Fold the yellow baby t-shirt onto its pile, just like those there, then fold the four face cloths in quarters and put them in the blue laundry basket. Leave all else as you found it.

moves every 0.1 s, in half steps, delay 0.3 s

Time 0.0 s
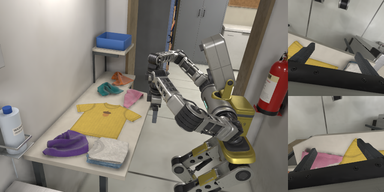C529 R520660555500600500496500400110e564616611 L522658486500600500496500400110e547614419

hold
R500476513501506504500 L486488496500502500500
R502438532503516510500 L467472488500504500500
R502412544504522515500 L453460484500506500500
R503406549504522515500 L449456482500508500500
R502406550506522513500e542458502 L448456480500508500500
R503406549507524515500e552442494 L449458482500506500500e501484520
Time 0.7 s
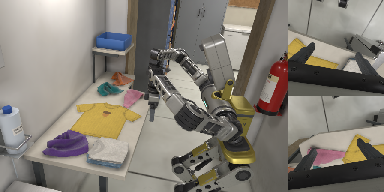C529 R520651559495600501488501401110e567615613 L517654484500600500494500400110e547613420

R503406549507524515500e549446491 L449458482500506500500e504472525
R503406549504524515500e537460491 L449456482500506503500e503474529
R502408550504522515500e527470489 L449456482500508503500e498484532
R502408547507522515500e520472484 L449458482498508501500
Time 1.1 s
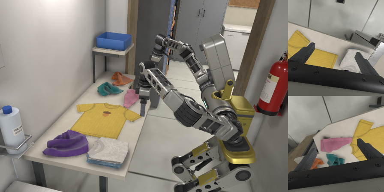C529 R521631570485599507471502404110e576606613 L506644480501600500488500401110e546611424

R503406549507524515500e525464477 L449458482500506500500
R503406549505524516500e533454468 L449458482500506500500
R503430536504518512500e530464473 L463468486
R501468517 L482486494498502501500
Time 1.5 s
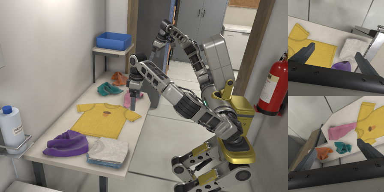C529 R522611580476596514455501411110e582599611 L495635477500600500483500402110e546607431

hold
hold
hold
hold
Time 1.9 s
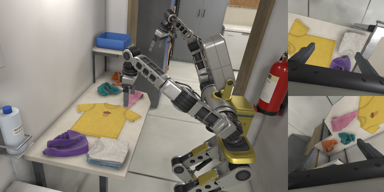C529 R522599587471594518446500416110e587591606 L489630474501600500480500402110e545606440

hold
R500502500
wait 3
R500496500 L500496500
R500484500e502482499 L500484500e500484497
R499468498e501466502 L500468500e500466497
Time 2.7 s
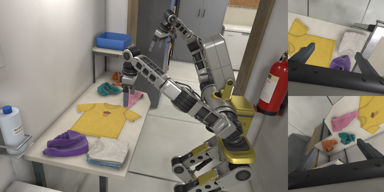C529 R522599587471594518446500416110e587592606 L489630474500600500480500402110e545606440

R502454499e500454500 L500454500e502454499
R500446500e498452494 L500446500e502452506
R500446500e498452494 L501446502e502454506
R500452500e500456497 L500452500e501456502
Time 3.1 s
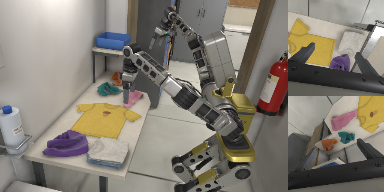C529 R522594586471594518446500416110e587588605 L489625474500600500480500402110e545602440

R500458500e500458500 L500458500e500458500
R500458500e500458500 L500458500e500458500
R500458500e500458500 L500458500e502458499
R500462500e503460503 L500462500e501460494
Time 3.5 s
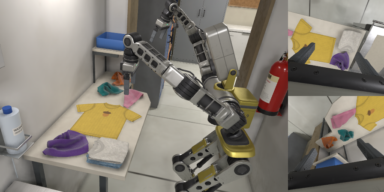C529 R522583587471594518446500416110e587578605 L489614474500600500480500402110e545592441

R500474500e503466507 L500474500e498466488
Le500482490
hold
hold
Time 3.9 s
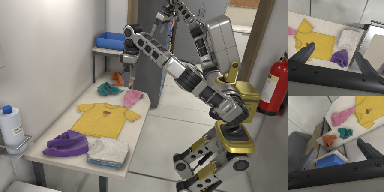C529 R522575587471594518446500416110e587569605 L489605474500600500480500402110e545583441

hold
R500498500
B501500500
B508500500
B521500500
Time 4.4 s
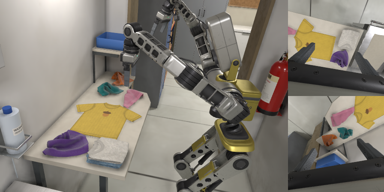C529 R522575587471594518446500416110e587567606 L489605474500600500480500402110e545581440

B535500500
B547500500
B556500499
B561500499
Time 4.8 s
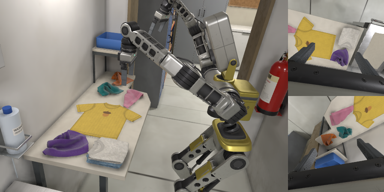C529 R517574587471594518446500416110e583567606 L484604474500600500480500402110e541581440

B562500500
B560500500
B554500500
B545500499
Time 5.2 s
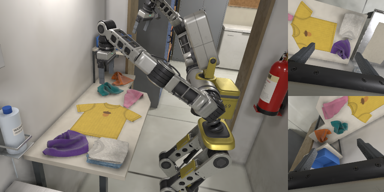C529 R492574588471594518446500416110e561567607 L460605476500600500480500402110e518581441

B534500499
B521500500
hold
R504498499
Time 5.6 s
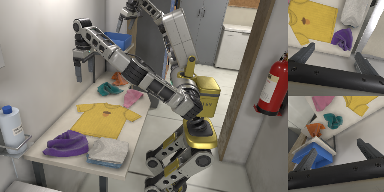C529 R470575589472594519446500416110e537567608 L437605477501600500480500402110e495581442

hold
hold
hold
hold
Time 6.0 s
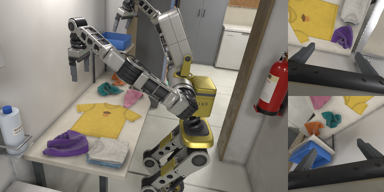C529 R467574589471594519446500416110e532567608 L435605477500600500480500402110e489581443

hold
R511536478497502497494 L514526501500500500494
R522574457495504494488 L528552503500500500488
R527588447495504494500 L535562502
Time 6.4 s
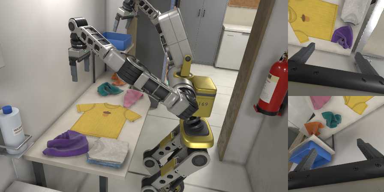C529 R467574589471594518446500416110e532567608 L434605477500600500480500402110e490581443

R527588447495504494495e505518522 L534560504500500500495
R527588447494504492500e503514516 L534562504
R527586447494504492494e497512513 L534562504502500499494
R527586447494504492500e492512509 L534560504
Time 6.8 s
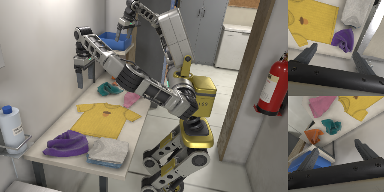C529 R471589581475595517444500417093e533570613 L440615477500600499480499402093e490584433

R527586447494504492494e489512506 L534562504500500500494
R525588449494504492500e486510501 L534562504
R525586449494504492494e482506497 L534560504502500499494
R527586447494504492500e478504492 L534560504
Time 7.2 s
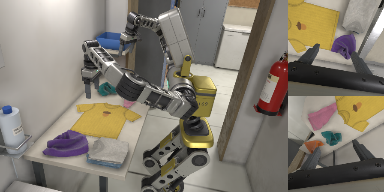C529 R477608569481597514441500419081e533573615 L447628478500600500480500402081e491588424

R527586447493504495494e474502487 L534562504500500500494
R525588449493504495500e469502484 L534562504
R525586449494504492494e462502479 L532560505500500500494
R527586447494504492500e456502471 L532560505
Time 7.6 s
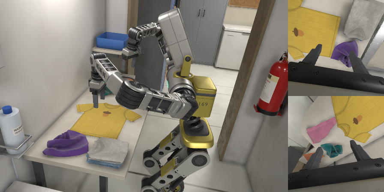C529 R483627558486598511439500421069e529574614 L454642479500600500480500402069e492593418

R527586447495504494495e452502466 L534562504502500499495
R528586449495504494500e449504459 L534560504
R525586449492504493494e447508453 L534562504500500500494
R525586449492504493500e444510447 L534562504
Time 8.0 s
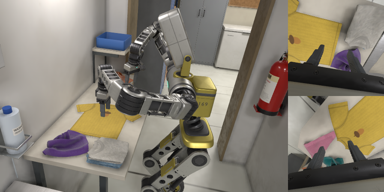C529 R489646547491599507436500423058e521574609 L461655480500600500480500402058e492598415

R525586449495504494494 L534560504500500500494
R527586447495504494500 L534560504
R524584450493504495500 L531560503
R515574470495504497500 L520560502e493520503
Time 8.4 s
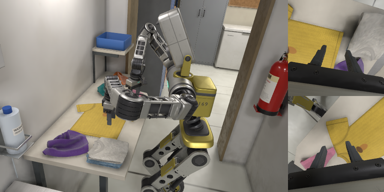C529 R494664536496600503434500425046e509575599 L469668481499600500480500402046e491602413

R504560489 L507556502
R500554500e477522475 L501554502
R498550501e480520475 L500552500
R500532500 L499532498
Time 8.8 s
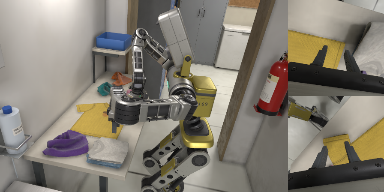C529 R499681528500600500431500427046e497582585 L474681481500600500480500402046e490607413

hold
L500500500
hold
hold
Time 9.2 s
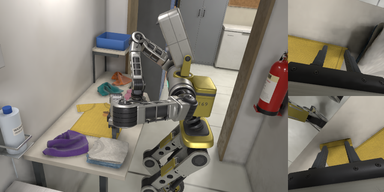C529 R498690528500600500431500427046e493586581 L474690481500600500480500402046e488612414

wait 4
R500506500 L500506500
R500512500 L500512500
R500514500 L500516500
R500514500 L500514500
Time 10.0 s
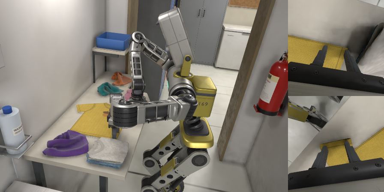C529 R498690528500600500431500427046e493586581 L474690481499600500480500402046e488612414

L500510500
hold
hold
R500506500500500500493 L501508502500500497493
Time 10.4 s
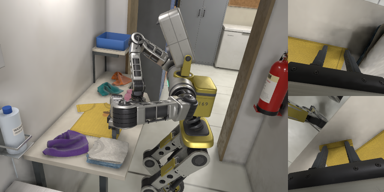C529 R499692528500600500431500427046e492587580 L474692481499600500480500402046e488613415

R500504500500500500490 L501506504500500497490
L501506504502500499500
R498504501500500500493 L501506504502500499493
hold
R498504501500500500495 L503506503502500499495
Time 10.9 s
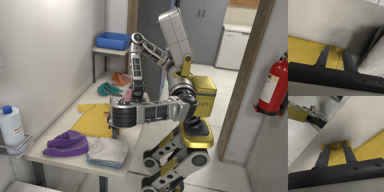C529 R499692528500600500431500427036e492587580 L474692482500600499480499402036e487613415

L503506503
R500504500500498500495 L503506503500500500495
L501506504
R501504502500500500494 L501506504500500497494
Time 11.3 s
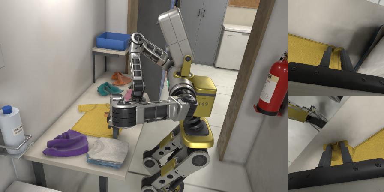C529 R499692528500600500431500427025e492587580 L474692483500600500480500402025e487613416

hold
R500504503500500500496 L503506503502500499496
hold
R500504500502500499496 L503506503500500500496
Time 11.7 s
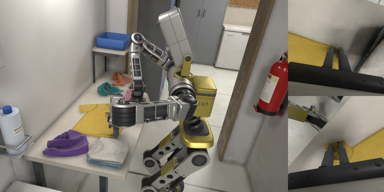C529 R499692528500600500432500427014e492587580 L474692483500600500480500402014e487613416

L501506504
R500504500500500500500 L501506504
hold
L501506502
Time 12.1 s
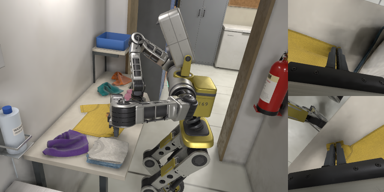C529 R499692528500600500432500427005e492587580 L474692484499600500480500402005e487613417

L501506502
hold
hold
hold
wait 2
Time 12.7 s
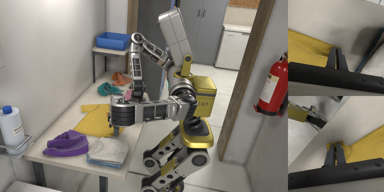C529 R499692528500600500432500427005e492587580 L474692485499600500480500402005e486613417

hold
R487480503500498500500 L493492501
R473456504500496500500 L486478501
R465444505500496500500 L480466504500500500495
R467442504500496500500 L480464501
R466442502500496500500 L480466501
R466444502502496499500 L480466501
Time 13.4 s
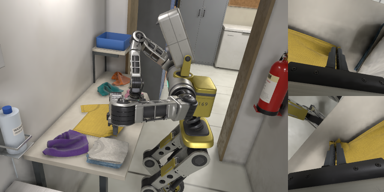C529 R495686528500600500433500426005e494585583 L472689485500600500480500402004e486612417

R466444502502496499500e519484518 L480466501
R467442504500496500500e521484516 L480464501
R465430505500496500500e522484518 L478450502
R464420506500496500500e521484516 L477434503
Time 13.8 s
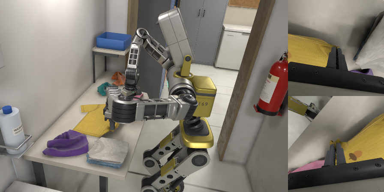C529 R487673529500600500435500424005e498582590 L468681485500600500480500402003e487609417

R462414507500496500500e520482512 L477426503
R461414506 L477424503
R463414505500496500500 L477426503
R464414506 L477426503e506466513
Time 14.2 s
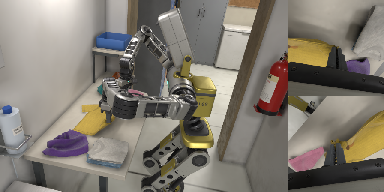C529 R480657530500600500438500422005e503579594 L463669486500600500480500402003e487605418

R462414507501496502500 L477426503e505464516
R465414505 L481424502
R484410503 L497418500
R506408501502500499500e521472485 L513410497
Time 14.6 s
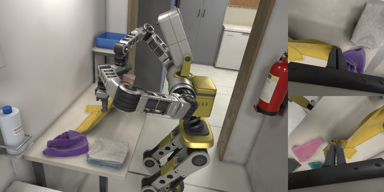C529 R472639531500600499439500420005e506576595 L458653486500600500480500402003e489598420

R516406500e526468484 L522408498
R517406499e525472483 L524408498
R514408499e521474481 L523408497
R517410499e519476479 L525412496
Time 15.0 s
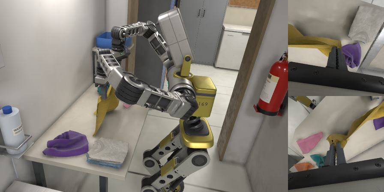C529 R470619532500600500440500420005e509571592 L459634486500600500480500402003e491591422

R526430497499500496500e517480483 L530430496499500496500
R537450495499500493500 L537452495498500494500e524468504
R540462496498500491500 L540462496497500493500e530462502
R543462496498500491500 L545462495498500491500e531462500
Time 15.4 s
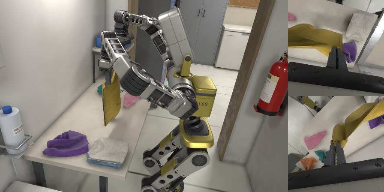C529 R474599531500600500440500420005e514565588 L464615486500600500480500402003e495583424

R543462496498500491500 L543462496498500491500e531466500
R542464494500500490500 L542466494498500491500e526474500
R542476494500500490500 L543476493498500491500
R543490493498500491500 L543490493499500493500
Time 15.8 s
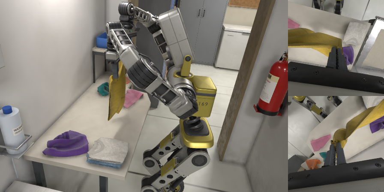C529 R482591531506600498441503420005e517562587 L473606485506600499480500402003e500575424

R545498495497500490500 L543496493498500494500
R545498495497500490500 L543496493497500493500
R543498493500500490500 L543496493498500491500
R539498494498500491500 L541498493498500491500e514496489
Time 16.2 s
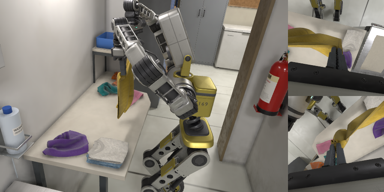C529 R492587529513599497441506420005e520561586 L482602484511599498480500402003e505572423

R525498496 L525498496
hold
R500500500502500499500 L500500500
hold
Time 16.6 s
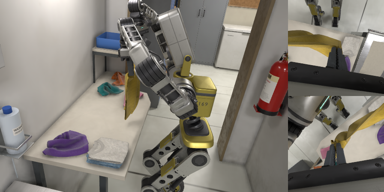C529 R500586528520598496441508419005e521560588 L491602482517599496480500402003e507571421

hold
hold
hold
hold
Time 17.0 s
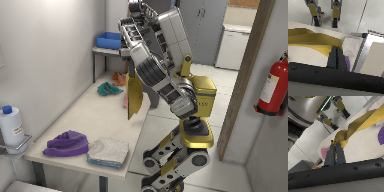C529 R501586528520598496441509419005e522560588 L491601482517599496480500402003e508571421

hold
hold
hold
hold
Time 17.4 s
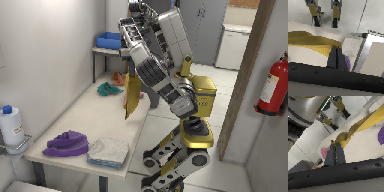C529 R501586528520598496441509419005e522560588 L491601482517599496480500402003e508571421

hold
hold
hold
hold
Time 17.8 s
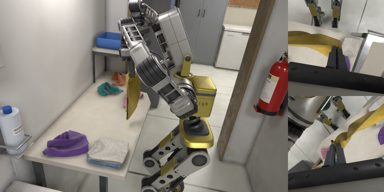C529 R501586528520598496441509419005e522560588 L491601482517599496480500402003e508571421

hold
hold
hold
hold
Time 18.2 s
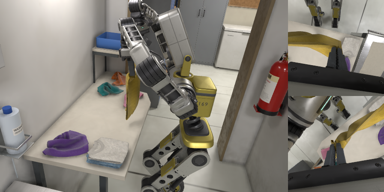C529 R501586528520598496441509419005e522560588 L491601482517599496480500402003e508571421

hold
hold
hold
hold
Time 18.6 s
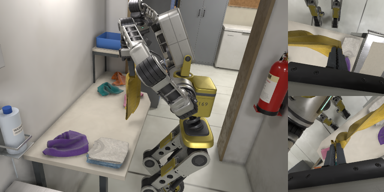C529 R501586528520598496441509419005e522560588 L491601482517599496480500402003e508571421

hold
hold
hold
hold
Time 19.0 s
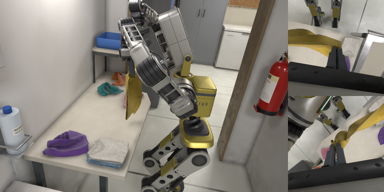C529 R501586528520598496441509419005e522560588 L491601482517599496480500402003e508571421

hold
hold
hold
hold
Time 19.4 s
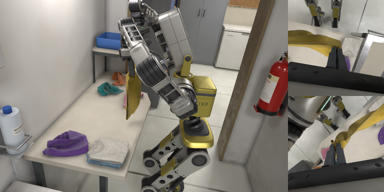C529 R501586528520598496441509419005e522560588 L491601482517599496480500402003e508571421

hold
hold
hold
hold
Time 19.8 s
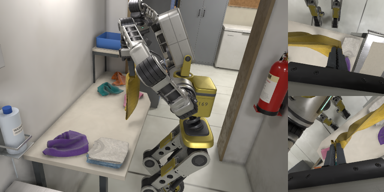C529 R501586528520598496441509419005e522560588 L491601482517599496480500402003e508571421

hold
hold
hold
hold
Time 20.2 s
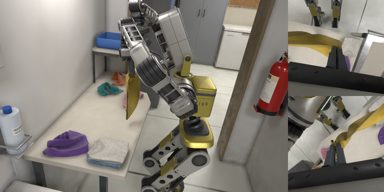C529 R501586528520598496441509419005e522560588 L491601482517599496480500402003e508571421

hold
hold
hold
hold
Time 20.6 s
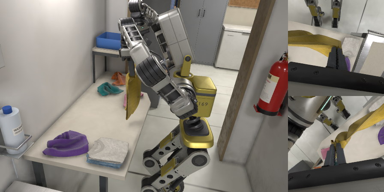C529 R501586528520598496441509419005e522560588 L491601482517599496480500402003e508571421

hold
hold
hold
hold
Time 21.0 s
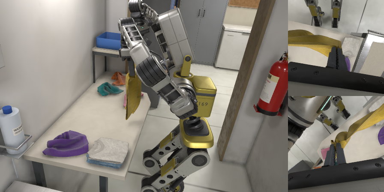C529 R501586528520598496441509419005e522560588 L491601482517599496480500402003e508571421

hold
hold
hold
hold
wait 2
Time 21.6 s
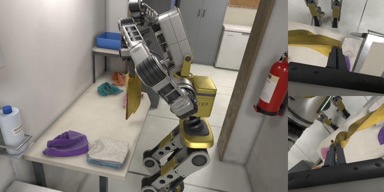C529 R501586528520598496441509419005e522560588 L491601482517599496480500402003e508571421

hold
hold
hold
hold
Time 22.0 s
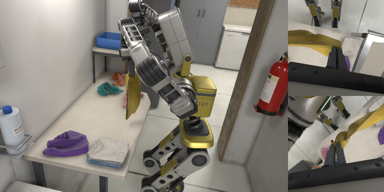C529 R501586528520598496441509419005e522560588 L491601482517599496480500402003e508571421

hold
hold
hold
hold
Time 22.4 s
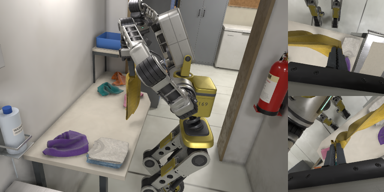C529 R501586528520598496441509419005e522560588 L491601482517599496480500402003e508571421

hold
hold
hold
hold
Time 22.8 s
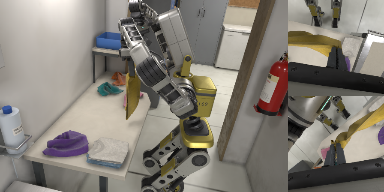C529 R501586528520598496441509419005e522560588 L491601482517599496480500402003e508571421

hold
R511514507499502496500 L509514505499500496500
R520526512500506490500e507506525 L520526509498500491500
R525532515500508487500e507508528 L524532514497500487500
R518532513500506490500e506510526 L518534513498500488500
R490534513502504499500 L490536513500500500500
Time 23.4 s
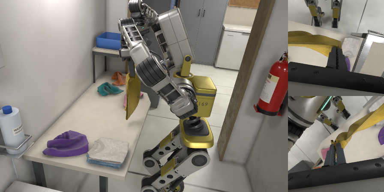C529 R502587528521598496441509420005e522561590 L492602483518598496480500402003e507571421

R459536513502502509500 L460538511502500512500
R443538512503500516500 L445538511504500515500
R443538512503500516500 L442538511504500515500e488510504
R449534510503500513500 L448534509503500513500
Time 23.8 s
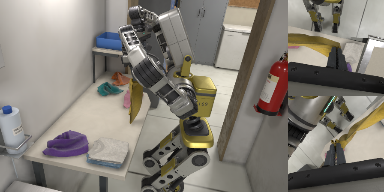C529 R504594531526596495438513422005e522563595 L495610486523597495480500402003e505573422

R454532509503500510500 L455530508502500512500
R452530508503500510500e489506499 L459528507500500510500
R452530508502500509500e489506499 L459528507502500509500
R454528509502500509500e487508500 L459528507502500509500
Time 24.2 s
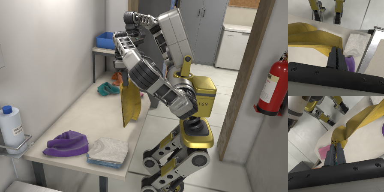C529 R492602534517599496437508423005e519566596 L483618488514599498480500402003e502575423

R454530509502500509500e486510499 L457528507502500509500
R455530508502500509500 L459528507502500509500
R455530508502500509500 L459528507502500509500
R455532508502500509500 L457532507502500509500
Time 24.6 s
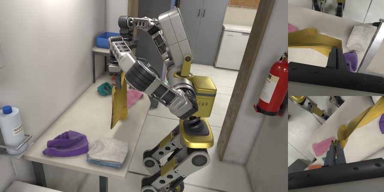C529 R482609535510599498437505423005e516567596 L474624489507600499480500402003e498578424

R454536509502500509500 L455536508502500509500
R454538509502500509500 L455538508500500510500
R456538510502500509500 L455538508500500510500e487510513
R456536510502500509500 L455538508502500509500
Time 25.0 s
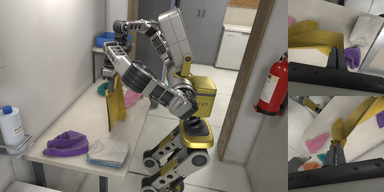C529 R473616537504600499436502423005e512570595 L465630491501600500480500402003e495581426

R454536509502500509500e486510496 L452536508502500509500
R454538509502500509500e485510494 L454538506502500509500
R455536508502500509500e485512494 L455538508502500509500
R455536508502500509500e483516495 L455538508502500509500
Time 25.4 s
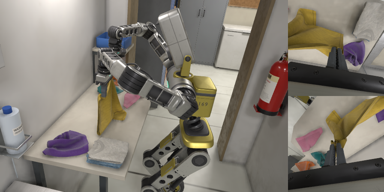C529 R463624539498600501436499423005e508574595 L455638493495600501480500402003e492584428

R454536509502500509500e483516495 L454536509502500509500
R454540509502500509500e483516495 L454538509502500509500
R455542508502500509500 L454542509500500510500
R455542511502500509500 L455542508502500512500
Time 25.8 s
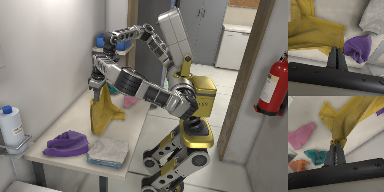C529 R453632541492600502437496423005e505576594 L445646494489599503480500402003e488588431

R455540511502500512500 L455542508502500512500
R455540508502500512500 L455540508502500509500
R455542508502500509500 L454542509502500509500
R454542509502500509500 L454542509503500510500
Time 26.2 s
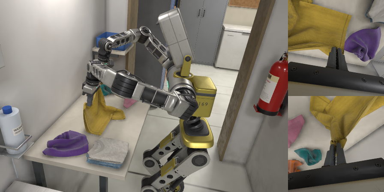C529 R443641543486599503437494423005e501580593 L436655496482598504480500402003e485593434

R455540511502500512500 L454542509502500512500
R455538511502500512500 L456538510500500510500
R455538511502500509500 L456538510502500509500
R456536510502500509500 L455538508503500510500
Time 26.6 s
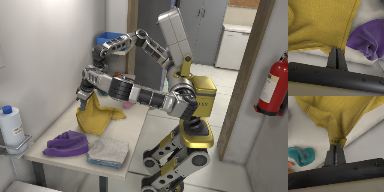C529 R433650544479598504437490423005e497585591 L426664498476597505480500402003e482599438

R458536508503500510500 L457538507502500512500
R456536510503500510500e485520484 L458536508500500510500
R459534510502500509500e487518484 L458534508502500509500
R474520506501500507500 L474522506502500506500
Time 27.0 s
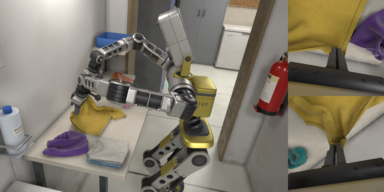C529 R424658547473596505438487422005e493591589 L416673500469595507480500402003e479605443

R491508502
hold
hold
hold
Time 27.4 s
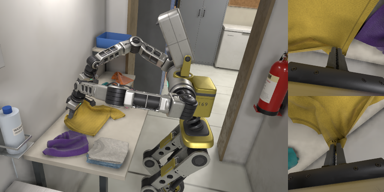C529 R416665548467594507439484422005e490595586 L408680502464593508480500402003e477611447

hold
R519504498499502496500 L499504498499500498500
R536510494497504490500 L499508498499500496500
R545514492496504488500 L500512500499500496500
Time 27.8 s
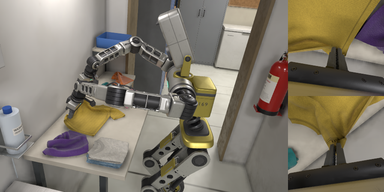C529 R416665548466594507439484422005e490595586 L408679502463593508480500402003e477611447

R543516493496504488500 L500512500499500496500
R538524493497504490500 L502514499499500496500
R532530495498502491500 L500514497
R530536496499502493500 L500514497497500497500
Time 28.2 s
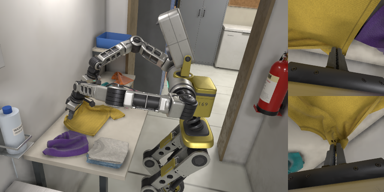C529 R423667547473596505437486424005e491594588 L408681502466594507480500402003e477612448

R529536495499502493500 L499516498
R529534495498502491500 L500516500499500498500
R527534496498502491500 L502516499500500497500
R523532497498502491500 L502514499499500496500
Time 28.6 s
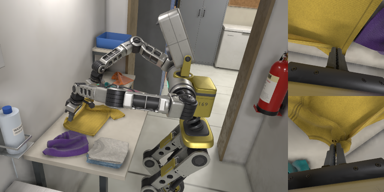C529 R430673546478598505434489425005e491595590 L408684502468595507480500402003e477614449

R519530498498500491500 L500514500
R516528497499500493500 L500514500499500498500
R516530497499500493500 L500512497499500498500
R516530497499500493500 L500512497499500496500
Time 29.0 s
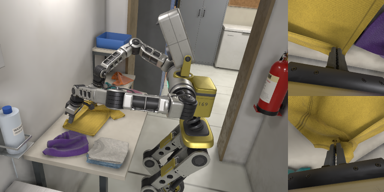C529 R435680545485599503433492426005e490598591 L409687501471595506480500402003e476617451

R514526499497500493500e496510498 L499512498
R510516500 L500508500
hold
hold
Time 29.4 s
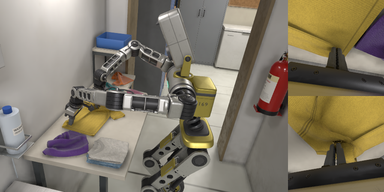C529 R439687544490599502433495426005e489601591 L409690501473596506480500402003e476619452

hold
R513498497502500499500e501504507
R523498494502500499511e504506515
R519498495e504508515
R509498498e502502506
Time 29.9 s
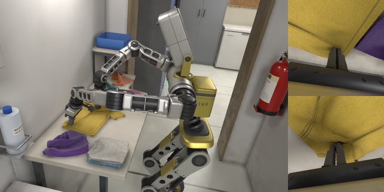C529 R439688544491600501433495426005e489602591 L409690501473596506480500402003e476619452

L500502500
R500500500500500500517
R500500500
R500500500500500500517
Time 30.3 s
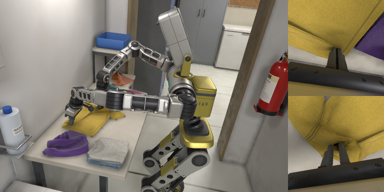C529 R443687543491600502433496426016e490603593 L409690501473596506480500402003e476619452

R502498499
R503494500500498500500
R508476507500490497500
R513456513500480497500
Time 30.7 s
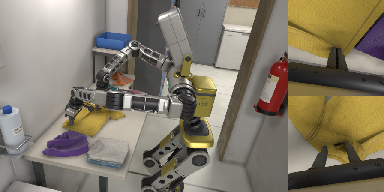C529 R443687543491600502433496426050e490603593 L409690501473596506480500402003e476619452

R514444514499474496500
R515442516501474494497
R519438521502472493500
R523434522501468492497
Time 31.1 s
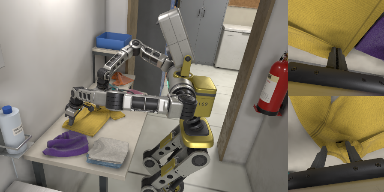C529 R445682545492600501438496421050e492600595 L409690501473596506480500402003e476619452

R524432524499468493500
R520436522499470493500
R513460516501480494500e516484510
hold
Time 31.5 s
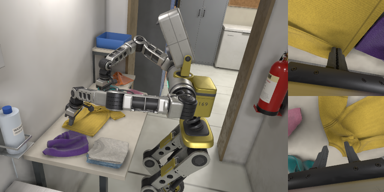C529 R449669549497600501457499410044e496596601 L409690501473596506480500402003e476619452

R500500500
hold
hold
hold
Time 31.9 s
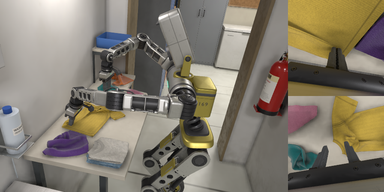C529 R452660552500600500471500404044e500593604 L409690501473596506480500402003e476619452

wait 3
R491512502498516501500
R484522503500530503497
R480528504500536503500
R478526502498536504500
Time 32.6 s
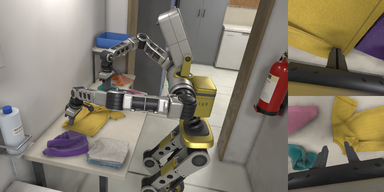C529 R452660552500600500470500405044e500593604 L409690501473596506480500402003e476619452

R478526502498536504500
R481526502500536503500
R481526502500536503500
R480526504498536504500e491504489
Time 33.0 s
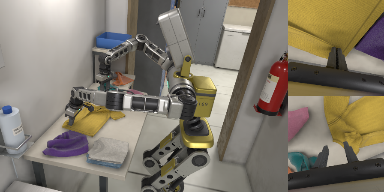C529 R448665552498600500448499415041e498595603 L409690501473596506480500402003e476619452

R478526502498536504500
R480524501498534501497
R480526504498534501500
R480526504498536504500
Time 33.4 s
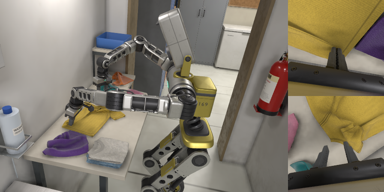C529 R444671553496600500427497432041e496596601 L409690501473596506480500402003e476619452

R481526502498536504500
R481526502500536503500
R480526504500536503500
R481526502500534503497
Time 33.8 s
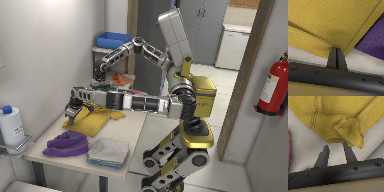C529 R439676553494600500412495453038e494599599 L409690501473596506480500402003e476619452

R480524504500534503500
R481526502500534503500
R488530502498522501500
R496530501
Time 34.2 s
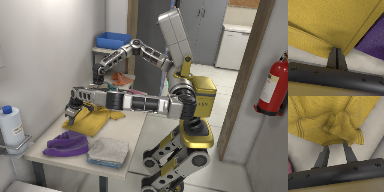C529 R435682554492600501403493478036e492601596 L409690501473596506480500402003e476619452

R500532500e497524505
R500530500e496530508
R500520500e498524507
hold
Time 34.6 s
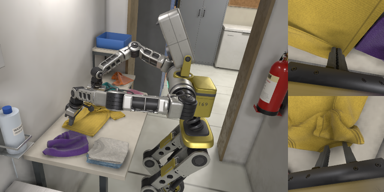C529 R433688554492600502400492494035e490605594 L409690501473596506480500402003e476619452

R501506502501500502495
hold
hold
R498506501
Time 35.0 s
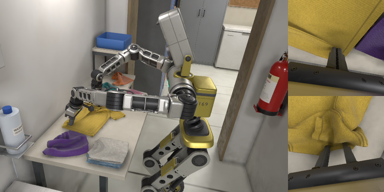C529 R433691554492600502400492494035e489609595 L409690501473596506480500402003e476619452

R498506501500498500495
hold
R500506500500500500500
hold
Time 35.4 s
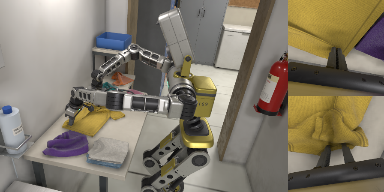C529 R433691554491600502401491494030e489609595 L409690501473596506480500402003e476619452

R500506500500500500495
hold
R500506500500500500495
hold
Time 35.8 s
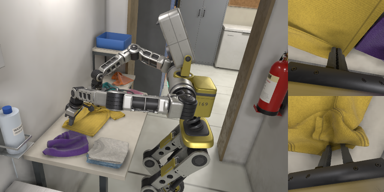C529 R433691554492600502401492494025e489609595 L409690501473596506480500402003e476619452

R500504500500498500494
hold
hold
hold
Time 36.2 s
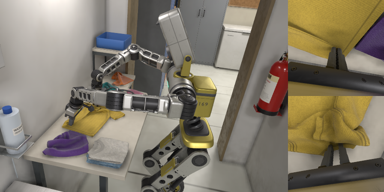C529 R433691554492600502400492494015e489609595 L409690501473596506480500402003e476619452

R500504500500500500497
hold
R500504500500500500505
hold
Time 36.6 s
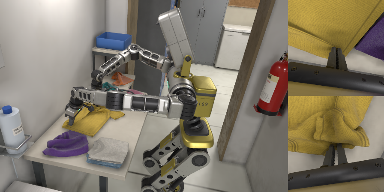C529 R433692554492600501401492494003e489609595 L409690501473596506480500402003e476619452

R500504500500500500495
hold
hold
hold
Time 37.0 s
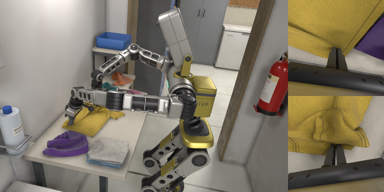C529 R433692554491600501401491494006e489609595 L409690501473596506480500402003e476619452

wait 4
R503496507
R509488514
R508482517
R508482517
R509490518500506500500
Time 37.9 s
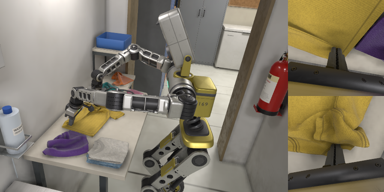C529 R433691555491600501401491494002e490609596 L409690501473596506480500402003e476619452

R512498524500512500500
R513502526500514500500
R513504526499516498500
R512504524499516498500
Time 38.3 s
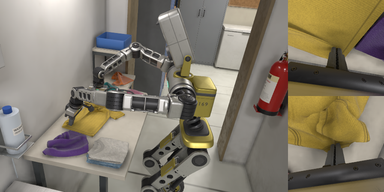C529 R435688559491600502400491496002e492607600 L409690501473596506480500402003e476619452

R513504526498516501500
R513502526498514501500e517508527
R512502524500514500500e516512526
R505502516500510500500
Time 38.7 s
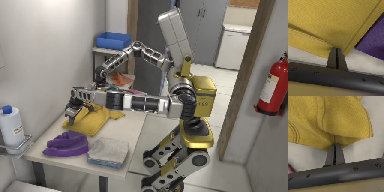C529 R438689564492600502401492507002e495606604 L409690501473596506480500402003e476619452

hold
hold
hold
hold
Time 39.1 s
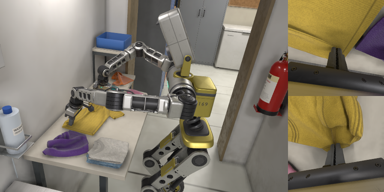C529 R440689569491600502402491516002e498608609 L409690501473596506480500402003e476619452

R503510500
R504520502500500500510 L499502498500500500510
R503516500500500500507 L499502498500500500506
R500504500500500500505 L497502497500500500505
L499502496
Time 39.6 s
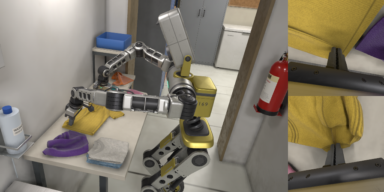C529 R440690569491600502402491516002e498608609 L409690501473596506480500402009e476619452

R500502500500500500508 L498500494500500500509
L498500494
R500504500500500500507 L497502497500500500510
L497502497
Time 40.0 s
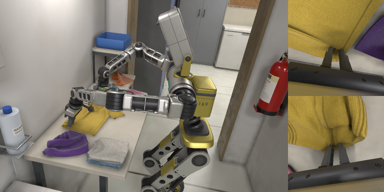C529 R440691569491600502402491517023e497609609 L408691500473596506480500402027e476619452

R500504500499500498508 L499502496500500500509
L498502494
R503500500500498500500 L499496496
R506482498502488499500 L502478496499500498500
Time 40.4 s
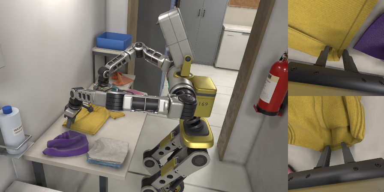C529 R440691569491600502402491517038e497609609 L408691500473596506480500402046e476619451

R506460495502476496500 L507456497499500496500
R506444495502470496500 L510444497498500494500
R511446494501468494503 L512446498e505460496
R516456487500468497500 L524456498498500494500e507460489
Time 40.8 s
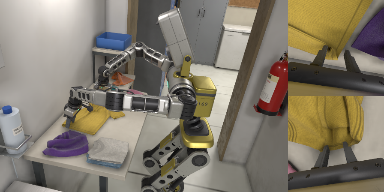C529 R441689569493600502401492511038e498608609 L408688499474596506480500402046e476618450

R522466480500468497500 L536466494499500493500e507468477
R527468476500466497500 L543470493499500493500e506474472
R527468476500466497500 L543470493498500491497
R527468476502466499500 L543470493498500491500
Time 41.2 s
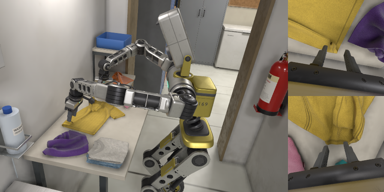C529 R444678567495600501401495487041e500604610 L413677498477597504480500402046e477611448

R527472476502466499500 L543472493499500493500
R525470474500466497500 L543472493499500493500
R527470476500468497500 L543470493498500491500
R527470476500468497500 L543470493498500491500
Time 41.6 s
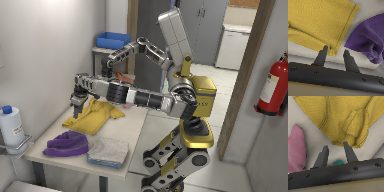C529 R450672561496600501407496462041e501601611 L422671496483598504480500402043e479605443

R527468476502466499500 L543470493499500493500
R527468476500466497500e505482496 L543472493498500491500
R527470476500466497500e503482495 L545470492497500493497
R527470476500466497500e503484495 L543470493498500494500
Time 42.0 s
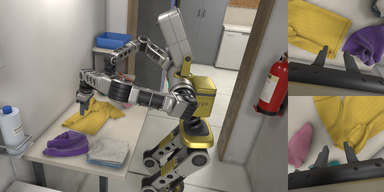C529 R455665556497600500419498441041e502598611 L431664495488599503480500402043e481600437

R527470476499466498500 L543470493499500493500
R527468476500468500500 L543470493498500491500
R525470477502468499500 L543472493498500491500
R527470476500466497500 L543470493498500491500
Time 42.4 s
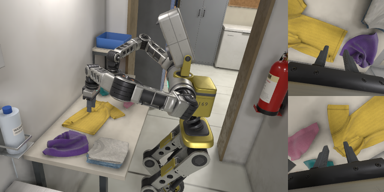C529 R461658551499600500437499422041e503595610 L441658494492600501480500402040e484596433

R525472477500468497500 L541472493499500493500e514478489
R516482487502480499500 L525482496499500496500
hold
hold
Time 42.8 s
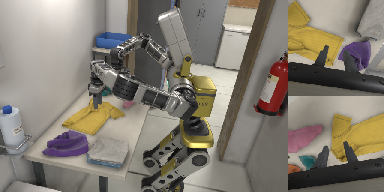C529 R467652546500600500458499409041e503592608 L450652492499600500480500402040e487592430

hold
R476524509500498500500
R450548517500492500500
R438560522499490498500
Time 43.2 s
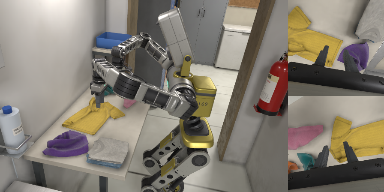C529 R468650545500600500464500407041e503591608 L452650492500600500480500402040e488590429

R441558522500490500500e481530492
R442558521500492503500e481528489
R441558522500492503500e480530488
R441560522500490500500
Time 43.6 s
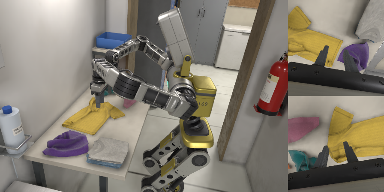C529 R458660548501600500469500405041e500597607 L452650492500600500480500402040e488590429

R441558522500490500500
R441558522500490500500
R444556520501492502500
R463546512
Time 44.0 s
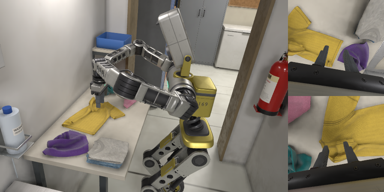C529 R446673553500600500475500403041e496603604 L452650492500600500480500402040e488590429

R484536505498498501500
R494530502
R496530501
R497524500501500502500
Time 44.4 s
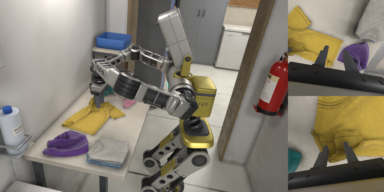C529 R436683556500600500480500402041e491611600 L452650492500600500480500402040e488590429

R500516500
R502512499
R500512500
R500508500
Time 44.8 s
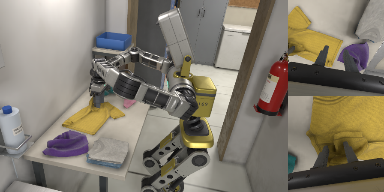C529 R435689557500600500480500402041e490614599 L452650492500600500480500402040e488590429

R500504500500500500497
hold
hold
hold
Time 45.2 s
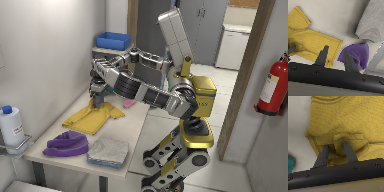C529 R435691556500600500480500402041e490615599 L452650492500600500480500402040e488590429

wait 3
R499498498500500500494
R496496495500500500490
R497498493500500500493
R498500491500500500490
R498500494
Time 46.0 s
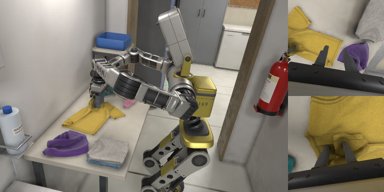C529 R435691556500600500480500402032e490615599 L452650492500600500480500402040e488590429

R498500494500500500494
R499500493
R499500493500500500496
R498500494
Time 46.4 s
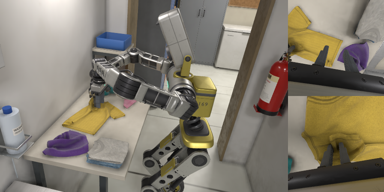C529 R435691555500600500480500402018e489615598 L452650492500600500480500402040e488590429

R498500494500500500495
R499500493
R499500493
hold
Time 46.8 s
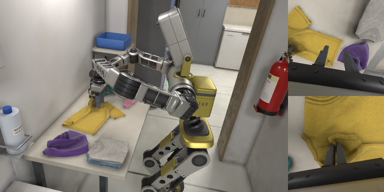C529 R434691554500600500480500402006e489616597 L452650492500600500480500402040e488590429

hold
hold
hold
R503496497500512500500
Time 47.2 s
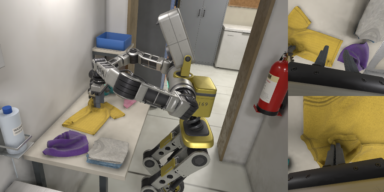C529 R434690552500600500480500402002e488616596 L452650492500600500480500402040e488590429

R508490494500524500500
R509486492500528500500
R509488492500528500500e502482499
R512494490500532500500
R516498487500534500500
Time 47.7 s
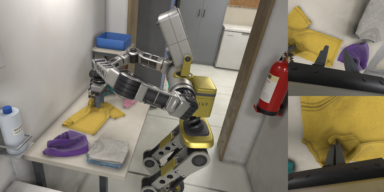C529 R435689551500600500469500405002e489615596 L452650492500600500480500402040e488590429

R518502488500536500500
R518502488500536500500
R520504486500536500500
R518504488499534498500
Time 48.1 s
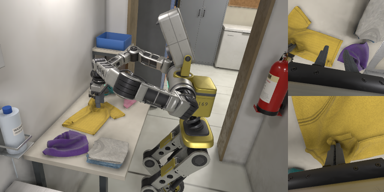C529 R438688549500600500448500415002e489612596 L452650492500600500480500402040e488590429

R511502491500522500500
hold
R500500500500500500500
hold
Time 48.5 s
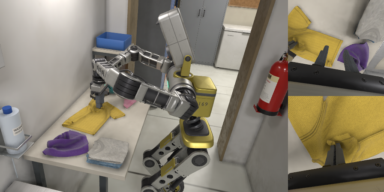C529 R442689547500600500428500430002e489611596 L452650492500600500480500402040e488590429

hold
R503506500
R505510503500500500511
R508508507
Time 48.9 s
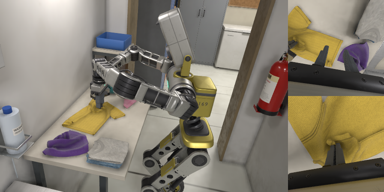C529 R442689546500600500428500431002e489611596 L452650492500600500480500402040e488590429

R508502507500500500513
R509498508
R508498509500500500513
R508498509
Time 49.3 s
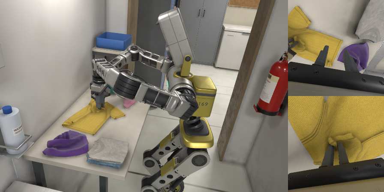C529 R443690547500600500427500431026e490611597 L452650492500600500480500402040e488590429

R511496507
R514478504
R518460501
R519450498
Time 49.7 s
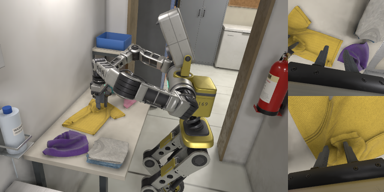C529 R445690549500600500428500431039e491611599 L452650492500600500480500402040e488590429

R523450494
R543448486500490500500e517464512
R565444478500480500496
R578442476502478499500
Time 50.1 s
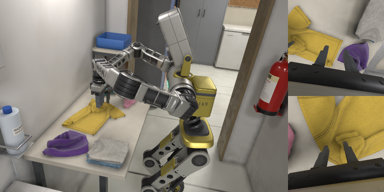C529 R449681549499600500428500431039e493607602 L452650492500600500480500402040e488590429

R580442474500478497500
R580442474499476498500
R574446477499478498500
R544466485500486500500
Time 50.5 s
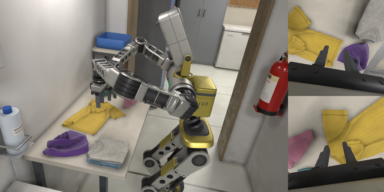C529 R463669545499600500437500422035e498600605 L452650492500600500480500402040e488590429

R516488495
hold
hold
R499518496505494509497e496492488 L495526497503502513497
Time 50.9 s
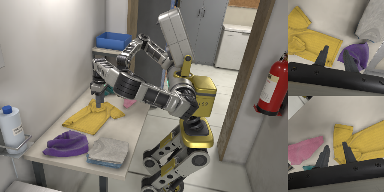C529 R475660541499600500448499415035e501594607 L452650492500600500480500402040e488590429

R500536490511488520496 L485552494507504525495
R503544487513486526500 L482564491510506531500
R503544487511486527500 L482562491509506534500
R502542490510486525500 L484560493508506532500
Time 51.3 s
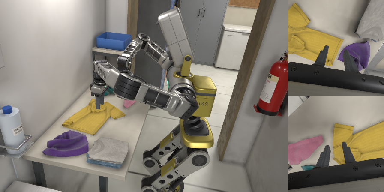C529 R475663540495600502450499413031e501594607 L451654491494600501479500402035e488590428

R501540489510486525497 L482560494510506531495
R503542487511486527500 L482560494510506531500
R503542487513486526500 L484560493508506532500
R504540489512486524500e473506445 L485558491508508532500
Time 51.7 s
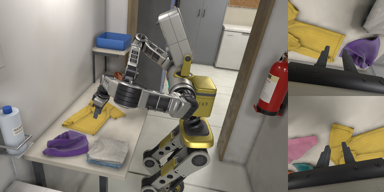C529 R475672538475596509460498408028e497593601 L447667490471595508474500403030e489595421

R502538490509488524500 L487556493508508529500
R501532492505492516500 L489544496505504519500
R499528496 L493530501503502507497e494520502
R498526501 L496524501
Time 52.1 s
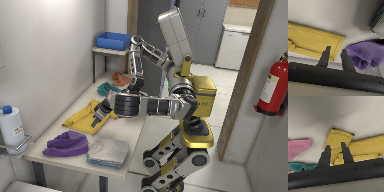C529 R476681535456589514470500405028e492594590 L444680488450585516469500405030e489602416

R498526501 L496524501
R498526501 L496526501
R498524501500500500494 L497524500498500501496
R498514501 L498514501
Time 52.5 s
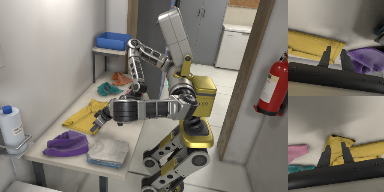C529 R476687535452586514472500404028e488598585 L442687488446582519468500405027e488608415

R500504500500500500495 L500504503500500500495
L501504504
R500504500502500499496 L501504504500500497495
L502504506
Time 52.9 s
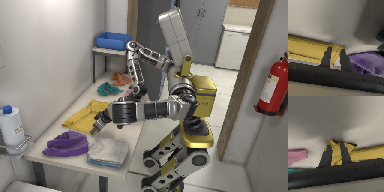C529 R476690535451586514472500404017e487601584 L442690488445581518468500405018e487611416

R498504501499500498496 L504504505500500500496
R500504503499500498500 L504504505
R500504503502500499497 L502504506499500498497
L501504504
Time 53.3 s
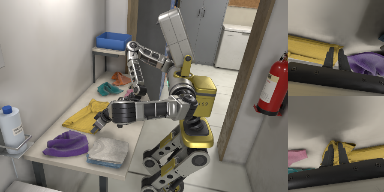C529 R476690534451586514472500404009e487601583 L442690489445582519468500405009e487611417

L501504504500500497495
L502504506
hold
L503504503500500500500
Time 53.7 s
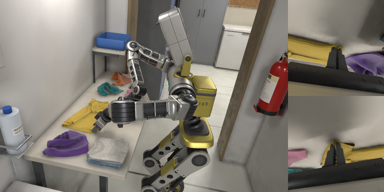C529 R476690535452586514472500404004e487601584 L442690490445582518468500405002e486611418

hold
hold
hold
R491486505498502494500 L498498501498500494500
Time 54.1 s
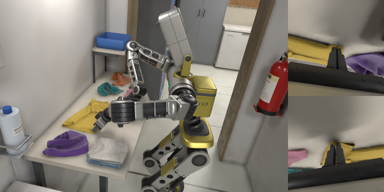C529 R476690535452586514472500404004e487601584 L443690491445581518468500405002e486611418

R483470508497506490500 L494490502497502490500
R481458508496506488500 L491484505496504488500
R482456507496506488500 L491482505497504490500
R482456507496506488500 L493480503497504490500
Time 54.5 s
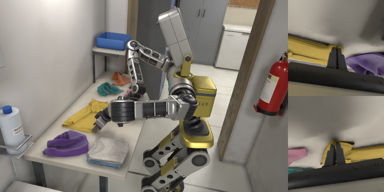C529 R474688535454588514471500404004e487600585 L442690491447583518468500405002e486611419

R479458506496506488500 L491482502497502490500
R472466510494504487500 L488486504496502488500
R466478515495502484500 L487492506494500487500
R464482516495500484500 L485492507494500487500e493486526
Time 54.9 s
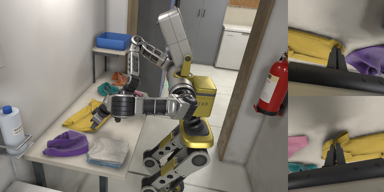C529 R470679537463592513466500406004e492595592 L441686492455587517465500406002e486606421

R463482515494500487500 L484492505494500487500
R463480515494500487500e507500512 L484490505494500487500
R463482515495500484500 L485492507494500487500
R463482515495500484500 L485492507494500487500
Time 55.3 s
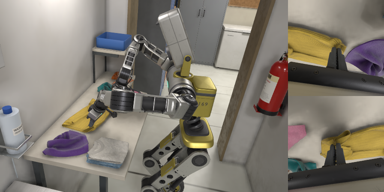C529 R463674540473596510465500406004e496594598 L438684493463592514465500406002e485603425

R464486516496500485500 L484494505494500487500
R461500516494500487500 L484498505495500484500
R461516516493500485500 L485506507495500484500
R460524517493500482500 L485510507493500485500
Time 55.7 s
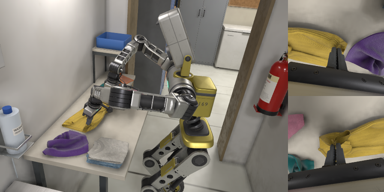C529 R455670543485599506465500406004e496595601 L434682494473596510465500406002e483603430

R460524517493500482500 L482508507493500485500
R461524516493500482500 L484508505495500484500
R461524516495500484500 L484508505495500484500
R464532513495500484500 L487512506494500487500
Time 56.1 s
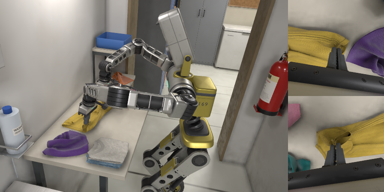C529 R447673546497600501465500406004e494600600 L431683496485599505465500406002e480606436

R470540511493500482500 L491516505494500487500
R473544511493500482500 L491520502493500485500
R476542509493500485500 L491518502494500487500
R485526504 L495512504497500493500
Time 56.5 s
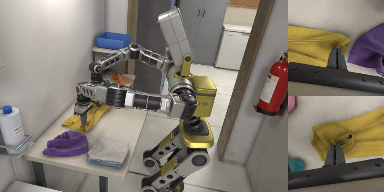C529 R439679549510599496465500406004e490608596 L428685497496600501465500406002e478611444

R494510502500500497500
L500498500500500500500
hold
L497500500
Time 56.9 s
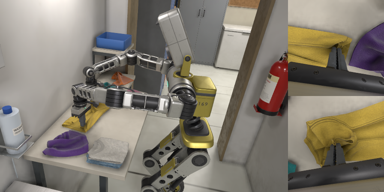C529 R435686551519598492465499406004e486616590 L427688498504600498465500406002e476616451

R498500501 L490500503501500502500
R495502504501500502500 L479502506501500504500
R494504505 L472502510502500506500
R495504504 L472502510502500506500
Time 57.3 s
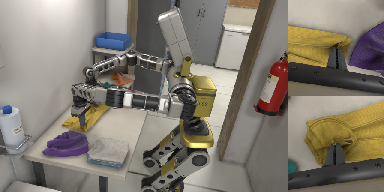C529 R435686551519598493465500406004e486616589 L426688497504600498465500406002e476616452

R495502504500500503500 L472502510502500506500
R495502504 L475502510502500506500
L485502507
hold
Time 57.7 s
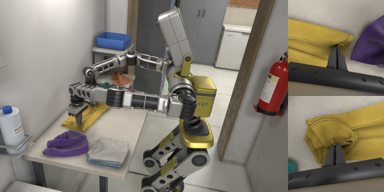C529 R434687552519598493465500406004e486617589 L421688499501600500465500406002e476618456

hold
hold
hold
R498500501500500500508 L496500498501500502510
R496500501501500502520 L495500497501500502522
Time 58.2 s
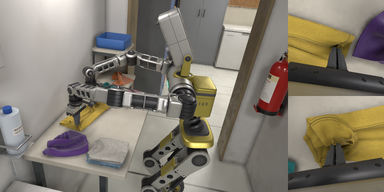C529 R434687552518598493465500406004e486617589 L418689500499600501465500406002e476620459

R496502501 L493500495
R496500501501500502512 L493500495501500502512
R497500503 L495500497
R496496501 L493496495500500503500
R494484502500500503500 L495484497500500503500
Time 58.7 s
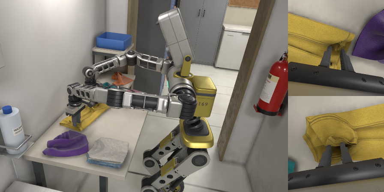C529 R433687552517598494465500406024e486617589 L417689500498600501465500406024e476620458

R496468501501500504500 L496468501501500504500
R497460503502500506500 L497460503501500504500
R500458503502500506500 L498458501501500504500
R522450511502500506500e520454531 L517454502
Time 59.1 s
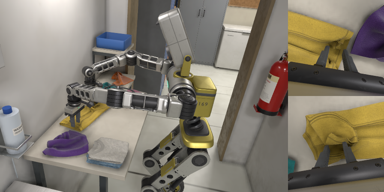C529 R432686553516599494465500406036e486616589 L416687499496600502465500406036e476619458

R545440518503500507503e536444554 L537446501501500502503e507448458
R559434522503502507500 L550440501e512440457
R559434522503500507500 L551440503
R559434522503500507500 L548444502500500500500
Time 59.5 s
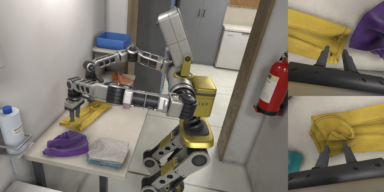C529 R433677554512599496465500406036e488609593 L417678499493600502465500406036e477613454

R559432522503500507500 L548442502
R560432521503500507500 L548442502
R556438519502500506500 L545446502
R534462514501500504500 L528466500500500500500
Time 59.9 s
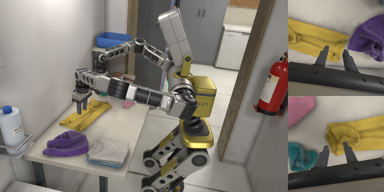C529 R446662558505600498465500406039e498599605 L427666500492600503465500406039e480601445

R512486506
hold
hold
hold
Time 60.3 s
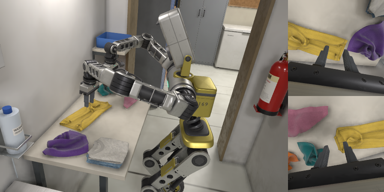C529 R456650562499600500465500406039e507594614 L436655500491600503465500406039e483594441

hold
B499500503
B499500513
B500500527
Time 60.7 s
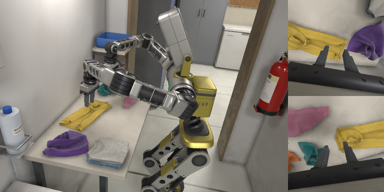C529 R456650562500600500465500406039e508594614 L436655500492600503465500406039e483594441

R499500498 L500500497 B501500540
R497502497 B500500552
L500500497 B500500562
B500500569
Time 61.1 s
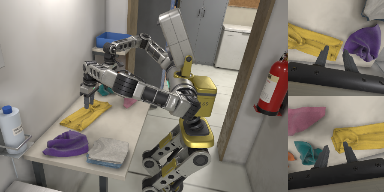C529 R454650557500600500470500405039e504594611 L437655493492600502470500405039e486594438

L500500497 B500500574
B500500575
R502498499 B500500574
B500500570
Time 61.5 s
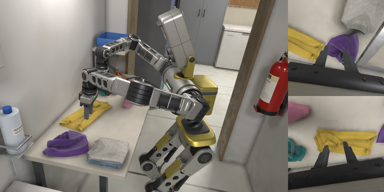C529 R447650534500600500488500401039e486594599 L442655469491600501489500401039e500594424

B500500563
B500500553
R498500501 B500500542
L498500501 B500500529
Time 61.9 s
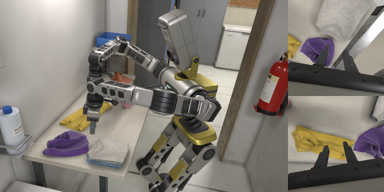C529 R444650508500600500510500401039e468594579 L453655443491600499510500401039e520594411

R500500503 B500500515
L498500504
R500500503
hold
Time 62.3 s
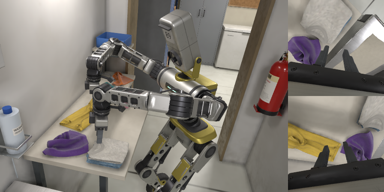C529 R445650494500600500521500402039e460594565 L461655431491600498522500402039e533594406

hold
R496504501500502500500 L505498496
R478524505500514500500 L527486473505500503500
R458544508500526500500 L551474446509500505500
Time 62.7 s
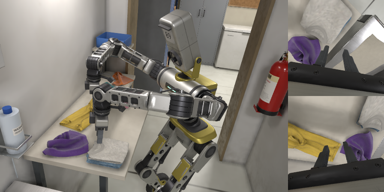C529 R445650494500600500521500402039e460594565 L461655431492600498522500402039e533594406

R448554509500532500500 L564468430512502506500
R445556511500532500500 L567468430512502506500
R445558511500532500500 L567466433512502506500e591502450
R445556511500532500500 L567466433512502506500e590506458
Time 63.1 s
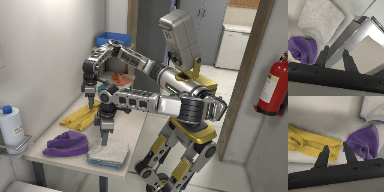C529 R439656495500600500509500400039e459596565 L469652423489599502522505402039e541593400

R446554510501532502500 L567468433512500506500e588512465
R446556513501532502500 L567468433514500504500e583518472
R445556511498532501500 L566466432512502506500e578518478
R449556510498530501500 L566466432512502506500e573520482
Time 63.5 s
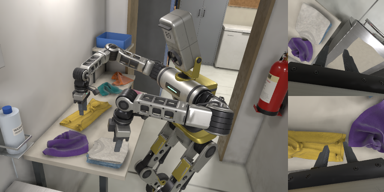C529 R427669498501600500485500401039e456602563 L483644409484598511520515403039e560594389

R464550506500520500500 L566466432512500506500e567520487
R480542504 L562468434511500504500e558520492
R490532503 L553476447508502504500e543514496
R491524502 L538482461507502502500e529514497
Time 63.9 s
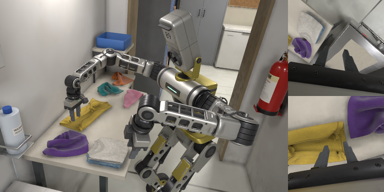C529 R416680500500600500463500407039e454608559 L497637394480596521518525405039e578598384

R494520502 L530484468507500502500e512528493
R494520502 L529484469506500501500e501548489
R496518501 L522490477503500500500e498540491
R499516498
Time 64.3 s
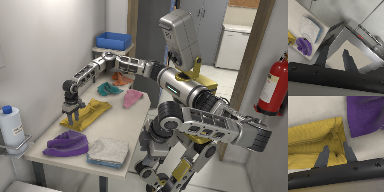C529 R413687501501600500462500408039e454612557 L508632384477593527516532407039e588602382

R500514500
R500516500
R500512500
hold
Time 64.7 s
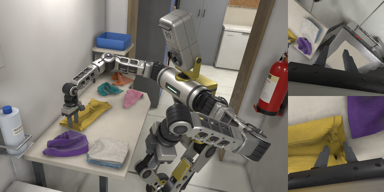C529 R413691501500600500462500408039e453614556 L511630380476593529516534407039e588609381

hold
R501508502500500500494
hold
hold
hold
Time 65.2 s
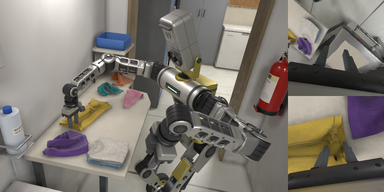C529 R413692501500600500462500408038e453615556 L511630380476593529516533407039e588609381

R500508503502500499495
hold
hold
hold
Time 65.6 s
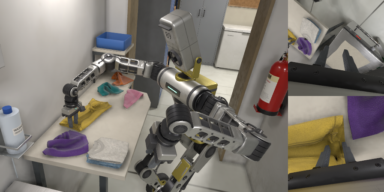C529 R413692501500600500462499408028e453615556 L511630380476593529516533407039e588609381

R501508502500500500495
hold
R503508503
hold
R501508504502500499495
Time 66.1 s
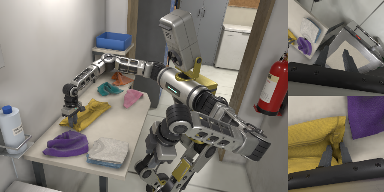C529 R413692501500600499462499408023e453615556 L511630380476593529516533407039e588609381

hold
hold
hold
R501508502502500499496
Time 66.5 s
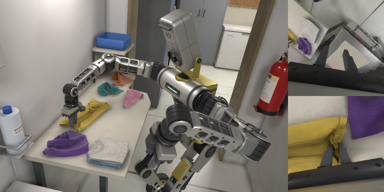C529 R413692501500600499462499408018e453615557 L511630380476593529516533407039e588609381

hold
R503508503
hold
R501508504500500500495
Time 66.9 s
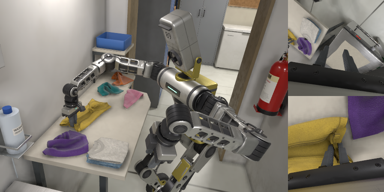C529 R413692501500600500462500408014e453615556 L511630380476593529516533407039e588609381

hold
hold
hold
R500508503502500499497
hold
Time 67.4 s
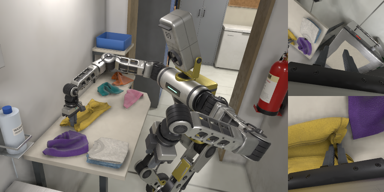C529 R413692501500600499462499408010e453615557 L511630380476593529516533407039e588609381

hold
hold
R501508504
hold
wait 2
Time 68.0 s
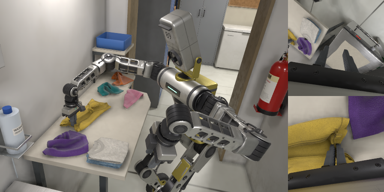C529 R413692501500600500462500408006e453615557 L511630380476593529516533407039e588609381

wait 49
R503494507
R506478513
R507468515
R507464512
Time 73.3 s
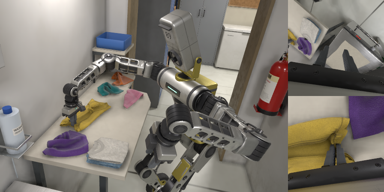C529 R413692501500600500462500408005e453615557 L511630380476593529516533407039e588609381

R506464513
R507464515
R510466522496500501500e512478537
R513464528491500505500
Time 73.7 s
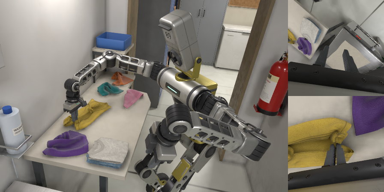C529 R414685504500600500462500408005e454612561 L511630380476593529516533407039e588609381

R515464534488500504500
R515464534488500504500
R515464534488500504500
R515466534488500504500
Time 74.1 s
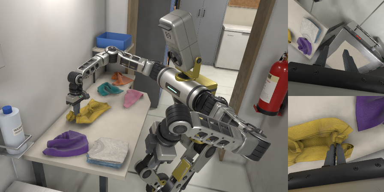C529 R417677509498600496462495408005e456607569 L511630380476593529516533407039e588609381

R516474539487500506500
R517484543482500507500
R519488546479500506500
R519488546481500508500
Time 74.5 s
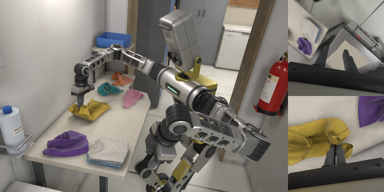C529 R420670517494599486462485409005e462607583 L511630380476593529516534407039e588609381

R519488546481500508500
R519490546481500508500
R520500543481500508500
R518512542481500508500
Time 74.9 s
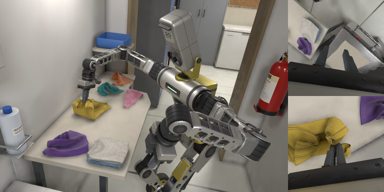C529 R424667527488595472464470412005e471612599 L511630380476593529516534407039e588609381

R520520543479500506500
R518520545479500506500
R518518545481500508500
R517516540481500508500e567548526
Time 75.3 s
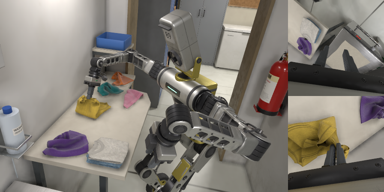C529 R428668536482589459466455418005e484621611 L511630380476593529516534407039e588609381

R512510524488500504500
R503504507
hold
R500500500500500500500
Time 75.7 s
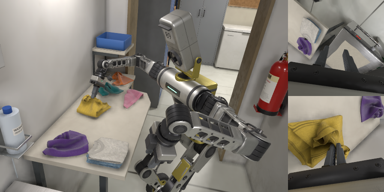C529 R432671545478581446468442425005e499631619 L511630380476593529516533407039e588609381

hold
hold
hold
hold
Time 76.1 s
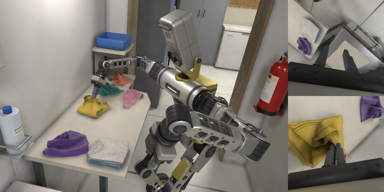C529 R432671545477581446469441425005e501632619 L511630380476593529516533407039e588609381

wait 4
R502508509497500503500
R507516518494500502500
R509518521493500503500
R508518519493500503500
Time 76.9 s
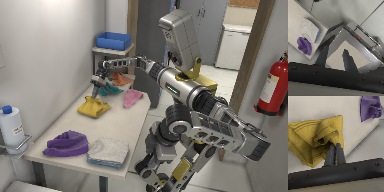C529 R432671545478581446469441425005e501632619 L511630380476593529516533407039e588609381

R508518519494500502500
R508518519494500502500
R507518518494500502500
R507518515494500502495
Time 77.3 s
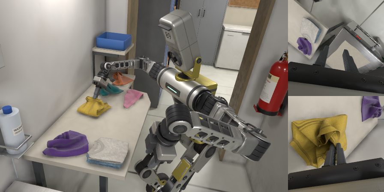C529 R433675549476578442470437428005e507636621 L511630380476593529516533407039e588609381

R507520515496500501500
R507520515496500501500
R505518516496500501500
R506516513497500503500
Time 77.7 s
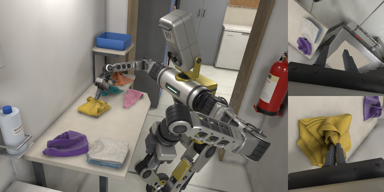C529 R435679553474575439472433431003e512638621 L511630380476593529516533407039e588609381

R503512507
R501504502498500501500
hold
hold
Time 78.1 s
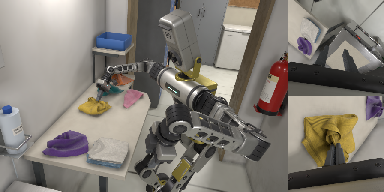C529 R436683556474572436472431433003e516640622 L511630380476593529516533407039e588609381

hold
hold
hold
R498498501
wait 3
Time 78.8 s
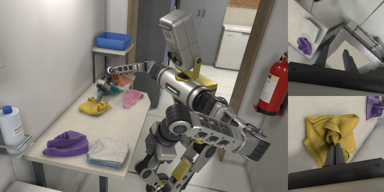C529 R436683556473572436473431433003e517641622 L511630380476593529516533407039e588609381

R501500502500500500510
R503500503500500500515
R501498504
R501498504500500500510e504508499
R502500506
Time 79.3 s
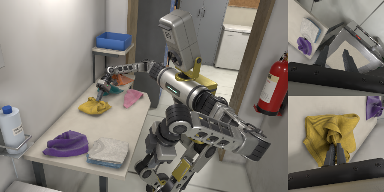C529 R436683557473572436473431433013e517641622 L511630380476593529516533407039e588609381

R503498507
R506484513503500497500
R509474521507500497500
R512468524509500495500
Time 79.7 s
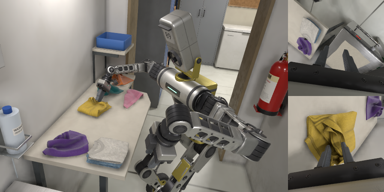C529 R437683558473572436473431433028e518642621 L511630380476593529516533407039e588609381

R512466521509500495500
R508462504518500493500
R506456485525500490500
R504452473528500487500
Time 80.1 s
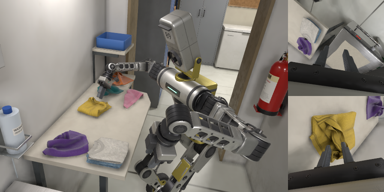C529 R438678562475575439471434431028e519640622 L511630380476593529516533407039e588609381

R504452473528500487500
R504452473530500489500
R505454471530500489500
R504466461528498487500
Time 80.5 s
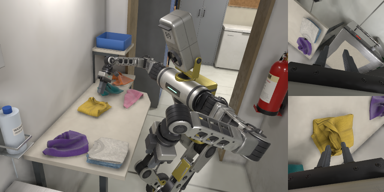C529 R440669560480585452467448421028e512634622 L511630380476593529516533407039e588609381

R504480451528498487500
R504486445528500487500
R505484442528500487500
R503484443528500487500e419452434
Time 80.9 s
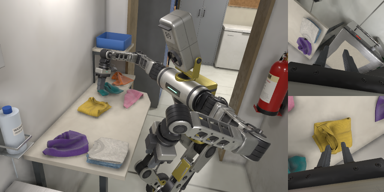C529 R441659553488595472464469412028e497626618 L511630380476593529516533407039e588609381

R504486448527500489500
R502490468516500495500
R501498489506500498500
hold
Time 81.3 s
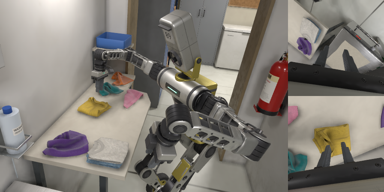C529 R442656541497600493462492408028e478617606 L511630380476593529516533407039e588609381

hold
R497508503500514500500
R494514505500528500503
R491518505500536500500
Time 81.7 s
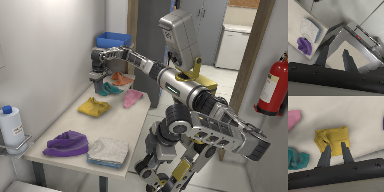C529 R442655537500600500462500408028e473613601 L511630380476593529516533407039e588609381

R489518506498536501500
R489520506500536500500
R491520505500534500503
R491518505500534500500
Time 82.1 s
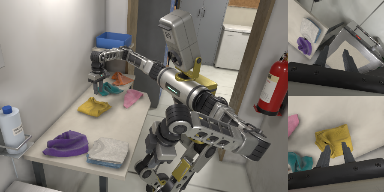C529 R441657538500600500447500415031e473614601 L511630380476593529516533407039e588609381

R492518506500534500500
R492518506500536500500
R491518505500536500504
R491518505500534500500
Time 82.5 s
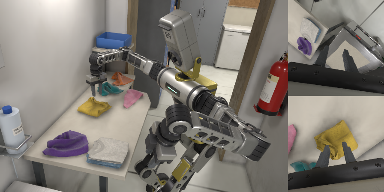C529 R439662539500600500427500432034e473615601 L511630380476593529516533407039e588609381

R491518505500534500500
R489518506500534503500
R491518505500534503503
R492518506500536500500
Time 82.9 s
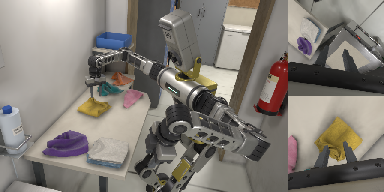C529 R437666540501600500412501453038e474616602 L511630380476593529516533407039e588609381

R491518505500536500500
R491518505500534500500
R492518506500534500503
R491518505500534500500
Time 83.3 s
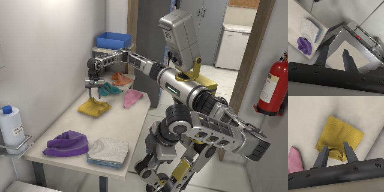C529 R435669541500600500402500478041e474618602 L511630380476593529516533407039e588609381

R491518505500534500500
R491518505500536500500e500498500
R489518506500536500504e500498500
R489518506500534500500e500498500
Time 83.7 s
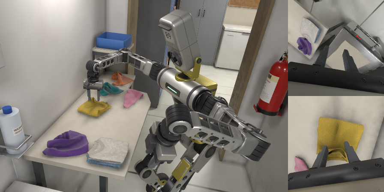C529 R433673542500600500400500504044e474618602 L511630380476593529516533407039e588609381

R492520506500532500500
R497522505500520500500
R502528509
R503528510
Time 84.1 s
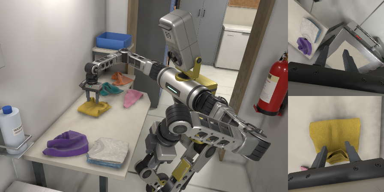C529 R431677544501600500405500530048e473618602 L511630380476593529516533407039e588609381

R503526510
R506518513
R508508517
R508502519
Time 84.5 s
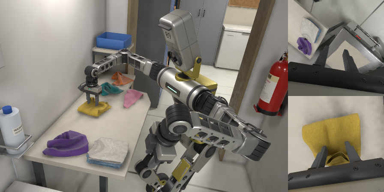C529 R431683545501600500408501538048e474619602 L511630380476593529516533407039e588609381

R508502519
R508502519
R509502521
R509502521
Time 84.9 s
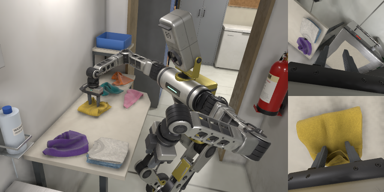C529 R432685549500600500408500538048e476620605 L511630380476593529516533407039e588609381

R508504519
R507506518
R507506515
hold
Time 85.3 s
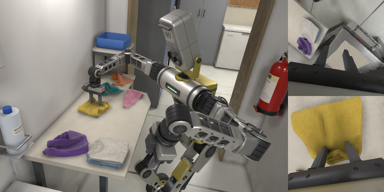C529 R434686553500600500407500538048e480621608 L511630380476593529516533407039e588609381

hold
hold
R502504506
R506506513
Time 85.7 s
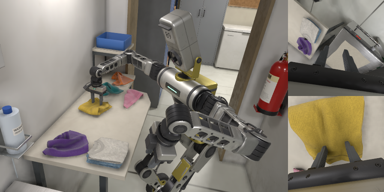C529 R435687556500600500407500538048e482622610 L511630380476593529516533407039e588609381

R505508516
R506508513
R505508509
R501508504
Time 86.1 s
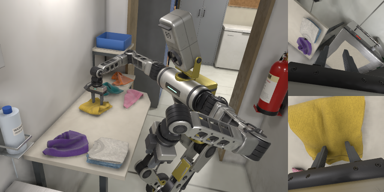C529 R436687558501600500408500538048e483622610 L511630380476593529516533407039e588609381

R498508501
R498508501
R501506502
R501502502
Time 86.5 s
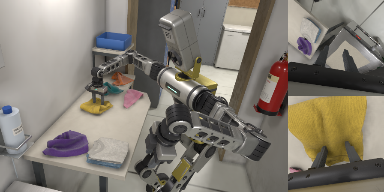C529 R437689559500600500407500538048e485623612 L511630380476593529516533407039e588609381

R500488500
R500474500
R499464498
R499460498
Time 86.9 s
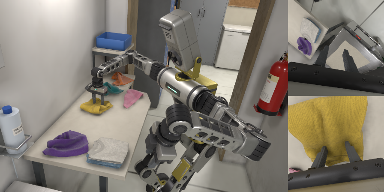C529 R437689559501600500407501538048e485623611 L511630380476593529516533407039e588609381

R500460497
R500462497500498500500
R500470490500486500500
R502478483500472500500
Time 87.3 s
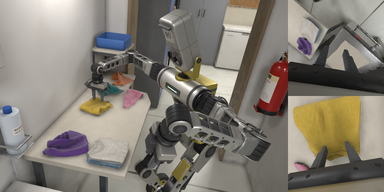C529 R437681559500600500407500538048e485622612 L511630380476593529516533407039e588609381

R504482479500466500500
R502482480500464500500
R502482480500464500500
R502482480500464500497
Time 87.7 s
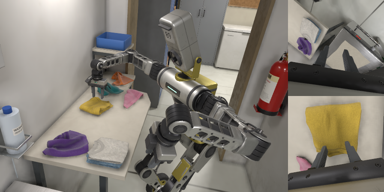C529 R437675556500600500403500525048e484622611 L511630380476593529516533407039e588609381

R504480479500464500497
R504480479500464500500
R502482480500466500500
R503482482500466500500
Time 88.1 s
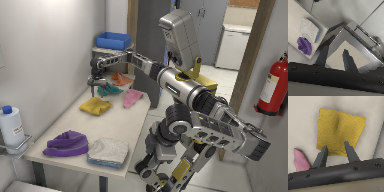C529 R437671552500600500400500499045e482621609 L511630380476593529516533407039e588609381

R503482482500464500500
R502482480500464500500
R502482480500466500500e488486489 Le500502500
R502482480500466500500
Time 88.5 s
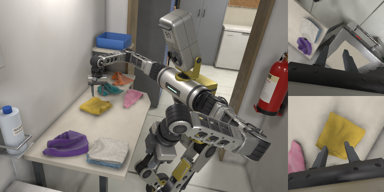C529 R438667548500600500404500472045e479620607 L511630380476593529516533407039e588609381

R502480480500464500500
R502482480499464498500
R502482480500466500500
R503482482500466500500
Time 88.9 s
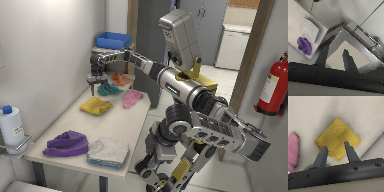C529 R439663544500600500414500448045e477617605 L511630380476593529516533407039e588609381

R505482481500464500500
R503482482500466500500
R501488489500480500500
R499496496
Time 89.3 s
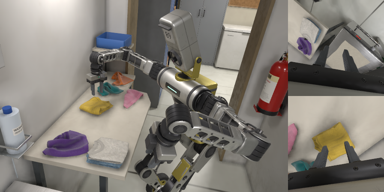C529 R439659540500600500431500428045e474616602 L511630380476593529516533407039e588609381

hold
R500502500500500500500
R497506500502498499496
R484530500505494496500
R470556498511490494500
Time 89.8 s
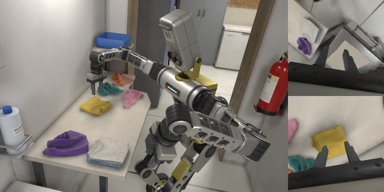C529 R440657538500600500440500420045e473615601 L511630380476593529516533407039e588609381

R462568497514486491497e470498463
R461570496514486491495
R461568496512486493500
R465568498512486493500
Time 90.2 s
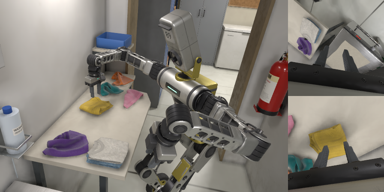C529 R436664537502600504444505417041e470615598 L511630380476593529516533407039e588609381

R476550499507492497500
R490534500
R500524500
R501524502
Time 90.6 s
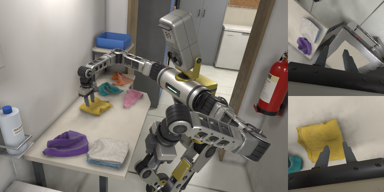C529 R428678537508599514454516413036e463616589 L511630380476593529516533407039e588609381

R500524500
R500524500
R500518500
R500512500
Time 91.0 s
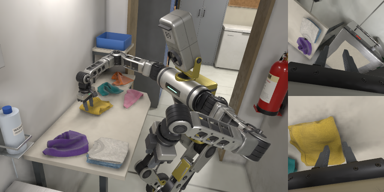C529 R427685537508598515455517413036e462618587 L511630380476593529516533407039e588609381

R500510500
R500510500
R500510500
R500508500
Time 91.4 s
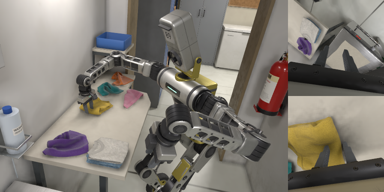C529 R427689537508598515454517413036e462619587 L511630380476593529516533407039e588609381

R500506500
hold
hold
R501502502500500500495
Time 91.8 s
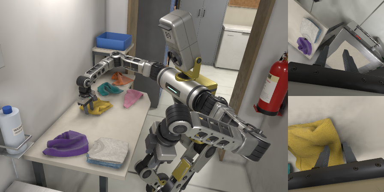C529 R427691537508599515454517413036e462620586 L511630380476593529516533407039e588609381

R503502503500500500491
hold
R501502502500500500495
R503502503
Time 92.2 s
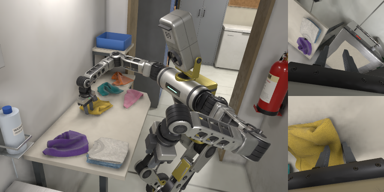C529 R427691537508599515454517413031e462620586 L511630380476593529516533407039e588609381

R501502504500500500495
R501502504
R501502504500500500495
hold
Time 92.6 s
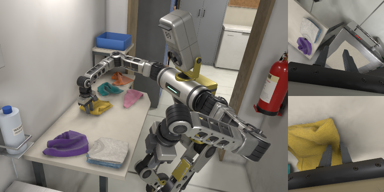C529 R428691537508598515454517413023e462620587 L511630380476593529516533407039e588609381

R500502503500500500496
R501502504
R501504504500500500497
R501504504
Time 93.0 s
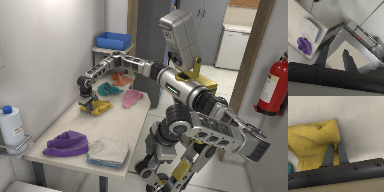C529 R428691538508598515455517413014e463620588 L511630380476593529516533407039e588609381

hold
R503504503
R503504503
R501504504
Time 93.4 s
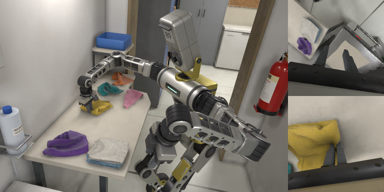C529 R428691538508599515455517413007e463620588 L511630380476593529516533407039e588609381

hold
hold
hold
R502488506
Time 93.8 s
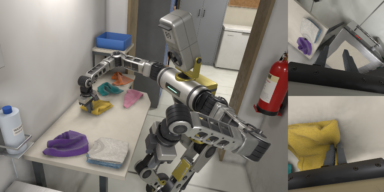C529 R428691539507599515455517413007e463620589 L511630380476593529516533407039e588609381

R506474511497500500500
R507464512496500501500
R506462511
R505464509498500501500
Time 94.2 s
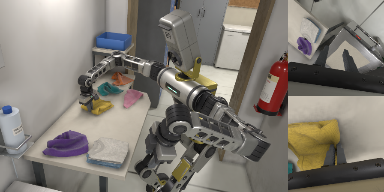C529 R429689540508599515455517413006e464620589 L511630380476593529516533407039e588609381

R506464511497500503500
R509460514496500501500
R510456515496500501500
R511454517494500502500
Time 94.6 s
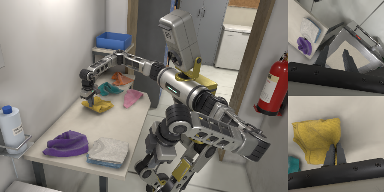C529 R430682542507599513454515412006e466619593 L511630380476593529516533407039e588609381

R509454518495500504500
R511454520495500504500
R511454517494500502500
R511454517496500501500
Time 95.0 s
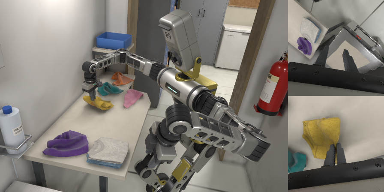C529 R432672545505599509454510412006e471618599 L511630380476593529516533407039e588609381

R510452515496500501500
R510450512496500501500
R512448508497500503500
R511446507497500503500
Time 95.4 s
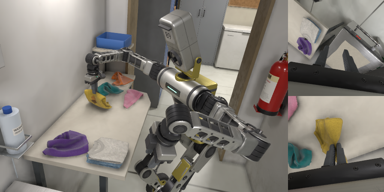C529 R434662549503600506454506411006e475617603 L511630380476593529516533407039e588609381

R509446505496500501500
R509446505496500501500
R510448502497502503500e502486499
R511452488498506501500e494480492
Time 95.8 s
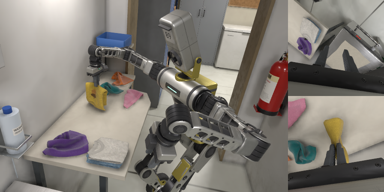C529 R437651551501600502454502411006e477617605 L511630380476593529516533407039e588609381

R510458471500510500500e485474481
R510462461500514500500e480472475
R510462461500516500500e479476474
R511460463500514500500
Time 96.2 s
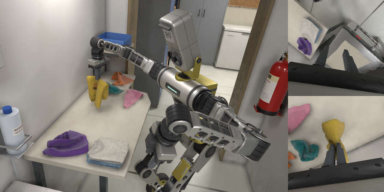C529 R439640550500600500452500412006e477614605 L511630380476593529516533407039e588609381

R508464465500512500500
R505478478500508500495
hold
R500500500
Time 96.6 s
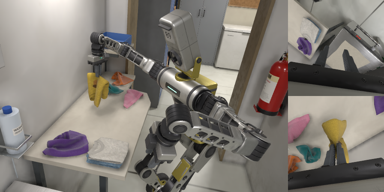C529 R441632542500600500443500418006e473609599 L511630380476593529516533407039e588609381

hold
hold
hold
hold
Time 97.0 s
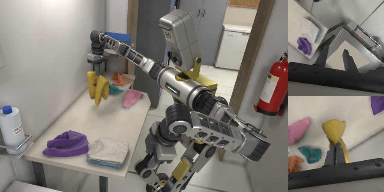C529 R441630540500600500441500420004e471607597 L511630380476593529516533407039e588609381

hold
hold
hold
hold
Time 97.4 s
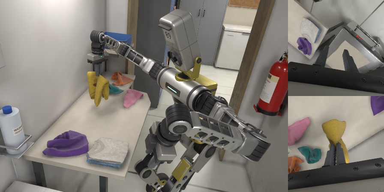C529 R441630540500600500441500419004e471607597 L511630380476593529516533407039e588609381

hold
hold
hold
hold
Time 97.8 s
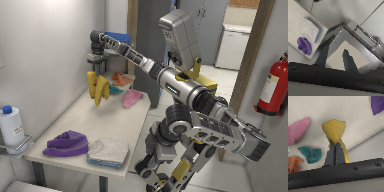C529 R441630540500600500441500419004e471607597 L511630380476593529516533407039e588609381

hold
hold
hold
hold
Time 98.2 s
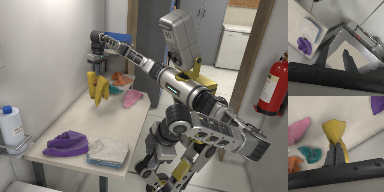C529 R441630540500600500441500419004e471607597 L511630380476593529516533407039e588609381

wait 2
R500498469500512500500
R501498438500524500500
R500498423500528500500
R500498423498528501500
R500498423498528501500e477472446
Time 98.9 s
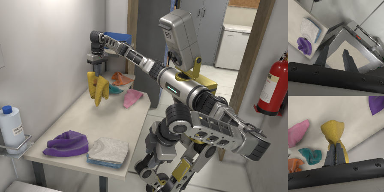C529 R442630536500600500436500423004e470606596 L511630380476593529516533407039e588609381

R501498425500526500500e480470444
R501498425500526500500
R501498425498528501500
R501498425498528501500
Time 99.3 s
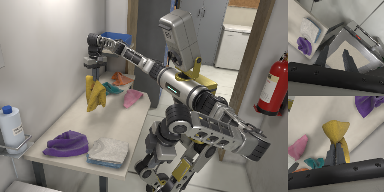C529 R442630519500600500422500438004e464600584 L511630380476593529516533407039e588609381

R501498425498528501500
R501498425500526500500
R499498426500526500500
R502500429498526501500
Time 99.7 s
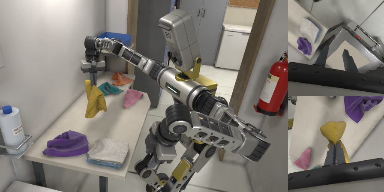C529 R442629503500600500411500455004e461595571 L511630380476593529516533407039e588609381

R504504435498526501500
R507504438500524500500e504486445
R508504437500524500500
R508502437498524501500
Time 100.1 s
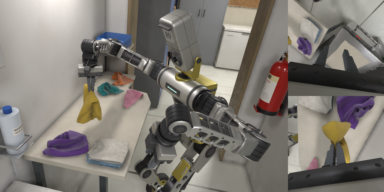C529 R442629487500600500404500473004e459592557 L511630380476593529516533407039e588609381

R507506438498524501500
R505504437498524501500
R507504435500526500500
R508504437500526500500
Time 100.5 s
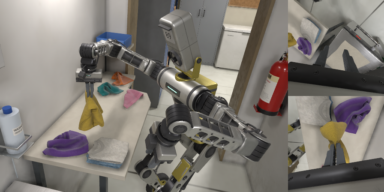C529 R444630474500600500400500491004e460590544 L511630380476593529516533407039e588609381

R506506441500522500500
R504510458500516503500
R506516475499510506500
R503518485499508506500
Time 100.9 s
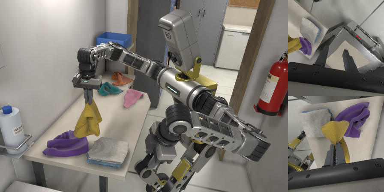C529 R445631460501600500400500509004e463590530 L511630380476593529516533407039e588609381

R503518485501506504500
R502518483501506504500
R503518485499506506500
R510518490501504507500
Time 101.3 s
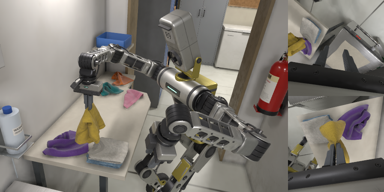C529 R446634455497600500401497517004e465591524 L511630380476593529516533407039e588609381

R519518495501502507500
R522518495501500507500
R520518496502500506500
R522520495502500506500
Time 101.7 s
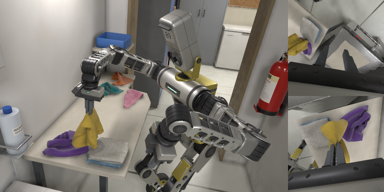C529 R448638452493600501402493520004e465592522 L511630380476593529516533407039e588609381

R522520495502500509500
R523518497502500509500
R525516496501500507500
R523516494501500507500
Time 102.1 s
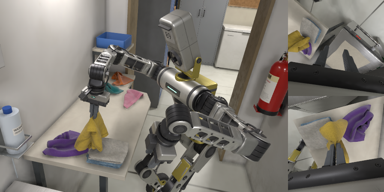C529 R452643451488599502403488520004e465592522 L511630380476593529516533407039e588609381

R522516495502500509500
R525516496502500509500
R525516496502500509500
R525516496502500509500
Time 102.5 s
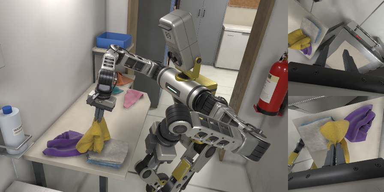C529 R457646450482598503404482519004e466591521 L511630380476593529516533407039e588609381

R522516495502502506500
R513510497
R504504499501500502500
hold
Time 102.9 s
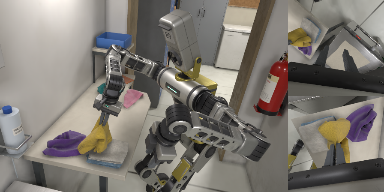C529 R463650449476597505405475519004e467591518 L511630380476593529516533407039e588609381

hold
hold
hold
hold
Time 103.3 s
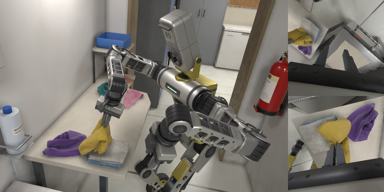C529 R464651449475597506405474519004e468591517 L511630380476593529516533407039e588609381

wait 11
R510506497500500503500e506494495
R520514496501500507500e511492488
R525518496502500509500
R525518496502500509500
R523518494502500509500
R523516494502500509500
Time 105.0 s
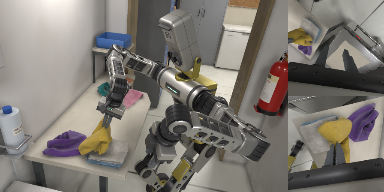C529 R466652448473596506406472519004e469590516 L511630380476593529516533407039e588609381

R525516496501500507500
R525518496501500507500
R522518495501500507500
R520518496502500509500
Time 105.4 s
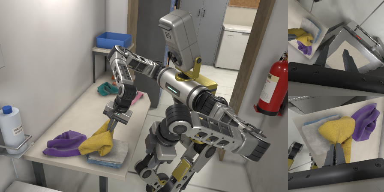C529 R471656447467594507408466518004e472590512 L511630380476593529516533407039e588609381

R517518496502500509500
R517516496501500507500
R517518496501500507500
R517518496501500507500
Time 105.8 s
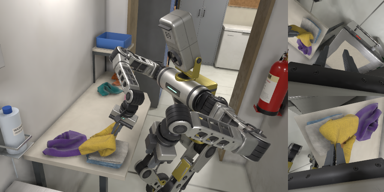C529 R476660446461592508410461518004e474590508 L511630380476593529516533407039e588609381

R517518496502500506500
R519516498503500507500
R517516496502500509500
R519518495501500507500
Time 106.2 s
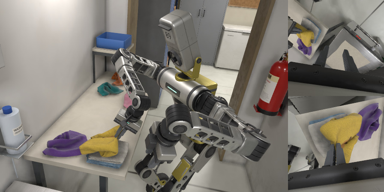C529 R479663446456590508412455518004e477591504 L511630380476593529516533407039e588609381

R517520496501500507500
R516518497501500507500
R516518497502500506500
R515520496501500504500
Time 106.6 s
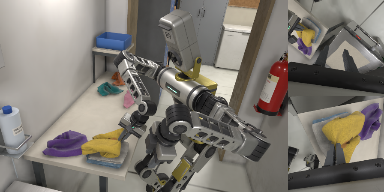C529 R483667445452587510415451517004e481592500 L511630380476593529516533407039e588609381

R515520496501500504500
R515520496501500507500e510518484
R514520499501500507500e507524484
R513518497501500504500e506524485
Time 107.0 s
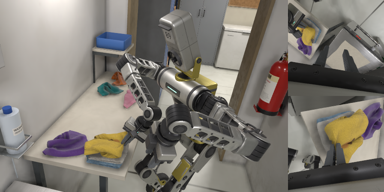C529 R487671444448585511417447517004e484595496 L511630380476593529516533407039e588609381

R509510498500500503500e504512492
Re502506496
hold
R500500500
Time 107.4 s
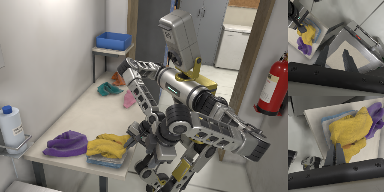C529 R490675443444582511419443516004e486599493 L511630380476593529516533407039e588609381

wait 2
R500508500
R500520500e496518495
R500520500e495524494
hold
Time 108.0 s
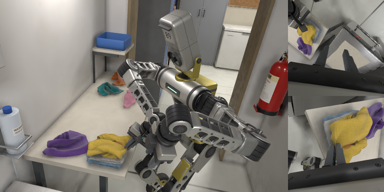C529 R490676443444582511420443516004e486600492 L511630380476593529516533407039e588609381

hold
hold
R500500500500500500510
R500500500500500500505
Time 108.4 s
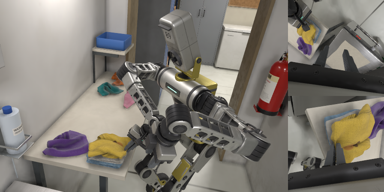C529 R490679443444582511420443516004e485603492 L511630380476593529516533407039e588609381

hold
hold
R500498500500500500509
hold
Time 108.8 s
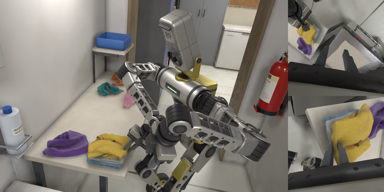C529 R490679443444582511420443516012e485603492 L511630380476593529516533407039e588609381

hold
R502500499
R502500499500500500509
hold
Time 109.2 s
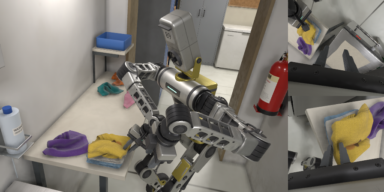C529 R490679443444582511420443516017e485603492 L511630380476593529516533407039e588609381

R500498500
R504488499499500496500
R512476498498500488500
R514468499497500484500
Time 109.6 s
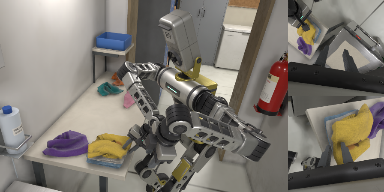C529 R490679443444582511420443516026e485603492 L511630380476593529516533407039e588609381

R513466497497500484503
R507468499500492484500
R498470504500480484500
R493472508502470483500
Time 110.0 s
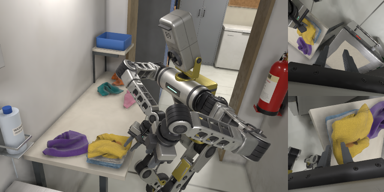C529 R492674443450586510416449517026e483600494 L511630380476593529516533407039e588609381

R492472509503468485504
R492472509503470485500
R493472508502470483500
R493472508502470483500
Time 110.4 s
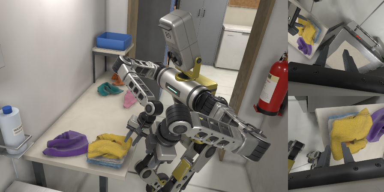C529 R493668444459591504409459505029e478597500 L511630380476593529516533407039e588609381

R495472509503470485504
R495470509503468485500
R493470511503468485500
R493472511503470485500
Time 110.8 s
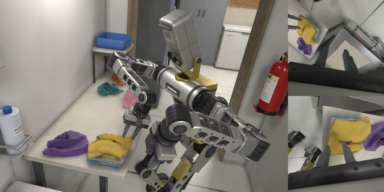C529 R491661445470595498406470483033e471596508 L511630380476593529516533407039e588609381

R493472508503470485508
R495476509503470487500
R493482511504468492506
R496486511505466496500
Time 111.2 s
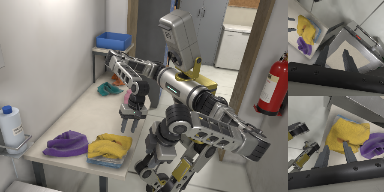C529 R490655448482598494410481461037e467596515 L511630380476593529516533407039e588609381

R496488511506466498506
R496488511505468496500
R494488512505468496505
R496486511505468496500
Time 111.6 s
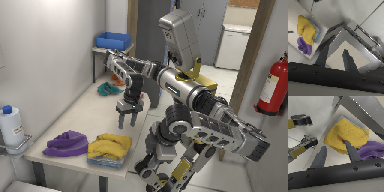C529 R489651450490599493421488440051e464597519 L511630380476593529516533407039e588609381

R498486510505466496506
R496486511506466498500
R494488512506468498506
R494488512505468496500
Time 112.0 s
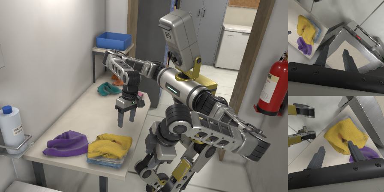C529 R488648452494600495437492422062e463598521 L511630380476593529516533407039e588609381

R496488511505466496506
R496486511505466496500
R495486509505468496500
R496490508503478497500
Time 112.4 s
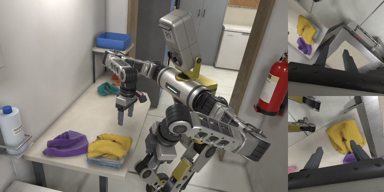C529 R487645455497600497458496409074e462599523 L511630380476593529516533407039e588609381

R498496504
R500500500500498500500
hold
R498502501500500500490
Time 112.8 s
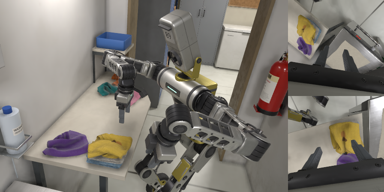C529 R486643457500600500479500402080e461599524 L511630380476593529516533407039e588609381

R487512518491498502500 L478510518500502497500
R467528542480496504484 L450524543501506494504
R452536559474494503500e464530611 L428534561499510493500
R451538563473492504490 L425536563499510493500
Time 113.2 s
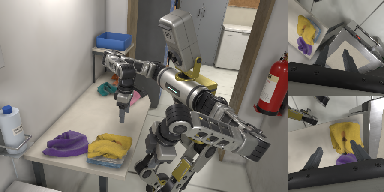C529 R485643457500600499481499402070e461599524 L511630380476593529516533407039e588609381

R455538562473492504500 L428536561499510493500
R457540561473492504500 L428536561499510493503
R468528544483494504500 L427536562499510493500e418496520
R487510518 L427534559499510493500e416494527
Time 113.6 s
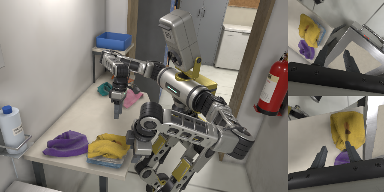C529 R476650469497598480486480403050e455605544 L496637393484594531512533406043e576609381

R498500501500500500500 L428534558499510493500e416498532
L428536561499510493504e413504539
L427534562499510493500
L428534561499510493500
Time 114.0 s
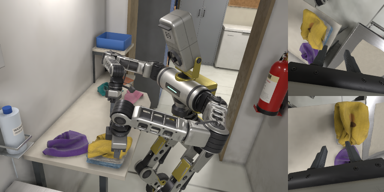C529 R471655476496595470489469405050e454613562 L481645405492595531506531405046e558608385

L449524541499506496500
L478510518
hold
hold
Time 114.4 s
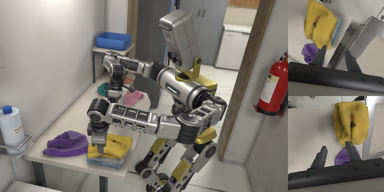C529 R471655476496595470489470405050e454613562 L465652418500595531501531405050e539609395

hold
L500500500
B500500498
B500500491
B500500479
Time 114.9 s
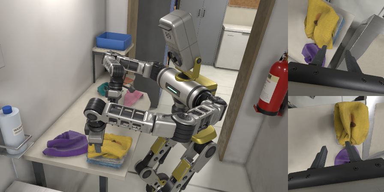C529 R471655476496595470489470405050e454613562 L464653419500595531501531405050e536610398

R498500501 B500500466
L500500503 B500500453
B500500443
R500500503 L498500501 B500500435
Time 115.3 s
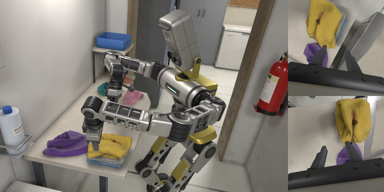C529 R470655480495595470485470406050e456613565 L461653423501595531497531405050e533610399

L498500501 B500500428
L500500503500502500500 B500500424
B500500423
B500500425
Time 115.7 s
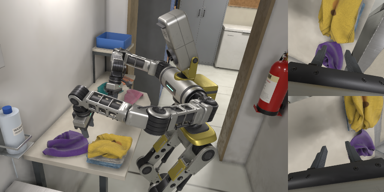C529 R466655498490595471469470410050e466613583 L447653443506595530481531407050e515610405

B500500428
B500500434
B500500442
L499500498 B500500452
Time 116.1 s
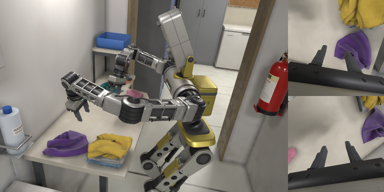C529 R466655521484595474449469419050e486613603 L436653472513595528459531414050e493610420

B500500463
R499500498 L500500497 B500500476
B500500490
R500500497 L499500496500498500500
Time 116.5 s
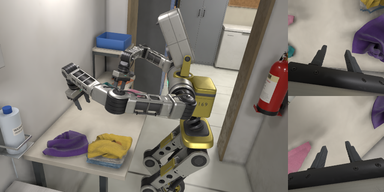C529 R470655537480595477437469429050e504613616 L431653494518595525446531422050e479610434

hold
hold
hold
R498500488497510497500 L503500485497486497500
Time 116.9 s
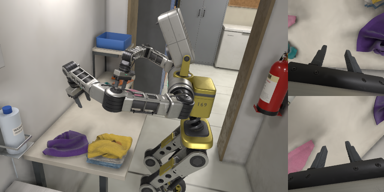C529 R471655539479595478435470430050e508613618 L431653497518595525444531423050e476610438

R495500478497520493500 L506500469498472494500
R496500473495522491500 L507500461498468491500
R496500473494522489500 L507500464497468493500
R496502475492524491500 L508500465497468493500
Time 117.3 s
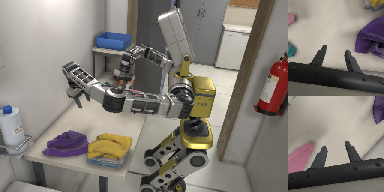C529 R470655538480595478431470434050e508613618 L431653495518595525450530419050e476610436

R494502474495524491500 L507500464497468493500
R496500473495522491500 L505500462497468493500
R496500473494522489500 L507500464497468493497
R496500475492524491500 L507500464498466491500
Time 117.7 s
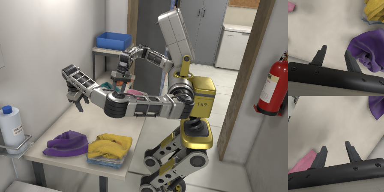C529 R469655532483596477419473448050e503612613 L433653487517595527473531409050e479610428

R494500474494524492500 L507500464498466491500
R496500473495522491500 L507500464497468493500
R496500473495522491500 L507500464497468493500
R496500475495522491500 L505500462497468493500
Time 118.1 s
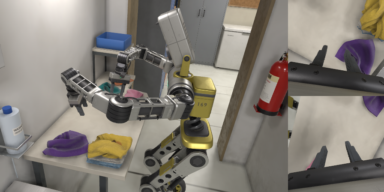C529 R468655527486596476409477464050e500612608 L434653479515594529498530405047e482610420

R494500474494524492500 L505500462497468493500
R496500473494524492500 L507500464497468493500e520492474
R496500473495522491500 L507500464497468493500
R496500473494522489500 L507498464497468493500
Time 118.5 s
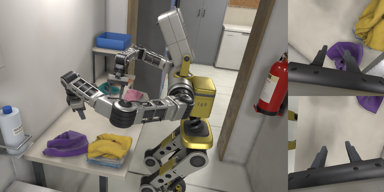C529 R467655521488596474403483481050e497612603 L436653471513594530522527406047e486610414

R494500474492524491500 L505500462497468493500
R494500474494522492500 L507500464497468493500
R494500474495522491500 L508500462498468491497
R496500473495522491500 L508500462498468491500
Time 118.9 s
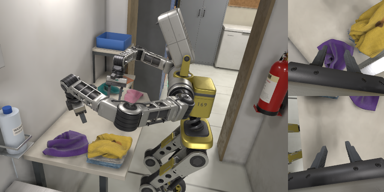C529 R466655515490596472401490498050e494612599 L437653464511595531546523414047e491609408

R496500473495524491500 L505500462497468493500
R496500473494524492500 L505500462497468493500
R494500474492522491503e495494484 L505500462497468493500
R494500474494522489500 L507500464497468493500
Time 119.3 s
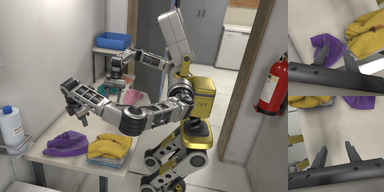C529 R465655509492595470401496515050e492612594 L439653456509595531566518427044e495610403

R494500474495524491500 L506500467495468491500
R497504474495524491500 L506506472497468490500
R497506477495524491500 L506510479500468487500
R498508478495526491500 L506512485500470487500
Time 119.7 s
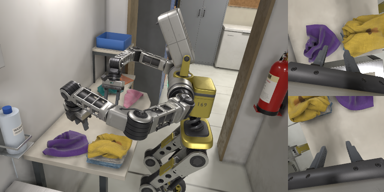C529 R464655503493594467405505532053e490611590 L440653448506595531583512445044e500610399

R495508478497526490500 L506512485500470487500e508498494
R495508478497526490500 L507512487500470487500
R498508478497526490500 L506512485500470487500
R498508478495526491500 L506514485501470486500
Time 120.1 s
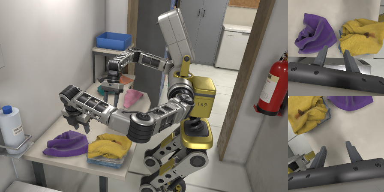C529 R464657498494594465414512549053e489611586 L441655443508595531594504465044e502611396

R497506477495526491500 L506512485501468486500
R497506477497526490500 L507512487500468487500
R497508477497526490500 L507512487499470486500
R498508478495526491500 L506512485499470486500
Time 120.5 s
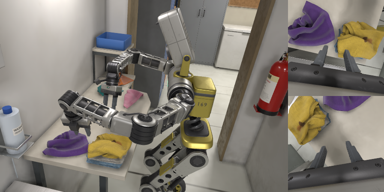C529 R463658494494593464426520564053e488612583 L443657440510593534599494488044e504612395

R498508478495524491500 L506512485500470487500
R497508477497524490500 L507512487500470487500
R497508477497526490500 L507514487501470486497
R497508477497526490500 L504512486501468486500
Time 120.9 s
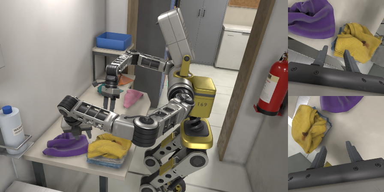C529 R462660489494593463442527577053e487612579 L444660437511593536598484511044e505613393

R496506480497526490500 L504512486500470487500
R497506477495526491500 L504512486500470487500
R497506477495526491500 L506512485500470487500
R497508477497526490500 L506512485500468487500
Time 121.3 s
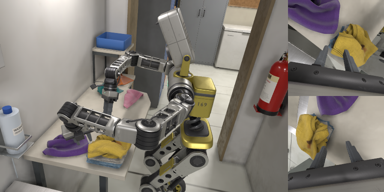C529 R462662484494592462459533585053e486613574 L445663434512591539591474533041e508614392

R495508478497526490500 L506512485500470487500
R496508480495526491500 L506512485500470487500e511498494
R496508480495526491500 L506512485500470487500
R497506477497526490500 L504512486500470487500
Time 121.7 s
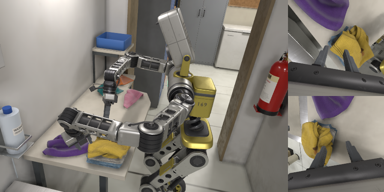C529 R461663479494592461480538590053e486614570 L446665431511590542578466552041e510616390

R497506477497526490500 L504514486500468484500
R497508477497526490500 L506512485501468486500
R498508478497524493500 L506510488500472487500
R498504488498514494500 L504506492499484493500
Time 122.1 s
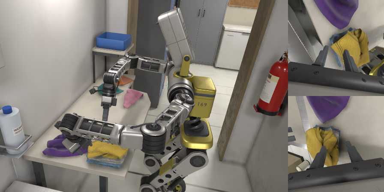C529 R460665474493591459500541591053e485614566 L448668428510589544561459568041e512616389

R499500496499504498500
R500500500
L498500501500500500500
R500502500 L498502501
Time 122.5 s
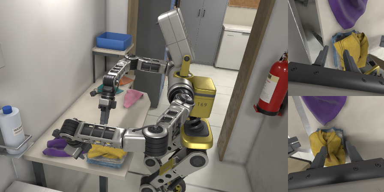C529 R460666471492591459515542589053e485615563 L448670426510588546546455577041e514617388

R499510498 L501510504
R499522496500500500495 L505518509
R499528493497500500500 L506524511
R498526491497500500497 L503524510500500500497
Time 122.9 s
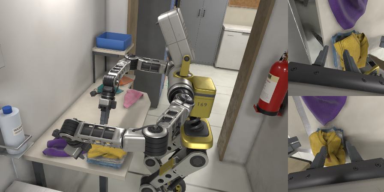C529 R460666471491591458515542589053e485615563 L448670426509588546545455577041e514617388

R499526493 L503524510
R501526492498500501496 L504524512
R499526493 L504524512
R499526493498500501497 L503524510
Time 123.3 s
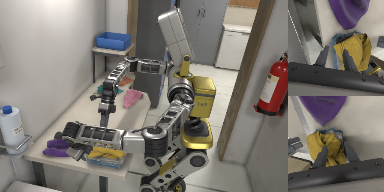C529 R459671469492590457515543589045e485618562 L449675428510588546546455577038e514618388

R499526493497500500500 L503524510
R499524493 L503522510
R499516496 L503512507
hold
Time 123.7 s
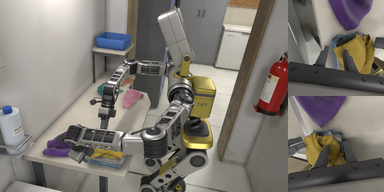C529 R459677468491590456514544588038e485621561 L450680431510588546545455577038e514619388

L500500500
R500500500498500501495 L500500500500500500495
hold
R500500500500500500500 L498502501
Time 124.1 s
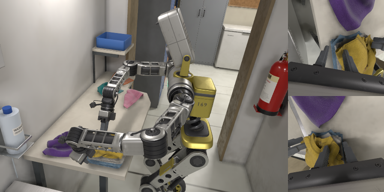C529 R459680467491589456514545588038e485623560 L451682432510588546546455577038e514620388

L498502501
hold
R499500498500500500494 L500500500500500500494
hold
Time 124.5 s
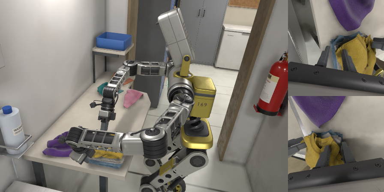C529 R459680467491589455514545588033e485623560 L450683432510588546546455577033e514620388

L500502500
R500502500500500500495 L501502502498500501494
hold
R500502497 L500506500
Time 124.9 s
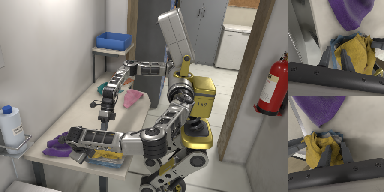C529 R459680467491589455514545588027e485623560 L450682432510588546546455577027e513620388

hold
hold
hold
hold
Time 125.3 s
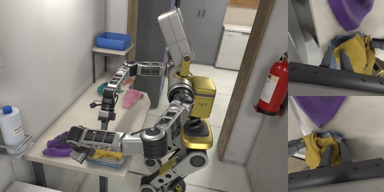C529 R459680466491589455514545588022e485624560 L451682432509588546546455577022e514620388

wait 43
R500500500500500500494 L500504500500500500495
hold
R499500498 L501506502
L500508500500500500497
R499502498
L500508500
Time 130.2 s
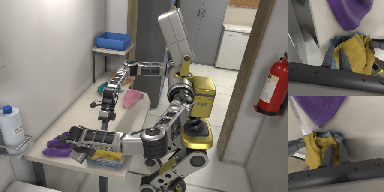C529 R459680466491589455514546588016e485624560 L451682432510588546546455577017e514620388

R500502500500500500494 L500508500497500500495
hold
R499502498 L500510500
hold
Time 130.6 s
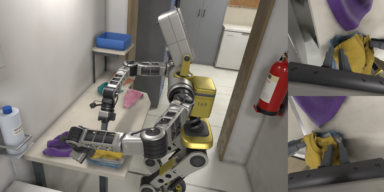C529 R459680466491589455514546588016e485624559 L451682433510588547546454576015e514620388

hold
R499500498500500500497 L500510500498498501496
L501510502
R499502498502500499495
L501512502
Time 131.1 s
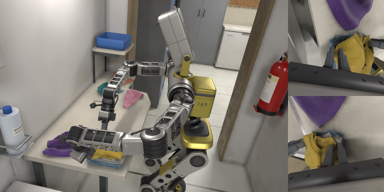C529 R459680466491589455514546588010e485624559 L451682433510588546546455576012e513620388

R499502498500500500500
L501512502
hold
hold
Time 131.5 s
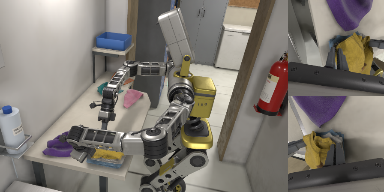C529 R459680466491589456514545588002e485624559 L451682433509588546545455577007e514620388

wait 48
R498484501499490506500 L503496500501508502500
R498466504499480511500 L503478497503516507500
R498456507499476514500 L502466496505518509495
R499456508499476514500 L503460497505518509500
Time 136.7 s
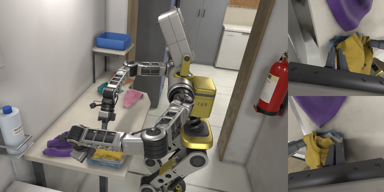C529 R459680466491589455513545588002e485624559 L451681433509588546546455577007e514620388

R501456507499474514500 L503460497505518509500
R501456507499474514500 L503458497506518511500
R504456505499474514500 L505458496506518511500
R505456503500474516500 L506458498506520511500
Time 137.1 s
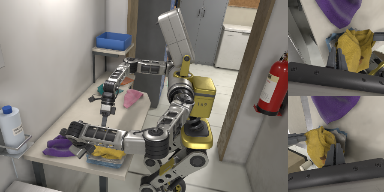C529 R459671467490588453493547588002e485620562 L451674432510587548558456568004e515619387

R507456499498474517500 L506458498506520511500e504490499
R507456499498474517500 L507458499506520511500e504486499
R508456501500474516500 L507458499506520511500
R508456501501474517500 L507458499507520512500
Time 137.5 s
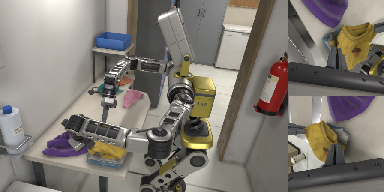C529 R460661468489586450471545584002e485616565 L452665432510586550571458557004e517618387

R507456499499472518500 L506458498507520512500
R506456501499472518500 L507458497506520511500
R507456502500474516500 L509458498506520511500
R508456501500474516500 L507458499507520512500
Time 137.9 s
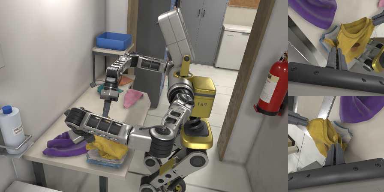C529 R462652468488584448450540576002e486612567 L454656432510584553581462544004e518616386

R510456500500474516500 L507458499507520512500
R508454501501474517500 L507456499504520512500
R507444502501476514500 L507446502502520512500
R507434505503480513500 L507434505502520512500
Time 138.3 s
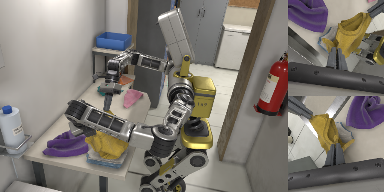C529 R463642468489583445431533564002e486609568 L456647431511582556590468530004e519615386

R507428505503480513500 L507430505503520513500
R508428504504480512500 L508430504501520514500
R508428504504480512500 L508428504500520513500
R507428505506482513500 L507428505502520512500e487470513
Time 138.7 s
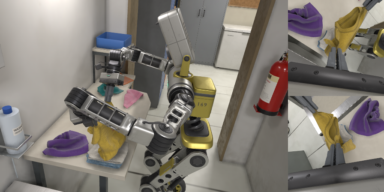C529 R465629469489582444418524552002e487604568 L457635432512582556596476516004e518613387

R507428505503482513500 L505428506502520512500
R508428504503480513500 L507428505501520514500
R507428505504480512500 L507430505501520514500
R507428505504480512500 L507430505500520513500e498446520
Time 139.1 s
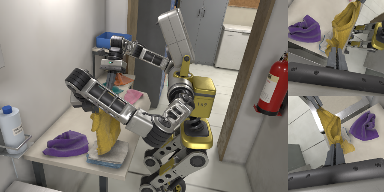C529 R466614470489583445410514540002e490596565 L459619433512583555599485501004e515608389

R507428505506480513500 L507430505502520512500e510424522
R505432509504482512500 L505432509501518514500e519420526
R495458529503490510500 L495458529502510512500e510446522
R484486554502496509500 L486486553502502509500e498474517
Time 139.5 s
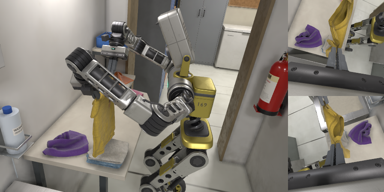C529 R468598471490584446404505526002e493589561 L460604434512584554599495486004e513600393

R477498567501500507500 L479500566501500507500e489488514
R480502568501500507500 L480502568501500507500e487488516
R482502566503500507500 L482500566502500509500
R482500566503500507500 L480500565503500507500
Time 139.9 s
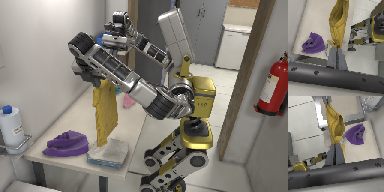C529 R466591479487584447402497520002e496584563 L459596441508584554598503480004e514588397

R480500565502500506500 L480500565503500507500
R480500565502500506500 L479500566501500507500
R479500566502500506500 L482500566501500507500
R480500568502500509500 L480500565502500509500
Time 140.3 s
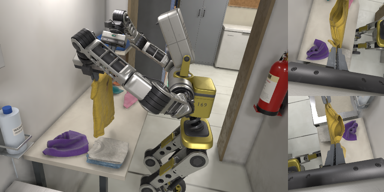C529 R462591493482584448402491520002e495586575 L454597455504584555598508480004e511585401

R478502564503500507500 L478500564502500509500e486482527
R476502563505500506500 L476502563501500507500
R475502561505500506500 L475502561499500508500
R475502561503500507500 L474504560499498508500
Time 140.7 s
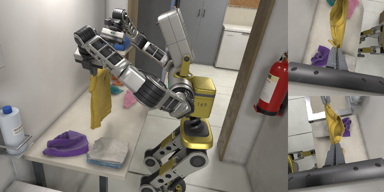C529 R458591507477583449403486520002e496589585 L450596470499583555597514480004e507583406

R475502561503500507500 L475502561499498508500
R476502563505502506500 L475500561499500508500
R475502564505502506500 L473502563499500508500
R473504563506500508500 L473502563500500510500e484484544
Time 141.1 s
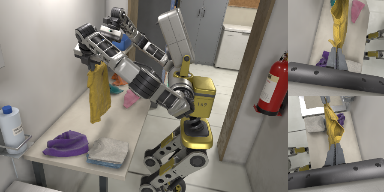C529 R452591521473583451404481519002e498591593 L444597483494584555596519481004e503579413

R473504563506500508500 L475502561499500508500
R477502557505502506500 L478500556499498508500
R486500537 L486502537
R494500512501500502500
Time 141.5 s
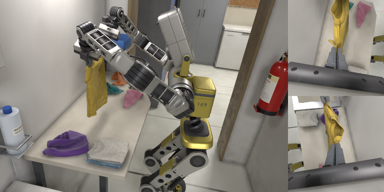C529 R447592534469584455405475519002e500593599 L439598497490583554595525480004e498576423

hold
L500500497
hold
hold
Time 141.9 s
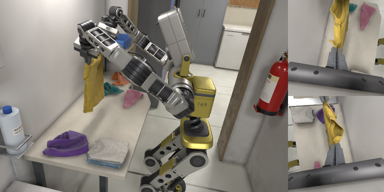C529 R444592541467584456406472519002e502594602 L436598503487583554594527481004e496575429

hold
hold
hold
hold
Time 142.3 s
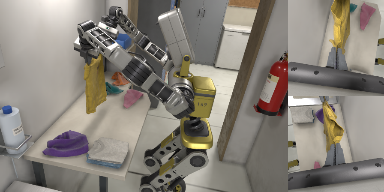C529 R444592540467584456406472519002e502594602 L436598503487583554594527481004e496575429

hold
hold
hold
hold
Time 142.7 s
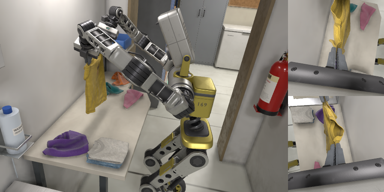C529 R444592540467583456406472519002e502594602 L436598503487583554594527481004e496575429

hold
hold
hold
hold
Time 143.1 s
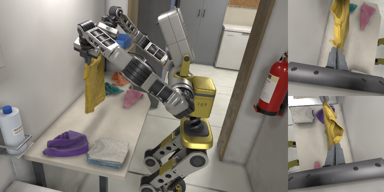C529 R444592540467583456406472519002e502594602 L436598503487583554594527481004e496575429

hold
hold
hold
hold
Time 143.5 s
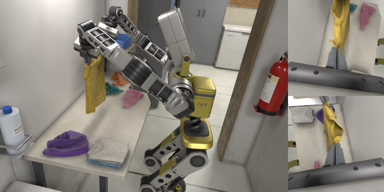C529 R444592540467583456406472519002e502594602 L436598503487583554594527481004e496575429

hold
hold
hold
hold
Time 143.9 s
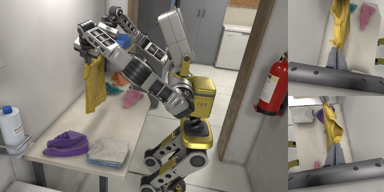C529 R444592540467583456406472519002e502594602 L436598503487583554594527481004e496575429

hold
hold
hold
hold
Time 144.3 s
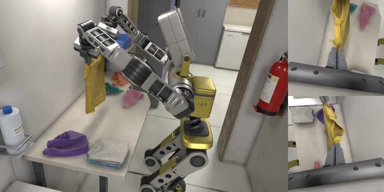C529 R444592540467583456406472519002e502594602 L436598503487583554594527481004e496575429

R474508503499500506500 L474508503501500507500
R450518505502500512500 L448518506502500512500
R435524506503500513500 L435524506503500513500
R437522505503500513500 L437522505503500513500
R440520505503500513500 L438518503503500513500
R438520506504500515500 L438520506503500513500
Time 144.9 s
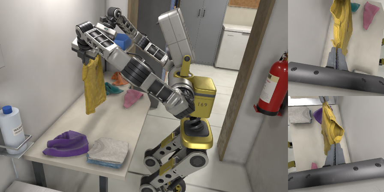C529 R439594541463582456407469519002e501595601 L431600503483582554593531481004e494577430

R438522506504500515500 L438522506503500516500
R438520506501500514500 L437522505503500516500
R440518505501500514500 L438520506503500513500
R443522505503500513500 L443522505502498512500
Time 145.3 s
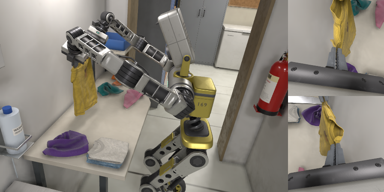C529 R426599542456580458410460518002e498597598 L418604504476579556590540482004e488581435

R467528504 L468528502502500509500e491512508
R494536499502498506500 L494534499501502507500
R508540501503496503500 L507538497498504504500
R512540498504496502500 L512540496498504501500
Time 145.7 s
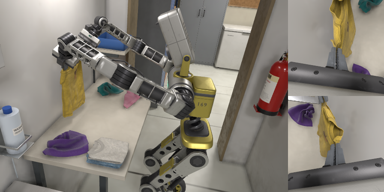C529 R413603543449576459414451517002e495600594 L405609506469576557586548482004e483587441

R525540496503492497500 L526542494497508500500
R544540490502488496500 L541538490496512498500
R551538490502486496500 L549536491496514498500
R551540490502486496500 L551538490496514495500
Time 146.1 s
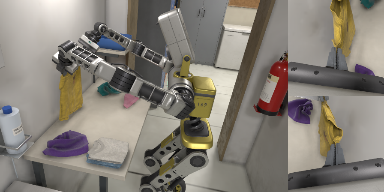C529 R413611543448575460415449514002e495605598 L405617505468575558584551480004e483589436

R551540490502486493500 L550540488496514495500
R551540490502486493500 L550538488496514495500
R548540489502484496500e514516524 L549540491496516498500
R546542491502482499500 L546542491497518500500
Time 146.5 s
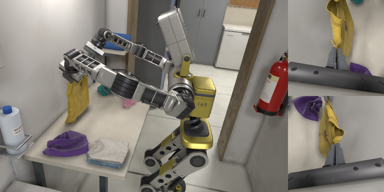C529 R422620541453577456413450506002e498611605 L415625503474577558582549471004e486590428

R546542491503482500500 L546542491497518500500
R546544491503482500500 L546540491497518500500e511512473
R548542489504482499500 L546540491498518501500e511510476
R546542491502482499500 L544542490498518501500
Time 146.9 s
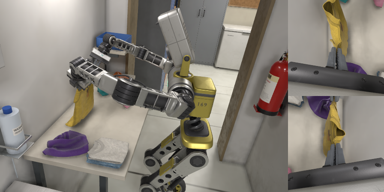C529 R433629539460579453412453495002e501615611 L425634501482579559579547461004e488593420

R546544491502482499500 L544542490498518501500
R546544491503482500500 L546542491497518500500
R546542491503482500500 L546542491496518501500
R546542491503480500500 L545542489497520503500
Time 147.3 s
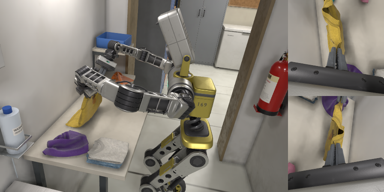C529 R443638537467580450414453483002e505620616 L435643499489579560573547450004e491596414

R545542492504478502500 L544542490498522504500
R544542490505478506500 L542540492499522508500
R544542490505478509500 L542538492500522510500
R544542490505476509500 L542538492499522508500e510512484
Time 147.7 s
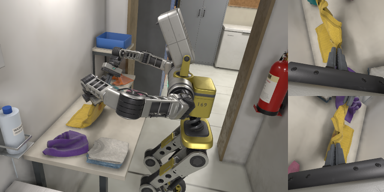C529 R453647535473580447417453470002e508625619 L445652497496581559565547440004e492600409

R542542492503476507500 L539538491499524508500
R544542490503478507500 L541540493498524510500
R545542492505478509500 L542540492499522511500
R545540492505476509500 L542538492500522510500
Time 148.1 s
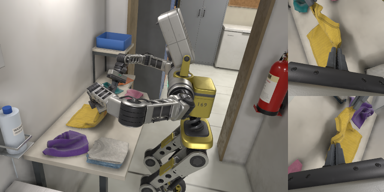C529 R462656533478581446426450455002e512629622 L454660495501581559551551430004e495604405

R542542492505476509500 L541540490499524508500
R542542492505478509500 L539540491499524508500
R542540492505478509500 L538536493499522511500
R542538492505478509500e511506507 L535532492500522513500
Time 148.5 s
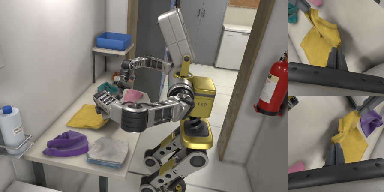C529 R472665531482581445438447442002e515634624 L462669494505581558534553423004e497608402

R539538491506476511500 L533530494499522511500
R539536491506476511500 L532530492499522511500
R541538493505478509500 L535530492499522511500e507506492
R541538493506478511500 L535532492500522513500e505506496
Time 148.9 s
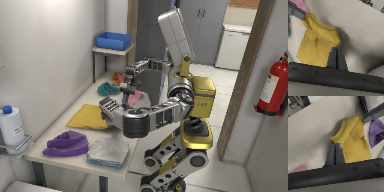C529 R481674529485582445452445431002e518636625 L470677492508582557516555418004e498611400

R541538493506478511500 L533530494500522513500
R537534491505480509500 L531528493499522511500
R523520494502486506500 L517518496499514506500
R509508498
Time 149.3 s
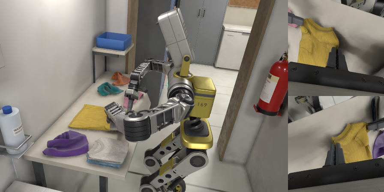C529 R489682528488583446469445422002e519639625 L478683491510583555498555417004e499613398

L500500500500500500500
hold
hold
hold
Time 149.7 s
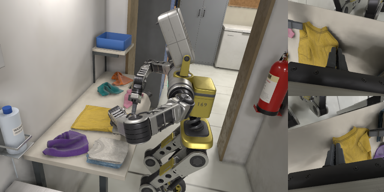C529 R494687526489584446480445419002e520642625 L482687490511584554487555417004e500615398

R504508502507498502500 L503508497495504504500
R507516502511494501510 L506512495489506506510
R505510503508496501508 L505508493491504505506
R502502506503498500508 L501502494497502503506
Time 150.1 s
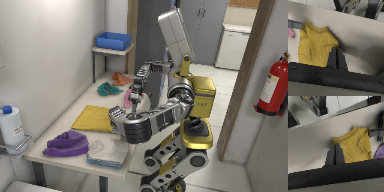C529 R494687526489584447480446418002e520642625 L482687490511584553487554417004e500615398

R502498506 L499498493
R501496504500500500510 L498496494500500500510
R501496504 L499496496
R501494507503500500500 L498494494
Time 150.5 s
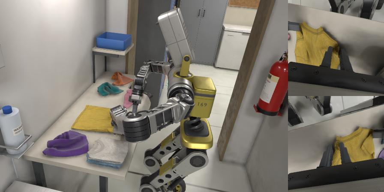C529 R496689527490586451483450415020e519642624 L483689488510587549483550415020e499614398

R500478513509500498500 L497478490493500501500
R498462517513500497500 L493462485484500503500
R498454520517500496500 L492454483483500504500
R495450522520500496500 L490450485483500504500e502458509
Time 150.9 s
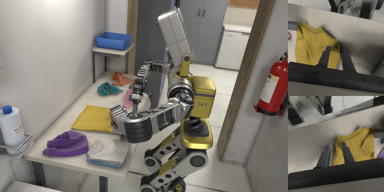C529 R496687529490587452483451415030e519641625 L482687487510587548483549415030e500614397

R482440519522500495500 L481442492478500505500e489450524
R471432521523500494500 L471432503475500504500e479446538
R464428522525500496500 L467428506475500504500e476444547
R464426522526500494503 L467426506474500506503
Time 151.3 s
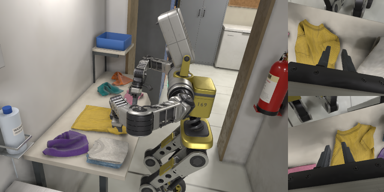C529 R495677533492593464481463409030e515634624 L480677484507593537482537409030e501607398

R466424522526500494500 L468424508474500506500
R466424522525500496500 L468424508475500504500
R466424522525500496500 L467426506475500504500
R468428521525500496500e482434465 L469430507475500504500e493450555
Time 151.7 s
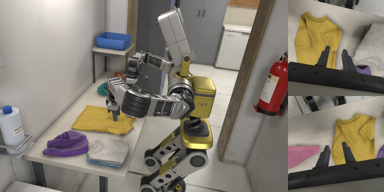C529 R487661538496598482480481404033e507623618 L473661485503598518481518404033e497595407

R479456512516500497500e492450478 L481456505e497466538
R493484503 L493484501
R500500500 L499500498500500500500
hold
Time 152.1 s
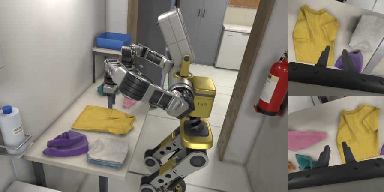C529 R480646542499600499480499402033e501611610 L467646487500600501480501402033e494585418

L501506504498498501500
L501538514500488500500
L503570529500474500500
L505586535500468500500
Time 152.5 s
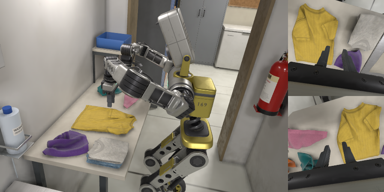C529 R480645542500600500480500402033e501608609 L466645486500600500481500402033e494583420

L506588536500468500500e470516542
L505588535500468500500e470516545
L505586535500468500500e469522548
L505586535503466500500e469526548
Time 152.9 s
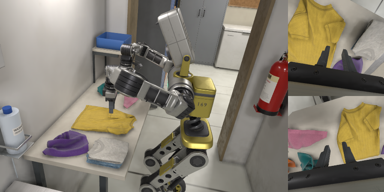C529 R480645542500600500480500402033e501608609 L467660492500600500499500400033e490586425

L504582533501468502500
L502562522500480500500
L501540507
L500528500
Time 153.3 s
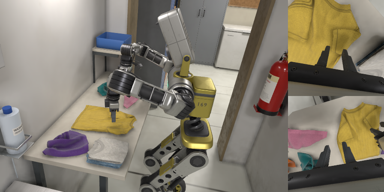C529 R480645542500600500480500402033e501608609 L468679500500600500523500403033e483590436

L502526499
L500520500
L499514498
L500510500
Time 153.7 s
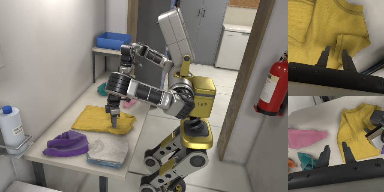C529 R480645542500600500480500402033e501608609 L468688502500600500529500404033e479595441

L500510500
hold
hold
hold
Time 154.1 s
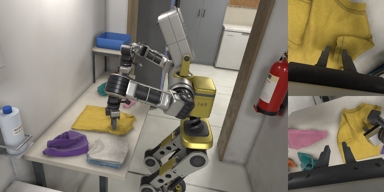C529 R480645542500600500480500402033e501608609 L468691502500600500529500404033e478597441

L502502499500500500495
L502502496500500500490
L501500494
L501500494500500500496
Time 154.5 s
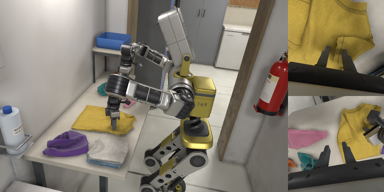C529 R480645542500600500480500402033e501608609 L468691501500600500529500404032e478597442

L501502494
L502502496500500500495
L502500496
L501500494500500500495
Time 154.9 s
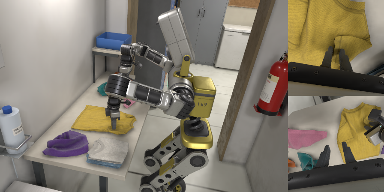C529 R480645542500600500480500402033e501608609 L469691500500600500529500404019e479597441

L502502493
L502502496500500500497
L502500496
L501500494
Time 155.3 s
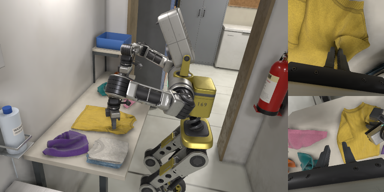C529 R480645542500600500480500402033e501608609 L469691499500600500529500404009e479597440

L502502493
hold
L500502497
hold
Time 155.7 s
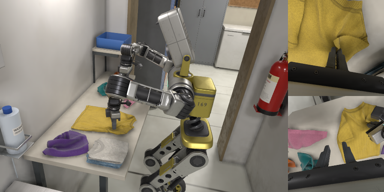C529 R480645542500600500480500402033e501608609 L469691498500600500529500404004e479597439

hold
hold
R491514495500496500500e499494496 L501490494506504501500
R484526490500494500500e497494493 L500480487511508504500
R482530487500494500500e494500492 L497474484514510504500
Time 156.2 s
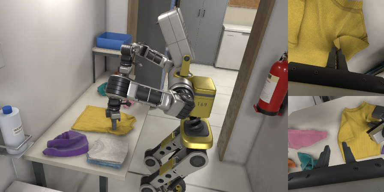C529 R480645542500600500480500402033e501608609 L469691498500600500529500404004e479597438

R483530488500494500500e490506488 L496472485513510503500
R481532489500494500500 L497472487513510503500
R482534487500494500500 L499474486513510503500
R478542479500492500500 L499480483515510503500
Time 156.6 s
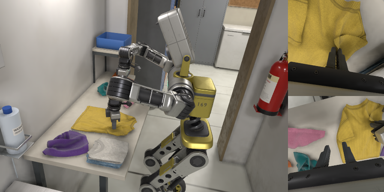C529 R478649540500600500483500401033e500607608 L469688496498600506524506403004e482595432

R474552475500492500500 L498486481517510502500e524528437
R473558470500490500500 L496488480518512501500e527534435
R473558470500490500500 L498488478520512502500
R473558470498492501500 L498486478520512502500
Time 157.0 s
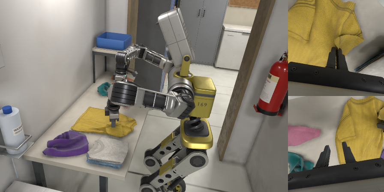C529 R474657537500600500488500401033e498611605 L469682492497599516517516403004e486596421

R473558470498492501500 L498488478520510502500
R473558470500490500500 L496488480520510502500
R476556470500490500500 L498488481518510501500
R484544480 L498492488511508501500
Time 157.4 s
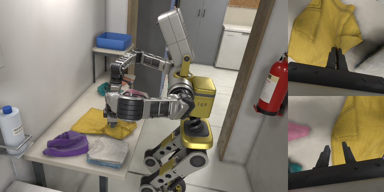C529 R468670531500600500495500400033e493617598 L468679488498595530508530405004e493602408

R491532492
R496526498
R496526498 L502500499
R497526497
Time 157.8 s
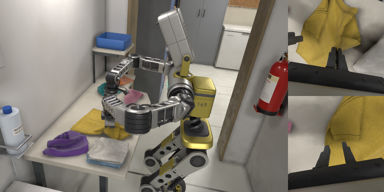C529 R463681525501600500501500400033e490623592 L468677484499591542501542409004e500607399

R499524498
R497520500
R497514500
R500512500
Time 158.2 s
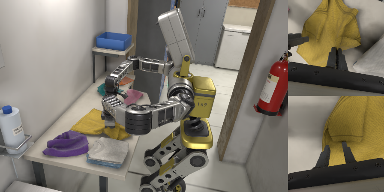C529 R462687525500600500501500400033e490626591 L468677484499591542501542409004e500607399

R500510500
R500506500
hold
hold
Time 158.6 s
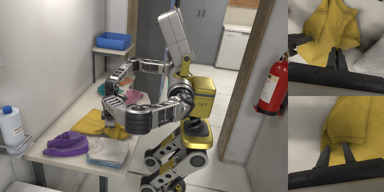C529 R462690525500600500501500400033e490628591 L468677484499591542501542409004e500607399

hold
hold
R500502500
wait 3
R500484500
R500468500
R499460498
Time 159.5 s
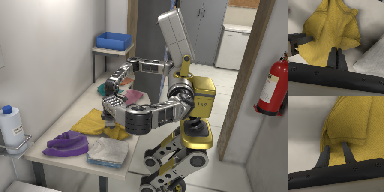C529 R462691525500600500501500400033e490628591 L468677484499591542501542409004e500607399

R504458499
R527442504498504501500
R550428511496506501500
R559420516494508499500
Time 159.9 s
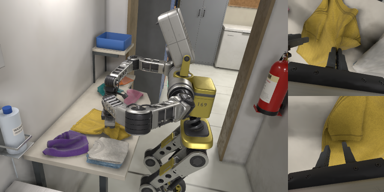C529 R462685524500600500501500400033e490626591 L468677484499591542501542409004e500607399

R561418515494508499500
R561418512494508499500e521456532
R561418512494508499500e522454531
R563418514494508499500
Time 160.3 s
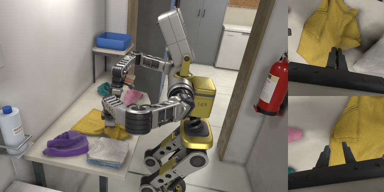C529 R472669527499600496496496400033e492619597 L468677484499591542501542409004e500607399

R558424512494508499500
R538454508
R513484503
hold
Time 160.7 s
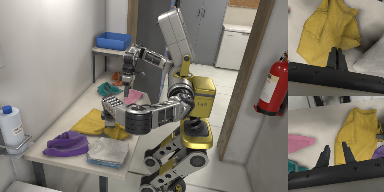C529 R485652530498600492491492401033e497610603 L468677484499591542501542409004e500607399

hold
hold
R477528493502506499500
R452554485504508499500
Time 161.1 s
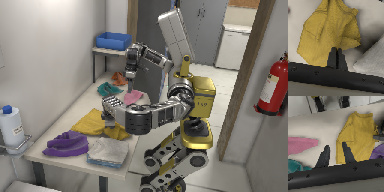C529 R488648530498600491489491401033e499607605 L468677484499591542501542409004e500607399

R440566479504510499500
R441566481504510499500
R442566482504510499500
R441564481503508500500 L500500500502500499500
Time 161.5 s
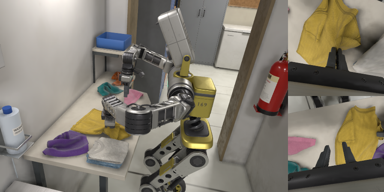C529 R481655528499600493485493401033e497610603 L468677484499591542501542409004e500607399

R440564479504508502500
R441566481506510501500
R441566481506510501500
R445562483503510500500
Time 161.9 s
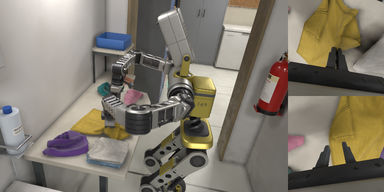C529 R469669524500600496478497402033e492617596 L468677484500591542501542409004e500607399

R464546488 L500504500497500500500
R487530497 L500508500496498501500
R497520500 L500510500494498499500
R500522500 L499510498494498499500
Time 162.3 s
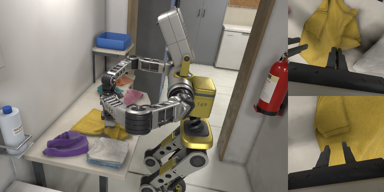C529 R457683520501600500471500404033e488623586 L468677484500591542501542409004e500607399

R500522500 L499510498494498499500
R500520500 L499510498493496501500
R500520500 L499510498
R500520503 L498510501494498499500
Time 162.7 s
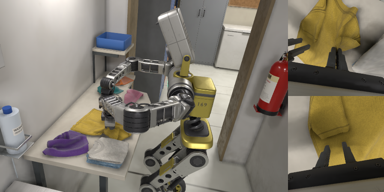C529 R457688520500600500471500404033e488626585 L468679484499592538502538408004e498607401

R499512508500498500500 L499512508492496499500
R498504517500496500500 L501512517489492499500
R498504523500494500500 L501512520489492499500
R498504523500494500500 L502512519489492499500
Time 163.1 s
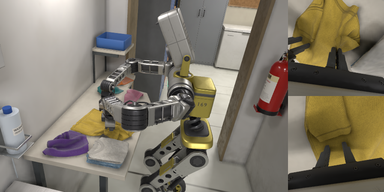C529 R457692520500600499472500404033e488628585 L468682484499594534504534406004e497606403

R499504521503494500500 L502512519489492499500
R499504521503494500500 L501512520489492499500
R498504523500494500500 L501512520489494499500e475484546
R498504523 L501512520487492497500
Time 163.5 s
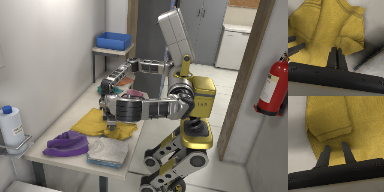C529 R456692524500600499476499403033e489628588 L468684488498597526510526404004e491603410

R499504524500496500500 L501510520489492499500
R498504523502494499500 L502512519489492499500
R499504524502494499500 L501512520489492499500
R499504521502494499500 L501512520487492497500
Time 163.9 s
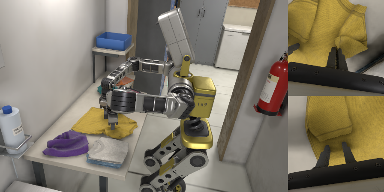C529 R456692528499600499479499402033e490628591 L468687492498599517516517403004e485600419

R500504513 L500510513487494497500
R501504507 L499508506489496499500
R501504504500500500500 L501508502490496498500
R500504503 L503508503490496498506
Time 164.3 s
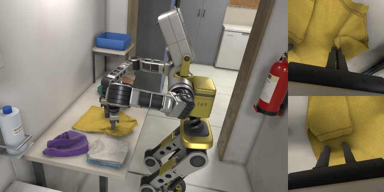C529 R455692533500600500483500401033e491628594 L468689496498600508522508403004e481600428

L499506506493496498500
L496502508497500500512
L496500511500500500500
L496500511500500500510
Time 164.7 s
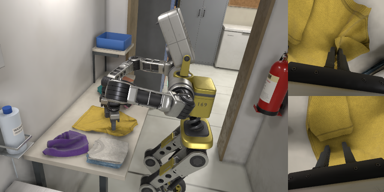C529 R455692533500600500484500401033e492628595 L469691497500600501525501403010e479600434

L498500510
R501502502 L496498508
R501490502 L498488504
R501478502 L500476500
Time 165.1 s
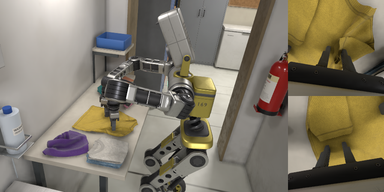C529 R455692533500600500484500401033e492628595 L468691499500600500525500403030e478600437

R502468499 L500470497
R502466499e500476500 L502472496e506492495
R500466500 L502472496e509482492
R506464501 L502468496
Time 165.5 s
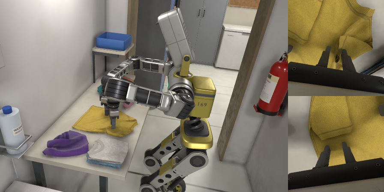C529 R456689533500600500483500401033e492627595 L468687500500600500525500403030e479599437

R527448504500502500500 L504458489500506500500
R550432511 L508446481500510500500
R560422513500502500500 L510440477500512500500
R561422515500502500500 L510440477500514500500
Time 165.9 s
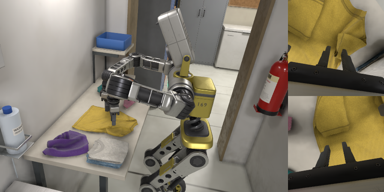C529 R457681533500600500483500401033e492622596 L468681499500600500525500403030e481595435

R561422515 L510440477499514498500
R563422514502502499500 L510440477499512498500e527474473
R563422514500504497500 L510440477500512500500
R558426515 L508444478500512500500
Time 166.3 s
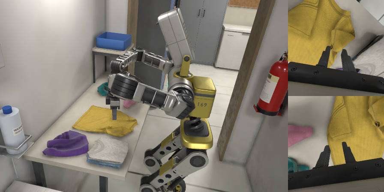C529 R469664536499600500482500402033e496614603 L470668494500600500515500401030e485591428

R536454510 L506464488
R513484503
hold
hold
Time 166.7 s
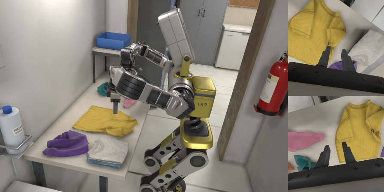C529 R482648539499600500480500402033e500607608 L472656489500600501507501400030e491586422

L496534511500490500500
L490568523500478500500
L489584527500472500500e467520542
L490582529500472500500e468520544
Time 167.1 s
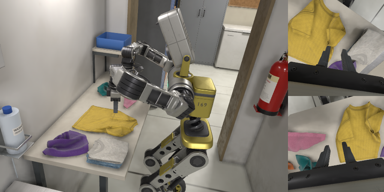C529 R482648539500600500480500402033e501606608 L472656489500600500507500400030e492586421

L491580528500472500500e468526544
L490576526500474500500e471530541
L494556515501484502500
L498532504501494502500
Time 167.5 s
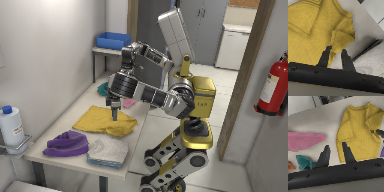C529 R482648539500600500480500402033e501605608 L470673495500600500527500404030e485590429

L500520500
L500520500
L500520500
L500518500
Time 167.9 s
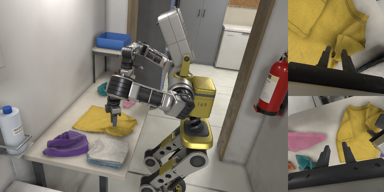C529 R482648539500600500480500402033e501606608 L469684498500600500537500407030e481595435

L500512500
hold
hold
hold
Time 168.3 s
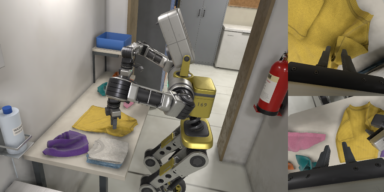C529 R482648539500600500480500402033e501606608 L469688498500600500536500407030e480597436

L502502499500500500494
L502504496500500500488
hold
L500502497
L499502498500500500494
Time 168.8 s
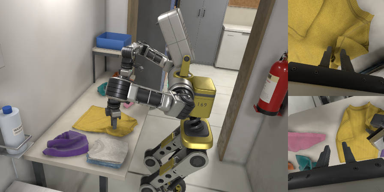C529 R482648539500600500480500402033e501606608 L469688498500600500536500407018e480598436

L500500497
hold
hold
hold
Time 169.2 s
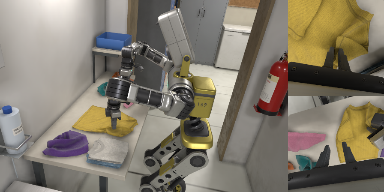C529 R482648539500600500480500402033e501606608 L469689497500600500536500407012e480598435

L500500500500500500495
hold
hold
hold
L500500497500500500495
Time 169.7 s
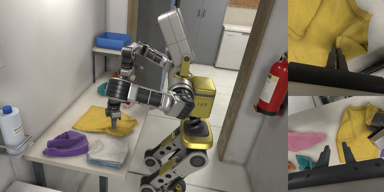C529 R482648539500600500480500402033e501606608 L469689497500600500536500407005e480598435

hold
hold
hold
hold
hold
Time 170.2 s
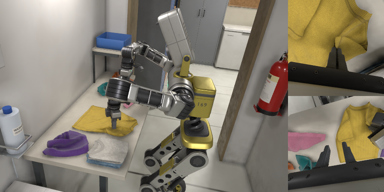C529 R482648539500600500480500402033e501606608 L469689497500600500536500407003e480598435

L502496499
L502490496504504502500
L501484494507508502500
L499484493508508504500
L501484494507508502500
L501482494507508502500
L501486494507506502500
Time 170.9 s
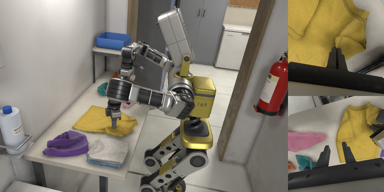C529 R482648539500600500480500402033e501606608 L469687496499600503534503406003e481597432

L500494497
hold
hold
hold
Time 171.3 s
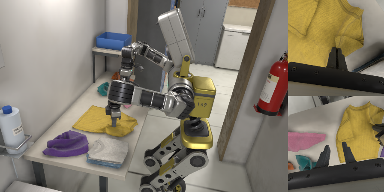C529 R482648539500600500480500402033e501606608 L469683495497600508529509405003e483596427

R494512492 L499496493508506501500
R487524487500498500500 L497492487515510503500
R486528483 L496490483518512503500
R485526484501498502500 L498488481518512503500e527510447
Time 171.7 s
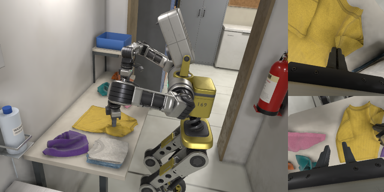C529 R482648539500600500480500402033e501606608 L469683495497600509529509405003e483596426

R485528484501496502500 L499488483518512503500e530512448
R485528484500496500500 L499488483518512503500e531516449
R485528484 L496488483520512502500
R485528484498498501500e490506485 L496488483520512502500
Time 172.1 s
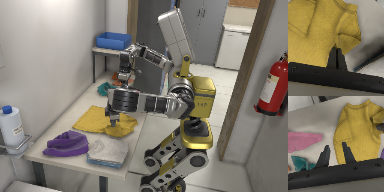C529 R479653536500600500481500402033e498608605 L469681491496598521520521404003e488599416

R485528484498496501500 L499490483518512503500
R483532483500496500500 L499490486517512505500
R476552473500496500500 L498494491
R465574464500494500500 L499498496503502500500
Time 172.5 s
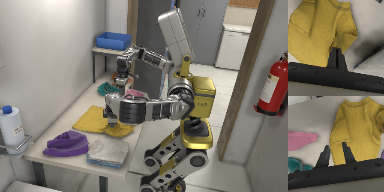C529 R476659533500600500484500401033e496610602 L468679487497594535511535407003e495603405

R462586459500492500500
R465584459500494500500
R477560475498496501500
R490536490
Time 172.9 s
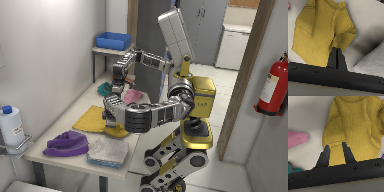C529 R471670527500600500487500401033e492616596 L468677485497591542506542409002e499606400

R497522500
R499522498
R499522498
R499522498
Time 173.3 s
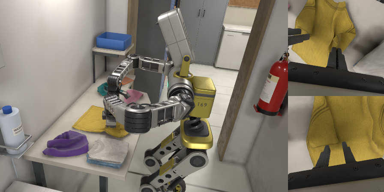C529 R466684521500600500490500400033e489623589 L468677485497591542506542409002e499606400

R500518500
R500512500
R500510500
R500510500
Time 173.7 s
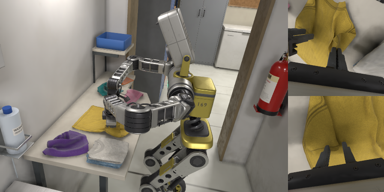C529 R465688521500600500490500400033e489625589 L468677485497591542506542409002e499606400

hold
R500502500500500500497
hold
hold
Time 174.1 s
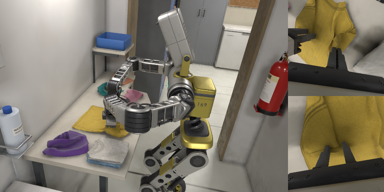C529 R465691521500600500490500400033e489627589 L468677485497591542506542409002e499606400

hold
hold
R500500503500500500494
R499500506500500500490
R501500507
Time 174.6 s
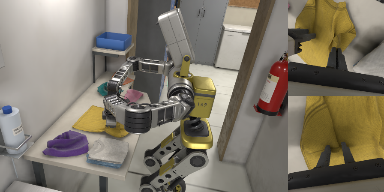C529 R465691521500600500490500400030e489627589 L468677485497591542506542409002e499606400

R502500506500500500490
R499500506500500500490
R499500506500500500497
R501500507
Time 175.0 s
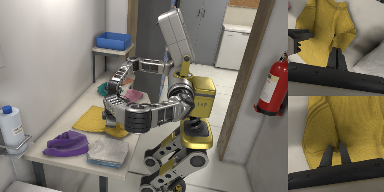C529 R465691522500600500490500400020e489627590 L468677485497591542506542409002e499606400

R502500506500500500495
R499500506
R499502506
hold
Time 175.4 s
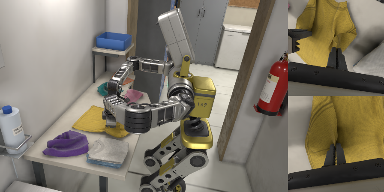C529 R466691523500600500490500400005e490627591 L468677485497591542506542409002e499606400

R501500502
R502490496500494500500
R502482493500488500500
R504478492500486500500
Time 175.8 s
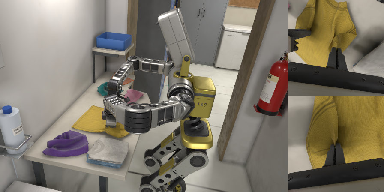C529 R466691524500600500490500400003e490627592 L468677485497591542506542409002e499606400

R504478492500488500500
R502486496500492500500
hold
R500500500
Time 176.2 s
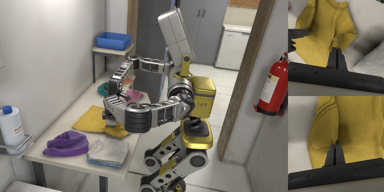C529 R466688523500600500497500400003e490625591 L468677485497591542506542409002e499606400

hold
R500498497500498500500
R501492492497490503500
R501486486494480502500
R503484482491476502500
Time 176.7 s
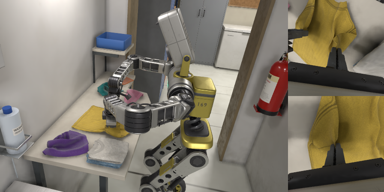C529 R466686523500600500501500400003e490624591 L468677485497591542506542409002e499606400

R504482479491474502500
R503484482490474503500
R502484480491474505500
R504492479491476505500
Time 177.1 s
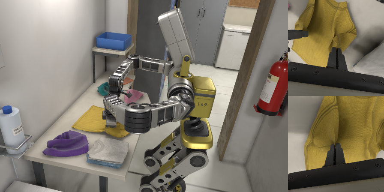C529 R467683520499600495515495401003e490624591 L468677485497591542506542409002e499606400

R504500476489474506500
R506504475488474507500
R504504476488474507500
R506504475488474507500
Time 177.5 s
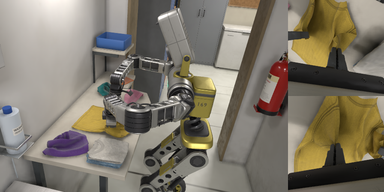C529 R468681515497599488533489406003e490623591 L468677485497591542506542409002e499606400

R504506476488474507500
R504508479489478506500
R503512482492482506500
R502514483492484506500
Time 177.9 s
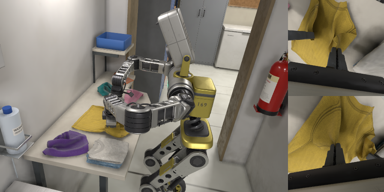C529 R469681510495597478552484416003e490626592 L468677485497591542506542409002e499606400

R502516483492484506500
R503516485491484508500
R503514485492484506500
R501508492495490504500
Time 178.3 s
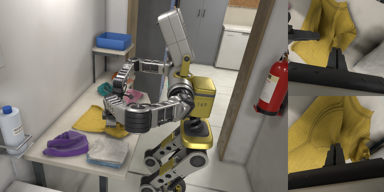C529 R469684506494596471563481425003e490629592 L468677485497591542506542409002e499606400

hold
hold
hold
R498508494
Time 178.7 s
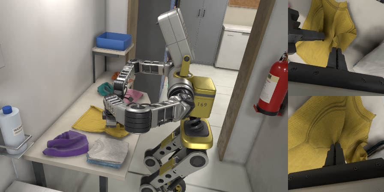C529 R470686503493594466571481432003e491632592 L468677485497591542506542409002e499606400

R498514488500500500510
R502512490500500500507
R505502493500500500512
R505498496
R505498496500500500508
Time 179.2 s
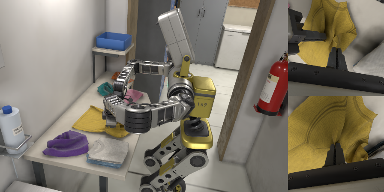C529 R469688502493594466570481432005e490633591 L468677485497591542506542409002e499606400

R505500496
R505496496
R505480506499504498500
R504462517500510497500
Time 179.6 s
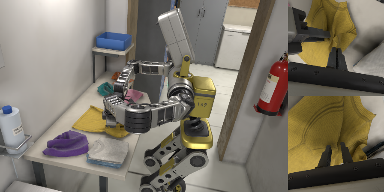C529 R470688501493594466570481432026e490633590 L468677485497591542506542409002e499606400

R502452524499514496500
R500452526499514496500e507468525
R490462542504520492500
R478470556508528491503
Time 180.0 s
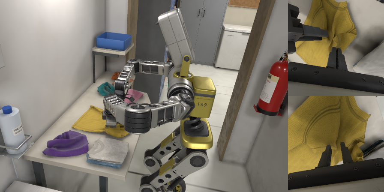C529 R471684503493594467568480429026e490631592 L468677485497591542506542409002e499606400

R472474564508530491500
R470474565509530492500
R470474565511530491500
R470472565511530491500
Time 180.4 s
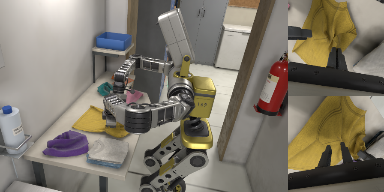C529 R469676511493595470555479419028e492625597 L468677485497591542506542409002e499606400

R472472567510530490500
R472472567510532490503
R472474564511532491500
R472474564511530491500
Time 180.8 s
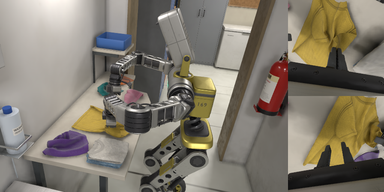C529 R463670525493597478535482408029e496620603 L468677485497591542506542409002e499606400

R473474565511530491500
R475474561509528492500
R486484537506518495500
R494494512
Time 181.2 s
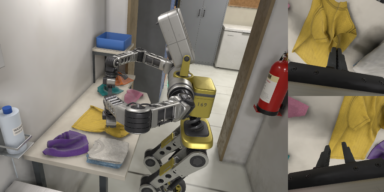C529 R457664539496599487511487401032e498616607 L468677485497591542506542409002e499606400

hold
hold
L500500513495496497500
L500500526488490492500
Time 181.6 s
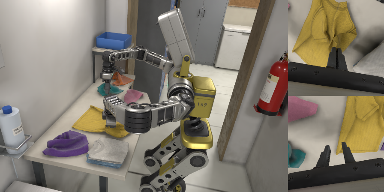C529 R453660548498600491497491400032e499614608 L468677485497591542506542409002e499606400

L501500533485486491500
L502500532485486491500
R500500500 L502500532485486491500
L502500532484486490500
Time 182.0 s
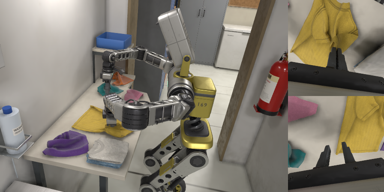C529 R453660547498600492497492400032e499614608 L468677488498593538510538408003e496604404

L502500532484486490500e471474559
L502500532485488491500
L501504530486488496500
L498506530489490499500
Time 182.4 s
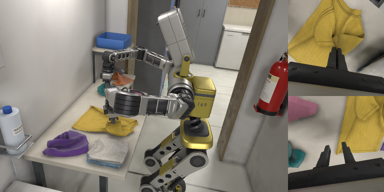C529 R453660548498600492497492400032e499614608 L469677495501596527522526406003e488599415

L498508530490490500500
L500508531491490502500
L498508530491492502500
L500508528490492500500
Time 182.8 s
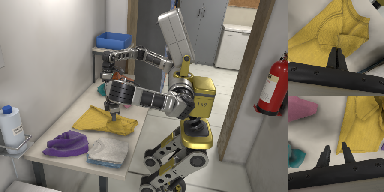C529 R453660548498600492497492400032e499614608 L469678501503598517531515406003e483595427

L500508528490490500500
L500508528488490502500
L500508526493492501500
L500510523496496501500
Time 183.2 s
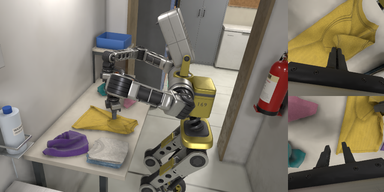C529 R453660548498600492497492400032e499614608 L468680508502599510537509408002e480594438

L499510521497496500500
L498508520497496500500
L498508520498496501500
L501510520498496501500e498502530
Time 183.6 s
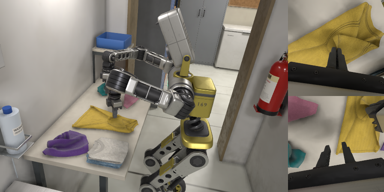C529 R453660548498600492497492400032e499614608 L468682513501600504543504410002e479594447

L501510520497496500500e500500531
L498510520497498500500
L498510520497496503500
L499508518
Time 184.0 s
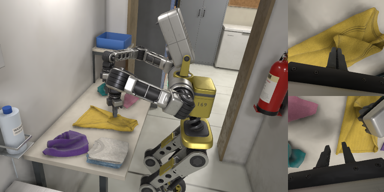C529 R453660548498600492497492400032e499614608 L468684518500600503545502411002e478595453

L500504513498498501500
hold
hold
hold
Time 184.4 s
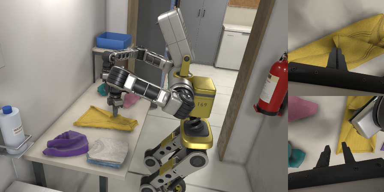C529 R453660548498600492497492400032e499614608 L468686522499600500547501412002e478596459

hold
hold
hold
hold
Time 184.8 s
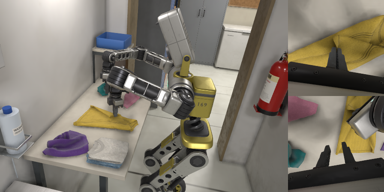C529 R453660548498600492497492400032e499614608 L468686522499600500548500412002e478596459

L503504495499502498500
L507508489499504498500
L508510488500504500500
L507508489500504500510
L502506496500502500507
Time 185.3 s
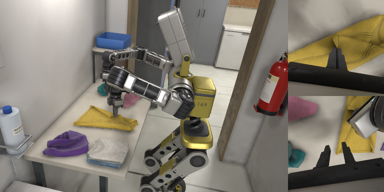C529 R453660548498600492497492400032e499614608 L468686522500600500547500412002e478596459

L497502503500502500507
L497500505500500500500
L498498507500500500510
L498500507
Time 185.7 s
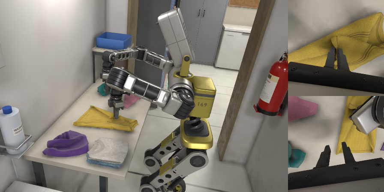C529 R453660548498600492497492400032e499614608 L469688520500600500545500411009e477597458

L497496505
L496480501500502500500
L495462497500506500500
L497452493500508500500
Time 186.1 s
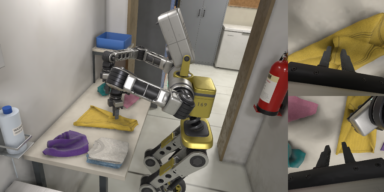C529 R453660548498600492497492400032e499614608 L469688522500600500544500410026e477597459

L493452488500508500500
L476458476500518503500
L457466460499528506503
L448470452499532508500
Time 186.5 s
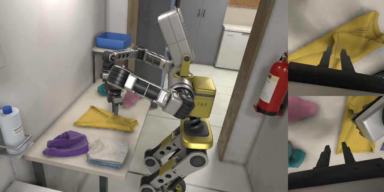C529 R453660548498600492497492400032e499614608 L468679521500600500541500409026e478594457

L448470452499532508500
L448468452499532508500e509492457
L447468450499532508500e510492458
L447468450498532507500e510496458
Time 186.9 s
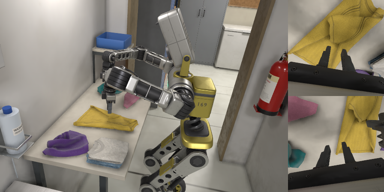C529 R453660548498600492497492400032e499614608 L459672512495600500522501402029e479592448

L448470452498532507503e510502461
L448468455499532508500e511502460
L452470457499532508500e511502466
L469480471499520506500
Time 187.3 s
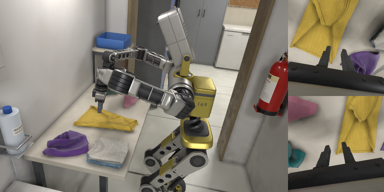C529 R453660548498600492497492400032e499614608 L448665502490600501498501400029e481591439

hold
hold
hold
hold
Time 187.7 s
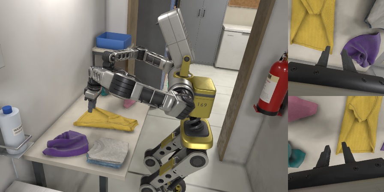C529 R453660548498600492497492400032e499614608 L440660494486599503480500402032e483592432

hold
R477522500498512504500 L479522506508496501500
R456542502497522505500 L457542514517494499497
R446552503495526507500 L449552516521492501500
R446550503496528508497 L450550517523492502500
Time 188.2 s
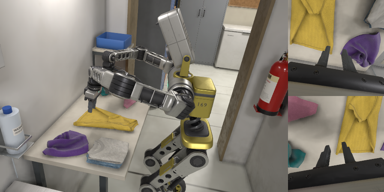C529 R453661548498600491496491400032e499614608 L440660495486599503480501402032e483592432

R447548504496528508500 L450548517523492502500
R446548503496528508500e490514485 L449550516521492501500
R446550503496528508500e489516483 L450550517521492501500
R450546505496526508500 L453546515520492502500
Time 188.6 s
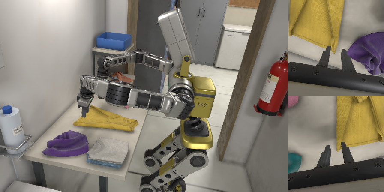C529 R442671548491599490477488403029e497619606 L429671498485597518486516402029e480601432

R468540502497516505500 L469538510513496503500
R488532502 L487532506
R497526500 L495526504501500502500
R497528500 L497526503
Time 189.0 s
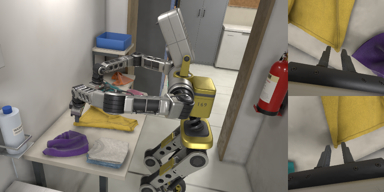C529 R431682549484598489460484410029e495623602 L419682501483594530491529405029e477611434

R497528500 L497528503
R498526501 L498526501
R500516500 L498514501
hold
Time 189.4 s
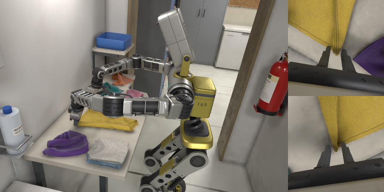C529 R430688549483598489459483410029e494626601 L418687502483593532491530405029e476616435

L500502500
R498500501500500500494 L500502500500500500493
hold
hold
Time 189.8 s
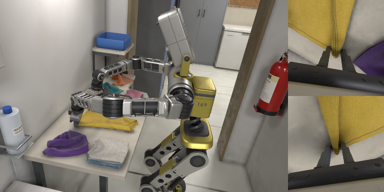C529 R430691549483598489459483410029e494628600 L417690502483593531491530405029e475618436

hold
R500500500500500500494 L500500500500500500494
hold
hold
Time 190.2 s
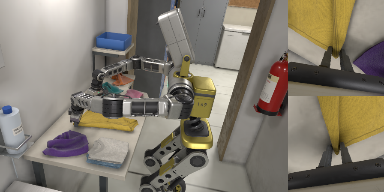C529 R430691549483598489459483410023e494628600 L417690502483593531491530405022e475618436

hold
R500500500500500500494 L500500500500500500495
hold
R499500498500500500497 L498500501500500500496
hold
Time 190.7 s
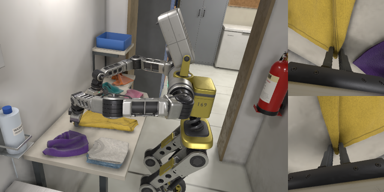C529 R430691549483598489459483410010e494628600 L417690502483593531491530405011e475618436

hold
R502500499500500500495 L500500500500500500495
hold
hold
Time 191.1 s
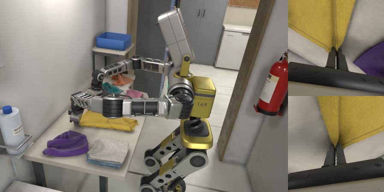C529 R429691549483598489459483410005e494628600 L417690502483593531491530405005e475618436

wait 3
R498494494503494500500 L501502502512506498500
R496488485507490499500 L500502500520512499500
R495486481507488499500 L499500498516508500500
R496486483507486499500
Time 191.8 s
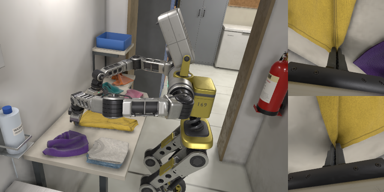C529 R430690549483598489459483410002e494628600 L417690502483593531491530405003e475618436

R496488483506486501500 L501500502
R496488483506488501500
R496496483504492499500
R495504484
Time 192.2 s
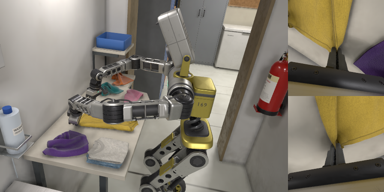C529 R429688545484598492467487406002e492626596 L417690502485590541486539409003e476621432

R493510482
R493508482
R493508482
R495508484500500503510
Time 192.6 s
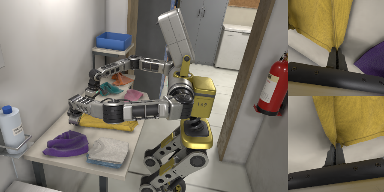C529 R428687542485599494473490404002e490626592 L417690502485590541486539409003e476621432

R497506490501500502506
R501504494500500500500
R500502497500500500508
hold
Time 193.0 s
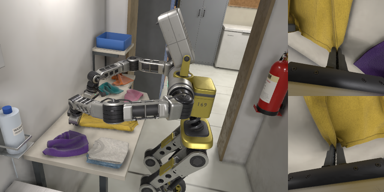C529 R426689538485599494473490404013e489627589 L417690502485590541486539409003e476621432

hold
hold
hold
hold
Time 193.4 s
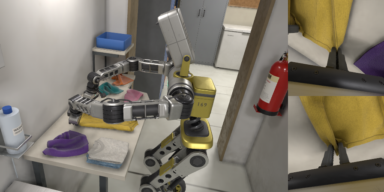C529 R426689537484599495473490404015e489627588 L417690502485590541486539409003e476621432

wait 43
R500500500500500500507
hold
R499502498
R498504491
R496504485
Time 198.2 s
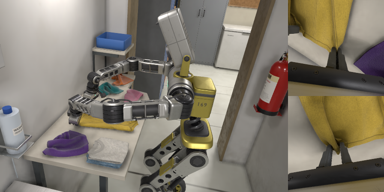C529 R426689537484599495473490404022e489627588 L417690502485590541486539409003e476621432

R496504483
R496502483
R496502485
R496504485
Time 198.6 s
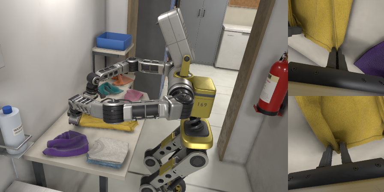C529 R426690535484599495473490404022e488627586 L417690502485590541486539409003e476621432

R497506490
R499502496
R504484502
R509462508
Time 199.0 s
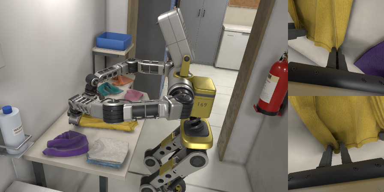C529 R425691532484599495473490404022e487628583 L417690502485590541486539409003e476621432

R512450511
R514450514499500498503
R531452529499498496500
R549452548499496493504
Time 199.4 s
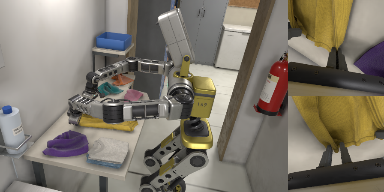C529 R426686533484599495473490404022e488626584 L417690502485590541486539409003e476621432

R558454556498494491500
R561454556498494491500
R561454556500494490500
R559452557498494488505
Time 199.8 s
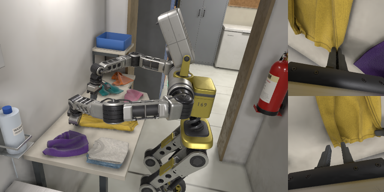C529 R434675540487599494474491404027e491621593 L417690502485590541486539409003e476621432

R559454557498494488500
R556456553500494490500
R536474532
hold
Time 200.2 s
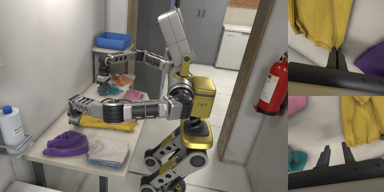C529 R447665552494599492478491403032e498617607 L417690502485590541486539409003e476621432

R501500502
hold
hold
hold
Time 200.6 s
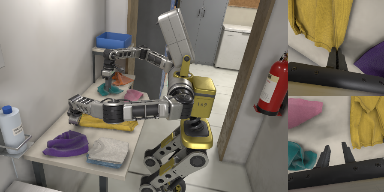C529 R453660558498600492480491402032e504614614 L417690502485590541486539409003e476621432

L501494507493502501500
L503490513485504504500
L504486517479504506500
L504486517479502506500e495468535
L504486517481502505500e494466541
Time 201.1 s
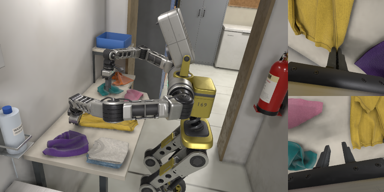C529 R453660558498600492480492402032e504614614 L417689503485591538485536408003e476621433

L504488517482502507500e496472537
L503494516484502505500
L504504515487502503500
L503508513487502503500
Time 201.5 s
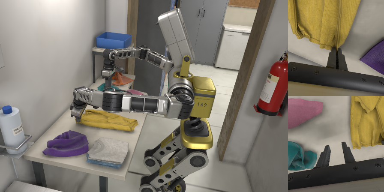C529 R453660558498600492480492402032e504615614 L418687507481595525482522404003e475614441

L503506513488500504500
L503504513488500504500
L503506513488500502500
L504508515488502502500
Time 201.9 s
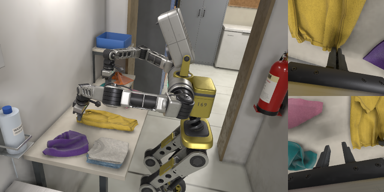C529 R453660558498600492480492402032e504614614 L419687510479597515481511403003e474612447

L504508512488502502510
L502504509491500502506
L501502504
L501502502500500500507
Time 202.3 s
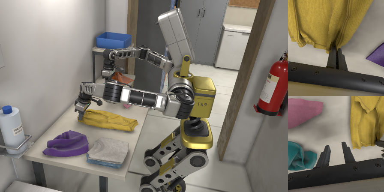C529 R453660558498600492480492402032e504614614 L420688513477597507480502402004e474611454

hold
hold
hold
hold
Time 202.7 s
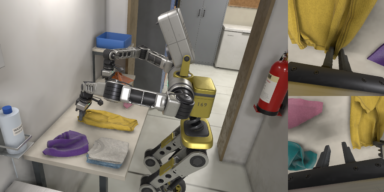C529 R453660558498600492480492402032e504614614 L420689514476597505480500402015e474611457

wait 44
L500500500500500500507
hold
L500502503
hold
hold
L502500506
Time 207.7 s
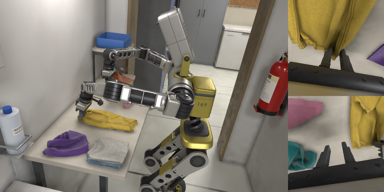C529 R453660558498600492480492402032e504614614 L420689514476597505480500402022e474611457

L504502512
L505504516
L504502517
L503502516
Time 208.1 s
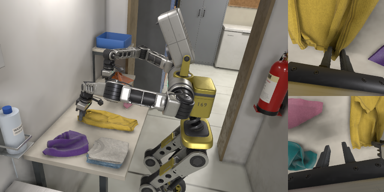C529 R453660558498600492480492402032e504614614 L420689515476597505480500402022e474612457

L504502515
L503504510
hold
L503484497
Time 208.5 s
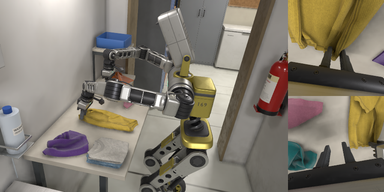C529 R453660558498600492480492402032e504614614 L421690518477597505480500402022e474612460

L507464492
L507452489
L511452486
L532450476499500496500
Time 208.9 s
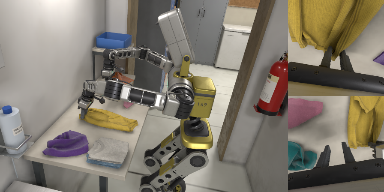C529 R453660558498600492480492402032e504614614 L422688519477597505480500402022e474612461

L555450466499500493503
L567450462498500491500e518446446
L570450459497500490500
L570450459497500490500
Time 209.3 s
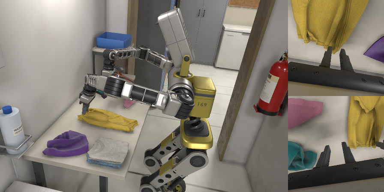C529 R453660558498600492480492402032e504614614 L427677515478597505480500402022e475605455

L570450459498500488503
L568450460498500488500
L568452460497500490500
L570452459497500490500e532466454
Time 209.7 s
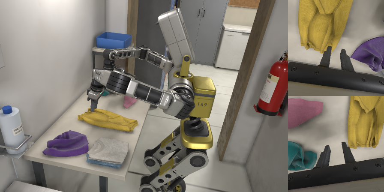C529 R453660558498600492480492402032e504614614 L441667506484599503480500402028e479594443

L570450459497500490500
L570450459497500490500
L568450460498498488504
L568450460498498488500
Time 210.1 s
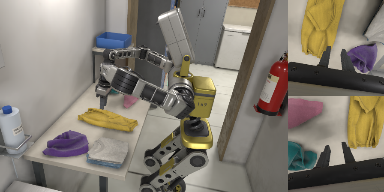C529 R453660558498600492480491402032e504614614 L456656498491600502480500402028e485587432

L565454463497500490500e537482463
L542470476
hold
hold
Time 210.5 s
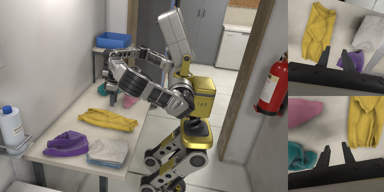C529 R453660558498600492480492402032e504614614 L471645489498600501480500402032e493583422

hold
hold
hold
R482518494487500503494 L466518512502500499500
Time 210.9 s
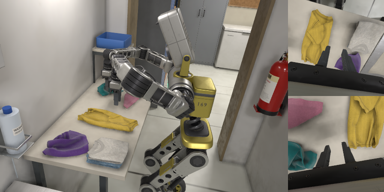C529 R453660558498600492480492402032e504614614 L474643487500600500480500402032e496581419

R466534486474500506487 L434534523504500499500
R456544487468500505500 L419544530504500499500
R457542486469500507481 L419542530504500499500e461526541
R460540486469500507500 L420542529504500499500e464526545
R460540486469500507484 L419542530506500501500e466530543
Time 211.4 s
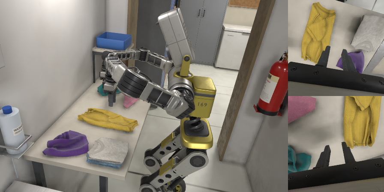C529 R448665556496598480480479404032e504618615 L465647490501600502480502402032e492584422

R459538484469500507500 L419542530506500501500e467536545
R459538484469500507494 L419542530506500501500e466540548
R460538486469500507500 L419542527506500501500e467542552
R462538487472500507500 L422542527
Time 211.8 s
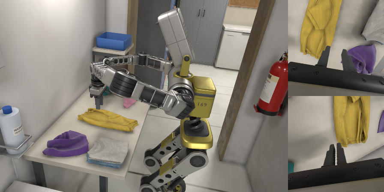C529 R439674553492591458482457411006e505627615 L448656497502600505480505402032e484590431

R472534484481500505500 L439542526504500502500
R484528480490500503500 L455538526506500501500
R489526480494500502500 L463536525506500501500
R491524482496500501500 L465538523506500501500
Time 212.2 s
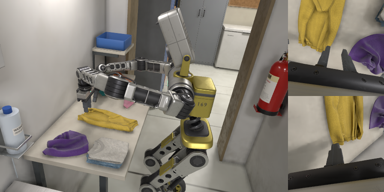C529 R431682550488579440484439422000e504636613 L432666502502600508481508402032e478599442

R493518482 L465540523506500501500
R496508483 L466536522
R499506486 L479522515503500500500
R497506487
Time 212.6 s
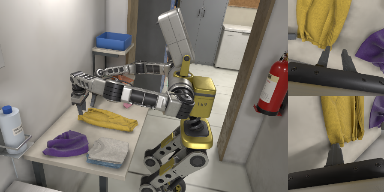C529 R429687546487577437485436425000e502640609 L424674507503599512481512403032e474607451

R497504484
R497504484
R496504485
R496504485
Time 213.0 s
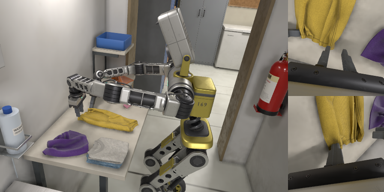C529 R428688543487577437485436425000e501641607 L420678510503599514480514403032e473613457

R497504484
R497504484
R497502487
R497502487
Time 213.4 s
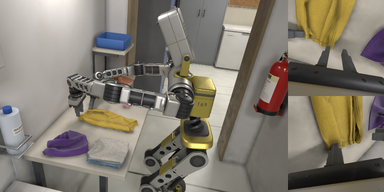C529 R427689539487577437485436425000e500641605 L420678510503599514480514403032e473613457

R498502491
hold
R500500500
hold
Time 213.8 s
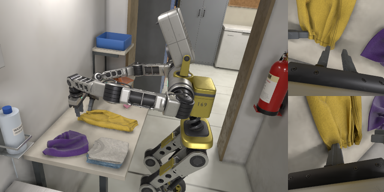C529 R427690536487577437485436425000e498642603 L420678510503599514480514403032e473613457

L501502502
R500502500 L505512506
L510524512
R500504500 L514528517
L513528516
R501504504 L508524509
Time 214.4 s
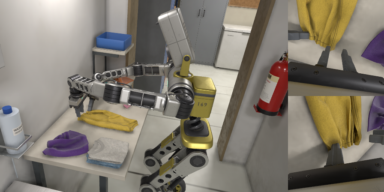C529 R427690536487577437485436425000e498642603 L421679511503599514480514403032e473613457

R503504510 L503518503
R504502515 L498514501
R504502515 L500514500
R503504513 L500514497
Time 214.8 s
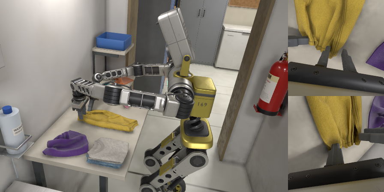C529 R427690537487576437485436425000e498642603 L423685513503599514480514403032e473616458

R503502513 L499512496
R504502515 L498510494
R504504515 L498508494
R504502515 L498508494
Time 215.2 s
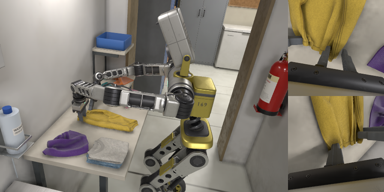C529 R428690540487576437485435425000e500642605 L423688513503599514480514403032e473617458

R503502513 L498510494
R502504509 L498510494
L501508494
L500506497
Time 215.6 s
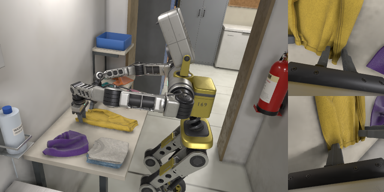C529 R428690543487576437485435425000e501642606 L422689512503599514480514403032e473618457

hold
hold
L500500500500500500494
hold
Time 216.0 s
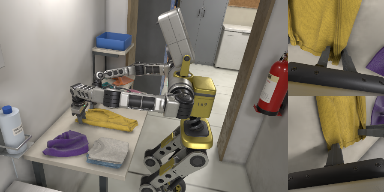C529 R428690543487576437485435425000e501642607 L422691511503599514480514403032e473619456

hold
hold
L500500500500500500495
hold
hold
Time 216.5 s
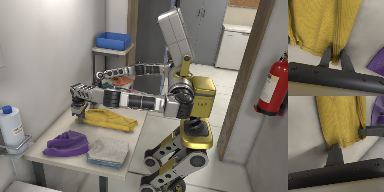C529 R428690543487576437485435425000e501642607 L422691511503599514480514403026e473619456

L498500501
L498500501500500500494
hold
hold
L501500502500500500495
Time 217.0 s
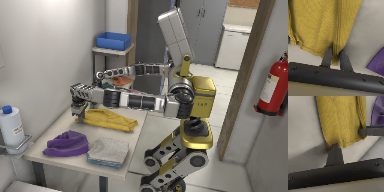C529 R428690543487576437485435425000e501642607 L422691511503599514480514403021e473619456

hold
hold
hold
L500502500500500500497
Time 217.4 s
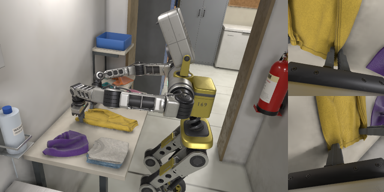C529 R428690543487576437485435425000e501642607 L422691511503599514480514403011e473619457

hold
hold
hold
hold
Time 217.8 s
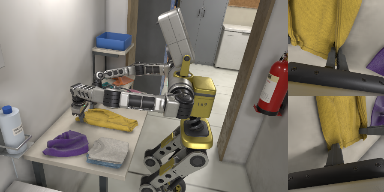C529 R428690543487576437485435425000e501642607 L423691511503599514480514403006e473619456

hold
L498500501
hold
hold
L500502500500500500495
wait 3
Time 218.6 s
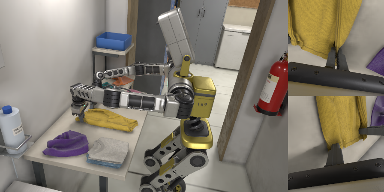C529 R428690543487576437485435425000e501642607 L422691511503599514480514403006e473619457

hold
L500500497
L500500490
L497500484
L498500481
L498500481
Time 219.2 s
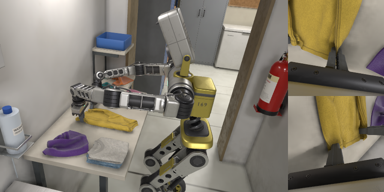C529 R428690543487576437485435425000e501642607 L423691511503599514480514403004e473619456

L496500480
L496500483
L496500483
L499500486
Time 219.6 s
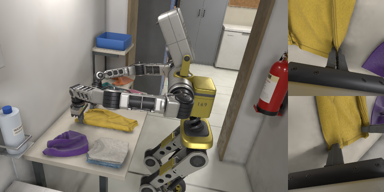C529 R428690543487576437485435425000e501642607 L422691508503599514480514403004e473619453

hold
hold
hold
hold
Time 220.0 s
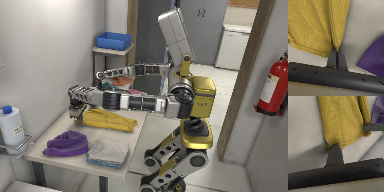C529 R428690543487576437485435425000e501642607 L422691504503599514480514403004e473618450

R501496504 L499500498
R503490510
R503484513 L499498498
R502482512
R500482510
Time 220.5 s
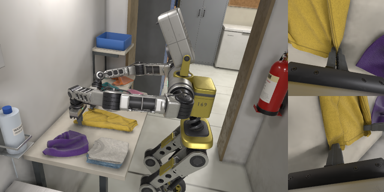C529 R429690544487577437485436425000e501642607 L422691504503599514480514403004e473618450

R504482512500500500510 L501498502498500501500
R519474523503500500508 L500494503488500507500e501478517
R535466536506500498513e524470540 L500490503476500514500
R543462540509500498500 L501486504471498518500
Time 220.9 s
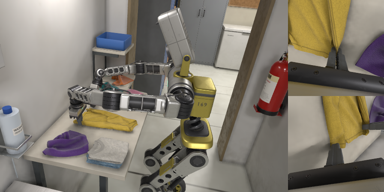C529 R429686546487577437485436425000e502640609 L422690504503599514480514403004e473618450

R544462539509500498514 L500488503471498518500
R544462539506500498500 L499490506473498517500
R545464540506500498507 L500492510473496517500
R559472529507500497500 L502492509473496517500
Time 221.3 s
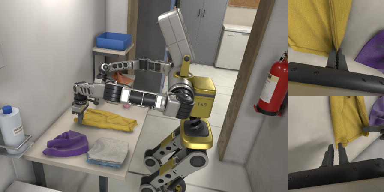C529 R436679554487580441484440422020e507635617 L422688504492600497481496402004e473613455

R572478519509500498506 L502492509474496516500
R581484514509498498500 L503492510474496516500
R582484516506498498507 L502492512474496516500e508510545
R584486515506500498500 L500496513477494513500e506526539
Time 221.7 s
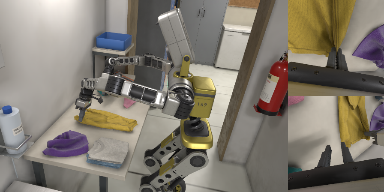C529 R448672561488583445483444419033e516631625 L422686506480595477485474405004e475609464

R577486512506500498500 L501504514482494512500e506530533
R548492508 L501506514482496512500e508532535
R515496503502498499500 L501506514482496512500e510532535
L503506516482494512500e511540540
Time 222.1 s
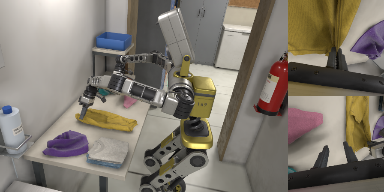C529 R466669564489586450483449416040e529628633 L422685508472587460492457410004e476611474

L503506513483494511500e513538536
L503508513488496507500e512534534
L502512512490498503500e515532531
R500500500 L502512512491498502500e517530530
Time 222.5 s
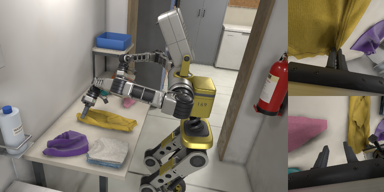C529 R469668565490587451483450415040e533627635 L422686512466579448500445416004e478618482

L503510510494498502510e513526523
L501506507496500501504
hold
L500504500500500500506
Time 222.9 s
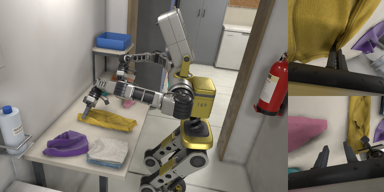C529 R469668565490586451483450415040e533627634 L423688514465574442503439421004e481625489

hold
hold
L501504502
L503496507
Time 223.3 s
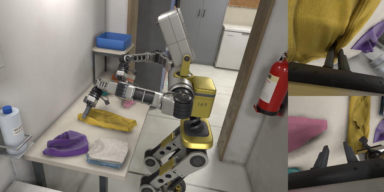C529 R470668565490587451483450415040e533627634 L423688515465573441504438421011e482627491

L508488517
L508482519
L509480518
L509482518
L511482520
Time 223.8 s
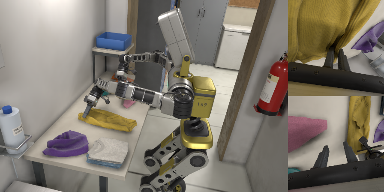C529 R469668565490587451483450415040e533627634 L424687516465573441503438421012e483627492

L508480519e508506509
L507480518e506514508
L505490509
L501496502
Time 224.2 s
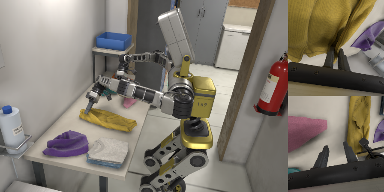C529 R469668565490587451483450415040e533627634 L426683520465573441503439421012e485625495

hold
hold
L500500500500500500496
hold
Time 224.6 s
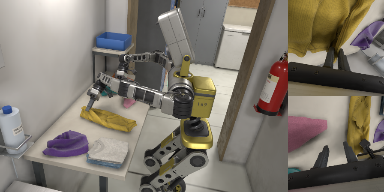C529 R470668565490587451483450415040e533627634 L427681522465573441503439421012e485627496

hold
hold
L500500500500500500495
hold
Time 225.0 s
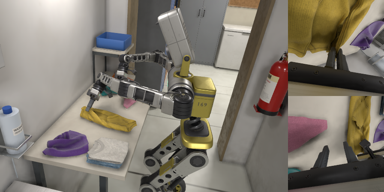C529 R470668565490587451483450415040e533627634 L427681522465573441503439421006e485627496

hold
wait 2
L496504498503502500500
L490508498504502499500
L488508494506502498500
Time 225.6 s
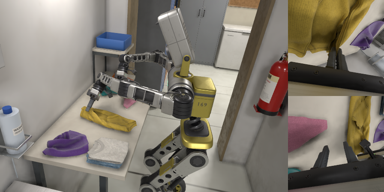C529 R470668565490587451483450415040e533627634 L427681522465573441503439421004e485627496

L488510494506502498500
L487510493507502499500
L489510496
L492510496503500500500
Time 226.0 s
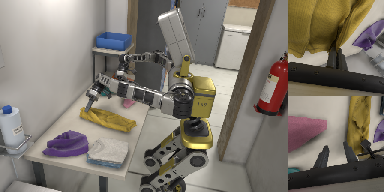C529 R470668565490586451483450415040e533627634 L425682522465575444502441419004e484627494

L494512499
L496512498
L497512500
L497512500
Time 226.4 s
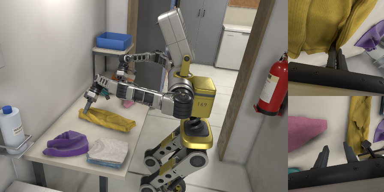C529 R470668565490586451483450415040e533627634 L423684521465577447501444417004e483628492

L497512500500500500510
L496506495500500500507
L497498493502500499517
L497492490
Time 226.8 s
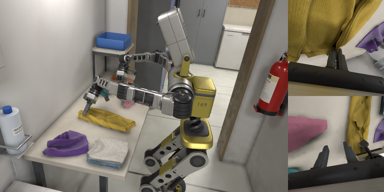C529 R470668565490587451483450415040e533627634 L422687520465577447501443418004e484630493

L498492491500500500511
L498492491
L498492494
L501492504503502500500
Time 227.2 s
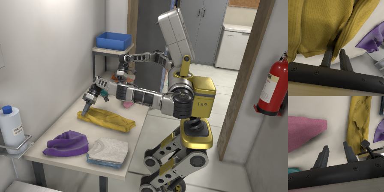C529 R469668565490586451483450415040e533627634 L422687519466578447501444417032e483629492

L505492519504502499503
L506490526506502498500
L507490528506502498500
L507490525507502499500
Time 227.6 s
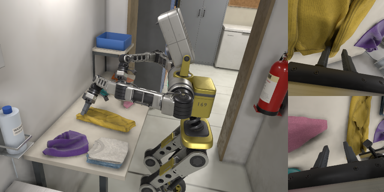C529 R469668565490587451483450415040e533627634 L422685519465578448500445417035e482628490

L509488524507502499500
L513480513512504493500
L520470502520506486504
L521462494523506484500
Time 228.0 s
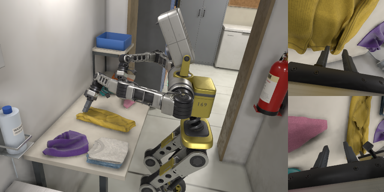C529 R470668565490587451483450415040e533627634 L423683525465581452499449414035e483627492

L522462492523504484500
L523462494523506484500
L527462491523506484500
L537466473525504483500
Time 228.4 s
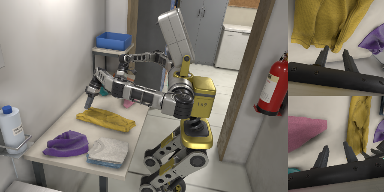C529 R469668565490586451483450415040e533627634 L427676525471589466491462408039e478620483

L551470451526502481500
L559472439526502481500
L561472438526502481500e501510381
L559472439526502481500
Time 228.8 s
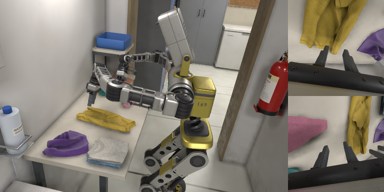C529 R470668565490586451483450415040e533627634 L434669521481597483484480403039e474616467

L559472439526502481500
L559472439525502480500
L557474443523502481500
L535484464514502489500
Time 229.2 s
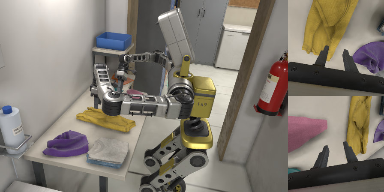C529 R469668565490586451483450415040e533627635 L447662508493600503481502402039e474617442

L513496487
L501502502500500497500
L500502500
R503500495502502499497 L505504496
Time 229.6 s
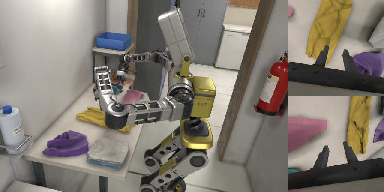C529 R470668565490586451483450415040e533627634 L456657499502599517480517403039e480619424

R522500470503504497500 L529516492503504497500
R539500443505504496500 L556532486507510497497
R546498427507504497500 L567540482509512498500
R548498425507506497495 L569542480509510498500
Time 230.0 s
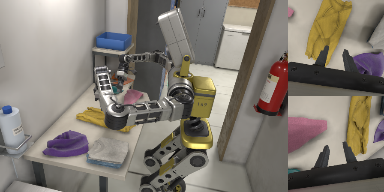C529 R470668564490587452482451415037e533627634 L457658498504598517480518404039e480619423

R549500427506506495500 L569542480510510497500
R547502428506506495500e450490473 L569540480509510495496
R544510431507506497500 L569540480509512495500
R541518436510508500500 L564538484507510497500
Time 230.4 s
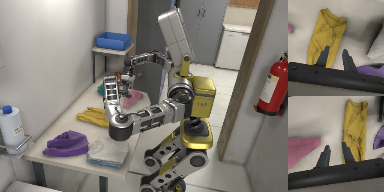C529 R480668549490589456477455413032e527626632 L471667495506597523473524407036e485625414

R538522439512508498500 L541524490504506499500
R536522440512508498500 L515508496
R536524440510508500500
R537522444510508500500
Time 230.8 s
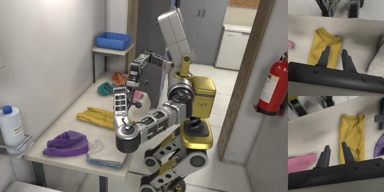C529 R490670534490592463472462412032e516625625 L485675491511595529467530411032e492631405

R524512466
R508504488502502499500
hold
hold
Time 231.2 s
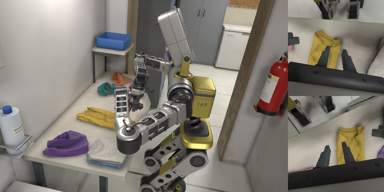C529 R497675522489595471467469411032e501626611 L486675491511595529467531411032e493631404

R496502498497504500500 L496512501496500501500
R493506498497508500500 L493526503491498502500
R490508498497510500500 L491532505490498503500
R492506496497510500497 L491532505490498503497
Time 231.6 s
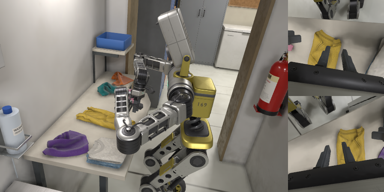C529 R497675521489595471466469411032e500626609 L486675491510595528467530411032e493631404

R493506498496510498500 L491532505490496503497
R493506498496508498500 L491530505490496500500e485502520
R494506499 L495524504493498501500
R497506500498502501500 L498520501
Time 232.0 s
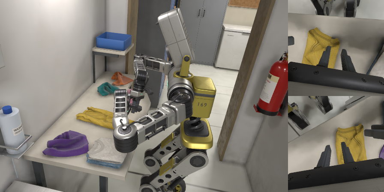C529 R496677521487594470460467415029e500627610 L484682492508597521467523408029e490633408

R500506500 L501520502498500501500
L500518500
R500504500 L501516502498500501500
R500506500 L500516500498500501494
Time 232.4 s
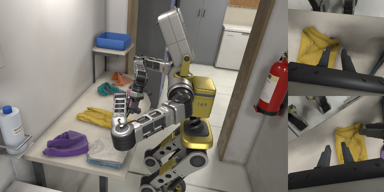C529 R495678521486594468457466417029e501629610 L483687492507598517469518407029e488634411

R500506500 L501512502
R500504500 L501504502500500500496
R500504500 L501500504
R500504500 L501500504500500500494
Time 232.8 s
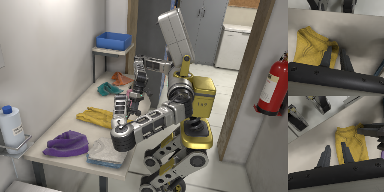C529 R495679521487594468457466417029e501629610 L483691493507598516468517407023e488636412

R500504500 L501500504
R500504500 L503500503500500500496
hold
R500504500 L501500504500500500497
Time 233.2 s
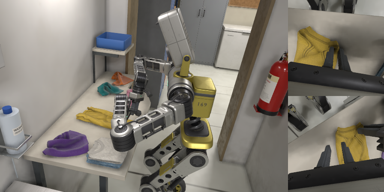C529 R495680521486594468457466417029e501630610 L483691493507598516469517407013e487636413

R500504500
R500504500 L501502504
R500504500 L503502503
R500504500 L503502503
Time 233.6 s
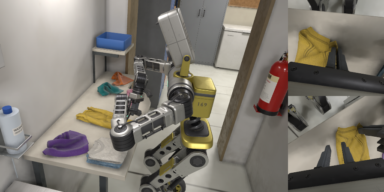C529 R495681521487594468457466417029e501630610 L484691494507598516468517407004e487636413

R500504500
R499504498 L501500502502500499500
R497506497504500499500 L500498500512500496500
R498508494507500497500 L499498498521500491500
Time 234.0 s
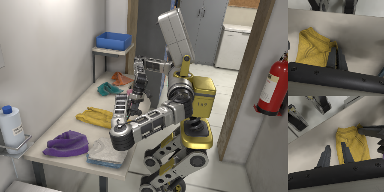C529 R495682521486594468457466417029e501631610 L484691495507598516468517407004e486636414

R498508491509500495500 L499498498525500490500
R497508493509500495500 L499496498525500490500
R497508493509500498500 L499496498525500490500
R497508493509500498500 L499496498527500489500
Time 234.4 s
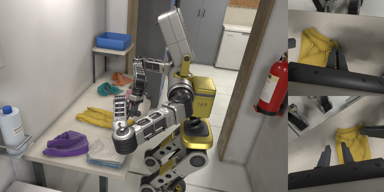C529 R495683520488595472456469415029e499631608 L484691495511596526470528409004e489637410

R497510493509500495500 L500496500527500489500
R497510493509500495500 L500494500525500490500
R498512494506500498500 L500496500515500493500
R499514498504500499500
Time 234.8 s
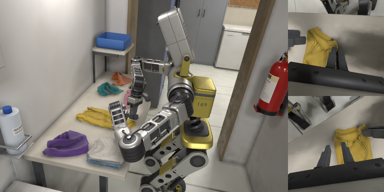C529 R494685518490597478456476414029e496631603 L484690494518588544472547416004e496639403

R500516500 L500500500
R499518498502500499500
R499518498502500499500
R499516498504500499494
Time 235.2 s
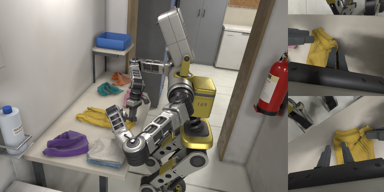C529 R493688517492598482455481413029e494631599 L484689494522583552474556421004e500640400

R500508497
R499502496500500500496
hold
R497500497500500500494
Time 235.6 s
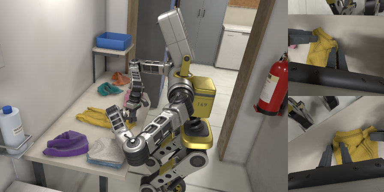C529 R493691517493599484455483412023e493633598 L484689494522583551474556421004e500640400

R499500496
R499500496500500500496
R497502497
R497502497500500500497
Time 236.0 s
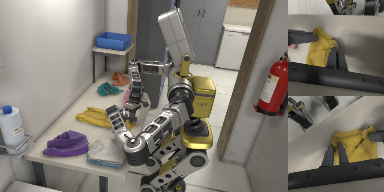C529 R493691516493599484455483412013e493633597 L484689494522583551474556421004e500640400

R499502496
R499502496
hold
R500502497
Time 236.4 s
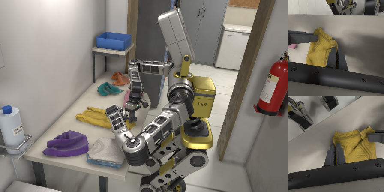C529 R492691515493598484455483412004e493633596 L484689494522583551474556421004e500640400

R500502497
R499500498497500500500
R500496500488504502500 L498496501499498498500
R500490500478506505500 L497492500499494496500
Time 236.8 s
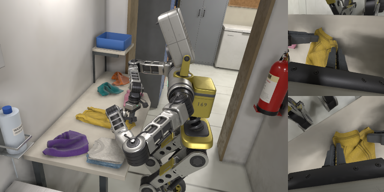C529 R492691515493599484455483412004e492633595 L484689494522583551474556421004e500640400

R500486503473508509500e529506551 L496488501499492496500
R498486504473508509500 L497488500499492496500
R497486503472508507500 L498488501498492494500
R497484503472510507500 L497490500498492494500
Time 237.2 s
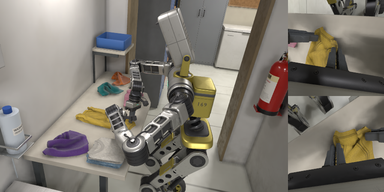C529 R492690515490596474453472416004e495635600 L483688494522583552478556420004e500640400

R497484503472510507500 L496490501498492494500
R500486503473508509500 L497490500497492497500
R500490503484504505500 L498492501499496498500
hold
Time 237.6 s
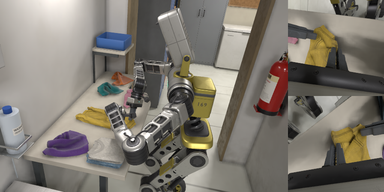C529 R492686515482588456450454427004e502637610 L483686494522583552485555418004e499639400

hold
hold
hold
R497494503495512494500 L496494501498490491500
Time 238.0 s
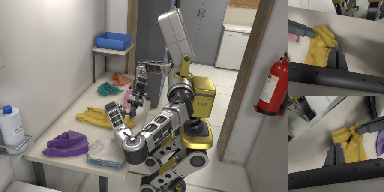C529 R491685516478583449449445433004e508639616 L482685495522583552488555417004e499638400

R494488502490522488500 L493488501497480484500
R494486505490524485500 L491484502496474483500
R494484505490524485500 L493484501496474483500
R494484505490526485500 L493484501496476483500
R494484505489526486500 L493486501496476483500
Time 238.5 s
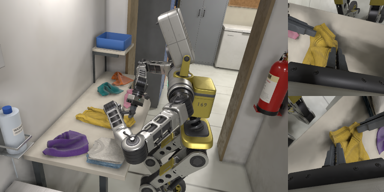C529 R491683516478582447442446439004e509639617 L482683495523582552497554416004e499638400

R494484505489524486500 L491484502496474480500
R493484503490524485500 L491484502496474480500
R493486503489526483500 L491484502496476483500
R491484505489526483500 L491484502496476483500e497488500
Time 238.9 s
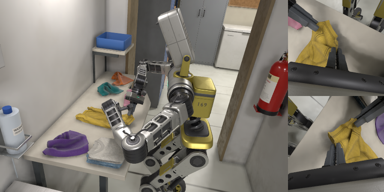C529 R489680517477581446426449456004e511640619 L480680495523581554519551416004e499637400

R486480509489526483500 L485480504495474481500e493486503
R480478511491526482500 L478478508494472479500e486488511
R476478512491526482500 L475478510494472479500
R476476512489528480500 L475478510494474479500
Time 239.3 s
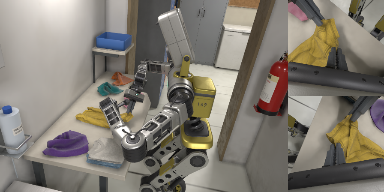C529 R488677518476579443414456475004e512640620 L478676495524579556541544420004e498636400

R476476512489528480500 L476478509494474479500
R476478512489528480500e503486507 L475476510494472479500
R474478513491526482500 L475476510494472479500
R473478514491526482500 L472478510494474479500
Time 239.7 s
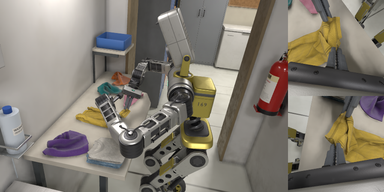C529 R483672520476578442405468496004e514638622 L473672497525578558563533429004e495633403

R464480516489528480500 L464482513492474478500
R454486519489528480500 L454486519491472479500
R448488521491528479500 L448488521491472479500
R448488521491528479500 L448488521491472479500
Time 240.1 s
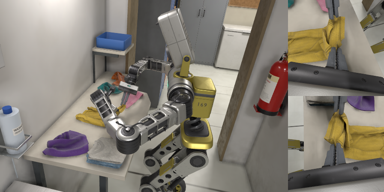C529 R478667523475577441403482517004e514636623 L468667499525577559580518442004e492632406

R448488521491528479500 L448488521491472479500
R449490523491526479500 L449490523492472481500
R454498519495524481500 L452498521492474483500
R460508517496524483500 L460508517490478485500e482486532
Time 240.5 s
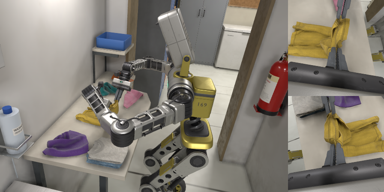C529 R467664527475577441407499538004e514635623 L457664504525577559591501460004e486630413

R464512516495522484500 L463512515490478485500
R464514516495522484500 L463512515491478486500
R463514515496522483500 L463514515491478486500
R463514515496522483500 L461512516490478485500
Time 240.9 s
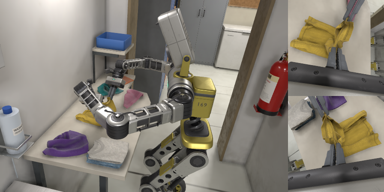C529 R457663532475577442417514554004e512635621 L447663508525577559596486478004e481628421

R463512517495522484500 L463512517490478485500
R464512516495522484500 L464514516491478486500
R467516514496524485500 L469518512491476486500
R473522511496526485500 L472520513491474486500
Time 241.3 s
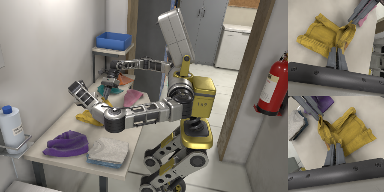C529 R449666535476578443429526566004e510636619 L439666511524578557596474495004e477627429

R474524513496526485500 L473524511491474486500
R473522511496526485500 L475524510493474485500
R475522510496526485500 L475524510493474485500
R475522510495526484500 L474524513493474488500
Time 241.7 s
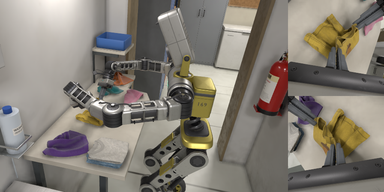C529 R443670538475579444446536576004e508637617 L432670514523579557592464514004e475627437

R474524513495526484500 L474524513491474486500
R475524510496526485500 L475524510491474486500
R479522509496526485500 L481522508493474488500
R485520507496526488500 L485520507496474488500
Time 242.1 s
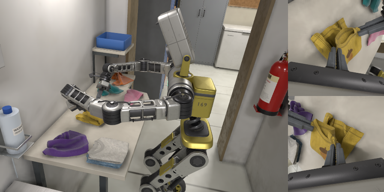C529 R437675540474580446466545583004e507639615 L427675517521580556583455533004e474628443

R487520506496526488500 L484518505496474488500
R487520506494526487500 L487518506493474488500
R487518506494524487500 L487520506493474488500
R487518506496524488500 L487520506494476487500
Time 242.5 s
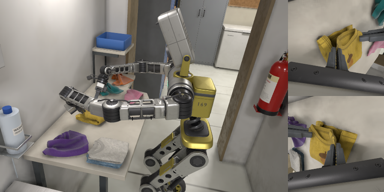C529 R433680542473581448487550586004e506640613 L423680518518581556570450550004e473630449

R487520506496526488500e496500495 L487520506494476487500
R487520506496524488500e495500494 L487520506494476489500
R493510503497514493500e497500497 L493512503498484494500
hold
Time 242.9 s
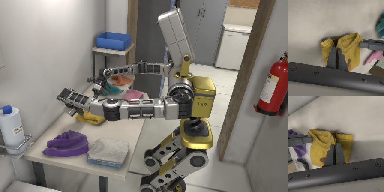C529 R430684543471582450508554584004e505641612 L420684520515582555555446564004e473631453

L500500500500500500500
hold
hold
hold
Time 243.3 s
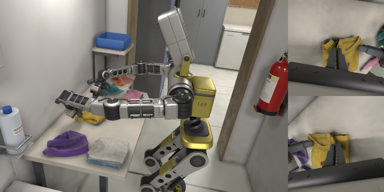C529 R428686544470582452520555581004e504641611 L418686520513582555544445571004e473632455

R498504501509504492500 L500500500491498502500
R497506500517506486500 L500502500481496502500
R497506500520506484500 L498502501477494503500
R498508501519506482500 L500502500477494503500
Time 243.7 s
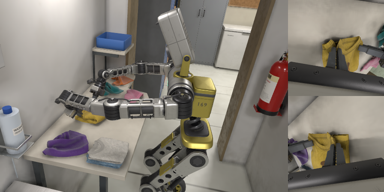C529 R428686544470582452520555581004e504641611 L418686520513582555544445571004e473632456

R498508501519506482500 L500500500478494505500
R498506501517506483505 L500502500480494504506
R501504504514504489500 L497502497486494501500
R502502506509502492509 L498500494490496500508
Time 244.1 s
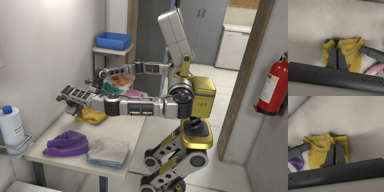C529 R428688544479591464529541586004e499638605 L418687520510590543542458580004e473629459

R503500507508502494500 L498500491493498501500
R503498507506502495509 L498498491496500501509
R503498507506500495500 L497500493496500501500
R501498507505500496509 L497500493493498501508
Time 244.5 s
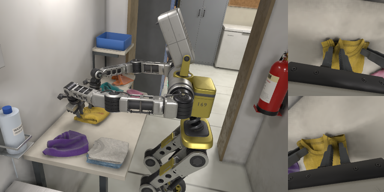C529 R428689545486596474535529589017e495635600 L418687520507594532540468586018e473627462

R501500507503500495500 L497500493493498501500
R502500509503502495500 L498500491494500502500
R501502504505502496500 L499504496
R501506502 L500508500
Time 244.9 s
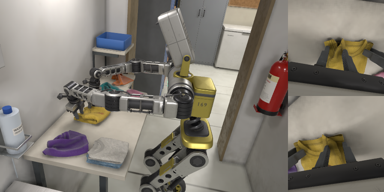C529 R428688547490597479537524590035e494634598 L417687518506596528539472588035e473626463

R500510500 L501512502
R500510500 L500514500
R499510498 L500514500
R499510498 L500512500
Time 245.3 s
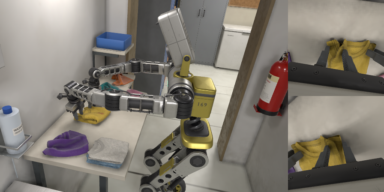C529 R429689548492598481538520590035e493634597 L417687517505596526539474588035e473626463

hold
L500504500
hold
hold
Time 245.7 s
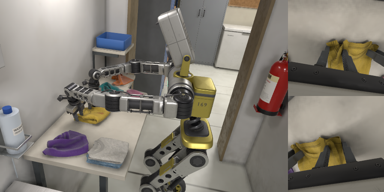C529 R428691547492598481538520590035e493635597 L417690517505596526539474588035e473627463

R500502500497500500497 L501504502502500499497
R499502498494500502492 L503502503504500499493
R499502496494500502500 L504502505507500499500
R498502494494500502497 L502500506507500499496
R497502493493500503500 L501502504509500498500
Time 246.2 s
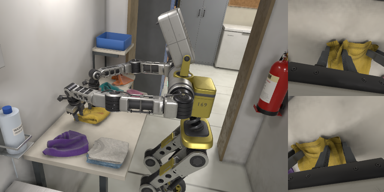C529 R428691548492598480538522590027e493635597 L417690517505596527539474588028e473627463

R496502495493500503495 L501502504510500497496
R496502495491500505500 L501502504513500497500
R496502495491500505494 L501500504513500497494
R498502494488500504500 L501500504513502497500
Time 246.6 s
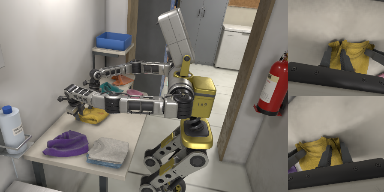C529 R428691547490596475538527589020e494636599 L417690518506594532539468586020e473628461

R498502494485500507496 L501500504513502497495
R498502494482500507500 L501500504515502496500
R496500495484500505500 L501500504515502496500
R497502497491500505497
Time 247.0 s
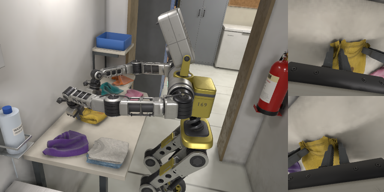C529 R428691545487594468537535586011e496637601 L418690519508591541539459583011e473630458

R499502498497500503500 L500500500
hold
R500502500500500500497 L500500500500500500496
L500502500500500500504
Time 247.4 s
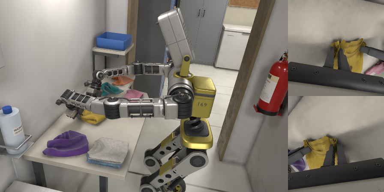C529 R427691545483590460535544583008e498640604 L418690520510587548539452579011e473632457

hold
L500500500500500500505
L500500500500500500490
R500502500500500500490
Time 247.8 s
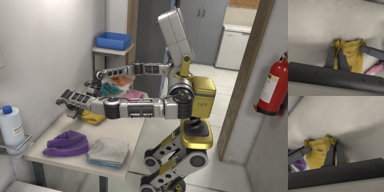C529 R427691545483590460535544583006e499640604 L418690520510587548539452579010e473632457

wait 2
R500502500 L500500500
R502494499498494504500 L503494500504506502500
R503486497498490510500 L503486500507510505500
R504482499497488513500 L502482499508512504500
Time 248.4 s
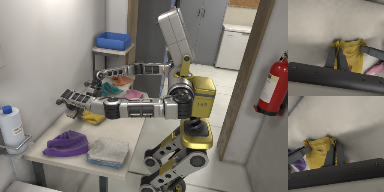C529 R427690545482590459535544583005e499640604 L418690520510587548539452579008e473632457

R503480500496488514500 L503480497508512504500
R503480500496486514500 L503482497507512505500
R504480499496486514500 L503482497508514507500
R503480500496488514500 L504482499508514507500
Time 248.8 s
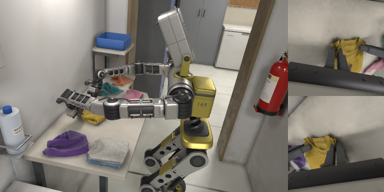C529 R428688544480588457528547584005e500640606 L418687520511586550544450575008e473631455

R503482500494488512500 L503482497507512505500
R502488499 L502488499504508502500
hold
hold
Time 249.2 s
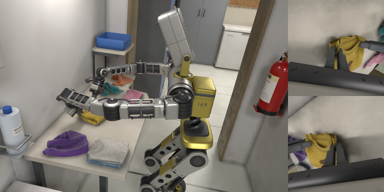C529 R428684545475584452515552584005e503640610 L419684519513583554553449567008e473631452

hold
hold
hold
hold
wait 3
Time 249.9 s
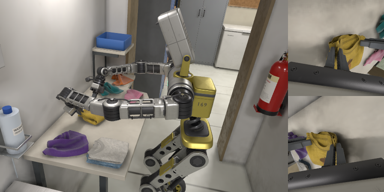C529 R429682544475583450510553584005e503640611 L419682519514583555556448565008e473630452

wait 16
R510484497503486510500 L507482497505512506500
R519466492504474517500 L515466493507524512500
R522456490505470522500 L518456491509530514500
R522458492505470522500 L518458491509532514500
R522458492505470519500 L518460491509532514500
R524458491505470519500 L521460491509530514500
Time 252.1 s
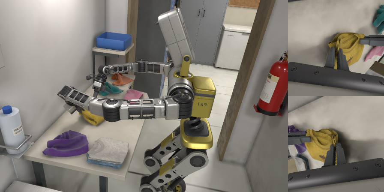C529 R431678543474582449496552585005e504639612 L421678518515581556565449556008e473629449

R525462490507470518500 L522462490507530515500
R525468490505470516500 L522466490508530517500
R524470491505472516500 L524470488508528517500
R525470490507472515500 L526470487507528515500
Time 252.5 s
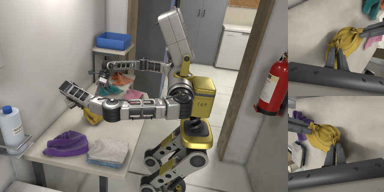C529 R436669541473580446470546583005e506637615 L425669516520580557581454537008e474626444

R525468490507470515500 L526468487507530515500
R524470491506472513500 L522470490507528515500
R515482496505482509500 L514482491505518509500e501488489
L505494496
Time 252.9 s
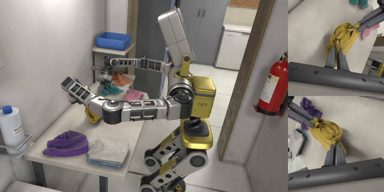C529 R441662539475579444448537577005e508634617 L431662514522579557591463516008e475624438

hold
R501502502
hold
hold
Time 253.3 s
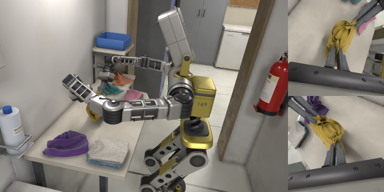C529 R444659538476579443438532571005e508633617 L433659513524578557594468505008e475622435

hold
hold
hold
R511486491501494504500 L510484487501506504500
R523468481503486510500 L521468478503514510500
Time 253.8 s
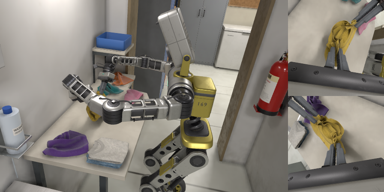C529 R444659538476579443438532571005e508633618 L433659513524578557594467505008e475623435

R530460476506482513500 L527460473504516512500
R528460477507482512500 L527462473504518512500
R528462477506482511500 L526462471504518512500
R528462475506484511500 L526462469504516512500
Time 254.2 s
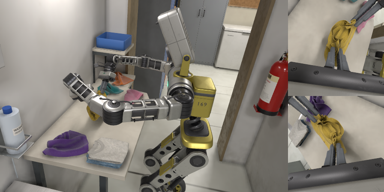C529 R446656536476578443433529569005e508632618 L436656511524579557596471500008e476621432

R533470461503486507500 L533468455502508509500
R536478443503488503500 L538478439501502504500
R537482434501490502500 L540482429501498502500
R538482433501490502500 L542484428500496500500
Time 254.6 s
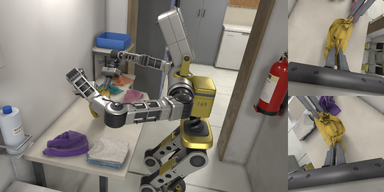C529 R452648531476579443423520561005e506628617 L441647506524579557597480487008e479619425

R538482436501492502500e472476466 L543484429498496501500
R538484436501492502500 L542482430
R537484434501490502500 L542482430500498500500
R537484434503490500500 L542484430500496500500
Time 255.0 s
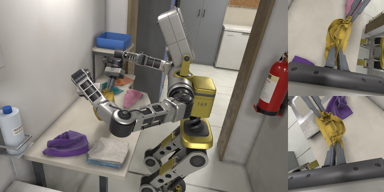C529 R460643518478578442418518554005e501626611 L450643492521578558598483488008e487619410

R536490433502494499500 L539492427500494500500
R533498432500496500500 L535498425499494498500
R532502431499496498500 L533502427499494498500
R529502431500496497500 L533502427499494498500
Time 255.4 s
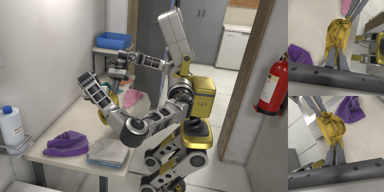C529 R468640504481579441414516549005e495621602 L459639478519578559598484490008e499619398

R529502431 L532502425497494497500
R529502431502498499500 L531500426497494497500
R532502431 L532502428499494498500
R530502432499498498500 L533502427499494498500
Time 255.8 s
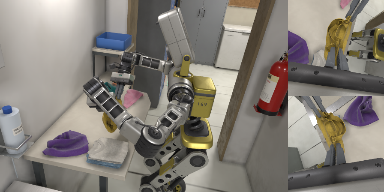C529 R474639489484579440413517546005e489619590 L467639463516578560598484494008e512620389

R530500432499496498500 L533502427499492498500
R529500431500496497500 L532502428497492497500
R530502429 L533502427497494497500
R530502435500498497500 L530500429499494498500
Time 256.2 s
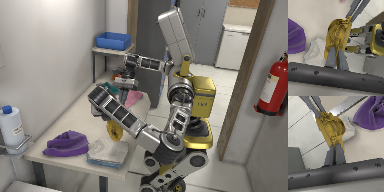C529 R480640475485579440413518545005e486616577 L474639448515578561598482499008e526620383

R519502459 L518500455
L506500482
R500500500
R501500502500500500500
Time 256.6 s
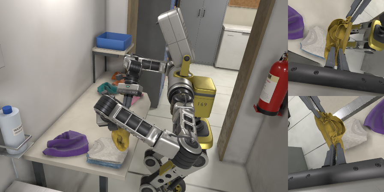C529 R486640460488579440412519543005e485614563 L481640433513578561598481504008e539620380

hold
hold
hold
hold
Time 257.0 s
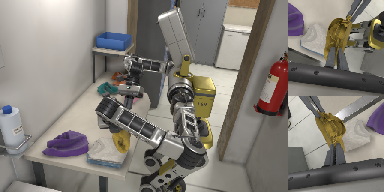C529 R487640458488579439412519543005e486614561 L482640431513578561598481504008e541620380

hold
hold
hold
hold
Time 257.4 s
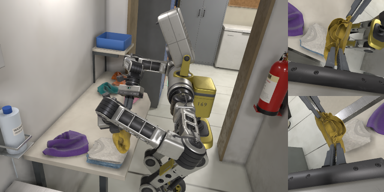C529 R487640458487579439412519543005e486614561 L482640431513578561598481504008e541620380

hold
R498514501500504497500 L496516498497494497500
R496528501499508493500 L493530498497490493500e502506499
R494536502498510491500 L492536499498490491500e502506499
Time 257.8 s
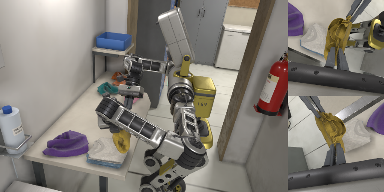C529 R487640458487579439412519543005e486614561 L482640431513578561598481504008e541620380

R494536502498510491500 L492534499497490493500e503504497
R497536503501510492500 L494534499497488493500e502500499
R494536502501510492500 L492534499498488491500e500502497
R485532504497516487500 L483530501497482487500
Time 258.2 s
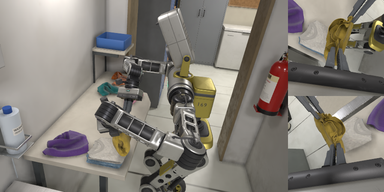C529 R486644458487578439414522547005e485617562 L481644431513578561597477509008e541621380

R474526506496522483500 L473526504495476484500
R468524508496524480500 L468524505495474481500
R468522508496526480500 L467522504495474481500
R469522507496526480500 L468522505495474481500
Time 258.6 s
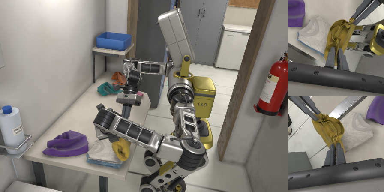C529 R485651459488579439421529554005e485622563 L479651432513578561594471518008e541621380

R469522507496526480500 L469522507495476481500
R471526508496526480500 L471526505495474481500
R471528508496528480500 L470528504496472480500
R471530505496528480500 L471528505496472480500
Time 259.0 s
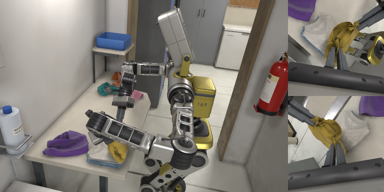C529 R478656460488579439436541566005e485626564 L472656433513579560584459536008e535622381

R471530505496526480500 L471528505496472480500
R471530505496526480500 L471530505494474479500
R472528507495528481500 L471530505494474479500
R475528504495528481500 L475528504495474481500
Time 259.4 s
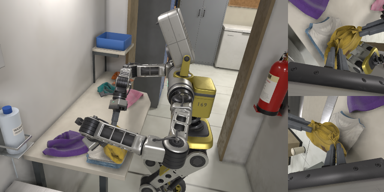C529 R472662461488579440458551575005e485631565 L466662434513578561568449552008e529623382

R480526504495526481500 L480526504498474481500
R483526504496524480500 L483526504498474481500
R483526504498524481500 L483526504495474481500
R483526504496526483500 L483526504495474481500
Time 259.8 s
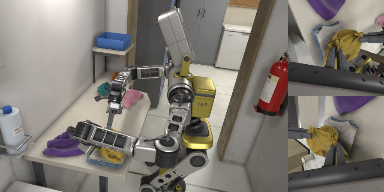C529 R466668463488579440481558579005e486635566 L460668435513579560549442565008e523624384

R484524503496524483500 L483524504496476483500e484498505
R488516504498514488500 L488516502497486490500
R496504501499506496500
hold
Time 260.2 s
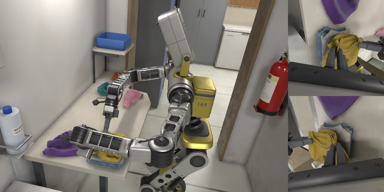C529 R462674463488579440504561579005e487639566 L456674436512579560527439574008e519626385

L500500500500498500500
R500500500 L500500500
hold
hold
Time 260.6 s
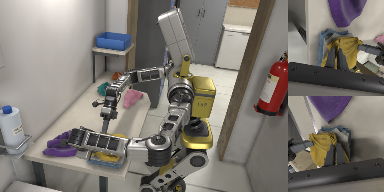C529 R460676464488579440513561578005e487641566 L455676436512579560520439577008e518625386

R500502500502502499500 L498502501499498498500
R497504500503502497500 L498504501496498498500
R494506499503504495500 L497506503495496497500
R496506501505504496510 L496506501493496498510
R498504504507502497505 L497504497492498499500
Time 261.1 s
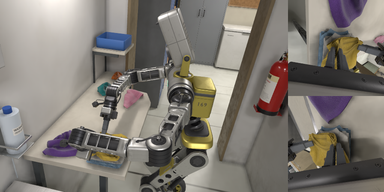C529 R460676464487579440513561578005e487641566 L455676436512579560519439577008e518625386

R501504507510500497505 L498502494490500503507
R502504509513500497500 L498504491487500503500
R503504507513500497516 L498504491487500503510
R502502509512500498500 L499504493488500502500
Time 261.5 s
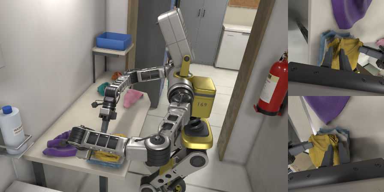C529 R460677464489582444516558580010e487640564 L454677436512582556516442580018e517625386

R502504509512500498500 L499504493488500502500
R502504509516500497500 L498502491485500504500
R502502509517500496500 L497502490483500504500
R502502512517500496500 L498502488483500504500
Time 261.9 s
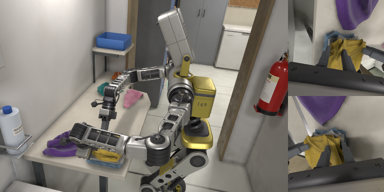C529 R460678466490587451517550585030e487637561 L454678435510587549517450585030e517625386

R502502512517500496500 L497504490483500504500
R502502512520500496500 L498504488481500502500
R503502510517500496500 L500502490481500502500
R503504507513500497500 L498502491487500503500
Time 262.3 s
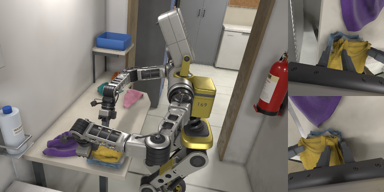C529 R461679468492592462518539590030e486634558 L453678433508592538519461590031e517624387

R502504506509500498500 L498504494491500502500
R499506506507500499500 L499506496494500502500
R499506506507500499500 L499508496494500502500
R501506504506500498500 L501508494493500501500
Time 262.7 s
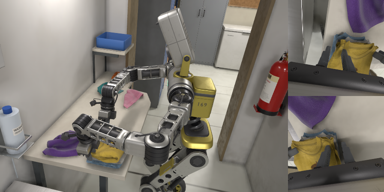C529 R461679470495596473519527594030e486631553 L453679431506596527519473594031e516624387

R500506503506500498500 L499506496493500501500
R500504503 L499504496
L500504497
hold
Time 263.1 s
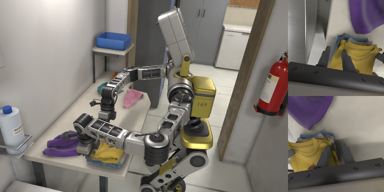C529 R461680471496597478519522596030e487630551 L453680430504597522519477595031e516624387

hold
R500486500 L500490497
R501474502 L501476494
R501466504 L499468496
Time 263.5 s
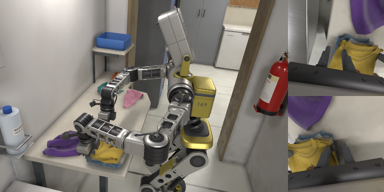C529 R461681472496598480519521596030e487630551 L453680429504598521519479596031e516624387

R504466505 L502466496
R517466499 L515466496
R532466495 L531466490
R541466493 L538466490
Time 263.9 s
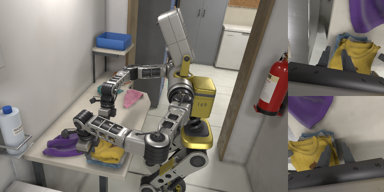C529 R461675472496598480519521596030e486628551 L453675428504598520519479596030e516623387

R539466494 L540464489
R539466494 L541466490
R537468495 L537468491
R525480496 L522480495
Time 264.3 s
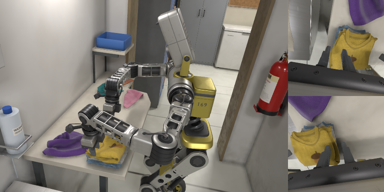C529 R468668471496598479519521596030e486624552 L459668427504598520519479596030e521622385

hold
R500500500 L500500500
hold
R499500506 L503500500500500500520
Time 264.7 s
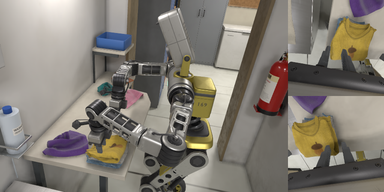C529 R474662470496598480519521596030e486621552 L465662425504598520519479596030e527621383

R497498528501494502500 L513504507494500502500
R496496555500488503503 L527506514488500502540
R497492569500486503500 L534506519487500503500
R495494571500484503500 L535508521487500503508
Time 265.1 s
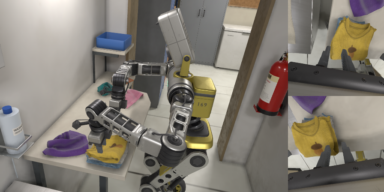C529 R474662471496598480519521596030e486621552 L466662425504598520519480596045e527621383

R496494568503484503500 L534512529488500502500
R493494565503484503500 L531512539490500500509
R488496543502476506500 L530512543491500502500
R482500519502470509500 L530514543491500502508
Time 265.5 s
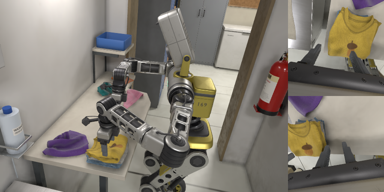C529 R473661486496598479508521597033e485621565 L473664429502599510520490597079e529621382

R478502505503466510500 L530514543491500502500
R475502504503466510503 L527514540493500501500
R475502504503466510500 L517518525494500499500
R477502506502466512500 L508522509
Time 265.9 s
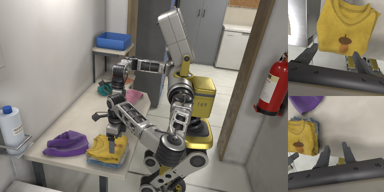C529 R470660493494598480488520597033e486621574 L479667439500600503520497598096e527621383

R477500506502466512500 L503524500
R477500506503466510500 L502524499
R477500503503466510500 L502524499
R477502503500466510500 L502522499
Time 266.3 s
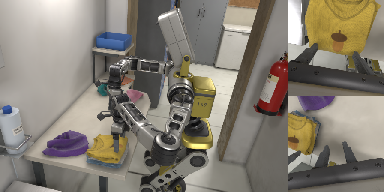C529 R465661494492598480462516591036e486621574 L482671443500600500520500598096e523622384

R478502505500466510500 L500522500
R477502506502468512500 L500522500
R477502503503468510500 L500514500
R477500503503466510500 L500504500501500502497
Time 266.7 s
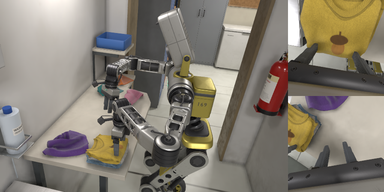C529 R460661495490597478440511579036e486621575 L482676443500600500520500598096e524623384

R478500505502466512500 L498488501
R477500506502466512503 L496472501500500500497
R478502505503466510500 L496464501
R477502503503466510500 L496466501500500500490
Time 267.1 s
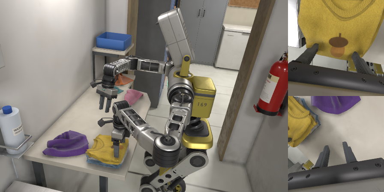C529 R455661496487597477421504562036e486621575 L482678443500600500520500598093e524623384

R477500503502466512500 L494480502500500500475
R477500506502466512500 L490492503500500500460
R477502506502466512500 L488498502502500499473
R478502505502466512500 L490502500
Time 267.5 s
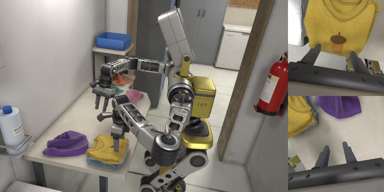C529 R450661497486596476408496540039e486621576 L481671443500600500520500598066e523622384

R478500505503466510500e498502504 L496510501e496494501
R477500503503466510500 L498520501
R479504499504468512500 L500524500
R482510497506468513500 L500524500
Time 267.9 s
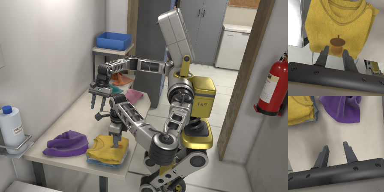C529 R446662498484595473402488515039e486622577 L479671443500600500520499598038e521622385

R485510497506468513500 L500522500
R485510497506468513500 L500522500
R482508497504468515500 L500514500
R482508497505468516500 L500502500498502501500
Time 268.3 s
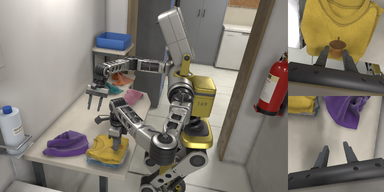C529 R441663498482594472403479490039e486622576 L479676443500600500520500598038e521622385

R483510495507468515500 L497488500500506500500
R483510495506468513500 L494474499500510500500
R483510495506470513500 L490468498500512500500
R482510497507470515500 L492466499500512500500
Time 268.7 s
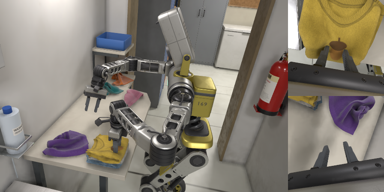C529 R438665498479593472411469467039e486623575 L479678444500600500521500598038e521623385

R483510495507468515500 L492468499500512500500
R482508497506468513500 L490470498500514500500
R483508495506468513500 L486476499500520500500
R483510495507468515500 L482482497501528502500
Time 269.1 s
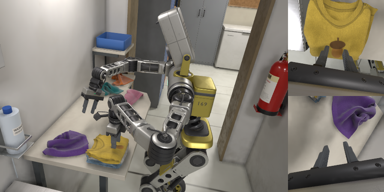C529 R434667497476592471425463446039e486623574 L478671443500600500529500596038e520622385

R483510495505468516500 L480486498503532500500
R483508495504468515500 L479488499503532500500
R482508497506470513500 L479488499501532502500
R483510495506470513500e499502496 L480488498501532502500e491490505
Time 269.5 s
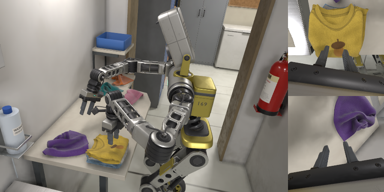C529 R430669496473591469444459428039e485624572 L474666443500600501545499589038e519621386

R483510495507468515500e499508493 L480488498501532502500
R483508495507468515500 L479486499501532502500
R483510495506468513500 L480486498503532500500
R485508497506470513500 L480488498503532500500
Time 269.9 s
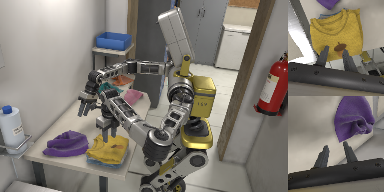C529 R427671495471589466467457416039e485625572 L470664442500600502565498576038e517620387

R490504498503482510500 L480488498501532502500
L480488498501532502500
R500502500500500500500 L480486498503532500500
L477486498503532500500
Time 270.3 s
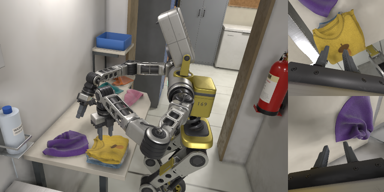C529 R423673494470588463491459409039e485627570 L466661442500600504581498558038e514619388

L479488499501532502500
L480488498501532502500
L480488498501532502500
L480488498501530502500
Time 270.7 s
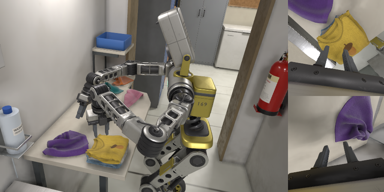C529 R423673494470588463492459409039e485628570 L461658442501600506593497537038e512619389

L489492499501518502500
hold
hold
hold
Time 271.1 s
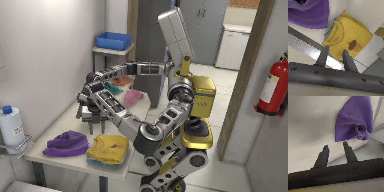C529 R423673494470588463492459409039e485628570 L457655441501600507599498515038e509618391

R493508495507496505500 L492506499504512502500
R488518489515492509500 L486512499509526505500
R485524484519490511500 L483516498511530507500
R485524484517488512500 L484514500511530507500
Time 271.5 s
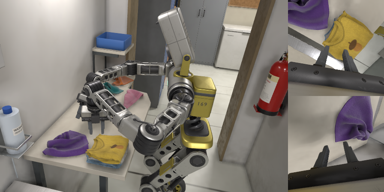C529 R423673494470588463492459409039e485628570 L457655441501600507599498514038e509618391

R486522486517488512500 L483514501509530508500
R486522486517490512500 L483514501509532508500
R485522484517490512500 L484514500511532507500
R486522486517490512500 L484514500511530507500
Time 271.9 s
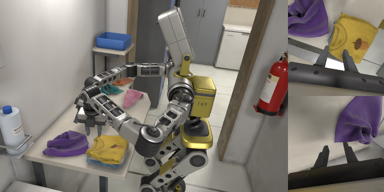C529 R420678491465589472503471404039e485627562 L453658441499599515600503491038e510620390

R491514492 L484514500511530507500
L484512500511530507500
L486514501511530507500
L486514501509530508500
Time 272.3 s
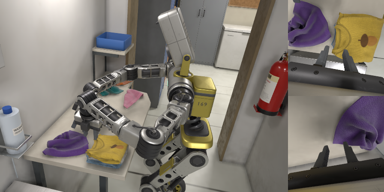C529 R417683487460589480512484402039e486628554 L450661441498597523595509469038e510621390

L486514501509532508500
L484512500511532507500
L484514500511530507500
L484514500511530507503
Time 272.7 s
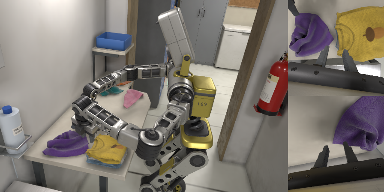C529 R417683487459589481511484402039e486628553 L447664441499595530585517450038e510623390

L484514500511530507500e491500505
L487514500509530508500
L486512499509530508500
L486512499511532507500
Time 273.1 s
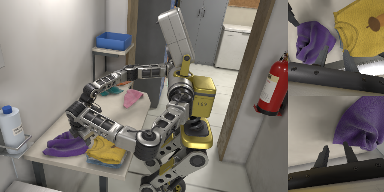C529 R417683488459589481511484402039e486628553 L444667441502592538570526433041e508625391

L486514499511532507500
L487512500509528505500
L493508501505518503500
hold
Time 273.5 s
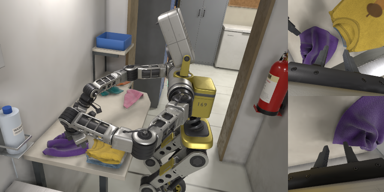C529 R417683488459589481511484402039e486628553 L440670441507590544551535421041e505625393

hold
R497504497503500503500 L501508507493506503500
R493510495504502502497 L499518514485514507497
R494512492504502502500 L498522517482518509500
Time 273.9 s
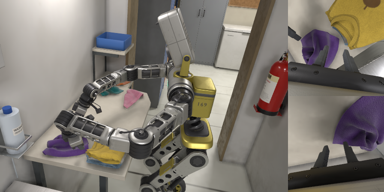C529 R417683488459589481511484402039e486628553 L439671441510588546542538418041e503627395

R495510494504502502500 L498520517482520509500
R493510495505502503500 L498520517482520509500
R493510495504502505500 L499520518481518508500
R492510493503502503500 L500520516481518508500
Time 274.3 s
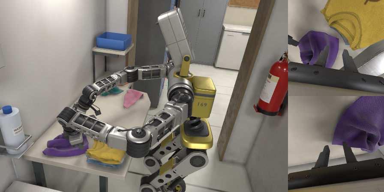C529 R416685487458589483511487401036e487629550 L439675444509593536531531410038e501627396

R493510495504502502500 L500520516483518508500
R496510495504502502497 L499522511488512504500
R497510497501500502500 L499526506493506501500
R497510500 L500526503496504501500
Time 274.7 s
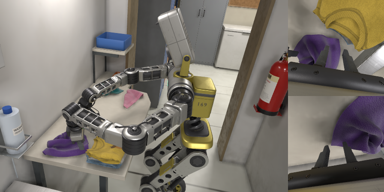C529 R414687485456589486509490401036e488630545 L439679447508597521516520403038e498627399

R498510501 L501526502496504501500
R500508500 L501526502494504499500
R499508498 L500528503494504499500
R499510498 L500528503496504501500
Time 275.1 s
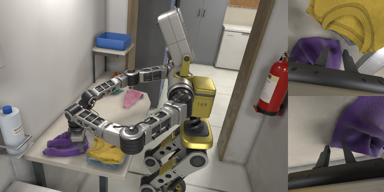C529 R414689485455589488509491401033e489631542 L439684449507599516511515402038e496628401

R499508498 L501524502497504500500
R498506501 L501514502
L500506500499500498497
L500504500499500498508
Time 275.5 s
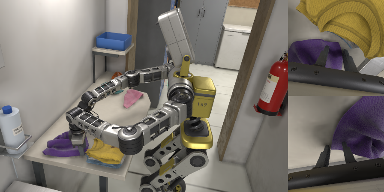C529 R414691485455588488509491401033e489632542 L439690449508599512508511401038e495630402

R498506501500500500496 L500504500500500500496
hold
L500504500
hold
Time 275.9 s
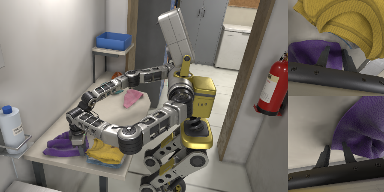C529 R414691485455588488509491401033e490632541 L439691449508599511507510401032e494630403

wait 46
R500506500499500498494 L500504500502500499495
hold
hold
R498504501502502499500
R498504501502502499496 L500504500500500500494
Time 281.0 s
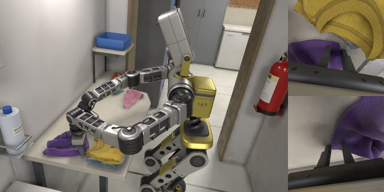C529 R413691485455588487509490401029e489632542 L439691449508599511507510401025e494630403

hold
R501506502
hold
hold
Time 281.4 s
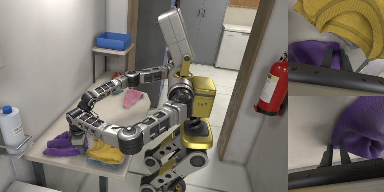C529 R413691485455588487509490401019e490632541 L439691449508599511507511401020e494630403

hold
R500506503502500499494 L500504500500500500495
hold
R500506503
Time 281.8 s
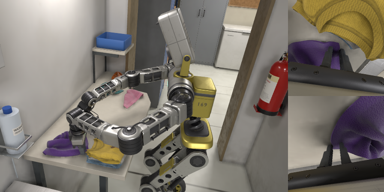C529 R413691485455588487509490401019e490632541 L439691449507599511507510401020e494630403

hold
R500506503500500500496 L500504500500498497495
hold
R500506503502500499497
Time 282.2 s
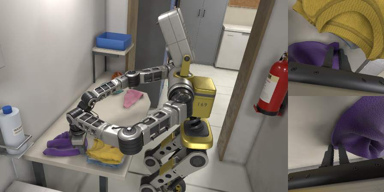C529 R413691485455588487509490401014e490632541 L439691449507599511506510401015e494630403

hold
L500504500500500500497
L500504500500500500497
R500506503502500499497
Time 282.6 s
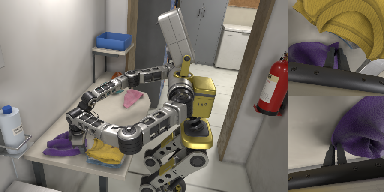C529 R413691485455588487509490401008e490632541 L439691449508599511507510401011e494631403

hold
hold
hold
hold
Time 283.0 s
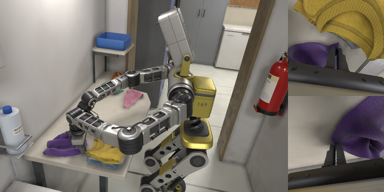C529 R413691485455588487509491401005e490632541 L439691449508599511507510401006e494631403

R501508502500500500490
hold
hold
hold
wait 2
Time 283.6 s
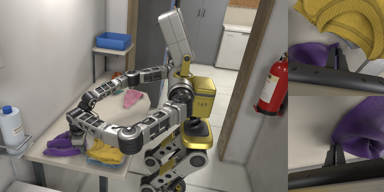C529 R413691485454588487509490401004e489632542 L439691449508599511507510401006e494631403

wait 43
R501502502 L500500500
R504492505 L497490503
R508484507 L495480507
R509478508 L493474508500500500495
R509478508 L495474507
R508478507 L494476505
R508478507 L494478505
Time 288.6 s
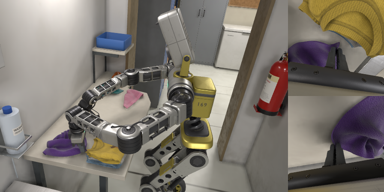C529 R415688486455588487509490401004e488631544 L438688450508599511507510401006e494630403

R508476507 L494476505
R505482506 L497482505
R503492500 L498492504
hold
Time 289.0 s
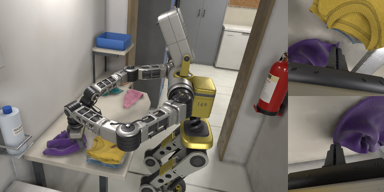C529 R416683487455588487509491401004e487628549 L437683451508599511507510401004e492628405

R500500500 L499500498
hold
hold
hold
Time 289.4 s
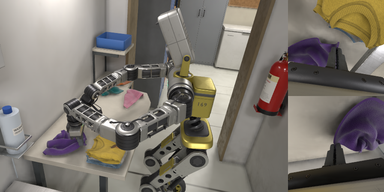C529 R417682487455588487509490401004e487627550 L436681452508599511507510401004e492627405

R510480515500514497500 L498480507506492498500
R520460531500528497500 L494460515512482496500
R525448537500534497500 L491448518515476496500
R525450537499534496500 L491450518515476496500e497478500
R526452535499534496500 L491452515513476494500e497478503
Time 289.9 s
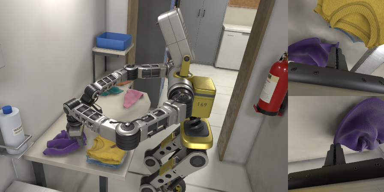C529 R418680489455589489505491401004e486626552 L436680452508599513509512401004e492627405

R527452537499534496500 L491450515513476494500e498488501
R525450537499536496500 L491450518515476496500
R525452537499534496500 L492452519515478496500
R525456534501532494500 L496456521512480493500
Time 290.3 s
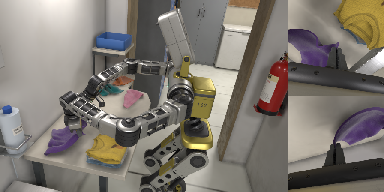C529 R423669496456590500481490402004e485618558 L434669456509597524527521406004e491623405

R524462532499532493500 L502460524510480490500
R521464532498532491500 L506464526510482490500
R522464534498530491500 L507464528510482490500
R521464532501530492500 L506464526510482490500
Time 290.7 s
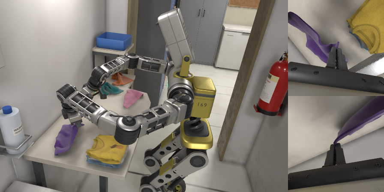C529 R428659504460591509457490410004e486612562 L433659460508593535543529414004e491621406

R522464531501532492500 L506464526510482487500
R522464531499532493500 L506464526510482487500
R522462531498530491500 L506464526510482490500
R522464531498530491500 L506462526510484490500
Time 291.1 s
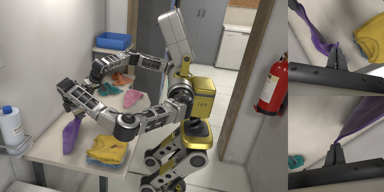C529 R433651511468593517437492422004e487607564 L434651466510590542556530423004e490620408

R522464531499532493500e509466508 L506462526510484490500
R522464531499532493500e513456510 L504464527510482490500
R524462532499530493500e514458511 L506464526510482490500
R526466535498532494500e515462521 L512466531508484488500
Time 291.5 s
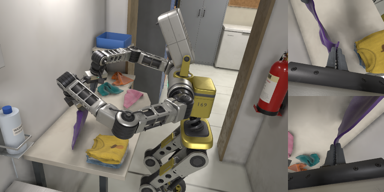C529 R438643518478595522421496439004e488603566 L435643471512586550568530433004e488618409

R529472539495534497500e516464533 L519470536507484487500
R530472540493534498500e520462538 L521472539507486487500
R530472540494534499500e523464538 L522472536507486487500
R530472540496534498500e525464537 L522472536506486485500
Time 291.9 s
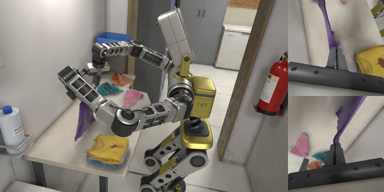C529 R443636524488596525409499459004e490595569 L437636477512581557578528444004e488616410

R530472540496534498500e526466535 L522472536506484485500
R529472539493534498500e530464535 L523472538507484487500
R529472539493534498500e532466533 L522472536507486487500
R529472539494534499500e530472535 L522472536509486485500
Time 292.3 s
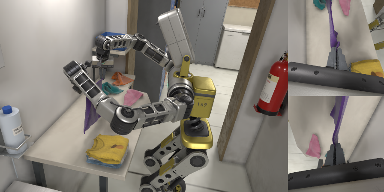C529 R449630533495597523402499483003e495587578 L442630485514577562586522454004e487615411

R527474537496532498500e528476531 L519474536507486487500
R519484523499520498500e519484518 L513484523504492492500
hold
L499500498
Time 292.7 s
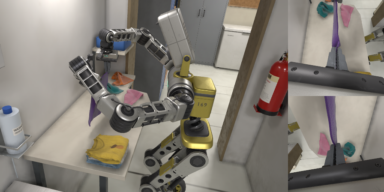C529 R455624541501598518400499508003e502580585 L446624494514572568592515465004e487613412

R499500498500500500500
hold
hold
hold
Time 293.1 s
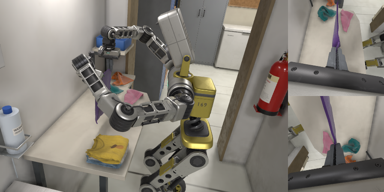C529 R458622544503598518401500516003e504578587 L448622497515571569594512468004e487613412

hold
hold
hold
hold
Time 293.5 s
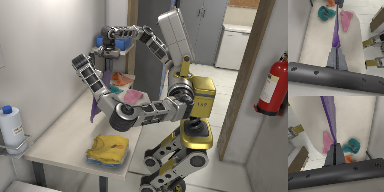C529 R458622544503598517401500516003e504578587 L448622497514571569594512468004e487613412

hold
hold
hold
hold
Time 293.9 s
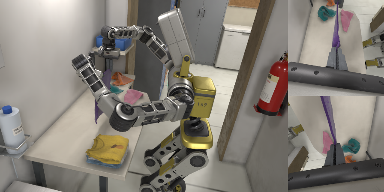C529 R458622544503598517401500516003e504578587 L448622497514571569594512468004e487613412

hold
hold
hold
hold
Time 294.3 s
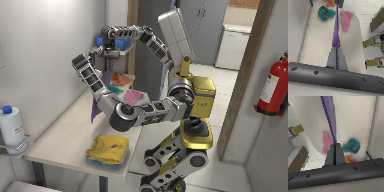C529 R458622544503598517401500516003e504578587 L448622497514571569594512468004e487613412

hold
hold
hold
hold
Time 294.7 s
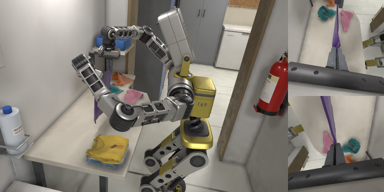C529 R458622544503598517401500516003e504578587 L448622497514571569594512468004e487613412

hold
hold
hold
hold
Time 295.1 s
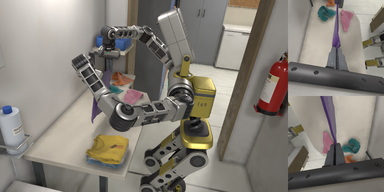C529 R458622544503598517401500516003e504578587 L448622497514571569594512468004e487613412

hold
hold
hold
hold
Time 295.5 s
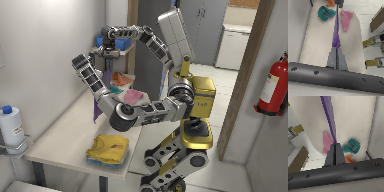C529 R458622544503598517401500516003e504578587 L448622497514571569594512468004e487613412

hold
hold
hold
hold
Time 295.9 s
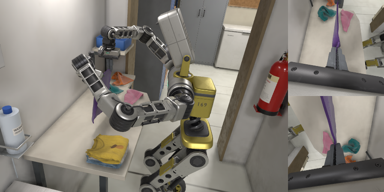C529 R458622544503598517401500516003e504578587 L448622497514571569594512468004e487613412

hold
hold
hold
R522506498500502500500 L522506495500496497500
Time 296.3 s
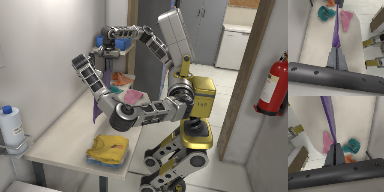C529 R458622544503598517401500516003e504578587 L448622497514571569594512468004e487613412

R545512495500504500500 L545512489499494496500
R555514492500504500500 L554514484498494494500
R554516490 L553514486498494494500
R552516491500504497500 L553516486499494493500e534504462
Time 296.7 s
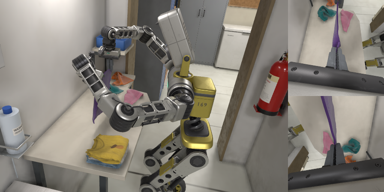C529 R459622544503598517401500517003e505578588 L449622496514571569594512469004e488613411

R555514492 L553516486499494493500
R546512491500504500500 L544514488
R536512494500502500500 L535514490497498497500
R530512496 L532512492499498496500
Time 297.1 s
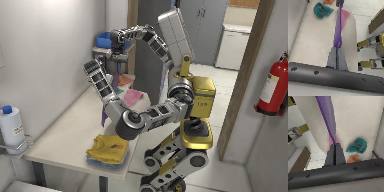C529 R471626542503598517402500519003e508577593 L461625494514571570596508473004e494615403

R532512495e509492505 L531510493500498497500
R532512495 L531510493499496498500
R531512493 L531512490497496497500
R531512493 L531512490
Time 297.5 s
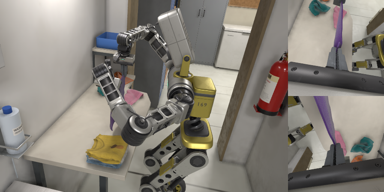C529 R479628540503599517402500520003e510576595 L469628492514570570597505475004e499616398

R529512495 L529512492500498497500
R519512498 L519512495499496496500
R506514501 L506514498
R498516501 L499516498499498496500
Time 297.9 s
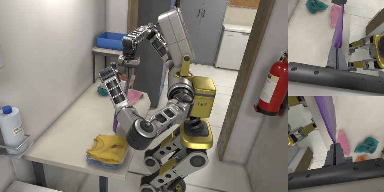C529 R486631539503598517402500520003e511575596 L476631490514571569597503477004e504617394

R497516503 L497516500499496496500
R488514504 L487514500
R477514506 L477514503497496497500
R469516507 L470514504499494496500
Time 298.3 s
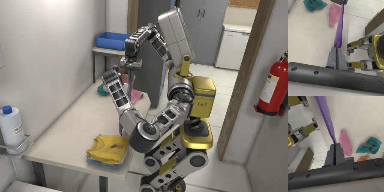C529 R488634538503599517402500520003e511575597 L479634490514570570598501479004e506618393

R469516507 L469514507499494496500
R472514507 L471514505499496496500
R471514508 L471514505499496496500
R469514507e493506495 L470514504499494496500
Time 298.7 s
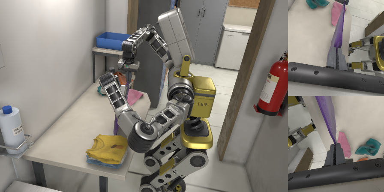C529 R484637539504599517402500520003e509577597 L475637490514570570598498482004e504619394

R469514507 L468514505497494497500e488496510
R468520508 L468520505497496497500
R463528509 L464526506499496496500
R461532509 L461532506499494496500
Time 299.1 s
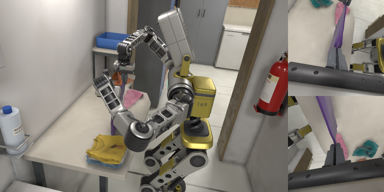C529 R478640540504599517402500520003e507579596 L468640492514570570599495485004e501620396

R461532509 L461530506497494497500
R462532510 L462530507497496497500
R462530510 L462530507499496496500
R461530509 L461532506499494496500
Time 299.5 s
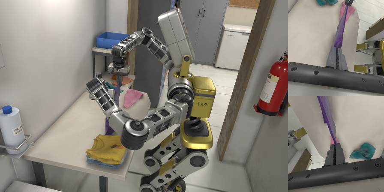C529 R471645542504599517402500520003e504583595 L461645493514570570599492488004e497621399

R462532507 L463532505499494496500
R463532509 L464532506497494497500
R463532509 L464532506497496497500
R463534509 L464530506499496496500
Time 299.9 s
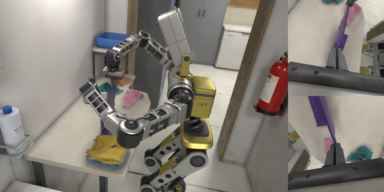C529 R463652543504599517402500520003e501587594 L453652495515570570599488491004e493624404

R463534509 L464530506499494496500
R465532510 L465532505499494496500
R465532508 L465532505
R465532508 L464532506497496497500
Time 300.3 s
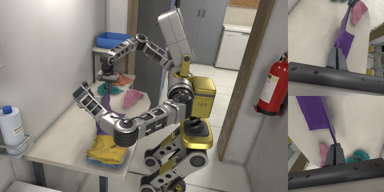C529 R456658545504599517402500520003e497592592 L446658496515571569599485494004e489626408

R466532509 L467530506497494497500
R478520508 L480518504
hold
L499500498
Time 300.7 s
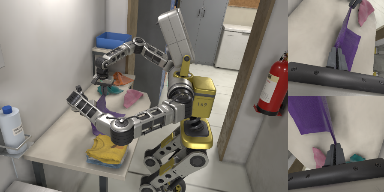C529 R448665546504599517402500520003e494597590 L438665498515571569598483497004e485629413

hold
hold
R507500497 L505498493496508508500
R518500493503502500500e503488497 L510498490494518515500
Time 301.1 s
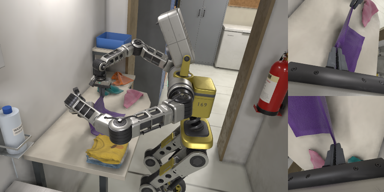C529 R446668547504599517402500520003e493599589 L436668499514571569598482498004e484630415

R522500490e505486496 L513496487492522519500
R522500490504502499500 L513496487491522520500
R524500491 L511498488491522520500e502480493
R522500492502504499500 L512498490491522520500e500484497
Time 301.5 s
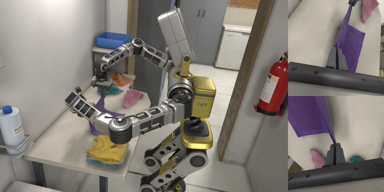C529 R448668546503598518402499520003e493598589 L437668497515573566599489491004e485630415

R522500492502504499500 L513496487491522520500e502490496
R524500491 L513498487491522520500e502490496
R524502491503502497500 L513500487491522520500e504490492
R522500492 L511498488491524520500
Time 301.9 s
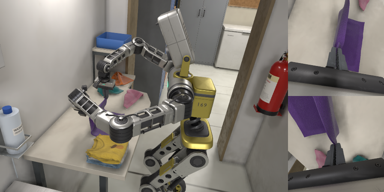C529 R452668544504598519402500522003e494596588 L440667496513579560597502475004e485627414

R522504492504502502500 L513500487489526519500
R521504494505500506500 L514502489490528516500
R520508496505500506500 L516508487490530516500
R520508496505500506500 L514508489490530516500
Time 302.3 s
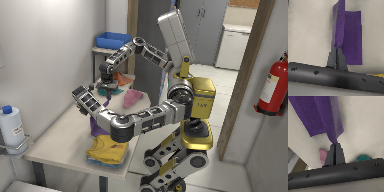C529 R457668541504598520403500523003e494596588 L442667493511584552590514459004e486625412

R519510495505498506500 L514508489490530516500
R519508495505498506500 L515506490490530516500
R519508495505500506500 L517506489488528517500
R519508495503500507500 L516506487488528517500
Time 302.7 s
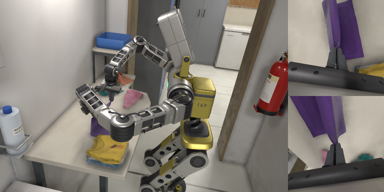C529 R461669540499597523403494522003e495594588 L445668492511589544578520440004e486624412

R521508494503498507500 L514506489489530514500
R519508495505498506500 L512506490489530514500
R519510495505498506500 L514508489490530516500
R519510495505498506500 L514508489490530516500
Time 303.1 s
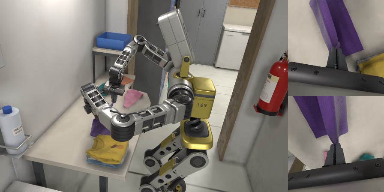C529 R465671538494597525403488521003e495592587 L449670490509593536561523424004e486624412

R520512496503498507500e498488488 L514510489490528516500
R519514498505496509500 L514514491491528515500
R517516496506496511500 L514516491493528516500
R516516495505496509500 L514518491493528516500
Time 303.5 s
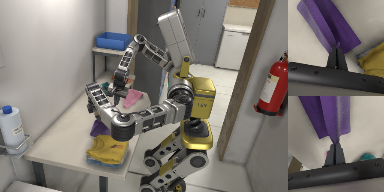C529 R469673536488596527403483519003e495591585 L452671488506596528540523412004e487623411

R516516495503496510500 L515516490493526516500
R517516496503496510500 L515516490491526515500
R517516496504496512500 L514516491491528515500
R517514496506496511500 L514516491493528516500
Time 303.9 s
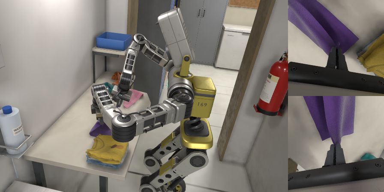C529 R472676535481594529404476515003e495589582 L455675487500597522519522404004e487623410

R516516495505494509500 L514516491494528515500
R515516496503494510500 L512516493494528515500
R513518497503496510500 L511518494493526513500
R513518497503496510500 L511520494493524511500
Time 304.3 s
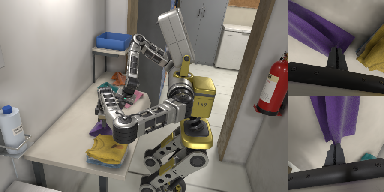C529 R476679534472591530406467511003e494589578 L458678485492598518498518402004e489623408

R512520498503496507500 L509522495495524509500
R509520498502494509500 L507522497495522509500
R509518498502494509500 L507522497495522509500
R510518497502496509500 L507520497493522508500
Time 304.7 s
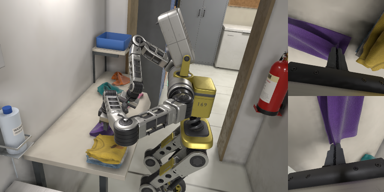C529 R478683533464588531408460507003e493589573 L460682484487598516478513403004e490625407

R510518497502496509500 L507520497495524507500e502500499
R509518498502496509500e496506473 L507520497496522508500
R506510498 L505512496498514507500
R502504499501498502500
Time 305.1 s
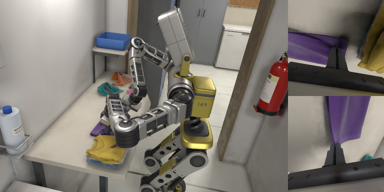C529 R480687532458585531411455504003e492591569 L462687483484598514462507408004e491626406

hold
hold
L505502496
R501498502 L511502491
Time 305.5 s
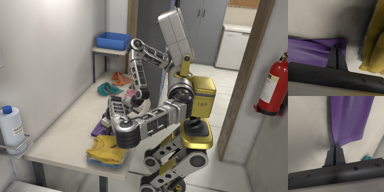C529 R481689532455584530412452501003e491592565 L463689483481597515454505411004e491626405

L514502489
R501498502500500500510 L514500489499500498510
R501498502500500500506 L508498491499500498506
R500496500 L503498497500500500511
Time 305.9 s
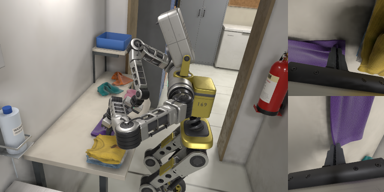C529 R481689532455584530412452501003e491592565 L464689482481597515454505411004e492626405

R499494498501500502506
R500494500501500502515 L500498500500500500509
R500494500 L500498500
R500492500499500498503 L498496501
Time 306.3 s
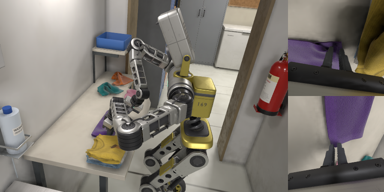C529 R481688532455584530412452501009e491592566 L466689480482597515454505411018e494626403

R505482503494490492500 L497486500499496496500
R512472506490480485503 L496474498498490491505
R513464507488474482500 L496468501500488490500
R511466507488472482500 L494470499500488490500
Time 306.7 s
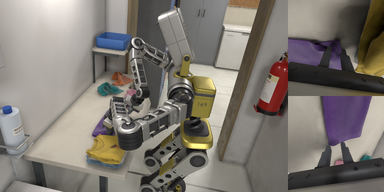C529 R481686532455584529412452501027e492591566 L466688480482597515454505411026e494626403

R502472512489470486500 L494478499500490490500
R493480516491470489500 L493486501500492490500
R488486520492470491500 L491488502499492493500
R485486520491470489503 L490488500499492493500
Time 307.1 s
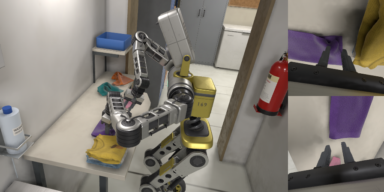C529 R484679534461591514408463487030e497585581 L464681480488598513462508408031e492623404

R486486521491468489500e538502567 L490488500499492493500
R488486520492468491500 L491488502499492493500
R488484520492468491500 L491490502498492494500
R488484520492468491500 L490490500498492494500
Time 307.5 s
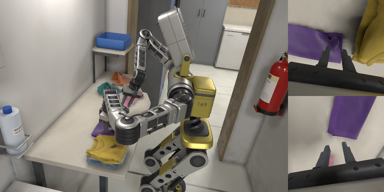C529 R481676538467594499410469468033e504585597 L463679480493599512468509406031e491622406

R488486520492468491500 L490488500499492493500
R488486520492468491500 L492488499499494493500
R488484520491468489500 L491488502499494493500
R488484520492470491500 L491488502499492493500
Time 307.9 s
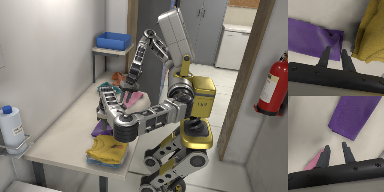C529 R479672542475596487418472450033e512587610 L461676481498599511475510404031e489621408

R493490513495480494500
R499498506499492498500
hold
hold
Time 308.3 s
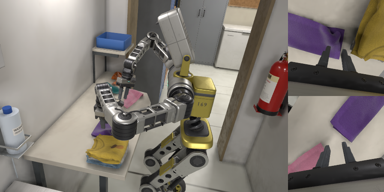C529 R476669547486596477429474435033e517592618 L459674481502599510480511403031e488620409

R503498516498490501503 L501514504500500500511
R507496531497482503500 L501528507500500500520
R509494539497478505500 L503536510
R509494539497478505500 L503534510503500500509
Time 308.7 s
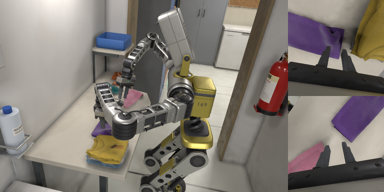C529 R476669547486596476431474433034e518593619 L459674481502599510480511403031e488620410

R509494539497478505500 L502534509
R507494541497478503500e543516527 L501532507
R507494541497476503503 L502532506e497510505
R509494539498476504500 L501528502503500500500e502508499
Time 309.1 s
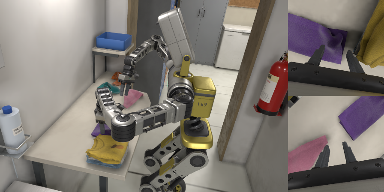C529 R478668555487595471443469424036e525598627 L459681483502599511480512403060e487623411

R509494539497478505500 L500526500e502506499
R509494539497478505500 L500526497502500499494e502510499
R507496541498478504500 L500516497502500499500
R507496538497480503500 L501506494503500500494
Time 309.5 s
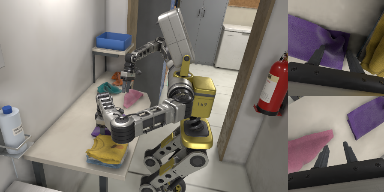C529 R480666564490594467458466416039e534602632 L460688484502599513480513403060e487626411

R506498523498488501500 L501502492504500499500
L502502490504500499494
R500500500500498500500 L502502490504500499500
L504502492504500499494
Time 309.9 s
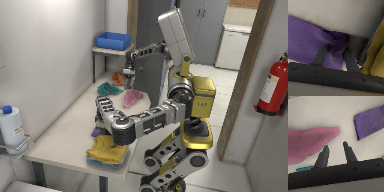C529 R481665572492593463472462412039e542608636 L460691483503599514480514403047e487627410

L502502493504500499500
L502500493504500499493
L501500492504500499500
L501502492503500497500
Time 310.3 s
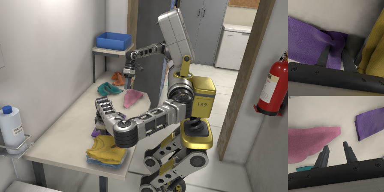C529 R481665573493593463473462411039e543608636 L460691481503598517480518404035e490628408

hold
L500504497502500499497
L502504499503500500500
L501502502507500499495
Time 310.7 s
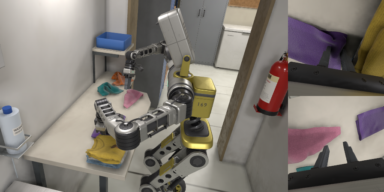C529 R481665573493593463473462411039e543608636 L460691480504598520480521404028e491628405

L501502502507500499500
L500502503509500498495
L500502503507500497500
L500502503506500498495
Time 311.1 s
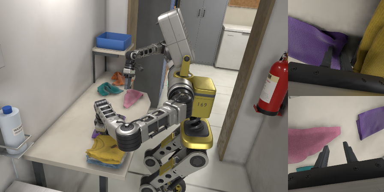C529 R481665573493593463473462411039e543608636 L461691480505597524480524405020e492628404

L500502503507500499500
L501500502507500499496
L501500502504500499500
L501502504504500499500
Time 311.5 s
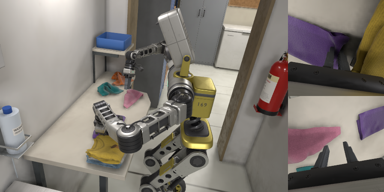C529 R481665573493593463473462411039e543608636 L461691480506596528481529406012e494629403

L500500503504500499500
L500500500504500499500
hold
L501500502
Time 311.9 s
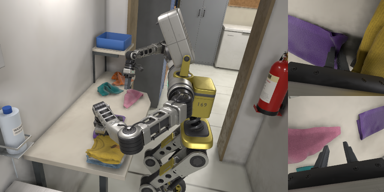C529 R481665573493593463473462411039e543608636 L461691481506595532481533407009e495630402

L501490504494500499500
L502480509488500502500
L502476512485500504500
L502476509483500504500
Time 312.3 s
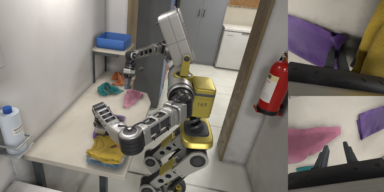C529 R481665573493593463473462411039e543608636 L461690481507594533481534408009e495630402

L502476509484500503500
L502476509487500503500
L501484504491500502500
hold
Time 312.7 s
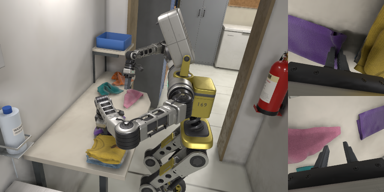C529 R481665573493593463473463411039e543608636 L461685483505597522481523405009e491627405

hold
hold
L502488512494500502500
L504474520487500503500
R500500500 L506466523484500503500
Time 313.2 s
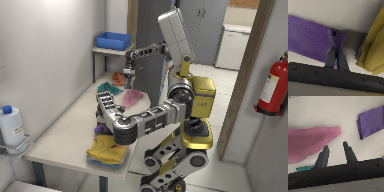C529 R481665573493593463473463411039e543608636 L461683484504598517481517403009e489625408

L505468522484500503500
L505468522484500503500
L504468525484500503500
L506474533483500504500
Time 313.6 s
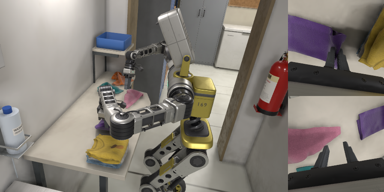C529 R481665573493593463473462411039e543608636 L462678487502599510480510402009e485622413

L508480542483500504500e473470568
L509484546483500504500
L509484546483500504500
L511484548483500504500
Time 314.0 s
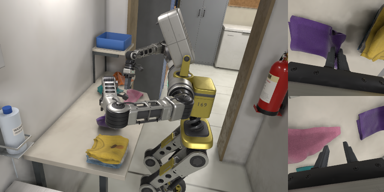C529 R481665572493593463473463411039e543608636 L463672493500600498480498402009e480617423

L511484548483500504500
L510496544483500504500
L507508538485500504500
L509514537487500503500
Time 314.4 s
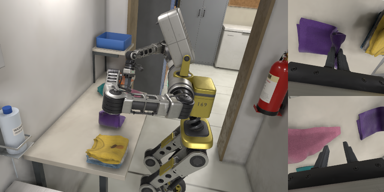C529 R481665572493593463473463411039e543608636 L465668503497599485481484403008e475612439

L509514537487500503500e503488564
L509514537487502503500e507480566
L507512538487500503500e509488565
L507514538487500503500e510500566
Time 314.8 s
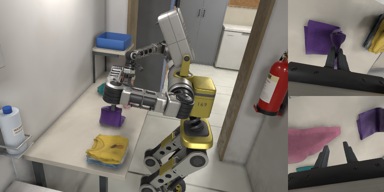C529 R481665572493593463473463411039e543608636 L467669511495596473481473406008e474610454

L509516537487500503500e514496566
L509518534490500503500e517492559
L507520531493500503500e515500550
L505524529494500502500e512512544
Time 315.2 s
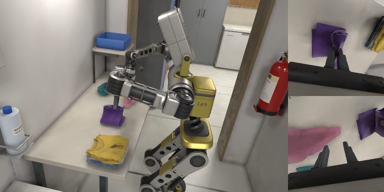C529 R481665572493593463473463411039e543608636 L469672519493593464482463409008e475608468

L504524527494500499500
L504524527494502499500
L506522526496502501500
L505522516497500503500
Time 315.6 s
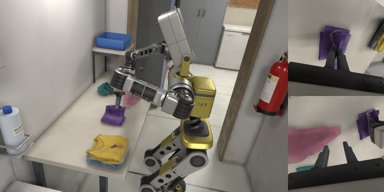C529 R481665572493593463473463411039e543608636 L470676526491590457483456412008e479608480

L501520504
L499520498
L499520498
L499520498
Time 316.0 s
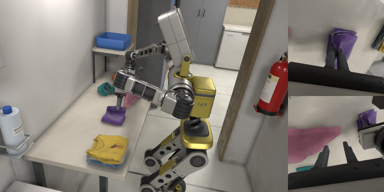C529 R481665573493593463473462411039e543608636 L471681531490588454482453413008e481612487

L499520498
hold
L502504499
hold
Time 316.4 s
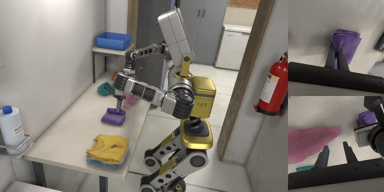C529 R481665572493593463473462411039e543608636 L471685531490588454483453413008e481615487

hold
L498496494497500500500
L498490488
L499486486496500501500
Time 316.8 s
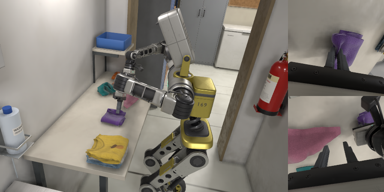C529 R481665572493593463473462411039e543608636 L471687531490588454483453413008e481616488

L499488486496500501500
L499496486493500501500
L497504487493500501500
L497508487493500501500
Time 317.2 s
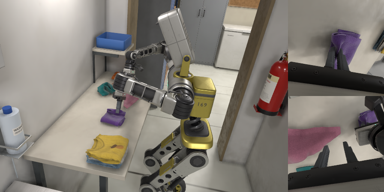C529 R481665572493593463473462411039e543608636 L471685529490587452483451414008e480614487

L499510486494500502500
L500508490496500501500
L499504496498500501505
L500502503502500499500
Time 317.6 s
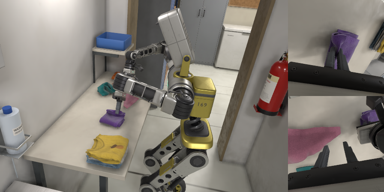C529 R481665573493593463473462411039e543608636 L471685526490585448483447417008e480614486

L501500504504500499506
L502498506504500499500
L501498507504500499509
L501498507504500499500
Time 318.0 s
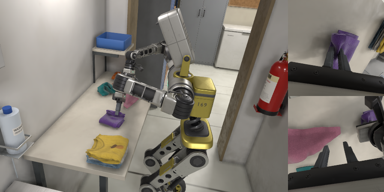C529 R481665572493593463473462411039e543608636 L471686525489584447483446418013e480615486

L501498507504500499500
L504500512509500498500
L507500518512500498500
L505500519512500498500
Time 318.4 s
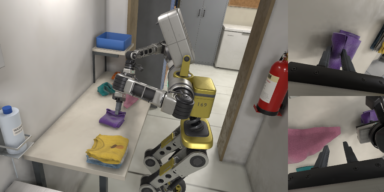C529 R481665573493593463473462411039e543608636 L471686526490586450483449416028e480615486

L505500519513500497503
L505500519513500497500
L507498518513500497500
L503486507513500497497
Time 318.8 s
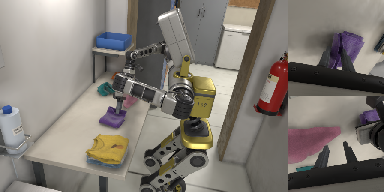C529 R481665572493593463473462411039e543608636 L472685530491589456482455412028e480614485

L501472494515500496500
L500464490515500496500
L500464490515500496500
L498464491516500497500
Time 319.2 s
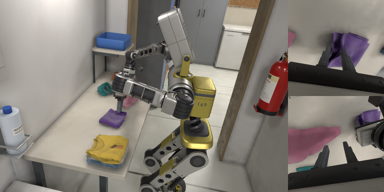C529 R481665573493593463473462411039e543608636 L473684533493593465481464409028e479614482

R497500497 L497464487516500497500
R493506482 L497466464513500497503
R487512464500498503500 L494468445513500497500
R485516456500496503500 L493468434513498497500
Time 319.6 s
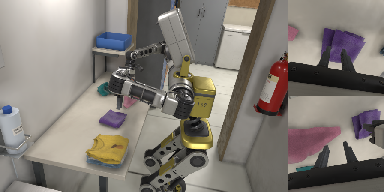C529 R481665573493593463473462411039e543608636 L473677531495597476480476405028e476609473

R486516454498496501500 L492468432513500497500
R485516456498496501500 L492468432512500496500e509486406
R485514456498496501500 L493468434513500494500e514488409
R485514456500496503500 L493468434513500497500
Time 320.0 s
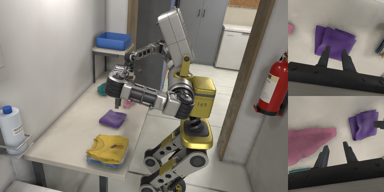C529 R479668566492592463475462411039e537606634 L472669521497599486480486403031e475606456

R485514456498498504500 L493470437512500498500
R485516456497498503500e460492476 L494482461507500499500
R485516456498496501500e457492473 L497494487502500499500
R486516457498496501500e459494471
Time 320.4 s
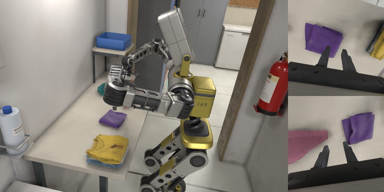C529 R476671557492592462478461410039e527604630 L470663506499600497480497402031e477604436

R486514460e465494472
R491508473498498501500
hold
hold
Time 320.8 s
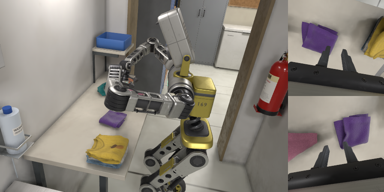C529 R473674547492592461481460410039e518602624 L469660501500600500480500402031e479604430

hold
R508494517502512496500 L504506512500514500500
R518488535505524491497 L509510524500528500500
R523484541507530489500 L508512529500534500500
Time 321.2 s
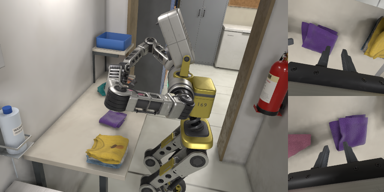C529 R472675544492591460482459411039e516602622 L469660501500600500480500402031e479604430

R521484539506530488500 L507510528500536500497
R520484538506530488500 L509512527500536500500
R521486539506530488500e534510524 L510512528500536500500
R524486540506528488500 L510512528500534500500
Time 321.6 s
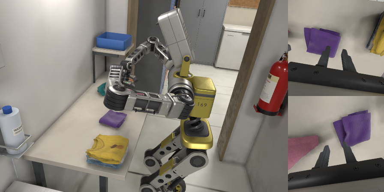C529 R475673549491593464467463413036e521601625 L470662505500600500464500407031e478605433

R523486541506528488496 L508512529500534500500
R521484539506530488500 L511518530501534502500
R520484538506530488500 L515524531500532503500e494504533
R523484538506528488500 L516528533498530504500
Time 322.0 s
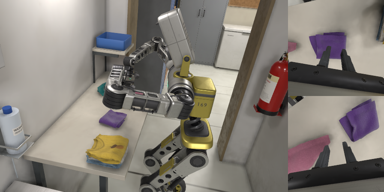C529 R479670558492595469446470422036e528602629 L472664511500600499441500419028e476607439

R522486536507530489500e532516518 L515528531497530505500
R516492526507532492500e519518511 L515528531498532504500
R510498515506532495497e512504506 L515528531498532504500
R508500509507532497500e506496501 L514528533498530504500
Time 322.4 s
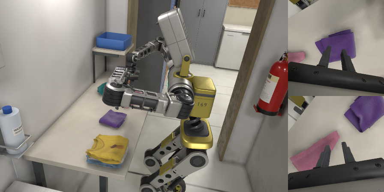C529 R484666566494596474428478435032e536602633 L475669518498600499423498436028e474609446

R509500508509534498500 L516528533498530504500
R509500508509534498500 L516526533498530504500
R508500507506532498500 L516526533498532504500
R506500508506532498500 L514528533499532506500
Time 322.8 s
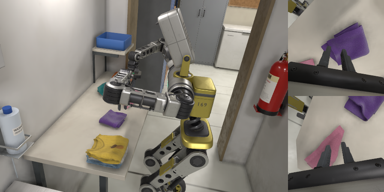C529 R487665570493598480413484453029e539604634 L478675525495600498411494455028e474611455

R508500509506534498500 L514528530498528504500
R509500508507534497500 L509528518500518503500
R509500508507534497500 L503526507
R509500508509532498500 L500526500
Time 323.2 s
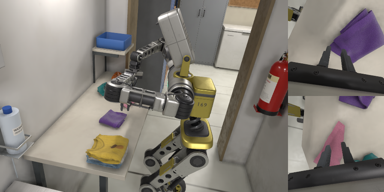C529 R488665572491599488404488475029e539603634 L482681532491600498403491478028e474614463

R509500508507532499500 L500526500
R509500508506534498500 L500526500
R509500508506532498500 L500526500500500500495
R507500505504520499500 L497516500498500501500
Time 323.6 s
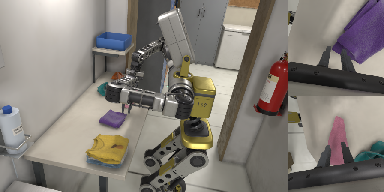C529 R490665574490599496400490499029e539602634 L483687534490599499402489486028e474617466

L497506500500500503493
L494502499499500506500
L494500499499500506495
L494502499499500506500
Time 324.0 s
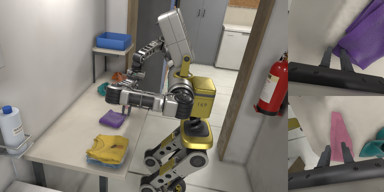C529 R492665575491600502402491520029e538601633 L483692534489599498402489486023e474620467

L496502498498500504495
L496500498498500504500
L494502499499500506497
L494502499499500506500
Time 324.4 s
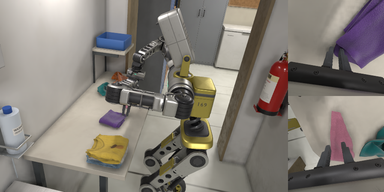C529 R492665575491600502402491520029e538601633 L482692534485599498402485486015e474619467

L496500498499498506495
L494500499499498506500
L494502499499500506500
hold
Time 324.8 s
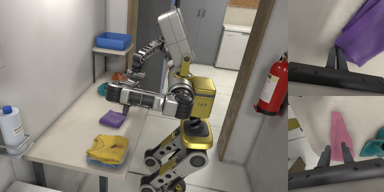C529 R492665575491600502402491520029e538601633 L481691534482598497403482486005e474618468

L499500498
L497490497502494496500
L499478496502490490500
L499472496501488489500
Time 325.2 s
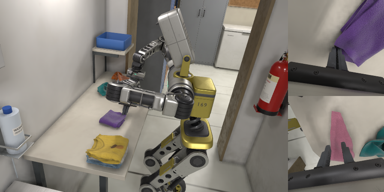C529 R492665575491600502402491520029e538601633 L480691534478598497403478486003e474618469

L499472496501488489500
L498472494503486487500
L498474494504488489500
L500484497502492493500
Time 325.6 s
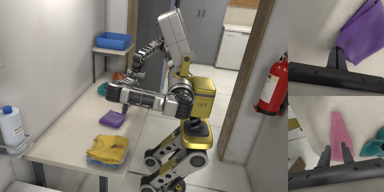C529 R492665575491600502402491520029e538601633 L480688533484599497403484480003e474617466

hold
hold
hold
L498488491500488497500
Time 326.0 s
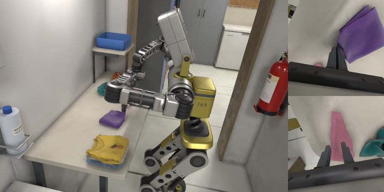C529 R492665575491600502402491520029e538601633 L480683532491600498404491472003e474616463

L496474485502476496500
L495466481502470496500
L496466483502470496500
L496468483502470496500
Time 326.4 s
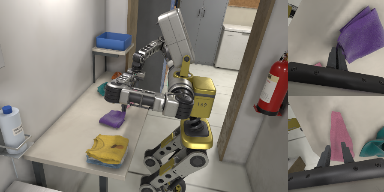C529 R492665575491600502402491520029e538601633 L480682532492600498405492468003e474615462

L496468480502468496500
L495468481502468496500
L496468483502470496500
L496468483502470496500
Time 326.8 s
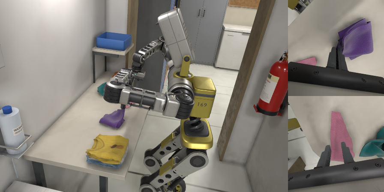C529 R492665575491600502402491520029e538601633 L479675528496600498414495449003e474612457

L498468481502470496500
L497476477503468495500
L494482474506468495500
L495486471506468495500e506490457
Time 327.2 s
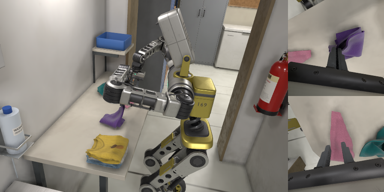C529 R492665575491600502402491520029e538601633 L478668524499600499428498430003e474609452

Re497504500 L495488471505466496500
L493488469505466496500
L493488469505466496500
L495486471506466495500
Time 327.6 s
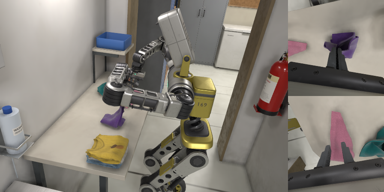C529 R492665575491600502402491520029e538601633 L477663518502600503447504416003e475607444

R499500496 L495486471506466495500
R494506474 L495486471505468496500
R491512448 L493486472505468496500
R490514436 L492488471505466496500
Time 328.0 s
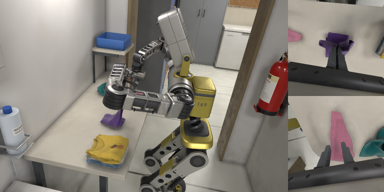C529 R492665575491600502402491520029e538602633 L476661512503600508470508405003e477606435

R488514435 L493488469506466495500
R488514435 L495486471506466495500
R488514435 L493488472506468495500
R490516436e440482445 L494496474505468493500
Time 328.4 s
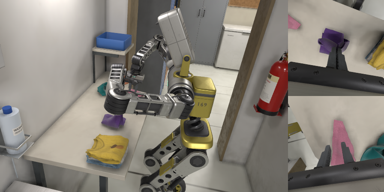C529 R491667566491600502402491520029e528597628 L474658506504599513494513401003e480606427

R490514436e445484442 L497504477504468492500
R490514436 L498508478504468489500
R490514436 L498508478504470489500e515504475
R488514435 L495506478504470489500e517502473
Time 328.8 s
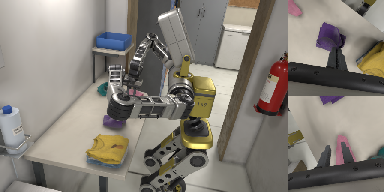C529 R488671552491600502402491520029e514593617 L473655500504598518519517403003e484607419

R488514435 L495506478505468491500
R490516436 L495508478505468491500
R490514436 L496508480504470489500
R488514435 L498506478504470489500
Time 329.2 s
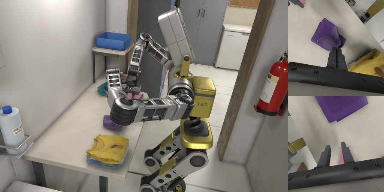C529 R486674539491600502402491520029e503592603 L472657495507597522541517411003e487608413

R489514439 L495506478504468489500
R493508462 L495508478505468491500
L496508480505468491500
R500500500 L496506480502470490500
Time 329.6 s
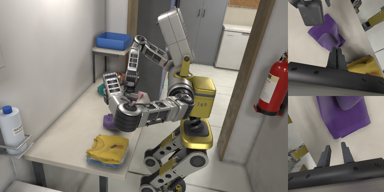C529 R484677525491600502402491520029e495594590 L472659490509596527562516423003e491610407

L495506478504470489500
L495508478505468491500
L496508480504470492500
L497504487502482493500
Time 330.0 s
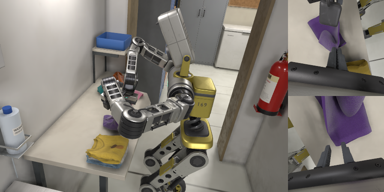C529 R483678520491600502402491520029e493595585 L471660486508594532579513440003e495613402

hold
L500500500500500500500
hold
hold
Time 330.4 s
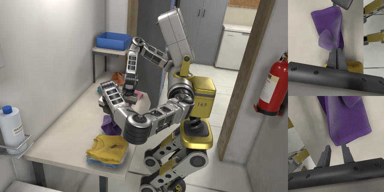C529 R483678520491600502402491520029e493595585 L470661482508593537590510457003e500614398

hold
hold
hold
hold
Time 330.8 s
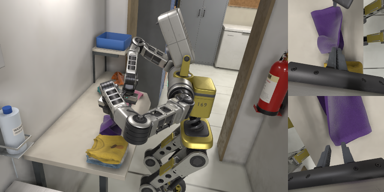C529 R483678520491600502402491520029e493595585 L470661482508593537590510457003e500614398

hold
hold
R501512502e499498496
R503524503
R503528503501500502500
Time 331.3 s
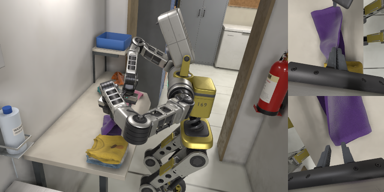C529 R483678520491600502402491520029e493595585 L470661482508593537590510457003e500614398

R501528504
R501528504
R503528503501500502500
R501526502
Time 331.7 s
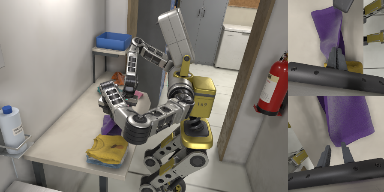C529 R483682520491600502403491520029e493596584 L470661482508593537590510457003e500614398

R500524500
R500524500
R501522502498500501496
R498512501
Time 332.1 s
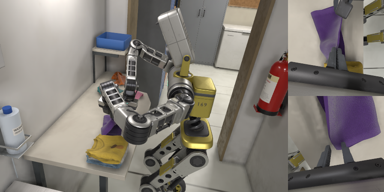C529 R483688521490599503403490520029e491599583 L470661482508593537590510457003e500614398

R497504503500500503493
R496504501503500503500
R496504501503500503496
R494504502501500504500
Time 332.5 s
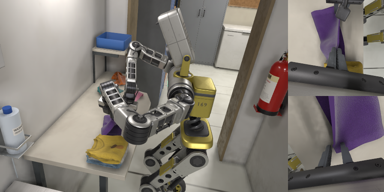C529 R483691521489599502403489520025e490601583 L470661482508593537590510457003e500614398

R494504502501500504494
R494504502501500504500
R494504502501500504496
R494504502502500506500
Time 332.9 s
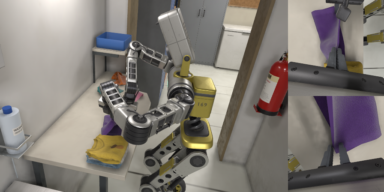C529 R482691521486599503403486520016e490600582 L470661482508593537590510457003e500614398

R497504503502500506500
R496504501501500504500
R496504501501500504500
R497504503501500504495
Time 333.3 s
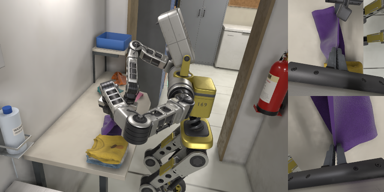C529 R481691521482598504404481520006e490600581 L470661482508593537590510457003e500614398

R498500501500500500500
R501490504499500493500
R501478507497500487500
R502470509497500484500
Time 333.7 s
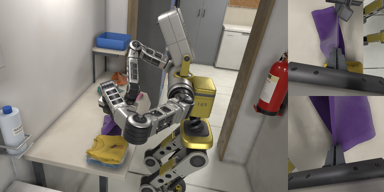C529 R480691522478597504405477520003e490599580 L470661482508593537590510457003e500614398

R502468509497500484500
R502468506497500484500
R502472506497500487500
R501482504498500491500
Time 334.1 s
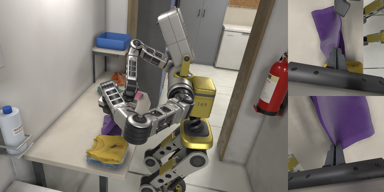C529 R481687523486599503403485520003e492598584 L470661482508593537590510457003e500614398

hold
hold
hold
R503476507e511482507 L504492505499494498500
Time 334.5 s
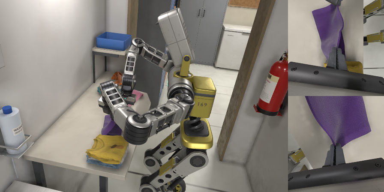C529 R481682524495600501402494520003e493597589 L470661482508593537590510457003e500614398

R504452515500500497500e521470519 L506482508497488497500
R504440517 L509478511496486495500e495482507
R505442519499500496500 L507478512498486494500e495482507
R505442519 L506480511498486494500e495484507
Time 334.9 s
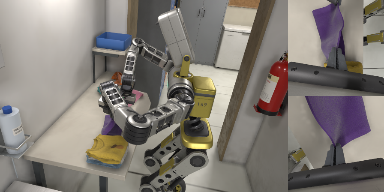C529 R481680525495600501402495520003e494596589 L470661482508593536590509458003e499614398

R505444519500500497500 L508480509496486495500
R505442516500500497500 L509478511496488495500
R504442517499500496500 L509478511499488496500
R504442517499500496500 L508480509499486496500
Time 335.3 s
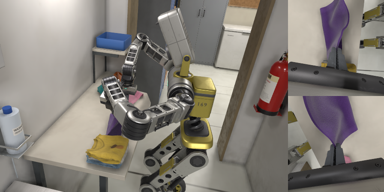C529 R482667529497600500402497520003e500590595 L472656484507593535595505468003e498611400

R507442518 L508478509496488495500
R507444518 L508466509497492497500
R507446518 L506452511
R508448517 L506446511
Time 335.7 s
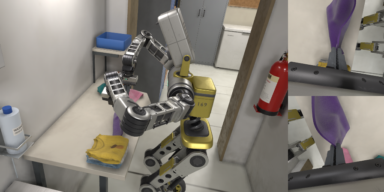C529 R483655532499600500402499520003e505586600 L474652487507594534597502477003e497608401

R509448518 L508446509
R509448518 L508448509
R508446517e525482508 L506448511e500470513
R508446517e523482507 L505448509
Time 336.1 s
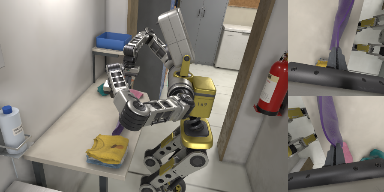C529 R485643536499600500402499520003e510583604 L475643489507594534598500480003e496604404

R508450517e521486506 L506450508
R503470510e511492504 L504468505
hold
R500500500
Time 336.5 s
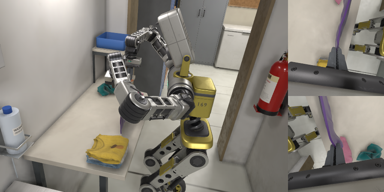C529 R487631540499600500402499520003e515580607 L476631491507594534598500480003e496598406

hold
hold
hold
hold
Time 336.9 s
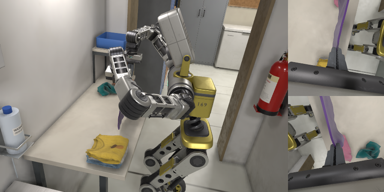C529 R487627541499600500402499520003e516579607 L477627491507594534598500480003e496596407

hold
hold
hold
hold
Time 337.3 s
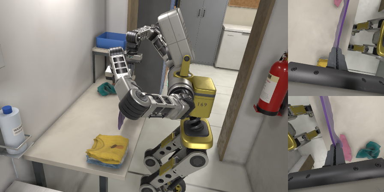C529 R487627541499600500402499520003e516579607 L477627491507594534598500480003e496596407

hold
hold
R500508500 L500508500
R502516499 L503516500
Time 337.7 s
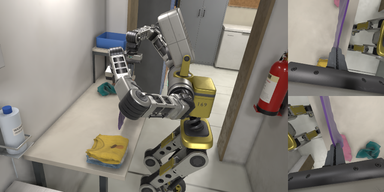C529 R487627541499600500402499520003e516579607 L477627491507594534598500480003e496596407

R502520499 L503520500
R502518499 L502518499
R501518502 L500518500
R498518501 L500518500
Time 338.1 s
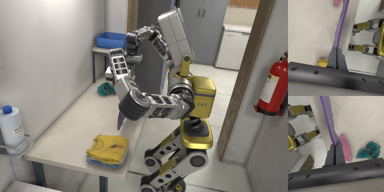C529 R487629541499600500402499520003e516579607 L477629491507594534598500480003e496597407

R490518503 L488518502
R478516505 L477516503
R471514505 L471514505
R471514505 L472514507
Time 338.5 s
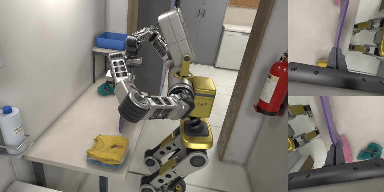C529 R487633541499600500402499520003e515581608 L477633491507594534598500480003e496598406

R471516505 L472516507
R471516505 L471514505
R472516507 L471514505
R472516507e493504495 L471516505
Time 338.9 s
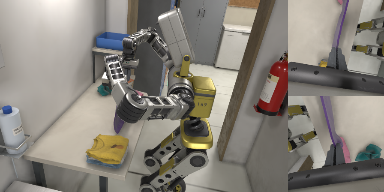C529 R482636542500600500402500520003e513583608 L472636492507594534598500480003e493600408

R469520507 L469522507
R467526506 L467528506
R464530506 L465530508
R465530508 L463530509
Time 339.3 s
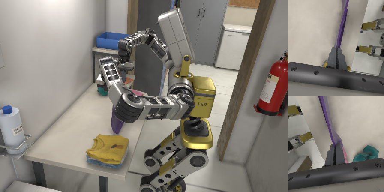C529 R476640544500600500402500520003e511585607 L466639494507594534598500480003e491602410

R465530508 L464530506
R465530508 L465530508
R465530508 L465530508e487506518
R465530508 L465530508
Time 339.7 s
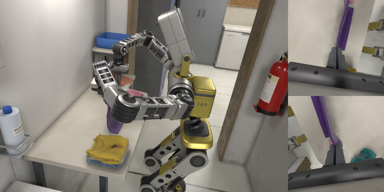C529 R469646545500600500402500520003e507588606 L458646495507594534598500480003e488605413

R465530508 L464530506
R467530506 L464530506
R467530506 L465530508
R465530508 L467530506
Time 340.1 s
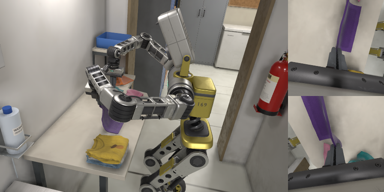C529 R461652547500600500402500520003e504592605 L451652497507594533598500480003e485607417

R465530508 L467530506
R465530508 L467530506
R467530506 L467530506
R468528505 L467528506
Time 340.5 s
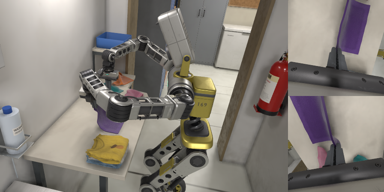C529 R454659548500600500402500520003e501596603 L443659498507594534598500480003e482610421

R480516504500500500500 L480518504
R494506502 L494506502
hold
hold
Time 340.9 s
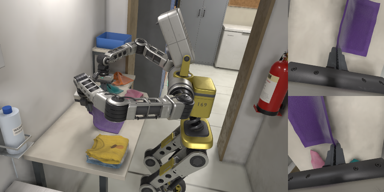C529 R446665549500600500402500520003e497601600 L436665500507594534598500480003e479614426

hold
hold
hold
hold
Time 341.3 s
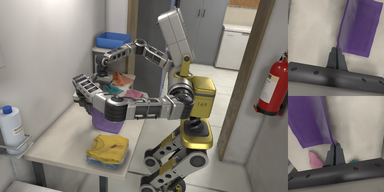C529 R446666550500600500402500520003e497601600 L435666500507594534598500480003e479614427

R517498499501500502500e508488507 L516498497500500503500
R535498495501500504500e515482516 L533496494501502504500
R543496493499500506500 L544496490502502506500
R543496496501500504500 L541496490502502506500
R542498497501500504500 L539498491501502507500
R540498496502500506500 L539498491501500507500
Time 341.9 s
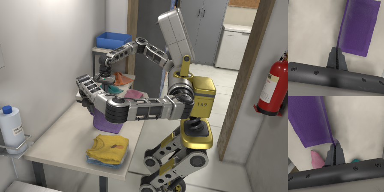C529 R450666549497600501402497520003e499599601 L440665499505594534598503479003e480613424

R542504494502500509500 L541504490500502510500
R542510494503500513500 L541510490503504513500e524494466
R542514494503500516500 L542514492503504516500
R542514494503500516500 L541514493504504517500
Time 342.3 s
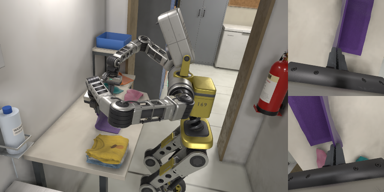C529 R459665548492600502402492520003e503597606 L449665497500594535597508478003e484613416

R540514496504500515500 L539514491504504517500
R540514496503500513500 L539514491503504516500
R535518495504500515500e503490497 L535518492501506517500
R529522495503500516500e498492491 L531524493501506517500
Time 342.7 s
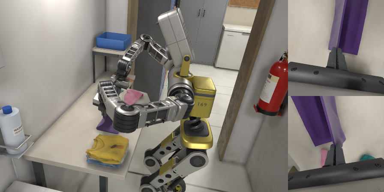C529 R468668547481598504404481520003e506595609 L457668496489592537595521476003e489612409

R526524494503500516500 L526526494503504516500
R526524494504500515500 L526524494503504516500
R527526496504500515500 L526524494501504517500
R525524496504500515500 L525524493502504519500
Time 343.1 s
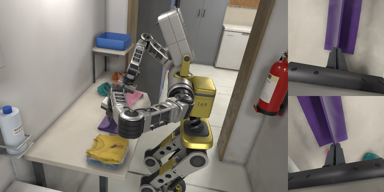C529 R475672546470595506407470519003e506593608 L465672494479590539590533472003e494614404

R520522496503500513500 L520524496501504514500
R516522497503500510500 L515522496502502512500
R510522500502500509500 L512520498500502510500
R512520498502500509500 L513520497500502510500
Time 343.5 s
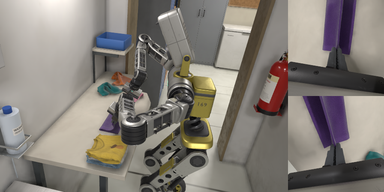C529 R481677545460591508410459518003e503594605 L470677493469586541585544471003e497618400

R512520498502500509500 L510520497500502510500
R510518497502500509500 L510518497500502510500
R507512499e489504483 L506512498501502507500
R503504500500500503500
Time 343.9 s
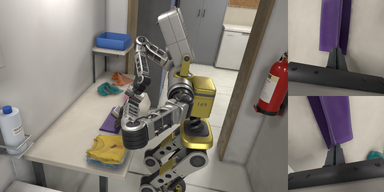C529 R483682544454588510414453518003e500597602 L473682492464583542581551470003e498621399

hold
hold
R500506500 L502506499
R503514500 L503512500
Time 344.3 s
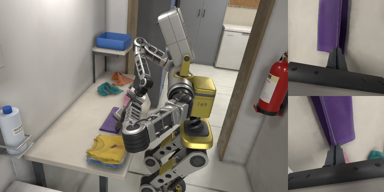C529 R484684544451587510415450517003e497599599 L474684492461581543578554469003e499624398

R504518499 L503516500
R503516500 L503516500
R503514500 L503516497
R503514500500500500510 L503514497500500500510
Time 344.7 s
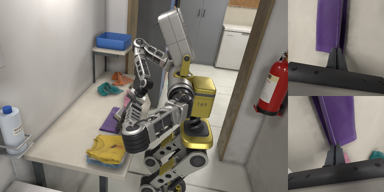C529 R485686544451587510415450517003e497600598 L474685492461582543578554469003e499625398

R502506499500500500507 L503508497500500500507
R502498499500500500508 L503498500500500500507e497490500
R503492500 L503492500e499490498
R503490500 L503490500500502500512e501494502
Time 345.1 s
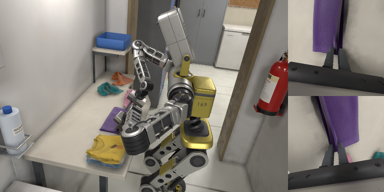C529 R485689544451587510415450517011e495603597 L475689492461582543578554469013e499627398

R503484500501494494500 L502486499493508498500
R503480503500486487505 L499480498486514496500
R504478505499484486500 L499478498483518495500
R504478505499484486500 L499478498483520495505
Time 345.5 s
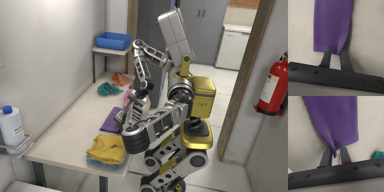C529 R486687544452587510415451517020e496602598 L475687492462582543578554468023e499625398

R504476505500484484500 L497478497483520495500
R502476506500482484504 L497480497485520497500
R499482511497476490500 L494488499486522499500
R495486519496470495500e547494549 L490496500490526500500
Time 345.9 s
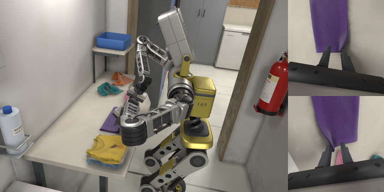C529 R487682545460592504409460507025e501597604 L475682491470588537574546452028e496619400

R494488525497468500500 L488498502493528501500
R493488523498468501500e551516557 L490500503494528499500
R493488523497468500500e553532560 L490500503493528501500
R493488526497466500503e558538559 L488498502493528501500
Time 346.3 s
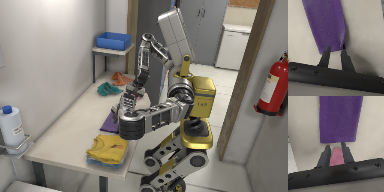C529 R486678548466594496407466490029e510594613 L474680491477591534565541435028e495615402

R494488525497466500500 L488498502493528501500
R494488525497466500500 L488498502493530501500
R494488525497468500500 L488500502493530501500
R494488525498468501503 L488500502493528501500e490488513
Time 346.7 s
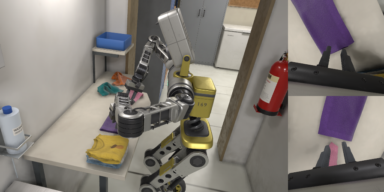C529 R485676553468594486412465468032e522599625 L471680491484593533549537421028e494613404

R494488525498466501500 L488500502493528501500
R494488525497466500500 L488498502493528501500
R494488525497466500500 L490498500494528499500
R494488525497466500500 L490498500494528499500
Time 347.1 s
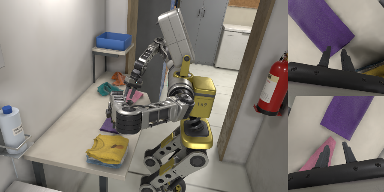C529 R484673559472593477422464449035e532603632 L469680492491595531531532411028e492612406

R496488527497466500500 L488500502493528501500
R496488527497468500503 L488500502493530501503
R496488527498468501500 L488500502493530501500
R496488527498466501500 L489498499493528501500
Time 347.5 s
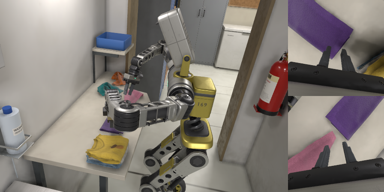C529 R483670564479592468437462432035e540608635 L467679492497596528511528405028e489611409

R496488527497466500500 L487498500493528501500
R496490524497468500500 L489500499494526502500
R499494514498480501500 L493500501497516500500
hold
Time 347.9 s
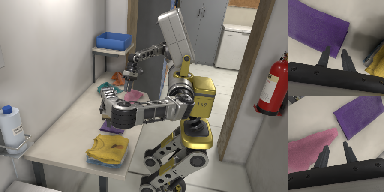C529 R482668570487592462455461420038e544610637 L464679492502597523490523403031e487611412

L500500500500500500500
R500500500
R499500498502502499500 L500500500500498500500
R502506490502514496500 L506500501500486500500
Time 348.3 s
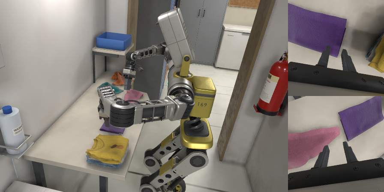C529 R481667572491591460465460415038e544611637 L463679492505598521481521404031e485612415

R505510483503526495500 L510502500497472500500
R508512478506530495500 L514502499497466500500e503486500
R507512477506530495500 L514502501499464498500
R507512477503530495500 L516504500497464497500
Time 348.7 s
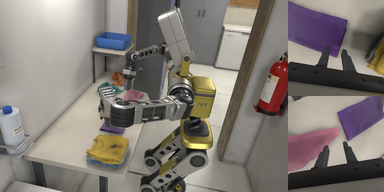C529 R482667571491592462459461417038e544611637 L464679492503598520487521403031e485611414

R505514478503532495497 L513504500497464497500
R508514478506532495500 L513502500499466498500
R507512477506532495500 L516502500497466500497
R507512477505530493500 L516502500497466500500
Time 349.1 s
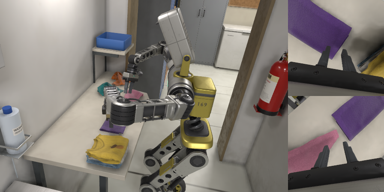C529 R483670566486594468440466428038e541609636 L467680492499598519514519403031e486609414

R508512478505530493500 L513504500499464498500
R508512478503532495500 L513504500497464497500
R508512478503532495497 L514502499497466497500e498488510
R508514478505532493500 L516502500499466498500
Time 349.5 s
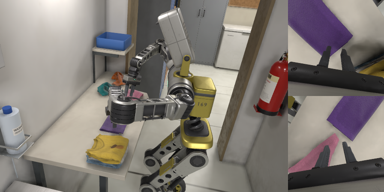C529 R485673561484596475423472442035e535606633 L470680492495599516538517409028e486608415

R510512477506530495500e459476471 L516502500499464498500
R508512478506530495500e459478469 L513504500497464500500
R508512478503532495500e461482467 L514502499496466498500
R510512477503532495500 L514502499497466497500
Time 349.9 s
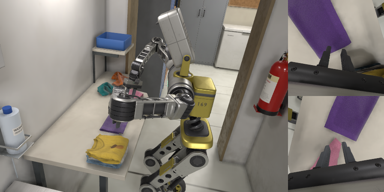C529 R486676557483597483411477461032e527603629 L473681492492599514561515422028e486607416

R510512477505530493497 L516502500499466498500
R508512478505530493500 L516504500499466498500
R508512478506532495500 L514504499499464498500
R510512477505532496500 L514504499499464498500
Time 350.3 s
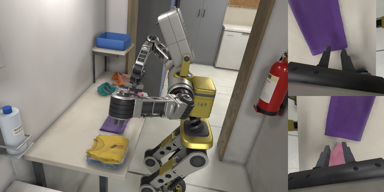C529 R489678552484598490403482481031e518598622 L476681492491599509579513440028e485606418

R510512477503532495500 L516502500496466498500
R508512478505532493500 L516502500496466498500e493492516
R509512480505528493497 L513502500499468498500e496490514
R507506487503518497500 L509502498499480498500
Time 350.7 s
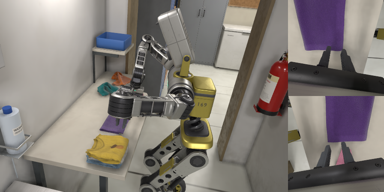C529 R490681547486599498401486504029e510597614 L479682492489599506592512462028e484605420

R502502496 L504502499500492500500
L501500502500498500500
L500500500
hold
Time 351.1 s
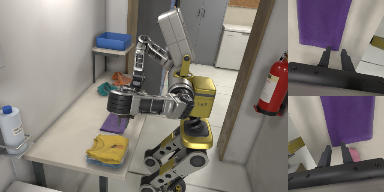C529 R492683543489599503403489520026e503596607 L481683492490599502597510480028e482604423

hold
R502508499 L500508500500500503500
R503516497501500504500 L500516500501500504497
R504522499501500507500 L503520500502500506500
R503520500501500507500 L502520499503500507500
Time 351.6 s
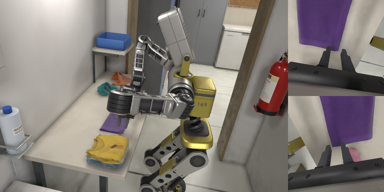C529 R492683543489599502403489520026e503596607 L481683492490599502598510480028e482604423

R502520499501498504500 L502520499501500507500
R503520497501498504497 L500522500501500507500
R503520497502500506500e487506484 L500522500501500507500
R504520499501500507497e490504485 L499518498501500507496
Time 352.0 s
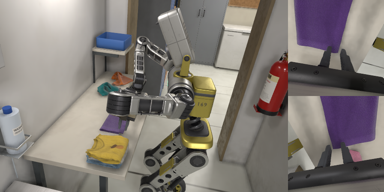C529 R492687543486599503403485520026e502598605 L482686492485599503597515481025e482606423

R500512500501500507500e494504492 L499510498502500509500
R497504503502500506497 L498504501502500509496
R496502501502500506500 L496500501502500506500
R496502501502500506496 L496500501502500506497
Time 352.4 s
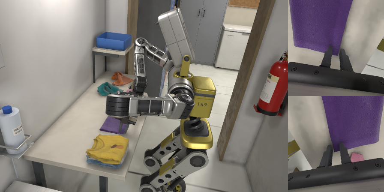C529 R493691543482598504404481519020e499600603 L481691492480598504596520481021e481609424

R493502501501500507500 L496500501502500509500
R493502501501500507496 L496500501502500509495
R491502502502500509500 L496500501502500509500
R496500501502500509497 L496500501502500509497
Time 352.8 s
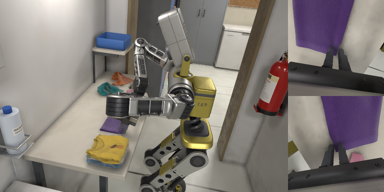C529 R493691543477597505405477519014e499600602 L481691492475597505595526481014e480609424

R494500502502500509500 L496500501502500509500
R496500501501500507500 L496500501502500509500
R496500501501500507500 L496500501502500509500
R496500501503500507500 L496500501502500509500
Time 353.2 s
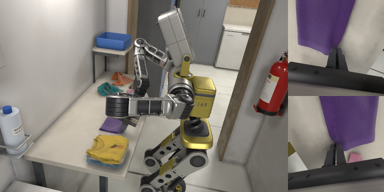C529 R492691543472596506406471519005e498600601 L480691492468595507593532481004e480610425

hold
R497498500 L500498500
R491492502497500497500 L493490501499500496500
R483482504497500493495 L484482503497500490500e506474495
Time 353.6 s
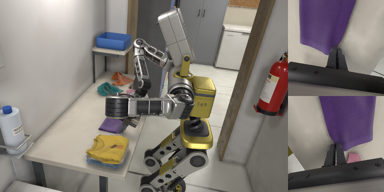C529 R491691543466594507408466518005e497601599 L479691492462592508590539482003e480611425

R480478504497502490500 L480478504497500487500
R480478504498500491500 L479478506497500487500
R480478504498500491500 L481478505497500487500
R481478505498500488500 L481478505497500487500
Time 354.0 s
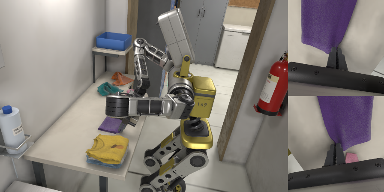C529 R489689544468595506407468519002e499599601 L478689492465593507592536482003e480608425

R478478505498500488500 L480478504498500488500
R478476505498500491500 L478478505498500488500
R472472507498500491500e515486509 L471472505497500487500
R465466508500500490500 L464466506497500490500
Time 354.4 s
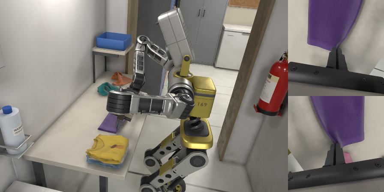C529 R485684545476597505405475519002e502596605 L474684494474597505595526481003e482604424

R461462509498500488500 L462462507497500490500
R461460509497500490500 L462462507497500490500
R462462507497500490500 L461462509498500488500
R461462506497500490500 L461462509500500490500
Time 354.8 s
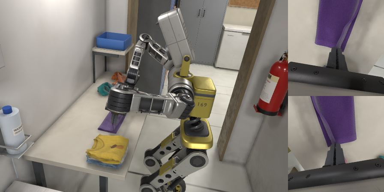C529 R479678546483598504404482520002e505593607 L467678495483598503597518481003e482602424

R458470508500500490500 L459468507498500491500
R455478511499500493500 L458476508498500494500e493492523
R455482511499500493500 L455482508499500493500e491494528
R455480511498500491500 L454480509499500493495
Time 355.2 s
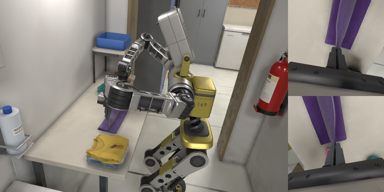C529 R470670547491600502402490520002e506593608 L459670496491600502598509481003e482601427

R454480509499500493500 L454480509498500491500
R456482510498500494500 L458482508498500494500
R474488506 L474490506
L491496502500500500500
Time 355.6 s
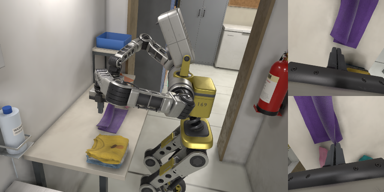C529 R461665550497600501402497520002e504594606 L450665498497600501598503480000e480600432

R500500500
hold
R500500500
hold
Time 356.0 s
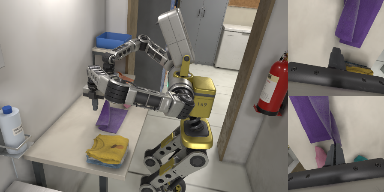C529 R455663551500600500402500520002e502595604 L444662499500600500598500480000e479600436

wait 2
L501518507499500493510
L503536513497500487515
L504546517496500483500
L504544517496500483508
L503544516497500484500
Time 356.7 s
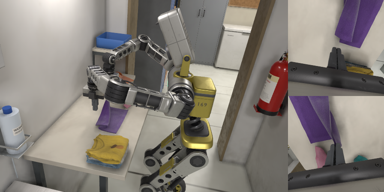C529 R455662551500600500402500520002e502595604 L444664500502600500598498480010e478601437

L504544515496500485507
L505544516496500485500
L503542516497500487500
L500538510498500491500
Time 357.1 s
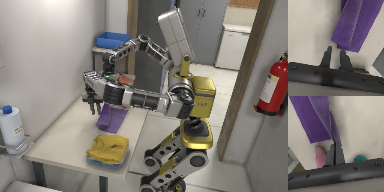C529 R455663551500600500402500520002e502595604 L445673503514599497597486481023e475608444

L500534503
L500532500
L500530500
L500530500
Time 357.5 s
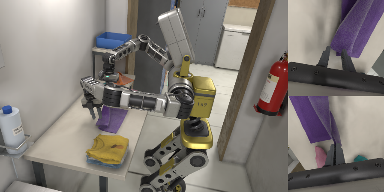C529 R455663551500600500402500520002e502595604 L445682506524597495595476481030e473614451

L500528500500500500496
L502518499499500496500
L504506499499500493495
L506502498498500491500
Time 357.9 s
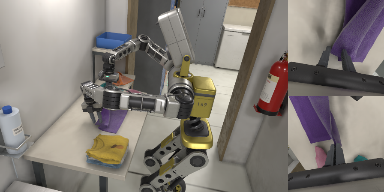C529 R455663551500600500402500520002e502595604 L445689506524597495595476481030e473618452

L506502498498500491496
L506502498498500488500
L507502499498500488493
L507502499497500487500
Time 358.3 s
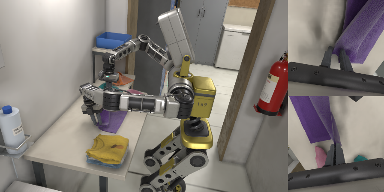C529 R455663551500600500402500520002e502595604 L446691506528596494594472481021e473620453

L504500499496500485497
L504500499496500483500
L504498499497500484495
L504500499497500484500
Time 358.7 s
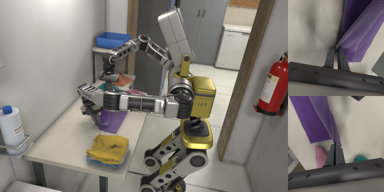C529 R455663551500600500402500520002e502595604 L447691506536593493591464482011e473622456

L504498499496500485500
L503500500497500490500
L502498499499502498500
L497486497502500512500
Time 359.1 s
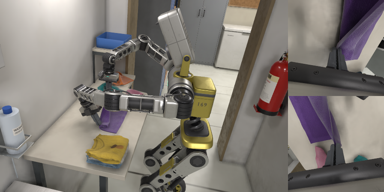C529 R455663551500600500402500520002e502595604 L448691506547588491586452483002e473626462

L493472495506500523500
L492464493507500528500
L493464495505500529500e503448443
L493464495505500529500e507448448
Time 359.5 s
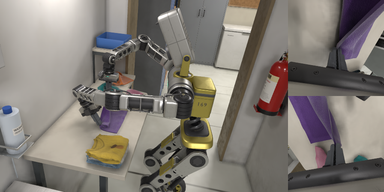C529 R455663551500600500402500520002e502595604 L448689505548587490586451483002e473625462

L492462493507500528500e508454452
L494462492505500522500e510462461
L497464493504500517500
L495464491503500513500
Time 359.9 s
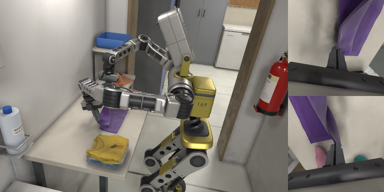C529 R455663551500600500402500520002e502595604 L447682504528596494594472481002e473614450

L494462489503500513500
L497464490503500513500
L497464490503500513500
L495464491503500513500
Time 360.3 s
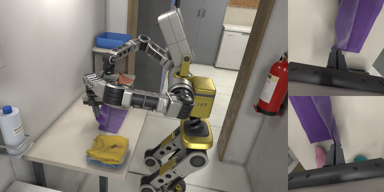C529 R455663551500600500402500520002e502595604 L446674502514599497597486480002e475607443

L495466491503500513500
L498478494502500509500
L499492498
hold
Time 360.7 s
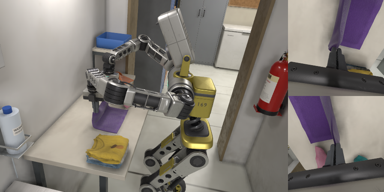C529 R455663551500600500402500520002e502595604 L445666500504600499598496480002e477602438

hold
hold
hold
hold
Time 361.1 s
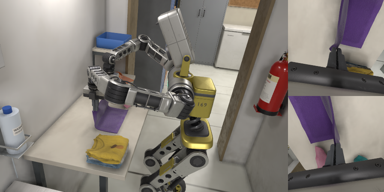C529 R455663551500600500402500520002e502595604 L444663499500600500598500480002e478601436

hold
hold
hold
R509502498501500502500 L509500498500500503500
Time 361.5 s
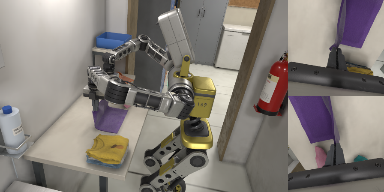C529 R455663551500600500402500520002e502595604 L444663499500600500598500480002e478601436

R517504496 L517502496501500504500
R522506495501500504500 L522502495502500506500
R522508495501500504500 L520504496501500504500
R523514494502500506500 L522512495501500507500
R523520494502500509500 L523520494502500509500
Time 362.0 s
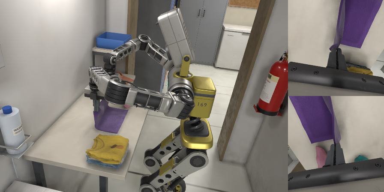C529 R457663550499600500402499520002e503595605 L446664499499600500598501480002e479600435

R525524496502500509500 L523524494502500509500
R525526496502500509500 L525524496502500509500e506496485
R525526496502500509500 L525526496502500509500
R525524496500500510500 L525524496502500509500
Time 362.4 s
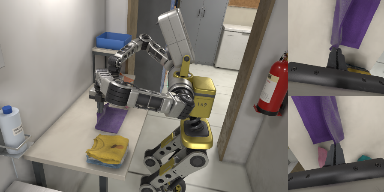C529 R461666549494600502402494520002e504594606 L451666498493600501598507480002e480600431

R525524496500500510500 L526526494502500509500
R525524496502500509500 L525524496502500509500
R523526494502500509500 L525524496502500509500
R523526494502500509500 L525524496502500509500
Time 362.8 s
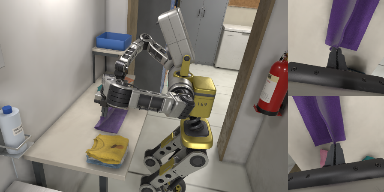C529 R467671548487599503403487520002e505594608 L456671497487599503597513480002e481600428

R523522494502500509500 L523524494502500509500
R522520495502500509500 L521522494502500509500
R520522496502500509500e495498491 L520520496502500509500
R520520496502500509500 L520520496502500509500
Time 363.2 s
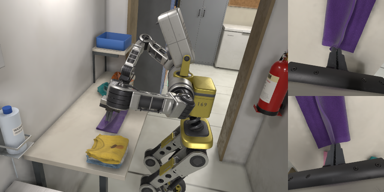C529 R472677547480598504404480519002e505595608 L462677496480598504596520480002e482601426

R517518496502500509500 L517518496502500509500
R512512498 L510510497502500506500
R504504499 L504504499
hold
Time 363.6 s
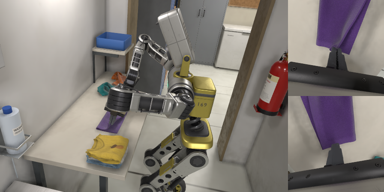C529 R476681546474596505406473519000e504595606 L466681495474596505594526481002e482603425

hold
R502490506499490498510 L506506498500500503500
R503482510498480494513 L513512497501500504500
R504476512497476493500 L516514497501500504500
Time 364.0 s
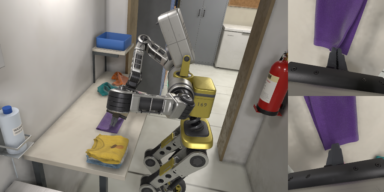C529 R478683546472596506406471519000e503595605 L468683495472596506594529481002e482603424

R504476512498476494507 L516514497501500504500
R506478513498474494500 L516514497501500504500
R506478513496474495500 L516512497501500504510
R503482516496472498500 L510506497500500503508
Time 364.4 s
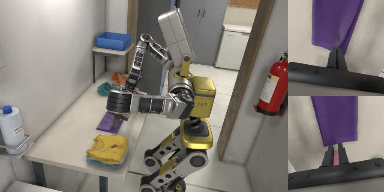C529 R478679548474597501404474508013e507594610 L470685494469595507593531481002e482604424

R501490520496468501504 L507500497498500501515
R500492523497468503500 L506496498
R502492524495468504503e542512536 L506494498500502500503
R502490524495466504500 L505490496500512497500
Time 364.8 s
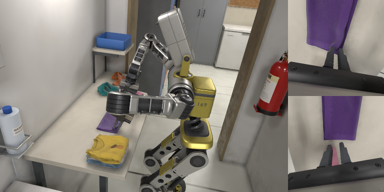C529 R479675551477597494403477490020e514595617 L473687494467594507592534481010e481606425

R500490523495466504500 L505486496498522494500
R500492523495466504500 L505484496497528493500
R500492523495466504504 L503482495497530493505
R503492523495466504500 L503482495497528493500
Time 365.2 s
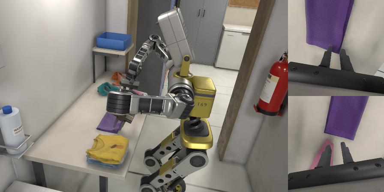C529 R480673556477596485409474467027e523598625 L474686493468594508592533478023e482605423

R503492523495466504500 L502484496497528493500
R503492523495466504500 L496490498496530495500e510488490
R502490522497466505505 L490494500496532498500
R503490523497468505500 L488498502497534500500
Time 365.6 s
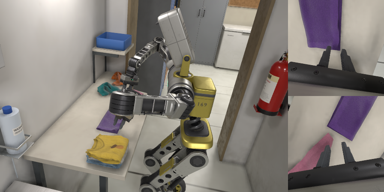C529 R480671561479595476421470447031e532603631 L475682492475596511587528458028e485603419

R503492523497468503500 L488498502499534498503
R502492524497466503500 L487500500499534498500
R502492524495466504504 L486500501499534498500
R504492525495466504500 L488498502497534500500
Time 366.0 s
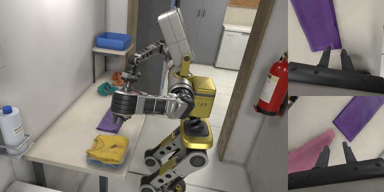C529 R480669566483593468437465430036e539607635 L473680492480597514575524438028e487601417

R503492523495468504500 L488498502497534500500
R503494513497480503500 L487498500499532498500
R501498504 L487498500499532498500
L487498500497534500500
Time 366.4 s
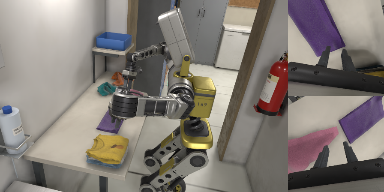C529 R481667571489592462457461418040e543611637 L471680492485597517557523421031e487602415

L488500502497534500500e498498504
Re497492497 L488500502499534498500
L487498500499534498503
L489498499497534500500
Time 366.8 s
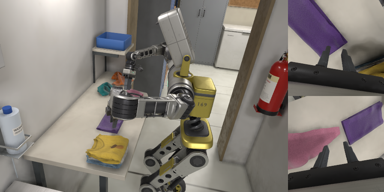C529 R481666573492591460465460415040e544612637 L468680492490598519536521409031e487604415

L488498502497532500500
L487498500499532498500
L487498500499534498500
L489498499497534500500
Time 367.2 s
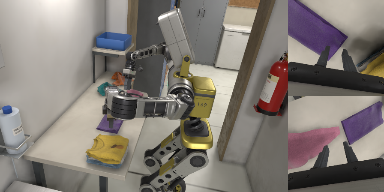C529 R481666572492591460465460415040e544611637 L465680492496598519513519403034e486604416

L490498500497532500500
L493500501
L497500500500506500500
hold
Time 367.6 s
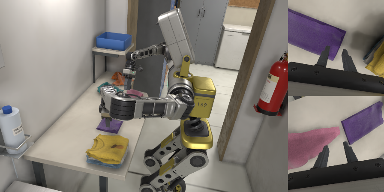C529 R481666573492591460465460416040e544611637 L463679492502598518489518402034e485606417

hold
L500514503
L498528507
L499534508e490508513
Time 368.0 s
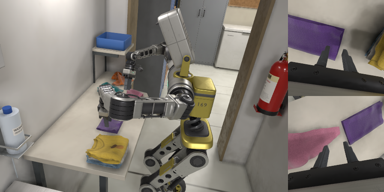C529 R481666573492591460465460416040e544611637 L462679492504598517480517404034e485607417

L501532507
L499528506
L498528501
L499526498
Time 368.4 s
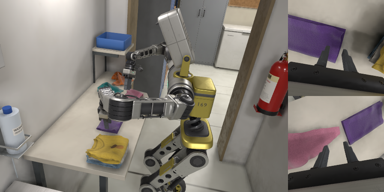C529 R481666573492591460465460416040e544611637 L462684493504598517480517403034e483608419

L500522500503500500495
L501514502504500499500
L501504504504500499494
L501502504506500498500
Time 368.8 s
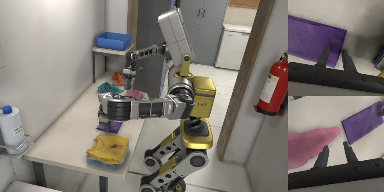C529 R481666573492591460465460416040e544610637 L462690494503598517480517403034e482611420

L501500504506500498495
L501502504507500499500
L502502506507500499495
L501500504506500498500
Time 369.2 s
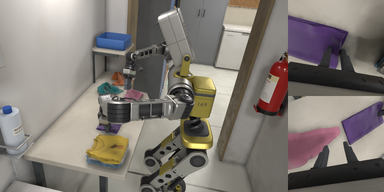C529 R481666573492591460465460416040e544610637 L462691495504598521480521404025e482612420

L501500504506500498494
L501500504507500499500
L501502504507500499496
L501502504506500498500
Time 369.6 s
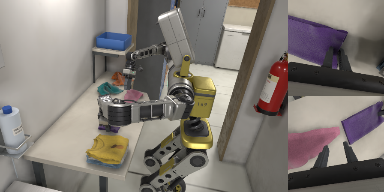C529 R481666573492591460465460416040e544610637 L462691496505597525481526405016e483614418

L500502503506500498500
L501502504507500499500
L501502504507500499500
hold
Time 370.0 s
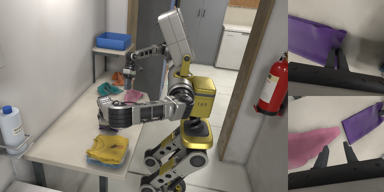C529 R481666573492591460465460416040e544610637 L462691497506595530481531407007e484615416

L501500502
L502490506493500501500
L503480513488500502500
L502474519487500503500
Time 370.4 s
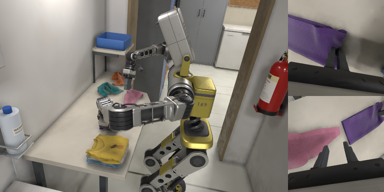C529 R481666573492591460465460416040e544610637 L462691497507594534481535408007e484616415

L504472517487500503500
L504472517487500503500
L502474519488500502500e491466533
L503474523488500502500e490468539
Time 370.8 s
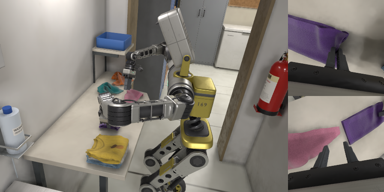C529 R481666573492591460465460416040e544610637 L463687500506596528481529406007e482613419

L506474526488500502500
L507474528490500503500
L505472529490500503500
L507472531490500503500
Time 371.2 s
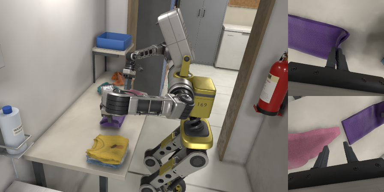C529 R481667573492591460465460415040e544611637 L464682504504598519480520404005e480606427

L507474531488500502500
L506472533488500502500
L507468538487500503500
L509468539484500503500
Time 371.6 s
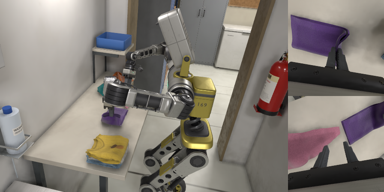C529 R481666573492591460465460415040e544611637 L465676510502599511480511403005e478602436

L509470539484500503495
L504482525490500503500
L502494509
hold
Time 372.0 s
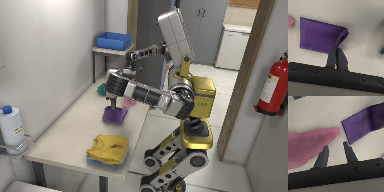C529 R481666573492591460465460415040e544611637 L467669518500600501480501402005e478597448

hold
hold
hold
hold
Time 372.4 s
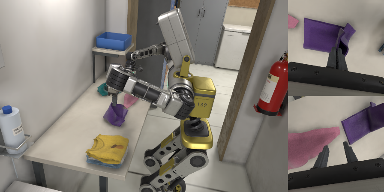C529 R481666573492591460465460415040e544611637 L467667521499600497480496402003e478595453

hold
hold
R502498512500498500500 L502502509497500500500
R503496523498496501500 L504502517494500499500
R505494529500496503500 L506502523493500501500
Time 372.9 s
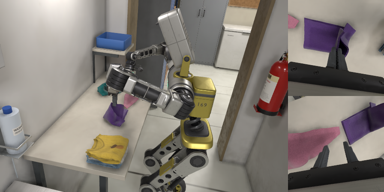C529 R481666573492591460465460416040e544611637 L467667521499600497480497402003e478595453

R505494529500496503500 L504504525493500503500
R505494529 L504512525491500502500
R505494529498496501500 L505520522491500502500
R507494528 L505522522491500502500
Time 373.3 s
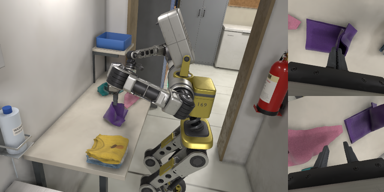C529 R482666577492591460467459415040e547613638 L468667525499600493480493402003e478595458

R507494528498496501500 L503522523494500502500
R505494529 L504524525493500501500
R504494527500496503500 L504524525491500502500e508508545
R505494529500496503500 L506524523491500502500
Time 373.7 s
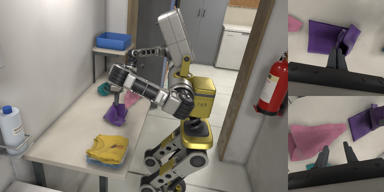C529 R484664583491591458470458414040e552615639 L469671530497599487480486403003e478597467

R506496526 L505522522493500503500
R505498516500498500500 L504522520491500502500
L504520520491500502500
L505520519491500502500
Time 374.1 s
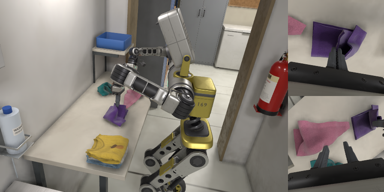C529 R485663590491590457473457414040e556618639 L470676535496598481480481404003e480600476

L504520520490500503500
L504520520491500502500
L505520519491500502500e511528532
L503516516494500502500e507528525
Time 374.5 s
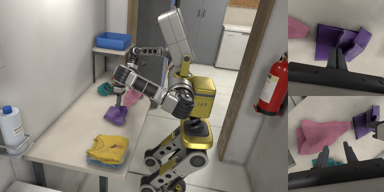C529 R485663591491590457474457414040e557618639 L471681539495597474481474405003e482604484

L503514513496502501500e505526519
L502512512
L502512512497500503500
L502514512e505524516
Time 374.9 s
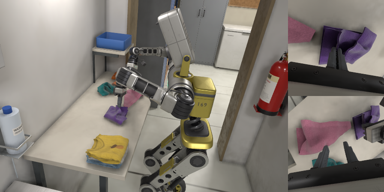C529 R485663591491590457474457414040e557618639 L472684543494595469481469407003e484609491

L503512510496500501500e503532510
L502508506
hold
hold
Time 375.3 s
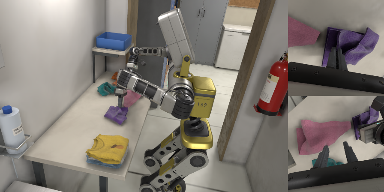C529 R485663591491590457474457414040e557618639 L472687545493594467481467408003e485613495

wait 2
L500498500500500500510
L501498504502500499506
L501498507502500499509
L502498509503500500500
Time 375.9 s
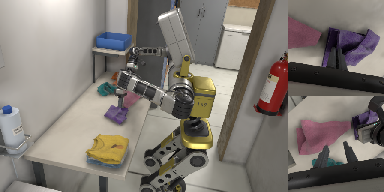C529 R485663591491590457474457414040e557618639 L472688546493594466481466408003e485616495

L502498509504500499507
L501498507e497510497
L501498507504500499500
L502488506504500499500
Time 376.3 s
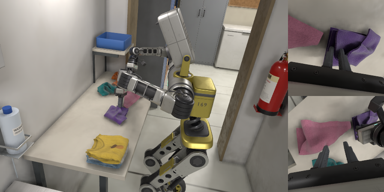C529 R485663591491590457474457414040e557618639 L473687547493594468481467408015e486616496

L505474506507500499504
L505468506509500498500
L503470503509500498500
L509482485
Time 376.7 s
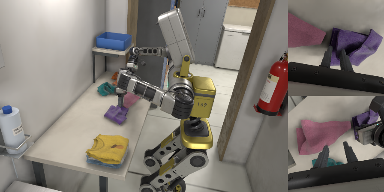C529 R485663591491590457474457414040e557618639 L473686549494595471481470407022e485617495

L514492466502500499504
L515496455500500500500
L515496455497500500500
L516496456
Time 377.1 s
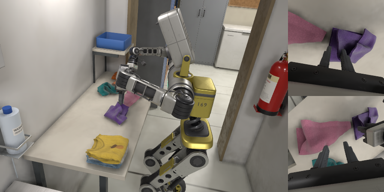C529 R485663591491590457474457414040e557618639 L474680548495597476480475405026e483613491

L516496453497498500503
L516496453
L515496455497500500500
L515496455
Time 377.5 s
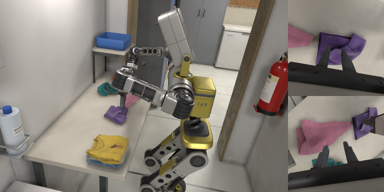C529 R485663591491590457474457414040e557618639 L477680539495597475480475405030e479610482

L514496457497500500500
L510498474
hold
R498500501 L500500500
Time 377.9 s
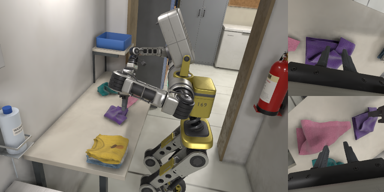C529 R485663591491590457474457414040e557618639 L481679529495596474481473406033e477607474

hold
L500502500
L501510494506500498500
L501518489512500498500
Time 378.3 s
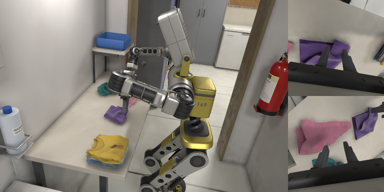C529 R485663591491590457474457414040e557618639 L482678526495596473481473406033e476607471

L501522486516500497500
L503522487516500497500
L501522489516500497500
L503522487515500496500
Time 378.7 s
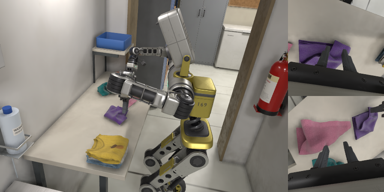C529 R485663591491590457474457414040e557618639 L482680524495597477481477405033e475608468

L502522493510500497500
L500522497506500498500
L500522500504500499500
L500522500503500500495
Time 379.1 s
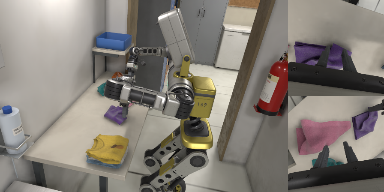C529 R485663591491590457474457414040e557618639 L483685522498599488480488403033e474611459

L500514497
L499506496497500500495
L499504493
L499502493497500500495
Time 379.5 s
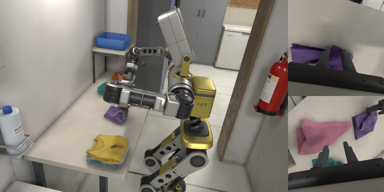C529 R485663591491590457474457414040e557618639 L483690521498600492480492402028e473614457

L498502491
L498502491496500501493
L498502491494500502500e502490509
L498502494493500501496
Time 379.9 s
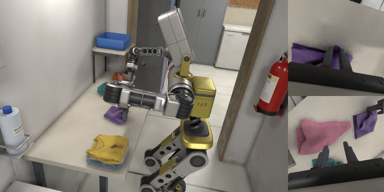C529 R485663591491590457474457414040e557618639 L483690521498600491480491402018e473614457

L498500494493500501500
L499500496493500501500
L499500496494500502500
L498500494496500501495
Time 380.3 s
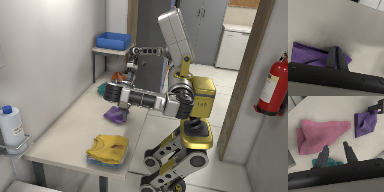C529 R485663591491590457474457414040e557618639 L482690519497599488480488403006e474612458

hold
hold
L498492504
L496482511
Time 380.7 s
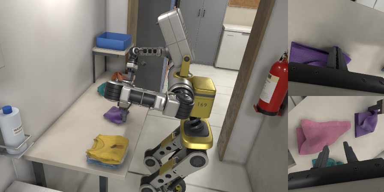C529 R485663591491590457474457414040e557618639 L482690518496599484480483403003e474612460

L494476515
L493476513
L492476512
L493478511
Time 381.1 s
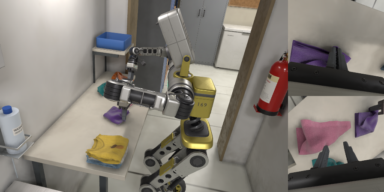C529 R485663591491590457474457414040e557618639 L481688519497599484480483403003e474611460

L496486508
hold
hold
hold
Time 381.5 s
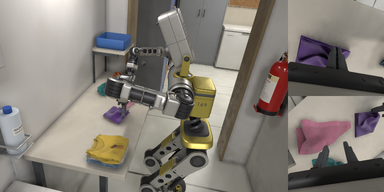C529 R485663591491590457474457414040e557618639 L480683521497599484480483403003e474609461

L495496509498500501500
L491490520
L490486526
L489486524
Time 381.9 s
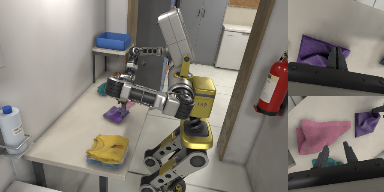C529 R485663591491590457474457414040e557618639 L480683522497599484480483403003e474609462

L489488524
L489488524
L490488526
L490488526
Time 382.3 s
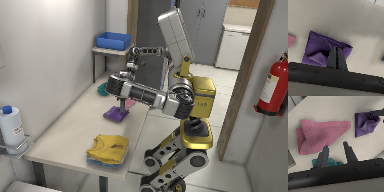C529 R485663591491590457474457414040e557618639 L477680527496598483480483404003e475608466

L493492526
L494498525498500501500
L497500525496500501500
L497500525
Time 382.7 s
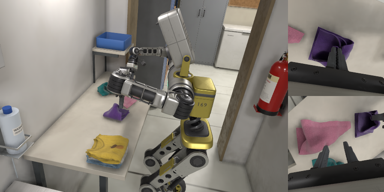C529 R485663591491590457474457414040e557618639 L475677533496598483480483404003e476608471

L497500525497500500500
L497502525498500501500
L504506520498500504500
L510512512498500507500
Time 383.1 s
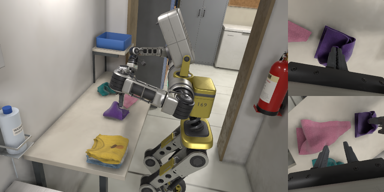C529 R485663591491590457474457414040e557618639 L475677538496598481480480404003e478609477

L515514509499500508500
L515514509499500508500
L516514510498500510500
L516514510496500508500
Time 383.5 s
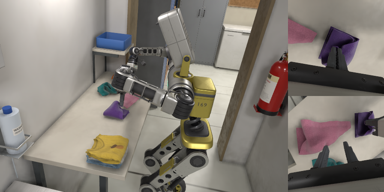C529 R485663591491590457474457414040e557618639 L476679542493598479481478404003e479610482

L515514506499500506500
L514514504501500504500
L513514503501500504500
L511514504501500504500
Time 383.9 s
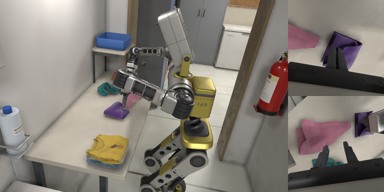C529 R485663591491590457474457414040e557618639 L479682544487597478483476405003e481610486

L511514504501500504500
L511512504501500504500
L507508502
hold
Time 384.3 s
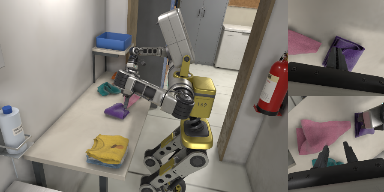C529 R485663591491590457474457414040e557618639 L482685545484596479484476404003e482611488

hold
hold
L503500497497504500500
L507500492497508500500
L508500491499510498500
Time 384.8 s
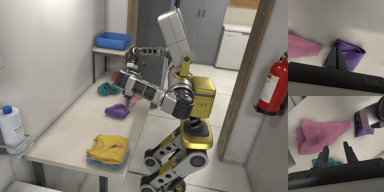C529 R485663591491590457474457414040e557618639 L483686545482596479484477404003e482611489

L507500492499508498500
L507500492497508497500
L507500492497508497510
L505500493499506498505
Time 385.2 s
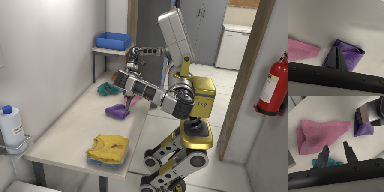C529 R485663591491590457474457414040e557618639 L484686544482596479478476405003e482611488

L503498497500502500511
hold
L500496500500500500519
hold
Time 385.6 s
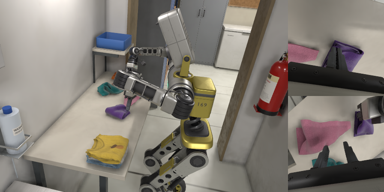C529 R485663591491590457474457414040e557618639 L485686542482596479474475407003e481611487

L500496500500500500504
L503486500503498497500
L504474499506498495500
L506470498508498491500
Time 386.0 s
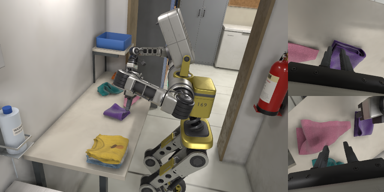C529 R485663591491590457474457414040e557618639 L485686542482596479474475407025e481610487

L503470495508496491500
L491474476509496492500
R499502496500500500503 L481478454511498494503
R492504471506502498500 L475480443511498494500e481482420
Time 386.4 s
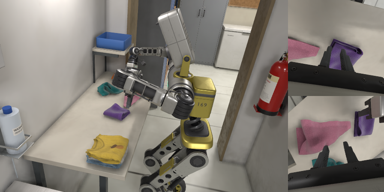C529 R485663591491590457474457414040e557618639 L486680542487598484474481405025e480608483

R483508444512502498504 L472478443511498494500
R479508432516502497500 L472478443511498494500
R477508431515502496500e425452481 L473478442511498494500
R477508431513502497500e422452473 L473478442511498494500
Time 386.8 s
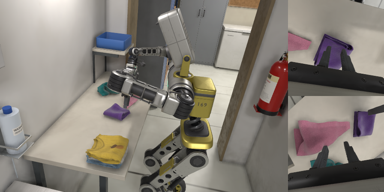C529 R484663587492591460473459413045e555617639 L482675533491599491476489404028e476605470

R479508432514502499505e421454466 L473480442511498494500
R479508432515502496500e419456460 L472480443511498494500
R479510432515502496500e417460451 L472478443511498494503
R479510432513500497500e421462443 L473478445511498494500
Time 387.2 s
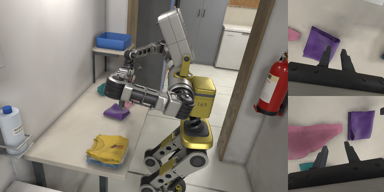C529 R479665572494595470471470409050e540608635 L476671520496600499477498403028e475604452

R479508432514500499505 L473478445511496494500
R479506432514502499500 L473478442511496494500
R477508431513502497500 L474480446509498495500
R479508432515502496500 L484488467506500498500
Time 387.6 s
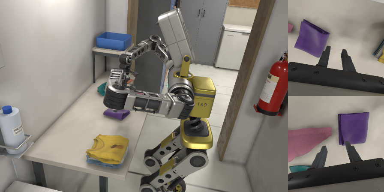C529 R475667557496598481469481407055e522599625 L471666508500600508478508403031e478605434

R479508432515502496505 L494496489
R479508432513502497500e447484412
R480508437513502497500
R487504462
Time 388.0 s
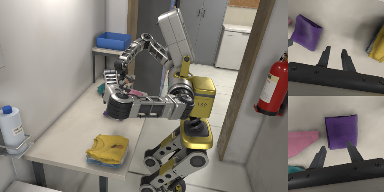C529 R470669543499600493468493406060e507593609 L466663499503599514480514403031e482607422

R496502485503500500500
R500500500
hold
hold
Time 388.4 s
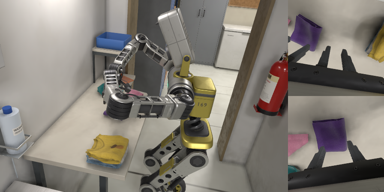C529 R467670532500600500466500406060e498591593 L466663499503599514480514403031e482607421

hold
R500498503
hold
R498500501
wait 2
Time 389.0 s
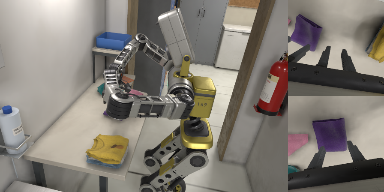C529 R467670532500600500466500406060e498591593 L466663499503599514480514403031e482607421

hold
R500502500498514501500 L502494477
R500502500498530501500 L506486454
R500502497501536502500 L508482442
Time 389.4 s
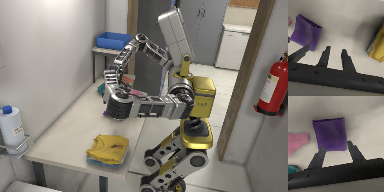C529 R467670532500600500466500406060e498591593 L466663499503599514480514403031e482607421

R500504497501536502500 L506482444
R499504498498536501500 L506482447
R499502498498536501497 L507482445e534496460
R499502498498536501500 L507482445e537496457
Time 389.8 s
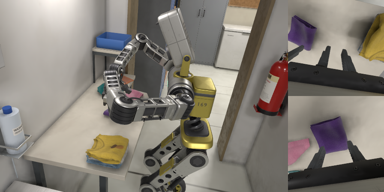C529 R467671532499600500448500415060e498591592 L468660490502599514480514403031e486607414

R499504498498536501500 L507484448
R499504498500536500500 L505492468
R500504497501536502500e503488487
R499504498500536503500
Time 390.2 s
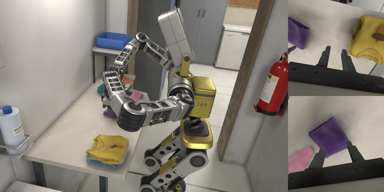C529 R466671532498600500427498432057e498589591 L469656478502599514480514403031e494607405

R499502498498534501500 L498498501
R499502498498534501500
R499504498501536502500
R500504497501536502500
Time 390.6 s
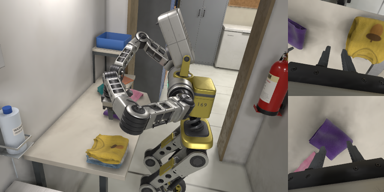C529 R466672531497600500411498454057e498588590 L469655475503599514480514403031e497608402

R500504497498536501500e503488487
R499504498498536501500
R499504498498534501497
R499502498498534501500
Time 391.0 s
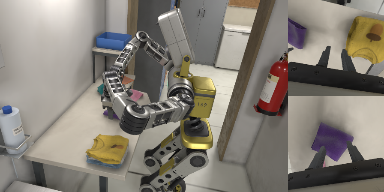C529 R466673531497600501402497478057e499586588 L469655476503599514480514403031e497607402

R500502500501536502500
R499504498501536502500
R497504497498536501500
R499504498498536501500
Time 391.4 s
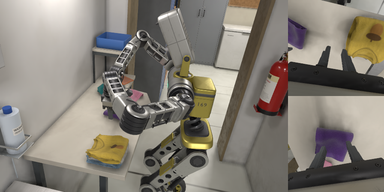C529 R466674531496600501400496505054e499584586 L469655476503599514480514403031e496607402

R500504500500536503500
R500504497501534502500
R500504497503536500500
R499506498504536502500
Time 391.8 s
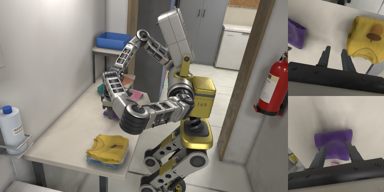C529 R466675530495600502405495531054e499583583 L469655476503599514480514403031e496607402

R499506498504536502500e494502489
R500506497503536503500
R499506498503536503500
R499506498504536502500e496506488
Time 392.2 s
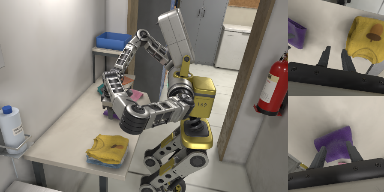C529 R465676530495600505417493555054e499581579 L469655476503599514480514403031e496607402

R500506497503536500500e492514496
R502508499503536500500
R500506497504536502500
R500506497504536502500
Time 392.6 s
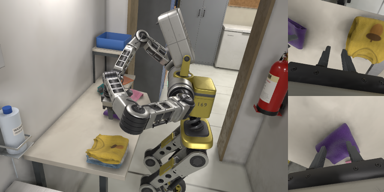C529 R465677529496600509435490575054e498582577 L469655476503599514480514403031e496607402

R499506498504536502500e495506491
R500506500504536502500
R502506499504536502500
R500506497503536503500e494508492
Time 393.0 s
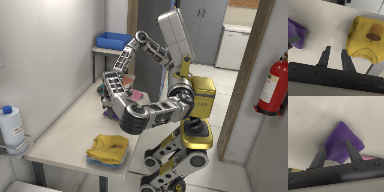C529 R465678529497599512458488590054e497583574 L469655476503599514480514403031e496607402

R500506497503536503500e490516500
R499506498503536500500
R500506497503536500500
R500506497504536502500
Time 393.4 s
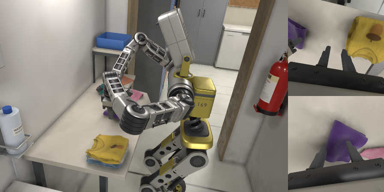C529 R466680528500599515484485597054e496584572 L469655476503599514480514403031e497607402

R500506497504536502500e495508494
R500506497504536502500e491516502
R500508497503534503500
R502512499503524500500
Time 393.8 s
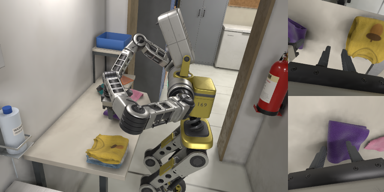C529 R466681528503598518510482598054e495586570 L469655476503599514480514403031e496607402

R500514500502512499500
R498518501502506499500e492516499
R498518501503504500500e491520502
R500518500503504500500e491520502
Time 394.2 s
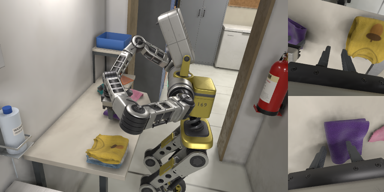C529 R466683528506598519531480593054e493589569 L469655476503599514480514403031e496607402

R500518500502504499500e491522502
R498518501502504499500e492518499 L500500500
R498516501502506499500
R499510498
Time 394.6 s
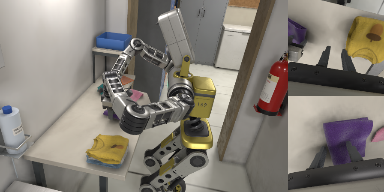C529 R466687528507598520534479592054e491593569 L469655476503599514480514403031e496607402

hold
R500502500
hold
hold
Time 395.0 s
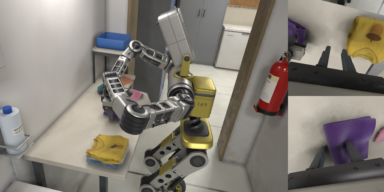C529 R465690528509597521537478590054e490596569 L469655476503599514480514403031e497607402

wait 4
R501500502503500500493
R503500503504500499487
R502500506506500498500
R502500506506500498494
R503500507506500498500
R502500506506500498494e497510503
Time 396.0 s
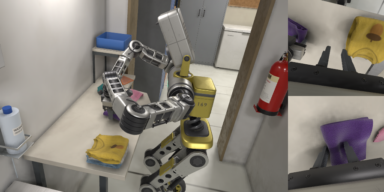C529 R466690528509597522536476590041e490596568 L469655476503599514480514403031e497607402

R502500506507500497500
R503500507507500497493
R503500507507500497500
R502500506507500497493
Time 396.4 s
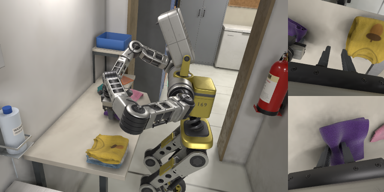C529 R466689529511596527536471589030e490596567 L469655476503599514480514403031e497607402

R502500506507500497500
R503500507506500498500e496510498
Re497510505
hold
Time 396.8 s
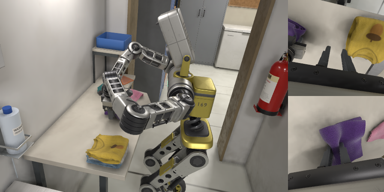C529 R467689531513594532535466587019e489597565 L469655476503599514480514403031e497607402

R500500500500500500496
R500500500500500500490
hold
R500502503500500500493
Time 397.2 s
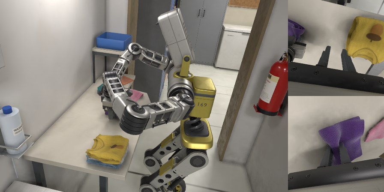C529 R467689532514593534535463586019e489599566 L469655476503599514480514403031e497608402

R500502503500500500493
R500502503500500500493
R501500502500500500493
R501500502500500500494
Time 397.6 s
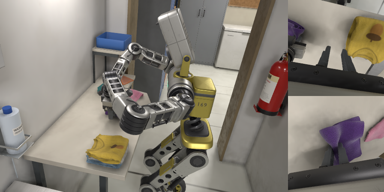C529 R467689532514593534535463586013e489599566 L469655476503599514480514403031e497607402

R500502500
hold
hold
hold
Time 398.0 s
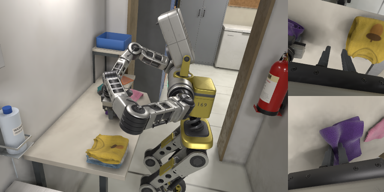C529 R467689532514593534535463586013e489598566 L469655476503599514480514403031e497608402

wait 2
R501490504497500503500
R502480506494500502500
R502474506493500503500
R502472506490500503500
R502472506490500503500
R503472507491500502500
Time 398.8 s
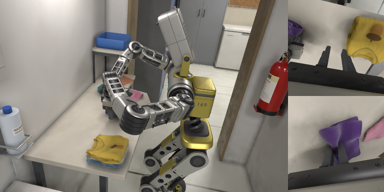C529 R467687533513594532535465587012e490597568 L469655476503599514480514403031e497608402

R505466509490496503500
R504456512488494504500
R504452512487492506500
R504454512485492504500
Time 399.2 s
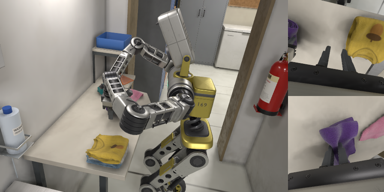C529 R468681534511596526536472589012e492592575 L469655476503599514480514403031e497608402

R506454513485492504494
R506454511485492504494
R506456508488492504495
R504460505490492503500
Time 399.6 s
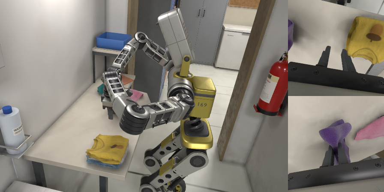C529 R469671536506598516532483593011e497586585 L469655476503599514480514403031e497608402

R503462503491492502500
R503462503491492502500
R504462505491492502500
R503464503491492502500
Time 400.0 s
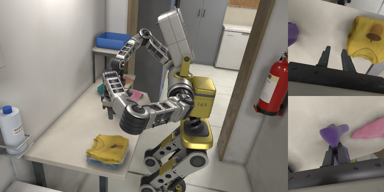C529 R470662538502600507527493596011e503583593 L469655476503599514480514403031e497608402

R501478502494494499500
hold
R500500500
hold
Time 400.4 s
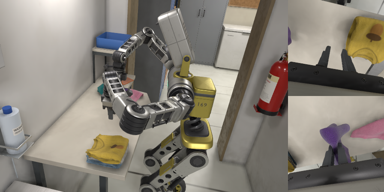C529 R471654539500600501521499598010e507582598 L469655476503599514480514403031e497608402

hold
hold
hold
hold
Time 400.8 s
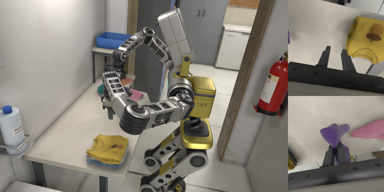C529 R471653539501600500520500598010e507582599 L469655476503599514480514403031e497608402

hold
hold
hold
hold
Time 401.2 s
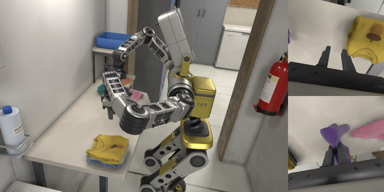C529 R471653539501600500520500598010e507582599 L469655476503599514480514403031e497608402

hold
hold
hold
hold
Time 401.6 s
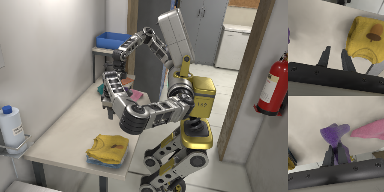C529 R471653539501600500520500598010e507582599 L469655476503599514480514403031e497608402

hold
hold
hold
hold
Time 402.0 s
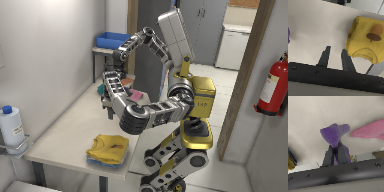C529 R471653539501600500520500598010e507582599 L469655476503599514480514403031e497608402

hold
R500496500e504490499 L500496500
R500486500e504480499 L500486500e500484500
R500472500e501470502 L500472500e500470500
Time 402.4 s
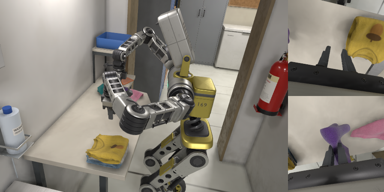C529 R471653539501600500520500598010e507582599 L469655476503599514480514403031e497608402

R500458500e501460502 L500458500e500458500
R500448500e504454502 L500448500e500454500
R500448500e504456502 L500450500e500456500
R500456500e501460502 L500456500e500458500
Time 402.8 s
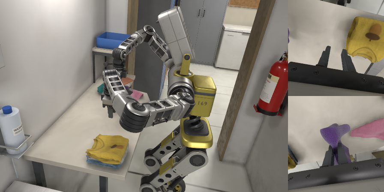C529 R471650539501600500520500598010e508578599 L469652476503599514480514403031e497604402

R500460500e501460502 L500460500e500460500
R500460500e500460500 L500462500e500460500
R500462500e500460500 L500462500e500462500
R499464498e498462501 L500462500e500462500
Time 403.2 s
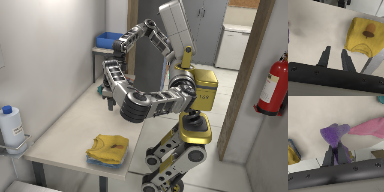C529 R471639539501600500520500598010e508569599 L469642476503599514480514403031e497595402

R500462500e498460501 L500460500e500460500
R500458500e501458502 L500458500e500458500
R500460500e501460502 L500462500e500460500
R500472500e498464501 L500474500e499466498
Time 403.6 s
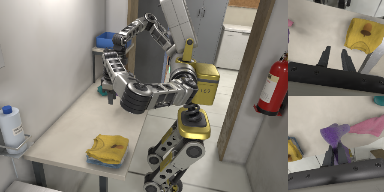C529 R471631539501600500520500598010e508560599 L469633476503599514480514403031e497586402

Le500480497
hold
L500500500
R500498500498500501500
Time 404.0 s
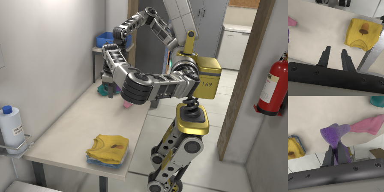C529 R471623539500600500520500598010e508552599 L469625476503599514480514403031e497578402

hold
hold
R500476526503484503500
R502452550504468505500
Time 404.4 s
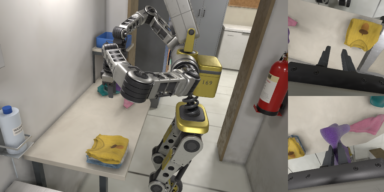C529 R471623539500600500520500598010e508551599 L469625476503599514480514403031e497577402

R502442563502462506500
R502442563503462507500
R501444561505462506500
R501444561505462506500
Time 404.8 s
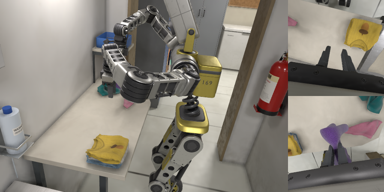C529 R471618544498600501509499600010e511550603 L469625475503599514480514403031e497577402

R501444561505462506500
R501442561505462506500
R501444561505462506500
R501446561505462506500
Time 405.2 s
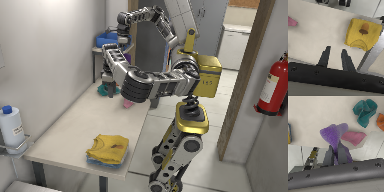C529 R471606558492600502481497598010e520551613 L469625476503599514480514403031e497577402

R496454565505466506500e534508524
R493462570508470507500
R492466573509474505500
R492466573509474505500
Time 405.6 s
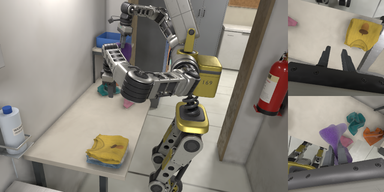C529 R471594571487599502455492589010e528554620 L469625476503599514480514403031e497577402

R489468573508472507500
R489468573508472507500
R492468573508472507500
R492466573508474507500e519504511
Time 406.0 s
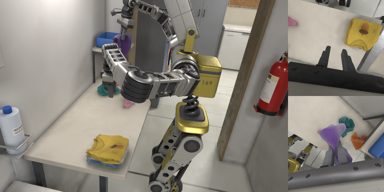C529 R469586586482598504439486578010e534556625 L469625476503599514480514403031e497577402

R492466573509474505500
R491466572511472507500
R491468572509472508500
R489470573508474507500
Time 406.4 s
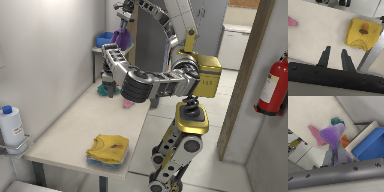C529 R468579602476597505425479563010e538559628 L469625476503599514480514403031e497577402

R485480574508478507500
R478492574509482508500
R476496576509484508500
R476496576509486508500
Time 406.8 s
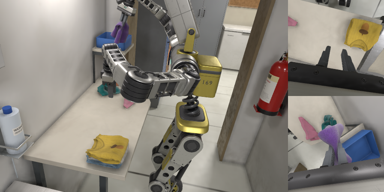C529 R466572618471595505416472546010e540560629 L469625476503599514480514403031e497577402

R476496576508486507500
R476496576508486507500e491496492
R476496576509486508500e490492490
R478498572509486508500
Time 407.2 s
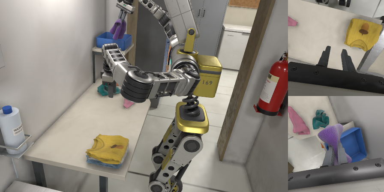C529 R461571634465594506413465534010e539561630 L469625476503599514480514403031e497577402

R482504558508490507500
R487512541505494506500
R490514532504496505500
R491514530504496505500
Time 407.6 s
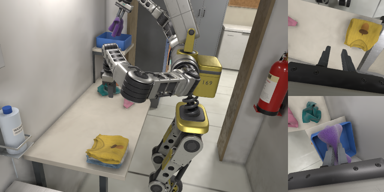C529 R456570650460591507412459523010e535560628 L469625476503599514480514403031e497577402

R490514532502496506500
R491514530502498506500
R495510519
hold
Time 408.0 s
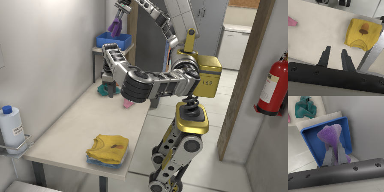C529 R454573658457590508412456519010e533561628 L469625476503599514480514403031e497577402

hold
hold
hold
hold
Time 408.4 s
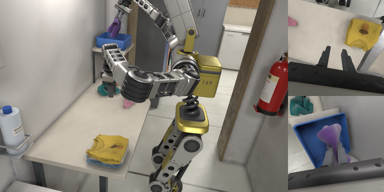C529 R452575662454589509413454518010e533563628 L469625476503599514480514403031e497577402

hold
hold
hold
hold
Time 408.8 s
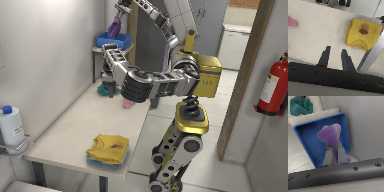C529 R453575662454589509413454518010e533563628 L469625476503599514480514403031e497577402

hold
hold
hold
hold
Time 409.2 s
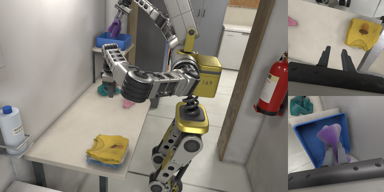C529 R453575662454589509413454518010e533563628 L469625476503599514480514403031e497577402

hold
R490514503503498503500
R482528507502498506500
R480536511501500507500
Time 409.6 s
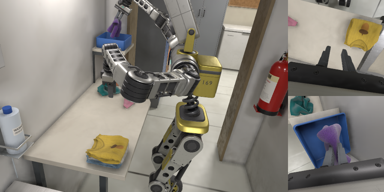C529 R453575662454589509413454518010e533563628 L469625476503599514480514403031e497577402

R480534511501500507500
R481534508501500507500
R482534507503500507500
R488534504502500506500
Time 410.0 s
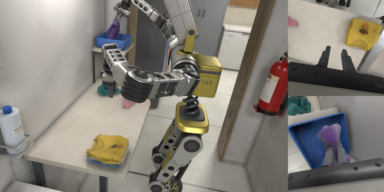C529 R450580663452587509415451517010e533565629 L469625476503599514480514403031e497577402

R497532503501498504500
R500530500
R502528499500500503500
R509526498
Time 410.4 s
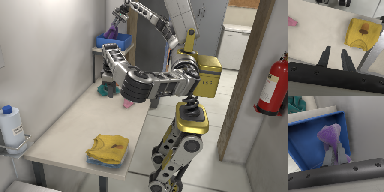C529 R446587665448585511417447517010e535570632 L469625476503599514480514403031e497577402

R517524496499500498500
R523522497500500497500
R523522497500500497500
R522522495499500496500
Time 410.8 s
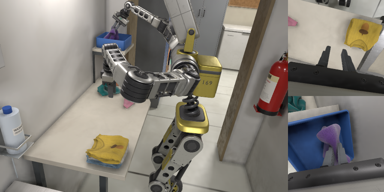C529 R447594665447584510417446517010e538574634 L469625476503599514480514403031e497577402

R523522494
R523522494500498497500
R522522495499498496500
R520522496498500494500
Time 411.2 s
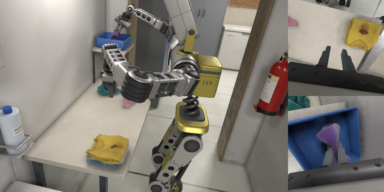C529 R452598664449586510416448517010e543577636 L469625476503599514480514403031e497577402

R517522496498500491500
R517522496498500491500
R517522496498500491500
R517524496498500488500
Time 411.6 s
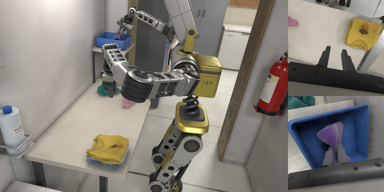C529 R456603663452587509414451517010e548580637 L469625476503599514480514403031e497577402

R517522496498500488500
R517522496498500491500
R517520499498500491500
R512514498
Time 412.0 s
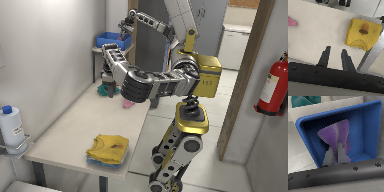C529 R460608662458590508411457518010e549581638 L469625476503599514480514403031e497577402

hold
hold
hold
R500506500497500487500
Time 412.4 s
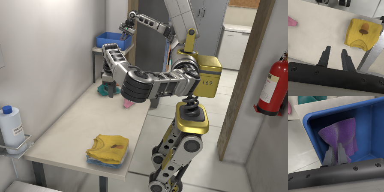C529 R463612661463593507409463519010e550582638 L469625476503599514480514403031e497577402

R502512499495500478500
R502516499494500474500e456474487
R503516500496500475510e457476486
R498508501496500483505
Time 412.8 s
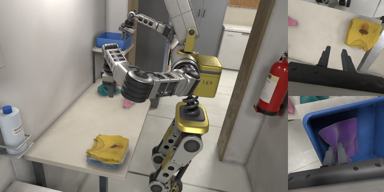C529 R463613661469595506407468519010e548581638 L469625476503599514480514403031e497577402

R496506501498500488514
R493502501499500493500
R493500501499500493500
hold
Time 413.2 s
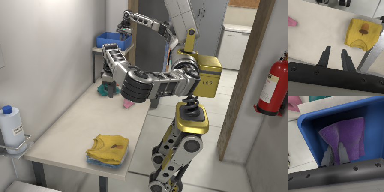C529 R463615661483598503404483520016e539577635 L469625476503599514480514403031e497577402

R498498501
R501486502
R500474500
R499468498
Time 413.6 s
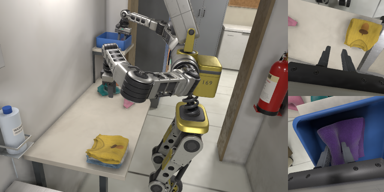C529 R462615661487599502403487520030e535575633 L469625476503599514480514403031e497577402

R500466500
R500466500
R500466500
R499458498500500503500
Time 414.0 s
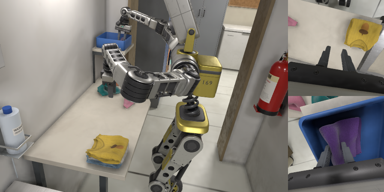C529 R462610661487599502403487520030e534574633 L469625476503599514480514403031e497577402

R497450497501500504500
R497446497502500506500
R497446497502500506500
R498446494502500506500
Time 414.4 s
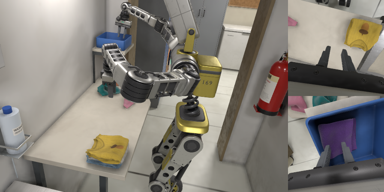C529 R462602661485599502403485520030e532571631 L469625476503599514480514403031e497577402

R498450494502500506500
R499468498
hold
hold
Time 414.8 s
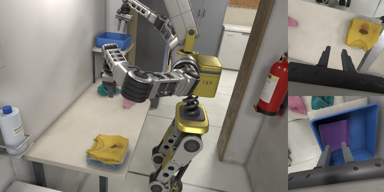C529 R462590660481598504404481519030e531566629 L469625476503599514480514403031e497577402

hold
R507506461499500498500
R512510423497500497503
R517512409499500496500e542510520
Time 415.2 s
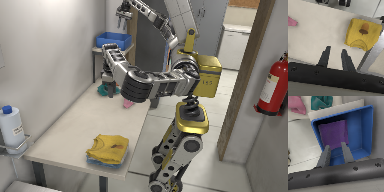C529 R462587660480598504404480519030e530564628 L469625476503599514480514403031e497577402

R515512408499500496500e531506513
R516512405498500494500e522506508
R517510407e515504506
R515512408496500495500
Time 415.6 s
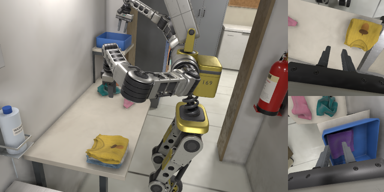C529 R464590645482598504404482519033e537567631 L469625476503599514480514403031e497577402

R517516409496500495500
R516534418498500494500
R517554429498500494500
R517568435498500494500
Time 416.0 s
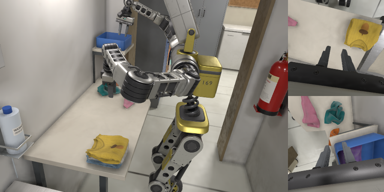C529 R467592626486599503403485520033e540568633 L469625476503599514480514403031e497577402

R517568435498500494500
R517568435
R515566436497500497500e496506501
R515566436496500495500
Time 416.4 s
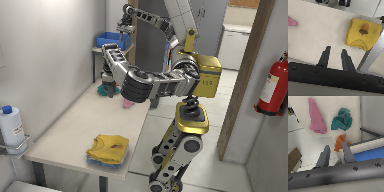C529 R471604610490599502403489520033e541571634 L469625476503599514480514403031e497577402

R517566435498500494500
R517568435
R515566436499500496500
R518566437498500494500
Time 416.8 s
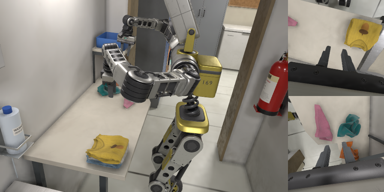C529 R475618596493600501402493520033e540572634 L469625476503599514480514403031e497577402

R515566436
R515566436497498497500e459498481
R517566435499498496500
R517566435499500496500
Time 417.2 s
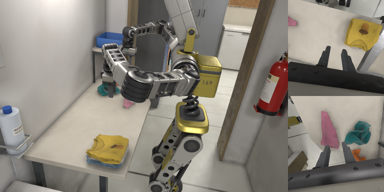C529 R478633583497600501402496520033e533574632 L469625476503599514480514403031e497577402

R516562441497500497500
R510538464497500497500
hold
R500500500
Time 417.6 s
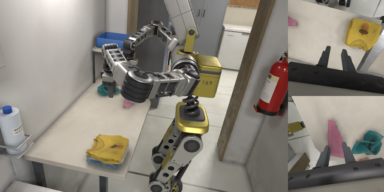C529 R482647569500600500402500520033e523574627 L469625476503599514480514403031e497577402

hold
hold
hold
R505496516500500500503 L501508514499484498500
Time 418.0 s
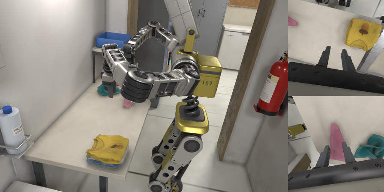C529 R483650566501600500402501520033e519575625 L469625476503599514480514403031e497577402

R509492534 L504516527497470497500
R511492542 L505518535497464497500
R511492542 L502518534497464497500
R511492540 L502518534497464497500
R511492540500500500503 L504518533499464496503
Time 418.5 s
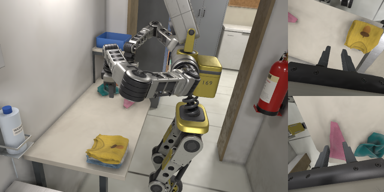C529 R484649569501600500402501520036e522576627 L470627478502599513491513401031e495577404

R513492541 L504518533499464496500
R513490541e541508516 L504518533497464497500
R510490541e540506514 L502516534497464497500e481488534
R510492541e538510513 L502516534497462497500
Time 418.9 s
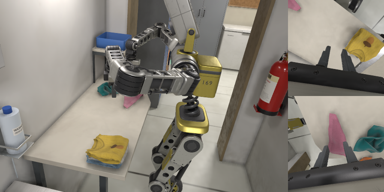C529 R486647578500600499402501520039e531578633 L470631486501599512518511402034e490576410

R511492540 L504518533497462497500
R511492540500500500504 L504518533497464497500
R510490541 L504518533497464497500
R511492542 L502518534497464497503
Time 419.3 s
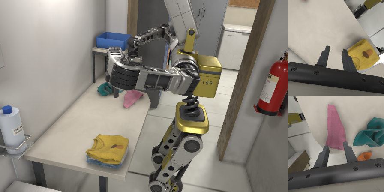C529 R488646587500600499402501520039e540580636 L471634493501599510544509411034e485574417

R513492541 L504518533497464497500
R511492540 L504518533499464496500
R511492532 L504518533499464496500
R510494525 L504518533497464497500
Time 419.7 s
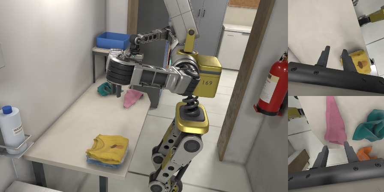C529 R491644596500600499402500520043e549584638 L471638500501600508566506425035e481574425

R509494521 L505524537497464497500
R511494520 L507530541499462498500
L508532542500462497500e488506546
R503500503 L510532541500462497500e491502549
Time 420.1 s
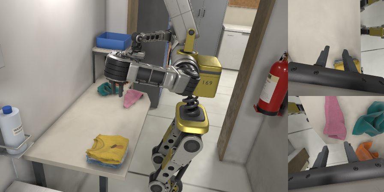C529 R493642603500600499402501520043e556588639 L472642507502600507584502446037e478575433

R500500500 L510532541500462497500e491510546
L510534541499462498500e492512548
L508532542499462498500
L508532542500462497500
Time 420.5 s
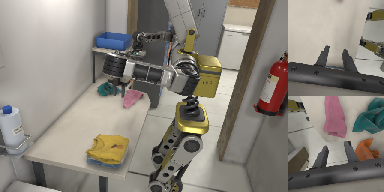C529 R495641605500600499402500520043e558589639 L474649516502600506596500472037e476576443

L510532541499462496500
L510532541499462496500
L508532542500462497500
L508534542499462498500
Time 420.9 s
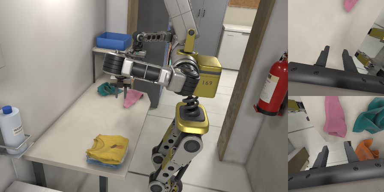C529 R495641605500600499402501520043e558589639 L476656525502600506600498500037e474579453

L508534542499462498500
L508532542499462498500
L510532541500462497500
L510532541500462497500
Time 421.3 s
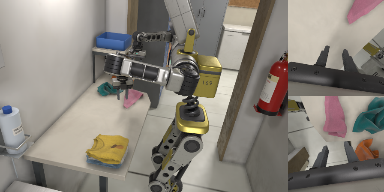C529 R495641605500600499402501520043e558589639 L478663534503600506596496528037e474584463

L510532541500462497500
L508532542499462498500
L508534542497462497500
L508534542499462496500
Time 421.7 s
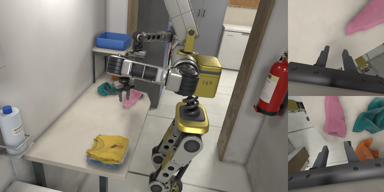C529 R495641605500600499402501520043e558589639 L480670543503600506584494554037e475589473

L510532541500464497500
L507530538499466498500
L504518525500478500500
L502506509
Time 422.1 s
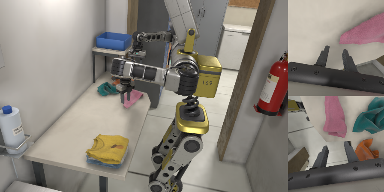C529 R495641605500600499402501520043e558589639 L481678552504600505565493575037e478595483

hold
L499500498500500500500
hold
L500502500
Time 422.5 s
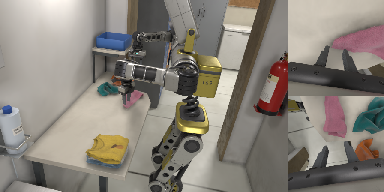C529 R495641605500600499402501520043e558589639 L483682558504600506552493585037e481598488

L501514502
L500528503
L500534503
L500532503e506536501
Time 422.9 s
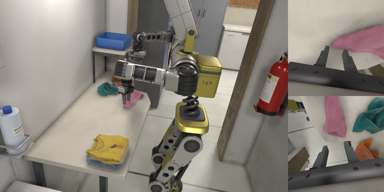C529 R495641605500600499402501520043e558589639 L482682557503600506552493585037e481598488

L501524502e504532499
L500518500
L498514501
L500514500
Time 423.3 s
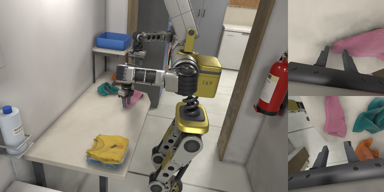C529 R495641605500600499402501520043e558589639 L483689558504600506552493585037e482604489

L500508500
hold
hold
L500504500500500500494
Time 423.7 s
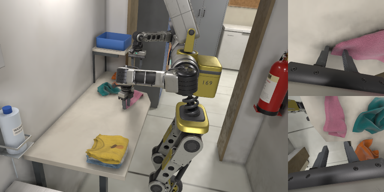C529 R495641605500600499402501520043e558589639 L482691558504600506552493585036e483607489

hold
hold
L500504497497500500497
hold
hold
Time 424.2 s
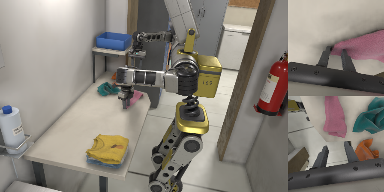C529 R495641605500600499402501520043e558589639 L482691558504600507552492585031e483607489

L499504496500500500496
hold
L499504498497500500500
hold
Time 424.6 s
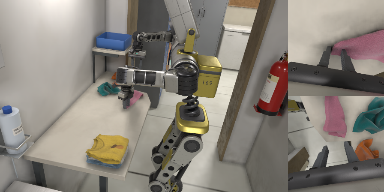C529 R495641605500600499402501520043e558589639 L483691558504600506552493585028e483607489

L499504498498500501493
hold
hold
hold
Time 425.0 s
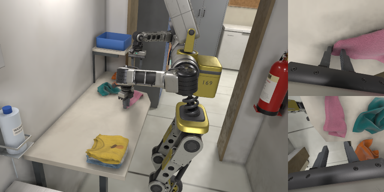C529 R495641605500600499402501520043e558589639 L482691558504600506552493585024e483607489

L499506496497500500494
hold
hold
hold
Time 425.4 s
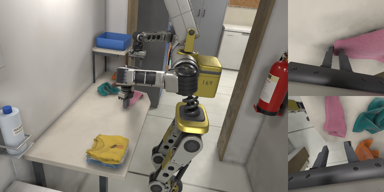C529 R495641605500600499402501520043e558589639 L483691558503600507552492585013e483607489

L499506498500500500495
hold
hold
hold
L499508496497500500495
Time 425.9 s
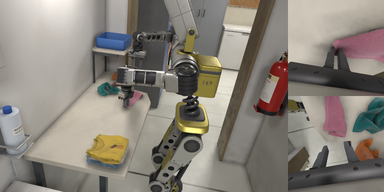C529 R495641605500600499402501520043e558589639 L483691558504600507552492585010e483607489

hold
hold
hold
L499504496
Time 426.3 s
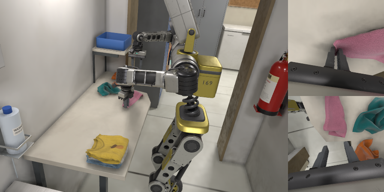C529 R495641605500600499402501520043e558589639 L483691558504600507552492585009e483607489

L499498496
L499494498
L499492498
L500494497
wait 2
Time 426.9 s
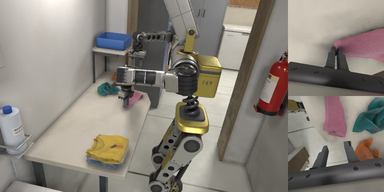C529 R495641605500600499402501520043e558589639 L482690558504600506552493585005e482606489

L500500500500500500490
hold
hold
hold
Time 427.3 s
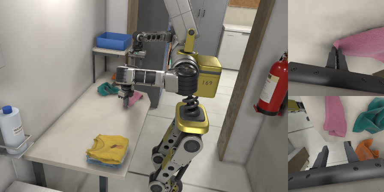C529 R495641605500600499402501520043e558589639 L482689558504600506552493585005e482605489

hold
R500498500500500500503 L499482496496504501500
R498496501 L497462493494510502500
R498496501 L497454493493514503500
R500496500 L497456493491514502500
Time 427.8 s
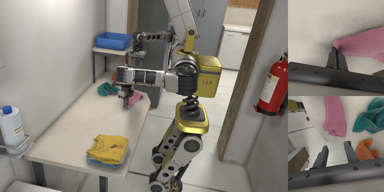C529 R495641605500600499402501520043e558589639 L482689558504600505552493585004e482605489

R500496500 L497456493490516503500
R500496500500500500503 L497456493490516503500
R500494500 L498456491491514502500
R500494500 L498456491491514502500
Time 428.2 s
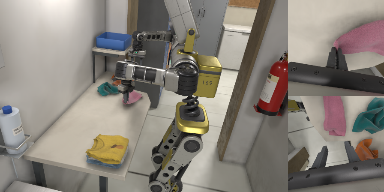C529 R494640606500600499402501520046e558589639 L482679556502600499561499580004e481599489

R500496500 L495454491491514502500
R500494500 L495454491491514502500
R499486496496500501500 L492450481488518502500
R495476491491500502500 L490446469487522500500
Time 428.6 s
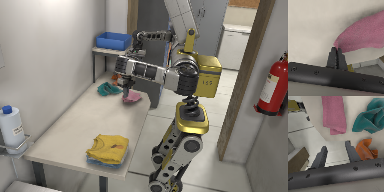C529 R494639605500600499402501520049e558589639 L481670554500600493569506572004e481593490

R494472489488500502500 L491444463487522497500
R493472488488500502500 L491442463486522496500
R494472489488500502500 L490442465486524496500
R494470489490500503500 L490442465486524496500
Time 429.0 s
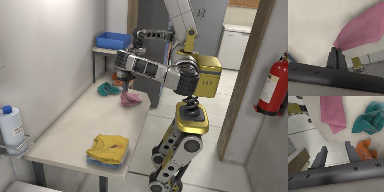C529 R494635604500600495402501520049e558589639 L479658550497599485578511561004e481586488

R494470489488500504500 L488442463485522497500
R494472489487500503500 L490442465485522497500
R492472491488500502500 L490442465487524497500
R492470491488500502500 L490442465487524497500
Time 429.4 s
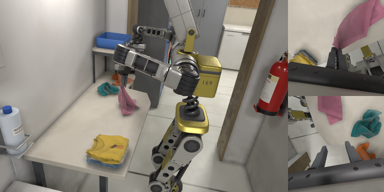C529 R493629602498599487402500520049e558588639 L477646542497597476588514546004e480579485

R494470489488500502500 L490442465486522496500
R494472487488500502500 L490444465485522497500
R490478472488500502500 L488448463486522496500e509460485
R484482459490500503500 L490454459485518494500e514452486
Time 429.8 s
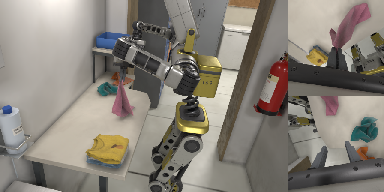C529 R491623600496597478402501520049e558587639 L475633534494594468594516529004e481572481

R485486453490500503500 L490456459485516494500e517452489
R484486451488500502500 L491456461487518493500e517456486
R484484451487500503500e482478497 L490456462487518493500e519456485
R484484451487500503500 L489456460485516491500e521458488
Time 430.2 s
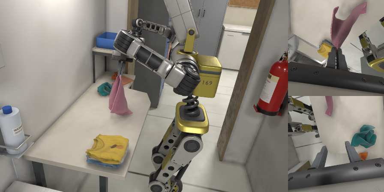C529 R489618593494595470402500519049e555585639 L473623526492591459598514514004e482564478

R485484453487500503500 L490456459484516493500e522458490
R485486453488500502500 L491454461485518494500e524460488
R484484451490500503500 L490454462487518493500e526460487
R484484451490500503500 L489456460487516493500e527462489
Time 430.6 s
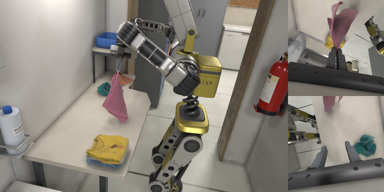C529 R485615583493592462402501519049e551581638 L471613518492587451600509500004e486555475

R484484451487500503500 L489456460485516494500e527462489
R485486456488500502500 L491458463487516493500e527466491
R491492473493500501500 L495474478491510495500
R497496490 L498490491496504498500
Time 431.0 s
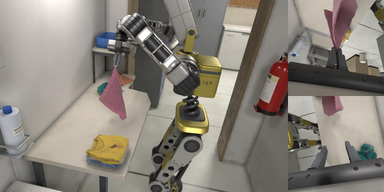C529 R482612572491589455402500519049e546577637 L469603509489582443599504487004e492546472

hold
hold
hold
hold
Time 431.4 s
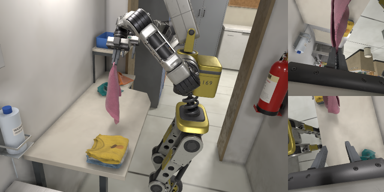C529 R480610567491587451402501519049e543575636 L468599505488579439598500481004e495542471

hold
hold
hold
hold
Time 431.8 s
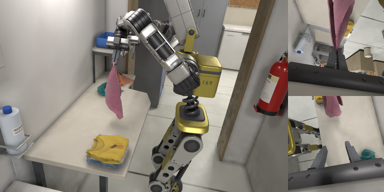C529 R480610567491587451402501519049e543575636 L468599505488579439598500481004e495542471

hold
hold
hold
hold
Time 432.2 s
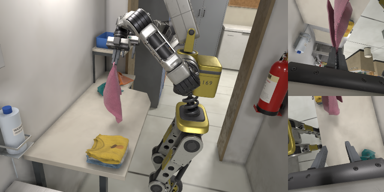C529 R480610567491587451402501519049e543575636 L468599505488579439598500481004e495542471

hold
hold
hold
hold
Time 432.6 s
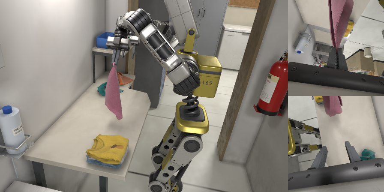C529 R480610567491587451402501519049e543575636 L468599505488579439598500481004e495542471

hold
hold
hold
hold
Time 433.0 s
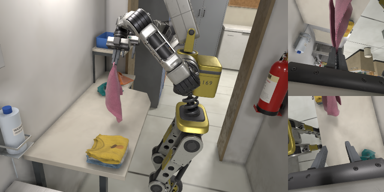C529 R480610567491587451402501519049e543575636 L468599505488579439598500481004e495542471

R497520484485500504500
R493538469472500507500
R494546464467500506500
R493544462467500506500
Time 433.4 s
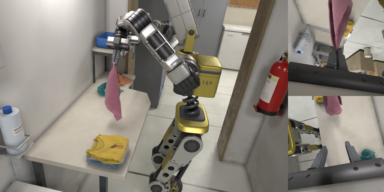C529 R480610567491586450402500519049e543575636 L468599505488579440598500481004e495542471

R493546462467502506500
R492546465467502506500
R492544465467500506500
R492542465468500508500
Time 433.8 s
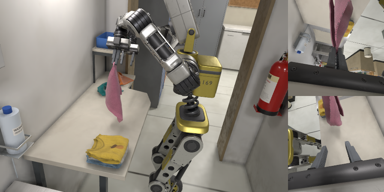C529 R479620559487571431402500519049e546582637 L468599505488579440598500481004e495542471

R492542465466500509500
R495540468469500507500
R495526481481502505500
hold
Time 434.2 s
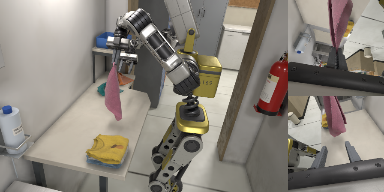C529 R477629551484551416402500519049e545588638 L468599505488579440598500481004e495542471

hold
hold
hold
hold
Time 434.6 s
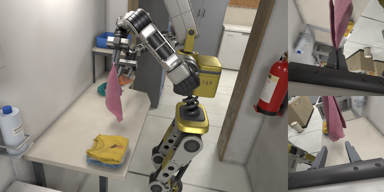C529 R476634548481540410402500520049e543592638 L468599505488579439598500481004e495542471

hold
hold
hold
hold
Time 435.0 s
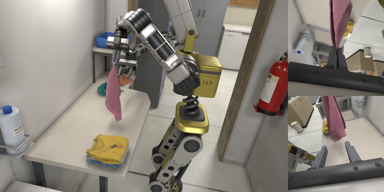C529 R476634548481541410402500520049e543592638 L468599505488579439598500481004e495542471

hold
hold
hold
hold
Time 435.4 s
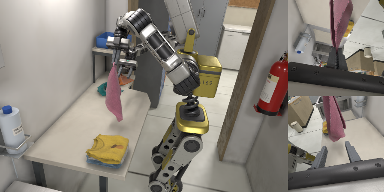C529 R476634548481541410402500520049e543592638 L468599505488579439598500481004e495542471

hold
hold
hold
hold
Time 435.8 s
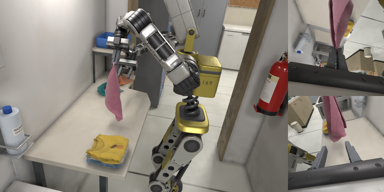C529 R476634548481541411402500520049e543592638 L468599505488579439598500481004e495542471

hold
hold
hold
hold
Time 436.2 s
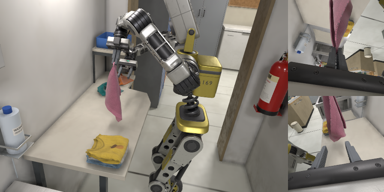C529 R476634548481541411402500520049e543592638 L468599505488579439598500481004e495542471

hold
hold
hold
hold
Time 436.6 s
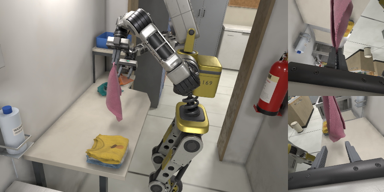C529 R476634548481541411402500520049e543592638 L468599505488579439598500481004e495542471

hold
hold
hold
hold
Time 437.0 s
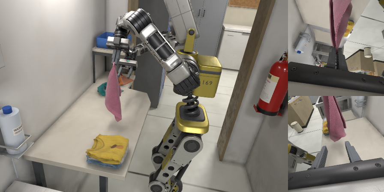C529 R476634548481541411402500520049e543592638 L468599505488579439598500481004e495542471

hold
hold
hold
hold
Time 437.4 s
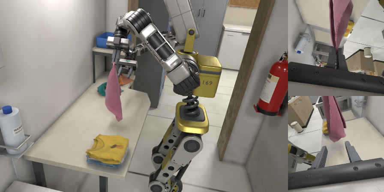C529 R476634548481541411402500520049e543592638 L468599505488579439598500481004e495542471

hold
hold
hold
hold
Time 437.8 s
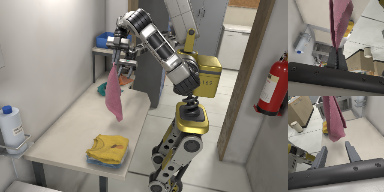C529 R476634548481541411402500520049e543592638 L468599505488579439598500481004e495542471

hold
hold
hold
R500502497
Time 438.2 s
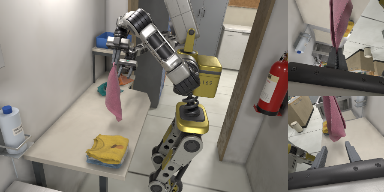C529 R476634548481541411402500520049e543592638 L468599505488579439598500481004e495542471

R497508484497508500500 L495502497502490499500e507496505
R492514471496516501500 L490504490503480500500e509494508
R490518465494520502500 L486504489503474500500e501500504
R488518463495520504497 L486504489503474500500e493506501
R488518463497520503500 L486504489503474500500
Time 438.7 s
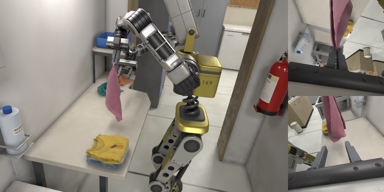C529 R476634547480540411402500522049e543593638 L467599505490579439599500483004e496541471

R490518465496520501500 L486504489503474500500
R490518465494520502500 L486504489503472500500
R490518465495520504500 L486504489503472503500
R490518465495522504500 L487504490503474503500
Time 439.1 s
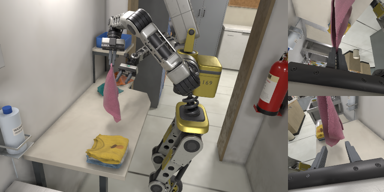C529 R474638539466536413407499536049e539594637 L464600502501580440600500502004e495542471

R491518466495522504496 L487502490503474500500
R490518465495520504500e466538481 L487502490503474500500
R488518466496520501500e467542478 L486504489503474500500
R490518465496520501500e464542475 L484504490503472500500
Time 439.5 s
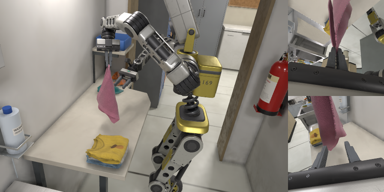C529 R471642531452532418413499550046e532599634 L461601500511582443598502522004e492545470

R491518466495520504500e462540469 L485504491503472500500
R491518466495520504500e464544465 L485504491503474500500
R490516469494520502497e467542465 L488504492503476500500
R495510481497512503497e481530477 L492502493501484502500
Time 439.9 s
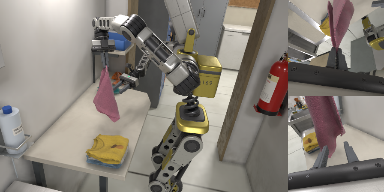C529 R469646524440529425422500562042e525607629 L458601498522583449591501541004e490547469

R498504494500504500500
hold
R500500500500500500500
hold
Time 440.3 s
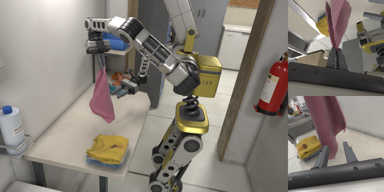C529 R467649518431525433430500572039e518615623 L456602496530584454583500555004e488550468

hold
hold
hold
hold
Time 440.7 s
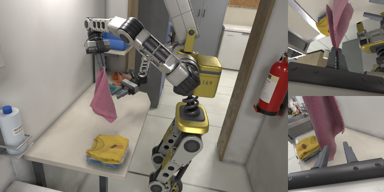C529 R467649518430526433431500572039e518615623 L456602496530584454583501555004e488550468

hold
hold
hold
hold
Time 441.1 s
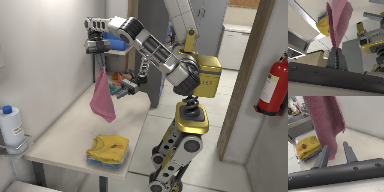C529 R467649518430525433431500572039e518615623 L456602496530584454583501555004e488550468

hold
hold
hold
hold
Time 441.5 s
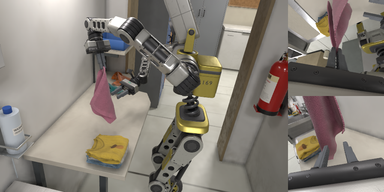C529 R467649518430525433431500572039e518615623 L456602496530584454583501555004e488550468

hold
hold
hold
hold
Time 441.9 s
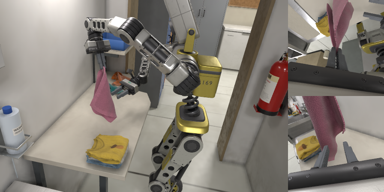C529 R467649518430525433431500572039e518615623 L456602496530584454583501555004e488550468

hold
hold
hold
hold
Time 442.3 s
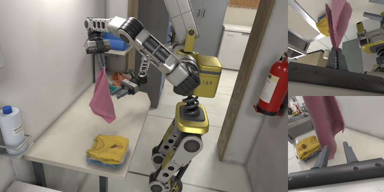C529 R467649518430525433431500572039e518615623 L456602496530584454583501555004e488550468

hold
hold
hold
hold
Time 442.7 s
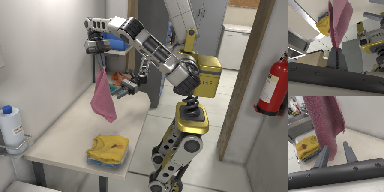C529 R467649518430525433431500572039e518615623 L456602496530584454583501555004e488550468

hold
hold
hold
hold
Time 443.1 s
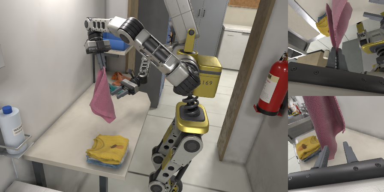C529 R467649518430525433431500572039e518615623 L456602496530584454583501555004e488550468

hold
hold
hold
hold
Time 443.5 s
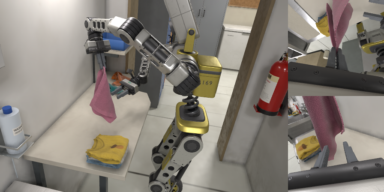C529 R467649518430525433431500572039e518615623 L456602496530584454583501555004e488550468

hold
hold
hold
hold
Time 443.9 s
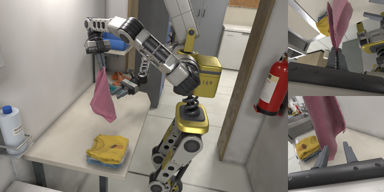C529 R467649518430525433431500572039e518615623 L456602496530584454583501555004e488550468

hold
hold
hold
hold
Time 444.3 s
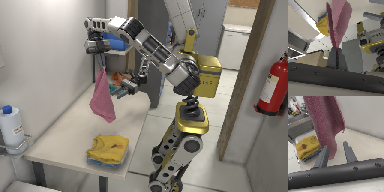C529 R467649518430525433431500572039e518615623 L456602496530584454583501555004e488550468

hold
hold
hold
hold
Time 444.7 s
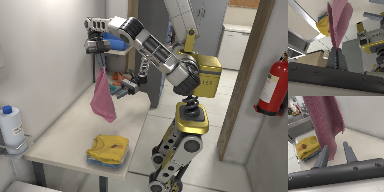C529 R467649518430525433431500572039e518615623 L456602496530584454583501555004e488550468

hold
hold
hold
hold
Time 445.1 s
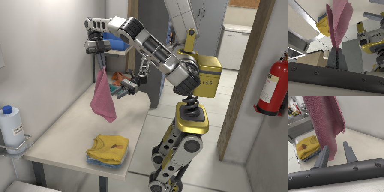C529 R467649518430525433431500572039e518615623 L456602496530584454583501555004e488550468

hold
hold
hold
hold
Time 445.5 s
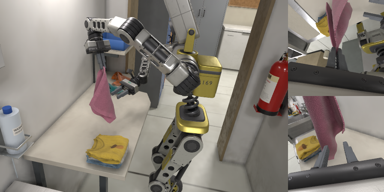C529 R467649518430525433431500572039e518615623 L456602496530584454583501555004e488550468

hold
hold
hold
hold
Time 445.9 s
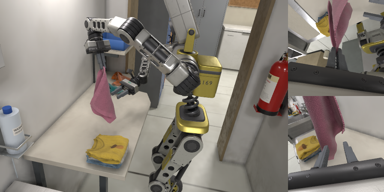C529 R467649518430525433431500572039e518615623 L456602496530584454583501555004e488550468

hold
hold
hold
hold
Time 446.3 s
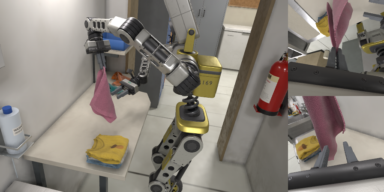C529 R467649518430525433431500572039e518615623 L456602496530584454583501555004e488550468

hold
R484500493500502500500
R467502485500506500500
R458502480500506500500
R458502483500506500500
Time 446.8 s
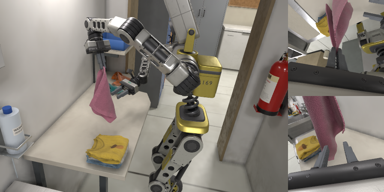C529 R467649518430525433431500572039e518615623 L456602496530584454583501555004e488550468

R459502484500506500500
R461502483500506500500
R459502481500506500500
R462502482500506500500
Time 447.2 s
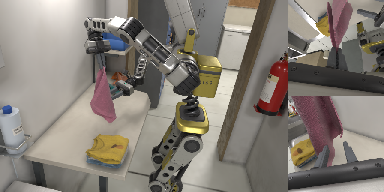C529 R459650514428525436434500575039e512616618 L456602496530584454583501555004e488550468

R477500490
R493500498
hold
hold
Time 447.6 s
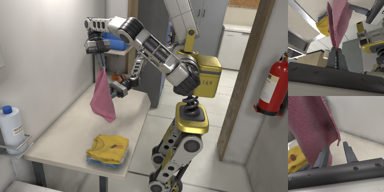C529 R451650510425525439437500578039e507617612 L456602496530584454583501555004e488550468

R500500500
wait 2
R495498497498500504500
R485496491493500511497
R479494486489500514500
R477494488489500514500
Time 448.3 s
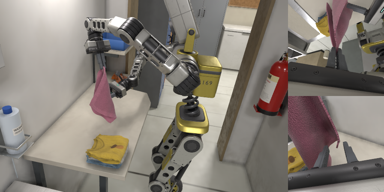C529 R450650510425525439437500578039e506617611 L456602496530584454583501555004e488550468

R484496493490500510500
hold
hold
R500498500500500500491
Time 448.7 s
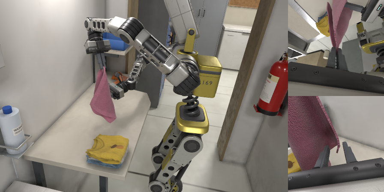C529 R446649508423515438437500578036e508623609 L456602496530584454583501555004e488550468

hold
R500500500
R500500500501500502491
hold
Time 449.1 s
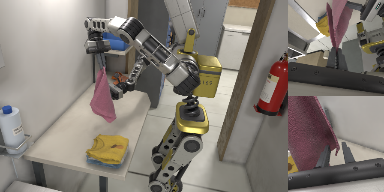C529 R445649507423512438437500578027e508625608 L456602496530584454583501555004e488550468

R500500500500500500500
R500500500500500500491
hold
R500500500500500500495
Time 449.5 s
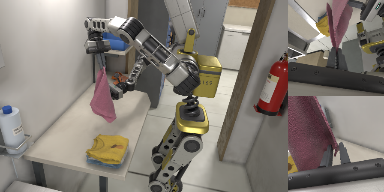C529 R445649507423512438437500578018e508625608 L456602496530584454583501555004e488550468

hold
hold
hold
hold
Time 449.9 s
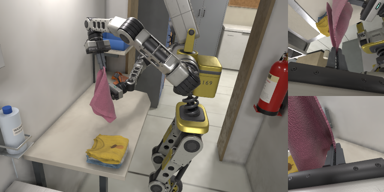C529 R445649507423512438437500578003e508625608 L456602496530584454583501555004e488550468

hold
hold
hold
hold
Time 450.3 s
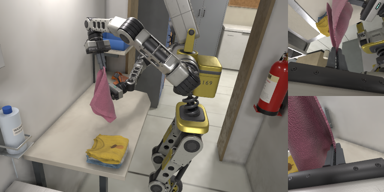C529 R445649507423512438437500578003e508625608 L456602496530584454583501555004e488550468

hold
R510498510503486497500 L503502500502508499500
R519498521508474494500 L508502501503514500500
R523496525509468492500 L510500502503518500500
R523494525511466494500 L508500501503518500500
R523496525512466493500 L508502501504518502500
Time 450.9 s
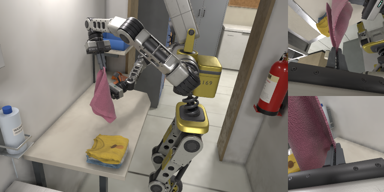C529 R446649509427514433433499574003e509624610 L456602496528584454585500552004e488549468

R524496527511466491500 L510502500504520502500
R524496527509466492500 L510502500501520502500
R523496528511466494500 L508500501501520502500
R524496527511466494500 L507502502503518500500e511486494
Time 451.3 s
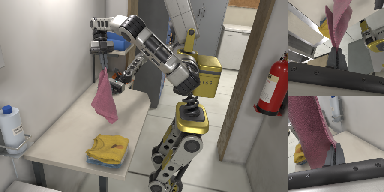C529 R451648514446523419417498555003e513615619 L458603496521585453592500540004e489547466

R524494527512468493500 L508502501503518500500
R531490529521478491500 L512506498506518501500
R534484532529486492500 L515510496508518501500
R536482532534490491500 L516514495511518501500
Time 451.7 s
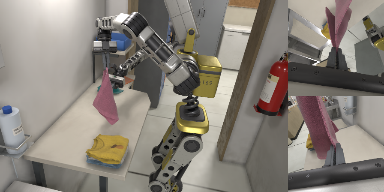C529 R456647520468532411406499533003e517610623 L460603496514586451596500527004e491544464

R535482534534492491500 L515514496511518501500
R533482535535492492500 L515512496508518501500
R533480535535492492500 L515512496508518501500
R535480534537492491500 L516512495508518501500
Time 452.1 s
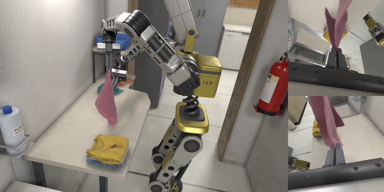C529 R463644527480552417403499523003e517595626 L463605496506589456599500514004e493542459

R536480532535492490500 L516514495510518500500
R533482525534494491500 L516520495513516500500
R529482517535498492500 L515524493516512497500
R527482514536502494500e496448475 L515526493516510497500
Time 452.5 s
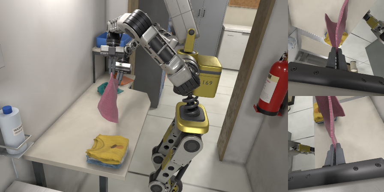C529 R471639535487572432402500518003e519578626 L466608495500592461600500500004e494541453

R526480513536502494500e494458477 L516528495516512497500
R528480513533502494500e493454469 L517528496517512499500
R528480513533502494500e494448464 L518528493517512499500
R528480516535502492500 L517528492516512497500
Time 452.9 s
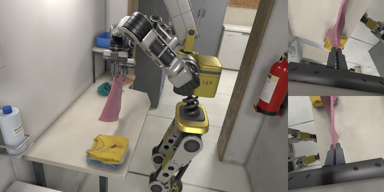C529 R477635539492588453402500518003e520566622 L469613493498596471600500491004e494541444

R527480514535502492500 L517530492516512497500
R522492508531500493500 L516536495517508496500e501516463
R520504502526500494500 L513544494517502496500
R516510500522500495500 L513548494517500496500
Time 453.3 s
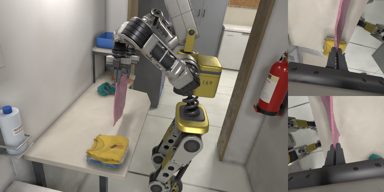C529 R483631542496597477402500520003e519556615 L473620492497599483598500482004e494544436

R514510501520500496500 L513546494517500496500
R508506501513498497500 L509528498512500498500
R503502500 L503508500504500499500
hold
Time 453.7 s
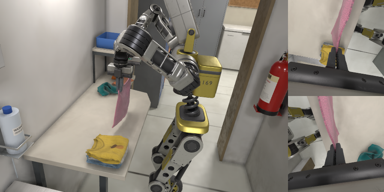C529 R487632543499600495402500520003e516549606 L476629491499600496598500480004e493549428

hold
R500500500500500500500
hold
R500500500
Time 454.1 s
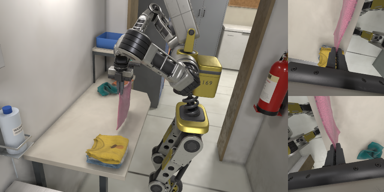C529 R488632543500600499402500520003e514547603 L477631491500600500598500480004e493551425

hold
hold
hold
hold
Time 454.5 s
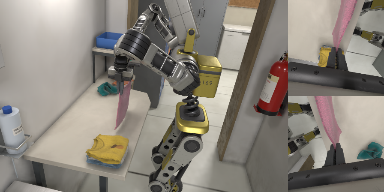C529 R488632543500600499402500520003e514547603 L477631491500600500598500480004e493551425

hold
hold
hold
hold
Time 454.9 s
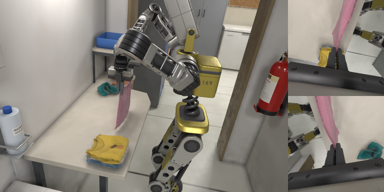C529 R488632543500600499402500520003e514547603 L477631491500600500598500480004e493551425

hold
hold
hold
hold
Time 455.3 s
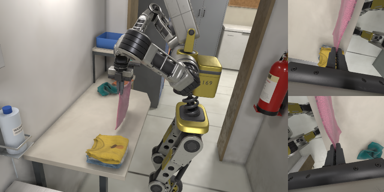C529 R488632543500600499402500520003e514547603 L477631491500600500598500480004e493551425

hold
hold
hold
R493510503 L493510501
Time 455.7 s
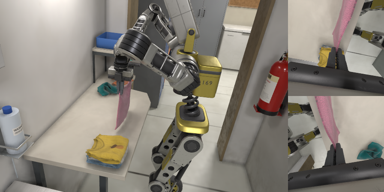C529 R488632543500600499402500520003e514547603 L477631491500600500598500480004e493551425

R485520507 L483522501
R471528508 L470528504
R459528510 L459528507
R455528511 L454528509
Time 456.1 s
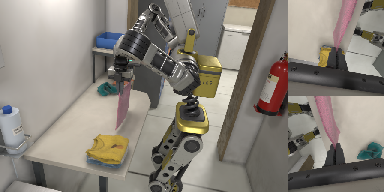C529 R487633543500600499402500520003e514548603 L476633491500600500598500480004e492551425

R455528511e478516489 L454528509
R454532509e475524492 L454532509
R454538509e471544503 L455538508
R455540511e473548504 L454542509
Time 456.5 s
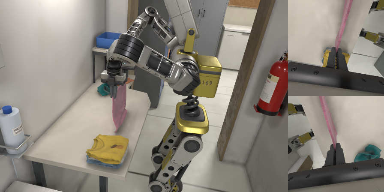C529 R478640545501600499402501520003e509552603 L467639492501600500598499480004e488556428

R455540511e475536494 L455540511
R455540508 L455538508
R455540508 L455540508
R454540509 L454540509
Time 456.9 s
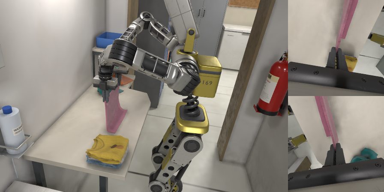C529 R468647547501600499402501520003e504560602 L457647494501600500598499480004e483561433

R455540511e479548496 L456540510
R456540510e480552498 L456540510
R456540510 L456540510
R458540508 L455540508
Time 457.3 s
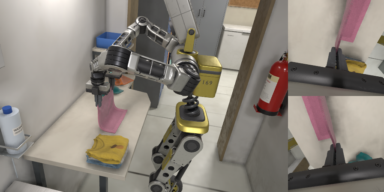C529 R458656549501600499402501520003e499567600 L448655496501600500598499480004e479568438

R462536507 L461536506
R490520503 L491520502
R520500496 L520502496
R538490493 L538490493
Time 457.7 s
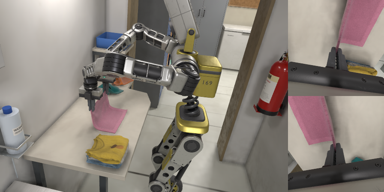C529 R449665551501600499402501520003e495577598 L438664498501600500598499480004e475577444

R539490491 L539490491e507488474
R538494493 L539492491e507492471
R536494494 L535492492
R525496496 L522494495
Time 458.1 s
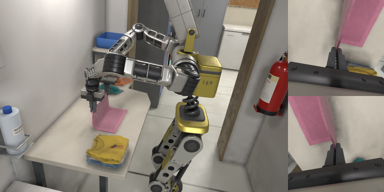C529 R453665550500600499402500520003e495577598 L443665497500600500598500480004e475577443

hold
hold
hold
hold
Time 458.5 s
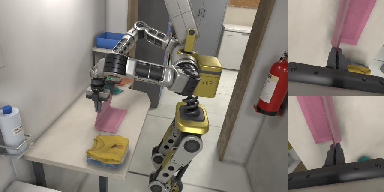C529 R459664549500600499402500520003e496574600 L449663496500600500598500480004e477575439

hold
hold
hold
hold
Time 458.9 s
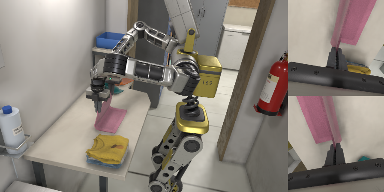C529 R459664549500600499402500520003e496574600 L448664496500600500598500480004e477575439

hold
R509510498501500504500e501506504 L509512498502500506500
R516522497503500510500e502512509 L517524496502500512500
R520526496503500513500e503514510 L520528496501500514500e501506486
R519526498503500516500e502518512 L520526496503500513500e501518482
R519528498504500515500e502524512 L519528495504500515500e500526477
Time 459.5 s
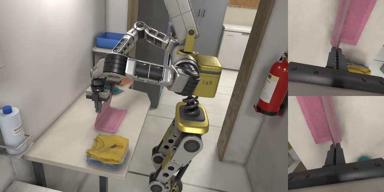C529 R460665549499600500402499520003e496575600 L449664496499600500598501481004e477575438

R519528498503500513500 L517528496504500515500e501526479
R520526499503500513500 L519528495503500513500e500524484
R520526499504500515500e498520504 L520526496501500514500e500526484
R520526496503500516500e499534508 L521526494503500516500e502532483
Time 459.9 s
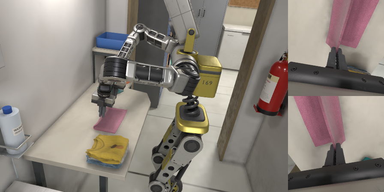C529 R464671548489599502403488520003e497579603 L453670495488599502597512481004e477578435

R519524498504500517500e497530503 L519526495504500517500e501530486
R517522496505500519500e493522495 L519524495502500519500
R517522496505500519500e492528491 L519522495502500519500
R519522498504500517500e494528492 L520524496505500519500
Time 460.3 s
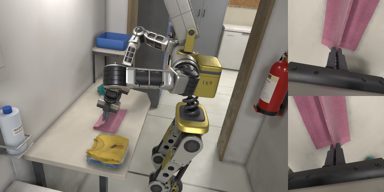C529 R468677548478598504404478519003e496584604 L458676494478597504596523481004e477584431

R519522498504500517500 L519522495505500519500
R516518497503500516500 L516520495503500516500
R513516497502500512500 L513516497502500512500
R512514498502500509500 L512512498500500510500
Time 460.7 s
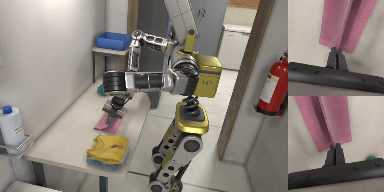C529 R472681547465594507408465519003e495589603 L462681494465593507592536482004e477590430

R512514498502500509500 L510512497500500510500
R512512498503500510500 L510514497502500509500
R512512498502500509500 L510512497502500509500
R507508499502500506500 L509508498
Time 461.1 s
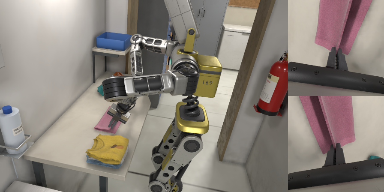C529 R475685546457590508412456518003e494594601 L465685493456589509588545483004e477595429

L503502500
hold
hold
hold
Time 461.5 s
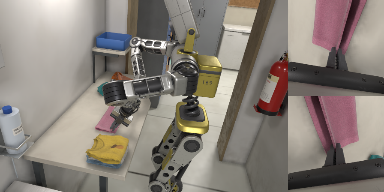C529 R477687546451587509415450517003e494599599 L467687492451587510585550483004e477599429

R500498500500500500510 L500500500500500500510
R500498500500500500508 L500500500500500500507
Le504510492
hold
R500500500500500500511 L500500500500500500511
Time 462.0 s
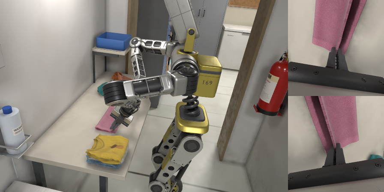C529 R477687546451587509415450517005e494599599 L467687492451587510585550483007e477599430

hold
R500500500 L500498500
hold
hold
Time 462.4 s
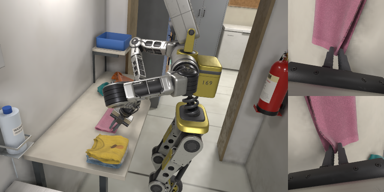C529 R477687546451587509415450517011e494599599 L467687492451587510585550483022e478600429

hold
R500498500
R504492499 L503494497
R510486500 L509486495
R513484500 L512482496
R513482500 L512482496
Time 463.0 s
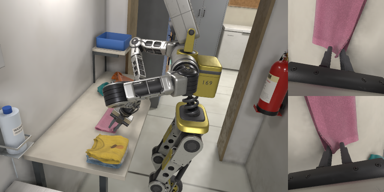C529 R477687546451587509415450517022e494598599 L467687492451587510585550483022e478600428

R511482501 L512482496
R513482500e499486498 L512482496
R513482500 L512482496
R512484498 L509484495
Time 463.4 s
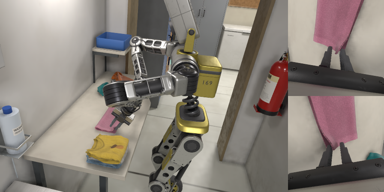C529 R480684546451587509415450517022e494597600 L469684491451587510585550483022e478598427

R506492501 L506492498
R503498500
hold
hold
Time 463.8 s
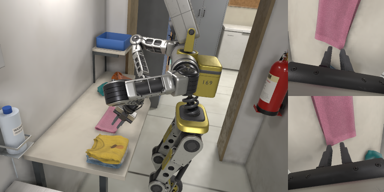C529 R482680546451587509415450517022e494594600 L472680490451587510585550483022e479597425

R496492495505488493505 L500476484498500491503
R494482489507476487509 L499452470496500483504
R491478486509470485500 L500442464495500478500e525426454
R493480488510468484505 L500444464496500475506
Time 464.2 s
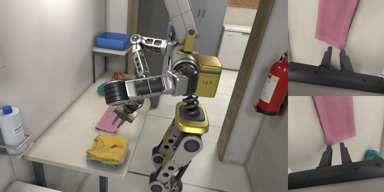C529 R483680546452587509414451516024e494594600 L472679490452587510585549483022e479596425

R491480489509468482500e504466499 L500442464496500475500
R491480489509470482504e506478508 L500442464495500478500
R492480491510470484500e504480502 L500444464495500478500
R494480489510470484505e501470494 L500446464494500477500
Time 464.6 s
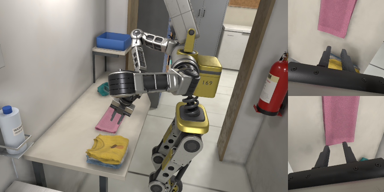C529 R481675543460592506408461493036e494586599 L472667482467594507592534482028e484583416

R493480488509470485500 L497454464495500478500
R491482489509470485500 L494464467496500483503
R487490484507468487500 L494470467496500485500
R485498479506464488504 L494470467496500485500
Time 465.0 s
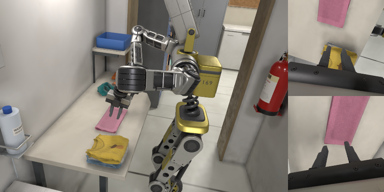C529 R479671541470595505409473470045e495580599 L472655475483598503596518481028e492574408

R483504475504462489500 L492470465496500485500
R481504477502464490500 L493472469497500484500
R483504475502464490500 L496482480
R483504475502464490505
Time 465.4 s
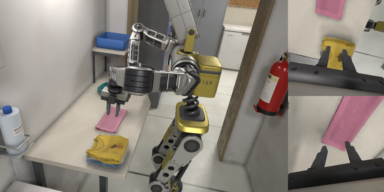C529 R477669537479598503417484447049e494577596 L470648468494600501598506480031e498572403

R483504475502462490500
R483502475502462490500
R483502475502464490500
R483504475502464490504 L500500500
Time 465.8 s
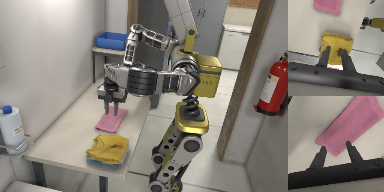C529 R473670532485599500433490426054e492577592 L470645464500600501598500480031e500572401

R484504477502464490500
R482502478502462490500
R482502478504462489500
R482504478502466490500
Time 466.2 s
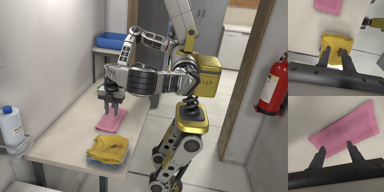C529 R469671526493600499455496411058e490580588 L470645464500600500598500480031e500572401

R490502485501478494500
R496502495502492499503
hold
hold
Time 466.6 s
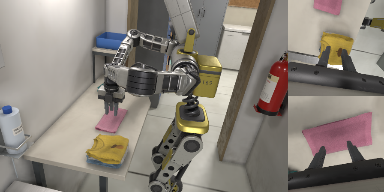C529 R465671522500600500479500402058e488583583 L470645464500600500598500480031e500572401

hold
hold
R497518500e498508494
R495538497e496520488
R495548497500502500500e495524484
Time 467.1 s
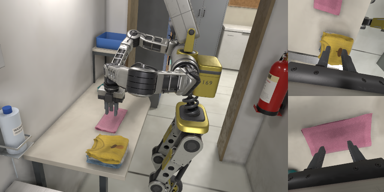C529 R465671522500600501480501402061e487584582 L470645464500600500598500480031e500572401

R493548495
R493546495
R495544497
R496536498
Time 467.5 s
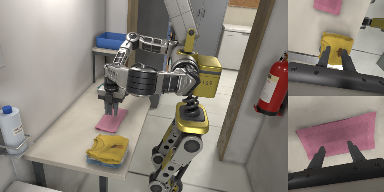C529 R464679521500600501479501402061e487587579 L470645464500600500598500480031e500572401

R499526498
R500520500
R500518500
R500512500
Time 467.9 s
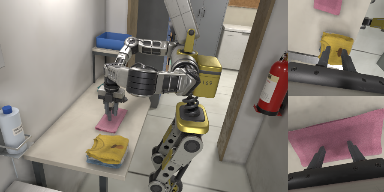C529 R463688520500600501479501402061e486593577 L470645464500600500598500480031e500572401

R500504500500502500497
R500502500500502500492
hold
hold
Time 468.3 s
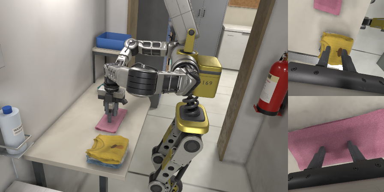C529 R463690520500600501479501402061e486596576 L470645464500600500598500480031e500572401

R500502500500500500495
hold
hold
hold
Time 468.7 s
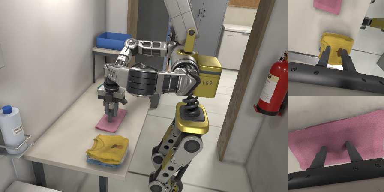C529 R463690520500600501479501402048e486596576 L470645464500600500598500480031e500572401

R500502500500500500494
hold
hold
hold
R501502502500498500494
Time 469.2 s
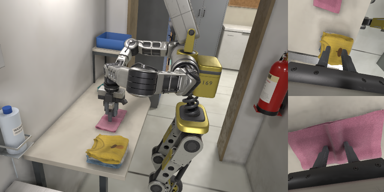C529 R463690520500600501478501402042e486596576 L470645464500600500598500480031e500572401

hold
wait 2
R500502500500500500494
hold
hold
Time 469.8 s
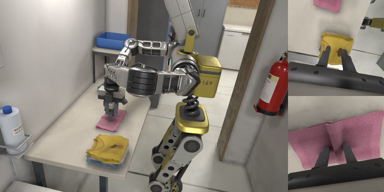C529 R463690520500600500479500402036e486596576 L470645464500600500598500480031e500572401

hold
R500502500499500498494
hold
hold
hold
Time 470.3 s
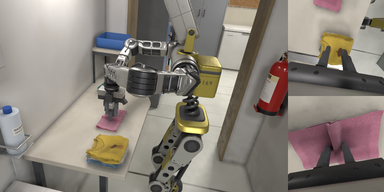C529 R463690520500600500479500402031e486596576 L470645464500600500598500480031e500572401

R501502502500500500494
hold
hold
hold
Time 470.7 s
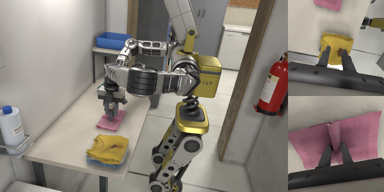C529 R463690520501600500479500402025e486596576 L470645464500600500598500480031e500572401

R500502500502502499493
hold
R501502502500500500500
hold
R501502502500500500492
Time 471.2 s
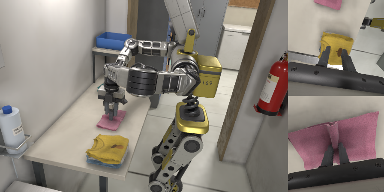C529 R463690520501600500479500402015e486596576 L470645464500600500598500480031e500572401

hold
R500502500500500500496
hold
R501502502500500500494
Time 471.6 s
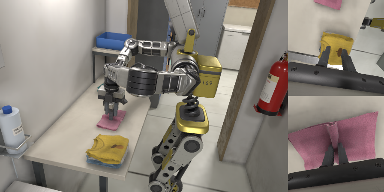C529 R463690520500600500479500402012e486596576 L470645464500600500598500480031e500572401

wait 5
R500490500
R500478500
R500472500
R501470502
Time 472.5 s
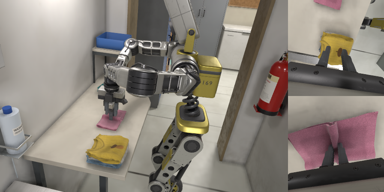C529 R463690520500600500479500402012e486596576 L470645464500600500598500480031e500572401

R501468502
R500468500
R499470498
R500470500
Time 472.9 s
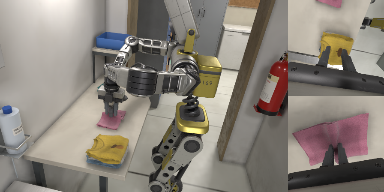C529 R463684520500600500479500402011e486592578 L470645464500600500598500480031e500572401

R501462502502504499500
R501456502502508499500
R501454502500508500500
R500454503500508500500
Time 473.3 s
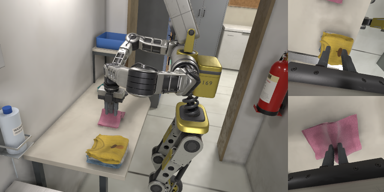C529 R463677520500600500478500402011e486588579 L470645464500600500598500480031e500572401

R500454503500508500500
R500454503500508500500
R500454503500508500500e508466507
R501452504500510500500
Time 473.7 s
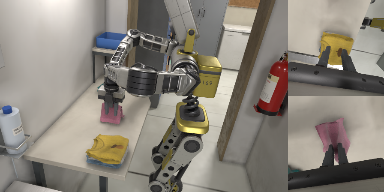C529 R463667521500600500472501404011e487582581 L470645464500600500598500480031e500572401

R504452517500518500500
R504450530500526503500
R505448537500530503500
R505448537500532503500
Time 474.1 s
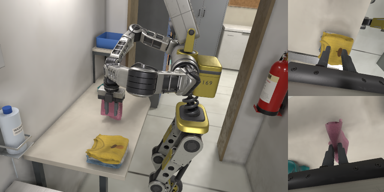C529 R464657522500600500466501406011e489576583 L470645464500600500598500480031e500572401

R503448536500532503500
R503448536500532503500
R505448537500532503500
R505452535500530503500
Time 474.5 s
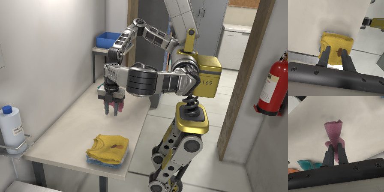C529 R465646530498600500445499416011e494569591 L470645464500600500598500480031e500572401

R502470522501518502500
R501490507
hold
R500500500
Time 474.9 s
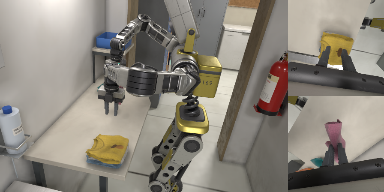C529 R465635537496600500428497430011e500563598 L470645464500600500598500480031e500572401

hold
hold
hold
hold
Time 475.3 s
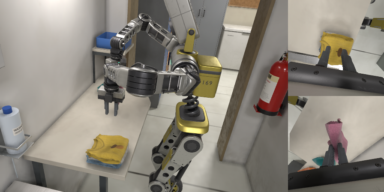C529 R465635537496600501428498431011e500562599 L470645464500600500598500480031e500572401

hold
hold
hold
hold
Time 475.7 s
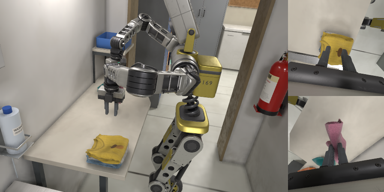C529 R465635537496600501428498431011e500562599 L470645464500600500598500480031e500572401

hold
hold
hold
hold
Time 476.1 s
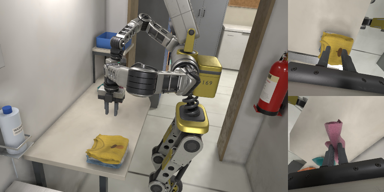C529 R465635537496600501428498431011e500562599 L470645464500600500598500480031e500572401

hold
hold
hold
hold
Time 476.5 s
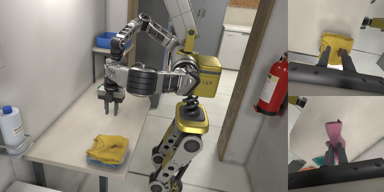C529 R465635537496600501428498431011e500562599 L470645464500600500598500480031e500572401

hold
R500474526500512503500e522482521
R503448552499524506500e543470540
R507436563498528507500
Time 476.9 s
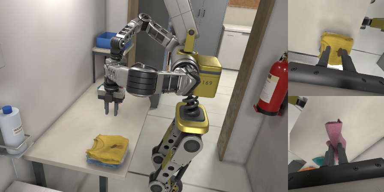C529 R465635537496600501428498431011e500562599 L470645464500600500598500480031e500572401

R507438563497528505500
R503438562498526504500
R503438562499526506500
R505438563499528506500
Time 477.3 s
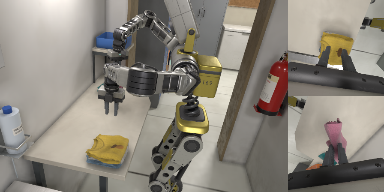C529 R466625548492600501418494443011e508558606 L470645464500600500598500480031e500572401

R506438562499528506500
R503438562499528506500e550488527
R503438562499526506500e547490524
R505438563497526505500e544494523
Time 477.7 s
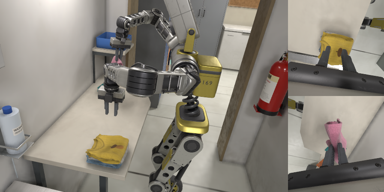C529 R467611561488599501408490461011e519555615 L470645464500600500598500480031e500572401

R505440563498526507500
R503450567499522506500
R498458568498518507500
R495462571499514508500
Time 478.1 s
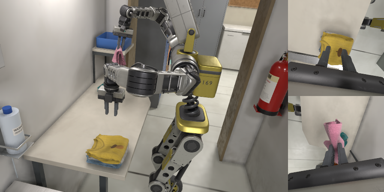C529 R468598575484599502403485480011e529554621 L470645464500600501598500480031e500572401

R497464572499512508500
R497464572499514508500
R497464572499514508500e527506511
R497462572499514508500
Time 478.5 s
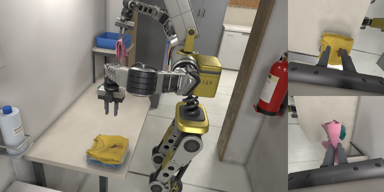C529 R468589590479598503402479493010e536556626 L470645464500600500598500480031e500572401

R498462571499514508500
R497464572499514508500
R497464572499514508495
R495462571499514508500
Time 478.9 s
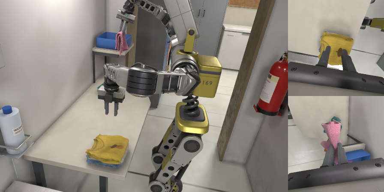C529 R467581605474596504404474503010e542558628 L470645464500600500598500480031e500572401

R495464571499512508500
R491478572500508510500
R485494571500504510500e507506505
R483502571502504509500e505506503
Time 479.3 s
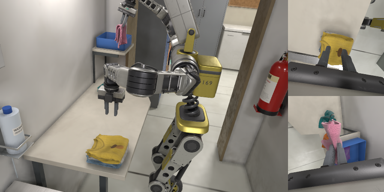C529 R467573620468595506406468513008e544559630 L470645464500600500598500480031e500572401

R484500569503504510500e501506504
R484500569503502510500e498508504 L500500500
R483500571502502512500e494506502
R483500571502502512500
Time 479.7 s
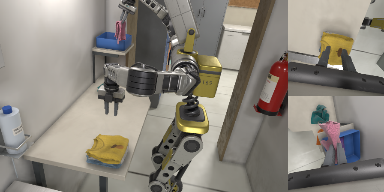C529 R464571636463592507409462516008e545560630 L470645464500600500598500480031e500572401

R483500568502502512500
R483498568503502510500
R484500567502502509500
R484508554502502509500
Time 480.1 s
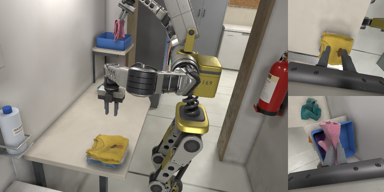C529 R460571651456589508412455517008e543561631 L470645464500600500598500480031e500572401

R486516540502502509500
R488520533502500509500
R487520531502500509500
R487520531502500509500
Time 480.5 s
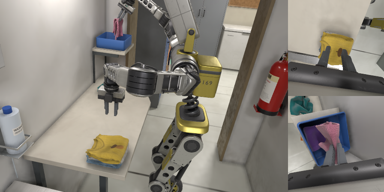C529 R457573663451586510415450517008e539562630 L470645464500600500598500480031e500572401

R487520531502500509500
R487520531502500509500
R487520531502500509500
R488520530502500509500
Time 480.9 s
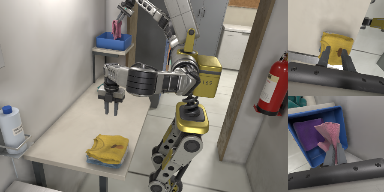C529 R454577670446583510418445517008e538564631 L470645464500600500598500480031e500572401

R489520527502500509500
R492512519
hold
hold
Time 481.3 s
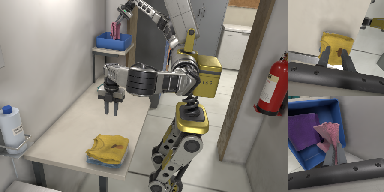C529 R451582677441580511422440516008e537567631 L470645464500600500598500480031e500572401

hold
hold
hold
hold
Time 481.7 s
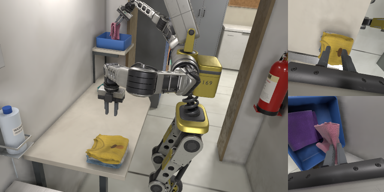C529 R451583678440579512422439516008e536568631 L470645464500600500598500480031e500572401

hold
hold
hold
hold
hold
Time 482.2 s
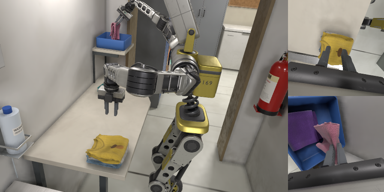C529 R451583678440579512422439516008e536568631 L470645464500600500598500480031e500572401

R482506497500500503500
R467514494501500504500
R458518493502500506500
R462518495502500506500
R476522496
R490528498
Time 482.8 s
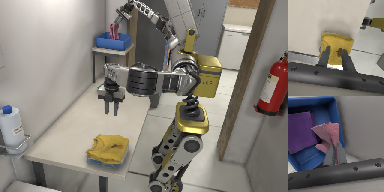C529 R447584677439578512423438515008e534568631 L470645464500600500598500480031e500572401

R498530501
R504530502
R513520497
R523512494
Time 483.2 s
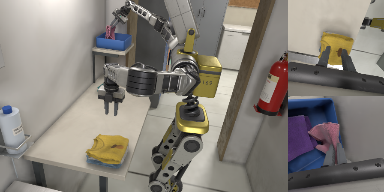C529 R442589676437577512425436515008e532570631 L470645464500600500598500480031e500572401

R529506495
R529506495e538506513
R529506495
R528506493
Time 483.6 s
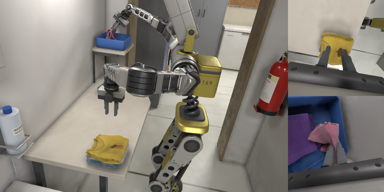C529 R444594676437577512425436515008e538573634 L470645464500600500598500480031e500572401

R525508496499500498500
R519510498499500496500
R516512497499500496500
R516512497499500496500
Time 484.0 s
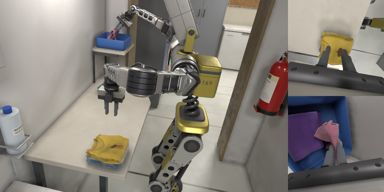C529 R451595675437577512425436515008e546576636 L470645464500600500598500480031e500572401

R512506498
hold
hold
hold
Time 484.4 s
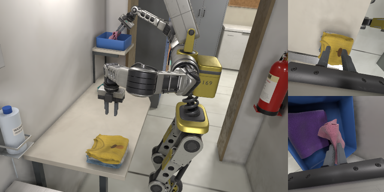C529 R454597674440579512423438515008e549578637 L470645464500600500598500480031e500572401

R510498500499500496500
R523496500499500493500
R527494499498500491500
R529496497497500490500
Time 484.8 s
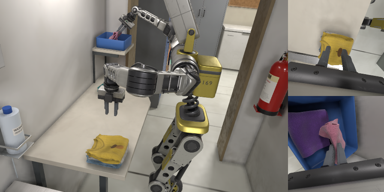C529 R455598674440579512422439516008e549578637 L470645464500600500598500480031e500572401

R527500499497500490500
R527506499498500491500
R527508499500500490500
R527506499498500488500
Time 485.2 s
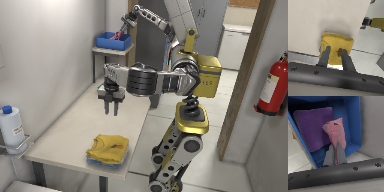C529 R461597674445583510418444517008e550578637 L470645464500600500598500480031e500572401

R517502499
hold
hold
hold
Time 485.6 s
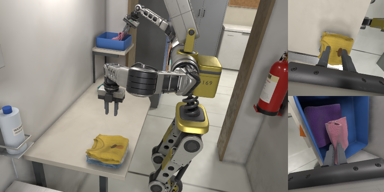C529 R466598674451587510415450517008e552579638 L470645464500600500598500480031e500572401

hold
R490490500500500503500
R480480504501500507500
R475474504502500509500
R475474507503500510500
R475472507503500510500
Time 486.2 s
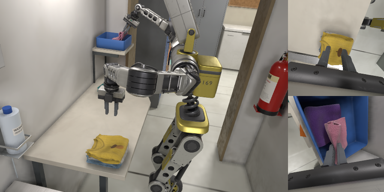C529 R465596674450586509416449517008e552578638 L470645464500600500598500480031e500572401

R475474507503500510500
R467484506503500510500
R461494509502500512500
R456498510502500512500
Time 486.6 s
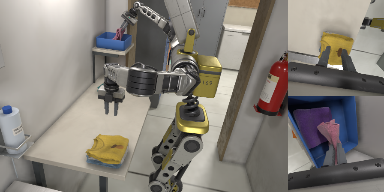C529 R460591675444582511419443516008e548576637 L470645464500600500598500480031e500572401

R456498512502500512500
R455498511503500510500
R455498511504500512500
R455498511504500512500
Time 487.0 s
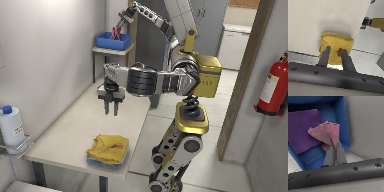C529 R452590677438578512424437515008e543574635 L470645464500600500598500480031e500572401

R459500510502500512500
R474506506
R490514503
R498518501
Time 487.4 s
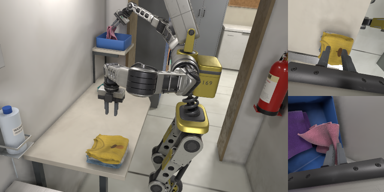C529 R442589679432573513429431514008e536573633 L470645464500600500598500480031e500572401

R500520500
R498520501e508502504
R498520501
hold
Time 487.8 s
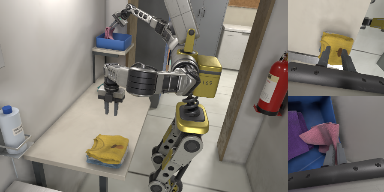C529 R440592680431571513430430514008e534574632 L470645464500600500598500480031e500572401

hold
hold
R500500500
hold
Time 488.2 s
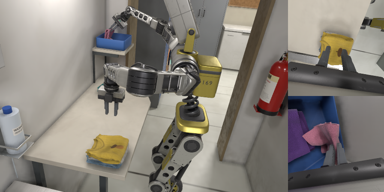C529 R439595680431571513430430514008e535574633 L470645464500600500598500480031e500572401

R500498500
R500488500501500502500
R498474501501500504500
R498466501
R497464500501500504500
R497464500
R498466501501502504500
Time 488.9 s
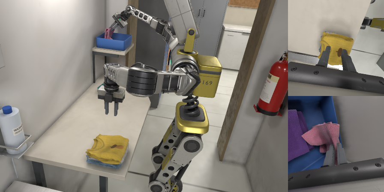C529 R439593680430571514431429514008e535574633 L470645464500600500598500480031e500572401

R500478500
hold
hold
R498500501
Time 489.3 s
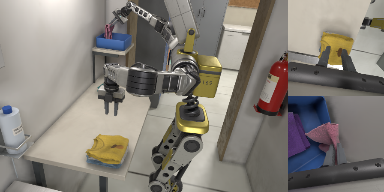C529 R439586680429569514432428514008e533571631 L470645464500600500598500480031e500572401

hold
hold
hold
hold
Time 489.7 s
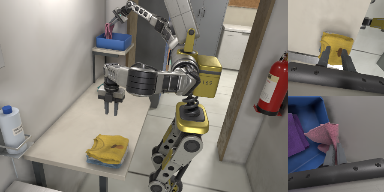C529 R439585680429569514433427514008e533571631 L470645464500600500598500480031e500572401

hold
hold
hold
hold
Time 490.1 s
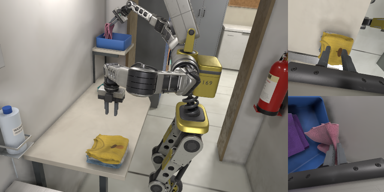C529 R439585680429569514433427514008e533571631 L470645464500600500598500480031e500572401

hold
hold
hold
hold
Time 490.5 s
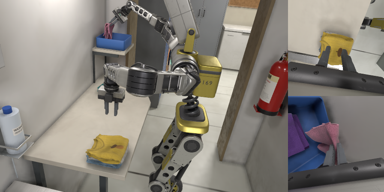C529 R439585680429569514433427514008e533571631 L470645464500600500598500480031e500572401

hold
hold
hold
hold
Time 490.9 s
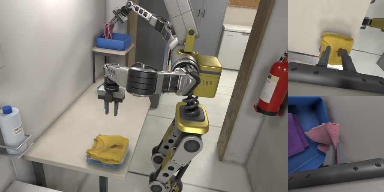C529 R439585680429569514433427514008e533571631 L470645464500600500598500480031e500572401

R493506503501500504500
R485512504502500506500
R482516507501500507500
R482516507501500507500
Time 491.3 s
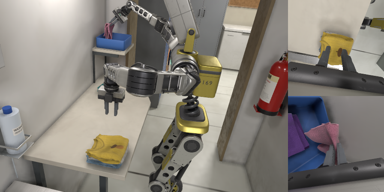C529 R439585680429569514433427514008e533571631 L470645464500600500598500480031e500572401

R490518503
R496520501
R500522500501498502500
R500522500
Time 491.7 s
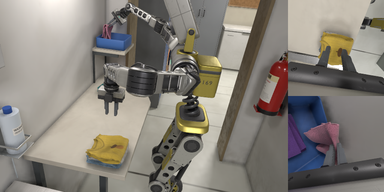C529 R436588681426565515436424513008e531573631 L470645464500600500598500480031e500572401

R500522500
R502520499
R513512497499500498500
R523504497499500496500
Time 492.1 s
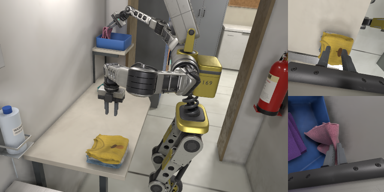C529 R435592681425565515436424512008e533575632 L470645464500600500598500480031e500572401

R529500495498500494500
R529500495498500494500
R528500493498500494500
R529500495499500493500
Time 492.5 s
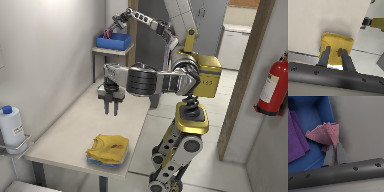C529 R438595681426566514435425513008e536576634 L470645464500600500598500480031e500572401

R528500493499500493500
R528502493498500491500
R526504494497500490500
R527504496497500490500
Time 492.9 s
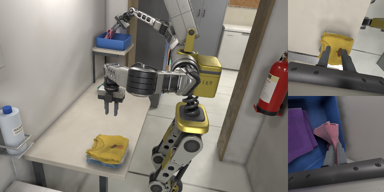C529 R444595680429569514432428514008e542577636 L470645464500600500598500480031e500572401

R526502494498500491500
R525502496500500490500
R516502497499500493500
hold
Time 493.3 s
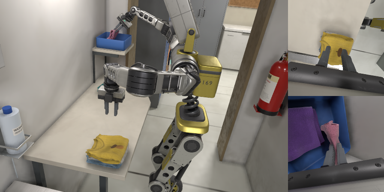C529 R450596678434574513428433515008e545577637 L470645464500600500598500480031e500572401

hold
hold
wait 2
R502500499
R510506497499500496500
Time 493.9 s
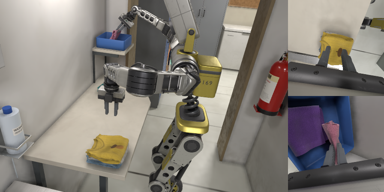C529 R453596678437577512425436515008e547578637 L470645464500600500598500480031e500572401

R520514496498500494500
R525518496498500494500
R525520496499500493500
R523518497499500493500
R523518497498500491500
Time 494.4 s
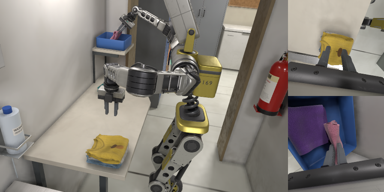C529 R456598677439578512423438516008e548579637 L470645464500600500598500480031e500572401

R522520495497500490500
R520522496497500490500
R517524496497500487500
R516524497497500487500
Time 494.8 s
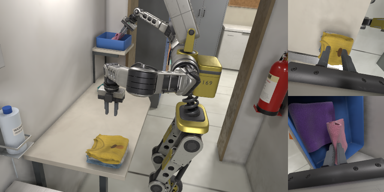C529 R461602676443581511420442516008e552581638 L470645464500600500598500480031e500572401

R515522496497500487500
R516522497497500487500
R510514497e502494499
hold
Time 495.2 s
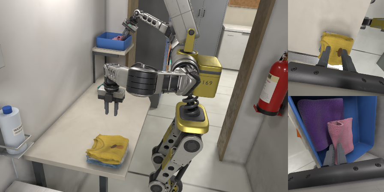C529 R464607676450586510416449517008e552582638 L470645464500600500598500480031e500572401

hold
hold
R504504499498500488500
R509508498498500481500
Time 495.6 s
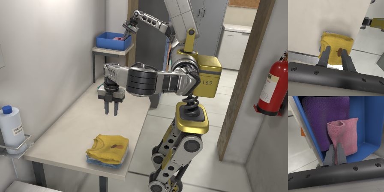C529 R466609675454588509413453518008e552581638 L470645464500600500598500480031e500572401

R509508498495498478500
R509508498495500481504
R504504499497500487500
R498498501498500491512
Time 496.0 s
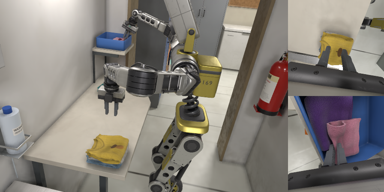C529 R467610675462592508410461518007e550580638 L470645464500600500598500480031e500572401

R494496502499500493500
R491498502499500496500
hold
R500498500
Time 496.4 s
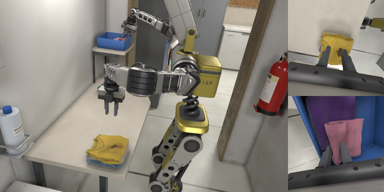C529 R467610675470595505407470519024e544577636 L470645464500600500598500480031e500572401

R503490500502500499500
R504480499500500497500
R503474497
R503474497499500498500
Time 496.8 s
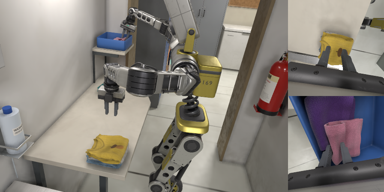C529 R467610675472596505406471519024e542575635 L470645464500600500598500480031e500572401

R504476499500500497500
R506476501
R504476499500500497500
R503474497499500498505
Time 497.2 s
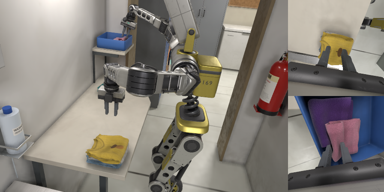C529 R468605675473596505406473519024e540573634 L470645464500600500598500480031e500572401

R498466491499500498500
R496458485499500498509
R495456481500500497500
R494456479500500497505
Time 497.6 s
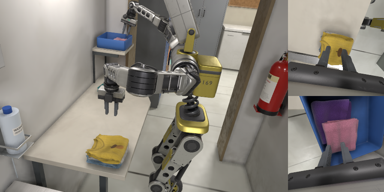C529 R468599675475597505405474519029e538571633 L470645464500600500598500480031e500572401

R492456481
R493458482
R496474488
R499490496
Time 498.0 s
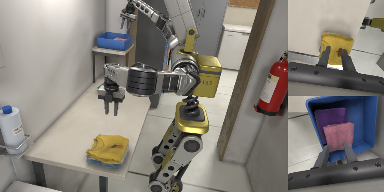C529 R467590670476597504405476519040e535566630 L470645464500600500598500480031e500572401

hold
hold
hold
R512504470499502496500
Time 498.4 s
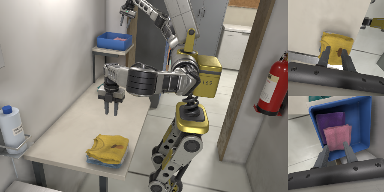C529 R466585668476597504405476519040e532563628 L470645464500600500598500480031e500572401

R523506440498506494500e559510525
R531506426498506494500
R531506424497506493497
R531506424497506493500
R529506425497506493500
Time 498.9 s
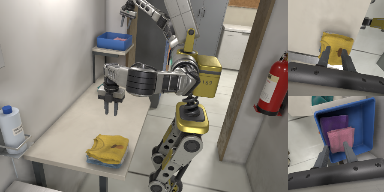C529 R469586662479598504405478521040e538564630 L470645464500600500598500480031e500572401

R529506425495506494500
R528510423495506494500
R522534428495506491500
R514562435497506490500
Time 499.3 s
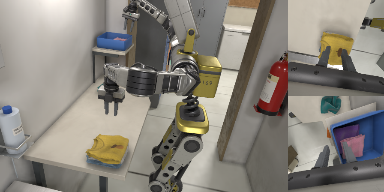C529 R475587647484599504405483526037e547568634 L470645464500600500598500480031e500572401

R508576440497508490500e509522508
R507576438495508491500e507514505
R508576437495508491500
R508576437495508491500
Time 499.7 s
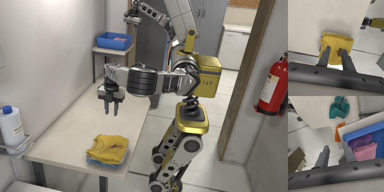C529 R480594631489599503405489530037e550572636 L470645464500600500598500480031e500572401

R508574440497508493500
R506576444497508493500
R500586464498508494500
R491596486
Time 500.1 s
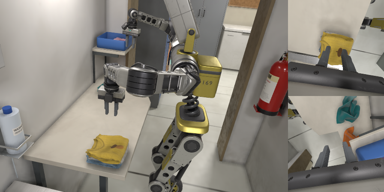C529 R482610618496600501407496536037e550575637 L470645464500600500598500480031e500572401

R486598499500504500500
R486598501498506501500e487530503
R486598499498506501500
R486600499500506500500
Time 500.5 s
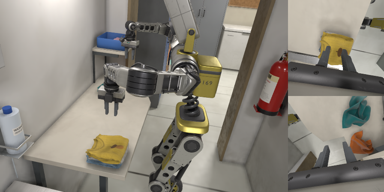C529 R481629610501600500409501541037e548579637 L470645464500600500598500480031e500572401

R484600500501506502500
R484600500500506503500e471528495
R487598500498506501500e469526494
R487592500500504500500
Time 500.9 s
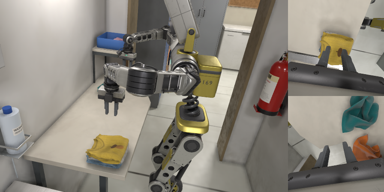C529 R478650610501600499411501545037e544584637 L470645464500600500598500480031e500572401

R490556500
R497520500
hold
hold
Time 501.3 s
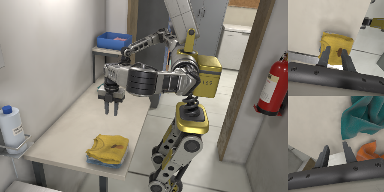C529 R475671610501600499413501549037e537588636 L470645464500600500598500480031e500572401

hold
hold
hold
R498498501
hold
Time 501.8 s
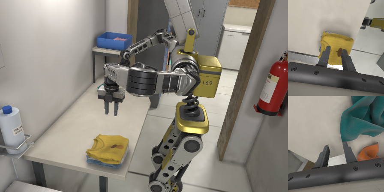C529 R475674610500600500413501549037e535589635 L470645464500600500598500480031e500572401

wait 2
R493518508501500502500
R486536514502500506500e492522499
R484546518502498506500
R485544520502498506500
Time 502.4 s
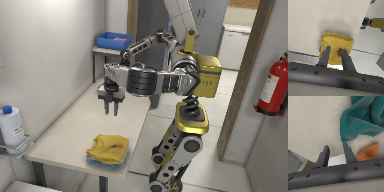C529 R475674610500600500413501549037e535589635 L470645464500600500598500480031e500572401

R484542518502498506500
R484542515504500505500
R489534512503500503500
R497524505
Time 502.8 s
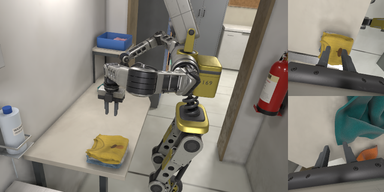C529 R472682614497600501412497548037e533593635 L470645464500600500598500480031e500572401

R500518500
R500516500
R500510500
hold
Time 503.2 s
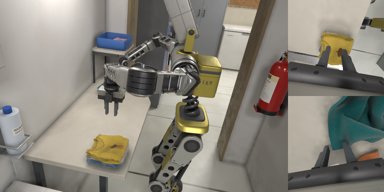C529 R469689616495600502412494548037e530596633 L470645464500600500598500480031e500572401

hold
hold
R500502500500500500494
hold
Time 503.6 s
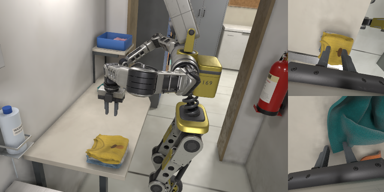C529 R469691616494600503412494547037e530596633 L470645464500600500598500480031e500572401

hold
hold
R502502499500500500493
hold
hold
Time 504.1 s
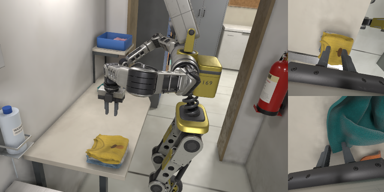C529 R469691616494600503412493547031e530596633 L470645464500600500598500480031e500572401

hold
R500502500500500500494
hold
hold
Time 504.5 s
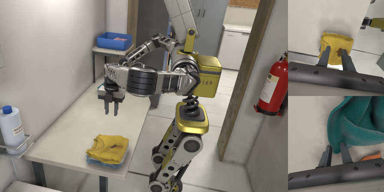C529 R469691616494600503412493547024e530596633 L470645464500600500598500480031e500572401

hold
R501502502499500498494
hold
hold
hold
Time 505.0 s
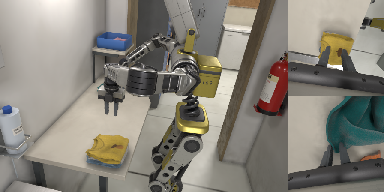C529 R469691616494600503412493548013e530596633 L470645464500600500598500480031e500572401

R500504500500500500495
hold
hold
hold
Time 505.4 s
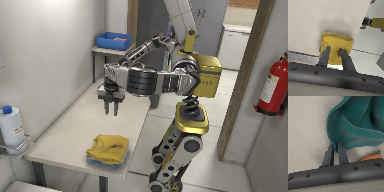C529 R469691616494600502412493548007e530596633 L470645464500600500598500480031e500572401

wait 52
R500500500
R500494500
R500490500
R500488500
R500490500500500500495
hold
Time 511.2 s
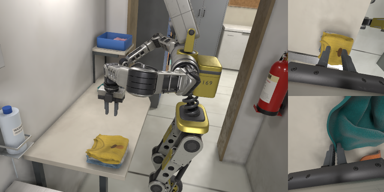C529 R470691616494600503412493547007e530596633 L470645464500600500598500480031e500572401

hold
hold
hold
hold
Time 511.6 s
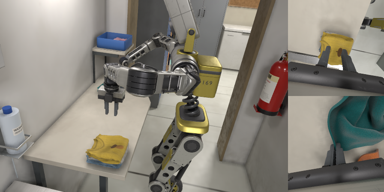C529 R470689616494600502412494547003e531596634 L470645464500600500598500480031e500572401

R500484490503496497500 L500498503504500499500
R501468482505492496500 L499496506509500498503
R500460477503490495500 L498494507510500497500
R501462479505492493500 L499494508510500497500
R500464477505492493500 L500494510512500498500
R500464477505490493500 L501496507513500497503
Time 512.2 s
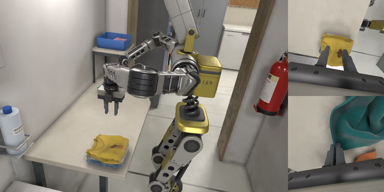C529 R470685613495600504410494544003e531594634 L469644465501600504598500480034e501573400

R501464476503490495500 L501496507513500497500
R500462477503490495500 L499494508512500498500
R500464477505490493500e487480493 L499494508512500498500
R500464477505490493500e487480493 L499494508512500498503
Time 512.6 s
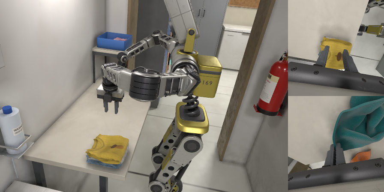C529 R470677609500600508408497538003e529592633 L469643467503599513598500480037e502574398

R502464477505490493500e485480491 L499494508510500497500
R501462476505490496500 L499492508510500497500
R499458470506484498500 L499494511516500497500
R497452464509478498500 L500494516520500496500
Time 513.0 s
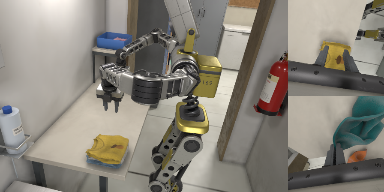C529 R470669604503599511405499531003e527588632 L469642468504598522598500480040e504576396

R496450460510474500500 L498494517519500495500
R494450458510472500500 L498492517519500495500
R496452460510472500500 L499492518520500496500
R497450458508474501500 L498492517520500496500
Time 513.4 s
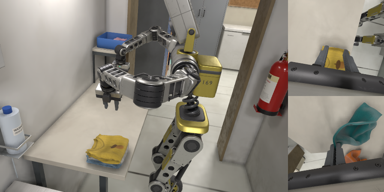C529 R470659597503599517402499519003e524584630 L469640471507594533598500480040e506578394

R497450458508474501500 L498492517520500496500
R494452458510474500500 L498492517520500496500
R494452458510472500500 L498492517520500496500
R496450457510472500500e480462472 L498490517519500495500
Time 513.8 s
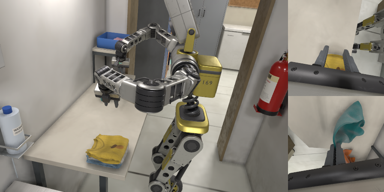C529 R469648588498597524400498499003e519579626 L469639475510588546598500480040e507581393

R496450457508474501500 L499490518519500495500e502504499
R496450460508474501500 L498490517520500496500e503504497
R494450458510474500500 L498492517520500496500
R494450458510472500500 L498492517519500498500
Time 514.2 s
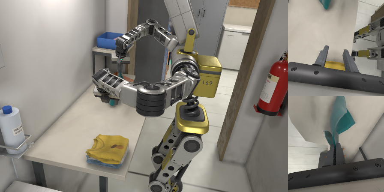C529 R468638579492595530402499478003e514572621 L468637479512580558598499480040e508583392

R494454458508470504500 L498494517517500496500
R493458459508470507500 L499496521517500496500
R493460459508470507500 L499498524516500497500
R492458458508468507500 L499500521516500497500
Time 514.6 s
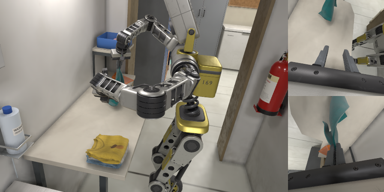C529 R467627570485593534409500459003e510565614 L468635482514571569598500480040e508585391

R493458459508468507500 L499498521517500496500
R493458459506468508500 L499498521517500496500
R492458458506470508500 L498498523515500496500
R493458457508470507500 L498498523515500496500
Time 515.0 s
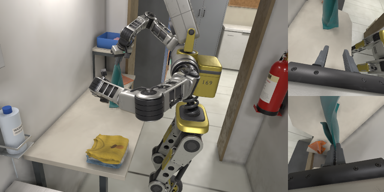C529 R465618561473590535420499440003e508560609 L468635487516561577598500480040e507587392

R493458457508468507500 L499498521516498497500
R493458457506468508500 L499498521516498497500
R493458457506468508500 L499496521516500497500
R494462461508470507500 L498498520516500497500
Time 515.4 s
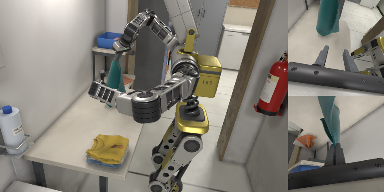C529 R464609552460586532436499423003e508555604 L467634492518551584598499480040e505590393

R496476475505482503500 L497500513
hold
hold
hold
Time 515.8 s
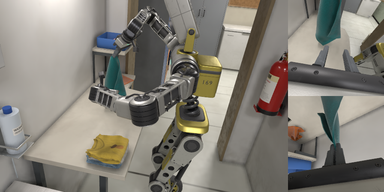C529 R463601544450582526455501411003e508551599 L467634496518541589598500480040e504594394

L502500499502500499500
hold
R500502500 L500500500500500500500
hold
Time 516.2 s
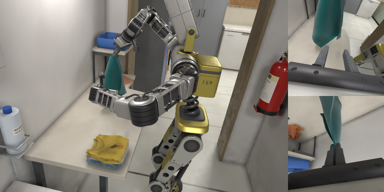C529 R463600543449582526455501411003e508551599 L467634496518541589598500480040e503594394

hold
hold
hold
hold
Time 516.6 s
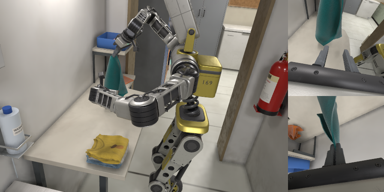C529 R463601543449582526455501411003e508551599 L467634496518541590598500480040e503594394

hold
hold
hold
hold
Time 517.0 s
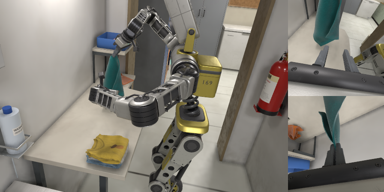C529 R463601543449582526455501411003e508551599 L467634496518541590598500480040e503594394

hold
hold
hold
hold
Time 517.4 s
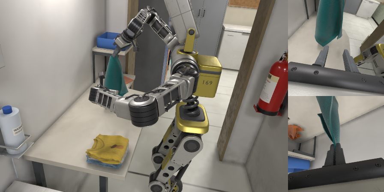C529 R463601543449582526455501411003e508551599 L467634496518541590598500480040e503594394

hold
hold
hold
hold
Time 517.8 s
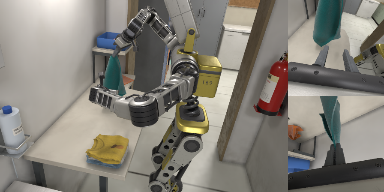C529 R463601543449582526455501411003e508551599 L467634496518541590598500480040e503594394

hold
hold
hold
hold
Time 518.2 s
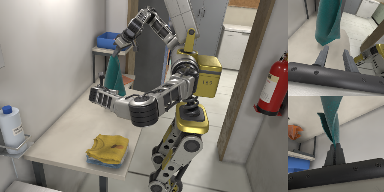C529 R463601543449582526455501411003e508551599 L467634496518541590598500480040e503594394

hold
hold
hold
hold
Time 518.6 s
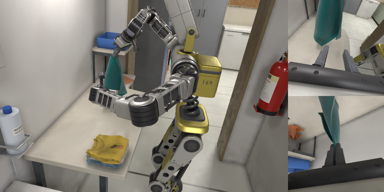C529 R463601543449582526455501411003e508551599 L467634496518541590598500480040e503594394

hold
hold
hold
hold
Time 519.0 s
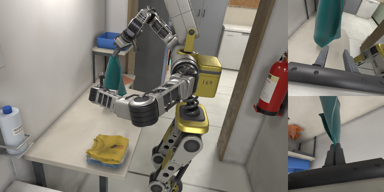C529 R463601543449582526455501411003e508551599 L467634496518541590598500480040e503594394

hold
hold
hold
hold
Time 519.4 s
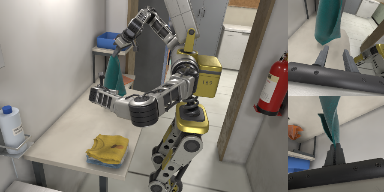C529 R463601543449582526455501411003e508551599 L467634496518541590598500480040e503594394

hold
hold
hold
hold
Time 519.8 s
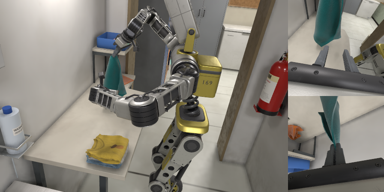C529 R463601543449582526455501411003e508551599 L467634496518541590598500480040e503594394

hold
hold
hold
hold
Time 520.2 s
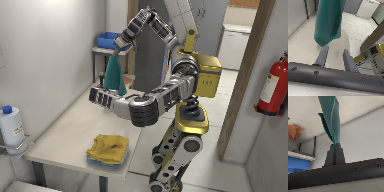C529 R463601543449582526455501411003e508551599 L467634496518541590598500480040e503594394

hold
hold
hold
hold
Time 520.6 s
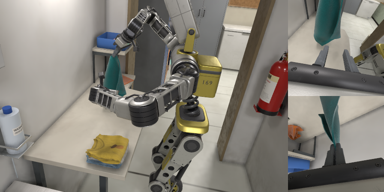C529 R463601543449582526455501411003e508551599 L467634496518541590598500480040e503594394

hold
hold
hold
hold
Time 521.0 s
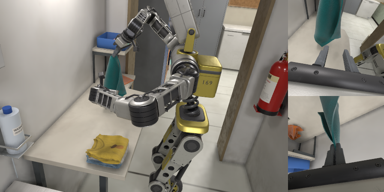C529 R463601543449582526455501411003e508551599 L467634496518541590598500480040e503594394

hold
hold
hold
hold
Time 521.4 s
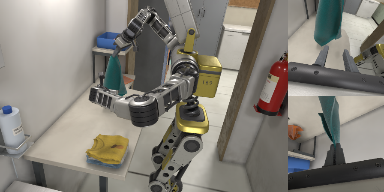C529 R463601543449582526455501411003e508551599 L467634496518541590598500480040e503594394

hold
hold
R499500498500490500500 L500502503502500499500
R496500495500484500500 L501506507504500499500
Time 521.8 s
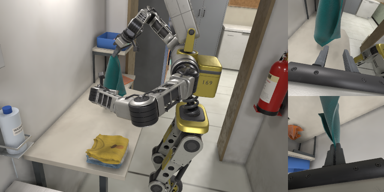C529 R463601543449582526455501411003e508551599 L467634496518541590598500480040e503594394

R493500495500482500500e507502512 L502508509504500499500
R492500493500480500500 L501506507504500499500
R494500492500480500500 L499506506504500499500
R495500494500480500500 L501508507504500499500
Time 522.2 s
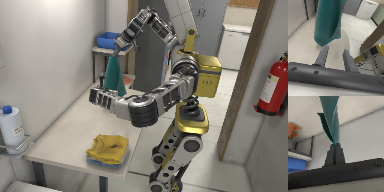C529 R462601543448582522462501408003e508552600 L467635497518539590598500480040e503595395

R495500494498480501500 L501508507504500499500
R495500494498482501500 L501506507504500499500
R495500494500482500500 L501506507504500499500
R495500494500480500500 L501506507506500501500
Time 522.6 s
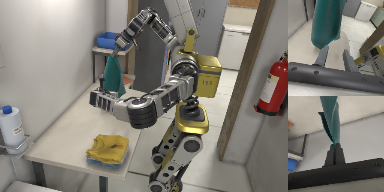C529 R461601541445582515476501403003e509553603 L467636499519536591598500480040e502597395

R493500495500482500500 L501508507506500498500
R493500495500486500500 L502506509506502498500e492504506
R495500494500486500500 L500506510504502499500
R496500495500486500500 L499506508504502499500
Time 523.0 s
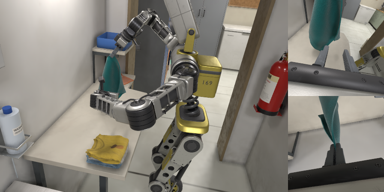C529 R460601540443582507489500401003e510555606 L467638500519532593598500480040e502599396

R495500497500486500500 L499506508504500499500
R493500495500486500500 L500506510507500499500
R495498494500484500500 L500506510507502499500
R495498494500484500500 L502506509504502499500
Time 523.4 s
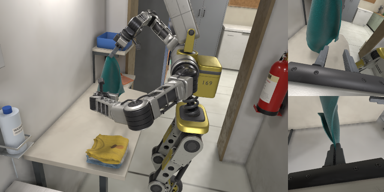C529 R458601539443582501499500400003e510557608 L467639502520529594598499479040e500600397

R495500497500486500500 L502506509504502499500
R495502497500486500500 L500506510506502498500
R496500495500486500500 L500506510506502498500
R496500495500486500500 L499506508504500499500
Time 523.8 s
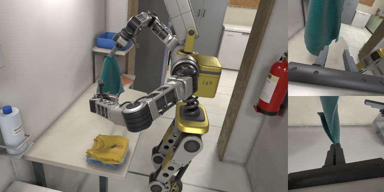C529 R457600538443582495510501401003e510559609 L468640504521525594598500478040e499603399

L501504504503500500500
R499500498
hold
hold
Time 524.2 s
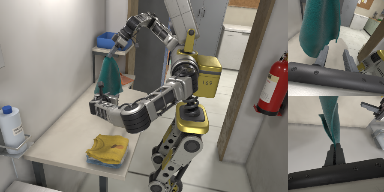C529 R456601537444582489519501402003e510560611 L468641506523521595597500477040e498605400

hold
hold
hold
hold
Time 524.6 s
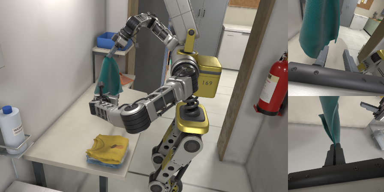C529 R456601537444582489520501402003e510561611 L468641506523521595597500477040e497605401

hold
hold
hold
hold
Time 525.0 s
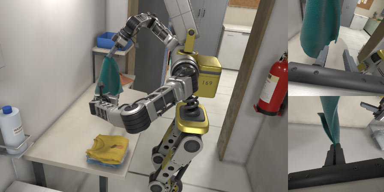C529 R456601537444582489519501402003e510561611 L468641506523521595597500477040e498605401

L504504517502500499500
L509508534506500498500
L511510540507500499500
L510510538507500499500
L511508540506500498500
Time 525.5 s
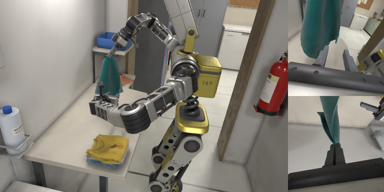C529 R456601537444582489519501402003e510561611 L468642507523520595597500477040e497606401

L510508541506500498497
L510508541507500499497
L509510537507500499500
L506506521504500499500e493510513
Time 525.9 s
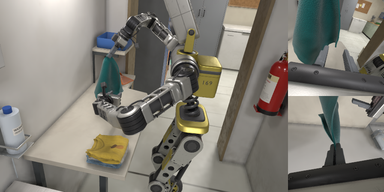C529 R456601537444582489519501402003e510561611 L470644516523515596597500477040e494611406

L503502507
hold
hold
hold
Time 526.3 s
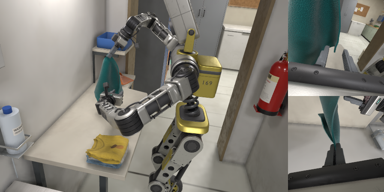C529 R456601537444582489519501402003e510561611 L472645523524511597597500476037e492616410

hold
hold
hold
hold
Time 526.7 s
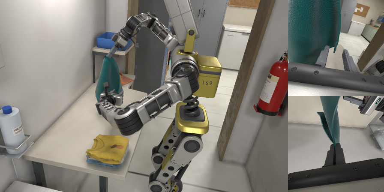C529 R456601537444582489520501402003e510561611 L472645523523511597597500476037e492615410

hold
hold
hold
hold
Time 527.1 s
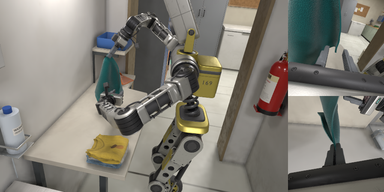C529 R456601537444582489519501402003e510561611 L472645523523511597597500476037e492615410

hold
hold
hold
L500500503
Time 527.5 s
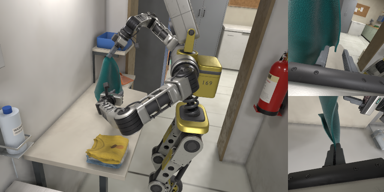C529 R456601537444582489519501402003e510561611 L472645523523511597597500477037e492615410

L503500513
L506502523502500499497
L508502529
L508502529503500500500
L505502519
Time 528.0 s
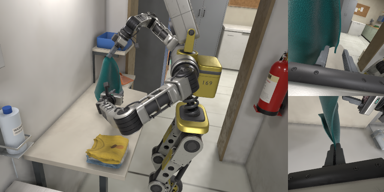C529 R456601537444582489519501402003e510561611 L473645525523511597597500477036e491615411

hold
hold
L500500500500500500492
hold
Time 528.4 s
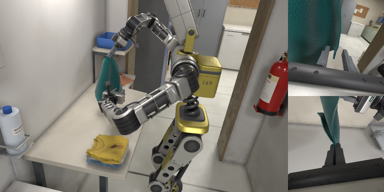C529 R456601537444582489519501402003e510561611 L474646530524509597597500476034e490618414

hold
hold
L500500500500500500491
hold
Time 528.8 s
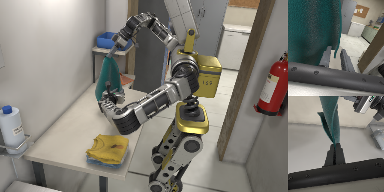C529 R456601537444582489519501402003e510561611 L474646530523509597597500476026e490618414

L500500500500500500492
hold
L500500500500500500492
hold
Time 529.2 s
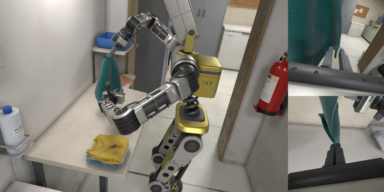C529 R456601537444582489519501402003e510561611 L474646530523509597597500476008e490618414

hold
hold
hold
hold
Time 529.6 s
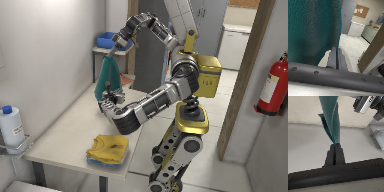C529 R456601537444582489519501402003e510561611 L474646530523509597597500476003e490618414

hold
hold
hold
R505500503500514497500e498484488 L503496487494498499500
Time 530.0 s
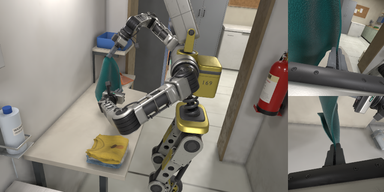C529 R456601537444582489519501402003e510561611 L474646530523509597597500476003e490618414

R509500505500530497500 L504494476488496502500
R514500504500538497500 L506494469485494504500
R514502504500540497500 L506494469485494504500
R513500507499540496500 L506494472484496503500
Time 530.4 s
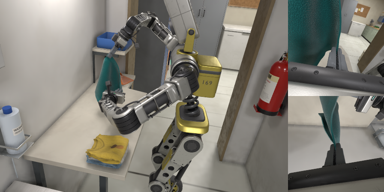C529 R457601538444583493512500401003e510560610 L474645528522512597597499478003e490617414

R513500507499540496500 L506494472484496503500
R513502507500540497500 L506492472484496503500
R515502506500538497500 L505492471484496503500
R517506505498538494500 L502492470480498504500
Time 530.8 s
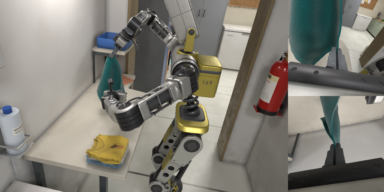C529 R460601539447584509484500401003e508555604 L476644522518523596598500481003e492609407

R518510506495538494500e496490480 L500492472475500504500
R519514508494538492500e497492484 L497490471473500504500e499420498
R519512508494538492500e497494487 L499490470473500504500e501418504
R519512505494538492500 L499488470473500504500
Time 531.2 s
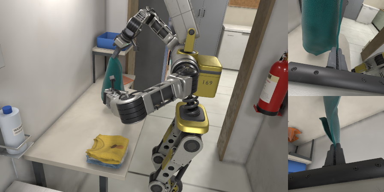C529 R463602540454586522456500410003e506552598 L476643516515536592599500484003e494599403

R521512504494536492500 L499490470473500504500
R519514505494536492500 L498490468471500505500e511434507
R521514506495538494500 L498488468471502505500e512446506
R521514504493538495500 L498488468473502504500e512452508
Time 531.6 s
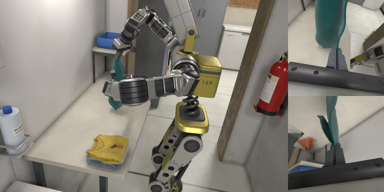C529 R467605541466589529433499426003e506550595 L476640509514554583599500484003e494582403

R521512504492538493500 L496488470473500504500e512456508
R521516504489534493500 L498488476471500505500e507460512
R521520504489532496500 L500488484471502505500e501462520
R521524504487530497500 L500486487471502505500e499464524
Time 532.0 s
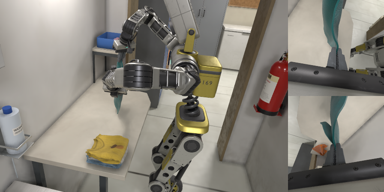C529 R472608542479592533415500447003e504551593 L475638502512571570599500483003e497570405

R520524502487530497500 L499486486468502505500e497466525
R518522503487530497500 L499486486469502507500e497470525
R520522502486530496500 L499484486471502505500e494476525
R520522502485530497500 L499484486471502505500e494480525
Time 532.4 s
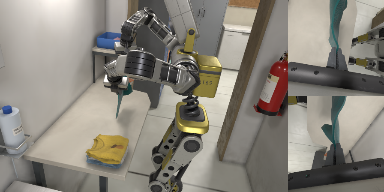C529 R476612543490595528405499468003e504552595 L475635498509585553598500483003e498562408

R520522502487530497500 L499484486471502505500e493480526
R520522502487530497500 L499484486471502505500e495474532
R518522501487528497500 L499486486471500505500
R520532499484524500500 L504494489471500505500
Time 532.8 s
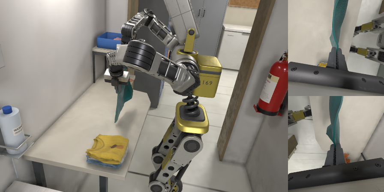C529 R480617543497598520400499490003e505555600 L475632495506594533598500481003e497556413

R520544499483520501500 L508502491475500504500
R520550499481520502500 L511506491478500505500
R519546498481518502500 L511508491478500505500
R513528500488512502500
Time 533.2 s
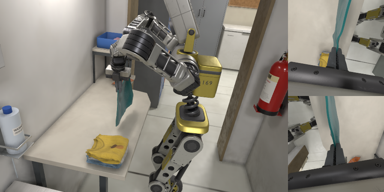C529 R484623543501600510400500510003e507558605 L475629493502599512598500481003e496550421

L503502497494500502500
L500500497
hold
hold
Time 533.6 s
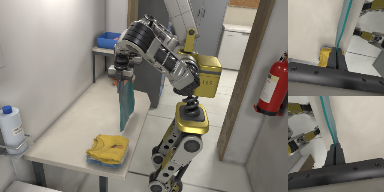C529 R488631543500600499402500520003e509564611 L477631492500600501598500481003e496546428

hold
hold
hold
hold
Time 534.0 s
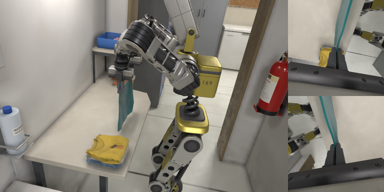C529 R488631543500600499402501520003e509564611 L477631491499600500598501481003e496546428

hold
hold
hold
hold
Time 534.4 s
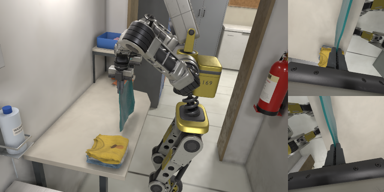C529 R488631543500600499402500520003e509564611 L477631491499600500598501481003e496546428

hold
hold
hold
hold
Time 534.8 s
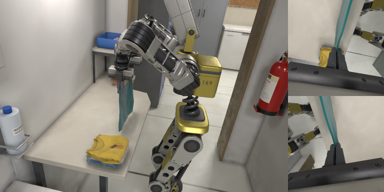C529 R488631543500600499402500520003e509564611 L477631491499600500598501481003e496546428

R494508502 L493508501499500498500
R484516505 L484516503
R471524508 L468524505
R459528510 L459528507
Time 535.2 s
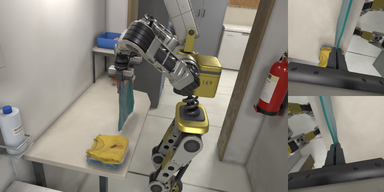C529 R487631543500600499402500520003e509564611 L477631491499600500598501481003e496546428

R454530509e487514493 L455530508
R454532509e487512490 L452532508e473530514
R455536511 L452536508e469542510
R455538511 L454538509
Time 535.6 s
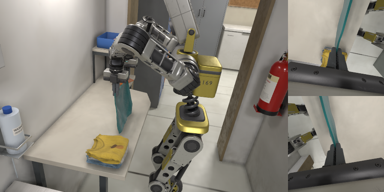C529 R481636545501600499402501520003e507567611 L470636493500600500598499480003e492549431

R452540511 L454540509
R452540511 L454542509
R454540509 L452542508
R455540511 L452542508
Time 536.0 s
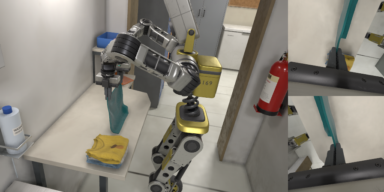C529 R471644547501600499402501520003e504571609 L460643495501600500598499480003e485557434

R455542511 L454540509
R452542511 L454540509e479548515
R452540511 L452540508e480550514
R452540511 L452542508
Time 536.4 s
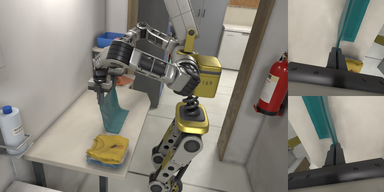C529 R461652549501600499402501520003e500576607 L451652497501600500598499480003e480564439

R455542511 L452542511
R459538510 L458538508
R487520503 L488520502
R520502496 L522502495
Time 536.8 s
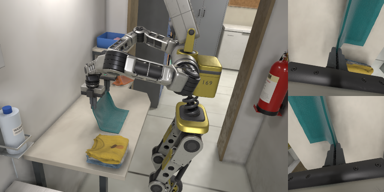C529 R451661551501600499402501520003e496582603 L441661499501600500598499480003e476574443

R539492494 L538492490
R541490493500500500500 L539490491
R538492493 L538492490500500500500
R538494493 L537492491
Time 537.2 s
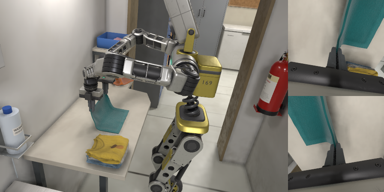C529 R451664551500600499402500520003e495585602 L441664499500600500598500480003e475578445

R525496496 L523496494
hold
hold
hold
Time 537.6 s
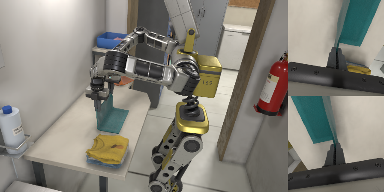C529 R459663549500600499402500520003e497583605 L448663497500600500598500480003e477574440

hold
hold
hold
hold
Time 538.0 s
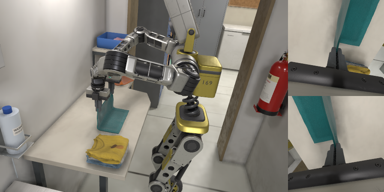C529 R459663549500600499402501520003e498583605 L449663497500600500598500480003e477573440

hold
hold
R512510498501500504500e501496502 L513510497501500504500
R520520496502500509500e503494503 L522520495502500509500e502510480
R526524497503500510500 L526524494502500512500e501518476
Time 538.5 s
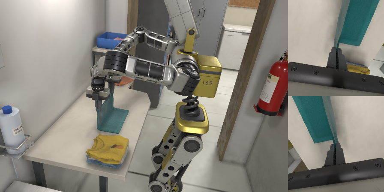C529 R459663549500600499402501520003e498583605 L449663497500600500598500480003e477573440

R525524496503500510500 L525526493502500512500e501518479
R523526497502500512500 L525524493502500512500e501518482
R524526498502500512500 L526524494502500512500
R526524497503502510500 L526524494502500512500e500520487
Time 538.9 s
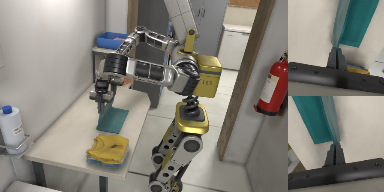C529 R463666548495600500402495520003e498582606 L452666496495600501598505480003e477575437

R525524496503502510500 L526526494502500512500e501526482
R525524496503500510500 L525526493503500510500
R523524497503500513500 L525524493502500512500
R522524498503500513500 L523524494500500513500e499528493
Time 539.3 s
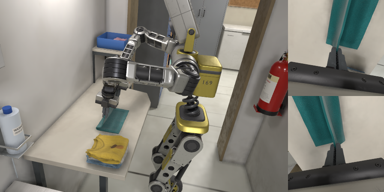C529 R468671548487599502403487520003e498583606 L458671495486599503597514480003e477579434

R520526499504500515500 L522524495501498514500e500542487
R519524498504500515500 L519524495504498515500
R519522498504500515500 L519522495503500516500
R520524499504500515500 L522524495503500516500
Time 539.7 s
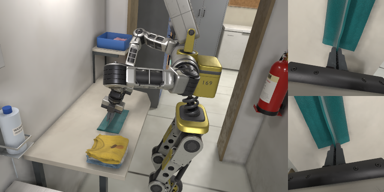C529 R473677547478598503404478520003e497586606 L463677494478597504595523480003e477584431

R519524498504500515500 L520524496501500514500
R516518497503500513500 L517520496502500512500
R514514499502500509500 L515514496502500509500
R514514499502500506500 L512512496501500507500
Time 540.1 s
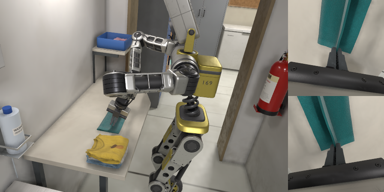C529 R477682546468595506407468519003e496591604 L468682494467594507592534482003e477591430

R512514498502502506500 L512514496499500506500
R513514500502502506500 L513514497499500506500
R513512500502500506500 L513512497501500507500
hold
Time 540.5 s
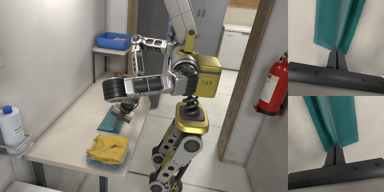C529 R480685545461592507410461518003e495596602 L471685493460591508590540482003e477596430

R503502500
R500500500501500502500
hold
hold
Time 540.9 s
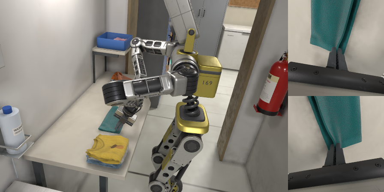C529 R482688545458590508411457518003e494599601 L473687493457590509588544482003e477599430

R501500502500500500510 L502500499500498500510
R503500500500500500519 L502500499500498500519
L503500497
R502498499
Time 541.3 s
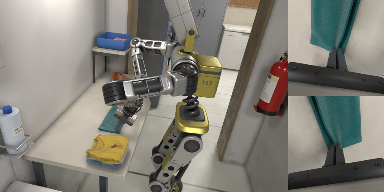C529 R482688545458590508412457518003e494599600 L473687493457590509588544482003e477599430

L503500500
R500498500 L501498502
R504490499 L504490499
R510480500e500486503 L509480495
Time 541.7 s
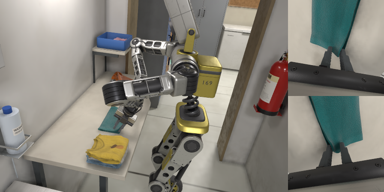C529 R483687545458590508412457518022e494600601 L474687492457590508588544483022e477599430

R514476501e500484500 L512476493
R513476503e501482504 L511476494
R513476503e502484506 L511476494
R511478501e501486504 L511476494
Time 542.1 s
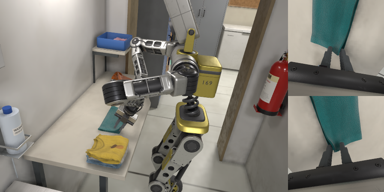C529 R484685545457590508412457518022e494598601 L475685492457590508588544483022e477598429

R508488501 L507486497
hold
hold
R500500500
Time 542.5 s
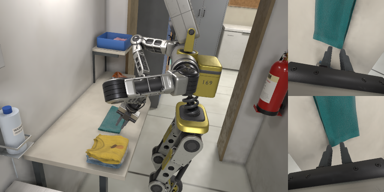C529 R487680545457590508412457518022e495595602 L477680490457590509588544483022e478595427

R499498498500502500507 L497496497499502498503
R496492495495514497500 L495476484498500491500
R492484491489524493506 L492456471499500486500e525460449
R491480489487530490500 L490444465496500483500e534460437
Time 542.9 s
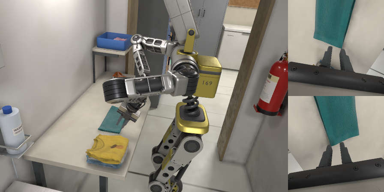C529 R487680545458590508412457518022e495594602 L478680490457590508588544482023e478595427

R490480488487530490506 L488444463496500483503e536456445
R491480489487532490500 L490444465496500483500e535448454
R491480489487532490507 L490444465496500483500
R493480488487530493500 L490442465495500481500
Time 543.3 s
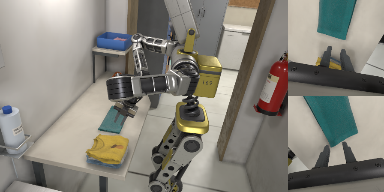C529 R486676544464593508414464536041e495594603 L476670484467594506592534482028e482588418

R491482486487530493507 L490444465496500480500
R490480488487530490500 L488454466496500483500
R490482488487532490503 L490466465496500485503
R487490484491534492500 L489470468496500485500
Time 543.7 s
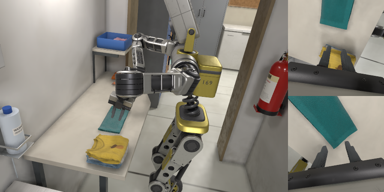C529 R484672541472596506423473558055e496593604 L473658477480598504596521481028e490578408

R484500480494536492504 L489470468497500484500
R482504478494536492500 L488470466496500483500
R482504478495536494503 L489472468496500485500
R482502478495536494500e487504477 L495482481498500491500
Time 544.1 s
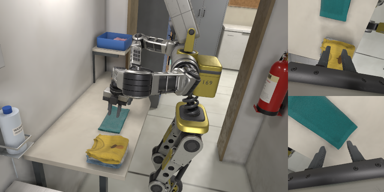C529 R481669538480598505439484577062e496593605 L471650469491600502598509480031e497575403

R484504477495536494504 Le503494500
R481502477493536495500
R481502477493536495503
R482504478494536492500
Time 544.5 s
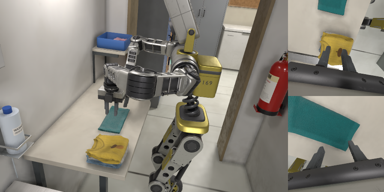C529 R477670533487599505461490592069e494595600 L470645464500600501598500480031e500575400

R481504477494536492504 L500500500
R483504475495536494500
R484504477495536494504
R482502478495536494500
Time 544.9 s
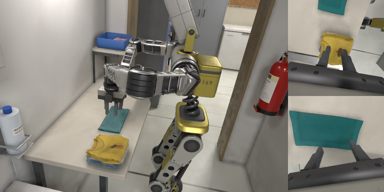C529 R474670528493600503487496599076e492598595 L470645464500600500598500480031e500574400

R484502480495534494500
R489502486495520497500
R496502495497508500500
R500500500
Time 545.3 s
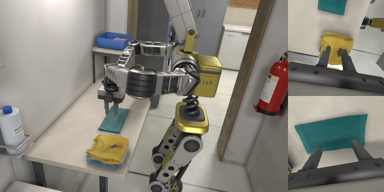C529 R470671523499600501514499599080e490600591 L470645464500600500598500480031e500574400

hold
R500502500
R499520498500498500500
R497538497
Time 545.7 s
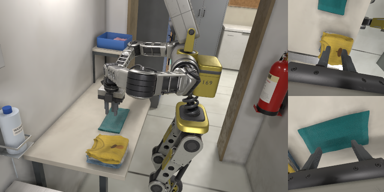C529 R469671522499600499520501598080e490602590 L470645464500600500598500480031e500574400

R496546495500498500500
R496546495
R497546497500498500500
R497544497
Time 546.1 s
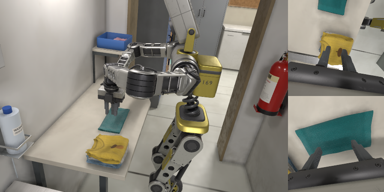C529 R469677522500600499519501598080e490604589 L470645464500600500598500480031e500574400

R499536498
R499526498
R500520500
R500518500
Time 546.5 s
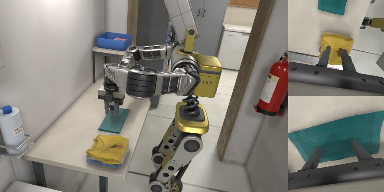C529 R468686521500600500518501598080e490609587 L470645464500600500598500480031e500574400

R500512500
hold
hold
R500502500500500500494
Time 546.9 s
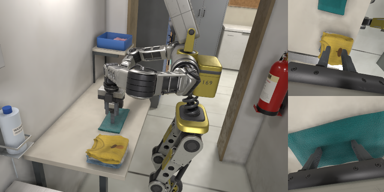C529 R468690521500600499518501598080e491612586 L470645464500600500598500480031e500574400

hold
hold
hold
R501502502500500500493
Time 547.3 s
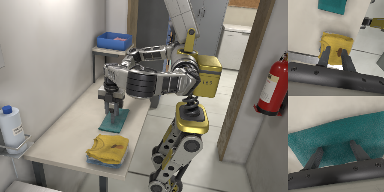C529 R468690521499600499518501598074e491612585 L470645464500600500598500480031e500574400

hold
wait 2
R498504501500500500493
hold
hold
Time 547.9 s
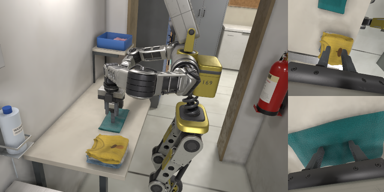C529 R468690521499600499518501598068e491612586 L470645464500600500598500480031e500574400

R501502502
R501502502502500499493
hold
R500502500500500500500
hold
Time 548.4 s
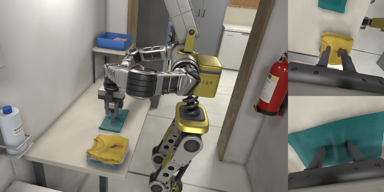C529 R468690521499600499518501598061e491612586 L470645464500600500598500480031e500574400

R500504500500500500493
hold
hold
hold
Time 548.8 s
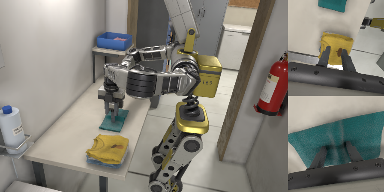C529 R468690521499600500518501598054e491612585 L470645464500600500598500480031e500574400

R501502502500500500494
hold
hold
hold
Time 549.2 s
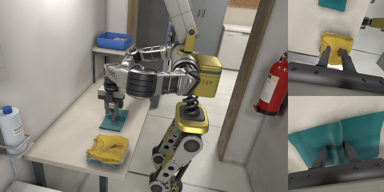C529 R468690521499600500518500598041e491612585 L470645464500600500598500480031e500574400

R498504501500500500492
hold
hold
R501502502
R501502502500500500494
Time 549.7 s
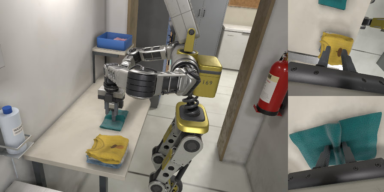C529 R468690521499600499518501598033e491612585 L470645464500600500598500480031e500574400

hold
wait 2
R498504501502500499492
hold
hold
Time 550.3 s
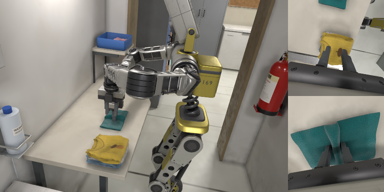C529 R468690521499600499518501598028e491612586 L470645464500600500598500480031e500574400

hold
R501502502500500500493
hold
hold
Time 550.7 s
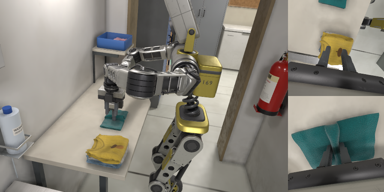C529 R468690521499600500518500598020e490612585 L470645464500600500598500480031e500574400

hold
R501504502500500500492
hold
hold
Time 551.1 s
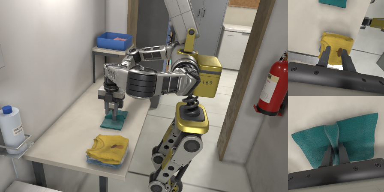C529 R468690521499600500518500598015e491612585 L470645464500600500598500480031e500574400

hold
R501504502502500499494
hold
hold
R501504502500500500500
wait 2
R501492502
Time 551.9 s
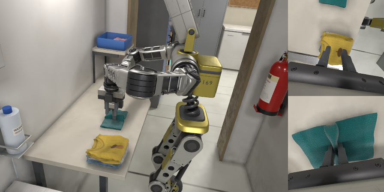C529 R468690521499600500518501598011e491612585 L470645464500600500598500480031e500574400

R501478502
R498472501
R500470500
R500468500
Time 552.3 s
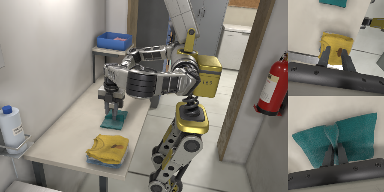C529 R468689521499600499518501598011e491611586 L470645464500600500598500480031e500574400

R500468500
R500470500
R500468500
R500462503502498499500
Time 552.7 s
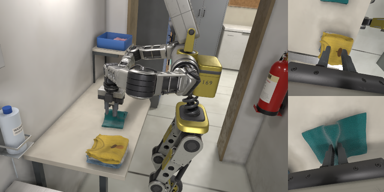C529 R468683521499600500518501598011e490608587 L470645464500600500598500480031e500574400

R500456503500494500500e497470505
R500454503500492500500
R500454503500490500500
R500454503502490499500
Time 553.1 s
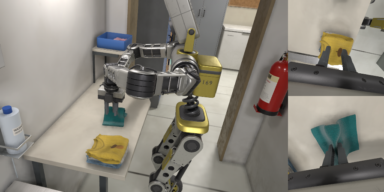C529 R468676521499600500517500598011e490605588 L470645464500600500598500480031e500574400

R500454503502492499500
R500454503500492500500
R499454506500490500500
R498450520500482500500
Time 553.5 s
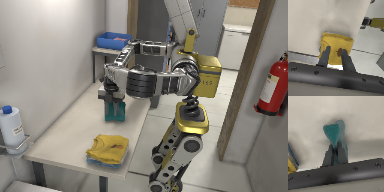C529 R468666522499600500511500599011e489598590 L470645464500600500598500480031e500574400

R499446534501474502500
R503444542501470502500
R501444543501468502500
R500444541501468502500
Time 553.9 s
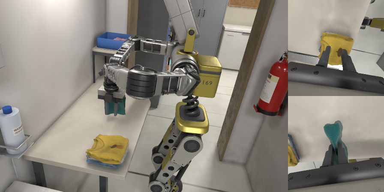C529 R468656524499600500503500600010e490593592 L470645464500600500598500480031e500574400

R500446541503470503500
R501446543503470503500
R503444542501468502500
R500444541501468502500
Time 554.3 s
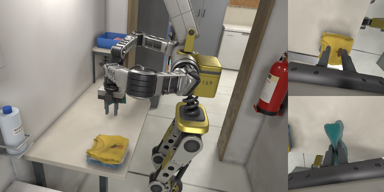C529 R468644533497600500481500598010e494587600 L470645464500600500598500480031e500574400

R500446541503470500500
R499446550504474502500
R501444558503476503500
R503446564503476503500
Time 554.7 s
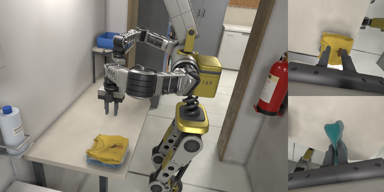C529 R468632542495600500459498591010e499582608 L470645464500600500598500480031e500574400

R502446566504476502500
R502446563504476502500e538480531
R501446561504476505500
R502446563504476505500
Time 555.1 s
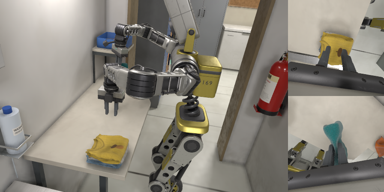C529 R468620554493600501443495582010e506578615 L470645464500600500598500480031e500574400

R500446564504476502500e537482524
R499446562504474502500e540474521
R501446561504474502500e541474519
R502446563503476503500e541474516
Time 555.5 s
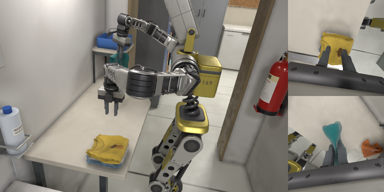C529 R469608567490599502430492571010e515575622 L470645464500600500598500480031e500574400

R500448564504478505500e540476514
R496458565504480505500e536482512
R492468563507484505500e527492511
R490472564505486506500e523496510
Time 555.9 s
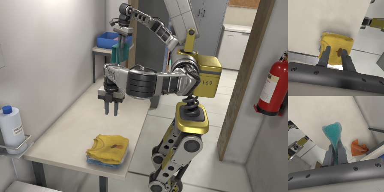C529 R469597581488599502419489557010e523570626 L470645464500600500598500480031e500574400

R489472566505486506500e525492508
R490472567505486506500e523492507
R489472566505486506500
R489474566505486506500
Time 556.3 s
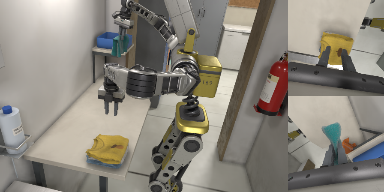C529 R467589594484599503413484547010e530567628 L470645464500600500598500480031e500574400

R489474566505486506500
R490472564505486506500
R490472564505486506500
R490472564505486506500
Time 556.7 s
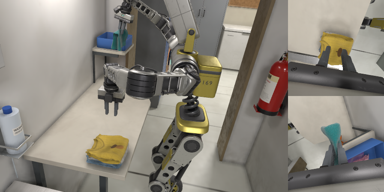C529 R465583609479598504410480538010e534567630 L470645464500600500598500480031e500574400

R489474560505486506500
R493484536
R497496513
R500500500
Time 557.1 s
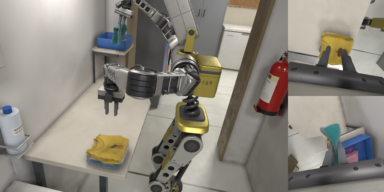C529 R463577623475597504407475528010e534566630 L470645464500600500598500480031e500574400

hold
R500500500
hold
hold
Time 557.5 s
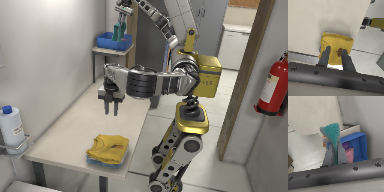C529 R462575627473596505407473525010e534566630 L470645464500600500598500480031e500574400

hold
hold
hold
hold
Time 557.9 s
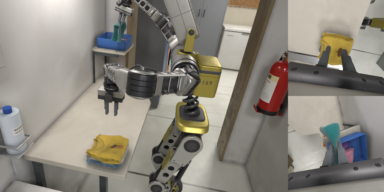C529 R462575628473596505407473525010e534566630 L470645464500600500598500480031e500574400

hold
R489500527502496506500
R477500554504496512500
R472500567504496515500
R472500567506496513500
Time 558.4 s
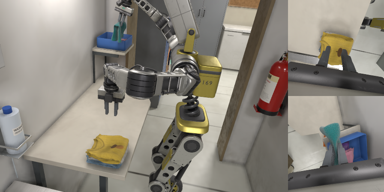C529 R462575628473596505407473525010e534566630 L470645464500600500598500480031e500574400

R470498565507496515500
R470500565505496516500
R472500567505496516500
R472500564505498516500
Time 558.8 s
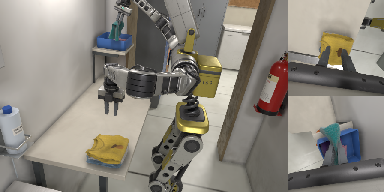C529 R457575640465594506409465521010e533567630 L470645464500600500598500480031e500574400

R469510548507498518500
R467522532506500521500
R467528526505500522500
R469530525503500523500
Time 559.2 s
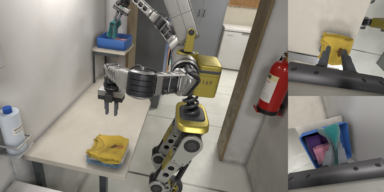C529 R450575654455589508413454518010e531567629 L470645464500600500598500480031e500574400

R468530524503500523500
R469526522505500522500e518520513
R480516514504498515500
hold
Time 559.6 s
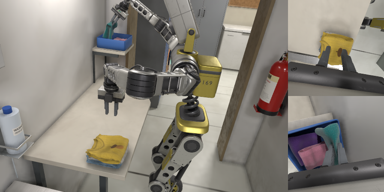C529 R443581660443581511420442516010e533573632 L470645464500600500598500480031e500574400

R500500500
hold
hold
hold
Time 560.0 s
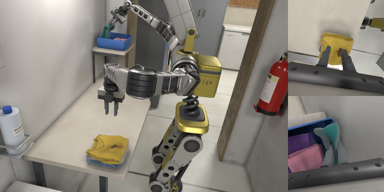C529 R439585663435575513427433514010e536575634 L470645464500600500598500480031e500574400

hold
hold
hold
hold
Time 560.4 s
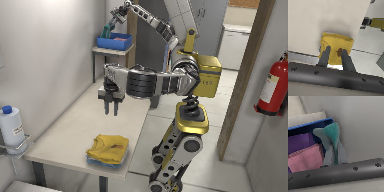C529 R439585663435575513427433514010e536575634 L470645464500600500598500480031e500574400

hold
hold
hold
hold
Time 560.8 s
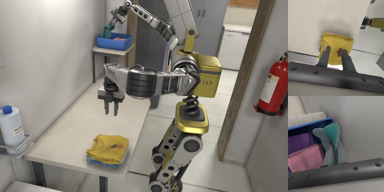C529 R439585663435575513427434514010e536575634 L470645464500600500598500480031e500574400

R500498500498502501500
hold
R500500500501500502500
hold
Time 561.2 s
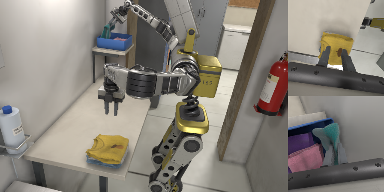C529 R439585663435575513427434514010e536575634 L470645464500600500598500480031e500574400

hold
hold
hold
hold
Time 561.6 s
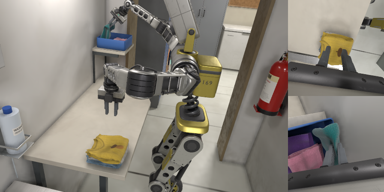C529 R439585663435574513427433514010e536576634 L470645464500600500598500480031e500574400

hold
hold
R491508502500500503500
R485516504499500506500
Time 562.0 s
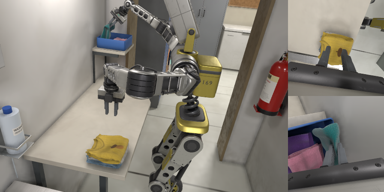C529 R439585663435575513427433514010e536576634 L470645464500600500598500480031e500574400

R483520504501500507500
R484520503503500507500
R484522503503500507500
R484520503501500507500
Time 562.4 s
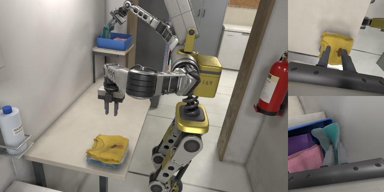C529 R438587664434574513428432515010e536576634 L470645464500600500598500480031e500574400

R488520502
R496520501
R500522500
R501522502
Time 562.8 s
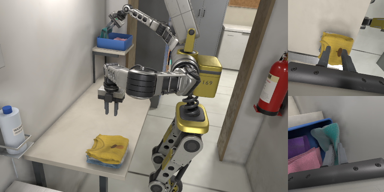C529 R434591664430570514431429514010e536579634 L470645464500600500598500480031e500574400

R500522500
R502520499
R509514498
R519506498502500499500
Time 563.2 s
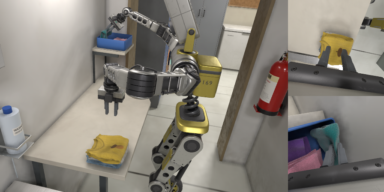C529 R434596665430570514432429514010e537581635 L470645464500600500598500480031e500574400

R523504497500500497500
R523502494
R522502495499498498500
R522504495497500497500
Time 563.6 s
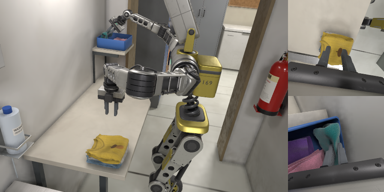C529 R436599664430570514431429514010e540582636 L470645464500600500598500480031e500574400

R522510495499500496500
R521514494499500496500
R520516496499500496500
R520516496499500496500
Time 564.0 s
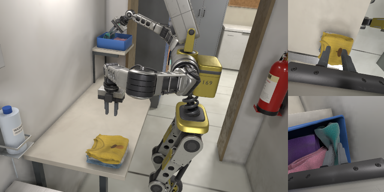C529 R441600663432572513430430515010e544583637 L470645464500600500598500480031e500574400

hold
R504504499
hold
hold
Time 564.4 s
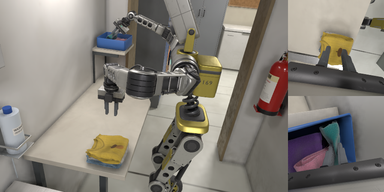C529 R445603662434574513427433515010e548585638 L470645464500600500598500480031e500574400

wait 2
R502508499498500491500
R503518500496500483500
R504522499496500480500
R504522499496500480500
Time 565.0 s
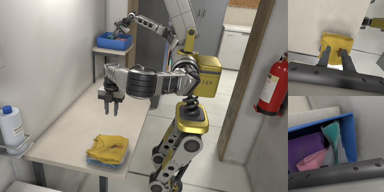C529 R446603662435575513427434515010e548585638 L470645464500600500598500480031e500574400

R504520499495500478500
R504520499496500480500
R504512499499500486500
R503506500
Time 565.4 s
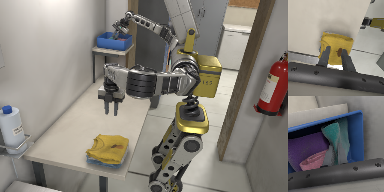C529 R447608662446584510418445517010e543584637 L470645464500600500598500480031e500574400

hold
hold
hold
R500500500500500500510
R500498500500500500516
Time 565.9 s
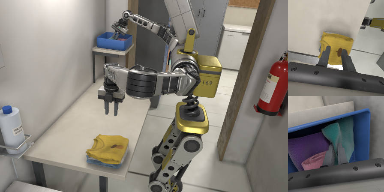C529 R447610662453588509414452517010e539582636 L470645464500600500598500480031e500574400

R501496502
R500496500
hold
R502498499
R506490498
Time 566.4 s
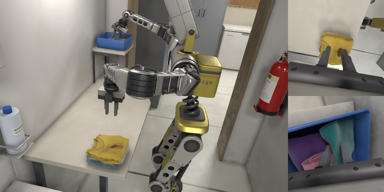C529 R447609662453588510414452517026e539582636 L470645464500600500598500480031e500574400

R512482498499500498500
R514480499
R513480497499500498500
R513480497
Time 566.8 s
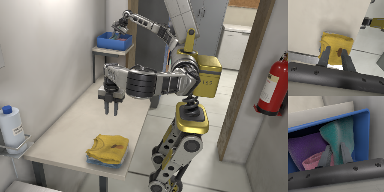C529 R448609662453588510414452517026e539582636 L470645464500600500598500480031e500574400

R513478497500500497500
R516480497
R513480497
R514480499499500498500
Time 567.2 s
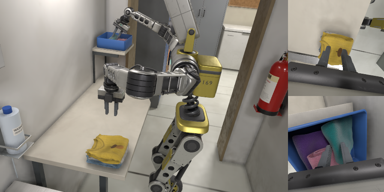C529 R451604661454588509414453518026e540581636 L470645464500600500598500480031e500574400

R513478497499500496508
R511468494499500493500
R511456491498500488508e479468486
R511452491497500487500
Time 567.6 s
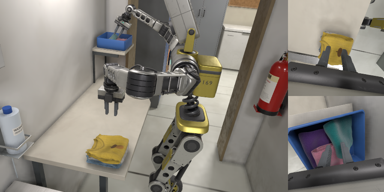C529 R454600661455589509413454518026e541580636 L470645464500600500598500480031e500574400

R509452492497500487508
R509452492496500485500
R509456492497500487500
R505472493499500493500
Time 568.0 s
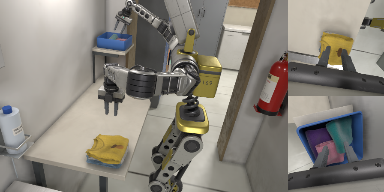C529 R456591659462592507410461518042e537574634 L470645464500600500598500480031e500574400

hold
R501500502
hold
R504500499
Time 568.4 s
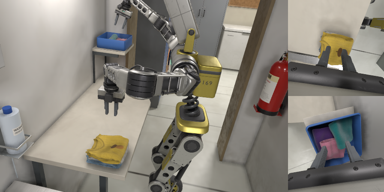C529 R458583657469595505407469519050e531568629 L470645464500600500598500480031e500574400

R524508491501502504500
R547514482500506510497
R563518480499506514500
R564518477499506514500
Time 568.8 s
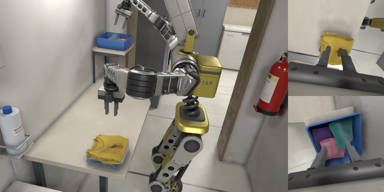C529 R458583658470595506407469519050e531568629 L470645464500600500598500480031e500574400

R561518477499506514500
R559518478499506514500
R562518478499506514500
R560522479497506513497
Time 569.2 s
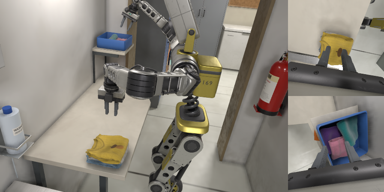C529 R470586654461592508411461523047e548578637 L470645464500600500598500480031e500574400

R550536485496508508500
R538552493494510502497
R530562496493510498500
R530564499492510496500
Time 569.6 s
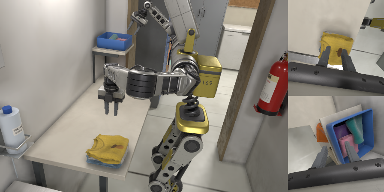C529 R483590649452587510417452527046e563589639 L470645464500600500598500480031e500574400

R532562498492512496500e538536490
R530562499493512498500e541538487
R520568502493510498500e536532487
R513574507495508497500e531522488
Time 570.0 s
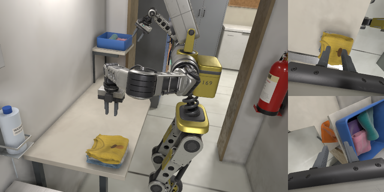C529 R490602648453588509419453535043e574597638 L470645464500600500598500480031e500574400

R509574511495508497500e527518489
R509576511495508497497e524518488
R509574511495508497500e524516488
R509576508496508495500e522512490
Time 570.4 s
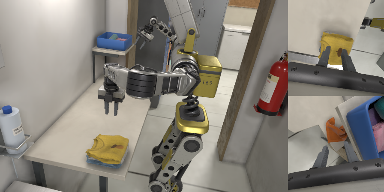C529 R495617649455589509421456543043e581604635 L470645464500600500598500480031e500574400

R508576509496508495500e517508492
R506574511495508497500e511506494
R501570514495506497500e507504497
R495564517497504497500
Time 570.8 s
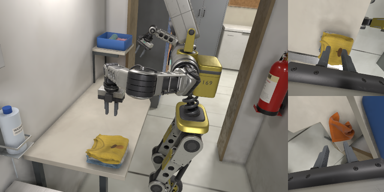C529 R497633651458591508423460550040e586607633 L470645464500600500598500480031e500574400

R489562519499502496500
R488562517499502496500
R491562518
R491560518499504498500
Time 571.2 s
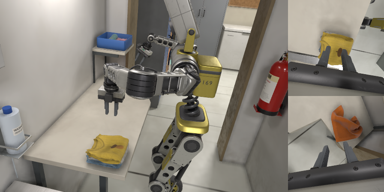C529 R497648654461592507424464554040e587607633 L470645464500600500598500480031e500574400

R491562518497504497500
R488562517499502496497e466472515
R489562519499502496497e457464517
R491558518e457468514
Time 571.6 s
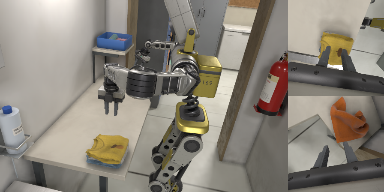C529 R495662658464593507424466556040e584604635 L470645464500600500598500480031e500574400

R493534511500502500500
hold
R502500499
hold
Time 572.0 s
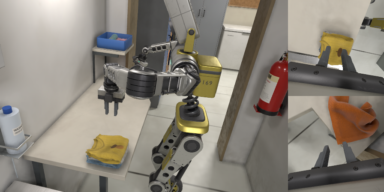C529 R492675661467594506424469558037e575598638 L470645464500600500598500480031e500574400

hold
hold
R490520510514502504505
R481538521529506510509
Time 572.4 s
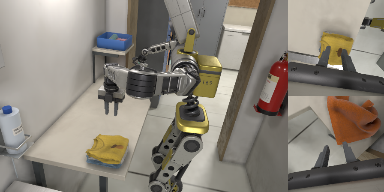C529 R492676662466594507425469558037e574598638 L470645464500600500598500480031e500574400

R478546523535506515500e468488508
R479542519533504515500
R488536510519502511500
R494530502
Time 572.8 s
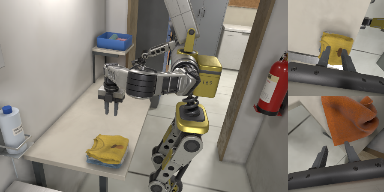C529 R489682665463591520428458555046e572597638 L470645464500600500598500480031e500574400

R500526500
R500526500e481504502
R500526500e482506499
R500524500e483508498
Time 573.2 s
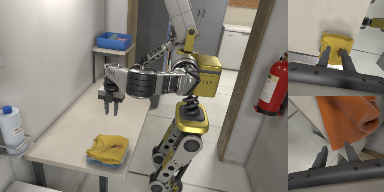C529 R487689666457585531432447551046e565595639 L470645464500600500598500480031e500573400

R500514500e490504498
R500506500500500500494e497502497
R503502500
R503500500500500500488
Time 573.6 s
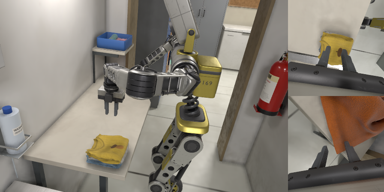C529 R487694666457585531432447551046e561596639 L470645464500600500598500480031e500574400

R506500498
R506502498500500497493
R505500496
R505502496499500498494
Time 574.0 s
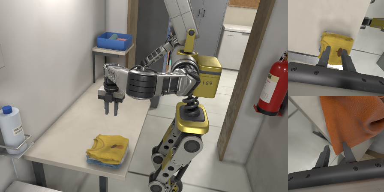C529 R487694666457584531432447550034e561597639 L470645464500600500598500480031e500574400

R506500498
R506502498499500498493
R504500499
R506502498499500498494
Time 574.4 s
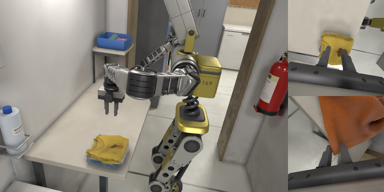C529 R488693666457585531432447550023e562596639 L470645464500600500598500480031e500574400

R505500496
R505502496499500498496
R503500497
R504502499
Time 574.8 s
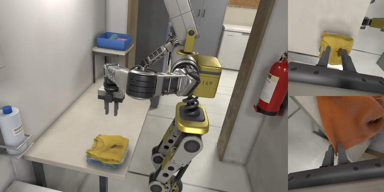C529 R489692666457585531432447550011e564596639 L470645464500600500598500480031e500574400

hold
R502502499
hold
R500502500499500498497
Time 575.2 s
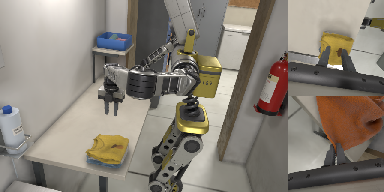C529 R489692665457585531432447550006e565596639 L470645464500600500598500480031e500574400

R500500500
hold
hold
hold
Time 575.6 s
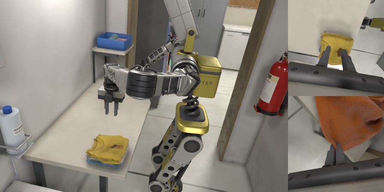C529 R489692665457585530432448551003e565596639 L470645464500600500598500480031e500574400

hold
R500498500
R502494499
R502488499
R502486499
R502488499e506494501
R502494499
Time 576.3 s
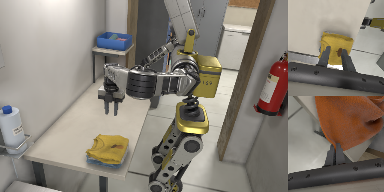C529 R489691665458585530431448551003e566596639 L470645464500600500598500480031e500574400

R500498500
hold
hold
R499486483497496497500
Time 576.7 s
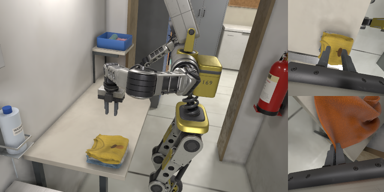C529 R490689665457585530432448551003e567595639 L470645464500600500598500480031e500573400

R495474465493490495500
R494466458491488495500
R494468458489490493500
R494468458489490493500
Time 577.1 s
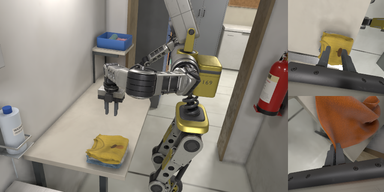C529 R489687662458586529430449550003e568595639 L470645464500600500598500480031e500574400

R494468458491488495500
R494468458491488495500
R493468459489490493500
R494468461489490493500
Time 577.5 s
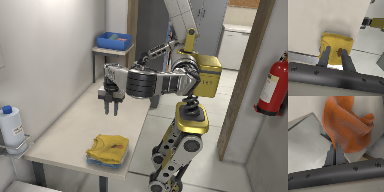C529 R488680654460590519424456548003e572595638 L470645464500600500598500480031e500574400

R494468458492488493500
R492464455499484493500 L500498503504500499500
R488458450505482491500 L499496506509500498503
R486454447510480490500 L498494507512500498500
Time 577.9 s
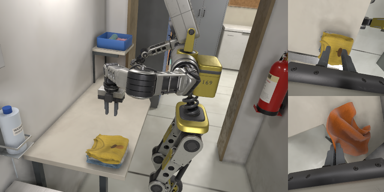C529 R487673645463592509418463544003e574594638 L470645464500600500598500480031e500574400

R487456446511480488500 L499494508512500498500
R487456446511480488500 L499494508512500498500
R486456447512480490500 L499494508512500498503
R486456447512478490500 L499494508512500498500
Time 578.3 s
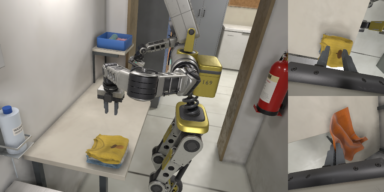C529 R485664634468594509411467531003e572594638 L469644465501600507598500480034e501574399

R486456447510478490500 L501494507512500496500
R489456448510480490500 L501494507512500496500
R489456448511480488500 L499494508512500498503
R486456447511480488500 L499494508512500498500
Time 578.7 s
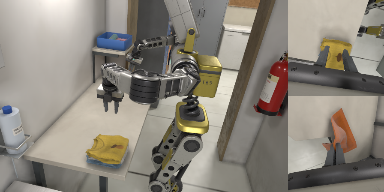C529 R482654623473596513405472514003e565593639 L469643467503599515598500480037e503576397

R486456447511478491500 L499494508513500497500
R484458449511474494500 L498494510515500496500
R486462447512470496500 L499494511517500496500
R484462446513468497500 L499494514519500498500
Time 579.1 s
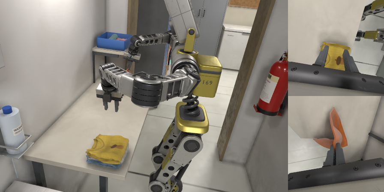C529 R479645611479596517402479497003e554591639 L469642469505597524598500480040e504578395

R484462446513468497500e449476487 L499494514520500496500
R483462447510468497500 L497494515520500496500
R483462447510468497500 L497494515519500495500
R484462446513468497500 L499494514519500495500
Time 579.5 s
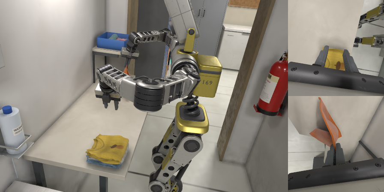C529 R476636600477595521405483474003e543588638 L469640472507593536598500480040e506580394

R483462444513468497500 L497494513520500496500
R483462444512468498500 L497494513520500496500
R482462445510468497500 L499492514520500496500
R483462447510468497500 L499492514520498496500
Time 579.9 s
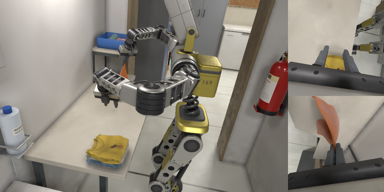C529 R473628588474594524413488451003e532583633 L468639475510587549598500480040e508582392

R484462446512468498500 L497492513519498495500
R484462446512466498500e460464460 L497494513519500495500
R482462445512466498500 L497494515520500496500
R482468445508466504500 L496496521520500496500
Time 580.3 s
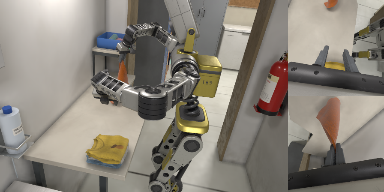C529 R469620577470592525427495432003e521578627 L468637478512578561598500481040e509585391

R483474447503464507500 L499500527522502495500
R481478448502462509500 L498502530525502496500
R481478448502462509500 L498502530525500496500
R483478447503462510500 L500502528522500495500e491512505
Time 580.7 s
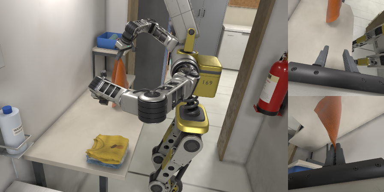C529 R465612565463590523447500415003e513571619 L467636481515568572598500480040e509588391

R483478447503462510500 L500502528522500495500e488514507
R483476447502462509500 L498502530522500495500e486516509
R482476445502464509500 L497500528523500494500
R483476444502464509500 L499500527525502496500
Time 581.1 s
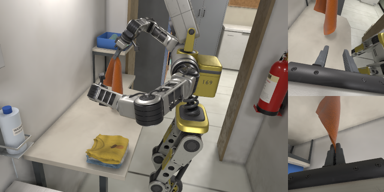C529 R462608553452587513472499404003e510569615 L467637488518554583598500479040e507591392

R486478447502464509500 L499502527523502497500
R489486468501474507500 L499504524516500497500
R494496487500484503500 L501506520510500497500
R498498494500488500500 L502506519509502498500
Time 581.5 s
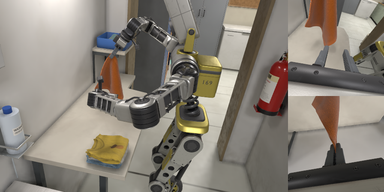C529 R458603542445583501499500400003e506568611 L467637494520538590598500478040e504596394

R499500496500490500500 L501506517509502498500
R498500494500492500500 L503508516509500498500
R498500494500492500500 L503506516509500498500
R498498494500490500500 L501506517506502498500
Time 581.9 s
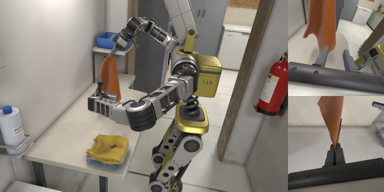C529 R457601538443582494512501401003e506568611 L467638498521530593597500478040e502600396

R497498497500490500500 L501508517506502498500
R499500498 L502504512504500499500
L500502503
hold
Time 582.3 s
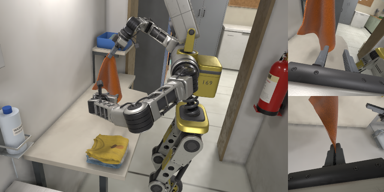C529 R456601537444582490518501402003e506569611 L467640502523524594597500477040e500603398

hold
hold
hold
hold
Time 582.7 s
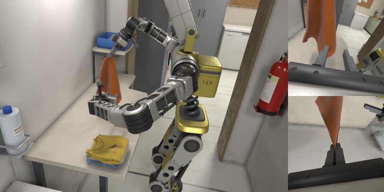C529 R456601537444582489520501402003e506569611 L467640503522523595597500477040e499604399

hold
hold
hold
hold
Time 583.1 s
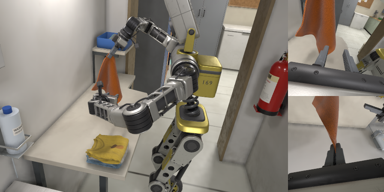C529 R456601537444582489520501402003e506569611 L467640503522523595597500477040e499604399

hold
hold
hold
hold
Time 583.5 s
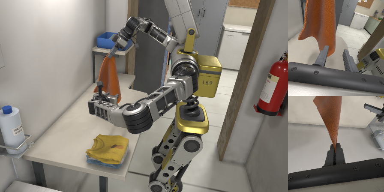C529 R456601537444582489520501402003e506569611 L467640503522523595597500477040e499604399

hold
hold
hold
hold
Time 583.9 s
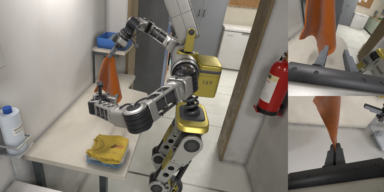C529 R456601537444582489520501402003e506569611 L467640503522523595597500477040e499604399

hold
hold
R500500500500514500500 L500500500500496500500
R500498503500530500500 L502498499500492500500
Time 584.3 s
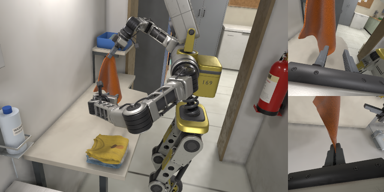C529 R456601537444582489520501402003e506569611 L467640503522523595597500477040e499604399

R503498503500536500500 L502498499500492500500
R503500503499536498500e489476470 L502500499500490500500
R501500504499536498500 L501500502500490500500
R504500505500538500500 L502500499500490500500
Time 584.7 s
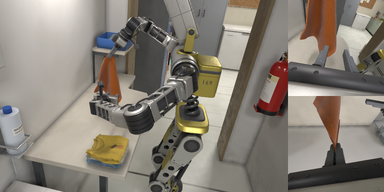C529 R456601537443582497506500400003e505568609 L467640503519523596598500481040e500604398

R504500505500538500500 L502500499500492500500
R503500503500536500500 L501500502500492500500
R503500503499536498500 L501500502498490501500
R504500502499536498500e495476465 L502500499497490500500
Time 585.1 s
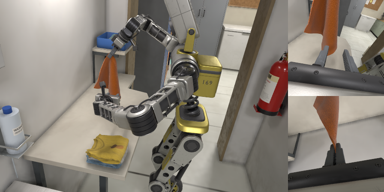C529 R457601538445582512479500402003e502563603 L468640503512523597599500488040e503604396

R505500503502538499500e502464465 L502500499500490500500
R505498503502538499500e505460465 L500498500500490500500
R504498502499536498500e506464467 L500498500500490500500
R506500501499536498500e508466465 L502500499500492500500
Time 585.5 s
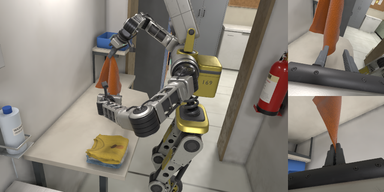C529 R458601539451583526453500412003e500560596 L468640503506524597600500494040e505603394

R507500502500536500500e510468464 L502500499500492500500
R507500502500536500500e510468464 L502500499500490500500
R507500502499536498500e510470464 L502500499500490500500
R506500501499536498500e510474464 L503500500500492500500
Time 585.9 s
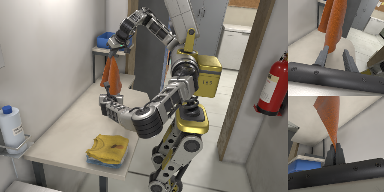C529 R459601539460584538431500428003e501552588 L468640503499524597600500501040e507603393

R506500501500536500500e510476464 L500500500499492498500
R506500501500536500500e511478463 L500500500499490498500
R507498502498536501500e509482467 L500500503498490501500
R507498505497536500500 L499500506498492501500
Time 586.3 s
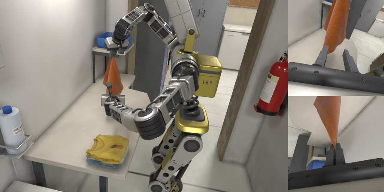C529 R460601540472584547414501449003e503546580 L468640503492524597600500508040e509603392

R507500505497536500500 L499500508500492500500
R507502505500536500500e496502483 L498500510500492500500
R507502505500536500500e496502483 L499502508500492500500
R507500505498536501500 L498502507500492500500
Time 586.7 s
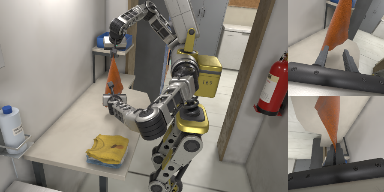C529 R462601540486585551404500473003e505542574 L468640503486525596599500515040e510603391

R507500505498536501500 L498502507500492500500
R505500503498536501500 L498500507500492500500
R507500502497536500500 L498500507499490498500
R507500502499536498500 L498500507499490498500
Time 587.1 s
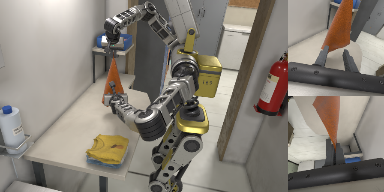C529 R463601541499585553400499500003e504543571 L468640505480525595598500521040e510604391

R507502502500536500500 L499500508500492500500
R506502501498536501500 L499502508500492500500
R506500501498536501500 L498502507500492500500
R505500503498536501500 L498500507500492500500
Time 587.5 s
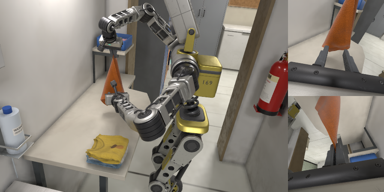C529 R464601542514585550404500526003e502545570 L467640507474525593596499527040e509605392

R507500502498536501500 L499500508498492501500
R506500501497536500500e498502501 L499500508498492501500
R506500501499536498500 L498502507500492500500
R504500499500536500500 L498502507500492500500
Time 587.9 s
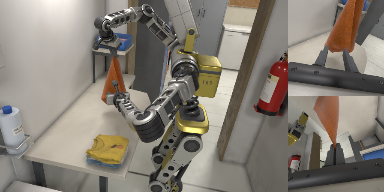C529 R465602542525586544414499551003e501546570 L467640508468525591594499533040e508607393

R506502501498536501500 L498500507500490500500
R504500502498536501500 L498500507500492500500
R503500500497526500500 L499502508500494500500
R502500499500514500500 L499502508500496500500
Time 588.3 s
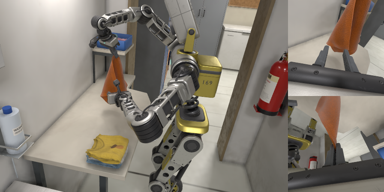C529 R467602542536586535431500572003e501547570 L466641510463526589592500539040e507608394

R502500499500510500500 L499502508500496500500
R502500499500510500500 L499502508
R503500500500510500500 L499502508500496500500
R500500500500508500500 L498502507
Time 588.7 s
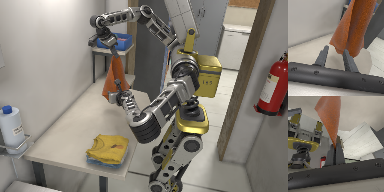C529 R467602542541587528444500583003e500548573 L466641512459526587590500543040e506610395

R500498500500506500500
hold
L500500500
hold
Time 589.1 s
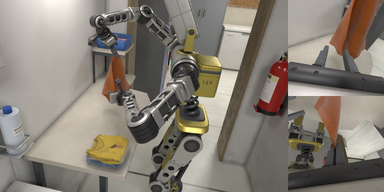C529 R467602542543587525449501586003e500548573 L466641513457526587590500545040e504612397

hold
hold
hold
hold
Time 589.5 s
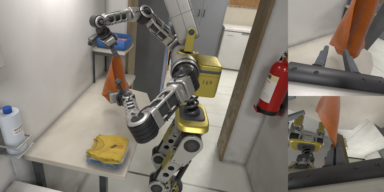C529 R468602542543587525450501586003e500548573 L466641513457526586589500545040e504612397

hold
hold
hold
hold
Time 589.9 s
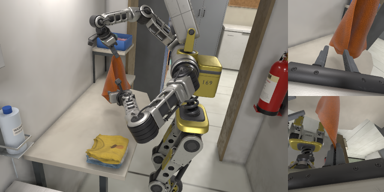C529 R468602542543587525450501586003e500548573 L466641513457526587590500545040e504612397

hold
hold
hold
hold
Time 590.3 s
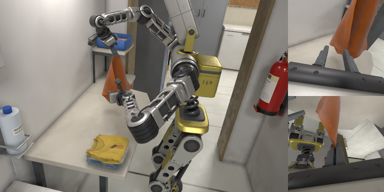C529 R467601542543587525449501586003e500548573 L466641513457526587590500545040e504612397

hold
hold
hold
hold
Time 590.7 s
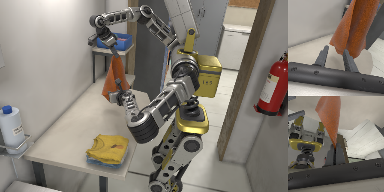C529 R467602542543587525449501586003e500548573 L466641513457526587590500545040e504612397

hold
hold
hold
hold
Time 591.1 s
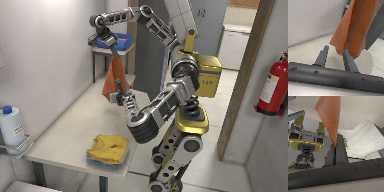C529 R468602542543587525449501586003e500548573 L466641513457526587590500545040e504612397

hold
R494502502498504501500 L504504505500490500500e502520506
R489504506500508503500 L509506508500482500500e503536510
R488504507498510504500 L512506511501480502500e499540518
R487504506498510504500 L510504510503478503500
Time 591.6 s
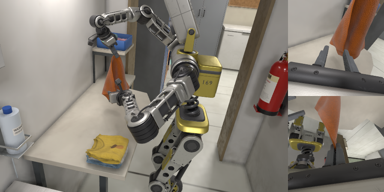C529 R467602542543587525450501586003e500548573 L466641513456526586589500545040e504612397

R485504504498512504500 L510504510504478502500
R485506504498512504500 L510504510503478500500
R487504506498510504500 L510504510501480502500
R486504509498510504500 L512506508501480502500
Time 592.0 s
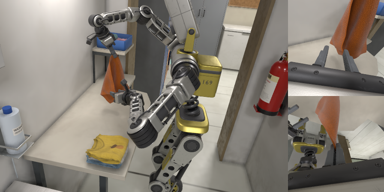C529 R465602543542588520456500590003e500548574 L468643516443524579581500559040e504619400

R485504507500510503500 L512506508501478502500
R487504506500510503500 L513504510501478502500
R487504506498510504500 L510506510501480502500
R487502506498510504500 L510506510503480500500
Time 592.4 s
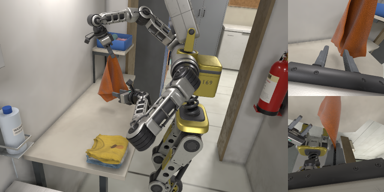C529 R462603545541590516463501593003e499549575 L471644517431523569571500570040e504628406

R489502506500508503500 L505504509503484500500
R493502503500504503500 L499502508500490500500
R494502502500504503500 L495502509498492501500
R496502501 L495502509500492500500
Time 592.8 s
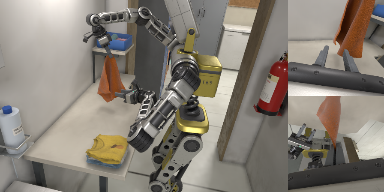C529 R459604546540591512470500595003e499551576 L473645520422521559560499580040e504638415

R497502503498504501500 L495502509500492500500
R497500503 L496502508500492500500
R497500503
L500500503
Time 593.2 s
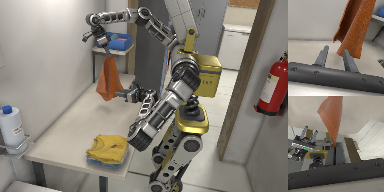C529 R458605547539591511472500596003e498551577 L472645521418521553554500584040e503642421

hold
L500500500
hold
hold
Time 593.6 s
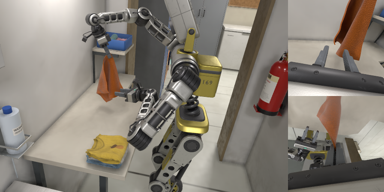C529 R457605547539591510473501596003e498551577 L471645522417521551552500585040e503644424

hold
hold
hold
hold
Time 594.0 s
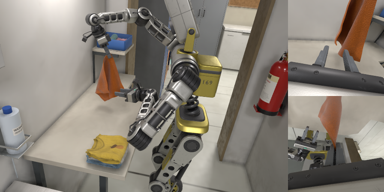C529 R457605547539591510473501596003e498551577 L471645522417521551552500585040e503644424

hold
hold
hold
hold
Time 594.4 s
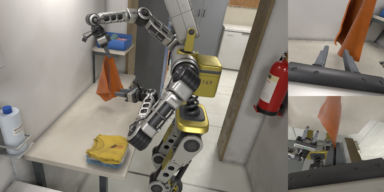C529 R457605547539592510473501596003e498551577 L472645522417521551552500585040e503644424

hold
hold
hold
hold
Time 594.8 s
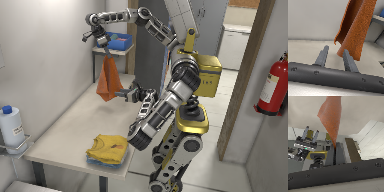C529 R457605547539592510473501596003e498551577 L471645522417521551552500585040e503644424

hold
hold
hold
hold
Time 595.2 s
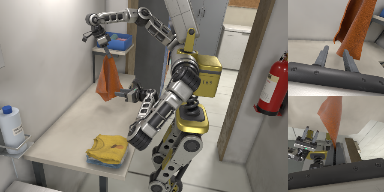C529 R457605547539592510473501596003e498551577 L471645522417521551552500585040e503644424

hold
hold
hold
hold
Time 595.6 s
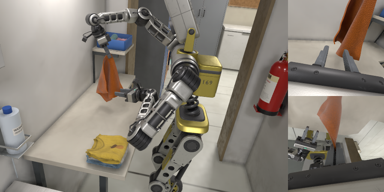C529 R457605547539592510473501596003e498551577 L471645522417521551552500585040e503644424

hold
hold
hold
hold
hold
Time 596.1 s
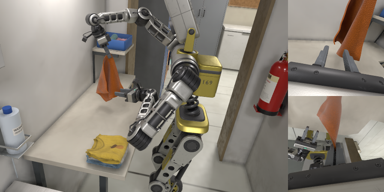C529 R457605547539592510473501596003e498551577 L471645522417521551552500585040e503644424

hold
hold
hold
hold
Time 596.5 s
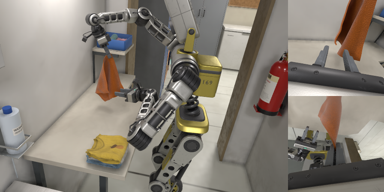C529 R457605547539592510473501596003e498551577 L471645522417521551552500585040e503644424

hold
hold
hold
L485506510503500503500
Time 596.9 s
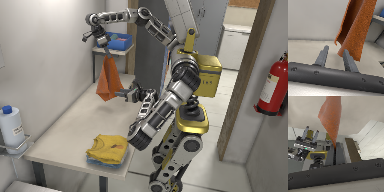C529 R457605547539592510473501596003e498551577 L471645522417521551552500585040e503644424

L472510520503500507496
L468512524503500507500
L468512524505500506500
L468512524506500508500
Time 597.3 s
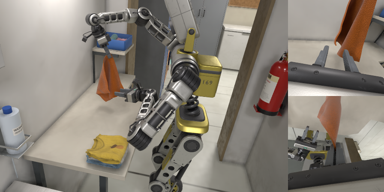C529 R457605547539592510473501596003e498551577 L470646523416520551552499585040e503644425

L471512521505500509500
L483508514
L494502505
hold
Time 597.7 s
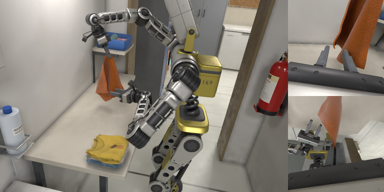C529 R457605547539592510473501596003e498551577 L463648528415513552552500585036e502645428

hold
hold
hold
L493500501500502500496
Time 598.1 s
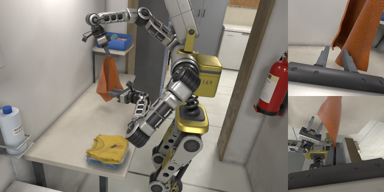C529 R457605547539592510473501596003e498551577 L461649530415511552552500585036e502645430

L487500503500502500494
L483500504500502500500
L484498505500504500497
L485498504
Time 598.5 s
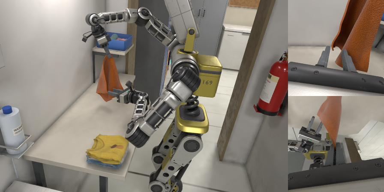C529 R457605547539592510473501596003e498551577 L460649530416511553553500585030e501645429

L487500503500502500500
L491500502
hold
hold
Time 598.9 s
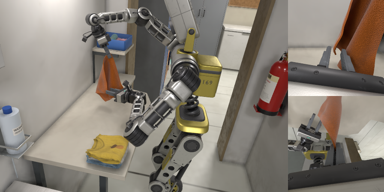C529 R457605547539592510473501596003e498551577 L457649531417511554554500584027e500644429

hold
hold
hold
L492502506
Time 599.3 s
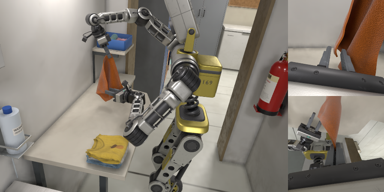C529 R457605547539592510473501596003e498551577 L456649531417511554555500584027e499643429

L486504511500496500500
L483504514
L484504513500496500500
L489502506
L497502503
hold
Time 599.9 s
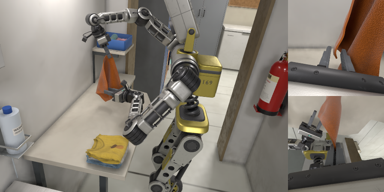C529 R457605547539592510473501596003e498551577 L454650533416511553553500585027e499644432

L500500500500500500491
hold
hold
hold
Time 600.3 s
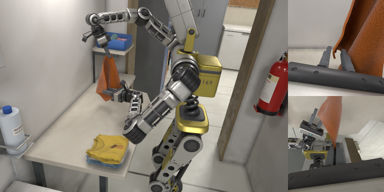C529 R457605547539592510473501596003e498551577 L452650534415510552552500585027e498644433

L500500500500500500492
hold
hold
hold
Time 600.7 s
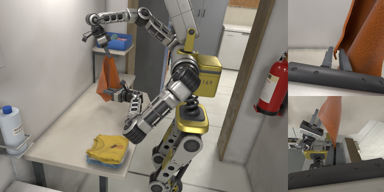C529 R457605547539592510473501596003e498551577 L452650534415510552552500585009e498644433

hold
hold
hold
hold
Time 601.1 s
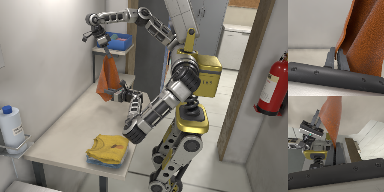C529 R457605547539592510473501596003e498551577 L452650534415510552552500585010e498644433

hold
hold
hold
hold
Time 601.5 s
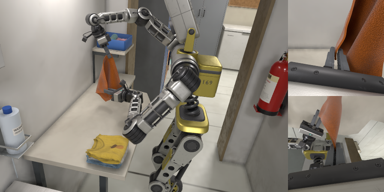C529 R457605547539592510473501596003e498551577 L452650534415511552552500585010e498644433

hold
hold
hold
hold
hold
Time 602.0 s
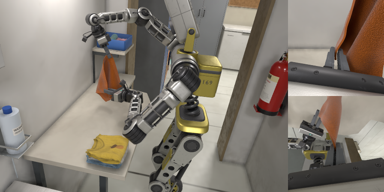C529 R457605547539592510473501596003e498551577 L452650534415511552552500585010e498644433

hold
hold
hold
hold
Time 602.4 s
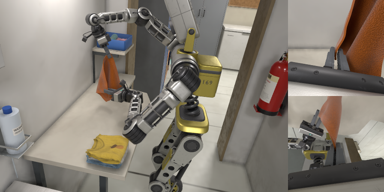C529 R457605547539592510473501596003e498551577 L452650534415511552552500585010e498644433

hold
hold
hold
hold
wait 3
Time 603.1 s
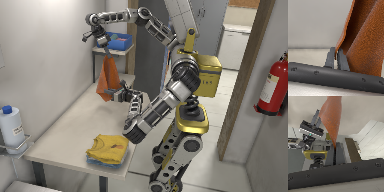C529 R457605547539592510473501596003e498551577 L452650534415511552552500585010e498644433

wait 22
L500500500500500500495
L500500500500500500495
hold
hold
hold
hold
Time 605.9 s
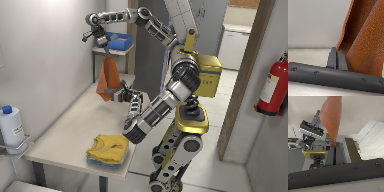C529 R457605547539592510473501596003e498551577 L452650534415511552552500585003e498644433

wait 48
R506498498500494500500 L505498491499514498500
R510498497502488499500 L509494482499526498500e489462442
R515498496502484499500e508488494 L512492477497532497500
R515498496500482497500 L512492477497534497500
R514496499500484497500 L514492476497534497500
R513498497502484499500 L514494476497534497500
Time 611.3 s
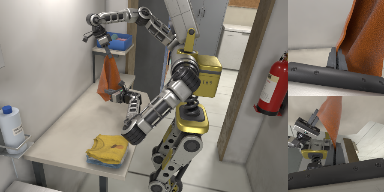C529 R458604546539591513467500595003e499551577 L453649532422512562562500578003e497640427

R513498497502482499500 L515494477496534498500
R513498497500482497500 L514494476496532498500
R513498497500482497500 L514492476497532497500
R514498499502482499500 L514492476497534497500
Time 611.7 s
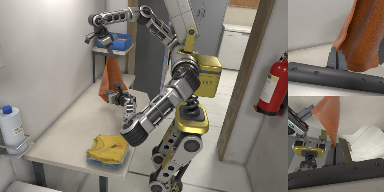C529 R462604546538591519456500590003e500549576 L456648527440515579580500561003e498630414

R514498499502480499500 L509496482493534498500
R514500499500478497500 L504496492489536499500
R513502500500478497500 L500498497486536499500
R511502501502478499500 L499498496485536497500
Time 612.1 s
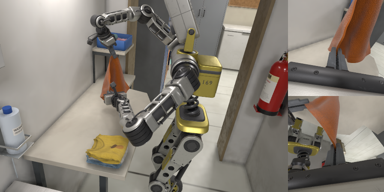C529 R465604545536590524444500583003e501547576 L459646521461518590592500540003e500622405

R513500500502476499500 L501498494485536497500
R516500500502476499500 L501498494486536499500
R516502500502476499500 L502498493486536499500
R513502500502478499500 L504496492485534497500
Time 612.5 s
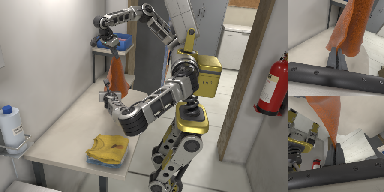C529 R467604545533589531431500572003e502546577 L459646520486528595599501514003e496611404

R514506499499480498500 L509492482477524500500
R514510499496480501500e512490511 L513486472470514504500
R516512500493482503500 L516482466467508506500
R517512499493482503500 L518482465465508508500
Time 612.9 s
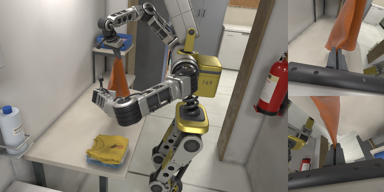C529 R470604545528589537420500560003e503545577 L460645518510539592599500490003e490604408

R516512497493482503500 L515484465464508506500
R514512499495482504500 L514482463465508505500
R514512499495484504500 L515482465465510505500
R516514497493484503500 L515482465464510506500
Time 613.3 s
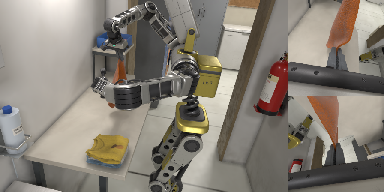C529 R474607545521591536412501548003e506543581 L463641511513561579599501483003e490589407

R517520499488484504500 L516484469467504506500
R517524499485486504500 L518484475468500508500
R519526498485488504500 L521484478467498506500
R519528498485488504500 L518484478467498506500e509438527
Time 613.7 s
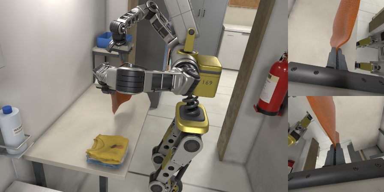C529 R477610545514593534407500537003e507543585 L466637503514579559597500477003e491575409

R516528497483488504500 L518484478468498505500e510442528
R516526497483488504500 L520484476468498508500e511446530
R517526496484488505500 L520484476468500508500e511450532
R519528498485490504500 L517484476469500507500
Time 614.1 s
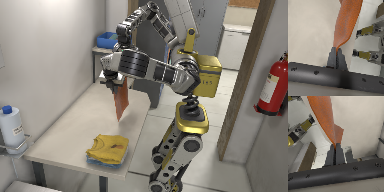C529 R481616544508597524404501528003e509544592 L470634498509592539598500479003e493563413

R516536497484494503500 L515492480471498505500
R514546499483498504500 L514502486474498506500
R514550499481500505500e507520531 L514506489477500503500
R515544496483500504500 L512506490480502504500
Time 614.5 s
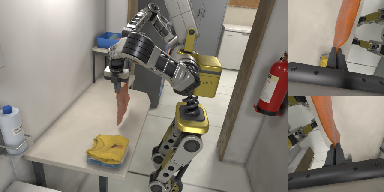C529 R485622544503599513402501520003e511547599 L474631493503598517598500480003e495552419

R509526498488500502500 L508504494487502503500
R503510500 L503502497493500501500
hold
hold
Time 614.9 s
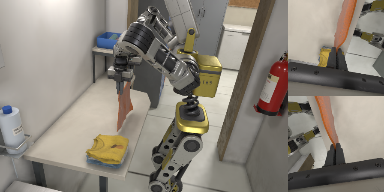C529 R488631543500600500402500520003e512551606 L477632491500600501598500480003e495547427

hold
hold
hold
hold
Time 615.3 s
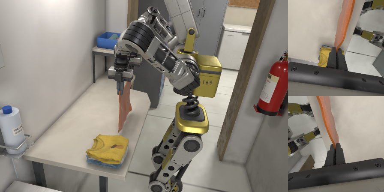C529 R488632543500600499402501520003e512553607 L477632491500600499598500481003e495546428

hold
hold
hold
hold
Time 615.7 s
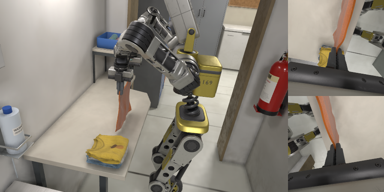C529 R488632543501600499402501520003e512552607 L477632491500600500598500480003e495546428

hold
hold
hold
hold
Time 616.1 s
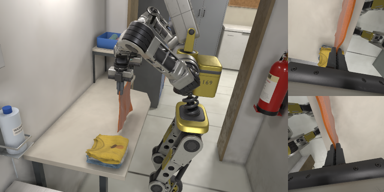C529 R488632543501600499402501520003e512552607 L477632491500600500598500480003e495546428

L499502498
R493508503 L492508499
R485516507 L483516501
R472524510 L471524505
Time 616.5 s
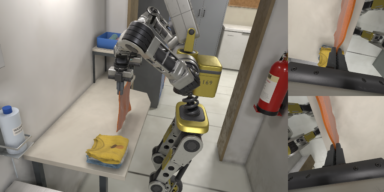C529 R488632543501600499402501520003e512552607 L477632491500600500598500480003e495546428

R460526511 L459526507
R455528511 L454528509e469538507
R454530509 L452530508
R452534511501498502500 L452534508
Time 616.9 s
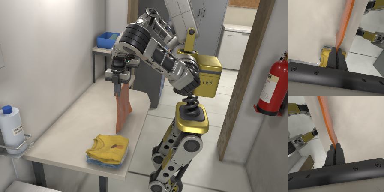C529 R483636544501600499402501520003e511555607 L472636491500600500598500481003e493548430

R452538511 L454538509
R455540511 L454542509
R455542511 L452542508e474540516
R452540511 L452540508e475546510
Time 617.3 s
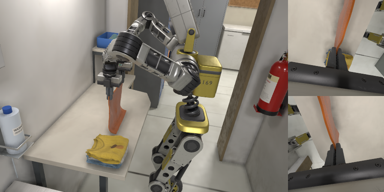C529 R473642546501600499402501520003e506560606 L463642493500600500598500481003e487555432

R452540511 L454540509e476546514
R455540511 L454540509e479540519
R455542511 L455540508e482538522
R455542511 L452542508e485534525
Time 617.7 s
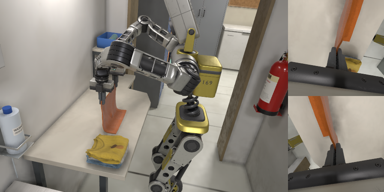C529 R464651548501600499402501520003e501566603 L453651495500600500598500481003e481564436

R454540509 L452542508
R452540511 L454540509
R459536510 L459536507
R490520503 L488520502
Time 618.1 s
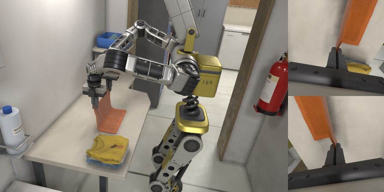C529 R454660550501600499402501520003e497572600 L443660497500600500598500480003e477572441

R520502496 L521502494
R536490494 L538492490
R541490493e510480510 L539492491
R539494494e509478505 L537492491500500500500
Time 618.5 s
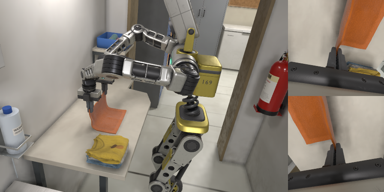C529 R449666551501600499402501520003e494578597 L438666498501600500598499480003e474579446

R536494494 L535492492
R523494497 L523494494
hold
hold
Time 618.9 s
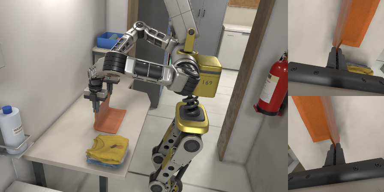C529 R457664550500600499402500520003e496574599 L446664497500600500598500480003e476575441

hold
hold
hold
R500500500
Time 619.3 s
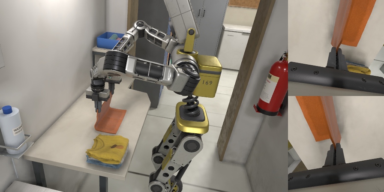C529 R459664549500600499402500520003e497573600 L448664496500600500598500480003e477573440

hold
hold
hold
R509512498501500504500e501510507 L510512497499500506500e501504489
R516524497503500510500e502518512 L518524493502500512500e501512482
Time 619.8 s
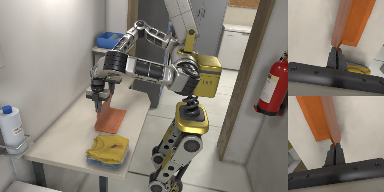C529 R459664549500600499402500520003e497573600 L448664496500600500598500480003e477573440

R520530496503500513500e500516510 L521528494503500513500e501518476
R520528496504500515500e500518510 L521528494503500513500e501522476
R520528496504500515500e500522510 L522528495504500515500e501524479
R520528496501500514500e501522507 L523530494503500516500e500520484
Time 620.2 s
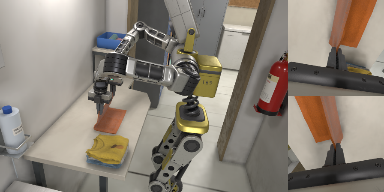C529 R462667549495600501402495520003e497575601 L451667496495600501598505480003e477575438

R520528496501500514500e499526508 L522528492501500514500e501524486
R520528496504500515500e499532508 L521528494503500513500e501532482
R519528498505500516500e497530503 L521526494503500516500e500528484
R517526499505500519500 L521526494502500519500e500522490
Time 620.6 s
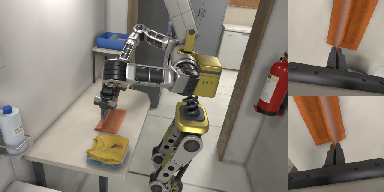C529 R466673548485599502403485519003e497579603 L456673494484599503597516480003e477579434

R519524498505500519500e496530498 L521524494502500519500e501534486
R519524498504500517500e499546506 L519524495504500517500e505542483
R519524498504502517500e500546503 L519524495504498517500e501542486
R519522498502502519500 L519522495502498519500
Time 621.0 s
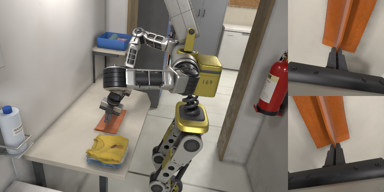C529 R470678547473596505406473518003e496585603 L460678494473596505594528481003e477585431

R516520497503500516500 L516520495503500516500
R513516497503500510500 L515516496502500512500
R513514497503500507500 L512514496501500507500
R514514499502500509500 L512514496501500507500
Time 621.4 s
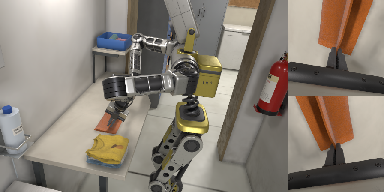C529 R474683546461592507410460518003e496593604 L464683493460592508590540482003e478593428

R513514500502500509500 L512514496501500507500
R512512498501500507500 L510512497501500507500
R507506499501500504500 L507508499501500504500
hold
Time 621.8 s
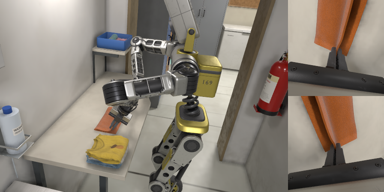C529 R476686546455589508413454517003e495598602 L467686492455589509587546482003e478598428

hold
hold
R500500500500500500510 L499498498500500500508
R498500501500500500508
hold
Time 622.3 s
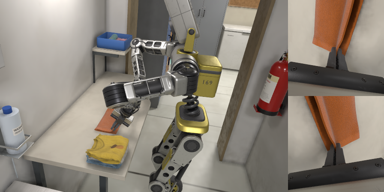C529 R478687546453588509414452517003e495600601 L468687492453588510586548483003e478601428

hold
R502500499500500500511 L500500500500500500511
R502498499
hold
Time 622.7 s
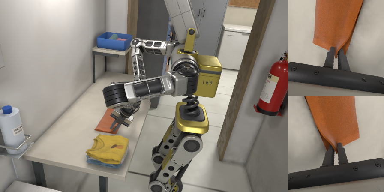C529 R477687546453588509414452517011e495600601 L468687492453588510586548483011e478600427

hold
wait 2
R503496500 L503494500
R506490501 L507488499
R510484500 L510484497
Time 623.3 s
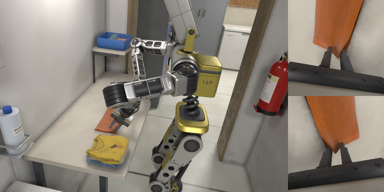C529 R478687546453588509414452517022e495600601 L468687492453588510586548483022e478600427

R513482500 L512482496
R513482500 L511482494
R510482500 L511482494
R512482498 L511484494
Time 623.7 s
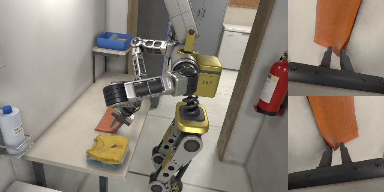C529 R479685546453588509414452517022e495599602 L470685491453588510586548483022e479599427

R512484498 L510484497
R508488501e498488494 L507486497
R504494502e498492494
L502500499e498494507
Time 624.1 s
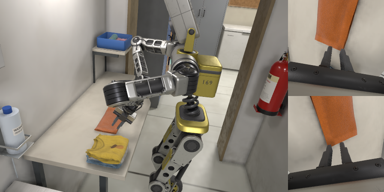C529 R482681545453588509414452517022e495597603 L472681490453588510586548483022e479597425

Le498496507
hold
R499498496503494497507 L499488493499500496504
R495488491507482492500 L498464478497500487500
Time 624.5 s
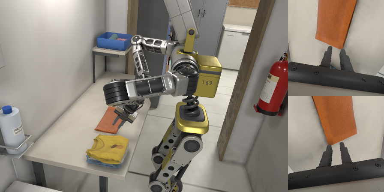C529 R483679546453588509414452517022e495596602 L473680490453588510586548483022e479596424

R493480488510472487506 L498448468495500481505
R493478488510470484500 L498444466495500478500
R492480491509470485507 L498444466495500478504
R492480491509470485500 L496442467495500478500
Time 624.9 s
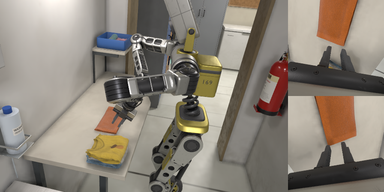C529 R482678545456589508411455508035e495593602 L472675487458590509589543482032e480592422

R492480491510470484506 L496442467495500478505
R493480488510470484500 L498444466495500478500
R491480489509470485507 L500448464495500478506e534466472
R492480491509470485500 L500456464495500481500
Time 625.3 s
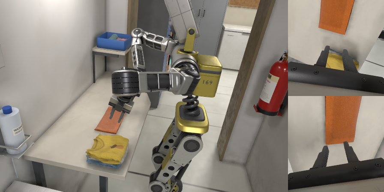C529 R480674542464593505407466485048e494585601 L472662480473596505594528481041e487580412

R490486488507468487504 L500460464497500484507
R486494480506466488500 L500462464497498484500
R484502474504464489503e491490476 L501462463496500485506
R483504473504462489500 L500462464496500485500
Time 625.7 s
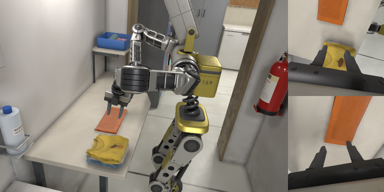C529 R479669540474596505410477462059e494578598 L472652472487599503597513480054e495573406

R484504474502462490504 L501470473497500487500
R484504474502464490500 L500486487
R483504475502464490503
R481502474502464490500
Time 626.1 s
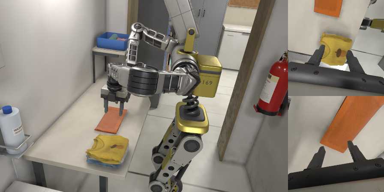C529 R475670535481598502422486438066e493575594 L472643464498600501598502480060e501572400

R484502474502464490504
R484504474502462490500
R484504474502462490503
R483504475504464489500
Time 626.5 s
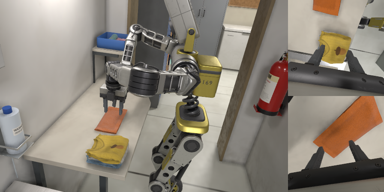C529 R472670529488599499441492420073e491577590 L472643464500600500598500480060e501571400

R483504475504464489504
R483502475502464490500
R488502482502472493500
R495500491500486497500
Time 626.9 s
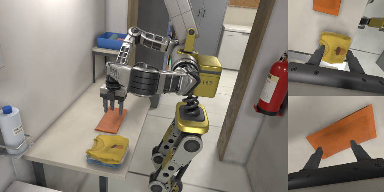C529 R468671524496600500464498407080e489580585 L472643464500600500598500480060e501571400

hold
hold
R500500500500500500500
hold
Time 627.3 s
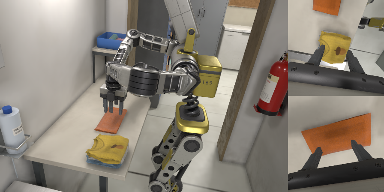C529 R466671520501600500480501402080e487583581 L472643464500600500598500480060e501571400

hold
R497520500
R494540499500498500500
R494548499
R495546497500498500503
R496546498e497522487
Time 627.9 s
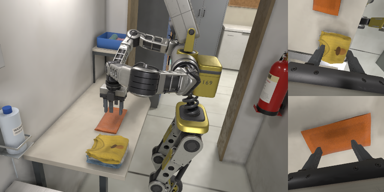C529 R466673520500600500480500402080e487584580 L472643464500600500598500480060e501571400

R494544499
R497534500
R499526498
R500520500
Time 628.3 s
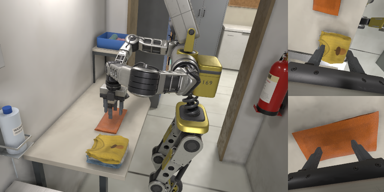C529 R465683520501600500481501402080e486590578 L472643464500600500598500480060e501572400

R500518500
R500512500
R500504500500500500497
R500502500500500500496
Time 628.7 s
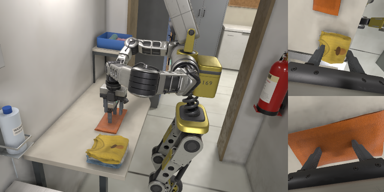C529 R465689520501600501481501402083e486594576 L472643464500600500598500480060e502572400

R500504500500500500495
hold
hold
hold
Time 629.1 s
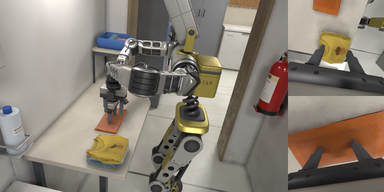C529 R465690520501600500482500402079e486595576 L472643464500600500598500480060e502572400

R501502502500500500492
hold
hold
hold
R501504502500500500493
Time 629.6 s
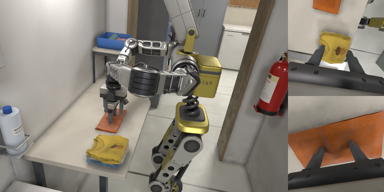C529 R465690520500600500482500402067e486595576 L472643464500600500598500480060e501572400

hold
hold
R501502502502500499500
R501502502502500499494
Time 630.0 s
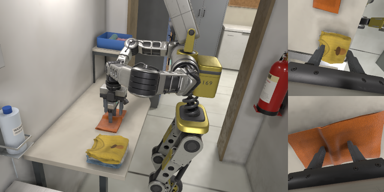C529 R465690520500600500482500402060e486595576 L472643464500600500598500480060e502572400

hold
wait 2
R500504500500500500492
hold
hold
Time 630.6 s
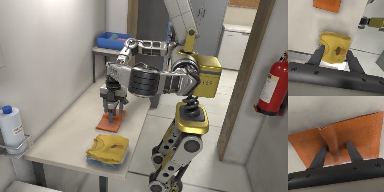C529 R465690520500600500482500402055e486595576 L472643464500600500598500480060e502572400

hold
R500502500500500500494
hold
hold
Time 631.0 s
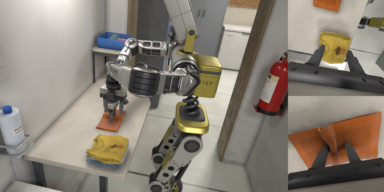C529 R465690520500600500482500402047e486595576 L472643464500600500598500480060e502572400

hold
R501504502500500500492
hold
hold
hold
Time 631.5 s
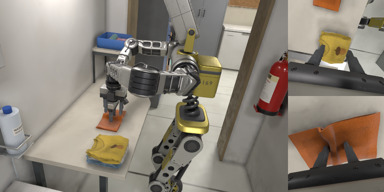C529 R464690520500600500482500402034e486595576 L472643464500600500598500480060e502572400

R500504500500500500493
hold
hold
hold
R502504499499500498492
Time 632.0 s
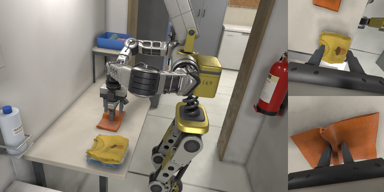C529 R464690520500600500481500402028e486595576 L472643464500600500598500480060e501572400

hold
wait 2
R501504502500500500493
hold
hold
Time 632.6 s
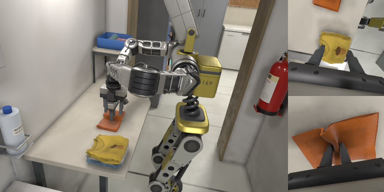C529 R464690520500600500481500402020e486595576 L472643464500600500598500480060e501572400

hold
R501504502502500499494
hold
hold
hold
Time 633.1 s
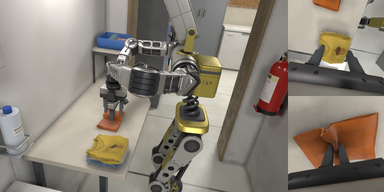C529 R464690520500600500481500402015e486595576 L472643464500600500598500480060e502572400

R503504500500500500494
hold
R503504500500500500495
R501504502499498498495
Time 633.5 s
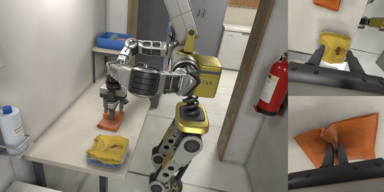C529 R464690520500600500481501402010e486595576 L472643464500600500598500480060e502572400

R501504502499498498495
hold
R502506499
hold
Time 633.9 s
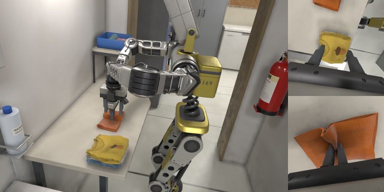C529 R464690520500600500482500402009e486595576 L472643464500600500598500480060e501572400

hold
R503492500500500500500
R503480500
R502472499
R499468498500502500500
R500468500
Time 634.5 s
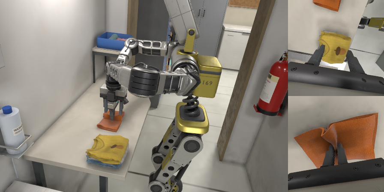C529 R464689520500600500481500402009e486594576 L472643464500600500598500480060e502572400

R500470503
R500470500502500499500
R500468500
R500462500500504500500
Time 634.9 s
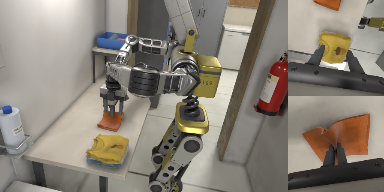C529 R465683520500600500481500402009e486591578 L472643464500600500598500480060e502572400

R500458503500508500500
R498454504500510500500
R500454503500510500500
R500454503502510499500
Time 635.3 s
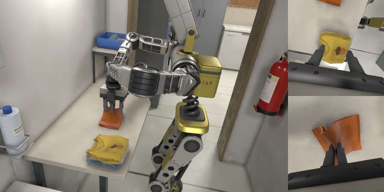C529 R465676520500600500480500402009e487586579 L472643464500600500598500480060e502572400

R500454503502510499500e507466505
R499454506500510500500
R501454507500512500500
R501452517500520500500
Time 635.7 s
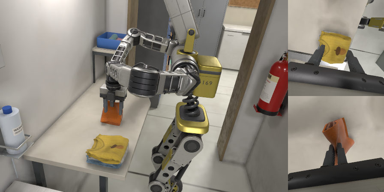C529 R465666521500600500473500404009e488581582 L472643464500600500598500480060e502572400

R501448530500528503500
R502448537501532504500
R503448539501532504500
R502448537500532503500
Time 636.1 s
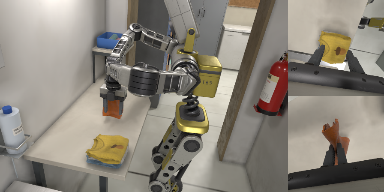C529 R465656523500600500463500407009e490574584 L472643464500600500598500480060e501571400

R502448537500532503500
R502448537500532503500
R502452534500530503500e529468526
R502470522501520502500
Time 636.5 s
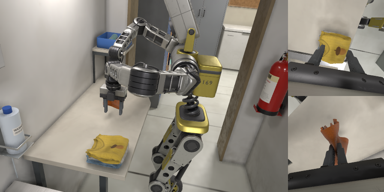C529 R465645531497600500443499418008e495566593 L472643464500600500598500480060e501571400

hold
R500500500
R500500500
hold
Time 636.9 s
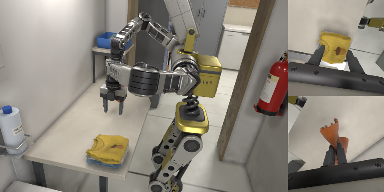C529 R465635537495600501428497430008e501561598 L472643464500600500598500480060e501571400

hold
hold
hold
hold
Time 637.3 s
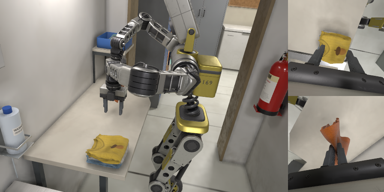C529 R466635538495600501428498431008e501560598 L472643464500600500598500480060e501571400

hold
hold
hold
hold
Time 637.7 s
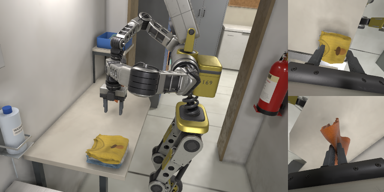C529 R465635538495600501428498431008e501560598 L472643464500600500598500480060e501571400

R500500500500502500500
hold
hold
hold
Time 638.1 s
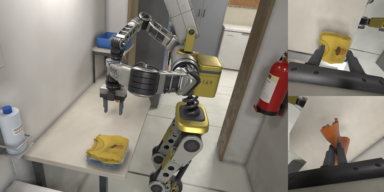C529 R465635538495600501428498431008e501560598 L472643464500600500598500480060e501571400

hold
hold
hold
hold
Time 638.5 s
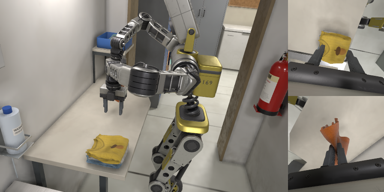C529 R465635538495600501428498431008e501560598 L472643464500600500598500480060e501571400

hold
hold
hold
hold
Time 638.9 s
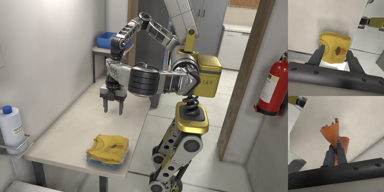C529 R465635538495600501428498431008e501560598 L472643464500600500598500480060e501571400

hold
hold
hold
hold
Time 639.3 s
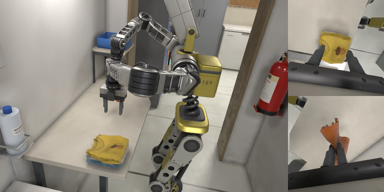C529 R465635538495600501428498431008e501560598 L472643464500600500598500480060e501571400

R502474524498512501500
R503448552498524504500
R506436565497528505500
R507438563498528504500
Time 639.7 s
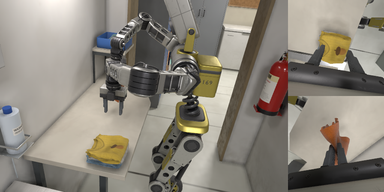C529 R465635538495600501428498431008e501560598 L472643464500600500598500480060e501571400

R505438560500528503500
R503438562500528503500e550482537
R505438563498528504500e550484534
R505438563498528504500e549488532
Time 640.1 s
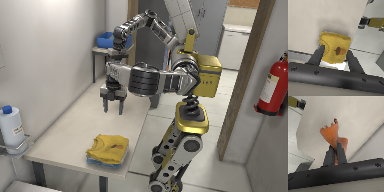C529 R466623550492600500416494445008e510557608 L472643464500600500598500480060e501571400

R505438563498528504500e545492528
R505438563500528503500e543494524
R505438563500528503500e540496521
R503440562498528504500e538496518
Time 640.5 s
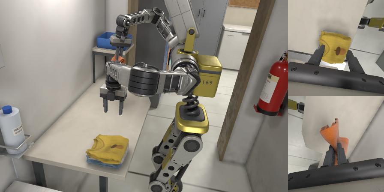C529 R467610563490599501407491463008e521554616 L472643464500600500598500480060e501571400

R500450567499524506500
R497458569499518508500
R495464573499514508500
R494464572499514508500
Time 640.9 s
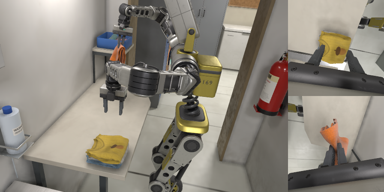C529 R468596576487599502402488483008e530553621 L472643464500600500598500480060e501571400

R494462572499514508500
R495462571499514508500e524504511
R497464572499514508500e525502508
R495464573500516510500
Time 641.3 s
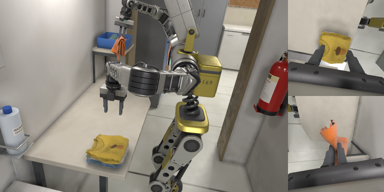C529 R467588592482598502402482494008e537556626 L472643464500600500598500480060e501571400

R494464572500516510500
R494462572499514508500
R494462572499514508500
R494466572499514508500
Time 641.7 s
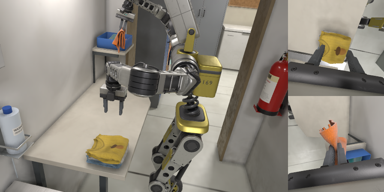C529 R466580607476597503403476504008e541557628 L472643464500600500598500480060e501571400

R488478571500510510500
R484492572502506512500
R483498571502504512500
R481498569503502513500
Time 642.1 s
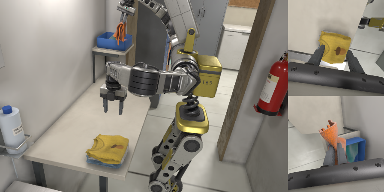C529 R465572623471596505406470514008e542557629 L472643464500600500598500480060e501571400

R480498570503502513500e498502501
R480498570502502512500
R481498569502502512500
R481498569503502513500
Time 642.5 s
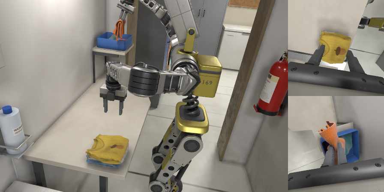C529 R462571638463593507409463516008e542559630 L472643464500600500598500480060e501571400

R480498570503502513500
R480498568503504513500
R478506556504502512500
R477514544504502512500
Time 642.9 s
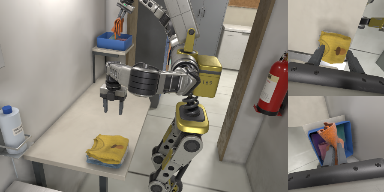C529 R458571653456590508412455517008e540560629 L472643464500600500598500480060e501571400

R477516539503500513500
R479516538503500513500
R478518536503500513500
R476518537503500513500
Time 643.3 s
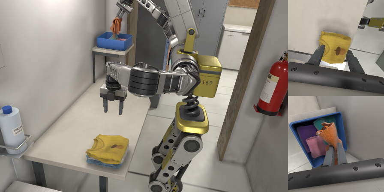C529 R453572665449586510416448517008e536561628 L472643464500600500598500480060e501571400

R476516537503500513500
R478516536503500513500
R479516538503502513500
R478514536503502513500
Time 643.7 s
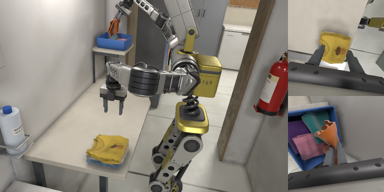C529 R448576673442580511421441516008e533563628 L472643464500600500598500480060e501571400

R485510523502500509500
hold
hold
R500498500501500502500
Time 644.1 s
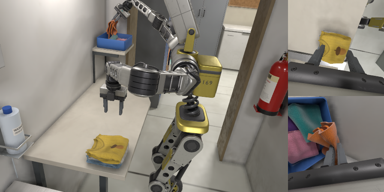C529 R444580681435575513427434515008e527566627 L472643464500600500598500480060e501571400

hold
hold
hold
hold
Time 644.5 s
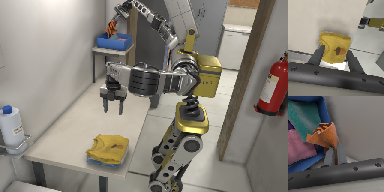C529 R443580682434574513428432515008e526566627 L472643464500600500598500480060e501571400

R500498500
hold
R500498500
hold
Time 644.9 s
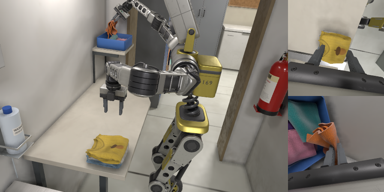C529 R443580682434574513428432514008e527566627 L472643464500600500598500480060e501571400

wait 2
R500498500 L500498500
R500488500e497484497 L500488500e500484500
R498472501e492470493 L500472500e501470502
R498458501e489462493 L500460500e500462500
R500462500e497462500 L500462500e499462498
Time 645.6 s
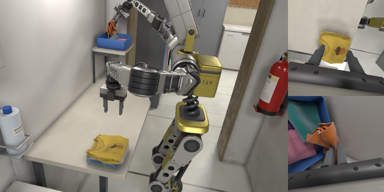C529 R443580682434574513428432515008e527566627 L472642464500600500598500480060e501571400

R500474500e508470507 L500474500e497468500
R500488500e508486509 Le496484498
Re503498507
hold
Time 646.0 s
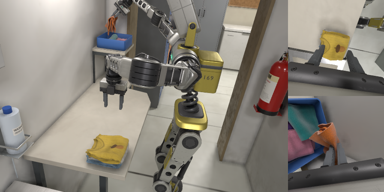C529 R443572682434574513428432514008e525559625 L472635464500600500598500480060e502564400

hold
hold
hold
R487502506502500509500
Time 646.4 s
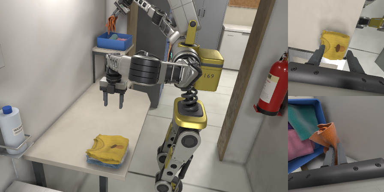C529 R443571682434574513428432515008e526557626 L472634464500600500598500480060e501562400

R476506509503500516500
R472510510502500519500
R475508510504500517500
R484504505
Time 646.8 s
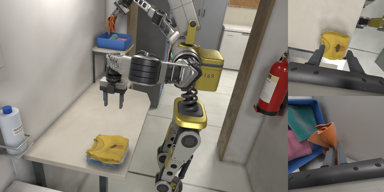C529 R441572682431571514430430514008e527558627 L472634464500600500598500480060e501562400

R494500502501500504500
hold
hold
hold
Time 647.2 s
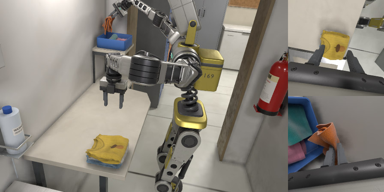C529 R437573684425564515437423513008e528561629 L472634464500600500598500480060e501562400

hold
R500498500
hold
hold
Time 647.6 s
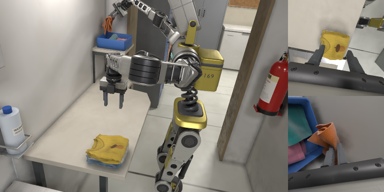C529 R437573684425564515437423513008e528561629 L472634464500600500598500480060e501562400

hold
hold
hold
hold
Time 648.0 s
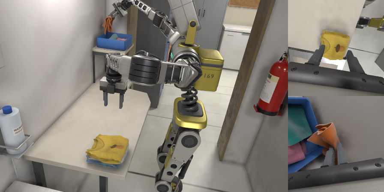C529 R437573684425564515437423513008e528561629 L472634464500600500598500480060e501562400

hold
hold
R494508499500500503500
R487516497501500504500
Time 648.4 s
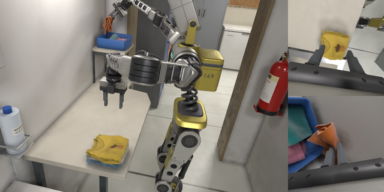C529 R437573684425564515437423513008e528561629 L472634464500600500598500480060e501562400

R484522500501500504500
R484520500501500504500
R484518500501500504500
R486520499501500504500
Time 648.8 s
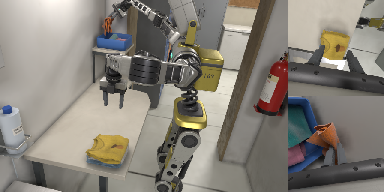C529 R435575683424563515438422512008e529562629 L472634464500600500598500480060e501562400

R492520499
R497520500
R500518500
R500518500
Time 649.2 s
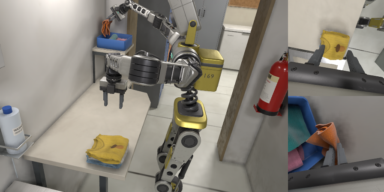C529 R432580683423561516440421512008e529565630 L472634464500600500598500480060e501562400

R500520500
R503520500
R510512500500500500500
R519504498499500498500
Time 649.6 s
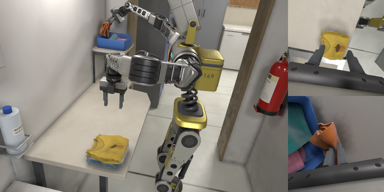C529 R432584683422561516440421512008e530567631 L472634464500600500598500480060e501562400

R522498495
R522500495500500497500
R522500495499500496500
R523500494
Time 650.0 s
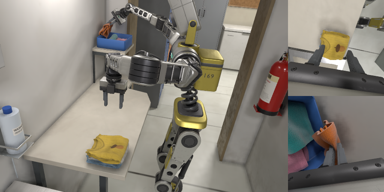C529 R435586683423562515439421512008e534568633 L472634464500600500598500480060e501562400

R523504494499500496500
R525506496499500496500
R525506496499500496500
R523506494499500496500
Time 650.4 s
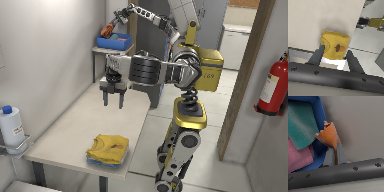C529 R440586682425564515437423513008e539569635 L472634464500600500598500480060e501562400

R515504496
hold
hold
hold
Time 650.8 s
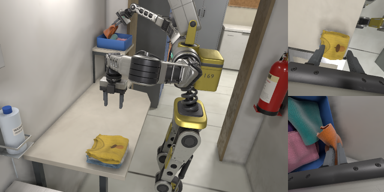C529 R445587681427566515435425513008e544570637 L472634464500600500598500480060e501562400

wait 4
R506504501
R512510498499500498500
R514512499
R513512497500500497500
R512512498
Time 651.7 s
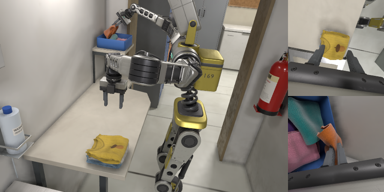C529 R445588680427566515435425513008e545571637 L472634464500600500598500480060e501562400

R512514498
R510516500499500498500
R507516499
R504514499499500496500
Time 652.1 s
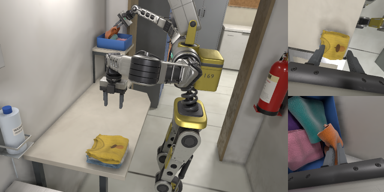C529 R448590680428567515434426513008e548572638 L472634464500600500598500480060e501562400

R504516499
R504516499
R504516499
hold
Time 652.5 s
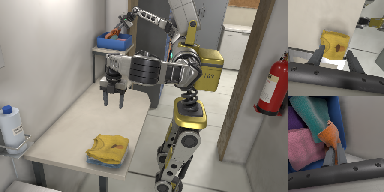C529 R450594680429568514433427514008e550574638 L472634464500600500598500480060e501562400

hold
R500500500
hold
hold
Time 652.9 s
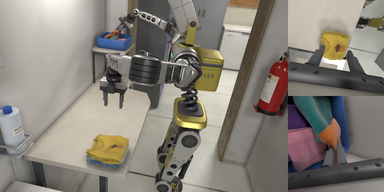C529 R450596680429569515433428514008e551575639 L472634464500600500598500480060e501562400

hold
R504508499499500496500
R510516500
R513520500499500496500
R513520500498500494500
R506516501498500491500
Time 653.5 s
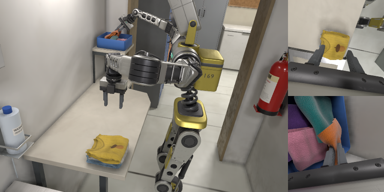C529 R451597680430570514431429514008e551575639 L472634464500600500598500480060e501562400

R497514503498500488500
R491514502497500487500e474480493
R491514502497500487500e471480493
R493514503499500486500e465482492
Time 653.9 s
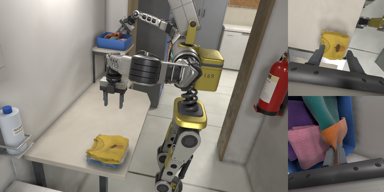C529 R453601680433573513428432515008e552576639 L472634464500600500598500480060e501562400

R494514502497500487500e470490491
R496508501e481492495
hold
hold
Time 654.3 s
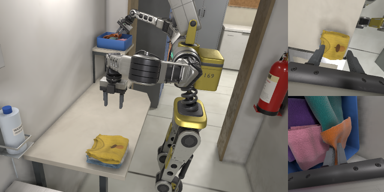C529 R451604680440579512422439516008e546572637 L472634464500600500598500480060e501562400

hold
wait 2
R500500500500500497510
R502498499500500497516
R502498499500500497500
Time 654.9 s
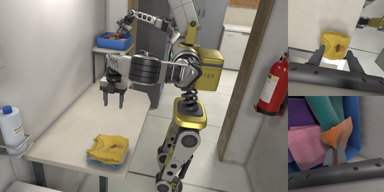C529 R451605681442580511421440516008e544571637 L472634464500600500598500480060e501562400

R500496500
R500498500499500498500
R502498499
R506492498
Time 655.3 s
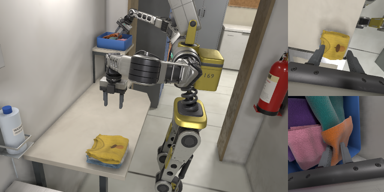C529 R451604680443581512420442516024e543571637 L472634464500600500598500480060e501562400

R512484498500500497500
R516480497
R515478496
R515480496499500498500
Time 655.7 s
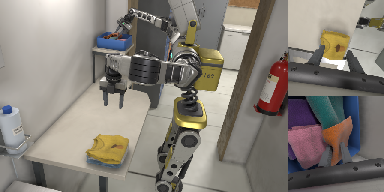C529 R452603680444582511420442517024e543571637 L472634464500600500598500480060e501562400

R516480497
R516480497500500497500
R516480497
R513480497499500498500
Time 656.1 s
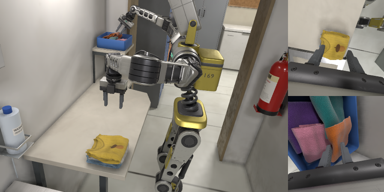C529 R455599679445583511419444517024e545570637 L472634464500600500598500480060e501562400

R512478496499500498515
R504468489499500493500
R495456484498500488523
R489450480496500485500
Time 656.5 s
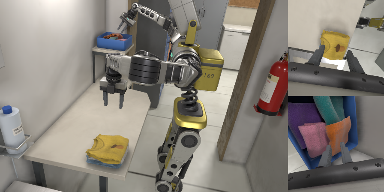C529 R458594679446583511418445517024e547569637 L472634464500600500598500480060e501562400

R489452480496500485515
R489452480499500486500
R489454480497500487500
R493470488498500491500
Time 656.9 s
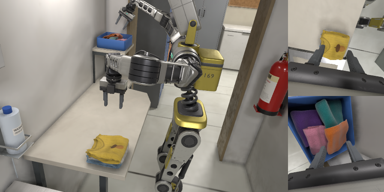C529 R457585676453588509414452518068e541563634 L472634464500600500598500480060e501562400

R496490495
hold
hold
R492506491512504496503
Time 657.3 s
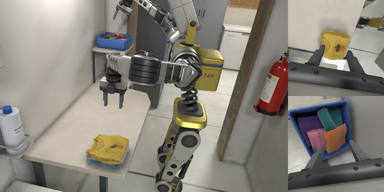C529 R455577672460591508411459518070e530556628 L472634463500600500598500480060e501562400

R483512483523508487507
R481514479527508483500
R480514478527508483503
R482514478529510485500
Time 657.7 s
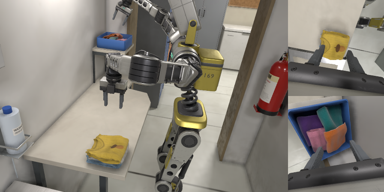C529 R454578671462592514410461518077e531556628 L472634464500600500598500480060e501562400

R482512478527510483503
R482512478526510484500
R481512477526508484504
R482512478527508483500
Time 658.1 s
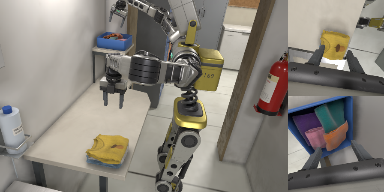C529 R451581667476590535407468517083e530555627 L472634464500600500598500480060e501562400

R482510478527510483503e461500475
R481510477527510483500e460506473
R482510478524508486500e459502471
R489506486517504492500
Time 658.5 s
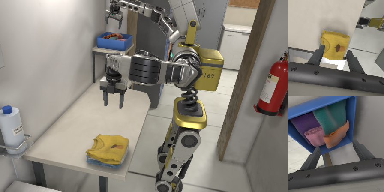C529 R447584662490584554404477518090e523553622 L472634464500600500598500480060e501562400

hold
hold
hold
R516496479491500502505 L503494500500500500513
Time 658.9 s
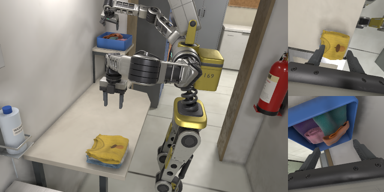C529 R444585658499575566403482519090e516553617 L472634464500600500598500480060e501562400

R530490458483498504510 L506490501500500500526
R538486449479496506500 L508488501
R537486447479496506505 L506488501498500501512
R537488447479496506500 L506488501
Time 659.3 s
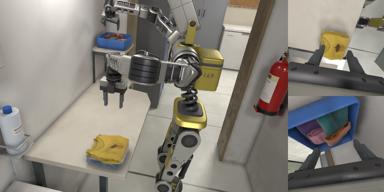C529 R446585655498578563404482520100e517553618 L472633464500600500598500480074e502562400

R537488447479496506505 L507488502500500500512
R537488447479496506500 L507488502
R538490446478496505500 L506488501
R542508440478496502500 L506488501
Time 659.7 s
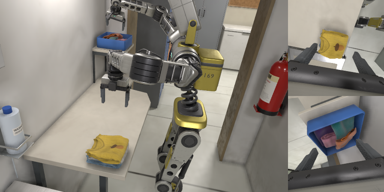C529 R454582644492586551404480519110e527551624 L474631464500600500598500480109e502561399

R547528434482498499500 L507486502
R552540430482498497500 L510486502
R552542430482498497500 L510486502
R552540430480498498500 L508488501
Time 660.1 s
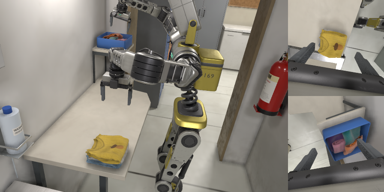C529 R463582632488592537404480519110e535553628 L475628464500600500598500480110e503560399

R552540430480498498500e530518515 L507488502
R550540429480498498500 L508486504
R550540429482498497500 L510486502
R550540429482498497500 L508486501
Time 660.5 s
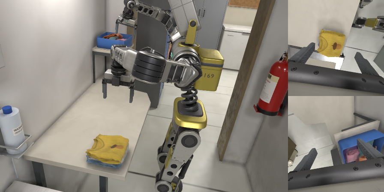C529 R474591617489596525403483520110e541558633 L477625465500600500598500480110e504560399

R552538430480498498500 L507486502
R552538430480496498500 L508486504
R547536434482496497500 L508488504
R530524458487498497500 L506494501
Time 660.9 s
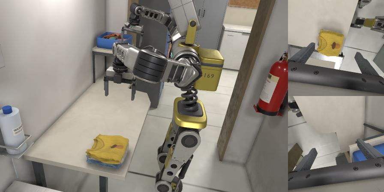C529 R485599602490599512403488520110e546562635 L479622465500600500598500480110e505559398

R510508484
L500500500
hold
hold
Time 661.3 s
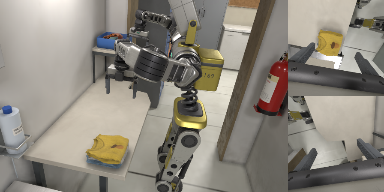C529 R493605591491600502402491520110e550567637 L480620466500600500598500480110e506558398

hold
hold
hold
hold
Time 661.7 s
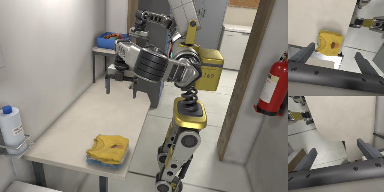C529 R493605591491600501402491520110e550567637 L480620466500600500598500480110e506558398

hold
hold
hold
hold
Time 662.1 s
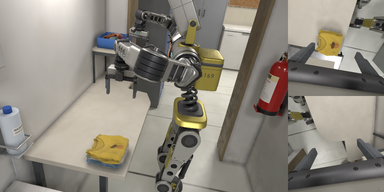C529 R493605591491600501402491520110e550567637 L480620466500600500598500480110e506558398

done
